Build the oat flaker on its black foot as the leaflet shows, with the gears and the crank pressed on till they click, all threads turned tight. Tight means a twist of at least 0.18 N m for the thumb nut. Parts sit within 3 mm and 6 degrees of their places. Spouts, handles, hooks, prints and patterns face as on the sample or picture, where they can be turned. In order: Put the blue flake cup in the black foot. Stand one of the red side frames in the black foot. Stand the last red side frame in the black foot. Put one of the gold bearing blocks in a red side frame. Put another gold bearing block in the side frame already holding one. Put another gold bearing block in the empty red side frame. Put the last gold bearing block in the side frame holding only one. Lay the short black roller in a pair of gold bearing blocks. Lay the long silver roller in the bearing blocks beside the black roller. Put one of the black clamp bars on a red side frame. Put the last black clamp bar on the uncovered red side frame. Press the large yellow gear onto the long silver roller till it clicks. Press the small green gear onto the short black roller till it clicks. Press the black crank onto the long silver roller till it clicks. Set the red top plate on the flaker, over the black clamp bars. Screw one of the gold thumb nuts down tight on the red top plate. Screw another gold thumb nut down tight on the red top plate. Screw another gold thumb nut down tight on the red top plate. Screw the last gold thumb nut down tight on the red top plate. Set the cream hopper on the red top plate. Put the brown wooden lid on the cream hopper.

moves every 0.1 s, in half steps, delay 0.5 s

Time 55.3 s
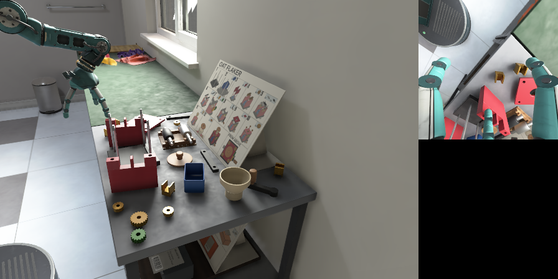C529 R390605495500600500582500557148t500416653i573542653m427542653e356522470

hold
R506500506502500497500t500506500i495497500m505497500
R512500514507498492500t500512500i490494500m510494500
R526498527513494487500t500511500i490494500m510494500
R539494540517492480500t500509500i491495500m509495500
R553486548520490475500t500506500i491495500m509495500
R558480551521488473500t500505500i491495500m509495500
R562472548521486473500t500505500i491495500m509495500
R564466545520486470500t500507500i491495500m509495500
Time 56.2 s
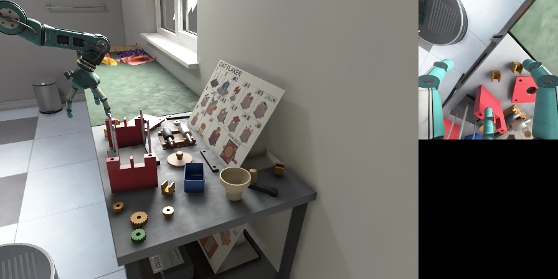C529 R392605497503600503581495558134t500425653i565538653m435538653e355522470

R565458539517486468500t500508500i491495500m509495500
R565452532514484469500t500508500i496498500m504498500
R566446525512484468500t500508500i496498500m504498500
R568442519511484467500t500504500i500500499m500500499
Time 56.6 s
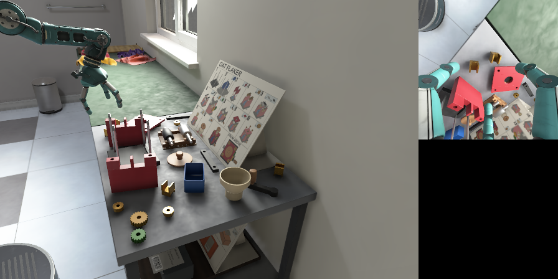C529 R404601508520596518574473562113t500433653i555532653m445532653e354523470

R568438510506482466500t500499499i494497499m506497499
R569436497501480468500t500498500i499499500m501499500
R568436480495480469500t500504500
R566438460490482471500t500505500i497498500m503498500
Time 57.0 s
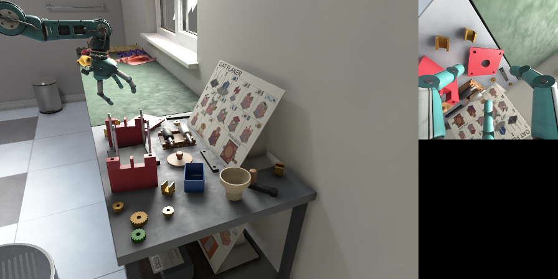C529 R418592516537587532558451565094t500442653i547527653m453527653e354523470

R556450438484482476500t500502500i501500500m499500500
R545468417478484482500t500501500
R531490405473486491500t500501500
R515508400472488500500
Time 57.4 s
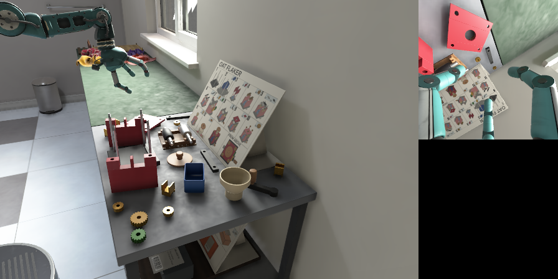C529 R433579517552575541535438570088t500443653i544525652m456525652e355523469

R501522401474488505500
R491532402475488511500
R486534406477490512500
R487530413479490511500
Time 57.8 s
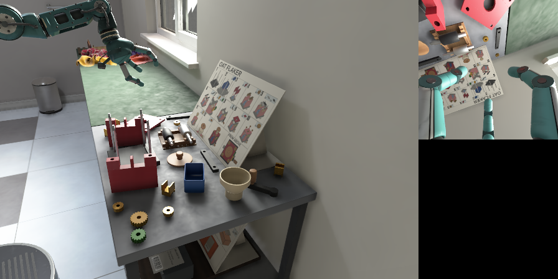C529 R444569503558572539516444581086t500447653i544525652m456525652e357525463

R490520431483490506500
R498504452487490502500
R501498475492494498500
R501496491497498498500
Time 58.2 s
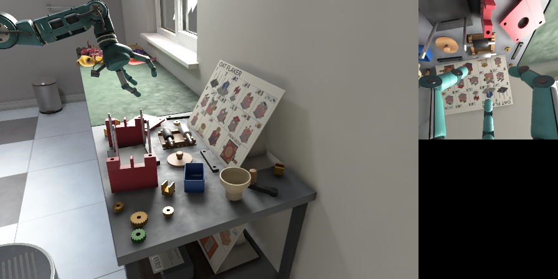C529 R444574482550581529510461591086t500448653i544526652m456526652e357529455

hold
hold
hold
B500500497
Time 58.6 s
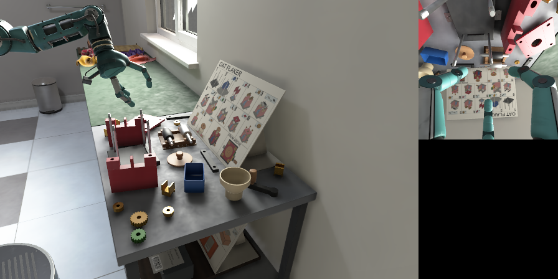C529 R442578468546586523505471596086t500448653i544526652m456526652e356533450

B500500488
B500500475
R501500498 B500500462
R502500497 B500500451
R503500495 B500500442
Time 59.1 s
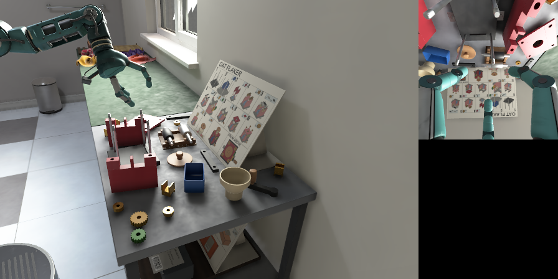C529 R442577468546586523504472596086t500448653i544526652m456526652e356534449

B500500434
R499500497 B500500428
B500500423
B500500420
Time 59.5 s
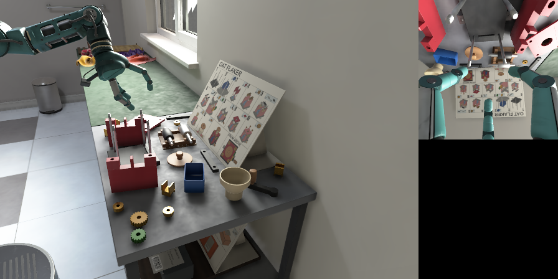C529 R446577455548586519512472595086t500448653i544526652m456526652e359534442

B500500419
B500500422
B500500425
B500500430
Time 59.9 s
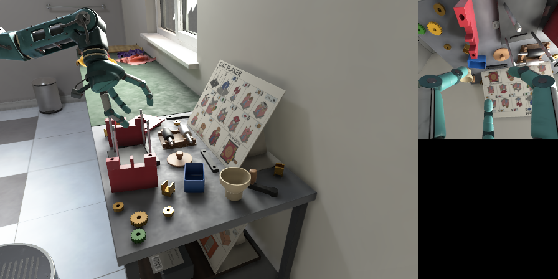C529 R451577421551586509531472591086t500448653i544526652m456526652e362534425

B500500437
B500500446
B500500457
R501500503 B500500468
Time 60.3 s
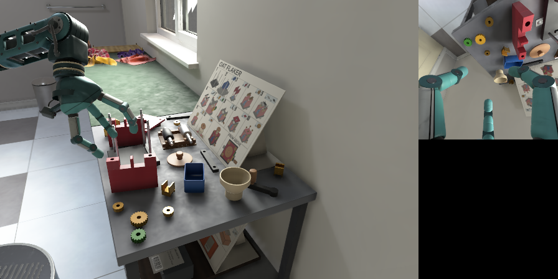C529 R448577386551586499549472583086t500448653i544526652m456526652e362534411

B500500480
R502500504 B501500492
R502500504 B506500499
B516500502
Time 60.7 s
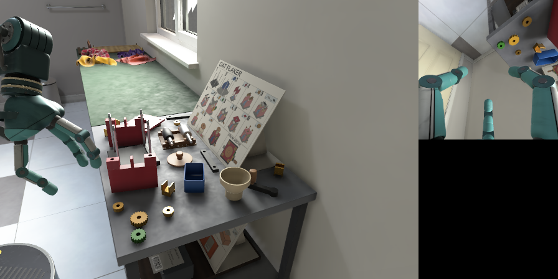C529 R438577353550586488564472571086t500448653i544526652m456526652e359534393

B528500502
R507504500 B539500501
B549500501
B556500501
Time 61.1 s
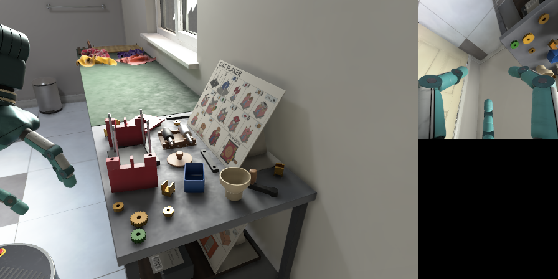C529 R435578346549586486568472568086t500448653i544526652m456526652e358534391

B562500501
B566500501
B569500501
B569500501
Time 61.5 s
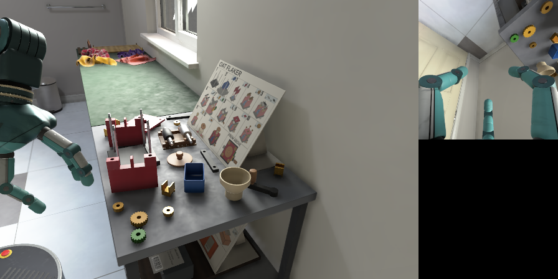C529 R445577345550585486568472568086t500448653i544526652m456526652e369534390

B567500501
B563500501
B557500501
B550500501
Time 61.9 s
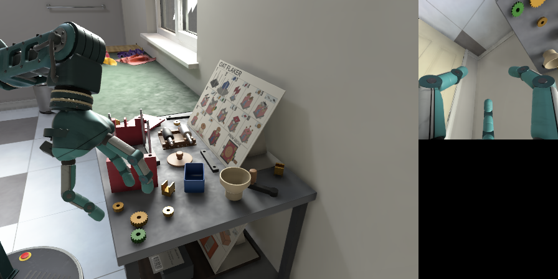C529 R474577342550586486567472568086t500448653i544526652m456526652e401534386

B542500501
B531500500
B520500500
hold
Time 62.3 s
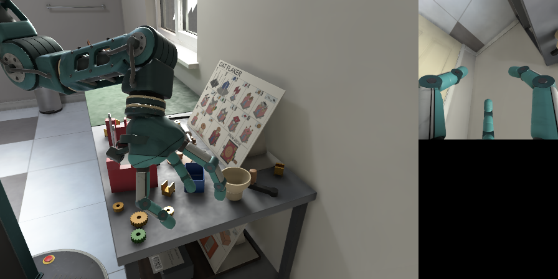C529 R500578339549586486567472569086t500448653i544526652m456526652e422534384

B502500506
B499500516
B500500530
R502502504 B500500543
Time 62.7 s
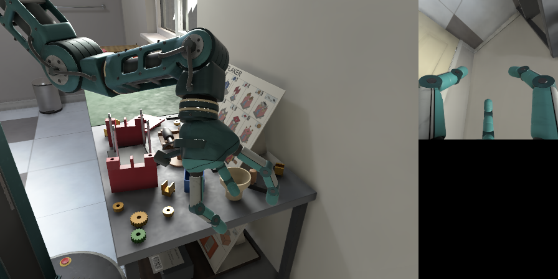C529 R519578337549586486567472569086t500448653i544526652m456526652e442534381

R507504504 B500500554
B500500563
R501498503500498500500 B500500571
B500500576
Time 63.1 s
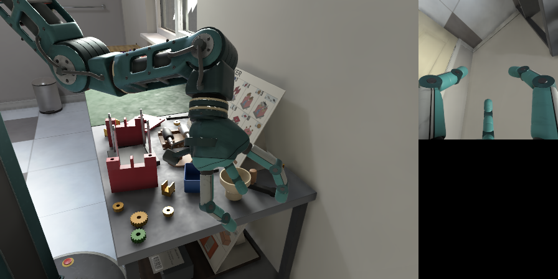C529 R521577340550586487566472570086t500448653i544526652m456526652e443534383

B500500578
R499500502 B500500578
B500500577
B500500573
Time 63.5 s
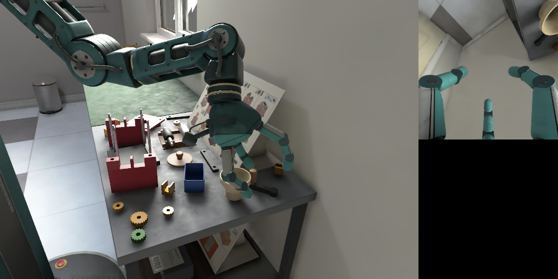C529 R529578364551586495555472579086t500448653i544526652m456526652e445534395

B500500566
B500500558
R499498497 B500500548
B500500536
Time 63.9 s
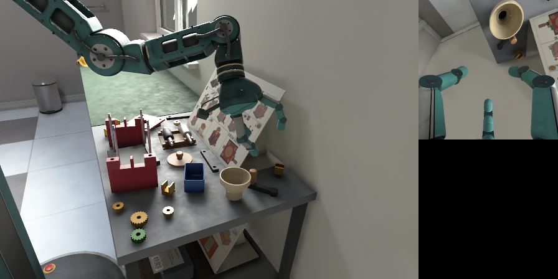C529 R534577407551586508532472590086t500448653i544526652m456526652e445534418

R502500497 B500500523
R502500497 B500500510
R501500494500502500500
hold
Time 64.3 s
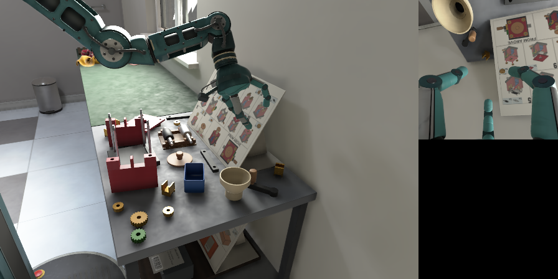C529 R531577439548586518515472595086t500448653i544526652m456526652e442534431

hold
R499500502
hold
hold
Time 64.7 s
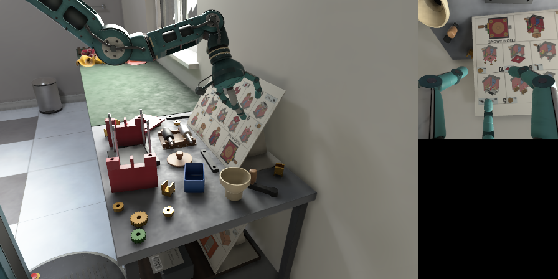C529 R529577448547586520509472596086t500448653i544526652m456526652e441534435

hold
R493514491498498503500
R482530483495496509500
R468550472491492515500
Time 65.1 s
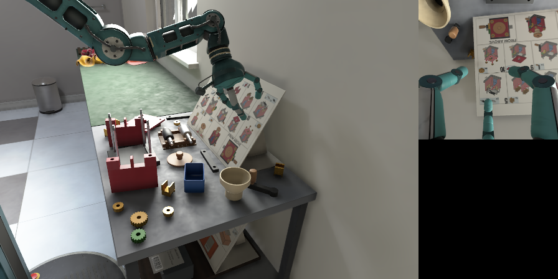C529 R529577447547586520510472596086t500448653i544526652m456526652e441534434

R453562465488488521500
R441568462486486524500
R431566464486484527500
R427562462485484529500
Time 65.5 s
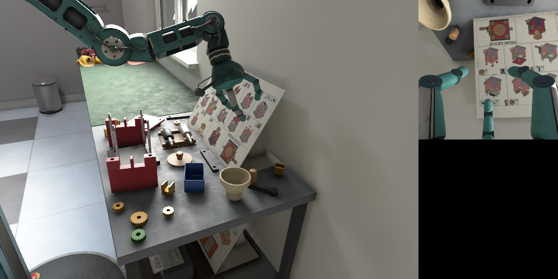C529 R527580446545587519510474596086t500448653i544526652m456526652e441534434

R425558458485486529500
R429556451484488528500
R434556447485490526500
R447560448488494521500
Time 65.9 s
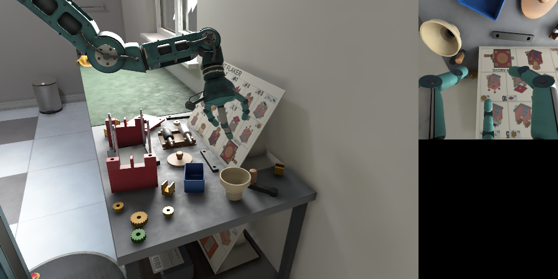C529 R515594438528595514503484599086t500448653i544526652m456526652e436539431

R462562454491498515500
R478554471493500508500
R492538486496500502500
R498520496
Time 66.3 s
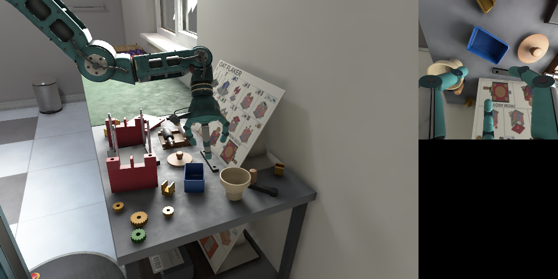C529 R501605430510599506497494600086t500448653i544526652m456526652e432543429

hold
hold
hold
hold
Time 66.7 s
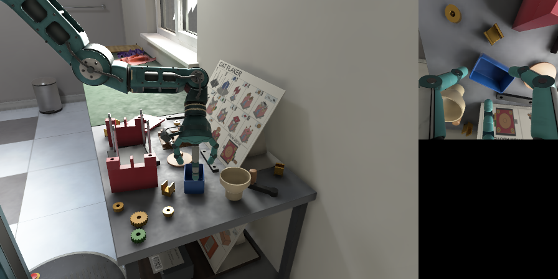C529 R494618421500600500495500600086t500448653i544526652m456526652e430544426

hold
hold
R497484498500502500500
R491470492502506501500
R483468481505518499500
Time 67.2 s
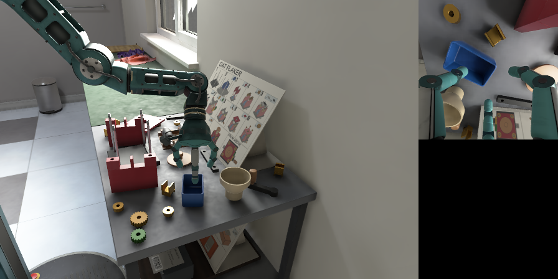C529 R494618421500600500495500600086t500448653i544526652m456526652e430544426

R481476473507528497500
R486486468506534494500
R495492469506536494500
R503494472506536494500
R509494473505536491500
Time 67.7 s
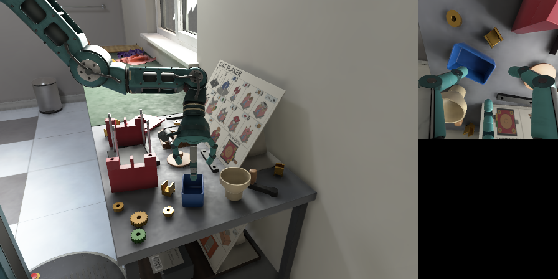C529 R493614420500600501499499600086t500448653i544526652m456526652e429545426

R514492473503536490500
R517492475503536490500
R519490479503536490500
R520490482502536492500
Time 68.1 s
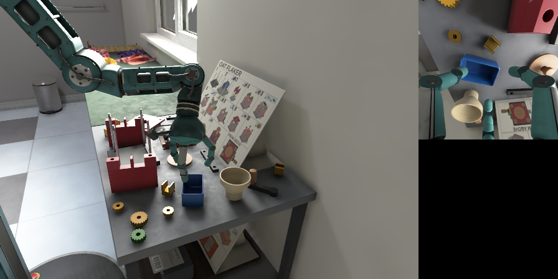C529 R491611413506600505526493596086t500448653i544526652m456526652e427547421

R518492485502536492500
R517494491503536495500
R510500499504536498500
R502506508503536499500
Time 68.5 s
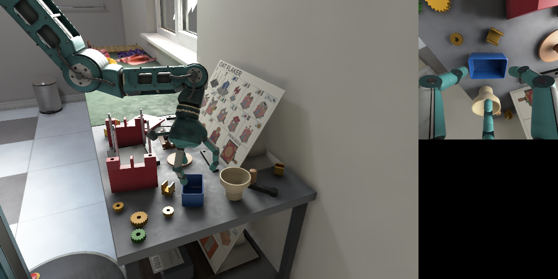C529 R494610408514599506547489587086t500448653i544526652m456526652e428546419

R487522522501532505500
R475532534501526510500
R473534530501518510500
R480528518501508505500
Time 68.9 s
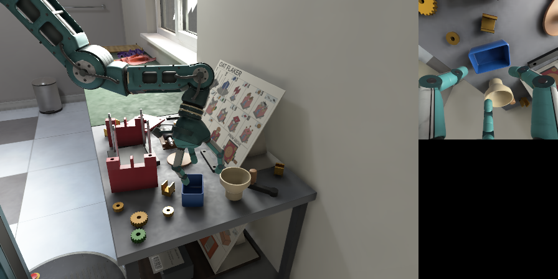C529 R498608406520598503570484569086t500448653i544526652m456526652e433543417

R490516508502502504500
hold
hold
hold
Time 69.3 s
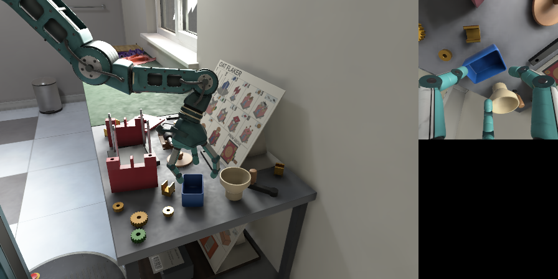C529 R494613411516599500582487555086t500448653i544526652m456526652e435541418

hold
hold
hold
R499512502
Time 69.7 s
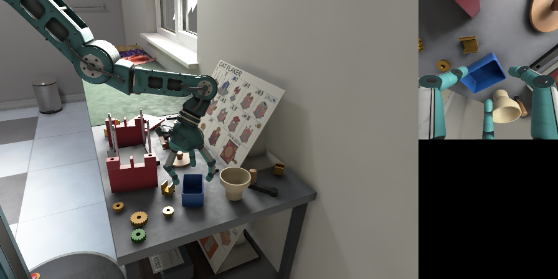C529 R493616412513599501584488553086t500448653i544526652m456526652e436541419

R498524503
R501532503
R502532501499500497500
R500528500
R499522502
R500510500
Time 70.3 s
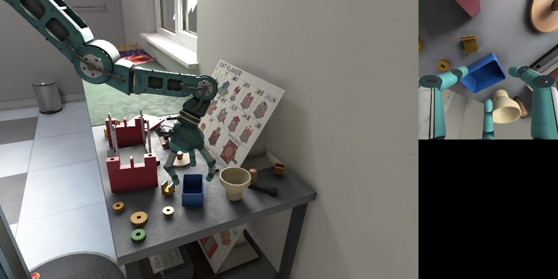C529 R492617412513599501584488553086t500448653i544526652m456526652e436541419

hold
hold
R500500500
hold
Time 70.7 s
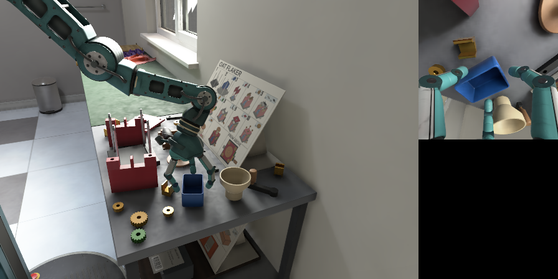C529 R492624413514599500584488553086t500448653i544526652m456526652e438539419

hold
Rt500503500i498499500m502499500
Rt500505500i496497500m504497500
Rt500505500
Rt500505500i496498500m504498500
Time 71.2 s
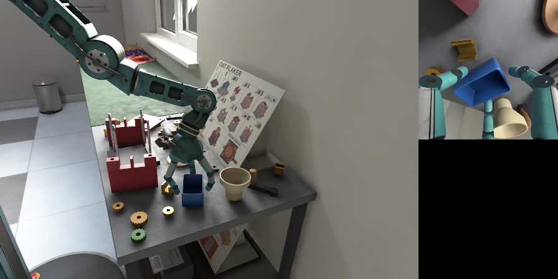C529 R492625413515599500584487553086t500448653i544526652m456526652e439538419

Rt500505500i496498500m504498500
Rt500505500i496498500m504498500
Rt500505500i496497500m504497500
Rt500500499i496497500m501500500
Rt500499500i496497500
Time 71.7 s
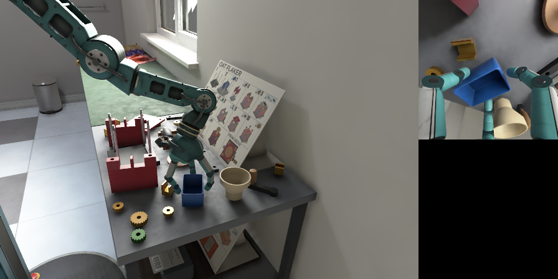C529 R492625413514599500584487553078t500453653i541524652m459524652e439538419

Rt500503500i498499500m503498500
Rt500508499i495497499m507496499
Rt500511498i492495498m512493498
Rt500511498i490494497m512492497
Rt500510498m512492497
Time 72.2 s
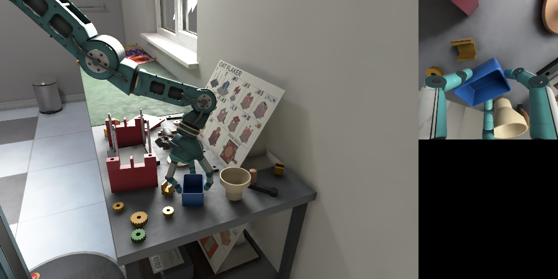C529 R492625413514599500584488553070t500456652i536521653m461522653e439538419

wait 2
R500492500m511492497
R500482500
R500470500
R500464500
R500468500m511492497
R500474500m511492497
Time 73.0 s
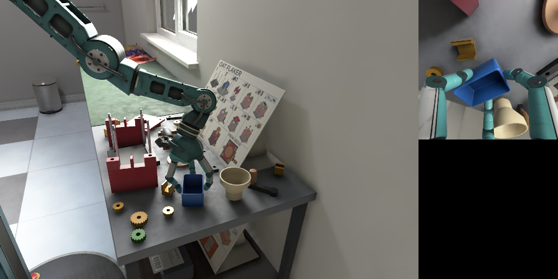C529 R492625413514599500584488553066t500458653i534520652m463522653e439538419

Rm511492497
R500496500m511492497
Rm511492497
Rm511491497
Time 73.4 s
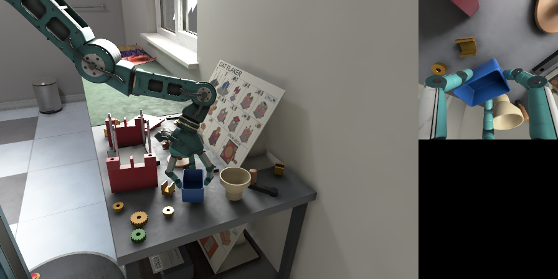C529 R492620413514599500584488553066t500458653i534520652m463522652e436541419

Rm511491497
Rm510491497
Rm510491497
Rm510491497
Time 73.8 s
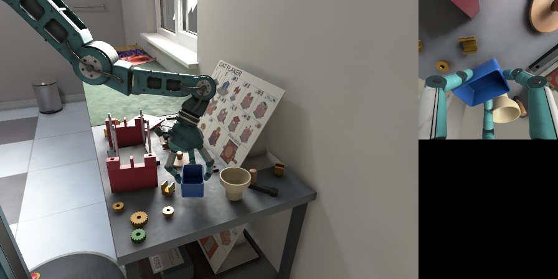C529 R492616413514599500584488553066t500458653i534520652m463522652e435542419

Rm510491498
Rm510491498
R501498503m510491498
R504496516501496498500m510490497
R508492533504490498500i492494498m510490497
R509490555505482496500m510490497
R510486569506476494500m510490497
R505482570504470493500m510490497
R502474559501466491500m510490497
R505466531498466492500t500510498i492495498m510490497
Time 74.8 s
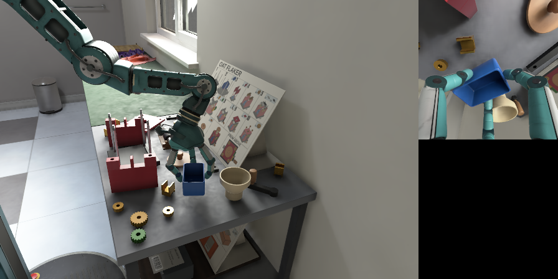C529 R493616415515599501583487555066t500458653i534520652m463522652e435542420

R514456499495470492500i492495498m510490497
R530452473495476492500i492495498m510490497
R537456461497482493500i492495498m510490497
R535464469499488495500i492495498m510490497
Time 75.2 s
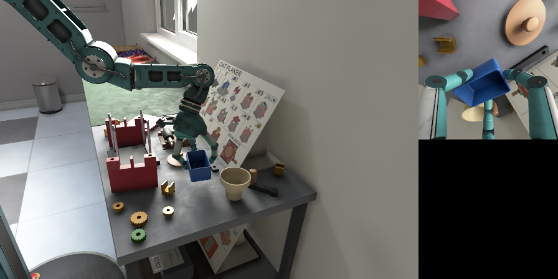C529 R495612429518598508570481569066t500458653i534520652m463522652e433543425

R523474486499492495500m510490497
Ri493495498m510490497
R500496500498498499500i493495498m510490497
Ri493495498m510490497
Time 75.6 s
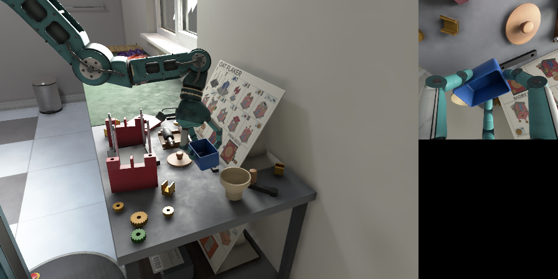C529 R499603428522597509554480582066t500458653i534520652m463522652e430544426

Ri493495498m510490497
Ri493495498m510490497 B499500500
Ri493495498m510489497 B492500500
Ri493495498m510489497 B479500500
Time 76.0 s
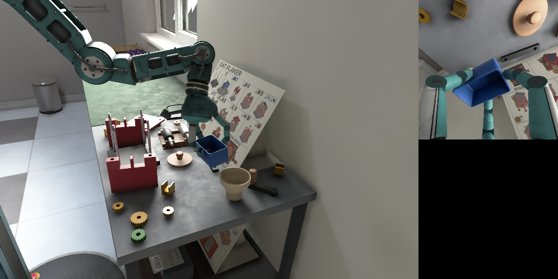C529 R503599425524597509549479585066t500458653i534520652m463522652e433543424

Ri493495498m510489497 B464500501
Ri493495498m510489497 B451500501
Ri493495498m510489497 B443500501
R493496496i493495498m510489497 B440500501
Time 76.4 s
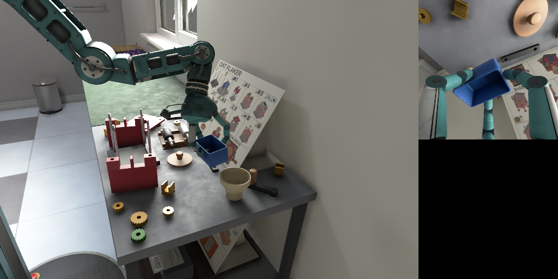C529 R503599425524597509549480585067t500458653i534520652m463522652e432543424

Ri493495498m510489497 B442500501
Ri493495498m510489497 B448500501
Ri493495498m510489497 B458500501
Ri494495498m510489497 B472500501
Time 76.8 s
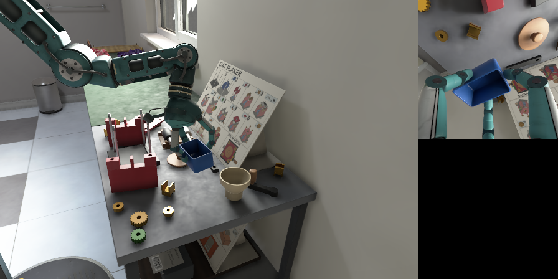C529 R489599417524597509549480585067t500458653i534520652m463521652e421543418

Ri494495498m510489497 B487500500
Ri494495499m510489497
Ri494495499m510489497
Ri494495499m510489497
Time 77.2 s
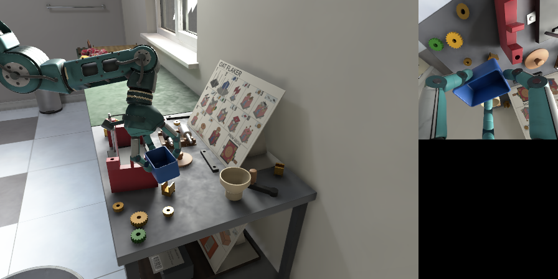C529 R469599404524597509548479585067t500458653i534520652m463521652e400543405

Ri494495498m509489497
Ri494495498m509489497
Ri494495498m509489497
Ri494495499m510489497
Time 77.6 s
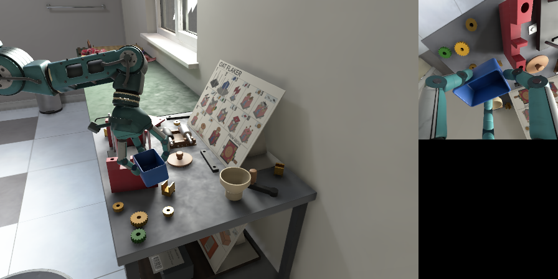C529 R464599402524596509548479585067t500458653i535520652m463521652e394543401

Ri494495499m510489497
Ri494495499m510489497
Ri494495499m509489498
R501494503500496500500i494495499m509489498
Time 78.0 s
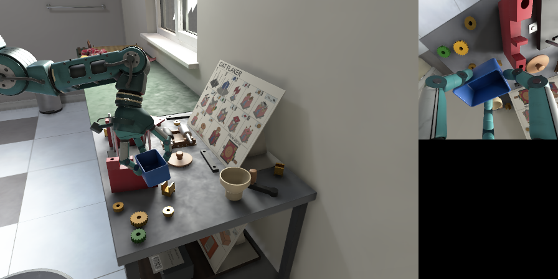C529 R464599402524597509548480585067t500458653i535520652m463522652e394543401

R505488512501490498500i494495498m510489497
R519472516501484494500t500511497i494495498m510489497
R538446514499478486500i494495499m510489497
R555424505497474477500t500510498i494495499m510489497
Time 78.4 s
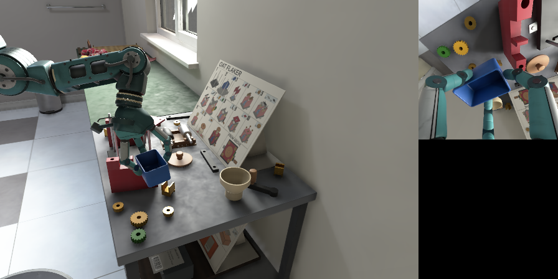C529 R465599402524597509548480585067t500458653i535520652m463521652e394543401

R560412494494474475500i494495499m509489497
R551410488491474476500i494495498m509489497
R533414492486472480500i494495499m510489498
R511430504485468486500i494495499m510489498
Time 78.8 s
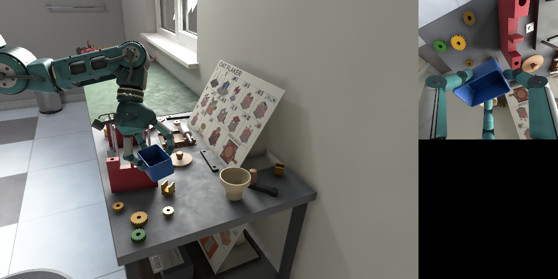C529 R467595404526596512540478589067t500459652i535520652m463522652e395543402

R491452523482466494500i494495499m510489497
R471474536483464501500i494495499m510489497
R458492547484464507500i494495499m510489497
R448504555485466510500i494495498m509489497
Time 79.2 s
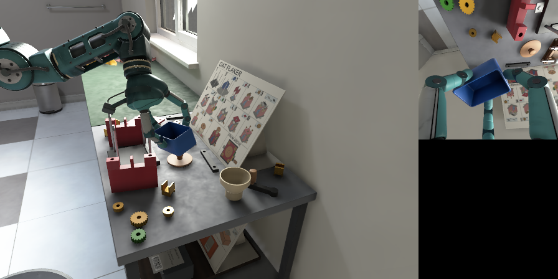C529 R479577403539591514518478596067t500458652i535520652m463522652e397540402

R444510560487466513500i494495498m509489497
R440516562489464514500i494495498m510489497
R437518563491464515500i495495499m510489497
R436518564491466515500i495495499m510489497
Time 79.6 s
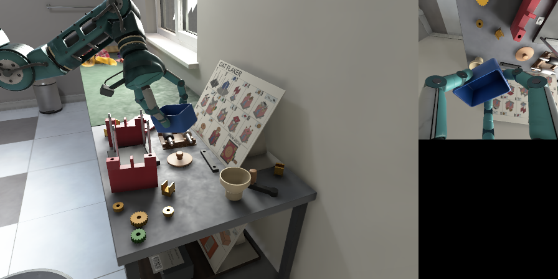C529 R476568408538592513493489599067t500458652i535520652m463521652e396541405

R438516565493466516500i495495499m509489497
R439514564494464518500i495495499m509489498
R439512564495462516500i495495499m509489498
R442512563496462514500i495495498m509489497
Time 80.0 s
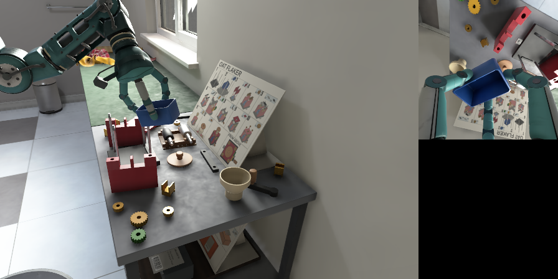C529 R464571421526596512468497595067t500458652i535520652m463521652e389545409

R445512565498464515500i495495499m510489497
R451510566499464513500i495495499m510489497
R458512566501464510500i495495499m510489497
R469518556502470508500i494494498m509489497
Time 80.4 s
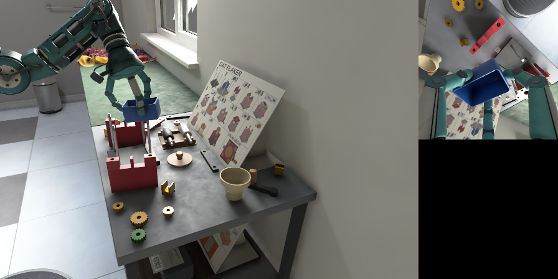C529 R448574436510599511442496582067t500458652i535520652m463522652e382548415

R482524538503482507500i495494498m509489497
R493522519503492502500i495494499m509489498
R499512506i495495499m510489497
Ri495495499m510489497
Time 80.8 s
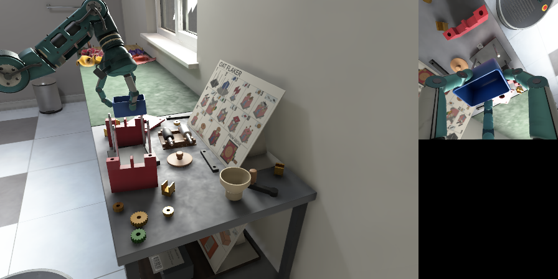C529 R439576448499599511425492566067t500458652i535520652m463522652e379548418

Ri495494499m510489497
R500500500500500500500i495494499m510489497
Ri495494499m510489497
Ri495494498m510489497
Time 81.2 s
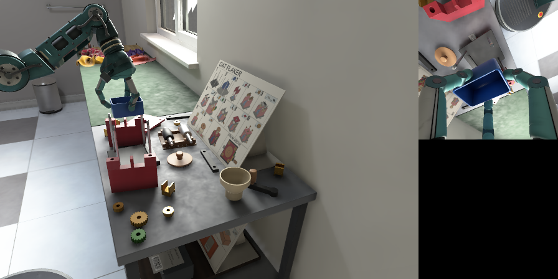C529 R435581455495599512418489557067t500458652i535520652m463522652e377548420

Ri495494498m510489497
Ri495494498m510489497
Ri495494499m510489497
Ri495494499m510489497
R500506500i495494499m510489497
R500524500i495494499m510489497
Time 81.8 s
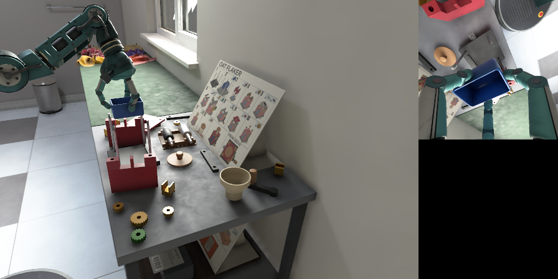C529 R435581455495599512418489556067t500458652i535520652m463522652e377548420

R500542500i495494499m510489497
R498554499i495494499m510489497
R500560500i495494499m510489498
R500562500i495494498m510489497
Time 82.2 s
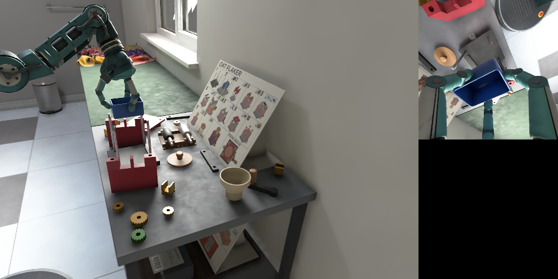C529 R435581455495599512418489557067t500458652i535520652m463522652e377548420

R500560500i495494498m510489497
R500560500i495494499m510489497
R500560500i495494499m510489497
R498562499i495494499m510489497
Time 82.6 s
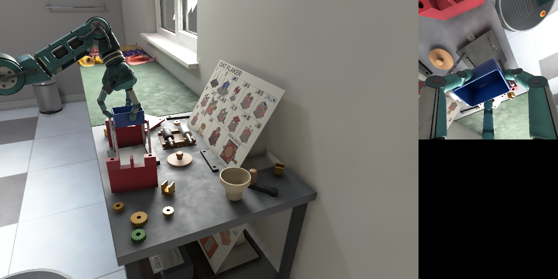C529 R435590455494599512418488556067t500458652i535520652m463522652e375550419

R498556499i495494499m510489497
R500544500i495494499m510489497
R500528500i495494499m510489497
R500512500i495494498m510489497
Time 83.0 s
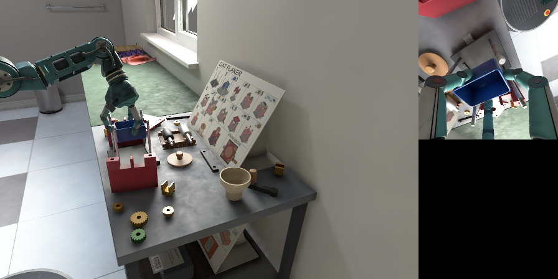C529 R435603455494599512418488556067t500458652i535520652m463522652e373551417

Ri495494498m510489497
Ri495494498m510489497
R500500500i495494499m510489497
Ri495494499m510489497
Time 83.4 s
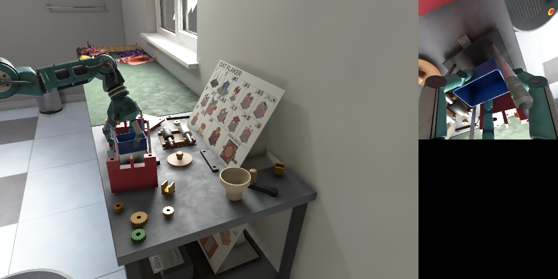C529 R435614455494599512418488556067t500458652i535520652m463522652e373551417

Ri495494499m510489497
Ri495494499m510489497
Ri495494499m510489497
Ri495494499m510489497
Ri495494498m510489497
R501504498i495494498m510489497
R499514497i495494498m510489497
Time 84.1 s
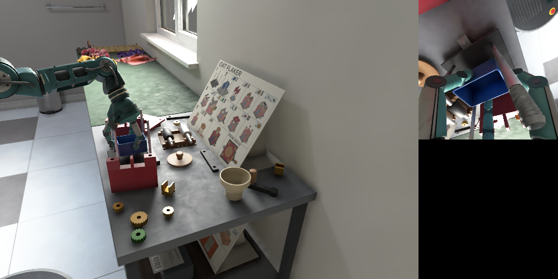C529 R435615455495599512418489556067t500458652i535520652m463522652e373551417

R499520497i495494499m510489497
R499520497i495494499m510489497
R501514498i495494499m510489497
R498512499i495494499m510489497
R500510500i495494499m510489497
Ri495494499m510489497
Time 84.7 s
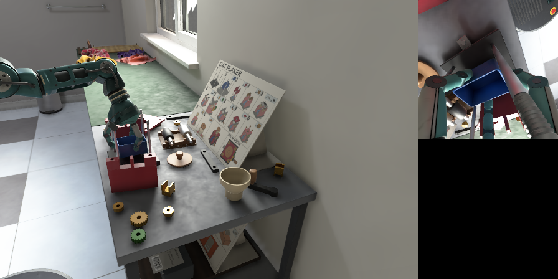C529 R435617455495599512418489557067t500458652i535520652m463522652e373551417

Ri495494499m509490498
Ri495494499m509490498
Ri495494499m509490498
Rt500505499i497496499m505494499
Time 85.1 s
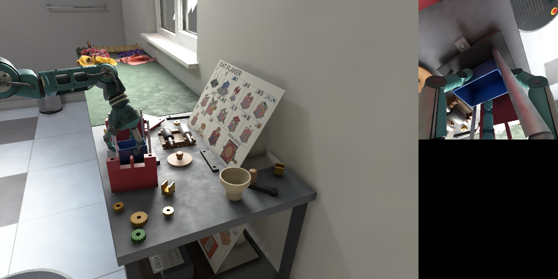C529 R435620455495599512418489557067t500458652i535520652m463521652e373551417

Rt500501500i500499500m501499500
Rt500499500i501500500m499500500
Rt500498500i502501500m499501500
Rt500498500i502501500m499501500
Rt500497500i503502500m498501500
Rt500496500i505503500m496502500
Rm497502500
Rm499500500
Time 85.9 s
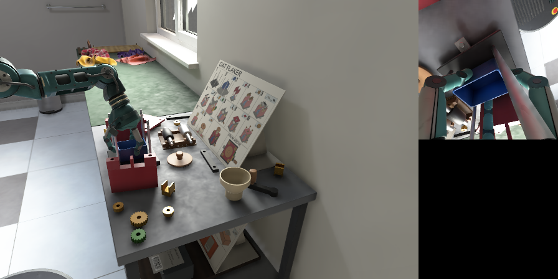C529 R435620455495599512418489557069t500457653i535520652m462522652e373551417

hold
R500496500
R500490500
R500480500
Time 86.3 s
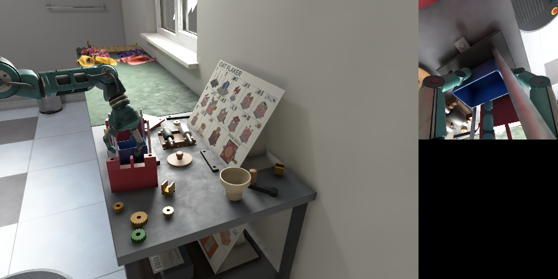C529 R435621455495599512418489557075t500454652i538522652m459523652e373551417

R500472500
R500468500
R498472499
R500480500
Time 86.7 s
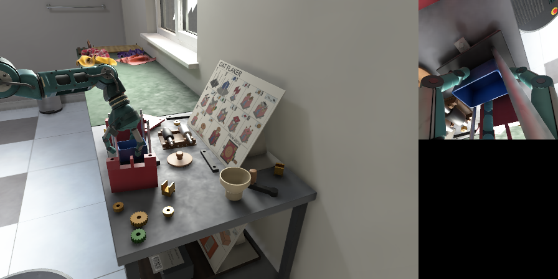C529 R435621455495599512418489557079t500452652i541524652m458524652e373551417

hold
hold
hold
R500482500t500505500i496498500m504497500
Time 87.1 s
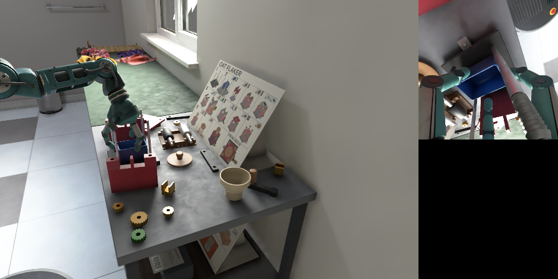C529 R435615455495599512418489556079t500452652i541524652m458524652e372551416

R500460500t500510500i491495500m509495500
R500434500t500505499i494497499m506497499
R500414500t500515497i481489495m519489495
R500402500t500503500i498499500m502499500
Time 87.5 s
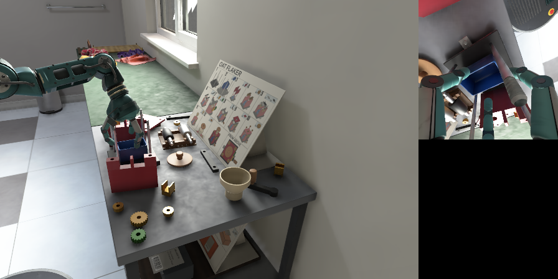C529 R435613455495599512418489557079t500452652i541524652m458524652e372551416

R499398497499500502500t500507499i492495499m509495499
R506404482498508503500t500496502i506503503m495503503
R513416463497518505500m496502501
R521450445495526504500t500497501
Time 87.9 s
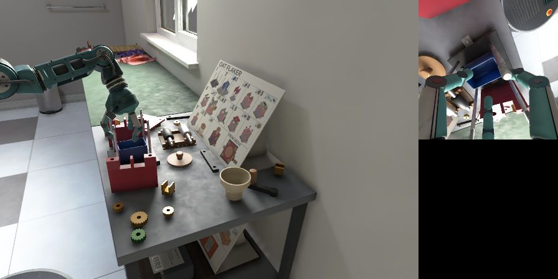C529 R435605455495599512418489557065t500460652i535520652m465520652e372551416

R528484433492532502500
R534508427490536501500
R534520427491536499500
R530528430491536499500
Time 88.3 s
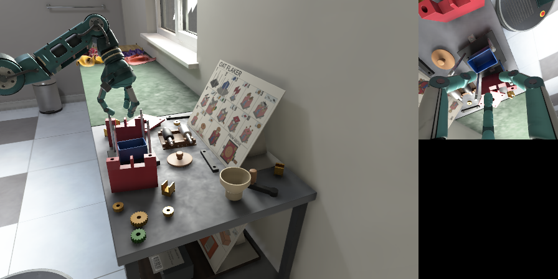C529 R436582452495599512421488560051t500465652i529517652m471517652e378548419

R526534432490536497500
R523542437490536497500
R519552444490536497500
R513564459492532498500
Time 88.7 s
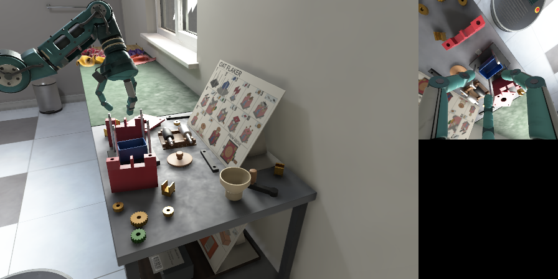C529 R441579440495600509435490575058t500463652i532519653m468519652e381547417

R507572472497526498500
R502560485498516499500
R500540496498508499500
R499520502
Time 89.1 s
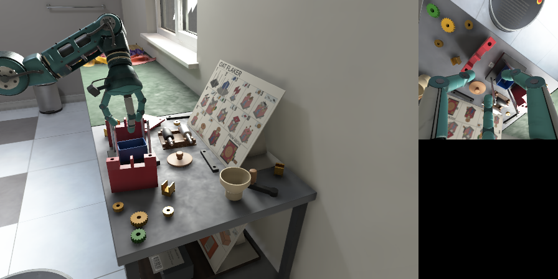C529 R447586426498600503456496590058t500463652i532519653m468519652e384548412

hold
hold
hold
hold
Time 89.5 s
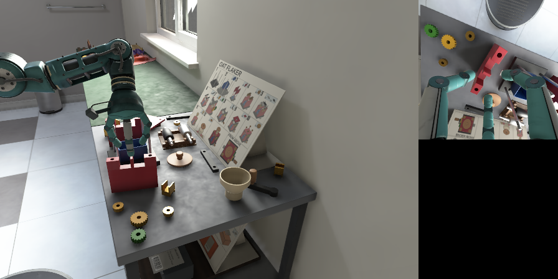C529 R449599419499600500474500597058t500463652i532519653m468519652e384548410

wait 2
R500514500500502500500
R500528500
R499536502503502499500
R500536500
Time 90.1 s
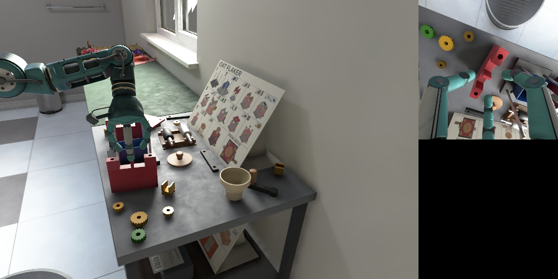C529 R448602419500600500475500597058t500463652i532519653m468519652e384548410

R498538499
R500536500
R499534502
R499528502
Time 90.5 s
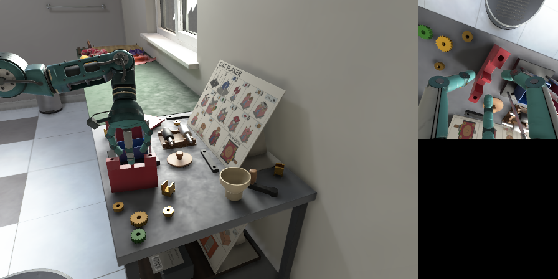C529 R448606419500600500476500597058t500463652i532519653m468519652e384548410

R500516500
hold
R500500500
hold
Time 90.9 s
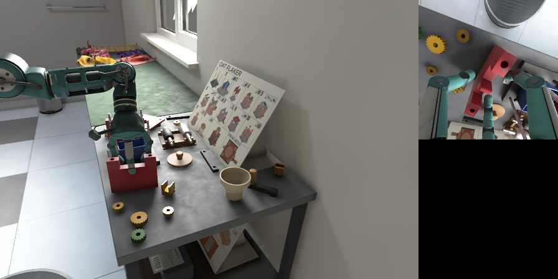C529 R448614419500600501477499597058t500463652i532519653m468519652e384548410

Rt500510500i491495500m509495500
Rt500511503i489494500m510494501
Rt500512503i489494500m510494501
Rt500514501i491495500m510494500
Rt500516498
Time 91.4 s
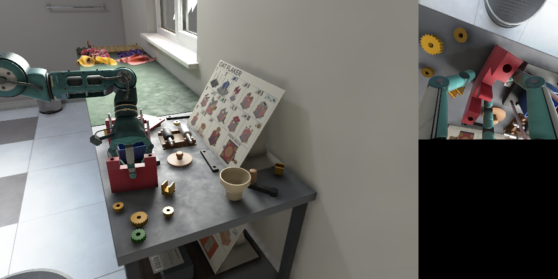C529 R448616419500600501477499597058t500463652i532519653m468519652e384548411

Rt500518495i496497499
Rt500523492i493496498m507496498
Rt500526489i490494496m511494496
Rt500528487i487492495m514492494
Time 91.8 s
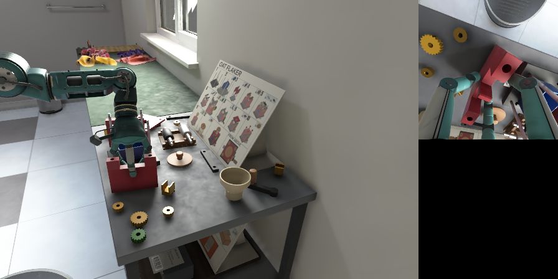C529 R448616419500600501477499597035t500475655i522513653m477513653e384548410

Rt500531483i484491493m517490492
Rt500531482i483490492m518490491
Ri482490491
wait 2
R500492500
R500480500
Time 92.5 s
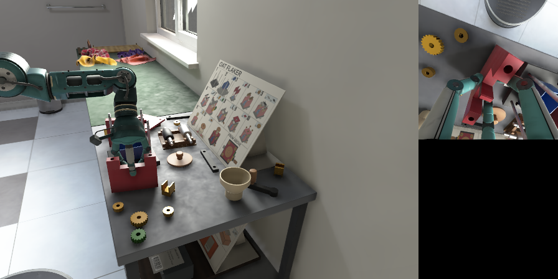C529 R448616419500600501477500597028t500480656i520511654m480512654e384548410

R503466499
R503458499
R500460500
R498468499
R500482500
R500492500
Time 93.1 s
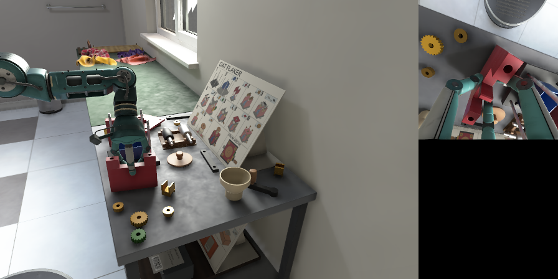C529 R448615419500600501477499597027t500480656i520511654m480512654e384548410

hold
hold
hold
hold
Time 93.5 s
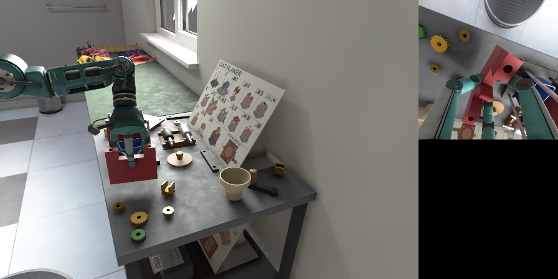C529 R448608419500600501477499597027t500480656i520511654m480512654e383548410

hold
R498486499501508498500
R499476497504518498500
R503476499509532493500
R508482502512542488500
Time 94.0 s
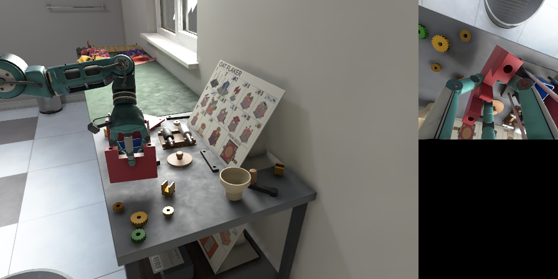C529 R448608419500600501477499597027t500480656i520511654m480512654e384548410

R516484505515548483500
R521486508516548481500
R529484510517548480500
R532482512517548480500
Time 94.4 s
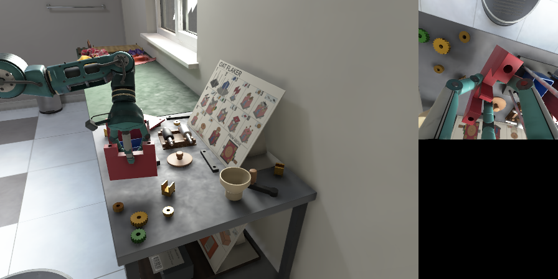C529 R449605419501600503485497599027t500480656i520511654m480512654e384548410

R534478513519548479500
R533476515520548477500
R537472515520548477500
R537468515519548479500
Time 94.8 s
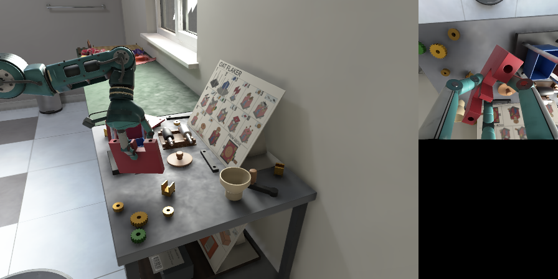C529 R453603421516598511518486597027t500480656i520511654m480512654e385548409

R536464517519548479500
R535464519521548480500
R533462519523546481500
R531460518525546482500
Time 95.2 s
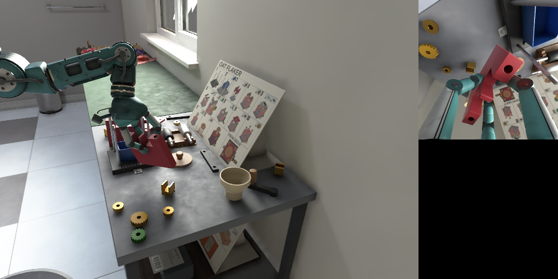C529 R462598424538591515550466580027t500480656i520511654m480512654e387547408

R527458521526548483500
R523458520528548484500
R517458522529548487500
R513458524528546491500
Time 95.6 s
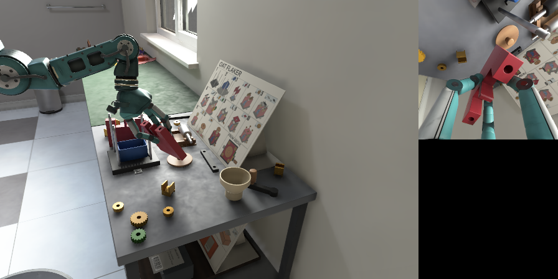C529 R469592428553584512566450556027t500480656i520511654m480512654e388546409

R509458528529546494500
R505460531531546495500
R497462533533546499500
R491462534533544503500
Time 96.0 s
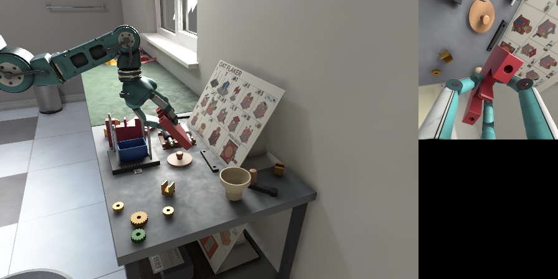C529 R475584432566575506573434521027t500480656i520511654m480512654e390544410

R484462539534544509500
R477464542535542512500
R468468546533540515500
R457472549533540519500
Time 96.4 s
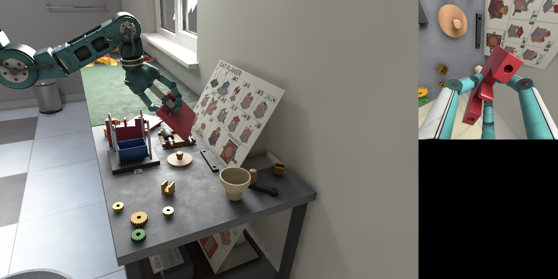C529 R477576438569572499571432481027t500480656i520511654m480512654e391543412

R448472553531538526500
R438474554530534532500
R427476552524532538500
R415482549519528542500
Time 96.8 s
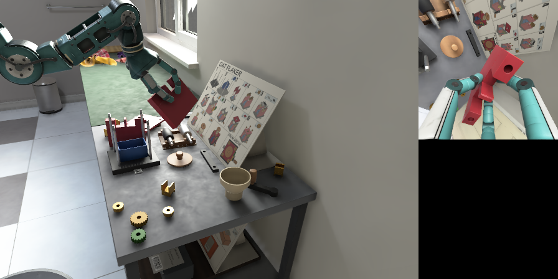C529 R474569446563578496563446444027t500480656i520511654m480512654e393541414

R407490543513524545500
R404500532507520546500
R412516520502514543500
R424532506497508536500
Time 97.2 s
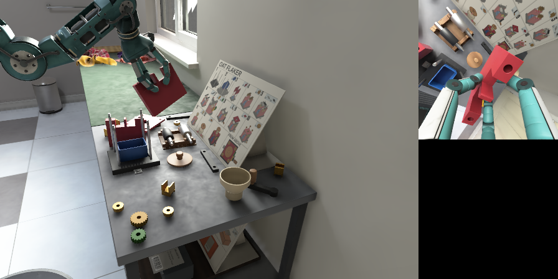C529 R462565458545589499553473420027t500480656i520511654m480512654e393540417

R453538500497504521500
R480532498497500510500
R494518499
hold
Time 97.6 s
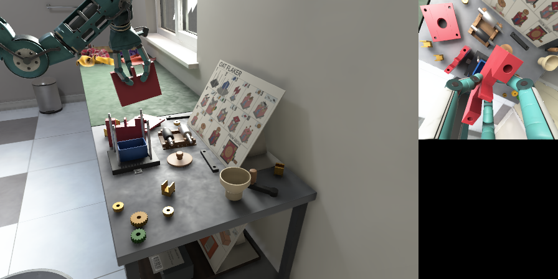C529 R442564466514599502544495410027t500480656i520511654m480512654e392539421

hold
R501494498
hold
hold
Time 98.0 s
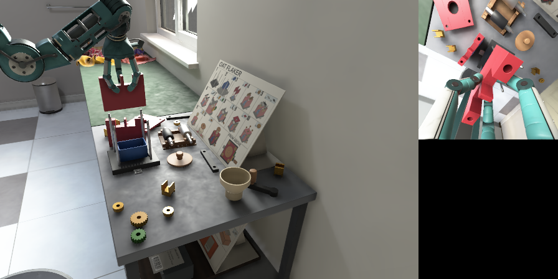C529 R433572467500600499542499409027t500480656i520511654m480512654e389541420

hold
R498502499502502501500
R498508496
R498510496
R498508499
R498508499
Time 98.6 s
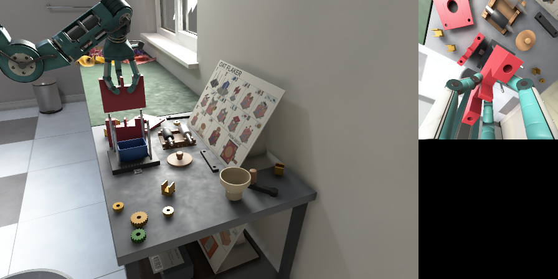C529 R433573467500600499542499409027t500480656i520511654m480512654e389542420

R498506499
R498502499
hold
hold
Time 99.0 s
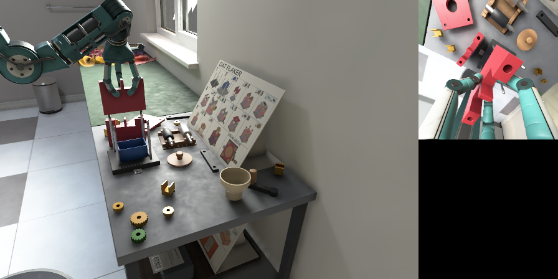C529 R433575466500600500541500409027t500480656i520511654m480512654e388542419

hold
hold
hold
hold
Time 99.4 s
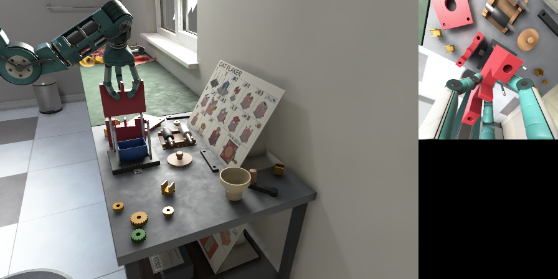C529 R433577466500600500541500409027t500480656i520511654m480512654e388543419

hold
R499510497
R499526497
R498540499
R498548499500502500500
R500548500
R498546499
R498544499
R498544499
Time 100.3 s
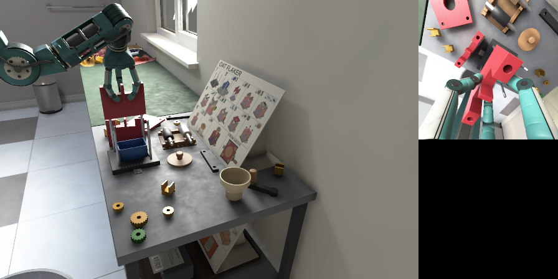C529 R433580466500600500541500409027t500480656i520511653m480512653e386544418

R500544500
R500546500
R500546500
R498544499
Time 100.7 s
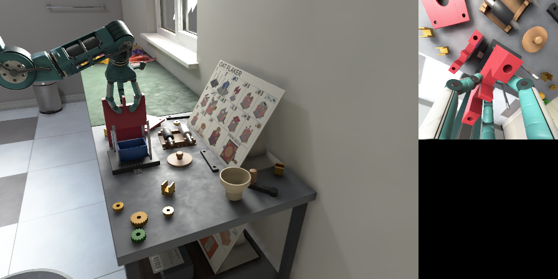C529 R433590466500600500541500409027t500480656i520511653m480512653e384546417

R498534499
R498526499
R500518500
R500512500
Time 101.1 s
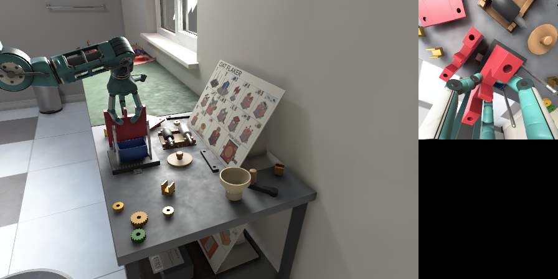C529 R433601466500600500541500409027t500480656i520511653m480512653e383546417

hold
hold
hold
hold
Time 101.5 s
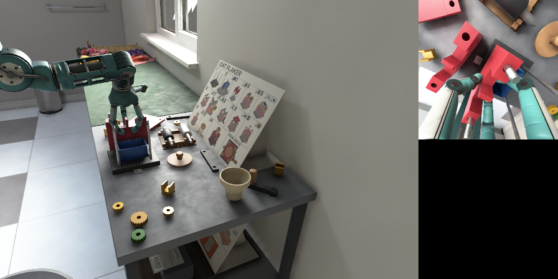C529 R433609466500600500541500409027t500480656i520511653m480512653e383546417

R500500500t500505499i499499500m502499500
Rt500501500i499500500m501500500
Rt500499500i501500500m499500500
R498500499t500500499i501501500m499501500
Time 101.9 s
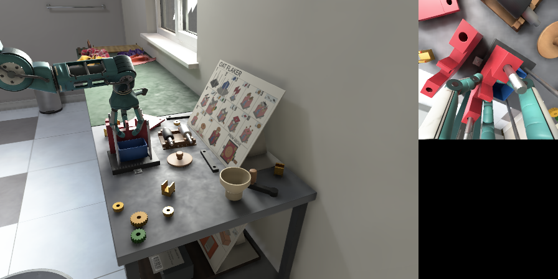C529 R433611466500600500541500409027t500480656i520511653m480512653e384546417

Rt500499498i502501499m498501499
Rt500499499i503501500m497501500
Rt500492498i507504499m493504499
Rt500489497i512507498m488507498
Rt500492498i509505499m490505499
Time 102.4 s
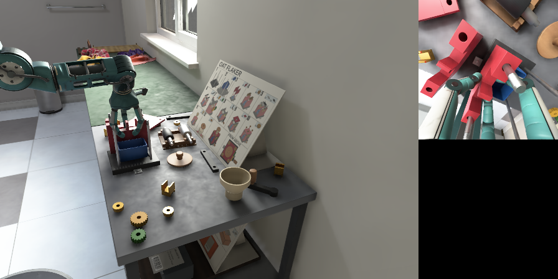C529 R433611466500600500541500409031t500477657i521512654m479512654e384546417

Rt500498499i503502500m497502500
Ri498499500m502499500
Ri496497500m505497500
hold
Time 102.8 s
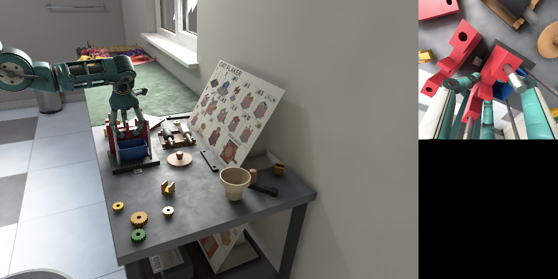C529 R433611466500600500541500409037t500475655i524514654m476514654e384546417

hold
R500494500
R500482500t500501499
R500466500
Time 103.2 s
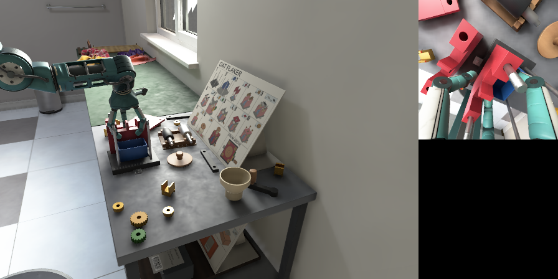C529 R433611466500600500541500409052t500468653i530517652m469518653e384546417

R500450500
R500446500
R500454500
R500470500
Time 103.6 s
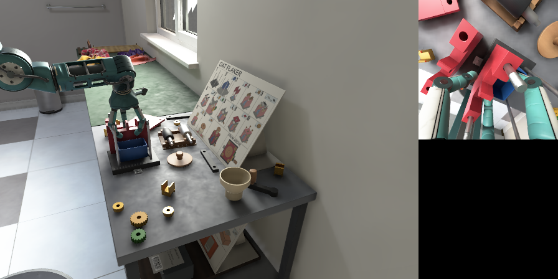C529 R433611466500600500541500409047t500468653i527516652m473516652e384546417

hold
hold
R500500500
hold
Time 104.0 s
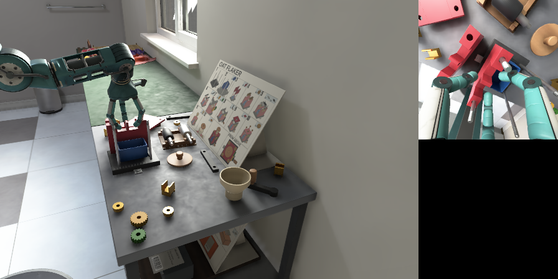C529 R433602466500600500541500409046t500469652i527516652m473516652e383546416

R500490500t500498500i501501500m498501500
R500474500
R499452502
R496430502497500501500
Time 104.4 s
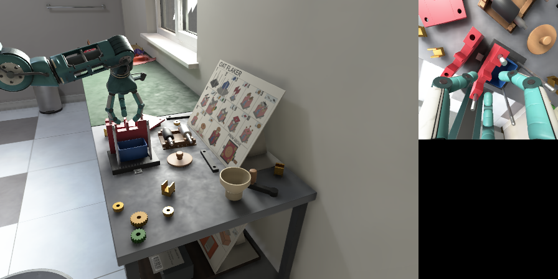C529 R433598466500600500541500409046t500469652i527516652m473516652e383546417

R486432520492506502500
R472458546485518502500
R465496570482524499500
R471530580485522494500
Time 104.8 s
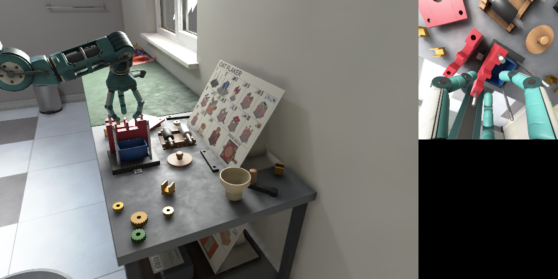C529 R433594466500600500541500409049t500467652i528516652m471517652e384546417

R481554570491516492500
R491570546497508493500
R498568522500504496500
R501552505
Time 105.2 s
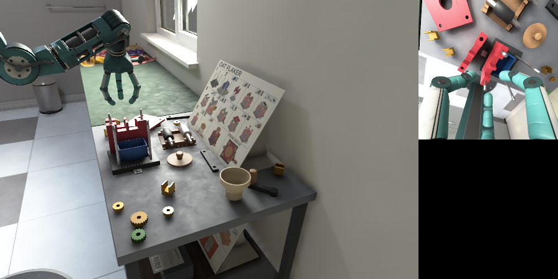C529 R429583472499600493533494406050t500467652i528516652m471517652e385544421

R503530499
hold
hold
hold
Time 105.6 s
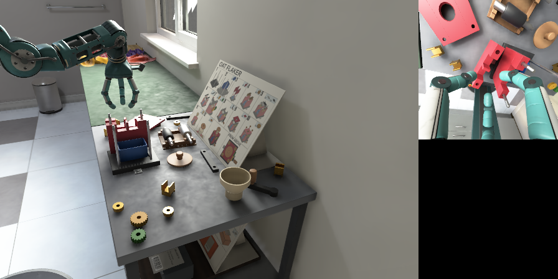C529 R426595485502599486523486404050t500467652i528516652m471517652e382542430

hold
hold
hold
hold
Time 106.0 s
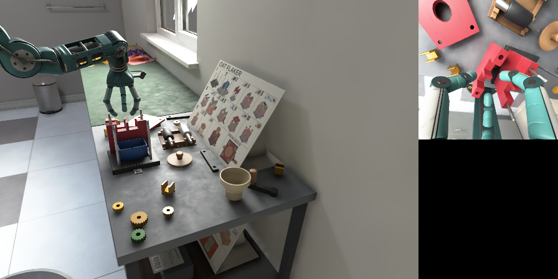C529 R426601485503599487523486404050t500467652i528516652m471517652e381542430

R498512499
R499526497
R500534496
R500532496498500499500
R500532496
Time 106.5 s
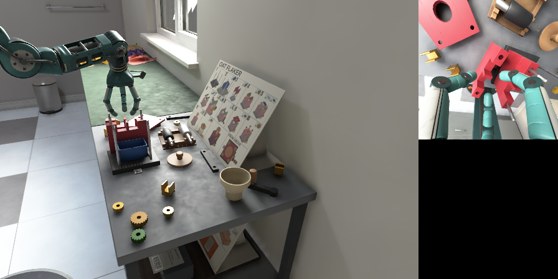C529 R426600485503599487523487404050t500467652i528516652m471517652e381542429

R502532497
R500532496
R500532496
R500530496
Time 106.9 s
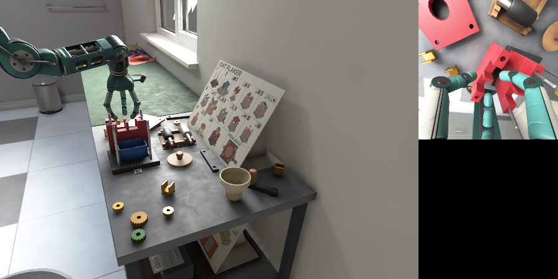C529 R426605484503599487523486404050t500467652i528516652m471517652e381542429

R502524497
R502514497
hold
R500500500
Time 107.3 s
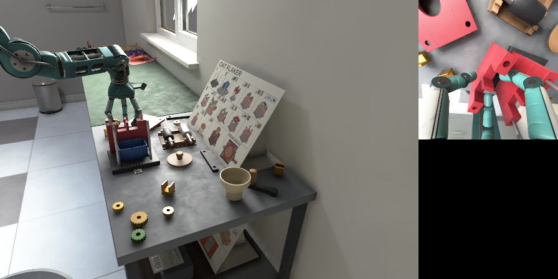C529 R426613483503599486523486404050t500467652i528516652m471517652e381542429

hold
hold
hold
hold
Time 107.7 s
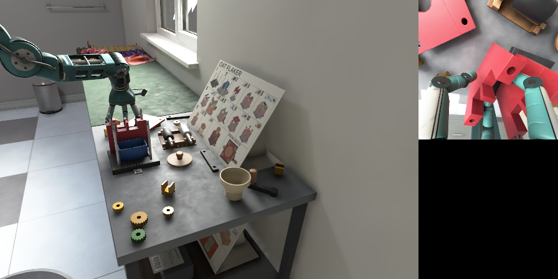C529 R426617483503599486523486404050t500467652i528516652m471517652e382542430

R502500501
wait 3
Rt500512503i490494501m510494501
Rt500511503i490494500
Rt500513502i490494500m511494500
Rt500515498
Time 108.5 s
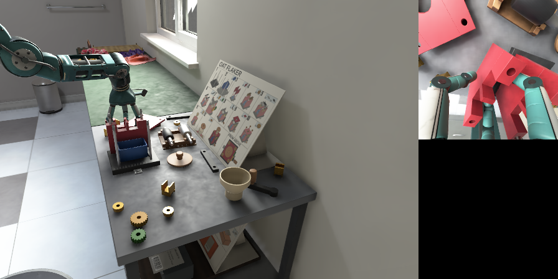C529 R427617483503599486523486404050t500467652i528516652m471517652e382541430

Rt500521495i494496499m506496498
R498502499t500523492i491495497m509495496
Rt500527488i488493495m512493494
Rt500531483i485491493m515491493
Ri483490491m518490491
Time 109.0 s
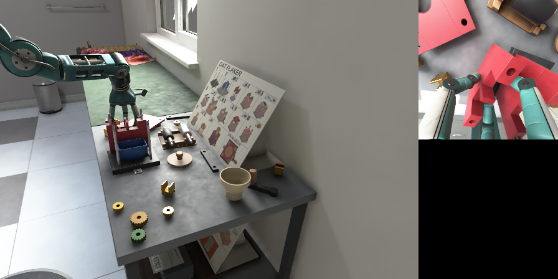C529 R427617483503599486523486404031t500476656i521512653m479512654e382541430

Rt500532482i482490491
hold
hold
R500492500
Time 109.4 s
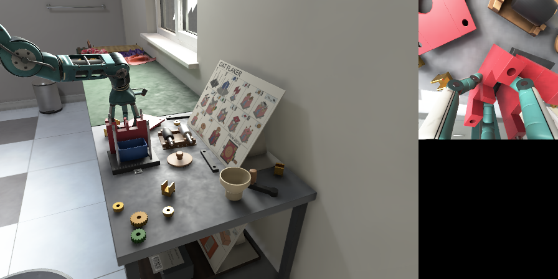C529 R426617483504599487523486404029t500480657i520512654m479512654e382542430

R500482500
R502468501
R501458503
R500458500
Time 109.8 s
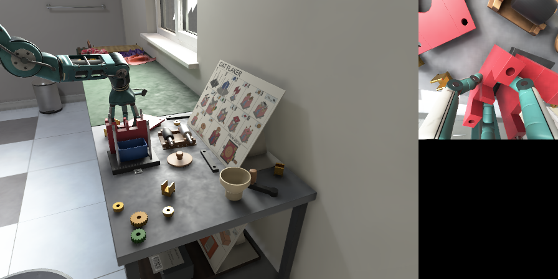C529 R426617483504599486523486404027t500480656i520511653m480512653e382542430

R500468500
hold
hold
R500496500
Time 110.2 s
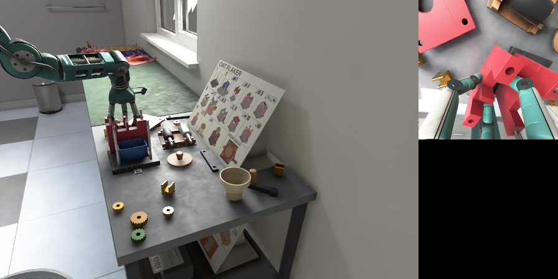C529 R426614483503599486523486404027t500480656i520511653m480512653e381542429

hold
hold
hold
hold
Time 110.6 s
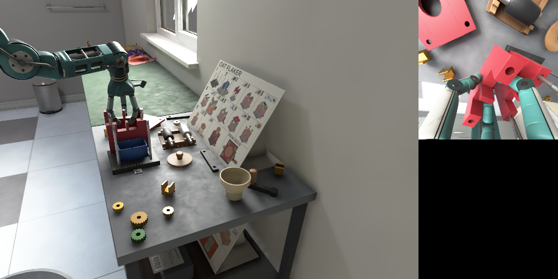C529 R426608483504599486523486404027t500480656i520511653m480512653e381543428

hold
R494482506500496500500
R487466513502494501500
R475448527503488499500
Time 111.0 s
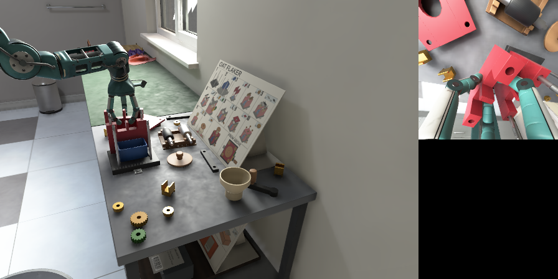C529 R427608483503599486523486404027t500480656i520511653m480512653e381543429

R465438535504482500500
R472434532510484503500
R490442520512488507500
R523478497509500505500
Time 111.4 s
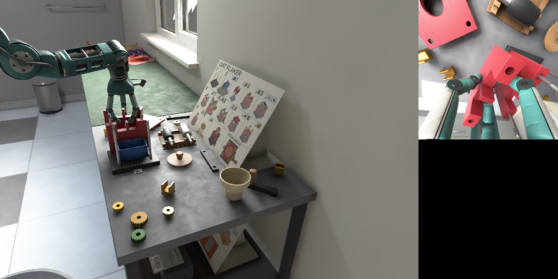C529 R426606484504599486524486404027t500480656i520511653m480512653e381543429

R548512482504508500500
R547524479501508498500
R532512489500502496500
R514504497
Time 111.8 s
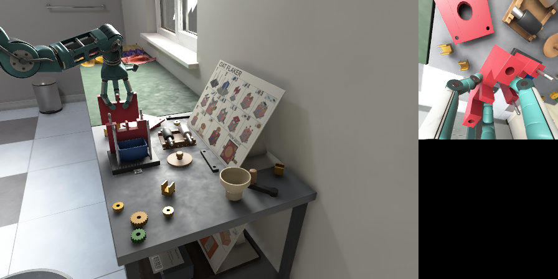C529 R420593491503600493535492407027t500480656i520511653m480512653e380542431

hold
hold
hold
hold
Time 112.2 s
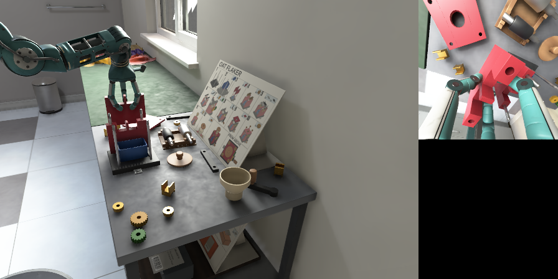C529 R428597488503600494532494405027t500480656i520511653m480512653e383541430

hold
R498490499
R498478499e500482500
R498464499e502464501
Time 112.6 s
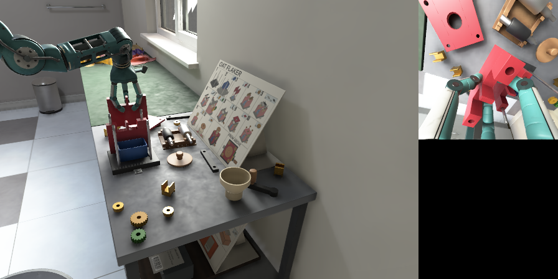C529 R429597488504600494532493405027t500480656i520511653m480512653e384540430

R500460500e501458503
R498470499e501472503
hold
hold
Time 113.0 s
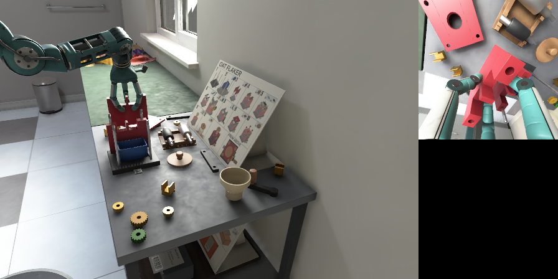C529 R429596487504600494532493405027t500480656i520511653m480512653e384540430

R500496500
hold
hold
B498500499
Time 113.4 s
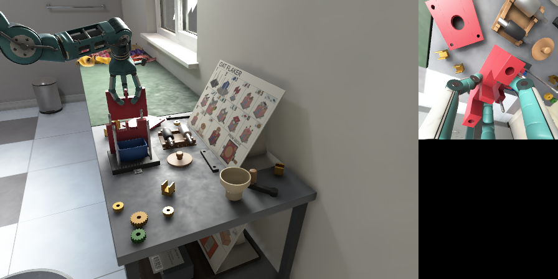C529 R429590487504600494532493405027t500480656i520511653m480512653e384534430

B490500497
B479500495
B476500494
B484500496
hold
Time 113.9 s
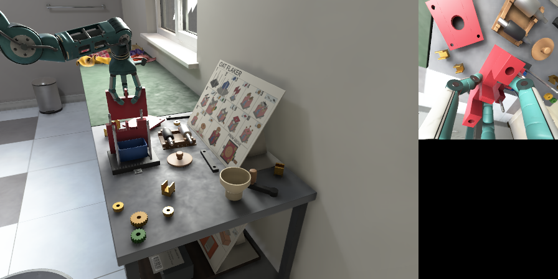C529 R429590488504600494532493405027t500480656i520511653m480512653e384533430

hold
hold
hold
hold
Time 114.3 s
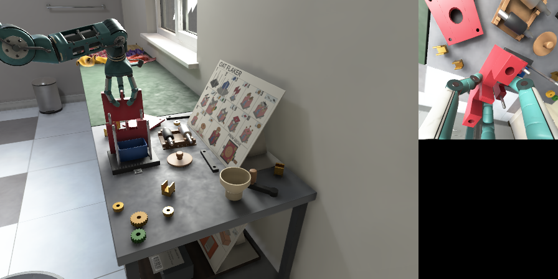C529 R425591483503600494531493405027t500480656i520511653m480512653e379533426

hold
hold
hold
hold
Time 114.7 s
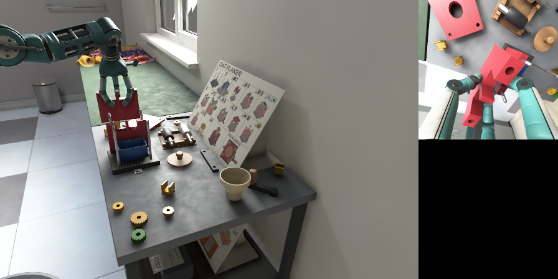C529 R425591482504600494531493405027t500480656i520511653m480512653e378533425

R510486494502498501500
R514464485503496499500
R515434479507494497500
R518414478511494497500
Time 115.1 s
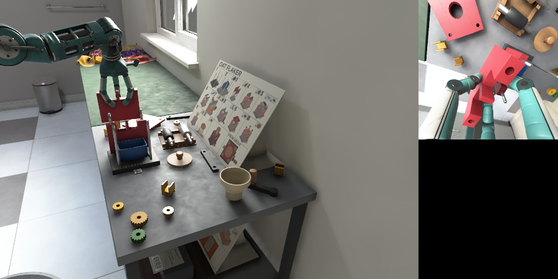C529 R423590482504600494531493405027t500480656i520511653m480512653e378533425

R523404474514494497500
R529406466512496495500
R537414454509498496500
R542424441507500497500
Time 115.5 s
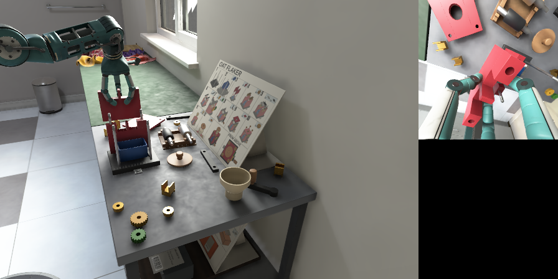C529 R426587481504600495532494405027t500480656i520511653m480512653e378534424

R544446426502500497500
R546468415497500498500
R542502413490498501500
R535530418485496505500
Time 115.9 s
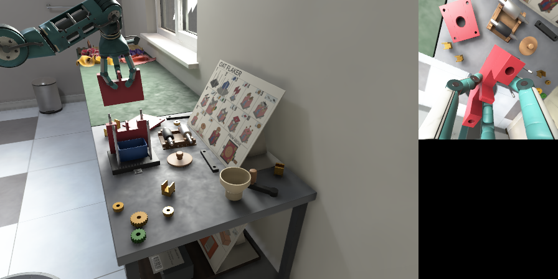C529 R430569475507600504536501407027t500480656i520511653m480512653e382533420

R518554434483494509500
R505562452486492508500
R497554473490494506500
R495536488495496501500
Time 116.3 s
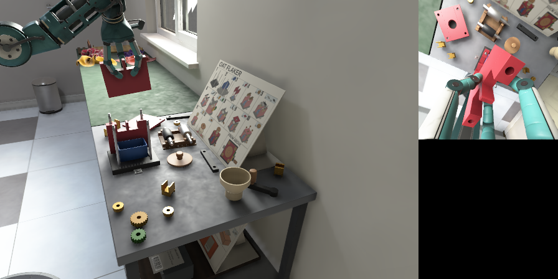C529 R440558461509599506536502407027t500480656i520511653m480512653e388531415

R497514498
R498502499500500500500
hold
hold
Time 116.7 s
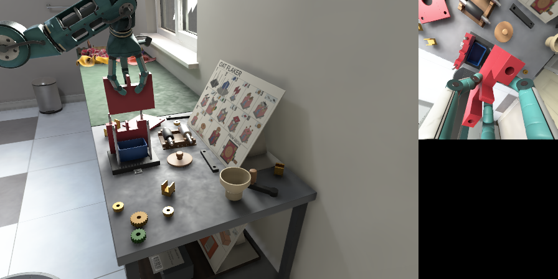C529 R444568446504600496540495409027t500480656i520511653m480512653e391531410

hold
hold
hold
hold
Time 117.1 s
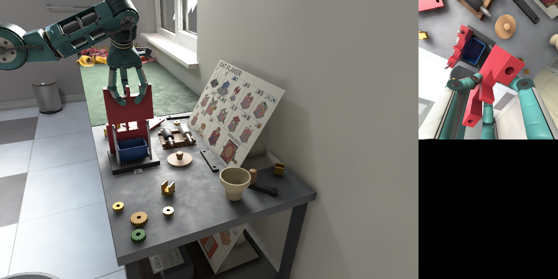C529 R444573445503600494542493409027t500480656i520511653m480512653e390531409

hold
R498494499
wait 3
R494502499
R492508498501500498500
R494510499
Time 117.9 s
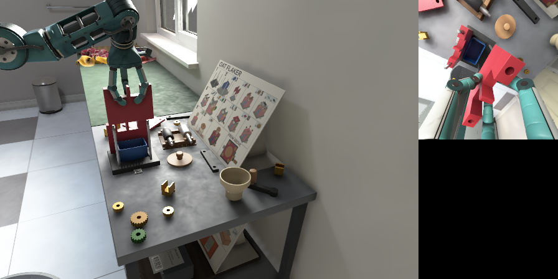C529 R444573445503600494541493409027t500480656i520511653m480512653e390531409

R498508499
R498508499
R498506499
hold
hold
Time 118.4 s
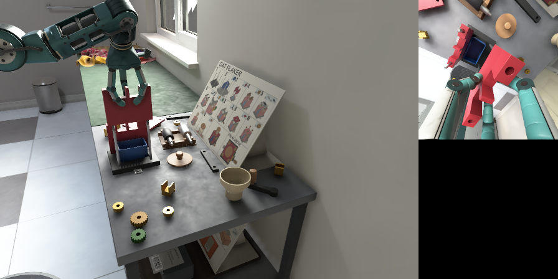C529 R443574445504600494541493409027t500480656i520511653m480512653e389532409

hold
R500512500
R500528500
R498540499
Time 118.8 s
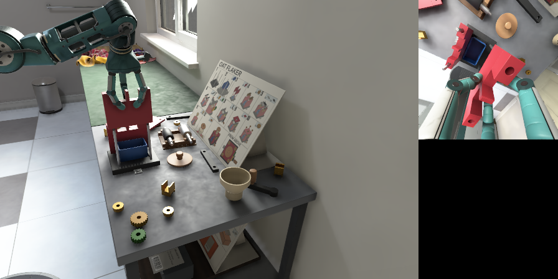C529 R443577444504600494541493409027t500480656i520511653m480512653e388533409

R498544499
R498546499
R498546499
R498546499
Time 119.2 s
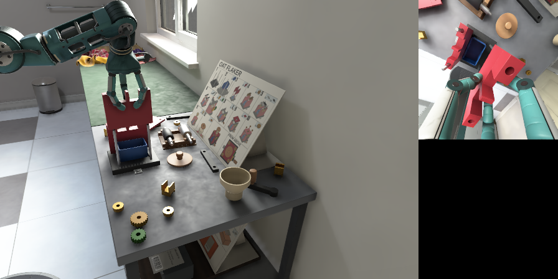C529 R443578445504600494541493409027t500480656i520511653m480512653e388533409

R498546499
R498546499
R498546499
R498546499
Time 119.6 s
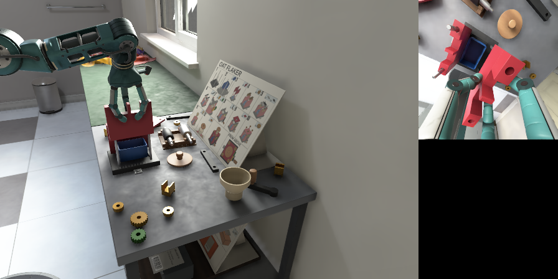C529 R443589444504600494541493409027t500480656i520511653m480511653e387534408

R498544499
R498536499
R497528501
R497520501
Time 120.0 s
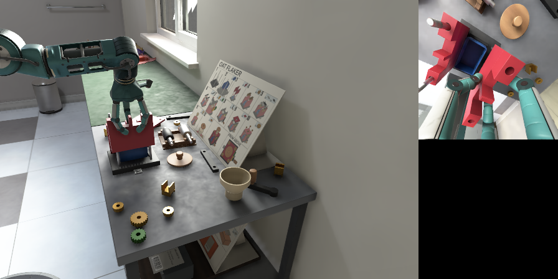C529 R443599444504600494541493409027t500480656i520511653m480511653e387534408

R498512499
R498504499
hold
hold
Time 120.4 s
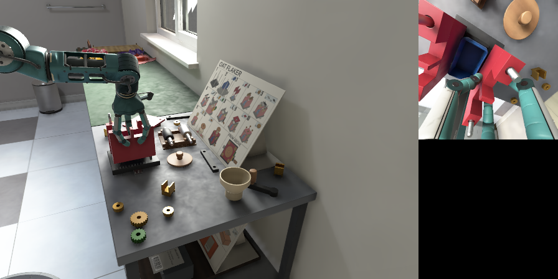C529 R443608444504600494541493409027t500480656i520511653m480511653e389533409

R498498499t500508497i498499499m502499499
Rt500503499i499500500m501500500
Rt500500499i501500500m499500500
Rt500500499
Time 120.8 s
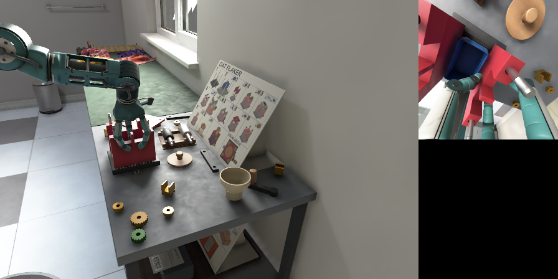C529 R443612444504600494541493409027t500480656i520511653m480511653e390531409

R499500502t500500499i501501500m498501500
Rt500499500i502501500m498501500
Rt500496499i505503500m495503500
Rt500489497i510506499m490506499
Ri512507498m487508498
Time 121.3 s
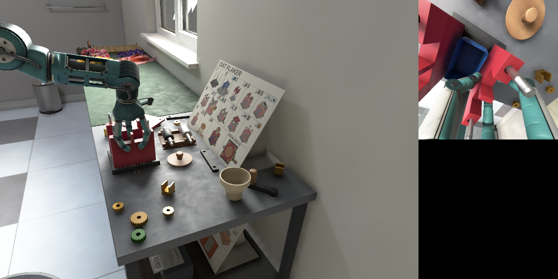C529 R443612444504600494541493409031t500477657i521512654m479512653e390531409

Rt500495498i507504499m491505499
Rt500500499i501500500m498501500
Rt500502499i496498500m504498500
Ri495497500m506497500
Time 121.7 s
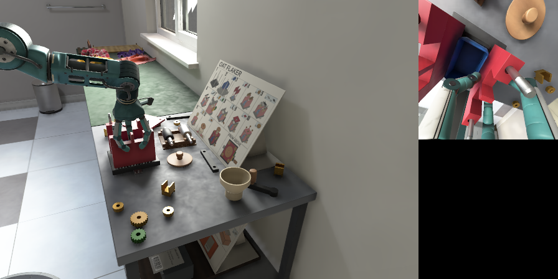C529 R443612444504600494541493409041t500472655i525515654m475515653e390531409

Rm505497500
hold
hold
R500498500
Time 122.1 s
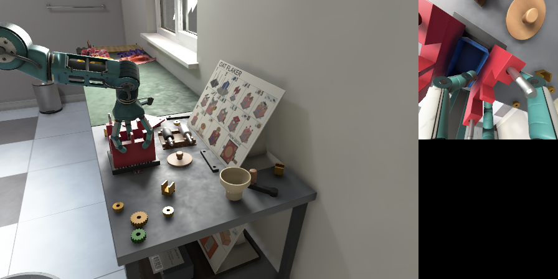C529 R443612445504600494541493409055t500467653i532518653m467519652e390531409

R500488500
R500474500
R500454500
R498442499
R498444499
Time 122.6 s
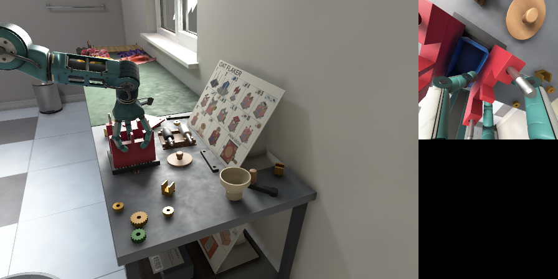C529 R443612445504600494541493409047t500468652i527516652m473516652e390531409

R500458500
R500478500
hold
hold
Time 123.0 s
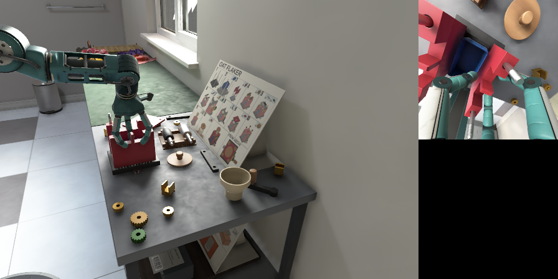C529 R443607445504600494541493409047t500468652i527516652m473516652e388533409

hold
hold
hold
R502500501
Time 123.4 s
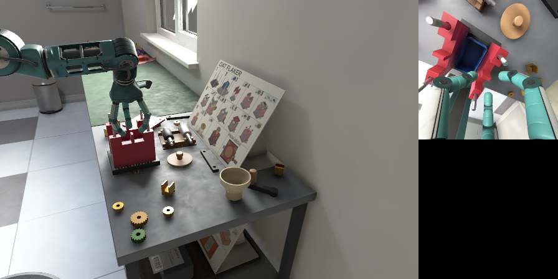C529 R443598444504600494541493409046t500468652i527516652m473516652e387534408

hold
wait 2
R500484500t500505500i496498500m504498500
R500464500
R498440496t500505500i496498500m504498500
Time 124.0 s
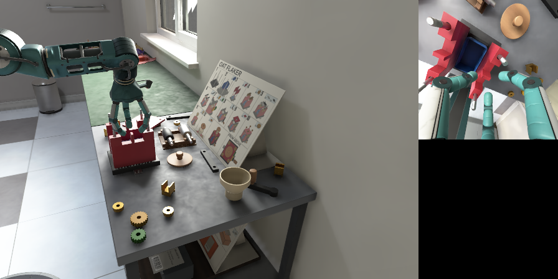C529 R443598445504600494541493409046t500468652i527516652m473516652e387534408

R494426490499502502500t500505500i496498500m504498500
R490438462496512502500t500505500i496498500m504498500
R490466431496522502500t500505500i496498500m504498500
R500506414499530502500t500505500i496497500m504498500
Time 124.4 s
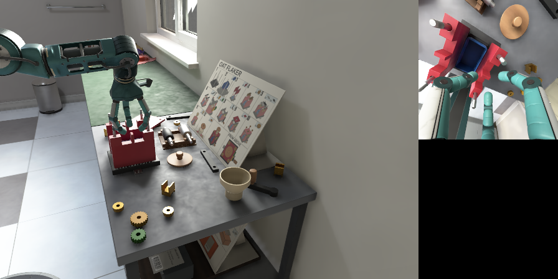C529 R443595445504600494541493409043t500471652i526515652m474515652e387534408

R513536415503532502500t500505500i496498500m504498500
R519558421504532500500t500505500i496497500m504498500
R522566427505532499500t500505500i496497500m504498500
R517574433504530498500t500505500i496497500m504498500
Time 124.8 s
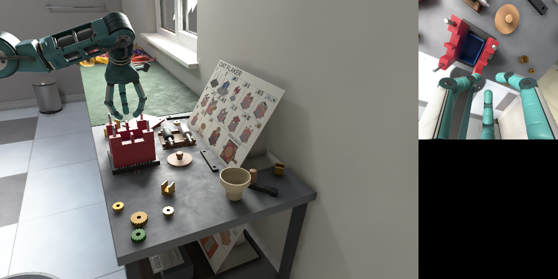C529 R442583439503600493536492407031t500477652i521512652m479512652e386535407

R513574435503528499500t500505500i495497500m504498500
R504570442500526500500t500505500i495497500m504498500
R501560447500524500500t500505500i495497500m504498500
R497544459500518500500t500505500i495497500m504498500
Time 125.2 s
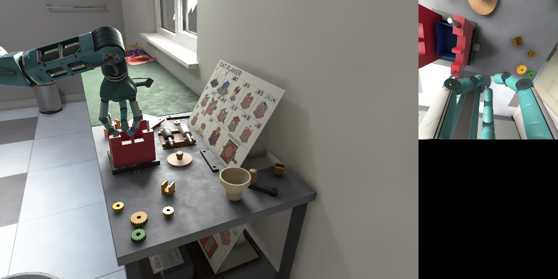C529 R445593420500600495511495401019t500484652i516509653m484509652e382540396

R496526472501512498500t500505500i495497500m504497500
R497512486t500504500i495497500m504497500
R499504497498502499500i495497499m505497500
R500500500m505497500
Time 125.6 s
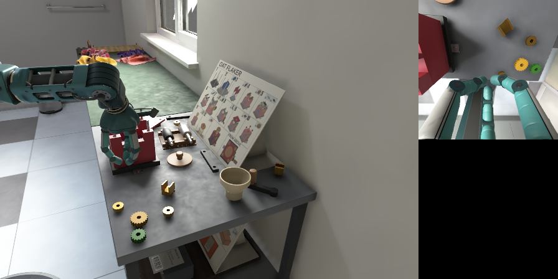C529 R446606409500600496494496400009t500489652i511507653m487507652e380541391

Rt500505497i494496496m505497497
Rt500506497i493496496m505497496 B501500500
Ri493496496 B509500500
Ri492496496m505497497 B523500500
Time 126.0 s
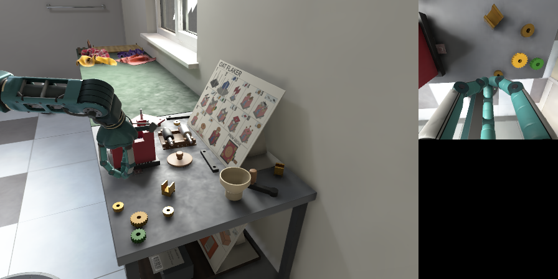C529 R446611404500600497486497401001t500493653i508504654m491505653e378542389

B539500500
B550500500
Ri493496496 B556500500
B556500500
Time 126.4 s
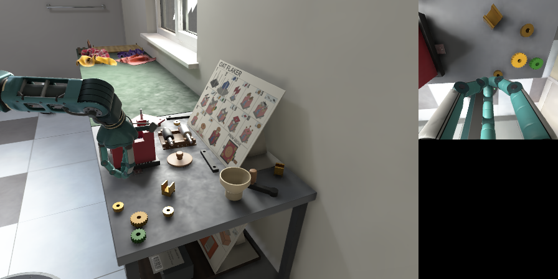C529 R446611404500600496486496401000t500493653i507504654m492504653e378542389

Rt500505497i494496496 B550500500
B537500500
B520500500
Rt500504498
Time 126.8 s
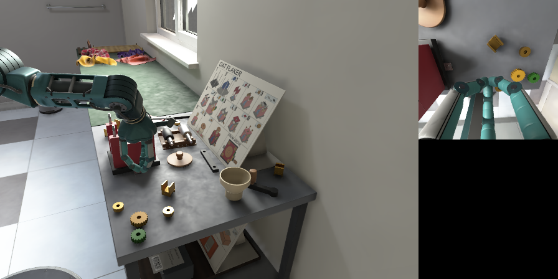C529 R460611412500600497486497401000t500493653i507504654m492504653e390542396

hold
Ri494497497
hold
hold
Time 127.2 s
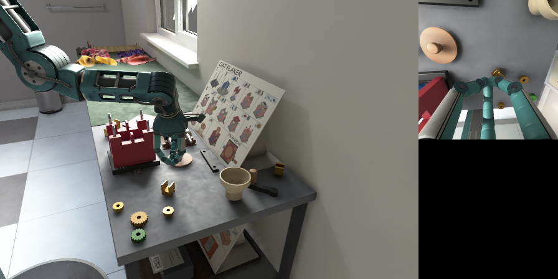C529 R478611423499600496486496401000t500493653i507504653m492504653e408542406

hold
Ri495497497
hold
hold
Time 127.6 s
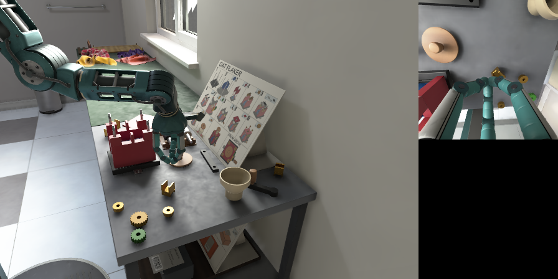C529 R476610422500600497486497401000t500493653i507504653m492504653e409542407

R498500487503506499500t500503498
R496502475503514499500
R484494456504522500500
R472490441504526500500
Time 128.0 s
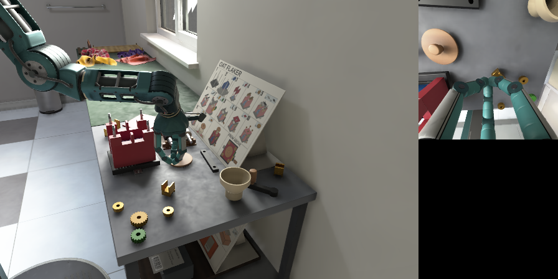C529 R477611422500600496486496401000t500493653i507504653m493504653e409542407

R473516440503524499500
R485548451501520498500
R496554472
R502542489
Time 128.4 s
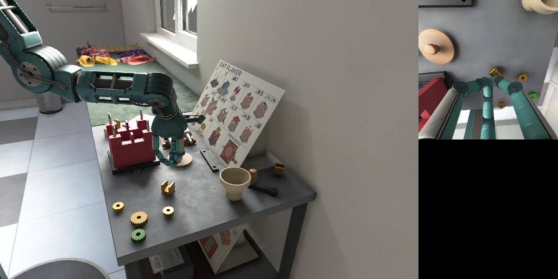C529 R476611419500600498480498402000t500493653i507504653m493504653e408543406

R503522499
Ri496497497
hold
R498498499500502500500
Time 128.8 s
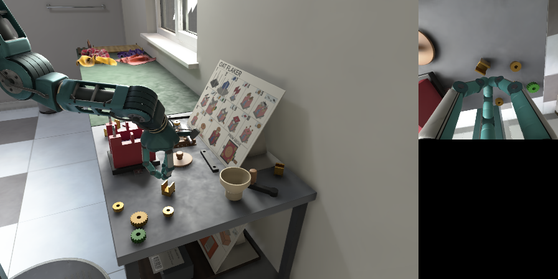C529 R472617407500600501464501407000t500493653i507504653m493504653e402546402

hold
R502500501500500500500t500503498
Rt500493499
R500500500t500492499i494497498
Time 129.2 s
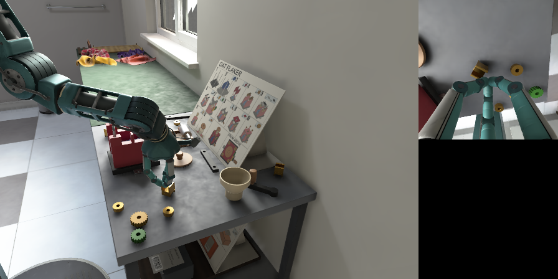C529 R472620407500600500464500407000t500493653i507504653m493504653e403545401

Rt500492499
Rt500492499i494497498
Rt500491500i494497497
Rt500489501
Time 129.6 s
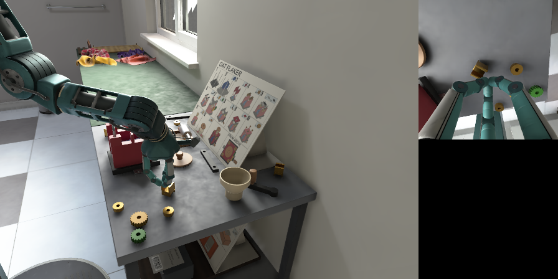C529 R472620407500600500463500407000t500492652i507504653m493504653e403545401

Rt500488502
Rt500488501
Rt500488501i494496497
Rt500488500
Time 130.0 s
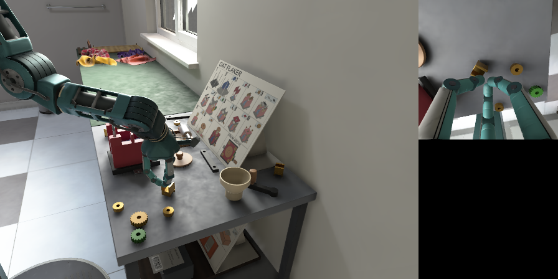C529 R472620407500600500464500407005t500482651i506503653m493504652e403545401

Rt500488500
Rt500490500
hold
hold
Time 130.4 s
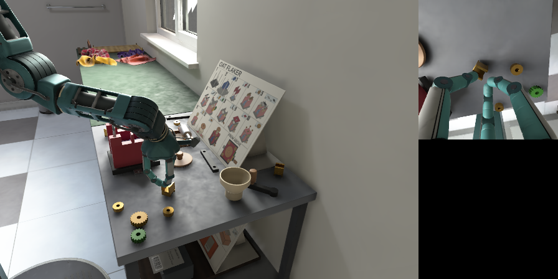C529 R472620407500600500464500407015t500467653i506503653m493504652e403545401

hold
hold
hold
hold
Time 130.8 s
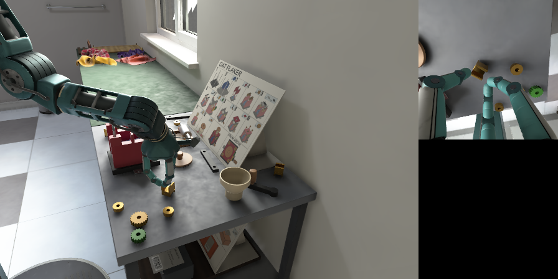C529 R472620407500600500464500407024t500454653i506503653m493504653e403545401

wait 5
R502512501500502500500
R503524502
R503530502500502500500
R502530501
R500532500
R500532500
R501524503
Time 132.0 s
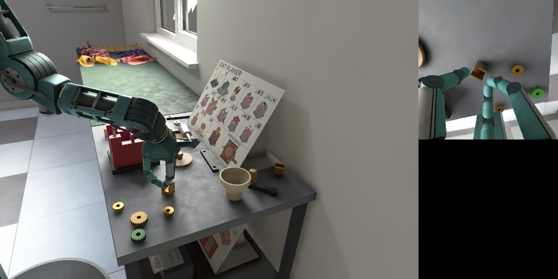C529 R472622407500600500463500407025t500452653i506503653m493504653e404545401

R501516503
R501508503
hold
hold
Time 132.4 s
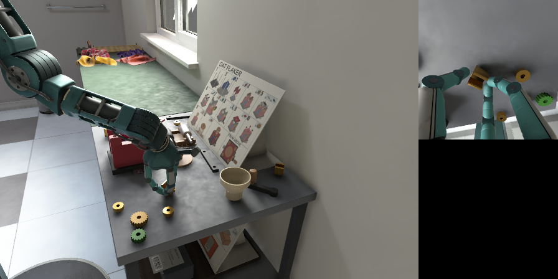C529 R473628407500600500462500407025t500452653i506503653m493504653e406544401

hold
Rt500505500i498499499m503498500
hold
Rt500505499
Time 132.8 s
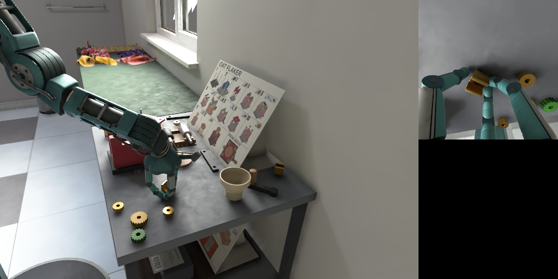C529 R473631408500600500462500407025t500452653i506503653m493504653e409542401

Rt500506500i498499499
Rt500505500
Rt500505500
Rt500503499i492495495m508495495
Rt500510497i484491489m516491489
Rt500516495i477486483m523487483
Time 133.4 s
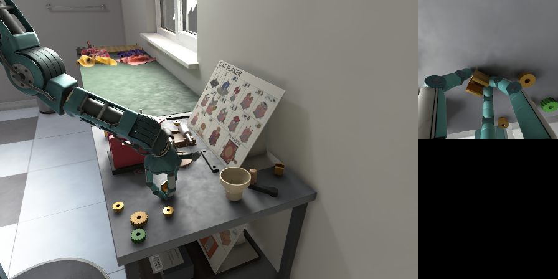C529 R473631408500600500462500407023t500457653i507504654m493504654e409542401

Rt500517494i476486482m524486482
Rt500516495
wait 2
R500490500
R500480500
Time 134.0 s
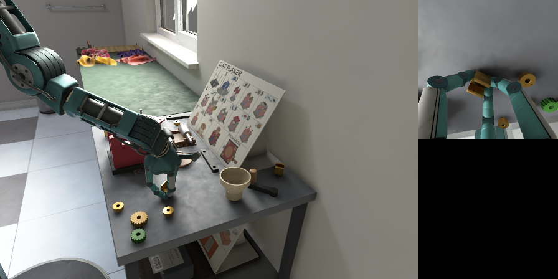C529 R473631408500600500462500407017t500463652i505503653m495503653e409542401

R499472502
R497466501
R500466500
R500474500
R500486500
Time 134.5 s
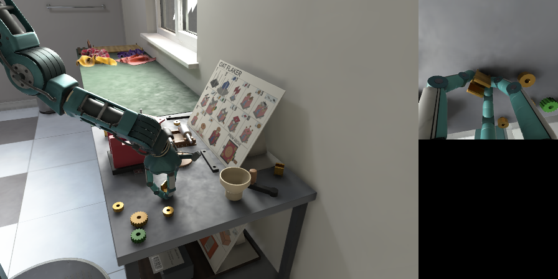C529 R473631408500600500462500407017t500463652i505503653m495503653e408543401

hold
hold
hold
hold
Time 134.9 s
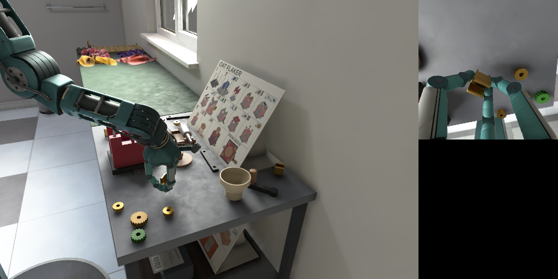C529 R473624408501600500462500407017t500463652i505503653m495503653e405544401

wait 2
R499480502
R497458505
R491432515499496502500
R482416526501492503500
R474408540501488503500
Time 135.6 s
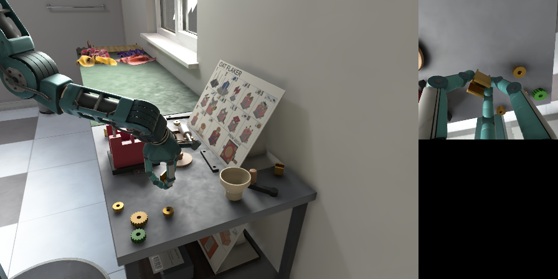C529 R473622408500600500462500407017t500463652i505503653m495503653e404545402

R465412551500484504500
R460418563500480504500
R456428569498476503500
R452436576499470502500
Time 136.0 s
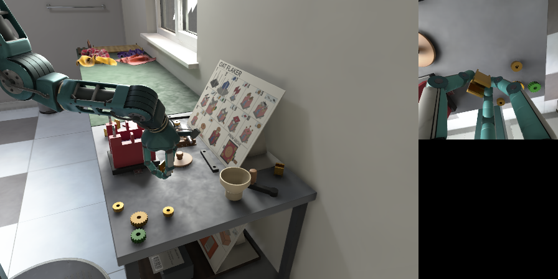C529 R471610411500600500465500406017t500463652i505503653m495503653e400547403

R450444580499468502500
R448452583499464502500
R448460588500462500500
R451470587503462499500
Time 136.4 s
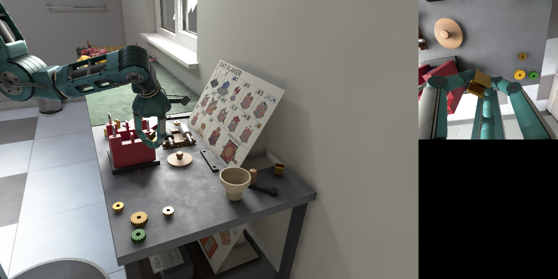C529 R464594421498600499476499403017t500463652i505503653m495503653e397548406

R453480586503462499500
R454492585503462499500
R457504584503462499500
R464528572504468500500
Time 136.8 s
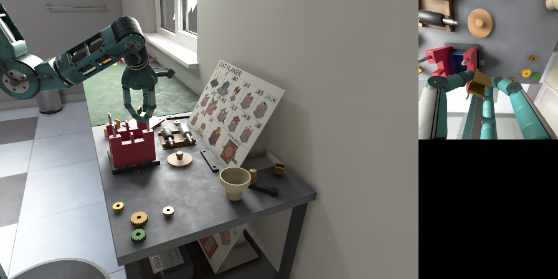C529 R453583438498600497500497400017t500463652i505503653m495503653e394549411

R474552555504478500500
R485564529503488499500
R495562509
R501552498
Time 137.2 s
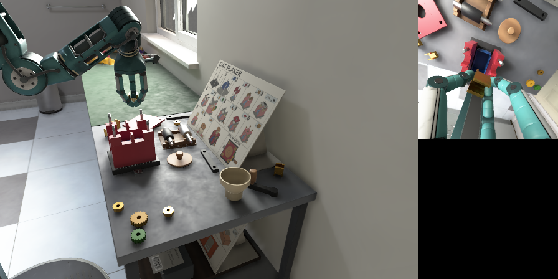C529 R444580456500600498528498404017t500463652i505503653m495503653e393549417

R501540498
R501520498
R500506500
hold
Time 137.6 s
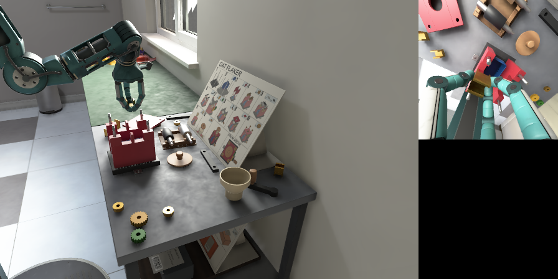C529 R439590466501600499541499409017t500463652i505503653m495503653e390549419

hold
hold
hold
hold
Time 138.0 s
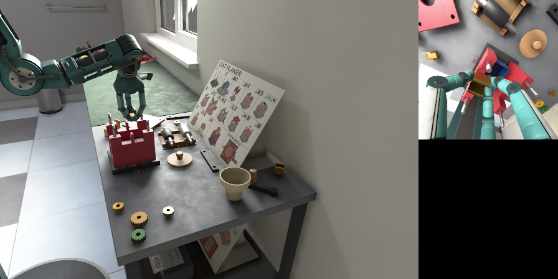C529 R439598466501600500541499409017t500463652i505503653m495503653e389550418

R500508500
R498516499503500499500
R498518499
R498514499
R500512500
R500510500
R500506500
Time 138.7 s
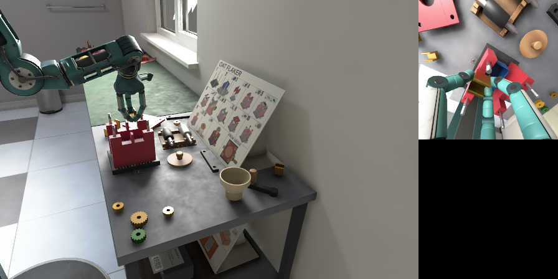C529 R439599466501600500541499409017t500463652i505503653m495503653e389550418

hold
hold
hold
R500510500
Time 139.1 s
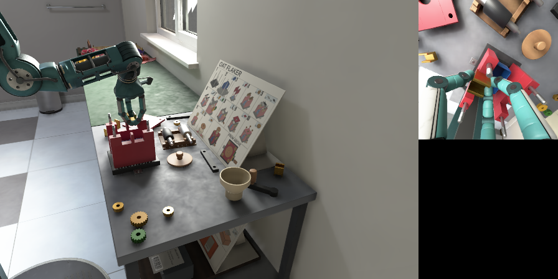C529 R439602466501600501541500409017t500463652i505503653m495503653e388550418

R500522500
R500524500
R500518500
R500514500
R500512500
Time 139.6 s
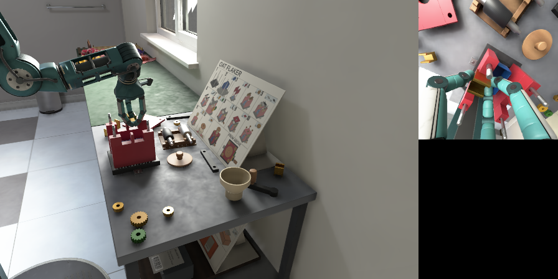C529 R439603466501600501541500409017t500463652i505503653m495503653e388550418

hold
R500500500
hold
hold
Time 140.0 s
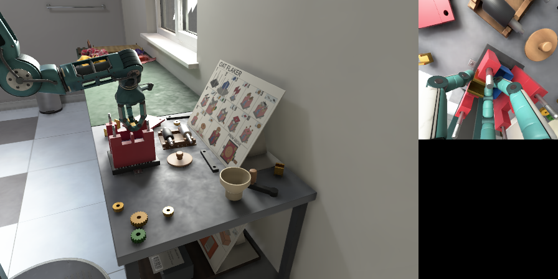C529 R439607466501600501541500409017t500463652i505503653m495503653e387550418

R500500500t500490500
Rt500488500
Rt500488500
Rt500494500i476486483
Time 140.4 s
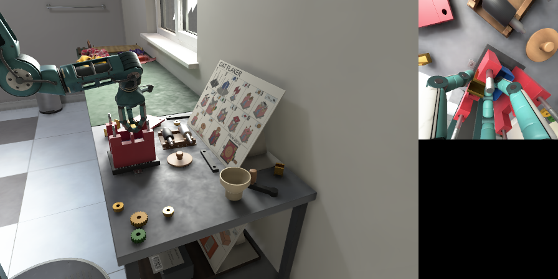C529 R439608466501600501541500409017t500463652i505503653m495503653e387550418

Rt500502501
Rt500505501
hold
hold
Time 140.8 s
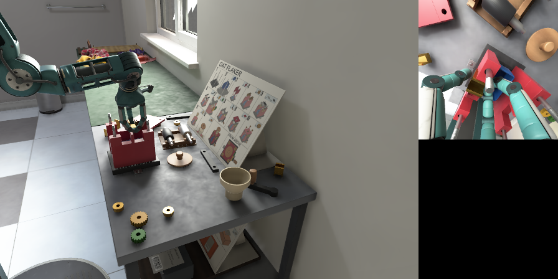C529 R439608465501600501541500409023t500452652i505503653m495503653e387550418

hold
hold
R501492498
R502480497
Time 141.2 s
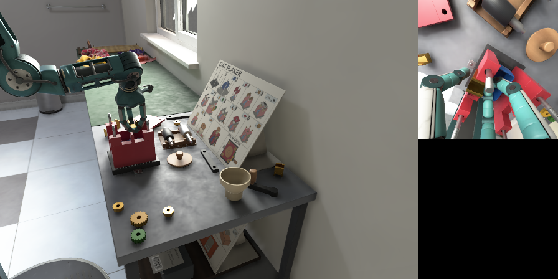C529 R439608465501600501541500409021t500455653i505503653m495503653e387550418

R502466497
R499460497
R499462497
R501470498
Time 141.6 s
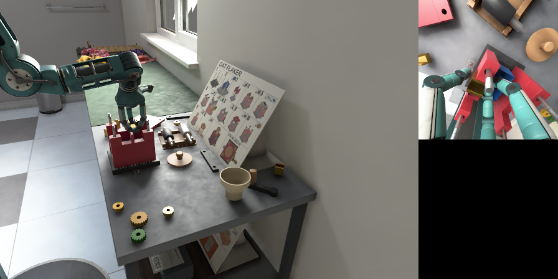C529 R439608465501600501541500409021t500456653i505503653m495503653e387550418

R502484501
hold
hold
hold
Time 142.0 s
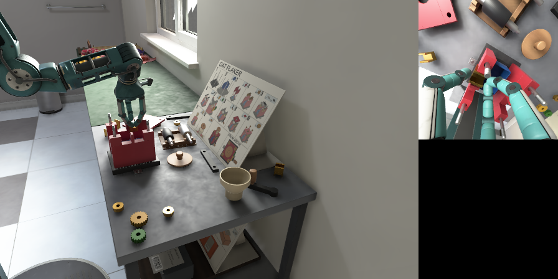C529 R439600465501600501541500409021t500456653i505503653m495503653e388550418

R500492500t500505500i499500499m501499500
R500482500i500500499
R500472500t500505500m501500499
R500462500t500505500
R500452500t500506500
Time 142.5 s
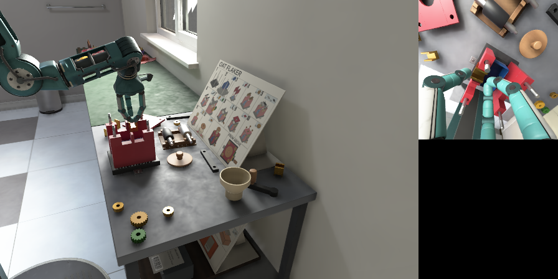C529 R439598465501600501541500409021t500456653i505503653m495503653e388550418

R498446503498496499500t500506500
R488454516498490499500t500506500
R475466530498486499500t500506500
R467486541498482499500t500506500
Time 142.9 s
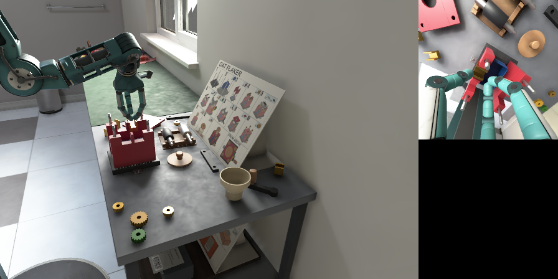C529 R439595465501600501541500409021t500460653i507504654m493504654e388550418

R465502547500478500500t500506500
R465518547500478500500t500506500
R466526545500478500500t500506500
R466532542502480501500t500506500
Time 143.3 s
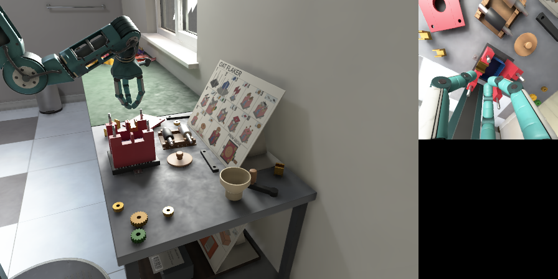C529 R438584467502600500545499411015t500468653i507504653m493504653e391549421

R465534540502480501500t500506500
R467538536502480501500t500506500
R468540534502482501500t500506500
R468542534502484501500t500506500
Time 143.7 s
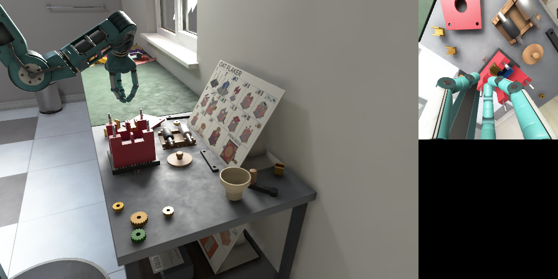C529 R431584475503600500556499417011t500475653i507504653m493504653e390548423

R467544532502484501500t500506500
R468546527499484502500t500506500
R469548526499486502500t500506500
R470548524502486501500t500506499
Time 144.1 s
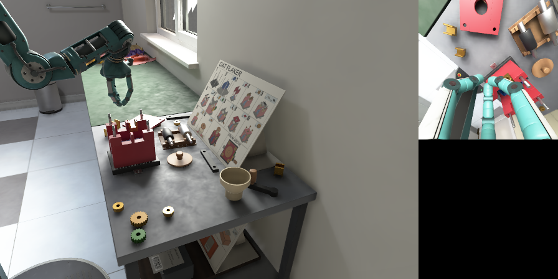C529 R423593485502600501569499428005t500483653i507504653m493504653e388548427

R471548522502488501500t500504498i495497497m505497497
R474548517499490502500t500504497i493496496m507496496
R478546513499490502500
R483540509t500504498
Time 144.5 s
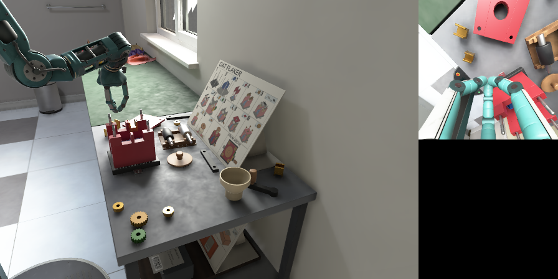C529 R416602491501600501577500437001t500490653i507504653m493504653e387548430

R489534507500496500500
R493524503
R498516499
Rm506497497
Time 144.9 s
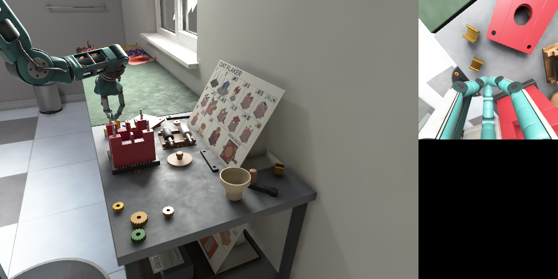C529 R411612495500600500582500443000t500492653i507504653m493504653e386547432

R500502500
hold
Ri494497497
Rt500494499
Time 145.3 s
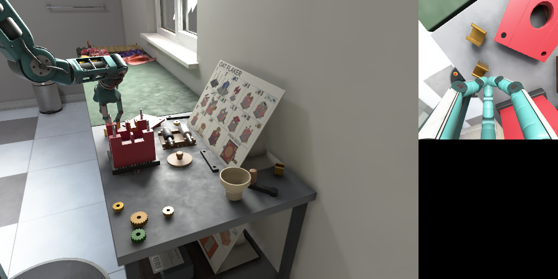C529 R408619496500600500584500446000t500492653i507504653m493504653e387546434

hold
Rt500494499i494496497
Rt500494499
Rt500493500m506496497
Rt500491500i493496497
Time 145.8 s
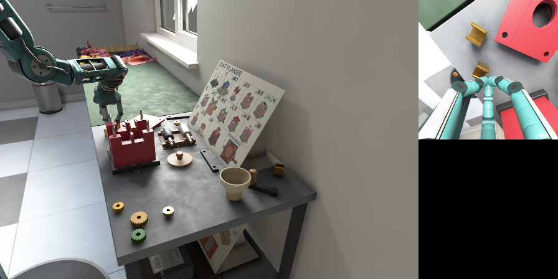C529 R408620496500600500584500446000t500492653i507504653m493504653e387546434

Rt500490501
Rt500489501
Rt500488501
Rt500488501
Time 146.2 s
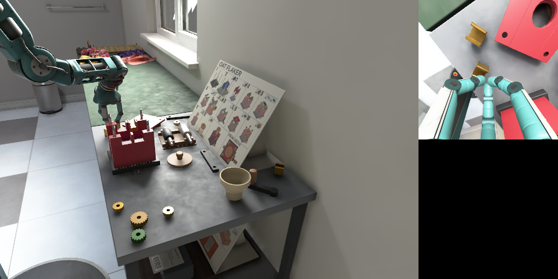C529 R408620496500600500584500446004t500484651i506504653m494504653e387546434

Rt500488500
Rt500488500
Rt500490500
Rt500494500
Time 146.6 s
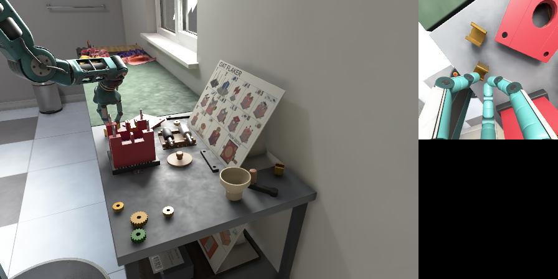C529 R408620496500600500584500446012t500471652i506503654m494504653e387546434

hold
hold
hold
hold
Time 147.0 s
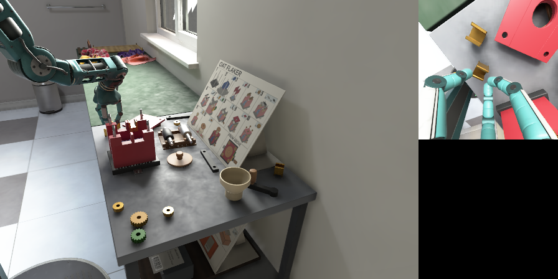C529 R408620496500600500584500446023t500454653i506503654m494504653e387546434

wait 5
R503512499500498500500
R503524499
R502530501
R502530501
R500530500
R498530499
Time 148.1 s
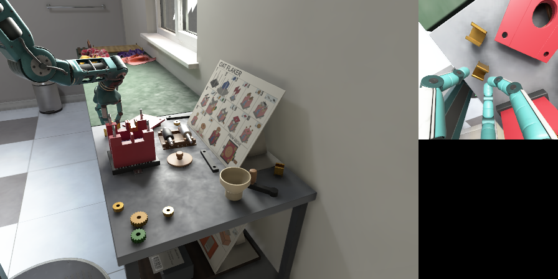C529 R408620496500600500584500446025t500452653i506503654m494504653e387546434

R497524501
R498518503
hold
hold
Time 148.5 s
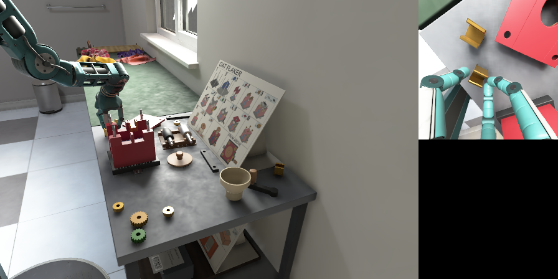C529 R409626496500600500584500446025t500452653i506503654m494504653e388545436

R498500499
R498500499
hold
hold
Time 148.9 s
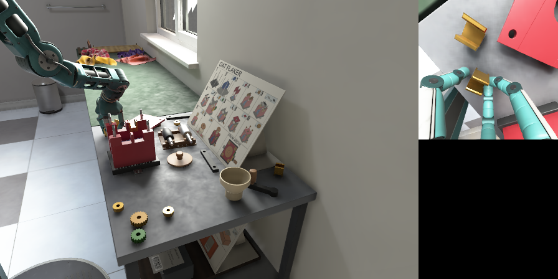C529 R408631497500600500584500446025t500452653i506503654m494504653e390544438

Rt500505500i498499499m503498499
Rm502499499
Rt500505500
Rt500505500
Rt500505500
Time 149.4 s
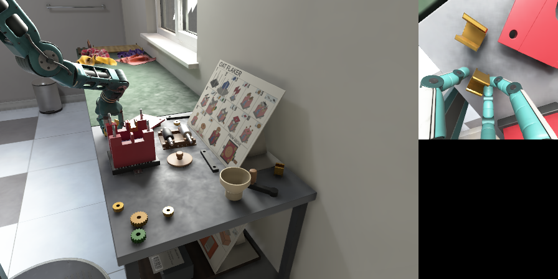C529 R408631497500600500584500446025t500452653i506503654m494504653e390544438

Rt500506500
Rt500506500
Rt500505498i492495495m508496495
Rt500511496i484491489m516491489
Rt500518494i476486482m523487483
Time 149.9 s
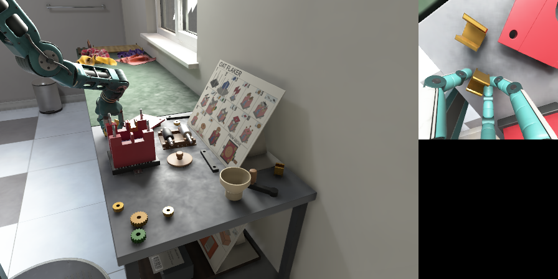C529 R408631497500600500584500446022t500458653i506504654m493504654e390544438

Rm523487483
hold
hold
R500490500
R500480500
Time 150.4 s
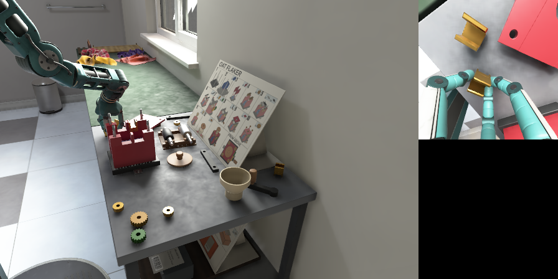C529 R408631496500600500584500446018t500462652i506503653m494504653e390544438

R500470500
R500464500
R500466500
R501476498
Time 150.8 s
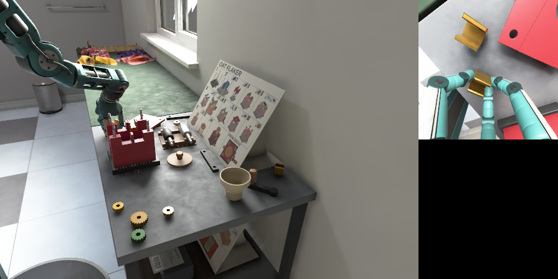C529 R408631497500600500584500446017t500463652i505503653m494503652e389544438

R500486500
hold
hold
hold
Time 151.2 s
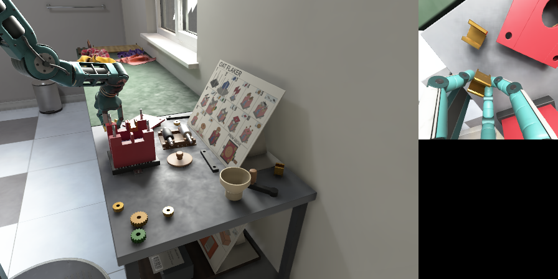C529 R408625497500600500584500446017t500463652i505503653m494503652e388545436

hold
hold
hold
R503482499
R507462497500502500500
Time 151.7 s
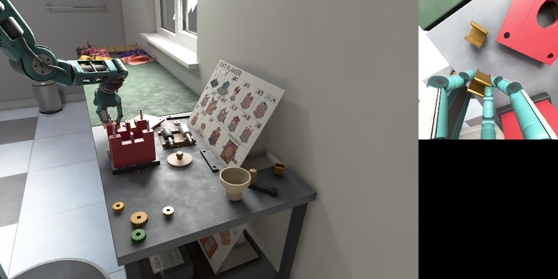C529 R408622497500600500584500446017t500463652i505503653m494503652e387546435

R516438489499508502500
R527422479501514503500
R534412467501520503500
R537414457499524502500
R538420448497526501500
R540424440498528499500
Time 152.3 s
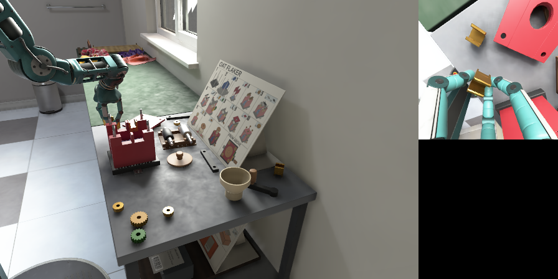C529 R409617496500600500584500445017t500463652i505503653m494503652e387546434

R539432430500530500500
R538440425500532500500
R536452419498534499500
R536468419499534497500
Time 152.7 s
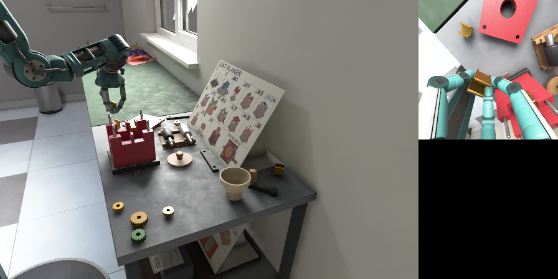C529 R416599489499600501575501433017t500463652i505503653m494503652e386548428

R530502434499530497500
R522534455499522497500
R511556478
R504560493
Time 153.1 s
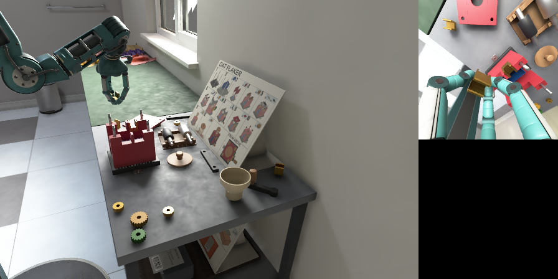C529 R424585474499600501558502418017t500463652i505503653m494503652e386550422

R500550500
R499536502
R499518502
R500506500
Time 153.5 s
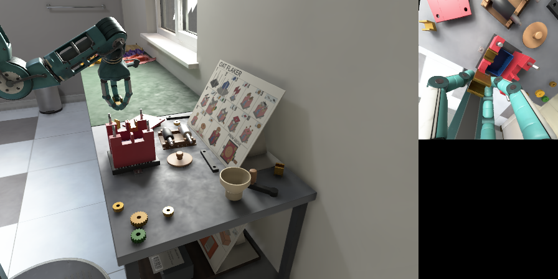C529 R430588461501600501541501409017t500463652i505503653m494503652e383551415

hold
hold
R500498500500502500500
hold
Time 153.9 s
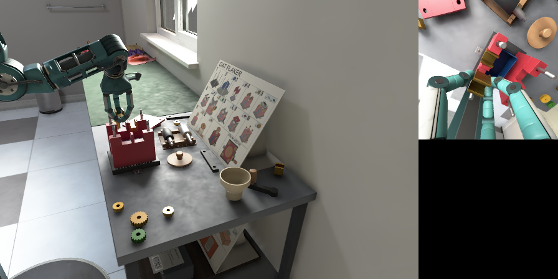C529 R430597461501600501541500409017t500463652i505503653m494503652e380552414

hold
R499508502501500498500
R497516501502502497500
R497518501
R498514499
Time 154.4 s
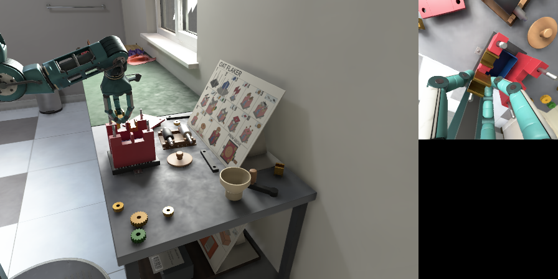C529 R430598461501600501541500409017t500463652i505503653m494503652e380552414

R500512500
R500510500
hold
hold
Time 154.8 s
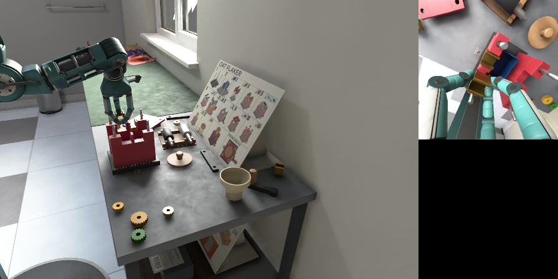C529 R430600462502600502540501408017t500463652i505503653m494503652e378552413

R500500500
hold
R500502500
R500510500
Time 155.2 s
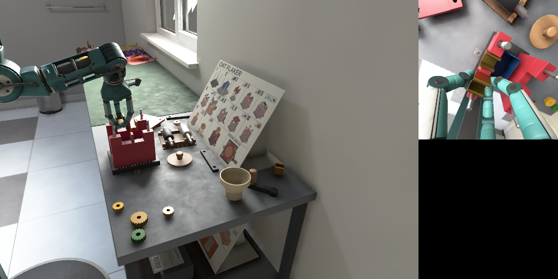C529 R430602462502600502540501408017t500463652i505503653m494503652e378552413

R500520500
R500524500
R500520500
R500514500
R500510500
R499506502
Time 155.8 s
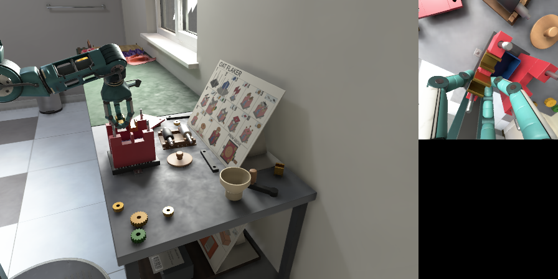C529 R430603462502600502540501408017t500463652i505503653m494503652e378552413

hold
hold
hold
R500500500t500488500
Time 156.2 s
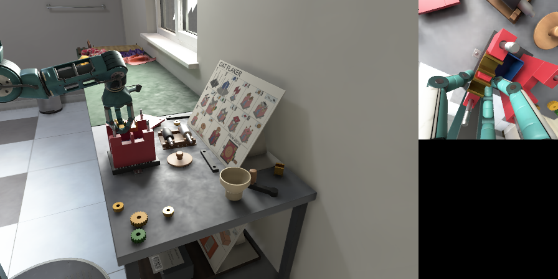C529 R430608461502600502540500408017t500463652i505503653m494503652e378552413

hold
Rt500488500
Ri477487483
Rt500502500
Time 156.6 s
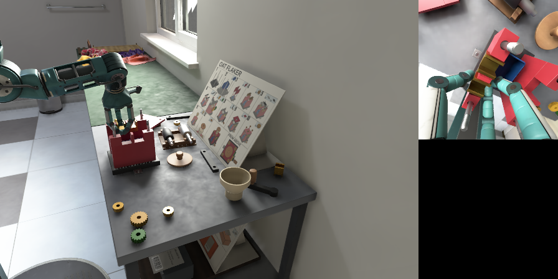C529 R430608462502600502540500408017t500463652i505503653m494503652e378552413

Rt500504500
Rt500505501
hold
Rt500501500
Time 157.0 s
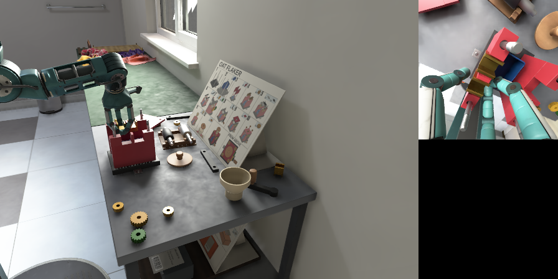C529 R430608461502600502540501408024t500452652i505503653m494503652e378552413

hold
hold
R501490498
R502480497
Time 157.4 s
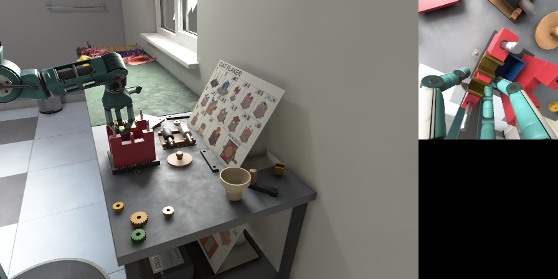C529 R430608461502600502540501408022t500454652i505503653m494503652e378552413

R502468497
R499460497
R501460498
R500470500
R500484500
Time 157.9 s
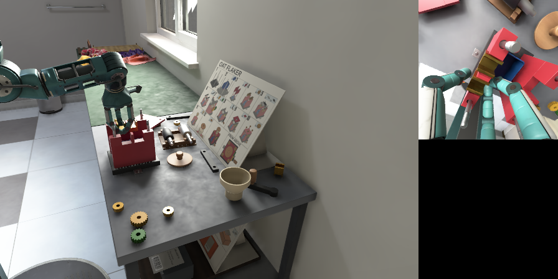C529 R430607461502600502540501408021t500455652i505503653m494503652e378552413

hold
hold
hold
R500490500t500505500i499500500m501499500
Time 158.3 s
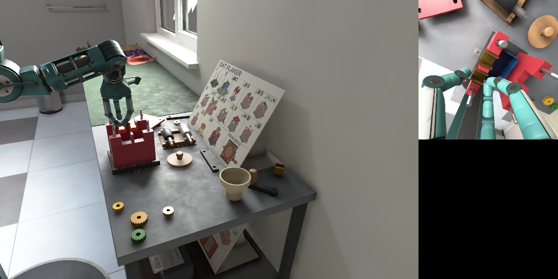C529 R430599461503600502540501408021t500455652i505503653m494503652e378552413

R500478500
R500462500i500500499m501500500
R499452502t500505500
R497444510497502501500t500505500
R492444521496506502500t500505500i498499499
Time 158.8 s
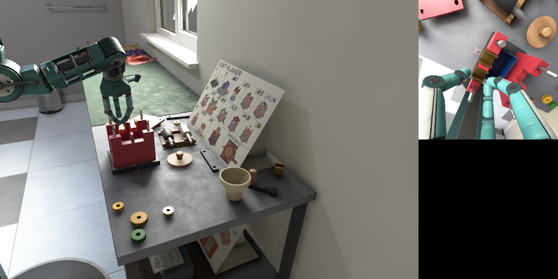C529 R430598461502600502540501408021t500455652i505503653m494503652e379552413

R484464542492514505500t500505500
R478490561491520507500t500505500
R474512568491522507500t500505500
R474520568495522504500t500505500
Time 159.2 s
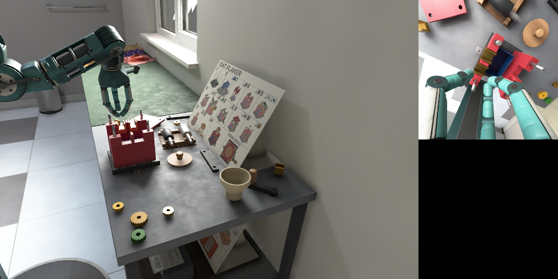C529 R430590461503600502539500408020t500462652i507504653m493504654e380552414

R475526566498522503500t500505500
R476528565499520502500t500505500
R475530562500520500500t500505500
R475532562500518500500t500505500
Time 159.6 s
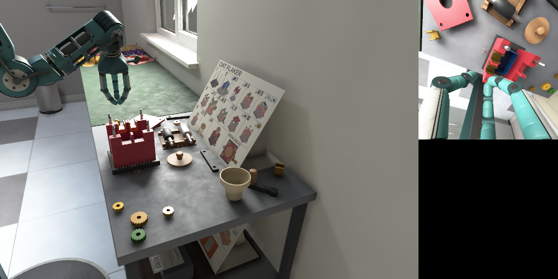C529 R426584471499600496529497404016t500468652i507504653m493504654e383551418

R473532561501516498500t500505500m502499499
R473532561501514498500t500505500
R470536559502512497500t500505500i497498499
R469536556504510498500t500505500
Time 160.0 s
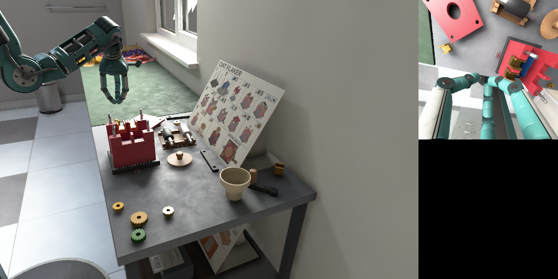C529 R421590484496600493515494401012t500474652i507504653m493504654e383550423

R467536555505510496500t500505500
R467538552505508496500t500505500
R465540551507506497500t500505500
R464540549505504499500t500505500
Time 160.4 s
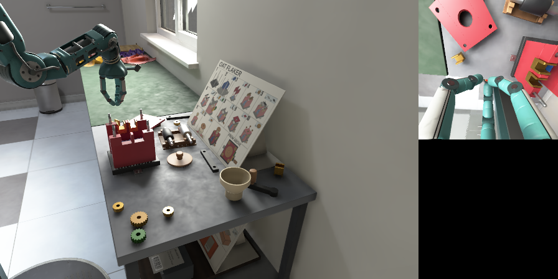C529 R414598499496600494502494400007t500481652i507504654m493504654e382549430

R464544544505502499500t500505500m503498499
R465546540504502498500t500505500
R474544529504500498500t500505500
R482538519t500504498i493496496m507496496
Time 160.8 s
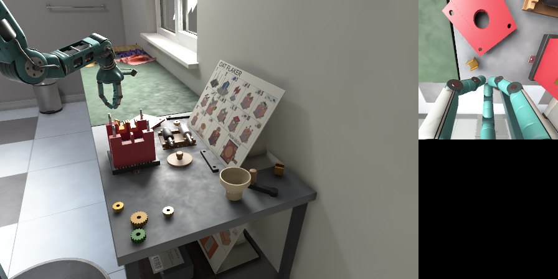C529 R408605509498600496496496400003t500487652i507504654m493504654e381548433

R489530510503500499500t500504497
R493520503t500504497
hold
R500502500
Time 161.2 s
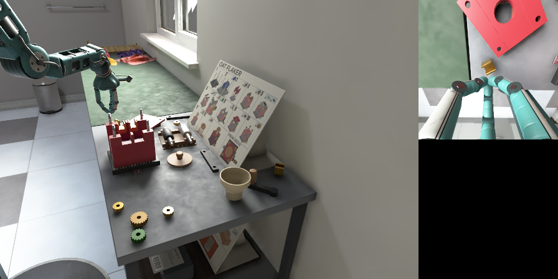C529 R400615518500600499495499400000t500491653i507504654m493504654e379546440

hold
hold
Ri508505500
hold
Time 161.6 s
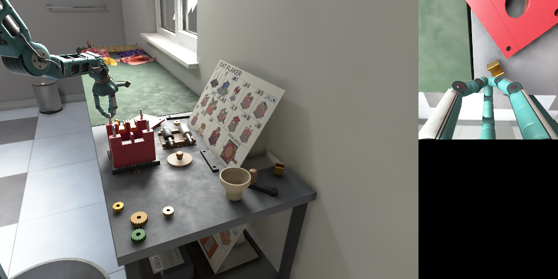C529 R399620520500600500495500400000t500492653i507504654m494504654e379545442

hold
Ri507504499m507496496
Ri507504499
Ri507504499m506496497
Ri509505500
Ri510506501
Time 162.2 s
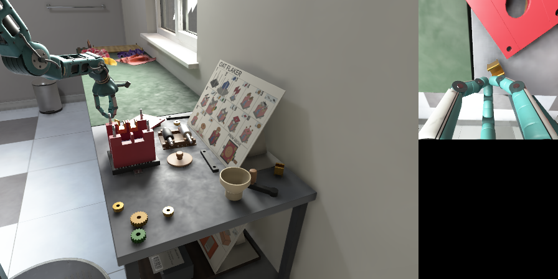C529 R399620520500600500495500400002t500492652i511506653m494503653e379545442

Ri511506500
Ri511506500
Ri511506500
Ri511507500
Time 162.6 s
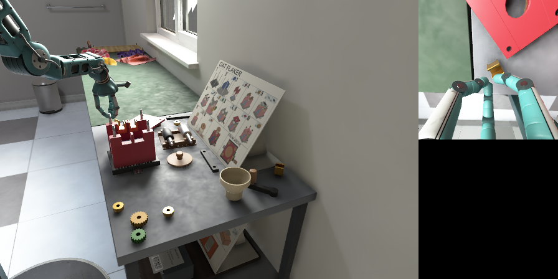C529 R399620520500600500495500400008t500492652i519511652m495503653e379545442

hold
hold
hold
hold
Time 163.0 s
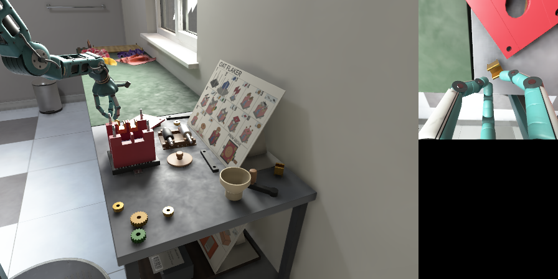C529 R399620520500600500495500400018t500492652i532518653m495503653e379545441

hold
hold
hold
hold
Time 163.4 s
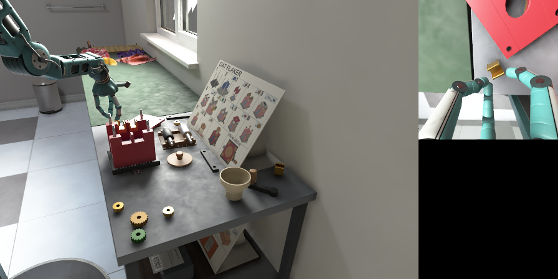C529 R399620520500600500495500400025t500492652i541524653m495503653e379545442

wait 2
R500512500
R502524501
R502530501
R502530501
R500532500
R500530500
R501524498
R504516498
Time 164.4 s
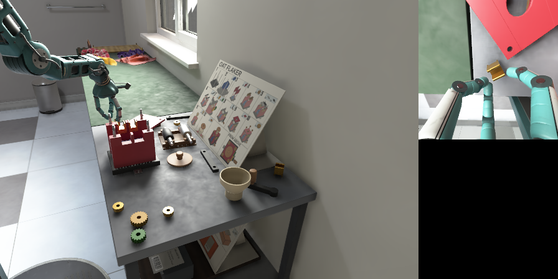C529 R399622520500600500495500400025t500492652i541524653m495503653e379544442

R504508498
hold
hold
hold
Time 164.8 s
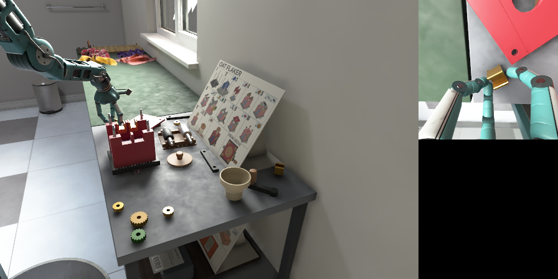C529 R399629520500600500495500400025t500492652i541524653m495503653e380543446

Rt500503500i498499500m502499499
Rt500504500i496497500
Rt500503500m501499499
Rt500503499i496497500
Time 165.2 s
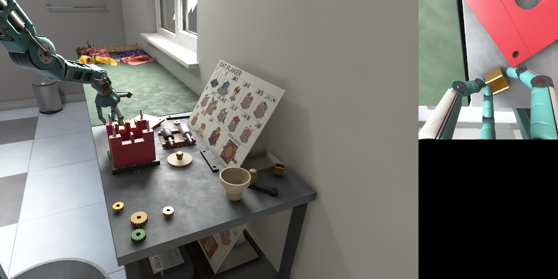C529 R400631520500600500495500400025t500492652i541524653m495503653e381542447

R500500500i496497500
Ri496497500
Ri495497500
Ri499500500
Rt500512493i487492496m515491490
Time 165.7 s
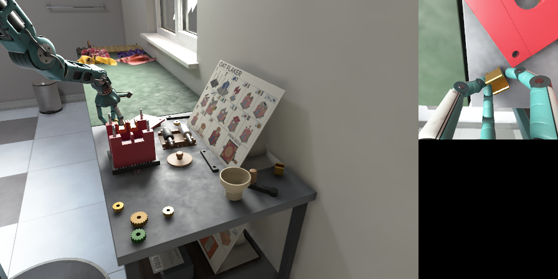C529 R400631520500600500495500400023t500492654i538522653m493504654e381542447

Rt500522486i474485489m527484479
Rt500528480i465480482m534480468
Ri467481483m533481469
hold
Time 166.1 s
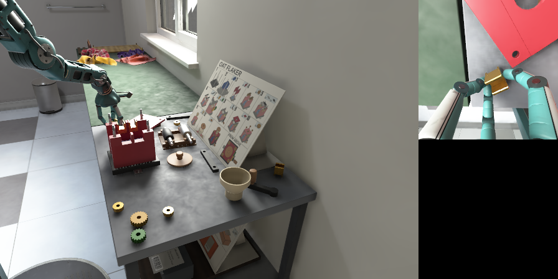C529 R400631520500600500495500400020t500492654i534520653m493504654e381542447

hold
R500490500m533481470
R500480500
R500470500
R500464500
R501468498
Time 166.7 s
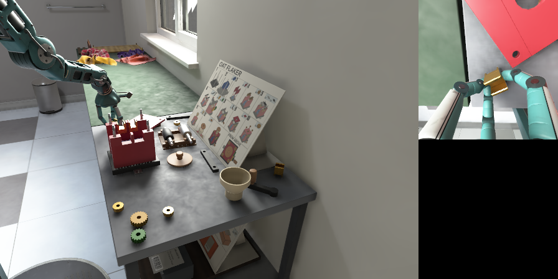C529 R400631520500600500495500400016t500494652i532518651m495503653e381542447

R501474498
hold
hold
R499498502
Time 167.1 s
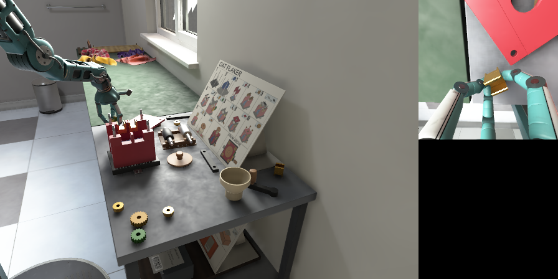C529 R400628520500600500495500400016t500494652i532518651m495503653e380543445

R499498502
hold
hold
hold
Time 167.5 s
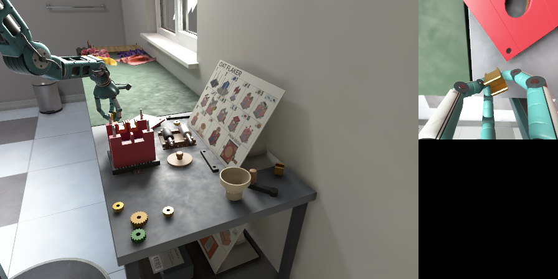C529 R400622519500600500495500400016t500494652i532518651m495503653e379545442

R504480498
R506460494500502500500
R517438482500506500500
R528424468497510501500
R541420455497512501500
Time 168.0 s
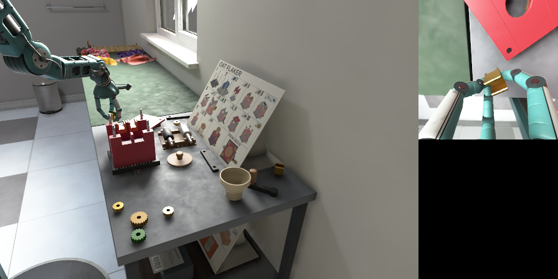C529 R399622520500600500495500400016t500494652i532518651m495503653e379545442

R549426445497516501500
R554432437497518501500
R557438432497518501500
R557446424496518502500
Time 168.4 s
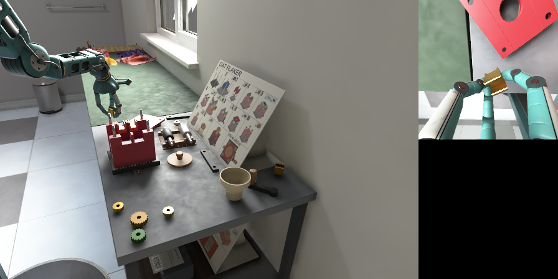C529 R402613517500600500492500400016t500494652i532518651m495503653e379547437

R556450422496520502500
R555456419497520501500
R555458416499520502500
R555464412499518502500
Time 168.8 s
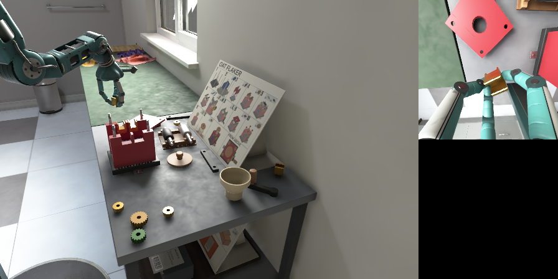C529 R411599507499600499482499402016t500494652i532518651m495503653e380549431

R553468411500518500500
R550474409498520499500
R548480408501520498500
R547490405501520498500
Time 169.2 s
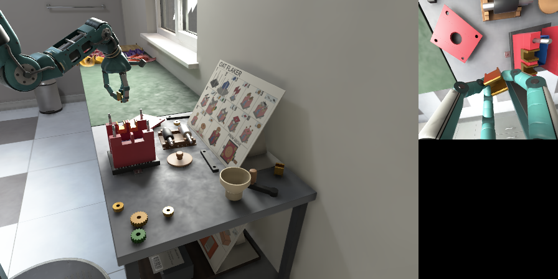C529 R422589491498600498468498405016t500494652i532518651m495503653e381550425

R546504407500520496500
R537530426500516496500
R527552451500512496500
R514562476
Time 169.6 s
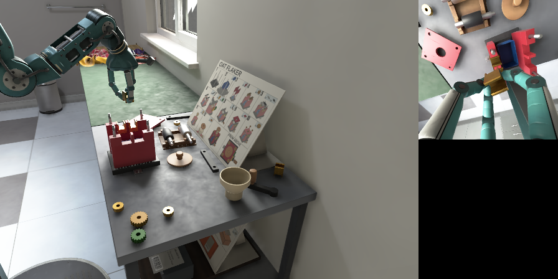C529 R434581470497600499454498411016t500494652i532518651m495503653e381551417

R504560493
R499550502
R499538502
R500520500
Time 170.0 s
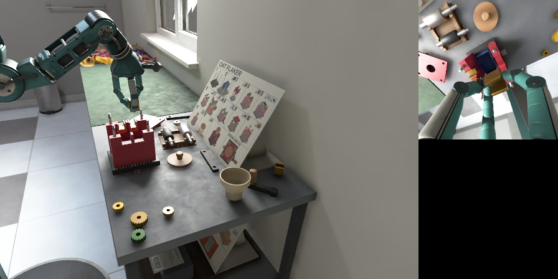C529 R443585453499600501443501418016t500494652i532518651m495503653e378552412

hold
hold
hold
hold
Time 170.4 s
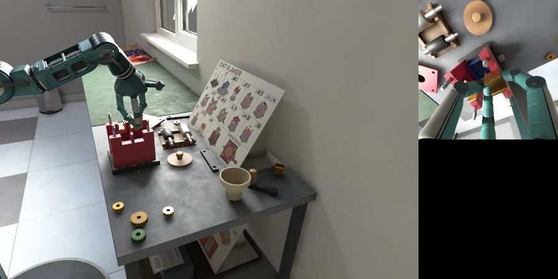C529 R444595451500600501441501419016t500494652i532518651m495503653e375552410

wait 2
R498508499499498502500
R498516499
R498516499
R499512502
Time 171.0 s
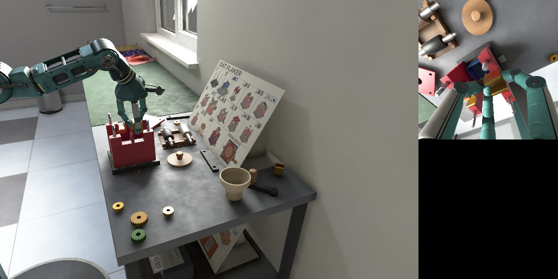C529 R444598451500600501442501419016t500494652i532518651m495503653e374552410

R499512502
R500510500
R500506500
hold
hold
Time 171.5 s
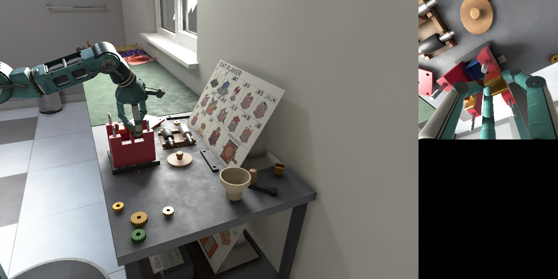C529 R444600451500600501442500418016t500494652i532518651m495503653e374552410

hold
R498510499
R498522499
R500524500
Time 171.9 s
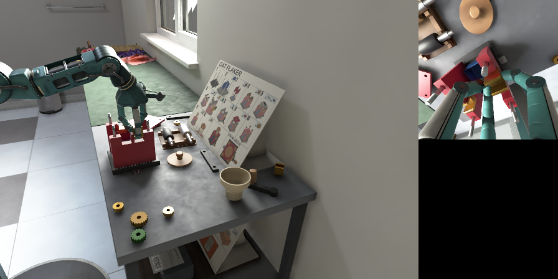C529 R444603451500600501442500418016t500494652i532518651m495503653e374552410

R500520500
R500514500
R500510500
R500506500
hold
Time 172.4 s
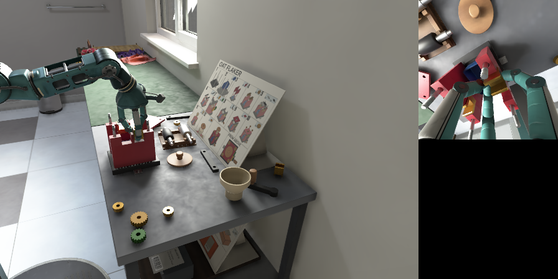C529 R444605451500600501442500418016t500494652i532518651m495503653e374552410

hold
Ri509505500
Ri512507500
Ri512507500
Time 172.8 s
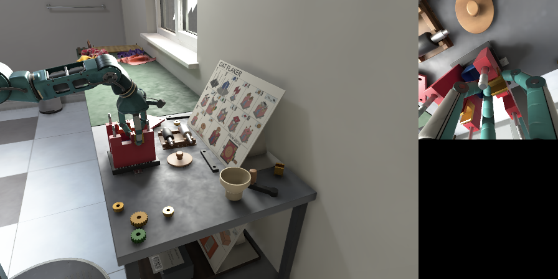C529 R444608451499600501442500418016t500494652i532518651m495503653e374552410

Rt500526482i510505500
Ri500500501
Ri496498501
Ri494497501
hold
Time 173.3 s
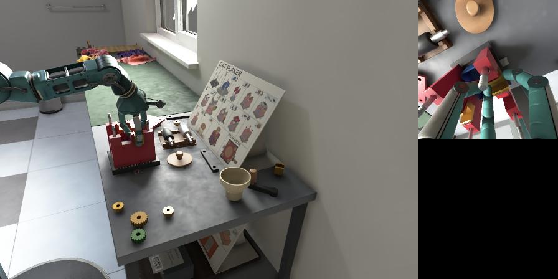C529 R444609451500600501442500418019t500495652i537521652m495503653e374552410

hold
hold
R499492502
R498480503
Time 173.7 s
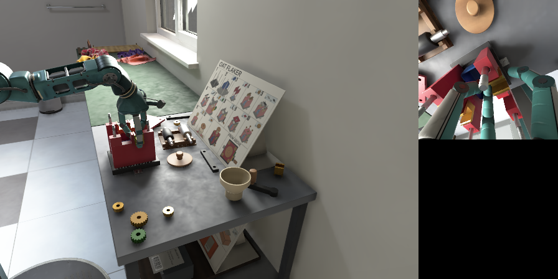C529 R444609451500600501442500418023t500495652i542524652m495503653e374552410

R498466503
R499460502
R500462500
R500470500
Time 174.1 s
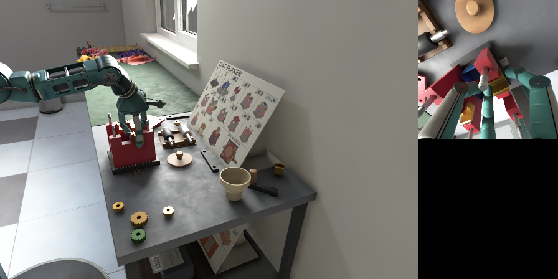C529 R444609451500600501442500418021t500495652i539522653m495503653e374552410

R500484500
R500494500
hold
hold
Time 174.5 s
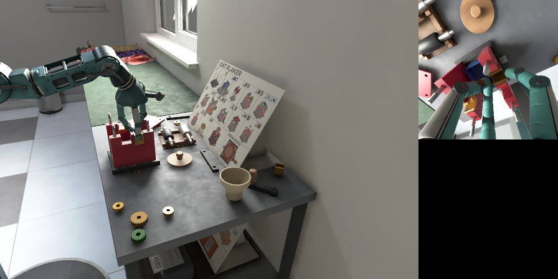C529 R444601451500600501442501418021t500495652i539522653m495503653e374552410

R500480500t500502500i497498500m514492491
R501458498t500499501i495497500m501500500
R509432493502504501500m500500499
R516420484502508504500t500501499i495497500m500500499
R534442462502520508500i495497500m501499499
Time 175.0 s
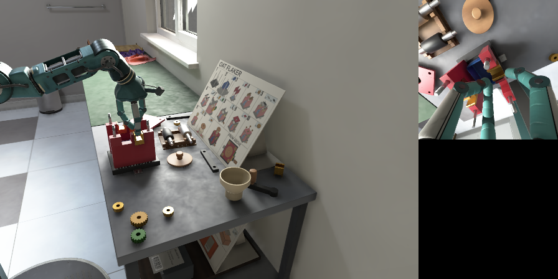C529 R444598451500600501442500418021t500495652i539522653m495503653e374552410

R551478442505530512500i495497500
R558510430506536513500i495497500
R558524430507536511500i495497500
R556532429507536511500i495497500
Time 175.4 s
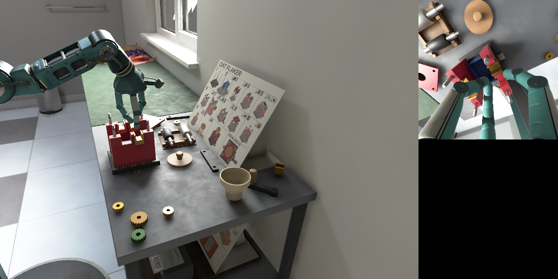C529 R444590451500600501441501419021t500492653i535520653m493504654e376552411

R555536428508538510500i495497500
R554538425509538508500i495497500
R554540421509538505500i495497500m501499499
R555538416508536502500t500500499i495497500
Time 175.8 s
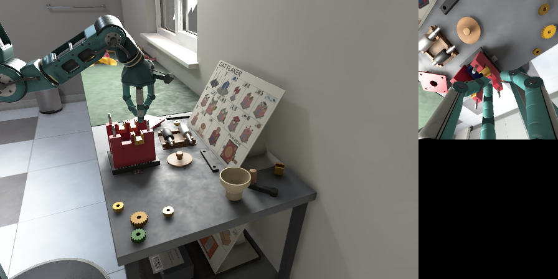C529 R453584441493600506427499432017t500492653i529517653m492504654e385551411

R554536413509536501500i495497500
R552530408508538498500i495497499
R550526404507538497500t500499500i495497500
R545522401503536495500i495497500
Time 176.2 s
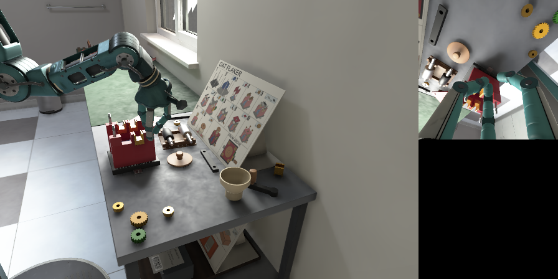C529 R465591425488598515412496454013t500492653i524514653m492504654e392549408

R540518401504534493500
R530514402503534495500i495497500
R523510407503530495500i495497500
R514506429502522497500i495497500
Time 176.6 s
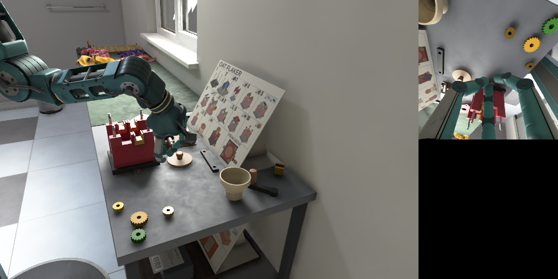C529 R478599405492596526402497482008t500492652i517510652m493504653e401546400

R506502455501516498500i495497500
R501502479i495497500
Rt500502499i497498498m503498498
Rt500508496i491495494m511494494
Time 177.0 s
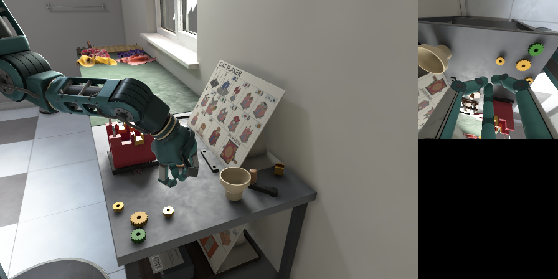C529 R486603384502595530400500507005t500491653i512507653m493504653e406542392

R500498500t500514493i484491488m518490488
Rt500508496i491495494m511494494
Rt500503499i497498498m505497498 B506500500
B516500500
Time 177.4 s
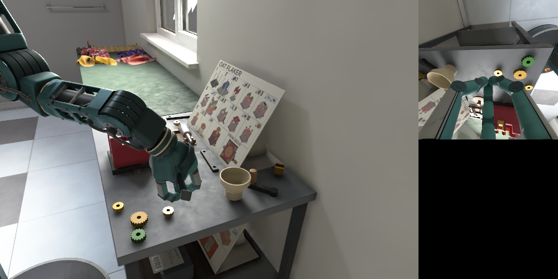C529 R487604376506595531401501517001t500491653i508504653m493504653e407541389

Rt500502499 B527500500
Rm505497497 B538500500
B547500499
R507504504t500503498 B556500499
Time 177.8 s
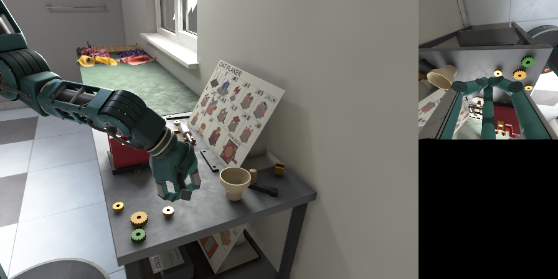C529 R487604376507595531401501517000t500493652i506504652m494503652e407541389

B562500499
B566500499
B568500499
B569500499
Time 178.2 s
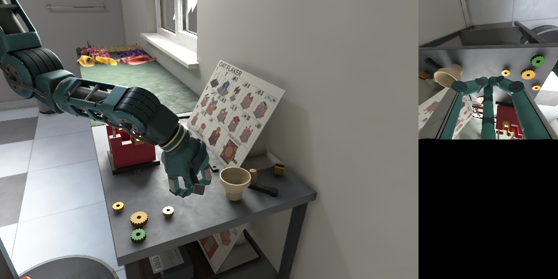C529 R497603382507595531401502517000t500492652i507504652m494504653e420541397

B568500499
B564500499
B558500499
B551500500
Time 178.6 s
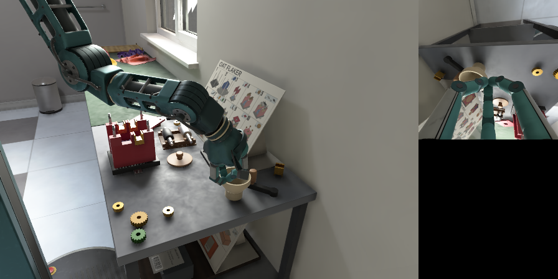C529 R517604393507595531401501517000t500492652i507504652m494504653e437541407

B542500500
B533500500
B521500500
B510500500
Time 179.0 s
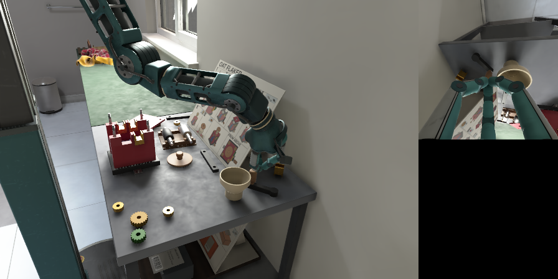C529 R542604408506595530401501517000t500492652i507504652m494504653e462541421

hold
hold
hold
hold
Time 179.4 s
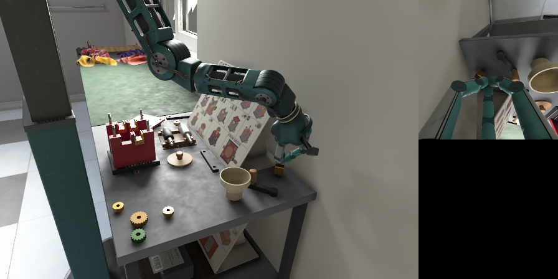C529 R558604417506595530401501517000t500492652i507504652m494504653e478541431

hold
hold
hold
hold
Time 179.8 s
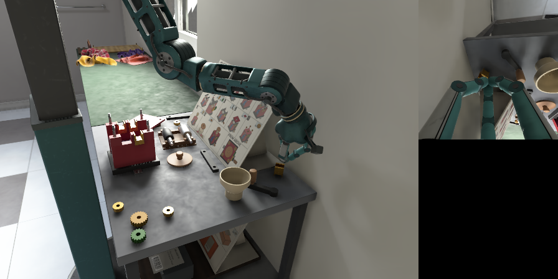C529 R560604418507595531401501517000t500492652i507504652m494504653e480541432

R492510509504502500500
R491520523507506500500
R509510536510508492500
R530496543510508483500
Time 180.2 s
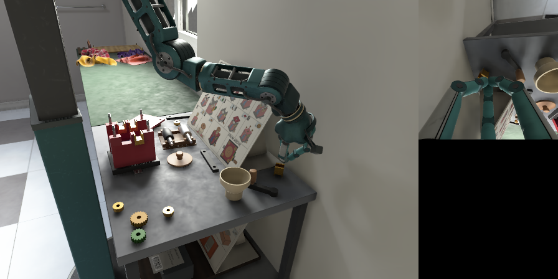C529 R560604418507595530401501517000t500492652i507504652m494504653e480541432

R526510558513508489500
R505536570516508500500
R482554566517506510500
R468558551513506513500
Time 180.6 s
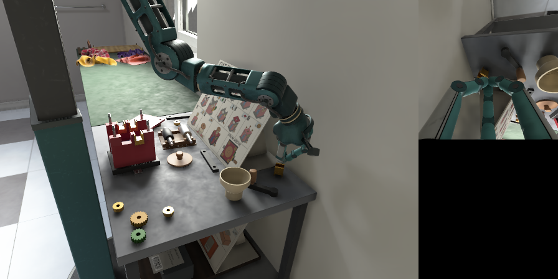C529 R559606420507594533402501519000t500492652i507504652m494504653e479542433

R471548529508504510500t500502499
R479532516505502508500
R490516506
hold
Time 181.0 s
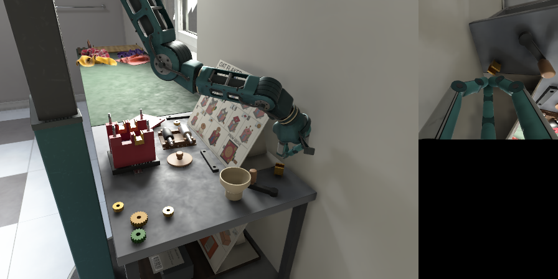C529 R563609432515590541403505525000t500492652i507504652m494504653e478543436

hold
hold
Rt500493499
hold
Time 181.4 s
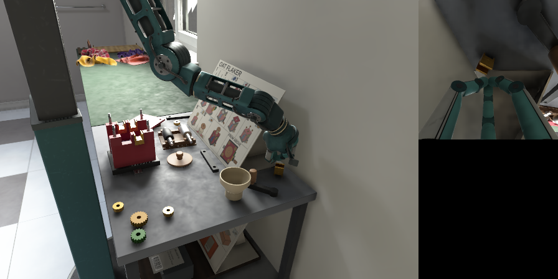C529 R558619440509588547404495528000t500491652i507504652m494504653e477544438

Rt500493499
Rt500492500
Rt500491501
Rt500490501
Rt500489501
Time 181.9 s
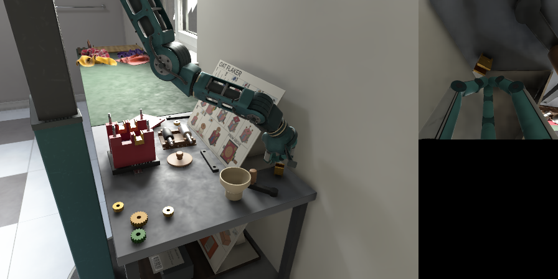C529 R557619440509588547404495528000t500490652i507504652m494504653e477544438

Rt500489501
Rt500488501
Rt500488500
Rt500488500
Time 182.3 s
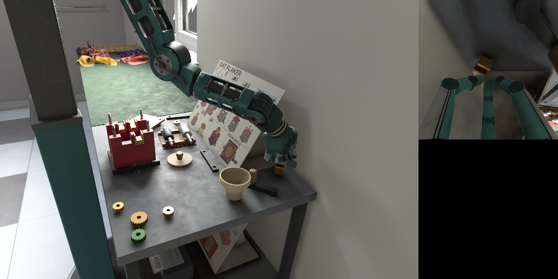C529 R557619440509588547404495528007t500480651i507504652m494503653e477544438

Rt500490500
hold
hold
hold
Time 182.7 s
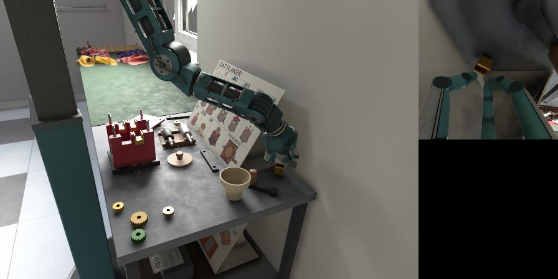C529 R557619440509588547404495528016t500466653i507504652m494503653e477544438

hold
hold
hold
hold
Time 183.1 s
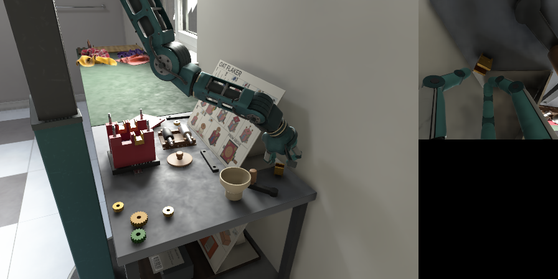C529 R557619440509588547404495528025t500453653i507504652m494503653e477544438

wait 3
R502512501500502500500
R501526503500504500500
R501534503
R500534500
R500534500
R500532500
R500524500
R503512499
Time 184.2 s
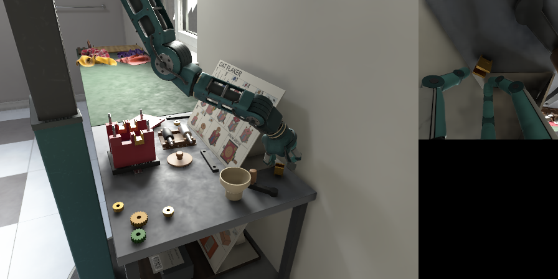C529 R557622440510588547405495529025t500452653i507504652m494503653e478543438

R503504499
hold
hold
hold
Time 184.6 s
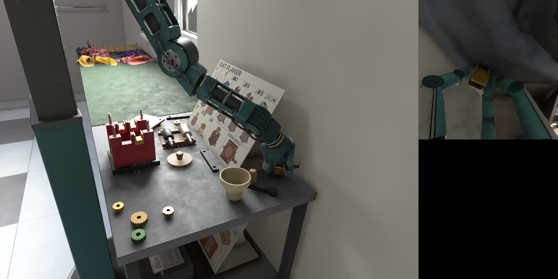C529 R557629440510588547405495529025t500452653i507504652m494503653e483540436

Rt500505500i497498501m502499500
hold
Rt500505500i497498500
Rt500506500
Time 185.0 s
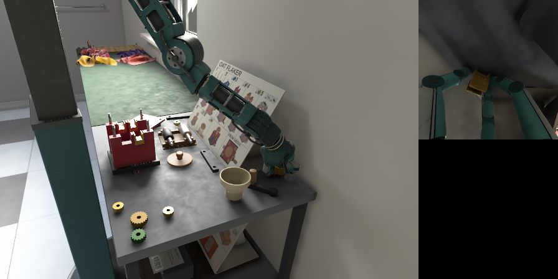C529 R558631440510588547405495530025t500452653i507504652m494503653e486539435

Rt500506499
Rt500506499
Ri493496496m506496496
Rt500510498i485491491m515492491
Rt500517495i478487484m522487484
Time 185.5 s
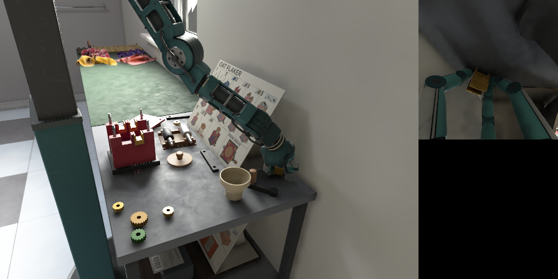C529 R558631440510588547405495530023t500457653i507504654m493504654e486539435

Rt500519494i476486482m524486482
Ri475486482m524486482
hold
hold
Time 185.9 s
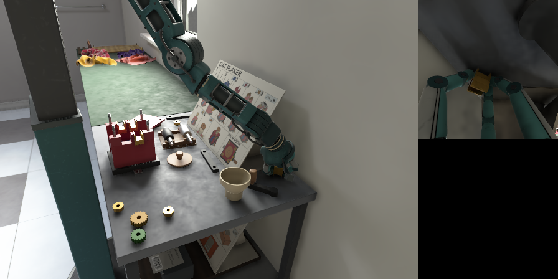C529 R558631440510588547405495530019t500461653i506504654m493504654e486539435

R500492500
R500484500
R500472500
R500462500
R500464500
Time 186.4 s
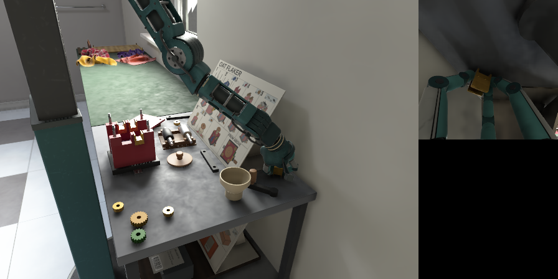C529 R558631440510588547405495530017t500463652i505503653m494503653e486539435

R500474500
R500486500
hold
hold
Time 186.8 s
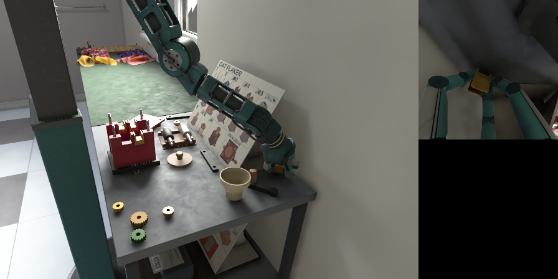C529 R558626440510588547405495530017t500463652i505503654m494503653e480542437

hold
hold
hold
hold
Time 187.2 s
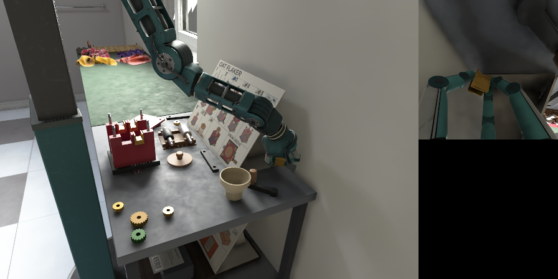C529 R558622440510588547405495530017t500463652i505503654m494503653e478543438

R500482488497498498500
R501466475491494495500
R499448455481486493500
R493434442472478493500
R487426436463472492500
R480426439457468493500
R474430450455466497500
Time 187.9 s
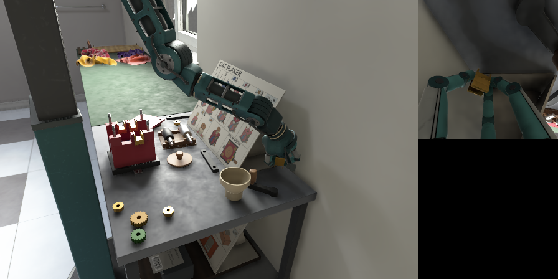C529 R558621439510588546404495529017t500463652i505503654m494503653e478544438

R473432459455466497500
R473438468456464499500
R470440475456464499500
R471442483457462502500
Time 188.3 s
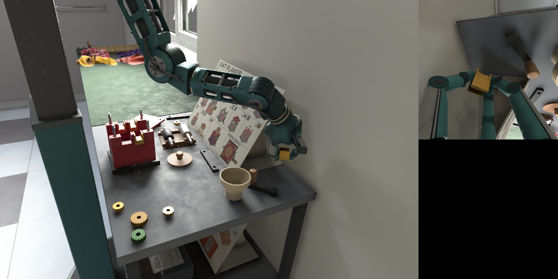C529 R556608428510595530401505515017t500463652i505503654m494503653e473546438

R474446489459462503500
R475448495459462503500
R478452498459462503500
R480454502459462503500
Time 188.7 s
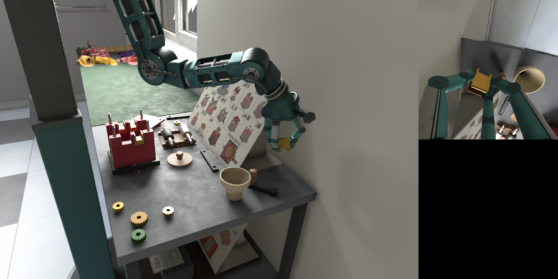C529 R550593417508600496402508484017t500463652i505503654m494503653e467548441

R484456507460460504500
R487458511460460504500
R490460513462460505500
R494462515462460505500
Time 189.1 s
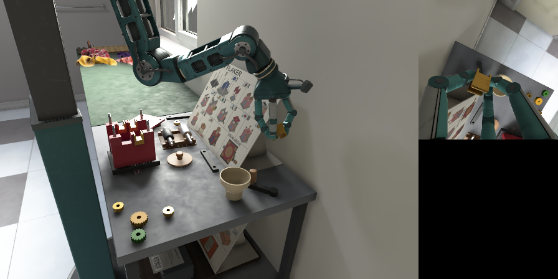C529 R545583414512595472408499460017t500463652i505503654m494503653e463549443

R497464517462458505500
R501466522463458504500
R505468524463458504500
R506472525463458504500
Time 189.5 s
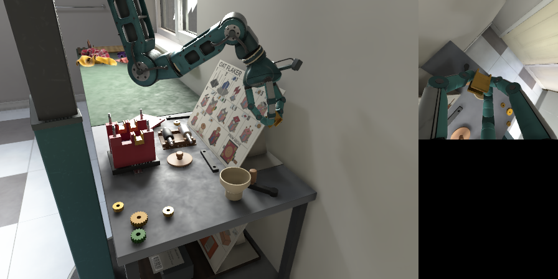C529 R542573414521584449424482438017t500463652i505503654m494503653e459551446

R509474524463456504500
R510476527465456505500
R512478530465458505500
R514480532463458504500
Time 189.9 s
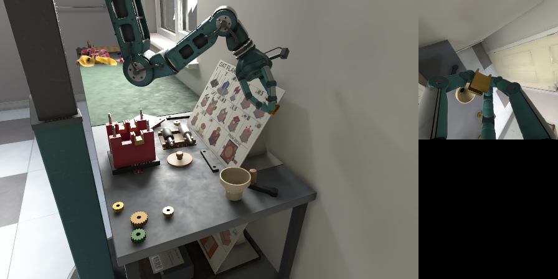C529 R542565418536568437446460426017t500463652i505503654m494503653e455552449

R516482533463456504500
R515484534463456504500
R515486534463458504500
R514490536463458504500
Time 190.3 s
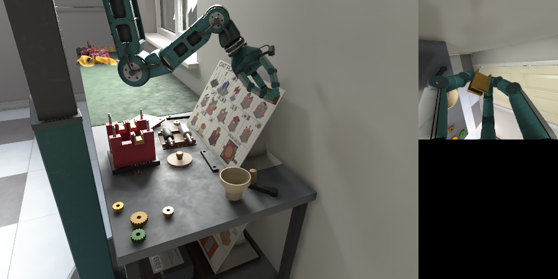C529 R544559423555552435471439426017t500463652i505503654m494503653e451552450

R512492538462458505500
R510492538462456505500
R509494536462458505500
R506496536463458504500
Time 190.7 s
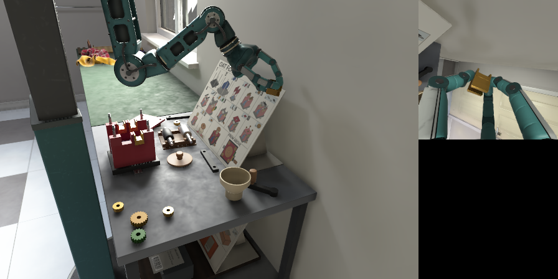C529 R547554430573537443494420440017t500463652i505503654m494503653e447552451

R504498537460458504500
R497496536460460504500
R492494533459460506500
R487494530462464505500
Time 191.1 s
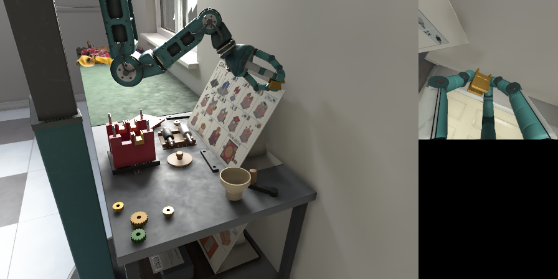C529 R550552438588526460512407465017t500463652i505503654m494503653e445553451

R483492525465468505500
R483490520474476505500
R486492512482484503500
hold
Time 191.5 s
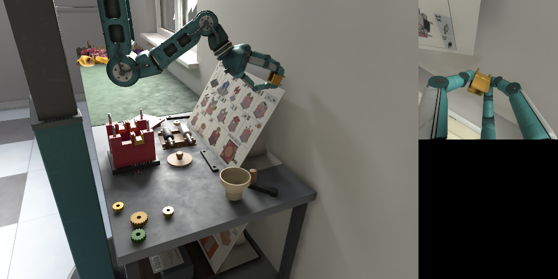C529 R551551447596521481521402498017t500463652i505503654m494503653e442553451

R497498501497498501500
hold
hold
hold
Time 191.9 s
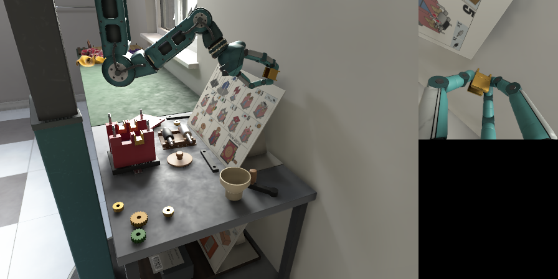C529 R548550452598522499522406527017t500463652i505503654m494503653e439553450

B495500500
B486500500
B476500500
B467500500
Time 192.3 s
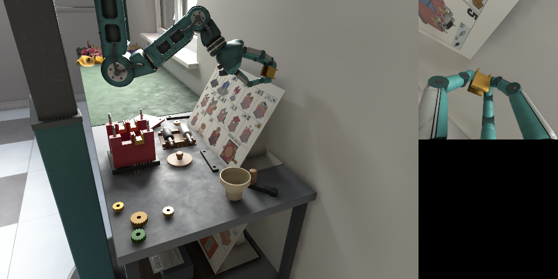C529 R547549453597523501521408531017t500463652i505503654m494503653e438553450

R490496497 B458500500
B449500500
B442500500
B438500500
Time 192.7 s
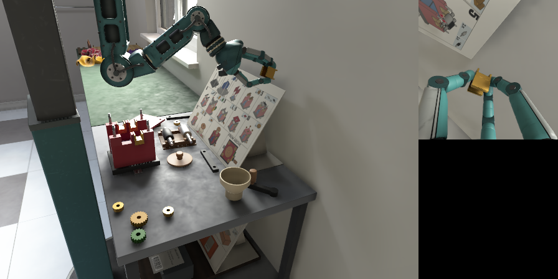C529 R546550452597523501522408531017t500463652i505503654m494503653e436553449

B433500500
B430500500
B429500500
B429500501
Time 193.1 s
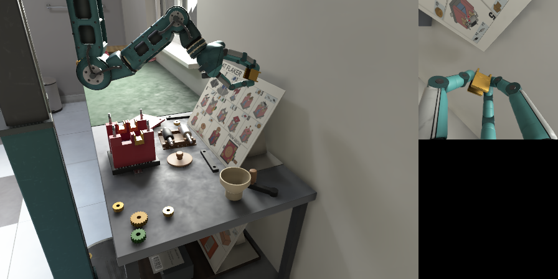C529 R531550444597523501522408531017t500463652i505503654m494503653e422553440

B431500501
B433500500
B438500500
B444500500
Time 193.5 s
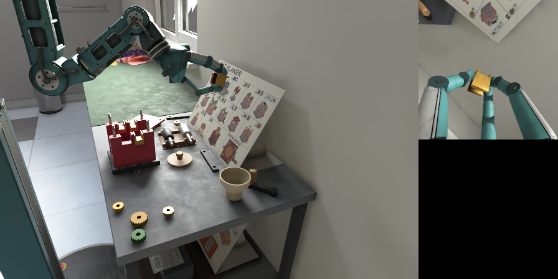C529 R507550430597523501522407531017t500463652i505503654m494503653e398553426

B450500500
B458500500
B467500500
B477500500
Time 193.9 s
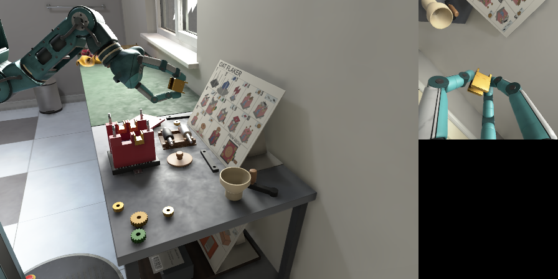C529 R481549415597523501521407531017t500463652i505503654m494503653e373553411

B486500500
hold
hold
hold
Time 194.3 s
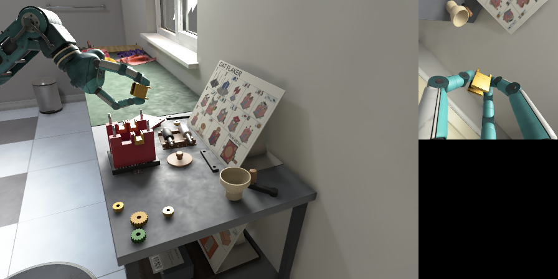C529 R461549403597523501521407531017t500463652i505503654m494503653e351553399

hold
hold
hold
R498506511493494503500
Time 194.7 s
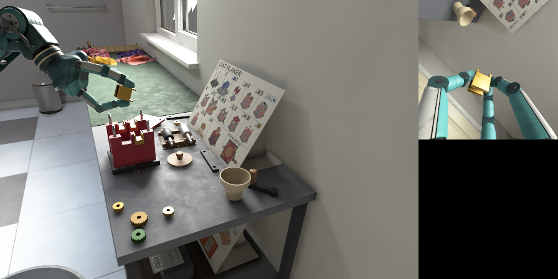C529 R457549400597523501521407531017t500463652i505503654m494503653e348553397

R501518529484484507500
R501530545474474512500
R496540554466468517500
R490544557463464520500
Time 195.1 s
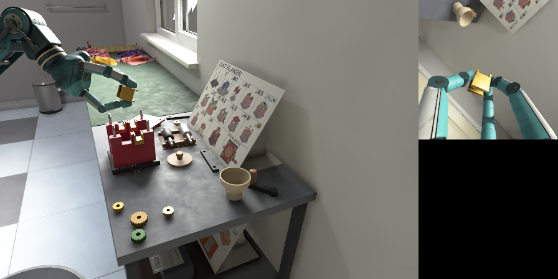C529 R457549401597523501521407531017t500463652i505503654m494503653e348553397

R483546555461462519500
R480544553461462519500
R477544554461462519500
R476542553461460519500
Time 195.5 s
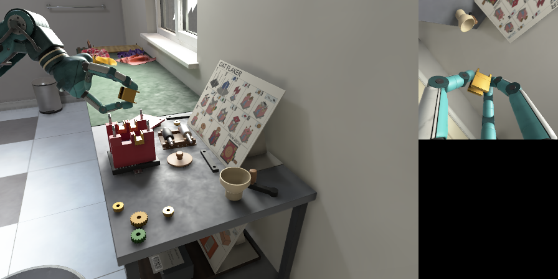C529 R457553406596528508522412543017t500463652i505503654m494503653e349553397

R473540549461460519500
R470536547462460517500
R470532547462458517500
R468526546462458517500
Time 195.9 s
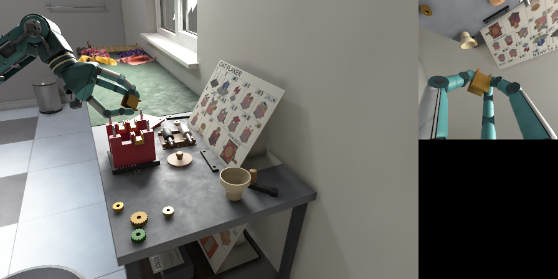C529 R454563418586545523517431570017t500463652i505503654m494503653e351553397

R468524546462458517500
R467522548463458515500
R468522551464458514500
R472532546470462512500
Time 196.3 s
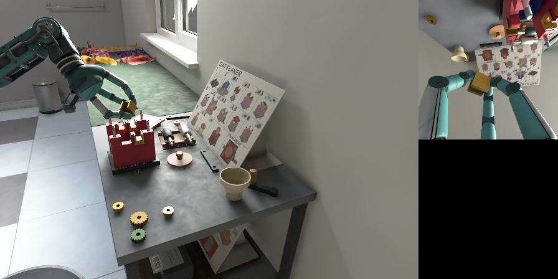C529 R448572429571563530501456590017t500463652i505503654m494503653e353553399

R479546539475470511500
R487558522487482506500
R496560507
R498554499500500500500
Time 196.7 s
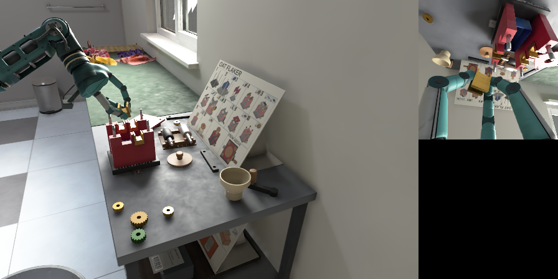C529 R441578439553579529476480595017t500463652i505503654m494503653e357552402

R499540497
R500522500
hold
hold
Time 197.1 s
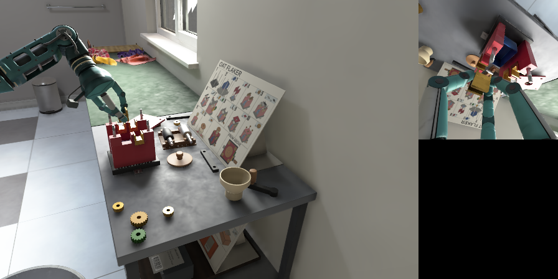C529 R436588447541588524457495590017t500463652i505503654m494503653e358552404

hold
hold
hold
hold
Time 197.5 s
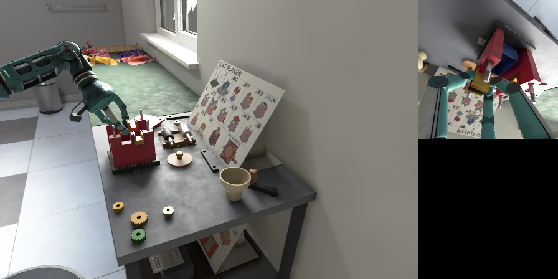C529 R436597447541588524457495590017t500463652i505503654m494503653e357552403

R500508500
R500518500
R500520500
R500514500
R500512500
R500510500
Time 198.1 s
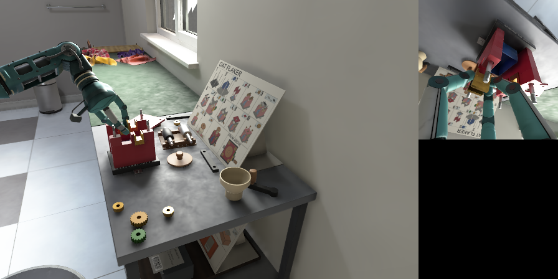C529 R436597447541588525457495590017t500463652i505503654m494503653e357552403

R500506500
hold
hold
hold
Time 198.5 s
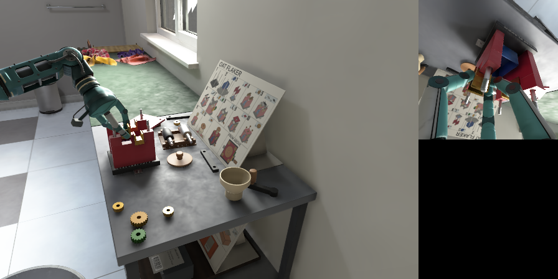C529 R436600447541588524457495590017t500463652i505503654m494503653e357552403

R500510500
R500522500
R500524500
R500518500
R500514500
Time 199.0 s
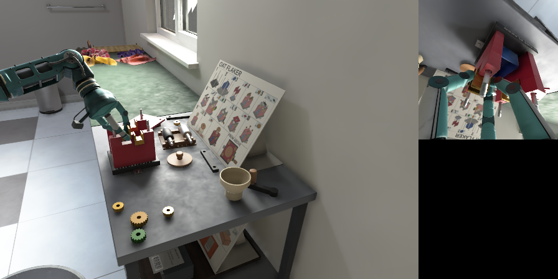C529 R436602447541588525457495590017t500463652i505503654m494503653e357552403

R500512500
hold
hold
hold
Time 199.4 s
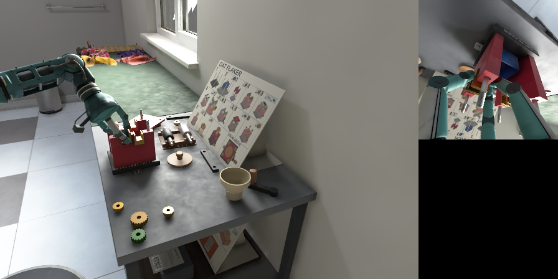C529 R436606447541588525457495590017t500463652i505503654m494503653e357552403

R500500500t500488500
hold
Rt500488500
hold
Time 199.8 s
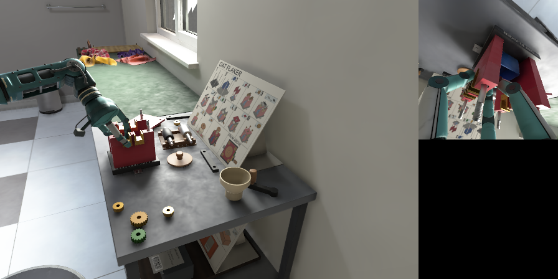C529 R436608447541588525457495590017t500463652i505503654m494503653e357552403

Rt500501500
Rt500504500
Rt500505500
hold
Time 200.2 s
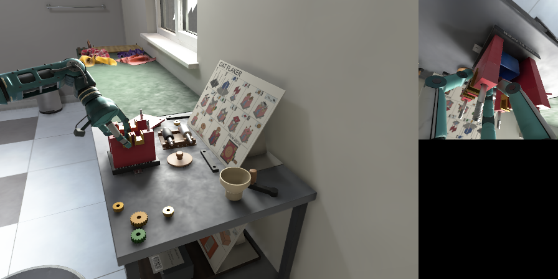C529 R436608447541588525457495590021t500456652i505503653m495503653e357552403

hold
hold
R499488502
R498474503
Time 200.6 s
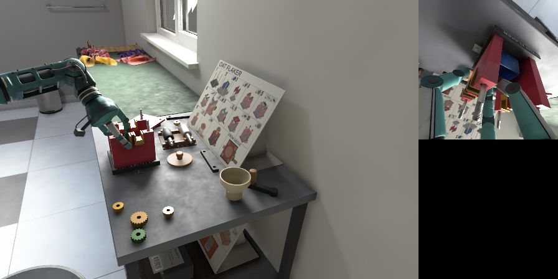C529 R436608447541588525457495590023t500453652i505503653m495503653e357552403

R498454503
R499442502
R499446502
R500460500
R500478500
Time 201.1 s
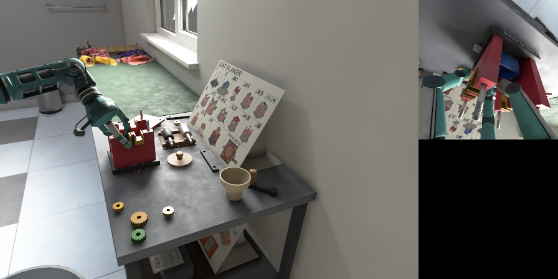C529 R436607447541588524457495590021t500455652i505503653m495503653e357552403

hold
hold
R500500500
R500496500t500502501i497498498m503499499
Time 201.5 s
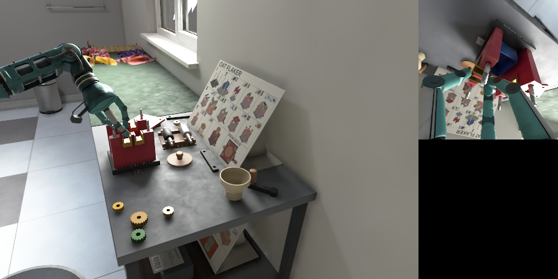C529 R435596447541588525457495590021t500455652i505503653m495503653e357552403

R500482500t500504500i500500499m501500499
R500462500t500505500i500500499
R499436497500502500500t500505500m501499499
R504422498502504501500t500505500
R521446519508502498500t500505500
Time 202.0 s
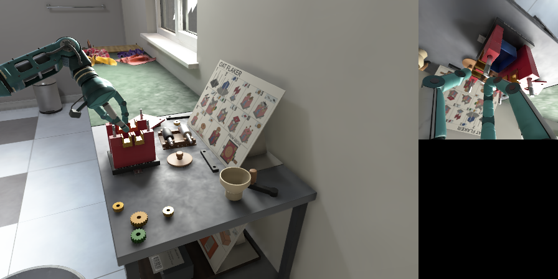C529 R436594447541588524457495590021t500455652i505503653m495503653e358552404

R537482543513498494500t500505500
R538502546510496492500t500505500m502499499
R527504532507496492500t500505500
R512502514t500505500
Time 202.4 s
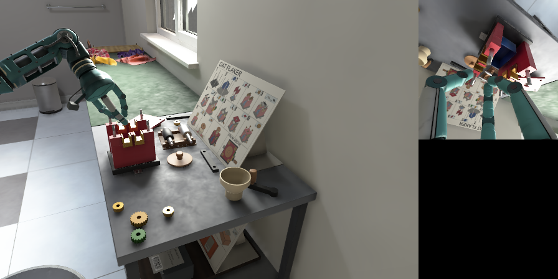C529 R435586447541588524457495590021t500460652i507504654m493504653e359552405

Rt500505500
R500498500t500505500
R500500500t500505500
Rt500505500
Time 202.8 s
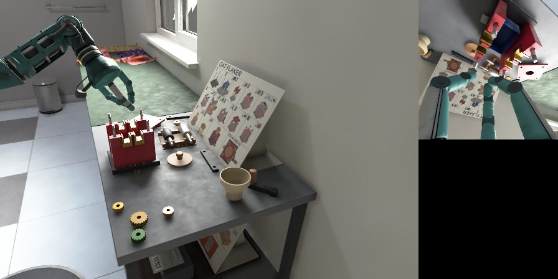C529 R441579454544585530457491590017t500466652i507504654m493504654e364551409

Rt500505500
Rt500505500 B506500500
Rt500505500 B519500500
Rt500505500 B534500499
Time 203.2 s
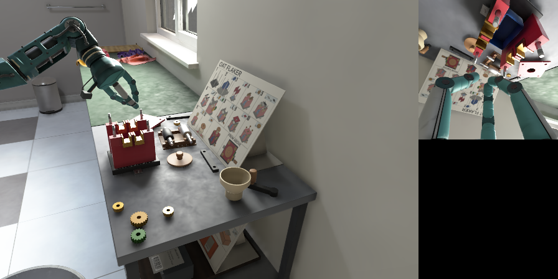C529 R443579456545583532456490589013t500473652i507504654m493504654e364551410

Rt500505500i497499499m503499499 B547500499
Rt500505500 B556500499
Rt500505500 B560500499
Rt500505500 B559500499
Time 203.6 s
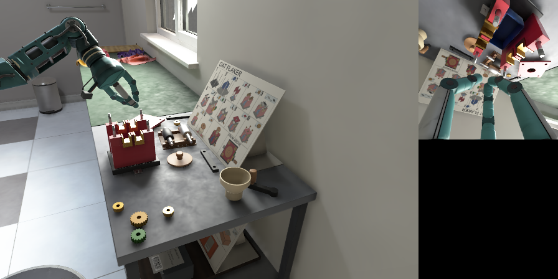C529 R443579456545583532455490589008t500479652i507504654m493504654e365551410

Rt500505500 B554500499
Rt500505500 B544500499
Rt500505500 B530500499
Rt500503499i494497497m505497497 B515500500
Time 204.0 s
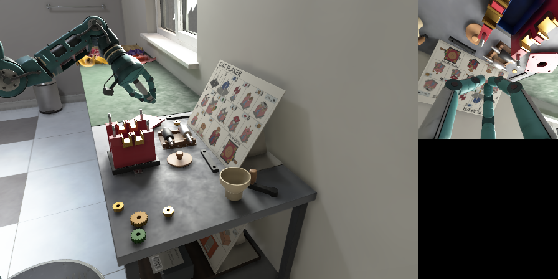C529 R459579465545583532456490589004t500485653i507504654m493504654e380551419

Rt500504498i493496496m507496496
Ri492496496m508496496
Rt500504498i493496496
Rt500504498
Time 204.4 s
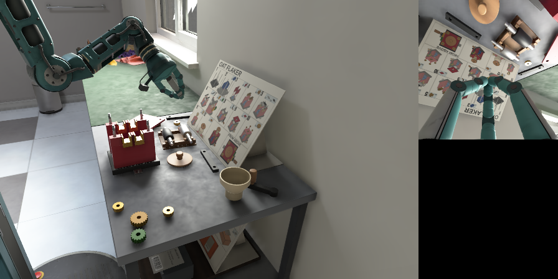C529 R480580477545584531456490589000t500490653i507504654m493504654e400551431

Rm507496496
hold
Rm506496496
hold
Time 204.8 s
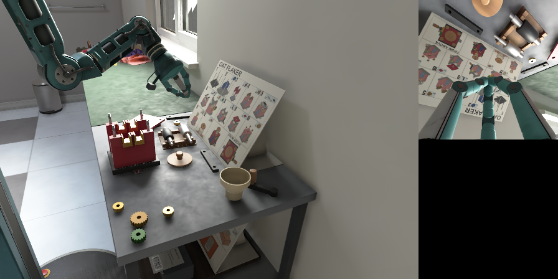C529 R482580478545583532456490589000t500492653i507504654m493504653e403551433

Ri494496496
hold
R501504503499498502500
R503516511495496504500
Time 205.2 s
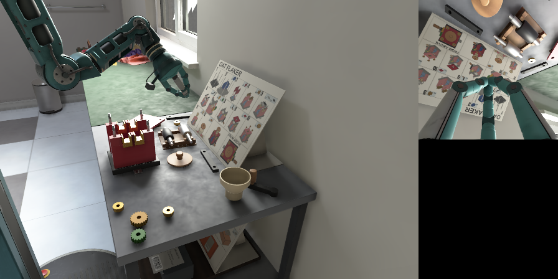C529 R482580478545583532456490589000t500492653i506504654m494504654e403551433

R501530517490492508500
R497546524485486514500m506497497
R493556528480482518500
R490558529477480519500i494497497
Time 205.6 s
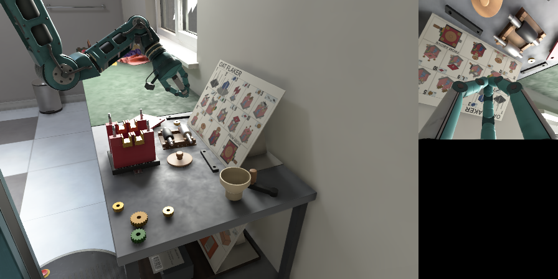C529 R482579478545583532456490589000t500492653i507504653m493504653e403551433

R486556527476480521500
R483554525478480522500
R478552524478478522500
R473552521478478522500
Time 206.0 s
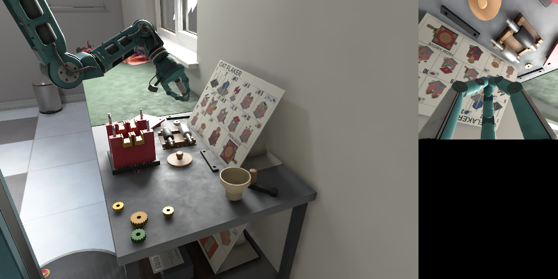C529 R482586481538588528451493587000t500492653i507504653m494504653e406550435

R472554520481480521500i495497496m505497496
R473558521482480519500
R477558519484484516500
R484548511492490509500m505497497
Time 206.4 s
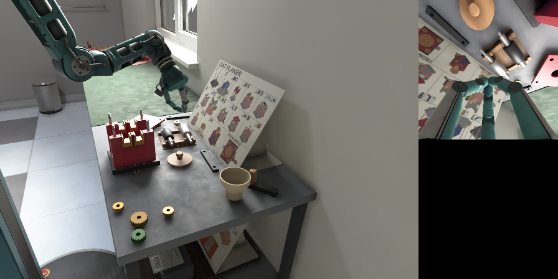C529 R479598487521596517440499580000t500492653i507504654m493504653e411547443

R492534505498496503500
R497516501
R500504500500500500500
hold
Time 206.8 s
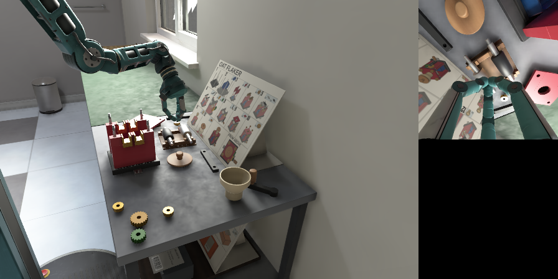C529 R472611491503600503427500568000t500492653i507504653m493504653e417542453

hold
Ri510506500m506497497
hold
Ri510506499
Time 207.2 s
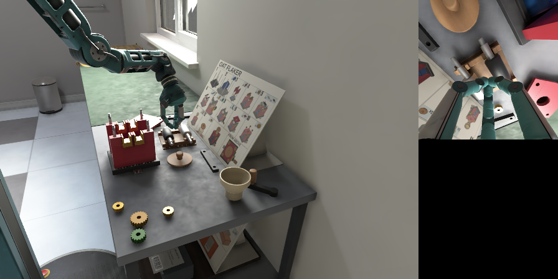C529 R470617492500600500425500566000t500492653i507504653m493504653e418541455

Ri512507501m506497497
Ri514508501
Ri515508502
Ri515509501m506496497
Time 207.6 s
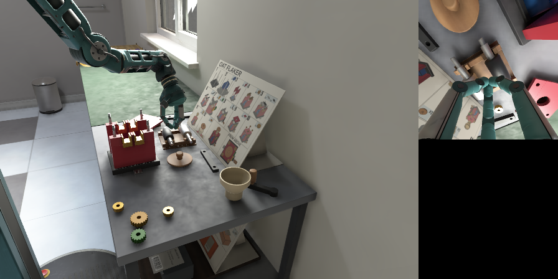C529 R470617492500600500425500566001t500492653i510506652m494504652e418541455

Ri515509500
Ri514508499
Ri514508499
Ri510506499
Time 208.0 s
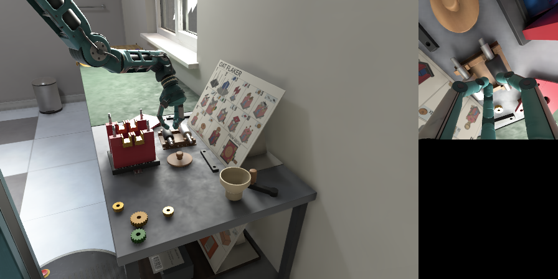C529 R470617492500600500425500566014t500492653i527516653m494503652e418541455

hold
hold
hold
hold
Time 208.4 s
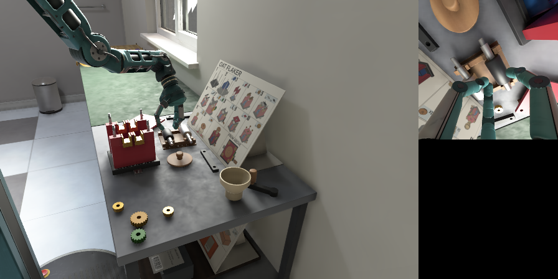C529 R470617492500600500425500566025t500492653i542524653m494503653e418541455

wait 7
R501512498
R501526498
R500536500
R500536500
R500530500
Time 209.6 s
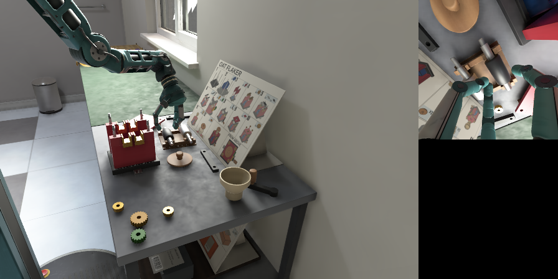C529 R470617492500600500425500566032t500492653i550529653m494503653e418541455

R497522498
R497510501
R497504501
hold
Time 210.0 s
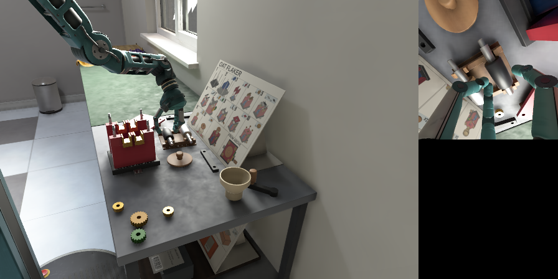C529 R470622492500600500425500566032t500492653i550529653m494503653e419539456

hold
Rt500503500i498499500m502499500
Ri496498500
hold
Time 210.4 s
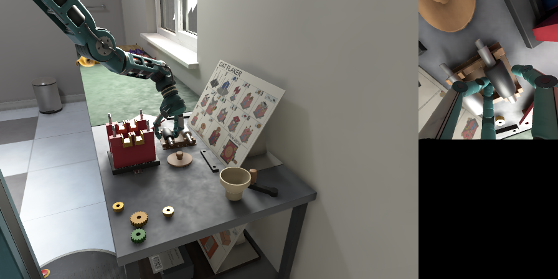C529 R470627492500600500425500566032t500492653i550529653m494503653e421538458

Ri496498500
Ri496498500
Ri496498500
Ri496498500
Ri496498500
Rt500505497m506496496
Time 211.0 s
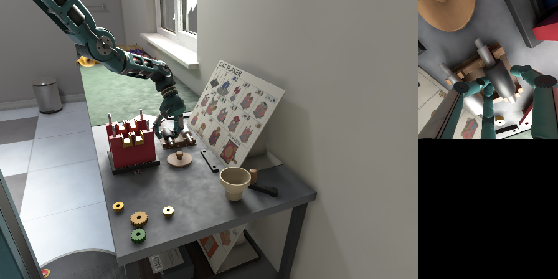C529 R470627492500600500425500566030t500492654i547527653m493504654e421537458

Ri496498500m507496496
Rt500505497i496498499
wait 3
R503492499m506497497
R503482499t500504498
R500470500
R500462500m505497497
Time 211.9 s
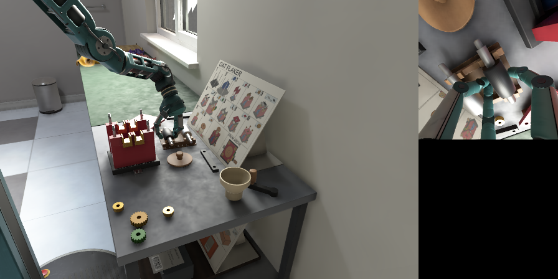C529 R470627492500600500425500566026t500493653i543525652m494504654e421538458

R498468499t500504497
R500476500t500503497
R500488500t500500499i499499500m500500499
R500496500i496498501
hold
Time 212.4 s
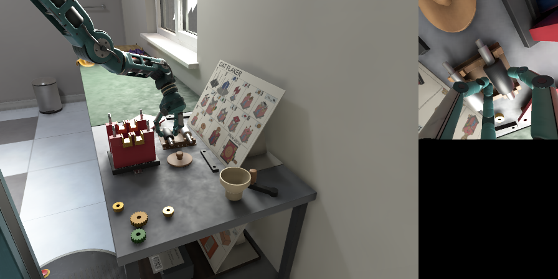C529 R470623492500600500425500566025t500493653i542524652m494504654e419539456

Ri496498501
Ri496498500
Ri495497500
Rt500497500i495497500
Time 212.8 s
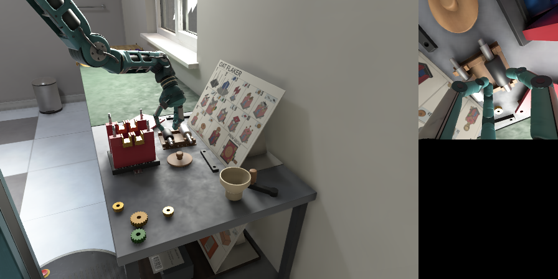C529 R470618492500600500425500566024t500492652i539523652m494504653e417541454

Ri495497500
Ri495497500
Rt500498500i495497500m499500500
Ri495497500
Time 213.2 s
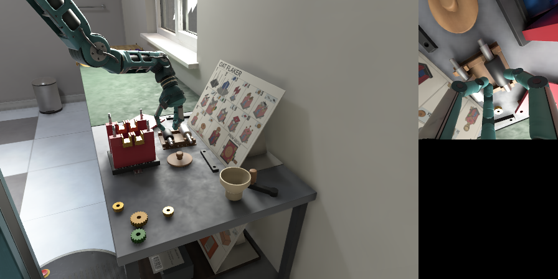C529 R470618492500600500425500566022t500492652i535520653m493504653e417541454

Ri495497500
Rt500499500i495497500
Ri495497500
Ri495497500m501500500
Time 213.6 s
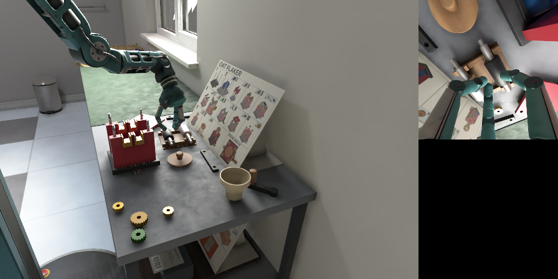C529 R470618492500600500425500566019t500489652i529517653m493504653e417541454

Ri495497500
Ri495497500
Ri495497500
Ri495497500
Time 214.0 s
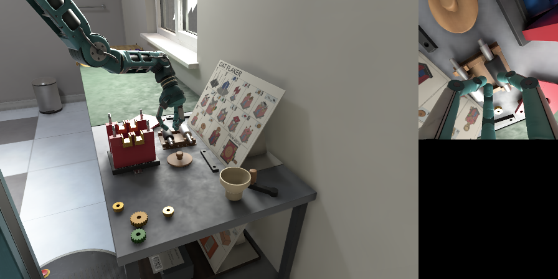C529 R470618492500600500425500566016t500487652i524514653m492504653e417541454

Ri495497499
Ri495497499
Ri495497500
hold
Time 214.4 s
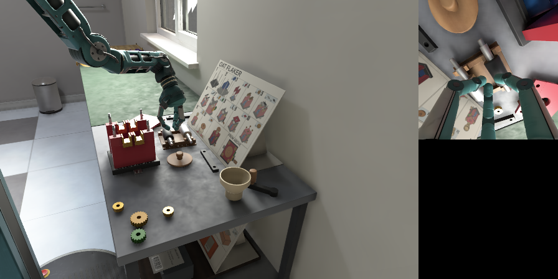C529 R470618492500600500425500566011t500487652i518510653m493504653e417541454

Ri496498500
Ri505503500
Ri508505499
Ri509505500
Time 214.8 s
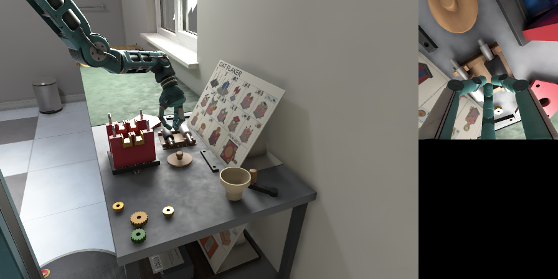C529 R470618492500600500425500566007t500487652i512507652m493504653e417541454

Ri511507501
Ri513508502
Ri513508501
Ri514508501
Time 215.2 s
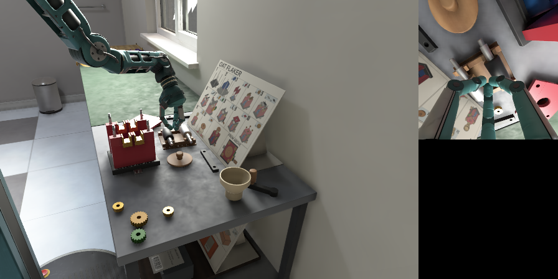C529 R470618492500600500425500566005t500487652i509505653m493504653e417541454

Ri514508500
Ri514508500
Ri514508499
Ri512507498
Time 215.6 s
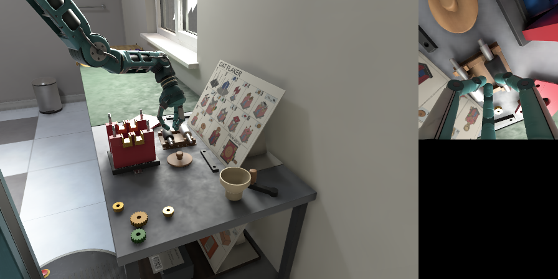C529 R470618492500600500425500566014t500487652i522513653m493504653e417541454

Ri508505499
hold
hold
R502510501
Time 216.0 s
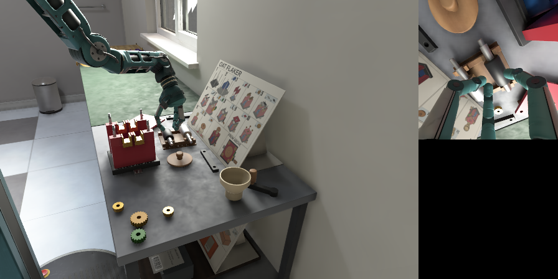C529 R470618492500600500425500566027t500487652i538522654m493504653e417541454

R503524502
R503534499
R501534498
R497528498
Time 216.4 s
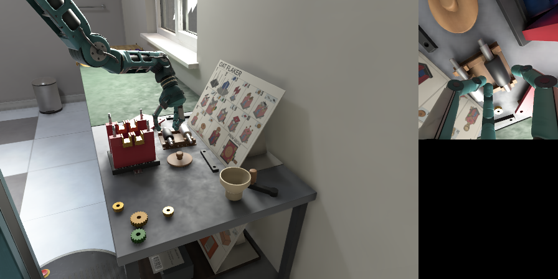C529 R470618492500600500425500566036t500487652i549529653m493504653e417541454

R494520499500498500500
R496510500
hold
hold
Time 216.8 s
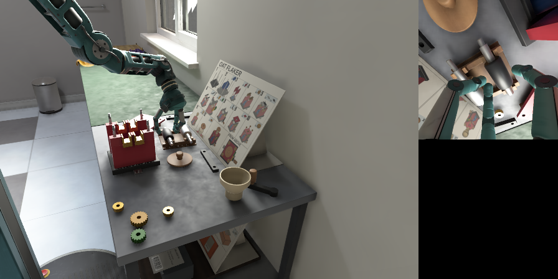C529 R470622492500600500425500566036t500487652i550529653m493504653e419539456

Rt500505500i496498499m503498499
hold
Rt500505500i496498500
Rt500505500i495497501m502499500
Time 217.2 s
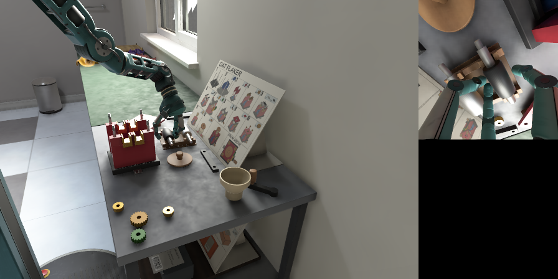C529 R470627492500600500424500565036t500487652i550529653m493504653e420538458

Rt500505500
Ri496497500
Ri496498500
Ri496497499
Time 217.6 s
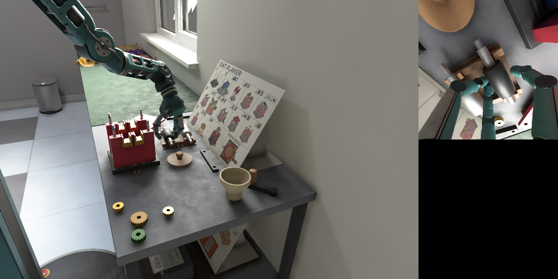C529 R470627492500600500424500565030t500490653i547527652m494503653e420538458

Rt500508496i494497499m509495495
R500500500t500516491i483490496m519489487
Rt500523486i474485493m527485479
Rt500525483i470483490m529483475
Rt500525484m530483475
hold
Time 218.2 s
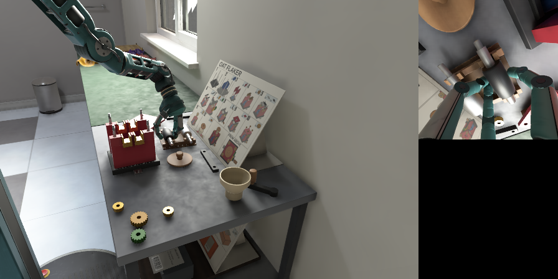C529 R470627492500600500424500565026t500492654i542524653m493504654e420538458

hold
R502490501
R502482501
R500468500t500526483i469482489m531482473
R498460499t500529480i466480486m534480469
R498458499t500531477i462478483m537479464
R498466499t500532476i460477482m538478462
hold
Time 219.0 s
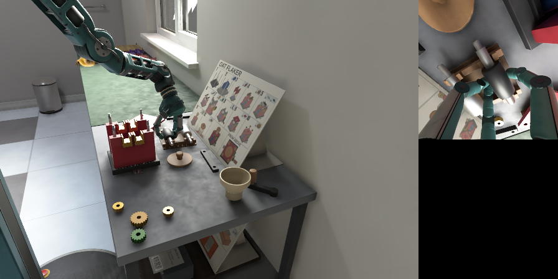C529 R469627492500600500424500565022t500494653i539523652m495503653e420538457

R500492500
hold
hold
hold
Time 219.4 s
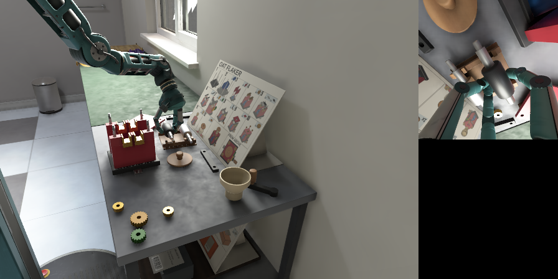C529 R470620492500600500424500565021t500494653i539523652m495503653e417541454

hold
hold
R498478503501500498500
R496456507500498496500
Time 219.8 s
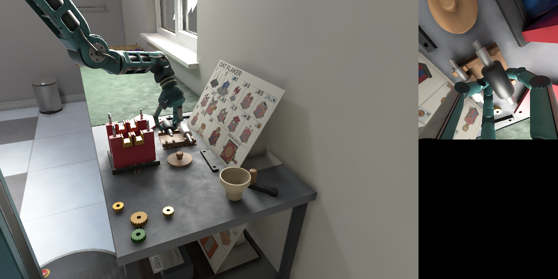C529 R469618492500600500424500565021t500494653i539522652m495503653e417541454

R486428508502494489500
R474410505503492483500
R460402497505490480500
R450400486506492478500
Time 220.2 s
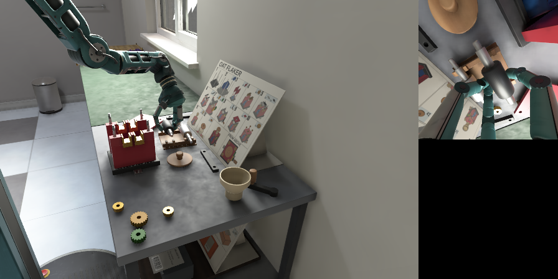C529 R469618492500600500424500565021t500494653i539522652m495503653e417541454

R443406471509496477500
R440412460510498476500
R441422446513500475500
R442428437514502476500
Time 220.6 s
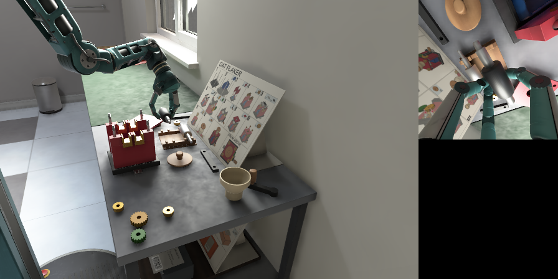C529 R466603493510599502422507562021t500494653i539522652m495503653e411545449

R446436426515504474500
R455440420516506472500
R466448417516506470500
R476456423517506468500
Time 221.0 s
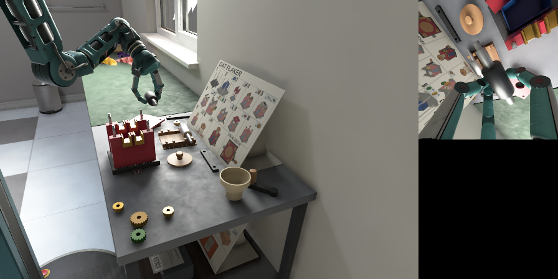C529 R455584487527596509422517560021t500494653i539522652m495503653e399550437

R488472435515504467500
R498490452513500466500
R505516473513494466500
R505542487511490469500
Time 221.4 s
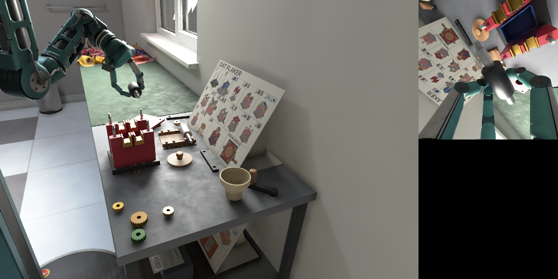C529 R445571471546587518428524565021t500494653i539522652m495503653e389553417

R502566497508490479500
R499580502504492489500
R498576503
R499564502500498500500
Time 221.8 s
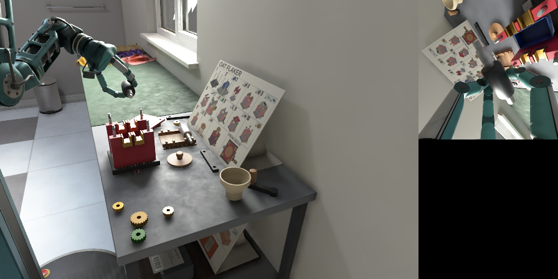C529 R443567459566570526436534569021t500494653i539522652m495503653e387549395

R497550501500500500500
R498536499
R498518499
hold
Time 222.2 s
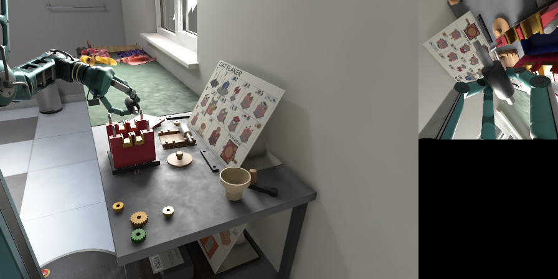C529 R444581459573559534437540566021t500494653i539522652m495503653e389545385

hold
hold
hold
hold
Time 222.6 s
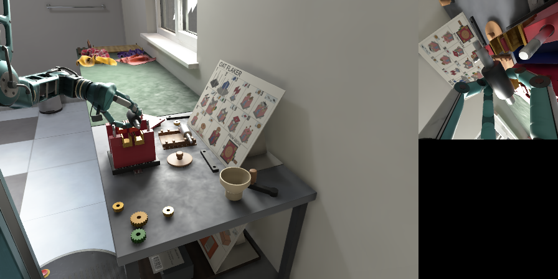C529 R444591459573558535437540566021t500494653i539522652m495503653e390546387

hold
R499504497
R498510496497500501500
R497514498
R497514501
R500516500
R500516500
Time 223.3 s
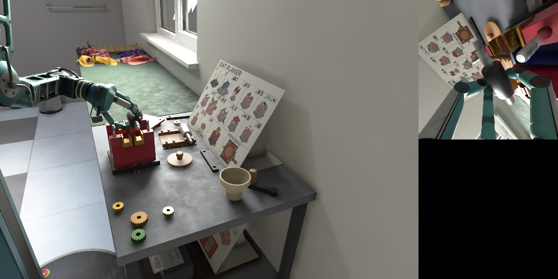C529 R444592459573559535437540566021t500494653i539522652m495503653e390546388

R498518499
R498516499
R498516499
R498514499
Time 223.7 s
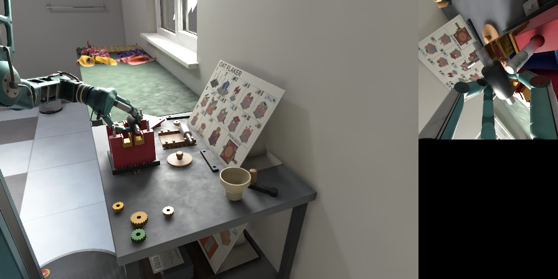C529 R444595459573559534437541566021t500494653i539522652m495503653e390547388

hold
R498500499
hold
hold
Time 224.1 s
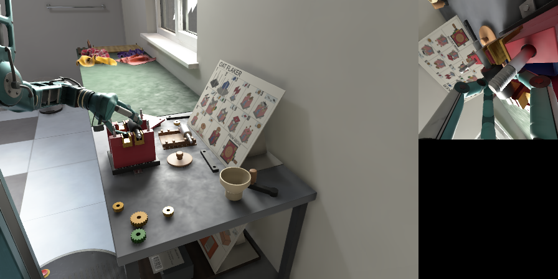C529 R444599459573559534437541566021t500494653i539522652m495503653e390547390

R498500499t500532476i505503500
Ri512507500
Ri516509499
Ri513508499
Ri501500500
Ri493496500
Ri492495501
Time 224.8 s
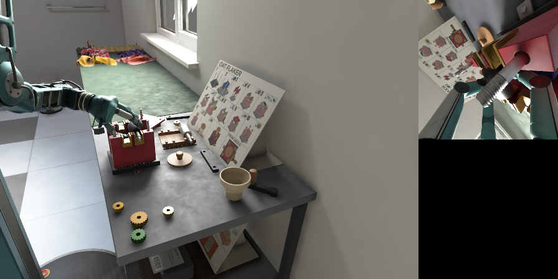C529 R444601459573559534437540566021t500494653i540523652m495503653e390547391

hold
hold
R494496494i499499500
R488488493
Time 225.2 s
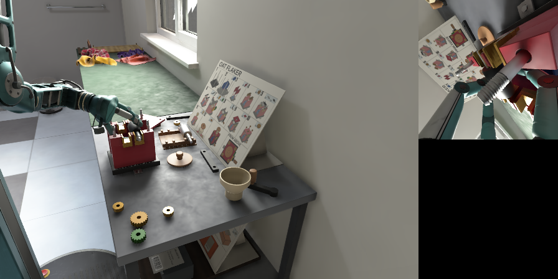C529 R444601459573559534437540566032t500495653i554531652m495503653e390547391

R480482490
R477480488
R479484488
R485488494
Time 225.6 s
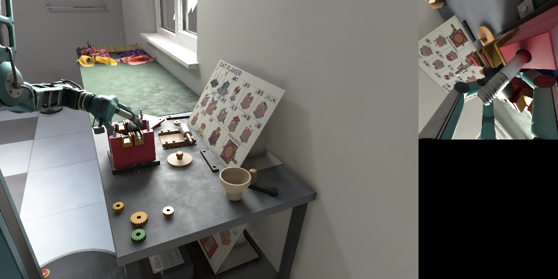C529 R444601459573559534437540566026t500495653i546526653m495503653e390547391

R492492498
hold
hold
hold
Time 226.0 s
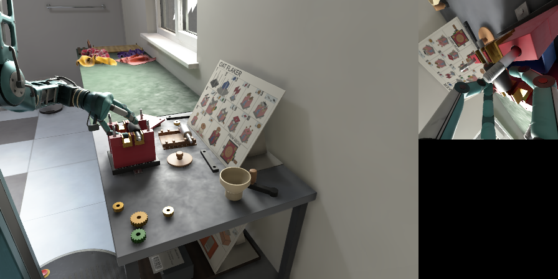C529 R441597457573559534437541566026t500495653i545526652m495503653e393546388

R490492494t500501500i496497500m501500500
R480482490t500499500
R476476490493492508500i496497500m500500499
R477476496486486515500i496498500
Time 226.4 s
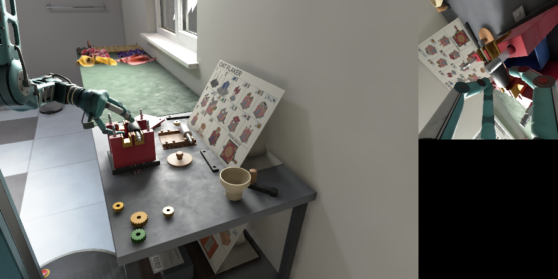C529 R439596456573559534437541566026t500495653i545526652m495503653e396546387

R477476500483482520500i496498500
R474474508484478523500i496498500
R474462517487476522500i496498500
R478450529489476522500i496498500
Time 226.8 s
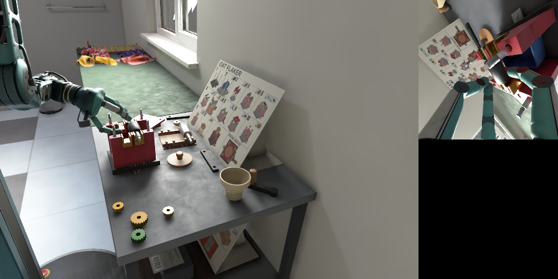C529 R436593455573560534436541565026t500492654i542524652m493504654e399545387

R494444550495486516500i496497500
R511446567504500509500i496497500
R531470581509516505500i496497500
R548498584510526503500i496497500
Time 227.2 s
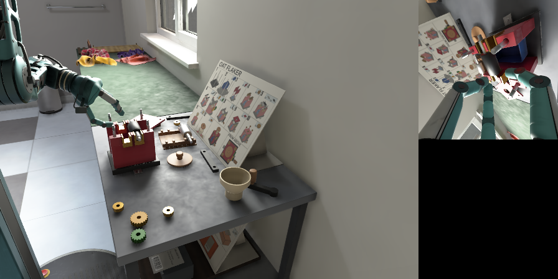C529 R430588456557574535422536551024t500492653i538522652m493504653e402543382

R556526582506528506500i496497500
R553544576503526511500i496497500
R542560569500522516500i496497500
R533568562498518520500i496497500
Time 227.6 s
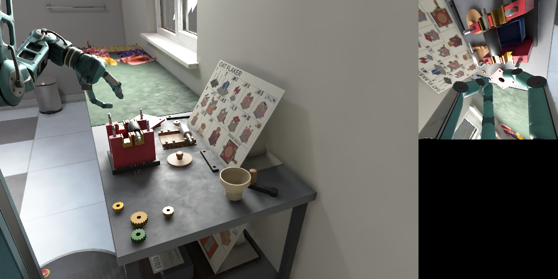C529 R431577469547580537416528547020t500492653i533519653m493504653e391548391

R525568557498512522500i496497500
R519560551497506524500i496497500
R514540539498502520500i496497500
R514518527499500513500t500502499i496497500
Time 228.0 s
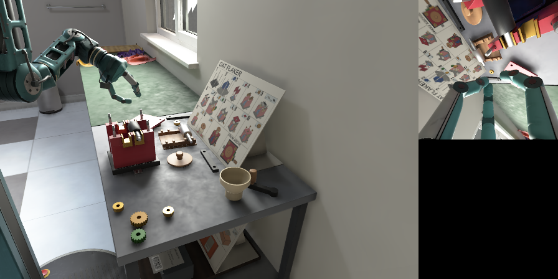C529 R440584483549582531424522562016t500492653i529517652m493504653e389552409

R508504514i496497500
Ri496497500
Ri496497500
Ri495497500
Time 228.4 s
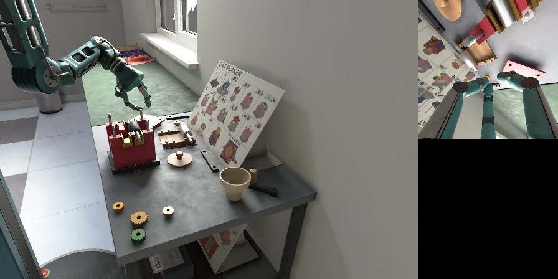C529 R445598495537589526427511567013t500492653i524514652m493504653e392552427

Ri495497500 B501500500
Ri495497500 B509500500
Ri495497500 B523500500
Ri495497500 B539500499
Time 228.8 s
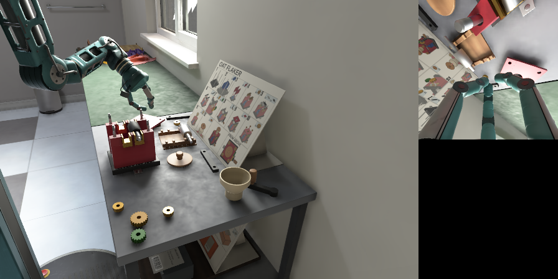C529 R447599498533591526426508567008t500493653i518511653m493504653e394552432

Ri495497500 B550500499
R512506507501500503500i495497499 B555500499
R507504504i495497499 B553500499
Rt500501499i498499499 B546500499
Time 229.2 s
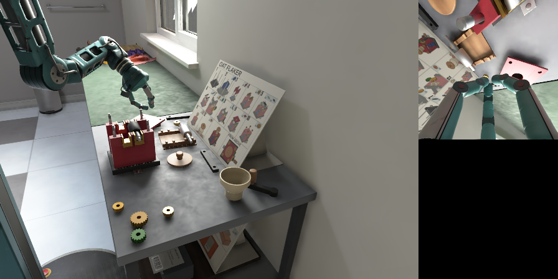C529 R448599498534590526426508567004t500493653i513508653m493504653e395552432

Rt500504497i495497497m505497496 B533500499
B515500500
Rm505497497
hold
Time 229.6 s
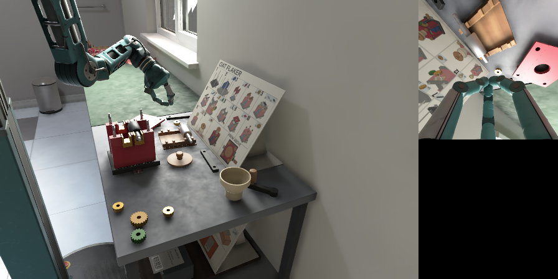C529 R467599509533591526426507567001t500492653i508505653m493504653e411552442

hold
hold
hold
hold
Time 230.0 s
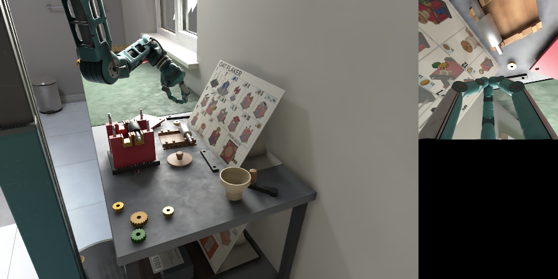C529 R478600515533591526426507567000t500493652i507504652m493504652e424552449

hold
hold
R504508493495500504500
R513520489490500508500
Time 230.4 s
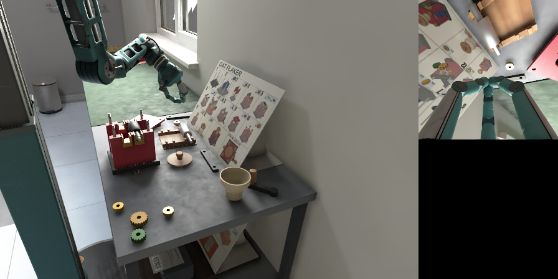C529 R476599514533591526426507567000t500493652i507504652m493504653e423552449

R523528481484500516500
R529534475481500521500
R531536467477500526500t500503498
R530534462477500526500
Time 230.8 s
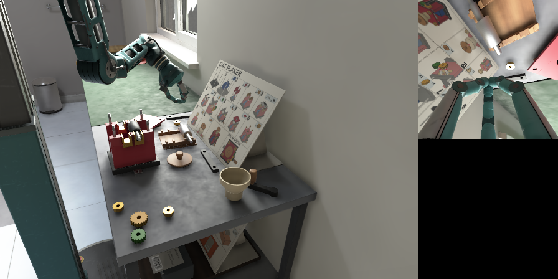C529 R476599514533591526426507567000t500493652i507504652m493504653e424552449

R528536461479500527500
R526540464483500525500
R519536476490500517500
R507530488495500509500
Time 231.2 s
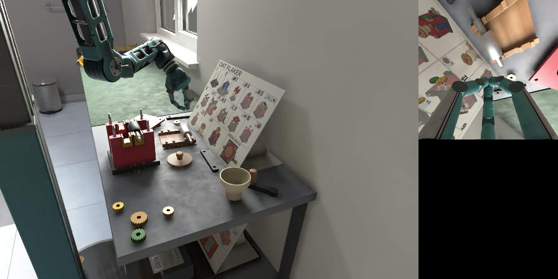C529 R481606510521597515425506566000t500492652i507504652m493504653e427551452

R502518497
Rm504498498
hold
hold
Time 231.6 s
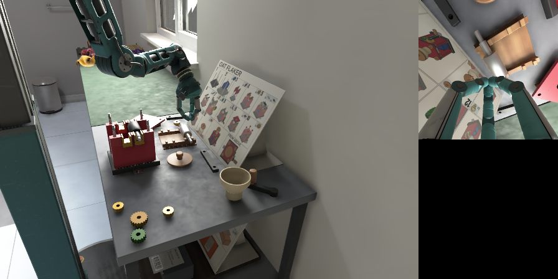C529 R486615501501600501425500566000t500492652i507504652m493504653e435549459

Ri509505500
Rt500504499i508505500m505497498
Ri509505501
Rt500504499i512507502
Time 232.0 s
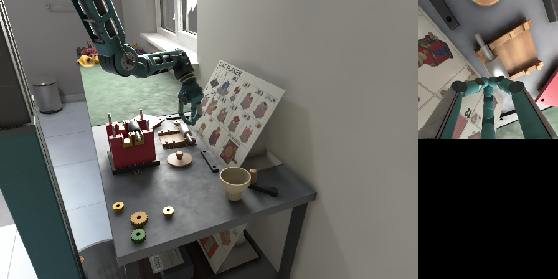C529 R486617501500600500425500566000t500492652i507504652m493504653e435548459

Ri512507501m505497497
Rt500504498i513507501
Rt500505498i513508501m506497497
Ri514508501
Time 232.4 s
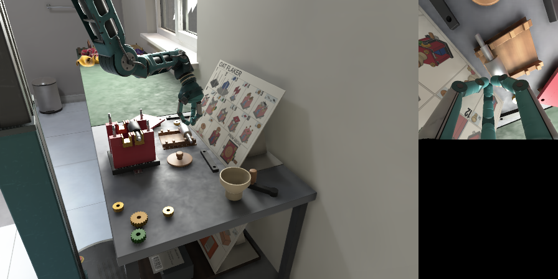C529 R487617501500600500425500566004t500492652i513508652m494504653e435548459

Ri514508500
Ri514508499
Ri513508498
hold
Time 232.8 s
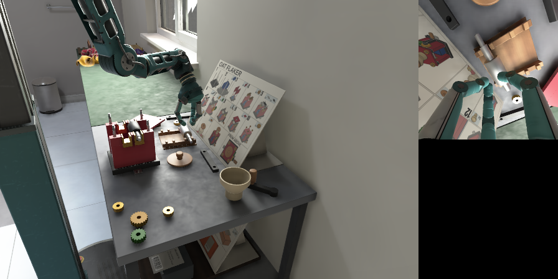C529 R486617501500600500425500566014t500493653i527515654m494504653e435548459

hold
hold
hold
hold
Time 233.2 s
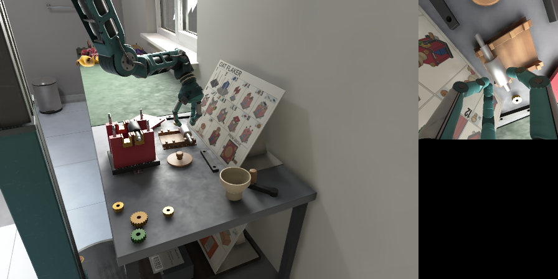C529 R486617501500600500425500566026t500493653i543525654m493504653e435548459

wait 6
R502514501
R503530502
R502538501
R502538501
R497530501
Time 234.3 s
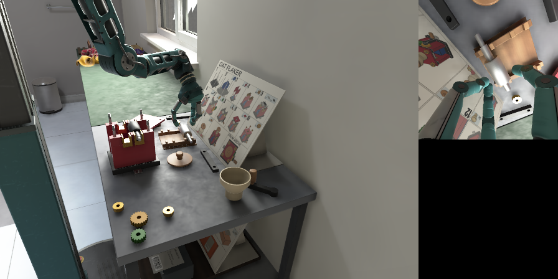C529 R486617501500600500425500566032t500493653i550529652m493504653e435548459

R494522499
R493512496
R497504498
hold
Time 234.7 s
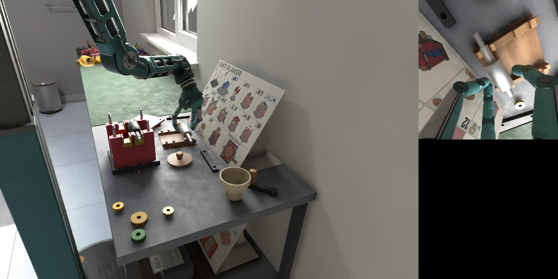C529 R487623501500600500425500566032t500493653i550529652m493504653e436548461

hold
hold
Rt500503500i495497500m503498499
hold
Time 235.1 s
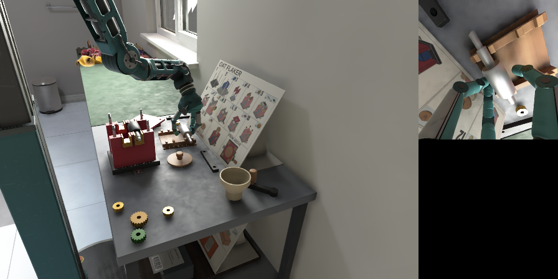C529 R486627501500600500425500566032t500493653i550529652m493504653e437547462

Rt500502499m503499499
Ri496497500
Ri496497500
Rt500502499i496497500
Ri496497500
Ri499500500
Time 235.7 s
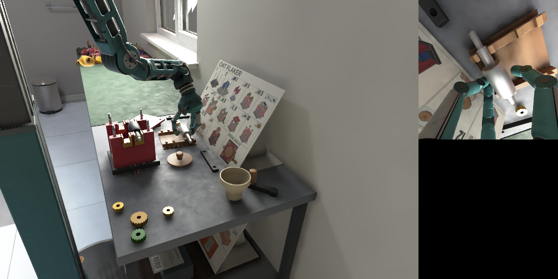C529 R486627501500600500425500566030t500493654i547527652m493504654e437547461

Rt500513493i485491497m517490489
Rt500524484i469482490m530483475
Rt500531476i459476481m538478462
Rt500530477i460477482m537479463
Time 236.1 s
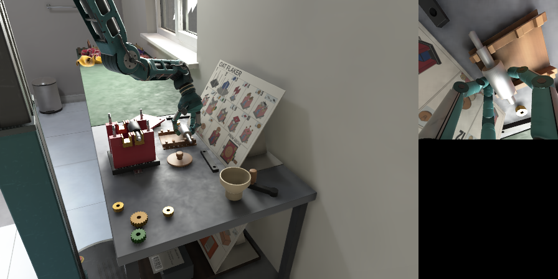C529 R486627501500600500425500566026t500493653i542524652m493504654e437547461

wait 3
R500488500
R500478500
R502466501
R500460500
R500460500
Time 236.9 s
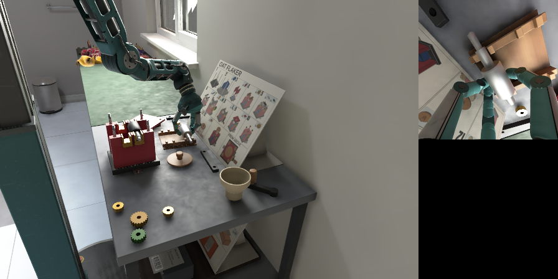C529 R486627501500600500425500566021t500495652i539522652m495503653e437548461

R498470499
R500482500
hold
R500496500
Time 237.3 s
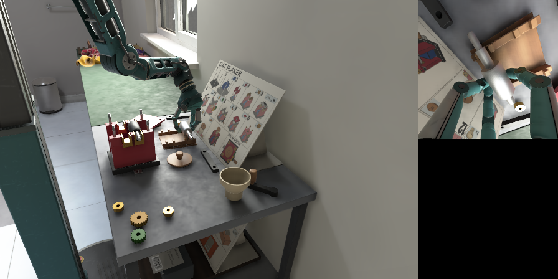C529 R486623501501600500425500566021t500495652i539522652m495503653e436548460

hold
hold
hold
hold
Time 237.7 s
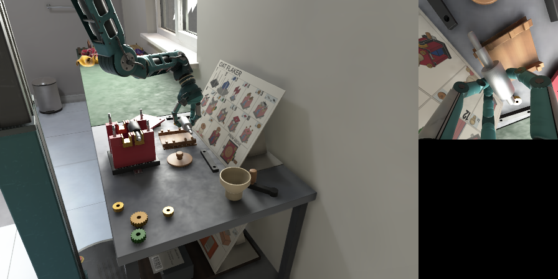C529 R486618501501600500425500566021t500495652i539522652m495503653e435548459

R499480497501500498500
R503462495501500494500
R510452492503500483500
R513452489505502475500
R517454487509504468500
R522456490511506467500
R524456491511504467500
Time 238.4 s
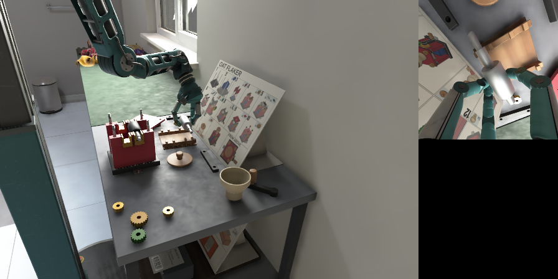C529 R486615500503600501425502566021t500495652i539522652m495503653e434549458

R525454494513504466500
R524450495515504467500
R521448496515504467500
R518446497515502467500
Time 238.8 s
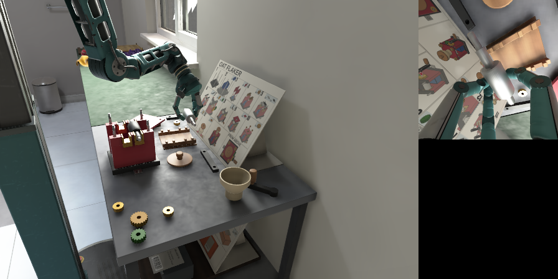C529 R490607498521598505427512568021t500495652i539522652m495503653e430551453

R515444498517502468500
R513440498517502468500
R510438499517502468500
R505438499516500470500
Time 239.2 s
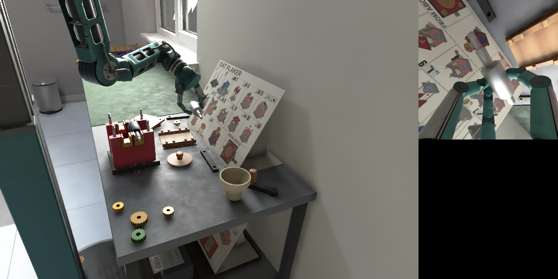C529 R497596498547587515435523572021t500495652i539522652m495503653e424552445

R502442497515500474500
R500452496511500481500
R500466496507500488500
R499482497
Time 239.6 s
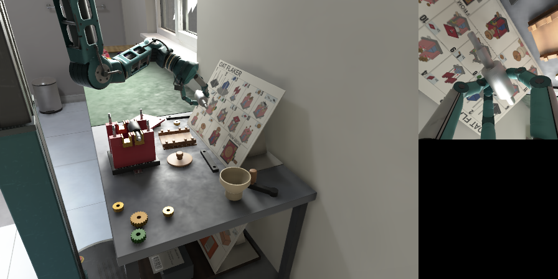C529 R500585498564573523441529575021t500495652i539522652m495503653e422553441

R498494499501500498500
hold
R498498499
B499500500
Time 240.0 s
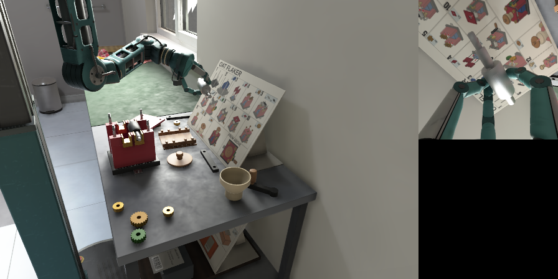C529 R501574497576558529446531578021t500495652i539522652m495503653e419553435

B493500500
B482500501
B469500501
B457500502
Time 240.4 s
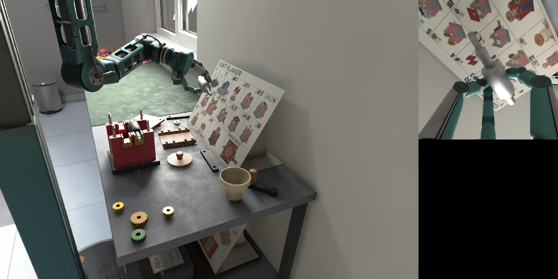C529 R501573497576557530446531579021t500495652i539522652m495503653e419553435

B447500502
B440500502
B436500502
B434500503
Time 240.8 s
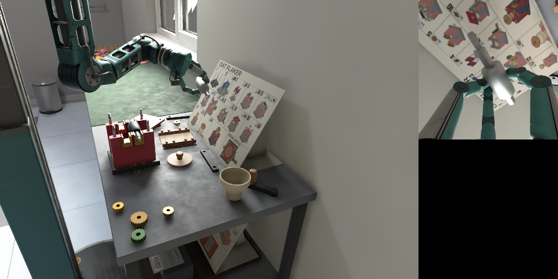C529 R498574496576558529446531578021t500495652i539522652m495503653e416553434

B436500503
B440500503
B446500502
B455500502
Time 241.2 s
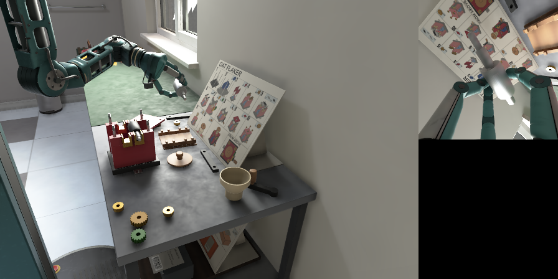C529 R477573484576557530446531578021t500495652i539522652m495503653e398553423

B466500501
B479500501
hold
hold
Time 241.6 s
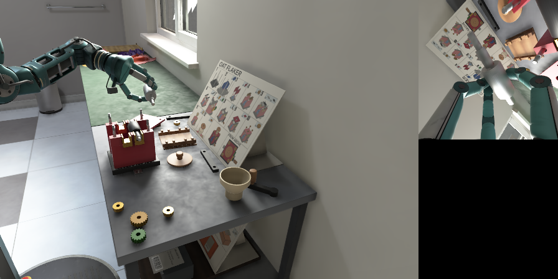C529 R454573471576557530445531578021t500495652i539522652m495503653e375553409

hold
hold
hold
hold
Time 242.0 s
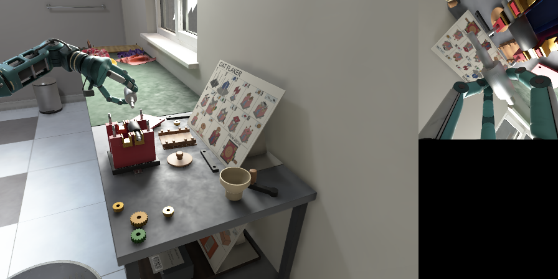C529 R442573464576557531445531578021t500495652i539522652m495503653e361553402

hold
hold
hold
R494494490498498496500
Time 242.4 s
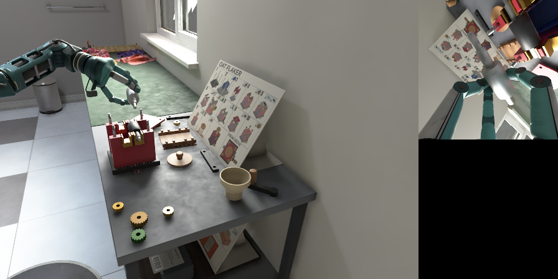C529 R444574466576558531445531578021t500495652i539522652m495503653e361553402

R483490474494494490500
R466494452489490484500
R457508439484490484500
R467536457488492488500
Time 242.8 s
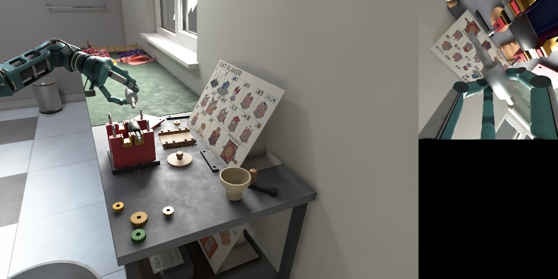C529 R443573465576557531445531578021t500495652i539522652m495503653e361553402

R486562485495494492500t500529478
R496570502
R498564503
R499548502
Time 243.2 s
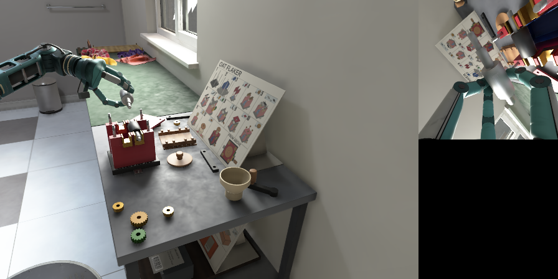C529 R439573458579553531444540573021t500495652i539522652m495503653e358552395

R497532498
R498516496
hold
hold
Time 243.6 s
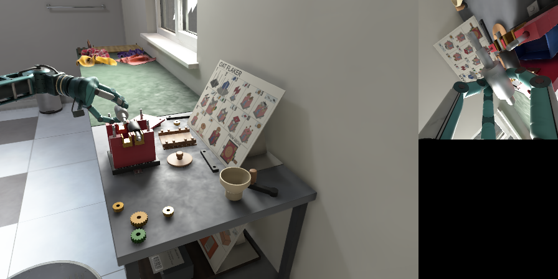C529 R436587455580550532444545569021t500495652i539522652m495503653e357551389

hold
hold
hold
hold
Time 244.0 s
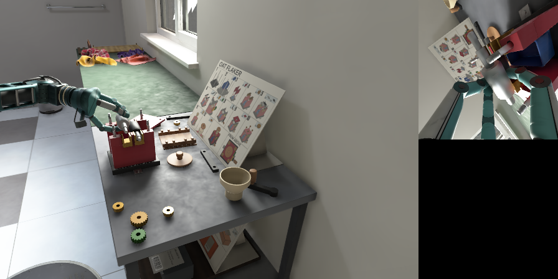C529 R436592455580550532444545569021t500495652i539522652m495503653e357551390

hold
R497500498503498502500
R496504495506496501500
R498510496
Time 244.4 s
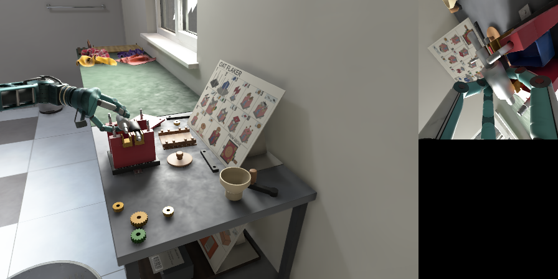C529 R436592455580550532444545569021t500495652i539522652m495503653e357551390

R498514499
R497518501
R498518499
R498518499
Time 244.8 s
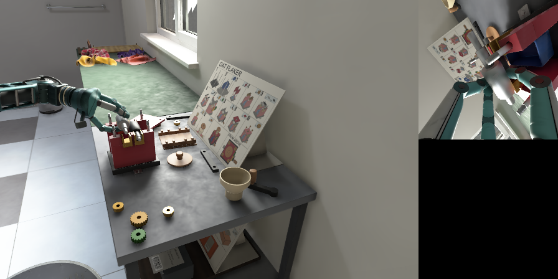C529 R435592455580550533443544570021t500495652i539522652m495503653e357551389

R498518499
R498516499
R498514499
R500508500
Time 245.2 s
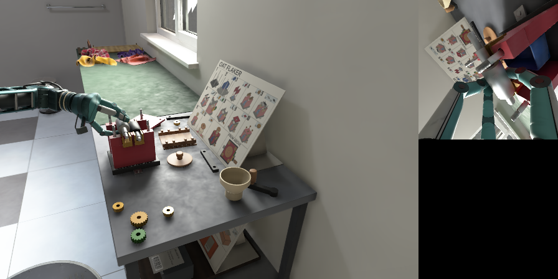C529 R435596455579550535443543570021t500495652i539522652m495503653e357551389

hold
hold
hold
R498500499i506503500
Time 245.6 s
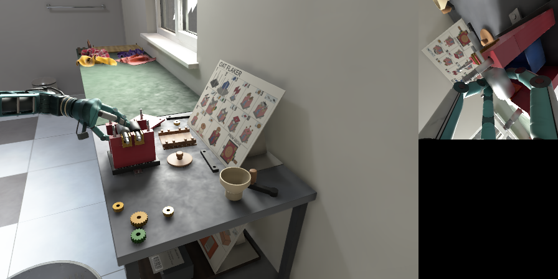C529 R435600454579550535443543570021t500495652i539522652m495503653e357551391

Ri512507500
Ri516509499
hold
Ri501500500
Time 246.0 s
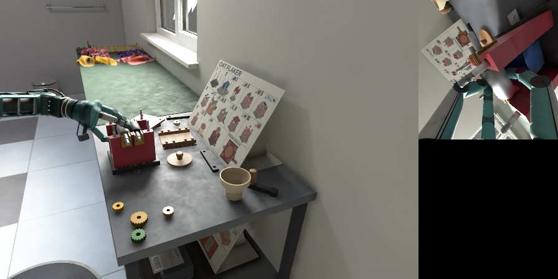C529 R435601455579550535442543569021t500495652i539522652m495503653e357552391

Ri493496501
R500502500i492495501
hold
hold
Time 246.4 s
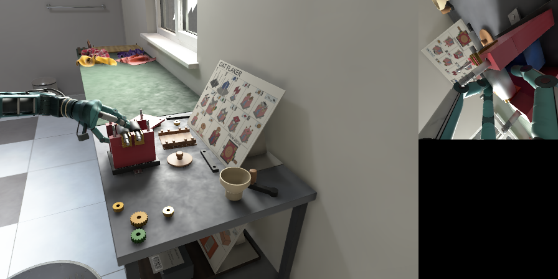C529 R435601454580549535443543570030t500496651i551529652m495503653e358551391

hold
hold
R495496497
R489488496
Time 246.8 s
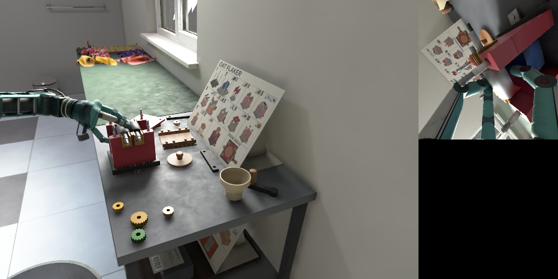C529 R435601455579550535443543570027t500496651i547527652m495503653e357552391

R480484490
R475482487
R474484489
R479486492
hold
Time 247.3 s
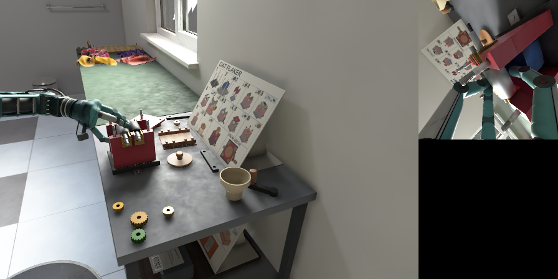C529 R435600454579550535442543570026t500496651i546526652m495503653e357551391

R498498499
hold
hold
R485490494t500499501i496497500m501499500
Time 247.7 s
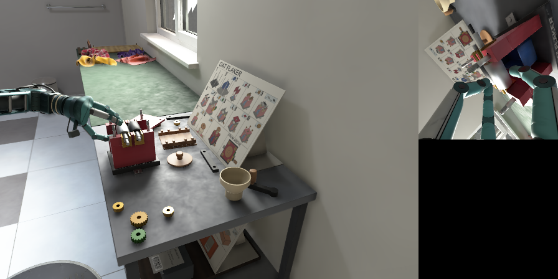C529 R429597452579550535442543570026t500496651i546526652m495503653e357550385

R469476486m501500500
R464450483t500499501i496497500
R467426485502500501500i496498500m501499499
R477408488502498504500t500501499i496498500
R487398495506496506500i496498500
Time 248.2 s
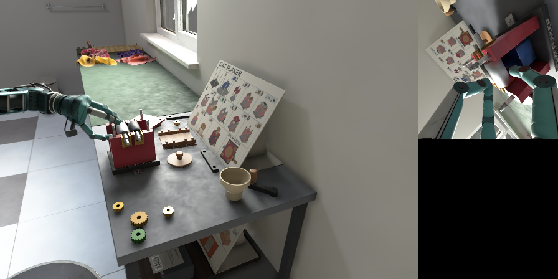C529 R429596452579550535442543570026t500496651i546526652m495503653e357550385

R492392502509494508500i496498500
R496396511511494509500i496498500
R516430535510496506500i496497500
R538472562509500501500i496497500
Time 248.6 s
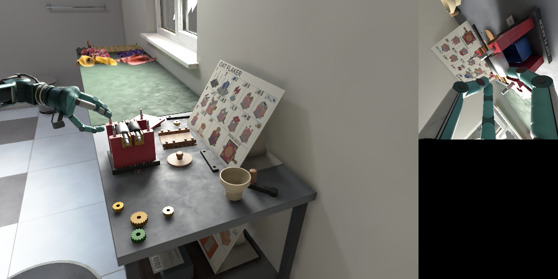C529 R421584448579550535442542570026t500493653i541523652m493504654e360548375

R547520577505502499500i496497500
R541552580502502501500i496497500
R526566574501498505500t500499500i496497500
R512564563502494508500i496497500
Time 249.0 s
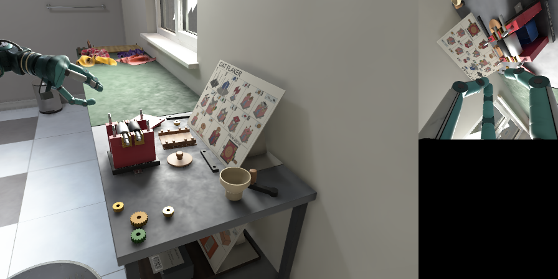C529 R420563450574553542437534570022t500493653i536521653m493504654e359547375

R502542548504494509500i496497500m502499499
R498518534503494507500i496497500m503499499
R500504519502496504500i496497500
Ri496497500
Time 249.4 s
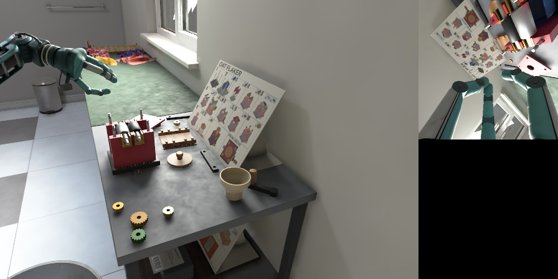C529 R428566463574552542437532571019t500493653i532519653m493504654e359551388

Ri496497500
Ri496497500m503498499
Ri496497500
Ri496497500
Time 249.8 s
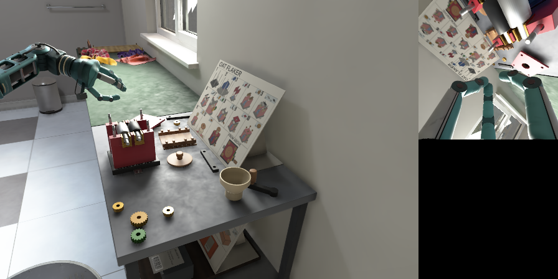C529 R429576474570555546433527569016t500491653i527516653m493504654e361552397

Ri495497500
Ri495497500 B503500500
Ri495497500 B514500500
Ri495497500 B528500500
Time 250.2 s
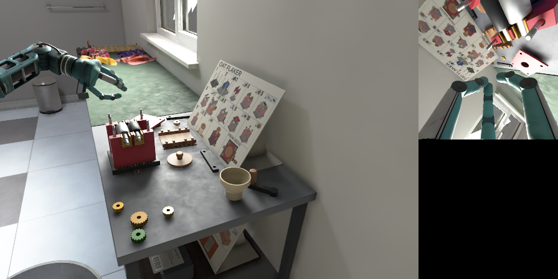C529 R429576475569555547432526569012t500491653i522513653m493504654e361552397

Ri495497500 B542500500
Ri495497500 B553500501
Ri495497500 B560500501
Ri495497500 B562500501
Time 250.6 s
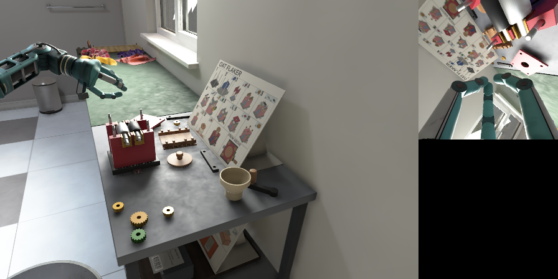C529 R430576476569555547432526569007t500491653i516509653m494504654e362552398

Ri495497500 B559500500
R495498497t500502499i498499499m503498498 B553500500
Rt500505498i495497497m507496496 B543500500
B530500501
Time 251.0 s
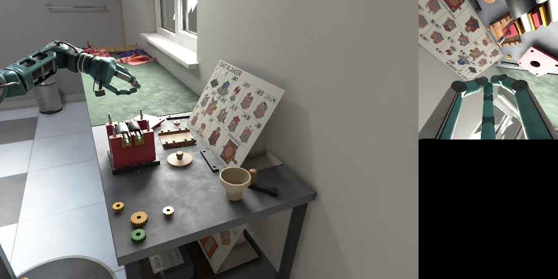C529 R445576485569555547432526569003t500491653i511506653m494504654e380552409

Ri495497497 B515500501
hold
hold
hold
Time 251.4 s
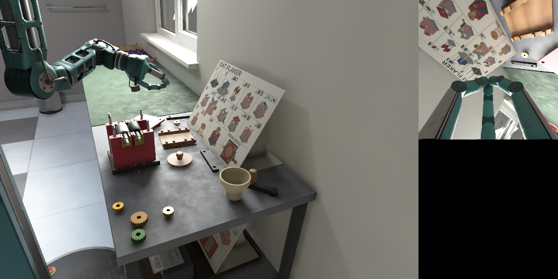C529 R465576497569556547432526569000t500491653i508505654m494504654e396552418

hold
hold
R513516501495502504500
R521528496489502507500
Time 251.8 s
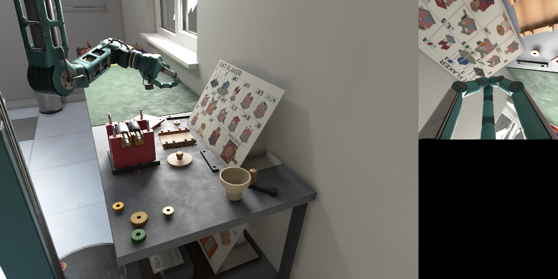C529 R472576502568556547432526569000t500492653i507504653m494504654e403552422

R530540488481504512500t500503498
R539550481478506517500
R546554474475508522500
R552554468474510524500
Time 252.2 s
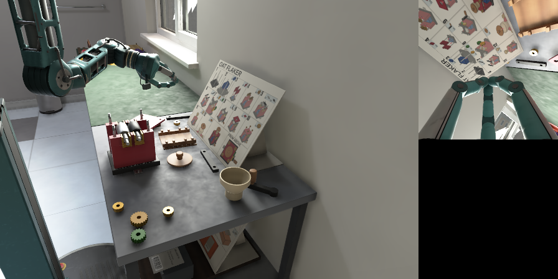C529 R471576501569555547432526569000t500492653i507504653m494504654e402552422

R550552462475508527500m506497496
R548548459476508528500
R544542454478506529500
R543540451478504529500
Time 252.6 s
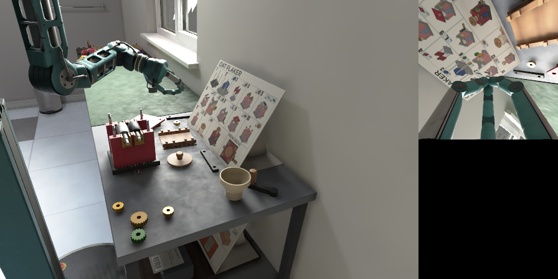C529 R477584498565566538432528567000t500492652i507504653m494504654e403553427

R544540449482502531500
R545540448483502532500
R546538442485502533500
R547538437487500534500t500503498
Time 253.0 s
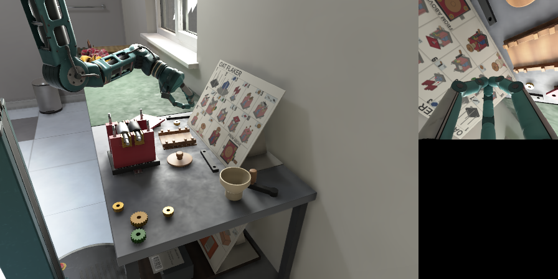C529 R487596491552583521430527566000t500492652i507504653m494504653e408552435

R547544433489500533500
R548550431493500531500
R544556438496500526500
R537558450497502517500
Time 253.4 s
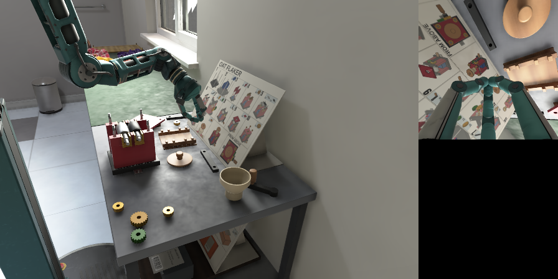C529 R497606478529595507426518564000t500492652i507504653m494504653e419550442

R520548470498502508500
R505534487t500503499m505497497
R499518497i496498498
hold
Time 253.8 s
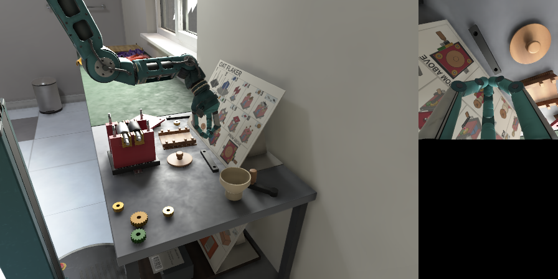C529 R505615465508600501423506564000t500492652i507504653m494504653e430547444

hold
hold
Ri508505500m506497497
hold
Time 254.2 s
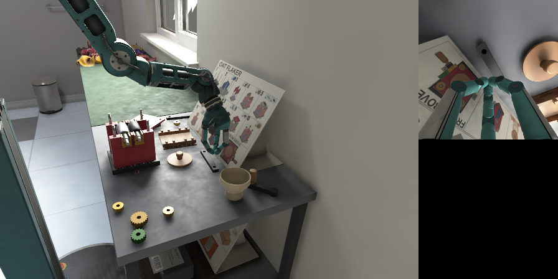C529 R510625458499600500423500564000t500492652i507504653m494504653e440543445

Ri508505500
Ri508505499m506497497
Rt500504498i509505499
Rt500504499i510506500m506496497
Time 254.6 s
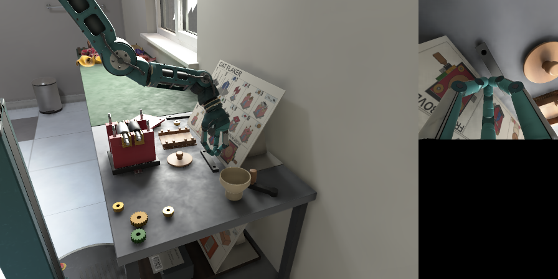C529 R510625458500600500423500564000t500492652i507504653m494504653e440543445

Ri512507501
Ri513507501
Rt500504498i510506500
hold
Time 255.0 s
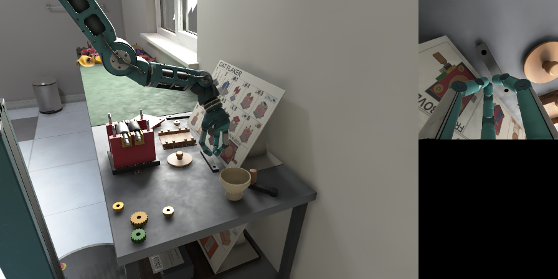C529 R509625458500600500423500564006t500492652i516509652m494503653e440543445

Ri503502500
hold
R500502500
R497514501
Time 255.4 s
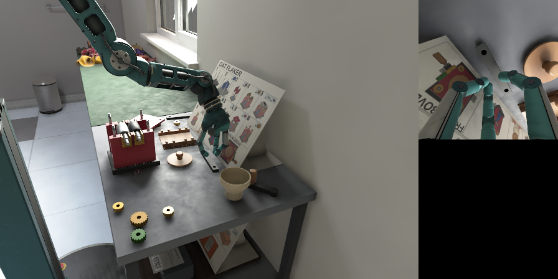C529 R510625458500600500423500564017t500492653i531518652m494503653e440543445

R496526500
R494528499
R494524499502500501500
R497514498
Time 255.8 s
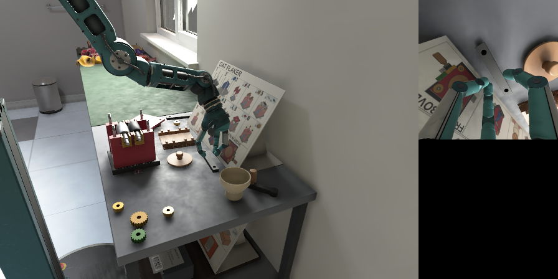C529 R509625458500600500423500564020t500492652i535520652m494503653e440543445

hold
hold
Rt500503500i498499500m502499499
Ri496498500
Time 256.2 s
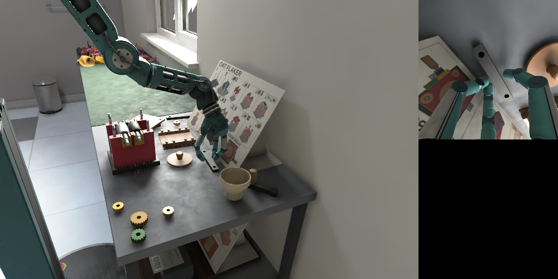C529 R508630458500600500423500564020t500492652i535520652m494503653e441543446

hold
Ri496498500m502499499
Ri496498500
Ri496498500
Rt500503499i496498500
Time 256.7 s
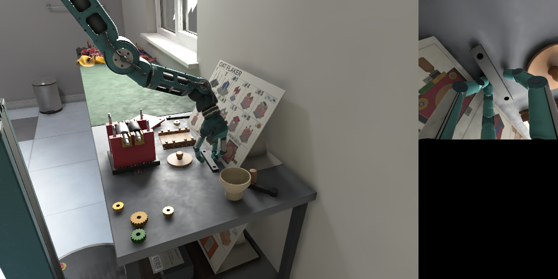C529 R508631458500600500423499564020t500492653i534520652m494503653e442542446

Ri496498500
Rt500507496i494497498m508495495
Rt500518489i480488491m522487484
Rt500528481i468481481m533481470
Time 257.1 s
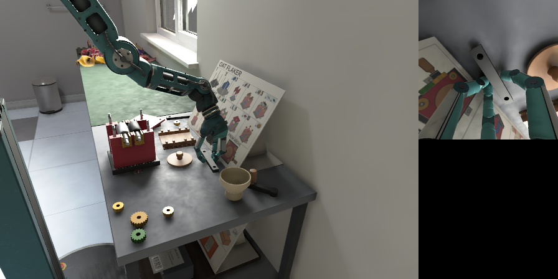C529 R508631458500600500423499564016t500492654i530517652m494504654e442542446

Rt500530478i465480477m537479464
R500500500
Ri466481478
hold
R500498500
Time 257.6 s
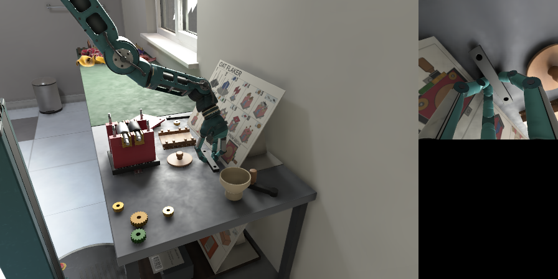C529 R508631458500600500423499564012t500494653i526515652m494503653e442542446

R500488500
R502476501
R500470500
R500470500
R500480500
hold
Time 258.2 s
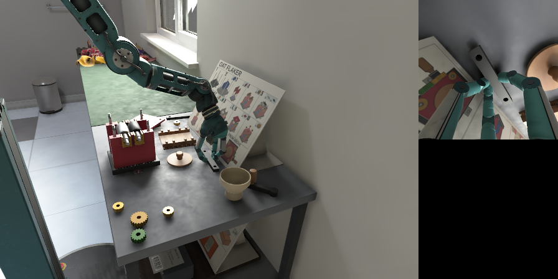C529 R508631458499600500423499564010t500494652i525514651m495503653e441543445

hold
hold
hold
hold
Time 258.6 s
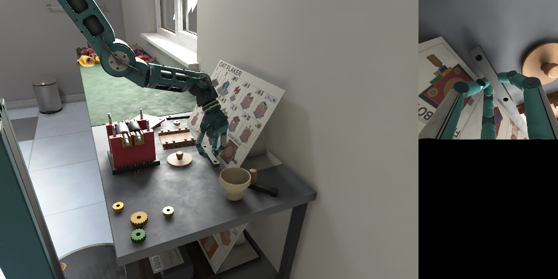C529 R508626458500600500423500564010t500494652i525514651m495503653e439544444

hold
R502482508501502498500
R504462516503506495500
R506440534507512492500
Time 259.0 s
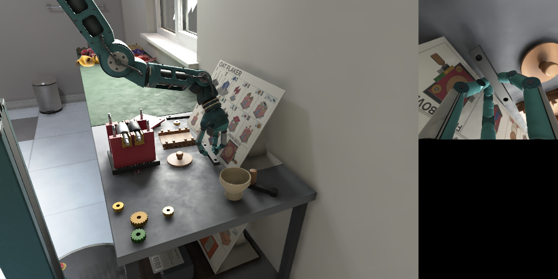C529 R508625458499600500423499564010t500494652i525514651m495503653e438544444

R506426548513518489500
R505416559522524487500
R499416564526530488500
R494414569530534488500
R490416568535536488500
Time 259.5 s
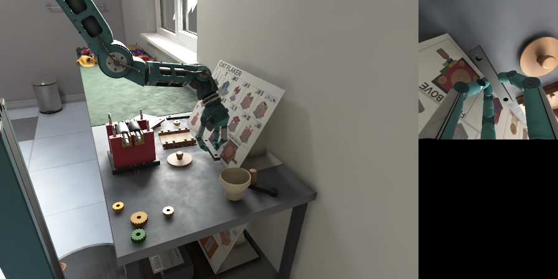C529 R509618461503600503426500568010t500494652i525514651m495503653e436545445

R485422564537538489500i467481479
R483424560538540490500
R483430553539540493500
R484436546541540494500
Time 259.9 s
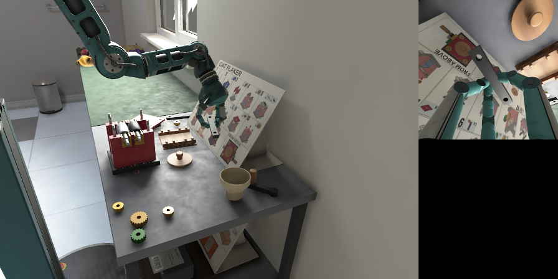C529 R510602473513598516439495579010t500494652i525514651m495503653e434546446

R489442538540540496500
R489446533540540496500
R491450527539542497500
R494456522538542499500
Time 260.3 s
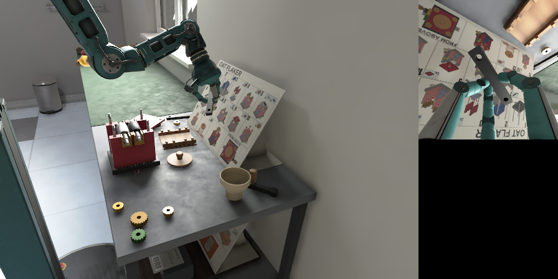C529 R507585487529589536462476590010t500494652i525514651m495503653e431546447

R498460515538544499500
R501466510537544501500
R503470507536544503500
R507474504537544504500
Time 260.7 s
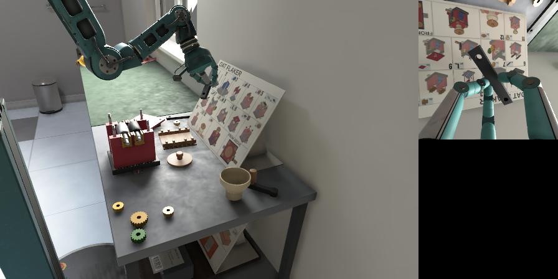C529 R505573495545575549487452587010t500494652i525514651m495503653e429547447

R509478501535546504500
R508482498534546506500
R509488496534546506500
R510494494533546508500
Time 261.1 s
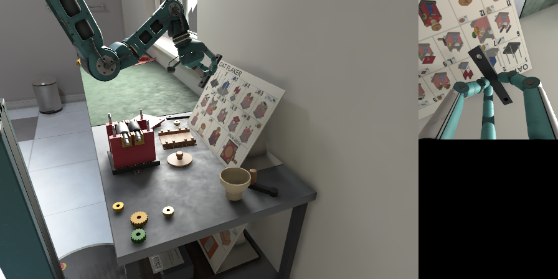C529 R505564499561562550513430570010t500494652i525514651m495503653e427548447

R509498493533548508500
R509500493532548509500
R510504492531546511500
R510508492531546511500
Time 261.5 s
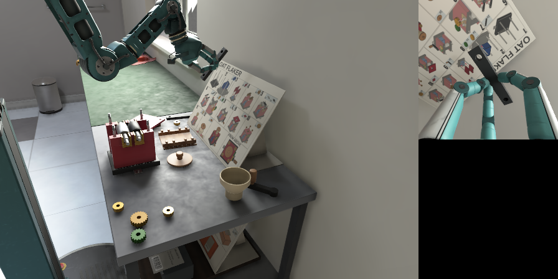C529 R507560498576551540537415539010t500494652i525514651m495503653e426548446

R508512495531548511500
R504514498530548513500
R503516499530546516500
R500518500530546516500
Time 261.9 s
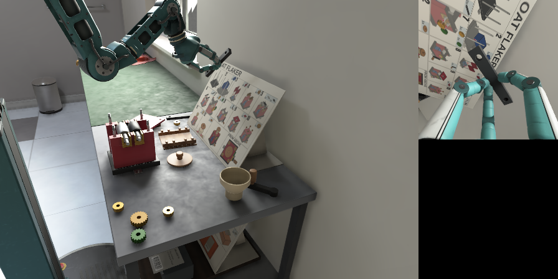C529 R509560496583550524550414503010t500494652i525514651m495503653e426548447

R498522503530546516500
R495524509529546517500
R491524511528546519500
R489524514528546519500
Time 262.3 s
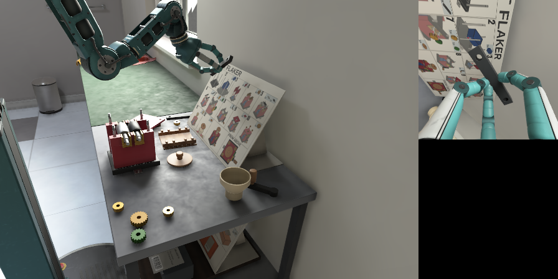C529 R511562495584553508553420472010t500494652i525514651m495503653e426548448

R486524520530546520500
R483524525530544520500
R480522530529544522500
R478522533530544525500
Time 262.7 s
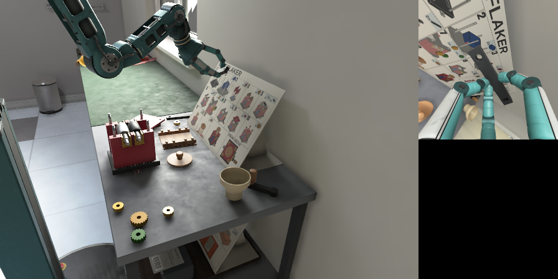C529 R509568496576565491545439435010t500494652i525514651m495503653e428546450

R475518539530542525500
R472516544530542525500
R467512548530540527500
R463508550529540529500
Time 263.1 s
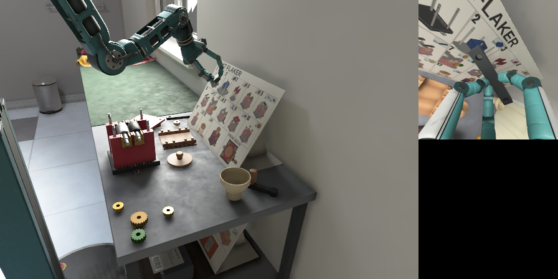C529 R506574501560578483527460412010t500494652i525514651m495503653e430545454

R458502554528540531500
R453498556527538532500
R448492555527534532500
R450488549526530531500
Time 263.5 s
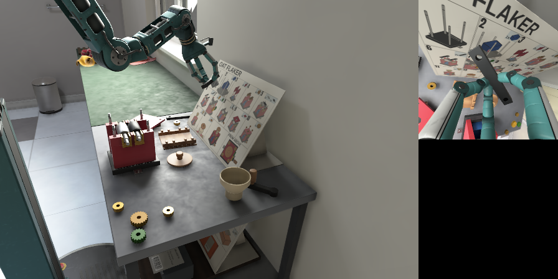C529 R500577509542589485506480402010t500494652i525514651m495503653e432544456

R460486537518522525500
R472490523511514516500
R487494511
R496498502502502504500
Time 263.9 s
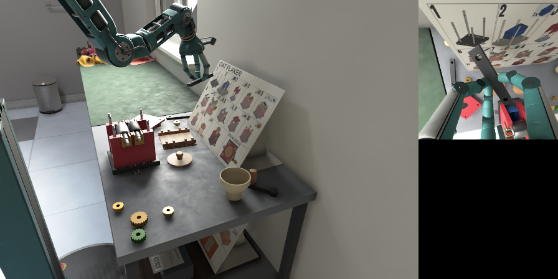C529 R490578521518598495481499402010t500494652i525514651m495503653e434541460

hold
hold
hold
hold
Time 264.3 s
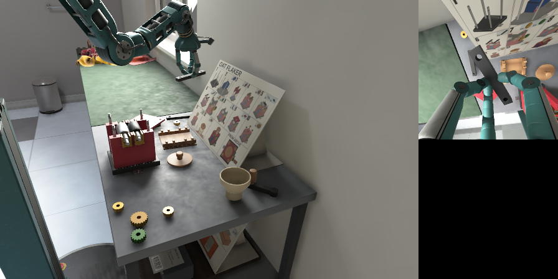C529 R482576528502600506466506406010t500494652i525514651m495503653e434541462

B497500500
B489500500
B478500500
B466500499
B456500499
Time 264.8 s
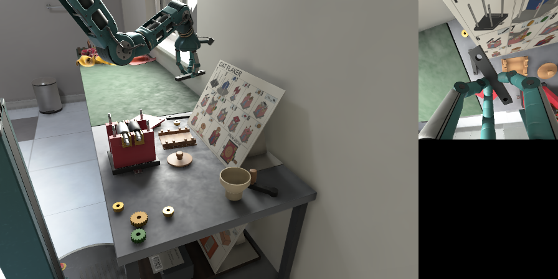C529 R482576528501600506466506406010t500494652i525514651m495503653e434541462

B447500499
B440500499
B435500499
B433500499
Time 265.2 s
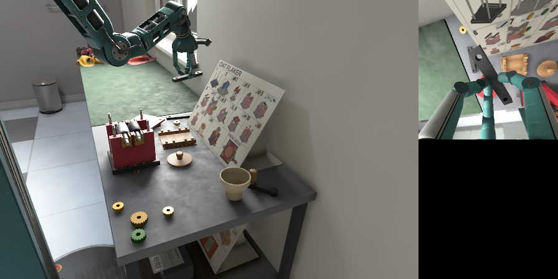C529 R476576524501600506466506406010t500494652i525514651m495503653e427541457

B432500499
B433500499
B437500499
B442500499
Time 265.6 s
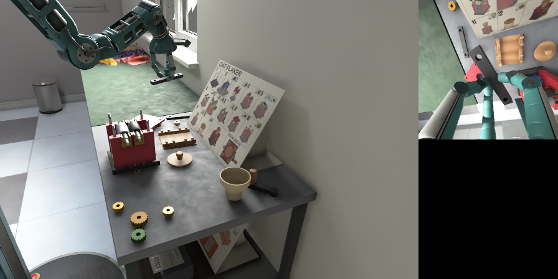C529 R458576513501600506466506406010t500494652i525514651m495503653e412541448

B451500499
B460500499
B471500500
B483500500
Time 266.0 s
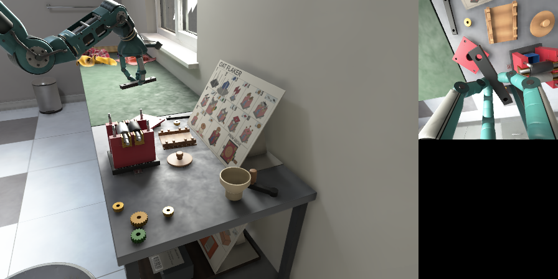C529 R433575498501600506466506406010t500494652i525514651m495503653e388541434

hold
hold
hold
hold
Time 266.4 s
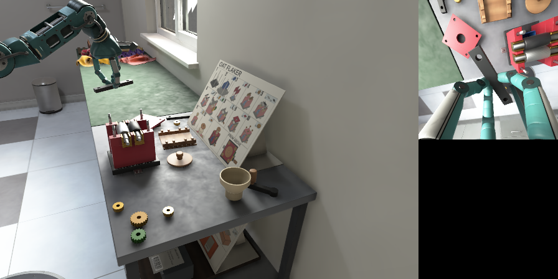C529 R415575486502600506465507406010t500494652i525514651m495503653e367541421

hold
hold
hold
hold
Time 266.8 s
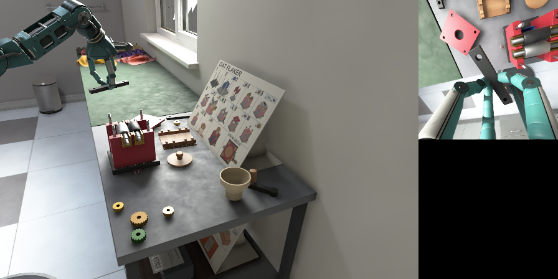C529 R415576486501600506465506406010t500494652i525514651m495503653e366541420

hold
R515506490499506502500
R528510477499512502500
R548512459498520503500
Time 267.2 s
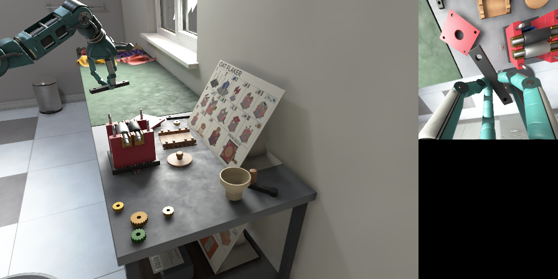C529 R415575486501600506465506406010t500494652i525514651m495503653e366541420

R561518445497526505500
R564526440497528505500
R556532445497524505500
R536532463498516503500
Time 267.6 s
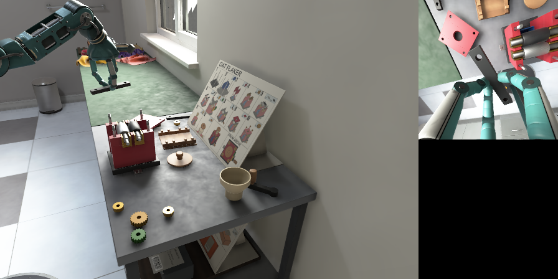C529 R417576485501600506463506407010t500494652i525514651m495503653e366541420

R516528484
R502518497500502500500
hold
hold
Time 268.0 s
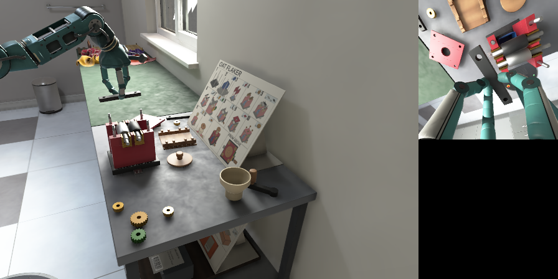C529 R428581474498600504447502415010t500494652i525514651m495503653e370540417

hold
hold
R500500500
hold
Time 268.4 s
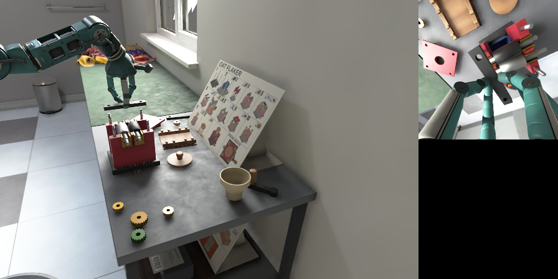C529 R432586470497600504442501418010t500494652i525514651m495503653e372540415

hold
R499510497
R498520496501500498500
R498522496
R498516499
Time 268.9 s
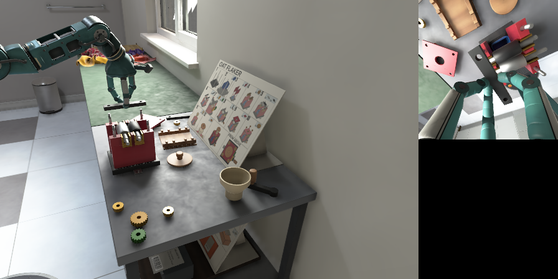C529 R432586470497600504442501418010t500494652i525514651m495503653e372540415

R500512500
R500512500
hold
hold
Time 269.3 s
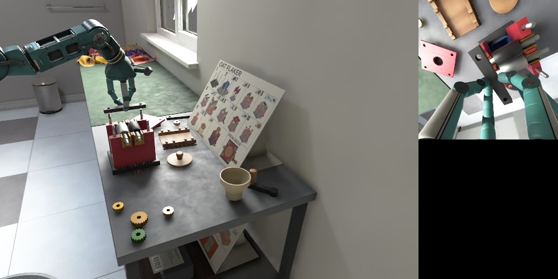C529 R431589470497600504442502418010t500494652i525514651m495503653e371541414

hold
R500514500
R500526500
R500530500
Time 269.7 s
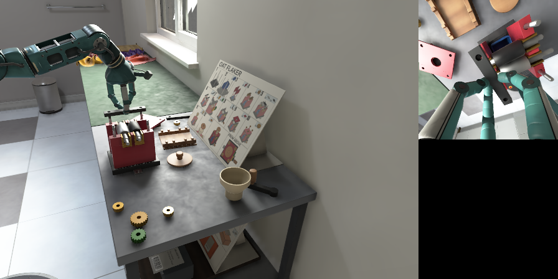C529 R431591470498600504442502418010t500494652i525514651m495503653e370541414

R501526498
R501522498
R501514498
hold
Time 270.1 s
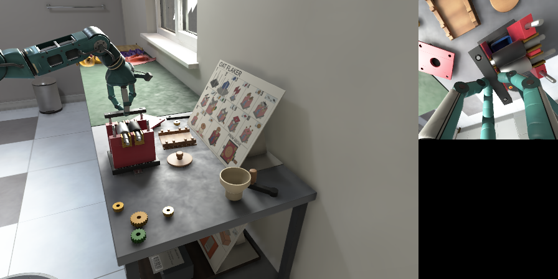C529 R431594470498600504442502418010t500495652i525514651m495503653e370541414

R500502500
hold
hold
Ri484491492
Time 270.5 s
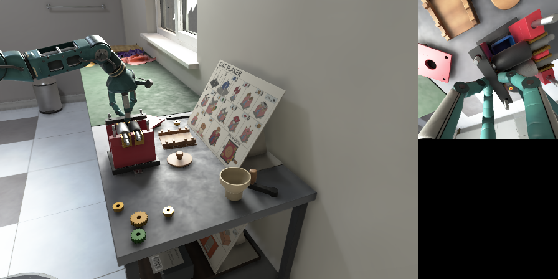C529 R431598470497600504443502418010t500494652i525514651m495503653e370541414

Ri510506499
Ri509505499
Ri509505498
Ri507504500
Ri501501502
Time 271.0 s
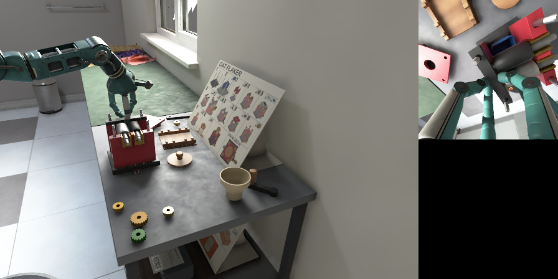C529 R431599470498600504442502418010t500495652i525514651m495503653e370542414

Ri498499503
R500500496i496497503
Ri493496503
R502502497i492496503
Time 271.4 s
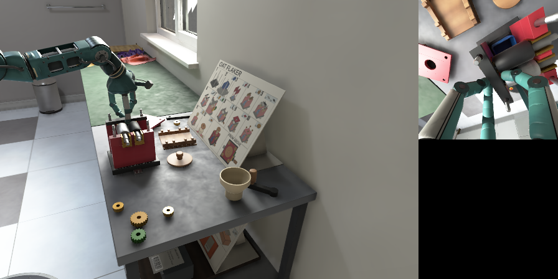C529 R431599470498600504442502418016t500495652i533519650m495503653e370542414

Ri493496502
Ri495497500
Ri498499497
Ri506504497
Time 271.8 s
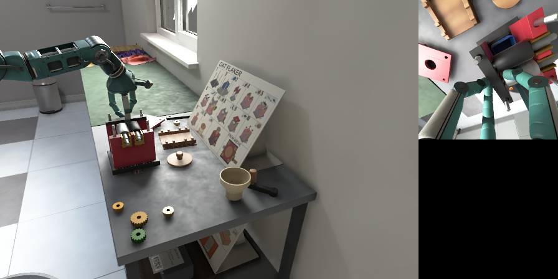C529 R431599470498600504442502418016t500495652i533519652m495503653e370542414

R501494498i508504497
R500486500i508504497
R500480500i503502499
R500478500i499499501
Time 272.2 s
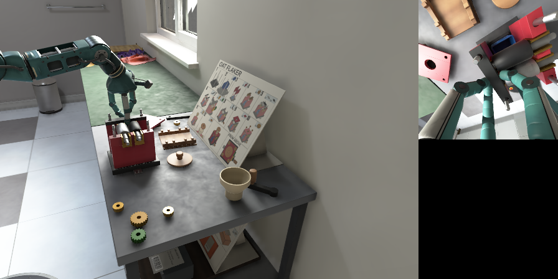C529 R431599470498600504442502418013t500495652i529517655m495503653e370542414

R500484500i497498502
hold
hold
hold
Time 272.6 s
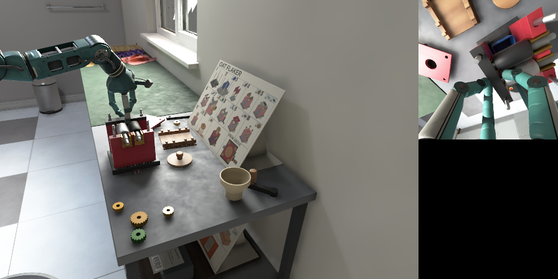C529 R431597471498600504442502418018t500495652i535520651m495503653e370542414

R500482500t500519486i491495500m527484475
R497462501t500486500i486492500m494504498
R490440508500496500500t500481500i492495500m480511500
R478436517500488500500t500477501i502501500m475514501
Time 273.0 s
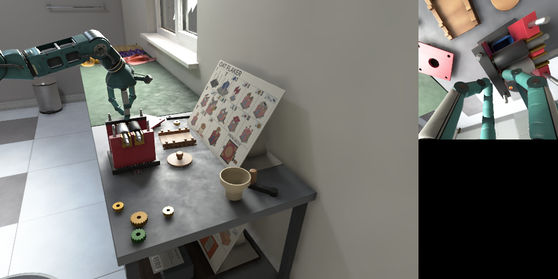C529 R431595470498600504442502418016t500495652i533519652m495503653e370541414

R462460533498478499500t500475501i510506500m475514502
R449494547499468497500t500484501
R444520551499464497500t500491500m493504500
R447532550500464496500
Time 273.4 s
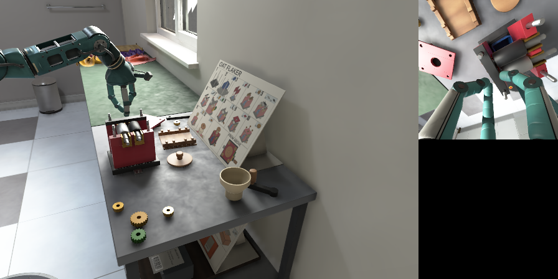C529 R431591470498600504442502418012t500493651i526515653m495503652e370541414

R447540550503464495500
R444544551505464496500
R439548552507462497500t500501500m501499500
R434550552508464495500
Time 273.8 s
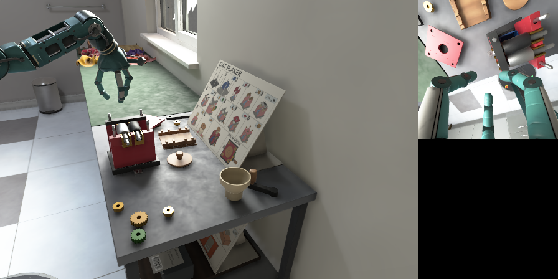C529 R424583477499600503455502411054t500464652i530517653m469518653e369541417

R430552551508464495500
R427552548508466495500
R428546543507468497500
R430542535507472497500
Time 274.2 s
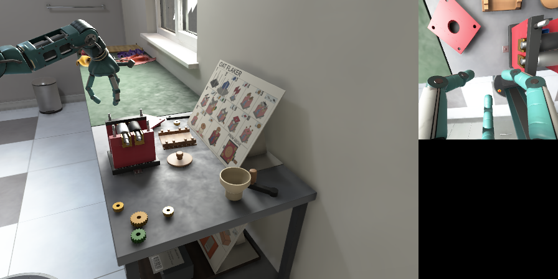C529 R412591487501600504480505402059t500462652i532519653m467519653e364542419

R448528525507480497500
R464518514505486499500
R483506506
R495502501
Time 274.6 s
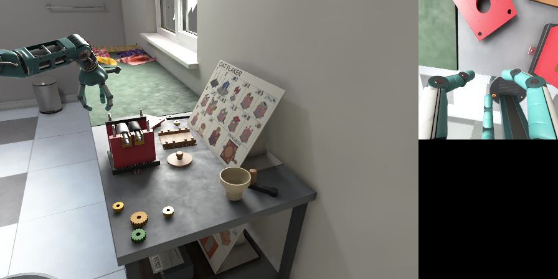C529 R398601498503600510507509401058t500463652i532519653m468519653e360542422

hold
hold
B502500500
B508500500
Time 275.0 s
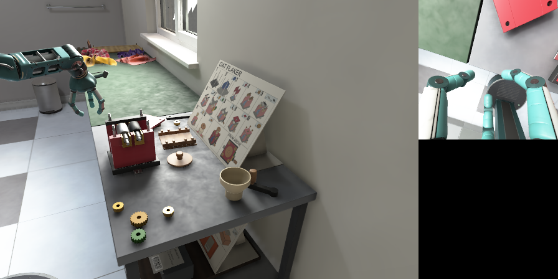C529 R387608504503599514523513403058t500463652i532519653m468519653e356543423

B518500500
B528500500
B537500500
B545500500
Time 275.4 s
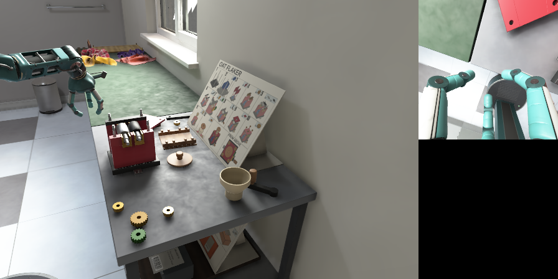C529 R386608504503599514524513404058t500463652i532519653m468519653e356543423

B552500500
B558500499
B563500499
B568500499
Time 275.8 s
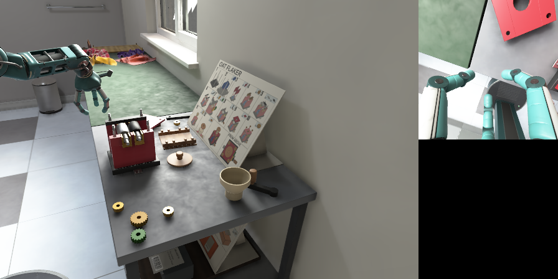C529 R393608508503599514524513404058t500463652i532519653m468519653e362543426

B570500500
B572500500
B571500500
B570500500
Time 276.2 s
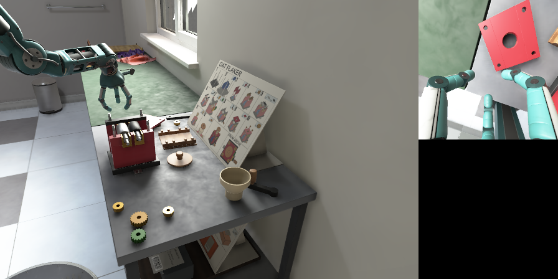C529 R412608520503599514523513404058t500463652i532519653m468519653e380543437

B568500500
B563500499
B558500499
B551500499
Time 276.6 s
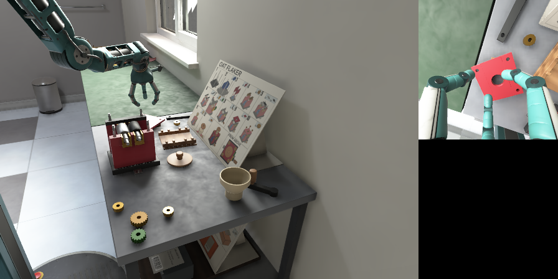C529 R439608535502599514523513404058t500463652i532519653m468519653e405543452

B544500500
B537500500
B528500500
B518500500
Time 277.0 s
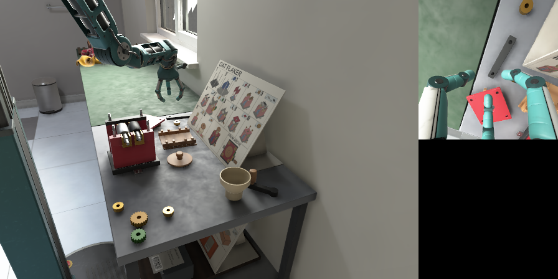C529 R463608550502599514523513404058t500463652i532519653m468519653e430543467

B508500500
hold
hold
hold
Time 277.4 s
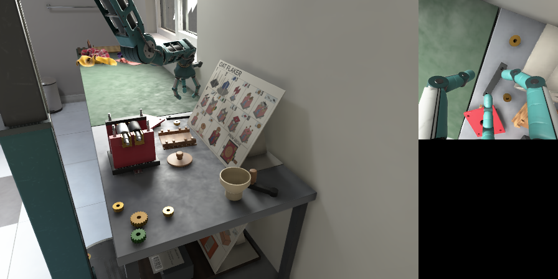C529 R478609559502599514523513404058t500463652i532519653m468519653e446543476

hold
hold
hold
hold
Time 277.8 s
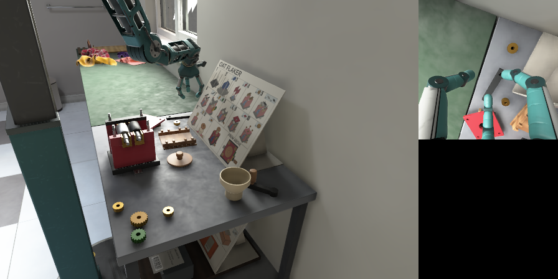C529 R481608560503599514523513404058t500463652i532519653m468519653e451543479

hold
R492504490498498496500
R484506479495494492500
R473494463491492492500
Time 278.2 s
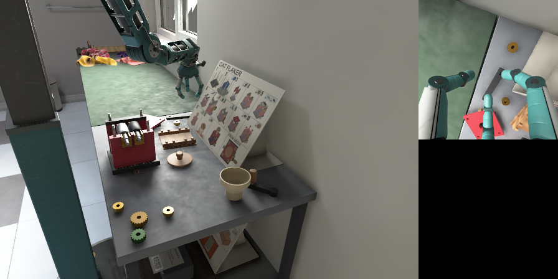C529 R481608560503599514523513404058t500463652i532519653m468519653e451543479

R462474450488492493500
R459468440484496500500
R466480440482502508500
R483524466487502511500
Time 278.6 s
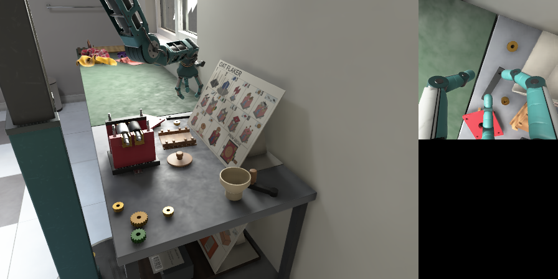C529 R480609559504599513524512404058t500463652i532519653m468519653e450543478

R498570499494500510500
R505586515499498506500
R505578512501498503500
R501558505
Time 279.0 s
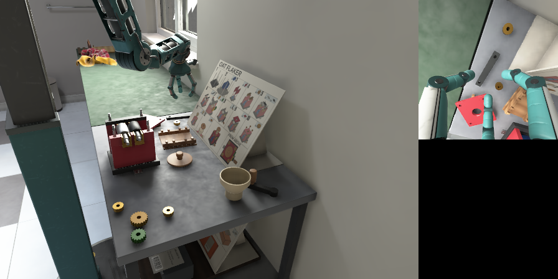C529 R472604548506600504528502404058t500463652i532519653m468519653e444547471

R499536502
R500516500
hold
hold
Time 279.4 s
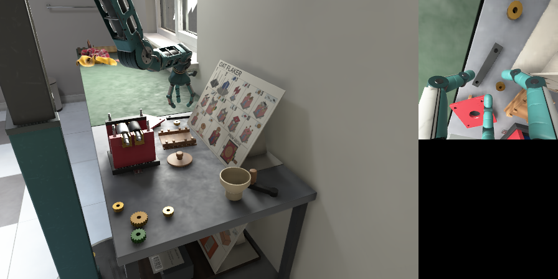C529 R471620547500600500529500404058t500463652i532519653m468519653e446546474

hold
hold
hold
hold
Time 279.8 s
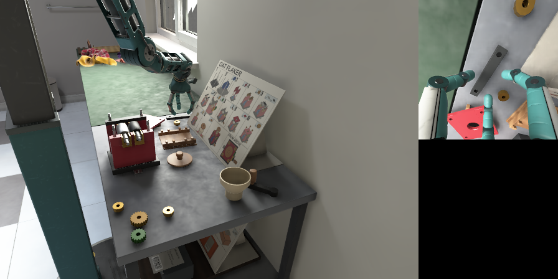C529 R471624547500600500529500404058t500463652i532519653m468519653e447545475

R502508501
R502518501
R503522502
R502524501500498500500
R500522500
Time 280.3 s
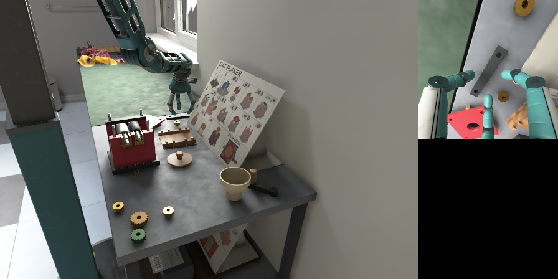C529 R471624547500600500529500404058t500463652i532519653m468519653e447545475

R498516499
R500508500
hold
hold
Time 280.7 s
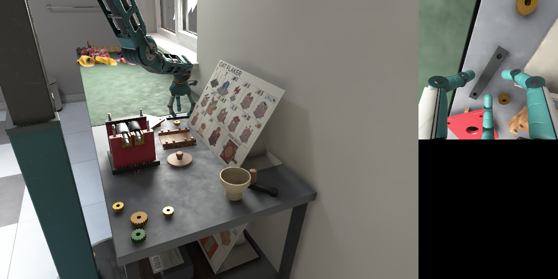C529 R472627547500600500529500404058t500463652i532519653m468519653e448544477

hold
Rt500505502i496498501m504498501
hold
Rt500505502i496498501m504498501
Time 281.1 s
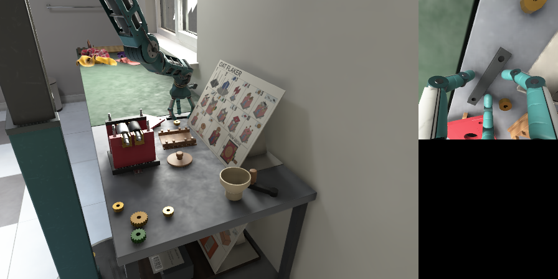C529 R472631547500600500530500404058t500463652i532519653m468519653e449543479

Rt500505502i495497501m505497501
Rt500505502i494497500m506497500
Rt500506501i494496499m506496499
Rt500506501i493496499m507496499
Rt500507501i493496499m507496499
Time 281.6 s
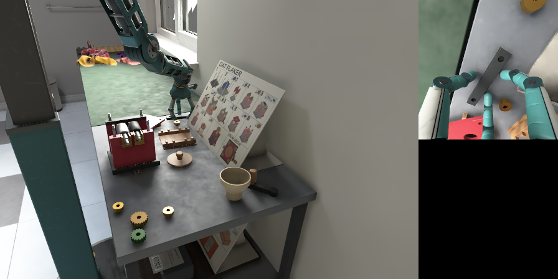C529 R472631547500600500530500404051t500467654i530517654m471517654e449543479

Rt500507500
Rt500509499
Ri495497498m504498498
Ri493496497m506497497
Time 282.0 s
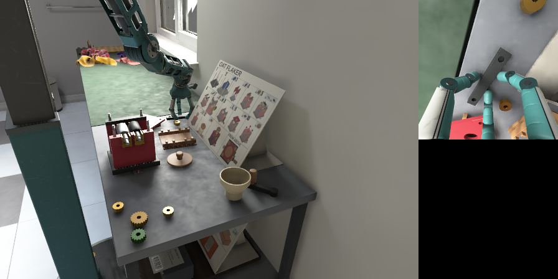C529 R472631548500600500530500404036t500474656i523513653m478513653e449543479

R499502497i492495497m507496497
R499492497i492495497m508495497
R499480497i492495497
R502468501m507496497
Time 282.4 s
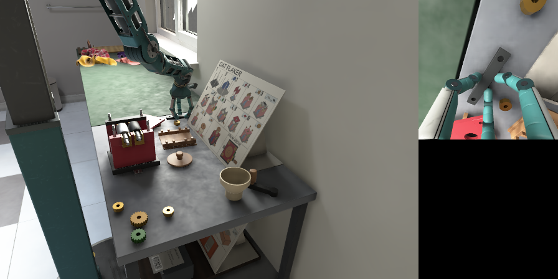C529 R472630548500600501530501404029t500477657i520511653m481511653e449543479

R500470500
R500480500
hold
hold
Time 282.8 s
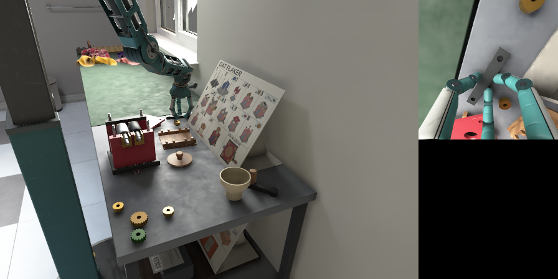C529 R472630547500600500530500404025t500476658i517510652m483510652e449544478

hold
hold
hold
hold
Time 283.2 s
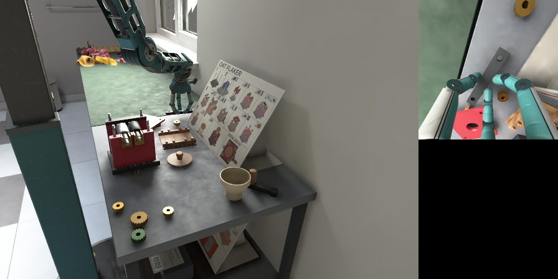C529 R472624547500600500530500404024t500476658i516509652m484509652e447545476

R500484500
R501468498498500499500
R508448495500496493500
R516436496500492488500
R535438516507492492500
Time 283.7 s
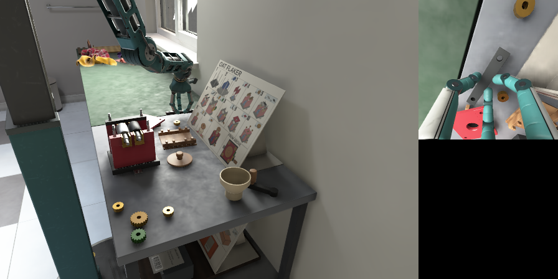C529 R472624547500600500530500404024t500476658i516509652m484509652e447545476

R551450540513496498500
R557462548516498500500
R552470542515500498500
R537476527510500494500
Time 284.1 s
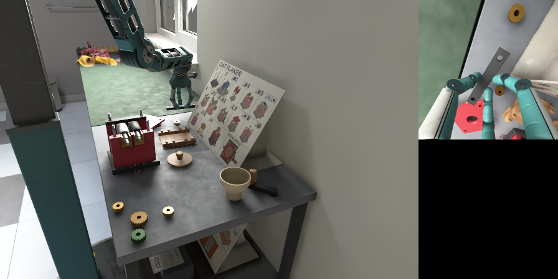C529 R473617547504600500532499405024t500476658i516509652m484509652e446546474

R524480514506500494500
R510488503
hold
hold
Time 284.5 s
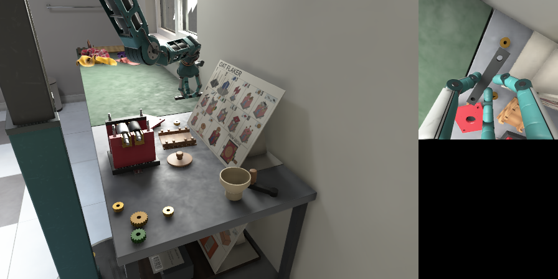C529 R483607554506599509534507406024t500476658i516509652m484509652e450544477

hold
hold
hold
B495500500
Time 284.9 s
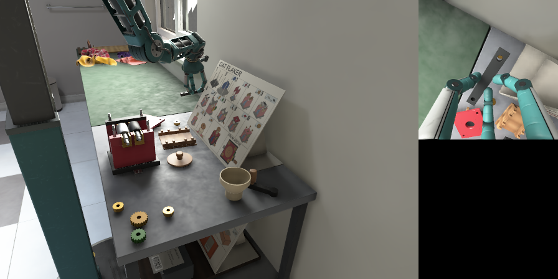C529 R487603557509599513534509407024t500476658i516509652m484509652e453542479

B486500500
R498498499 B475500499
B465500499
B455500499
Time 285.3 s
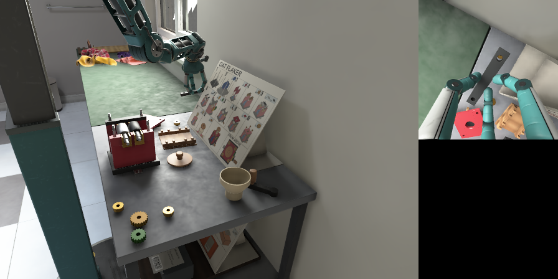C529 R488603558509599513534509407024t500476658i516509652m484509652e453542478

B447500499
B441500499
B436500499
B432500499
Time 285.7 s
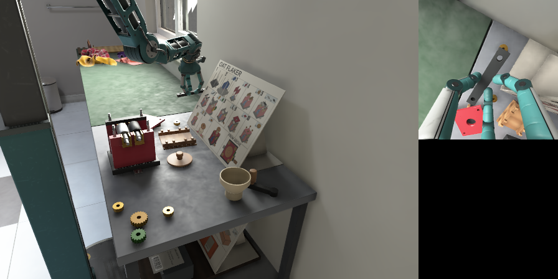C529 R482604554508599513534509406024t500476658i516509652m484509652e448542476

B430500498
B429500498
B431500498
B434500499
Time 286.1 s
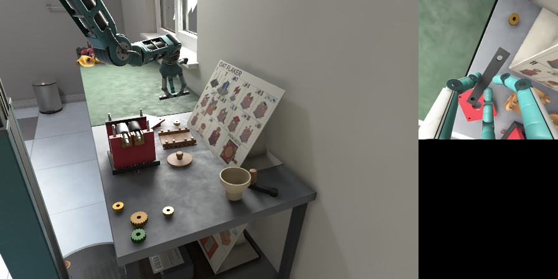C529 R462603542509599513534509406024t500476658i516509652m484509652e430542465

B438500499
B444500499
B450500499
B459500499
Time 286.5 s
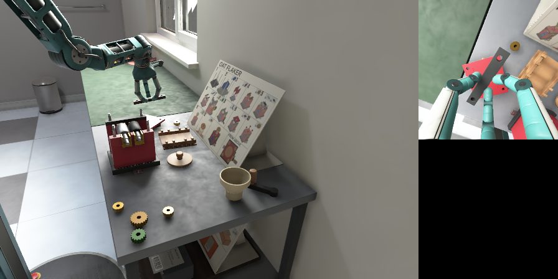C529 R434603525509599513534509406024t500476658i516509652m484509652e399542446

B468500499
B479500499
B489500500
hold
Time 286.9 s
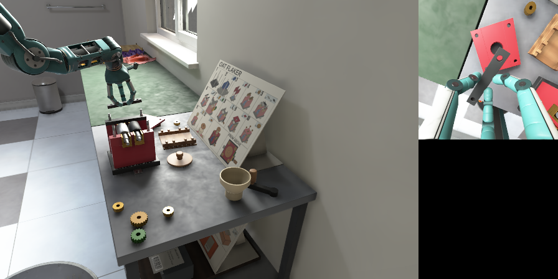C529 R415603514509599513533509406024t500476658i516509652m484509652e382542437

hold
hold
hold
hold
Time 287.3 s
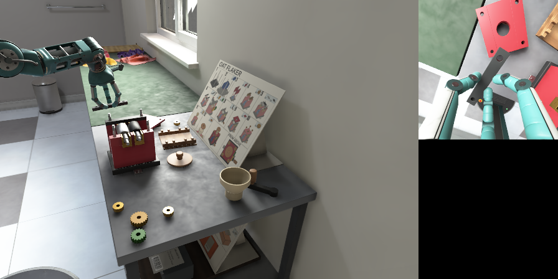C529 R405603507509599513533509406024t500476658i516509652m484509652e370542429

R511492486499500502500
R527488470498500503500
R543476451498500508500
R549464434497498512500
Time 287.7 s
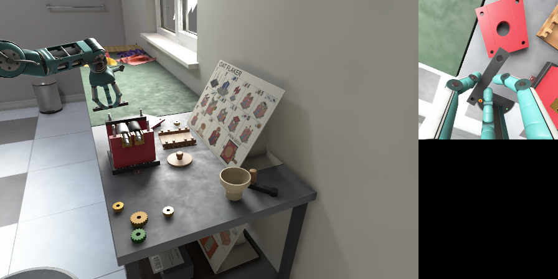C529 R406604508509599513533509406024t500476658i516509652m484509652e370542429

R551450421497496512500
R547446416497496510500
R546446415498498508500
R544448414499498506500
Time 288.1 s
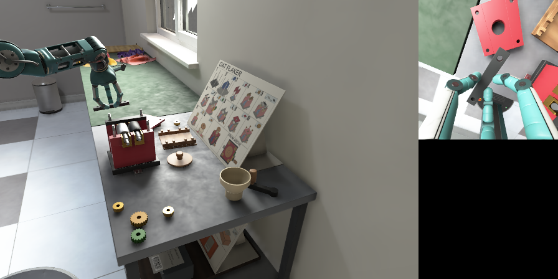C529 R409602504507599512533509406024t500476658i516509652m484509652e371542428

R545452413497496505500
R545456413
R549458410497496501500
R548464408500494500500
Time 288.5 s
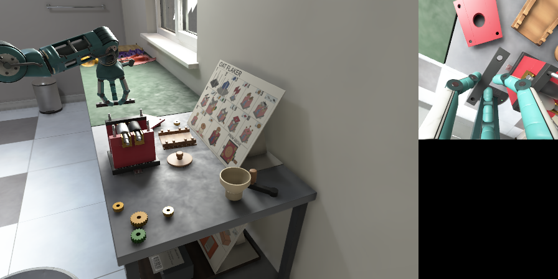C529 R419591487499599511534510407024t500476658i516509652m484509652e376543422

R549472406
R549484406503496499500
R547510421504494500500
R540536437506494501500
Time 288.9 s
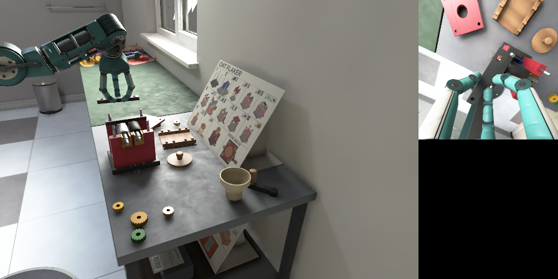C529 R428581469496599510536511407024t500476658i516509652m484509652e381543416

R526544464
R510538487
R502520501
R497508501500500500500
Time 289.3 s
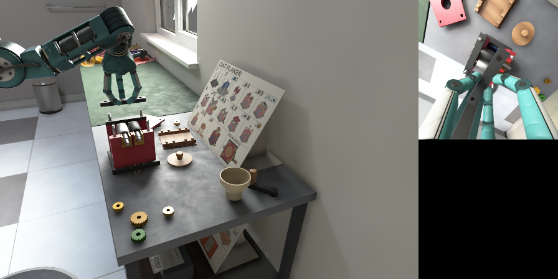C529 R440577448496599513540513409024t500476658i516509652m484509652e388541407

hold
hold
hold
hold
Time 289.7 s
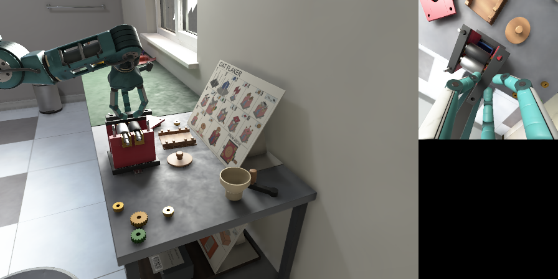C529 R443585443495599514541515410024t500476658i516509652m484509652e390540405

hold
R503510502503498499500
R506522501504498500500
R504522500
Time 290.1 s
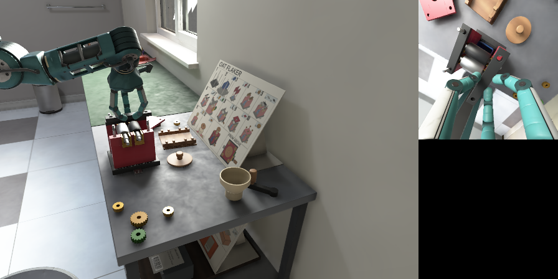C529 R443585443495599515541515410024t500476658i516509652m484509652e390541405

R503516499
R500514500
R500512500
hold
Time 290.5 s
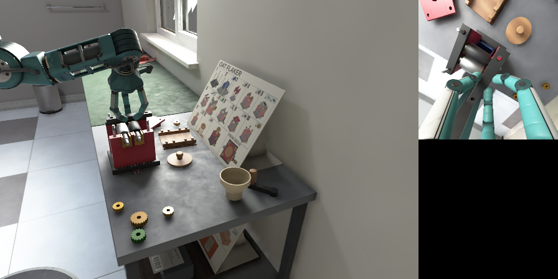C529 R443587443495599516542516411024t500476658i516509652m484509652e390541405

R500502500
hold
hold
R498514499
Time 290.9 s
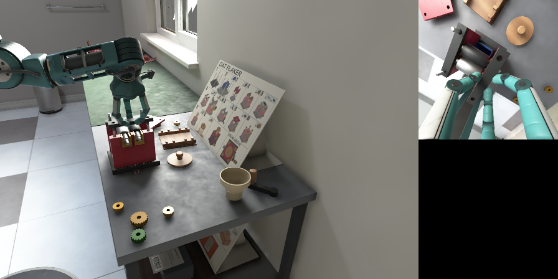C529 R444590443495598516542517411024t500476658i516509652m484509652e390540404

R498526499
R500530500
R502526501
R500520500
R500514500
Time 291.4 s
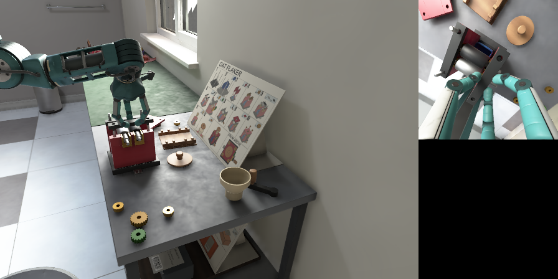C529 R444591443495599516542517411024t500476658i516509652m484509652e390540404

hold
hold
hold
Rt500504499i501500500m499500500
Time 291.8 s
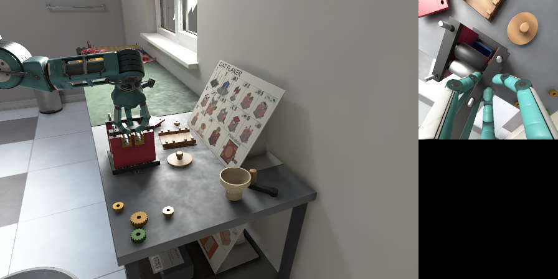C529 R444597443495599516542517411024t500476658i516509652m485509652e390540404

Rt500500499i499500500m501500500
Rt500499500i501500500m499500500
Rt500499500i501501500m499501500
Rt500498500i502501500m498501500
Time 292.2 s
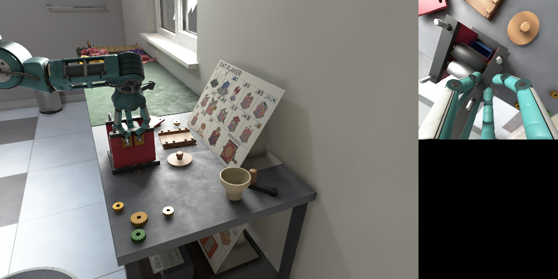C529 R444598443495599516542517411024t500476658i516509652m485509652e390540404

Rt500498499i503502500m497502500
Rt500493497i507504500m492504500
Rt500493496i511507500m488507500
Rt500495496i510506500m489506500
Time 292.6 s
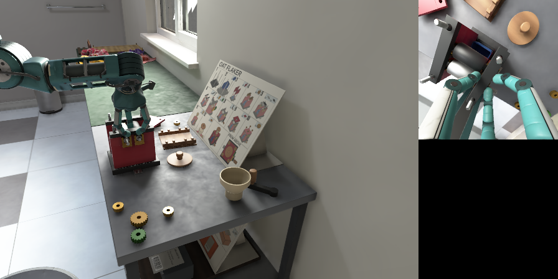C529 R444598443495599516542517411026t500474658i517510653m484509652e390540404

Rt500499497i506503500m494504500
Rt500501499i501501500m499501501
Rt500502499i499499500m502499500
R500496500m502499500
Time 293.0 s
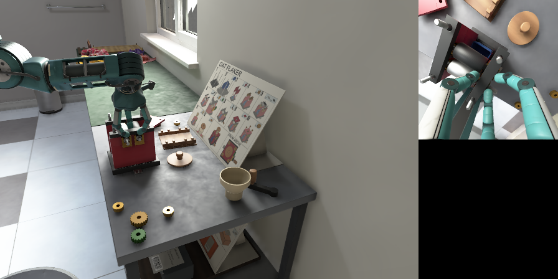C529 R444598443495599516542517411040t500468655i523513652m477513652e390540404

R500486500
R500478500
R500474500
R499480502
hold
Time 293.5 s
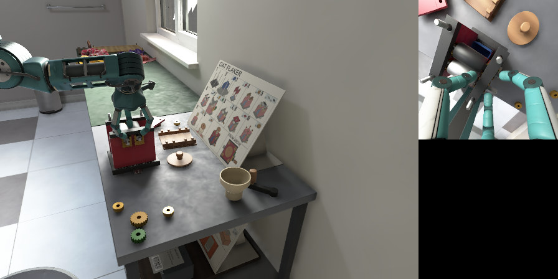C529 R444598443495599516542517411049t500468653i528516652m471517653e390540404

R498498499
hold
R500500500
R502490501t500498500i502501500m498501500
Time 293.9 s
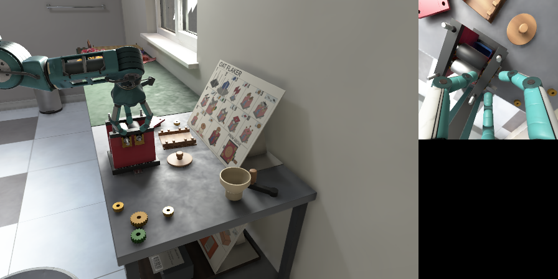C529 R444594443495599516542517411047t500469652i527516652m472516652e390540404

R500470500
R506448490498502499500
R515434471497508498500
R530432450496516495500
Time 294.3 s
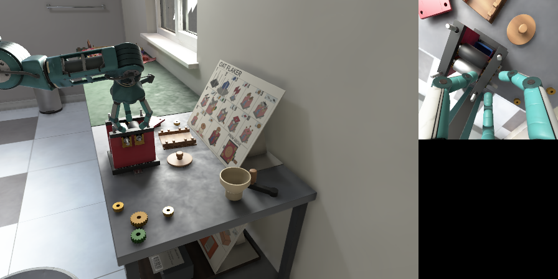C529 R444593443495599516542517411047t500469652i527516652m472516652e390541404

R545446429493524491500
R556458417492530490500
R561464413491534492500
R556466414491534492500
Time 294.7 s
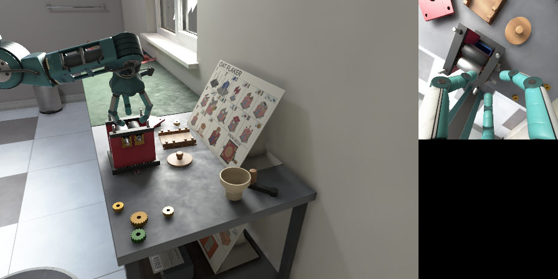C529 R445586442495599516541516410051t500467652i529517653m471517652e390540404

R547466416492534493500
R535470430493528496500
R522478451495520497500
R510486471497512498500
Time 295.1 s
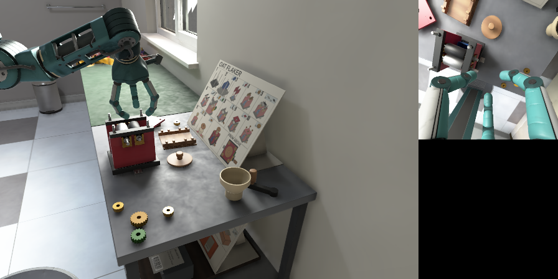C529 R456574424505599510521509403051t500467652i529517653m471517652e395538398

hold
hold
hold
hold
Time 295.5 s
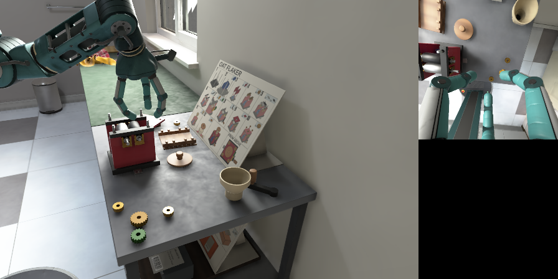C529 R464568411509599505503505400051t500467652i529517653m471517652e398536393

R500502500
R500506500
R500514500e500516500
R500526500e500528500
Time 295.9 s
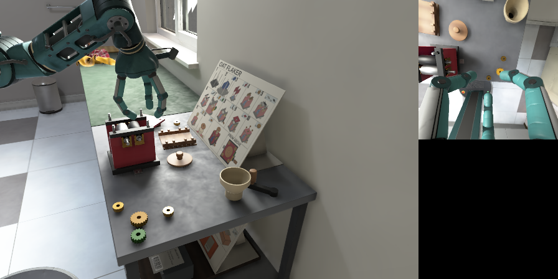C529 R465567408510599504499504400051t500467652i529517653m471517652e398535392

R500536500e500538500
R500542500e498542499
R500552500e496546500
R500552500e496546500
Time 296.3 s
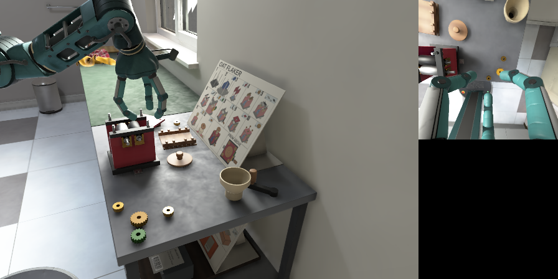C529 R465568408510599504499504400051t500467652i529517653m471517652e398536392

R500546500e497544501
R500540500e500544500
R500544500e498544499
R500542500e498544499
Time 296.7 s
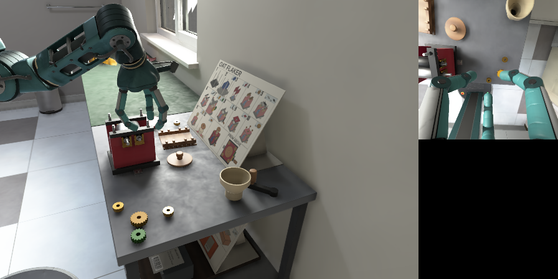C529 R465576408510599504499504400051t500467652i529517653m471517652e398543392

R500542500e498544499
R500544500e500544500
R500542500e500544500
R500542500e500544500
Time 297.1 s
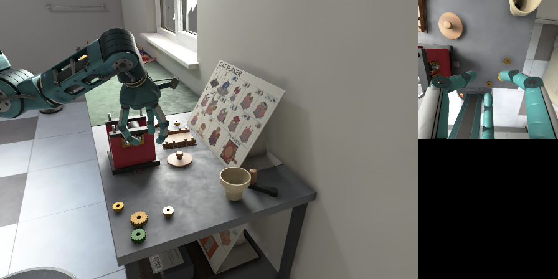C529 R465586408510599503499504400051t500467652i529517653m471517652e398552392

R500542500e500544500
R500544500e498544499
R500542500e498544499
R500544500e498544499
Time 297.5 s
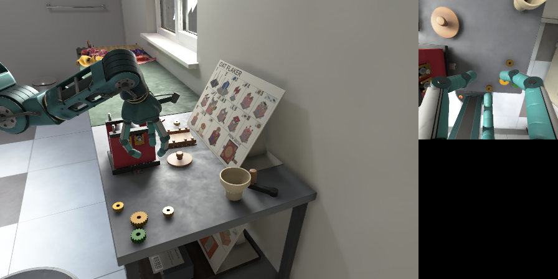C529 R465596408510599504499504400051t500467652i529517653m471517652e398561392

R500542500e500544500
R500544500e500544500
R500544500e497544501
R499544502e497544501
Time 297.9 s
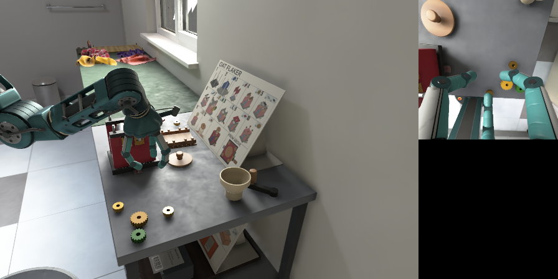C529 R465605408510599504499504400051t500467652i529517653m471517652e398571392

R499538502e500542500
R500530500e503540499
R500520500e503530499
R500510500
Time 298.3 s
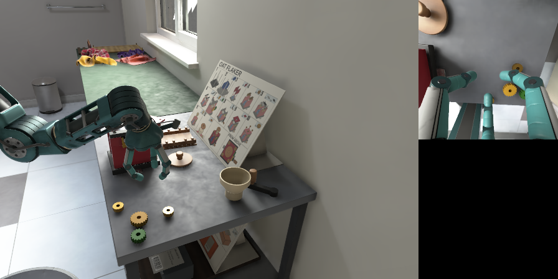C529 R465614408510599504499504400051t500467652i529517653m471517652e398580392

hold
hold
hold
R498502487500506500500
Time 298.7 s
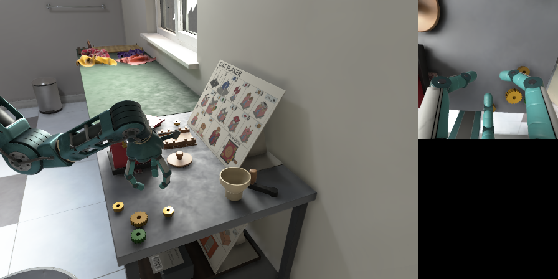C529 R465621408510599504499504400051t500467652i529517653m471517652e398589392

R497502473499512502500
R494500455499518506500
R490496443498522508500
R487494432499528509500
R485496428499530509500
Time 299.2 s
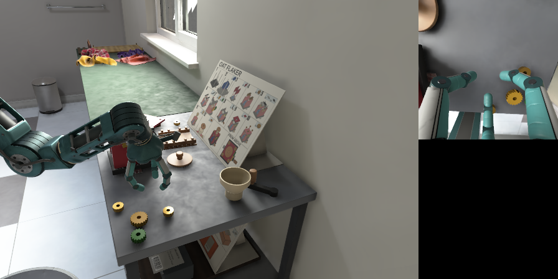C529 R465622408510599504499504400051t500467652i529517653m471517652e398590392

R483504434498528508500
R483512446499524506500
R490520466500514504500
R496522484499506502500
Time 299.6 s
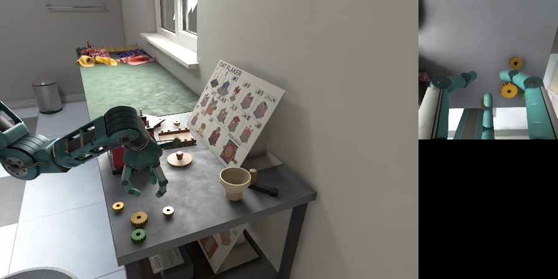C529 R463621398506600501485502401051t500467652i529517653m471517652e397591387

R498516496499502502500
hold
hold
hold
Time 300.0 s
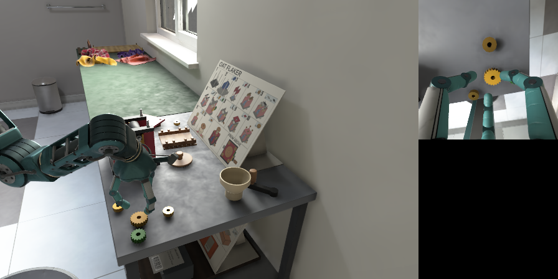C529 R460623385501600501466501406051t500467652i529517653m471517652e395592383

hold
hold
hold
R500512500
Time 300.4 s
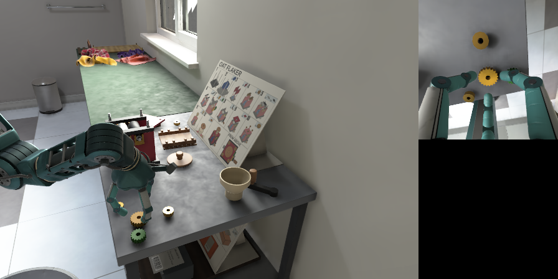C529 R459625384500600500465500406051t500467652i529517653m471517652e394592383

R500526500
R500532500
R500526500
R500516500
hold
R500500500
hold
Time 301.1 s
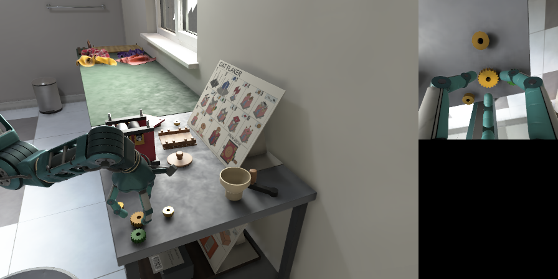C529 R459629384500600500465500406051t500467652i529517653m471517652e393593383

Rt500502500i498499500m502499500
Rt500505500i496498500m504498500
hold
Rt500505500i496498500m504498500
Rt500504500i496498500m504498500
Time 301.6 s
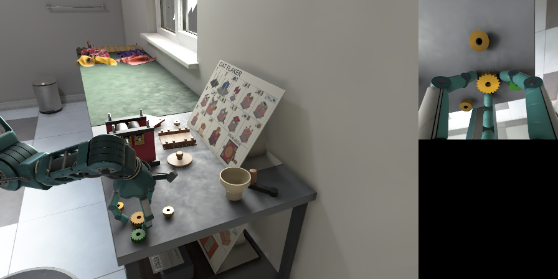C529 R459632384500600500465500406051t500467652i529517652m471517652e392593383

Rt500504500i496498500m504498500
Rt500501500i499499500m501500500
Rt500510496i487493494m513493494
Rt500520491i475486486m525486486
Rt500526486i468481479m532481479
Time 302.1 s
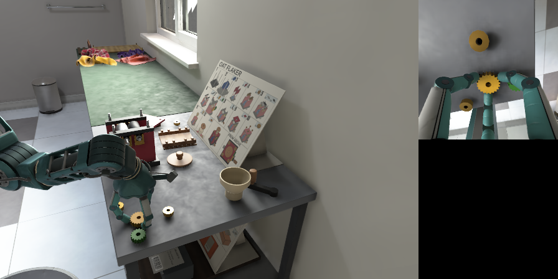C529 R459631384500600500465500406040t500473652i525514653m475514652e392593383

Rt500525487m531482480
Rm531482481
Rt500523488
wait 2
R500486500
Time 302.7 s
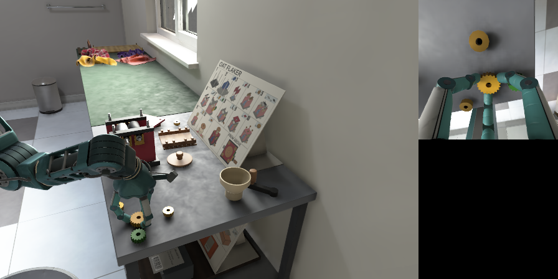C529 R459632384500600500465500406035t500476651i523513651m477513651e392593383

R500474500
R500468500
R500472500
R500482500
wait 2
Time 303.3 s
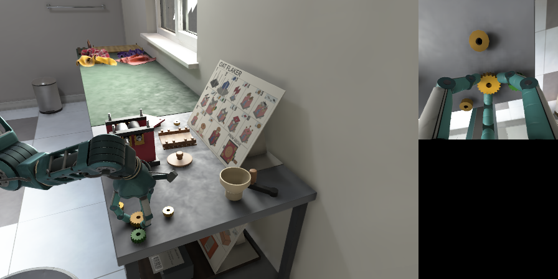C529 R459631384500600500465500406035t500476651i523513651m477513651e392593383

R500500500
hold
hold
hold
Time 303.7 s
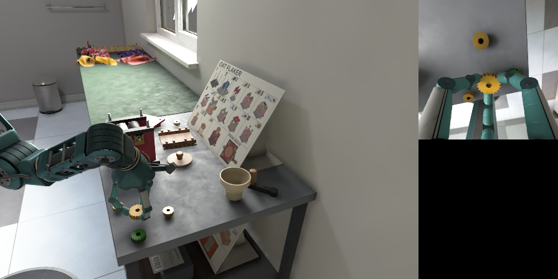C529 R459625384500600500465500406035t500476651i523513651m477513651e394592383

R499486506505500503500
R499472513512500507500
R498472527524500514500
R494482541533500522500
R490492548542502527500
R486496550544502528500
R485494549545504529500
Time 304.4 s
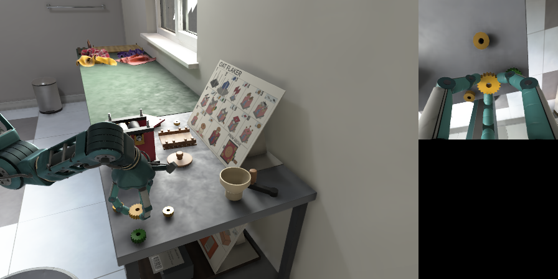C529 R459624384499600501465501406035t500476651i523513651m477513651e395592382

R483494548544504531500
R482490545544506531500
R483488544544506531500
R485486540543508530500
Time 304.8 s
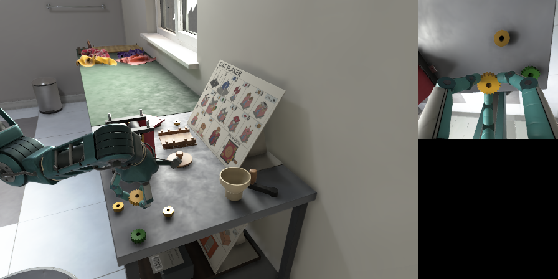C529 R458620393485596523463516409035t500476651i523513651m477513651e399588380

R486484538542510532500
R488482535542512532500i468483481m532483481
R489480533542512532500i468483481m532483481
R493478531541512533500i468483480m532483480
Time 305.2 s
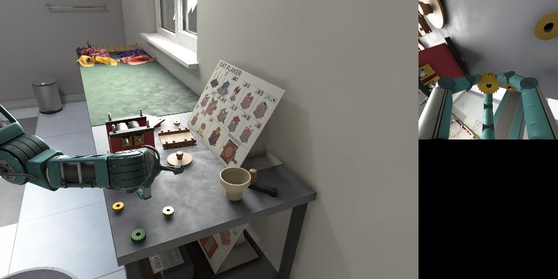C529 R453618405465575556453537420035t500476651i523513651m477513651e403585378

R493480531541512533500i468483480m532483480
R494480529537512531500i468483481m532483481
R493484531532510528500i468483480m532483481
R492488530521508519500i468483480m532483480
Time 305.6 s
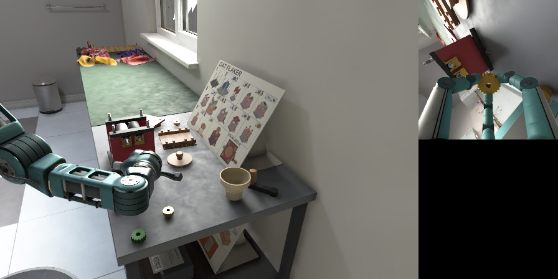C529 R450614413456549575440546435035t500476651i523513651m477513651e403584377

R491494527512504512500i468483480m532484480
R494498518i468483481m532484481
R498500508502500501500i468483480m532484481
R500500500i468484481m532484481
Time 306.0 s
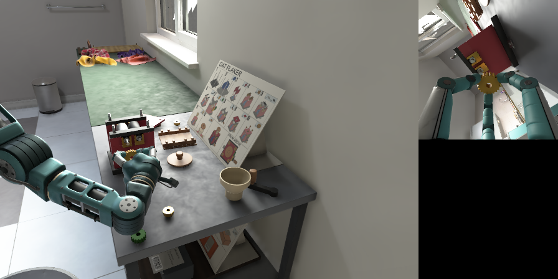C529 R449608419456514589424546454035t500476651i523513651m477513651e402585378

Ri468484480m532484480
Ri468484480m532484480
Ri468484481m532484481
Ri468484480m532484481
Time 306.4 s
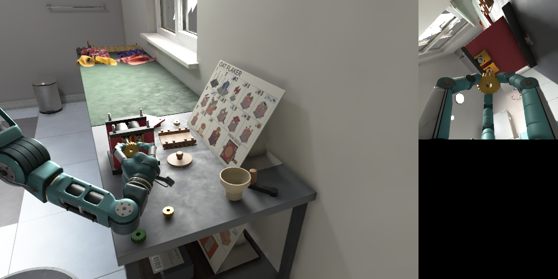C529 R448606425458500591418542462035t500476651i523513651m477513651e398589381

Ri468484480m532484480
Ri468484480m532484480
Ri468484481m532484481
R498500503i468484481m532484481
R493500512i468484480m532484480
R488500521i468484480m532484480
R486500524i468484480m532484480
R484500523i468484481m532484481
R489500519i468484481m532484481
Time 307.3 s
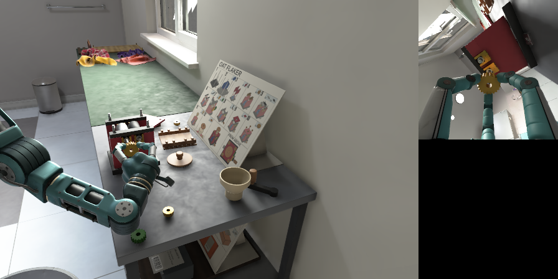C529 R448606425458500591418543462035t500476651i523513651m477513651e398589381

R494500515i468484480m532484480
R496498511i468484480m532484481
R495500509i468484480m532484481
R496500507i468484480m532484480
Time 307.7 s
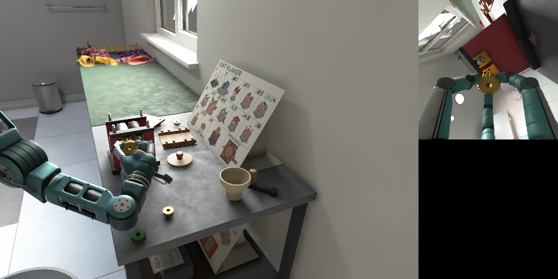C529 R446606428458500591418543462035t500476651i523513651m477513651e395592384

Ri468484480m532484480
Ri468484480m532484481
Ri468484480m532484481
Ri467484480m532484481
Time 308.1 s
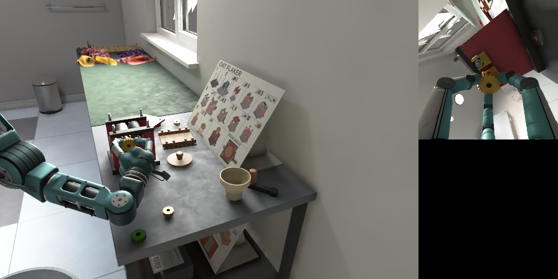C529 R444606432458500591418543462035t500476651i523513651m477513651e391594386

R498500508i467484480m532484481
R494500515i467484480m532484481
R490500520i467484480m532484481
R491500518i467484480m532485481
R494500515i467484480m532485481
R493500512i467485480m532485481
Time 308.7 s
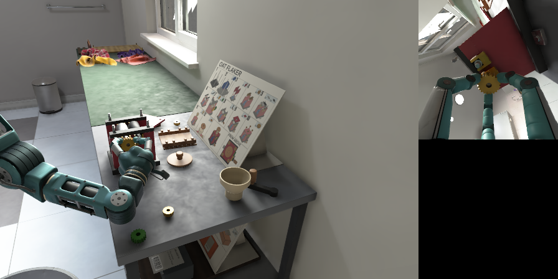C529 R443606432458500591418543462035t500476651i523513651m477513651e391595386

R493500512i467485480m532485481
R494500515t500523489i467485480m532485481
R493500516i467485480m533485481
R491500518i467485481m533485481
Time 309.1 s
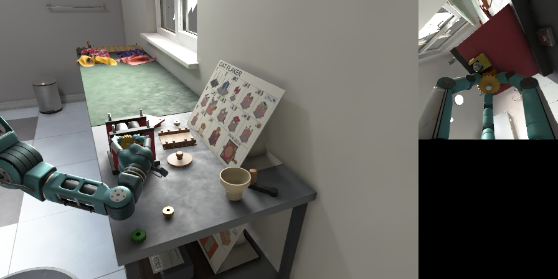C529 R442606436458500591418543462035t500476651i523513651m477513651e388596388

R491500518i467485481m533485481
Ri467485481m533485481
R491500518
hold
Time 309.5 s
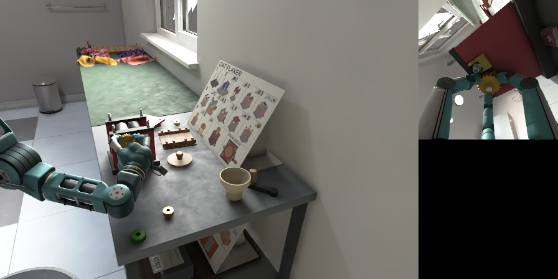C529 R441606437458500591418543462035t500476651i523513651m477513651e387597389

hold
R493500512
R497500505
R500500500
R500500496
R500500496
R501500494
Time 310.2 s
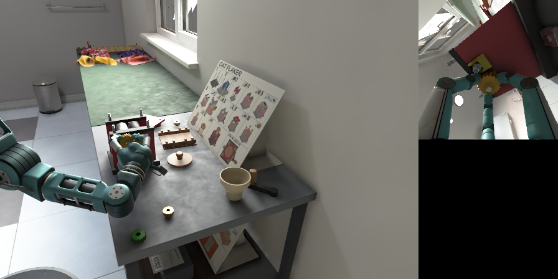C529 R441606437459501591418543462035t500476651i523513651m477513651e387597389

hold
hold
hold
hold
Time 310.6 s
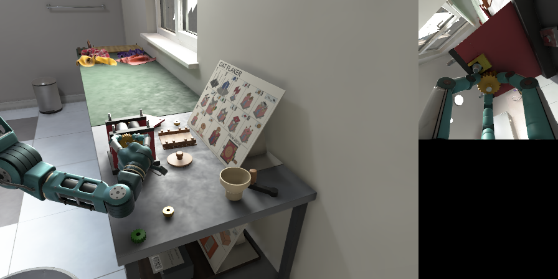C529 R441606437458500591418543462035t500476651i523513651m477513651e388597388

R500500500
Rt500524488
hold
R500500500
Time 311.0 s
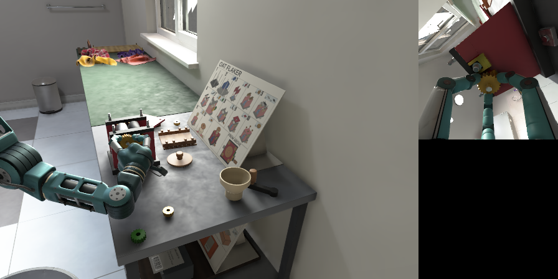C529 R441606437458500591418543462035t500476651i523513651m477513651e388596388

Rt500518492i476486487m524486487
Rt500506498i491495497m509495497
Rt500499500i501500500m499500500
Rt500499500
Rt500499500i501501500m499501500
Rt500498500i501501500m499501500
Rt500494500i504502500m496502500
Rt500493500i505503500m495503500
Ri504502500m497502500
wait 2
R504500493
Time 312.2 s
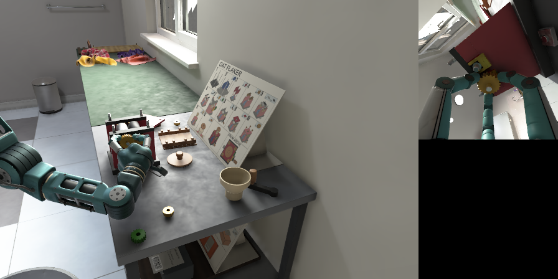C529 R441606436458500591418543462041t500472652i525515652m474515652e388596388

R506500485
R509500482
R509498482
hold
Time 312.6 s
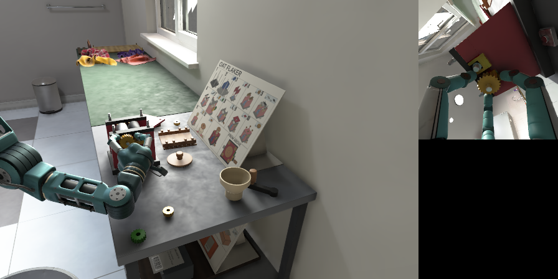C529 R441606436458500591418543462051t500466652i529517652m471517652e388596388

R502500497
hold
R500500500
R502500497t500501500i498499500m502499500
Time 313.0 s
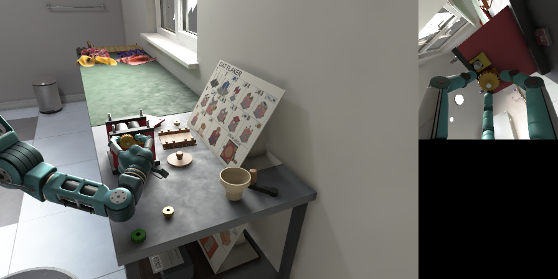C529 R443606434458500591418543462052t500466652i530517652m471517652e390595387

R509500482t500504500i496498500m504498500
R514498469498500499500
R513488466485502494500t500501500i500500501m500500501
R507482469473502486500t500505499i492495498m508495498
R506496471461502479500t500501500i499499500m501499500
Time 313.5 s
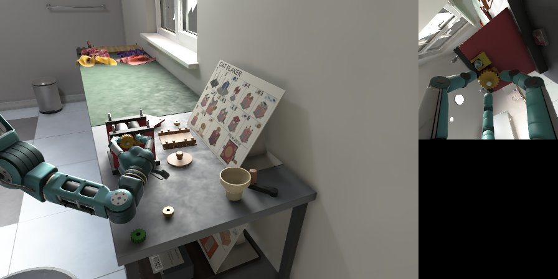C529 R443606433458500591418543462052t500466652i530517652m471517652e391595386

R509518468454502475500t500504499i493496498m507496498
R515532463450504475500t500499501i503501501m497502501
R519536456449506477500
R522536448448506478500
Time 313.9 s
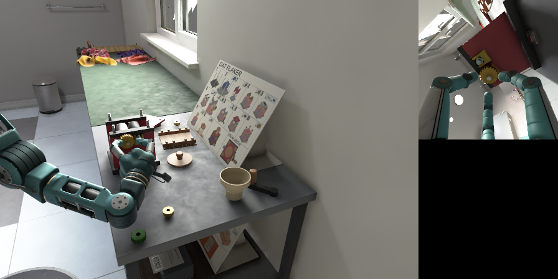C529 R445605428458504591418542461045t500470652i527515652m474515652e393593383

R523534442448508478500
R524530433448508478500
R525526427447508480500
R526520420446508482500
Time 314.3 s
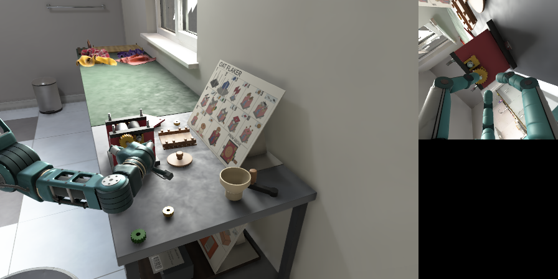C529 R448609420464539585424541449036t500472651i522513651m478513651e392593381

R525514415446508482500
R523506411446510484500
R520502407446510484500
R516502410449510488500
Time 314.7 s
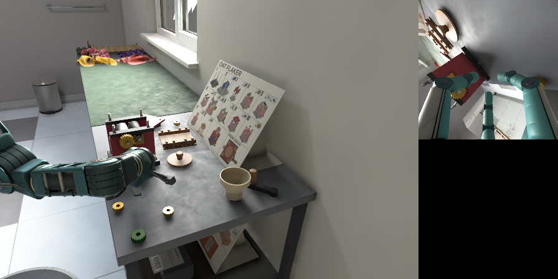C529 R453617408477572565427532439042t500471652i525515652m474515652e392593380

R514508418454508491500
R509516445469506493500
R503524472483502497500
R501518491
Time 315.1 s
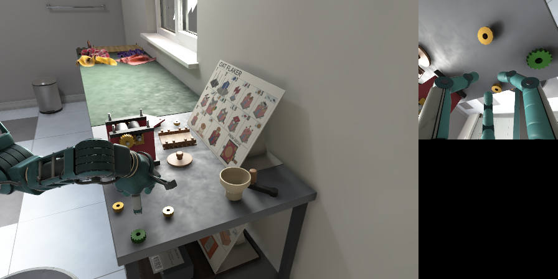C529 R459621389491594533426516435042t500471652i525515652m474515652e392593379

hold
R500500500498500499500
hold
hold
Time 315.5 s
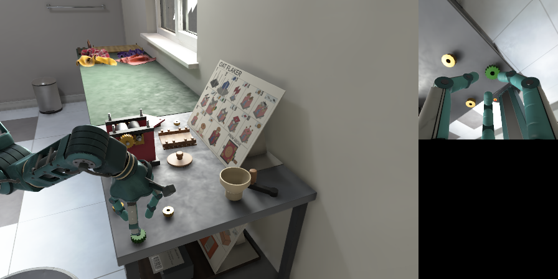C529 R462623371500600503423502436042t500471652i525515652m474515652e392593379

hold
hold
R499514502
R499528502502500501500
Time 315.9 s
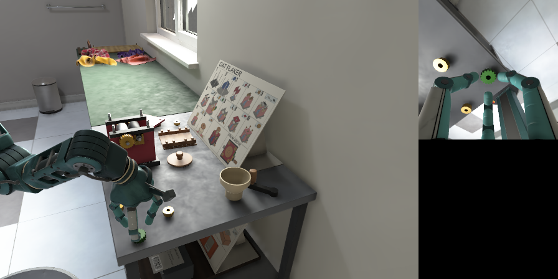C529 R462625370500600500423500436042t500471652i525515652m474515652e391593379

R499532502
R500528500
R500516500
hold
R500500500
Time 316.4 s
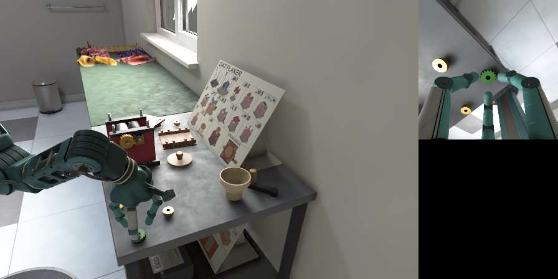C529 R462626370500600500423500436042t500471652i525515652m474515652e391594379

hold
Rt500502500i498499500m502499500
Rt500505500i496498500m504498500
hold
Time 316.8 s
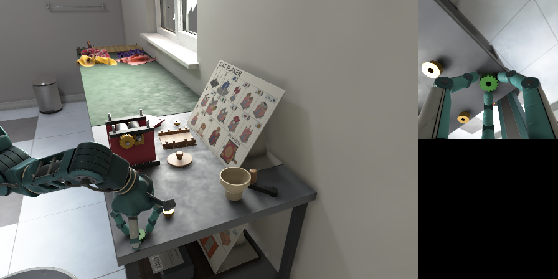C529 R462631370500600500423500436042t500471652i525515652m474515652e390594380

Rt500505500i496498500m504498500
Rt500505500i496498500m504498500
Rt500505500i496498500m504498500
Rt500499500i499500500m504497500
Rt500509496i488493494m512493494
Rt500519490i476486486m523487486
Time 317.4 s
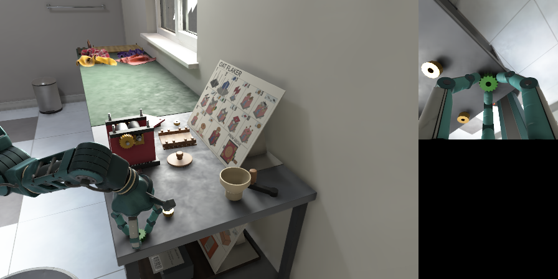C529 R462631370500600500423500436035t500475652i523513652m477513652e389594380

Rt500524488i471483482m527484482
Rt500518491i477486486m522488487
hold
Rt500517492
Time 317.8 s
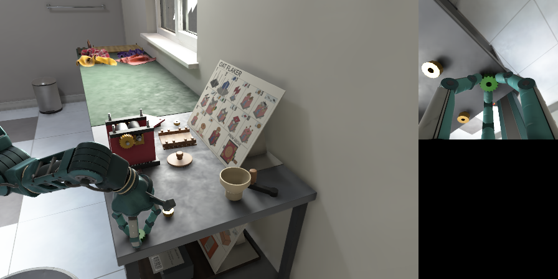C529 R462631370500600500423500436031t500477653i521512653m480512653e389594380

hold
hold
R500486500
R500474500
R500468500
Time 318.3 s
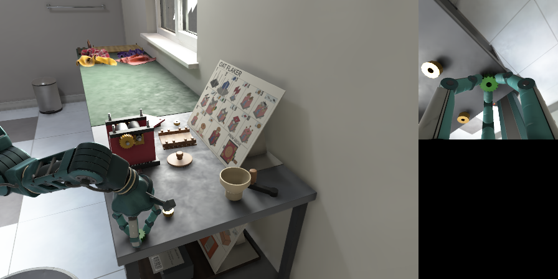C529 R462632370500600500423500436027t500479652i520511652m481511652e389594380

R500472500
R500482500
hold
hold
hold
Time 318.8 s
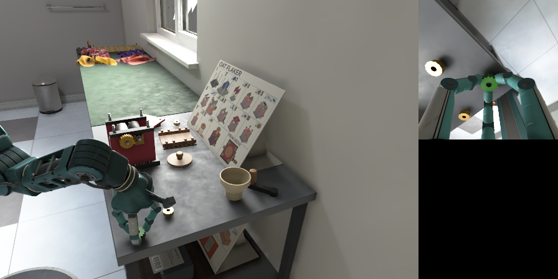C529 R462629370500600500423500436027t500479652i520511652m481511652e390594380

hold
hold
hold
R499486506505500503500
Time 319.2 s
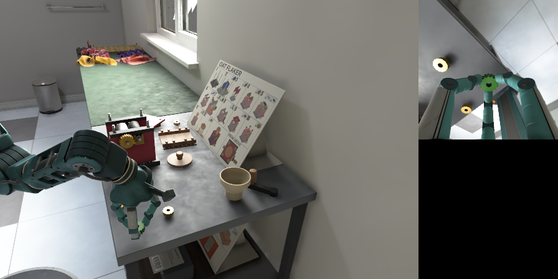C529 R462625370500600500423500436027t500479652i520511652m481511652e391593379

R498474515510498506500
R499478532522494513500
R497492547536492521500
R496500558543490526500
R493504563545490527500
R490504568547492526500
R489500570547494526500t500518491i476485485m524487485
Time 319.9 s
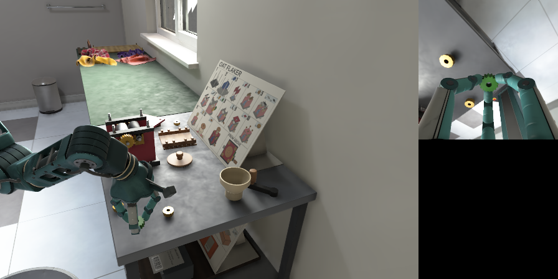C529 R462622372497600505424501435027t500479652i520511652m481511652e393592378

R487496569547496526500i476485485m524487485
R488490567546498528500i476485485m524487485
R489486566546502528500i476485485m524487486
R491480567546504528500
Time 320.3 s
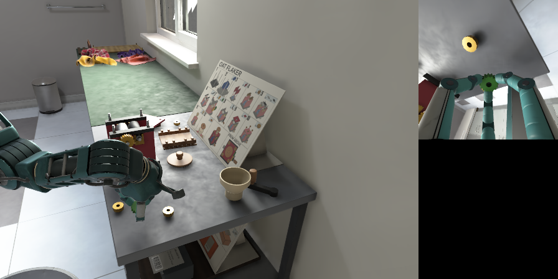C529 R460622386477591534428508432027t500479652i520511652m481511652e399587376

R492478565546506528500
R496474561546508528500
R500470558545510529500
R504468560543512530500
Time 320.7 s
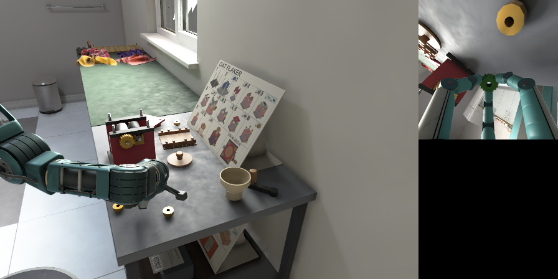C529 R457620401460568561427516434027t500479652i520511652m481511652e404583375

R505470561537514527500
R503476558532514524500
R496484549523510516500t500519490i474484484m525487484
R493492535511506509500
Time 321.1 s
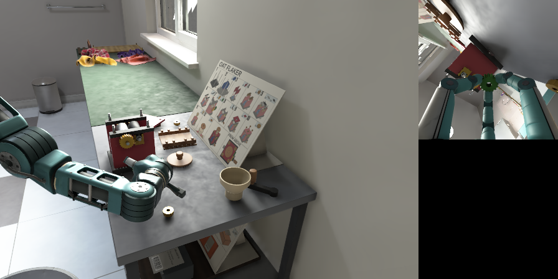C529 R455613417452530583419521446027t500479652i520511652m481511652e408579377

R496496519
R499498506
hold
hold
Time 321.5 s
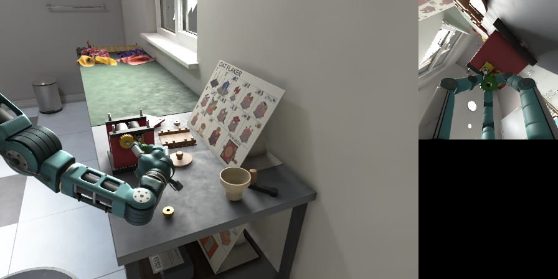C529 R456607428457503590412518457027t500479652i520511652m481511652e407581381

Ri474484484m525487485
Ri474484484m525487485
Ri474484484m525487485
Ri474484484m525487485
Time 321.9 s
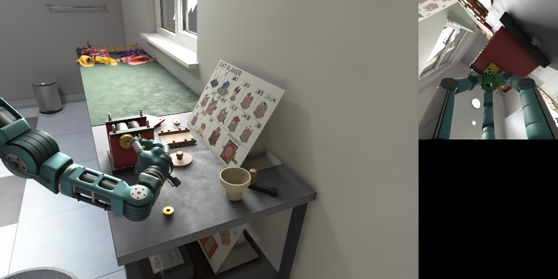C529 R455606431458500591410517459027t500480651i520511652m481511652e403585384

Ri474484484m525487485
Ri474484484m525487485
R499500502i474484484m525487485
R494500510i474484484m525487485
R488500521i474484484m525487485
R484500528i474484484m525487485
R484500528i474484484m525487485
R489500522i474484484m526487485
R494500515i474484484m526487485
R496500511i474484484m526487485
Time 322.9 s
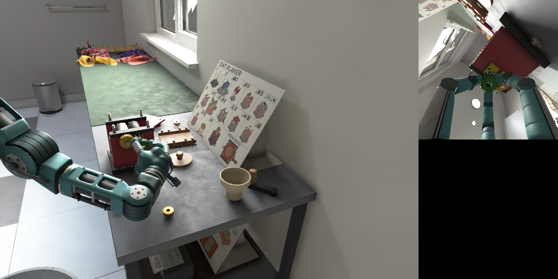C529 R455606432458500591410517459027t500480651i520511652m481511652e402586384

R494500510i474484484m526487484
Rt501519491i474484484m526487484
R498500503i474484484m526487484
Ri474483484m526487484
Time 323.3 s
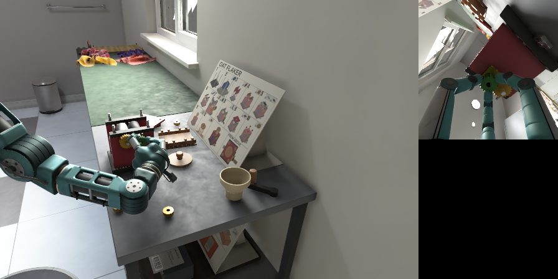C529 R452606437458500591411517459027t500480651i520511652m481511652e398590387

Ri474483484m526487484
Ri474483484m526487484
R499500506i474483484m526487484
R496500511t501519491i474483484m526487484
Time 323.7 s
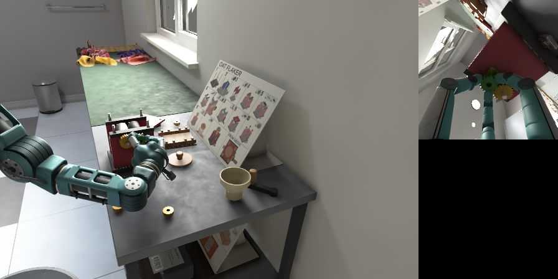C529 R451606439458500591410517459027t500480651i520511652m481511652e396591388

R495500513t501519491i474483484m526487484
R496500511t501519491i474483484m526487484
R493500512i474483483m526488484
R492500514t501522489i472482481m529486481
R491500515t501524487i469480478m531484478
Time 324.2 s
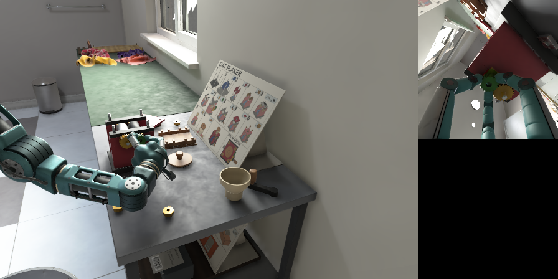C529 R451606440458500591410517459027t500479652i520511652m481511652e396592388

R491500518t501524487i470481479m531484479
R491500518500498500500t501524487i470481479m531484479
Rt501524487i470481479m531484479
R490500520t501524487i470481479m531484479
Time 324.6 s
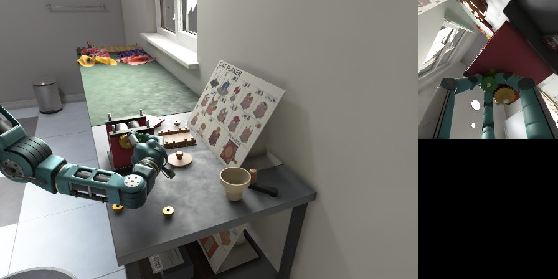C529 R450606441459500591410517459027t500479652i520511652m481511652e395593389

Ri470481480m531484479
hold
R490500517
R494500510
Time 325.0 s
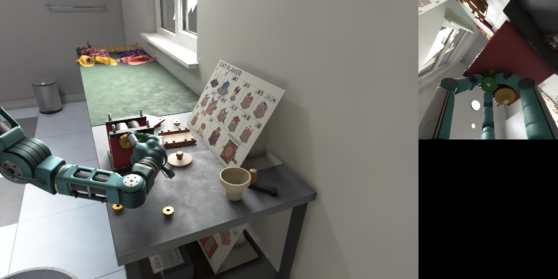C529 R450606442459500591410518459026t500480651i519511651m482511651e394593390

R497500505
R498500499
R500500496
R501500494
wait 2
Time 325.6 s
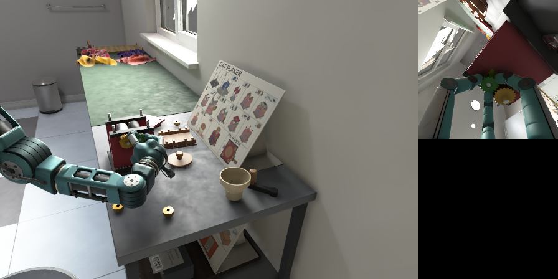C529 R450606442458500591410517459026t500480651i520511651m482511651e394593390

R502500497
hold
hold
hold
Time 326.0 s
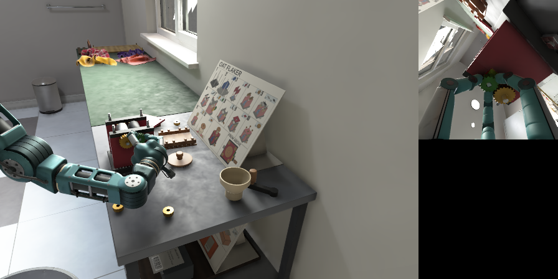C529 R450606441458500591411517458026t500480651i520511651m482511652e395592389

R500500500t500519491i475486486m524487486
Rt500507497i491495496m509495496
Rt500499500i501500500m499500500
Rt500499500
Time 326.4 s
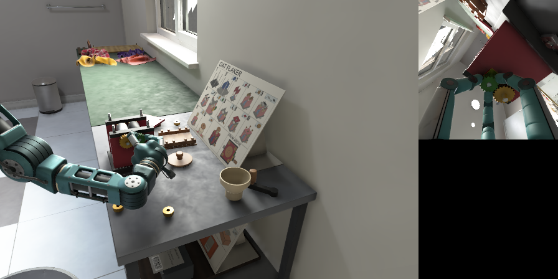C529 R450606441458500591411517459026t500480651i520511651m482511652e396592389

R499500502t500498500i501501500m499501500
Rt500498500i501501500m499501500
Rt500495500i504502500m496503500
Rt500494500i505503500m495503500
Ri503502500
hold
R501500498
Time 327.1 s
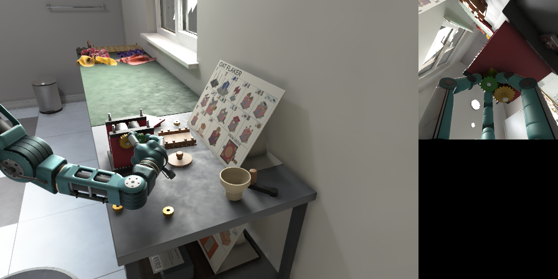C529 R450606441458500591411517459032t500477652i522513652m479512652e396592389

R503500490
R506500485
R509500482
R509498482
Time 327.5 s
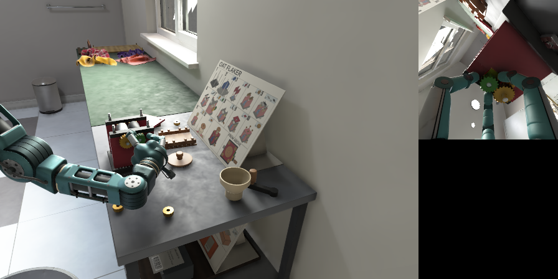C529 R450606441458500591411517459043t500471652i526515652m474515652e396592389

hold
R502500497
hold
hold
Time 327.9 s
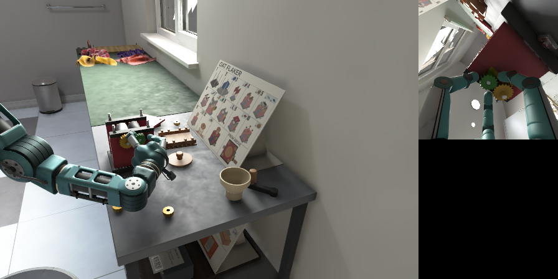C529 R451606438458500591411517459043t500471652i526515652m474515652e397591388

R509500482t500501500i498499500m502499500
R515494467498500499500i497498499m503498499
R508472467493498491500t500510497i487492495m513492495
R495452481487496483500t500503500i498499500m502499500
R485456486477496472500t500508498i490494497m510494497
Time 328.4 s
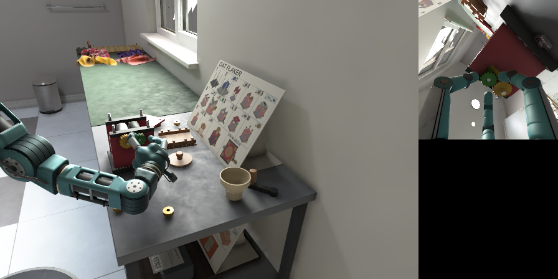C529 R452606437458500591411517459043t500471652i526515652m474515652e398590387

R486474485469496463500t500497502i504502503m496503503
R494496478463496460500
R506512471462498459500
R515522463462498459500
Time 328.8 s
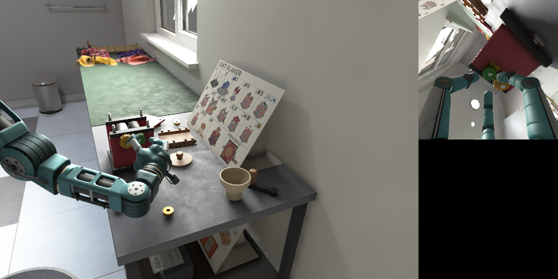C529 R454604432458503591411519458035t500473651i522513651m478513651e400588384

R521526457462498459500
R528528449459498459500
R532528442458498461500
R536528435458498461500
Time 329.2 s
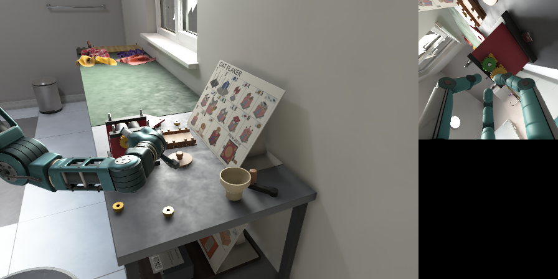C529 R452599428459532586419530450030t500476652i519511652m480511652e397591384

R538530427458496461500
R540530421456492464500
R540526417455490466500
R542524411454490468500
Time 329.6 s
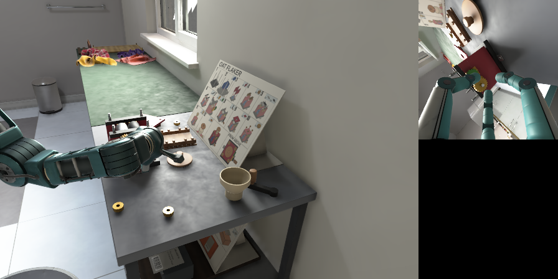C529 R456605419474565571429537440034t500474652i522513653m478513653e397590382

R541522408453486470500
R537520406452482471500
R536518405453480474500
R531516405452476479500
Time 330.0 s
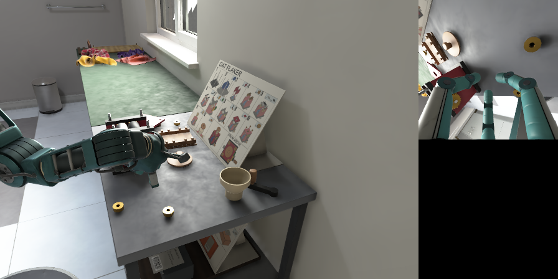C529 R465612403493588547442534426034t500474652i522513653m478513653e399588380

R528516405452472483500
R524516409454470487500
R521516415455466490500
R517514421457462493500
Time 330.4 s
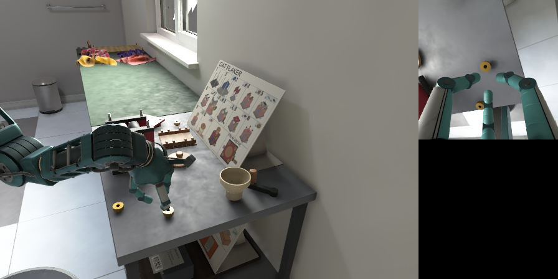C529 R475618380513598511458516411034t500474652i522513653m478513653e401585377

R512516428459458499500
R508520435461456503500
R504520442465454505500
R501522452470454508500
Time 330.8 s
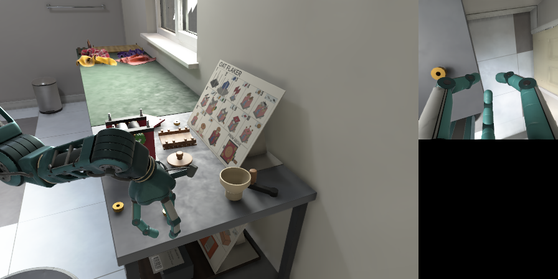C529 R480621362524596486475492403034t500474652i522513653m478513653e403583375

R497526459473452510500
R493528468476450513500
R489528472479448516500
R484530479483448518500
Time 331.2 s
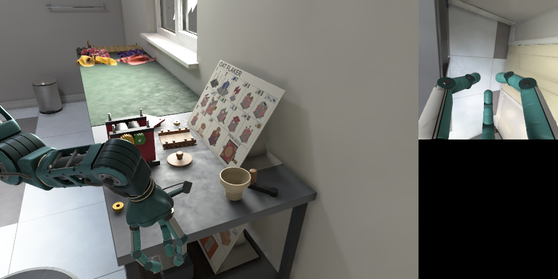C529 R483624345533588467504464407034t500474652i522513653m478513653e405580372

R480532483486448520500
R477532488487448522500
R473530491490450524500
R469526493493450524500
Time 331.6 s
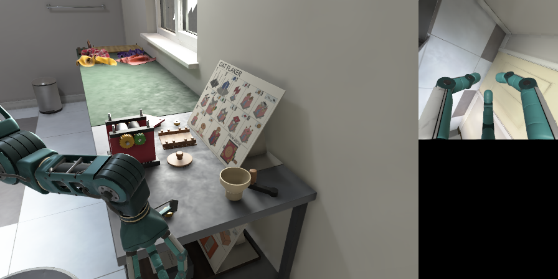C529 R483630336540584462537448423034t500474652i522513653m478513653e406578370

R466522491495450525500
R465516488495452525500
R469508486496456523500
R475502487497468517500
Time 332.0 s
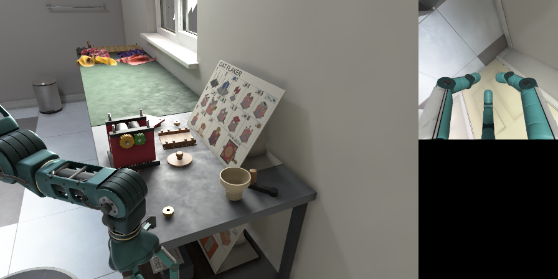C529 R479636332542585469569448450034t500474652i522513653m478513653e407576368

R483498490497480512500
R490498494499490506500
hold
hold
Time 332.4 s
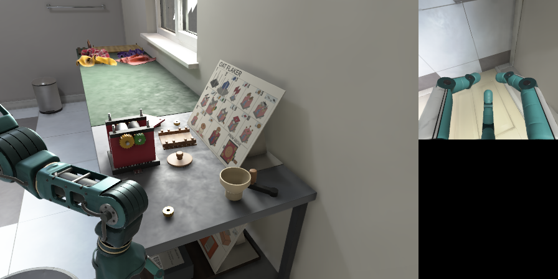C529 R471641330534592480591462485034t500474652i522513653m478513653e408574366

hold
hold
R500492500e502492501
R500478500e502480501
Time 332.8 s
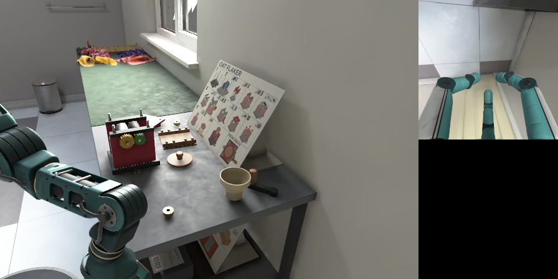C529 R468641328530594483595469498034t500474652i522513653m478513653e408574366

R500462500e500466500
R500450500e499458502
R500444500e499456502
R500452500e500456500
R500460500e500458500
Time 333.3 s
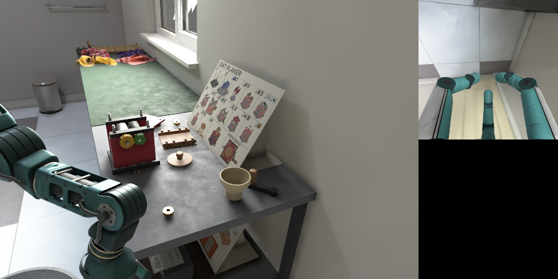C529 R468640328530594483595469498034t500474652i522513653m478513653e408574366

R500460500e500458500
R500458500e499458502
R499458502e499458502
R499458502e500456500
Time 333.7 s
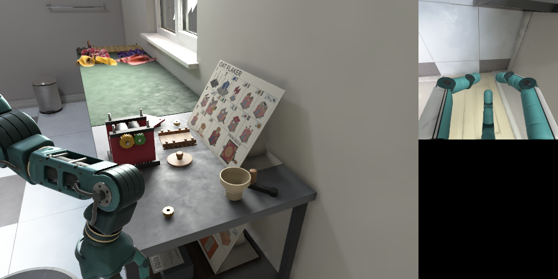C529 R468629328530594483595469498034t500474652i522513653m478513653e408563366

R500458500e502454501
R500468500e503454499
R500482500e502470501
hold
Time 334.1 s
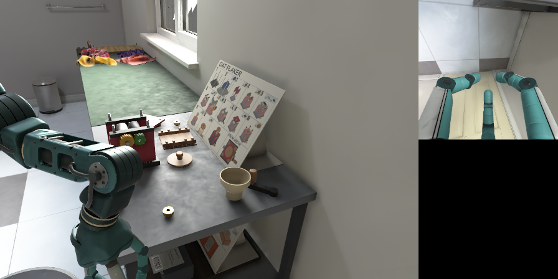C529 R468621328530594483595469498034t500474652i522513653m478513653e408557366

hold
hold
hold
B501500500
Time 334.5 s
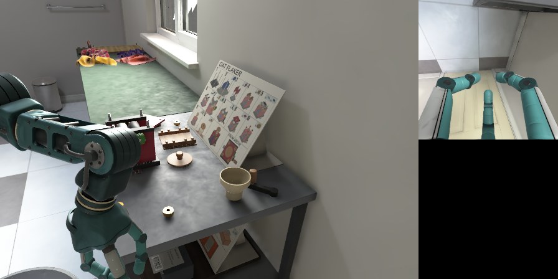C529 R468613328530594483595469498034t500474652i522513653m478513653e408547366

B506500500
B514500500
B524500500
B533500501
B542500501
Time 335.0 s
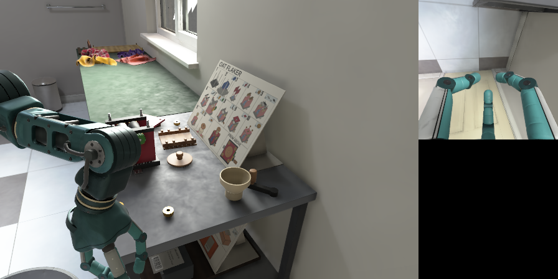C529 R468613328530594483595469498034t500474652i522513653m478513653e408546366

B549500501
B556500501
B562500501
B566500501
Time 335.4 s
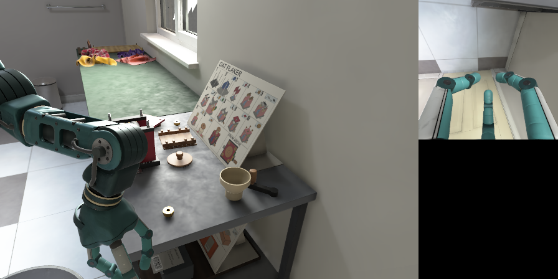C529 R472613331530594483595469498034t500474652i522513653m478513653e413546368

B569500501
B572500502
B572500502
B571500502
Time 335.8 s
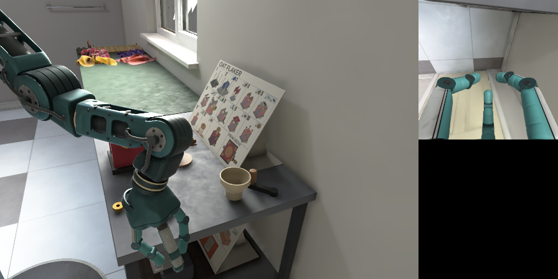C529 R492613343530594483595469498034t500474652i522513653m478513653e436546382

B568500501
B566500501
B560500501
R498498499 B554500501
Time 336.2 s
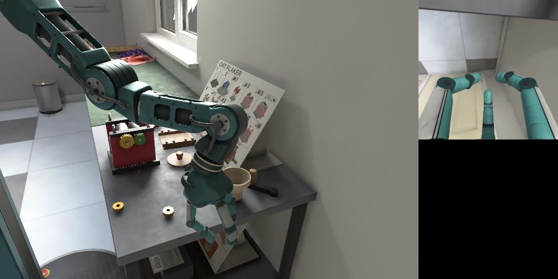C529 R515613356530594483595469498034t500474652i522513653m478513653e455546393

B547500501
B540500501
B531500501
B522500501
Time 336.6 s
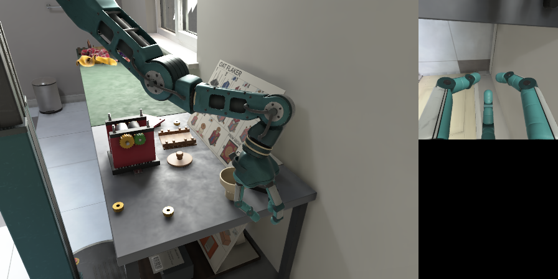C529 R541613372530594483595469499034t500474652i522513653m478513653e480546408

B512500500
hold
hold
hold
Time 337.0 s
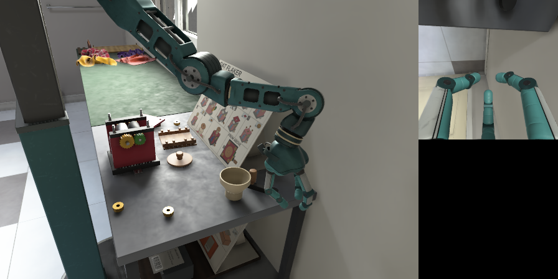C529 R559613383530594483595469499034t500474652i522513653m478513653e498546419

hold
hold
hold
hold
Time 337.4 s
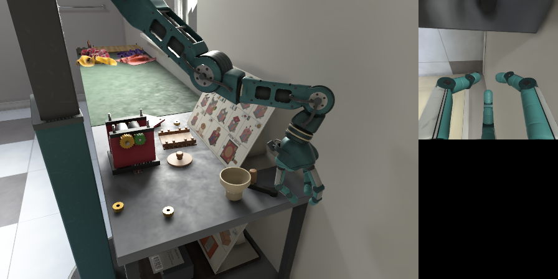C529 R564613386530594483595469499034t500474652i522513653m478513653e504546422

hold
R492508505501494503500
R488516509499488506500
R485518498489484507500
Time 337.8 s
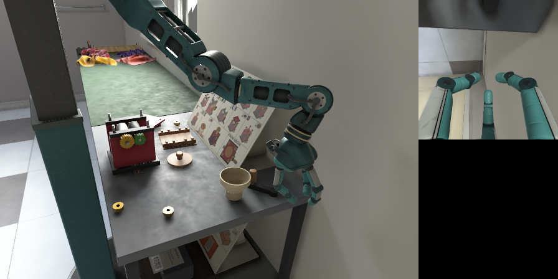C529 R563613386530594484595469499034t500474652i522513653m478513653e503546422

R491508480480480507500
R512484477477476503500
R535458484480472498500
R546448504485468498500
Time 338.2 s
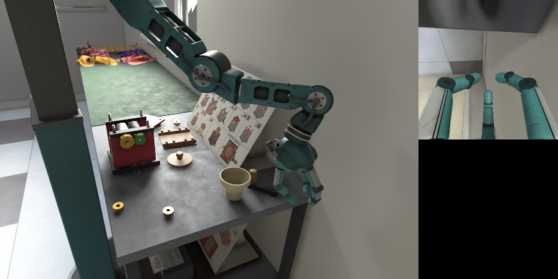C529 R563614386530594484595470500034t500474652i522513653m478513653e503546422

R541454525491466504500
R524472547498466511500
R505492559507468516500
R486514566511472521500
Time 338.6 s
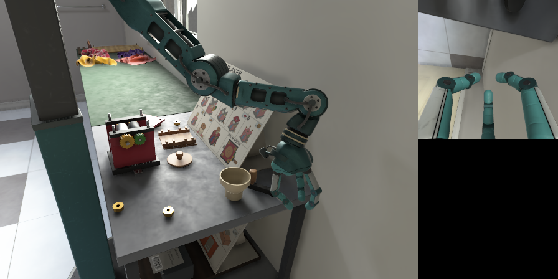C529 R563613383530593477595475520034t500474652i522513653m478513653e503548425

R472526567513476524500
R457540568515478525500
R451548566517482526500
R449550558516486524500
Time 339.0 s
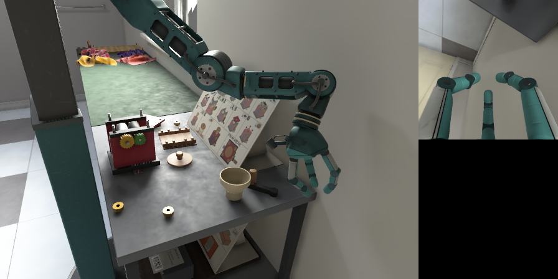C529 R570606387532592479589479541035t500474652i522513653m478513653e505547428

R451548548514490523500
R462542533511492516500
R478530517507496509500
R491516507
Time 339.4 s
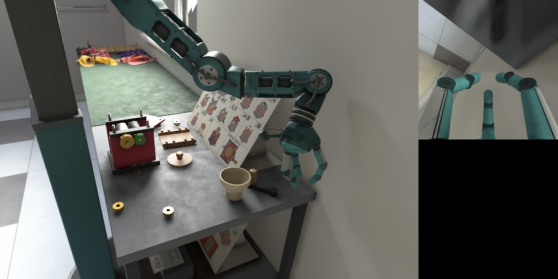C529 R564611402519598493582488556035t500474652i522513653m478513653e505549433

hold
R499500502
hold
hold
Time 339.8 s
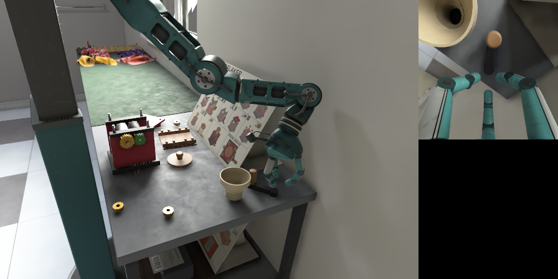C529 R554622413503600504578495562035t500474652i522513653m478513653e502552436

hold
R501500498
hold
hold
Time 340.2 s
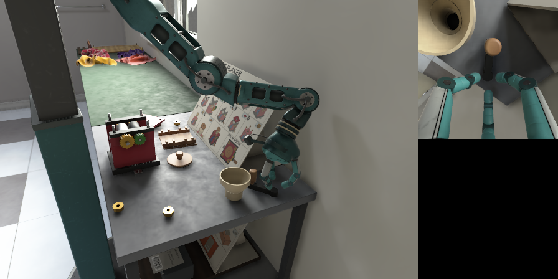C529 R553623413502600505579495562035t500474652i522513653m478513653e502552436

hold
R500510500
R500522500
R500530500
R500532500
R502526501
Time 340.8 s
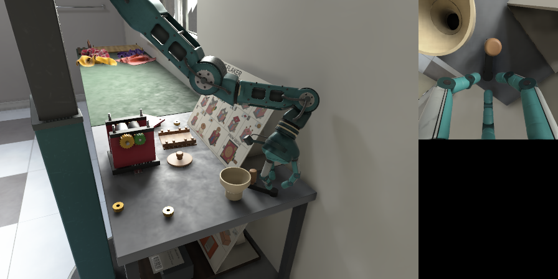C529 R553623413502600505579495562035t500474652i522513653m478513653e502552436

R502518501
R500510500
hold
hold
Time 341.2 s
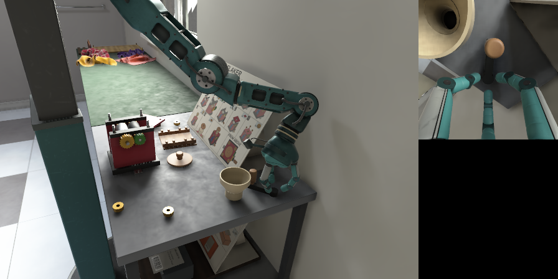C529 R553628413502600505579495562035t500474652i522513653m478513653e504550436

hold
Rt500505500i496497500m505497500
hold
Rt500505500i495497500
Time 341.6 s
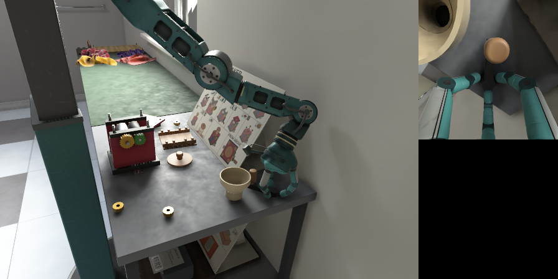C529 R553631413502600505579495562035t500474652i522513653m478513653e506548435

Rt500505500i495497500m505497500
Rt500505500i495497500m505497500
Rt500501500i498499499m502499499
Rt500510495i486492492m514492492
Rt500519489i475485482m525486482
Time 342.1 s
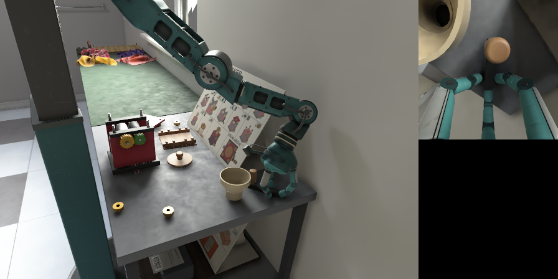C529 R553631413502600505579495562026t500478652i519511653m482511653e506548435

Rt500526484i468482475m532482475
R500500500t500525485i469482476m531482477
Rt500524486i469482477m530483478
hold
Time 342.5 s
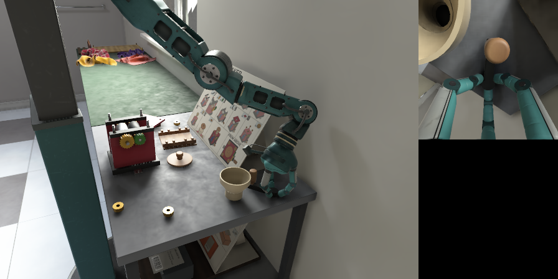C529 R553631413502600505579495562022t500481653i516509653m484509653e506548436

hold
R500492500
R500484500
R500474500
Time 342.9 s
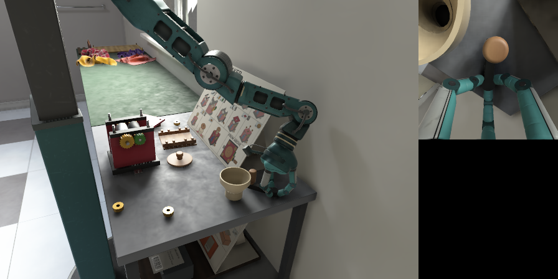C529 R553631413502600505579495562019t500482651i516509652m485509651e506548435

R500466500
R499468502
R499474502
hold
R500496500
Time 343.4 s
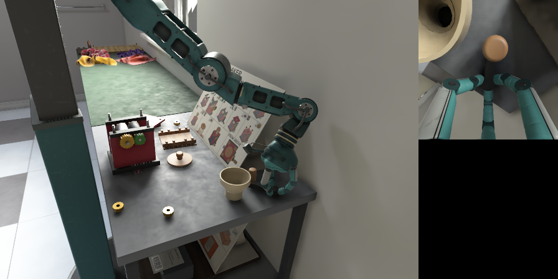C529 R553628413502600505579495562019t500482652i516509652m485509651e504550436

hold
hold
hold
hold
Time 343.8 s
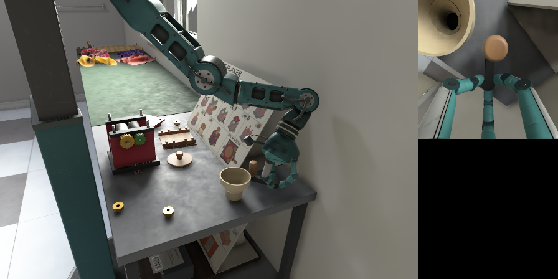C529 R553623413503600505579495562019t500482652i516509652m485509651e502552436

hold
R509488508504496498500
R520476517510490492500
R532472528520482486500
R537476536530476481500
R533476534537472478500
R525478529540472475500
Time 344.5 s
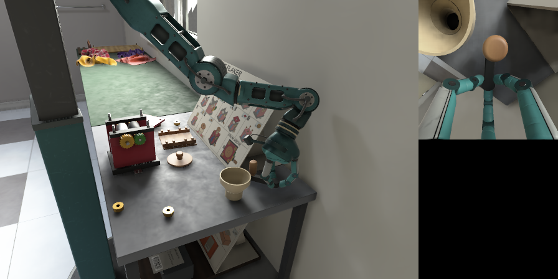C529 R553623414502600505578495562019t500482652i516509652m485509651e502552436

R513478522542474476500
R502476513544474477500
R493470508543474474500
R486464503541476473500
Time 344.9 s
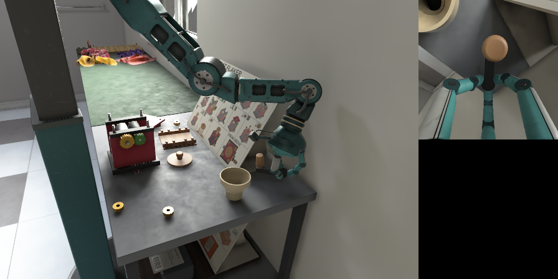C529 R560617420512597522567476570019t500482652i516509652m485509651e502553436

R480458502538474471500
R477454503537472469500
R478450506534472467500
R477448507529472464500m529484479
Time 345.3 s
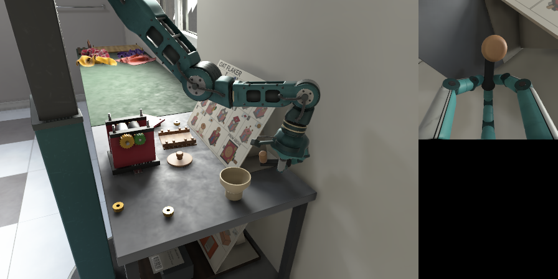C529 R562611426520580557544440568019t500482652i516509652m485509651e497555429

R478446510524470460500
R479446511519470460500
R481448512515472460500
R483454509511474462500
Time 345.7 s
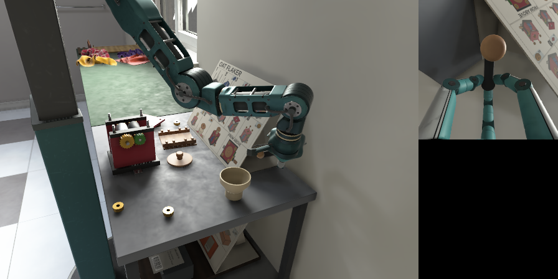C529 R559602427522559577519419556019t500482652i516509652m485508651e492557424

R486466503507482472500
R490478501504488481500
R495488501
R499496502502498497500
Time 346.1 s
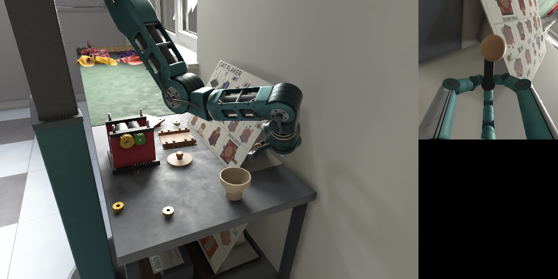C529 R554590429518540590484411543019t500482652i516509652m485508651e487560421

hold
hold
hold
B494500500
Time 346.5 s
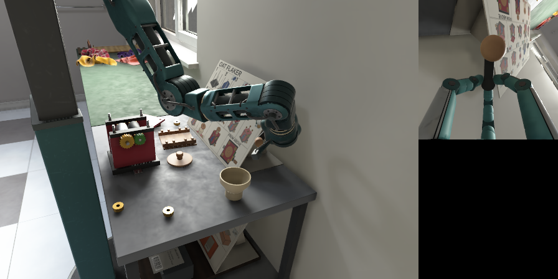C529 R551583430514533593462415536019t500482652i516509652m485508651e484562420

B485500500
B473500501
B462500501
B452500501
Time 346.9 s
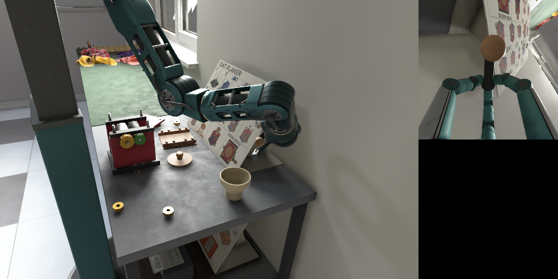C529 R551583430514532594462415535019t500482652i516509652m485508651e484562420

B445500501
B439500501
B434500501
Ri469481477m529485480 B431500501
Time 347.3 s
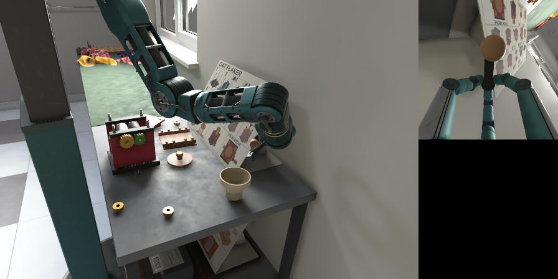C529 R544584426513533594462414535019t500482652i516509652m485508651e476562415

B431500501
B432500501
B436500501
B441500501
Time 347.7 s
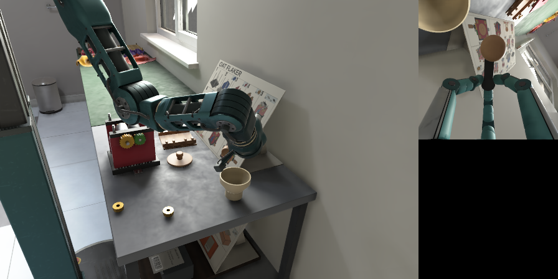C529 R522584413513533594462414535019t500482652i516509652m485508651e454562402

B448500501
Ri470481477m529485480 B456500501
Ri470481477m529485480 B465500501
Ri470481477m529485480 B477500501
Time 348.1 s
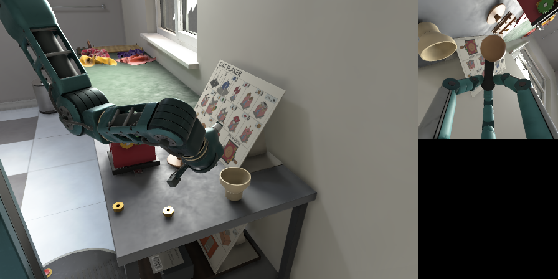C529 R496583398513532594462414535019t500482652i516509652m485509651e430562388

Ri470481477m529485480 B488500501
Ri470481477m529485480
Ri470481477m529485480
Rt501525485i470481476m529485480
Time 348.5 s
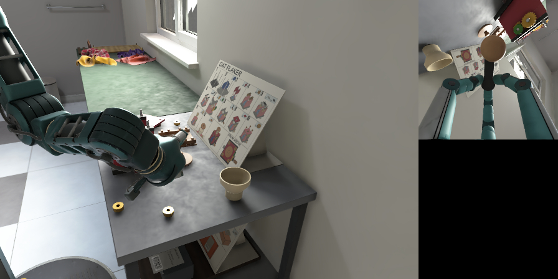C529 R480583389513532594461415535019t500482652i516509652m485509651e413562378

Ri470481476m529485480
Ri470481476m529485480
Ri470481477m529485480
Ri470481477m529485480
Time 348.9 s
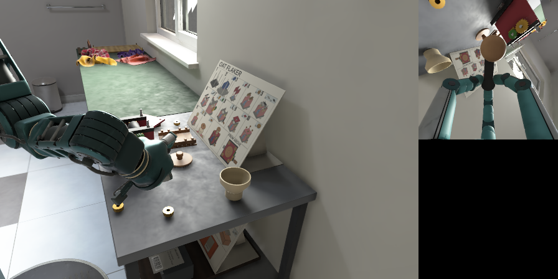C529 R478583387513532594461414535019t500482652i516509652m485509651e410562377

Ri470481477m529485480
Ri470481476m529485480
Ri470481476m529485480
R498500499i470481476m529485480
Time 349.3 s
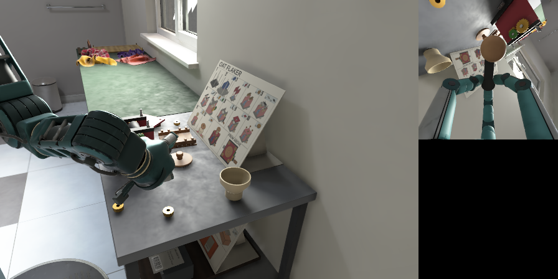C529 R478583388513532594461414535019t500482652i516509652m485509651e411562377

R500508500i470481477m529485480e500510500
R500524500t501525485i470481477m529485480e500524500
R500538500t501525485i470481476m529485480e500538500
R500548500t501525485i470481476m529485480e499544502
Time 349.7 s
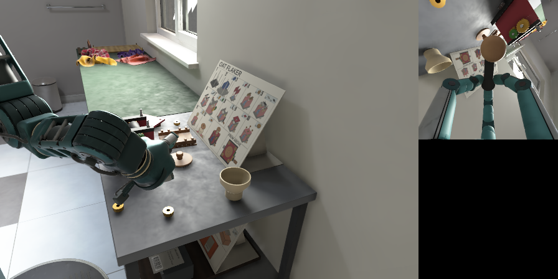C529 R478584388513532594462414535019t500482652i516509652m485509651e411562377

R500556500t501525485i470481476m529485480e499546502
R500550500t501525485i470481477m529485480e499544502
R499544502t501525485i470481477m529485480e500544500
R500540500t501525485i470481476m529485480e500544500
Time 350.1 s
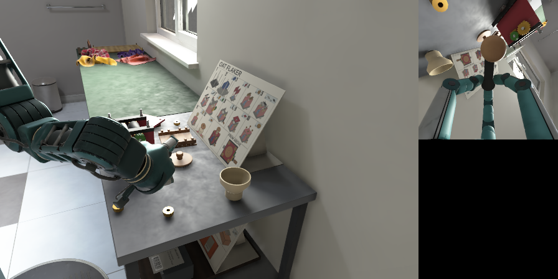C529 R478588388513532594462414535019t500482652i516509652m485509651e411566377

R500540500t501525485i470481476m529485480e500544500
R500542500t501525485i470481476m529485480e500544500
R500542500t501525485i470481476m529485480e500544500
R500540500t501525485i470481476m529485480e500544500
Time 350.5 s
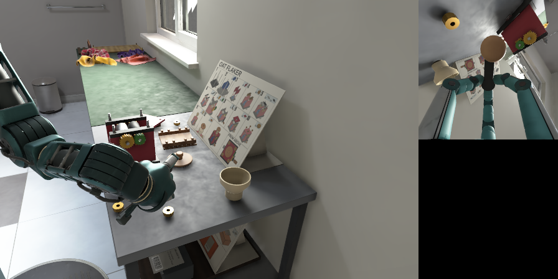C529 R478598387513532594462414535019t500482652i516509652m485509651e410573377

R500528500t501525485i470481476m529485480e501538498
Rt501525485i470480476m529485480e501522498
Rt501525485i470480476m529485480
Rt501525485i470480476m529485480
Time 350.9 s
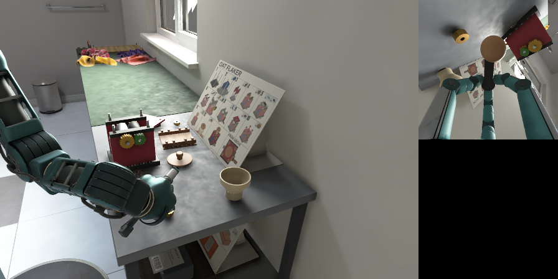C529 R478607388513532594462414535019t500482652i516509652m485509651e410582377

Rt501525485i470480476m529485480
Rt501525485i470480476m529485480
R499502502t501525485i470480476m529485480
R496500511502494497500t501525485i470480477m529485481
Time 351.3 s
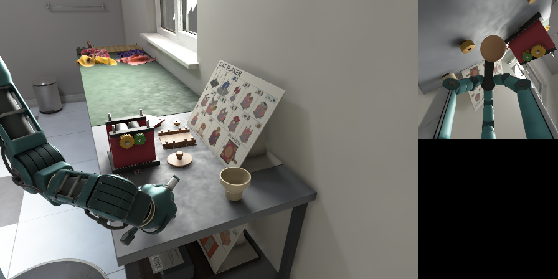C529 R478612388513532594462414535019t500482652i515509652m485509651e411590377

R490496524506488494500t501525485i470480477m529485481
R482488543509482489500t501525485i470480477m529485481
R476480556514476485500t501525485i470480477m529485480
R473470561516470481500t501524485i470480476m530485479
R472460558515470479500t501524485i470480476m530485479
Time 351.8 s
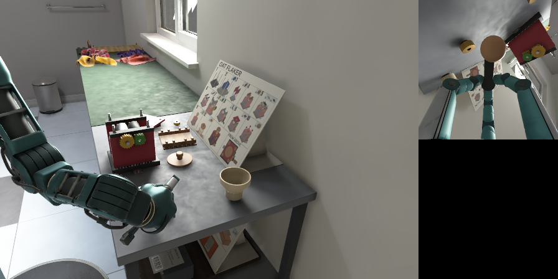C529 R478612388512532594461415535019t500482652i515509652m485509651e411590377

R473458549513472478500t501524485i470480476m530485479
R471458541514472476500t501524486i470480477m530485480
R471462534515472474500t501524486i470480476m530485479
R469468528515474474500t501523486i470480476m530485479
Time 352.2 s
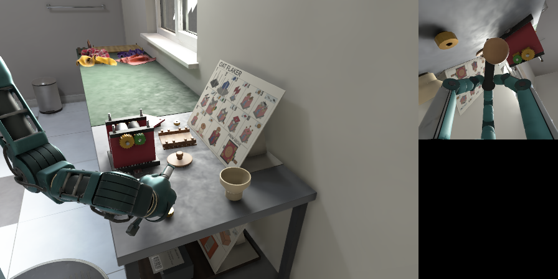C529 R473608397501524597450416521019t500483651i515509652m485509652e410592379

R467478524515476474500t501523486i470480476m531485479
R465490523515476474500t501523486i470480476m531485479
R461508526516476472500t501523486i470481476m531485479
R458524531517476475500t501524486i470481476m531485479
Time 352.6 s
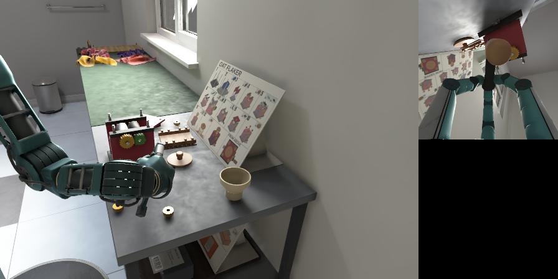C529 R467599407484516597433425501019t500483651i516509652m485509652e409593383

R453542540518478481500t501524486i470481476m531485479
R453552549517484487500t501523486i470481476m531485479
R462544545511490493500t501523486i470481476m531485479
R472526535507494497500t501523486i469481476m531485479
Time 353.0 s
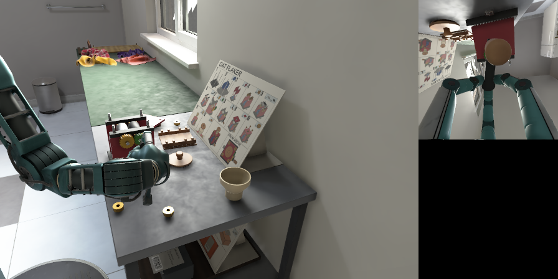C529 R460595413469510594422440481019t500483651i516509652m485509652e408594385

R487510518t501523486i469481476m531485479
Rt501523486i469481476m531485479
Rt501523486i469481476m531485479
R500500500t501523487i469481477m531485479
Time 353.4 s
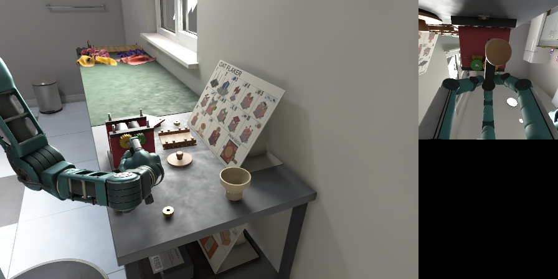C529 R450604421457504590419454463019t500483651i516509652m485509652e402599390

Rt501523487i469481477m531485479
Rt501523486i469481476m531485478
Rt501523487i469481476m531485479
Rt501523487i469481476m531485479
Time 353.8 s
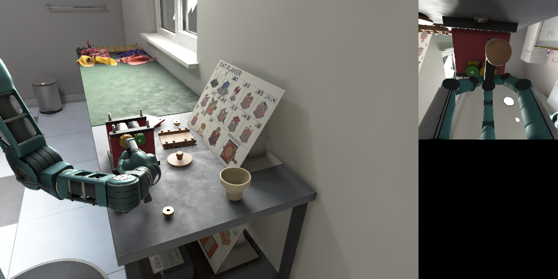C529 R447606425455502589419456460019t500483651i516509652m485509652e399601393

Rt501523487i469481476m531486479
Rt501523487i469481476m531486479
Rt501523487i469481476m531486479
R497500510501500498500t501523487i469481476m531486479
R490500520504498498500t501523487i469481476m531486479
R487500525505496499500t501523487i469481476m531486479
R489500522t501523487i469481476m531486479
R491500518t501523487i469481476m531486479
R495500513t501523487i469481476m531486479
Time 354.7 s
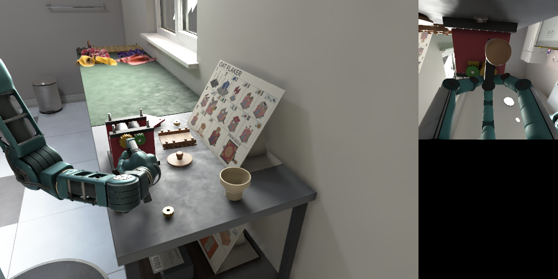C529 R447606425455502589419456461019t500483651i515509652m485509652e398601393

R496500511t501523487i469481476m531486479
R495500509t501523487i469481476m531486479
R496500507t501523487i469481476m531486479
Rt501523487i469481476m531486479
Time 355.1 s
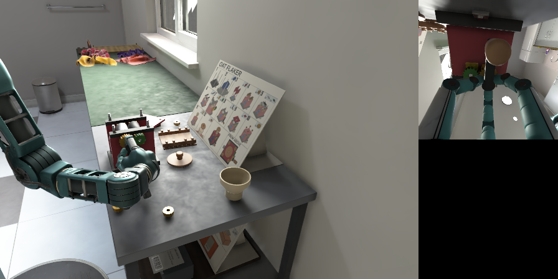C529 R445606430454500589420458458019t500483651i515509652m485509652e396602395

Rt501523487i469481476m531486479
Rt501523487m531486479
R500500500t501523487m531486479
R498500503t501523487m531486479
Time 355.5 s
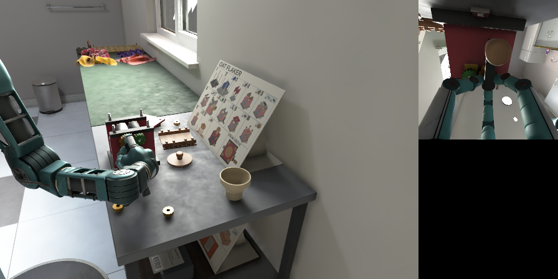C529 R444606431454500589420458458019t500483651i515509652m485509652e395603396

R497500510t501523487m531486479
R495500513t501523487m531486478
R495500513t501523487m532486478
R496500511t501523487m531486479
R495500513t501523487m531486478
R494500515t501523487m531486478
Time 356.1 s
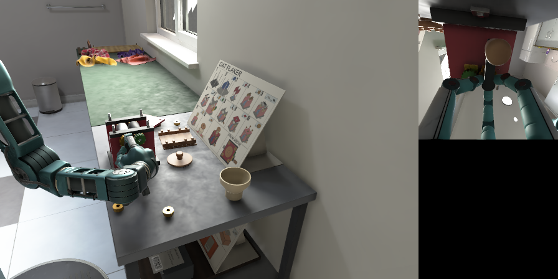C529 R443606432454500589420458458019t500483651i515509652m485509652e394603397

R493500516500498500500t501523487m531486478
R491500518t501523487m531486479
Rt501523487m531487479
Rt501523487m531487479
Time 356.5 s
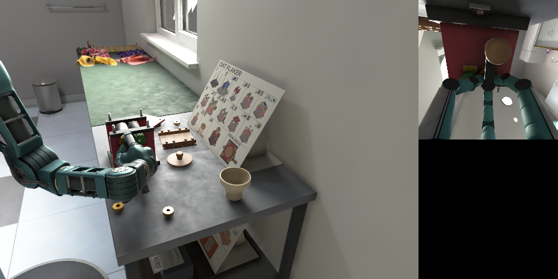C529 R443606434454500589420458458019t500483651i516509652m485509652e393603398

Rt501523487m531487479
Rt501523487m531487479
R494502510i469482478m530483478
R497500505
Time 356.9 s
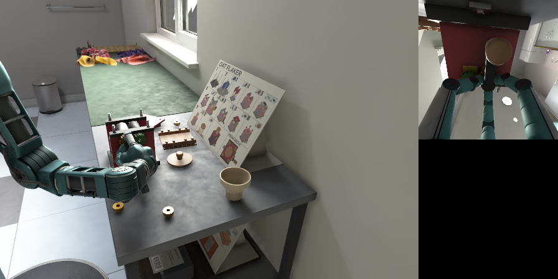C529 R443606434454500589420458458019t500483651i516509652m485509651e393603398

R500500500
R500500496
R500500496
R502500497
R502500497
hold
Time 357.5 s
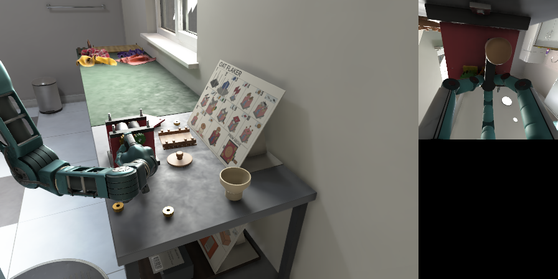C529 R443606434453500588420458458019t500483651i516509652m485509651e393603398

hold
hold
hold
Rt500513493i481489489m518490489
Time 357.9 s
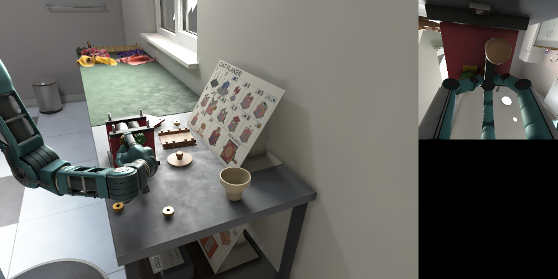C529 R443606434453500588420458457019t500483651i516509652m485509651e394603397

Rt500501499i498499499m502499499
Rt500499500i501500500m499500500
Rt500499500i501501500m499501500
Rt500499500i501501500m499501500
Rt500498500i502501500m499501500
Rt500494500i505503500m495503500
hold
Rt500496501
hold
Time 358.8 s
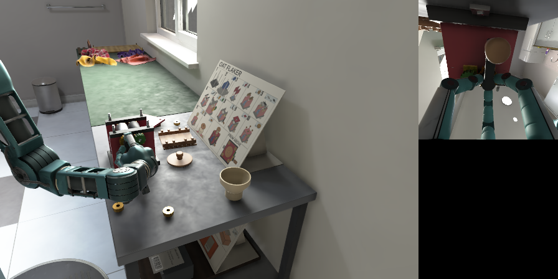C529 R443606433453500588420458458025t500480652i518510653m482510652e394603397

R502500497
R504500489
R509500477
R516500465
R518500462
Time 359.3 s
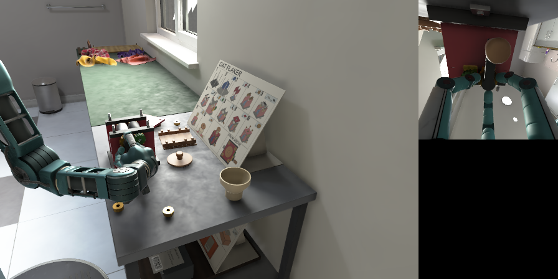C529 R443606433453500588420458458035t500474652i522513653m478513652e394603397

R515500467
R509500477
hold
R501500498
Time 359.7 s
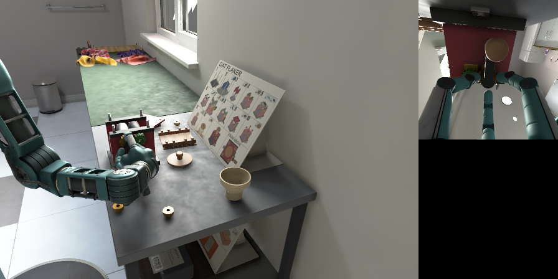C529 R444606430453500588420458458036t500474652i523513653m477513652e397602395

hold
hold
R500488500t500495500i504502500m495503500
R499474502t500489500i509505500m491505500
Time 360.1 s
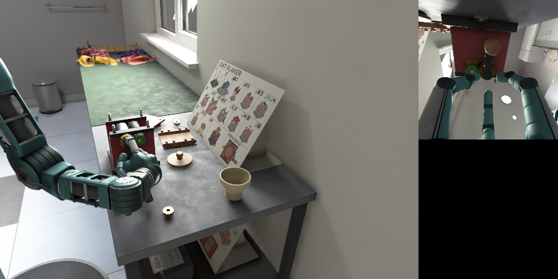C529 R447606424453500588420458458036t500474652i523513653m477513652e400600392

R498458503498500499500t500485500i513508500m487508500
R499446506496500500500t500483500i516509500m485509500
R497432512491500499500t500482500i516509500m484509500
R495426520489500498500t500482500i516510500m483510500
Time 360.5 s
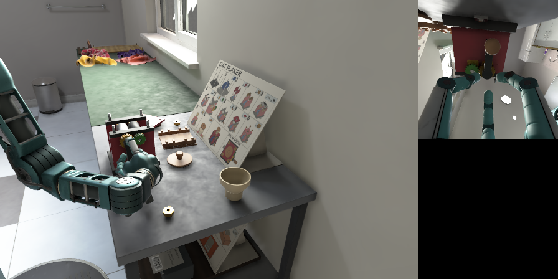C529 R447606424453500588420458458036t500474652i523513653m477513652e400600392

R493426531485502498500t500482500i517510500m483510500
R494430541480504495500t500482500i517510500m483510500
R497438552476506493500t500481500i516509500m484509500
R499448560477508491500t500484500i516509499m484509500
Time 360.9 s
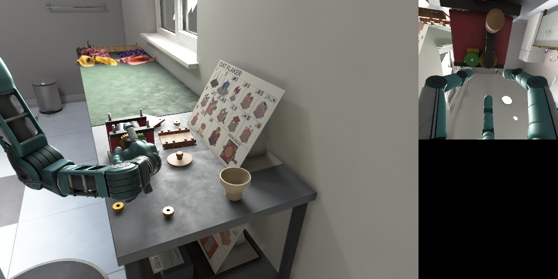C529 R447597425453503588420457459070t500456653i537522653m463521652e400600392

R501456568478508489500t500487500i513508499m487508500
R502464571479510488500t500492499
R504470575480510486500
R505476577483512485500
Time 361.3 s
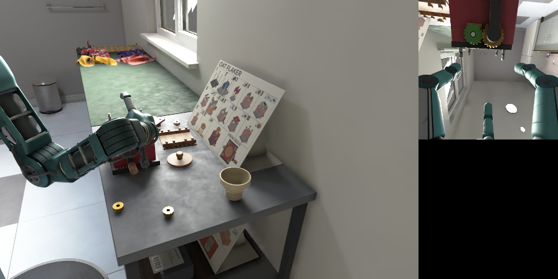C529 R446582432455516588417455467117t500433653i558533653m442533653e403599393

R505480577486510485500t500499500
R505484577489510484500
R504486579489510484500
R503488581489508484500
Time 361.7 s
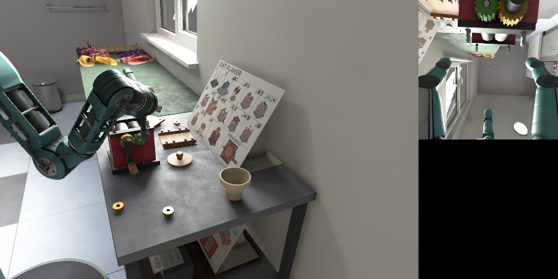C529 R446574446463534587412457480148t500417653i573542652m427542653e409597399

R500494582489508487500
R499498581491506488500
R494504580488506488500
R492510579487504490500
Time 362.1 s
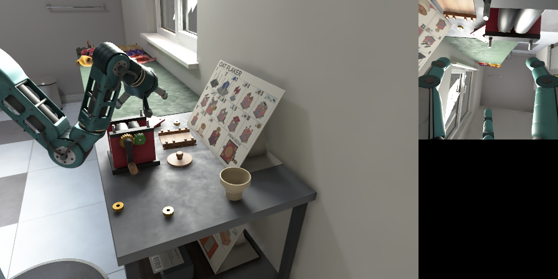C529 R448570465476548584406467492148t500415652i573542652m427542653e414594411

R489516577485502491500
R486522575482502491500
R482528573480502490500
R480536569479500492500
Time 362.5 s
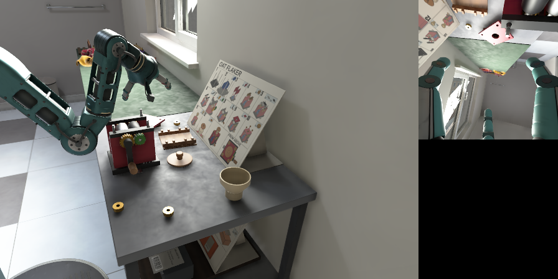C529 R448569479483555582403475497148t500415652i573542652m427542653e414593421

R477542563476498493500
R476546556474498494500
R474548547474498494500
R475548541474496494500
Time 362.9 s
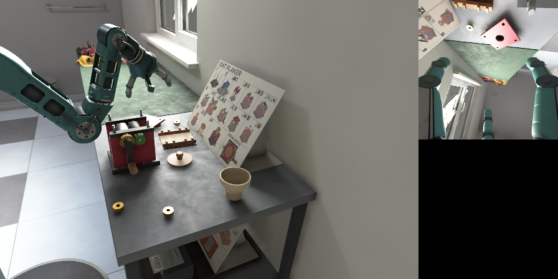C529 R446573496488566575402481502148t500415652i573542652m427542653e411591434

R477548535474496494500
R475548530472494493500
R477550523474494494500
R480550518474494494500
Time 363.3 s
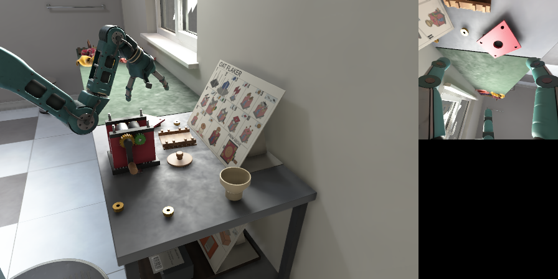C529 R441583508491578561401486503148t500415652i573542652m427542653e404590445

R482548515474494494500
R484548511474494494500
R484550507474494494500
R485552505474492494500
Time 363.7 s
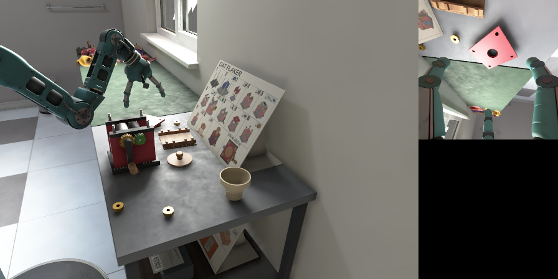C529 R435595515493590542400492501148t500415652i573542652m427542653e397588452

R487554502474492494500
R492556498475494495500
R494554494479494497500
R496548495483494497500
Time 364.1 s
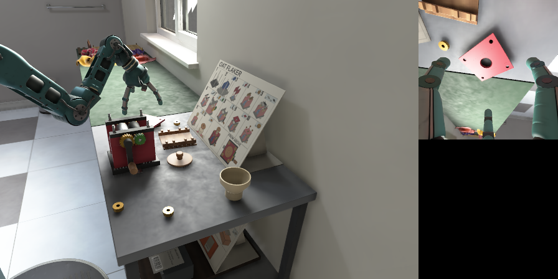C529 R432604517496597526400496498148t500415652i573542652m427542653e394588455

R498536496489498498500
R499524497496500500500
R501512498498500499500
hold
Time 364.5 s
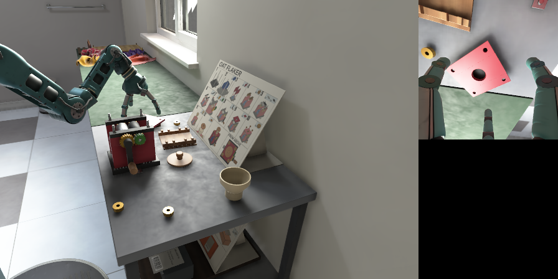C529 R430616516499600507400499493148t500415652i573542652m427542653e390588457

hold
Rt500499500i498499500m497502498
Ri490494503
Ri485491505
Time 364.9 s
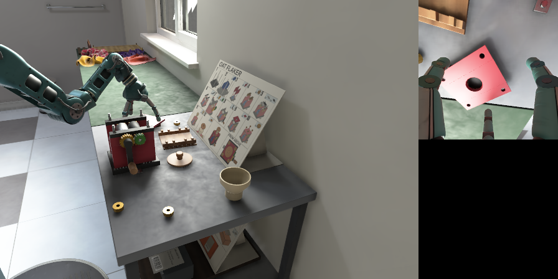C529 R430623515500600500400500492148t500415652i573542652m427542653e389588457

Ri485491504
Ri488493503
Ri492495501
Ri494496500
hold
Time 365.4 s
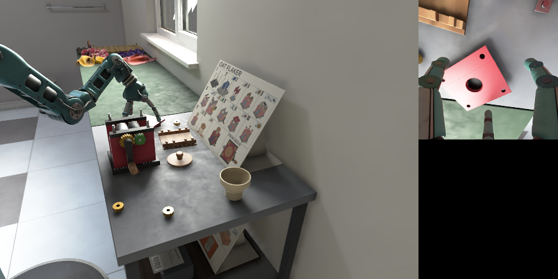C529 R430623515500600500400500491148t500414652i568539654m424544651e389588457

Ri496498499
Ri496498499
Ri496498499
Ri496497499
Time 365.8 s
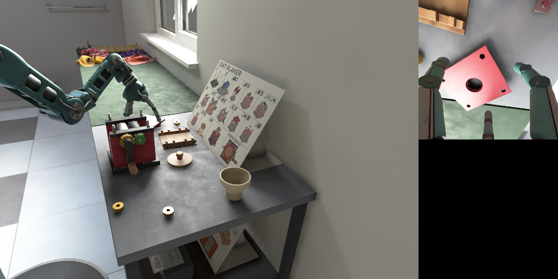C529 R430623515500600500400500491141t500414652i554531657m424544651e389588457

Ri497498498
Ri496497498
Ri496497498
Ri495497498
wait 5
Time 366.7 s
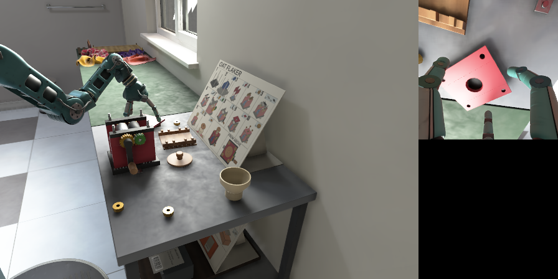C529 R430623515500600500400500491130t500414652i540523653m424544651e389588457

hold
R500514500t500499500
R499526502
R498532499
R498526499
R500516500
R500506500
hold
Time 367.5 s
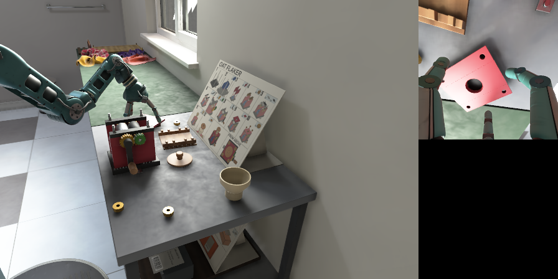C529 R430625516500600500400500492130t500414652i539523653m424544651e389588457

hold
Rt500503499m504498501
hold
Rt500504500m504498501
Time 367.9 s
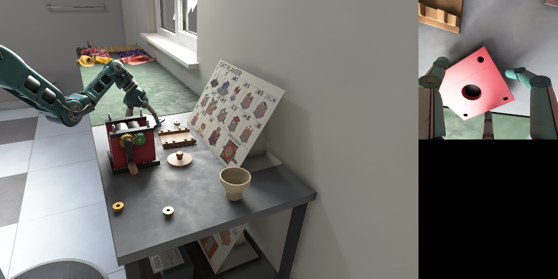C529 R430629516500600500400500491130t500413652i539523653m424544651e388589456

Rt500507501m504498501
Rt500509501m504498501
Rt500509500m504498500
Rt500510500
Rt500513500
Rt500517500
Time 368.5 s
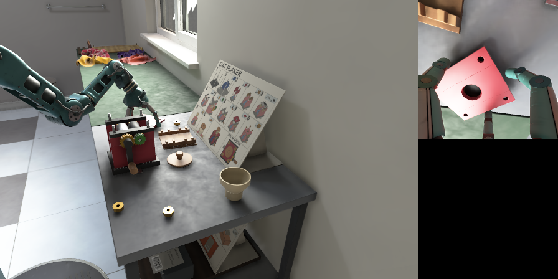C529 R430629516500600500400500491125t500417652i539523653m428542652e388589456

Rt500519500
Rt500518501
Rt500514503
hold
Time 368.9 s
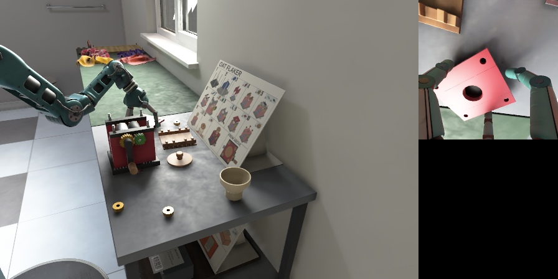C529 R430629515500600500400500491121t500423652i539523653m427542651e388589456

hold
R500496500
hold
hold
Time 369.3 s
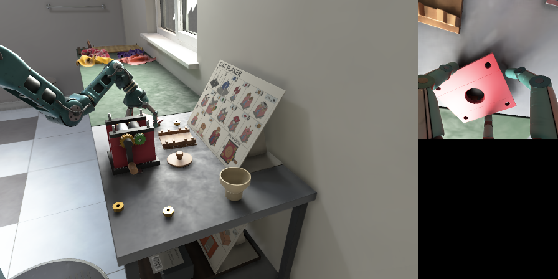C529 R430630516500600499400500491119t500432651i539523653m421545648e388589456

Rt500495500m505497505
Rt500493499m513493505
Rt500492499
Rt500494499m511494503
Rt500499501m508495503
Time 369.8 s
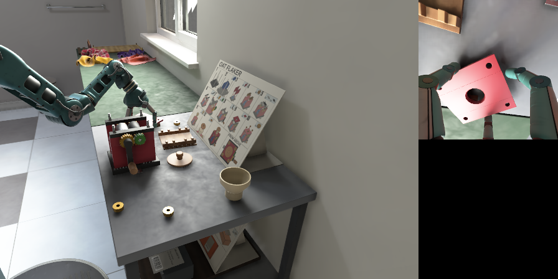C529 R430629516500600499400500491119t500434653i539523653m421546647e388589456

Rt500506503m508495503
Rt500513504m509495503
hold
Rt500511500m509495503
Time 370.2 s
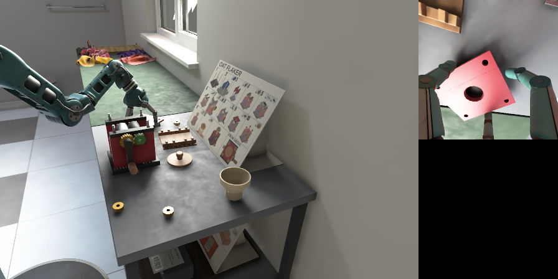C529 R430629516500600500400500491121t500424652i539523653m427542651e388589456

Rt500511499m511494503
hold
Rt500516500m512493504
Rt500519502i493496500
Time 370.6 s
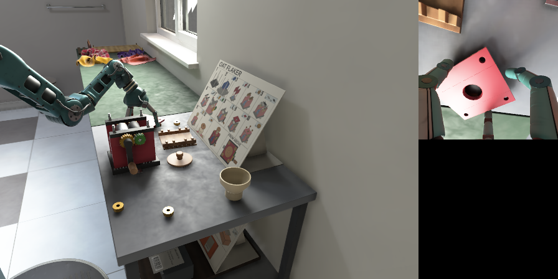C529 R430629516500600500400500491120t500422653i539523653m429541651e388589456

Rt500521503
Rt500516504
Rt500512504
Rt500510504i495497499
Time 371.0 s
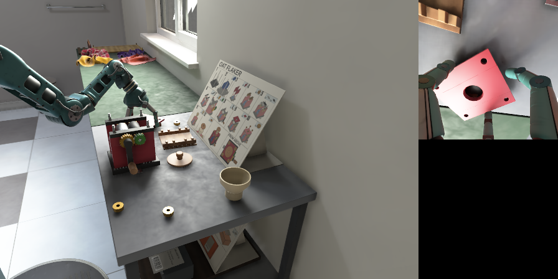C529 R430629516500600500400500491120t500425651i539523653m428542651e388589456

Rt500508504i493496499
hold
hold
Rt500501496i498499499
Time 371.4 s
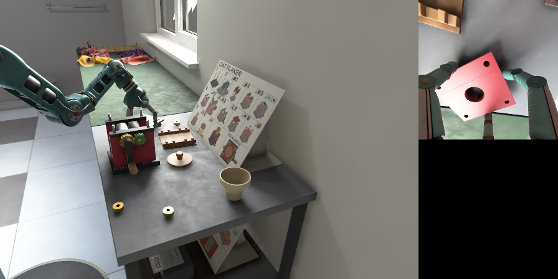C529 R430629516500600500400500492115t500430653i534520653m424544650e388589456

Rt500497495i497498498
Rt500498495i496498498
Rt500502497i495497498
Rt500509500
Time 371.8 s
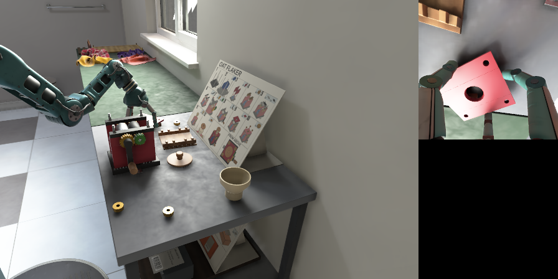C529 R430629516501600500400501492115t500428656i533519653m425544650e388589456

R500496500t500515504i494497499m511493503
R500484500
R500472500t500508505i500500501
R500464500t500510505i499499501
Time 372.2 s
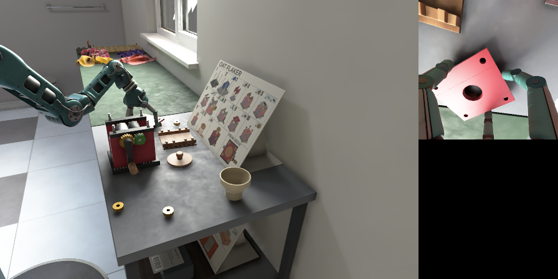C529 R430629516500600500400500491116t500422650i533519652m429541652e388589456

R500466500t500510505
R500476500t500512505i496498500m512493503
Rt500515504i495497499
Rt500518503i494497498
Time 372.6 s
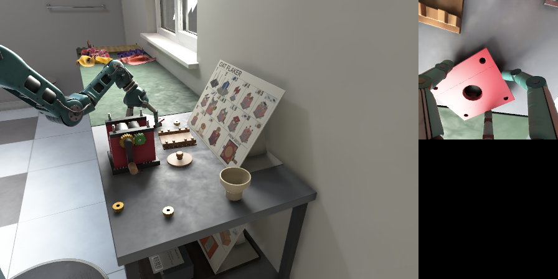C529 R430628516500600499400500491114t500423651i532519652m429541652e388589456

hold
R500496500503498499500
hold
hold
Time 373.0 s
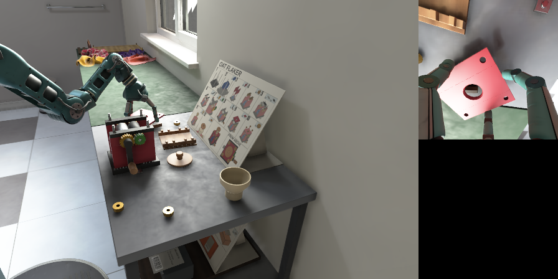C529 R430622516500600500400500491115t500423654i533519653m429541652e389588457

hold
hold
hold
R498498499
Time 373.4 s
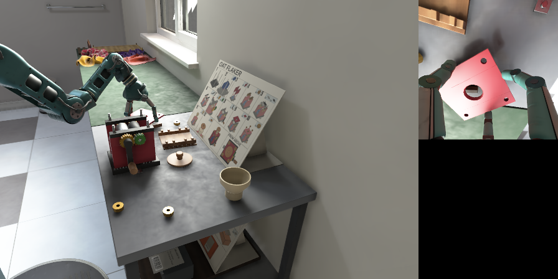C529 R430622516500600500400500491114t500425655i532519653m427542651e389588457

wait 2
R500498500
hold
R501496498
R507486492503504499500
R515478486504508498500
R520476477509510493500
R522478471511512493500
R518482474509510493500
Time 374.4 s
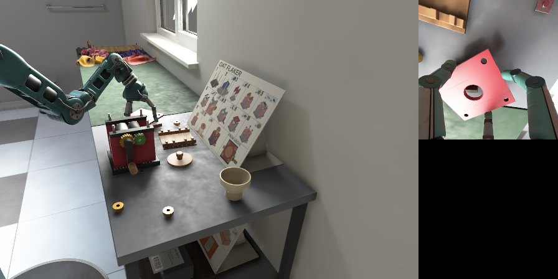C529 R430623516500600500400500491114t500425655i533519653m427542651e389588457

R513486482508506495500
hold
R501496498501502498500
hold
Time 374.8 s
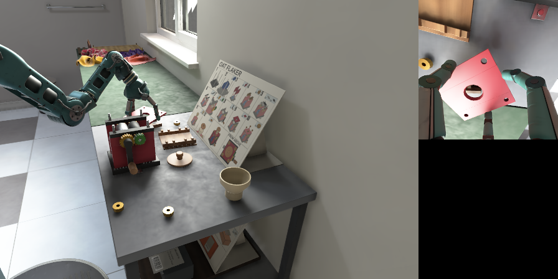C529 R433619512503600504400503496114t500425655i533519653m427542651e389589456

hold
hold
R501492498
R501482498e500486500
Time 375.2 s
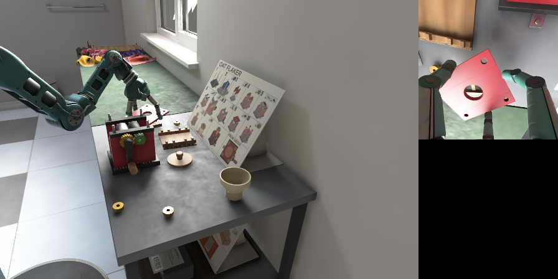C529 R435617509506600508400506500114t500425655i533519653m427542651e389591452

R500470500e499472497
R498462499e499462497
R498454499e500458500
R498446499e501456503
R500446500e501456503
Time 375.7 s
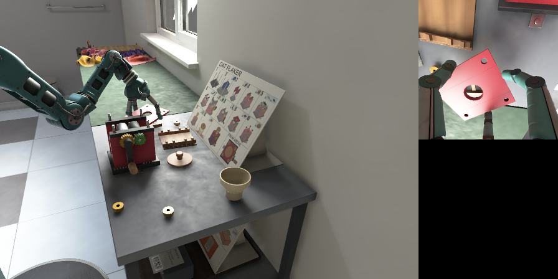C529 R435617509506600507400506501114t500425655i533519653m427542651e389591453

R500452500e500458500
R500454500e500458500
R498454499e500458500
R498454499e500458500
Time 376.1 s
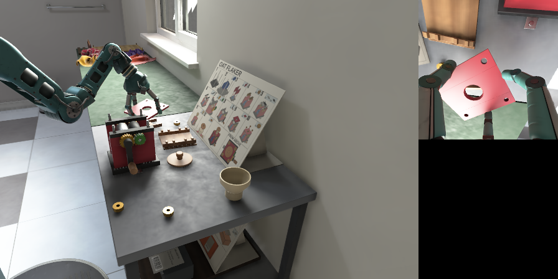C529 R435608510506600507400506501114t500425655i533519653m427542651e390581453

R500456500e500458500
R500456500e500458500
R501456498e501458498
R501454498e501458498
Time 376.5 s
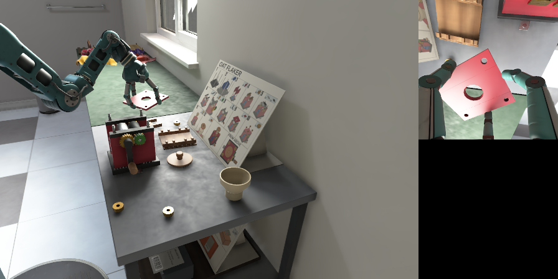C529 R435599510506600507400506501114t500425655i533519653m427542651e390574453

R498454499e500458500
R498456499e500458500
R500456500e500458500
R501456498e500458500
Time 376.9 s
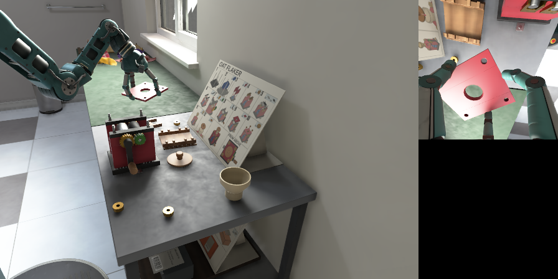C529 R435591510506600507400506501114t500425655i533519653m427542651e390566453

R500454500e500458500
R498454499e500458500
R498456499e498458499
R498456499e499458497
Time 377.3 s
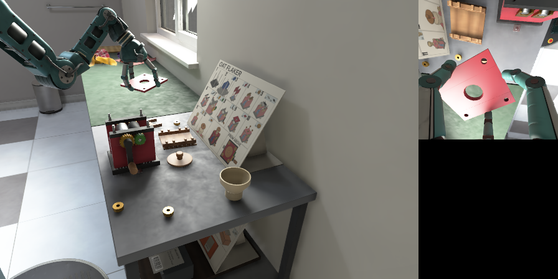C529 R435580510506600507400506501114t500425655i533519653m427542651e390554453

R500456500e500458500
R500460500e499460497
R501468498e499464495
R499480497e499478495
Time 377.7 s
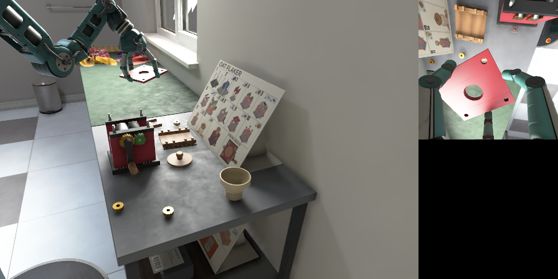C529 R436573510506600507400506501114t500425655i533519653m427542651e390548453

hold
hold
hold
hold
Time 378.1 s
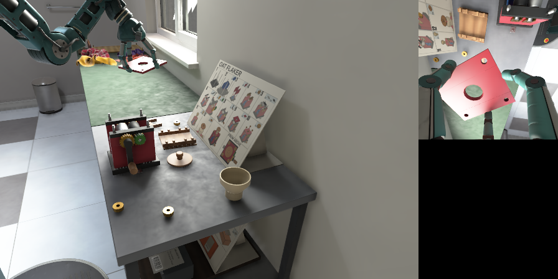C529 R436564510506600507400506501114t500425655i533519653m427542651e390539453

hold
R501506482502504501500
R504520463502512501500
R504536435503520502500
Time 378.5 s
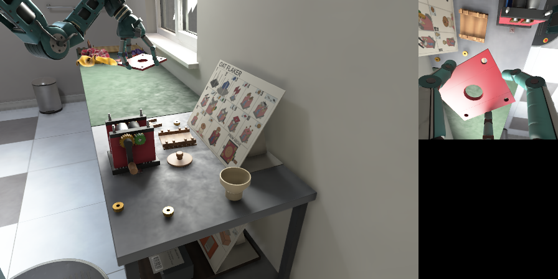C529 R435562510506600507400506501114t500425655i533519653m427542651e389536452

R501542417502526504500
R493544403501530505500
R487536397500530504500
R483528392498530503500
R483522392495532504500
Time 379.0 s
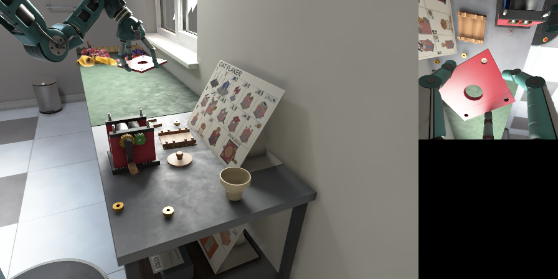C529 R436565506506600507400505505114t500426655i533519653m427542651e389538450

R484518390492532505500
R486518391492530505500
R488526400492526505500
R488534414491522504500
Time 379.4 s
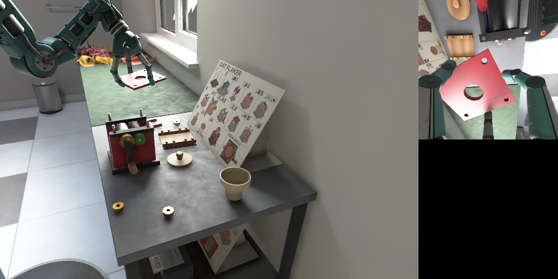C529 R435574487504600507403502525114t500426655i533519653m427542651e385545436

R494536448493514500500
R497532477
R500520496
R500506500500500500500
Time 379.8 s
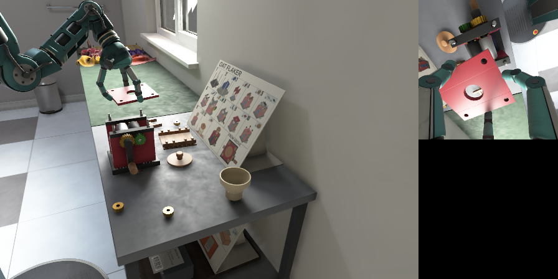C529 R431579461501600502412500548114t500426655i533519653m427542651e378551420

hold
hold
hold
hold
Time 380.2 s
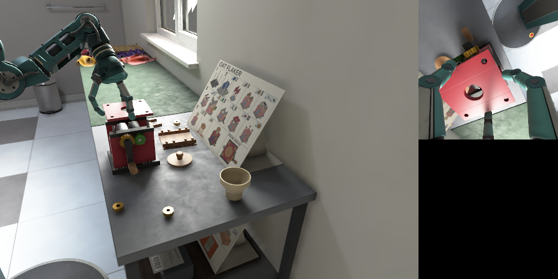C529 R430587451500600498417501555114t500426655i533519653m427542651e375552415

hold
R499506502
R500516500499500497500
R498518499
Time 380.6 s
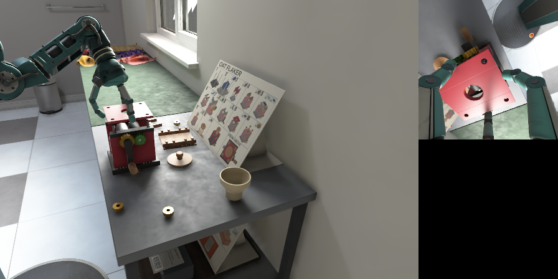C529 R430587451499600498417501556114t500426655i533519653m427542651e375552415

R498512499
R500510500
R500508500
R500504500
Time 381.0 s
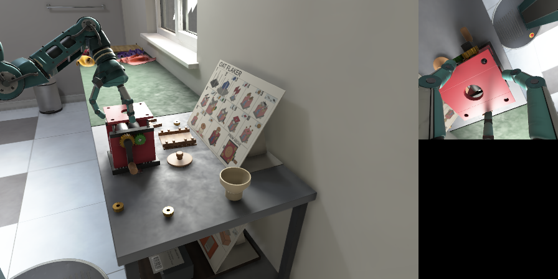C529 R430589451500600498417501556114t500426655i533519653m427542651e375552415

hold
hold
hold
R500508500
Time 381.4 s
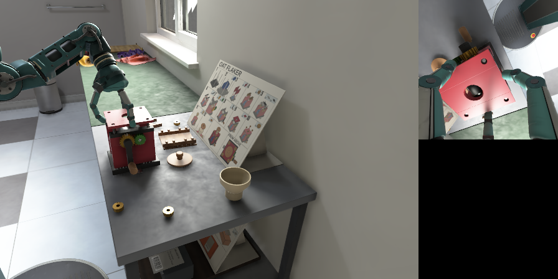C529 R430592451500600497417502556114t500426655i533519653m427542651e374552414

R500518500
R498520499
R498514499
hold
R500500500
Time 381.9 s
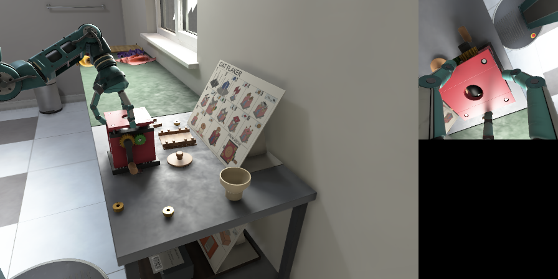C529 R430593451500600498417502556114t500426655i533519653m427542651e374552414

hold
hold
Rt500499501i504502500m493504497
Rt500503503i507504500m488507494
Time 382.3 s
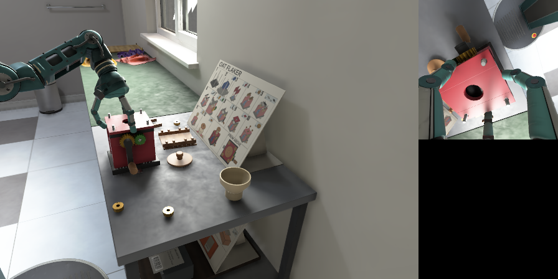C529 R430596451500600497417502556114t500426655i533519653m427542651e373552413

Rt500507504i510506500m486508492
R498502499t500505503i504503500m491505495
Rt500499500i499499500m501499500
Rt500491497i496498500m505497503
Rt500483493i496498500m506496503
Rt500485494m504498502
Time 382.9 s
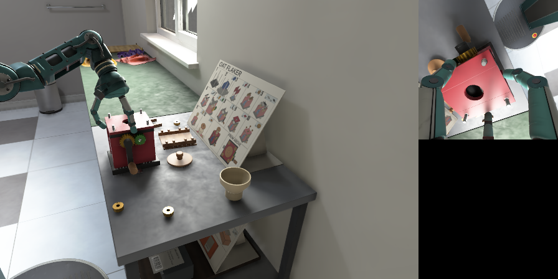C529 R430596451501600498417502556124t500425656i537521653m420546647e373552413

Rt500497498m502499502
Rt500505501
Ri501500500m501500502
Rt500504501
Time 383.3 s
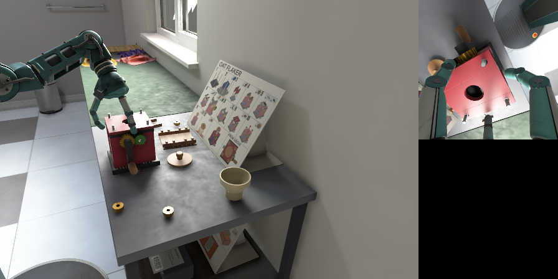C529 R430597451501600498417502556129t500421656i538522653m418547646e373552413

Rt500502500
R500492500
R500484500
R502480501
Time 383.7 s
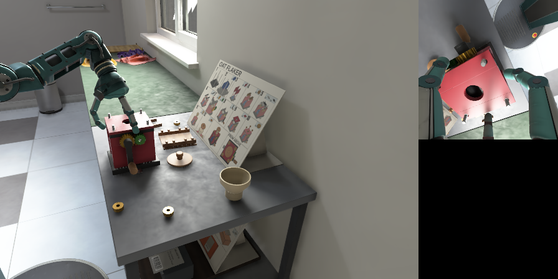C529 R430597451501600498417502556130t500415653i536521653m420546648e373552413

R500482500t500499500
R500490500
hold
hold
hold
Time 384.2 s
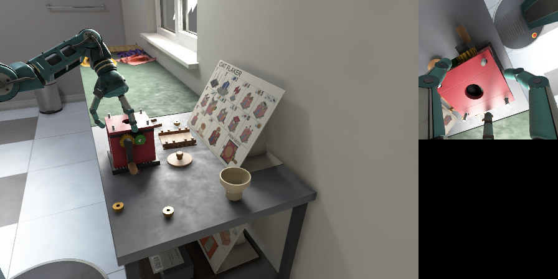C529 R430595451501600498417502555128t500418653i537521653m421546649e373552413

R500480500t500510500i495497500m511494504
R501458503500498500500t500516500i490494500m516491504
R501436514501492498500t500515500i489494500m515491503
R500426531501482498500t500512499i494496499m511494500
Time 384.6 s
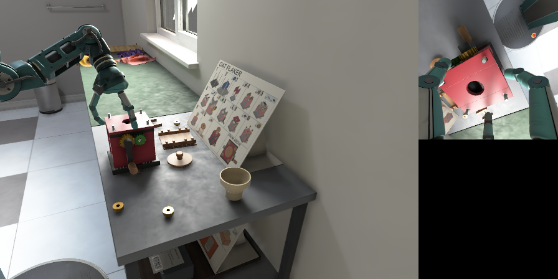C529 R430593451501600498417502556128t500417653i537521653m421546649e374552414

R503440550502472497500t500509500i495497500m509495500
R509464563503464495500t500508500m509495500
R510486569501460494500t500510500m510494500
R512500570501460494500t500511500m510494500
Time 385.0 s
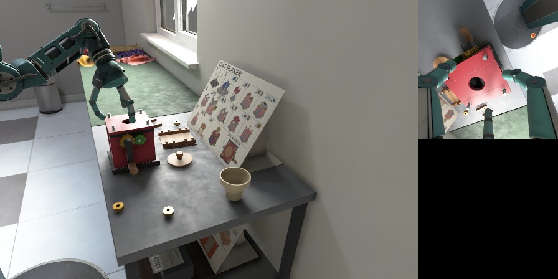C529 R430587452501600498416502555107t500429653i531518653m432539653e374552415

R512510570501462494500t500511500m510494500
R511518572500462496500t500512500m510494500
R509526571500462496500t500512500m510494500
R508536572500460496500t500512500m510494500
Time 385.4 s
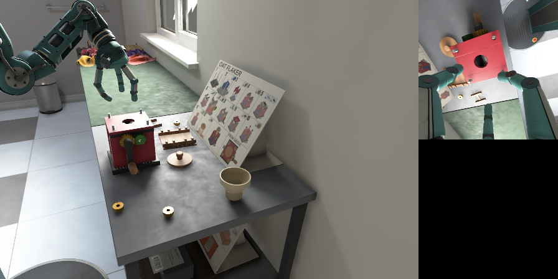C529 R431576463504600500407504535085t500441653i525514653m444532653e378551421

R504546568500460496500t500513500m510494500
R501556566501460498500t500512500m511494500
R494566564501460498500t500506500m511494500
R489574558502460501500t500502499i499499499m504497499
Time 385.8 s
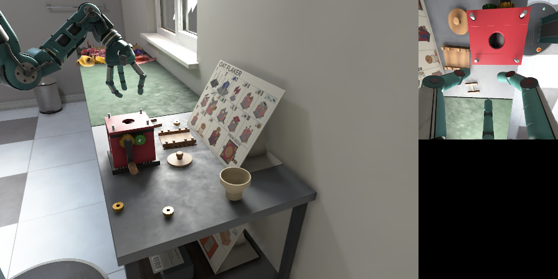C529 R434579478508600501401508508066t500455653i524514653m456525653e380549426

R480584553503460502500t500505498i494497497m505497498
R474586547505462503500t500501500i500500499m502499500
R470582543505464503500i501501501m503498501
R468572539506466501500
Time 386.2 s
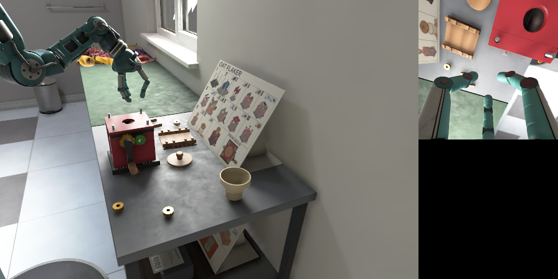C529 R434589492509600503403509479046t500471653i524514653m468518653e381548430

R473552530506474501500t500503499i497499499m503498499
R481528521504484500500t500500499i501500500m502499500
R491510511504492500500t500499500
Rt500498501i502501501
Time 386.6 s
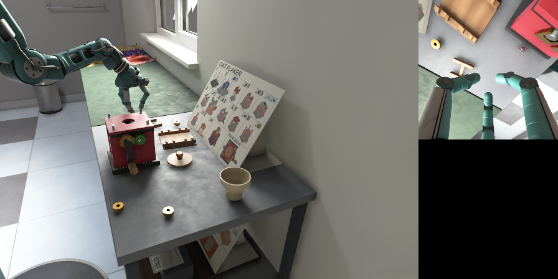C529 R430606503506600506413508452038t500474652i522512651m473515652e381548432

hold
hold
B501500500
B507500500
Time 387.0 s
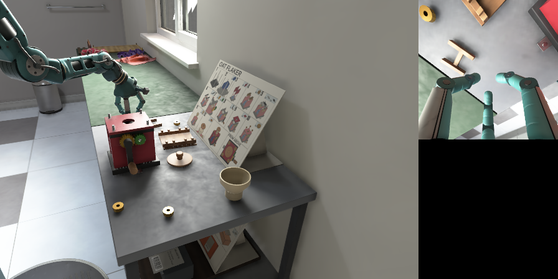C529 R425615510504599510422510439037t500474652i522513652m476514652e381547434

B520500500
B535500499
B547500499
B556500498
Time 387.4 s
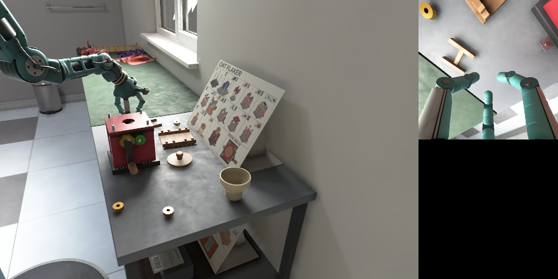C529 R425616510504599511422510438039t500472653i524514653m476514653e381547434

B561500498
B563500498
B560500499
B554500499
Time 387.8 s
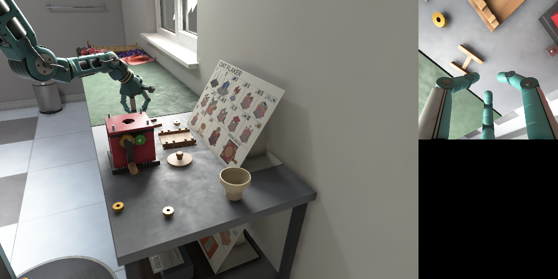C529 R435615516504599511422511438039t500472653i524514653m476514653e392547441

B544500499
B531500499
B517500499
hold
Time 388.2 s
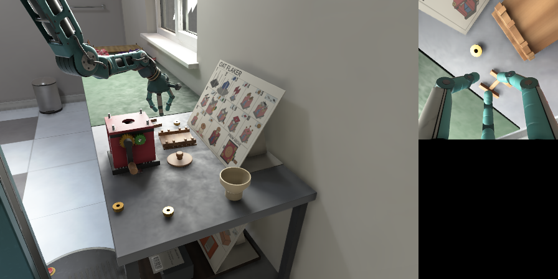C529 R456616528504599511422510439039t500472653i524514653m476514653e408547451

hold
R495496497
hold
hold
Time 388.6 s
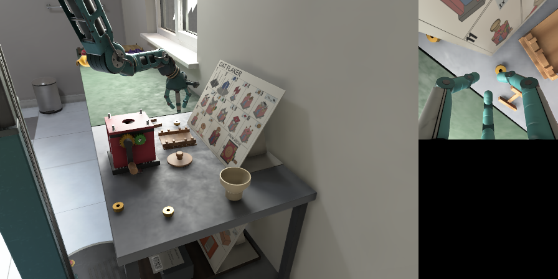C529 R471616537503599511421509439039t500472653i524514653m476514653e425547461

hold
hold
hold
hold
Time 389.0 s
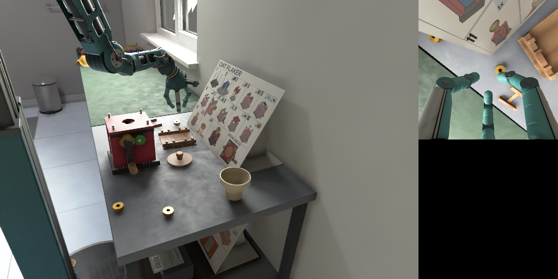C529 R470615536504599511421510439039t500472653i524514653m476514653e426547461

R492488493497498501500
R486476489493496503500
R479452488492494505500
R475432487494492506500
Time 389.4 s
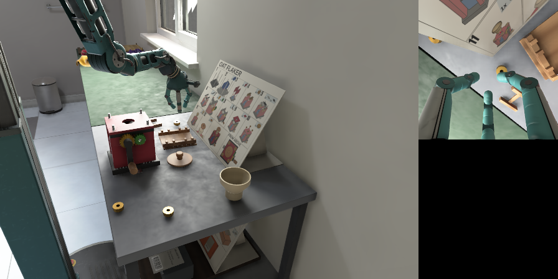C529 R471616536504599511421510439039t500472653i524514653m476514653e426547461

R476442481493492508500
R484474476493494508500
R502528480492500505500
R517572491492506498500
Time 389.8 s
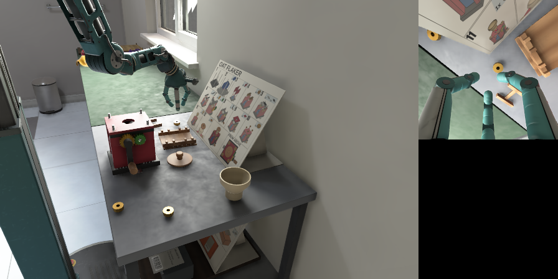C529 R469612535503600508422507437039t500472653i524514653m476514653e426547460

R520590498493506496500
R513584501
R507562500499502497500
R503540499
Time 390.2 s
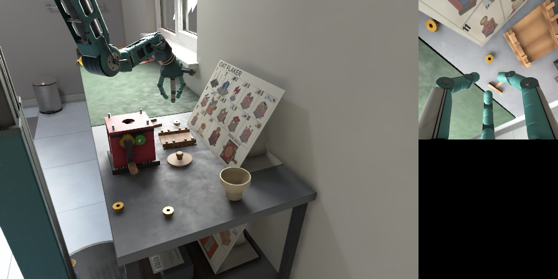C529 R465603531498600504425501434039t500472653i524514653m476514653e424548457

R500518500
hold
hold
hold
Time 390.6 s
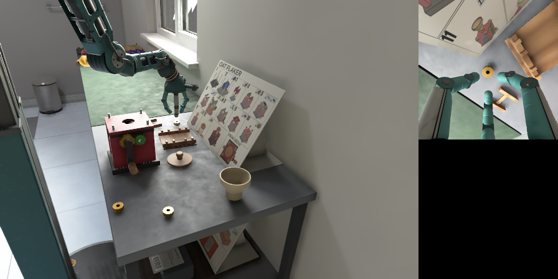C529 R468622530500600500423500436039t500472653i524514653m476514653e427547462

hold
hold
R501500498
hold
hold
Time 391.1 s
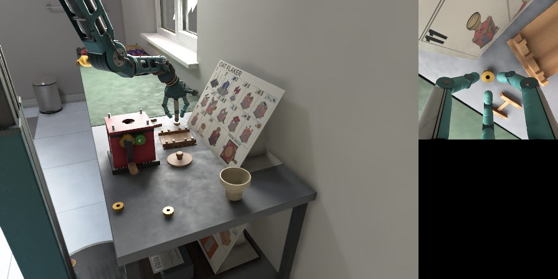C529 R468624530500600500423500436039t500472653i524514653m476514653e427546462

hold
R502510501
R502518501
R502524501
R502524501
R502520501
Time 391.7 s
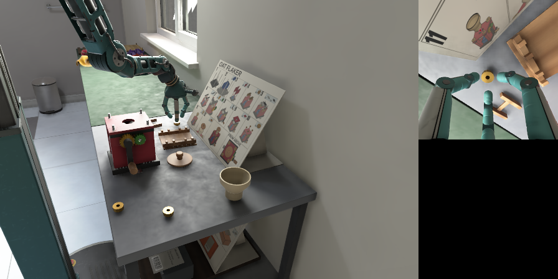C529 R468624530501600500423500436039t500472653i524514653m476514653e427547462

R500516500
hold
hold
R500500500
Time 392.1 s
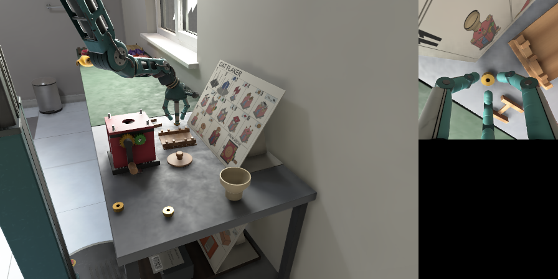C529 R469628530500600500423500436039t500472653i524514653m476514653e428546464

hold
Rt500503500i497498500m503498500
Rt500506500i495497500m505497500
hold
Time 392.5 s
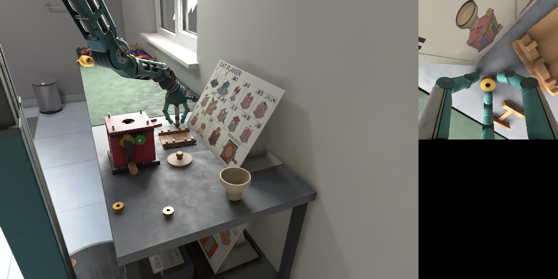C529 R469631530500600500423500436039t500472653i524514653m476514653e429545465

Rt500506500i495497500m505497500
Rt500506500i495497500m505497500
Rt500501500i498499500m501499500
Rt500505497i493496496m507496496
Rt500510495i487493493m513492493
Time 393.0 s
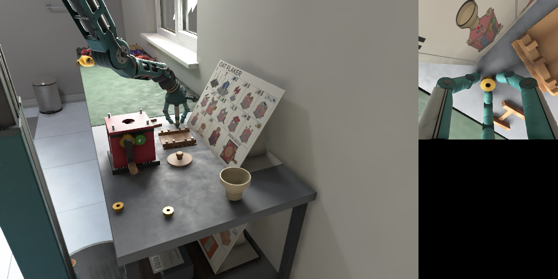C529 R469631530501600500423500436034t500475653i522513653m478512653e429545465

Rt500514493i483490490m518490490
Ri484491491
Rm516491491
hold
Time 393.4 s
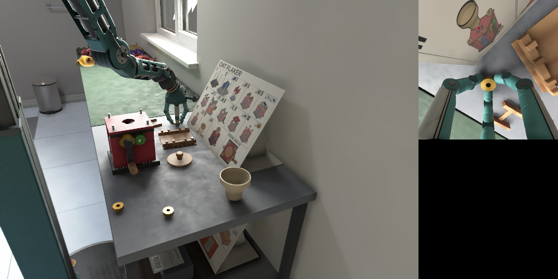C529 R469631530501600500423500436026t500479654i519511654m481511654e429545465

hold
R500486500
R500474500
R500468500
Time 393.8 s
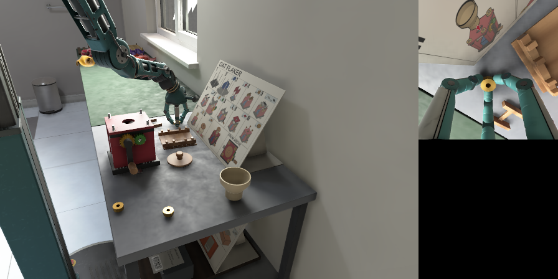C529 R469631530500600500423500436023t500480652i517510652m483510652e429545465

R500470500
R500480500
hold
hold
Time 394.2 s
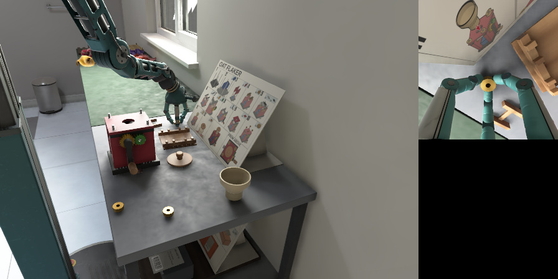C529 R469630530501600500423500436023t500480652i517510652m483510652e428545465

hold
hold
hold
hold
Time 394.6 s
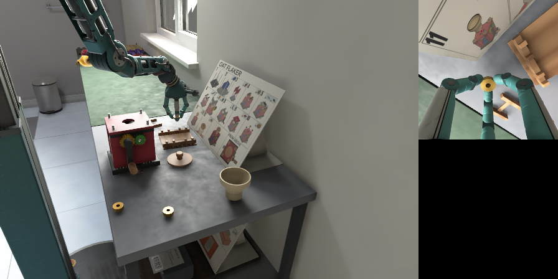C529 R469625530501600500423501436023t500480652i517510652m483510652e427546462

R503482499
R508462498502502501500
R521438496502508501500
R534420494503512499500
R546412493505518499500
R557414490507522497500
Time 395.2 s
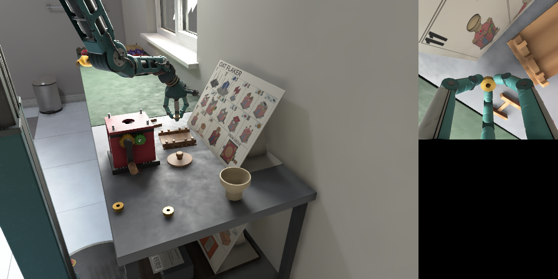C529 R469623530501600500423500436023t500480652i517510652m483510652e427547462

R565416492505526496500
R567420493506528494500
R561422492508526495500
R552430487507522497500
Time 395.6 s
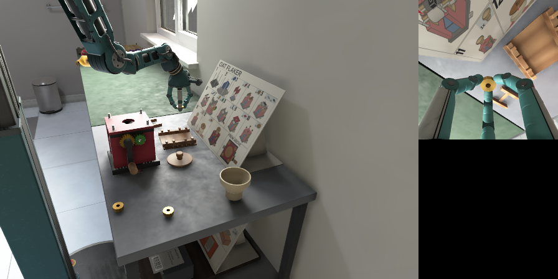C529 R474610529501600502419502441023t500480652i517510652m483510652e427547460

R537446489505518499500
R521464489503512499500
R509482493
hold
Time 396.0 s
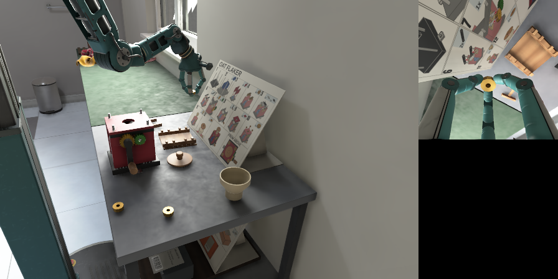C529 R487593527505600507409507458023t500480652i517510652m483510652e431546462

R499500502
hold
R500500500
hold
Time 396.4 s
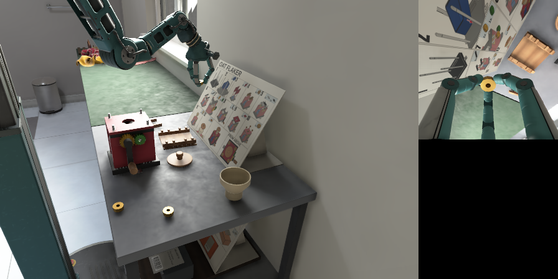C529 R494583525506599510405509469023t500480652i517510652m483510652e435544463

hold
R501500498
hold
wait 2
B498500500
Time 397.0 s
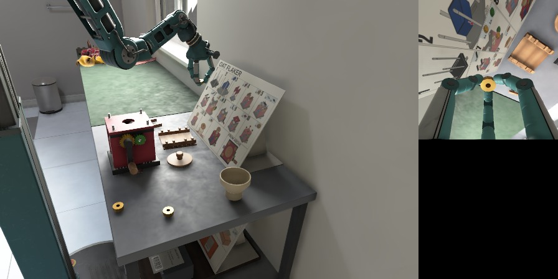C529 R494583525507599509405509469023t500480652i517510652m483510652e435544463

B490500500
B479500500
R495496497501500498500 B468500500
R491494495 B458500500
B450500501
B442500501
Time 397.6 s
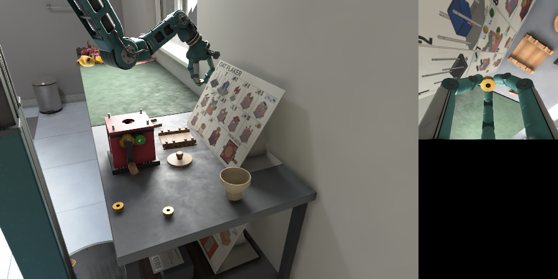C529 R494583525506599509405509469023t500480652i517510652m483510652e435544463

B436500501
B433500500
B431500500
B431500500
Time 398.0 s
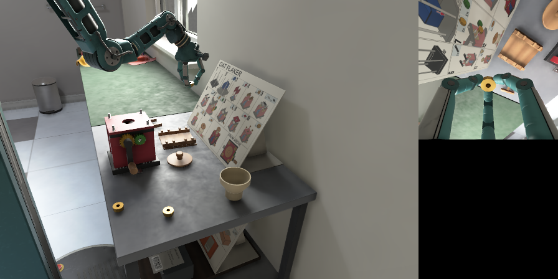C529 R482583517507599510405509469023t500480652i517510652m483510652e425544457

B432500500
B437500500
B441500501
B448500501
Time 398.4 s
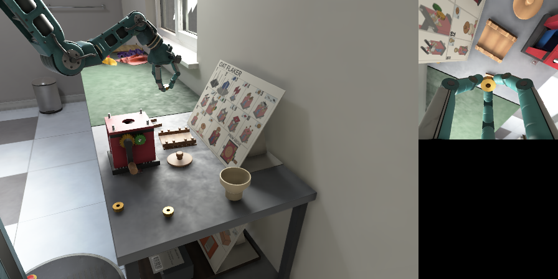C529 R458583504507599510406510469023t500480652i517510652m483510652e402544444

B457500500
B467500500
B478500500
B488500500
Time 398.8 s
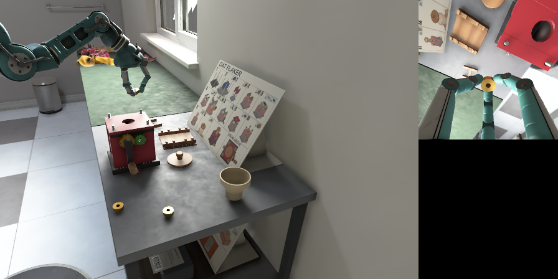C529 R434582489507599510406510469023t500480652i517510652m483510652e378544429

hold
hold
hold
hold
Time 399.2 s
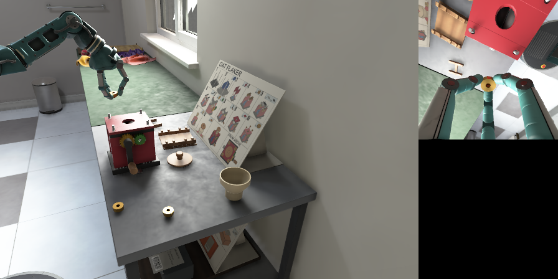C529 R418582480507599510406510468023t500480652i517510652m483510652e360544418

hold
hold
hold
hold
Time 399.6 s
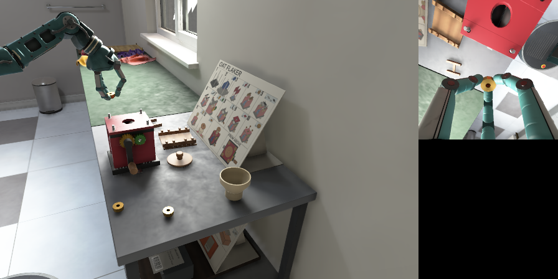C529 R418583480507599510406510468023t500480652i517510652m483510652e359544418

R503500499
R504500489499504502500
R506498474498510503500
R506496459495514509500
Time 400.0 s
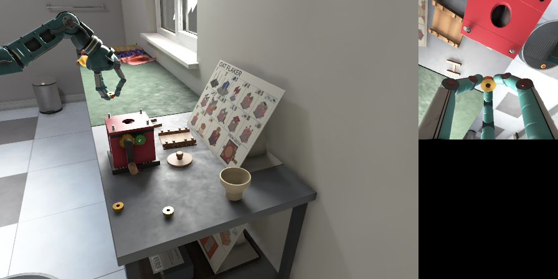C529 R418583480507599510406510468023t500480652i517510652m483510652e359544418

R503494448491516511500
R507494441488516509500
R510498441488512505500
R510506455492508502500
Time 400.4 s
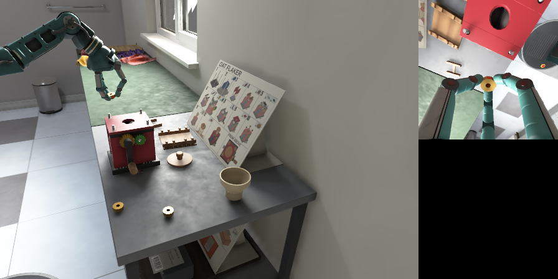C529 R419583478506599509405509470023t500480652i517510652m483510652e359544417

R506512474
R503510488
hold
hold
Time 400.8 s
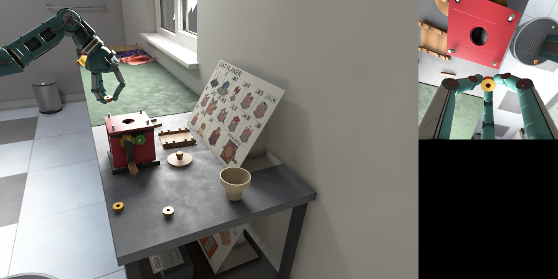C529 R420582467501600502402501481023t500480652i517510652m483510652e360545416

hold
hold
hold
hold
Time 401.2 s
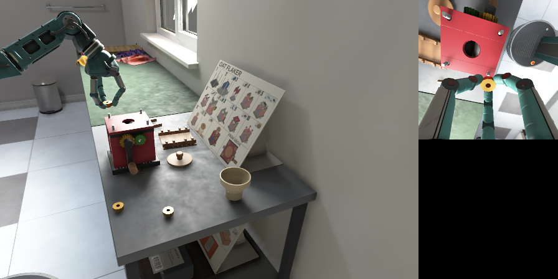C529 R421584461500600500401500483023t500480652i517510652m483510652e360546413

hold
hold
R501498503
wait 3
R498512499
R498524499i485491492m516490491
R497528501
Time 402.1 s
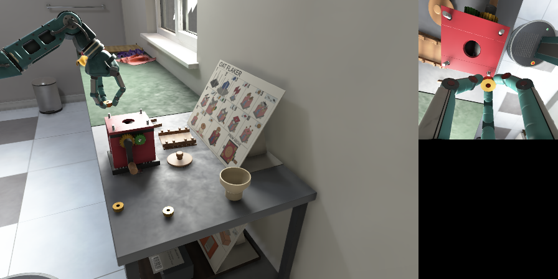C529 R421583462500600500401500483023t500480652i517510652m483510652e360545413

R497524501
R498520499
R498516499
R500512500
R500510500
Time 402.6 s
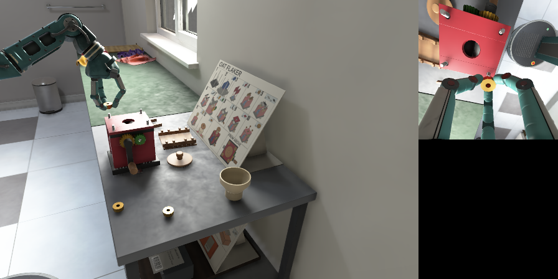C529 R421587462500600500401500483023t500480652i517510652m483510652e360546413

hold
R500502500
hold
hold
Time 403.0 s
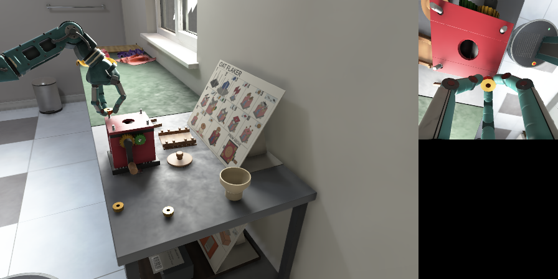C529 R421591462500600500401500483023t500480652i517510652m483510652e359546412

R500506500
R500512500498504499500
R500510500498522499500
R500504500500544500500
R500506500500564500500
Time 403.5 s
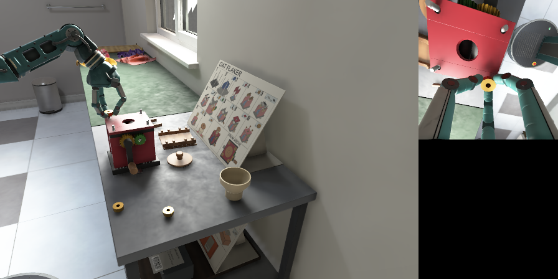C529 R421592462500600500401500483023t500480652i517510652m483510652e359546412

R500506500500576500500
R500504500500576500500
R500504500500570500500t500512495i485491492m515490492
R500504500500554500500i485490492m515490492
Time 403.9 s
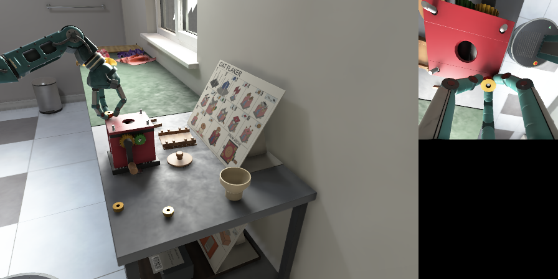C529 R421593462501600499401501489023t500480652i517510652m483510652e359546413

R500504500499536502500m515490492
R500504500499518502500m515490492
Rm515490491
Rm515490492
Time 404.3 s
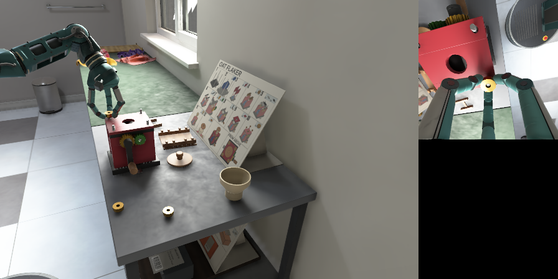C529 R421593462501600500407501537023t500480652i517510652m483510652e362543418

Ri485490492m515490492
Rt500509496i489493494m512492494
Rt500503499i496497498m504497498
Rt500499500i501500500m499500500
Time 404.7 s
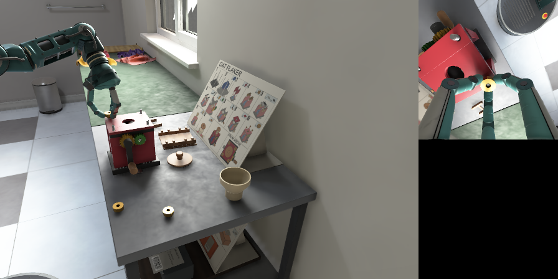C529 R421593462501600499421501561023t500480652i517510652m483510652e365540422

Rt500499500
Rt500498500i501501500m499501500
Rt500498500i502501500m498501500
Rt500497500i503502500m497502500
Ri502501500
hold
Rt500499500i501501500
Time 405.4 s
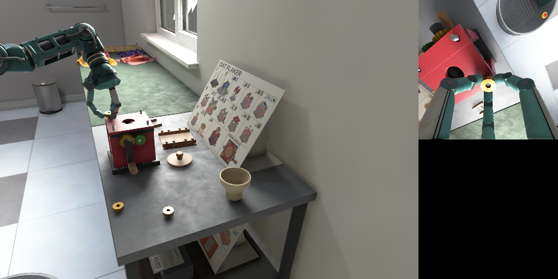C529 R421593462501600499421501562027t500478652i519511652m481511652e365540422

R497500498
R477498491
R464498486m499500500
R490498485500496500500
R528498489500492500500
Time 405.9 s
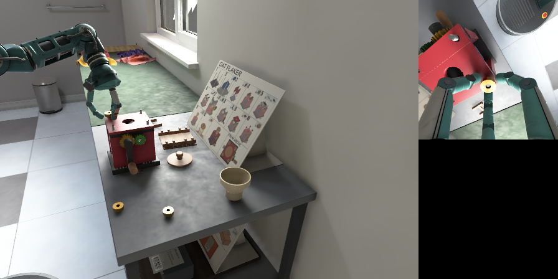C529 R421594462500600499421501562033t500475652i521512652m479512652e365540422

R551500493500492500500
R553500497500492500500
R527502514500492500500m505497499
R496500535500490500500m504498499
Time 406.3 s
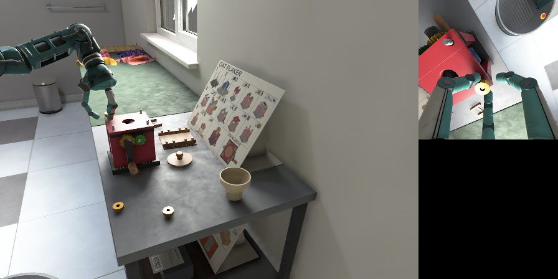C529 R417593460501600499421501562035t500474652i522513652m478513652e362542420

R477498547501490498500m501499500
R471498548501490498500
R474500517501490498500i494497499
R476502478500490500500
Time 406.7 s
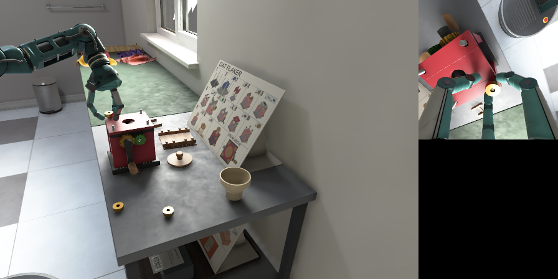C529 R424593459500600499418501557037t500474652i522513652m475514653e366541420

R476502453500492500500i499499500
R476502446499492502500
R499502467501490503500t500506498
R530500492500490500500
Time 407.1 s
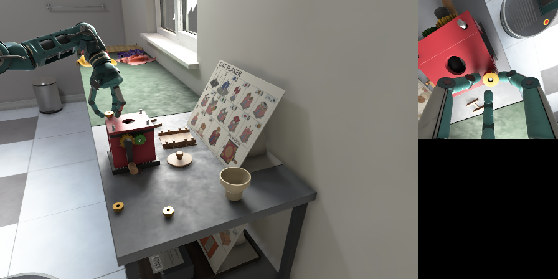C529 R420593467501600499414501550036t500474652i524514653m478513652e364540424

R550500506500492500500t500501500
R555502509498492499500t500499501
R526502518500492500500m505497498
R492500530500490500500t500499500
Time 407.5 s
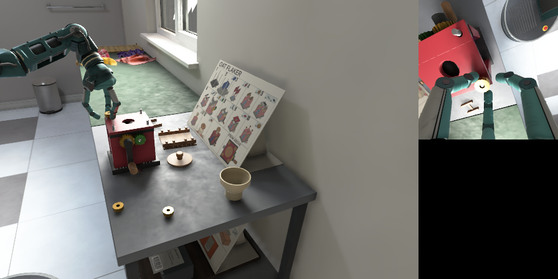C529 R417593459501600499410501544035t500473653i522512652m478513653e360545416

R468498539501490498500m501500500
R461498542501490498500
R468500514501492498500i494496498
R479502476500492500500
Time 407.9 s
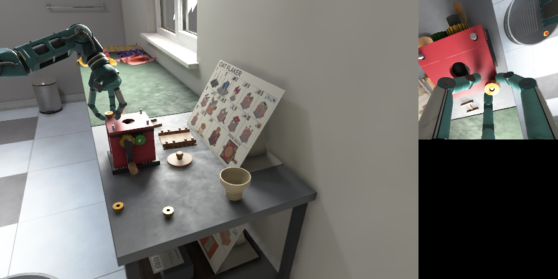C529 R424593460501600499408501539036t500475652i522512652m476514653e364542418

R486502450501490503500i499500500
R488504442501490503500t500504499
R505502464499492502500t500506499
R532500498500492500500t500504499
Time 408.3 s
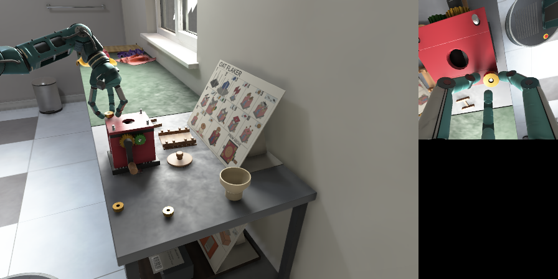C529 R420593466501600499405501532037t500474652i525514653m478513652e363542421

R550500518500492500500t500501500
R552500522498490499500t500499500
R522502525500490500500m506497498
R485500526500492500500m503499499
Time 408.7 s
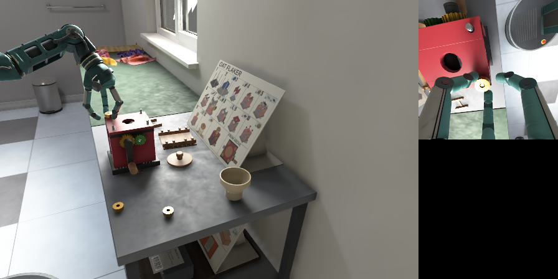C529 R418594458501600500403501524036t500473653i522513653m478513653e358546413

R458498531503492499500m500500499
R453498532503490499500m499500500
R467500508501490498500i494497498
R486502473498490499500
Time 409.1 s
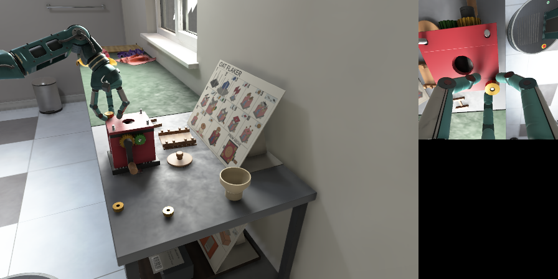C529 R425593461501600499402501518036t500475652i522513653m476514653e363544416

R496504449499492502500i499500499
R500504442501492503500t500504499
R512502468501492503500i501500500
R531498502500490500500t500504499
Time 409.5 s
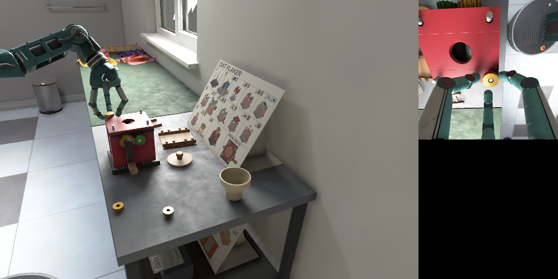C529 R420593466501600500401501512037t500474652i525514653m478513652e361544418

R545500527498490499500t500501500
R545500534498492499500m505497499
R518502529500492500500t500499500m506496498
R480500523503490499500m503498499
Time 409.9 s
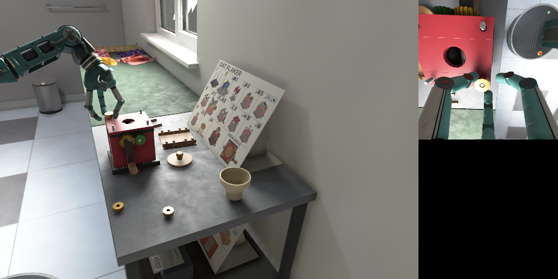C529 R418594459501600500400501505036t500472653i522513652m478513652e357547411

R453498521503490499500i498499500m501500500
R447500519500490500500i495497499
R468500499500492500500i494496499
R491502472500492500500m499500500
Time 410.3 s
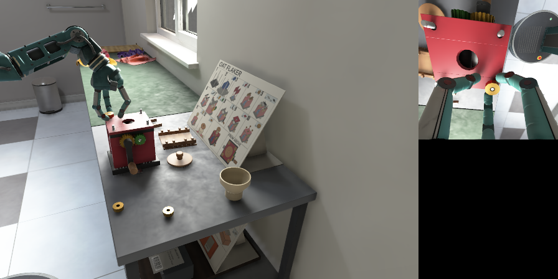C529 R425594462501600499400501498036t500475652i522513652m476514653e362545414

R508502451500490500500i499500500
R512504444499490502500
R518502469499492502500t500505499i501501500
R530498508500492500500
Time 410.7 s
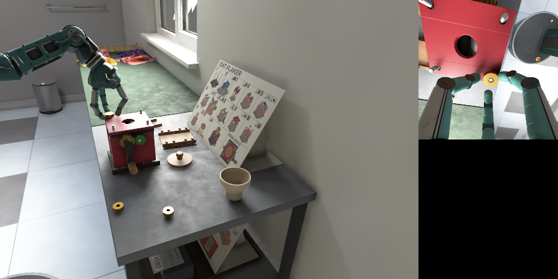C529 R418593465501600500401501489036t500474652i523513653m478513653e358546413

R538500534500490500500t500501500
R538500541501490498500m505497499
R511502532500492500500m507496498
R474500520500492500500m503498499
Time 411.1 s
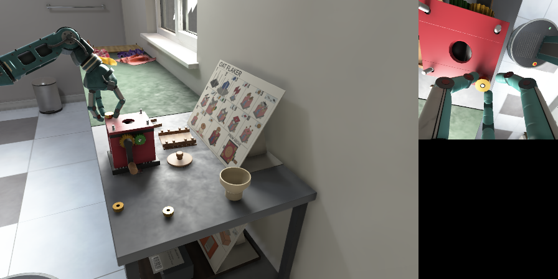C529 R419594459501600500401501483036t500472653i521512652m478513652e356548408

R449498512501490498500
R441500509503490499500m499500500
R466500494500490500500i494496498
R500502469499492502500i496498499
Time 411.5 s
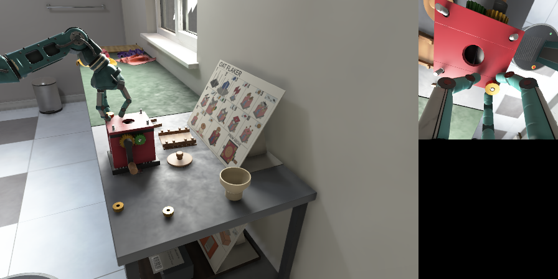C529 R426594464501600500403501476036t500475652i523513652m477514653e362545413

R519504453499492502500i499499500
R524504447499492502500
R524502475500490500500
R525498513500490500500t500503499
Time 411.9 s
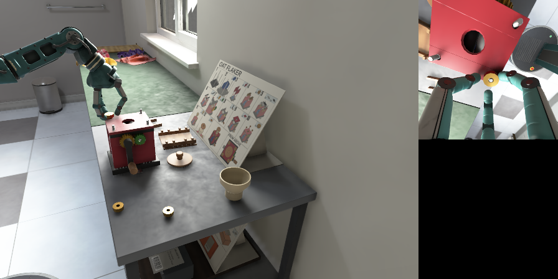C529 R418593465501600500405501470036t500475652i525514653m479512652e357547411

R529500541500492500500t500501500
R531500546500492500500t500499500
R506500522t500499500m506497498
R475500492m503498499
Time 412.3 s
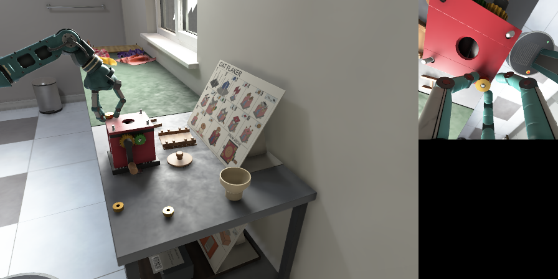C529 R420594458501600500407501464036t500473653i522513652m478513652e356548407

R469502482
R480504490501500498500m500500501
R494506499
Ri502501500
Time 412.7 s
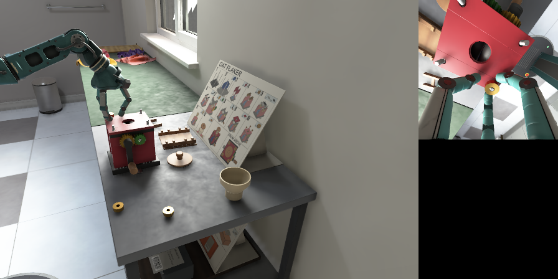C529 R425594463500600500410500457036t500475652i522513652m475514653e361546411

Ri502501501
hold
Rt500502501i499500501m503498500
R500500500t500504501i497498501m505497500
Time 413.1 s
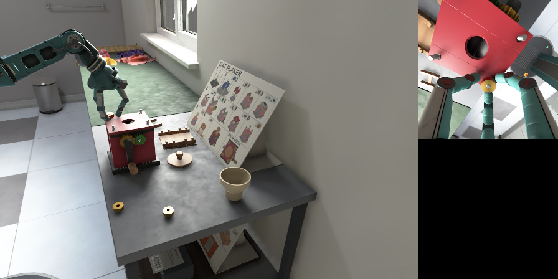C529 R421594461501600501410501457034t500474652i521512652m478513652e358547409

R500496500m505497499
Rt500506499i496498500m506497499
R502498501500502500500t500506500i495497500m501499500
R500498500500518500500t500501499i499499499m501499499
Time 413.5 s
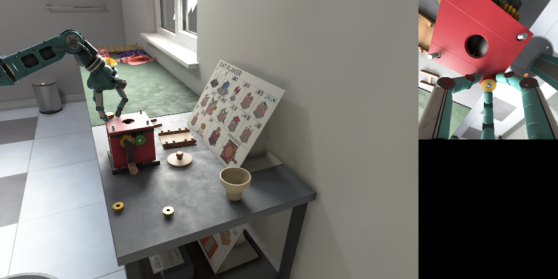C529 R421594462501600500410501457035t500474652i522513652m478513653e358547409

R500498500500536500500t500512494i485491492m516491491
R500500500500552500500t500521488i474485483m528484482
R502498501500562500500t500524486i471484480m530483479
R500498500500568500500t500526485i469482477m532481476
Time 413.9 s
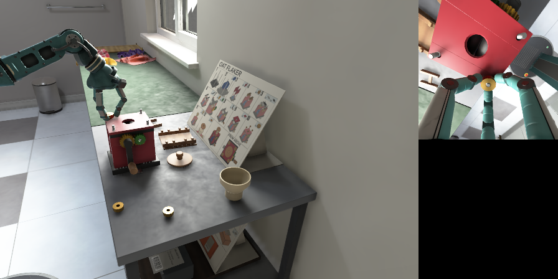C529 R421594462501600500410501457026t500479653i519511653m482510653e358547409

R500498500500568500500t500528483i466481474m535480473
R500496500500562500500t500529482i465480472m536479471
R500496500500552500500
R500496500500538500500
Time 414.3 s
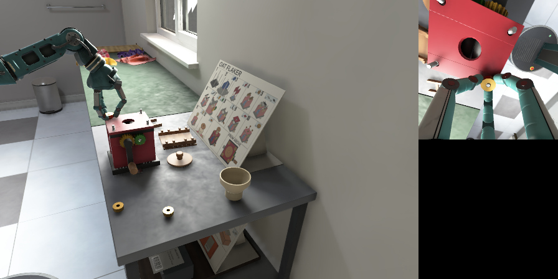C529 R421594462501600500401501484022t500481652i517510652m483510652e359546412

R500496500500524500500
R500496500501512498500
hold
R500496500500502500500
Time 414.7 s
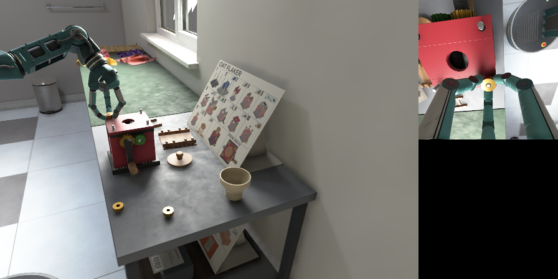C529 R421594462500600500405500530022t500481652i517510651m484509652e362543418

hold
R500496500500504500500
R500496500500516500500
R500496500500528500500
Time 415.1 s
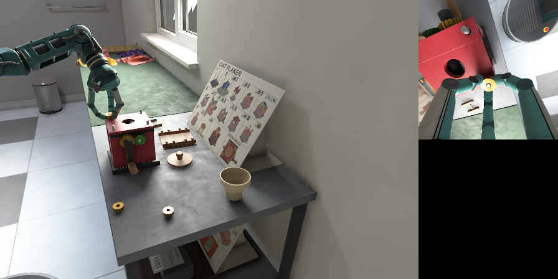C529 R421594462501600500410501543022t500481651i517510652m484509652e362543419

R500496500500530500500
R500496500500524500500
R500496500500516500500
hold
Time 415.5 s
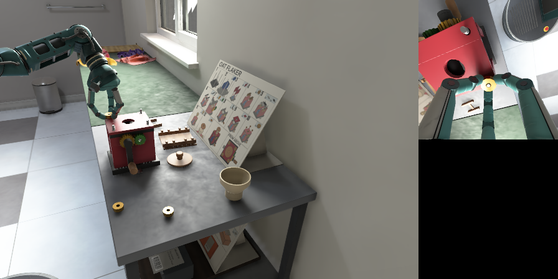C529 R421594462501600500410501544022t500481651i517510652m484509652e363543419

hold
R500496500500526500500
R500496500500550500500
R500496500500556500500
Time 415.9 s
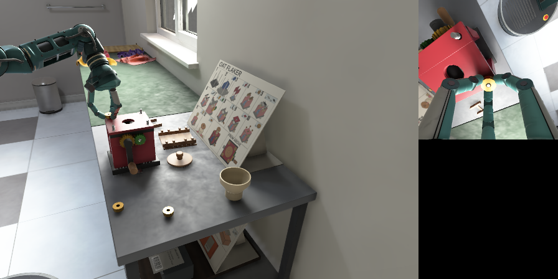C529 R421594462501600500420500559022t500481651i517510652m484509652e364541422

R500496500500548500500
R500496500500528500500
R500496500500512500500
hold
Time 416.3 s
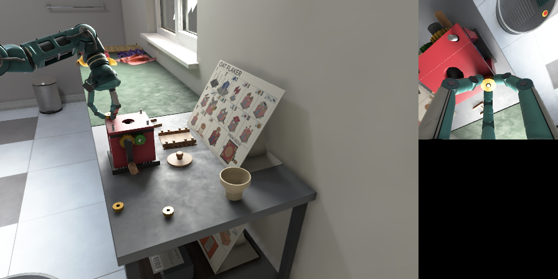C529 R421594462501600500429500570022t500481652i517510652m484509652e367539424

hold
Rt500523488i472484481m529483480
Rt500508497i489494495m511494495
Rt500499500i500500501m499500500
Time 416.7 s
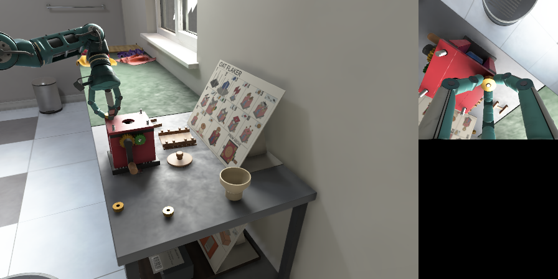C529 R421594462501600500449501586022t500481652i517510652m484509652e369536427

Rt500499500i501500500
Rt500499499i501501499m499501499
Rt500499499i501501499m499501499
Rt500498499i501501499m498501499
hold
Rt500499500
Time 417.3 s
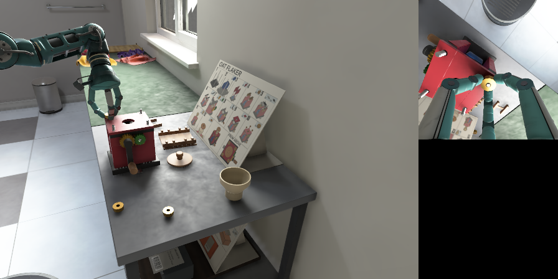C529 R421594462501600500449500586024t500480652i518511652m483510653e369536427

hold
R498500499500496500500t500499501m499501501
R500500500500478500500
R500502500500454500500t500499501i501500501m498501501
R500500500500430500500
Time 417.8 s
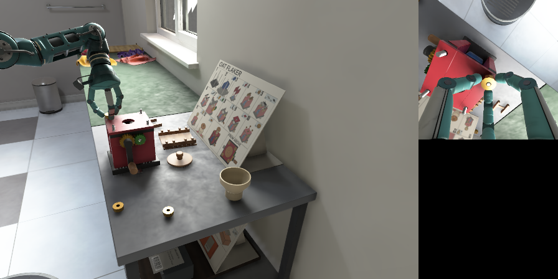C529 R421593462501600500450500587031t500477651i521512652m480512651e369536427

R498500499500414500500t500499500
R498500499500406500500
R498500499500402500500
R500500500501404498500
R501500498501410498500
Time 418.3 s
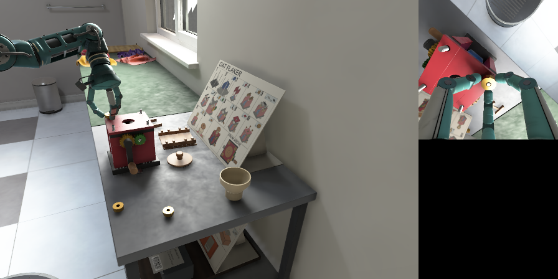C529 R421594462500600500432500573033t500475652i521512652m479512652e366540423

R501500498499422497500
R501500498498436499500
R500500500500454500500
R500500500500472500500
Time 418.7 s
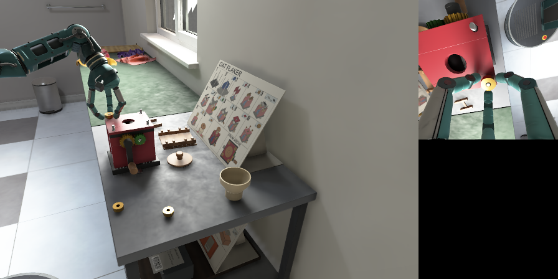C529 R421593462500600500401500514034t500475652i522513653m478513652e360545414

R499500497500486500500
R501500498
hold
hold
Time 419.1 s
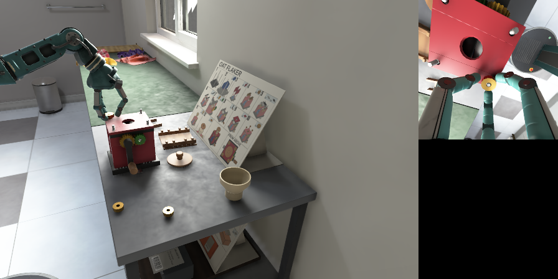C529 R421594462501600500406501466034t500475652i522513653m478513652e358547410

Rt500503500i497498500m502499500
Rt500505500i495497500m504498500
hold
Rt500505500i498499500m504497500
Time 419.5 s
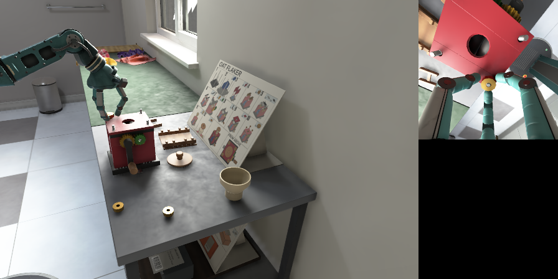C529 R421593462501600500412501453034t500475652i522513653m478513652e358547409

Rt500505500i500500499m501500500
Rt500506497i490494495m508495496
Rt500516491i476486486m522487487
Rt500521488i470483481m529484481
hold
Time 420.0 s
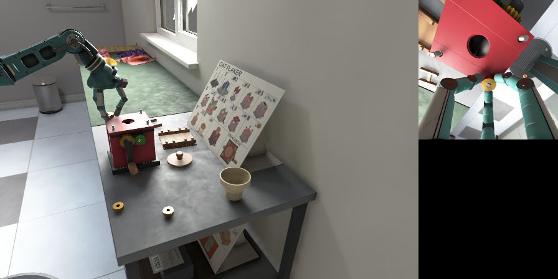C529 R421593462501600500411501453028t500479652i519511653m480511653e358547409

Rt500523487i469482478m530483479
R498498499500502500500t500525485i466480474m533481475
R498498499500514500500t500528482i463479470m536480471
R498498499500526500500
R498498499500538500500t500527483
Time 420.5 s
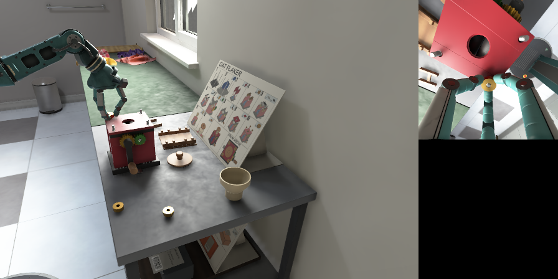C529 R421594462501600500412501453023t500482651i517510652m482510652e358547409

R497498501502546501500
R497498501502546501500
R497498501500542500500
R497498501500532500500
R499498502500522500500
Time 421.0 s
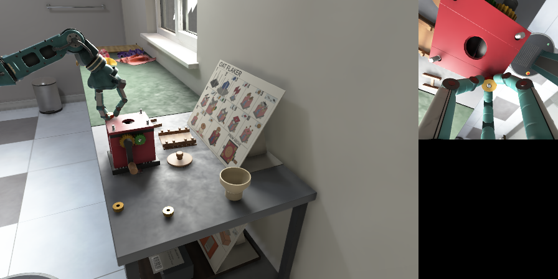C529 R421594462501600500407501464022t500483651i517510652m482510652e358547409

R497498501500514500500
hold
Rm535481473
Ri463479471m535481473
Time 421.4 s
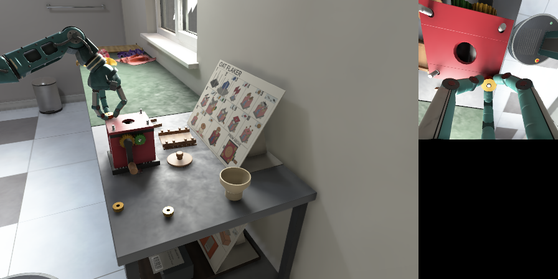C529 R421594462500600500400500493022t500482651i517510652m483510651e359546412

R497498501501506498500m535481473
R497498501501518498500m535481473
R499498502500530500500m535481473
R499498502502532501500i463479471m536481473
R497498501502528501500i463480471m536481472
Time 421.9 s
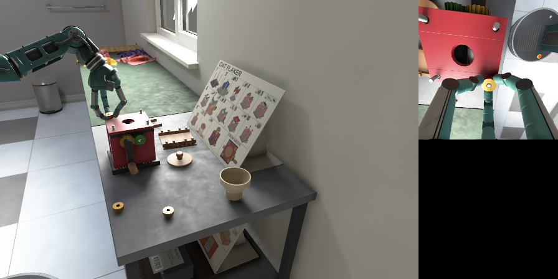C529 R421594462500600500400500499022t500482651i517510652m483510651e359546413

R497498501500520500500m536481472
Ri463480471m536481472
Ri463480471m536481473
Ri463480471m536481473
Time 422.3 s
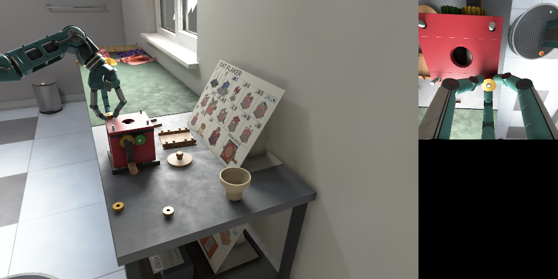C529 R421594462501600500400501508022t500482651i517510652m483510651e360545414

Rt500521488i470484480m528485481
Rt500508497i489494495m511495495
Rt500499500i500500501m499500500
Rt500499500i501501500
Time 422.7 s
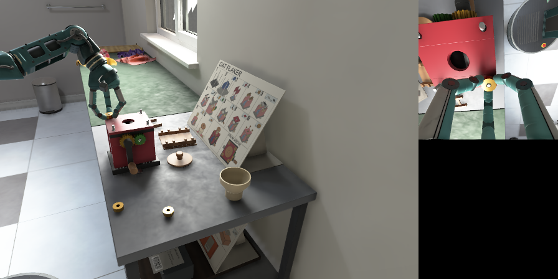C529 R421594462501600500402501519022t500482651i517510652m483510651e360545416

Rt500499500i501501500m499501500
R500500500t500499499i501501499m498501500
Rt500496499i504502499m496503500
Rt500494500i505503499m495503500
hold
Rt500497501i502501500
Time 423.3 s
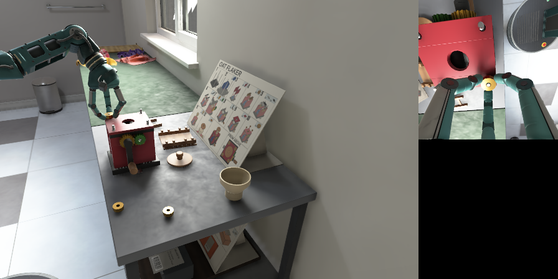C529 R421593462501600500402501520026t500479652i519511653m482511652e361544416

hold
R500492500
R500484500
R500478500
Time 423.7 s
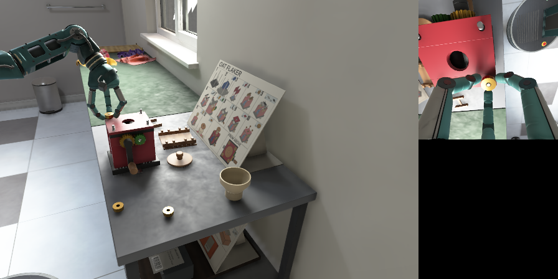C529 R421593462501600500402501521036t500474651i523513652m477513652e361544416

R500480500
R500488500
hold
hold
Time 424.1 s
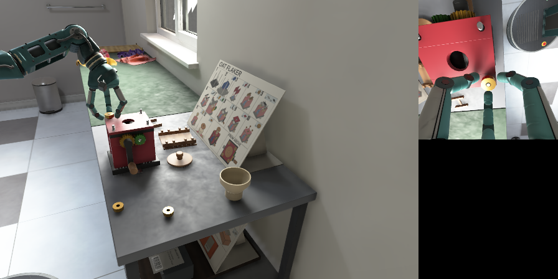C529 R421593462501600500402501522039t500472652i524514652m476514652e361544416

hold
R500480500t500501500i499499500m501499500
R503458495t500505499i494497498m506496498
R512446472501504503500t500501500i499499500m501499500
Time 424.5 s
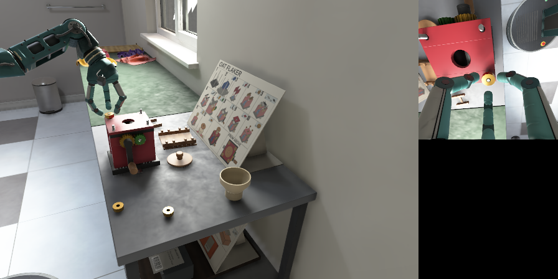C529 R421589462501600500402501522039t500472652i524514652m476514652e361544417

R523450442500508504500t500499501i501500501m499501501
R531470416501512505500
R536496400501514505500
R537518394500514504500
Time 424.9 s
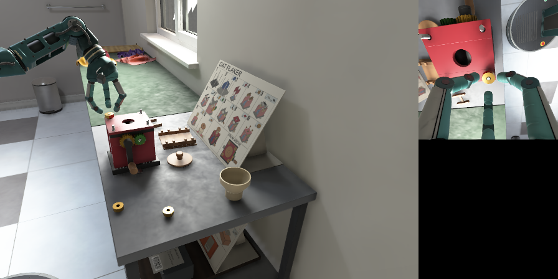C529 R421586462501600500402501522038t500473652i524514652m477514652e361544417

R536530396499514502500
R533538398500516500500
R529544401500516500500
R528552402500516500500
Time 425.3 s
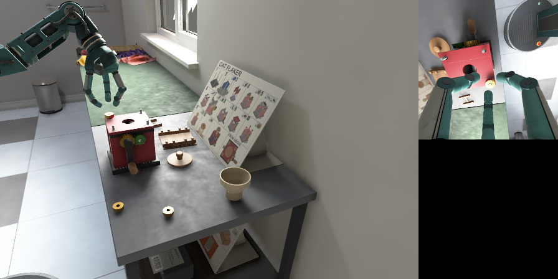C529 R426578449498600501404498528037t500473653i523513652m477513652e364544414

R526558406498516499500
R524566412499516497500
R523572418498516496500
R521580426498516496500
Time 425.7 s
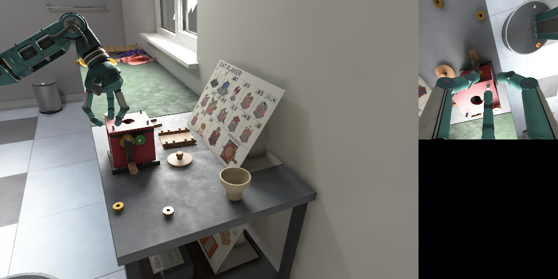C529 R433585427496600502408496538038t500473653i523513653m477514653e364547404

R519588437496514495500
R515592451496512495500
R512588465498508496500
R507570481
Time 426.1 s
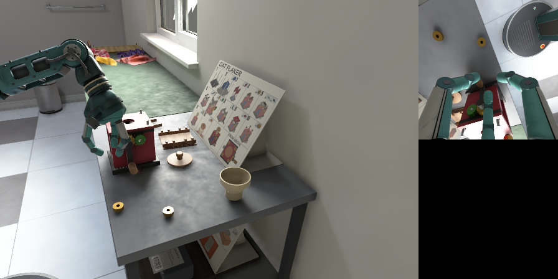C529 R439598408497600503413496549038t500473653i523513653m477514653e363548397

R504546493498502499500
R501522498
hold
hold
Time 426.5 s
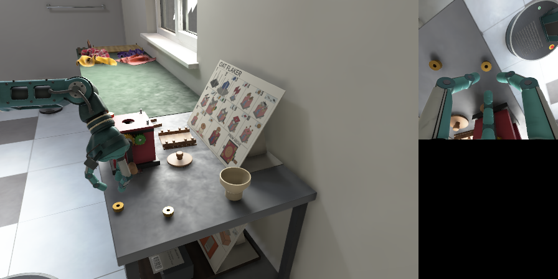C529 R442616395499600501418499557038t500473653i523513653m477514653e364548393

hold
hold
hold
hold
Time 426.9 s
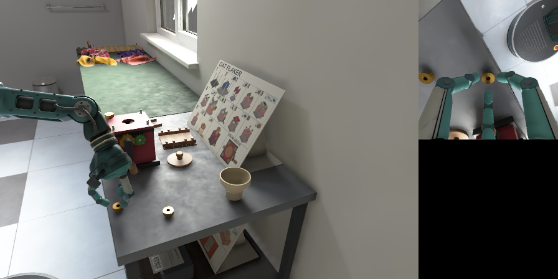C529 R443625393499600500419499558038t500473653i523513653m477514653e367547393

R501514503
R501528503
R499532502
R500526500
R500516500
hold
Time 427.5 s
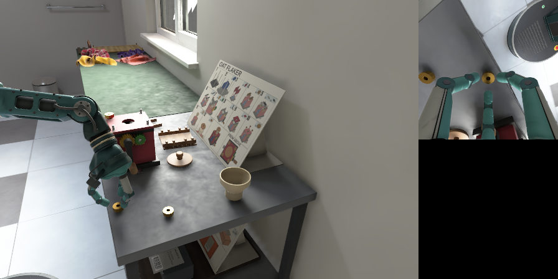C529 R443625393500600500419500558038t500473653i523513653m477514653e367547393

hold
hold
Rt500506500i496497500m504497500
hold
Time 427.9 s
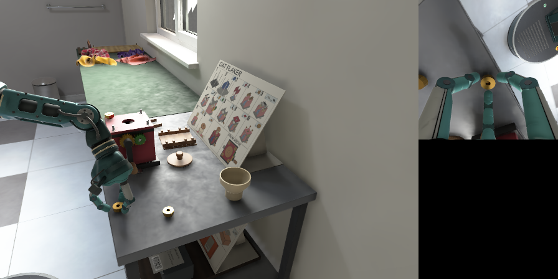C529 R443631394499600500419499558038t500473653i523513653m477514653e370546394

Rt500506500i495497500m505497500
Rt500506500i495497500m505497500
Rt500501500i498499500m505497500
Rt500503498i496498498m503498498
Rt500508496i490494495m509495495
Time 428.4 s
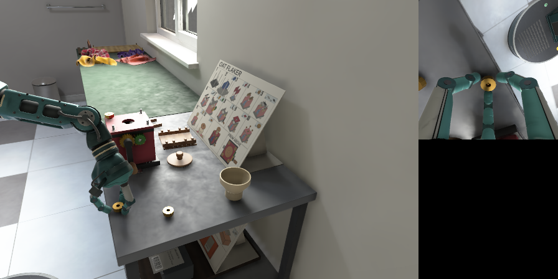C529 R443631394500600500419500558034t500476653i522513653m478513653e370546394

Rt500513494i484491492m514492492
Rt500510496i488493494m512493494
hold
hold
R500486500
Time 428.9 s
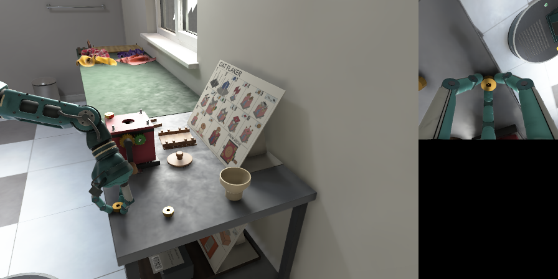C529 R443631394500600500419500558027t500479653i519511653m482511653e370546394

R500474500
R500468500
R498472499
R500482500
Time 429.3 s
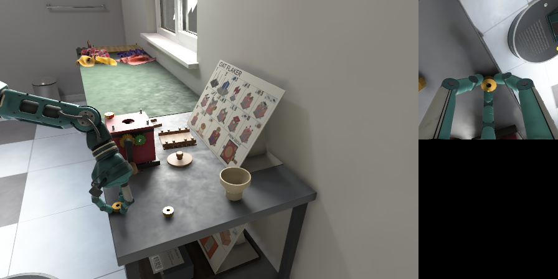C529 R443631394499600500419500558024t500480652i518511652m482510652e370546394

R500492500t500510496i486492493m513493494
Rt500512495i485491492m514492493
Rt500513494i483490491m516491491
hold
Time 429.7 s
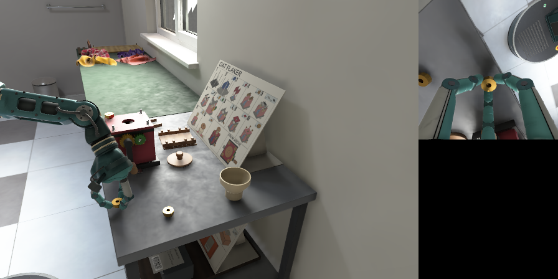C529 R443626394500600500419500558024t500480652i518511652m482510652e367547393

hold
Rm516491492
hold
hold
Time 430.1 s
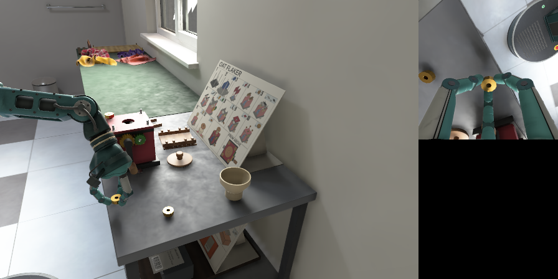C529 R443625394500600500419500558024t500481652i518510652m482510652e367547393

R501482505
R503460511501498498500
R507438527501492498500
R508426545501488498500
R509420563501484498500
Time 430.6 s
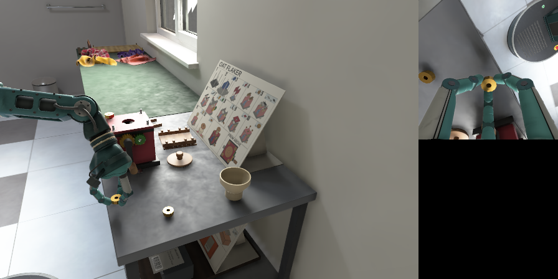C529 R443625394499600500419500558024t500481652i518510652m483510652e367547393

R505422573503482499500
R500424579503478499500
R494428580502478501500
R486432582500476500500
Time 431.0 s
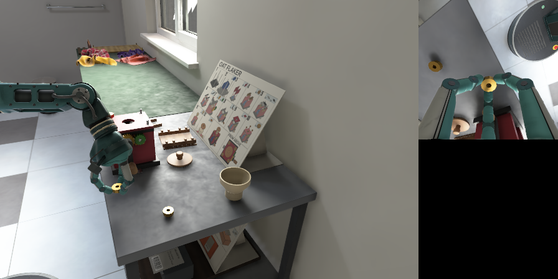C529 R444613399501600501416501554024t500481652i518510652m483510652e365548394

R479432583500474500500
R468434581501474503500
R459438576499474502500
R453456567497472501500
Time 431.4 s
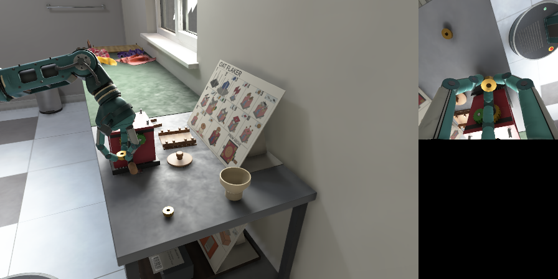C529 R445599413502600502410501543024t500481652i518510652m483510652e365547398

R453476556497472501500
R466502533499482502500
R486522512499492502500
R497520501
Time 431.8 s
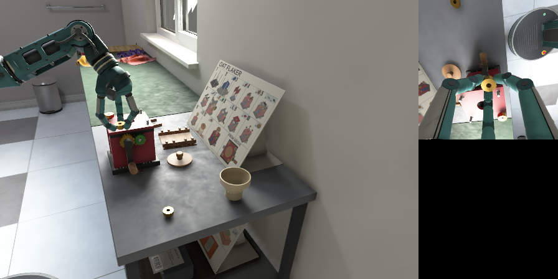C529 R439585430501600502403500526024t500481652i518510652m483510652e366546403

hold
hold
R500500500
hold
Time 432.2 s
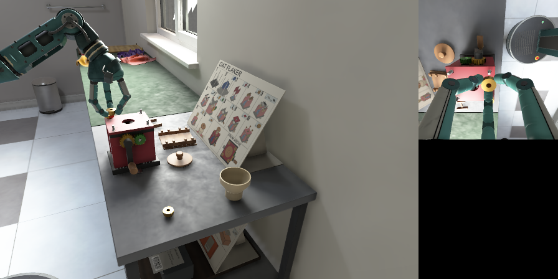C529 R431582440501600500400501510024t500481652i518510652m483510652e363547406

hold
hold
R500512500
R499524502
R499528502497500501500
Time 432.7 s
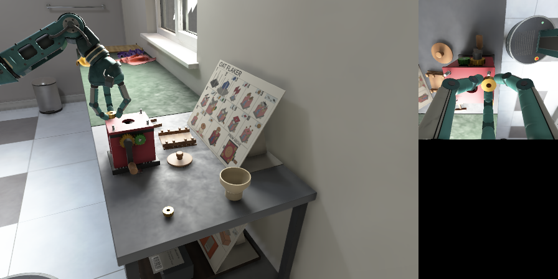C529 R431583440500600500400500509024t500481652i518510652m483510652e362547406

R499524502
R500520500
R500516500
R501512498
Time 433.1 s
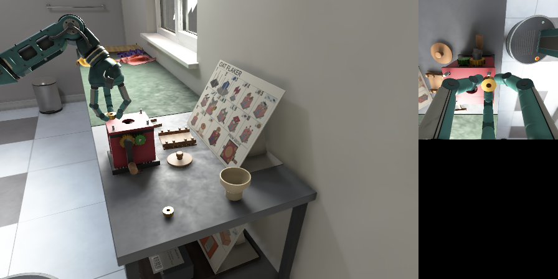C529 R431585440500600500400500509024t500481652i518510652m483510652e362547406

R500510500i483490490m516492492
R500506500
hold
hold
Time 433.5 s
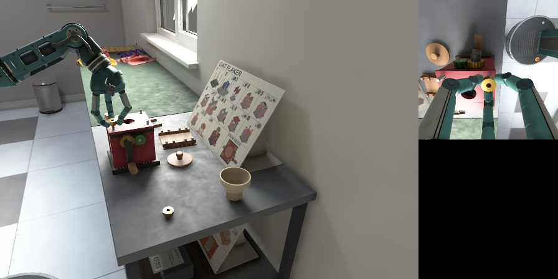C529 R431590440500600498400500509024t500481652i518510652m483510652e361547406

R500506500
R500512500500504500500
R500510500500522500500
R499504502501544498500
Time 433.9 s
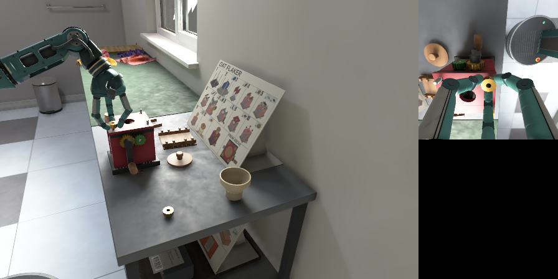C529 R431592440500600498400500509024t500481652i518510652m483510652e361547405

R499504502500564500500
R499504502500576500500
R501504503500576500500
R501504503498568499500
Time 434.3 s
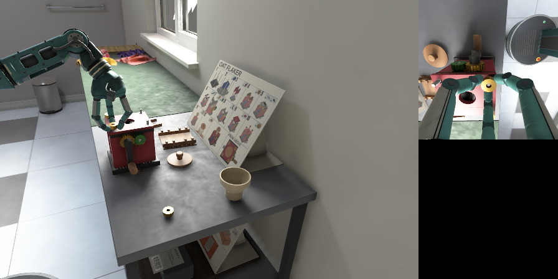C529 R431593440500600498401500512024t500481652i518510652m483510652e361547405

R501504503498552499500
R501504503500536500500i483491491m516492492
Rm516492492
R501504503500506500500m516492492
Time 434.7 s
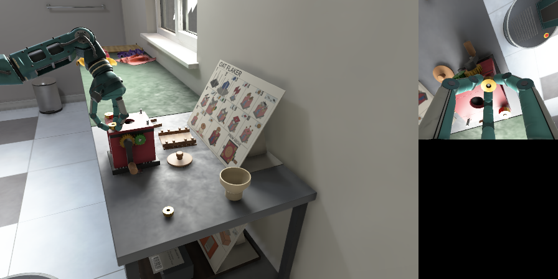C529 R431593440500600499417501555024t500481652i518510652m483510652e364545409

Rm516492492
Rm516492492
Rt500509496i487493494m512494494
Rt500503499i496497499m504498499
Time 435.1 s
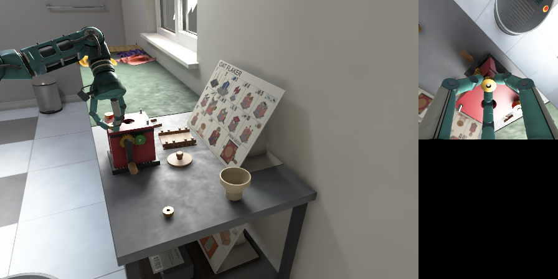C529 R431593440501600499439502580024t500481652i518510652m483510652e369542414

Rt500499500i501500500m499500500
Rt500499500m499501500
Rt500498500i501501500m498501500
Rt500498500i502501500m498501500
Rt500497500i502501500m497501500
R500500500i502501500
hold
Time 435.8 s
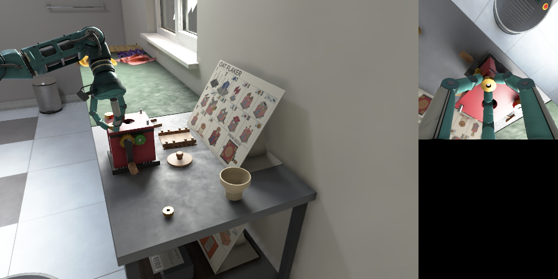C529 R431593440501600498440502580026t500479653i519511652m482511652e369542414

Rt500499500
R496500500m499501500
R476498497t500499500
R460496493
R485496486499496502500
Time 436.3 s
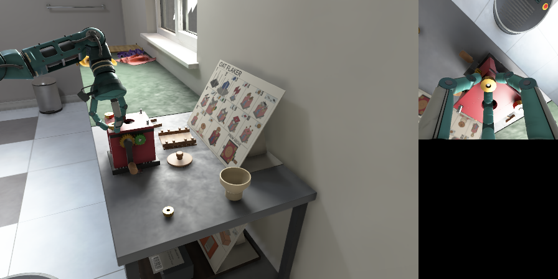C529 R431594440501600498440502580033t500475653i522513652m479512652e369542414

R522498483499492502500
R546500481500490500500
R550502483500490500500
R529502506500490500500m505497499
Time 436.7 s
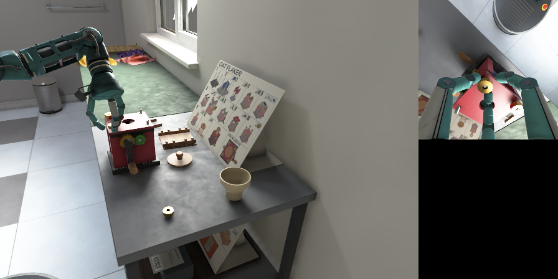C529 R428593440501600499440502580035t500474653i522513652m478513652e368543413

R506500534500490500500
R491498550501490498500m501499500
R485498552501490498500
R478500524501490498500i493496499
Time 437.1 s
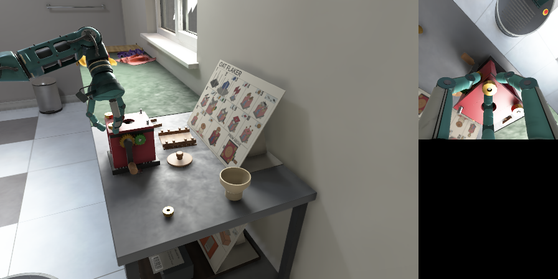C529 R433593437500600498435502576037t500474653i522513652m475514653e369543412

R470502487500490500500
R465502461502492501500i499499500
R465502453501492503500
R490502466499490502500t500506498i501501500
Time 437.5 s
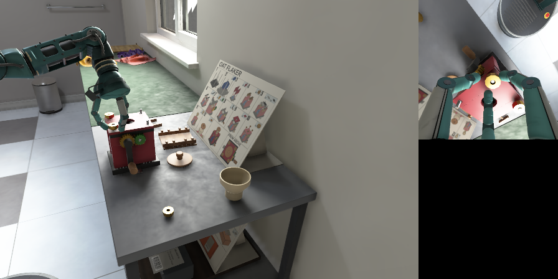C529 R432593444501600498429502571037t500474653i525514653m478513652e370541416

R526500483500490500500
R550500495500490500500t500501500
R555502498500492500500
R531502511500492500500m505497499
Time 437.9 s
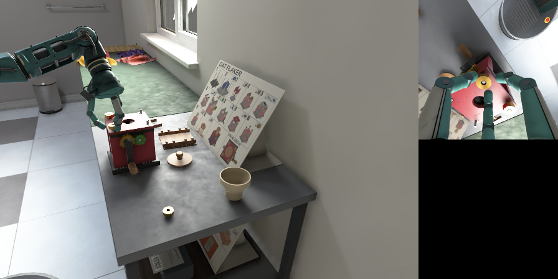C529 R428593440501600499425501566037t500470654i521512653m478513652e365544412

R499500530500490500500t500499500
R478498545501488498500m501500500
R473498549501490498500i495497499
R473500521498490499500i494497498
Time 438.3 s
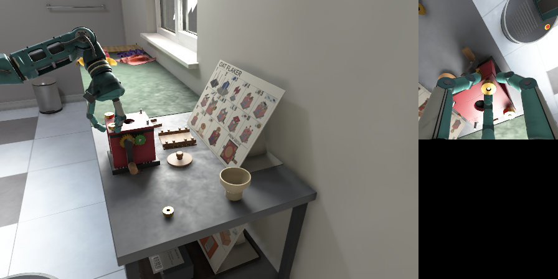C529 R432593438501600499420501560037t500475652i522513653m475515653e365545409

R475502483500490500500
R475502455502490501500t500501500i499500500
R476502446501492503500t500504499i501500500
R497500466499490502500t500506499
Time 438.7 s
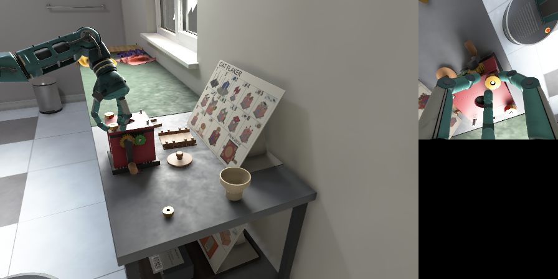C529 R432593443501600499416501554038t500474652i526515654m478513653e367544412

R529498490500490500500t500504499
R550500506500490500500t500501500
R553502508498492499500t500499500
R526502518500492500500m505497498
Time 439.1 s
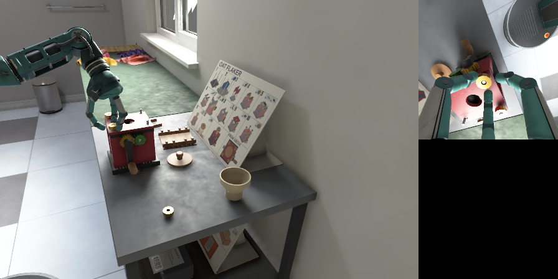C529 R428593440501600499412501548037t500470653i522512652m478513653e362546409

R492500530500490500500
R468498539501490498500
R461498542501490498500i495497499m499500500
R468500514501490498500i493496499
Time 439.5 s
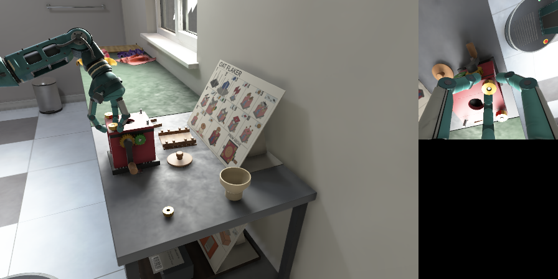C529 R433593438501600499409501541037t500475652i522513652m475515654e363546407

R479504476500490500500i496498499
R486504450501490503500i499500500
R487504443501490503500t500504499
R504502465499490502500i501501500
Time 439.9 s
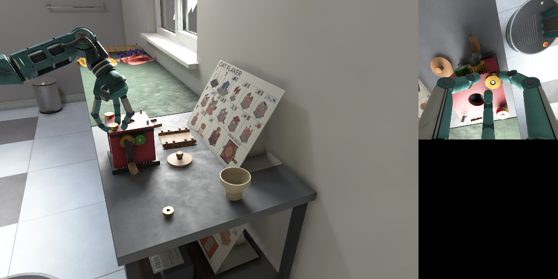C529 R432593443501600499406501535038t500474652i526515653m478513652e364545410

R531498495500490500500t500504499
R548498517500490500500t500501500
R552500522500492500500m504497499
R522502525500492500500t500499500m506496498
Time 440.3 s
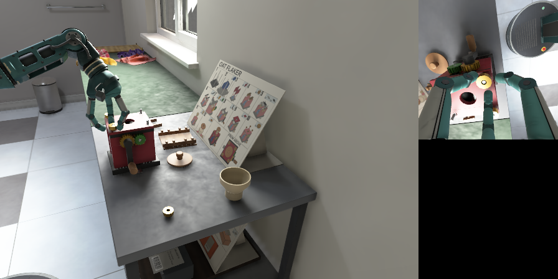C529 R428593439501600499404501528037t500470653i521512652m478513652e359548406

R486500527501490498500m503498499
R460498532501490498500m501500500
R453498532501490498500i495497499
R465500507500490500500
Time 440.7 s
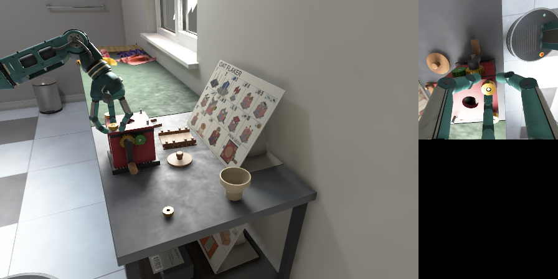C529 R435593439501600499402501519036t500475652i522513652m475514653e363546406

R486502473500490500500i496498499
R497504450500490500500i499500500
R500504442499490502500
R511502467501492503500t500505499
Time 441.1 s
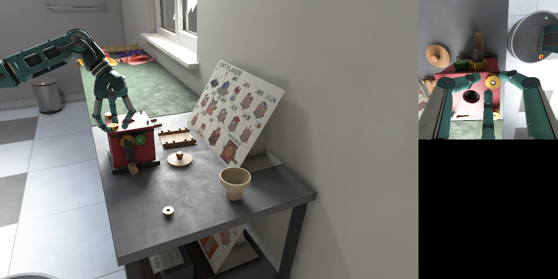C529 R430593444501600499401502512037t500474652i525514653m478513652e361547407

R531498502500492500500t500504499
R545498527500490500500t500501500
R546500532498490499500
R516502528500490500500t500499500m506497498
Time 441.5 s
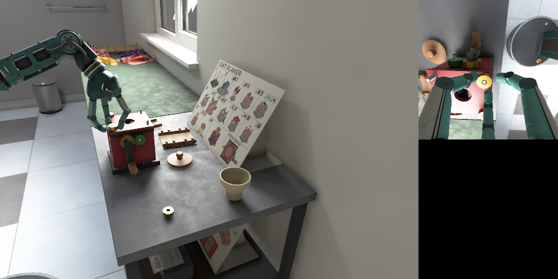C529 R429593439502600499400502505037t500471653i522513652m478513652e357549403

R478502522500490500500
R453498521503490499500m501500500
R447500522503490499500
R467500501500490500500i494497498
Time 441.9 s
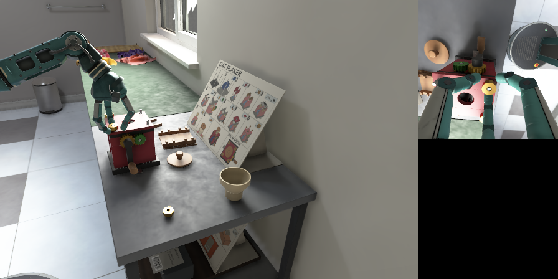C529 R434593439501600500400501498037t500475652i522513652m474515653e360548403

R491502472500490500500
R509502450500492500500i499500500
R513504443499492502500
R518502469499490502500t500505499
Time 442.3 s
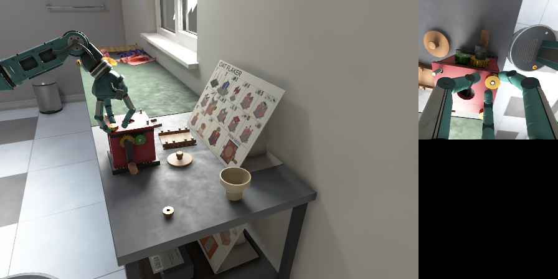C529 R430593443501600500400501491038t500474652i526515654m478513652e360548404

R528498507500490500500
R537498536500490500500t500501500
R538500541500492500500
R509500520500494500500m506497498
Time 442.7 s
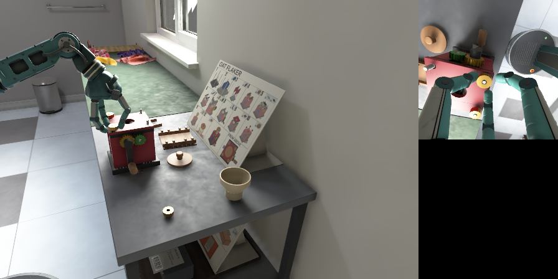C529 R429593438502600500401502484037t500471653i522513652m478513653e356550401

R474500496
R465498488501500498500m501500500
hold
hold
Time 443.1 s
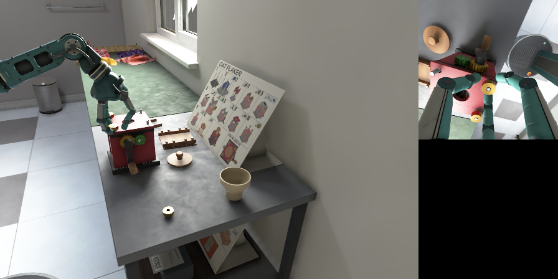C529 R434593440501600500403501476037t500475652i522513653m474515654e360548402

hold
hold
hold
R502500497
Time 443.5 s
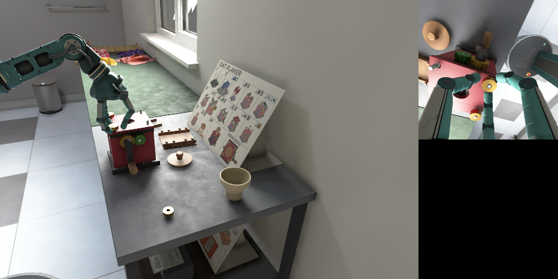C529 R431593440501600500403501475034t500475652i522513653m478513652e358549402

R499500497
R500500500
hold
hold
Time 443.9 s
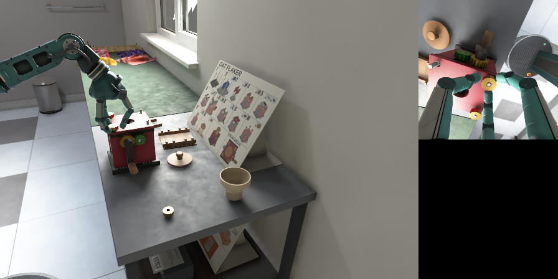C529 R431594440501600500403501475035t500475652i522513653m478513653e358549401

hold
Rt500505500i495497500m505497500
hold
Rt500505500i495497500m505497500
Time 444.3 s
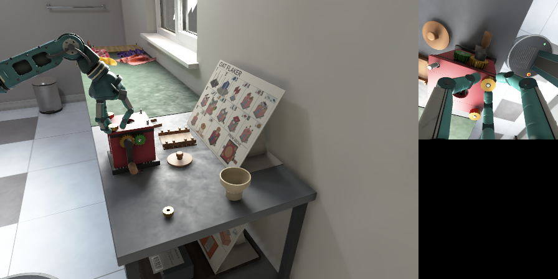C529 R431594440502600500403502475035t500475652i522513653m478513653e358549401

Rt500505500m501500499
R500500500t500502500i499500499
Rt500511495i484491492m516491492
Rt500521488i471483481m530483481
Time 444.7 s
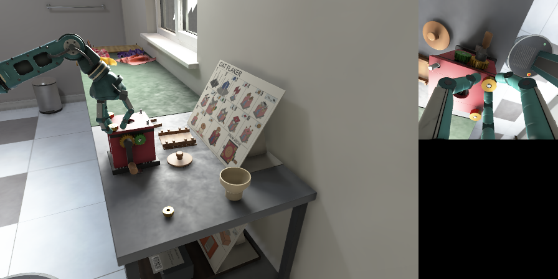C529 R431594440501600500403501475030t500477652i520512653m480512653e358549402

Rt500521488i471483481m530483481
Rt500521488i471484480
Ri471483480m529483481
R500498500500510500500t500522488i470483479m530483480
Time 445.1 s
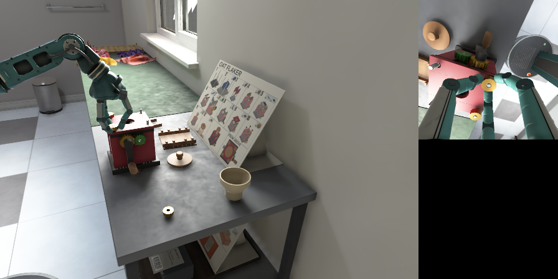C529 R431594440501600500403501475025t500481653i518511653m481511652e358549401

R500498500500526500500t500522487i469483478m531483479
R499498502500544500500t500523487
R499498502500558500500t500523486i468482477m532482478
R499498502500566500500t500524486i467482476m532482477
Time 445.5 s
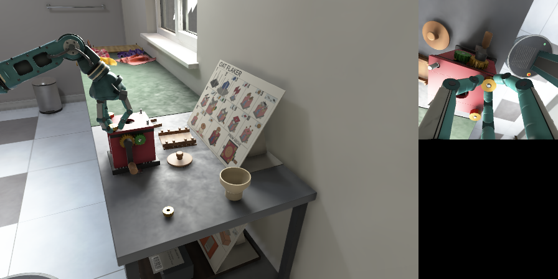C529 R431594440501600500403501475022t500482652i517510652m483510652e358549401

R499498502501568498500t500526483i465480472m535480473
R499498502501566498500t500528482i463479470m537479471
R499498502500558500500i463479470m537479471
R499498502502546501500i463479470m537479471
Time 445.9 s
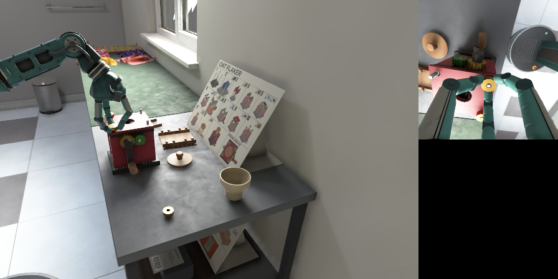C529 R431594440501600500400501498022t500482652i517510652m483510652e359548403

R499498502500530500500i463479470m537480471
R499498502500518500500
hold
hold
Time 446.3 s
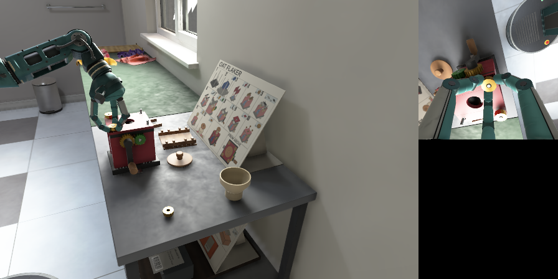C529 R431594440502600500410502544022t500482651i517510652m483510652e362547407

R499498502500524500500
R499498502500548500500
R501498503500554500500
R501498503500546500500
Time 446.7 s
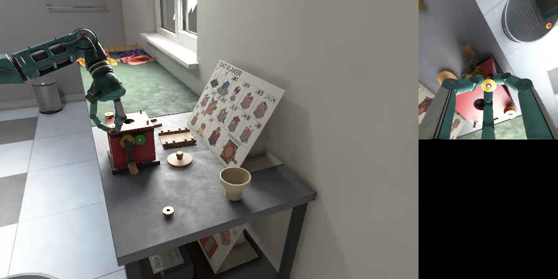C529 R431594440501600500421501561022t500482651i517510652m483510652e365545410

R501496503501528498500
hold
hold
R501498503502516501500
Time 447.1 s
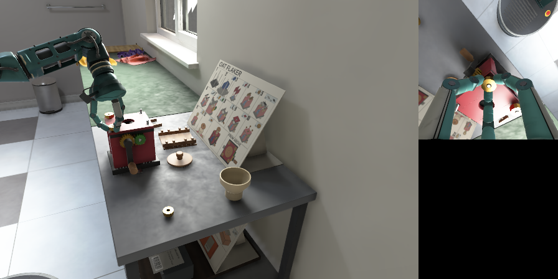C529 R431594440501600500436501577022t500482651i517510652m483510652e367543412

R501498503502530501500
R501498503500534500500i463480470m537480471
R501498503500528500500i463480470m537480472
R501496503500518500500
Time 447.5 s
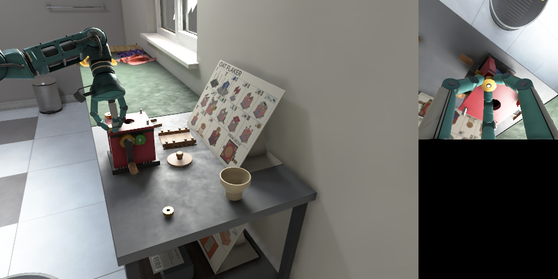C529 R431594440502600500450501586022t500482651i517510652m483510652e370542414

Ri463480470m537480472
Ri463480470m537480471
Ri463480470m537480471
Rt500522488i470484480m529484481
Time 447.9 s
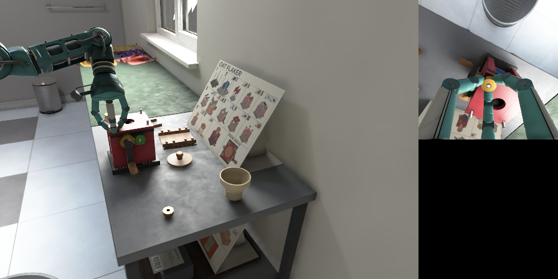C529 R431594440501600499467501594022t500482651i517510652m483510652e372540416

Rt500508497i489494495m511494495
Rt500499500i501500500m500500501
R501498503t500499500m499500500
Rt500499499i501501499m499501499
Rt500499499i501501499m498501499
Rt500498499i502501499m497502499
Rt500498499i502501500
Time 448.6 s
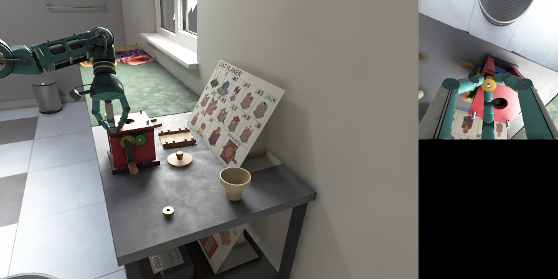C529 R431594440501600499472501596023t500481652i518510653m482510652e373539417

hold
Rt500499500
Rt500499501
Rt500498501
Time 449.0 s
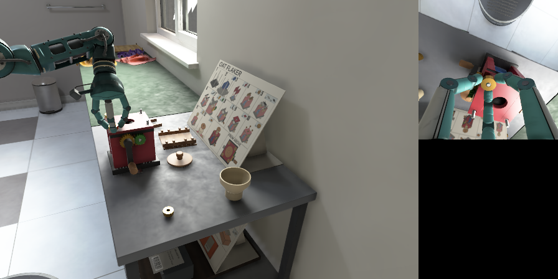C529 R431594440501600500472501596028t500478652i520511652m481511652e373539417

R503500502m499500501
R516500516
R525500529500498500500
R502500520500486500500
R470500499501472498500
R451502480500466500500
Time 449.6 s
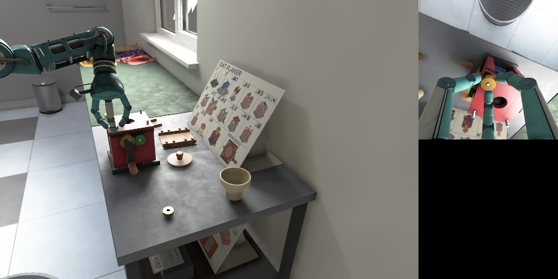C529 R431594440501600500472501596033t500476652i521512652m478513652e374539417

R449502472501464503500
R478500471501464503500t500505499
R521498473501464498500t500504499
R548500478500466500500t500501500
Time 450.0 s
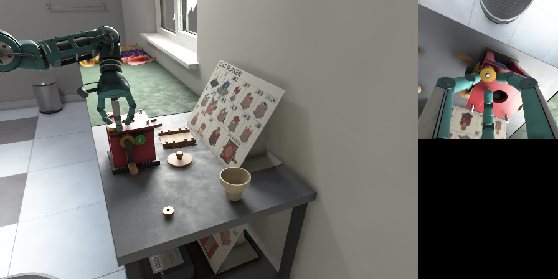C529 R434594444501600499468501595035t500474652i522513652m477513653e376536420

R556502484498468499500m503498499
R534502509500466500500t500499500m505497498
R503500534501464498500
R480498549501466498500i499499500
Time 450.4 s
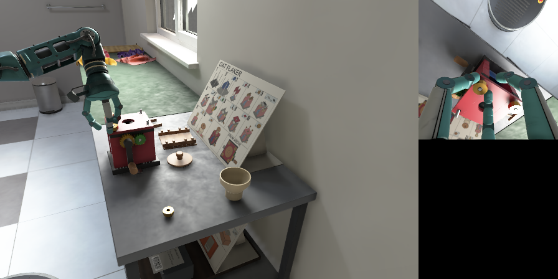C529 R426594439501600500445500584036t500474652i522513652m477513653e366544412

R471498553501466498500
R472500523501466498500i495497498m499500500
R475502480500466500500
R480502451500466500500
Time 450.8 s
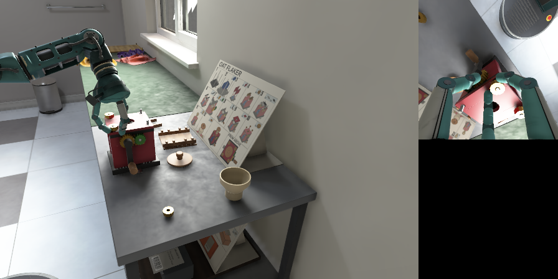C529 R435594437500600500426500567036t500475652i523514653m478513653e368543411

R485502440499466502500t500502500i500500501
R504502458501466503500t500504499
R532498493503466499500t500503499
R549498520500466500500t500501500m502499500
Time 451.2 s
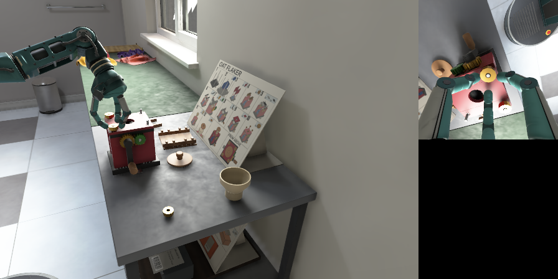C529 R430593444501600501410501543036t500473652i523513652m478513652e362546409

R550500530498466499500
R520502528500466500500m506496498
R478502524500466500500m503498499
R450498521501466498500i499499499m501500500
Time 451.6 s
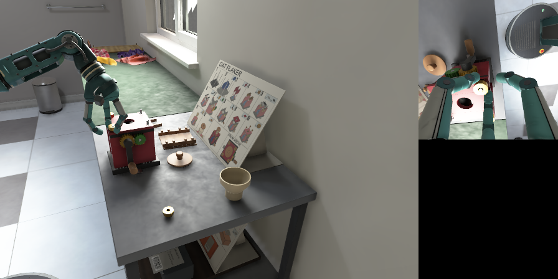C529 R428594436500600501402500522037t500474653i522513653m476514653e358549403

R443500517503468499500
R474500501502480501500i494496497
R514500480
R525502478i499499500
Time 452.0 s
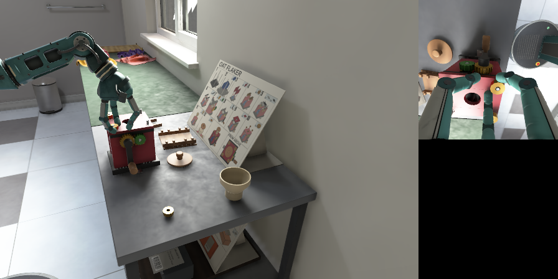C529 R436594441500600501400500497036t500475652i523513653m477513653e363547405

R515502486502500501500
hold
hold
hold
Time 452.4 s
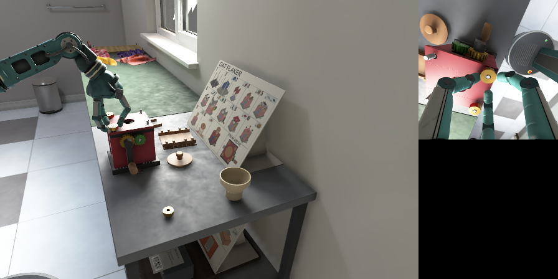C529 R428593443501600501403501475036t500474653i523513653m478513653e357549402

hold
R501500503
R499498502
R497498501
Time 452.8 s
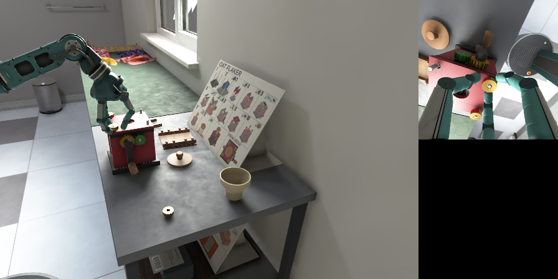C529 R431594440500600502403500475035t500474653i522513652m478513653e359549401

hold
hold
R499500502
Rt500503500i498499500m503498500
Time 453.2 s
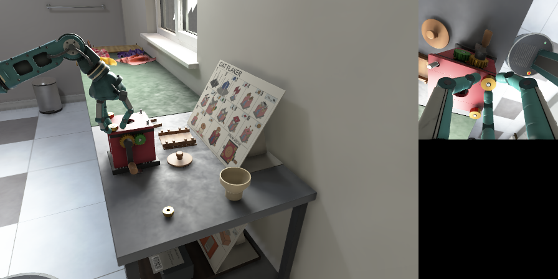C529 R431594440500600502403500475035t500474653i522513652m478513653e359549401

R503502499t500505500i496497500m505497500
Rt500505500
Rt500505500i495497500m505497500
R500498500500502500500t500500499i500500499m505497500
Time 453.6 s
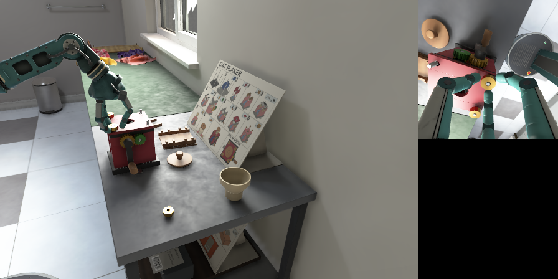C529 R430593440500600502403500475035t500474653i522513652m478513653e358549401

R500500500500518500500t500502499i498499499m501499499
R502500501500536500500t500513494i484491492m515492492
R502500501500552500500t500523489i473484484m525486483
R500500500499562502500t500525487i470482480m529483480
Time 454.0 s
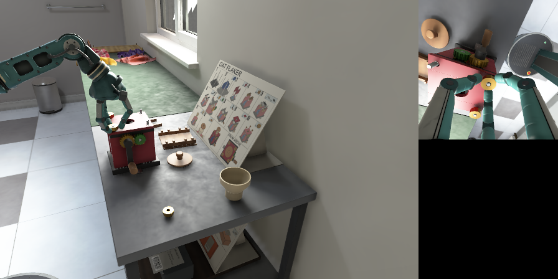C529 R431594440500600502403500475027t500478653i520511653m482511653e358549401

R500498500499568502500t500527485i467481476m531482476
R500498500499570502500t500530482i465479472m534480472
R500498500500564500500t500531481i463479471m535480471
R500498500500554500500
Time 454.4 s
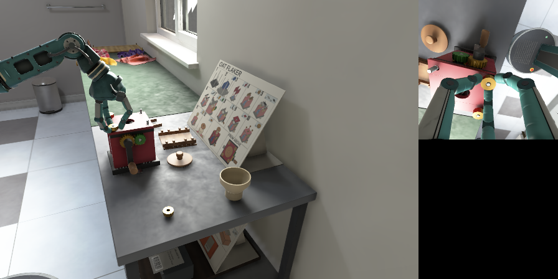C529 R431594440500600502401500487025t500479652i519511652m484509652e359549402

R499498497500538500500m533481472
R498498496500526500500
R497498498500514500500
hold
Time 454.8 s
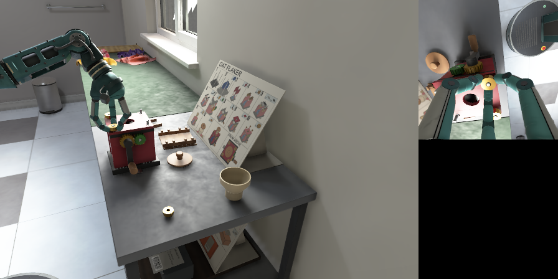C529 R431594440500600501406499533022t500480652i518510652m485509652e362547407

hold
R497498498501516503500
R497498498501530503500
R495498497500532500500i463477470m532482473
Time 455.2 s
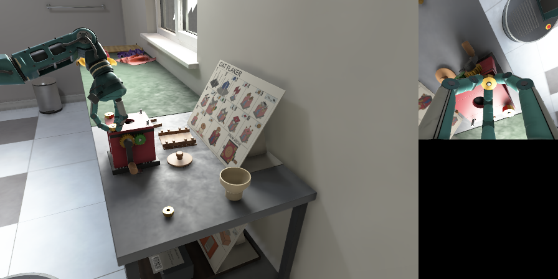C529 R431594441501600501419500559022t500481652i519511652m486508651e365545410

R495498497500526500500
R495498497500516500500
Ri463477470m532482474
Ri463477470
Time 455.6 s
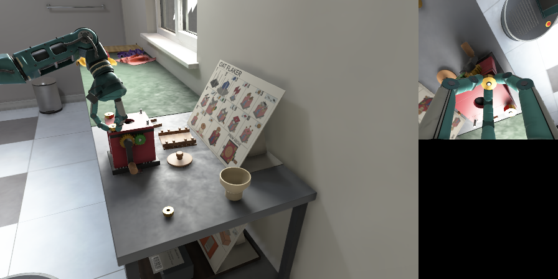C529 R431594441500600501422499563021t500481652i519511652m486508651e366544411

R494498499501504503500i463477470m533482474
Ri463477470m533482474
Ri463476469m533482474
R494498499500504500500i463476470m533482474
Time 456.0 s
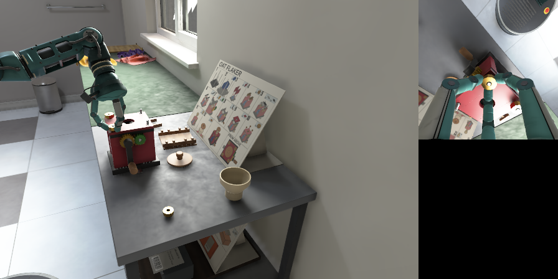C529 R431594440501600501434500575022t500481652i519511652m486508651e368543412

R494498499500516500500i463476469m533482474
R496498500500528500500i463476469m533482474
R496498500502530501500i464477470m534482473
R497498501502526501500t501530482i464477470m534482473
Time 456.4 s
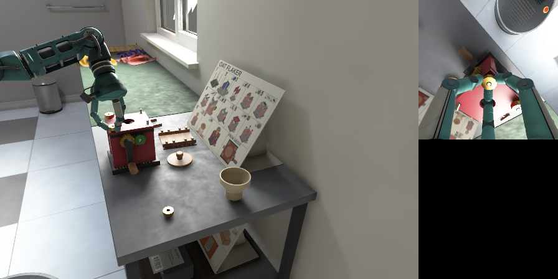C529 R431594440500600501434499575022t500481652i519511652m486508651e368543413

R497498501502518501500i464477470m534482473
Rt501530482i464477470m534482473
Rt501530482i464477470m534482473
Rt501530482i464477470m534482473
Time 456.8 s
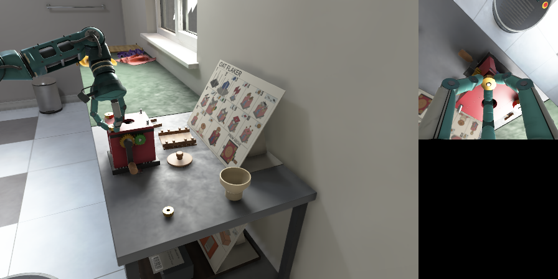C529 R431594440500600501442500581022t500481652i518510652m485509652e369542413

R497498501499506502500t501530482i464476470m534482473
R497498501499518502500t501530482i464476470m534482473
R497498501500528500500t501530482i464476470m534482473
R496498500502532501500t501530482i464476470m534482473
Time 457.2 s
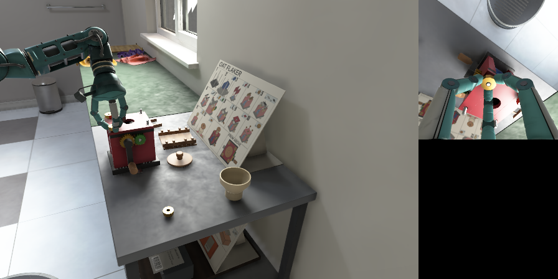C529 R431594440501600502451499587022t500481652i518510652m485508652e370541414

R496498500502528501500t501530482i464476470m534482473
R497498501500518500500t501530482i464476470m534482473
R497498501500510500500t501530482i464476470m534481473
Rt501530482i464476470m534481473
Rt501530482i464476470m534481473
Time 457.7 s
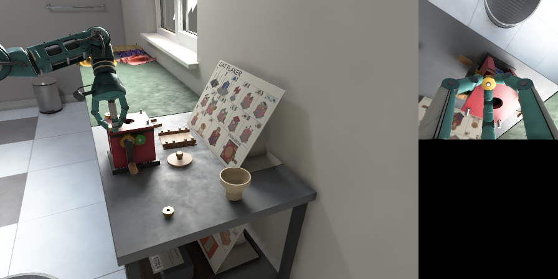C529 R431594440500600501459499591022t500481652i518510652m485508652e372540415

Rt501524487i472481479m527485481
Rt500508497i489493495m510494495
Rt500499500i500500501m500500501
Rt500498500i501501500m499500500
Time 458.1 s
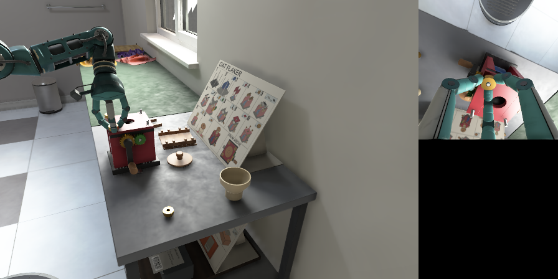C529 R431594440501600501470499595022t500481652i518510652m485509652e373539416

Ri502501499
Rt500499499i502501499m499501499
Rt500496499i505503499m494503499
Rt500494499i504502500m492504499
Rt500495500m494503500
Rt500498501
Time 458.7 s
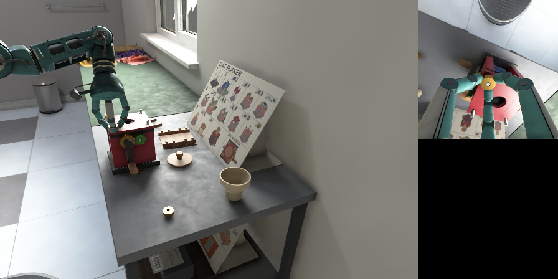C529 R431593440501600501471499596026t500478653i519511653m483510653e373539416

hold
R500492500
R500484500
hold
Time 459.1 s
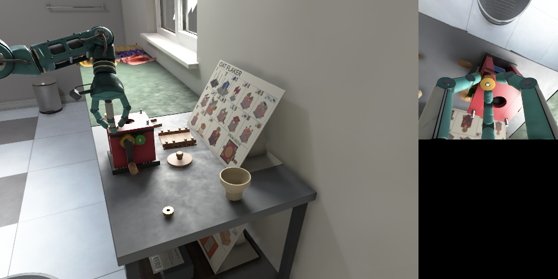C529 R431593440500600501472499596035t500474652i523513652m479512652e373539416

R500494500
hold
hold
hold
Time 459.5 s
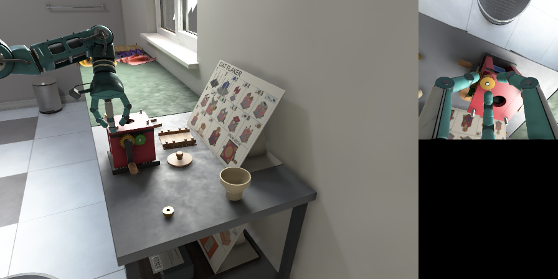C529 R431592440501600501472499596039t500472653i523513652m476514652e373539416

hold
R501500498
R502500497
hold
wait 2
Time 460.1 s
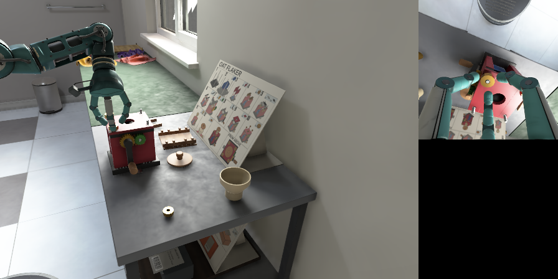C529 R431591440501600501472499596039t500472653i523513652m476514652e373539416

R510486506502498497500t500502499i499499500m501499500
R527470514505494491500t500506498i495497498m506497498
R547454526507488484500t500502500i499500500m501500500
R562446537510484476500t500499501i501501501
R568444550512480472500
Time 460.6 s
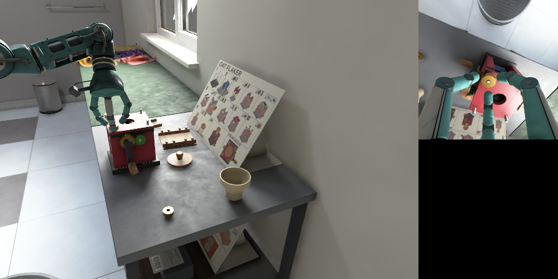C529 R431591440501600501472499596039t500472653i523513652m476514652e374539416

R563448558510476471500m499501501
R550456569507472472500
R532466579505468475500
R509482591502466480500
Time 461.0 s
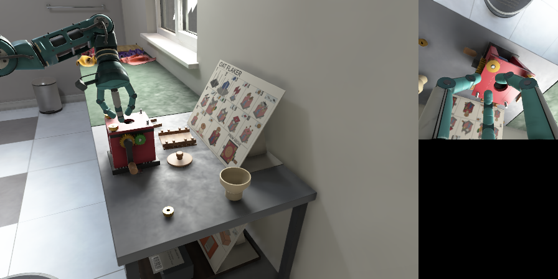C529 R440583445511599507464498593034t500474652i522513652m478513652e376537418

R483500599498466487500
R459520597494466494500
R440534585493470500500
R427544573490472506500
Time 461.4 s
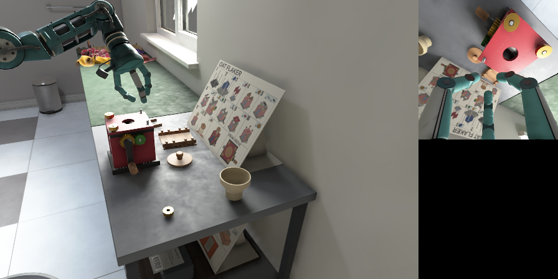C529 R451574457526595515449500586037t500473653i523513653m477514652e378535422

R419546561488476509500
R415548552485478510500
R410550546484478511500
R407548540484480511500
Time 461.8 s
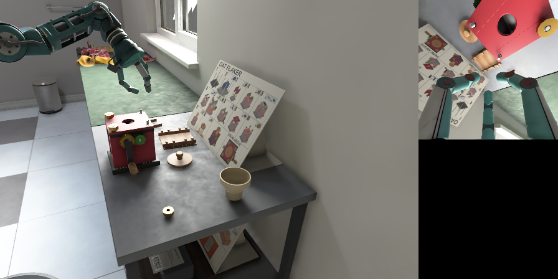C529 R446575477528594520429506571037t500473653i523513653m477514653e375532429

R404544536483480513500
R402538535483480513500
R400532536484480511500
R400520543487478511500
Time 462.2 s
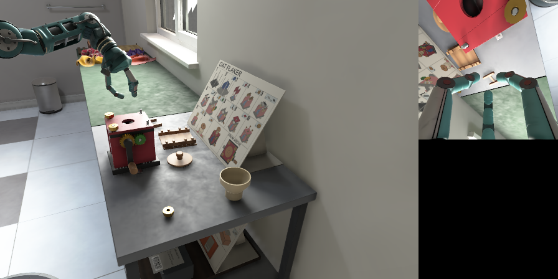C529 R426587491518597513417508555037t500473653i523513653m477514653e366531436

R402508551489476510500
R413494560495476509500
R425488560499476506500
R445488546501480503500
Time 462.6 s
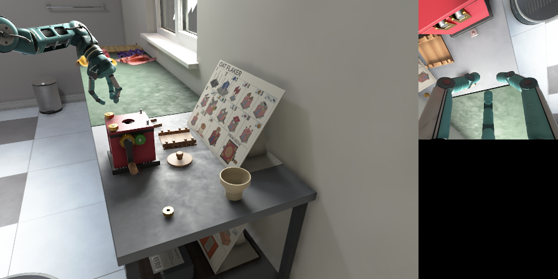C529 R408594497510599504410507543037t500473653i523513653m477514653e361530441

R462494529502486501500
R483498513
R495498504
hold
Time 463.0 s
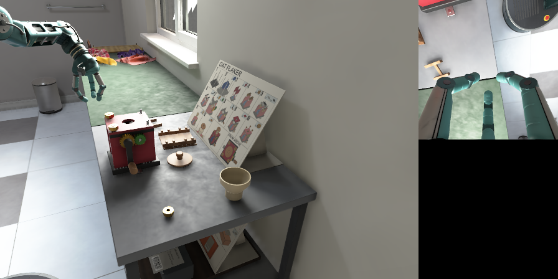C529 R388595508503600499404504526037t500473653i523513653m477514653e354524450

hold
hold
B504500500
B512500500
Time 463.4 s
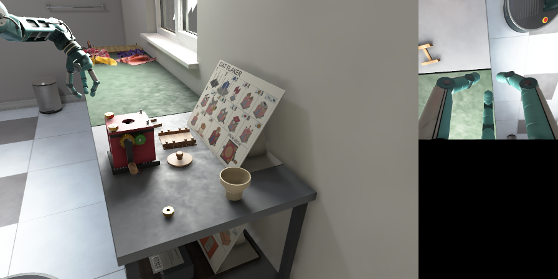C529 R381594514503600500402503518037t500473653i523513653m477514653e350520454

B521500500
B530500500
B538500500
B545500501
B552500501
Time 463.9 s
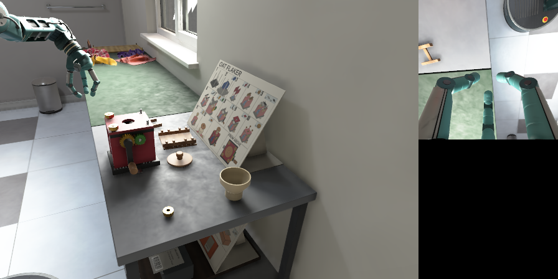C529 R381594514503600500402503518037t500473653i523513653m477514653e350520455

B557500501
B563500501
B567500501
B570500501
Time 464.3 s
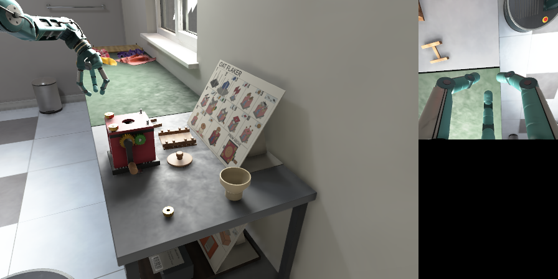C529 R391594520503600500402503518037t500473653i523513653m477514653e360520461

B571500501
B573500501
B573500501
B571500501
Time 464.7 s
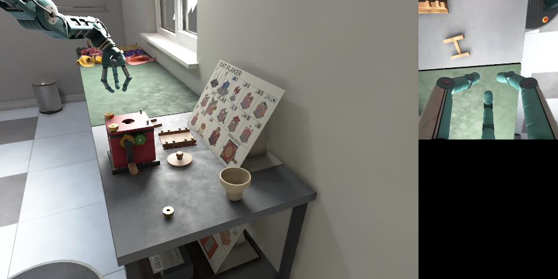C529 R411594532503600500402503518037t500473653i523513653m477514653e380520473

B569500501
B565500500
B561500500
B556500501
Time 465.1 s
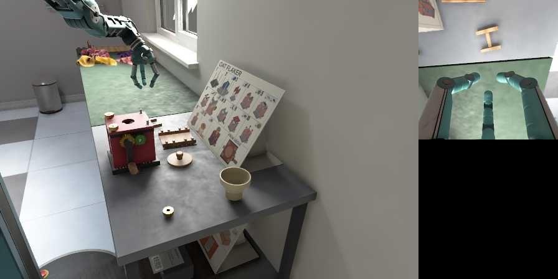C529 R437594548503600500402503518037t500473653i523513653m477514653e406520489

B549500501
B542500501
B535500500
B527500500
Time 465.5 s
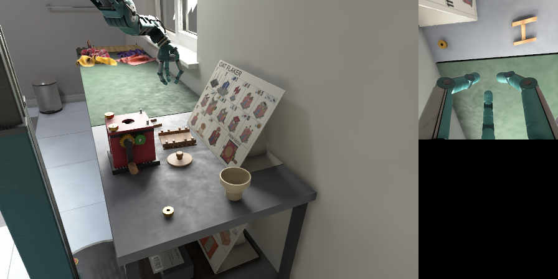C529 R462594563503600500402503518037t500473653i523513653m477514653e431520504

B518500500
B509500500
hold
hold
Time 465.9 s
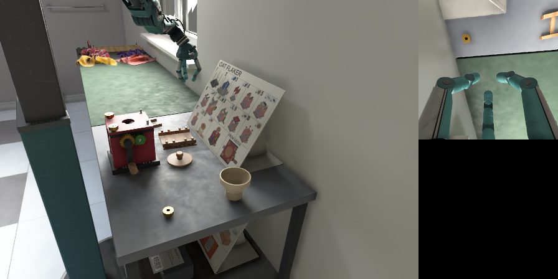C529 R480594575503600500402503517037t500473653i523513653m477514653e449520515

hold
hold
hold
hold
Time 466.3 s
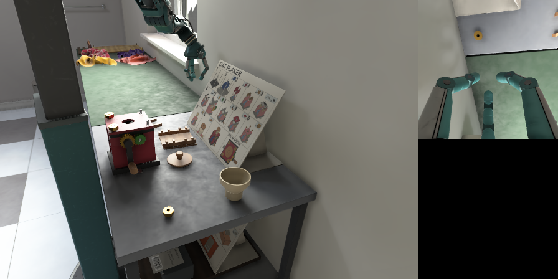C529 R487594579502600500402503517037t500473653i523513653m477514653e456520519

hold
hold
hold
R500504500
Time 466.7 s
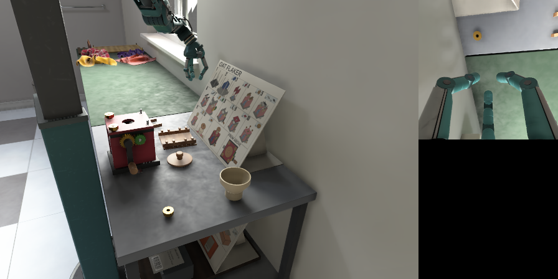C529 R486594579503600500402503517037t500473653i523513653m477514653e456520519

R500516500e500516500
R502530501e499536497
R500546500e500546500
R500554500e501540505
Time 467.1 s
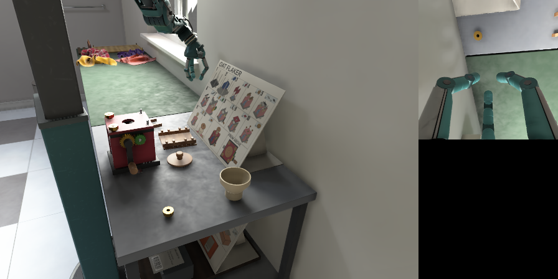C529 R487594579503600500402503517037t500473653i523513653m477514653e456520519

R500552500e501536505
R500544500e501538503
R500540500e500542500
R500542500e500544500
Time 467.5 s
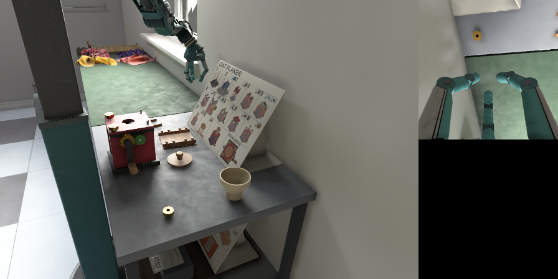C529 R487598579503600500402503517037t500473653i523513653m477514653e456523519

R500544500e500544500
R500542500e500544500
R500540500e499544497
R501532498e499550495
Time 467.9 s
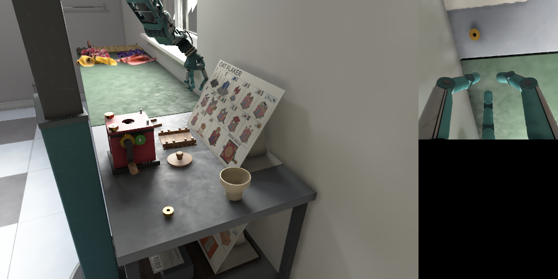C529 R487608579503600500402503517037t500473653i523513653m477514653e456531520

R501518498e499538495
hold
hold
hold
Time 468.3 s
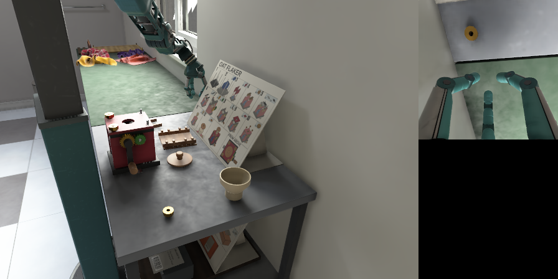C529 R487617579503600500402503517037t500473653i523513653m477514653e456540520

hold
hold
R512500495503502502500
R525500489506506506500
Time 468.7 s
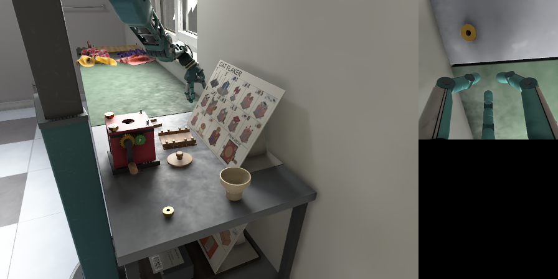C529 R487622579503600500402503517037t500473653i523513653m477514653e456548519

R537510478
R542520472
R540524468
R536520468
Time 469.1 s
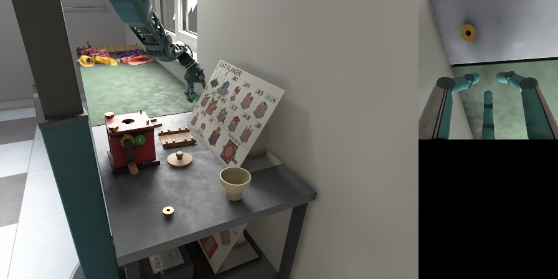C529 R487622579503600500402503517037t500473653i523513653m477514653e456547519

R527512467
R520504466
R518500466
R519500465
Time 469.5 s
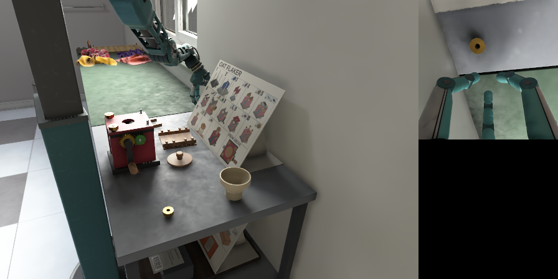C529 R496625573500600502402500520037t500473653i523513653m477514653e461553514

R517500468
R513500475
R506500485
hold
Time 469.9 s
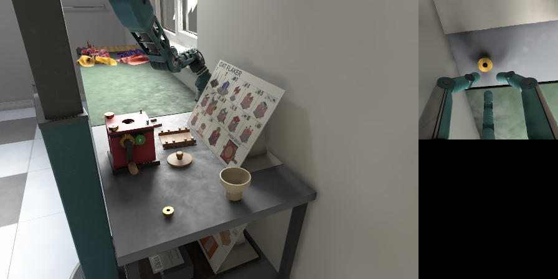C529 R500626566500600502402500520037t500473653i523513653m477514653e462559507

hold
hold
R502500501
hold
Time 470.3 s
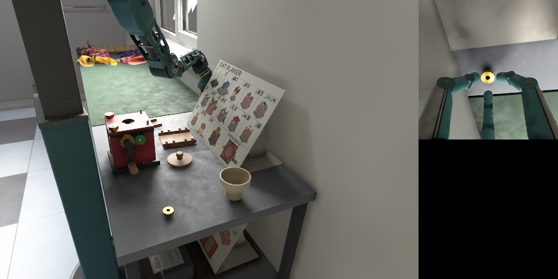C529 R503626561500600502402500520037t500473653i523513653m477514653e462562502

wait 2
R502508501500504500500
R502518501501506498500
R503524499501506498500
R501524498
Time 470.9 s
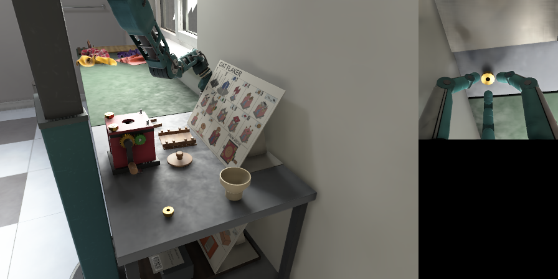C529 R503626561500600502402500520037t500473653i523513653m477514653e462562502

R500514500
hold
R500500500
R500500500
Rt500504500i497498500m503499500
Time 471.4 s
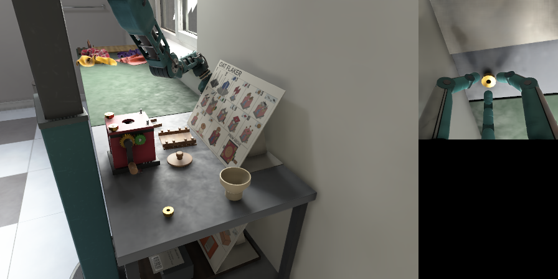C529 R504630561501600503403500523037t500473653i523513653m477514653e463561503

Rt500506500i495497500m504497500
hold
Rt500506500i495497500m505497500
Rt500506500i495497500m505497500
Rt500501500i499500500
Rt500505497i493496496m506496497
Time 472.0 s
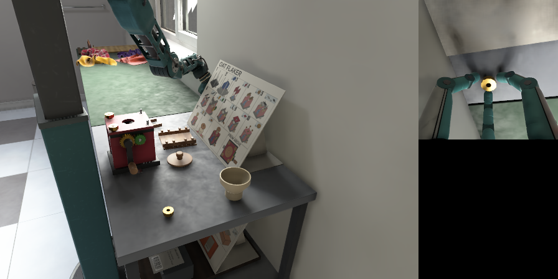C529 R504631561501600503403500523036t500474653i523513653m477513653e463561503

Rt500510495i487492493m512493493
Rt500511495
hold
hold
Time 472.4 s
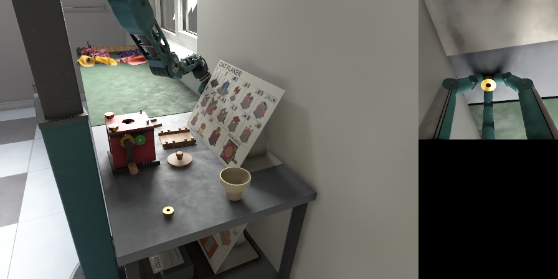C529 R504631561501600503403500523026t500480654i518511654m481511653e463561503

R500488500
R500478500
R500476500
R500480500
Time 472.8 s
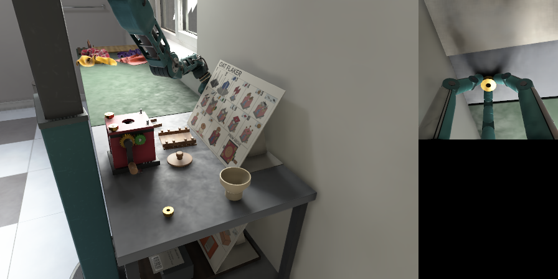C529 R504631561501600503403500523024t500480653i518510653m482510652e463561503

R500486500499500502500
Ri487492493m512493494
Rt500511495i485491492m513492493
Rt500513494i484490491m515492492
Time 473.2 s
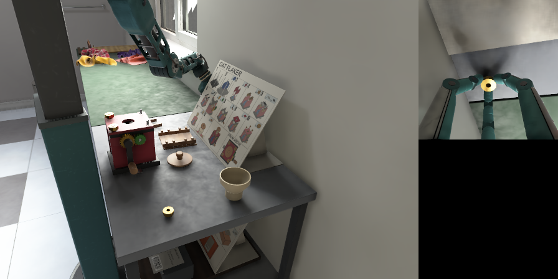C529 R504629561501600503403500523024t500481653i518510653m482510652e462562503

Rm516491492
hold
Rt500513494
hold
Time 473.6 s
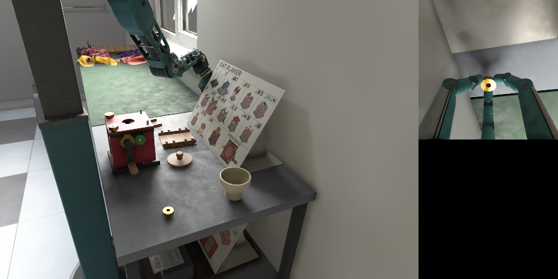C529 R504626561500600502403500523024t500480653i517510652m482510652e463562503

hold
R493500512
R486500527
R480498537
R478498541t500511495i486491493m513493493
R476496540t500509496i488493494m511494495
R473492537
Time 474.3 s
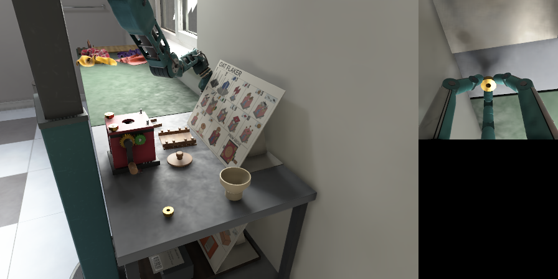C529 R504626561500600502403500523023t500481652i517510652m483510652e463562503

R466484538
R461476535
R466478526
R474484517
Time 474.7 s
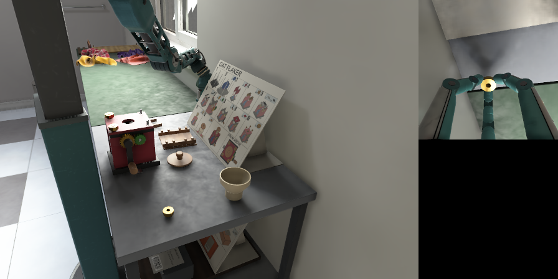C529 R500626568501600502403500523023t500481652i517510652m483510652e462557509

hold
R496496502
hold
hold
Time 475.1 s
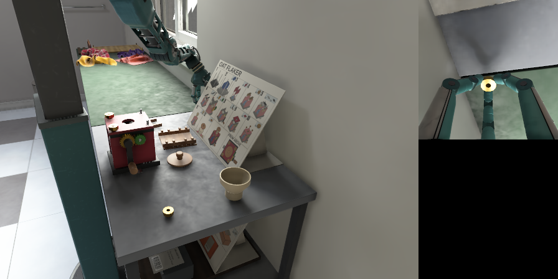C529 R493623576501600503403500523024t500481652i517510652m482510652e460550516

B498500500
B492500500
B484500500
B475500499
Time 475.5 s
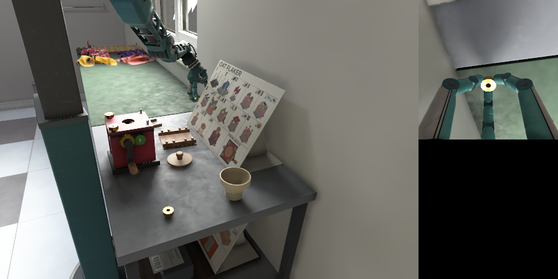C529 R490621578501600502403500523024t500481652i517510652m482510652e458548518

B466500499
B458500498
R497498498 B451500498
B445500498
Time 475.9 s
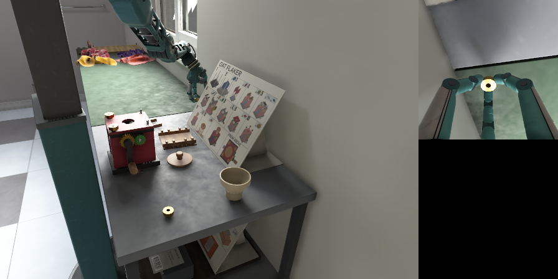C529 R488621577500600502403500523024t500481652i517510652m482510652e457548518

B439500498
B435500498
B431500498
B428500498
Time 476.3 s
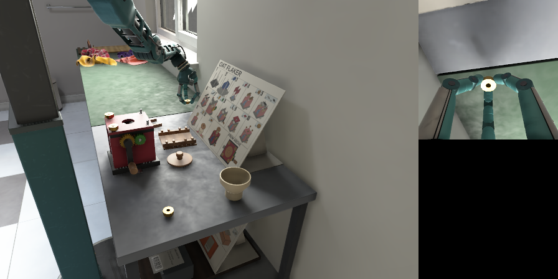C529 R476621569500600502403500524024t500481652i517510652m482510652e446548511

B427500498
B428500498
B429500498
B431500497
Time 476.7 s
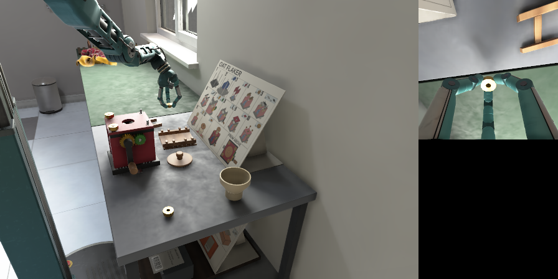C529 R454621555500600502403500524024t500481652i517510652m482510652e425548497

B433500497
B437500498
B442500498
B449500498
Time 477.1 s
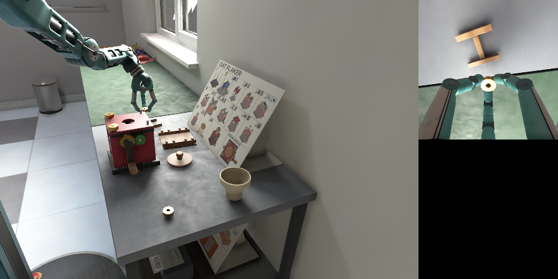C529 R428621539501600503403500525024t500481652i517510652m482510652e399548482

B456500499
B464500499
B472500499
B480500499
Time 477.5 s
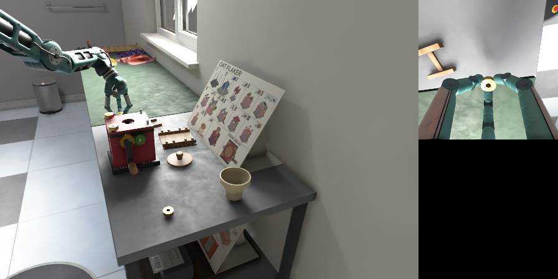C529 R405621525501600503403500525024t500481652i517510652m482510652e375548467

B489500500
hold
hold
hold
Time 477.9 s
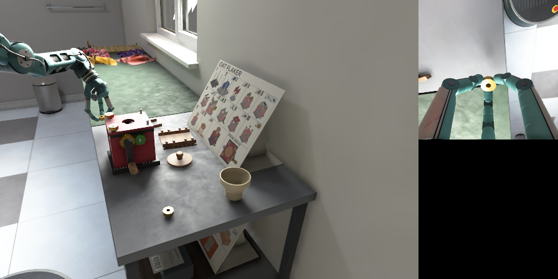C529 R391621515501600503403500526024t500481652i517510652m482510652e359548457

hold
hold
R513488494499500502500
R534480490500498504500i489492494
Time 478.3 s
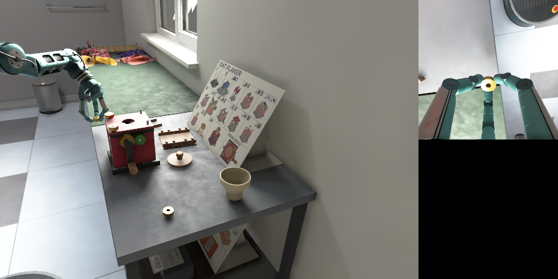C529 R387621513501600503403500526024t500481652i517510652m482510652e354548454

R560468482500496507500
R575458472499496509500
R580448464500494507500
R579444456499492506500t500511495i487491493m513493493
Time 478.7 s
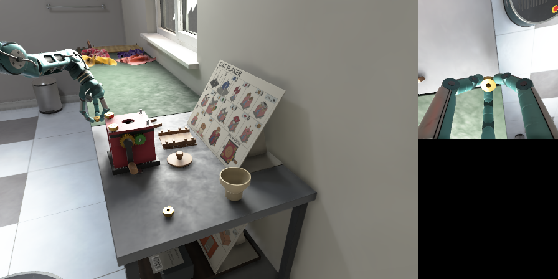C529 R388621513500600502403500526024t500481652i517510652m482510652e355548454

R575444449499490506500t500512495i486490492m515492492
R574442446497488505500t500513494i484489491m516491491
R569442443498486503500i484489491
R567440442499486502500i484489491
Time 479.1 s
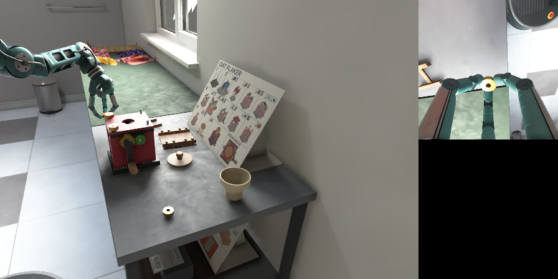C529 R403612508495600502403494523024t500481652i517510652m482510652e363550450

R565440438498486499500i484489491
R563440437499486497500i484489491
R563442437499484495500i484489491
R563444437500486493500i484489491
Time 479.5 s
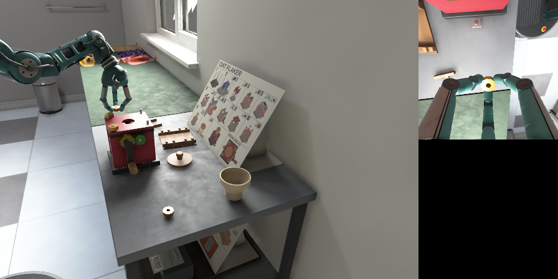C529 R416602498491600500402491516023t500481652i517510652m483510652e370551445

R562454439503488490500i484489491
R558468446504492489500i484489491
R540496463503496490500i484489491
R522514483503498495500i484489491
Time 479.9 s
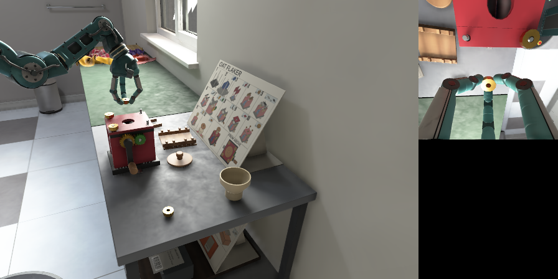C529 R430589486492600499400492505023t500481652i517510652m483510652e377552439

R508516495i484489491
R503506499i484489491
Ri484489491
R500500500i484489491
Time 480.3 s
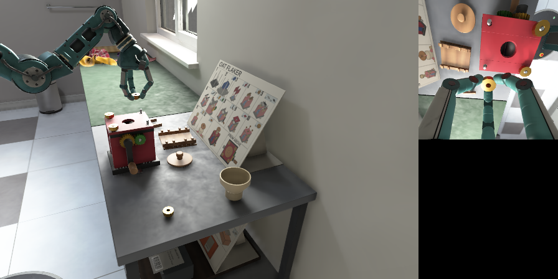C529 R442581474499600501400499498023t500481652i517510652m483510652e383553433

Rt500509496i489492494m511494495
Ri489492494
Ri489492494
Ri489492494
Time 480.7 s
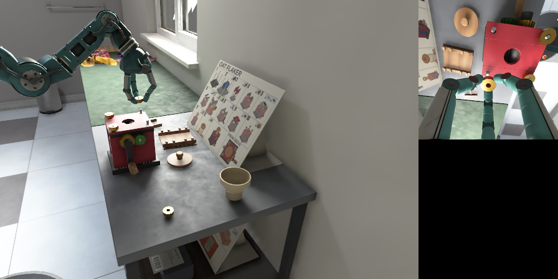C529 R444583472500600502400500497023t500481652i517510652m483510652e383555431

Ri489492494
Ri489492494
R500500500i489492494
R502512501i489492494
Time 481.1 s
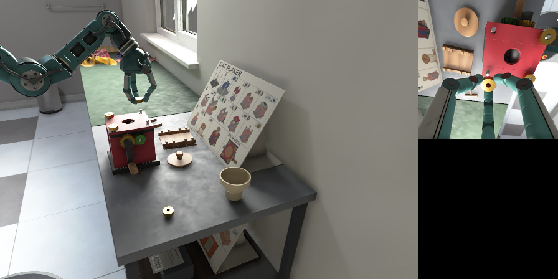C529 R444583472500600502400500497024t500481652i517510652m482510652e383555431

R502524501i489492494
R502528501i489492494
R502524501498500499500i489492494
R500518500i489492494
R498516499i489492494
R500512500i489492494
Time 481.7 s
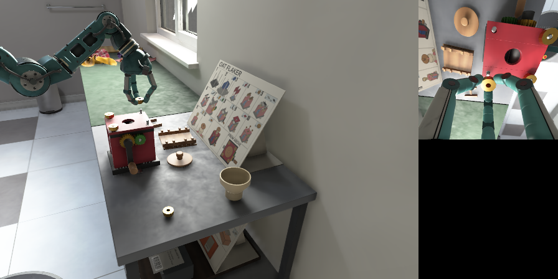C529 R444585473500600502400500497024t500481652i517510652m482510652e383555431

R500510500i489492494
R500506500i489491494
Ri489491494
Ri489491494
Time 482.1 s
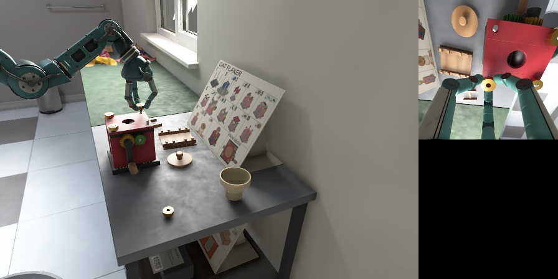C529 R445590473501600501400501497024t500481652i517510652m482510652e382556430

Ri489491494
R500500500i489491494
R500506500i489491494
R500512500500504500500i489491494
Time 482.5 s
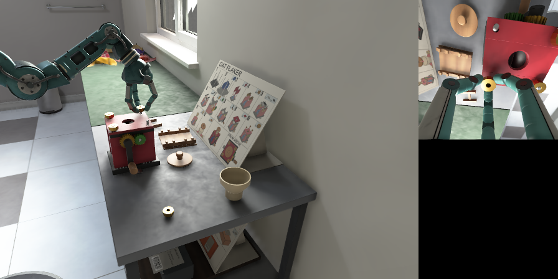C529 R445592473501600501400501497024t500481652i517510652m482510652e381557430

R500510500500522500500i489491494
R500504500502544501500i489491494
R500504500501564503500t500511495i488490493m513493493
R500504500499574502500t500512494i486490492m515492492
R500504500499576502500t500513494i485489491m516491491
R500504500499570502500i485489491
R500502500499552502500i485489492
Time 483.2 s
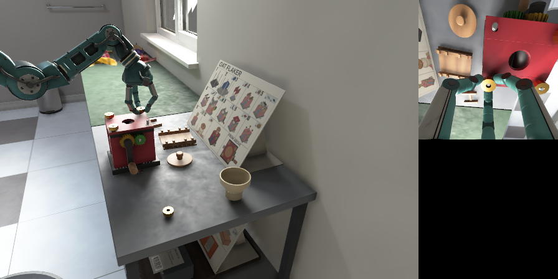C529 R445593473501600501400501503023t500481652i517510652m482510652e381557430

R500502500500534500500i485489492
R500502500500518500500i485489492
Ri485488492
Ri485488492
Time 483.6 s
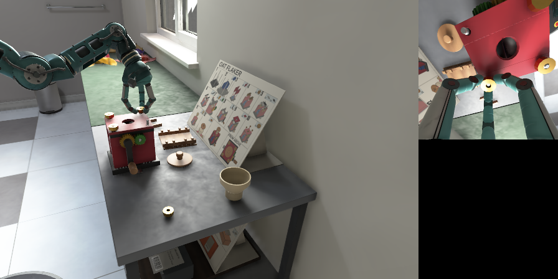C529 R445593473501600502413500550023t500481652i517510652m483510652e384551435

Ri485488492
R500504500t500510496i488491494m512493494
Rt500503499i496497498m504498498
Rt500499500i501500500m499500500
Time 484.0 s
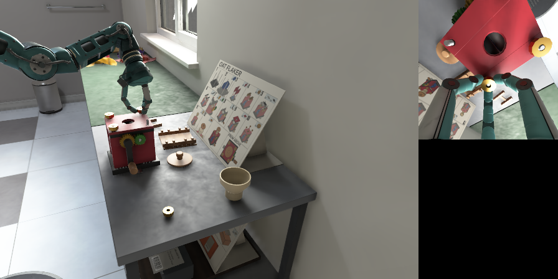C529 R445593473501600502430500572023t500481652i517510652m483510652e386546438

Rt500499500i501501500
Rt500498500i502501500m499501500
Rt500498500i502501500m498501500
Rt500497500i503502500m497502500
Ri502501500
Rt500498500i502501500
Rt500498500
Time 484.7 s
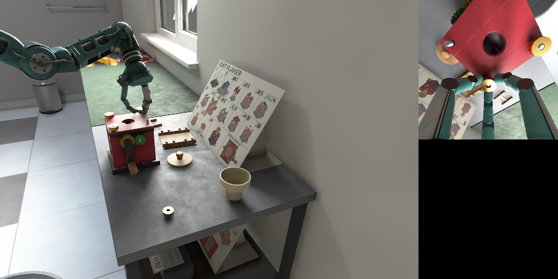C529 R445593473501600501431500572027t500479652i519511653m481511652e386546438

R497498498
R477498496
R461498491
R487498487500496500500
R525498485499492502500
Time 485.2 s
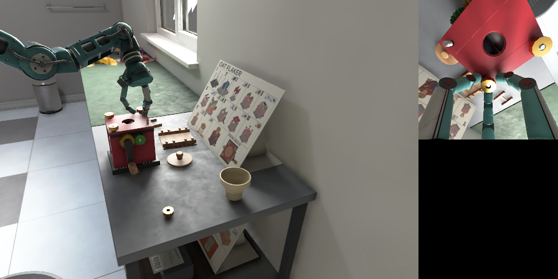C529 R445594473501600501431499572033t500476652i522512653m478513652e386546438

R549500485499490502500
R552500487500492500500
R530500508500492500500m505497499
R503498534500490500500m504498499
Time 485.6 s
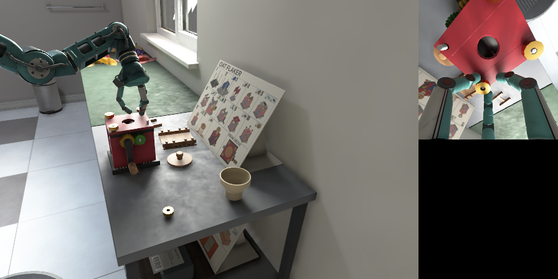C529 R440593471501600502430499572035t500474652i522513653m478513652e383550437

R482498550501490498500m501499500
R477498551501490498500
R475502522501490498500i494496498
R472504484500490500500
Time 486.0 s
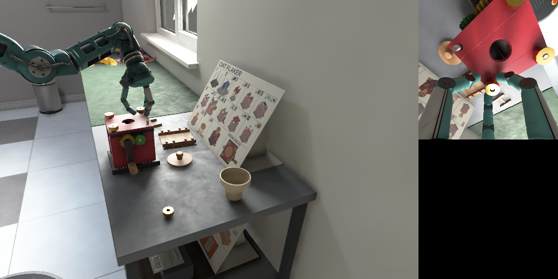C529 R447593470500600501426499568037t500474652i522513653m475514653e387547436

R470502457500492500500i499499500
R469502451499492502500
R493502468501492503500t500505498
R530500488500490500500t500503499
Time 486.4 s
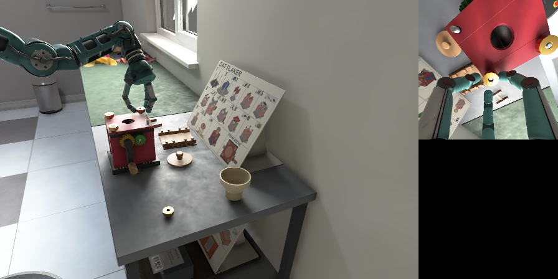C529 R446593477500600501422499562037t500474652i525514653m478513652e387544440

R552500498500490500500t500501500
R556502500500492500500
R531502511500492500500
R497498528500492500500t500499500
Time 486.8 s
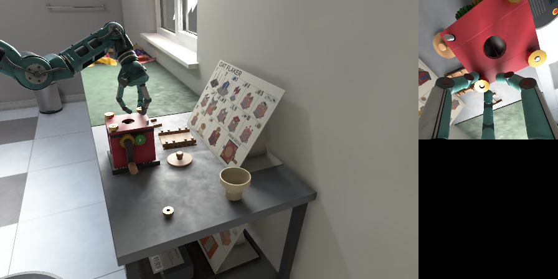C529 R441593471501600501418500557036t500472653i522513652m478513652e382553435

R472496544500490500500
R464498549501490498500
R472500520501490498500i495497498
R478502478500490500500
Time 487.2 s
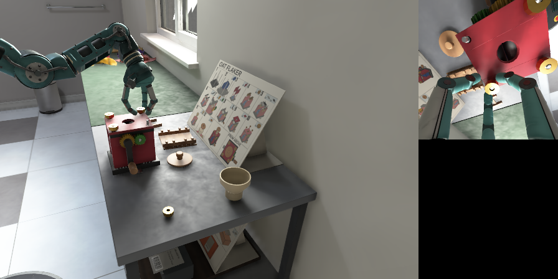C529 R448593471500600502414499551036t500475652i522513653m476514653e386550434

R480502451500490500500
R479502446499492502500t500504499
R501502468499492502500
R531500495500492500500
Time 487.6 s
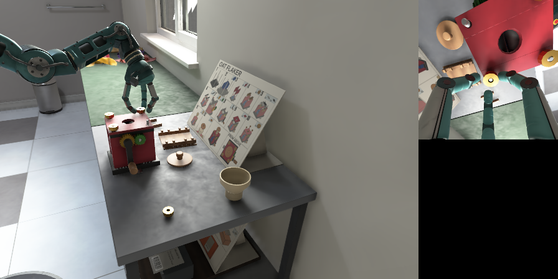C529 R445593477500600502411499545037t500474652i524514653m478513652e385548438

R550502509500490500500
R557502510500492500500t500499500
R528502516500492500500
R488498528500490500500
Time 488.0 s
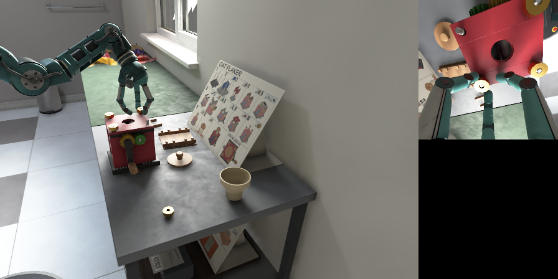C529 R441593469500600502407499538035t500473652i522513652m478513652e380556431

R463496539501490498500
R457498542501490498500
R467500513501490498500
R481502473500490500500
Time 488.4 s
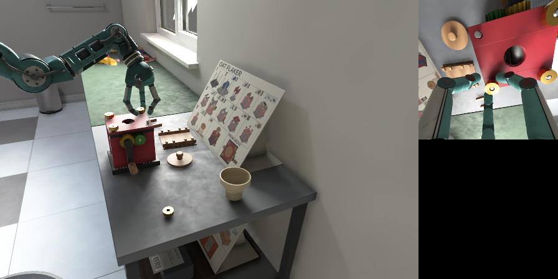C529 R448593471500600501405499532036t500475652i522513652m476514653e385552433

R491502448499492502500t500501500
R493502442499492502500
R508502470501492503500t500506499
R531498502500490500500
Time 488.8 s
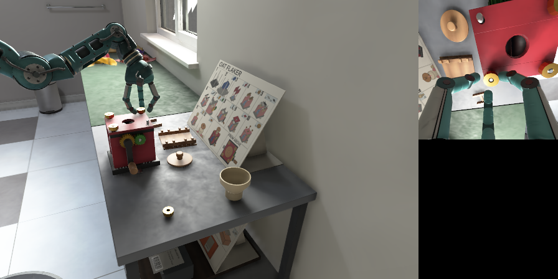C529 R444593477500600502403499525037t500474652i525514653m478513652e383552435

R549500520498490499500t500501500
R551502521500492500500t500499500
R520502521500492500500m505497498
R483498525501492498500
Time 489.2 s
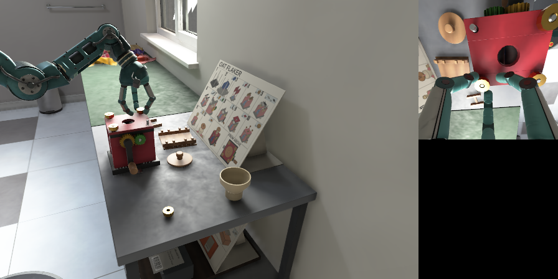C529 R442593470500600501402500518036t500472653i522513652m478513652e379558429

R458496528501490498500m501500500
R451498531501490498500
R465500507500490500500
R487502471499490502500
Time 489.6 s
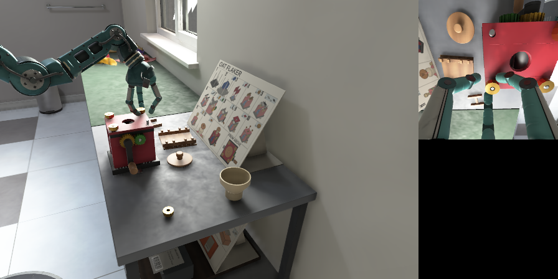C529 R449593472499600501401499511036t500475652i522513652m476514653e385554431

R501502447501492503500
R504504442499492502500t500504499
R516502470500492500500t500506499
R531498507500490500500
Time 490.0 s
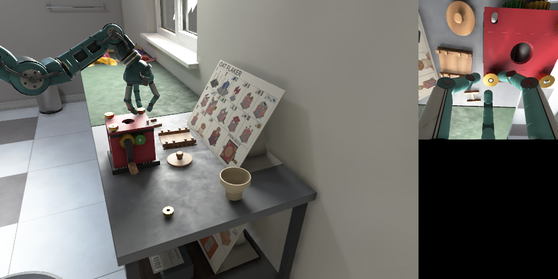C529 R442593477500600501400500503036t500474652i523514653m478513652e380556432

R544498528500490500500t500501500
R545500534500492500500t500499500
R516500528500492500500m506497498
R478500522501490498500
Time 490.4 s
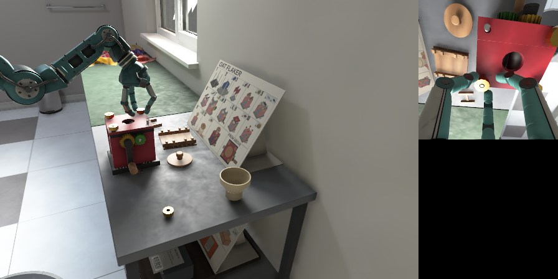C529 R443594468499600501400499497035t500473653i522513652m478513653e380560427

R452498518501490498500m501500500
R445498518503490499500
R465500500500490500500
R494504471500492500500m499500500
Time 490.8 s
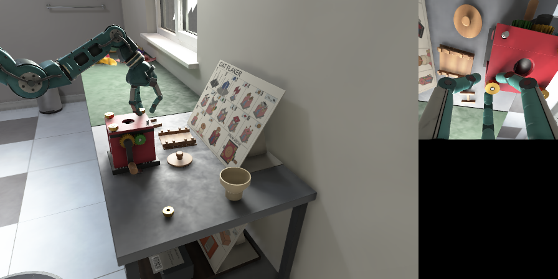C529 R449593473499600501400499491036t500475652i522513652m476514653e384555429

R512504449499492502500
R517502445499492502500t500503499
R521502473499492502500t500505499
R531498511500490500500
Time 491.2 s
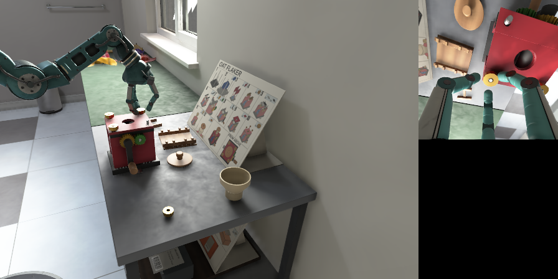C529 R443593476500600502401500483036t500474652i524514653m478513652e380557430

R537498536500490500500
R537500540501492498500m505497499
R506500517t500499500m506496498
R471500494500498500500
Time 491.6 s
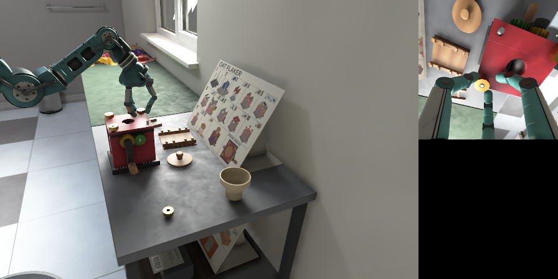C529 R443594469499600501403500477036t500472653i522513652m478513652e380561425

R466496487m501500500
R481496496
hold
hold
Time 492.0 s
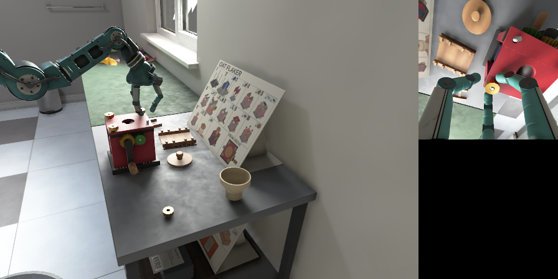C529 R449593474499600501405499470036t500475652i522513652m476514653e384556428

hold
R501500498
hold
R499500497
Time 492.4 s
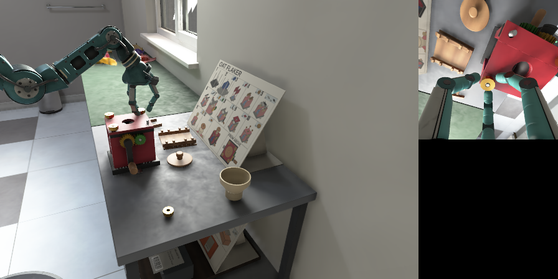C529 R444593472499600501405500469035t500474652i522513652m478513653e381558427

hold
hold
hold
hold
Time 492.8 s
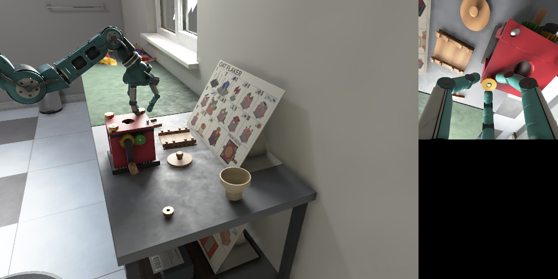C529 R445593473499600501405499469035t500474652i522513652m478513653e382558427

Rt500505500i496498500m505497500
R497500501
R499500502t500505500i496498500m505497500
R499500502500502500500t500505500i496498500m501500499
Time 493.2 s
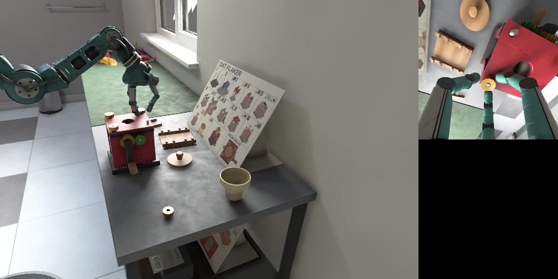C529 R445593473499600501405500469035t500474652i522513652m478513653e382558427

R500500500500518500500t500500499i496498500
R500500500500536500500t500511495i486492493m516491492
R500500500500552500500t500520489i476486484m527484483
R499500502500562500500t500522488i474485481m529483481
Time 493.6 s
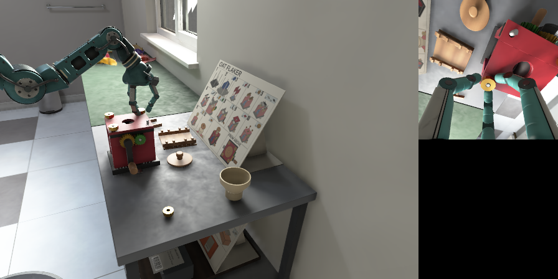C529 R445593473499600501405500469029t500477652i520511652m481511653e381558427

R502498501499568502500i475485483m528484482
R502498501499568502500t500524487i472484480m531482479
R500498500500562500500t500526485i468482476m534480475
R500498500500554500500t500529483i465480472m537479471
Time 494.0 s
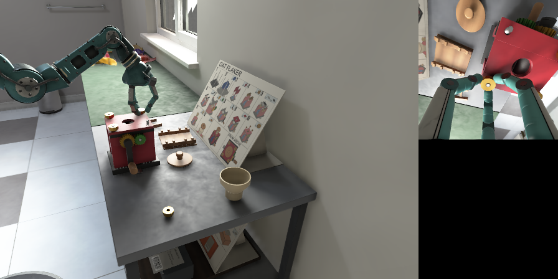C529 R445593473499600501402499482025t500479652i517510653m482511652e381558428

R502498501500540500500
R502496501498526499500
R500496500500514500500
hold
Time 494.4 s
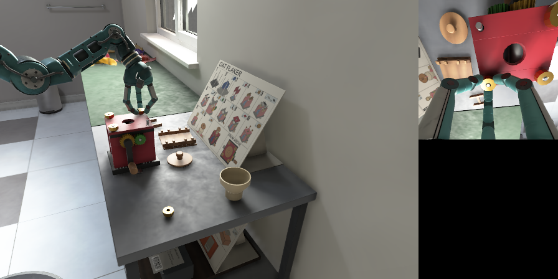C529 R445594473499600501406499533022t500481651i517510652m483510652e383552434

hold
R500498500500516500500
R500498500500530500500
R500498500499532502500
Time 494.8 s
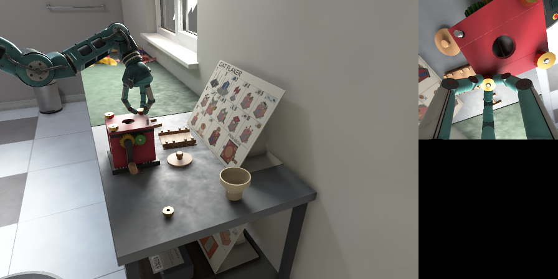C529 R445594473500600501416499555022t500481651i516510652m483510652e385549436

R502498501499528502500
R502498501500518500500
hold
hold
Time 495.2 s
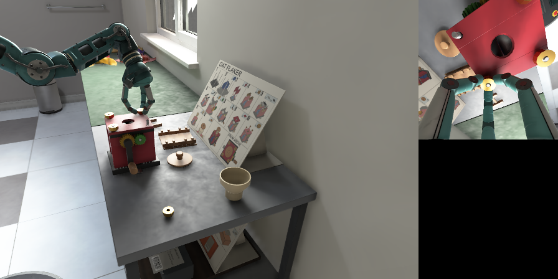C529 R445594473499600502418499558022t500481651i516510652m483510652e385549436

R502498501500516500500
R502498501500530500500
R500498500499532502500
R500498500499526502500
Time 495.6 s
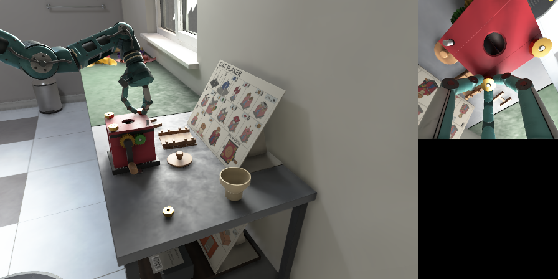C529 R445594473499600501430498571023t500481651i517510652m483510652e387545438

R500498500500516500500
hold
hold
hold
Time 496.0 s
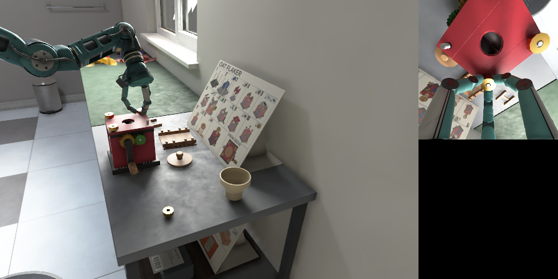C529 R445594473499600501440499580022t500481651i517510652m484509652e388542440

hold
R500496500
hold
hold
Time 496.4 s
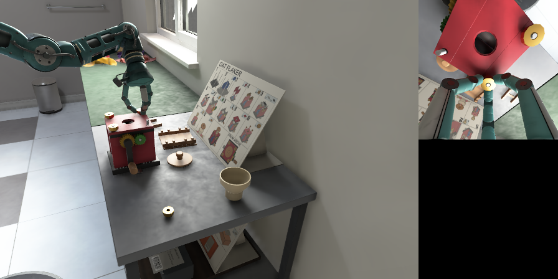C529 R445594473499600501446499584022t500481651i517510652m484509652e389541441

Rt500515493i480489488m520488489
Rt500501500i499500500m501500500
Rt500499500i501500500m499500500
Rt500499500i501500500m499501500
Rt500499499i501500499m499501499
Rt500498499i501501499m498501499
Rt500494500i505503500m494503500
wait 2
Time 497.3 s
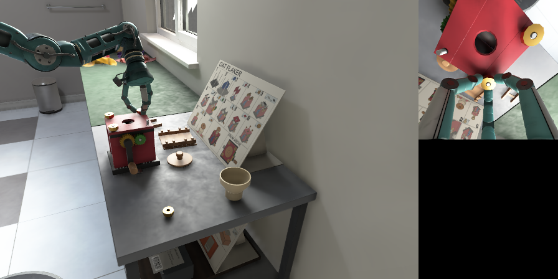C529 R445593473499600501447499584026t500479652i519511653m482510653e389541441

hold
R498496499
R498488499
R500480500
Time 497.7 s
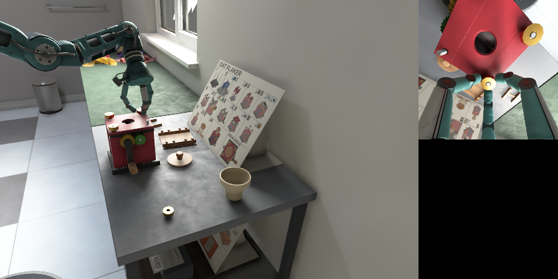C529 R445593473499600501447499585034t500475652i522513652m479512652e389541441

R500478500
R500482500
hold
hold
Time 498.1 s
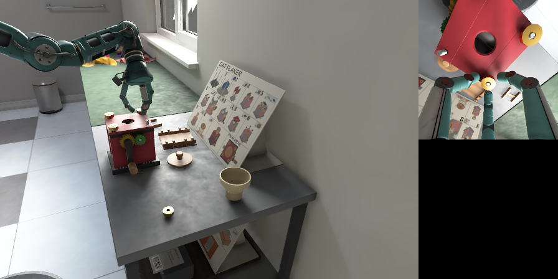C529 R445592473499600501447499585039t500472652i524514652m476514652e389541441

hold
hold
hold
R500502500
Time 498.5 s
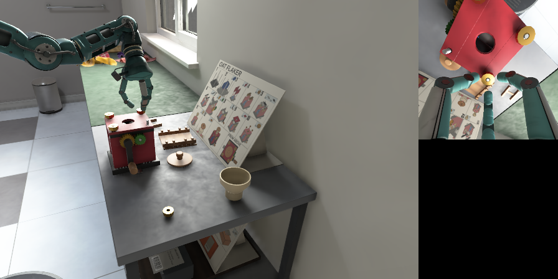C529 R445589473499600501447499585039t500472652i524514652m476514652e389540441

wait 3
R500480500i499500500
R507462497
R535460484504498493500
R568470468508496486500
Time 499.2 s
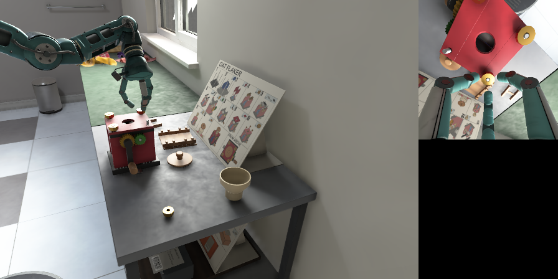C529 R445589473499600501447499585039t500472652i524514652m476514652e389540441

R586478453511494481500
R591484445510494480500
R585492435506492482500
R581496427503492483500
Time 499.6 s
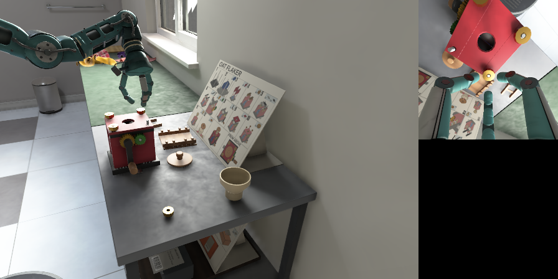C529 R446584473500600502447499585039t500472652i524514652m476514652e390539441

R570508418501490487500
R559516412499490490500
R545528406496490495500
R531538405494488499500
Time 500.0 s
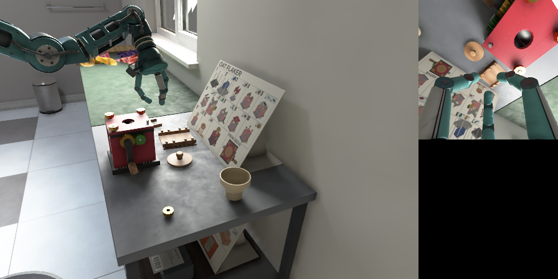C529 R464580463512599509443500582039t500472652i524514652m476514652e395540435

R517550405492486505500
R508558409492486509500
R498564413491488511500
R490566415490488513500
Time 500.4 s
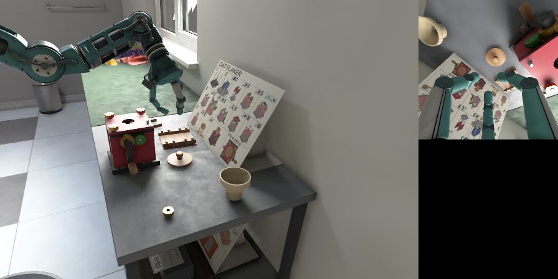C529 R478582445519598510438504578039t500472652i524514652m476514652e400543424

R487568416492486514500
R486570417495486513500
R487570416496488511500
R491570418495488509500
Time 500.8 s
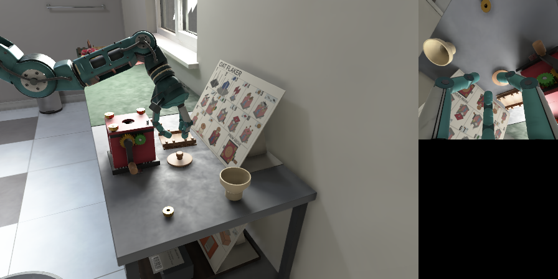C529 R481593425514599506430505571039t500472652i524514652m476514652e400549413

R494566424497490505500
R498564433498492503500
R502550454
R501536475499498497500
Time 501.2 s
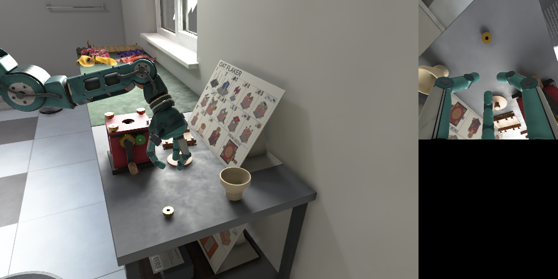C529 R478607408504600502423501564039t500472652i524514652m476514652e399553404

R501518491
hold
R502498501500500500500
hold
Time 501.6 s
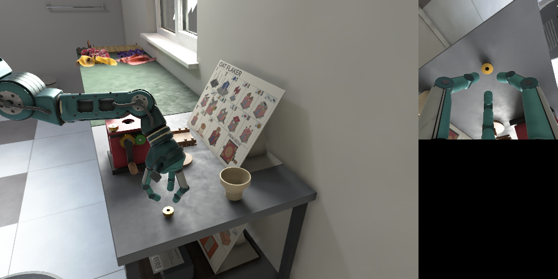C529 R477621392499600500419499558039t500472652i524514652m476514652e398555396

hold
hold
hold
R500514500
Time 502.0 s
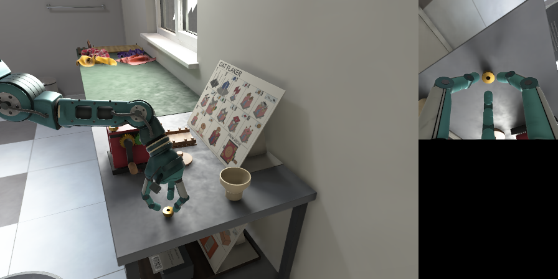C529 R477625390500600500419500558039t500472652i524514652m476514652e398555395

R498528499
R498532499
R500528500
R502516501
hold
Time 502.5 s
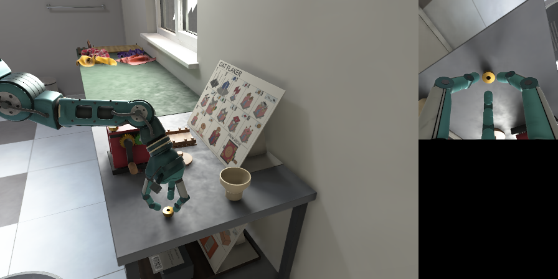C529 R478625390500600500419500558039t500472652i524514652m476514652e398555395

hold
hold
hold
Rt500502500i498499500m502499500
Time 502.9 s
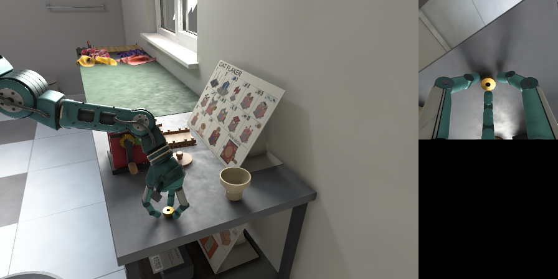C529 R477631390500600500419500558039t500472652i524514652m476514652e400553395

Rt500504500i496498500m504497500
Ri496498500
Rt500504500i496497500m504497500
Rt500504500i496497500m505497500
Rt500504501i496497500
Rt500504501i498499500m502499500
Rt500502499i496498498m504498498
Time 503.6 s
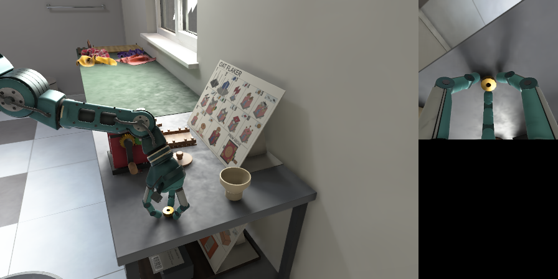C529 R478631390500600500419500558036t500474652i522513652m477513653e401553395

Rt500506496i489494494m511494494
Rt500511494i483491491m517490491
Rt500512494m517490491
hold
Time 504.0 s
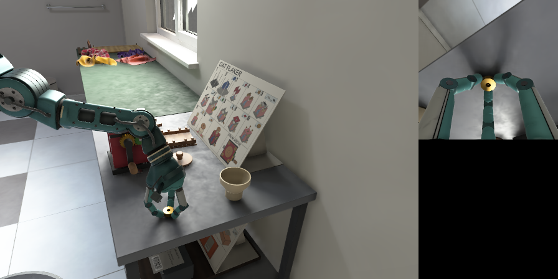C529 R478631390500600500419500558026t500478652i518511653m482511653e401553395

Rm516491492
hold
hold
R500488500
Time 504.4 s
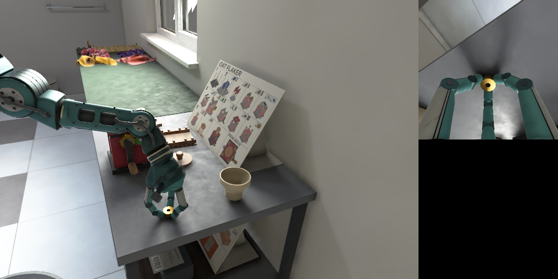C529 R477631390500600500419500558024t500479652i517510652m483510652e401553395

R500476500
R500468500
R500468500
R498480499
hold
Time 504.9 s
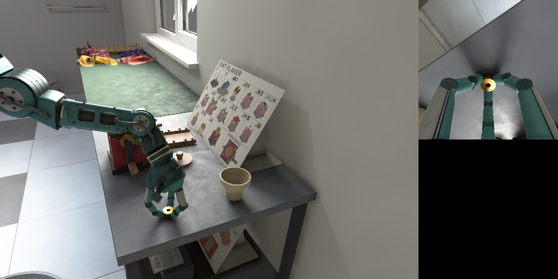C529 R477631390500600500419500558023t500480651i517510652m483510652e401553395

R500500500
hold
hold
hold
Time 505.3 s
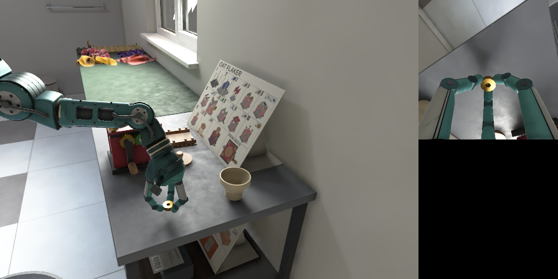C529 R478625390500600500419500558023t500480651i517510652m483510652e398555395

hold
R498482503
R496464511499498502500
R489446531498492503500
R482436550497488505500
R475432566497486505500
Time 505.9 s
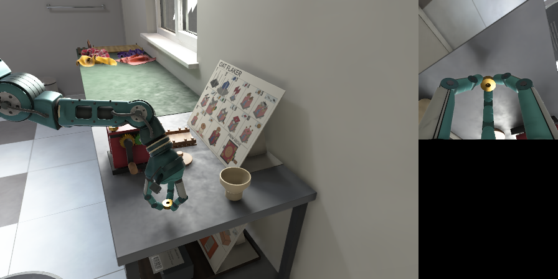C529 R477625390500600500419500558023t500480651i517510652m483510652e398555395

R473436577497482505500
R473440581497480505500
R472442583497480505500
R472444583498480503500
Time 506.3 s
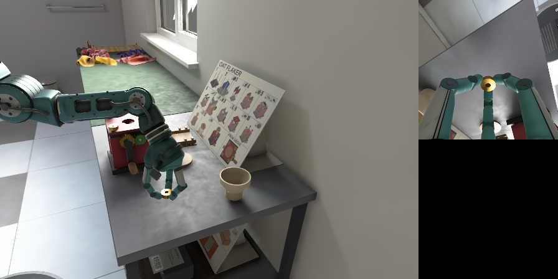C529 R476616394499600499417499555023t500480651i517510652m483510652e397557396

R472446583501480503500
R470446585502480501500
R469446587503478499500
R466448585504478498500
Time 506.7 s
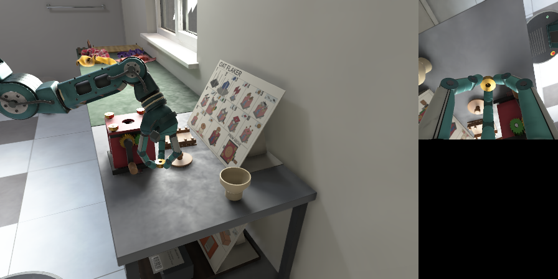C529 R470603410496600496410498544023t500480651i517510652m483510652e394558403

R464450583504478498500
R465460582504478498500
R469472572505480496500
R478494549504486498500
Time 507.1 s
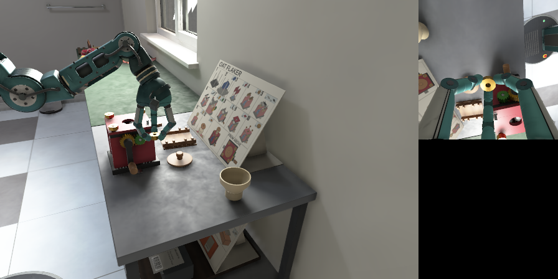C529 R464592428496600496405497530023t500480651i517510652m483510652e393557411

R489512526503492499500
R497514510
hold
hold
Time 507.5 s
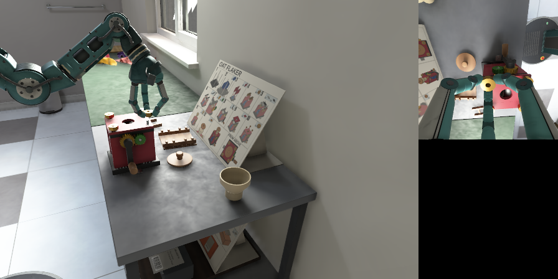C529 R457582445499600498401499514023t500480651i517510652m483510652e390556419

R500500500
hold
hold
hold
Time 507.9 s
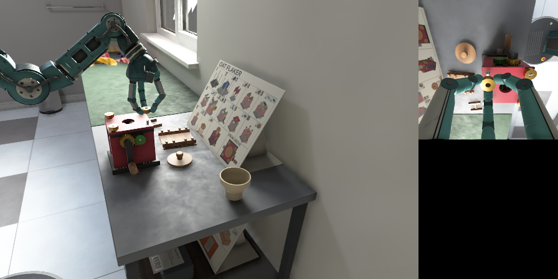C529 R454583451500600499400500509023t500480651i517510652m483510652e388557421

R500512500
R500524500
R500528500498500499500
R502522501
R500518500
R500516500
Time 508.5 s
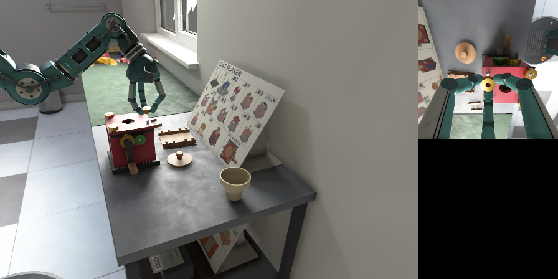C529 R454584451500600499400500509023t500480651i517510652m483510652e388557421

R500512500
R500510500
hold
R500502500
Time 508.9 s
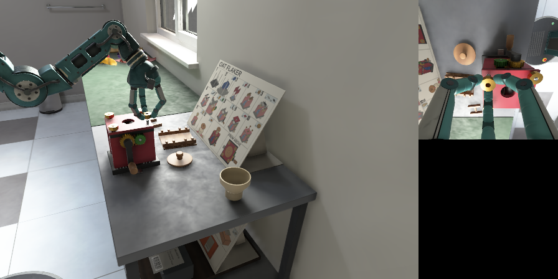C529 R455589451500600499400501509023t500480651i517510652m483510652e386558421

hold
hold
R500506500
R500512500501504498500
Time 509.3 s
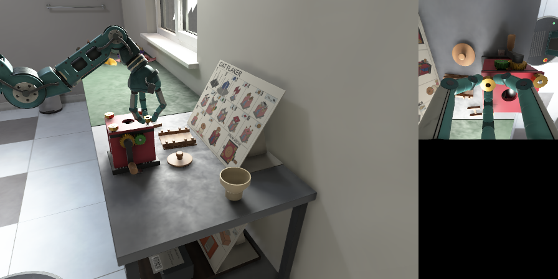C529 R455591451500600499400501509023t500480651i517510652m483510652e386559420

R500510500501522498500
R500506500500544500500
R500506500499564502500
R500506500500576500500
R500506500500576500500
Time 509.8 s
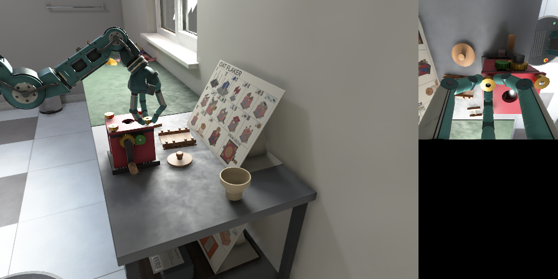C529 R455593451501600499401501510023t500480651i517510652m483510652e385559420

R500504500500570500500
R500504500500552500500
R500506500500534500500
R500504500499518502500
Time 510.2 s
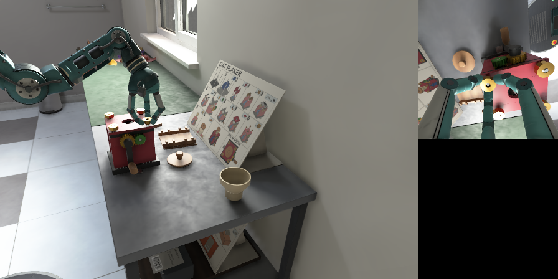C529 R455593451501600499410501543023t500480651i517510652m483510652e387557423

hold
hold
Rt500508496i488493494m512493494
Rt500503499i496497498m504498498
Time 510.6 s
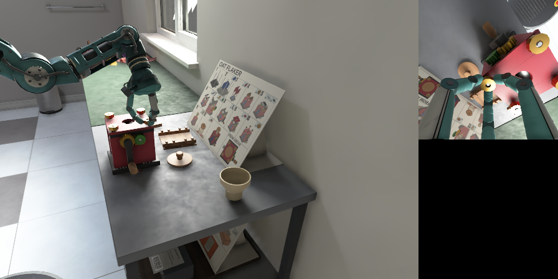C529 R455593451501600500436501577023t500480651i517510652m483510652e390551427

Rt500499500i501500500m499500500
Rt500499500
Rt500498500i501501500m499501500
Rt500498500i502501500m498501500
Rt500497500i502501500m498501500
Rt500499500m498501500
R496500500i502501500m498501500
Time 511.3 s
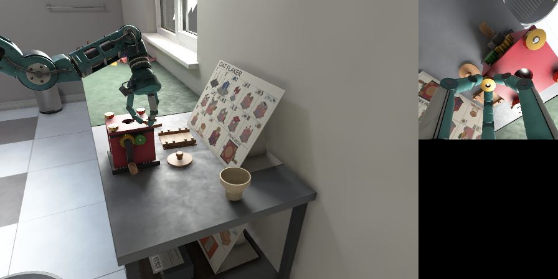C529 R455593451501600499440501580026t500479652i518511652m482510652e392549428

R476498497t500499500i502501500m498501500
R462498494t500499501
R487498487500496500500
R523498481500492500500
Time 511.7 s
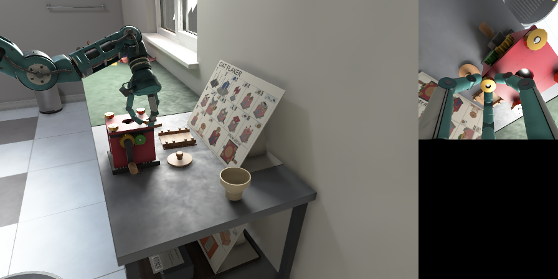C529 R455593451500600499440501580030t500476652i520511652m480511652e392550428

R547500479500492500500
R551500481500492500500
R530500504500492500500m505497498
R507500532500490500500m504498499
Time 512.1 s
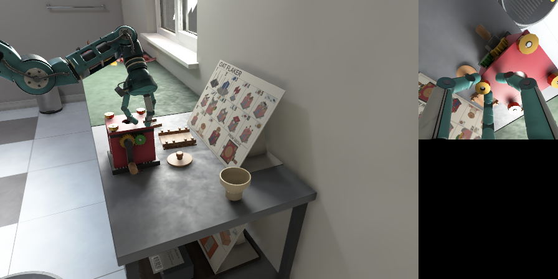C529 R450593450501600499440501580035t500475652i522513652m478513653e388553427

R490498552499490497500m501499500
R485498556501490498500
R477502526501490498500i494496498
R471502485500490500500
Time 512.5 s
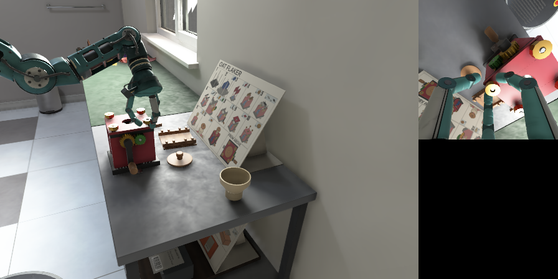C529 R457593447500600499435501576036t500475653i522513652m475514653e392551426

R465502461500492500500i499499500
R463502457501492503500
R490502471501490503500t500504498
R528500484500490500500
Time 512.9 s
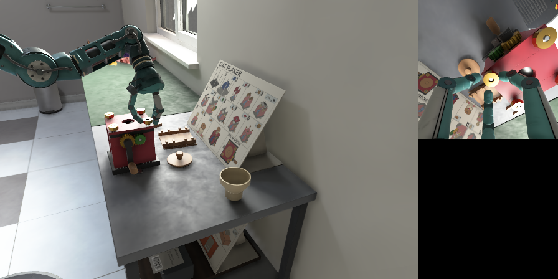C529 R456593455501600499430501571036t500475653i525514653m478513652e392548430

R552502491498492499500
R556502492498492499500t500499501
R531502507499492502500t500499501
R499498532500492500500
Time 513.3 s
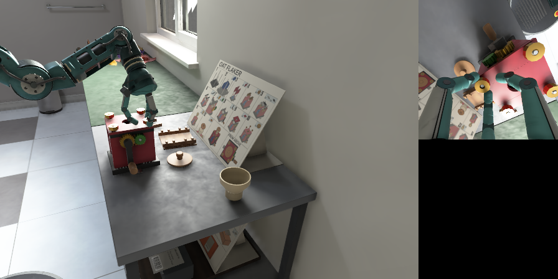C529 R451593450501600499425501567035t500473653i522513652m478513652e386556425

R477498547501490498500
R471498553501490498500
R472500523501490498500
R475502483500490500500i496498499
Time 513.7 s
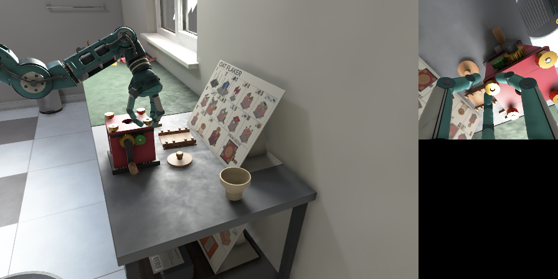C529 R459594448501600499420501560035t500474652i522513652m477513653e391552424

R474502454502490501500i499499500
R474502450501492503500
R499502467499492502500t500506498i501500500
R531500491500492500500t500503499
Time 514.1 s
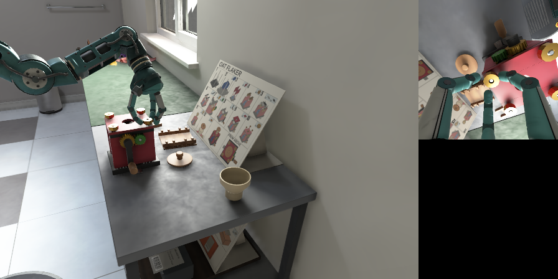C529 R455593456501600499416502555036t500474653i524514653m478513653e388553427

R552500503500490500500t500501500
R556502503500492500500
R527502514500492500500t500499500m505497498
R493498528500492500500
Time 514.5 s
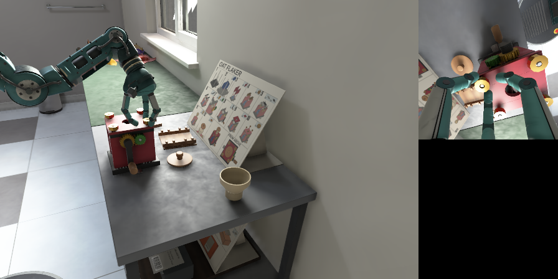C529 R451593449501600500413501549036t500472653i522513653m478513653e384559422

R468498542498490499500m501500500
R462498545501490498500m499500500
R469500517501490498500i494497498
R478502478500490500500
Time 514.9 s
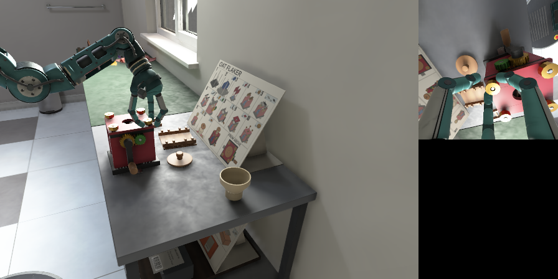C529 R460594449501600500410501543035t500475653i522513653m477513653e390554423

R485502451500490500500i499499499
R486502445499492502500
R505500468501492503500t500505499i501500500
R533498496500490500500
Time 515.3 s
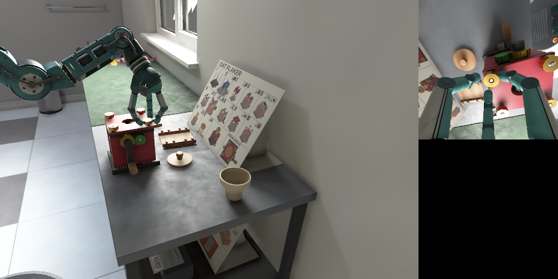C529 R454593456501600499407501536036t500474652i524514653m478513652e386556425

R550500514500490500500t500501500
R552502515500492500500m505497499
R522502518500492500500t500499500m506497499
R484498528500492500500
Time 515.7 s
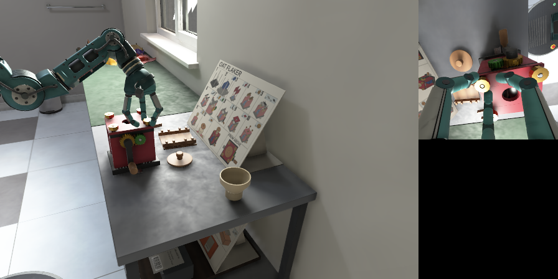C529 R452593447501600499405501530036t500473653i522513652m477513652e383561419

R461498535501490498500m501500500
R455498536501490498500i498499500
R469500509500490500500i495497499m499501500
R486502473500490500500
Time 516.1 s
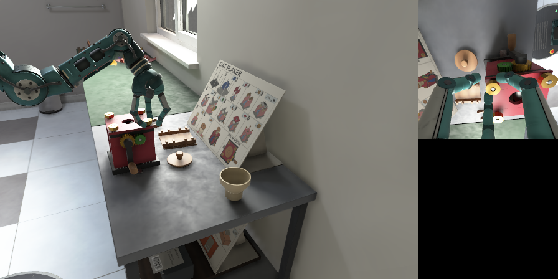C529 R459594450501600500403501524036t500475652i522513652m476514653e388557421

R494502448500490500500i499499500
R497502442499492502500
R511500469501492503500t500505499
R533498503500492500500
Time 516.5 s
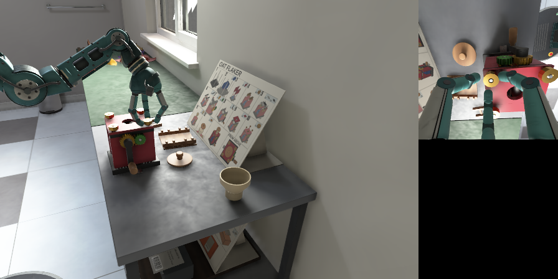C529 R454593455501600500401501517037t500474652i525514653m479512652e385558423

R547500523498492499500t500501500
R547502526500492500500m505497499
R518502525500490500500t500499500m506496498
R480500523501490498500
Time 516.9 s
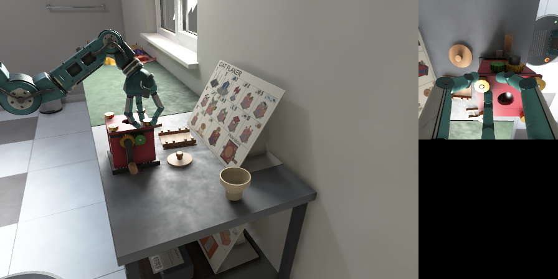C529 R452594448501600500400501510036t500472653i522513653m478513652e382563417

R455498525501490498500m501500500
R449498528500490500500
R467500504500490500500
R490502471500492500500i497498498
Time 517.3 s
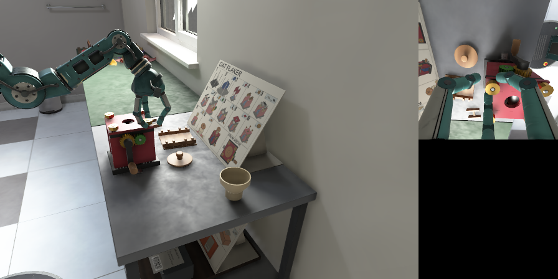C529 R459594450501600499400501503037t500475652i522513653m475514653e388558419

R506502447502492501500i499499499
R508502444501492503500
R517500471499492502500t500505499
R532498509500490500500
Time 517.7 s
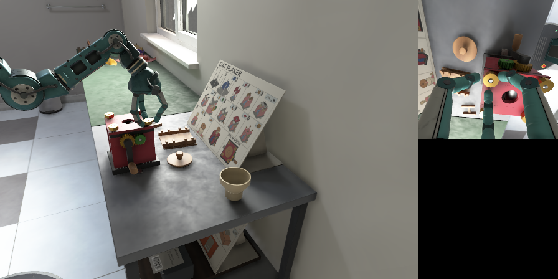C529 R453593454501600500400501496037t500474652i525514653m478513652e384560420

R542500532500490500500t500501500
R542500534498492499500m505497498
R510500518m506496498
R473500498
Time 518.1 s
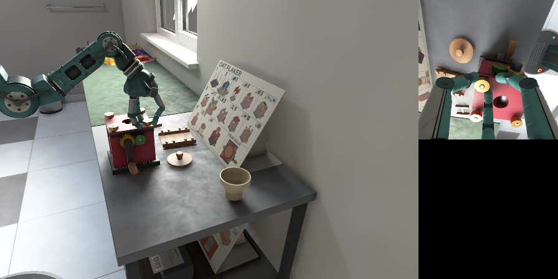C529 R453594446501600500401501488036t500473653i522513652m477513653e383563415

R464498490m501500500
R479496497
hold
hold
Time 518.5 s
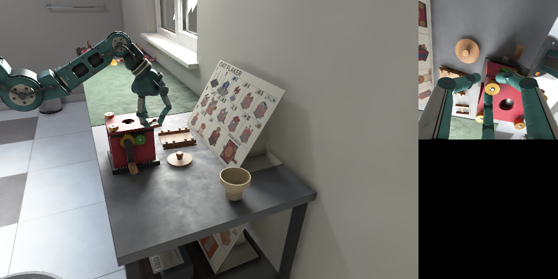C529 R459594451501600499402501482036t500475652i522513652m475514653e388558417

hold
hold
Rt500505500i497498501m504498500
hold
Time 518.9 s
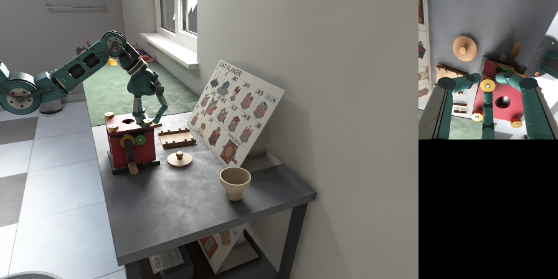C529 R455593450501600500402501482034t500475652i522513652m478513652e384561417

R499500502t500505500i496498500m504497500
Ri495497500m502499500
R502502501t500499500i495497500m500500499
Rt500511495i486492493m515492493
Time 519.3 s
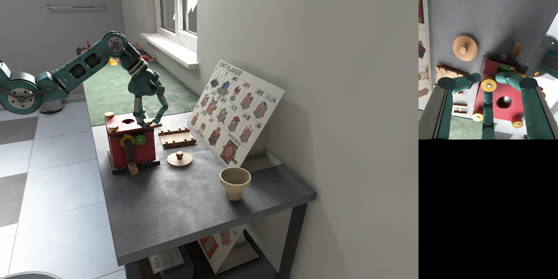C529 R455594451501600499402501482034t500475652i522513652m478513652e385561417

Rt500523488i473484481m529483481
Rt500531481i464479469m538478470
Rt500527484i467481474m533481475
Rt500528483i466480473m534480473
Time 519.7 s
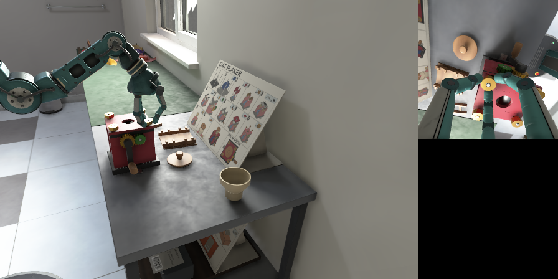C529 R455593451501600499402501482027t500479653i519511653m481511653e385561417

R502498501501508498500t500529483i465480472m536479472
R502498501501524498500i465480471
R502498501500544500500
R502498501502558501500
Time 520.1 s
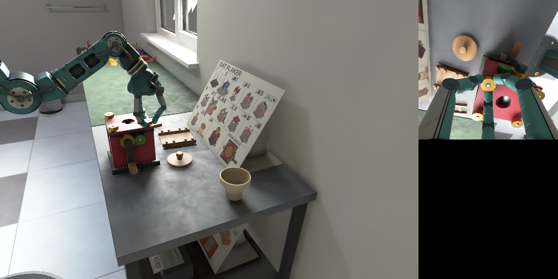C529 R455594451501600499402501482022t500481652i517510652m483510652e385561417

R502498501500566500500
R502498501501570498500
R501498503501568498500
R501498503500560500500
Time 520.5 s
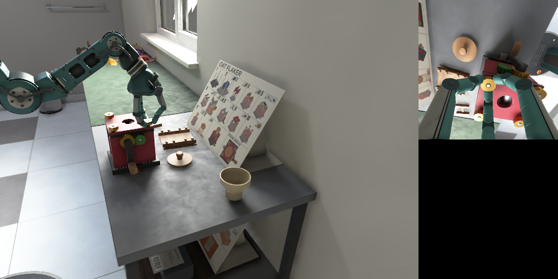C529 R455594451501600500401501489022t500482651i516510652m483510652e384561418

R502498501500548500500
R502498501500532500500
R502498501500520500500
hold
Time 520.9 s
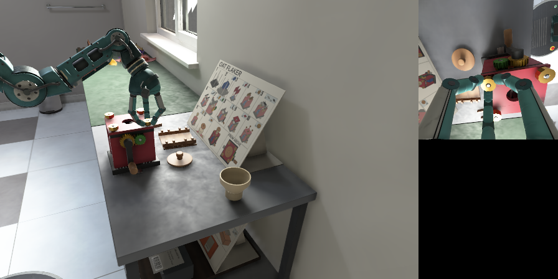C529 R455594451501600500406501534022t500482651i517510652m483510652e386558422

hold
Rt500522488i472484480m528484481
Rt500508497i489494495m510494495
Rt500499500i500500501m500500501
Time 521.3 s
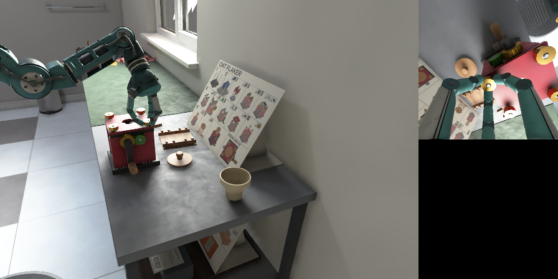C529 R455594451501600500422501562022t500482651i517510652m483510652e389554425

Rt500499500i501500500m499501500
Rt500498499m499501499
Rt500498500i501500499m499501499
R499500502500502500500t500494500i504502499m496503500
Ri505503499m495503500
Rt500495500
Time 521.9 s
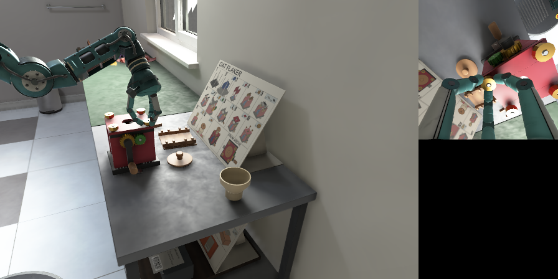C529 R455593451501600500424501565025t500480652i519511653m482511653e389553426

Rm498501500
Rt500499501
R501492498t500499501
R500484500
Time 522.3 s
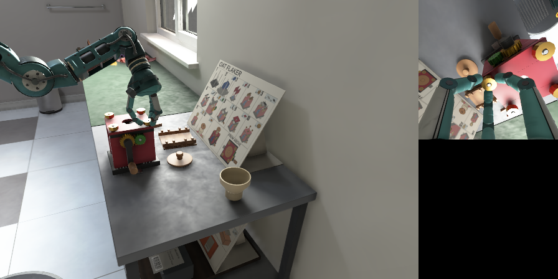C529 R455593451501600500425501566030t500477652i521512653m480512652e389553426

R500480500
R500480500
hold
R500496500
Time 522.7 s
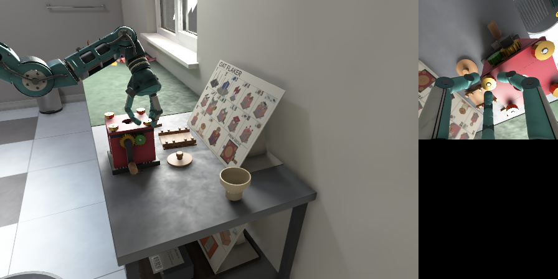C529 R455593451501600500425501566039t500473652i525514652m476514652e389553426

hold
hold
R500478500t500494500i505503501m495503501
R503460495t500488500i509505501m490506501
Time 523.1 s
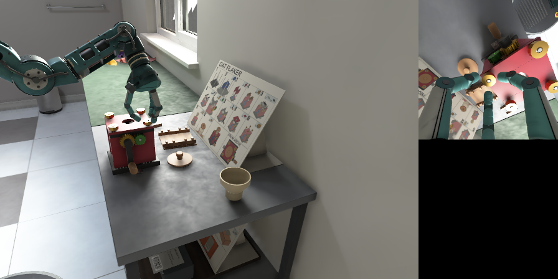C529 R455590451501600500425501566040t500472653i525514652m476514652e390552426

R515452471499504502500t500484499i514508500m486508500
R528464442498508503500t500483500i515509500m484509500
R543494421498510503500t500483500i516509500m483510500
R550526411497510501500t500486500i513507500m487508500
R552544408498508499500
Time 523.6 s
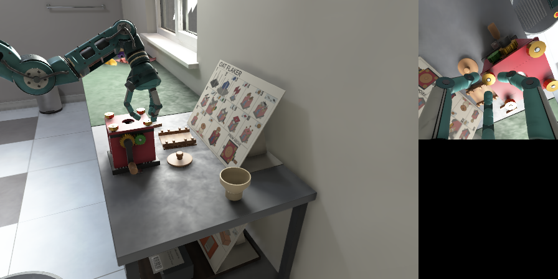C529 R455588451501600500425501566042t500471653i525515652m475514652e390552427

R551548410499506497500
R549550410499506497500t500499500
R543550409
R534546411499504497500
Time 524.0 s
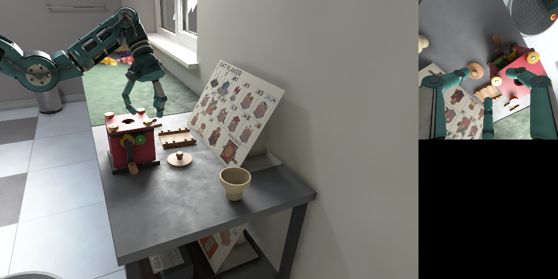C529 R462582439499600499429501570086t500448653i544525653m456526653e397549421

R528540414499504497500
R518530434499504497500
R509518457
R504508481
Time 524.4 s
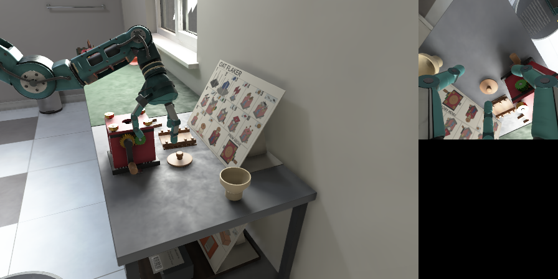C529 R471591422500600498432501573098t500442652i549529653m450529653e399550413

R501502494
hold
hold
B504500500
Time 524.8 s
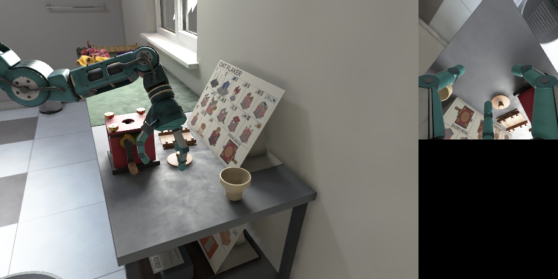C529 R477599404501600498434502575099t500442652i550529653m450529653e401551404

B513500500
B527500501
B541500502
B553500502
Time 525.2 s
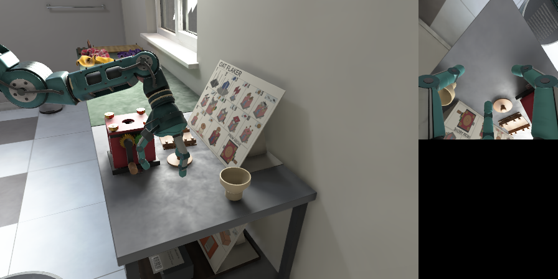C529 R478601402501600498434503575099t500442652i550529653m450529653e401551403

B560500503
B562500503
B561500503
B556500503
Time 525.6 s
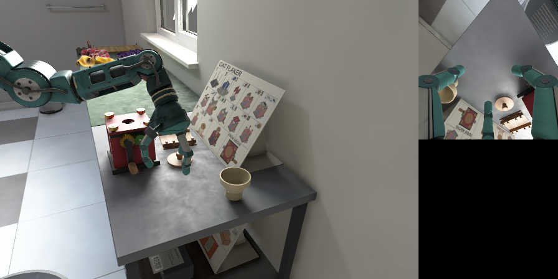C529 R481600404502600498434503575099t500442652i550529653m450529653e406551406

B547500502
B534500502
R497496498 B521500501
hold
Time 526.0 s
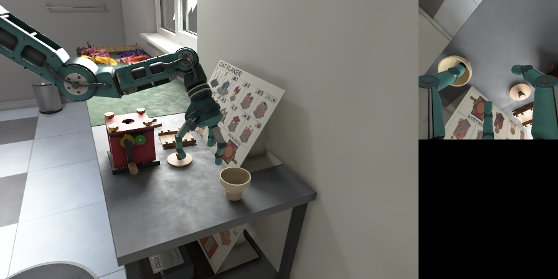C529 R503601418501600498433503575099t500442652i550529653m450529653e426551418

hold
hold
hold
hold
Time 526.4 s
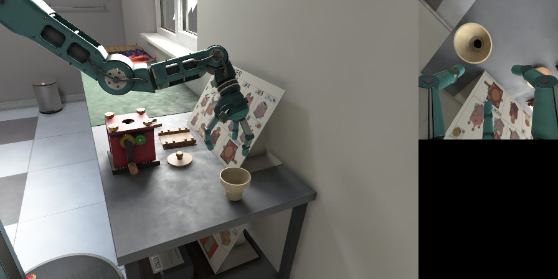C529 R521601429501600497433503574099t500442652i550529653m450529653e444551429

hold
hold
hold
R502504485503502499500
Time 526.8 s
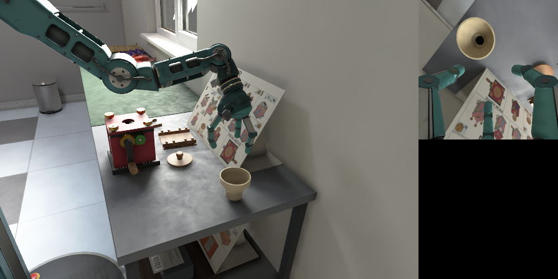C529 R521600430502600498433503574099t500442652i550529653m450529653e445551430

R509512468503504499500
R515516444505506499500
R515516428507506500500
R504522423503504502500
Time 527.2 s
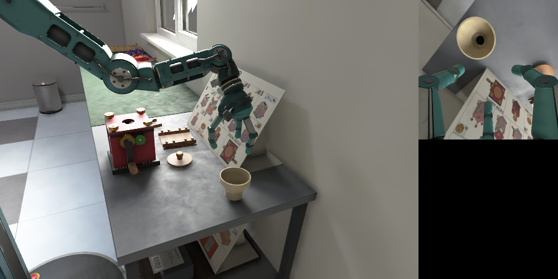C529 R522601430501600498433503574099t500442652i550529653m450529653e445551430

R493528430498502503500
R489530456
R493524477
R497514493
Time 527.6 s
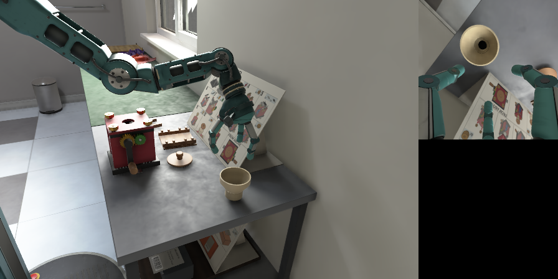C529 R524602424502600500435501576099t500442652i550529653m450529653e446550427

hold
hold
hold
hold
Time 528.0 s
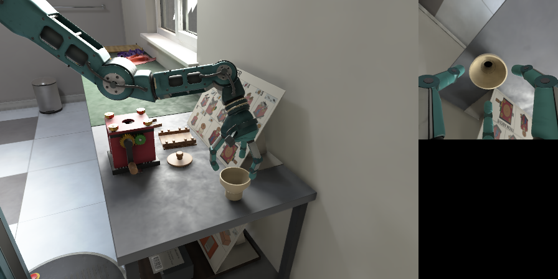C529 R523609410500600501436499577099t500442652i550529653m450529653e446552419

hold
hold
R502510501
R501520503
R501524503
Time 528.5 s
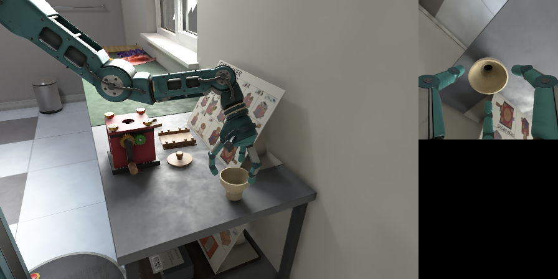C529 R523610409500600501436500577099t500442652i550529653m450529653e445552419

R502524501
R500522500
R500520500
hold
hold
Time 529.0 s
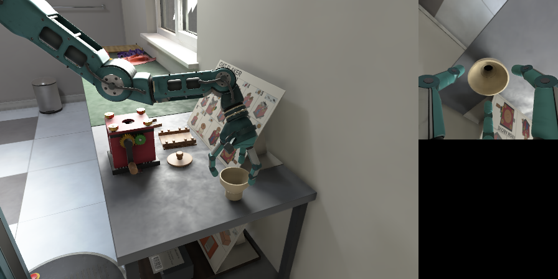C529 R523612410500600500436500577099t500442652i550529653m450529653e446552419

hold
hold
hold
hold
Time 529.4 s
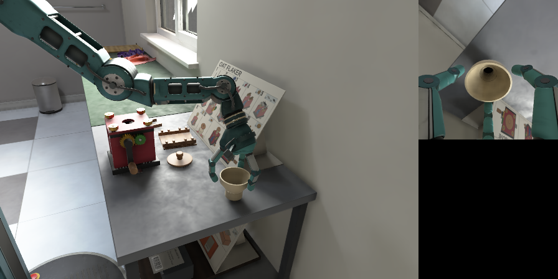C529 R523617410500600501436500577099t500442652i550529653m450529653e446551419

Rt500505500i496498500m504498500
hold
Rt500505500i496498500m504498500
Rt500504500i496498500m504498500
Rt500505500i496498500m504498500
Ri496498500m504498500
Rt500499500i499500500m504498500
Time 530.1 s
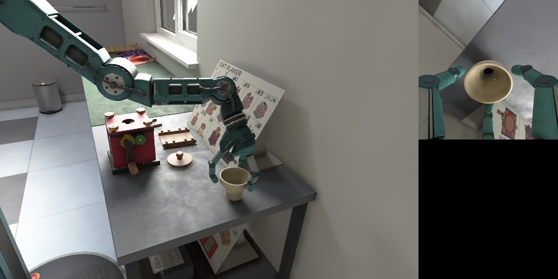C529 R523617410500600500436500577093t500446652i547527653m453527653e446551419

Rt500502500i496498500
Rt500506499i492495499m508496499
Rt500511499i487493498m512493498
hold
hold
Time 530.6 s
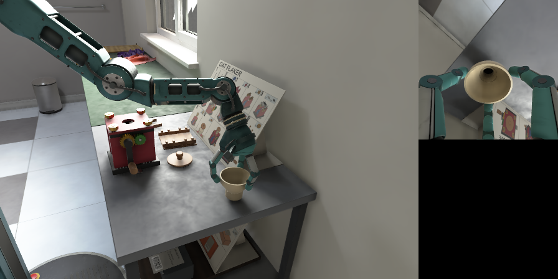C529 R523617410500600500436500577084t500450652i544525653m457525653e446551419

hold
R500486500
R500472500
R500466500
R498468499
R498480499499500502500
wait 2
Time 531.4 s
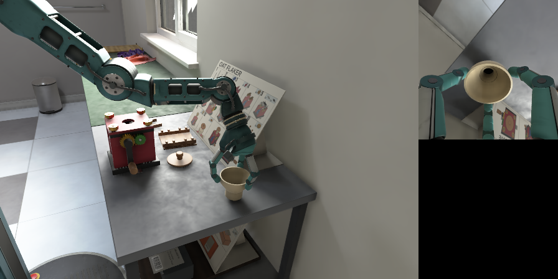C529 R523616410500600500436500577083t500451652i543525652m457525652e446551419

hold
hold
hold
hold
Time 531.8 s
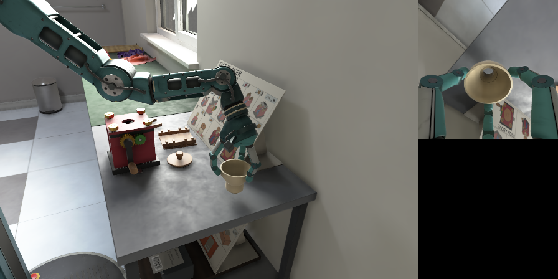C529 R523610410500600500436500577083t500451652i543525652m457525652e446552419

B497500500
B487500500
B472500500
B457500500
B447500500
B440500500
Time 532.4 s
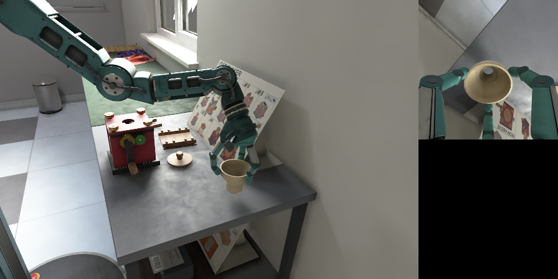C529 R523610410500600500436500577083t500451652i543525652m457525652e446552419

B438500500
B439500500
B445500500
B454500500
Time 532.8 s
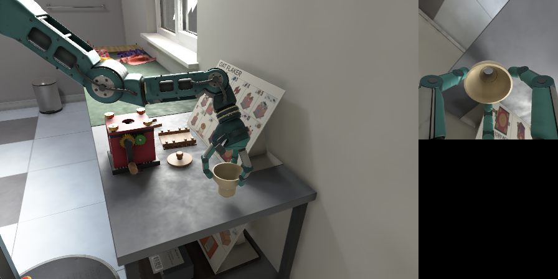C529 R515611405499600500436500577083t500451652i543525652m457525652e437552414

B467500500
B480500500
hold
hold
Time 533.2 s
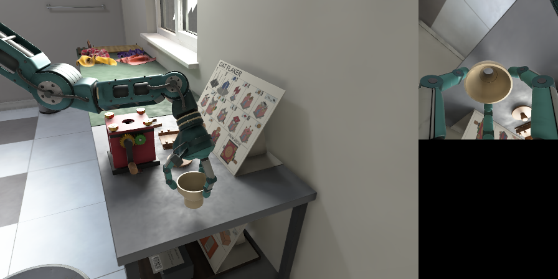C529 R492610391500600500436500577083t500451652i543525652m457525652e415552401

hold
hold
hold
hold
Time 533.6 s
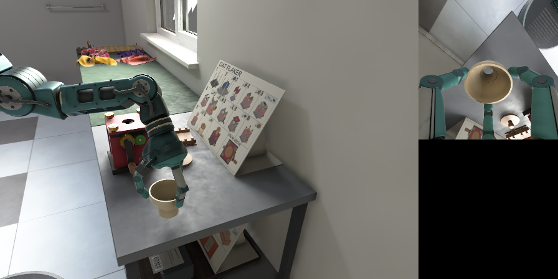C529 R478609383500600500436500577083t500451652i543525652m457525652e402552393

hold
hold
R500492519500496500500
R498478538500492500500
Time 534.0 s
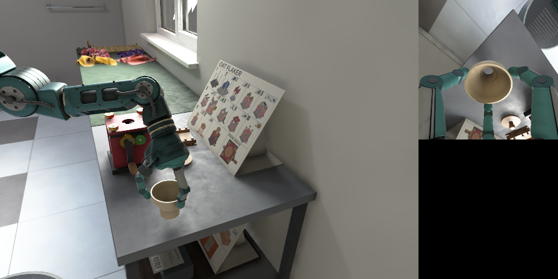C529 R480610384499600500436500577083t500451652i543525652m457525652e402552393

R492458560499486502500
R487444576499482502500
R481436587499480502500
R474434587498478503500
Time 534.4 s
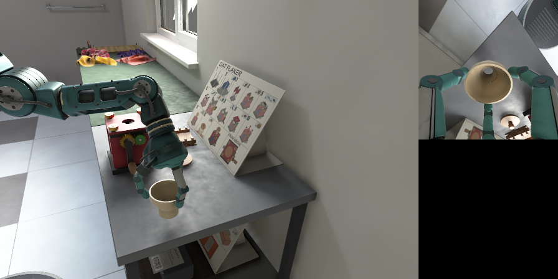C529 R479610383500600500436500577083t500451652i543525652m457525652e402552393

R465434586499478506500
R460434583499476506500
R454436582500476504500
R447440580500474504500
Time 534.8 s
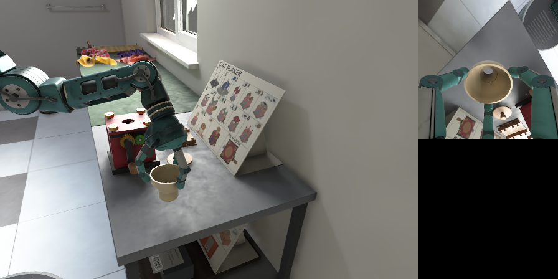C529 R478602395499600500429500571083t500451652i543525652m457525652e401552399

R441444579499474506500
R439446580499472506500
R435450578500470504500
R432454578501470503500
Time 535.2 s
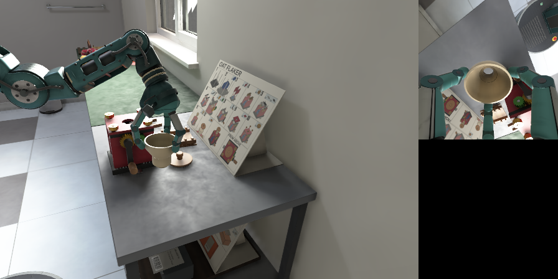C529 R471588413497600498419499558083t500451652i543525652m457525652e399553407

R430462579502470501500
R430470582504470498500
R440494578508472495500
R454516570509476493500
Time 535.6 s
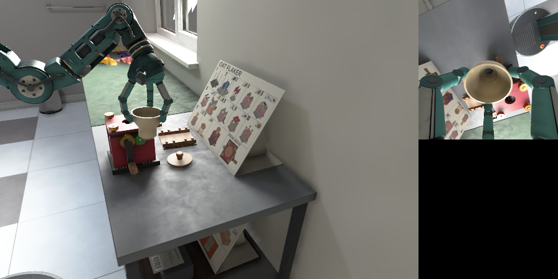C529 R459576430495600496409497542083t500451652i543525652m457525652e395553416

R473532545508486495500
R490532517
R499522502
hold
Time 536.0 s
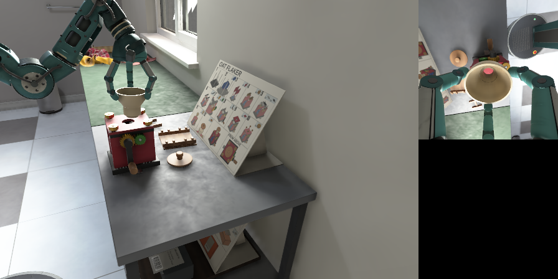C529 R444568446496600496402497521083t500451652i543525652m457525652e389554425

hold
hold
hold
hold
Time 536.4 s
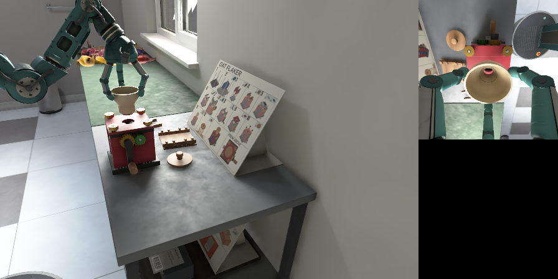C529 R438573457500600500400500509083t500451652i543525652m457525652e382558426

hold
R500512500
R497522501501500498500
R497526501
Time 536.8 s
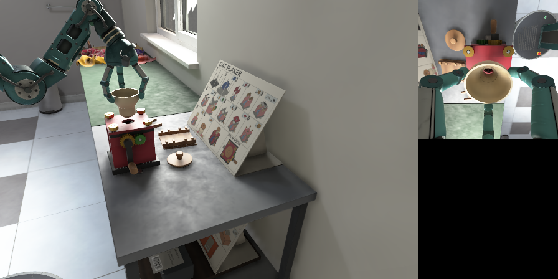C529 R438574456499600500400499509083t500451652i543525652m457525652e382559426

R497520501
R498516499
R500512500
R500512500
R500510500
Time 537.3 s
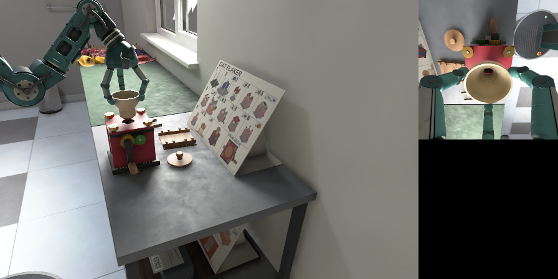C529 R438576456500600500400500510083t500451652i543525652m457525652e381560425

R500506500
hold
hold
Rt500504499i494496499m506497499
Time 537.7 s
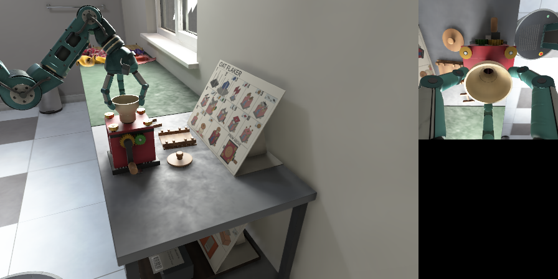C529 R438580457500600501400500509083t500451652i543525652m457525652e379562424

Rt500501500i500500501m500500501
Rt500499500i501500500m499500500
Rt500498500i501501500m499501500
Rt500498500i502501500m498501500
Rt500497500i502501500m498501500
Rt500494500i506503500m495503500
Ri504503500
hold
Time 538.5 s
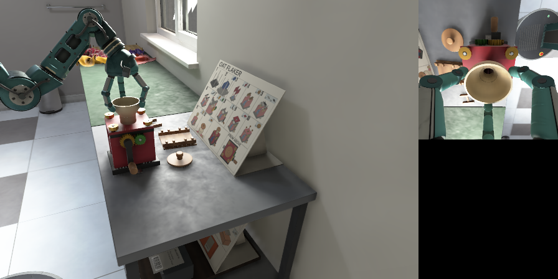C529 R438581457500600501400500509087t500449652i545526653m455526653e379562424

hold
R500494500
R500484500
R500476500
R500472500
R500476500
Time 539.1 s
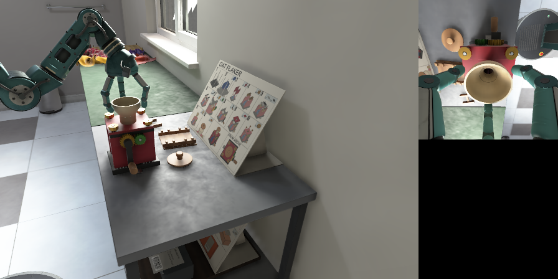C529 R438581457500600501400500509098t500443652i550529653m451528653e379562423

hold
hold
hold
R502480501t500506500i496497500m504497500
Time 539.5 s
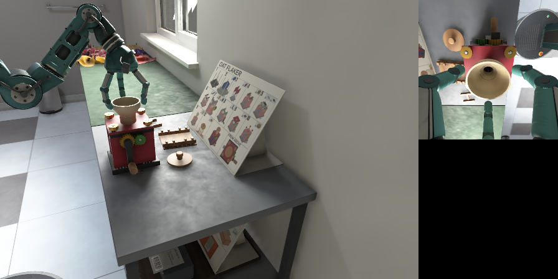C529 R438578457500600501400500510098t500443652i550529653m451529653e380561424

R506460501499498497500t500512500i491495500m509495500
R530444497501496491500t500512500i490494500m510494500
R555448491501494487500t500512500i490494500m510494500
R575482487502496485500t500512500i490494500m510494500
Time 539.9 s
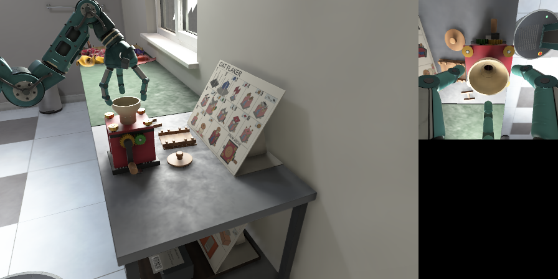C529 R438576457500600501400500509098t500443652i550529653m451529653e381560425

R584528485502496485500t500512500i489494500m511494500
R575562487501496487500t500512500i489494500m511494500
R561574492501496491500t500511500i489494500m511494500
R541560494501496494500t500505500i495497500m505497500
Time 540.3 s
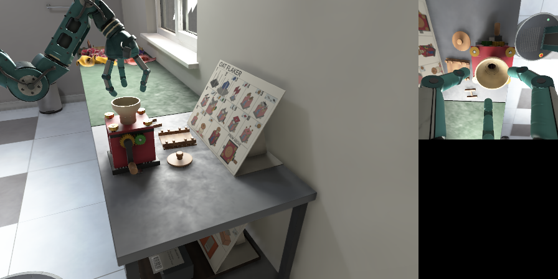C529 R442567456504600501400504508078t500454652i541524653m459524653e384557427

R525540496t500504500i495497500m505497500
R513520498502498497500t500503499i496498498m504498498
Rt500507498i491495497m509495497
Rt500500501i499499500m501499500
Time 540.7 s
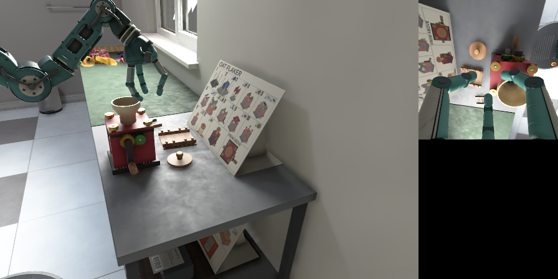C529 R459575453514599502401514504046t500471653i528516653m472516653e388556423

Rt500498501
R500502500
hold
R500496500
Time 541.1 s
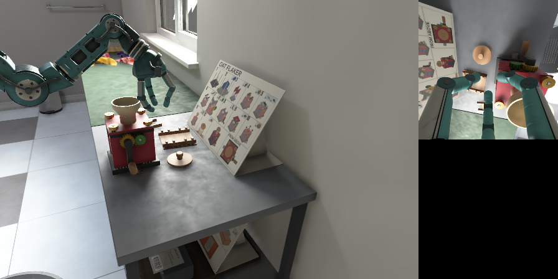C529 R463581453516599503401516503035t500475652i523513652m477513652e388557421

R500482500e500482500
R500464500e500464500
R500454500e498456499
R498460499e498458499
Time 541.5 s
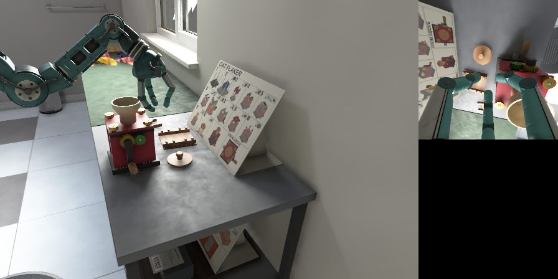C529 R463581453516599503401516503035t500474653i522513652m478513652e387558421

R498472499e498470499
hold
hold
R502500501
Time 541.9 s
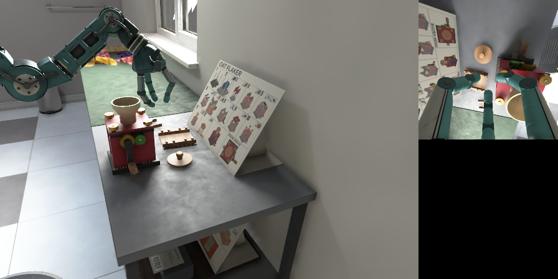C529 R463575453516599503401516503035t500474653i522513652m478513652e388554421

hold
hold
B502500500
B512500500
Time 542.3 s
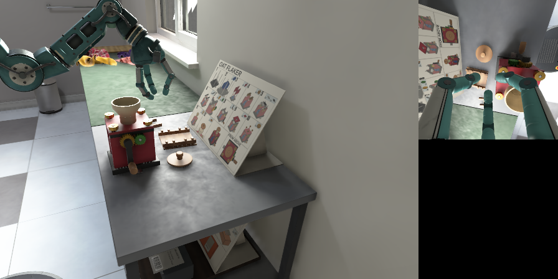C529 R463571453516599503401516503035t500474653i522513652m478513652e387548421

B527500500
B538500500
B538500500
B526500500
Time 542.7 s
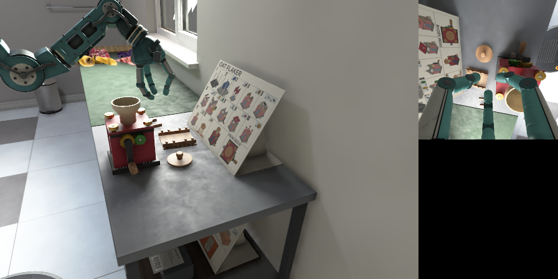C529 R463571453516599503401516503035t500474653i522513652m478513652e387548421

hold
hold
hold
hold
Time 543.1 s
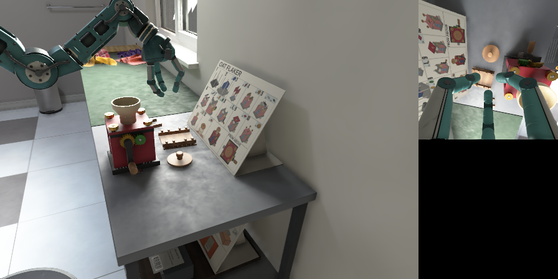C529 R472570459516599503401516503035t500474653i522513652m478513652e395548425

hold
hold
hold
hold
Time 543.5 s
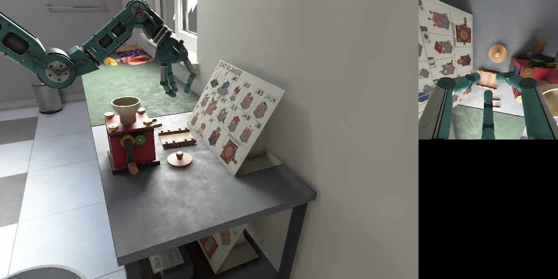C529 R477571461516599503401516503035t500474653i522513652m478513652e401548429

hold
hold
R507518500499498502500
R515542502497494505500
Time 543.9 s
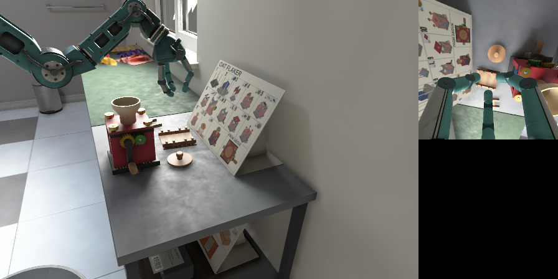C529 R477571462516599503401516503035t500474653i522513652m478513652e401548429

R516566496495488509500
R513582489495486509500
R506594485497484510500
R500602484496484511500
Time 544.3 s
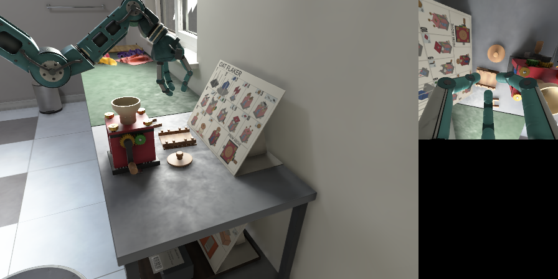C529 R477571461516599503401516502035t500474653i522513652m478513652e401548429

R499606483498486511500
R499604486499490509500
R499598490500494507500
R500586493501496505500
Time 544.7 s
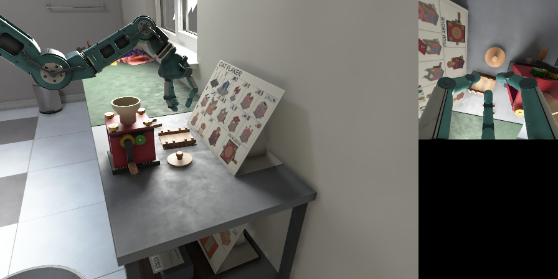C529 R479585460510600501401510494035t500474653i522513652m478513652e402548427

R499562495
R499540497
R500520500
hold
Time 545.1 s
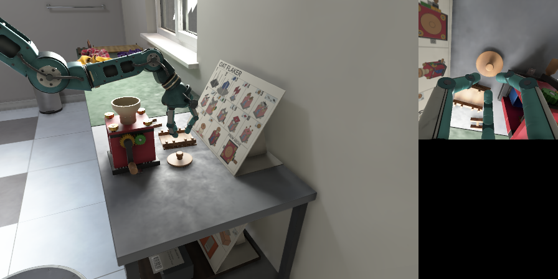C529 R479608456502600499401501485035t500474653i522513652m478513652e402549424

hold
hold
hold
hold
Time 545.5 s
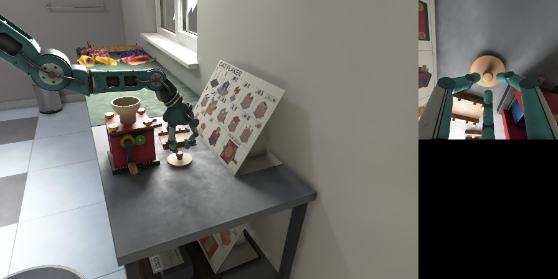C529 R479620456500600500401500483035t500474653i522513652m478513652e404548424

hold
R500512500
R500524500
R500532500
R500530500
R500526500
R500520500
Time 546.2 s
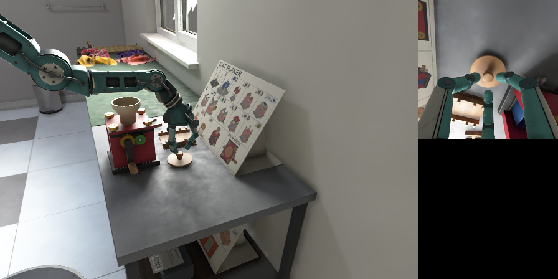C529 R479620456500600500401500483035t500474653i522513652m478513652e404548424

hold
R500504500
hold
hold
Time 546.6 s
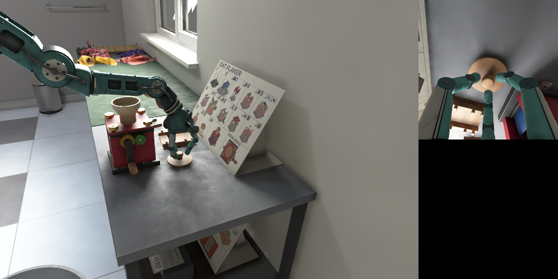C529 R479626456500600500401500483035t500474653i522513652m478513652e407545425

Rt500503500i498499500m502499500
Rt500505500i496498500m504498500
Rt500505500
Rt500505500i496497500m504497500
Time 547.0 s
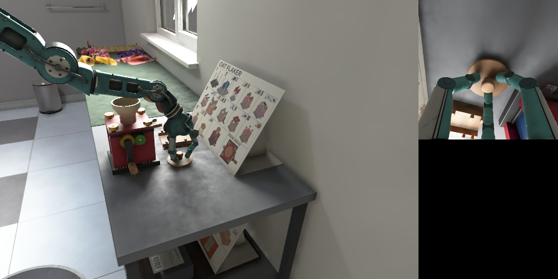C529 R479628456500600500401500483035t500474653i522513652m478513652e408544426

Rt500505500i496497500m504497500
Rt500505500i496497500m504497500
Rt500506500i495497500m505497500
Rt500502499i499499499m502499499
Rt500505497i494496496m507496496
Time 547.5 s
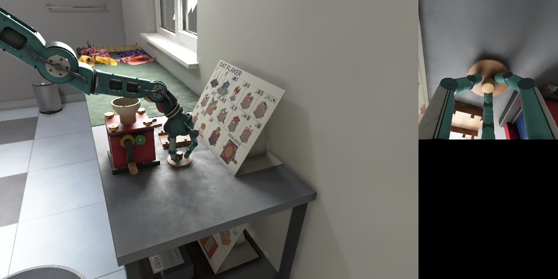C529 R479628456500600500401500483028t500478653i520511653m481511652e408544426

Rt500509495i489493493m512493493
Rt500512494i486492492m514492492
Rt500511495
hold
hold
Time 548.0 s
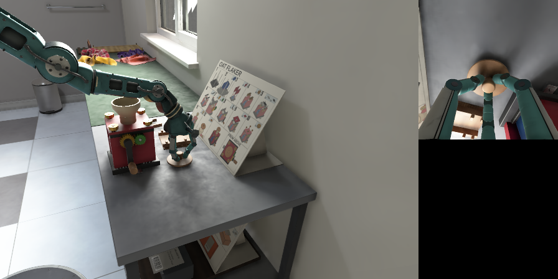C529 R479628456500600500401500483020t500483654i516509653m484509653e408544426

R500492500
R500482500
R500472500
R498466499
R500466500
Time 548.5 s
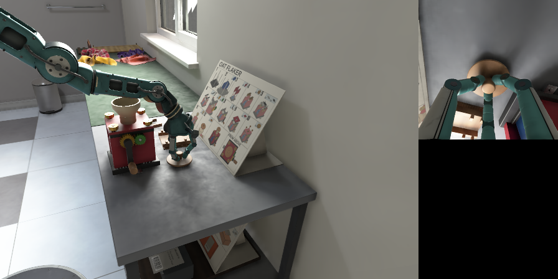C529 R479628456500600500401500483017t500484652i515509652m485509652e408544426

R500476500
R500486500
hold
hold
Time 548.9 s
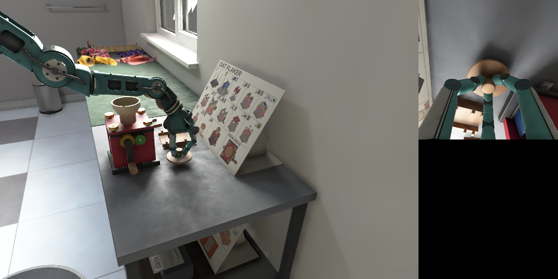C529 R479624456500600500401500483017t500484652i515509652m485509652e406546425

hold
hold
hold
hold
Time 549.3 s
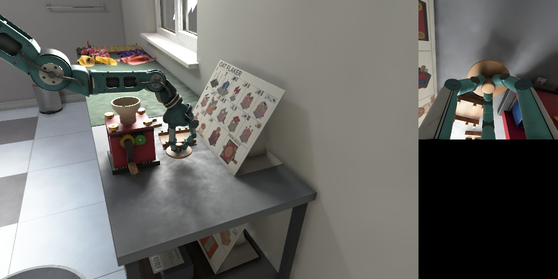C529 R479620456500600500401500483017t500484652i515509652m485509652e404548424

R502480501
R503458502498500499500
R501430503
R498410503498500499500
R491398504498500499500
R485394502
R473394503497498501500
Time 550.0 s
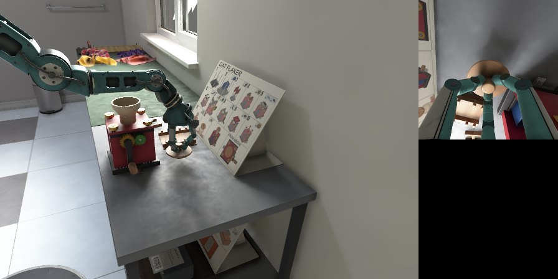C529 R479619456500600500401500483017t500484652i515509652m485509652e404548424

R462396501496498500500
R449404500
R440410499496498502500
R428420499
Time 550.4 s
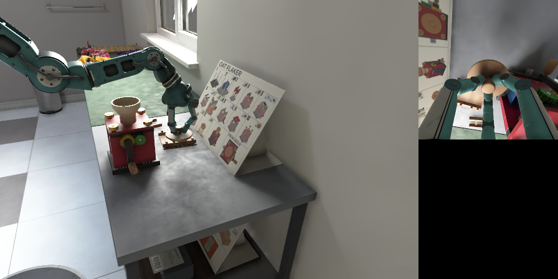C529 R478601456501600499401501484017t500484652i515509652m485509652e402549424

R419428499498498503500
R409442497
R404456497501500503500
R409488500502502504500
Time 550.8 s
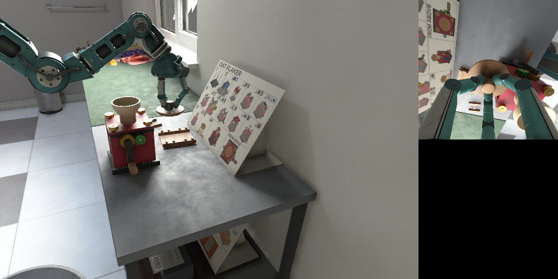C529 R471580456502600497402502483017t500484652i515509652m485509652e400550425

R421516504505504503500
R450534505
R480534502
R497522501
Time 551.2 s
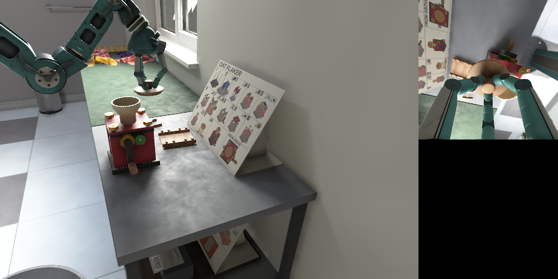C529 R454564456502600497402501481017t500484652i515509652m485509652e396552428

hold
hold
hold
hold
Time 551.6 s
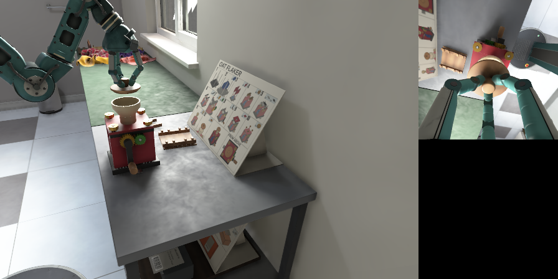C529 R438566457501600499401501483017t500484652i515509652m485509652e386558426

hold
hold
R500512500502500501500
R500522500
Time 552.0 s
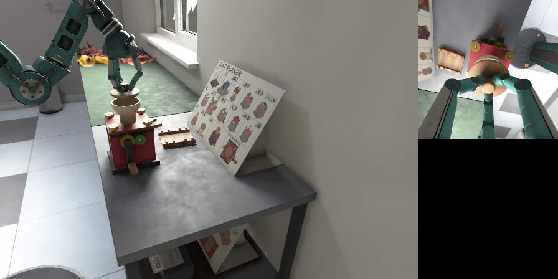C529 R438568457500600499401500483017t500484652i515509652m485509652e386559425

R498524499
R498518499501500498500
R500516500
R500512500
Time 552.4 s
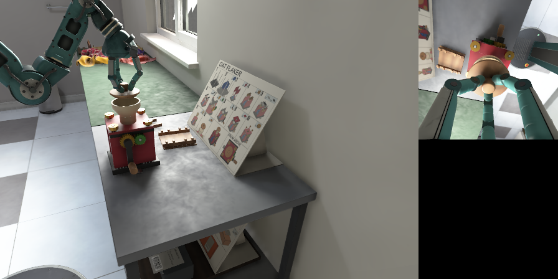C529 R438568457500600499401500483017t500484652i515509652m485509652e386558425

R500512500
R500510500
Ri488493494
hold
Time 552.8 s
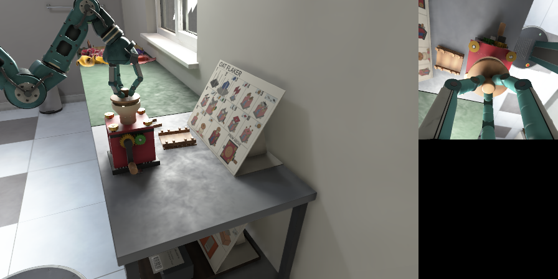C529 R438573457500600500401500483017t500484652i515509652m485509652e383560423

hold
R500500500t500505498i494496497m507496497
Rt500500499i499500500m501500500
Rt500499500i501500500m499500500
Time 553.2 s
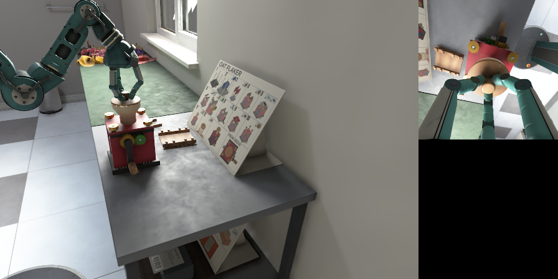C529 R438575457500600500401500483017t500484652i515509652m485509652e382561422

Rt500498500i501501500m498501500
Rt500498500i502501500m498501500
Rt500497500i503502500m497501500
Rt500493500i506504500m494503500
Rt500493500i507504500m493504500
Rt500496500i504503500m496503500
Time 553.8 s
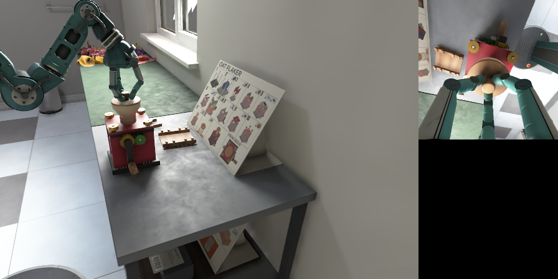C529 R438575457500600500401500483021t500482652i516509652m484509652e382561422

hold
R500496500i500500501m500500501
R500490500
R500480500
R500472500
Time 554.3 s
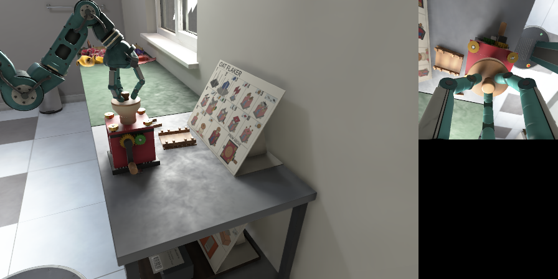C529 R438575457500600500401500483034t500475652i522513652m478513652e382561422

R500472500
R500476500
R500484500i499500500
hold
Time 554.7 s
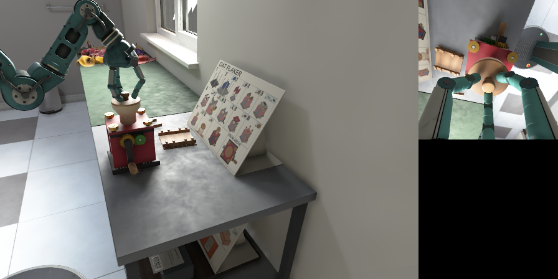C529 R438574457500600500401500483035t500475652i523513653m477513653e383561423

R500498500
hold
hold
R502486501
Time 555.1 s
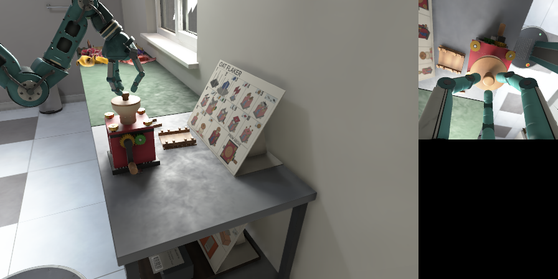C529 R438569457500600501401501483035t500475652i523513653m478513653e385559425

R505468503
R514450508502500497500
R525442513503500495500
R540452519502498497500
R547472523499498502500
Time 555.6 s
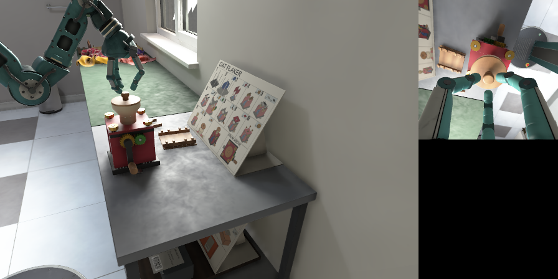C529 R438568457500600500401500483035t500475652i522513653m478513653e385559425

R538486522498500503500
R522492518498502503500
R508496510499502502500
hold
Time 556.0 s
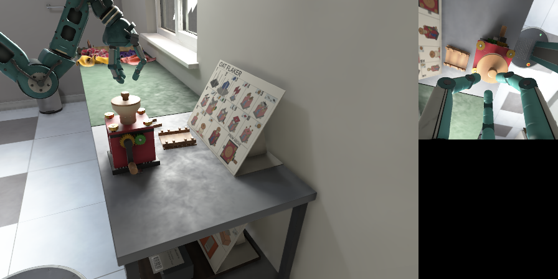C529 R441559458503600502402503483035t500475652i522513653m478513653e391554429

hold
hold
hold
hold
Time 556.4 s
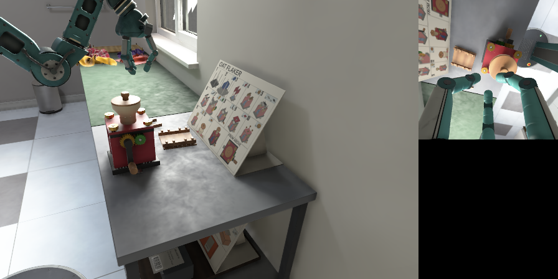C529 R448555463500600501401501483035t500475652i522513653m478513653e398548433

hold
hold
hold
hold
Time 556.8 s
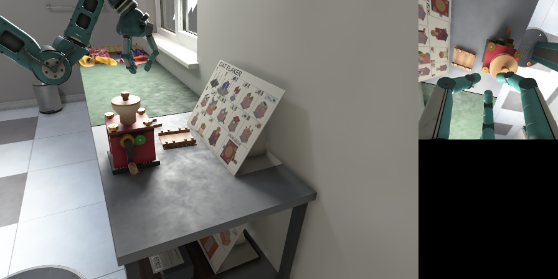C529 R448555463500600500401500483035t500475652i522513653m478513653e398548434

hold
hold
hold
hold
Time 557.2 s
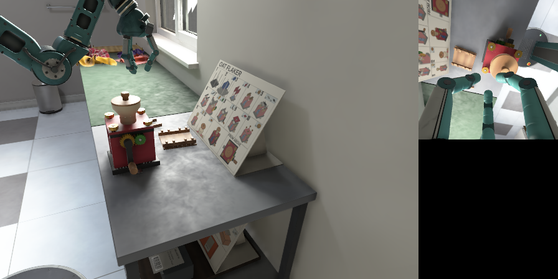C529 R448555463500600500401500483035t500475652i522513653m478513653e398548434

hold
hold
hold
hold
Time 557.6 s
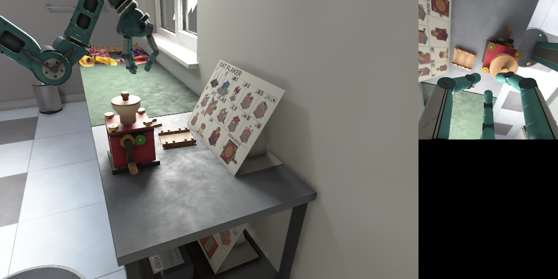C529 R448555463500600500401500483035t500475652i522513653m478513653e398548434

done
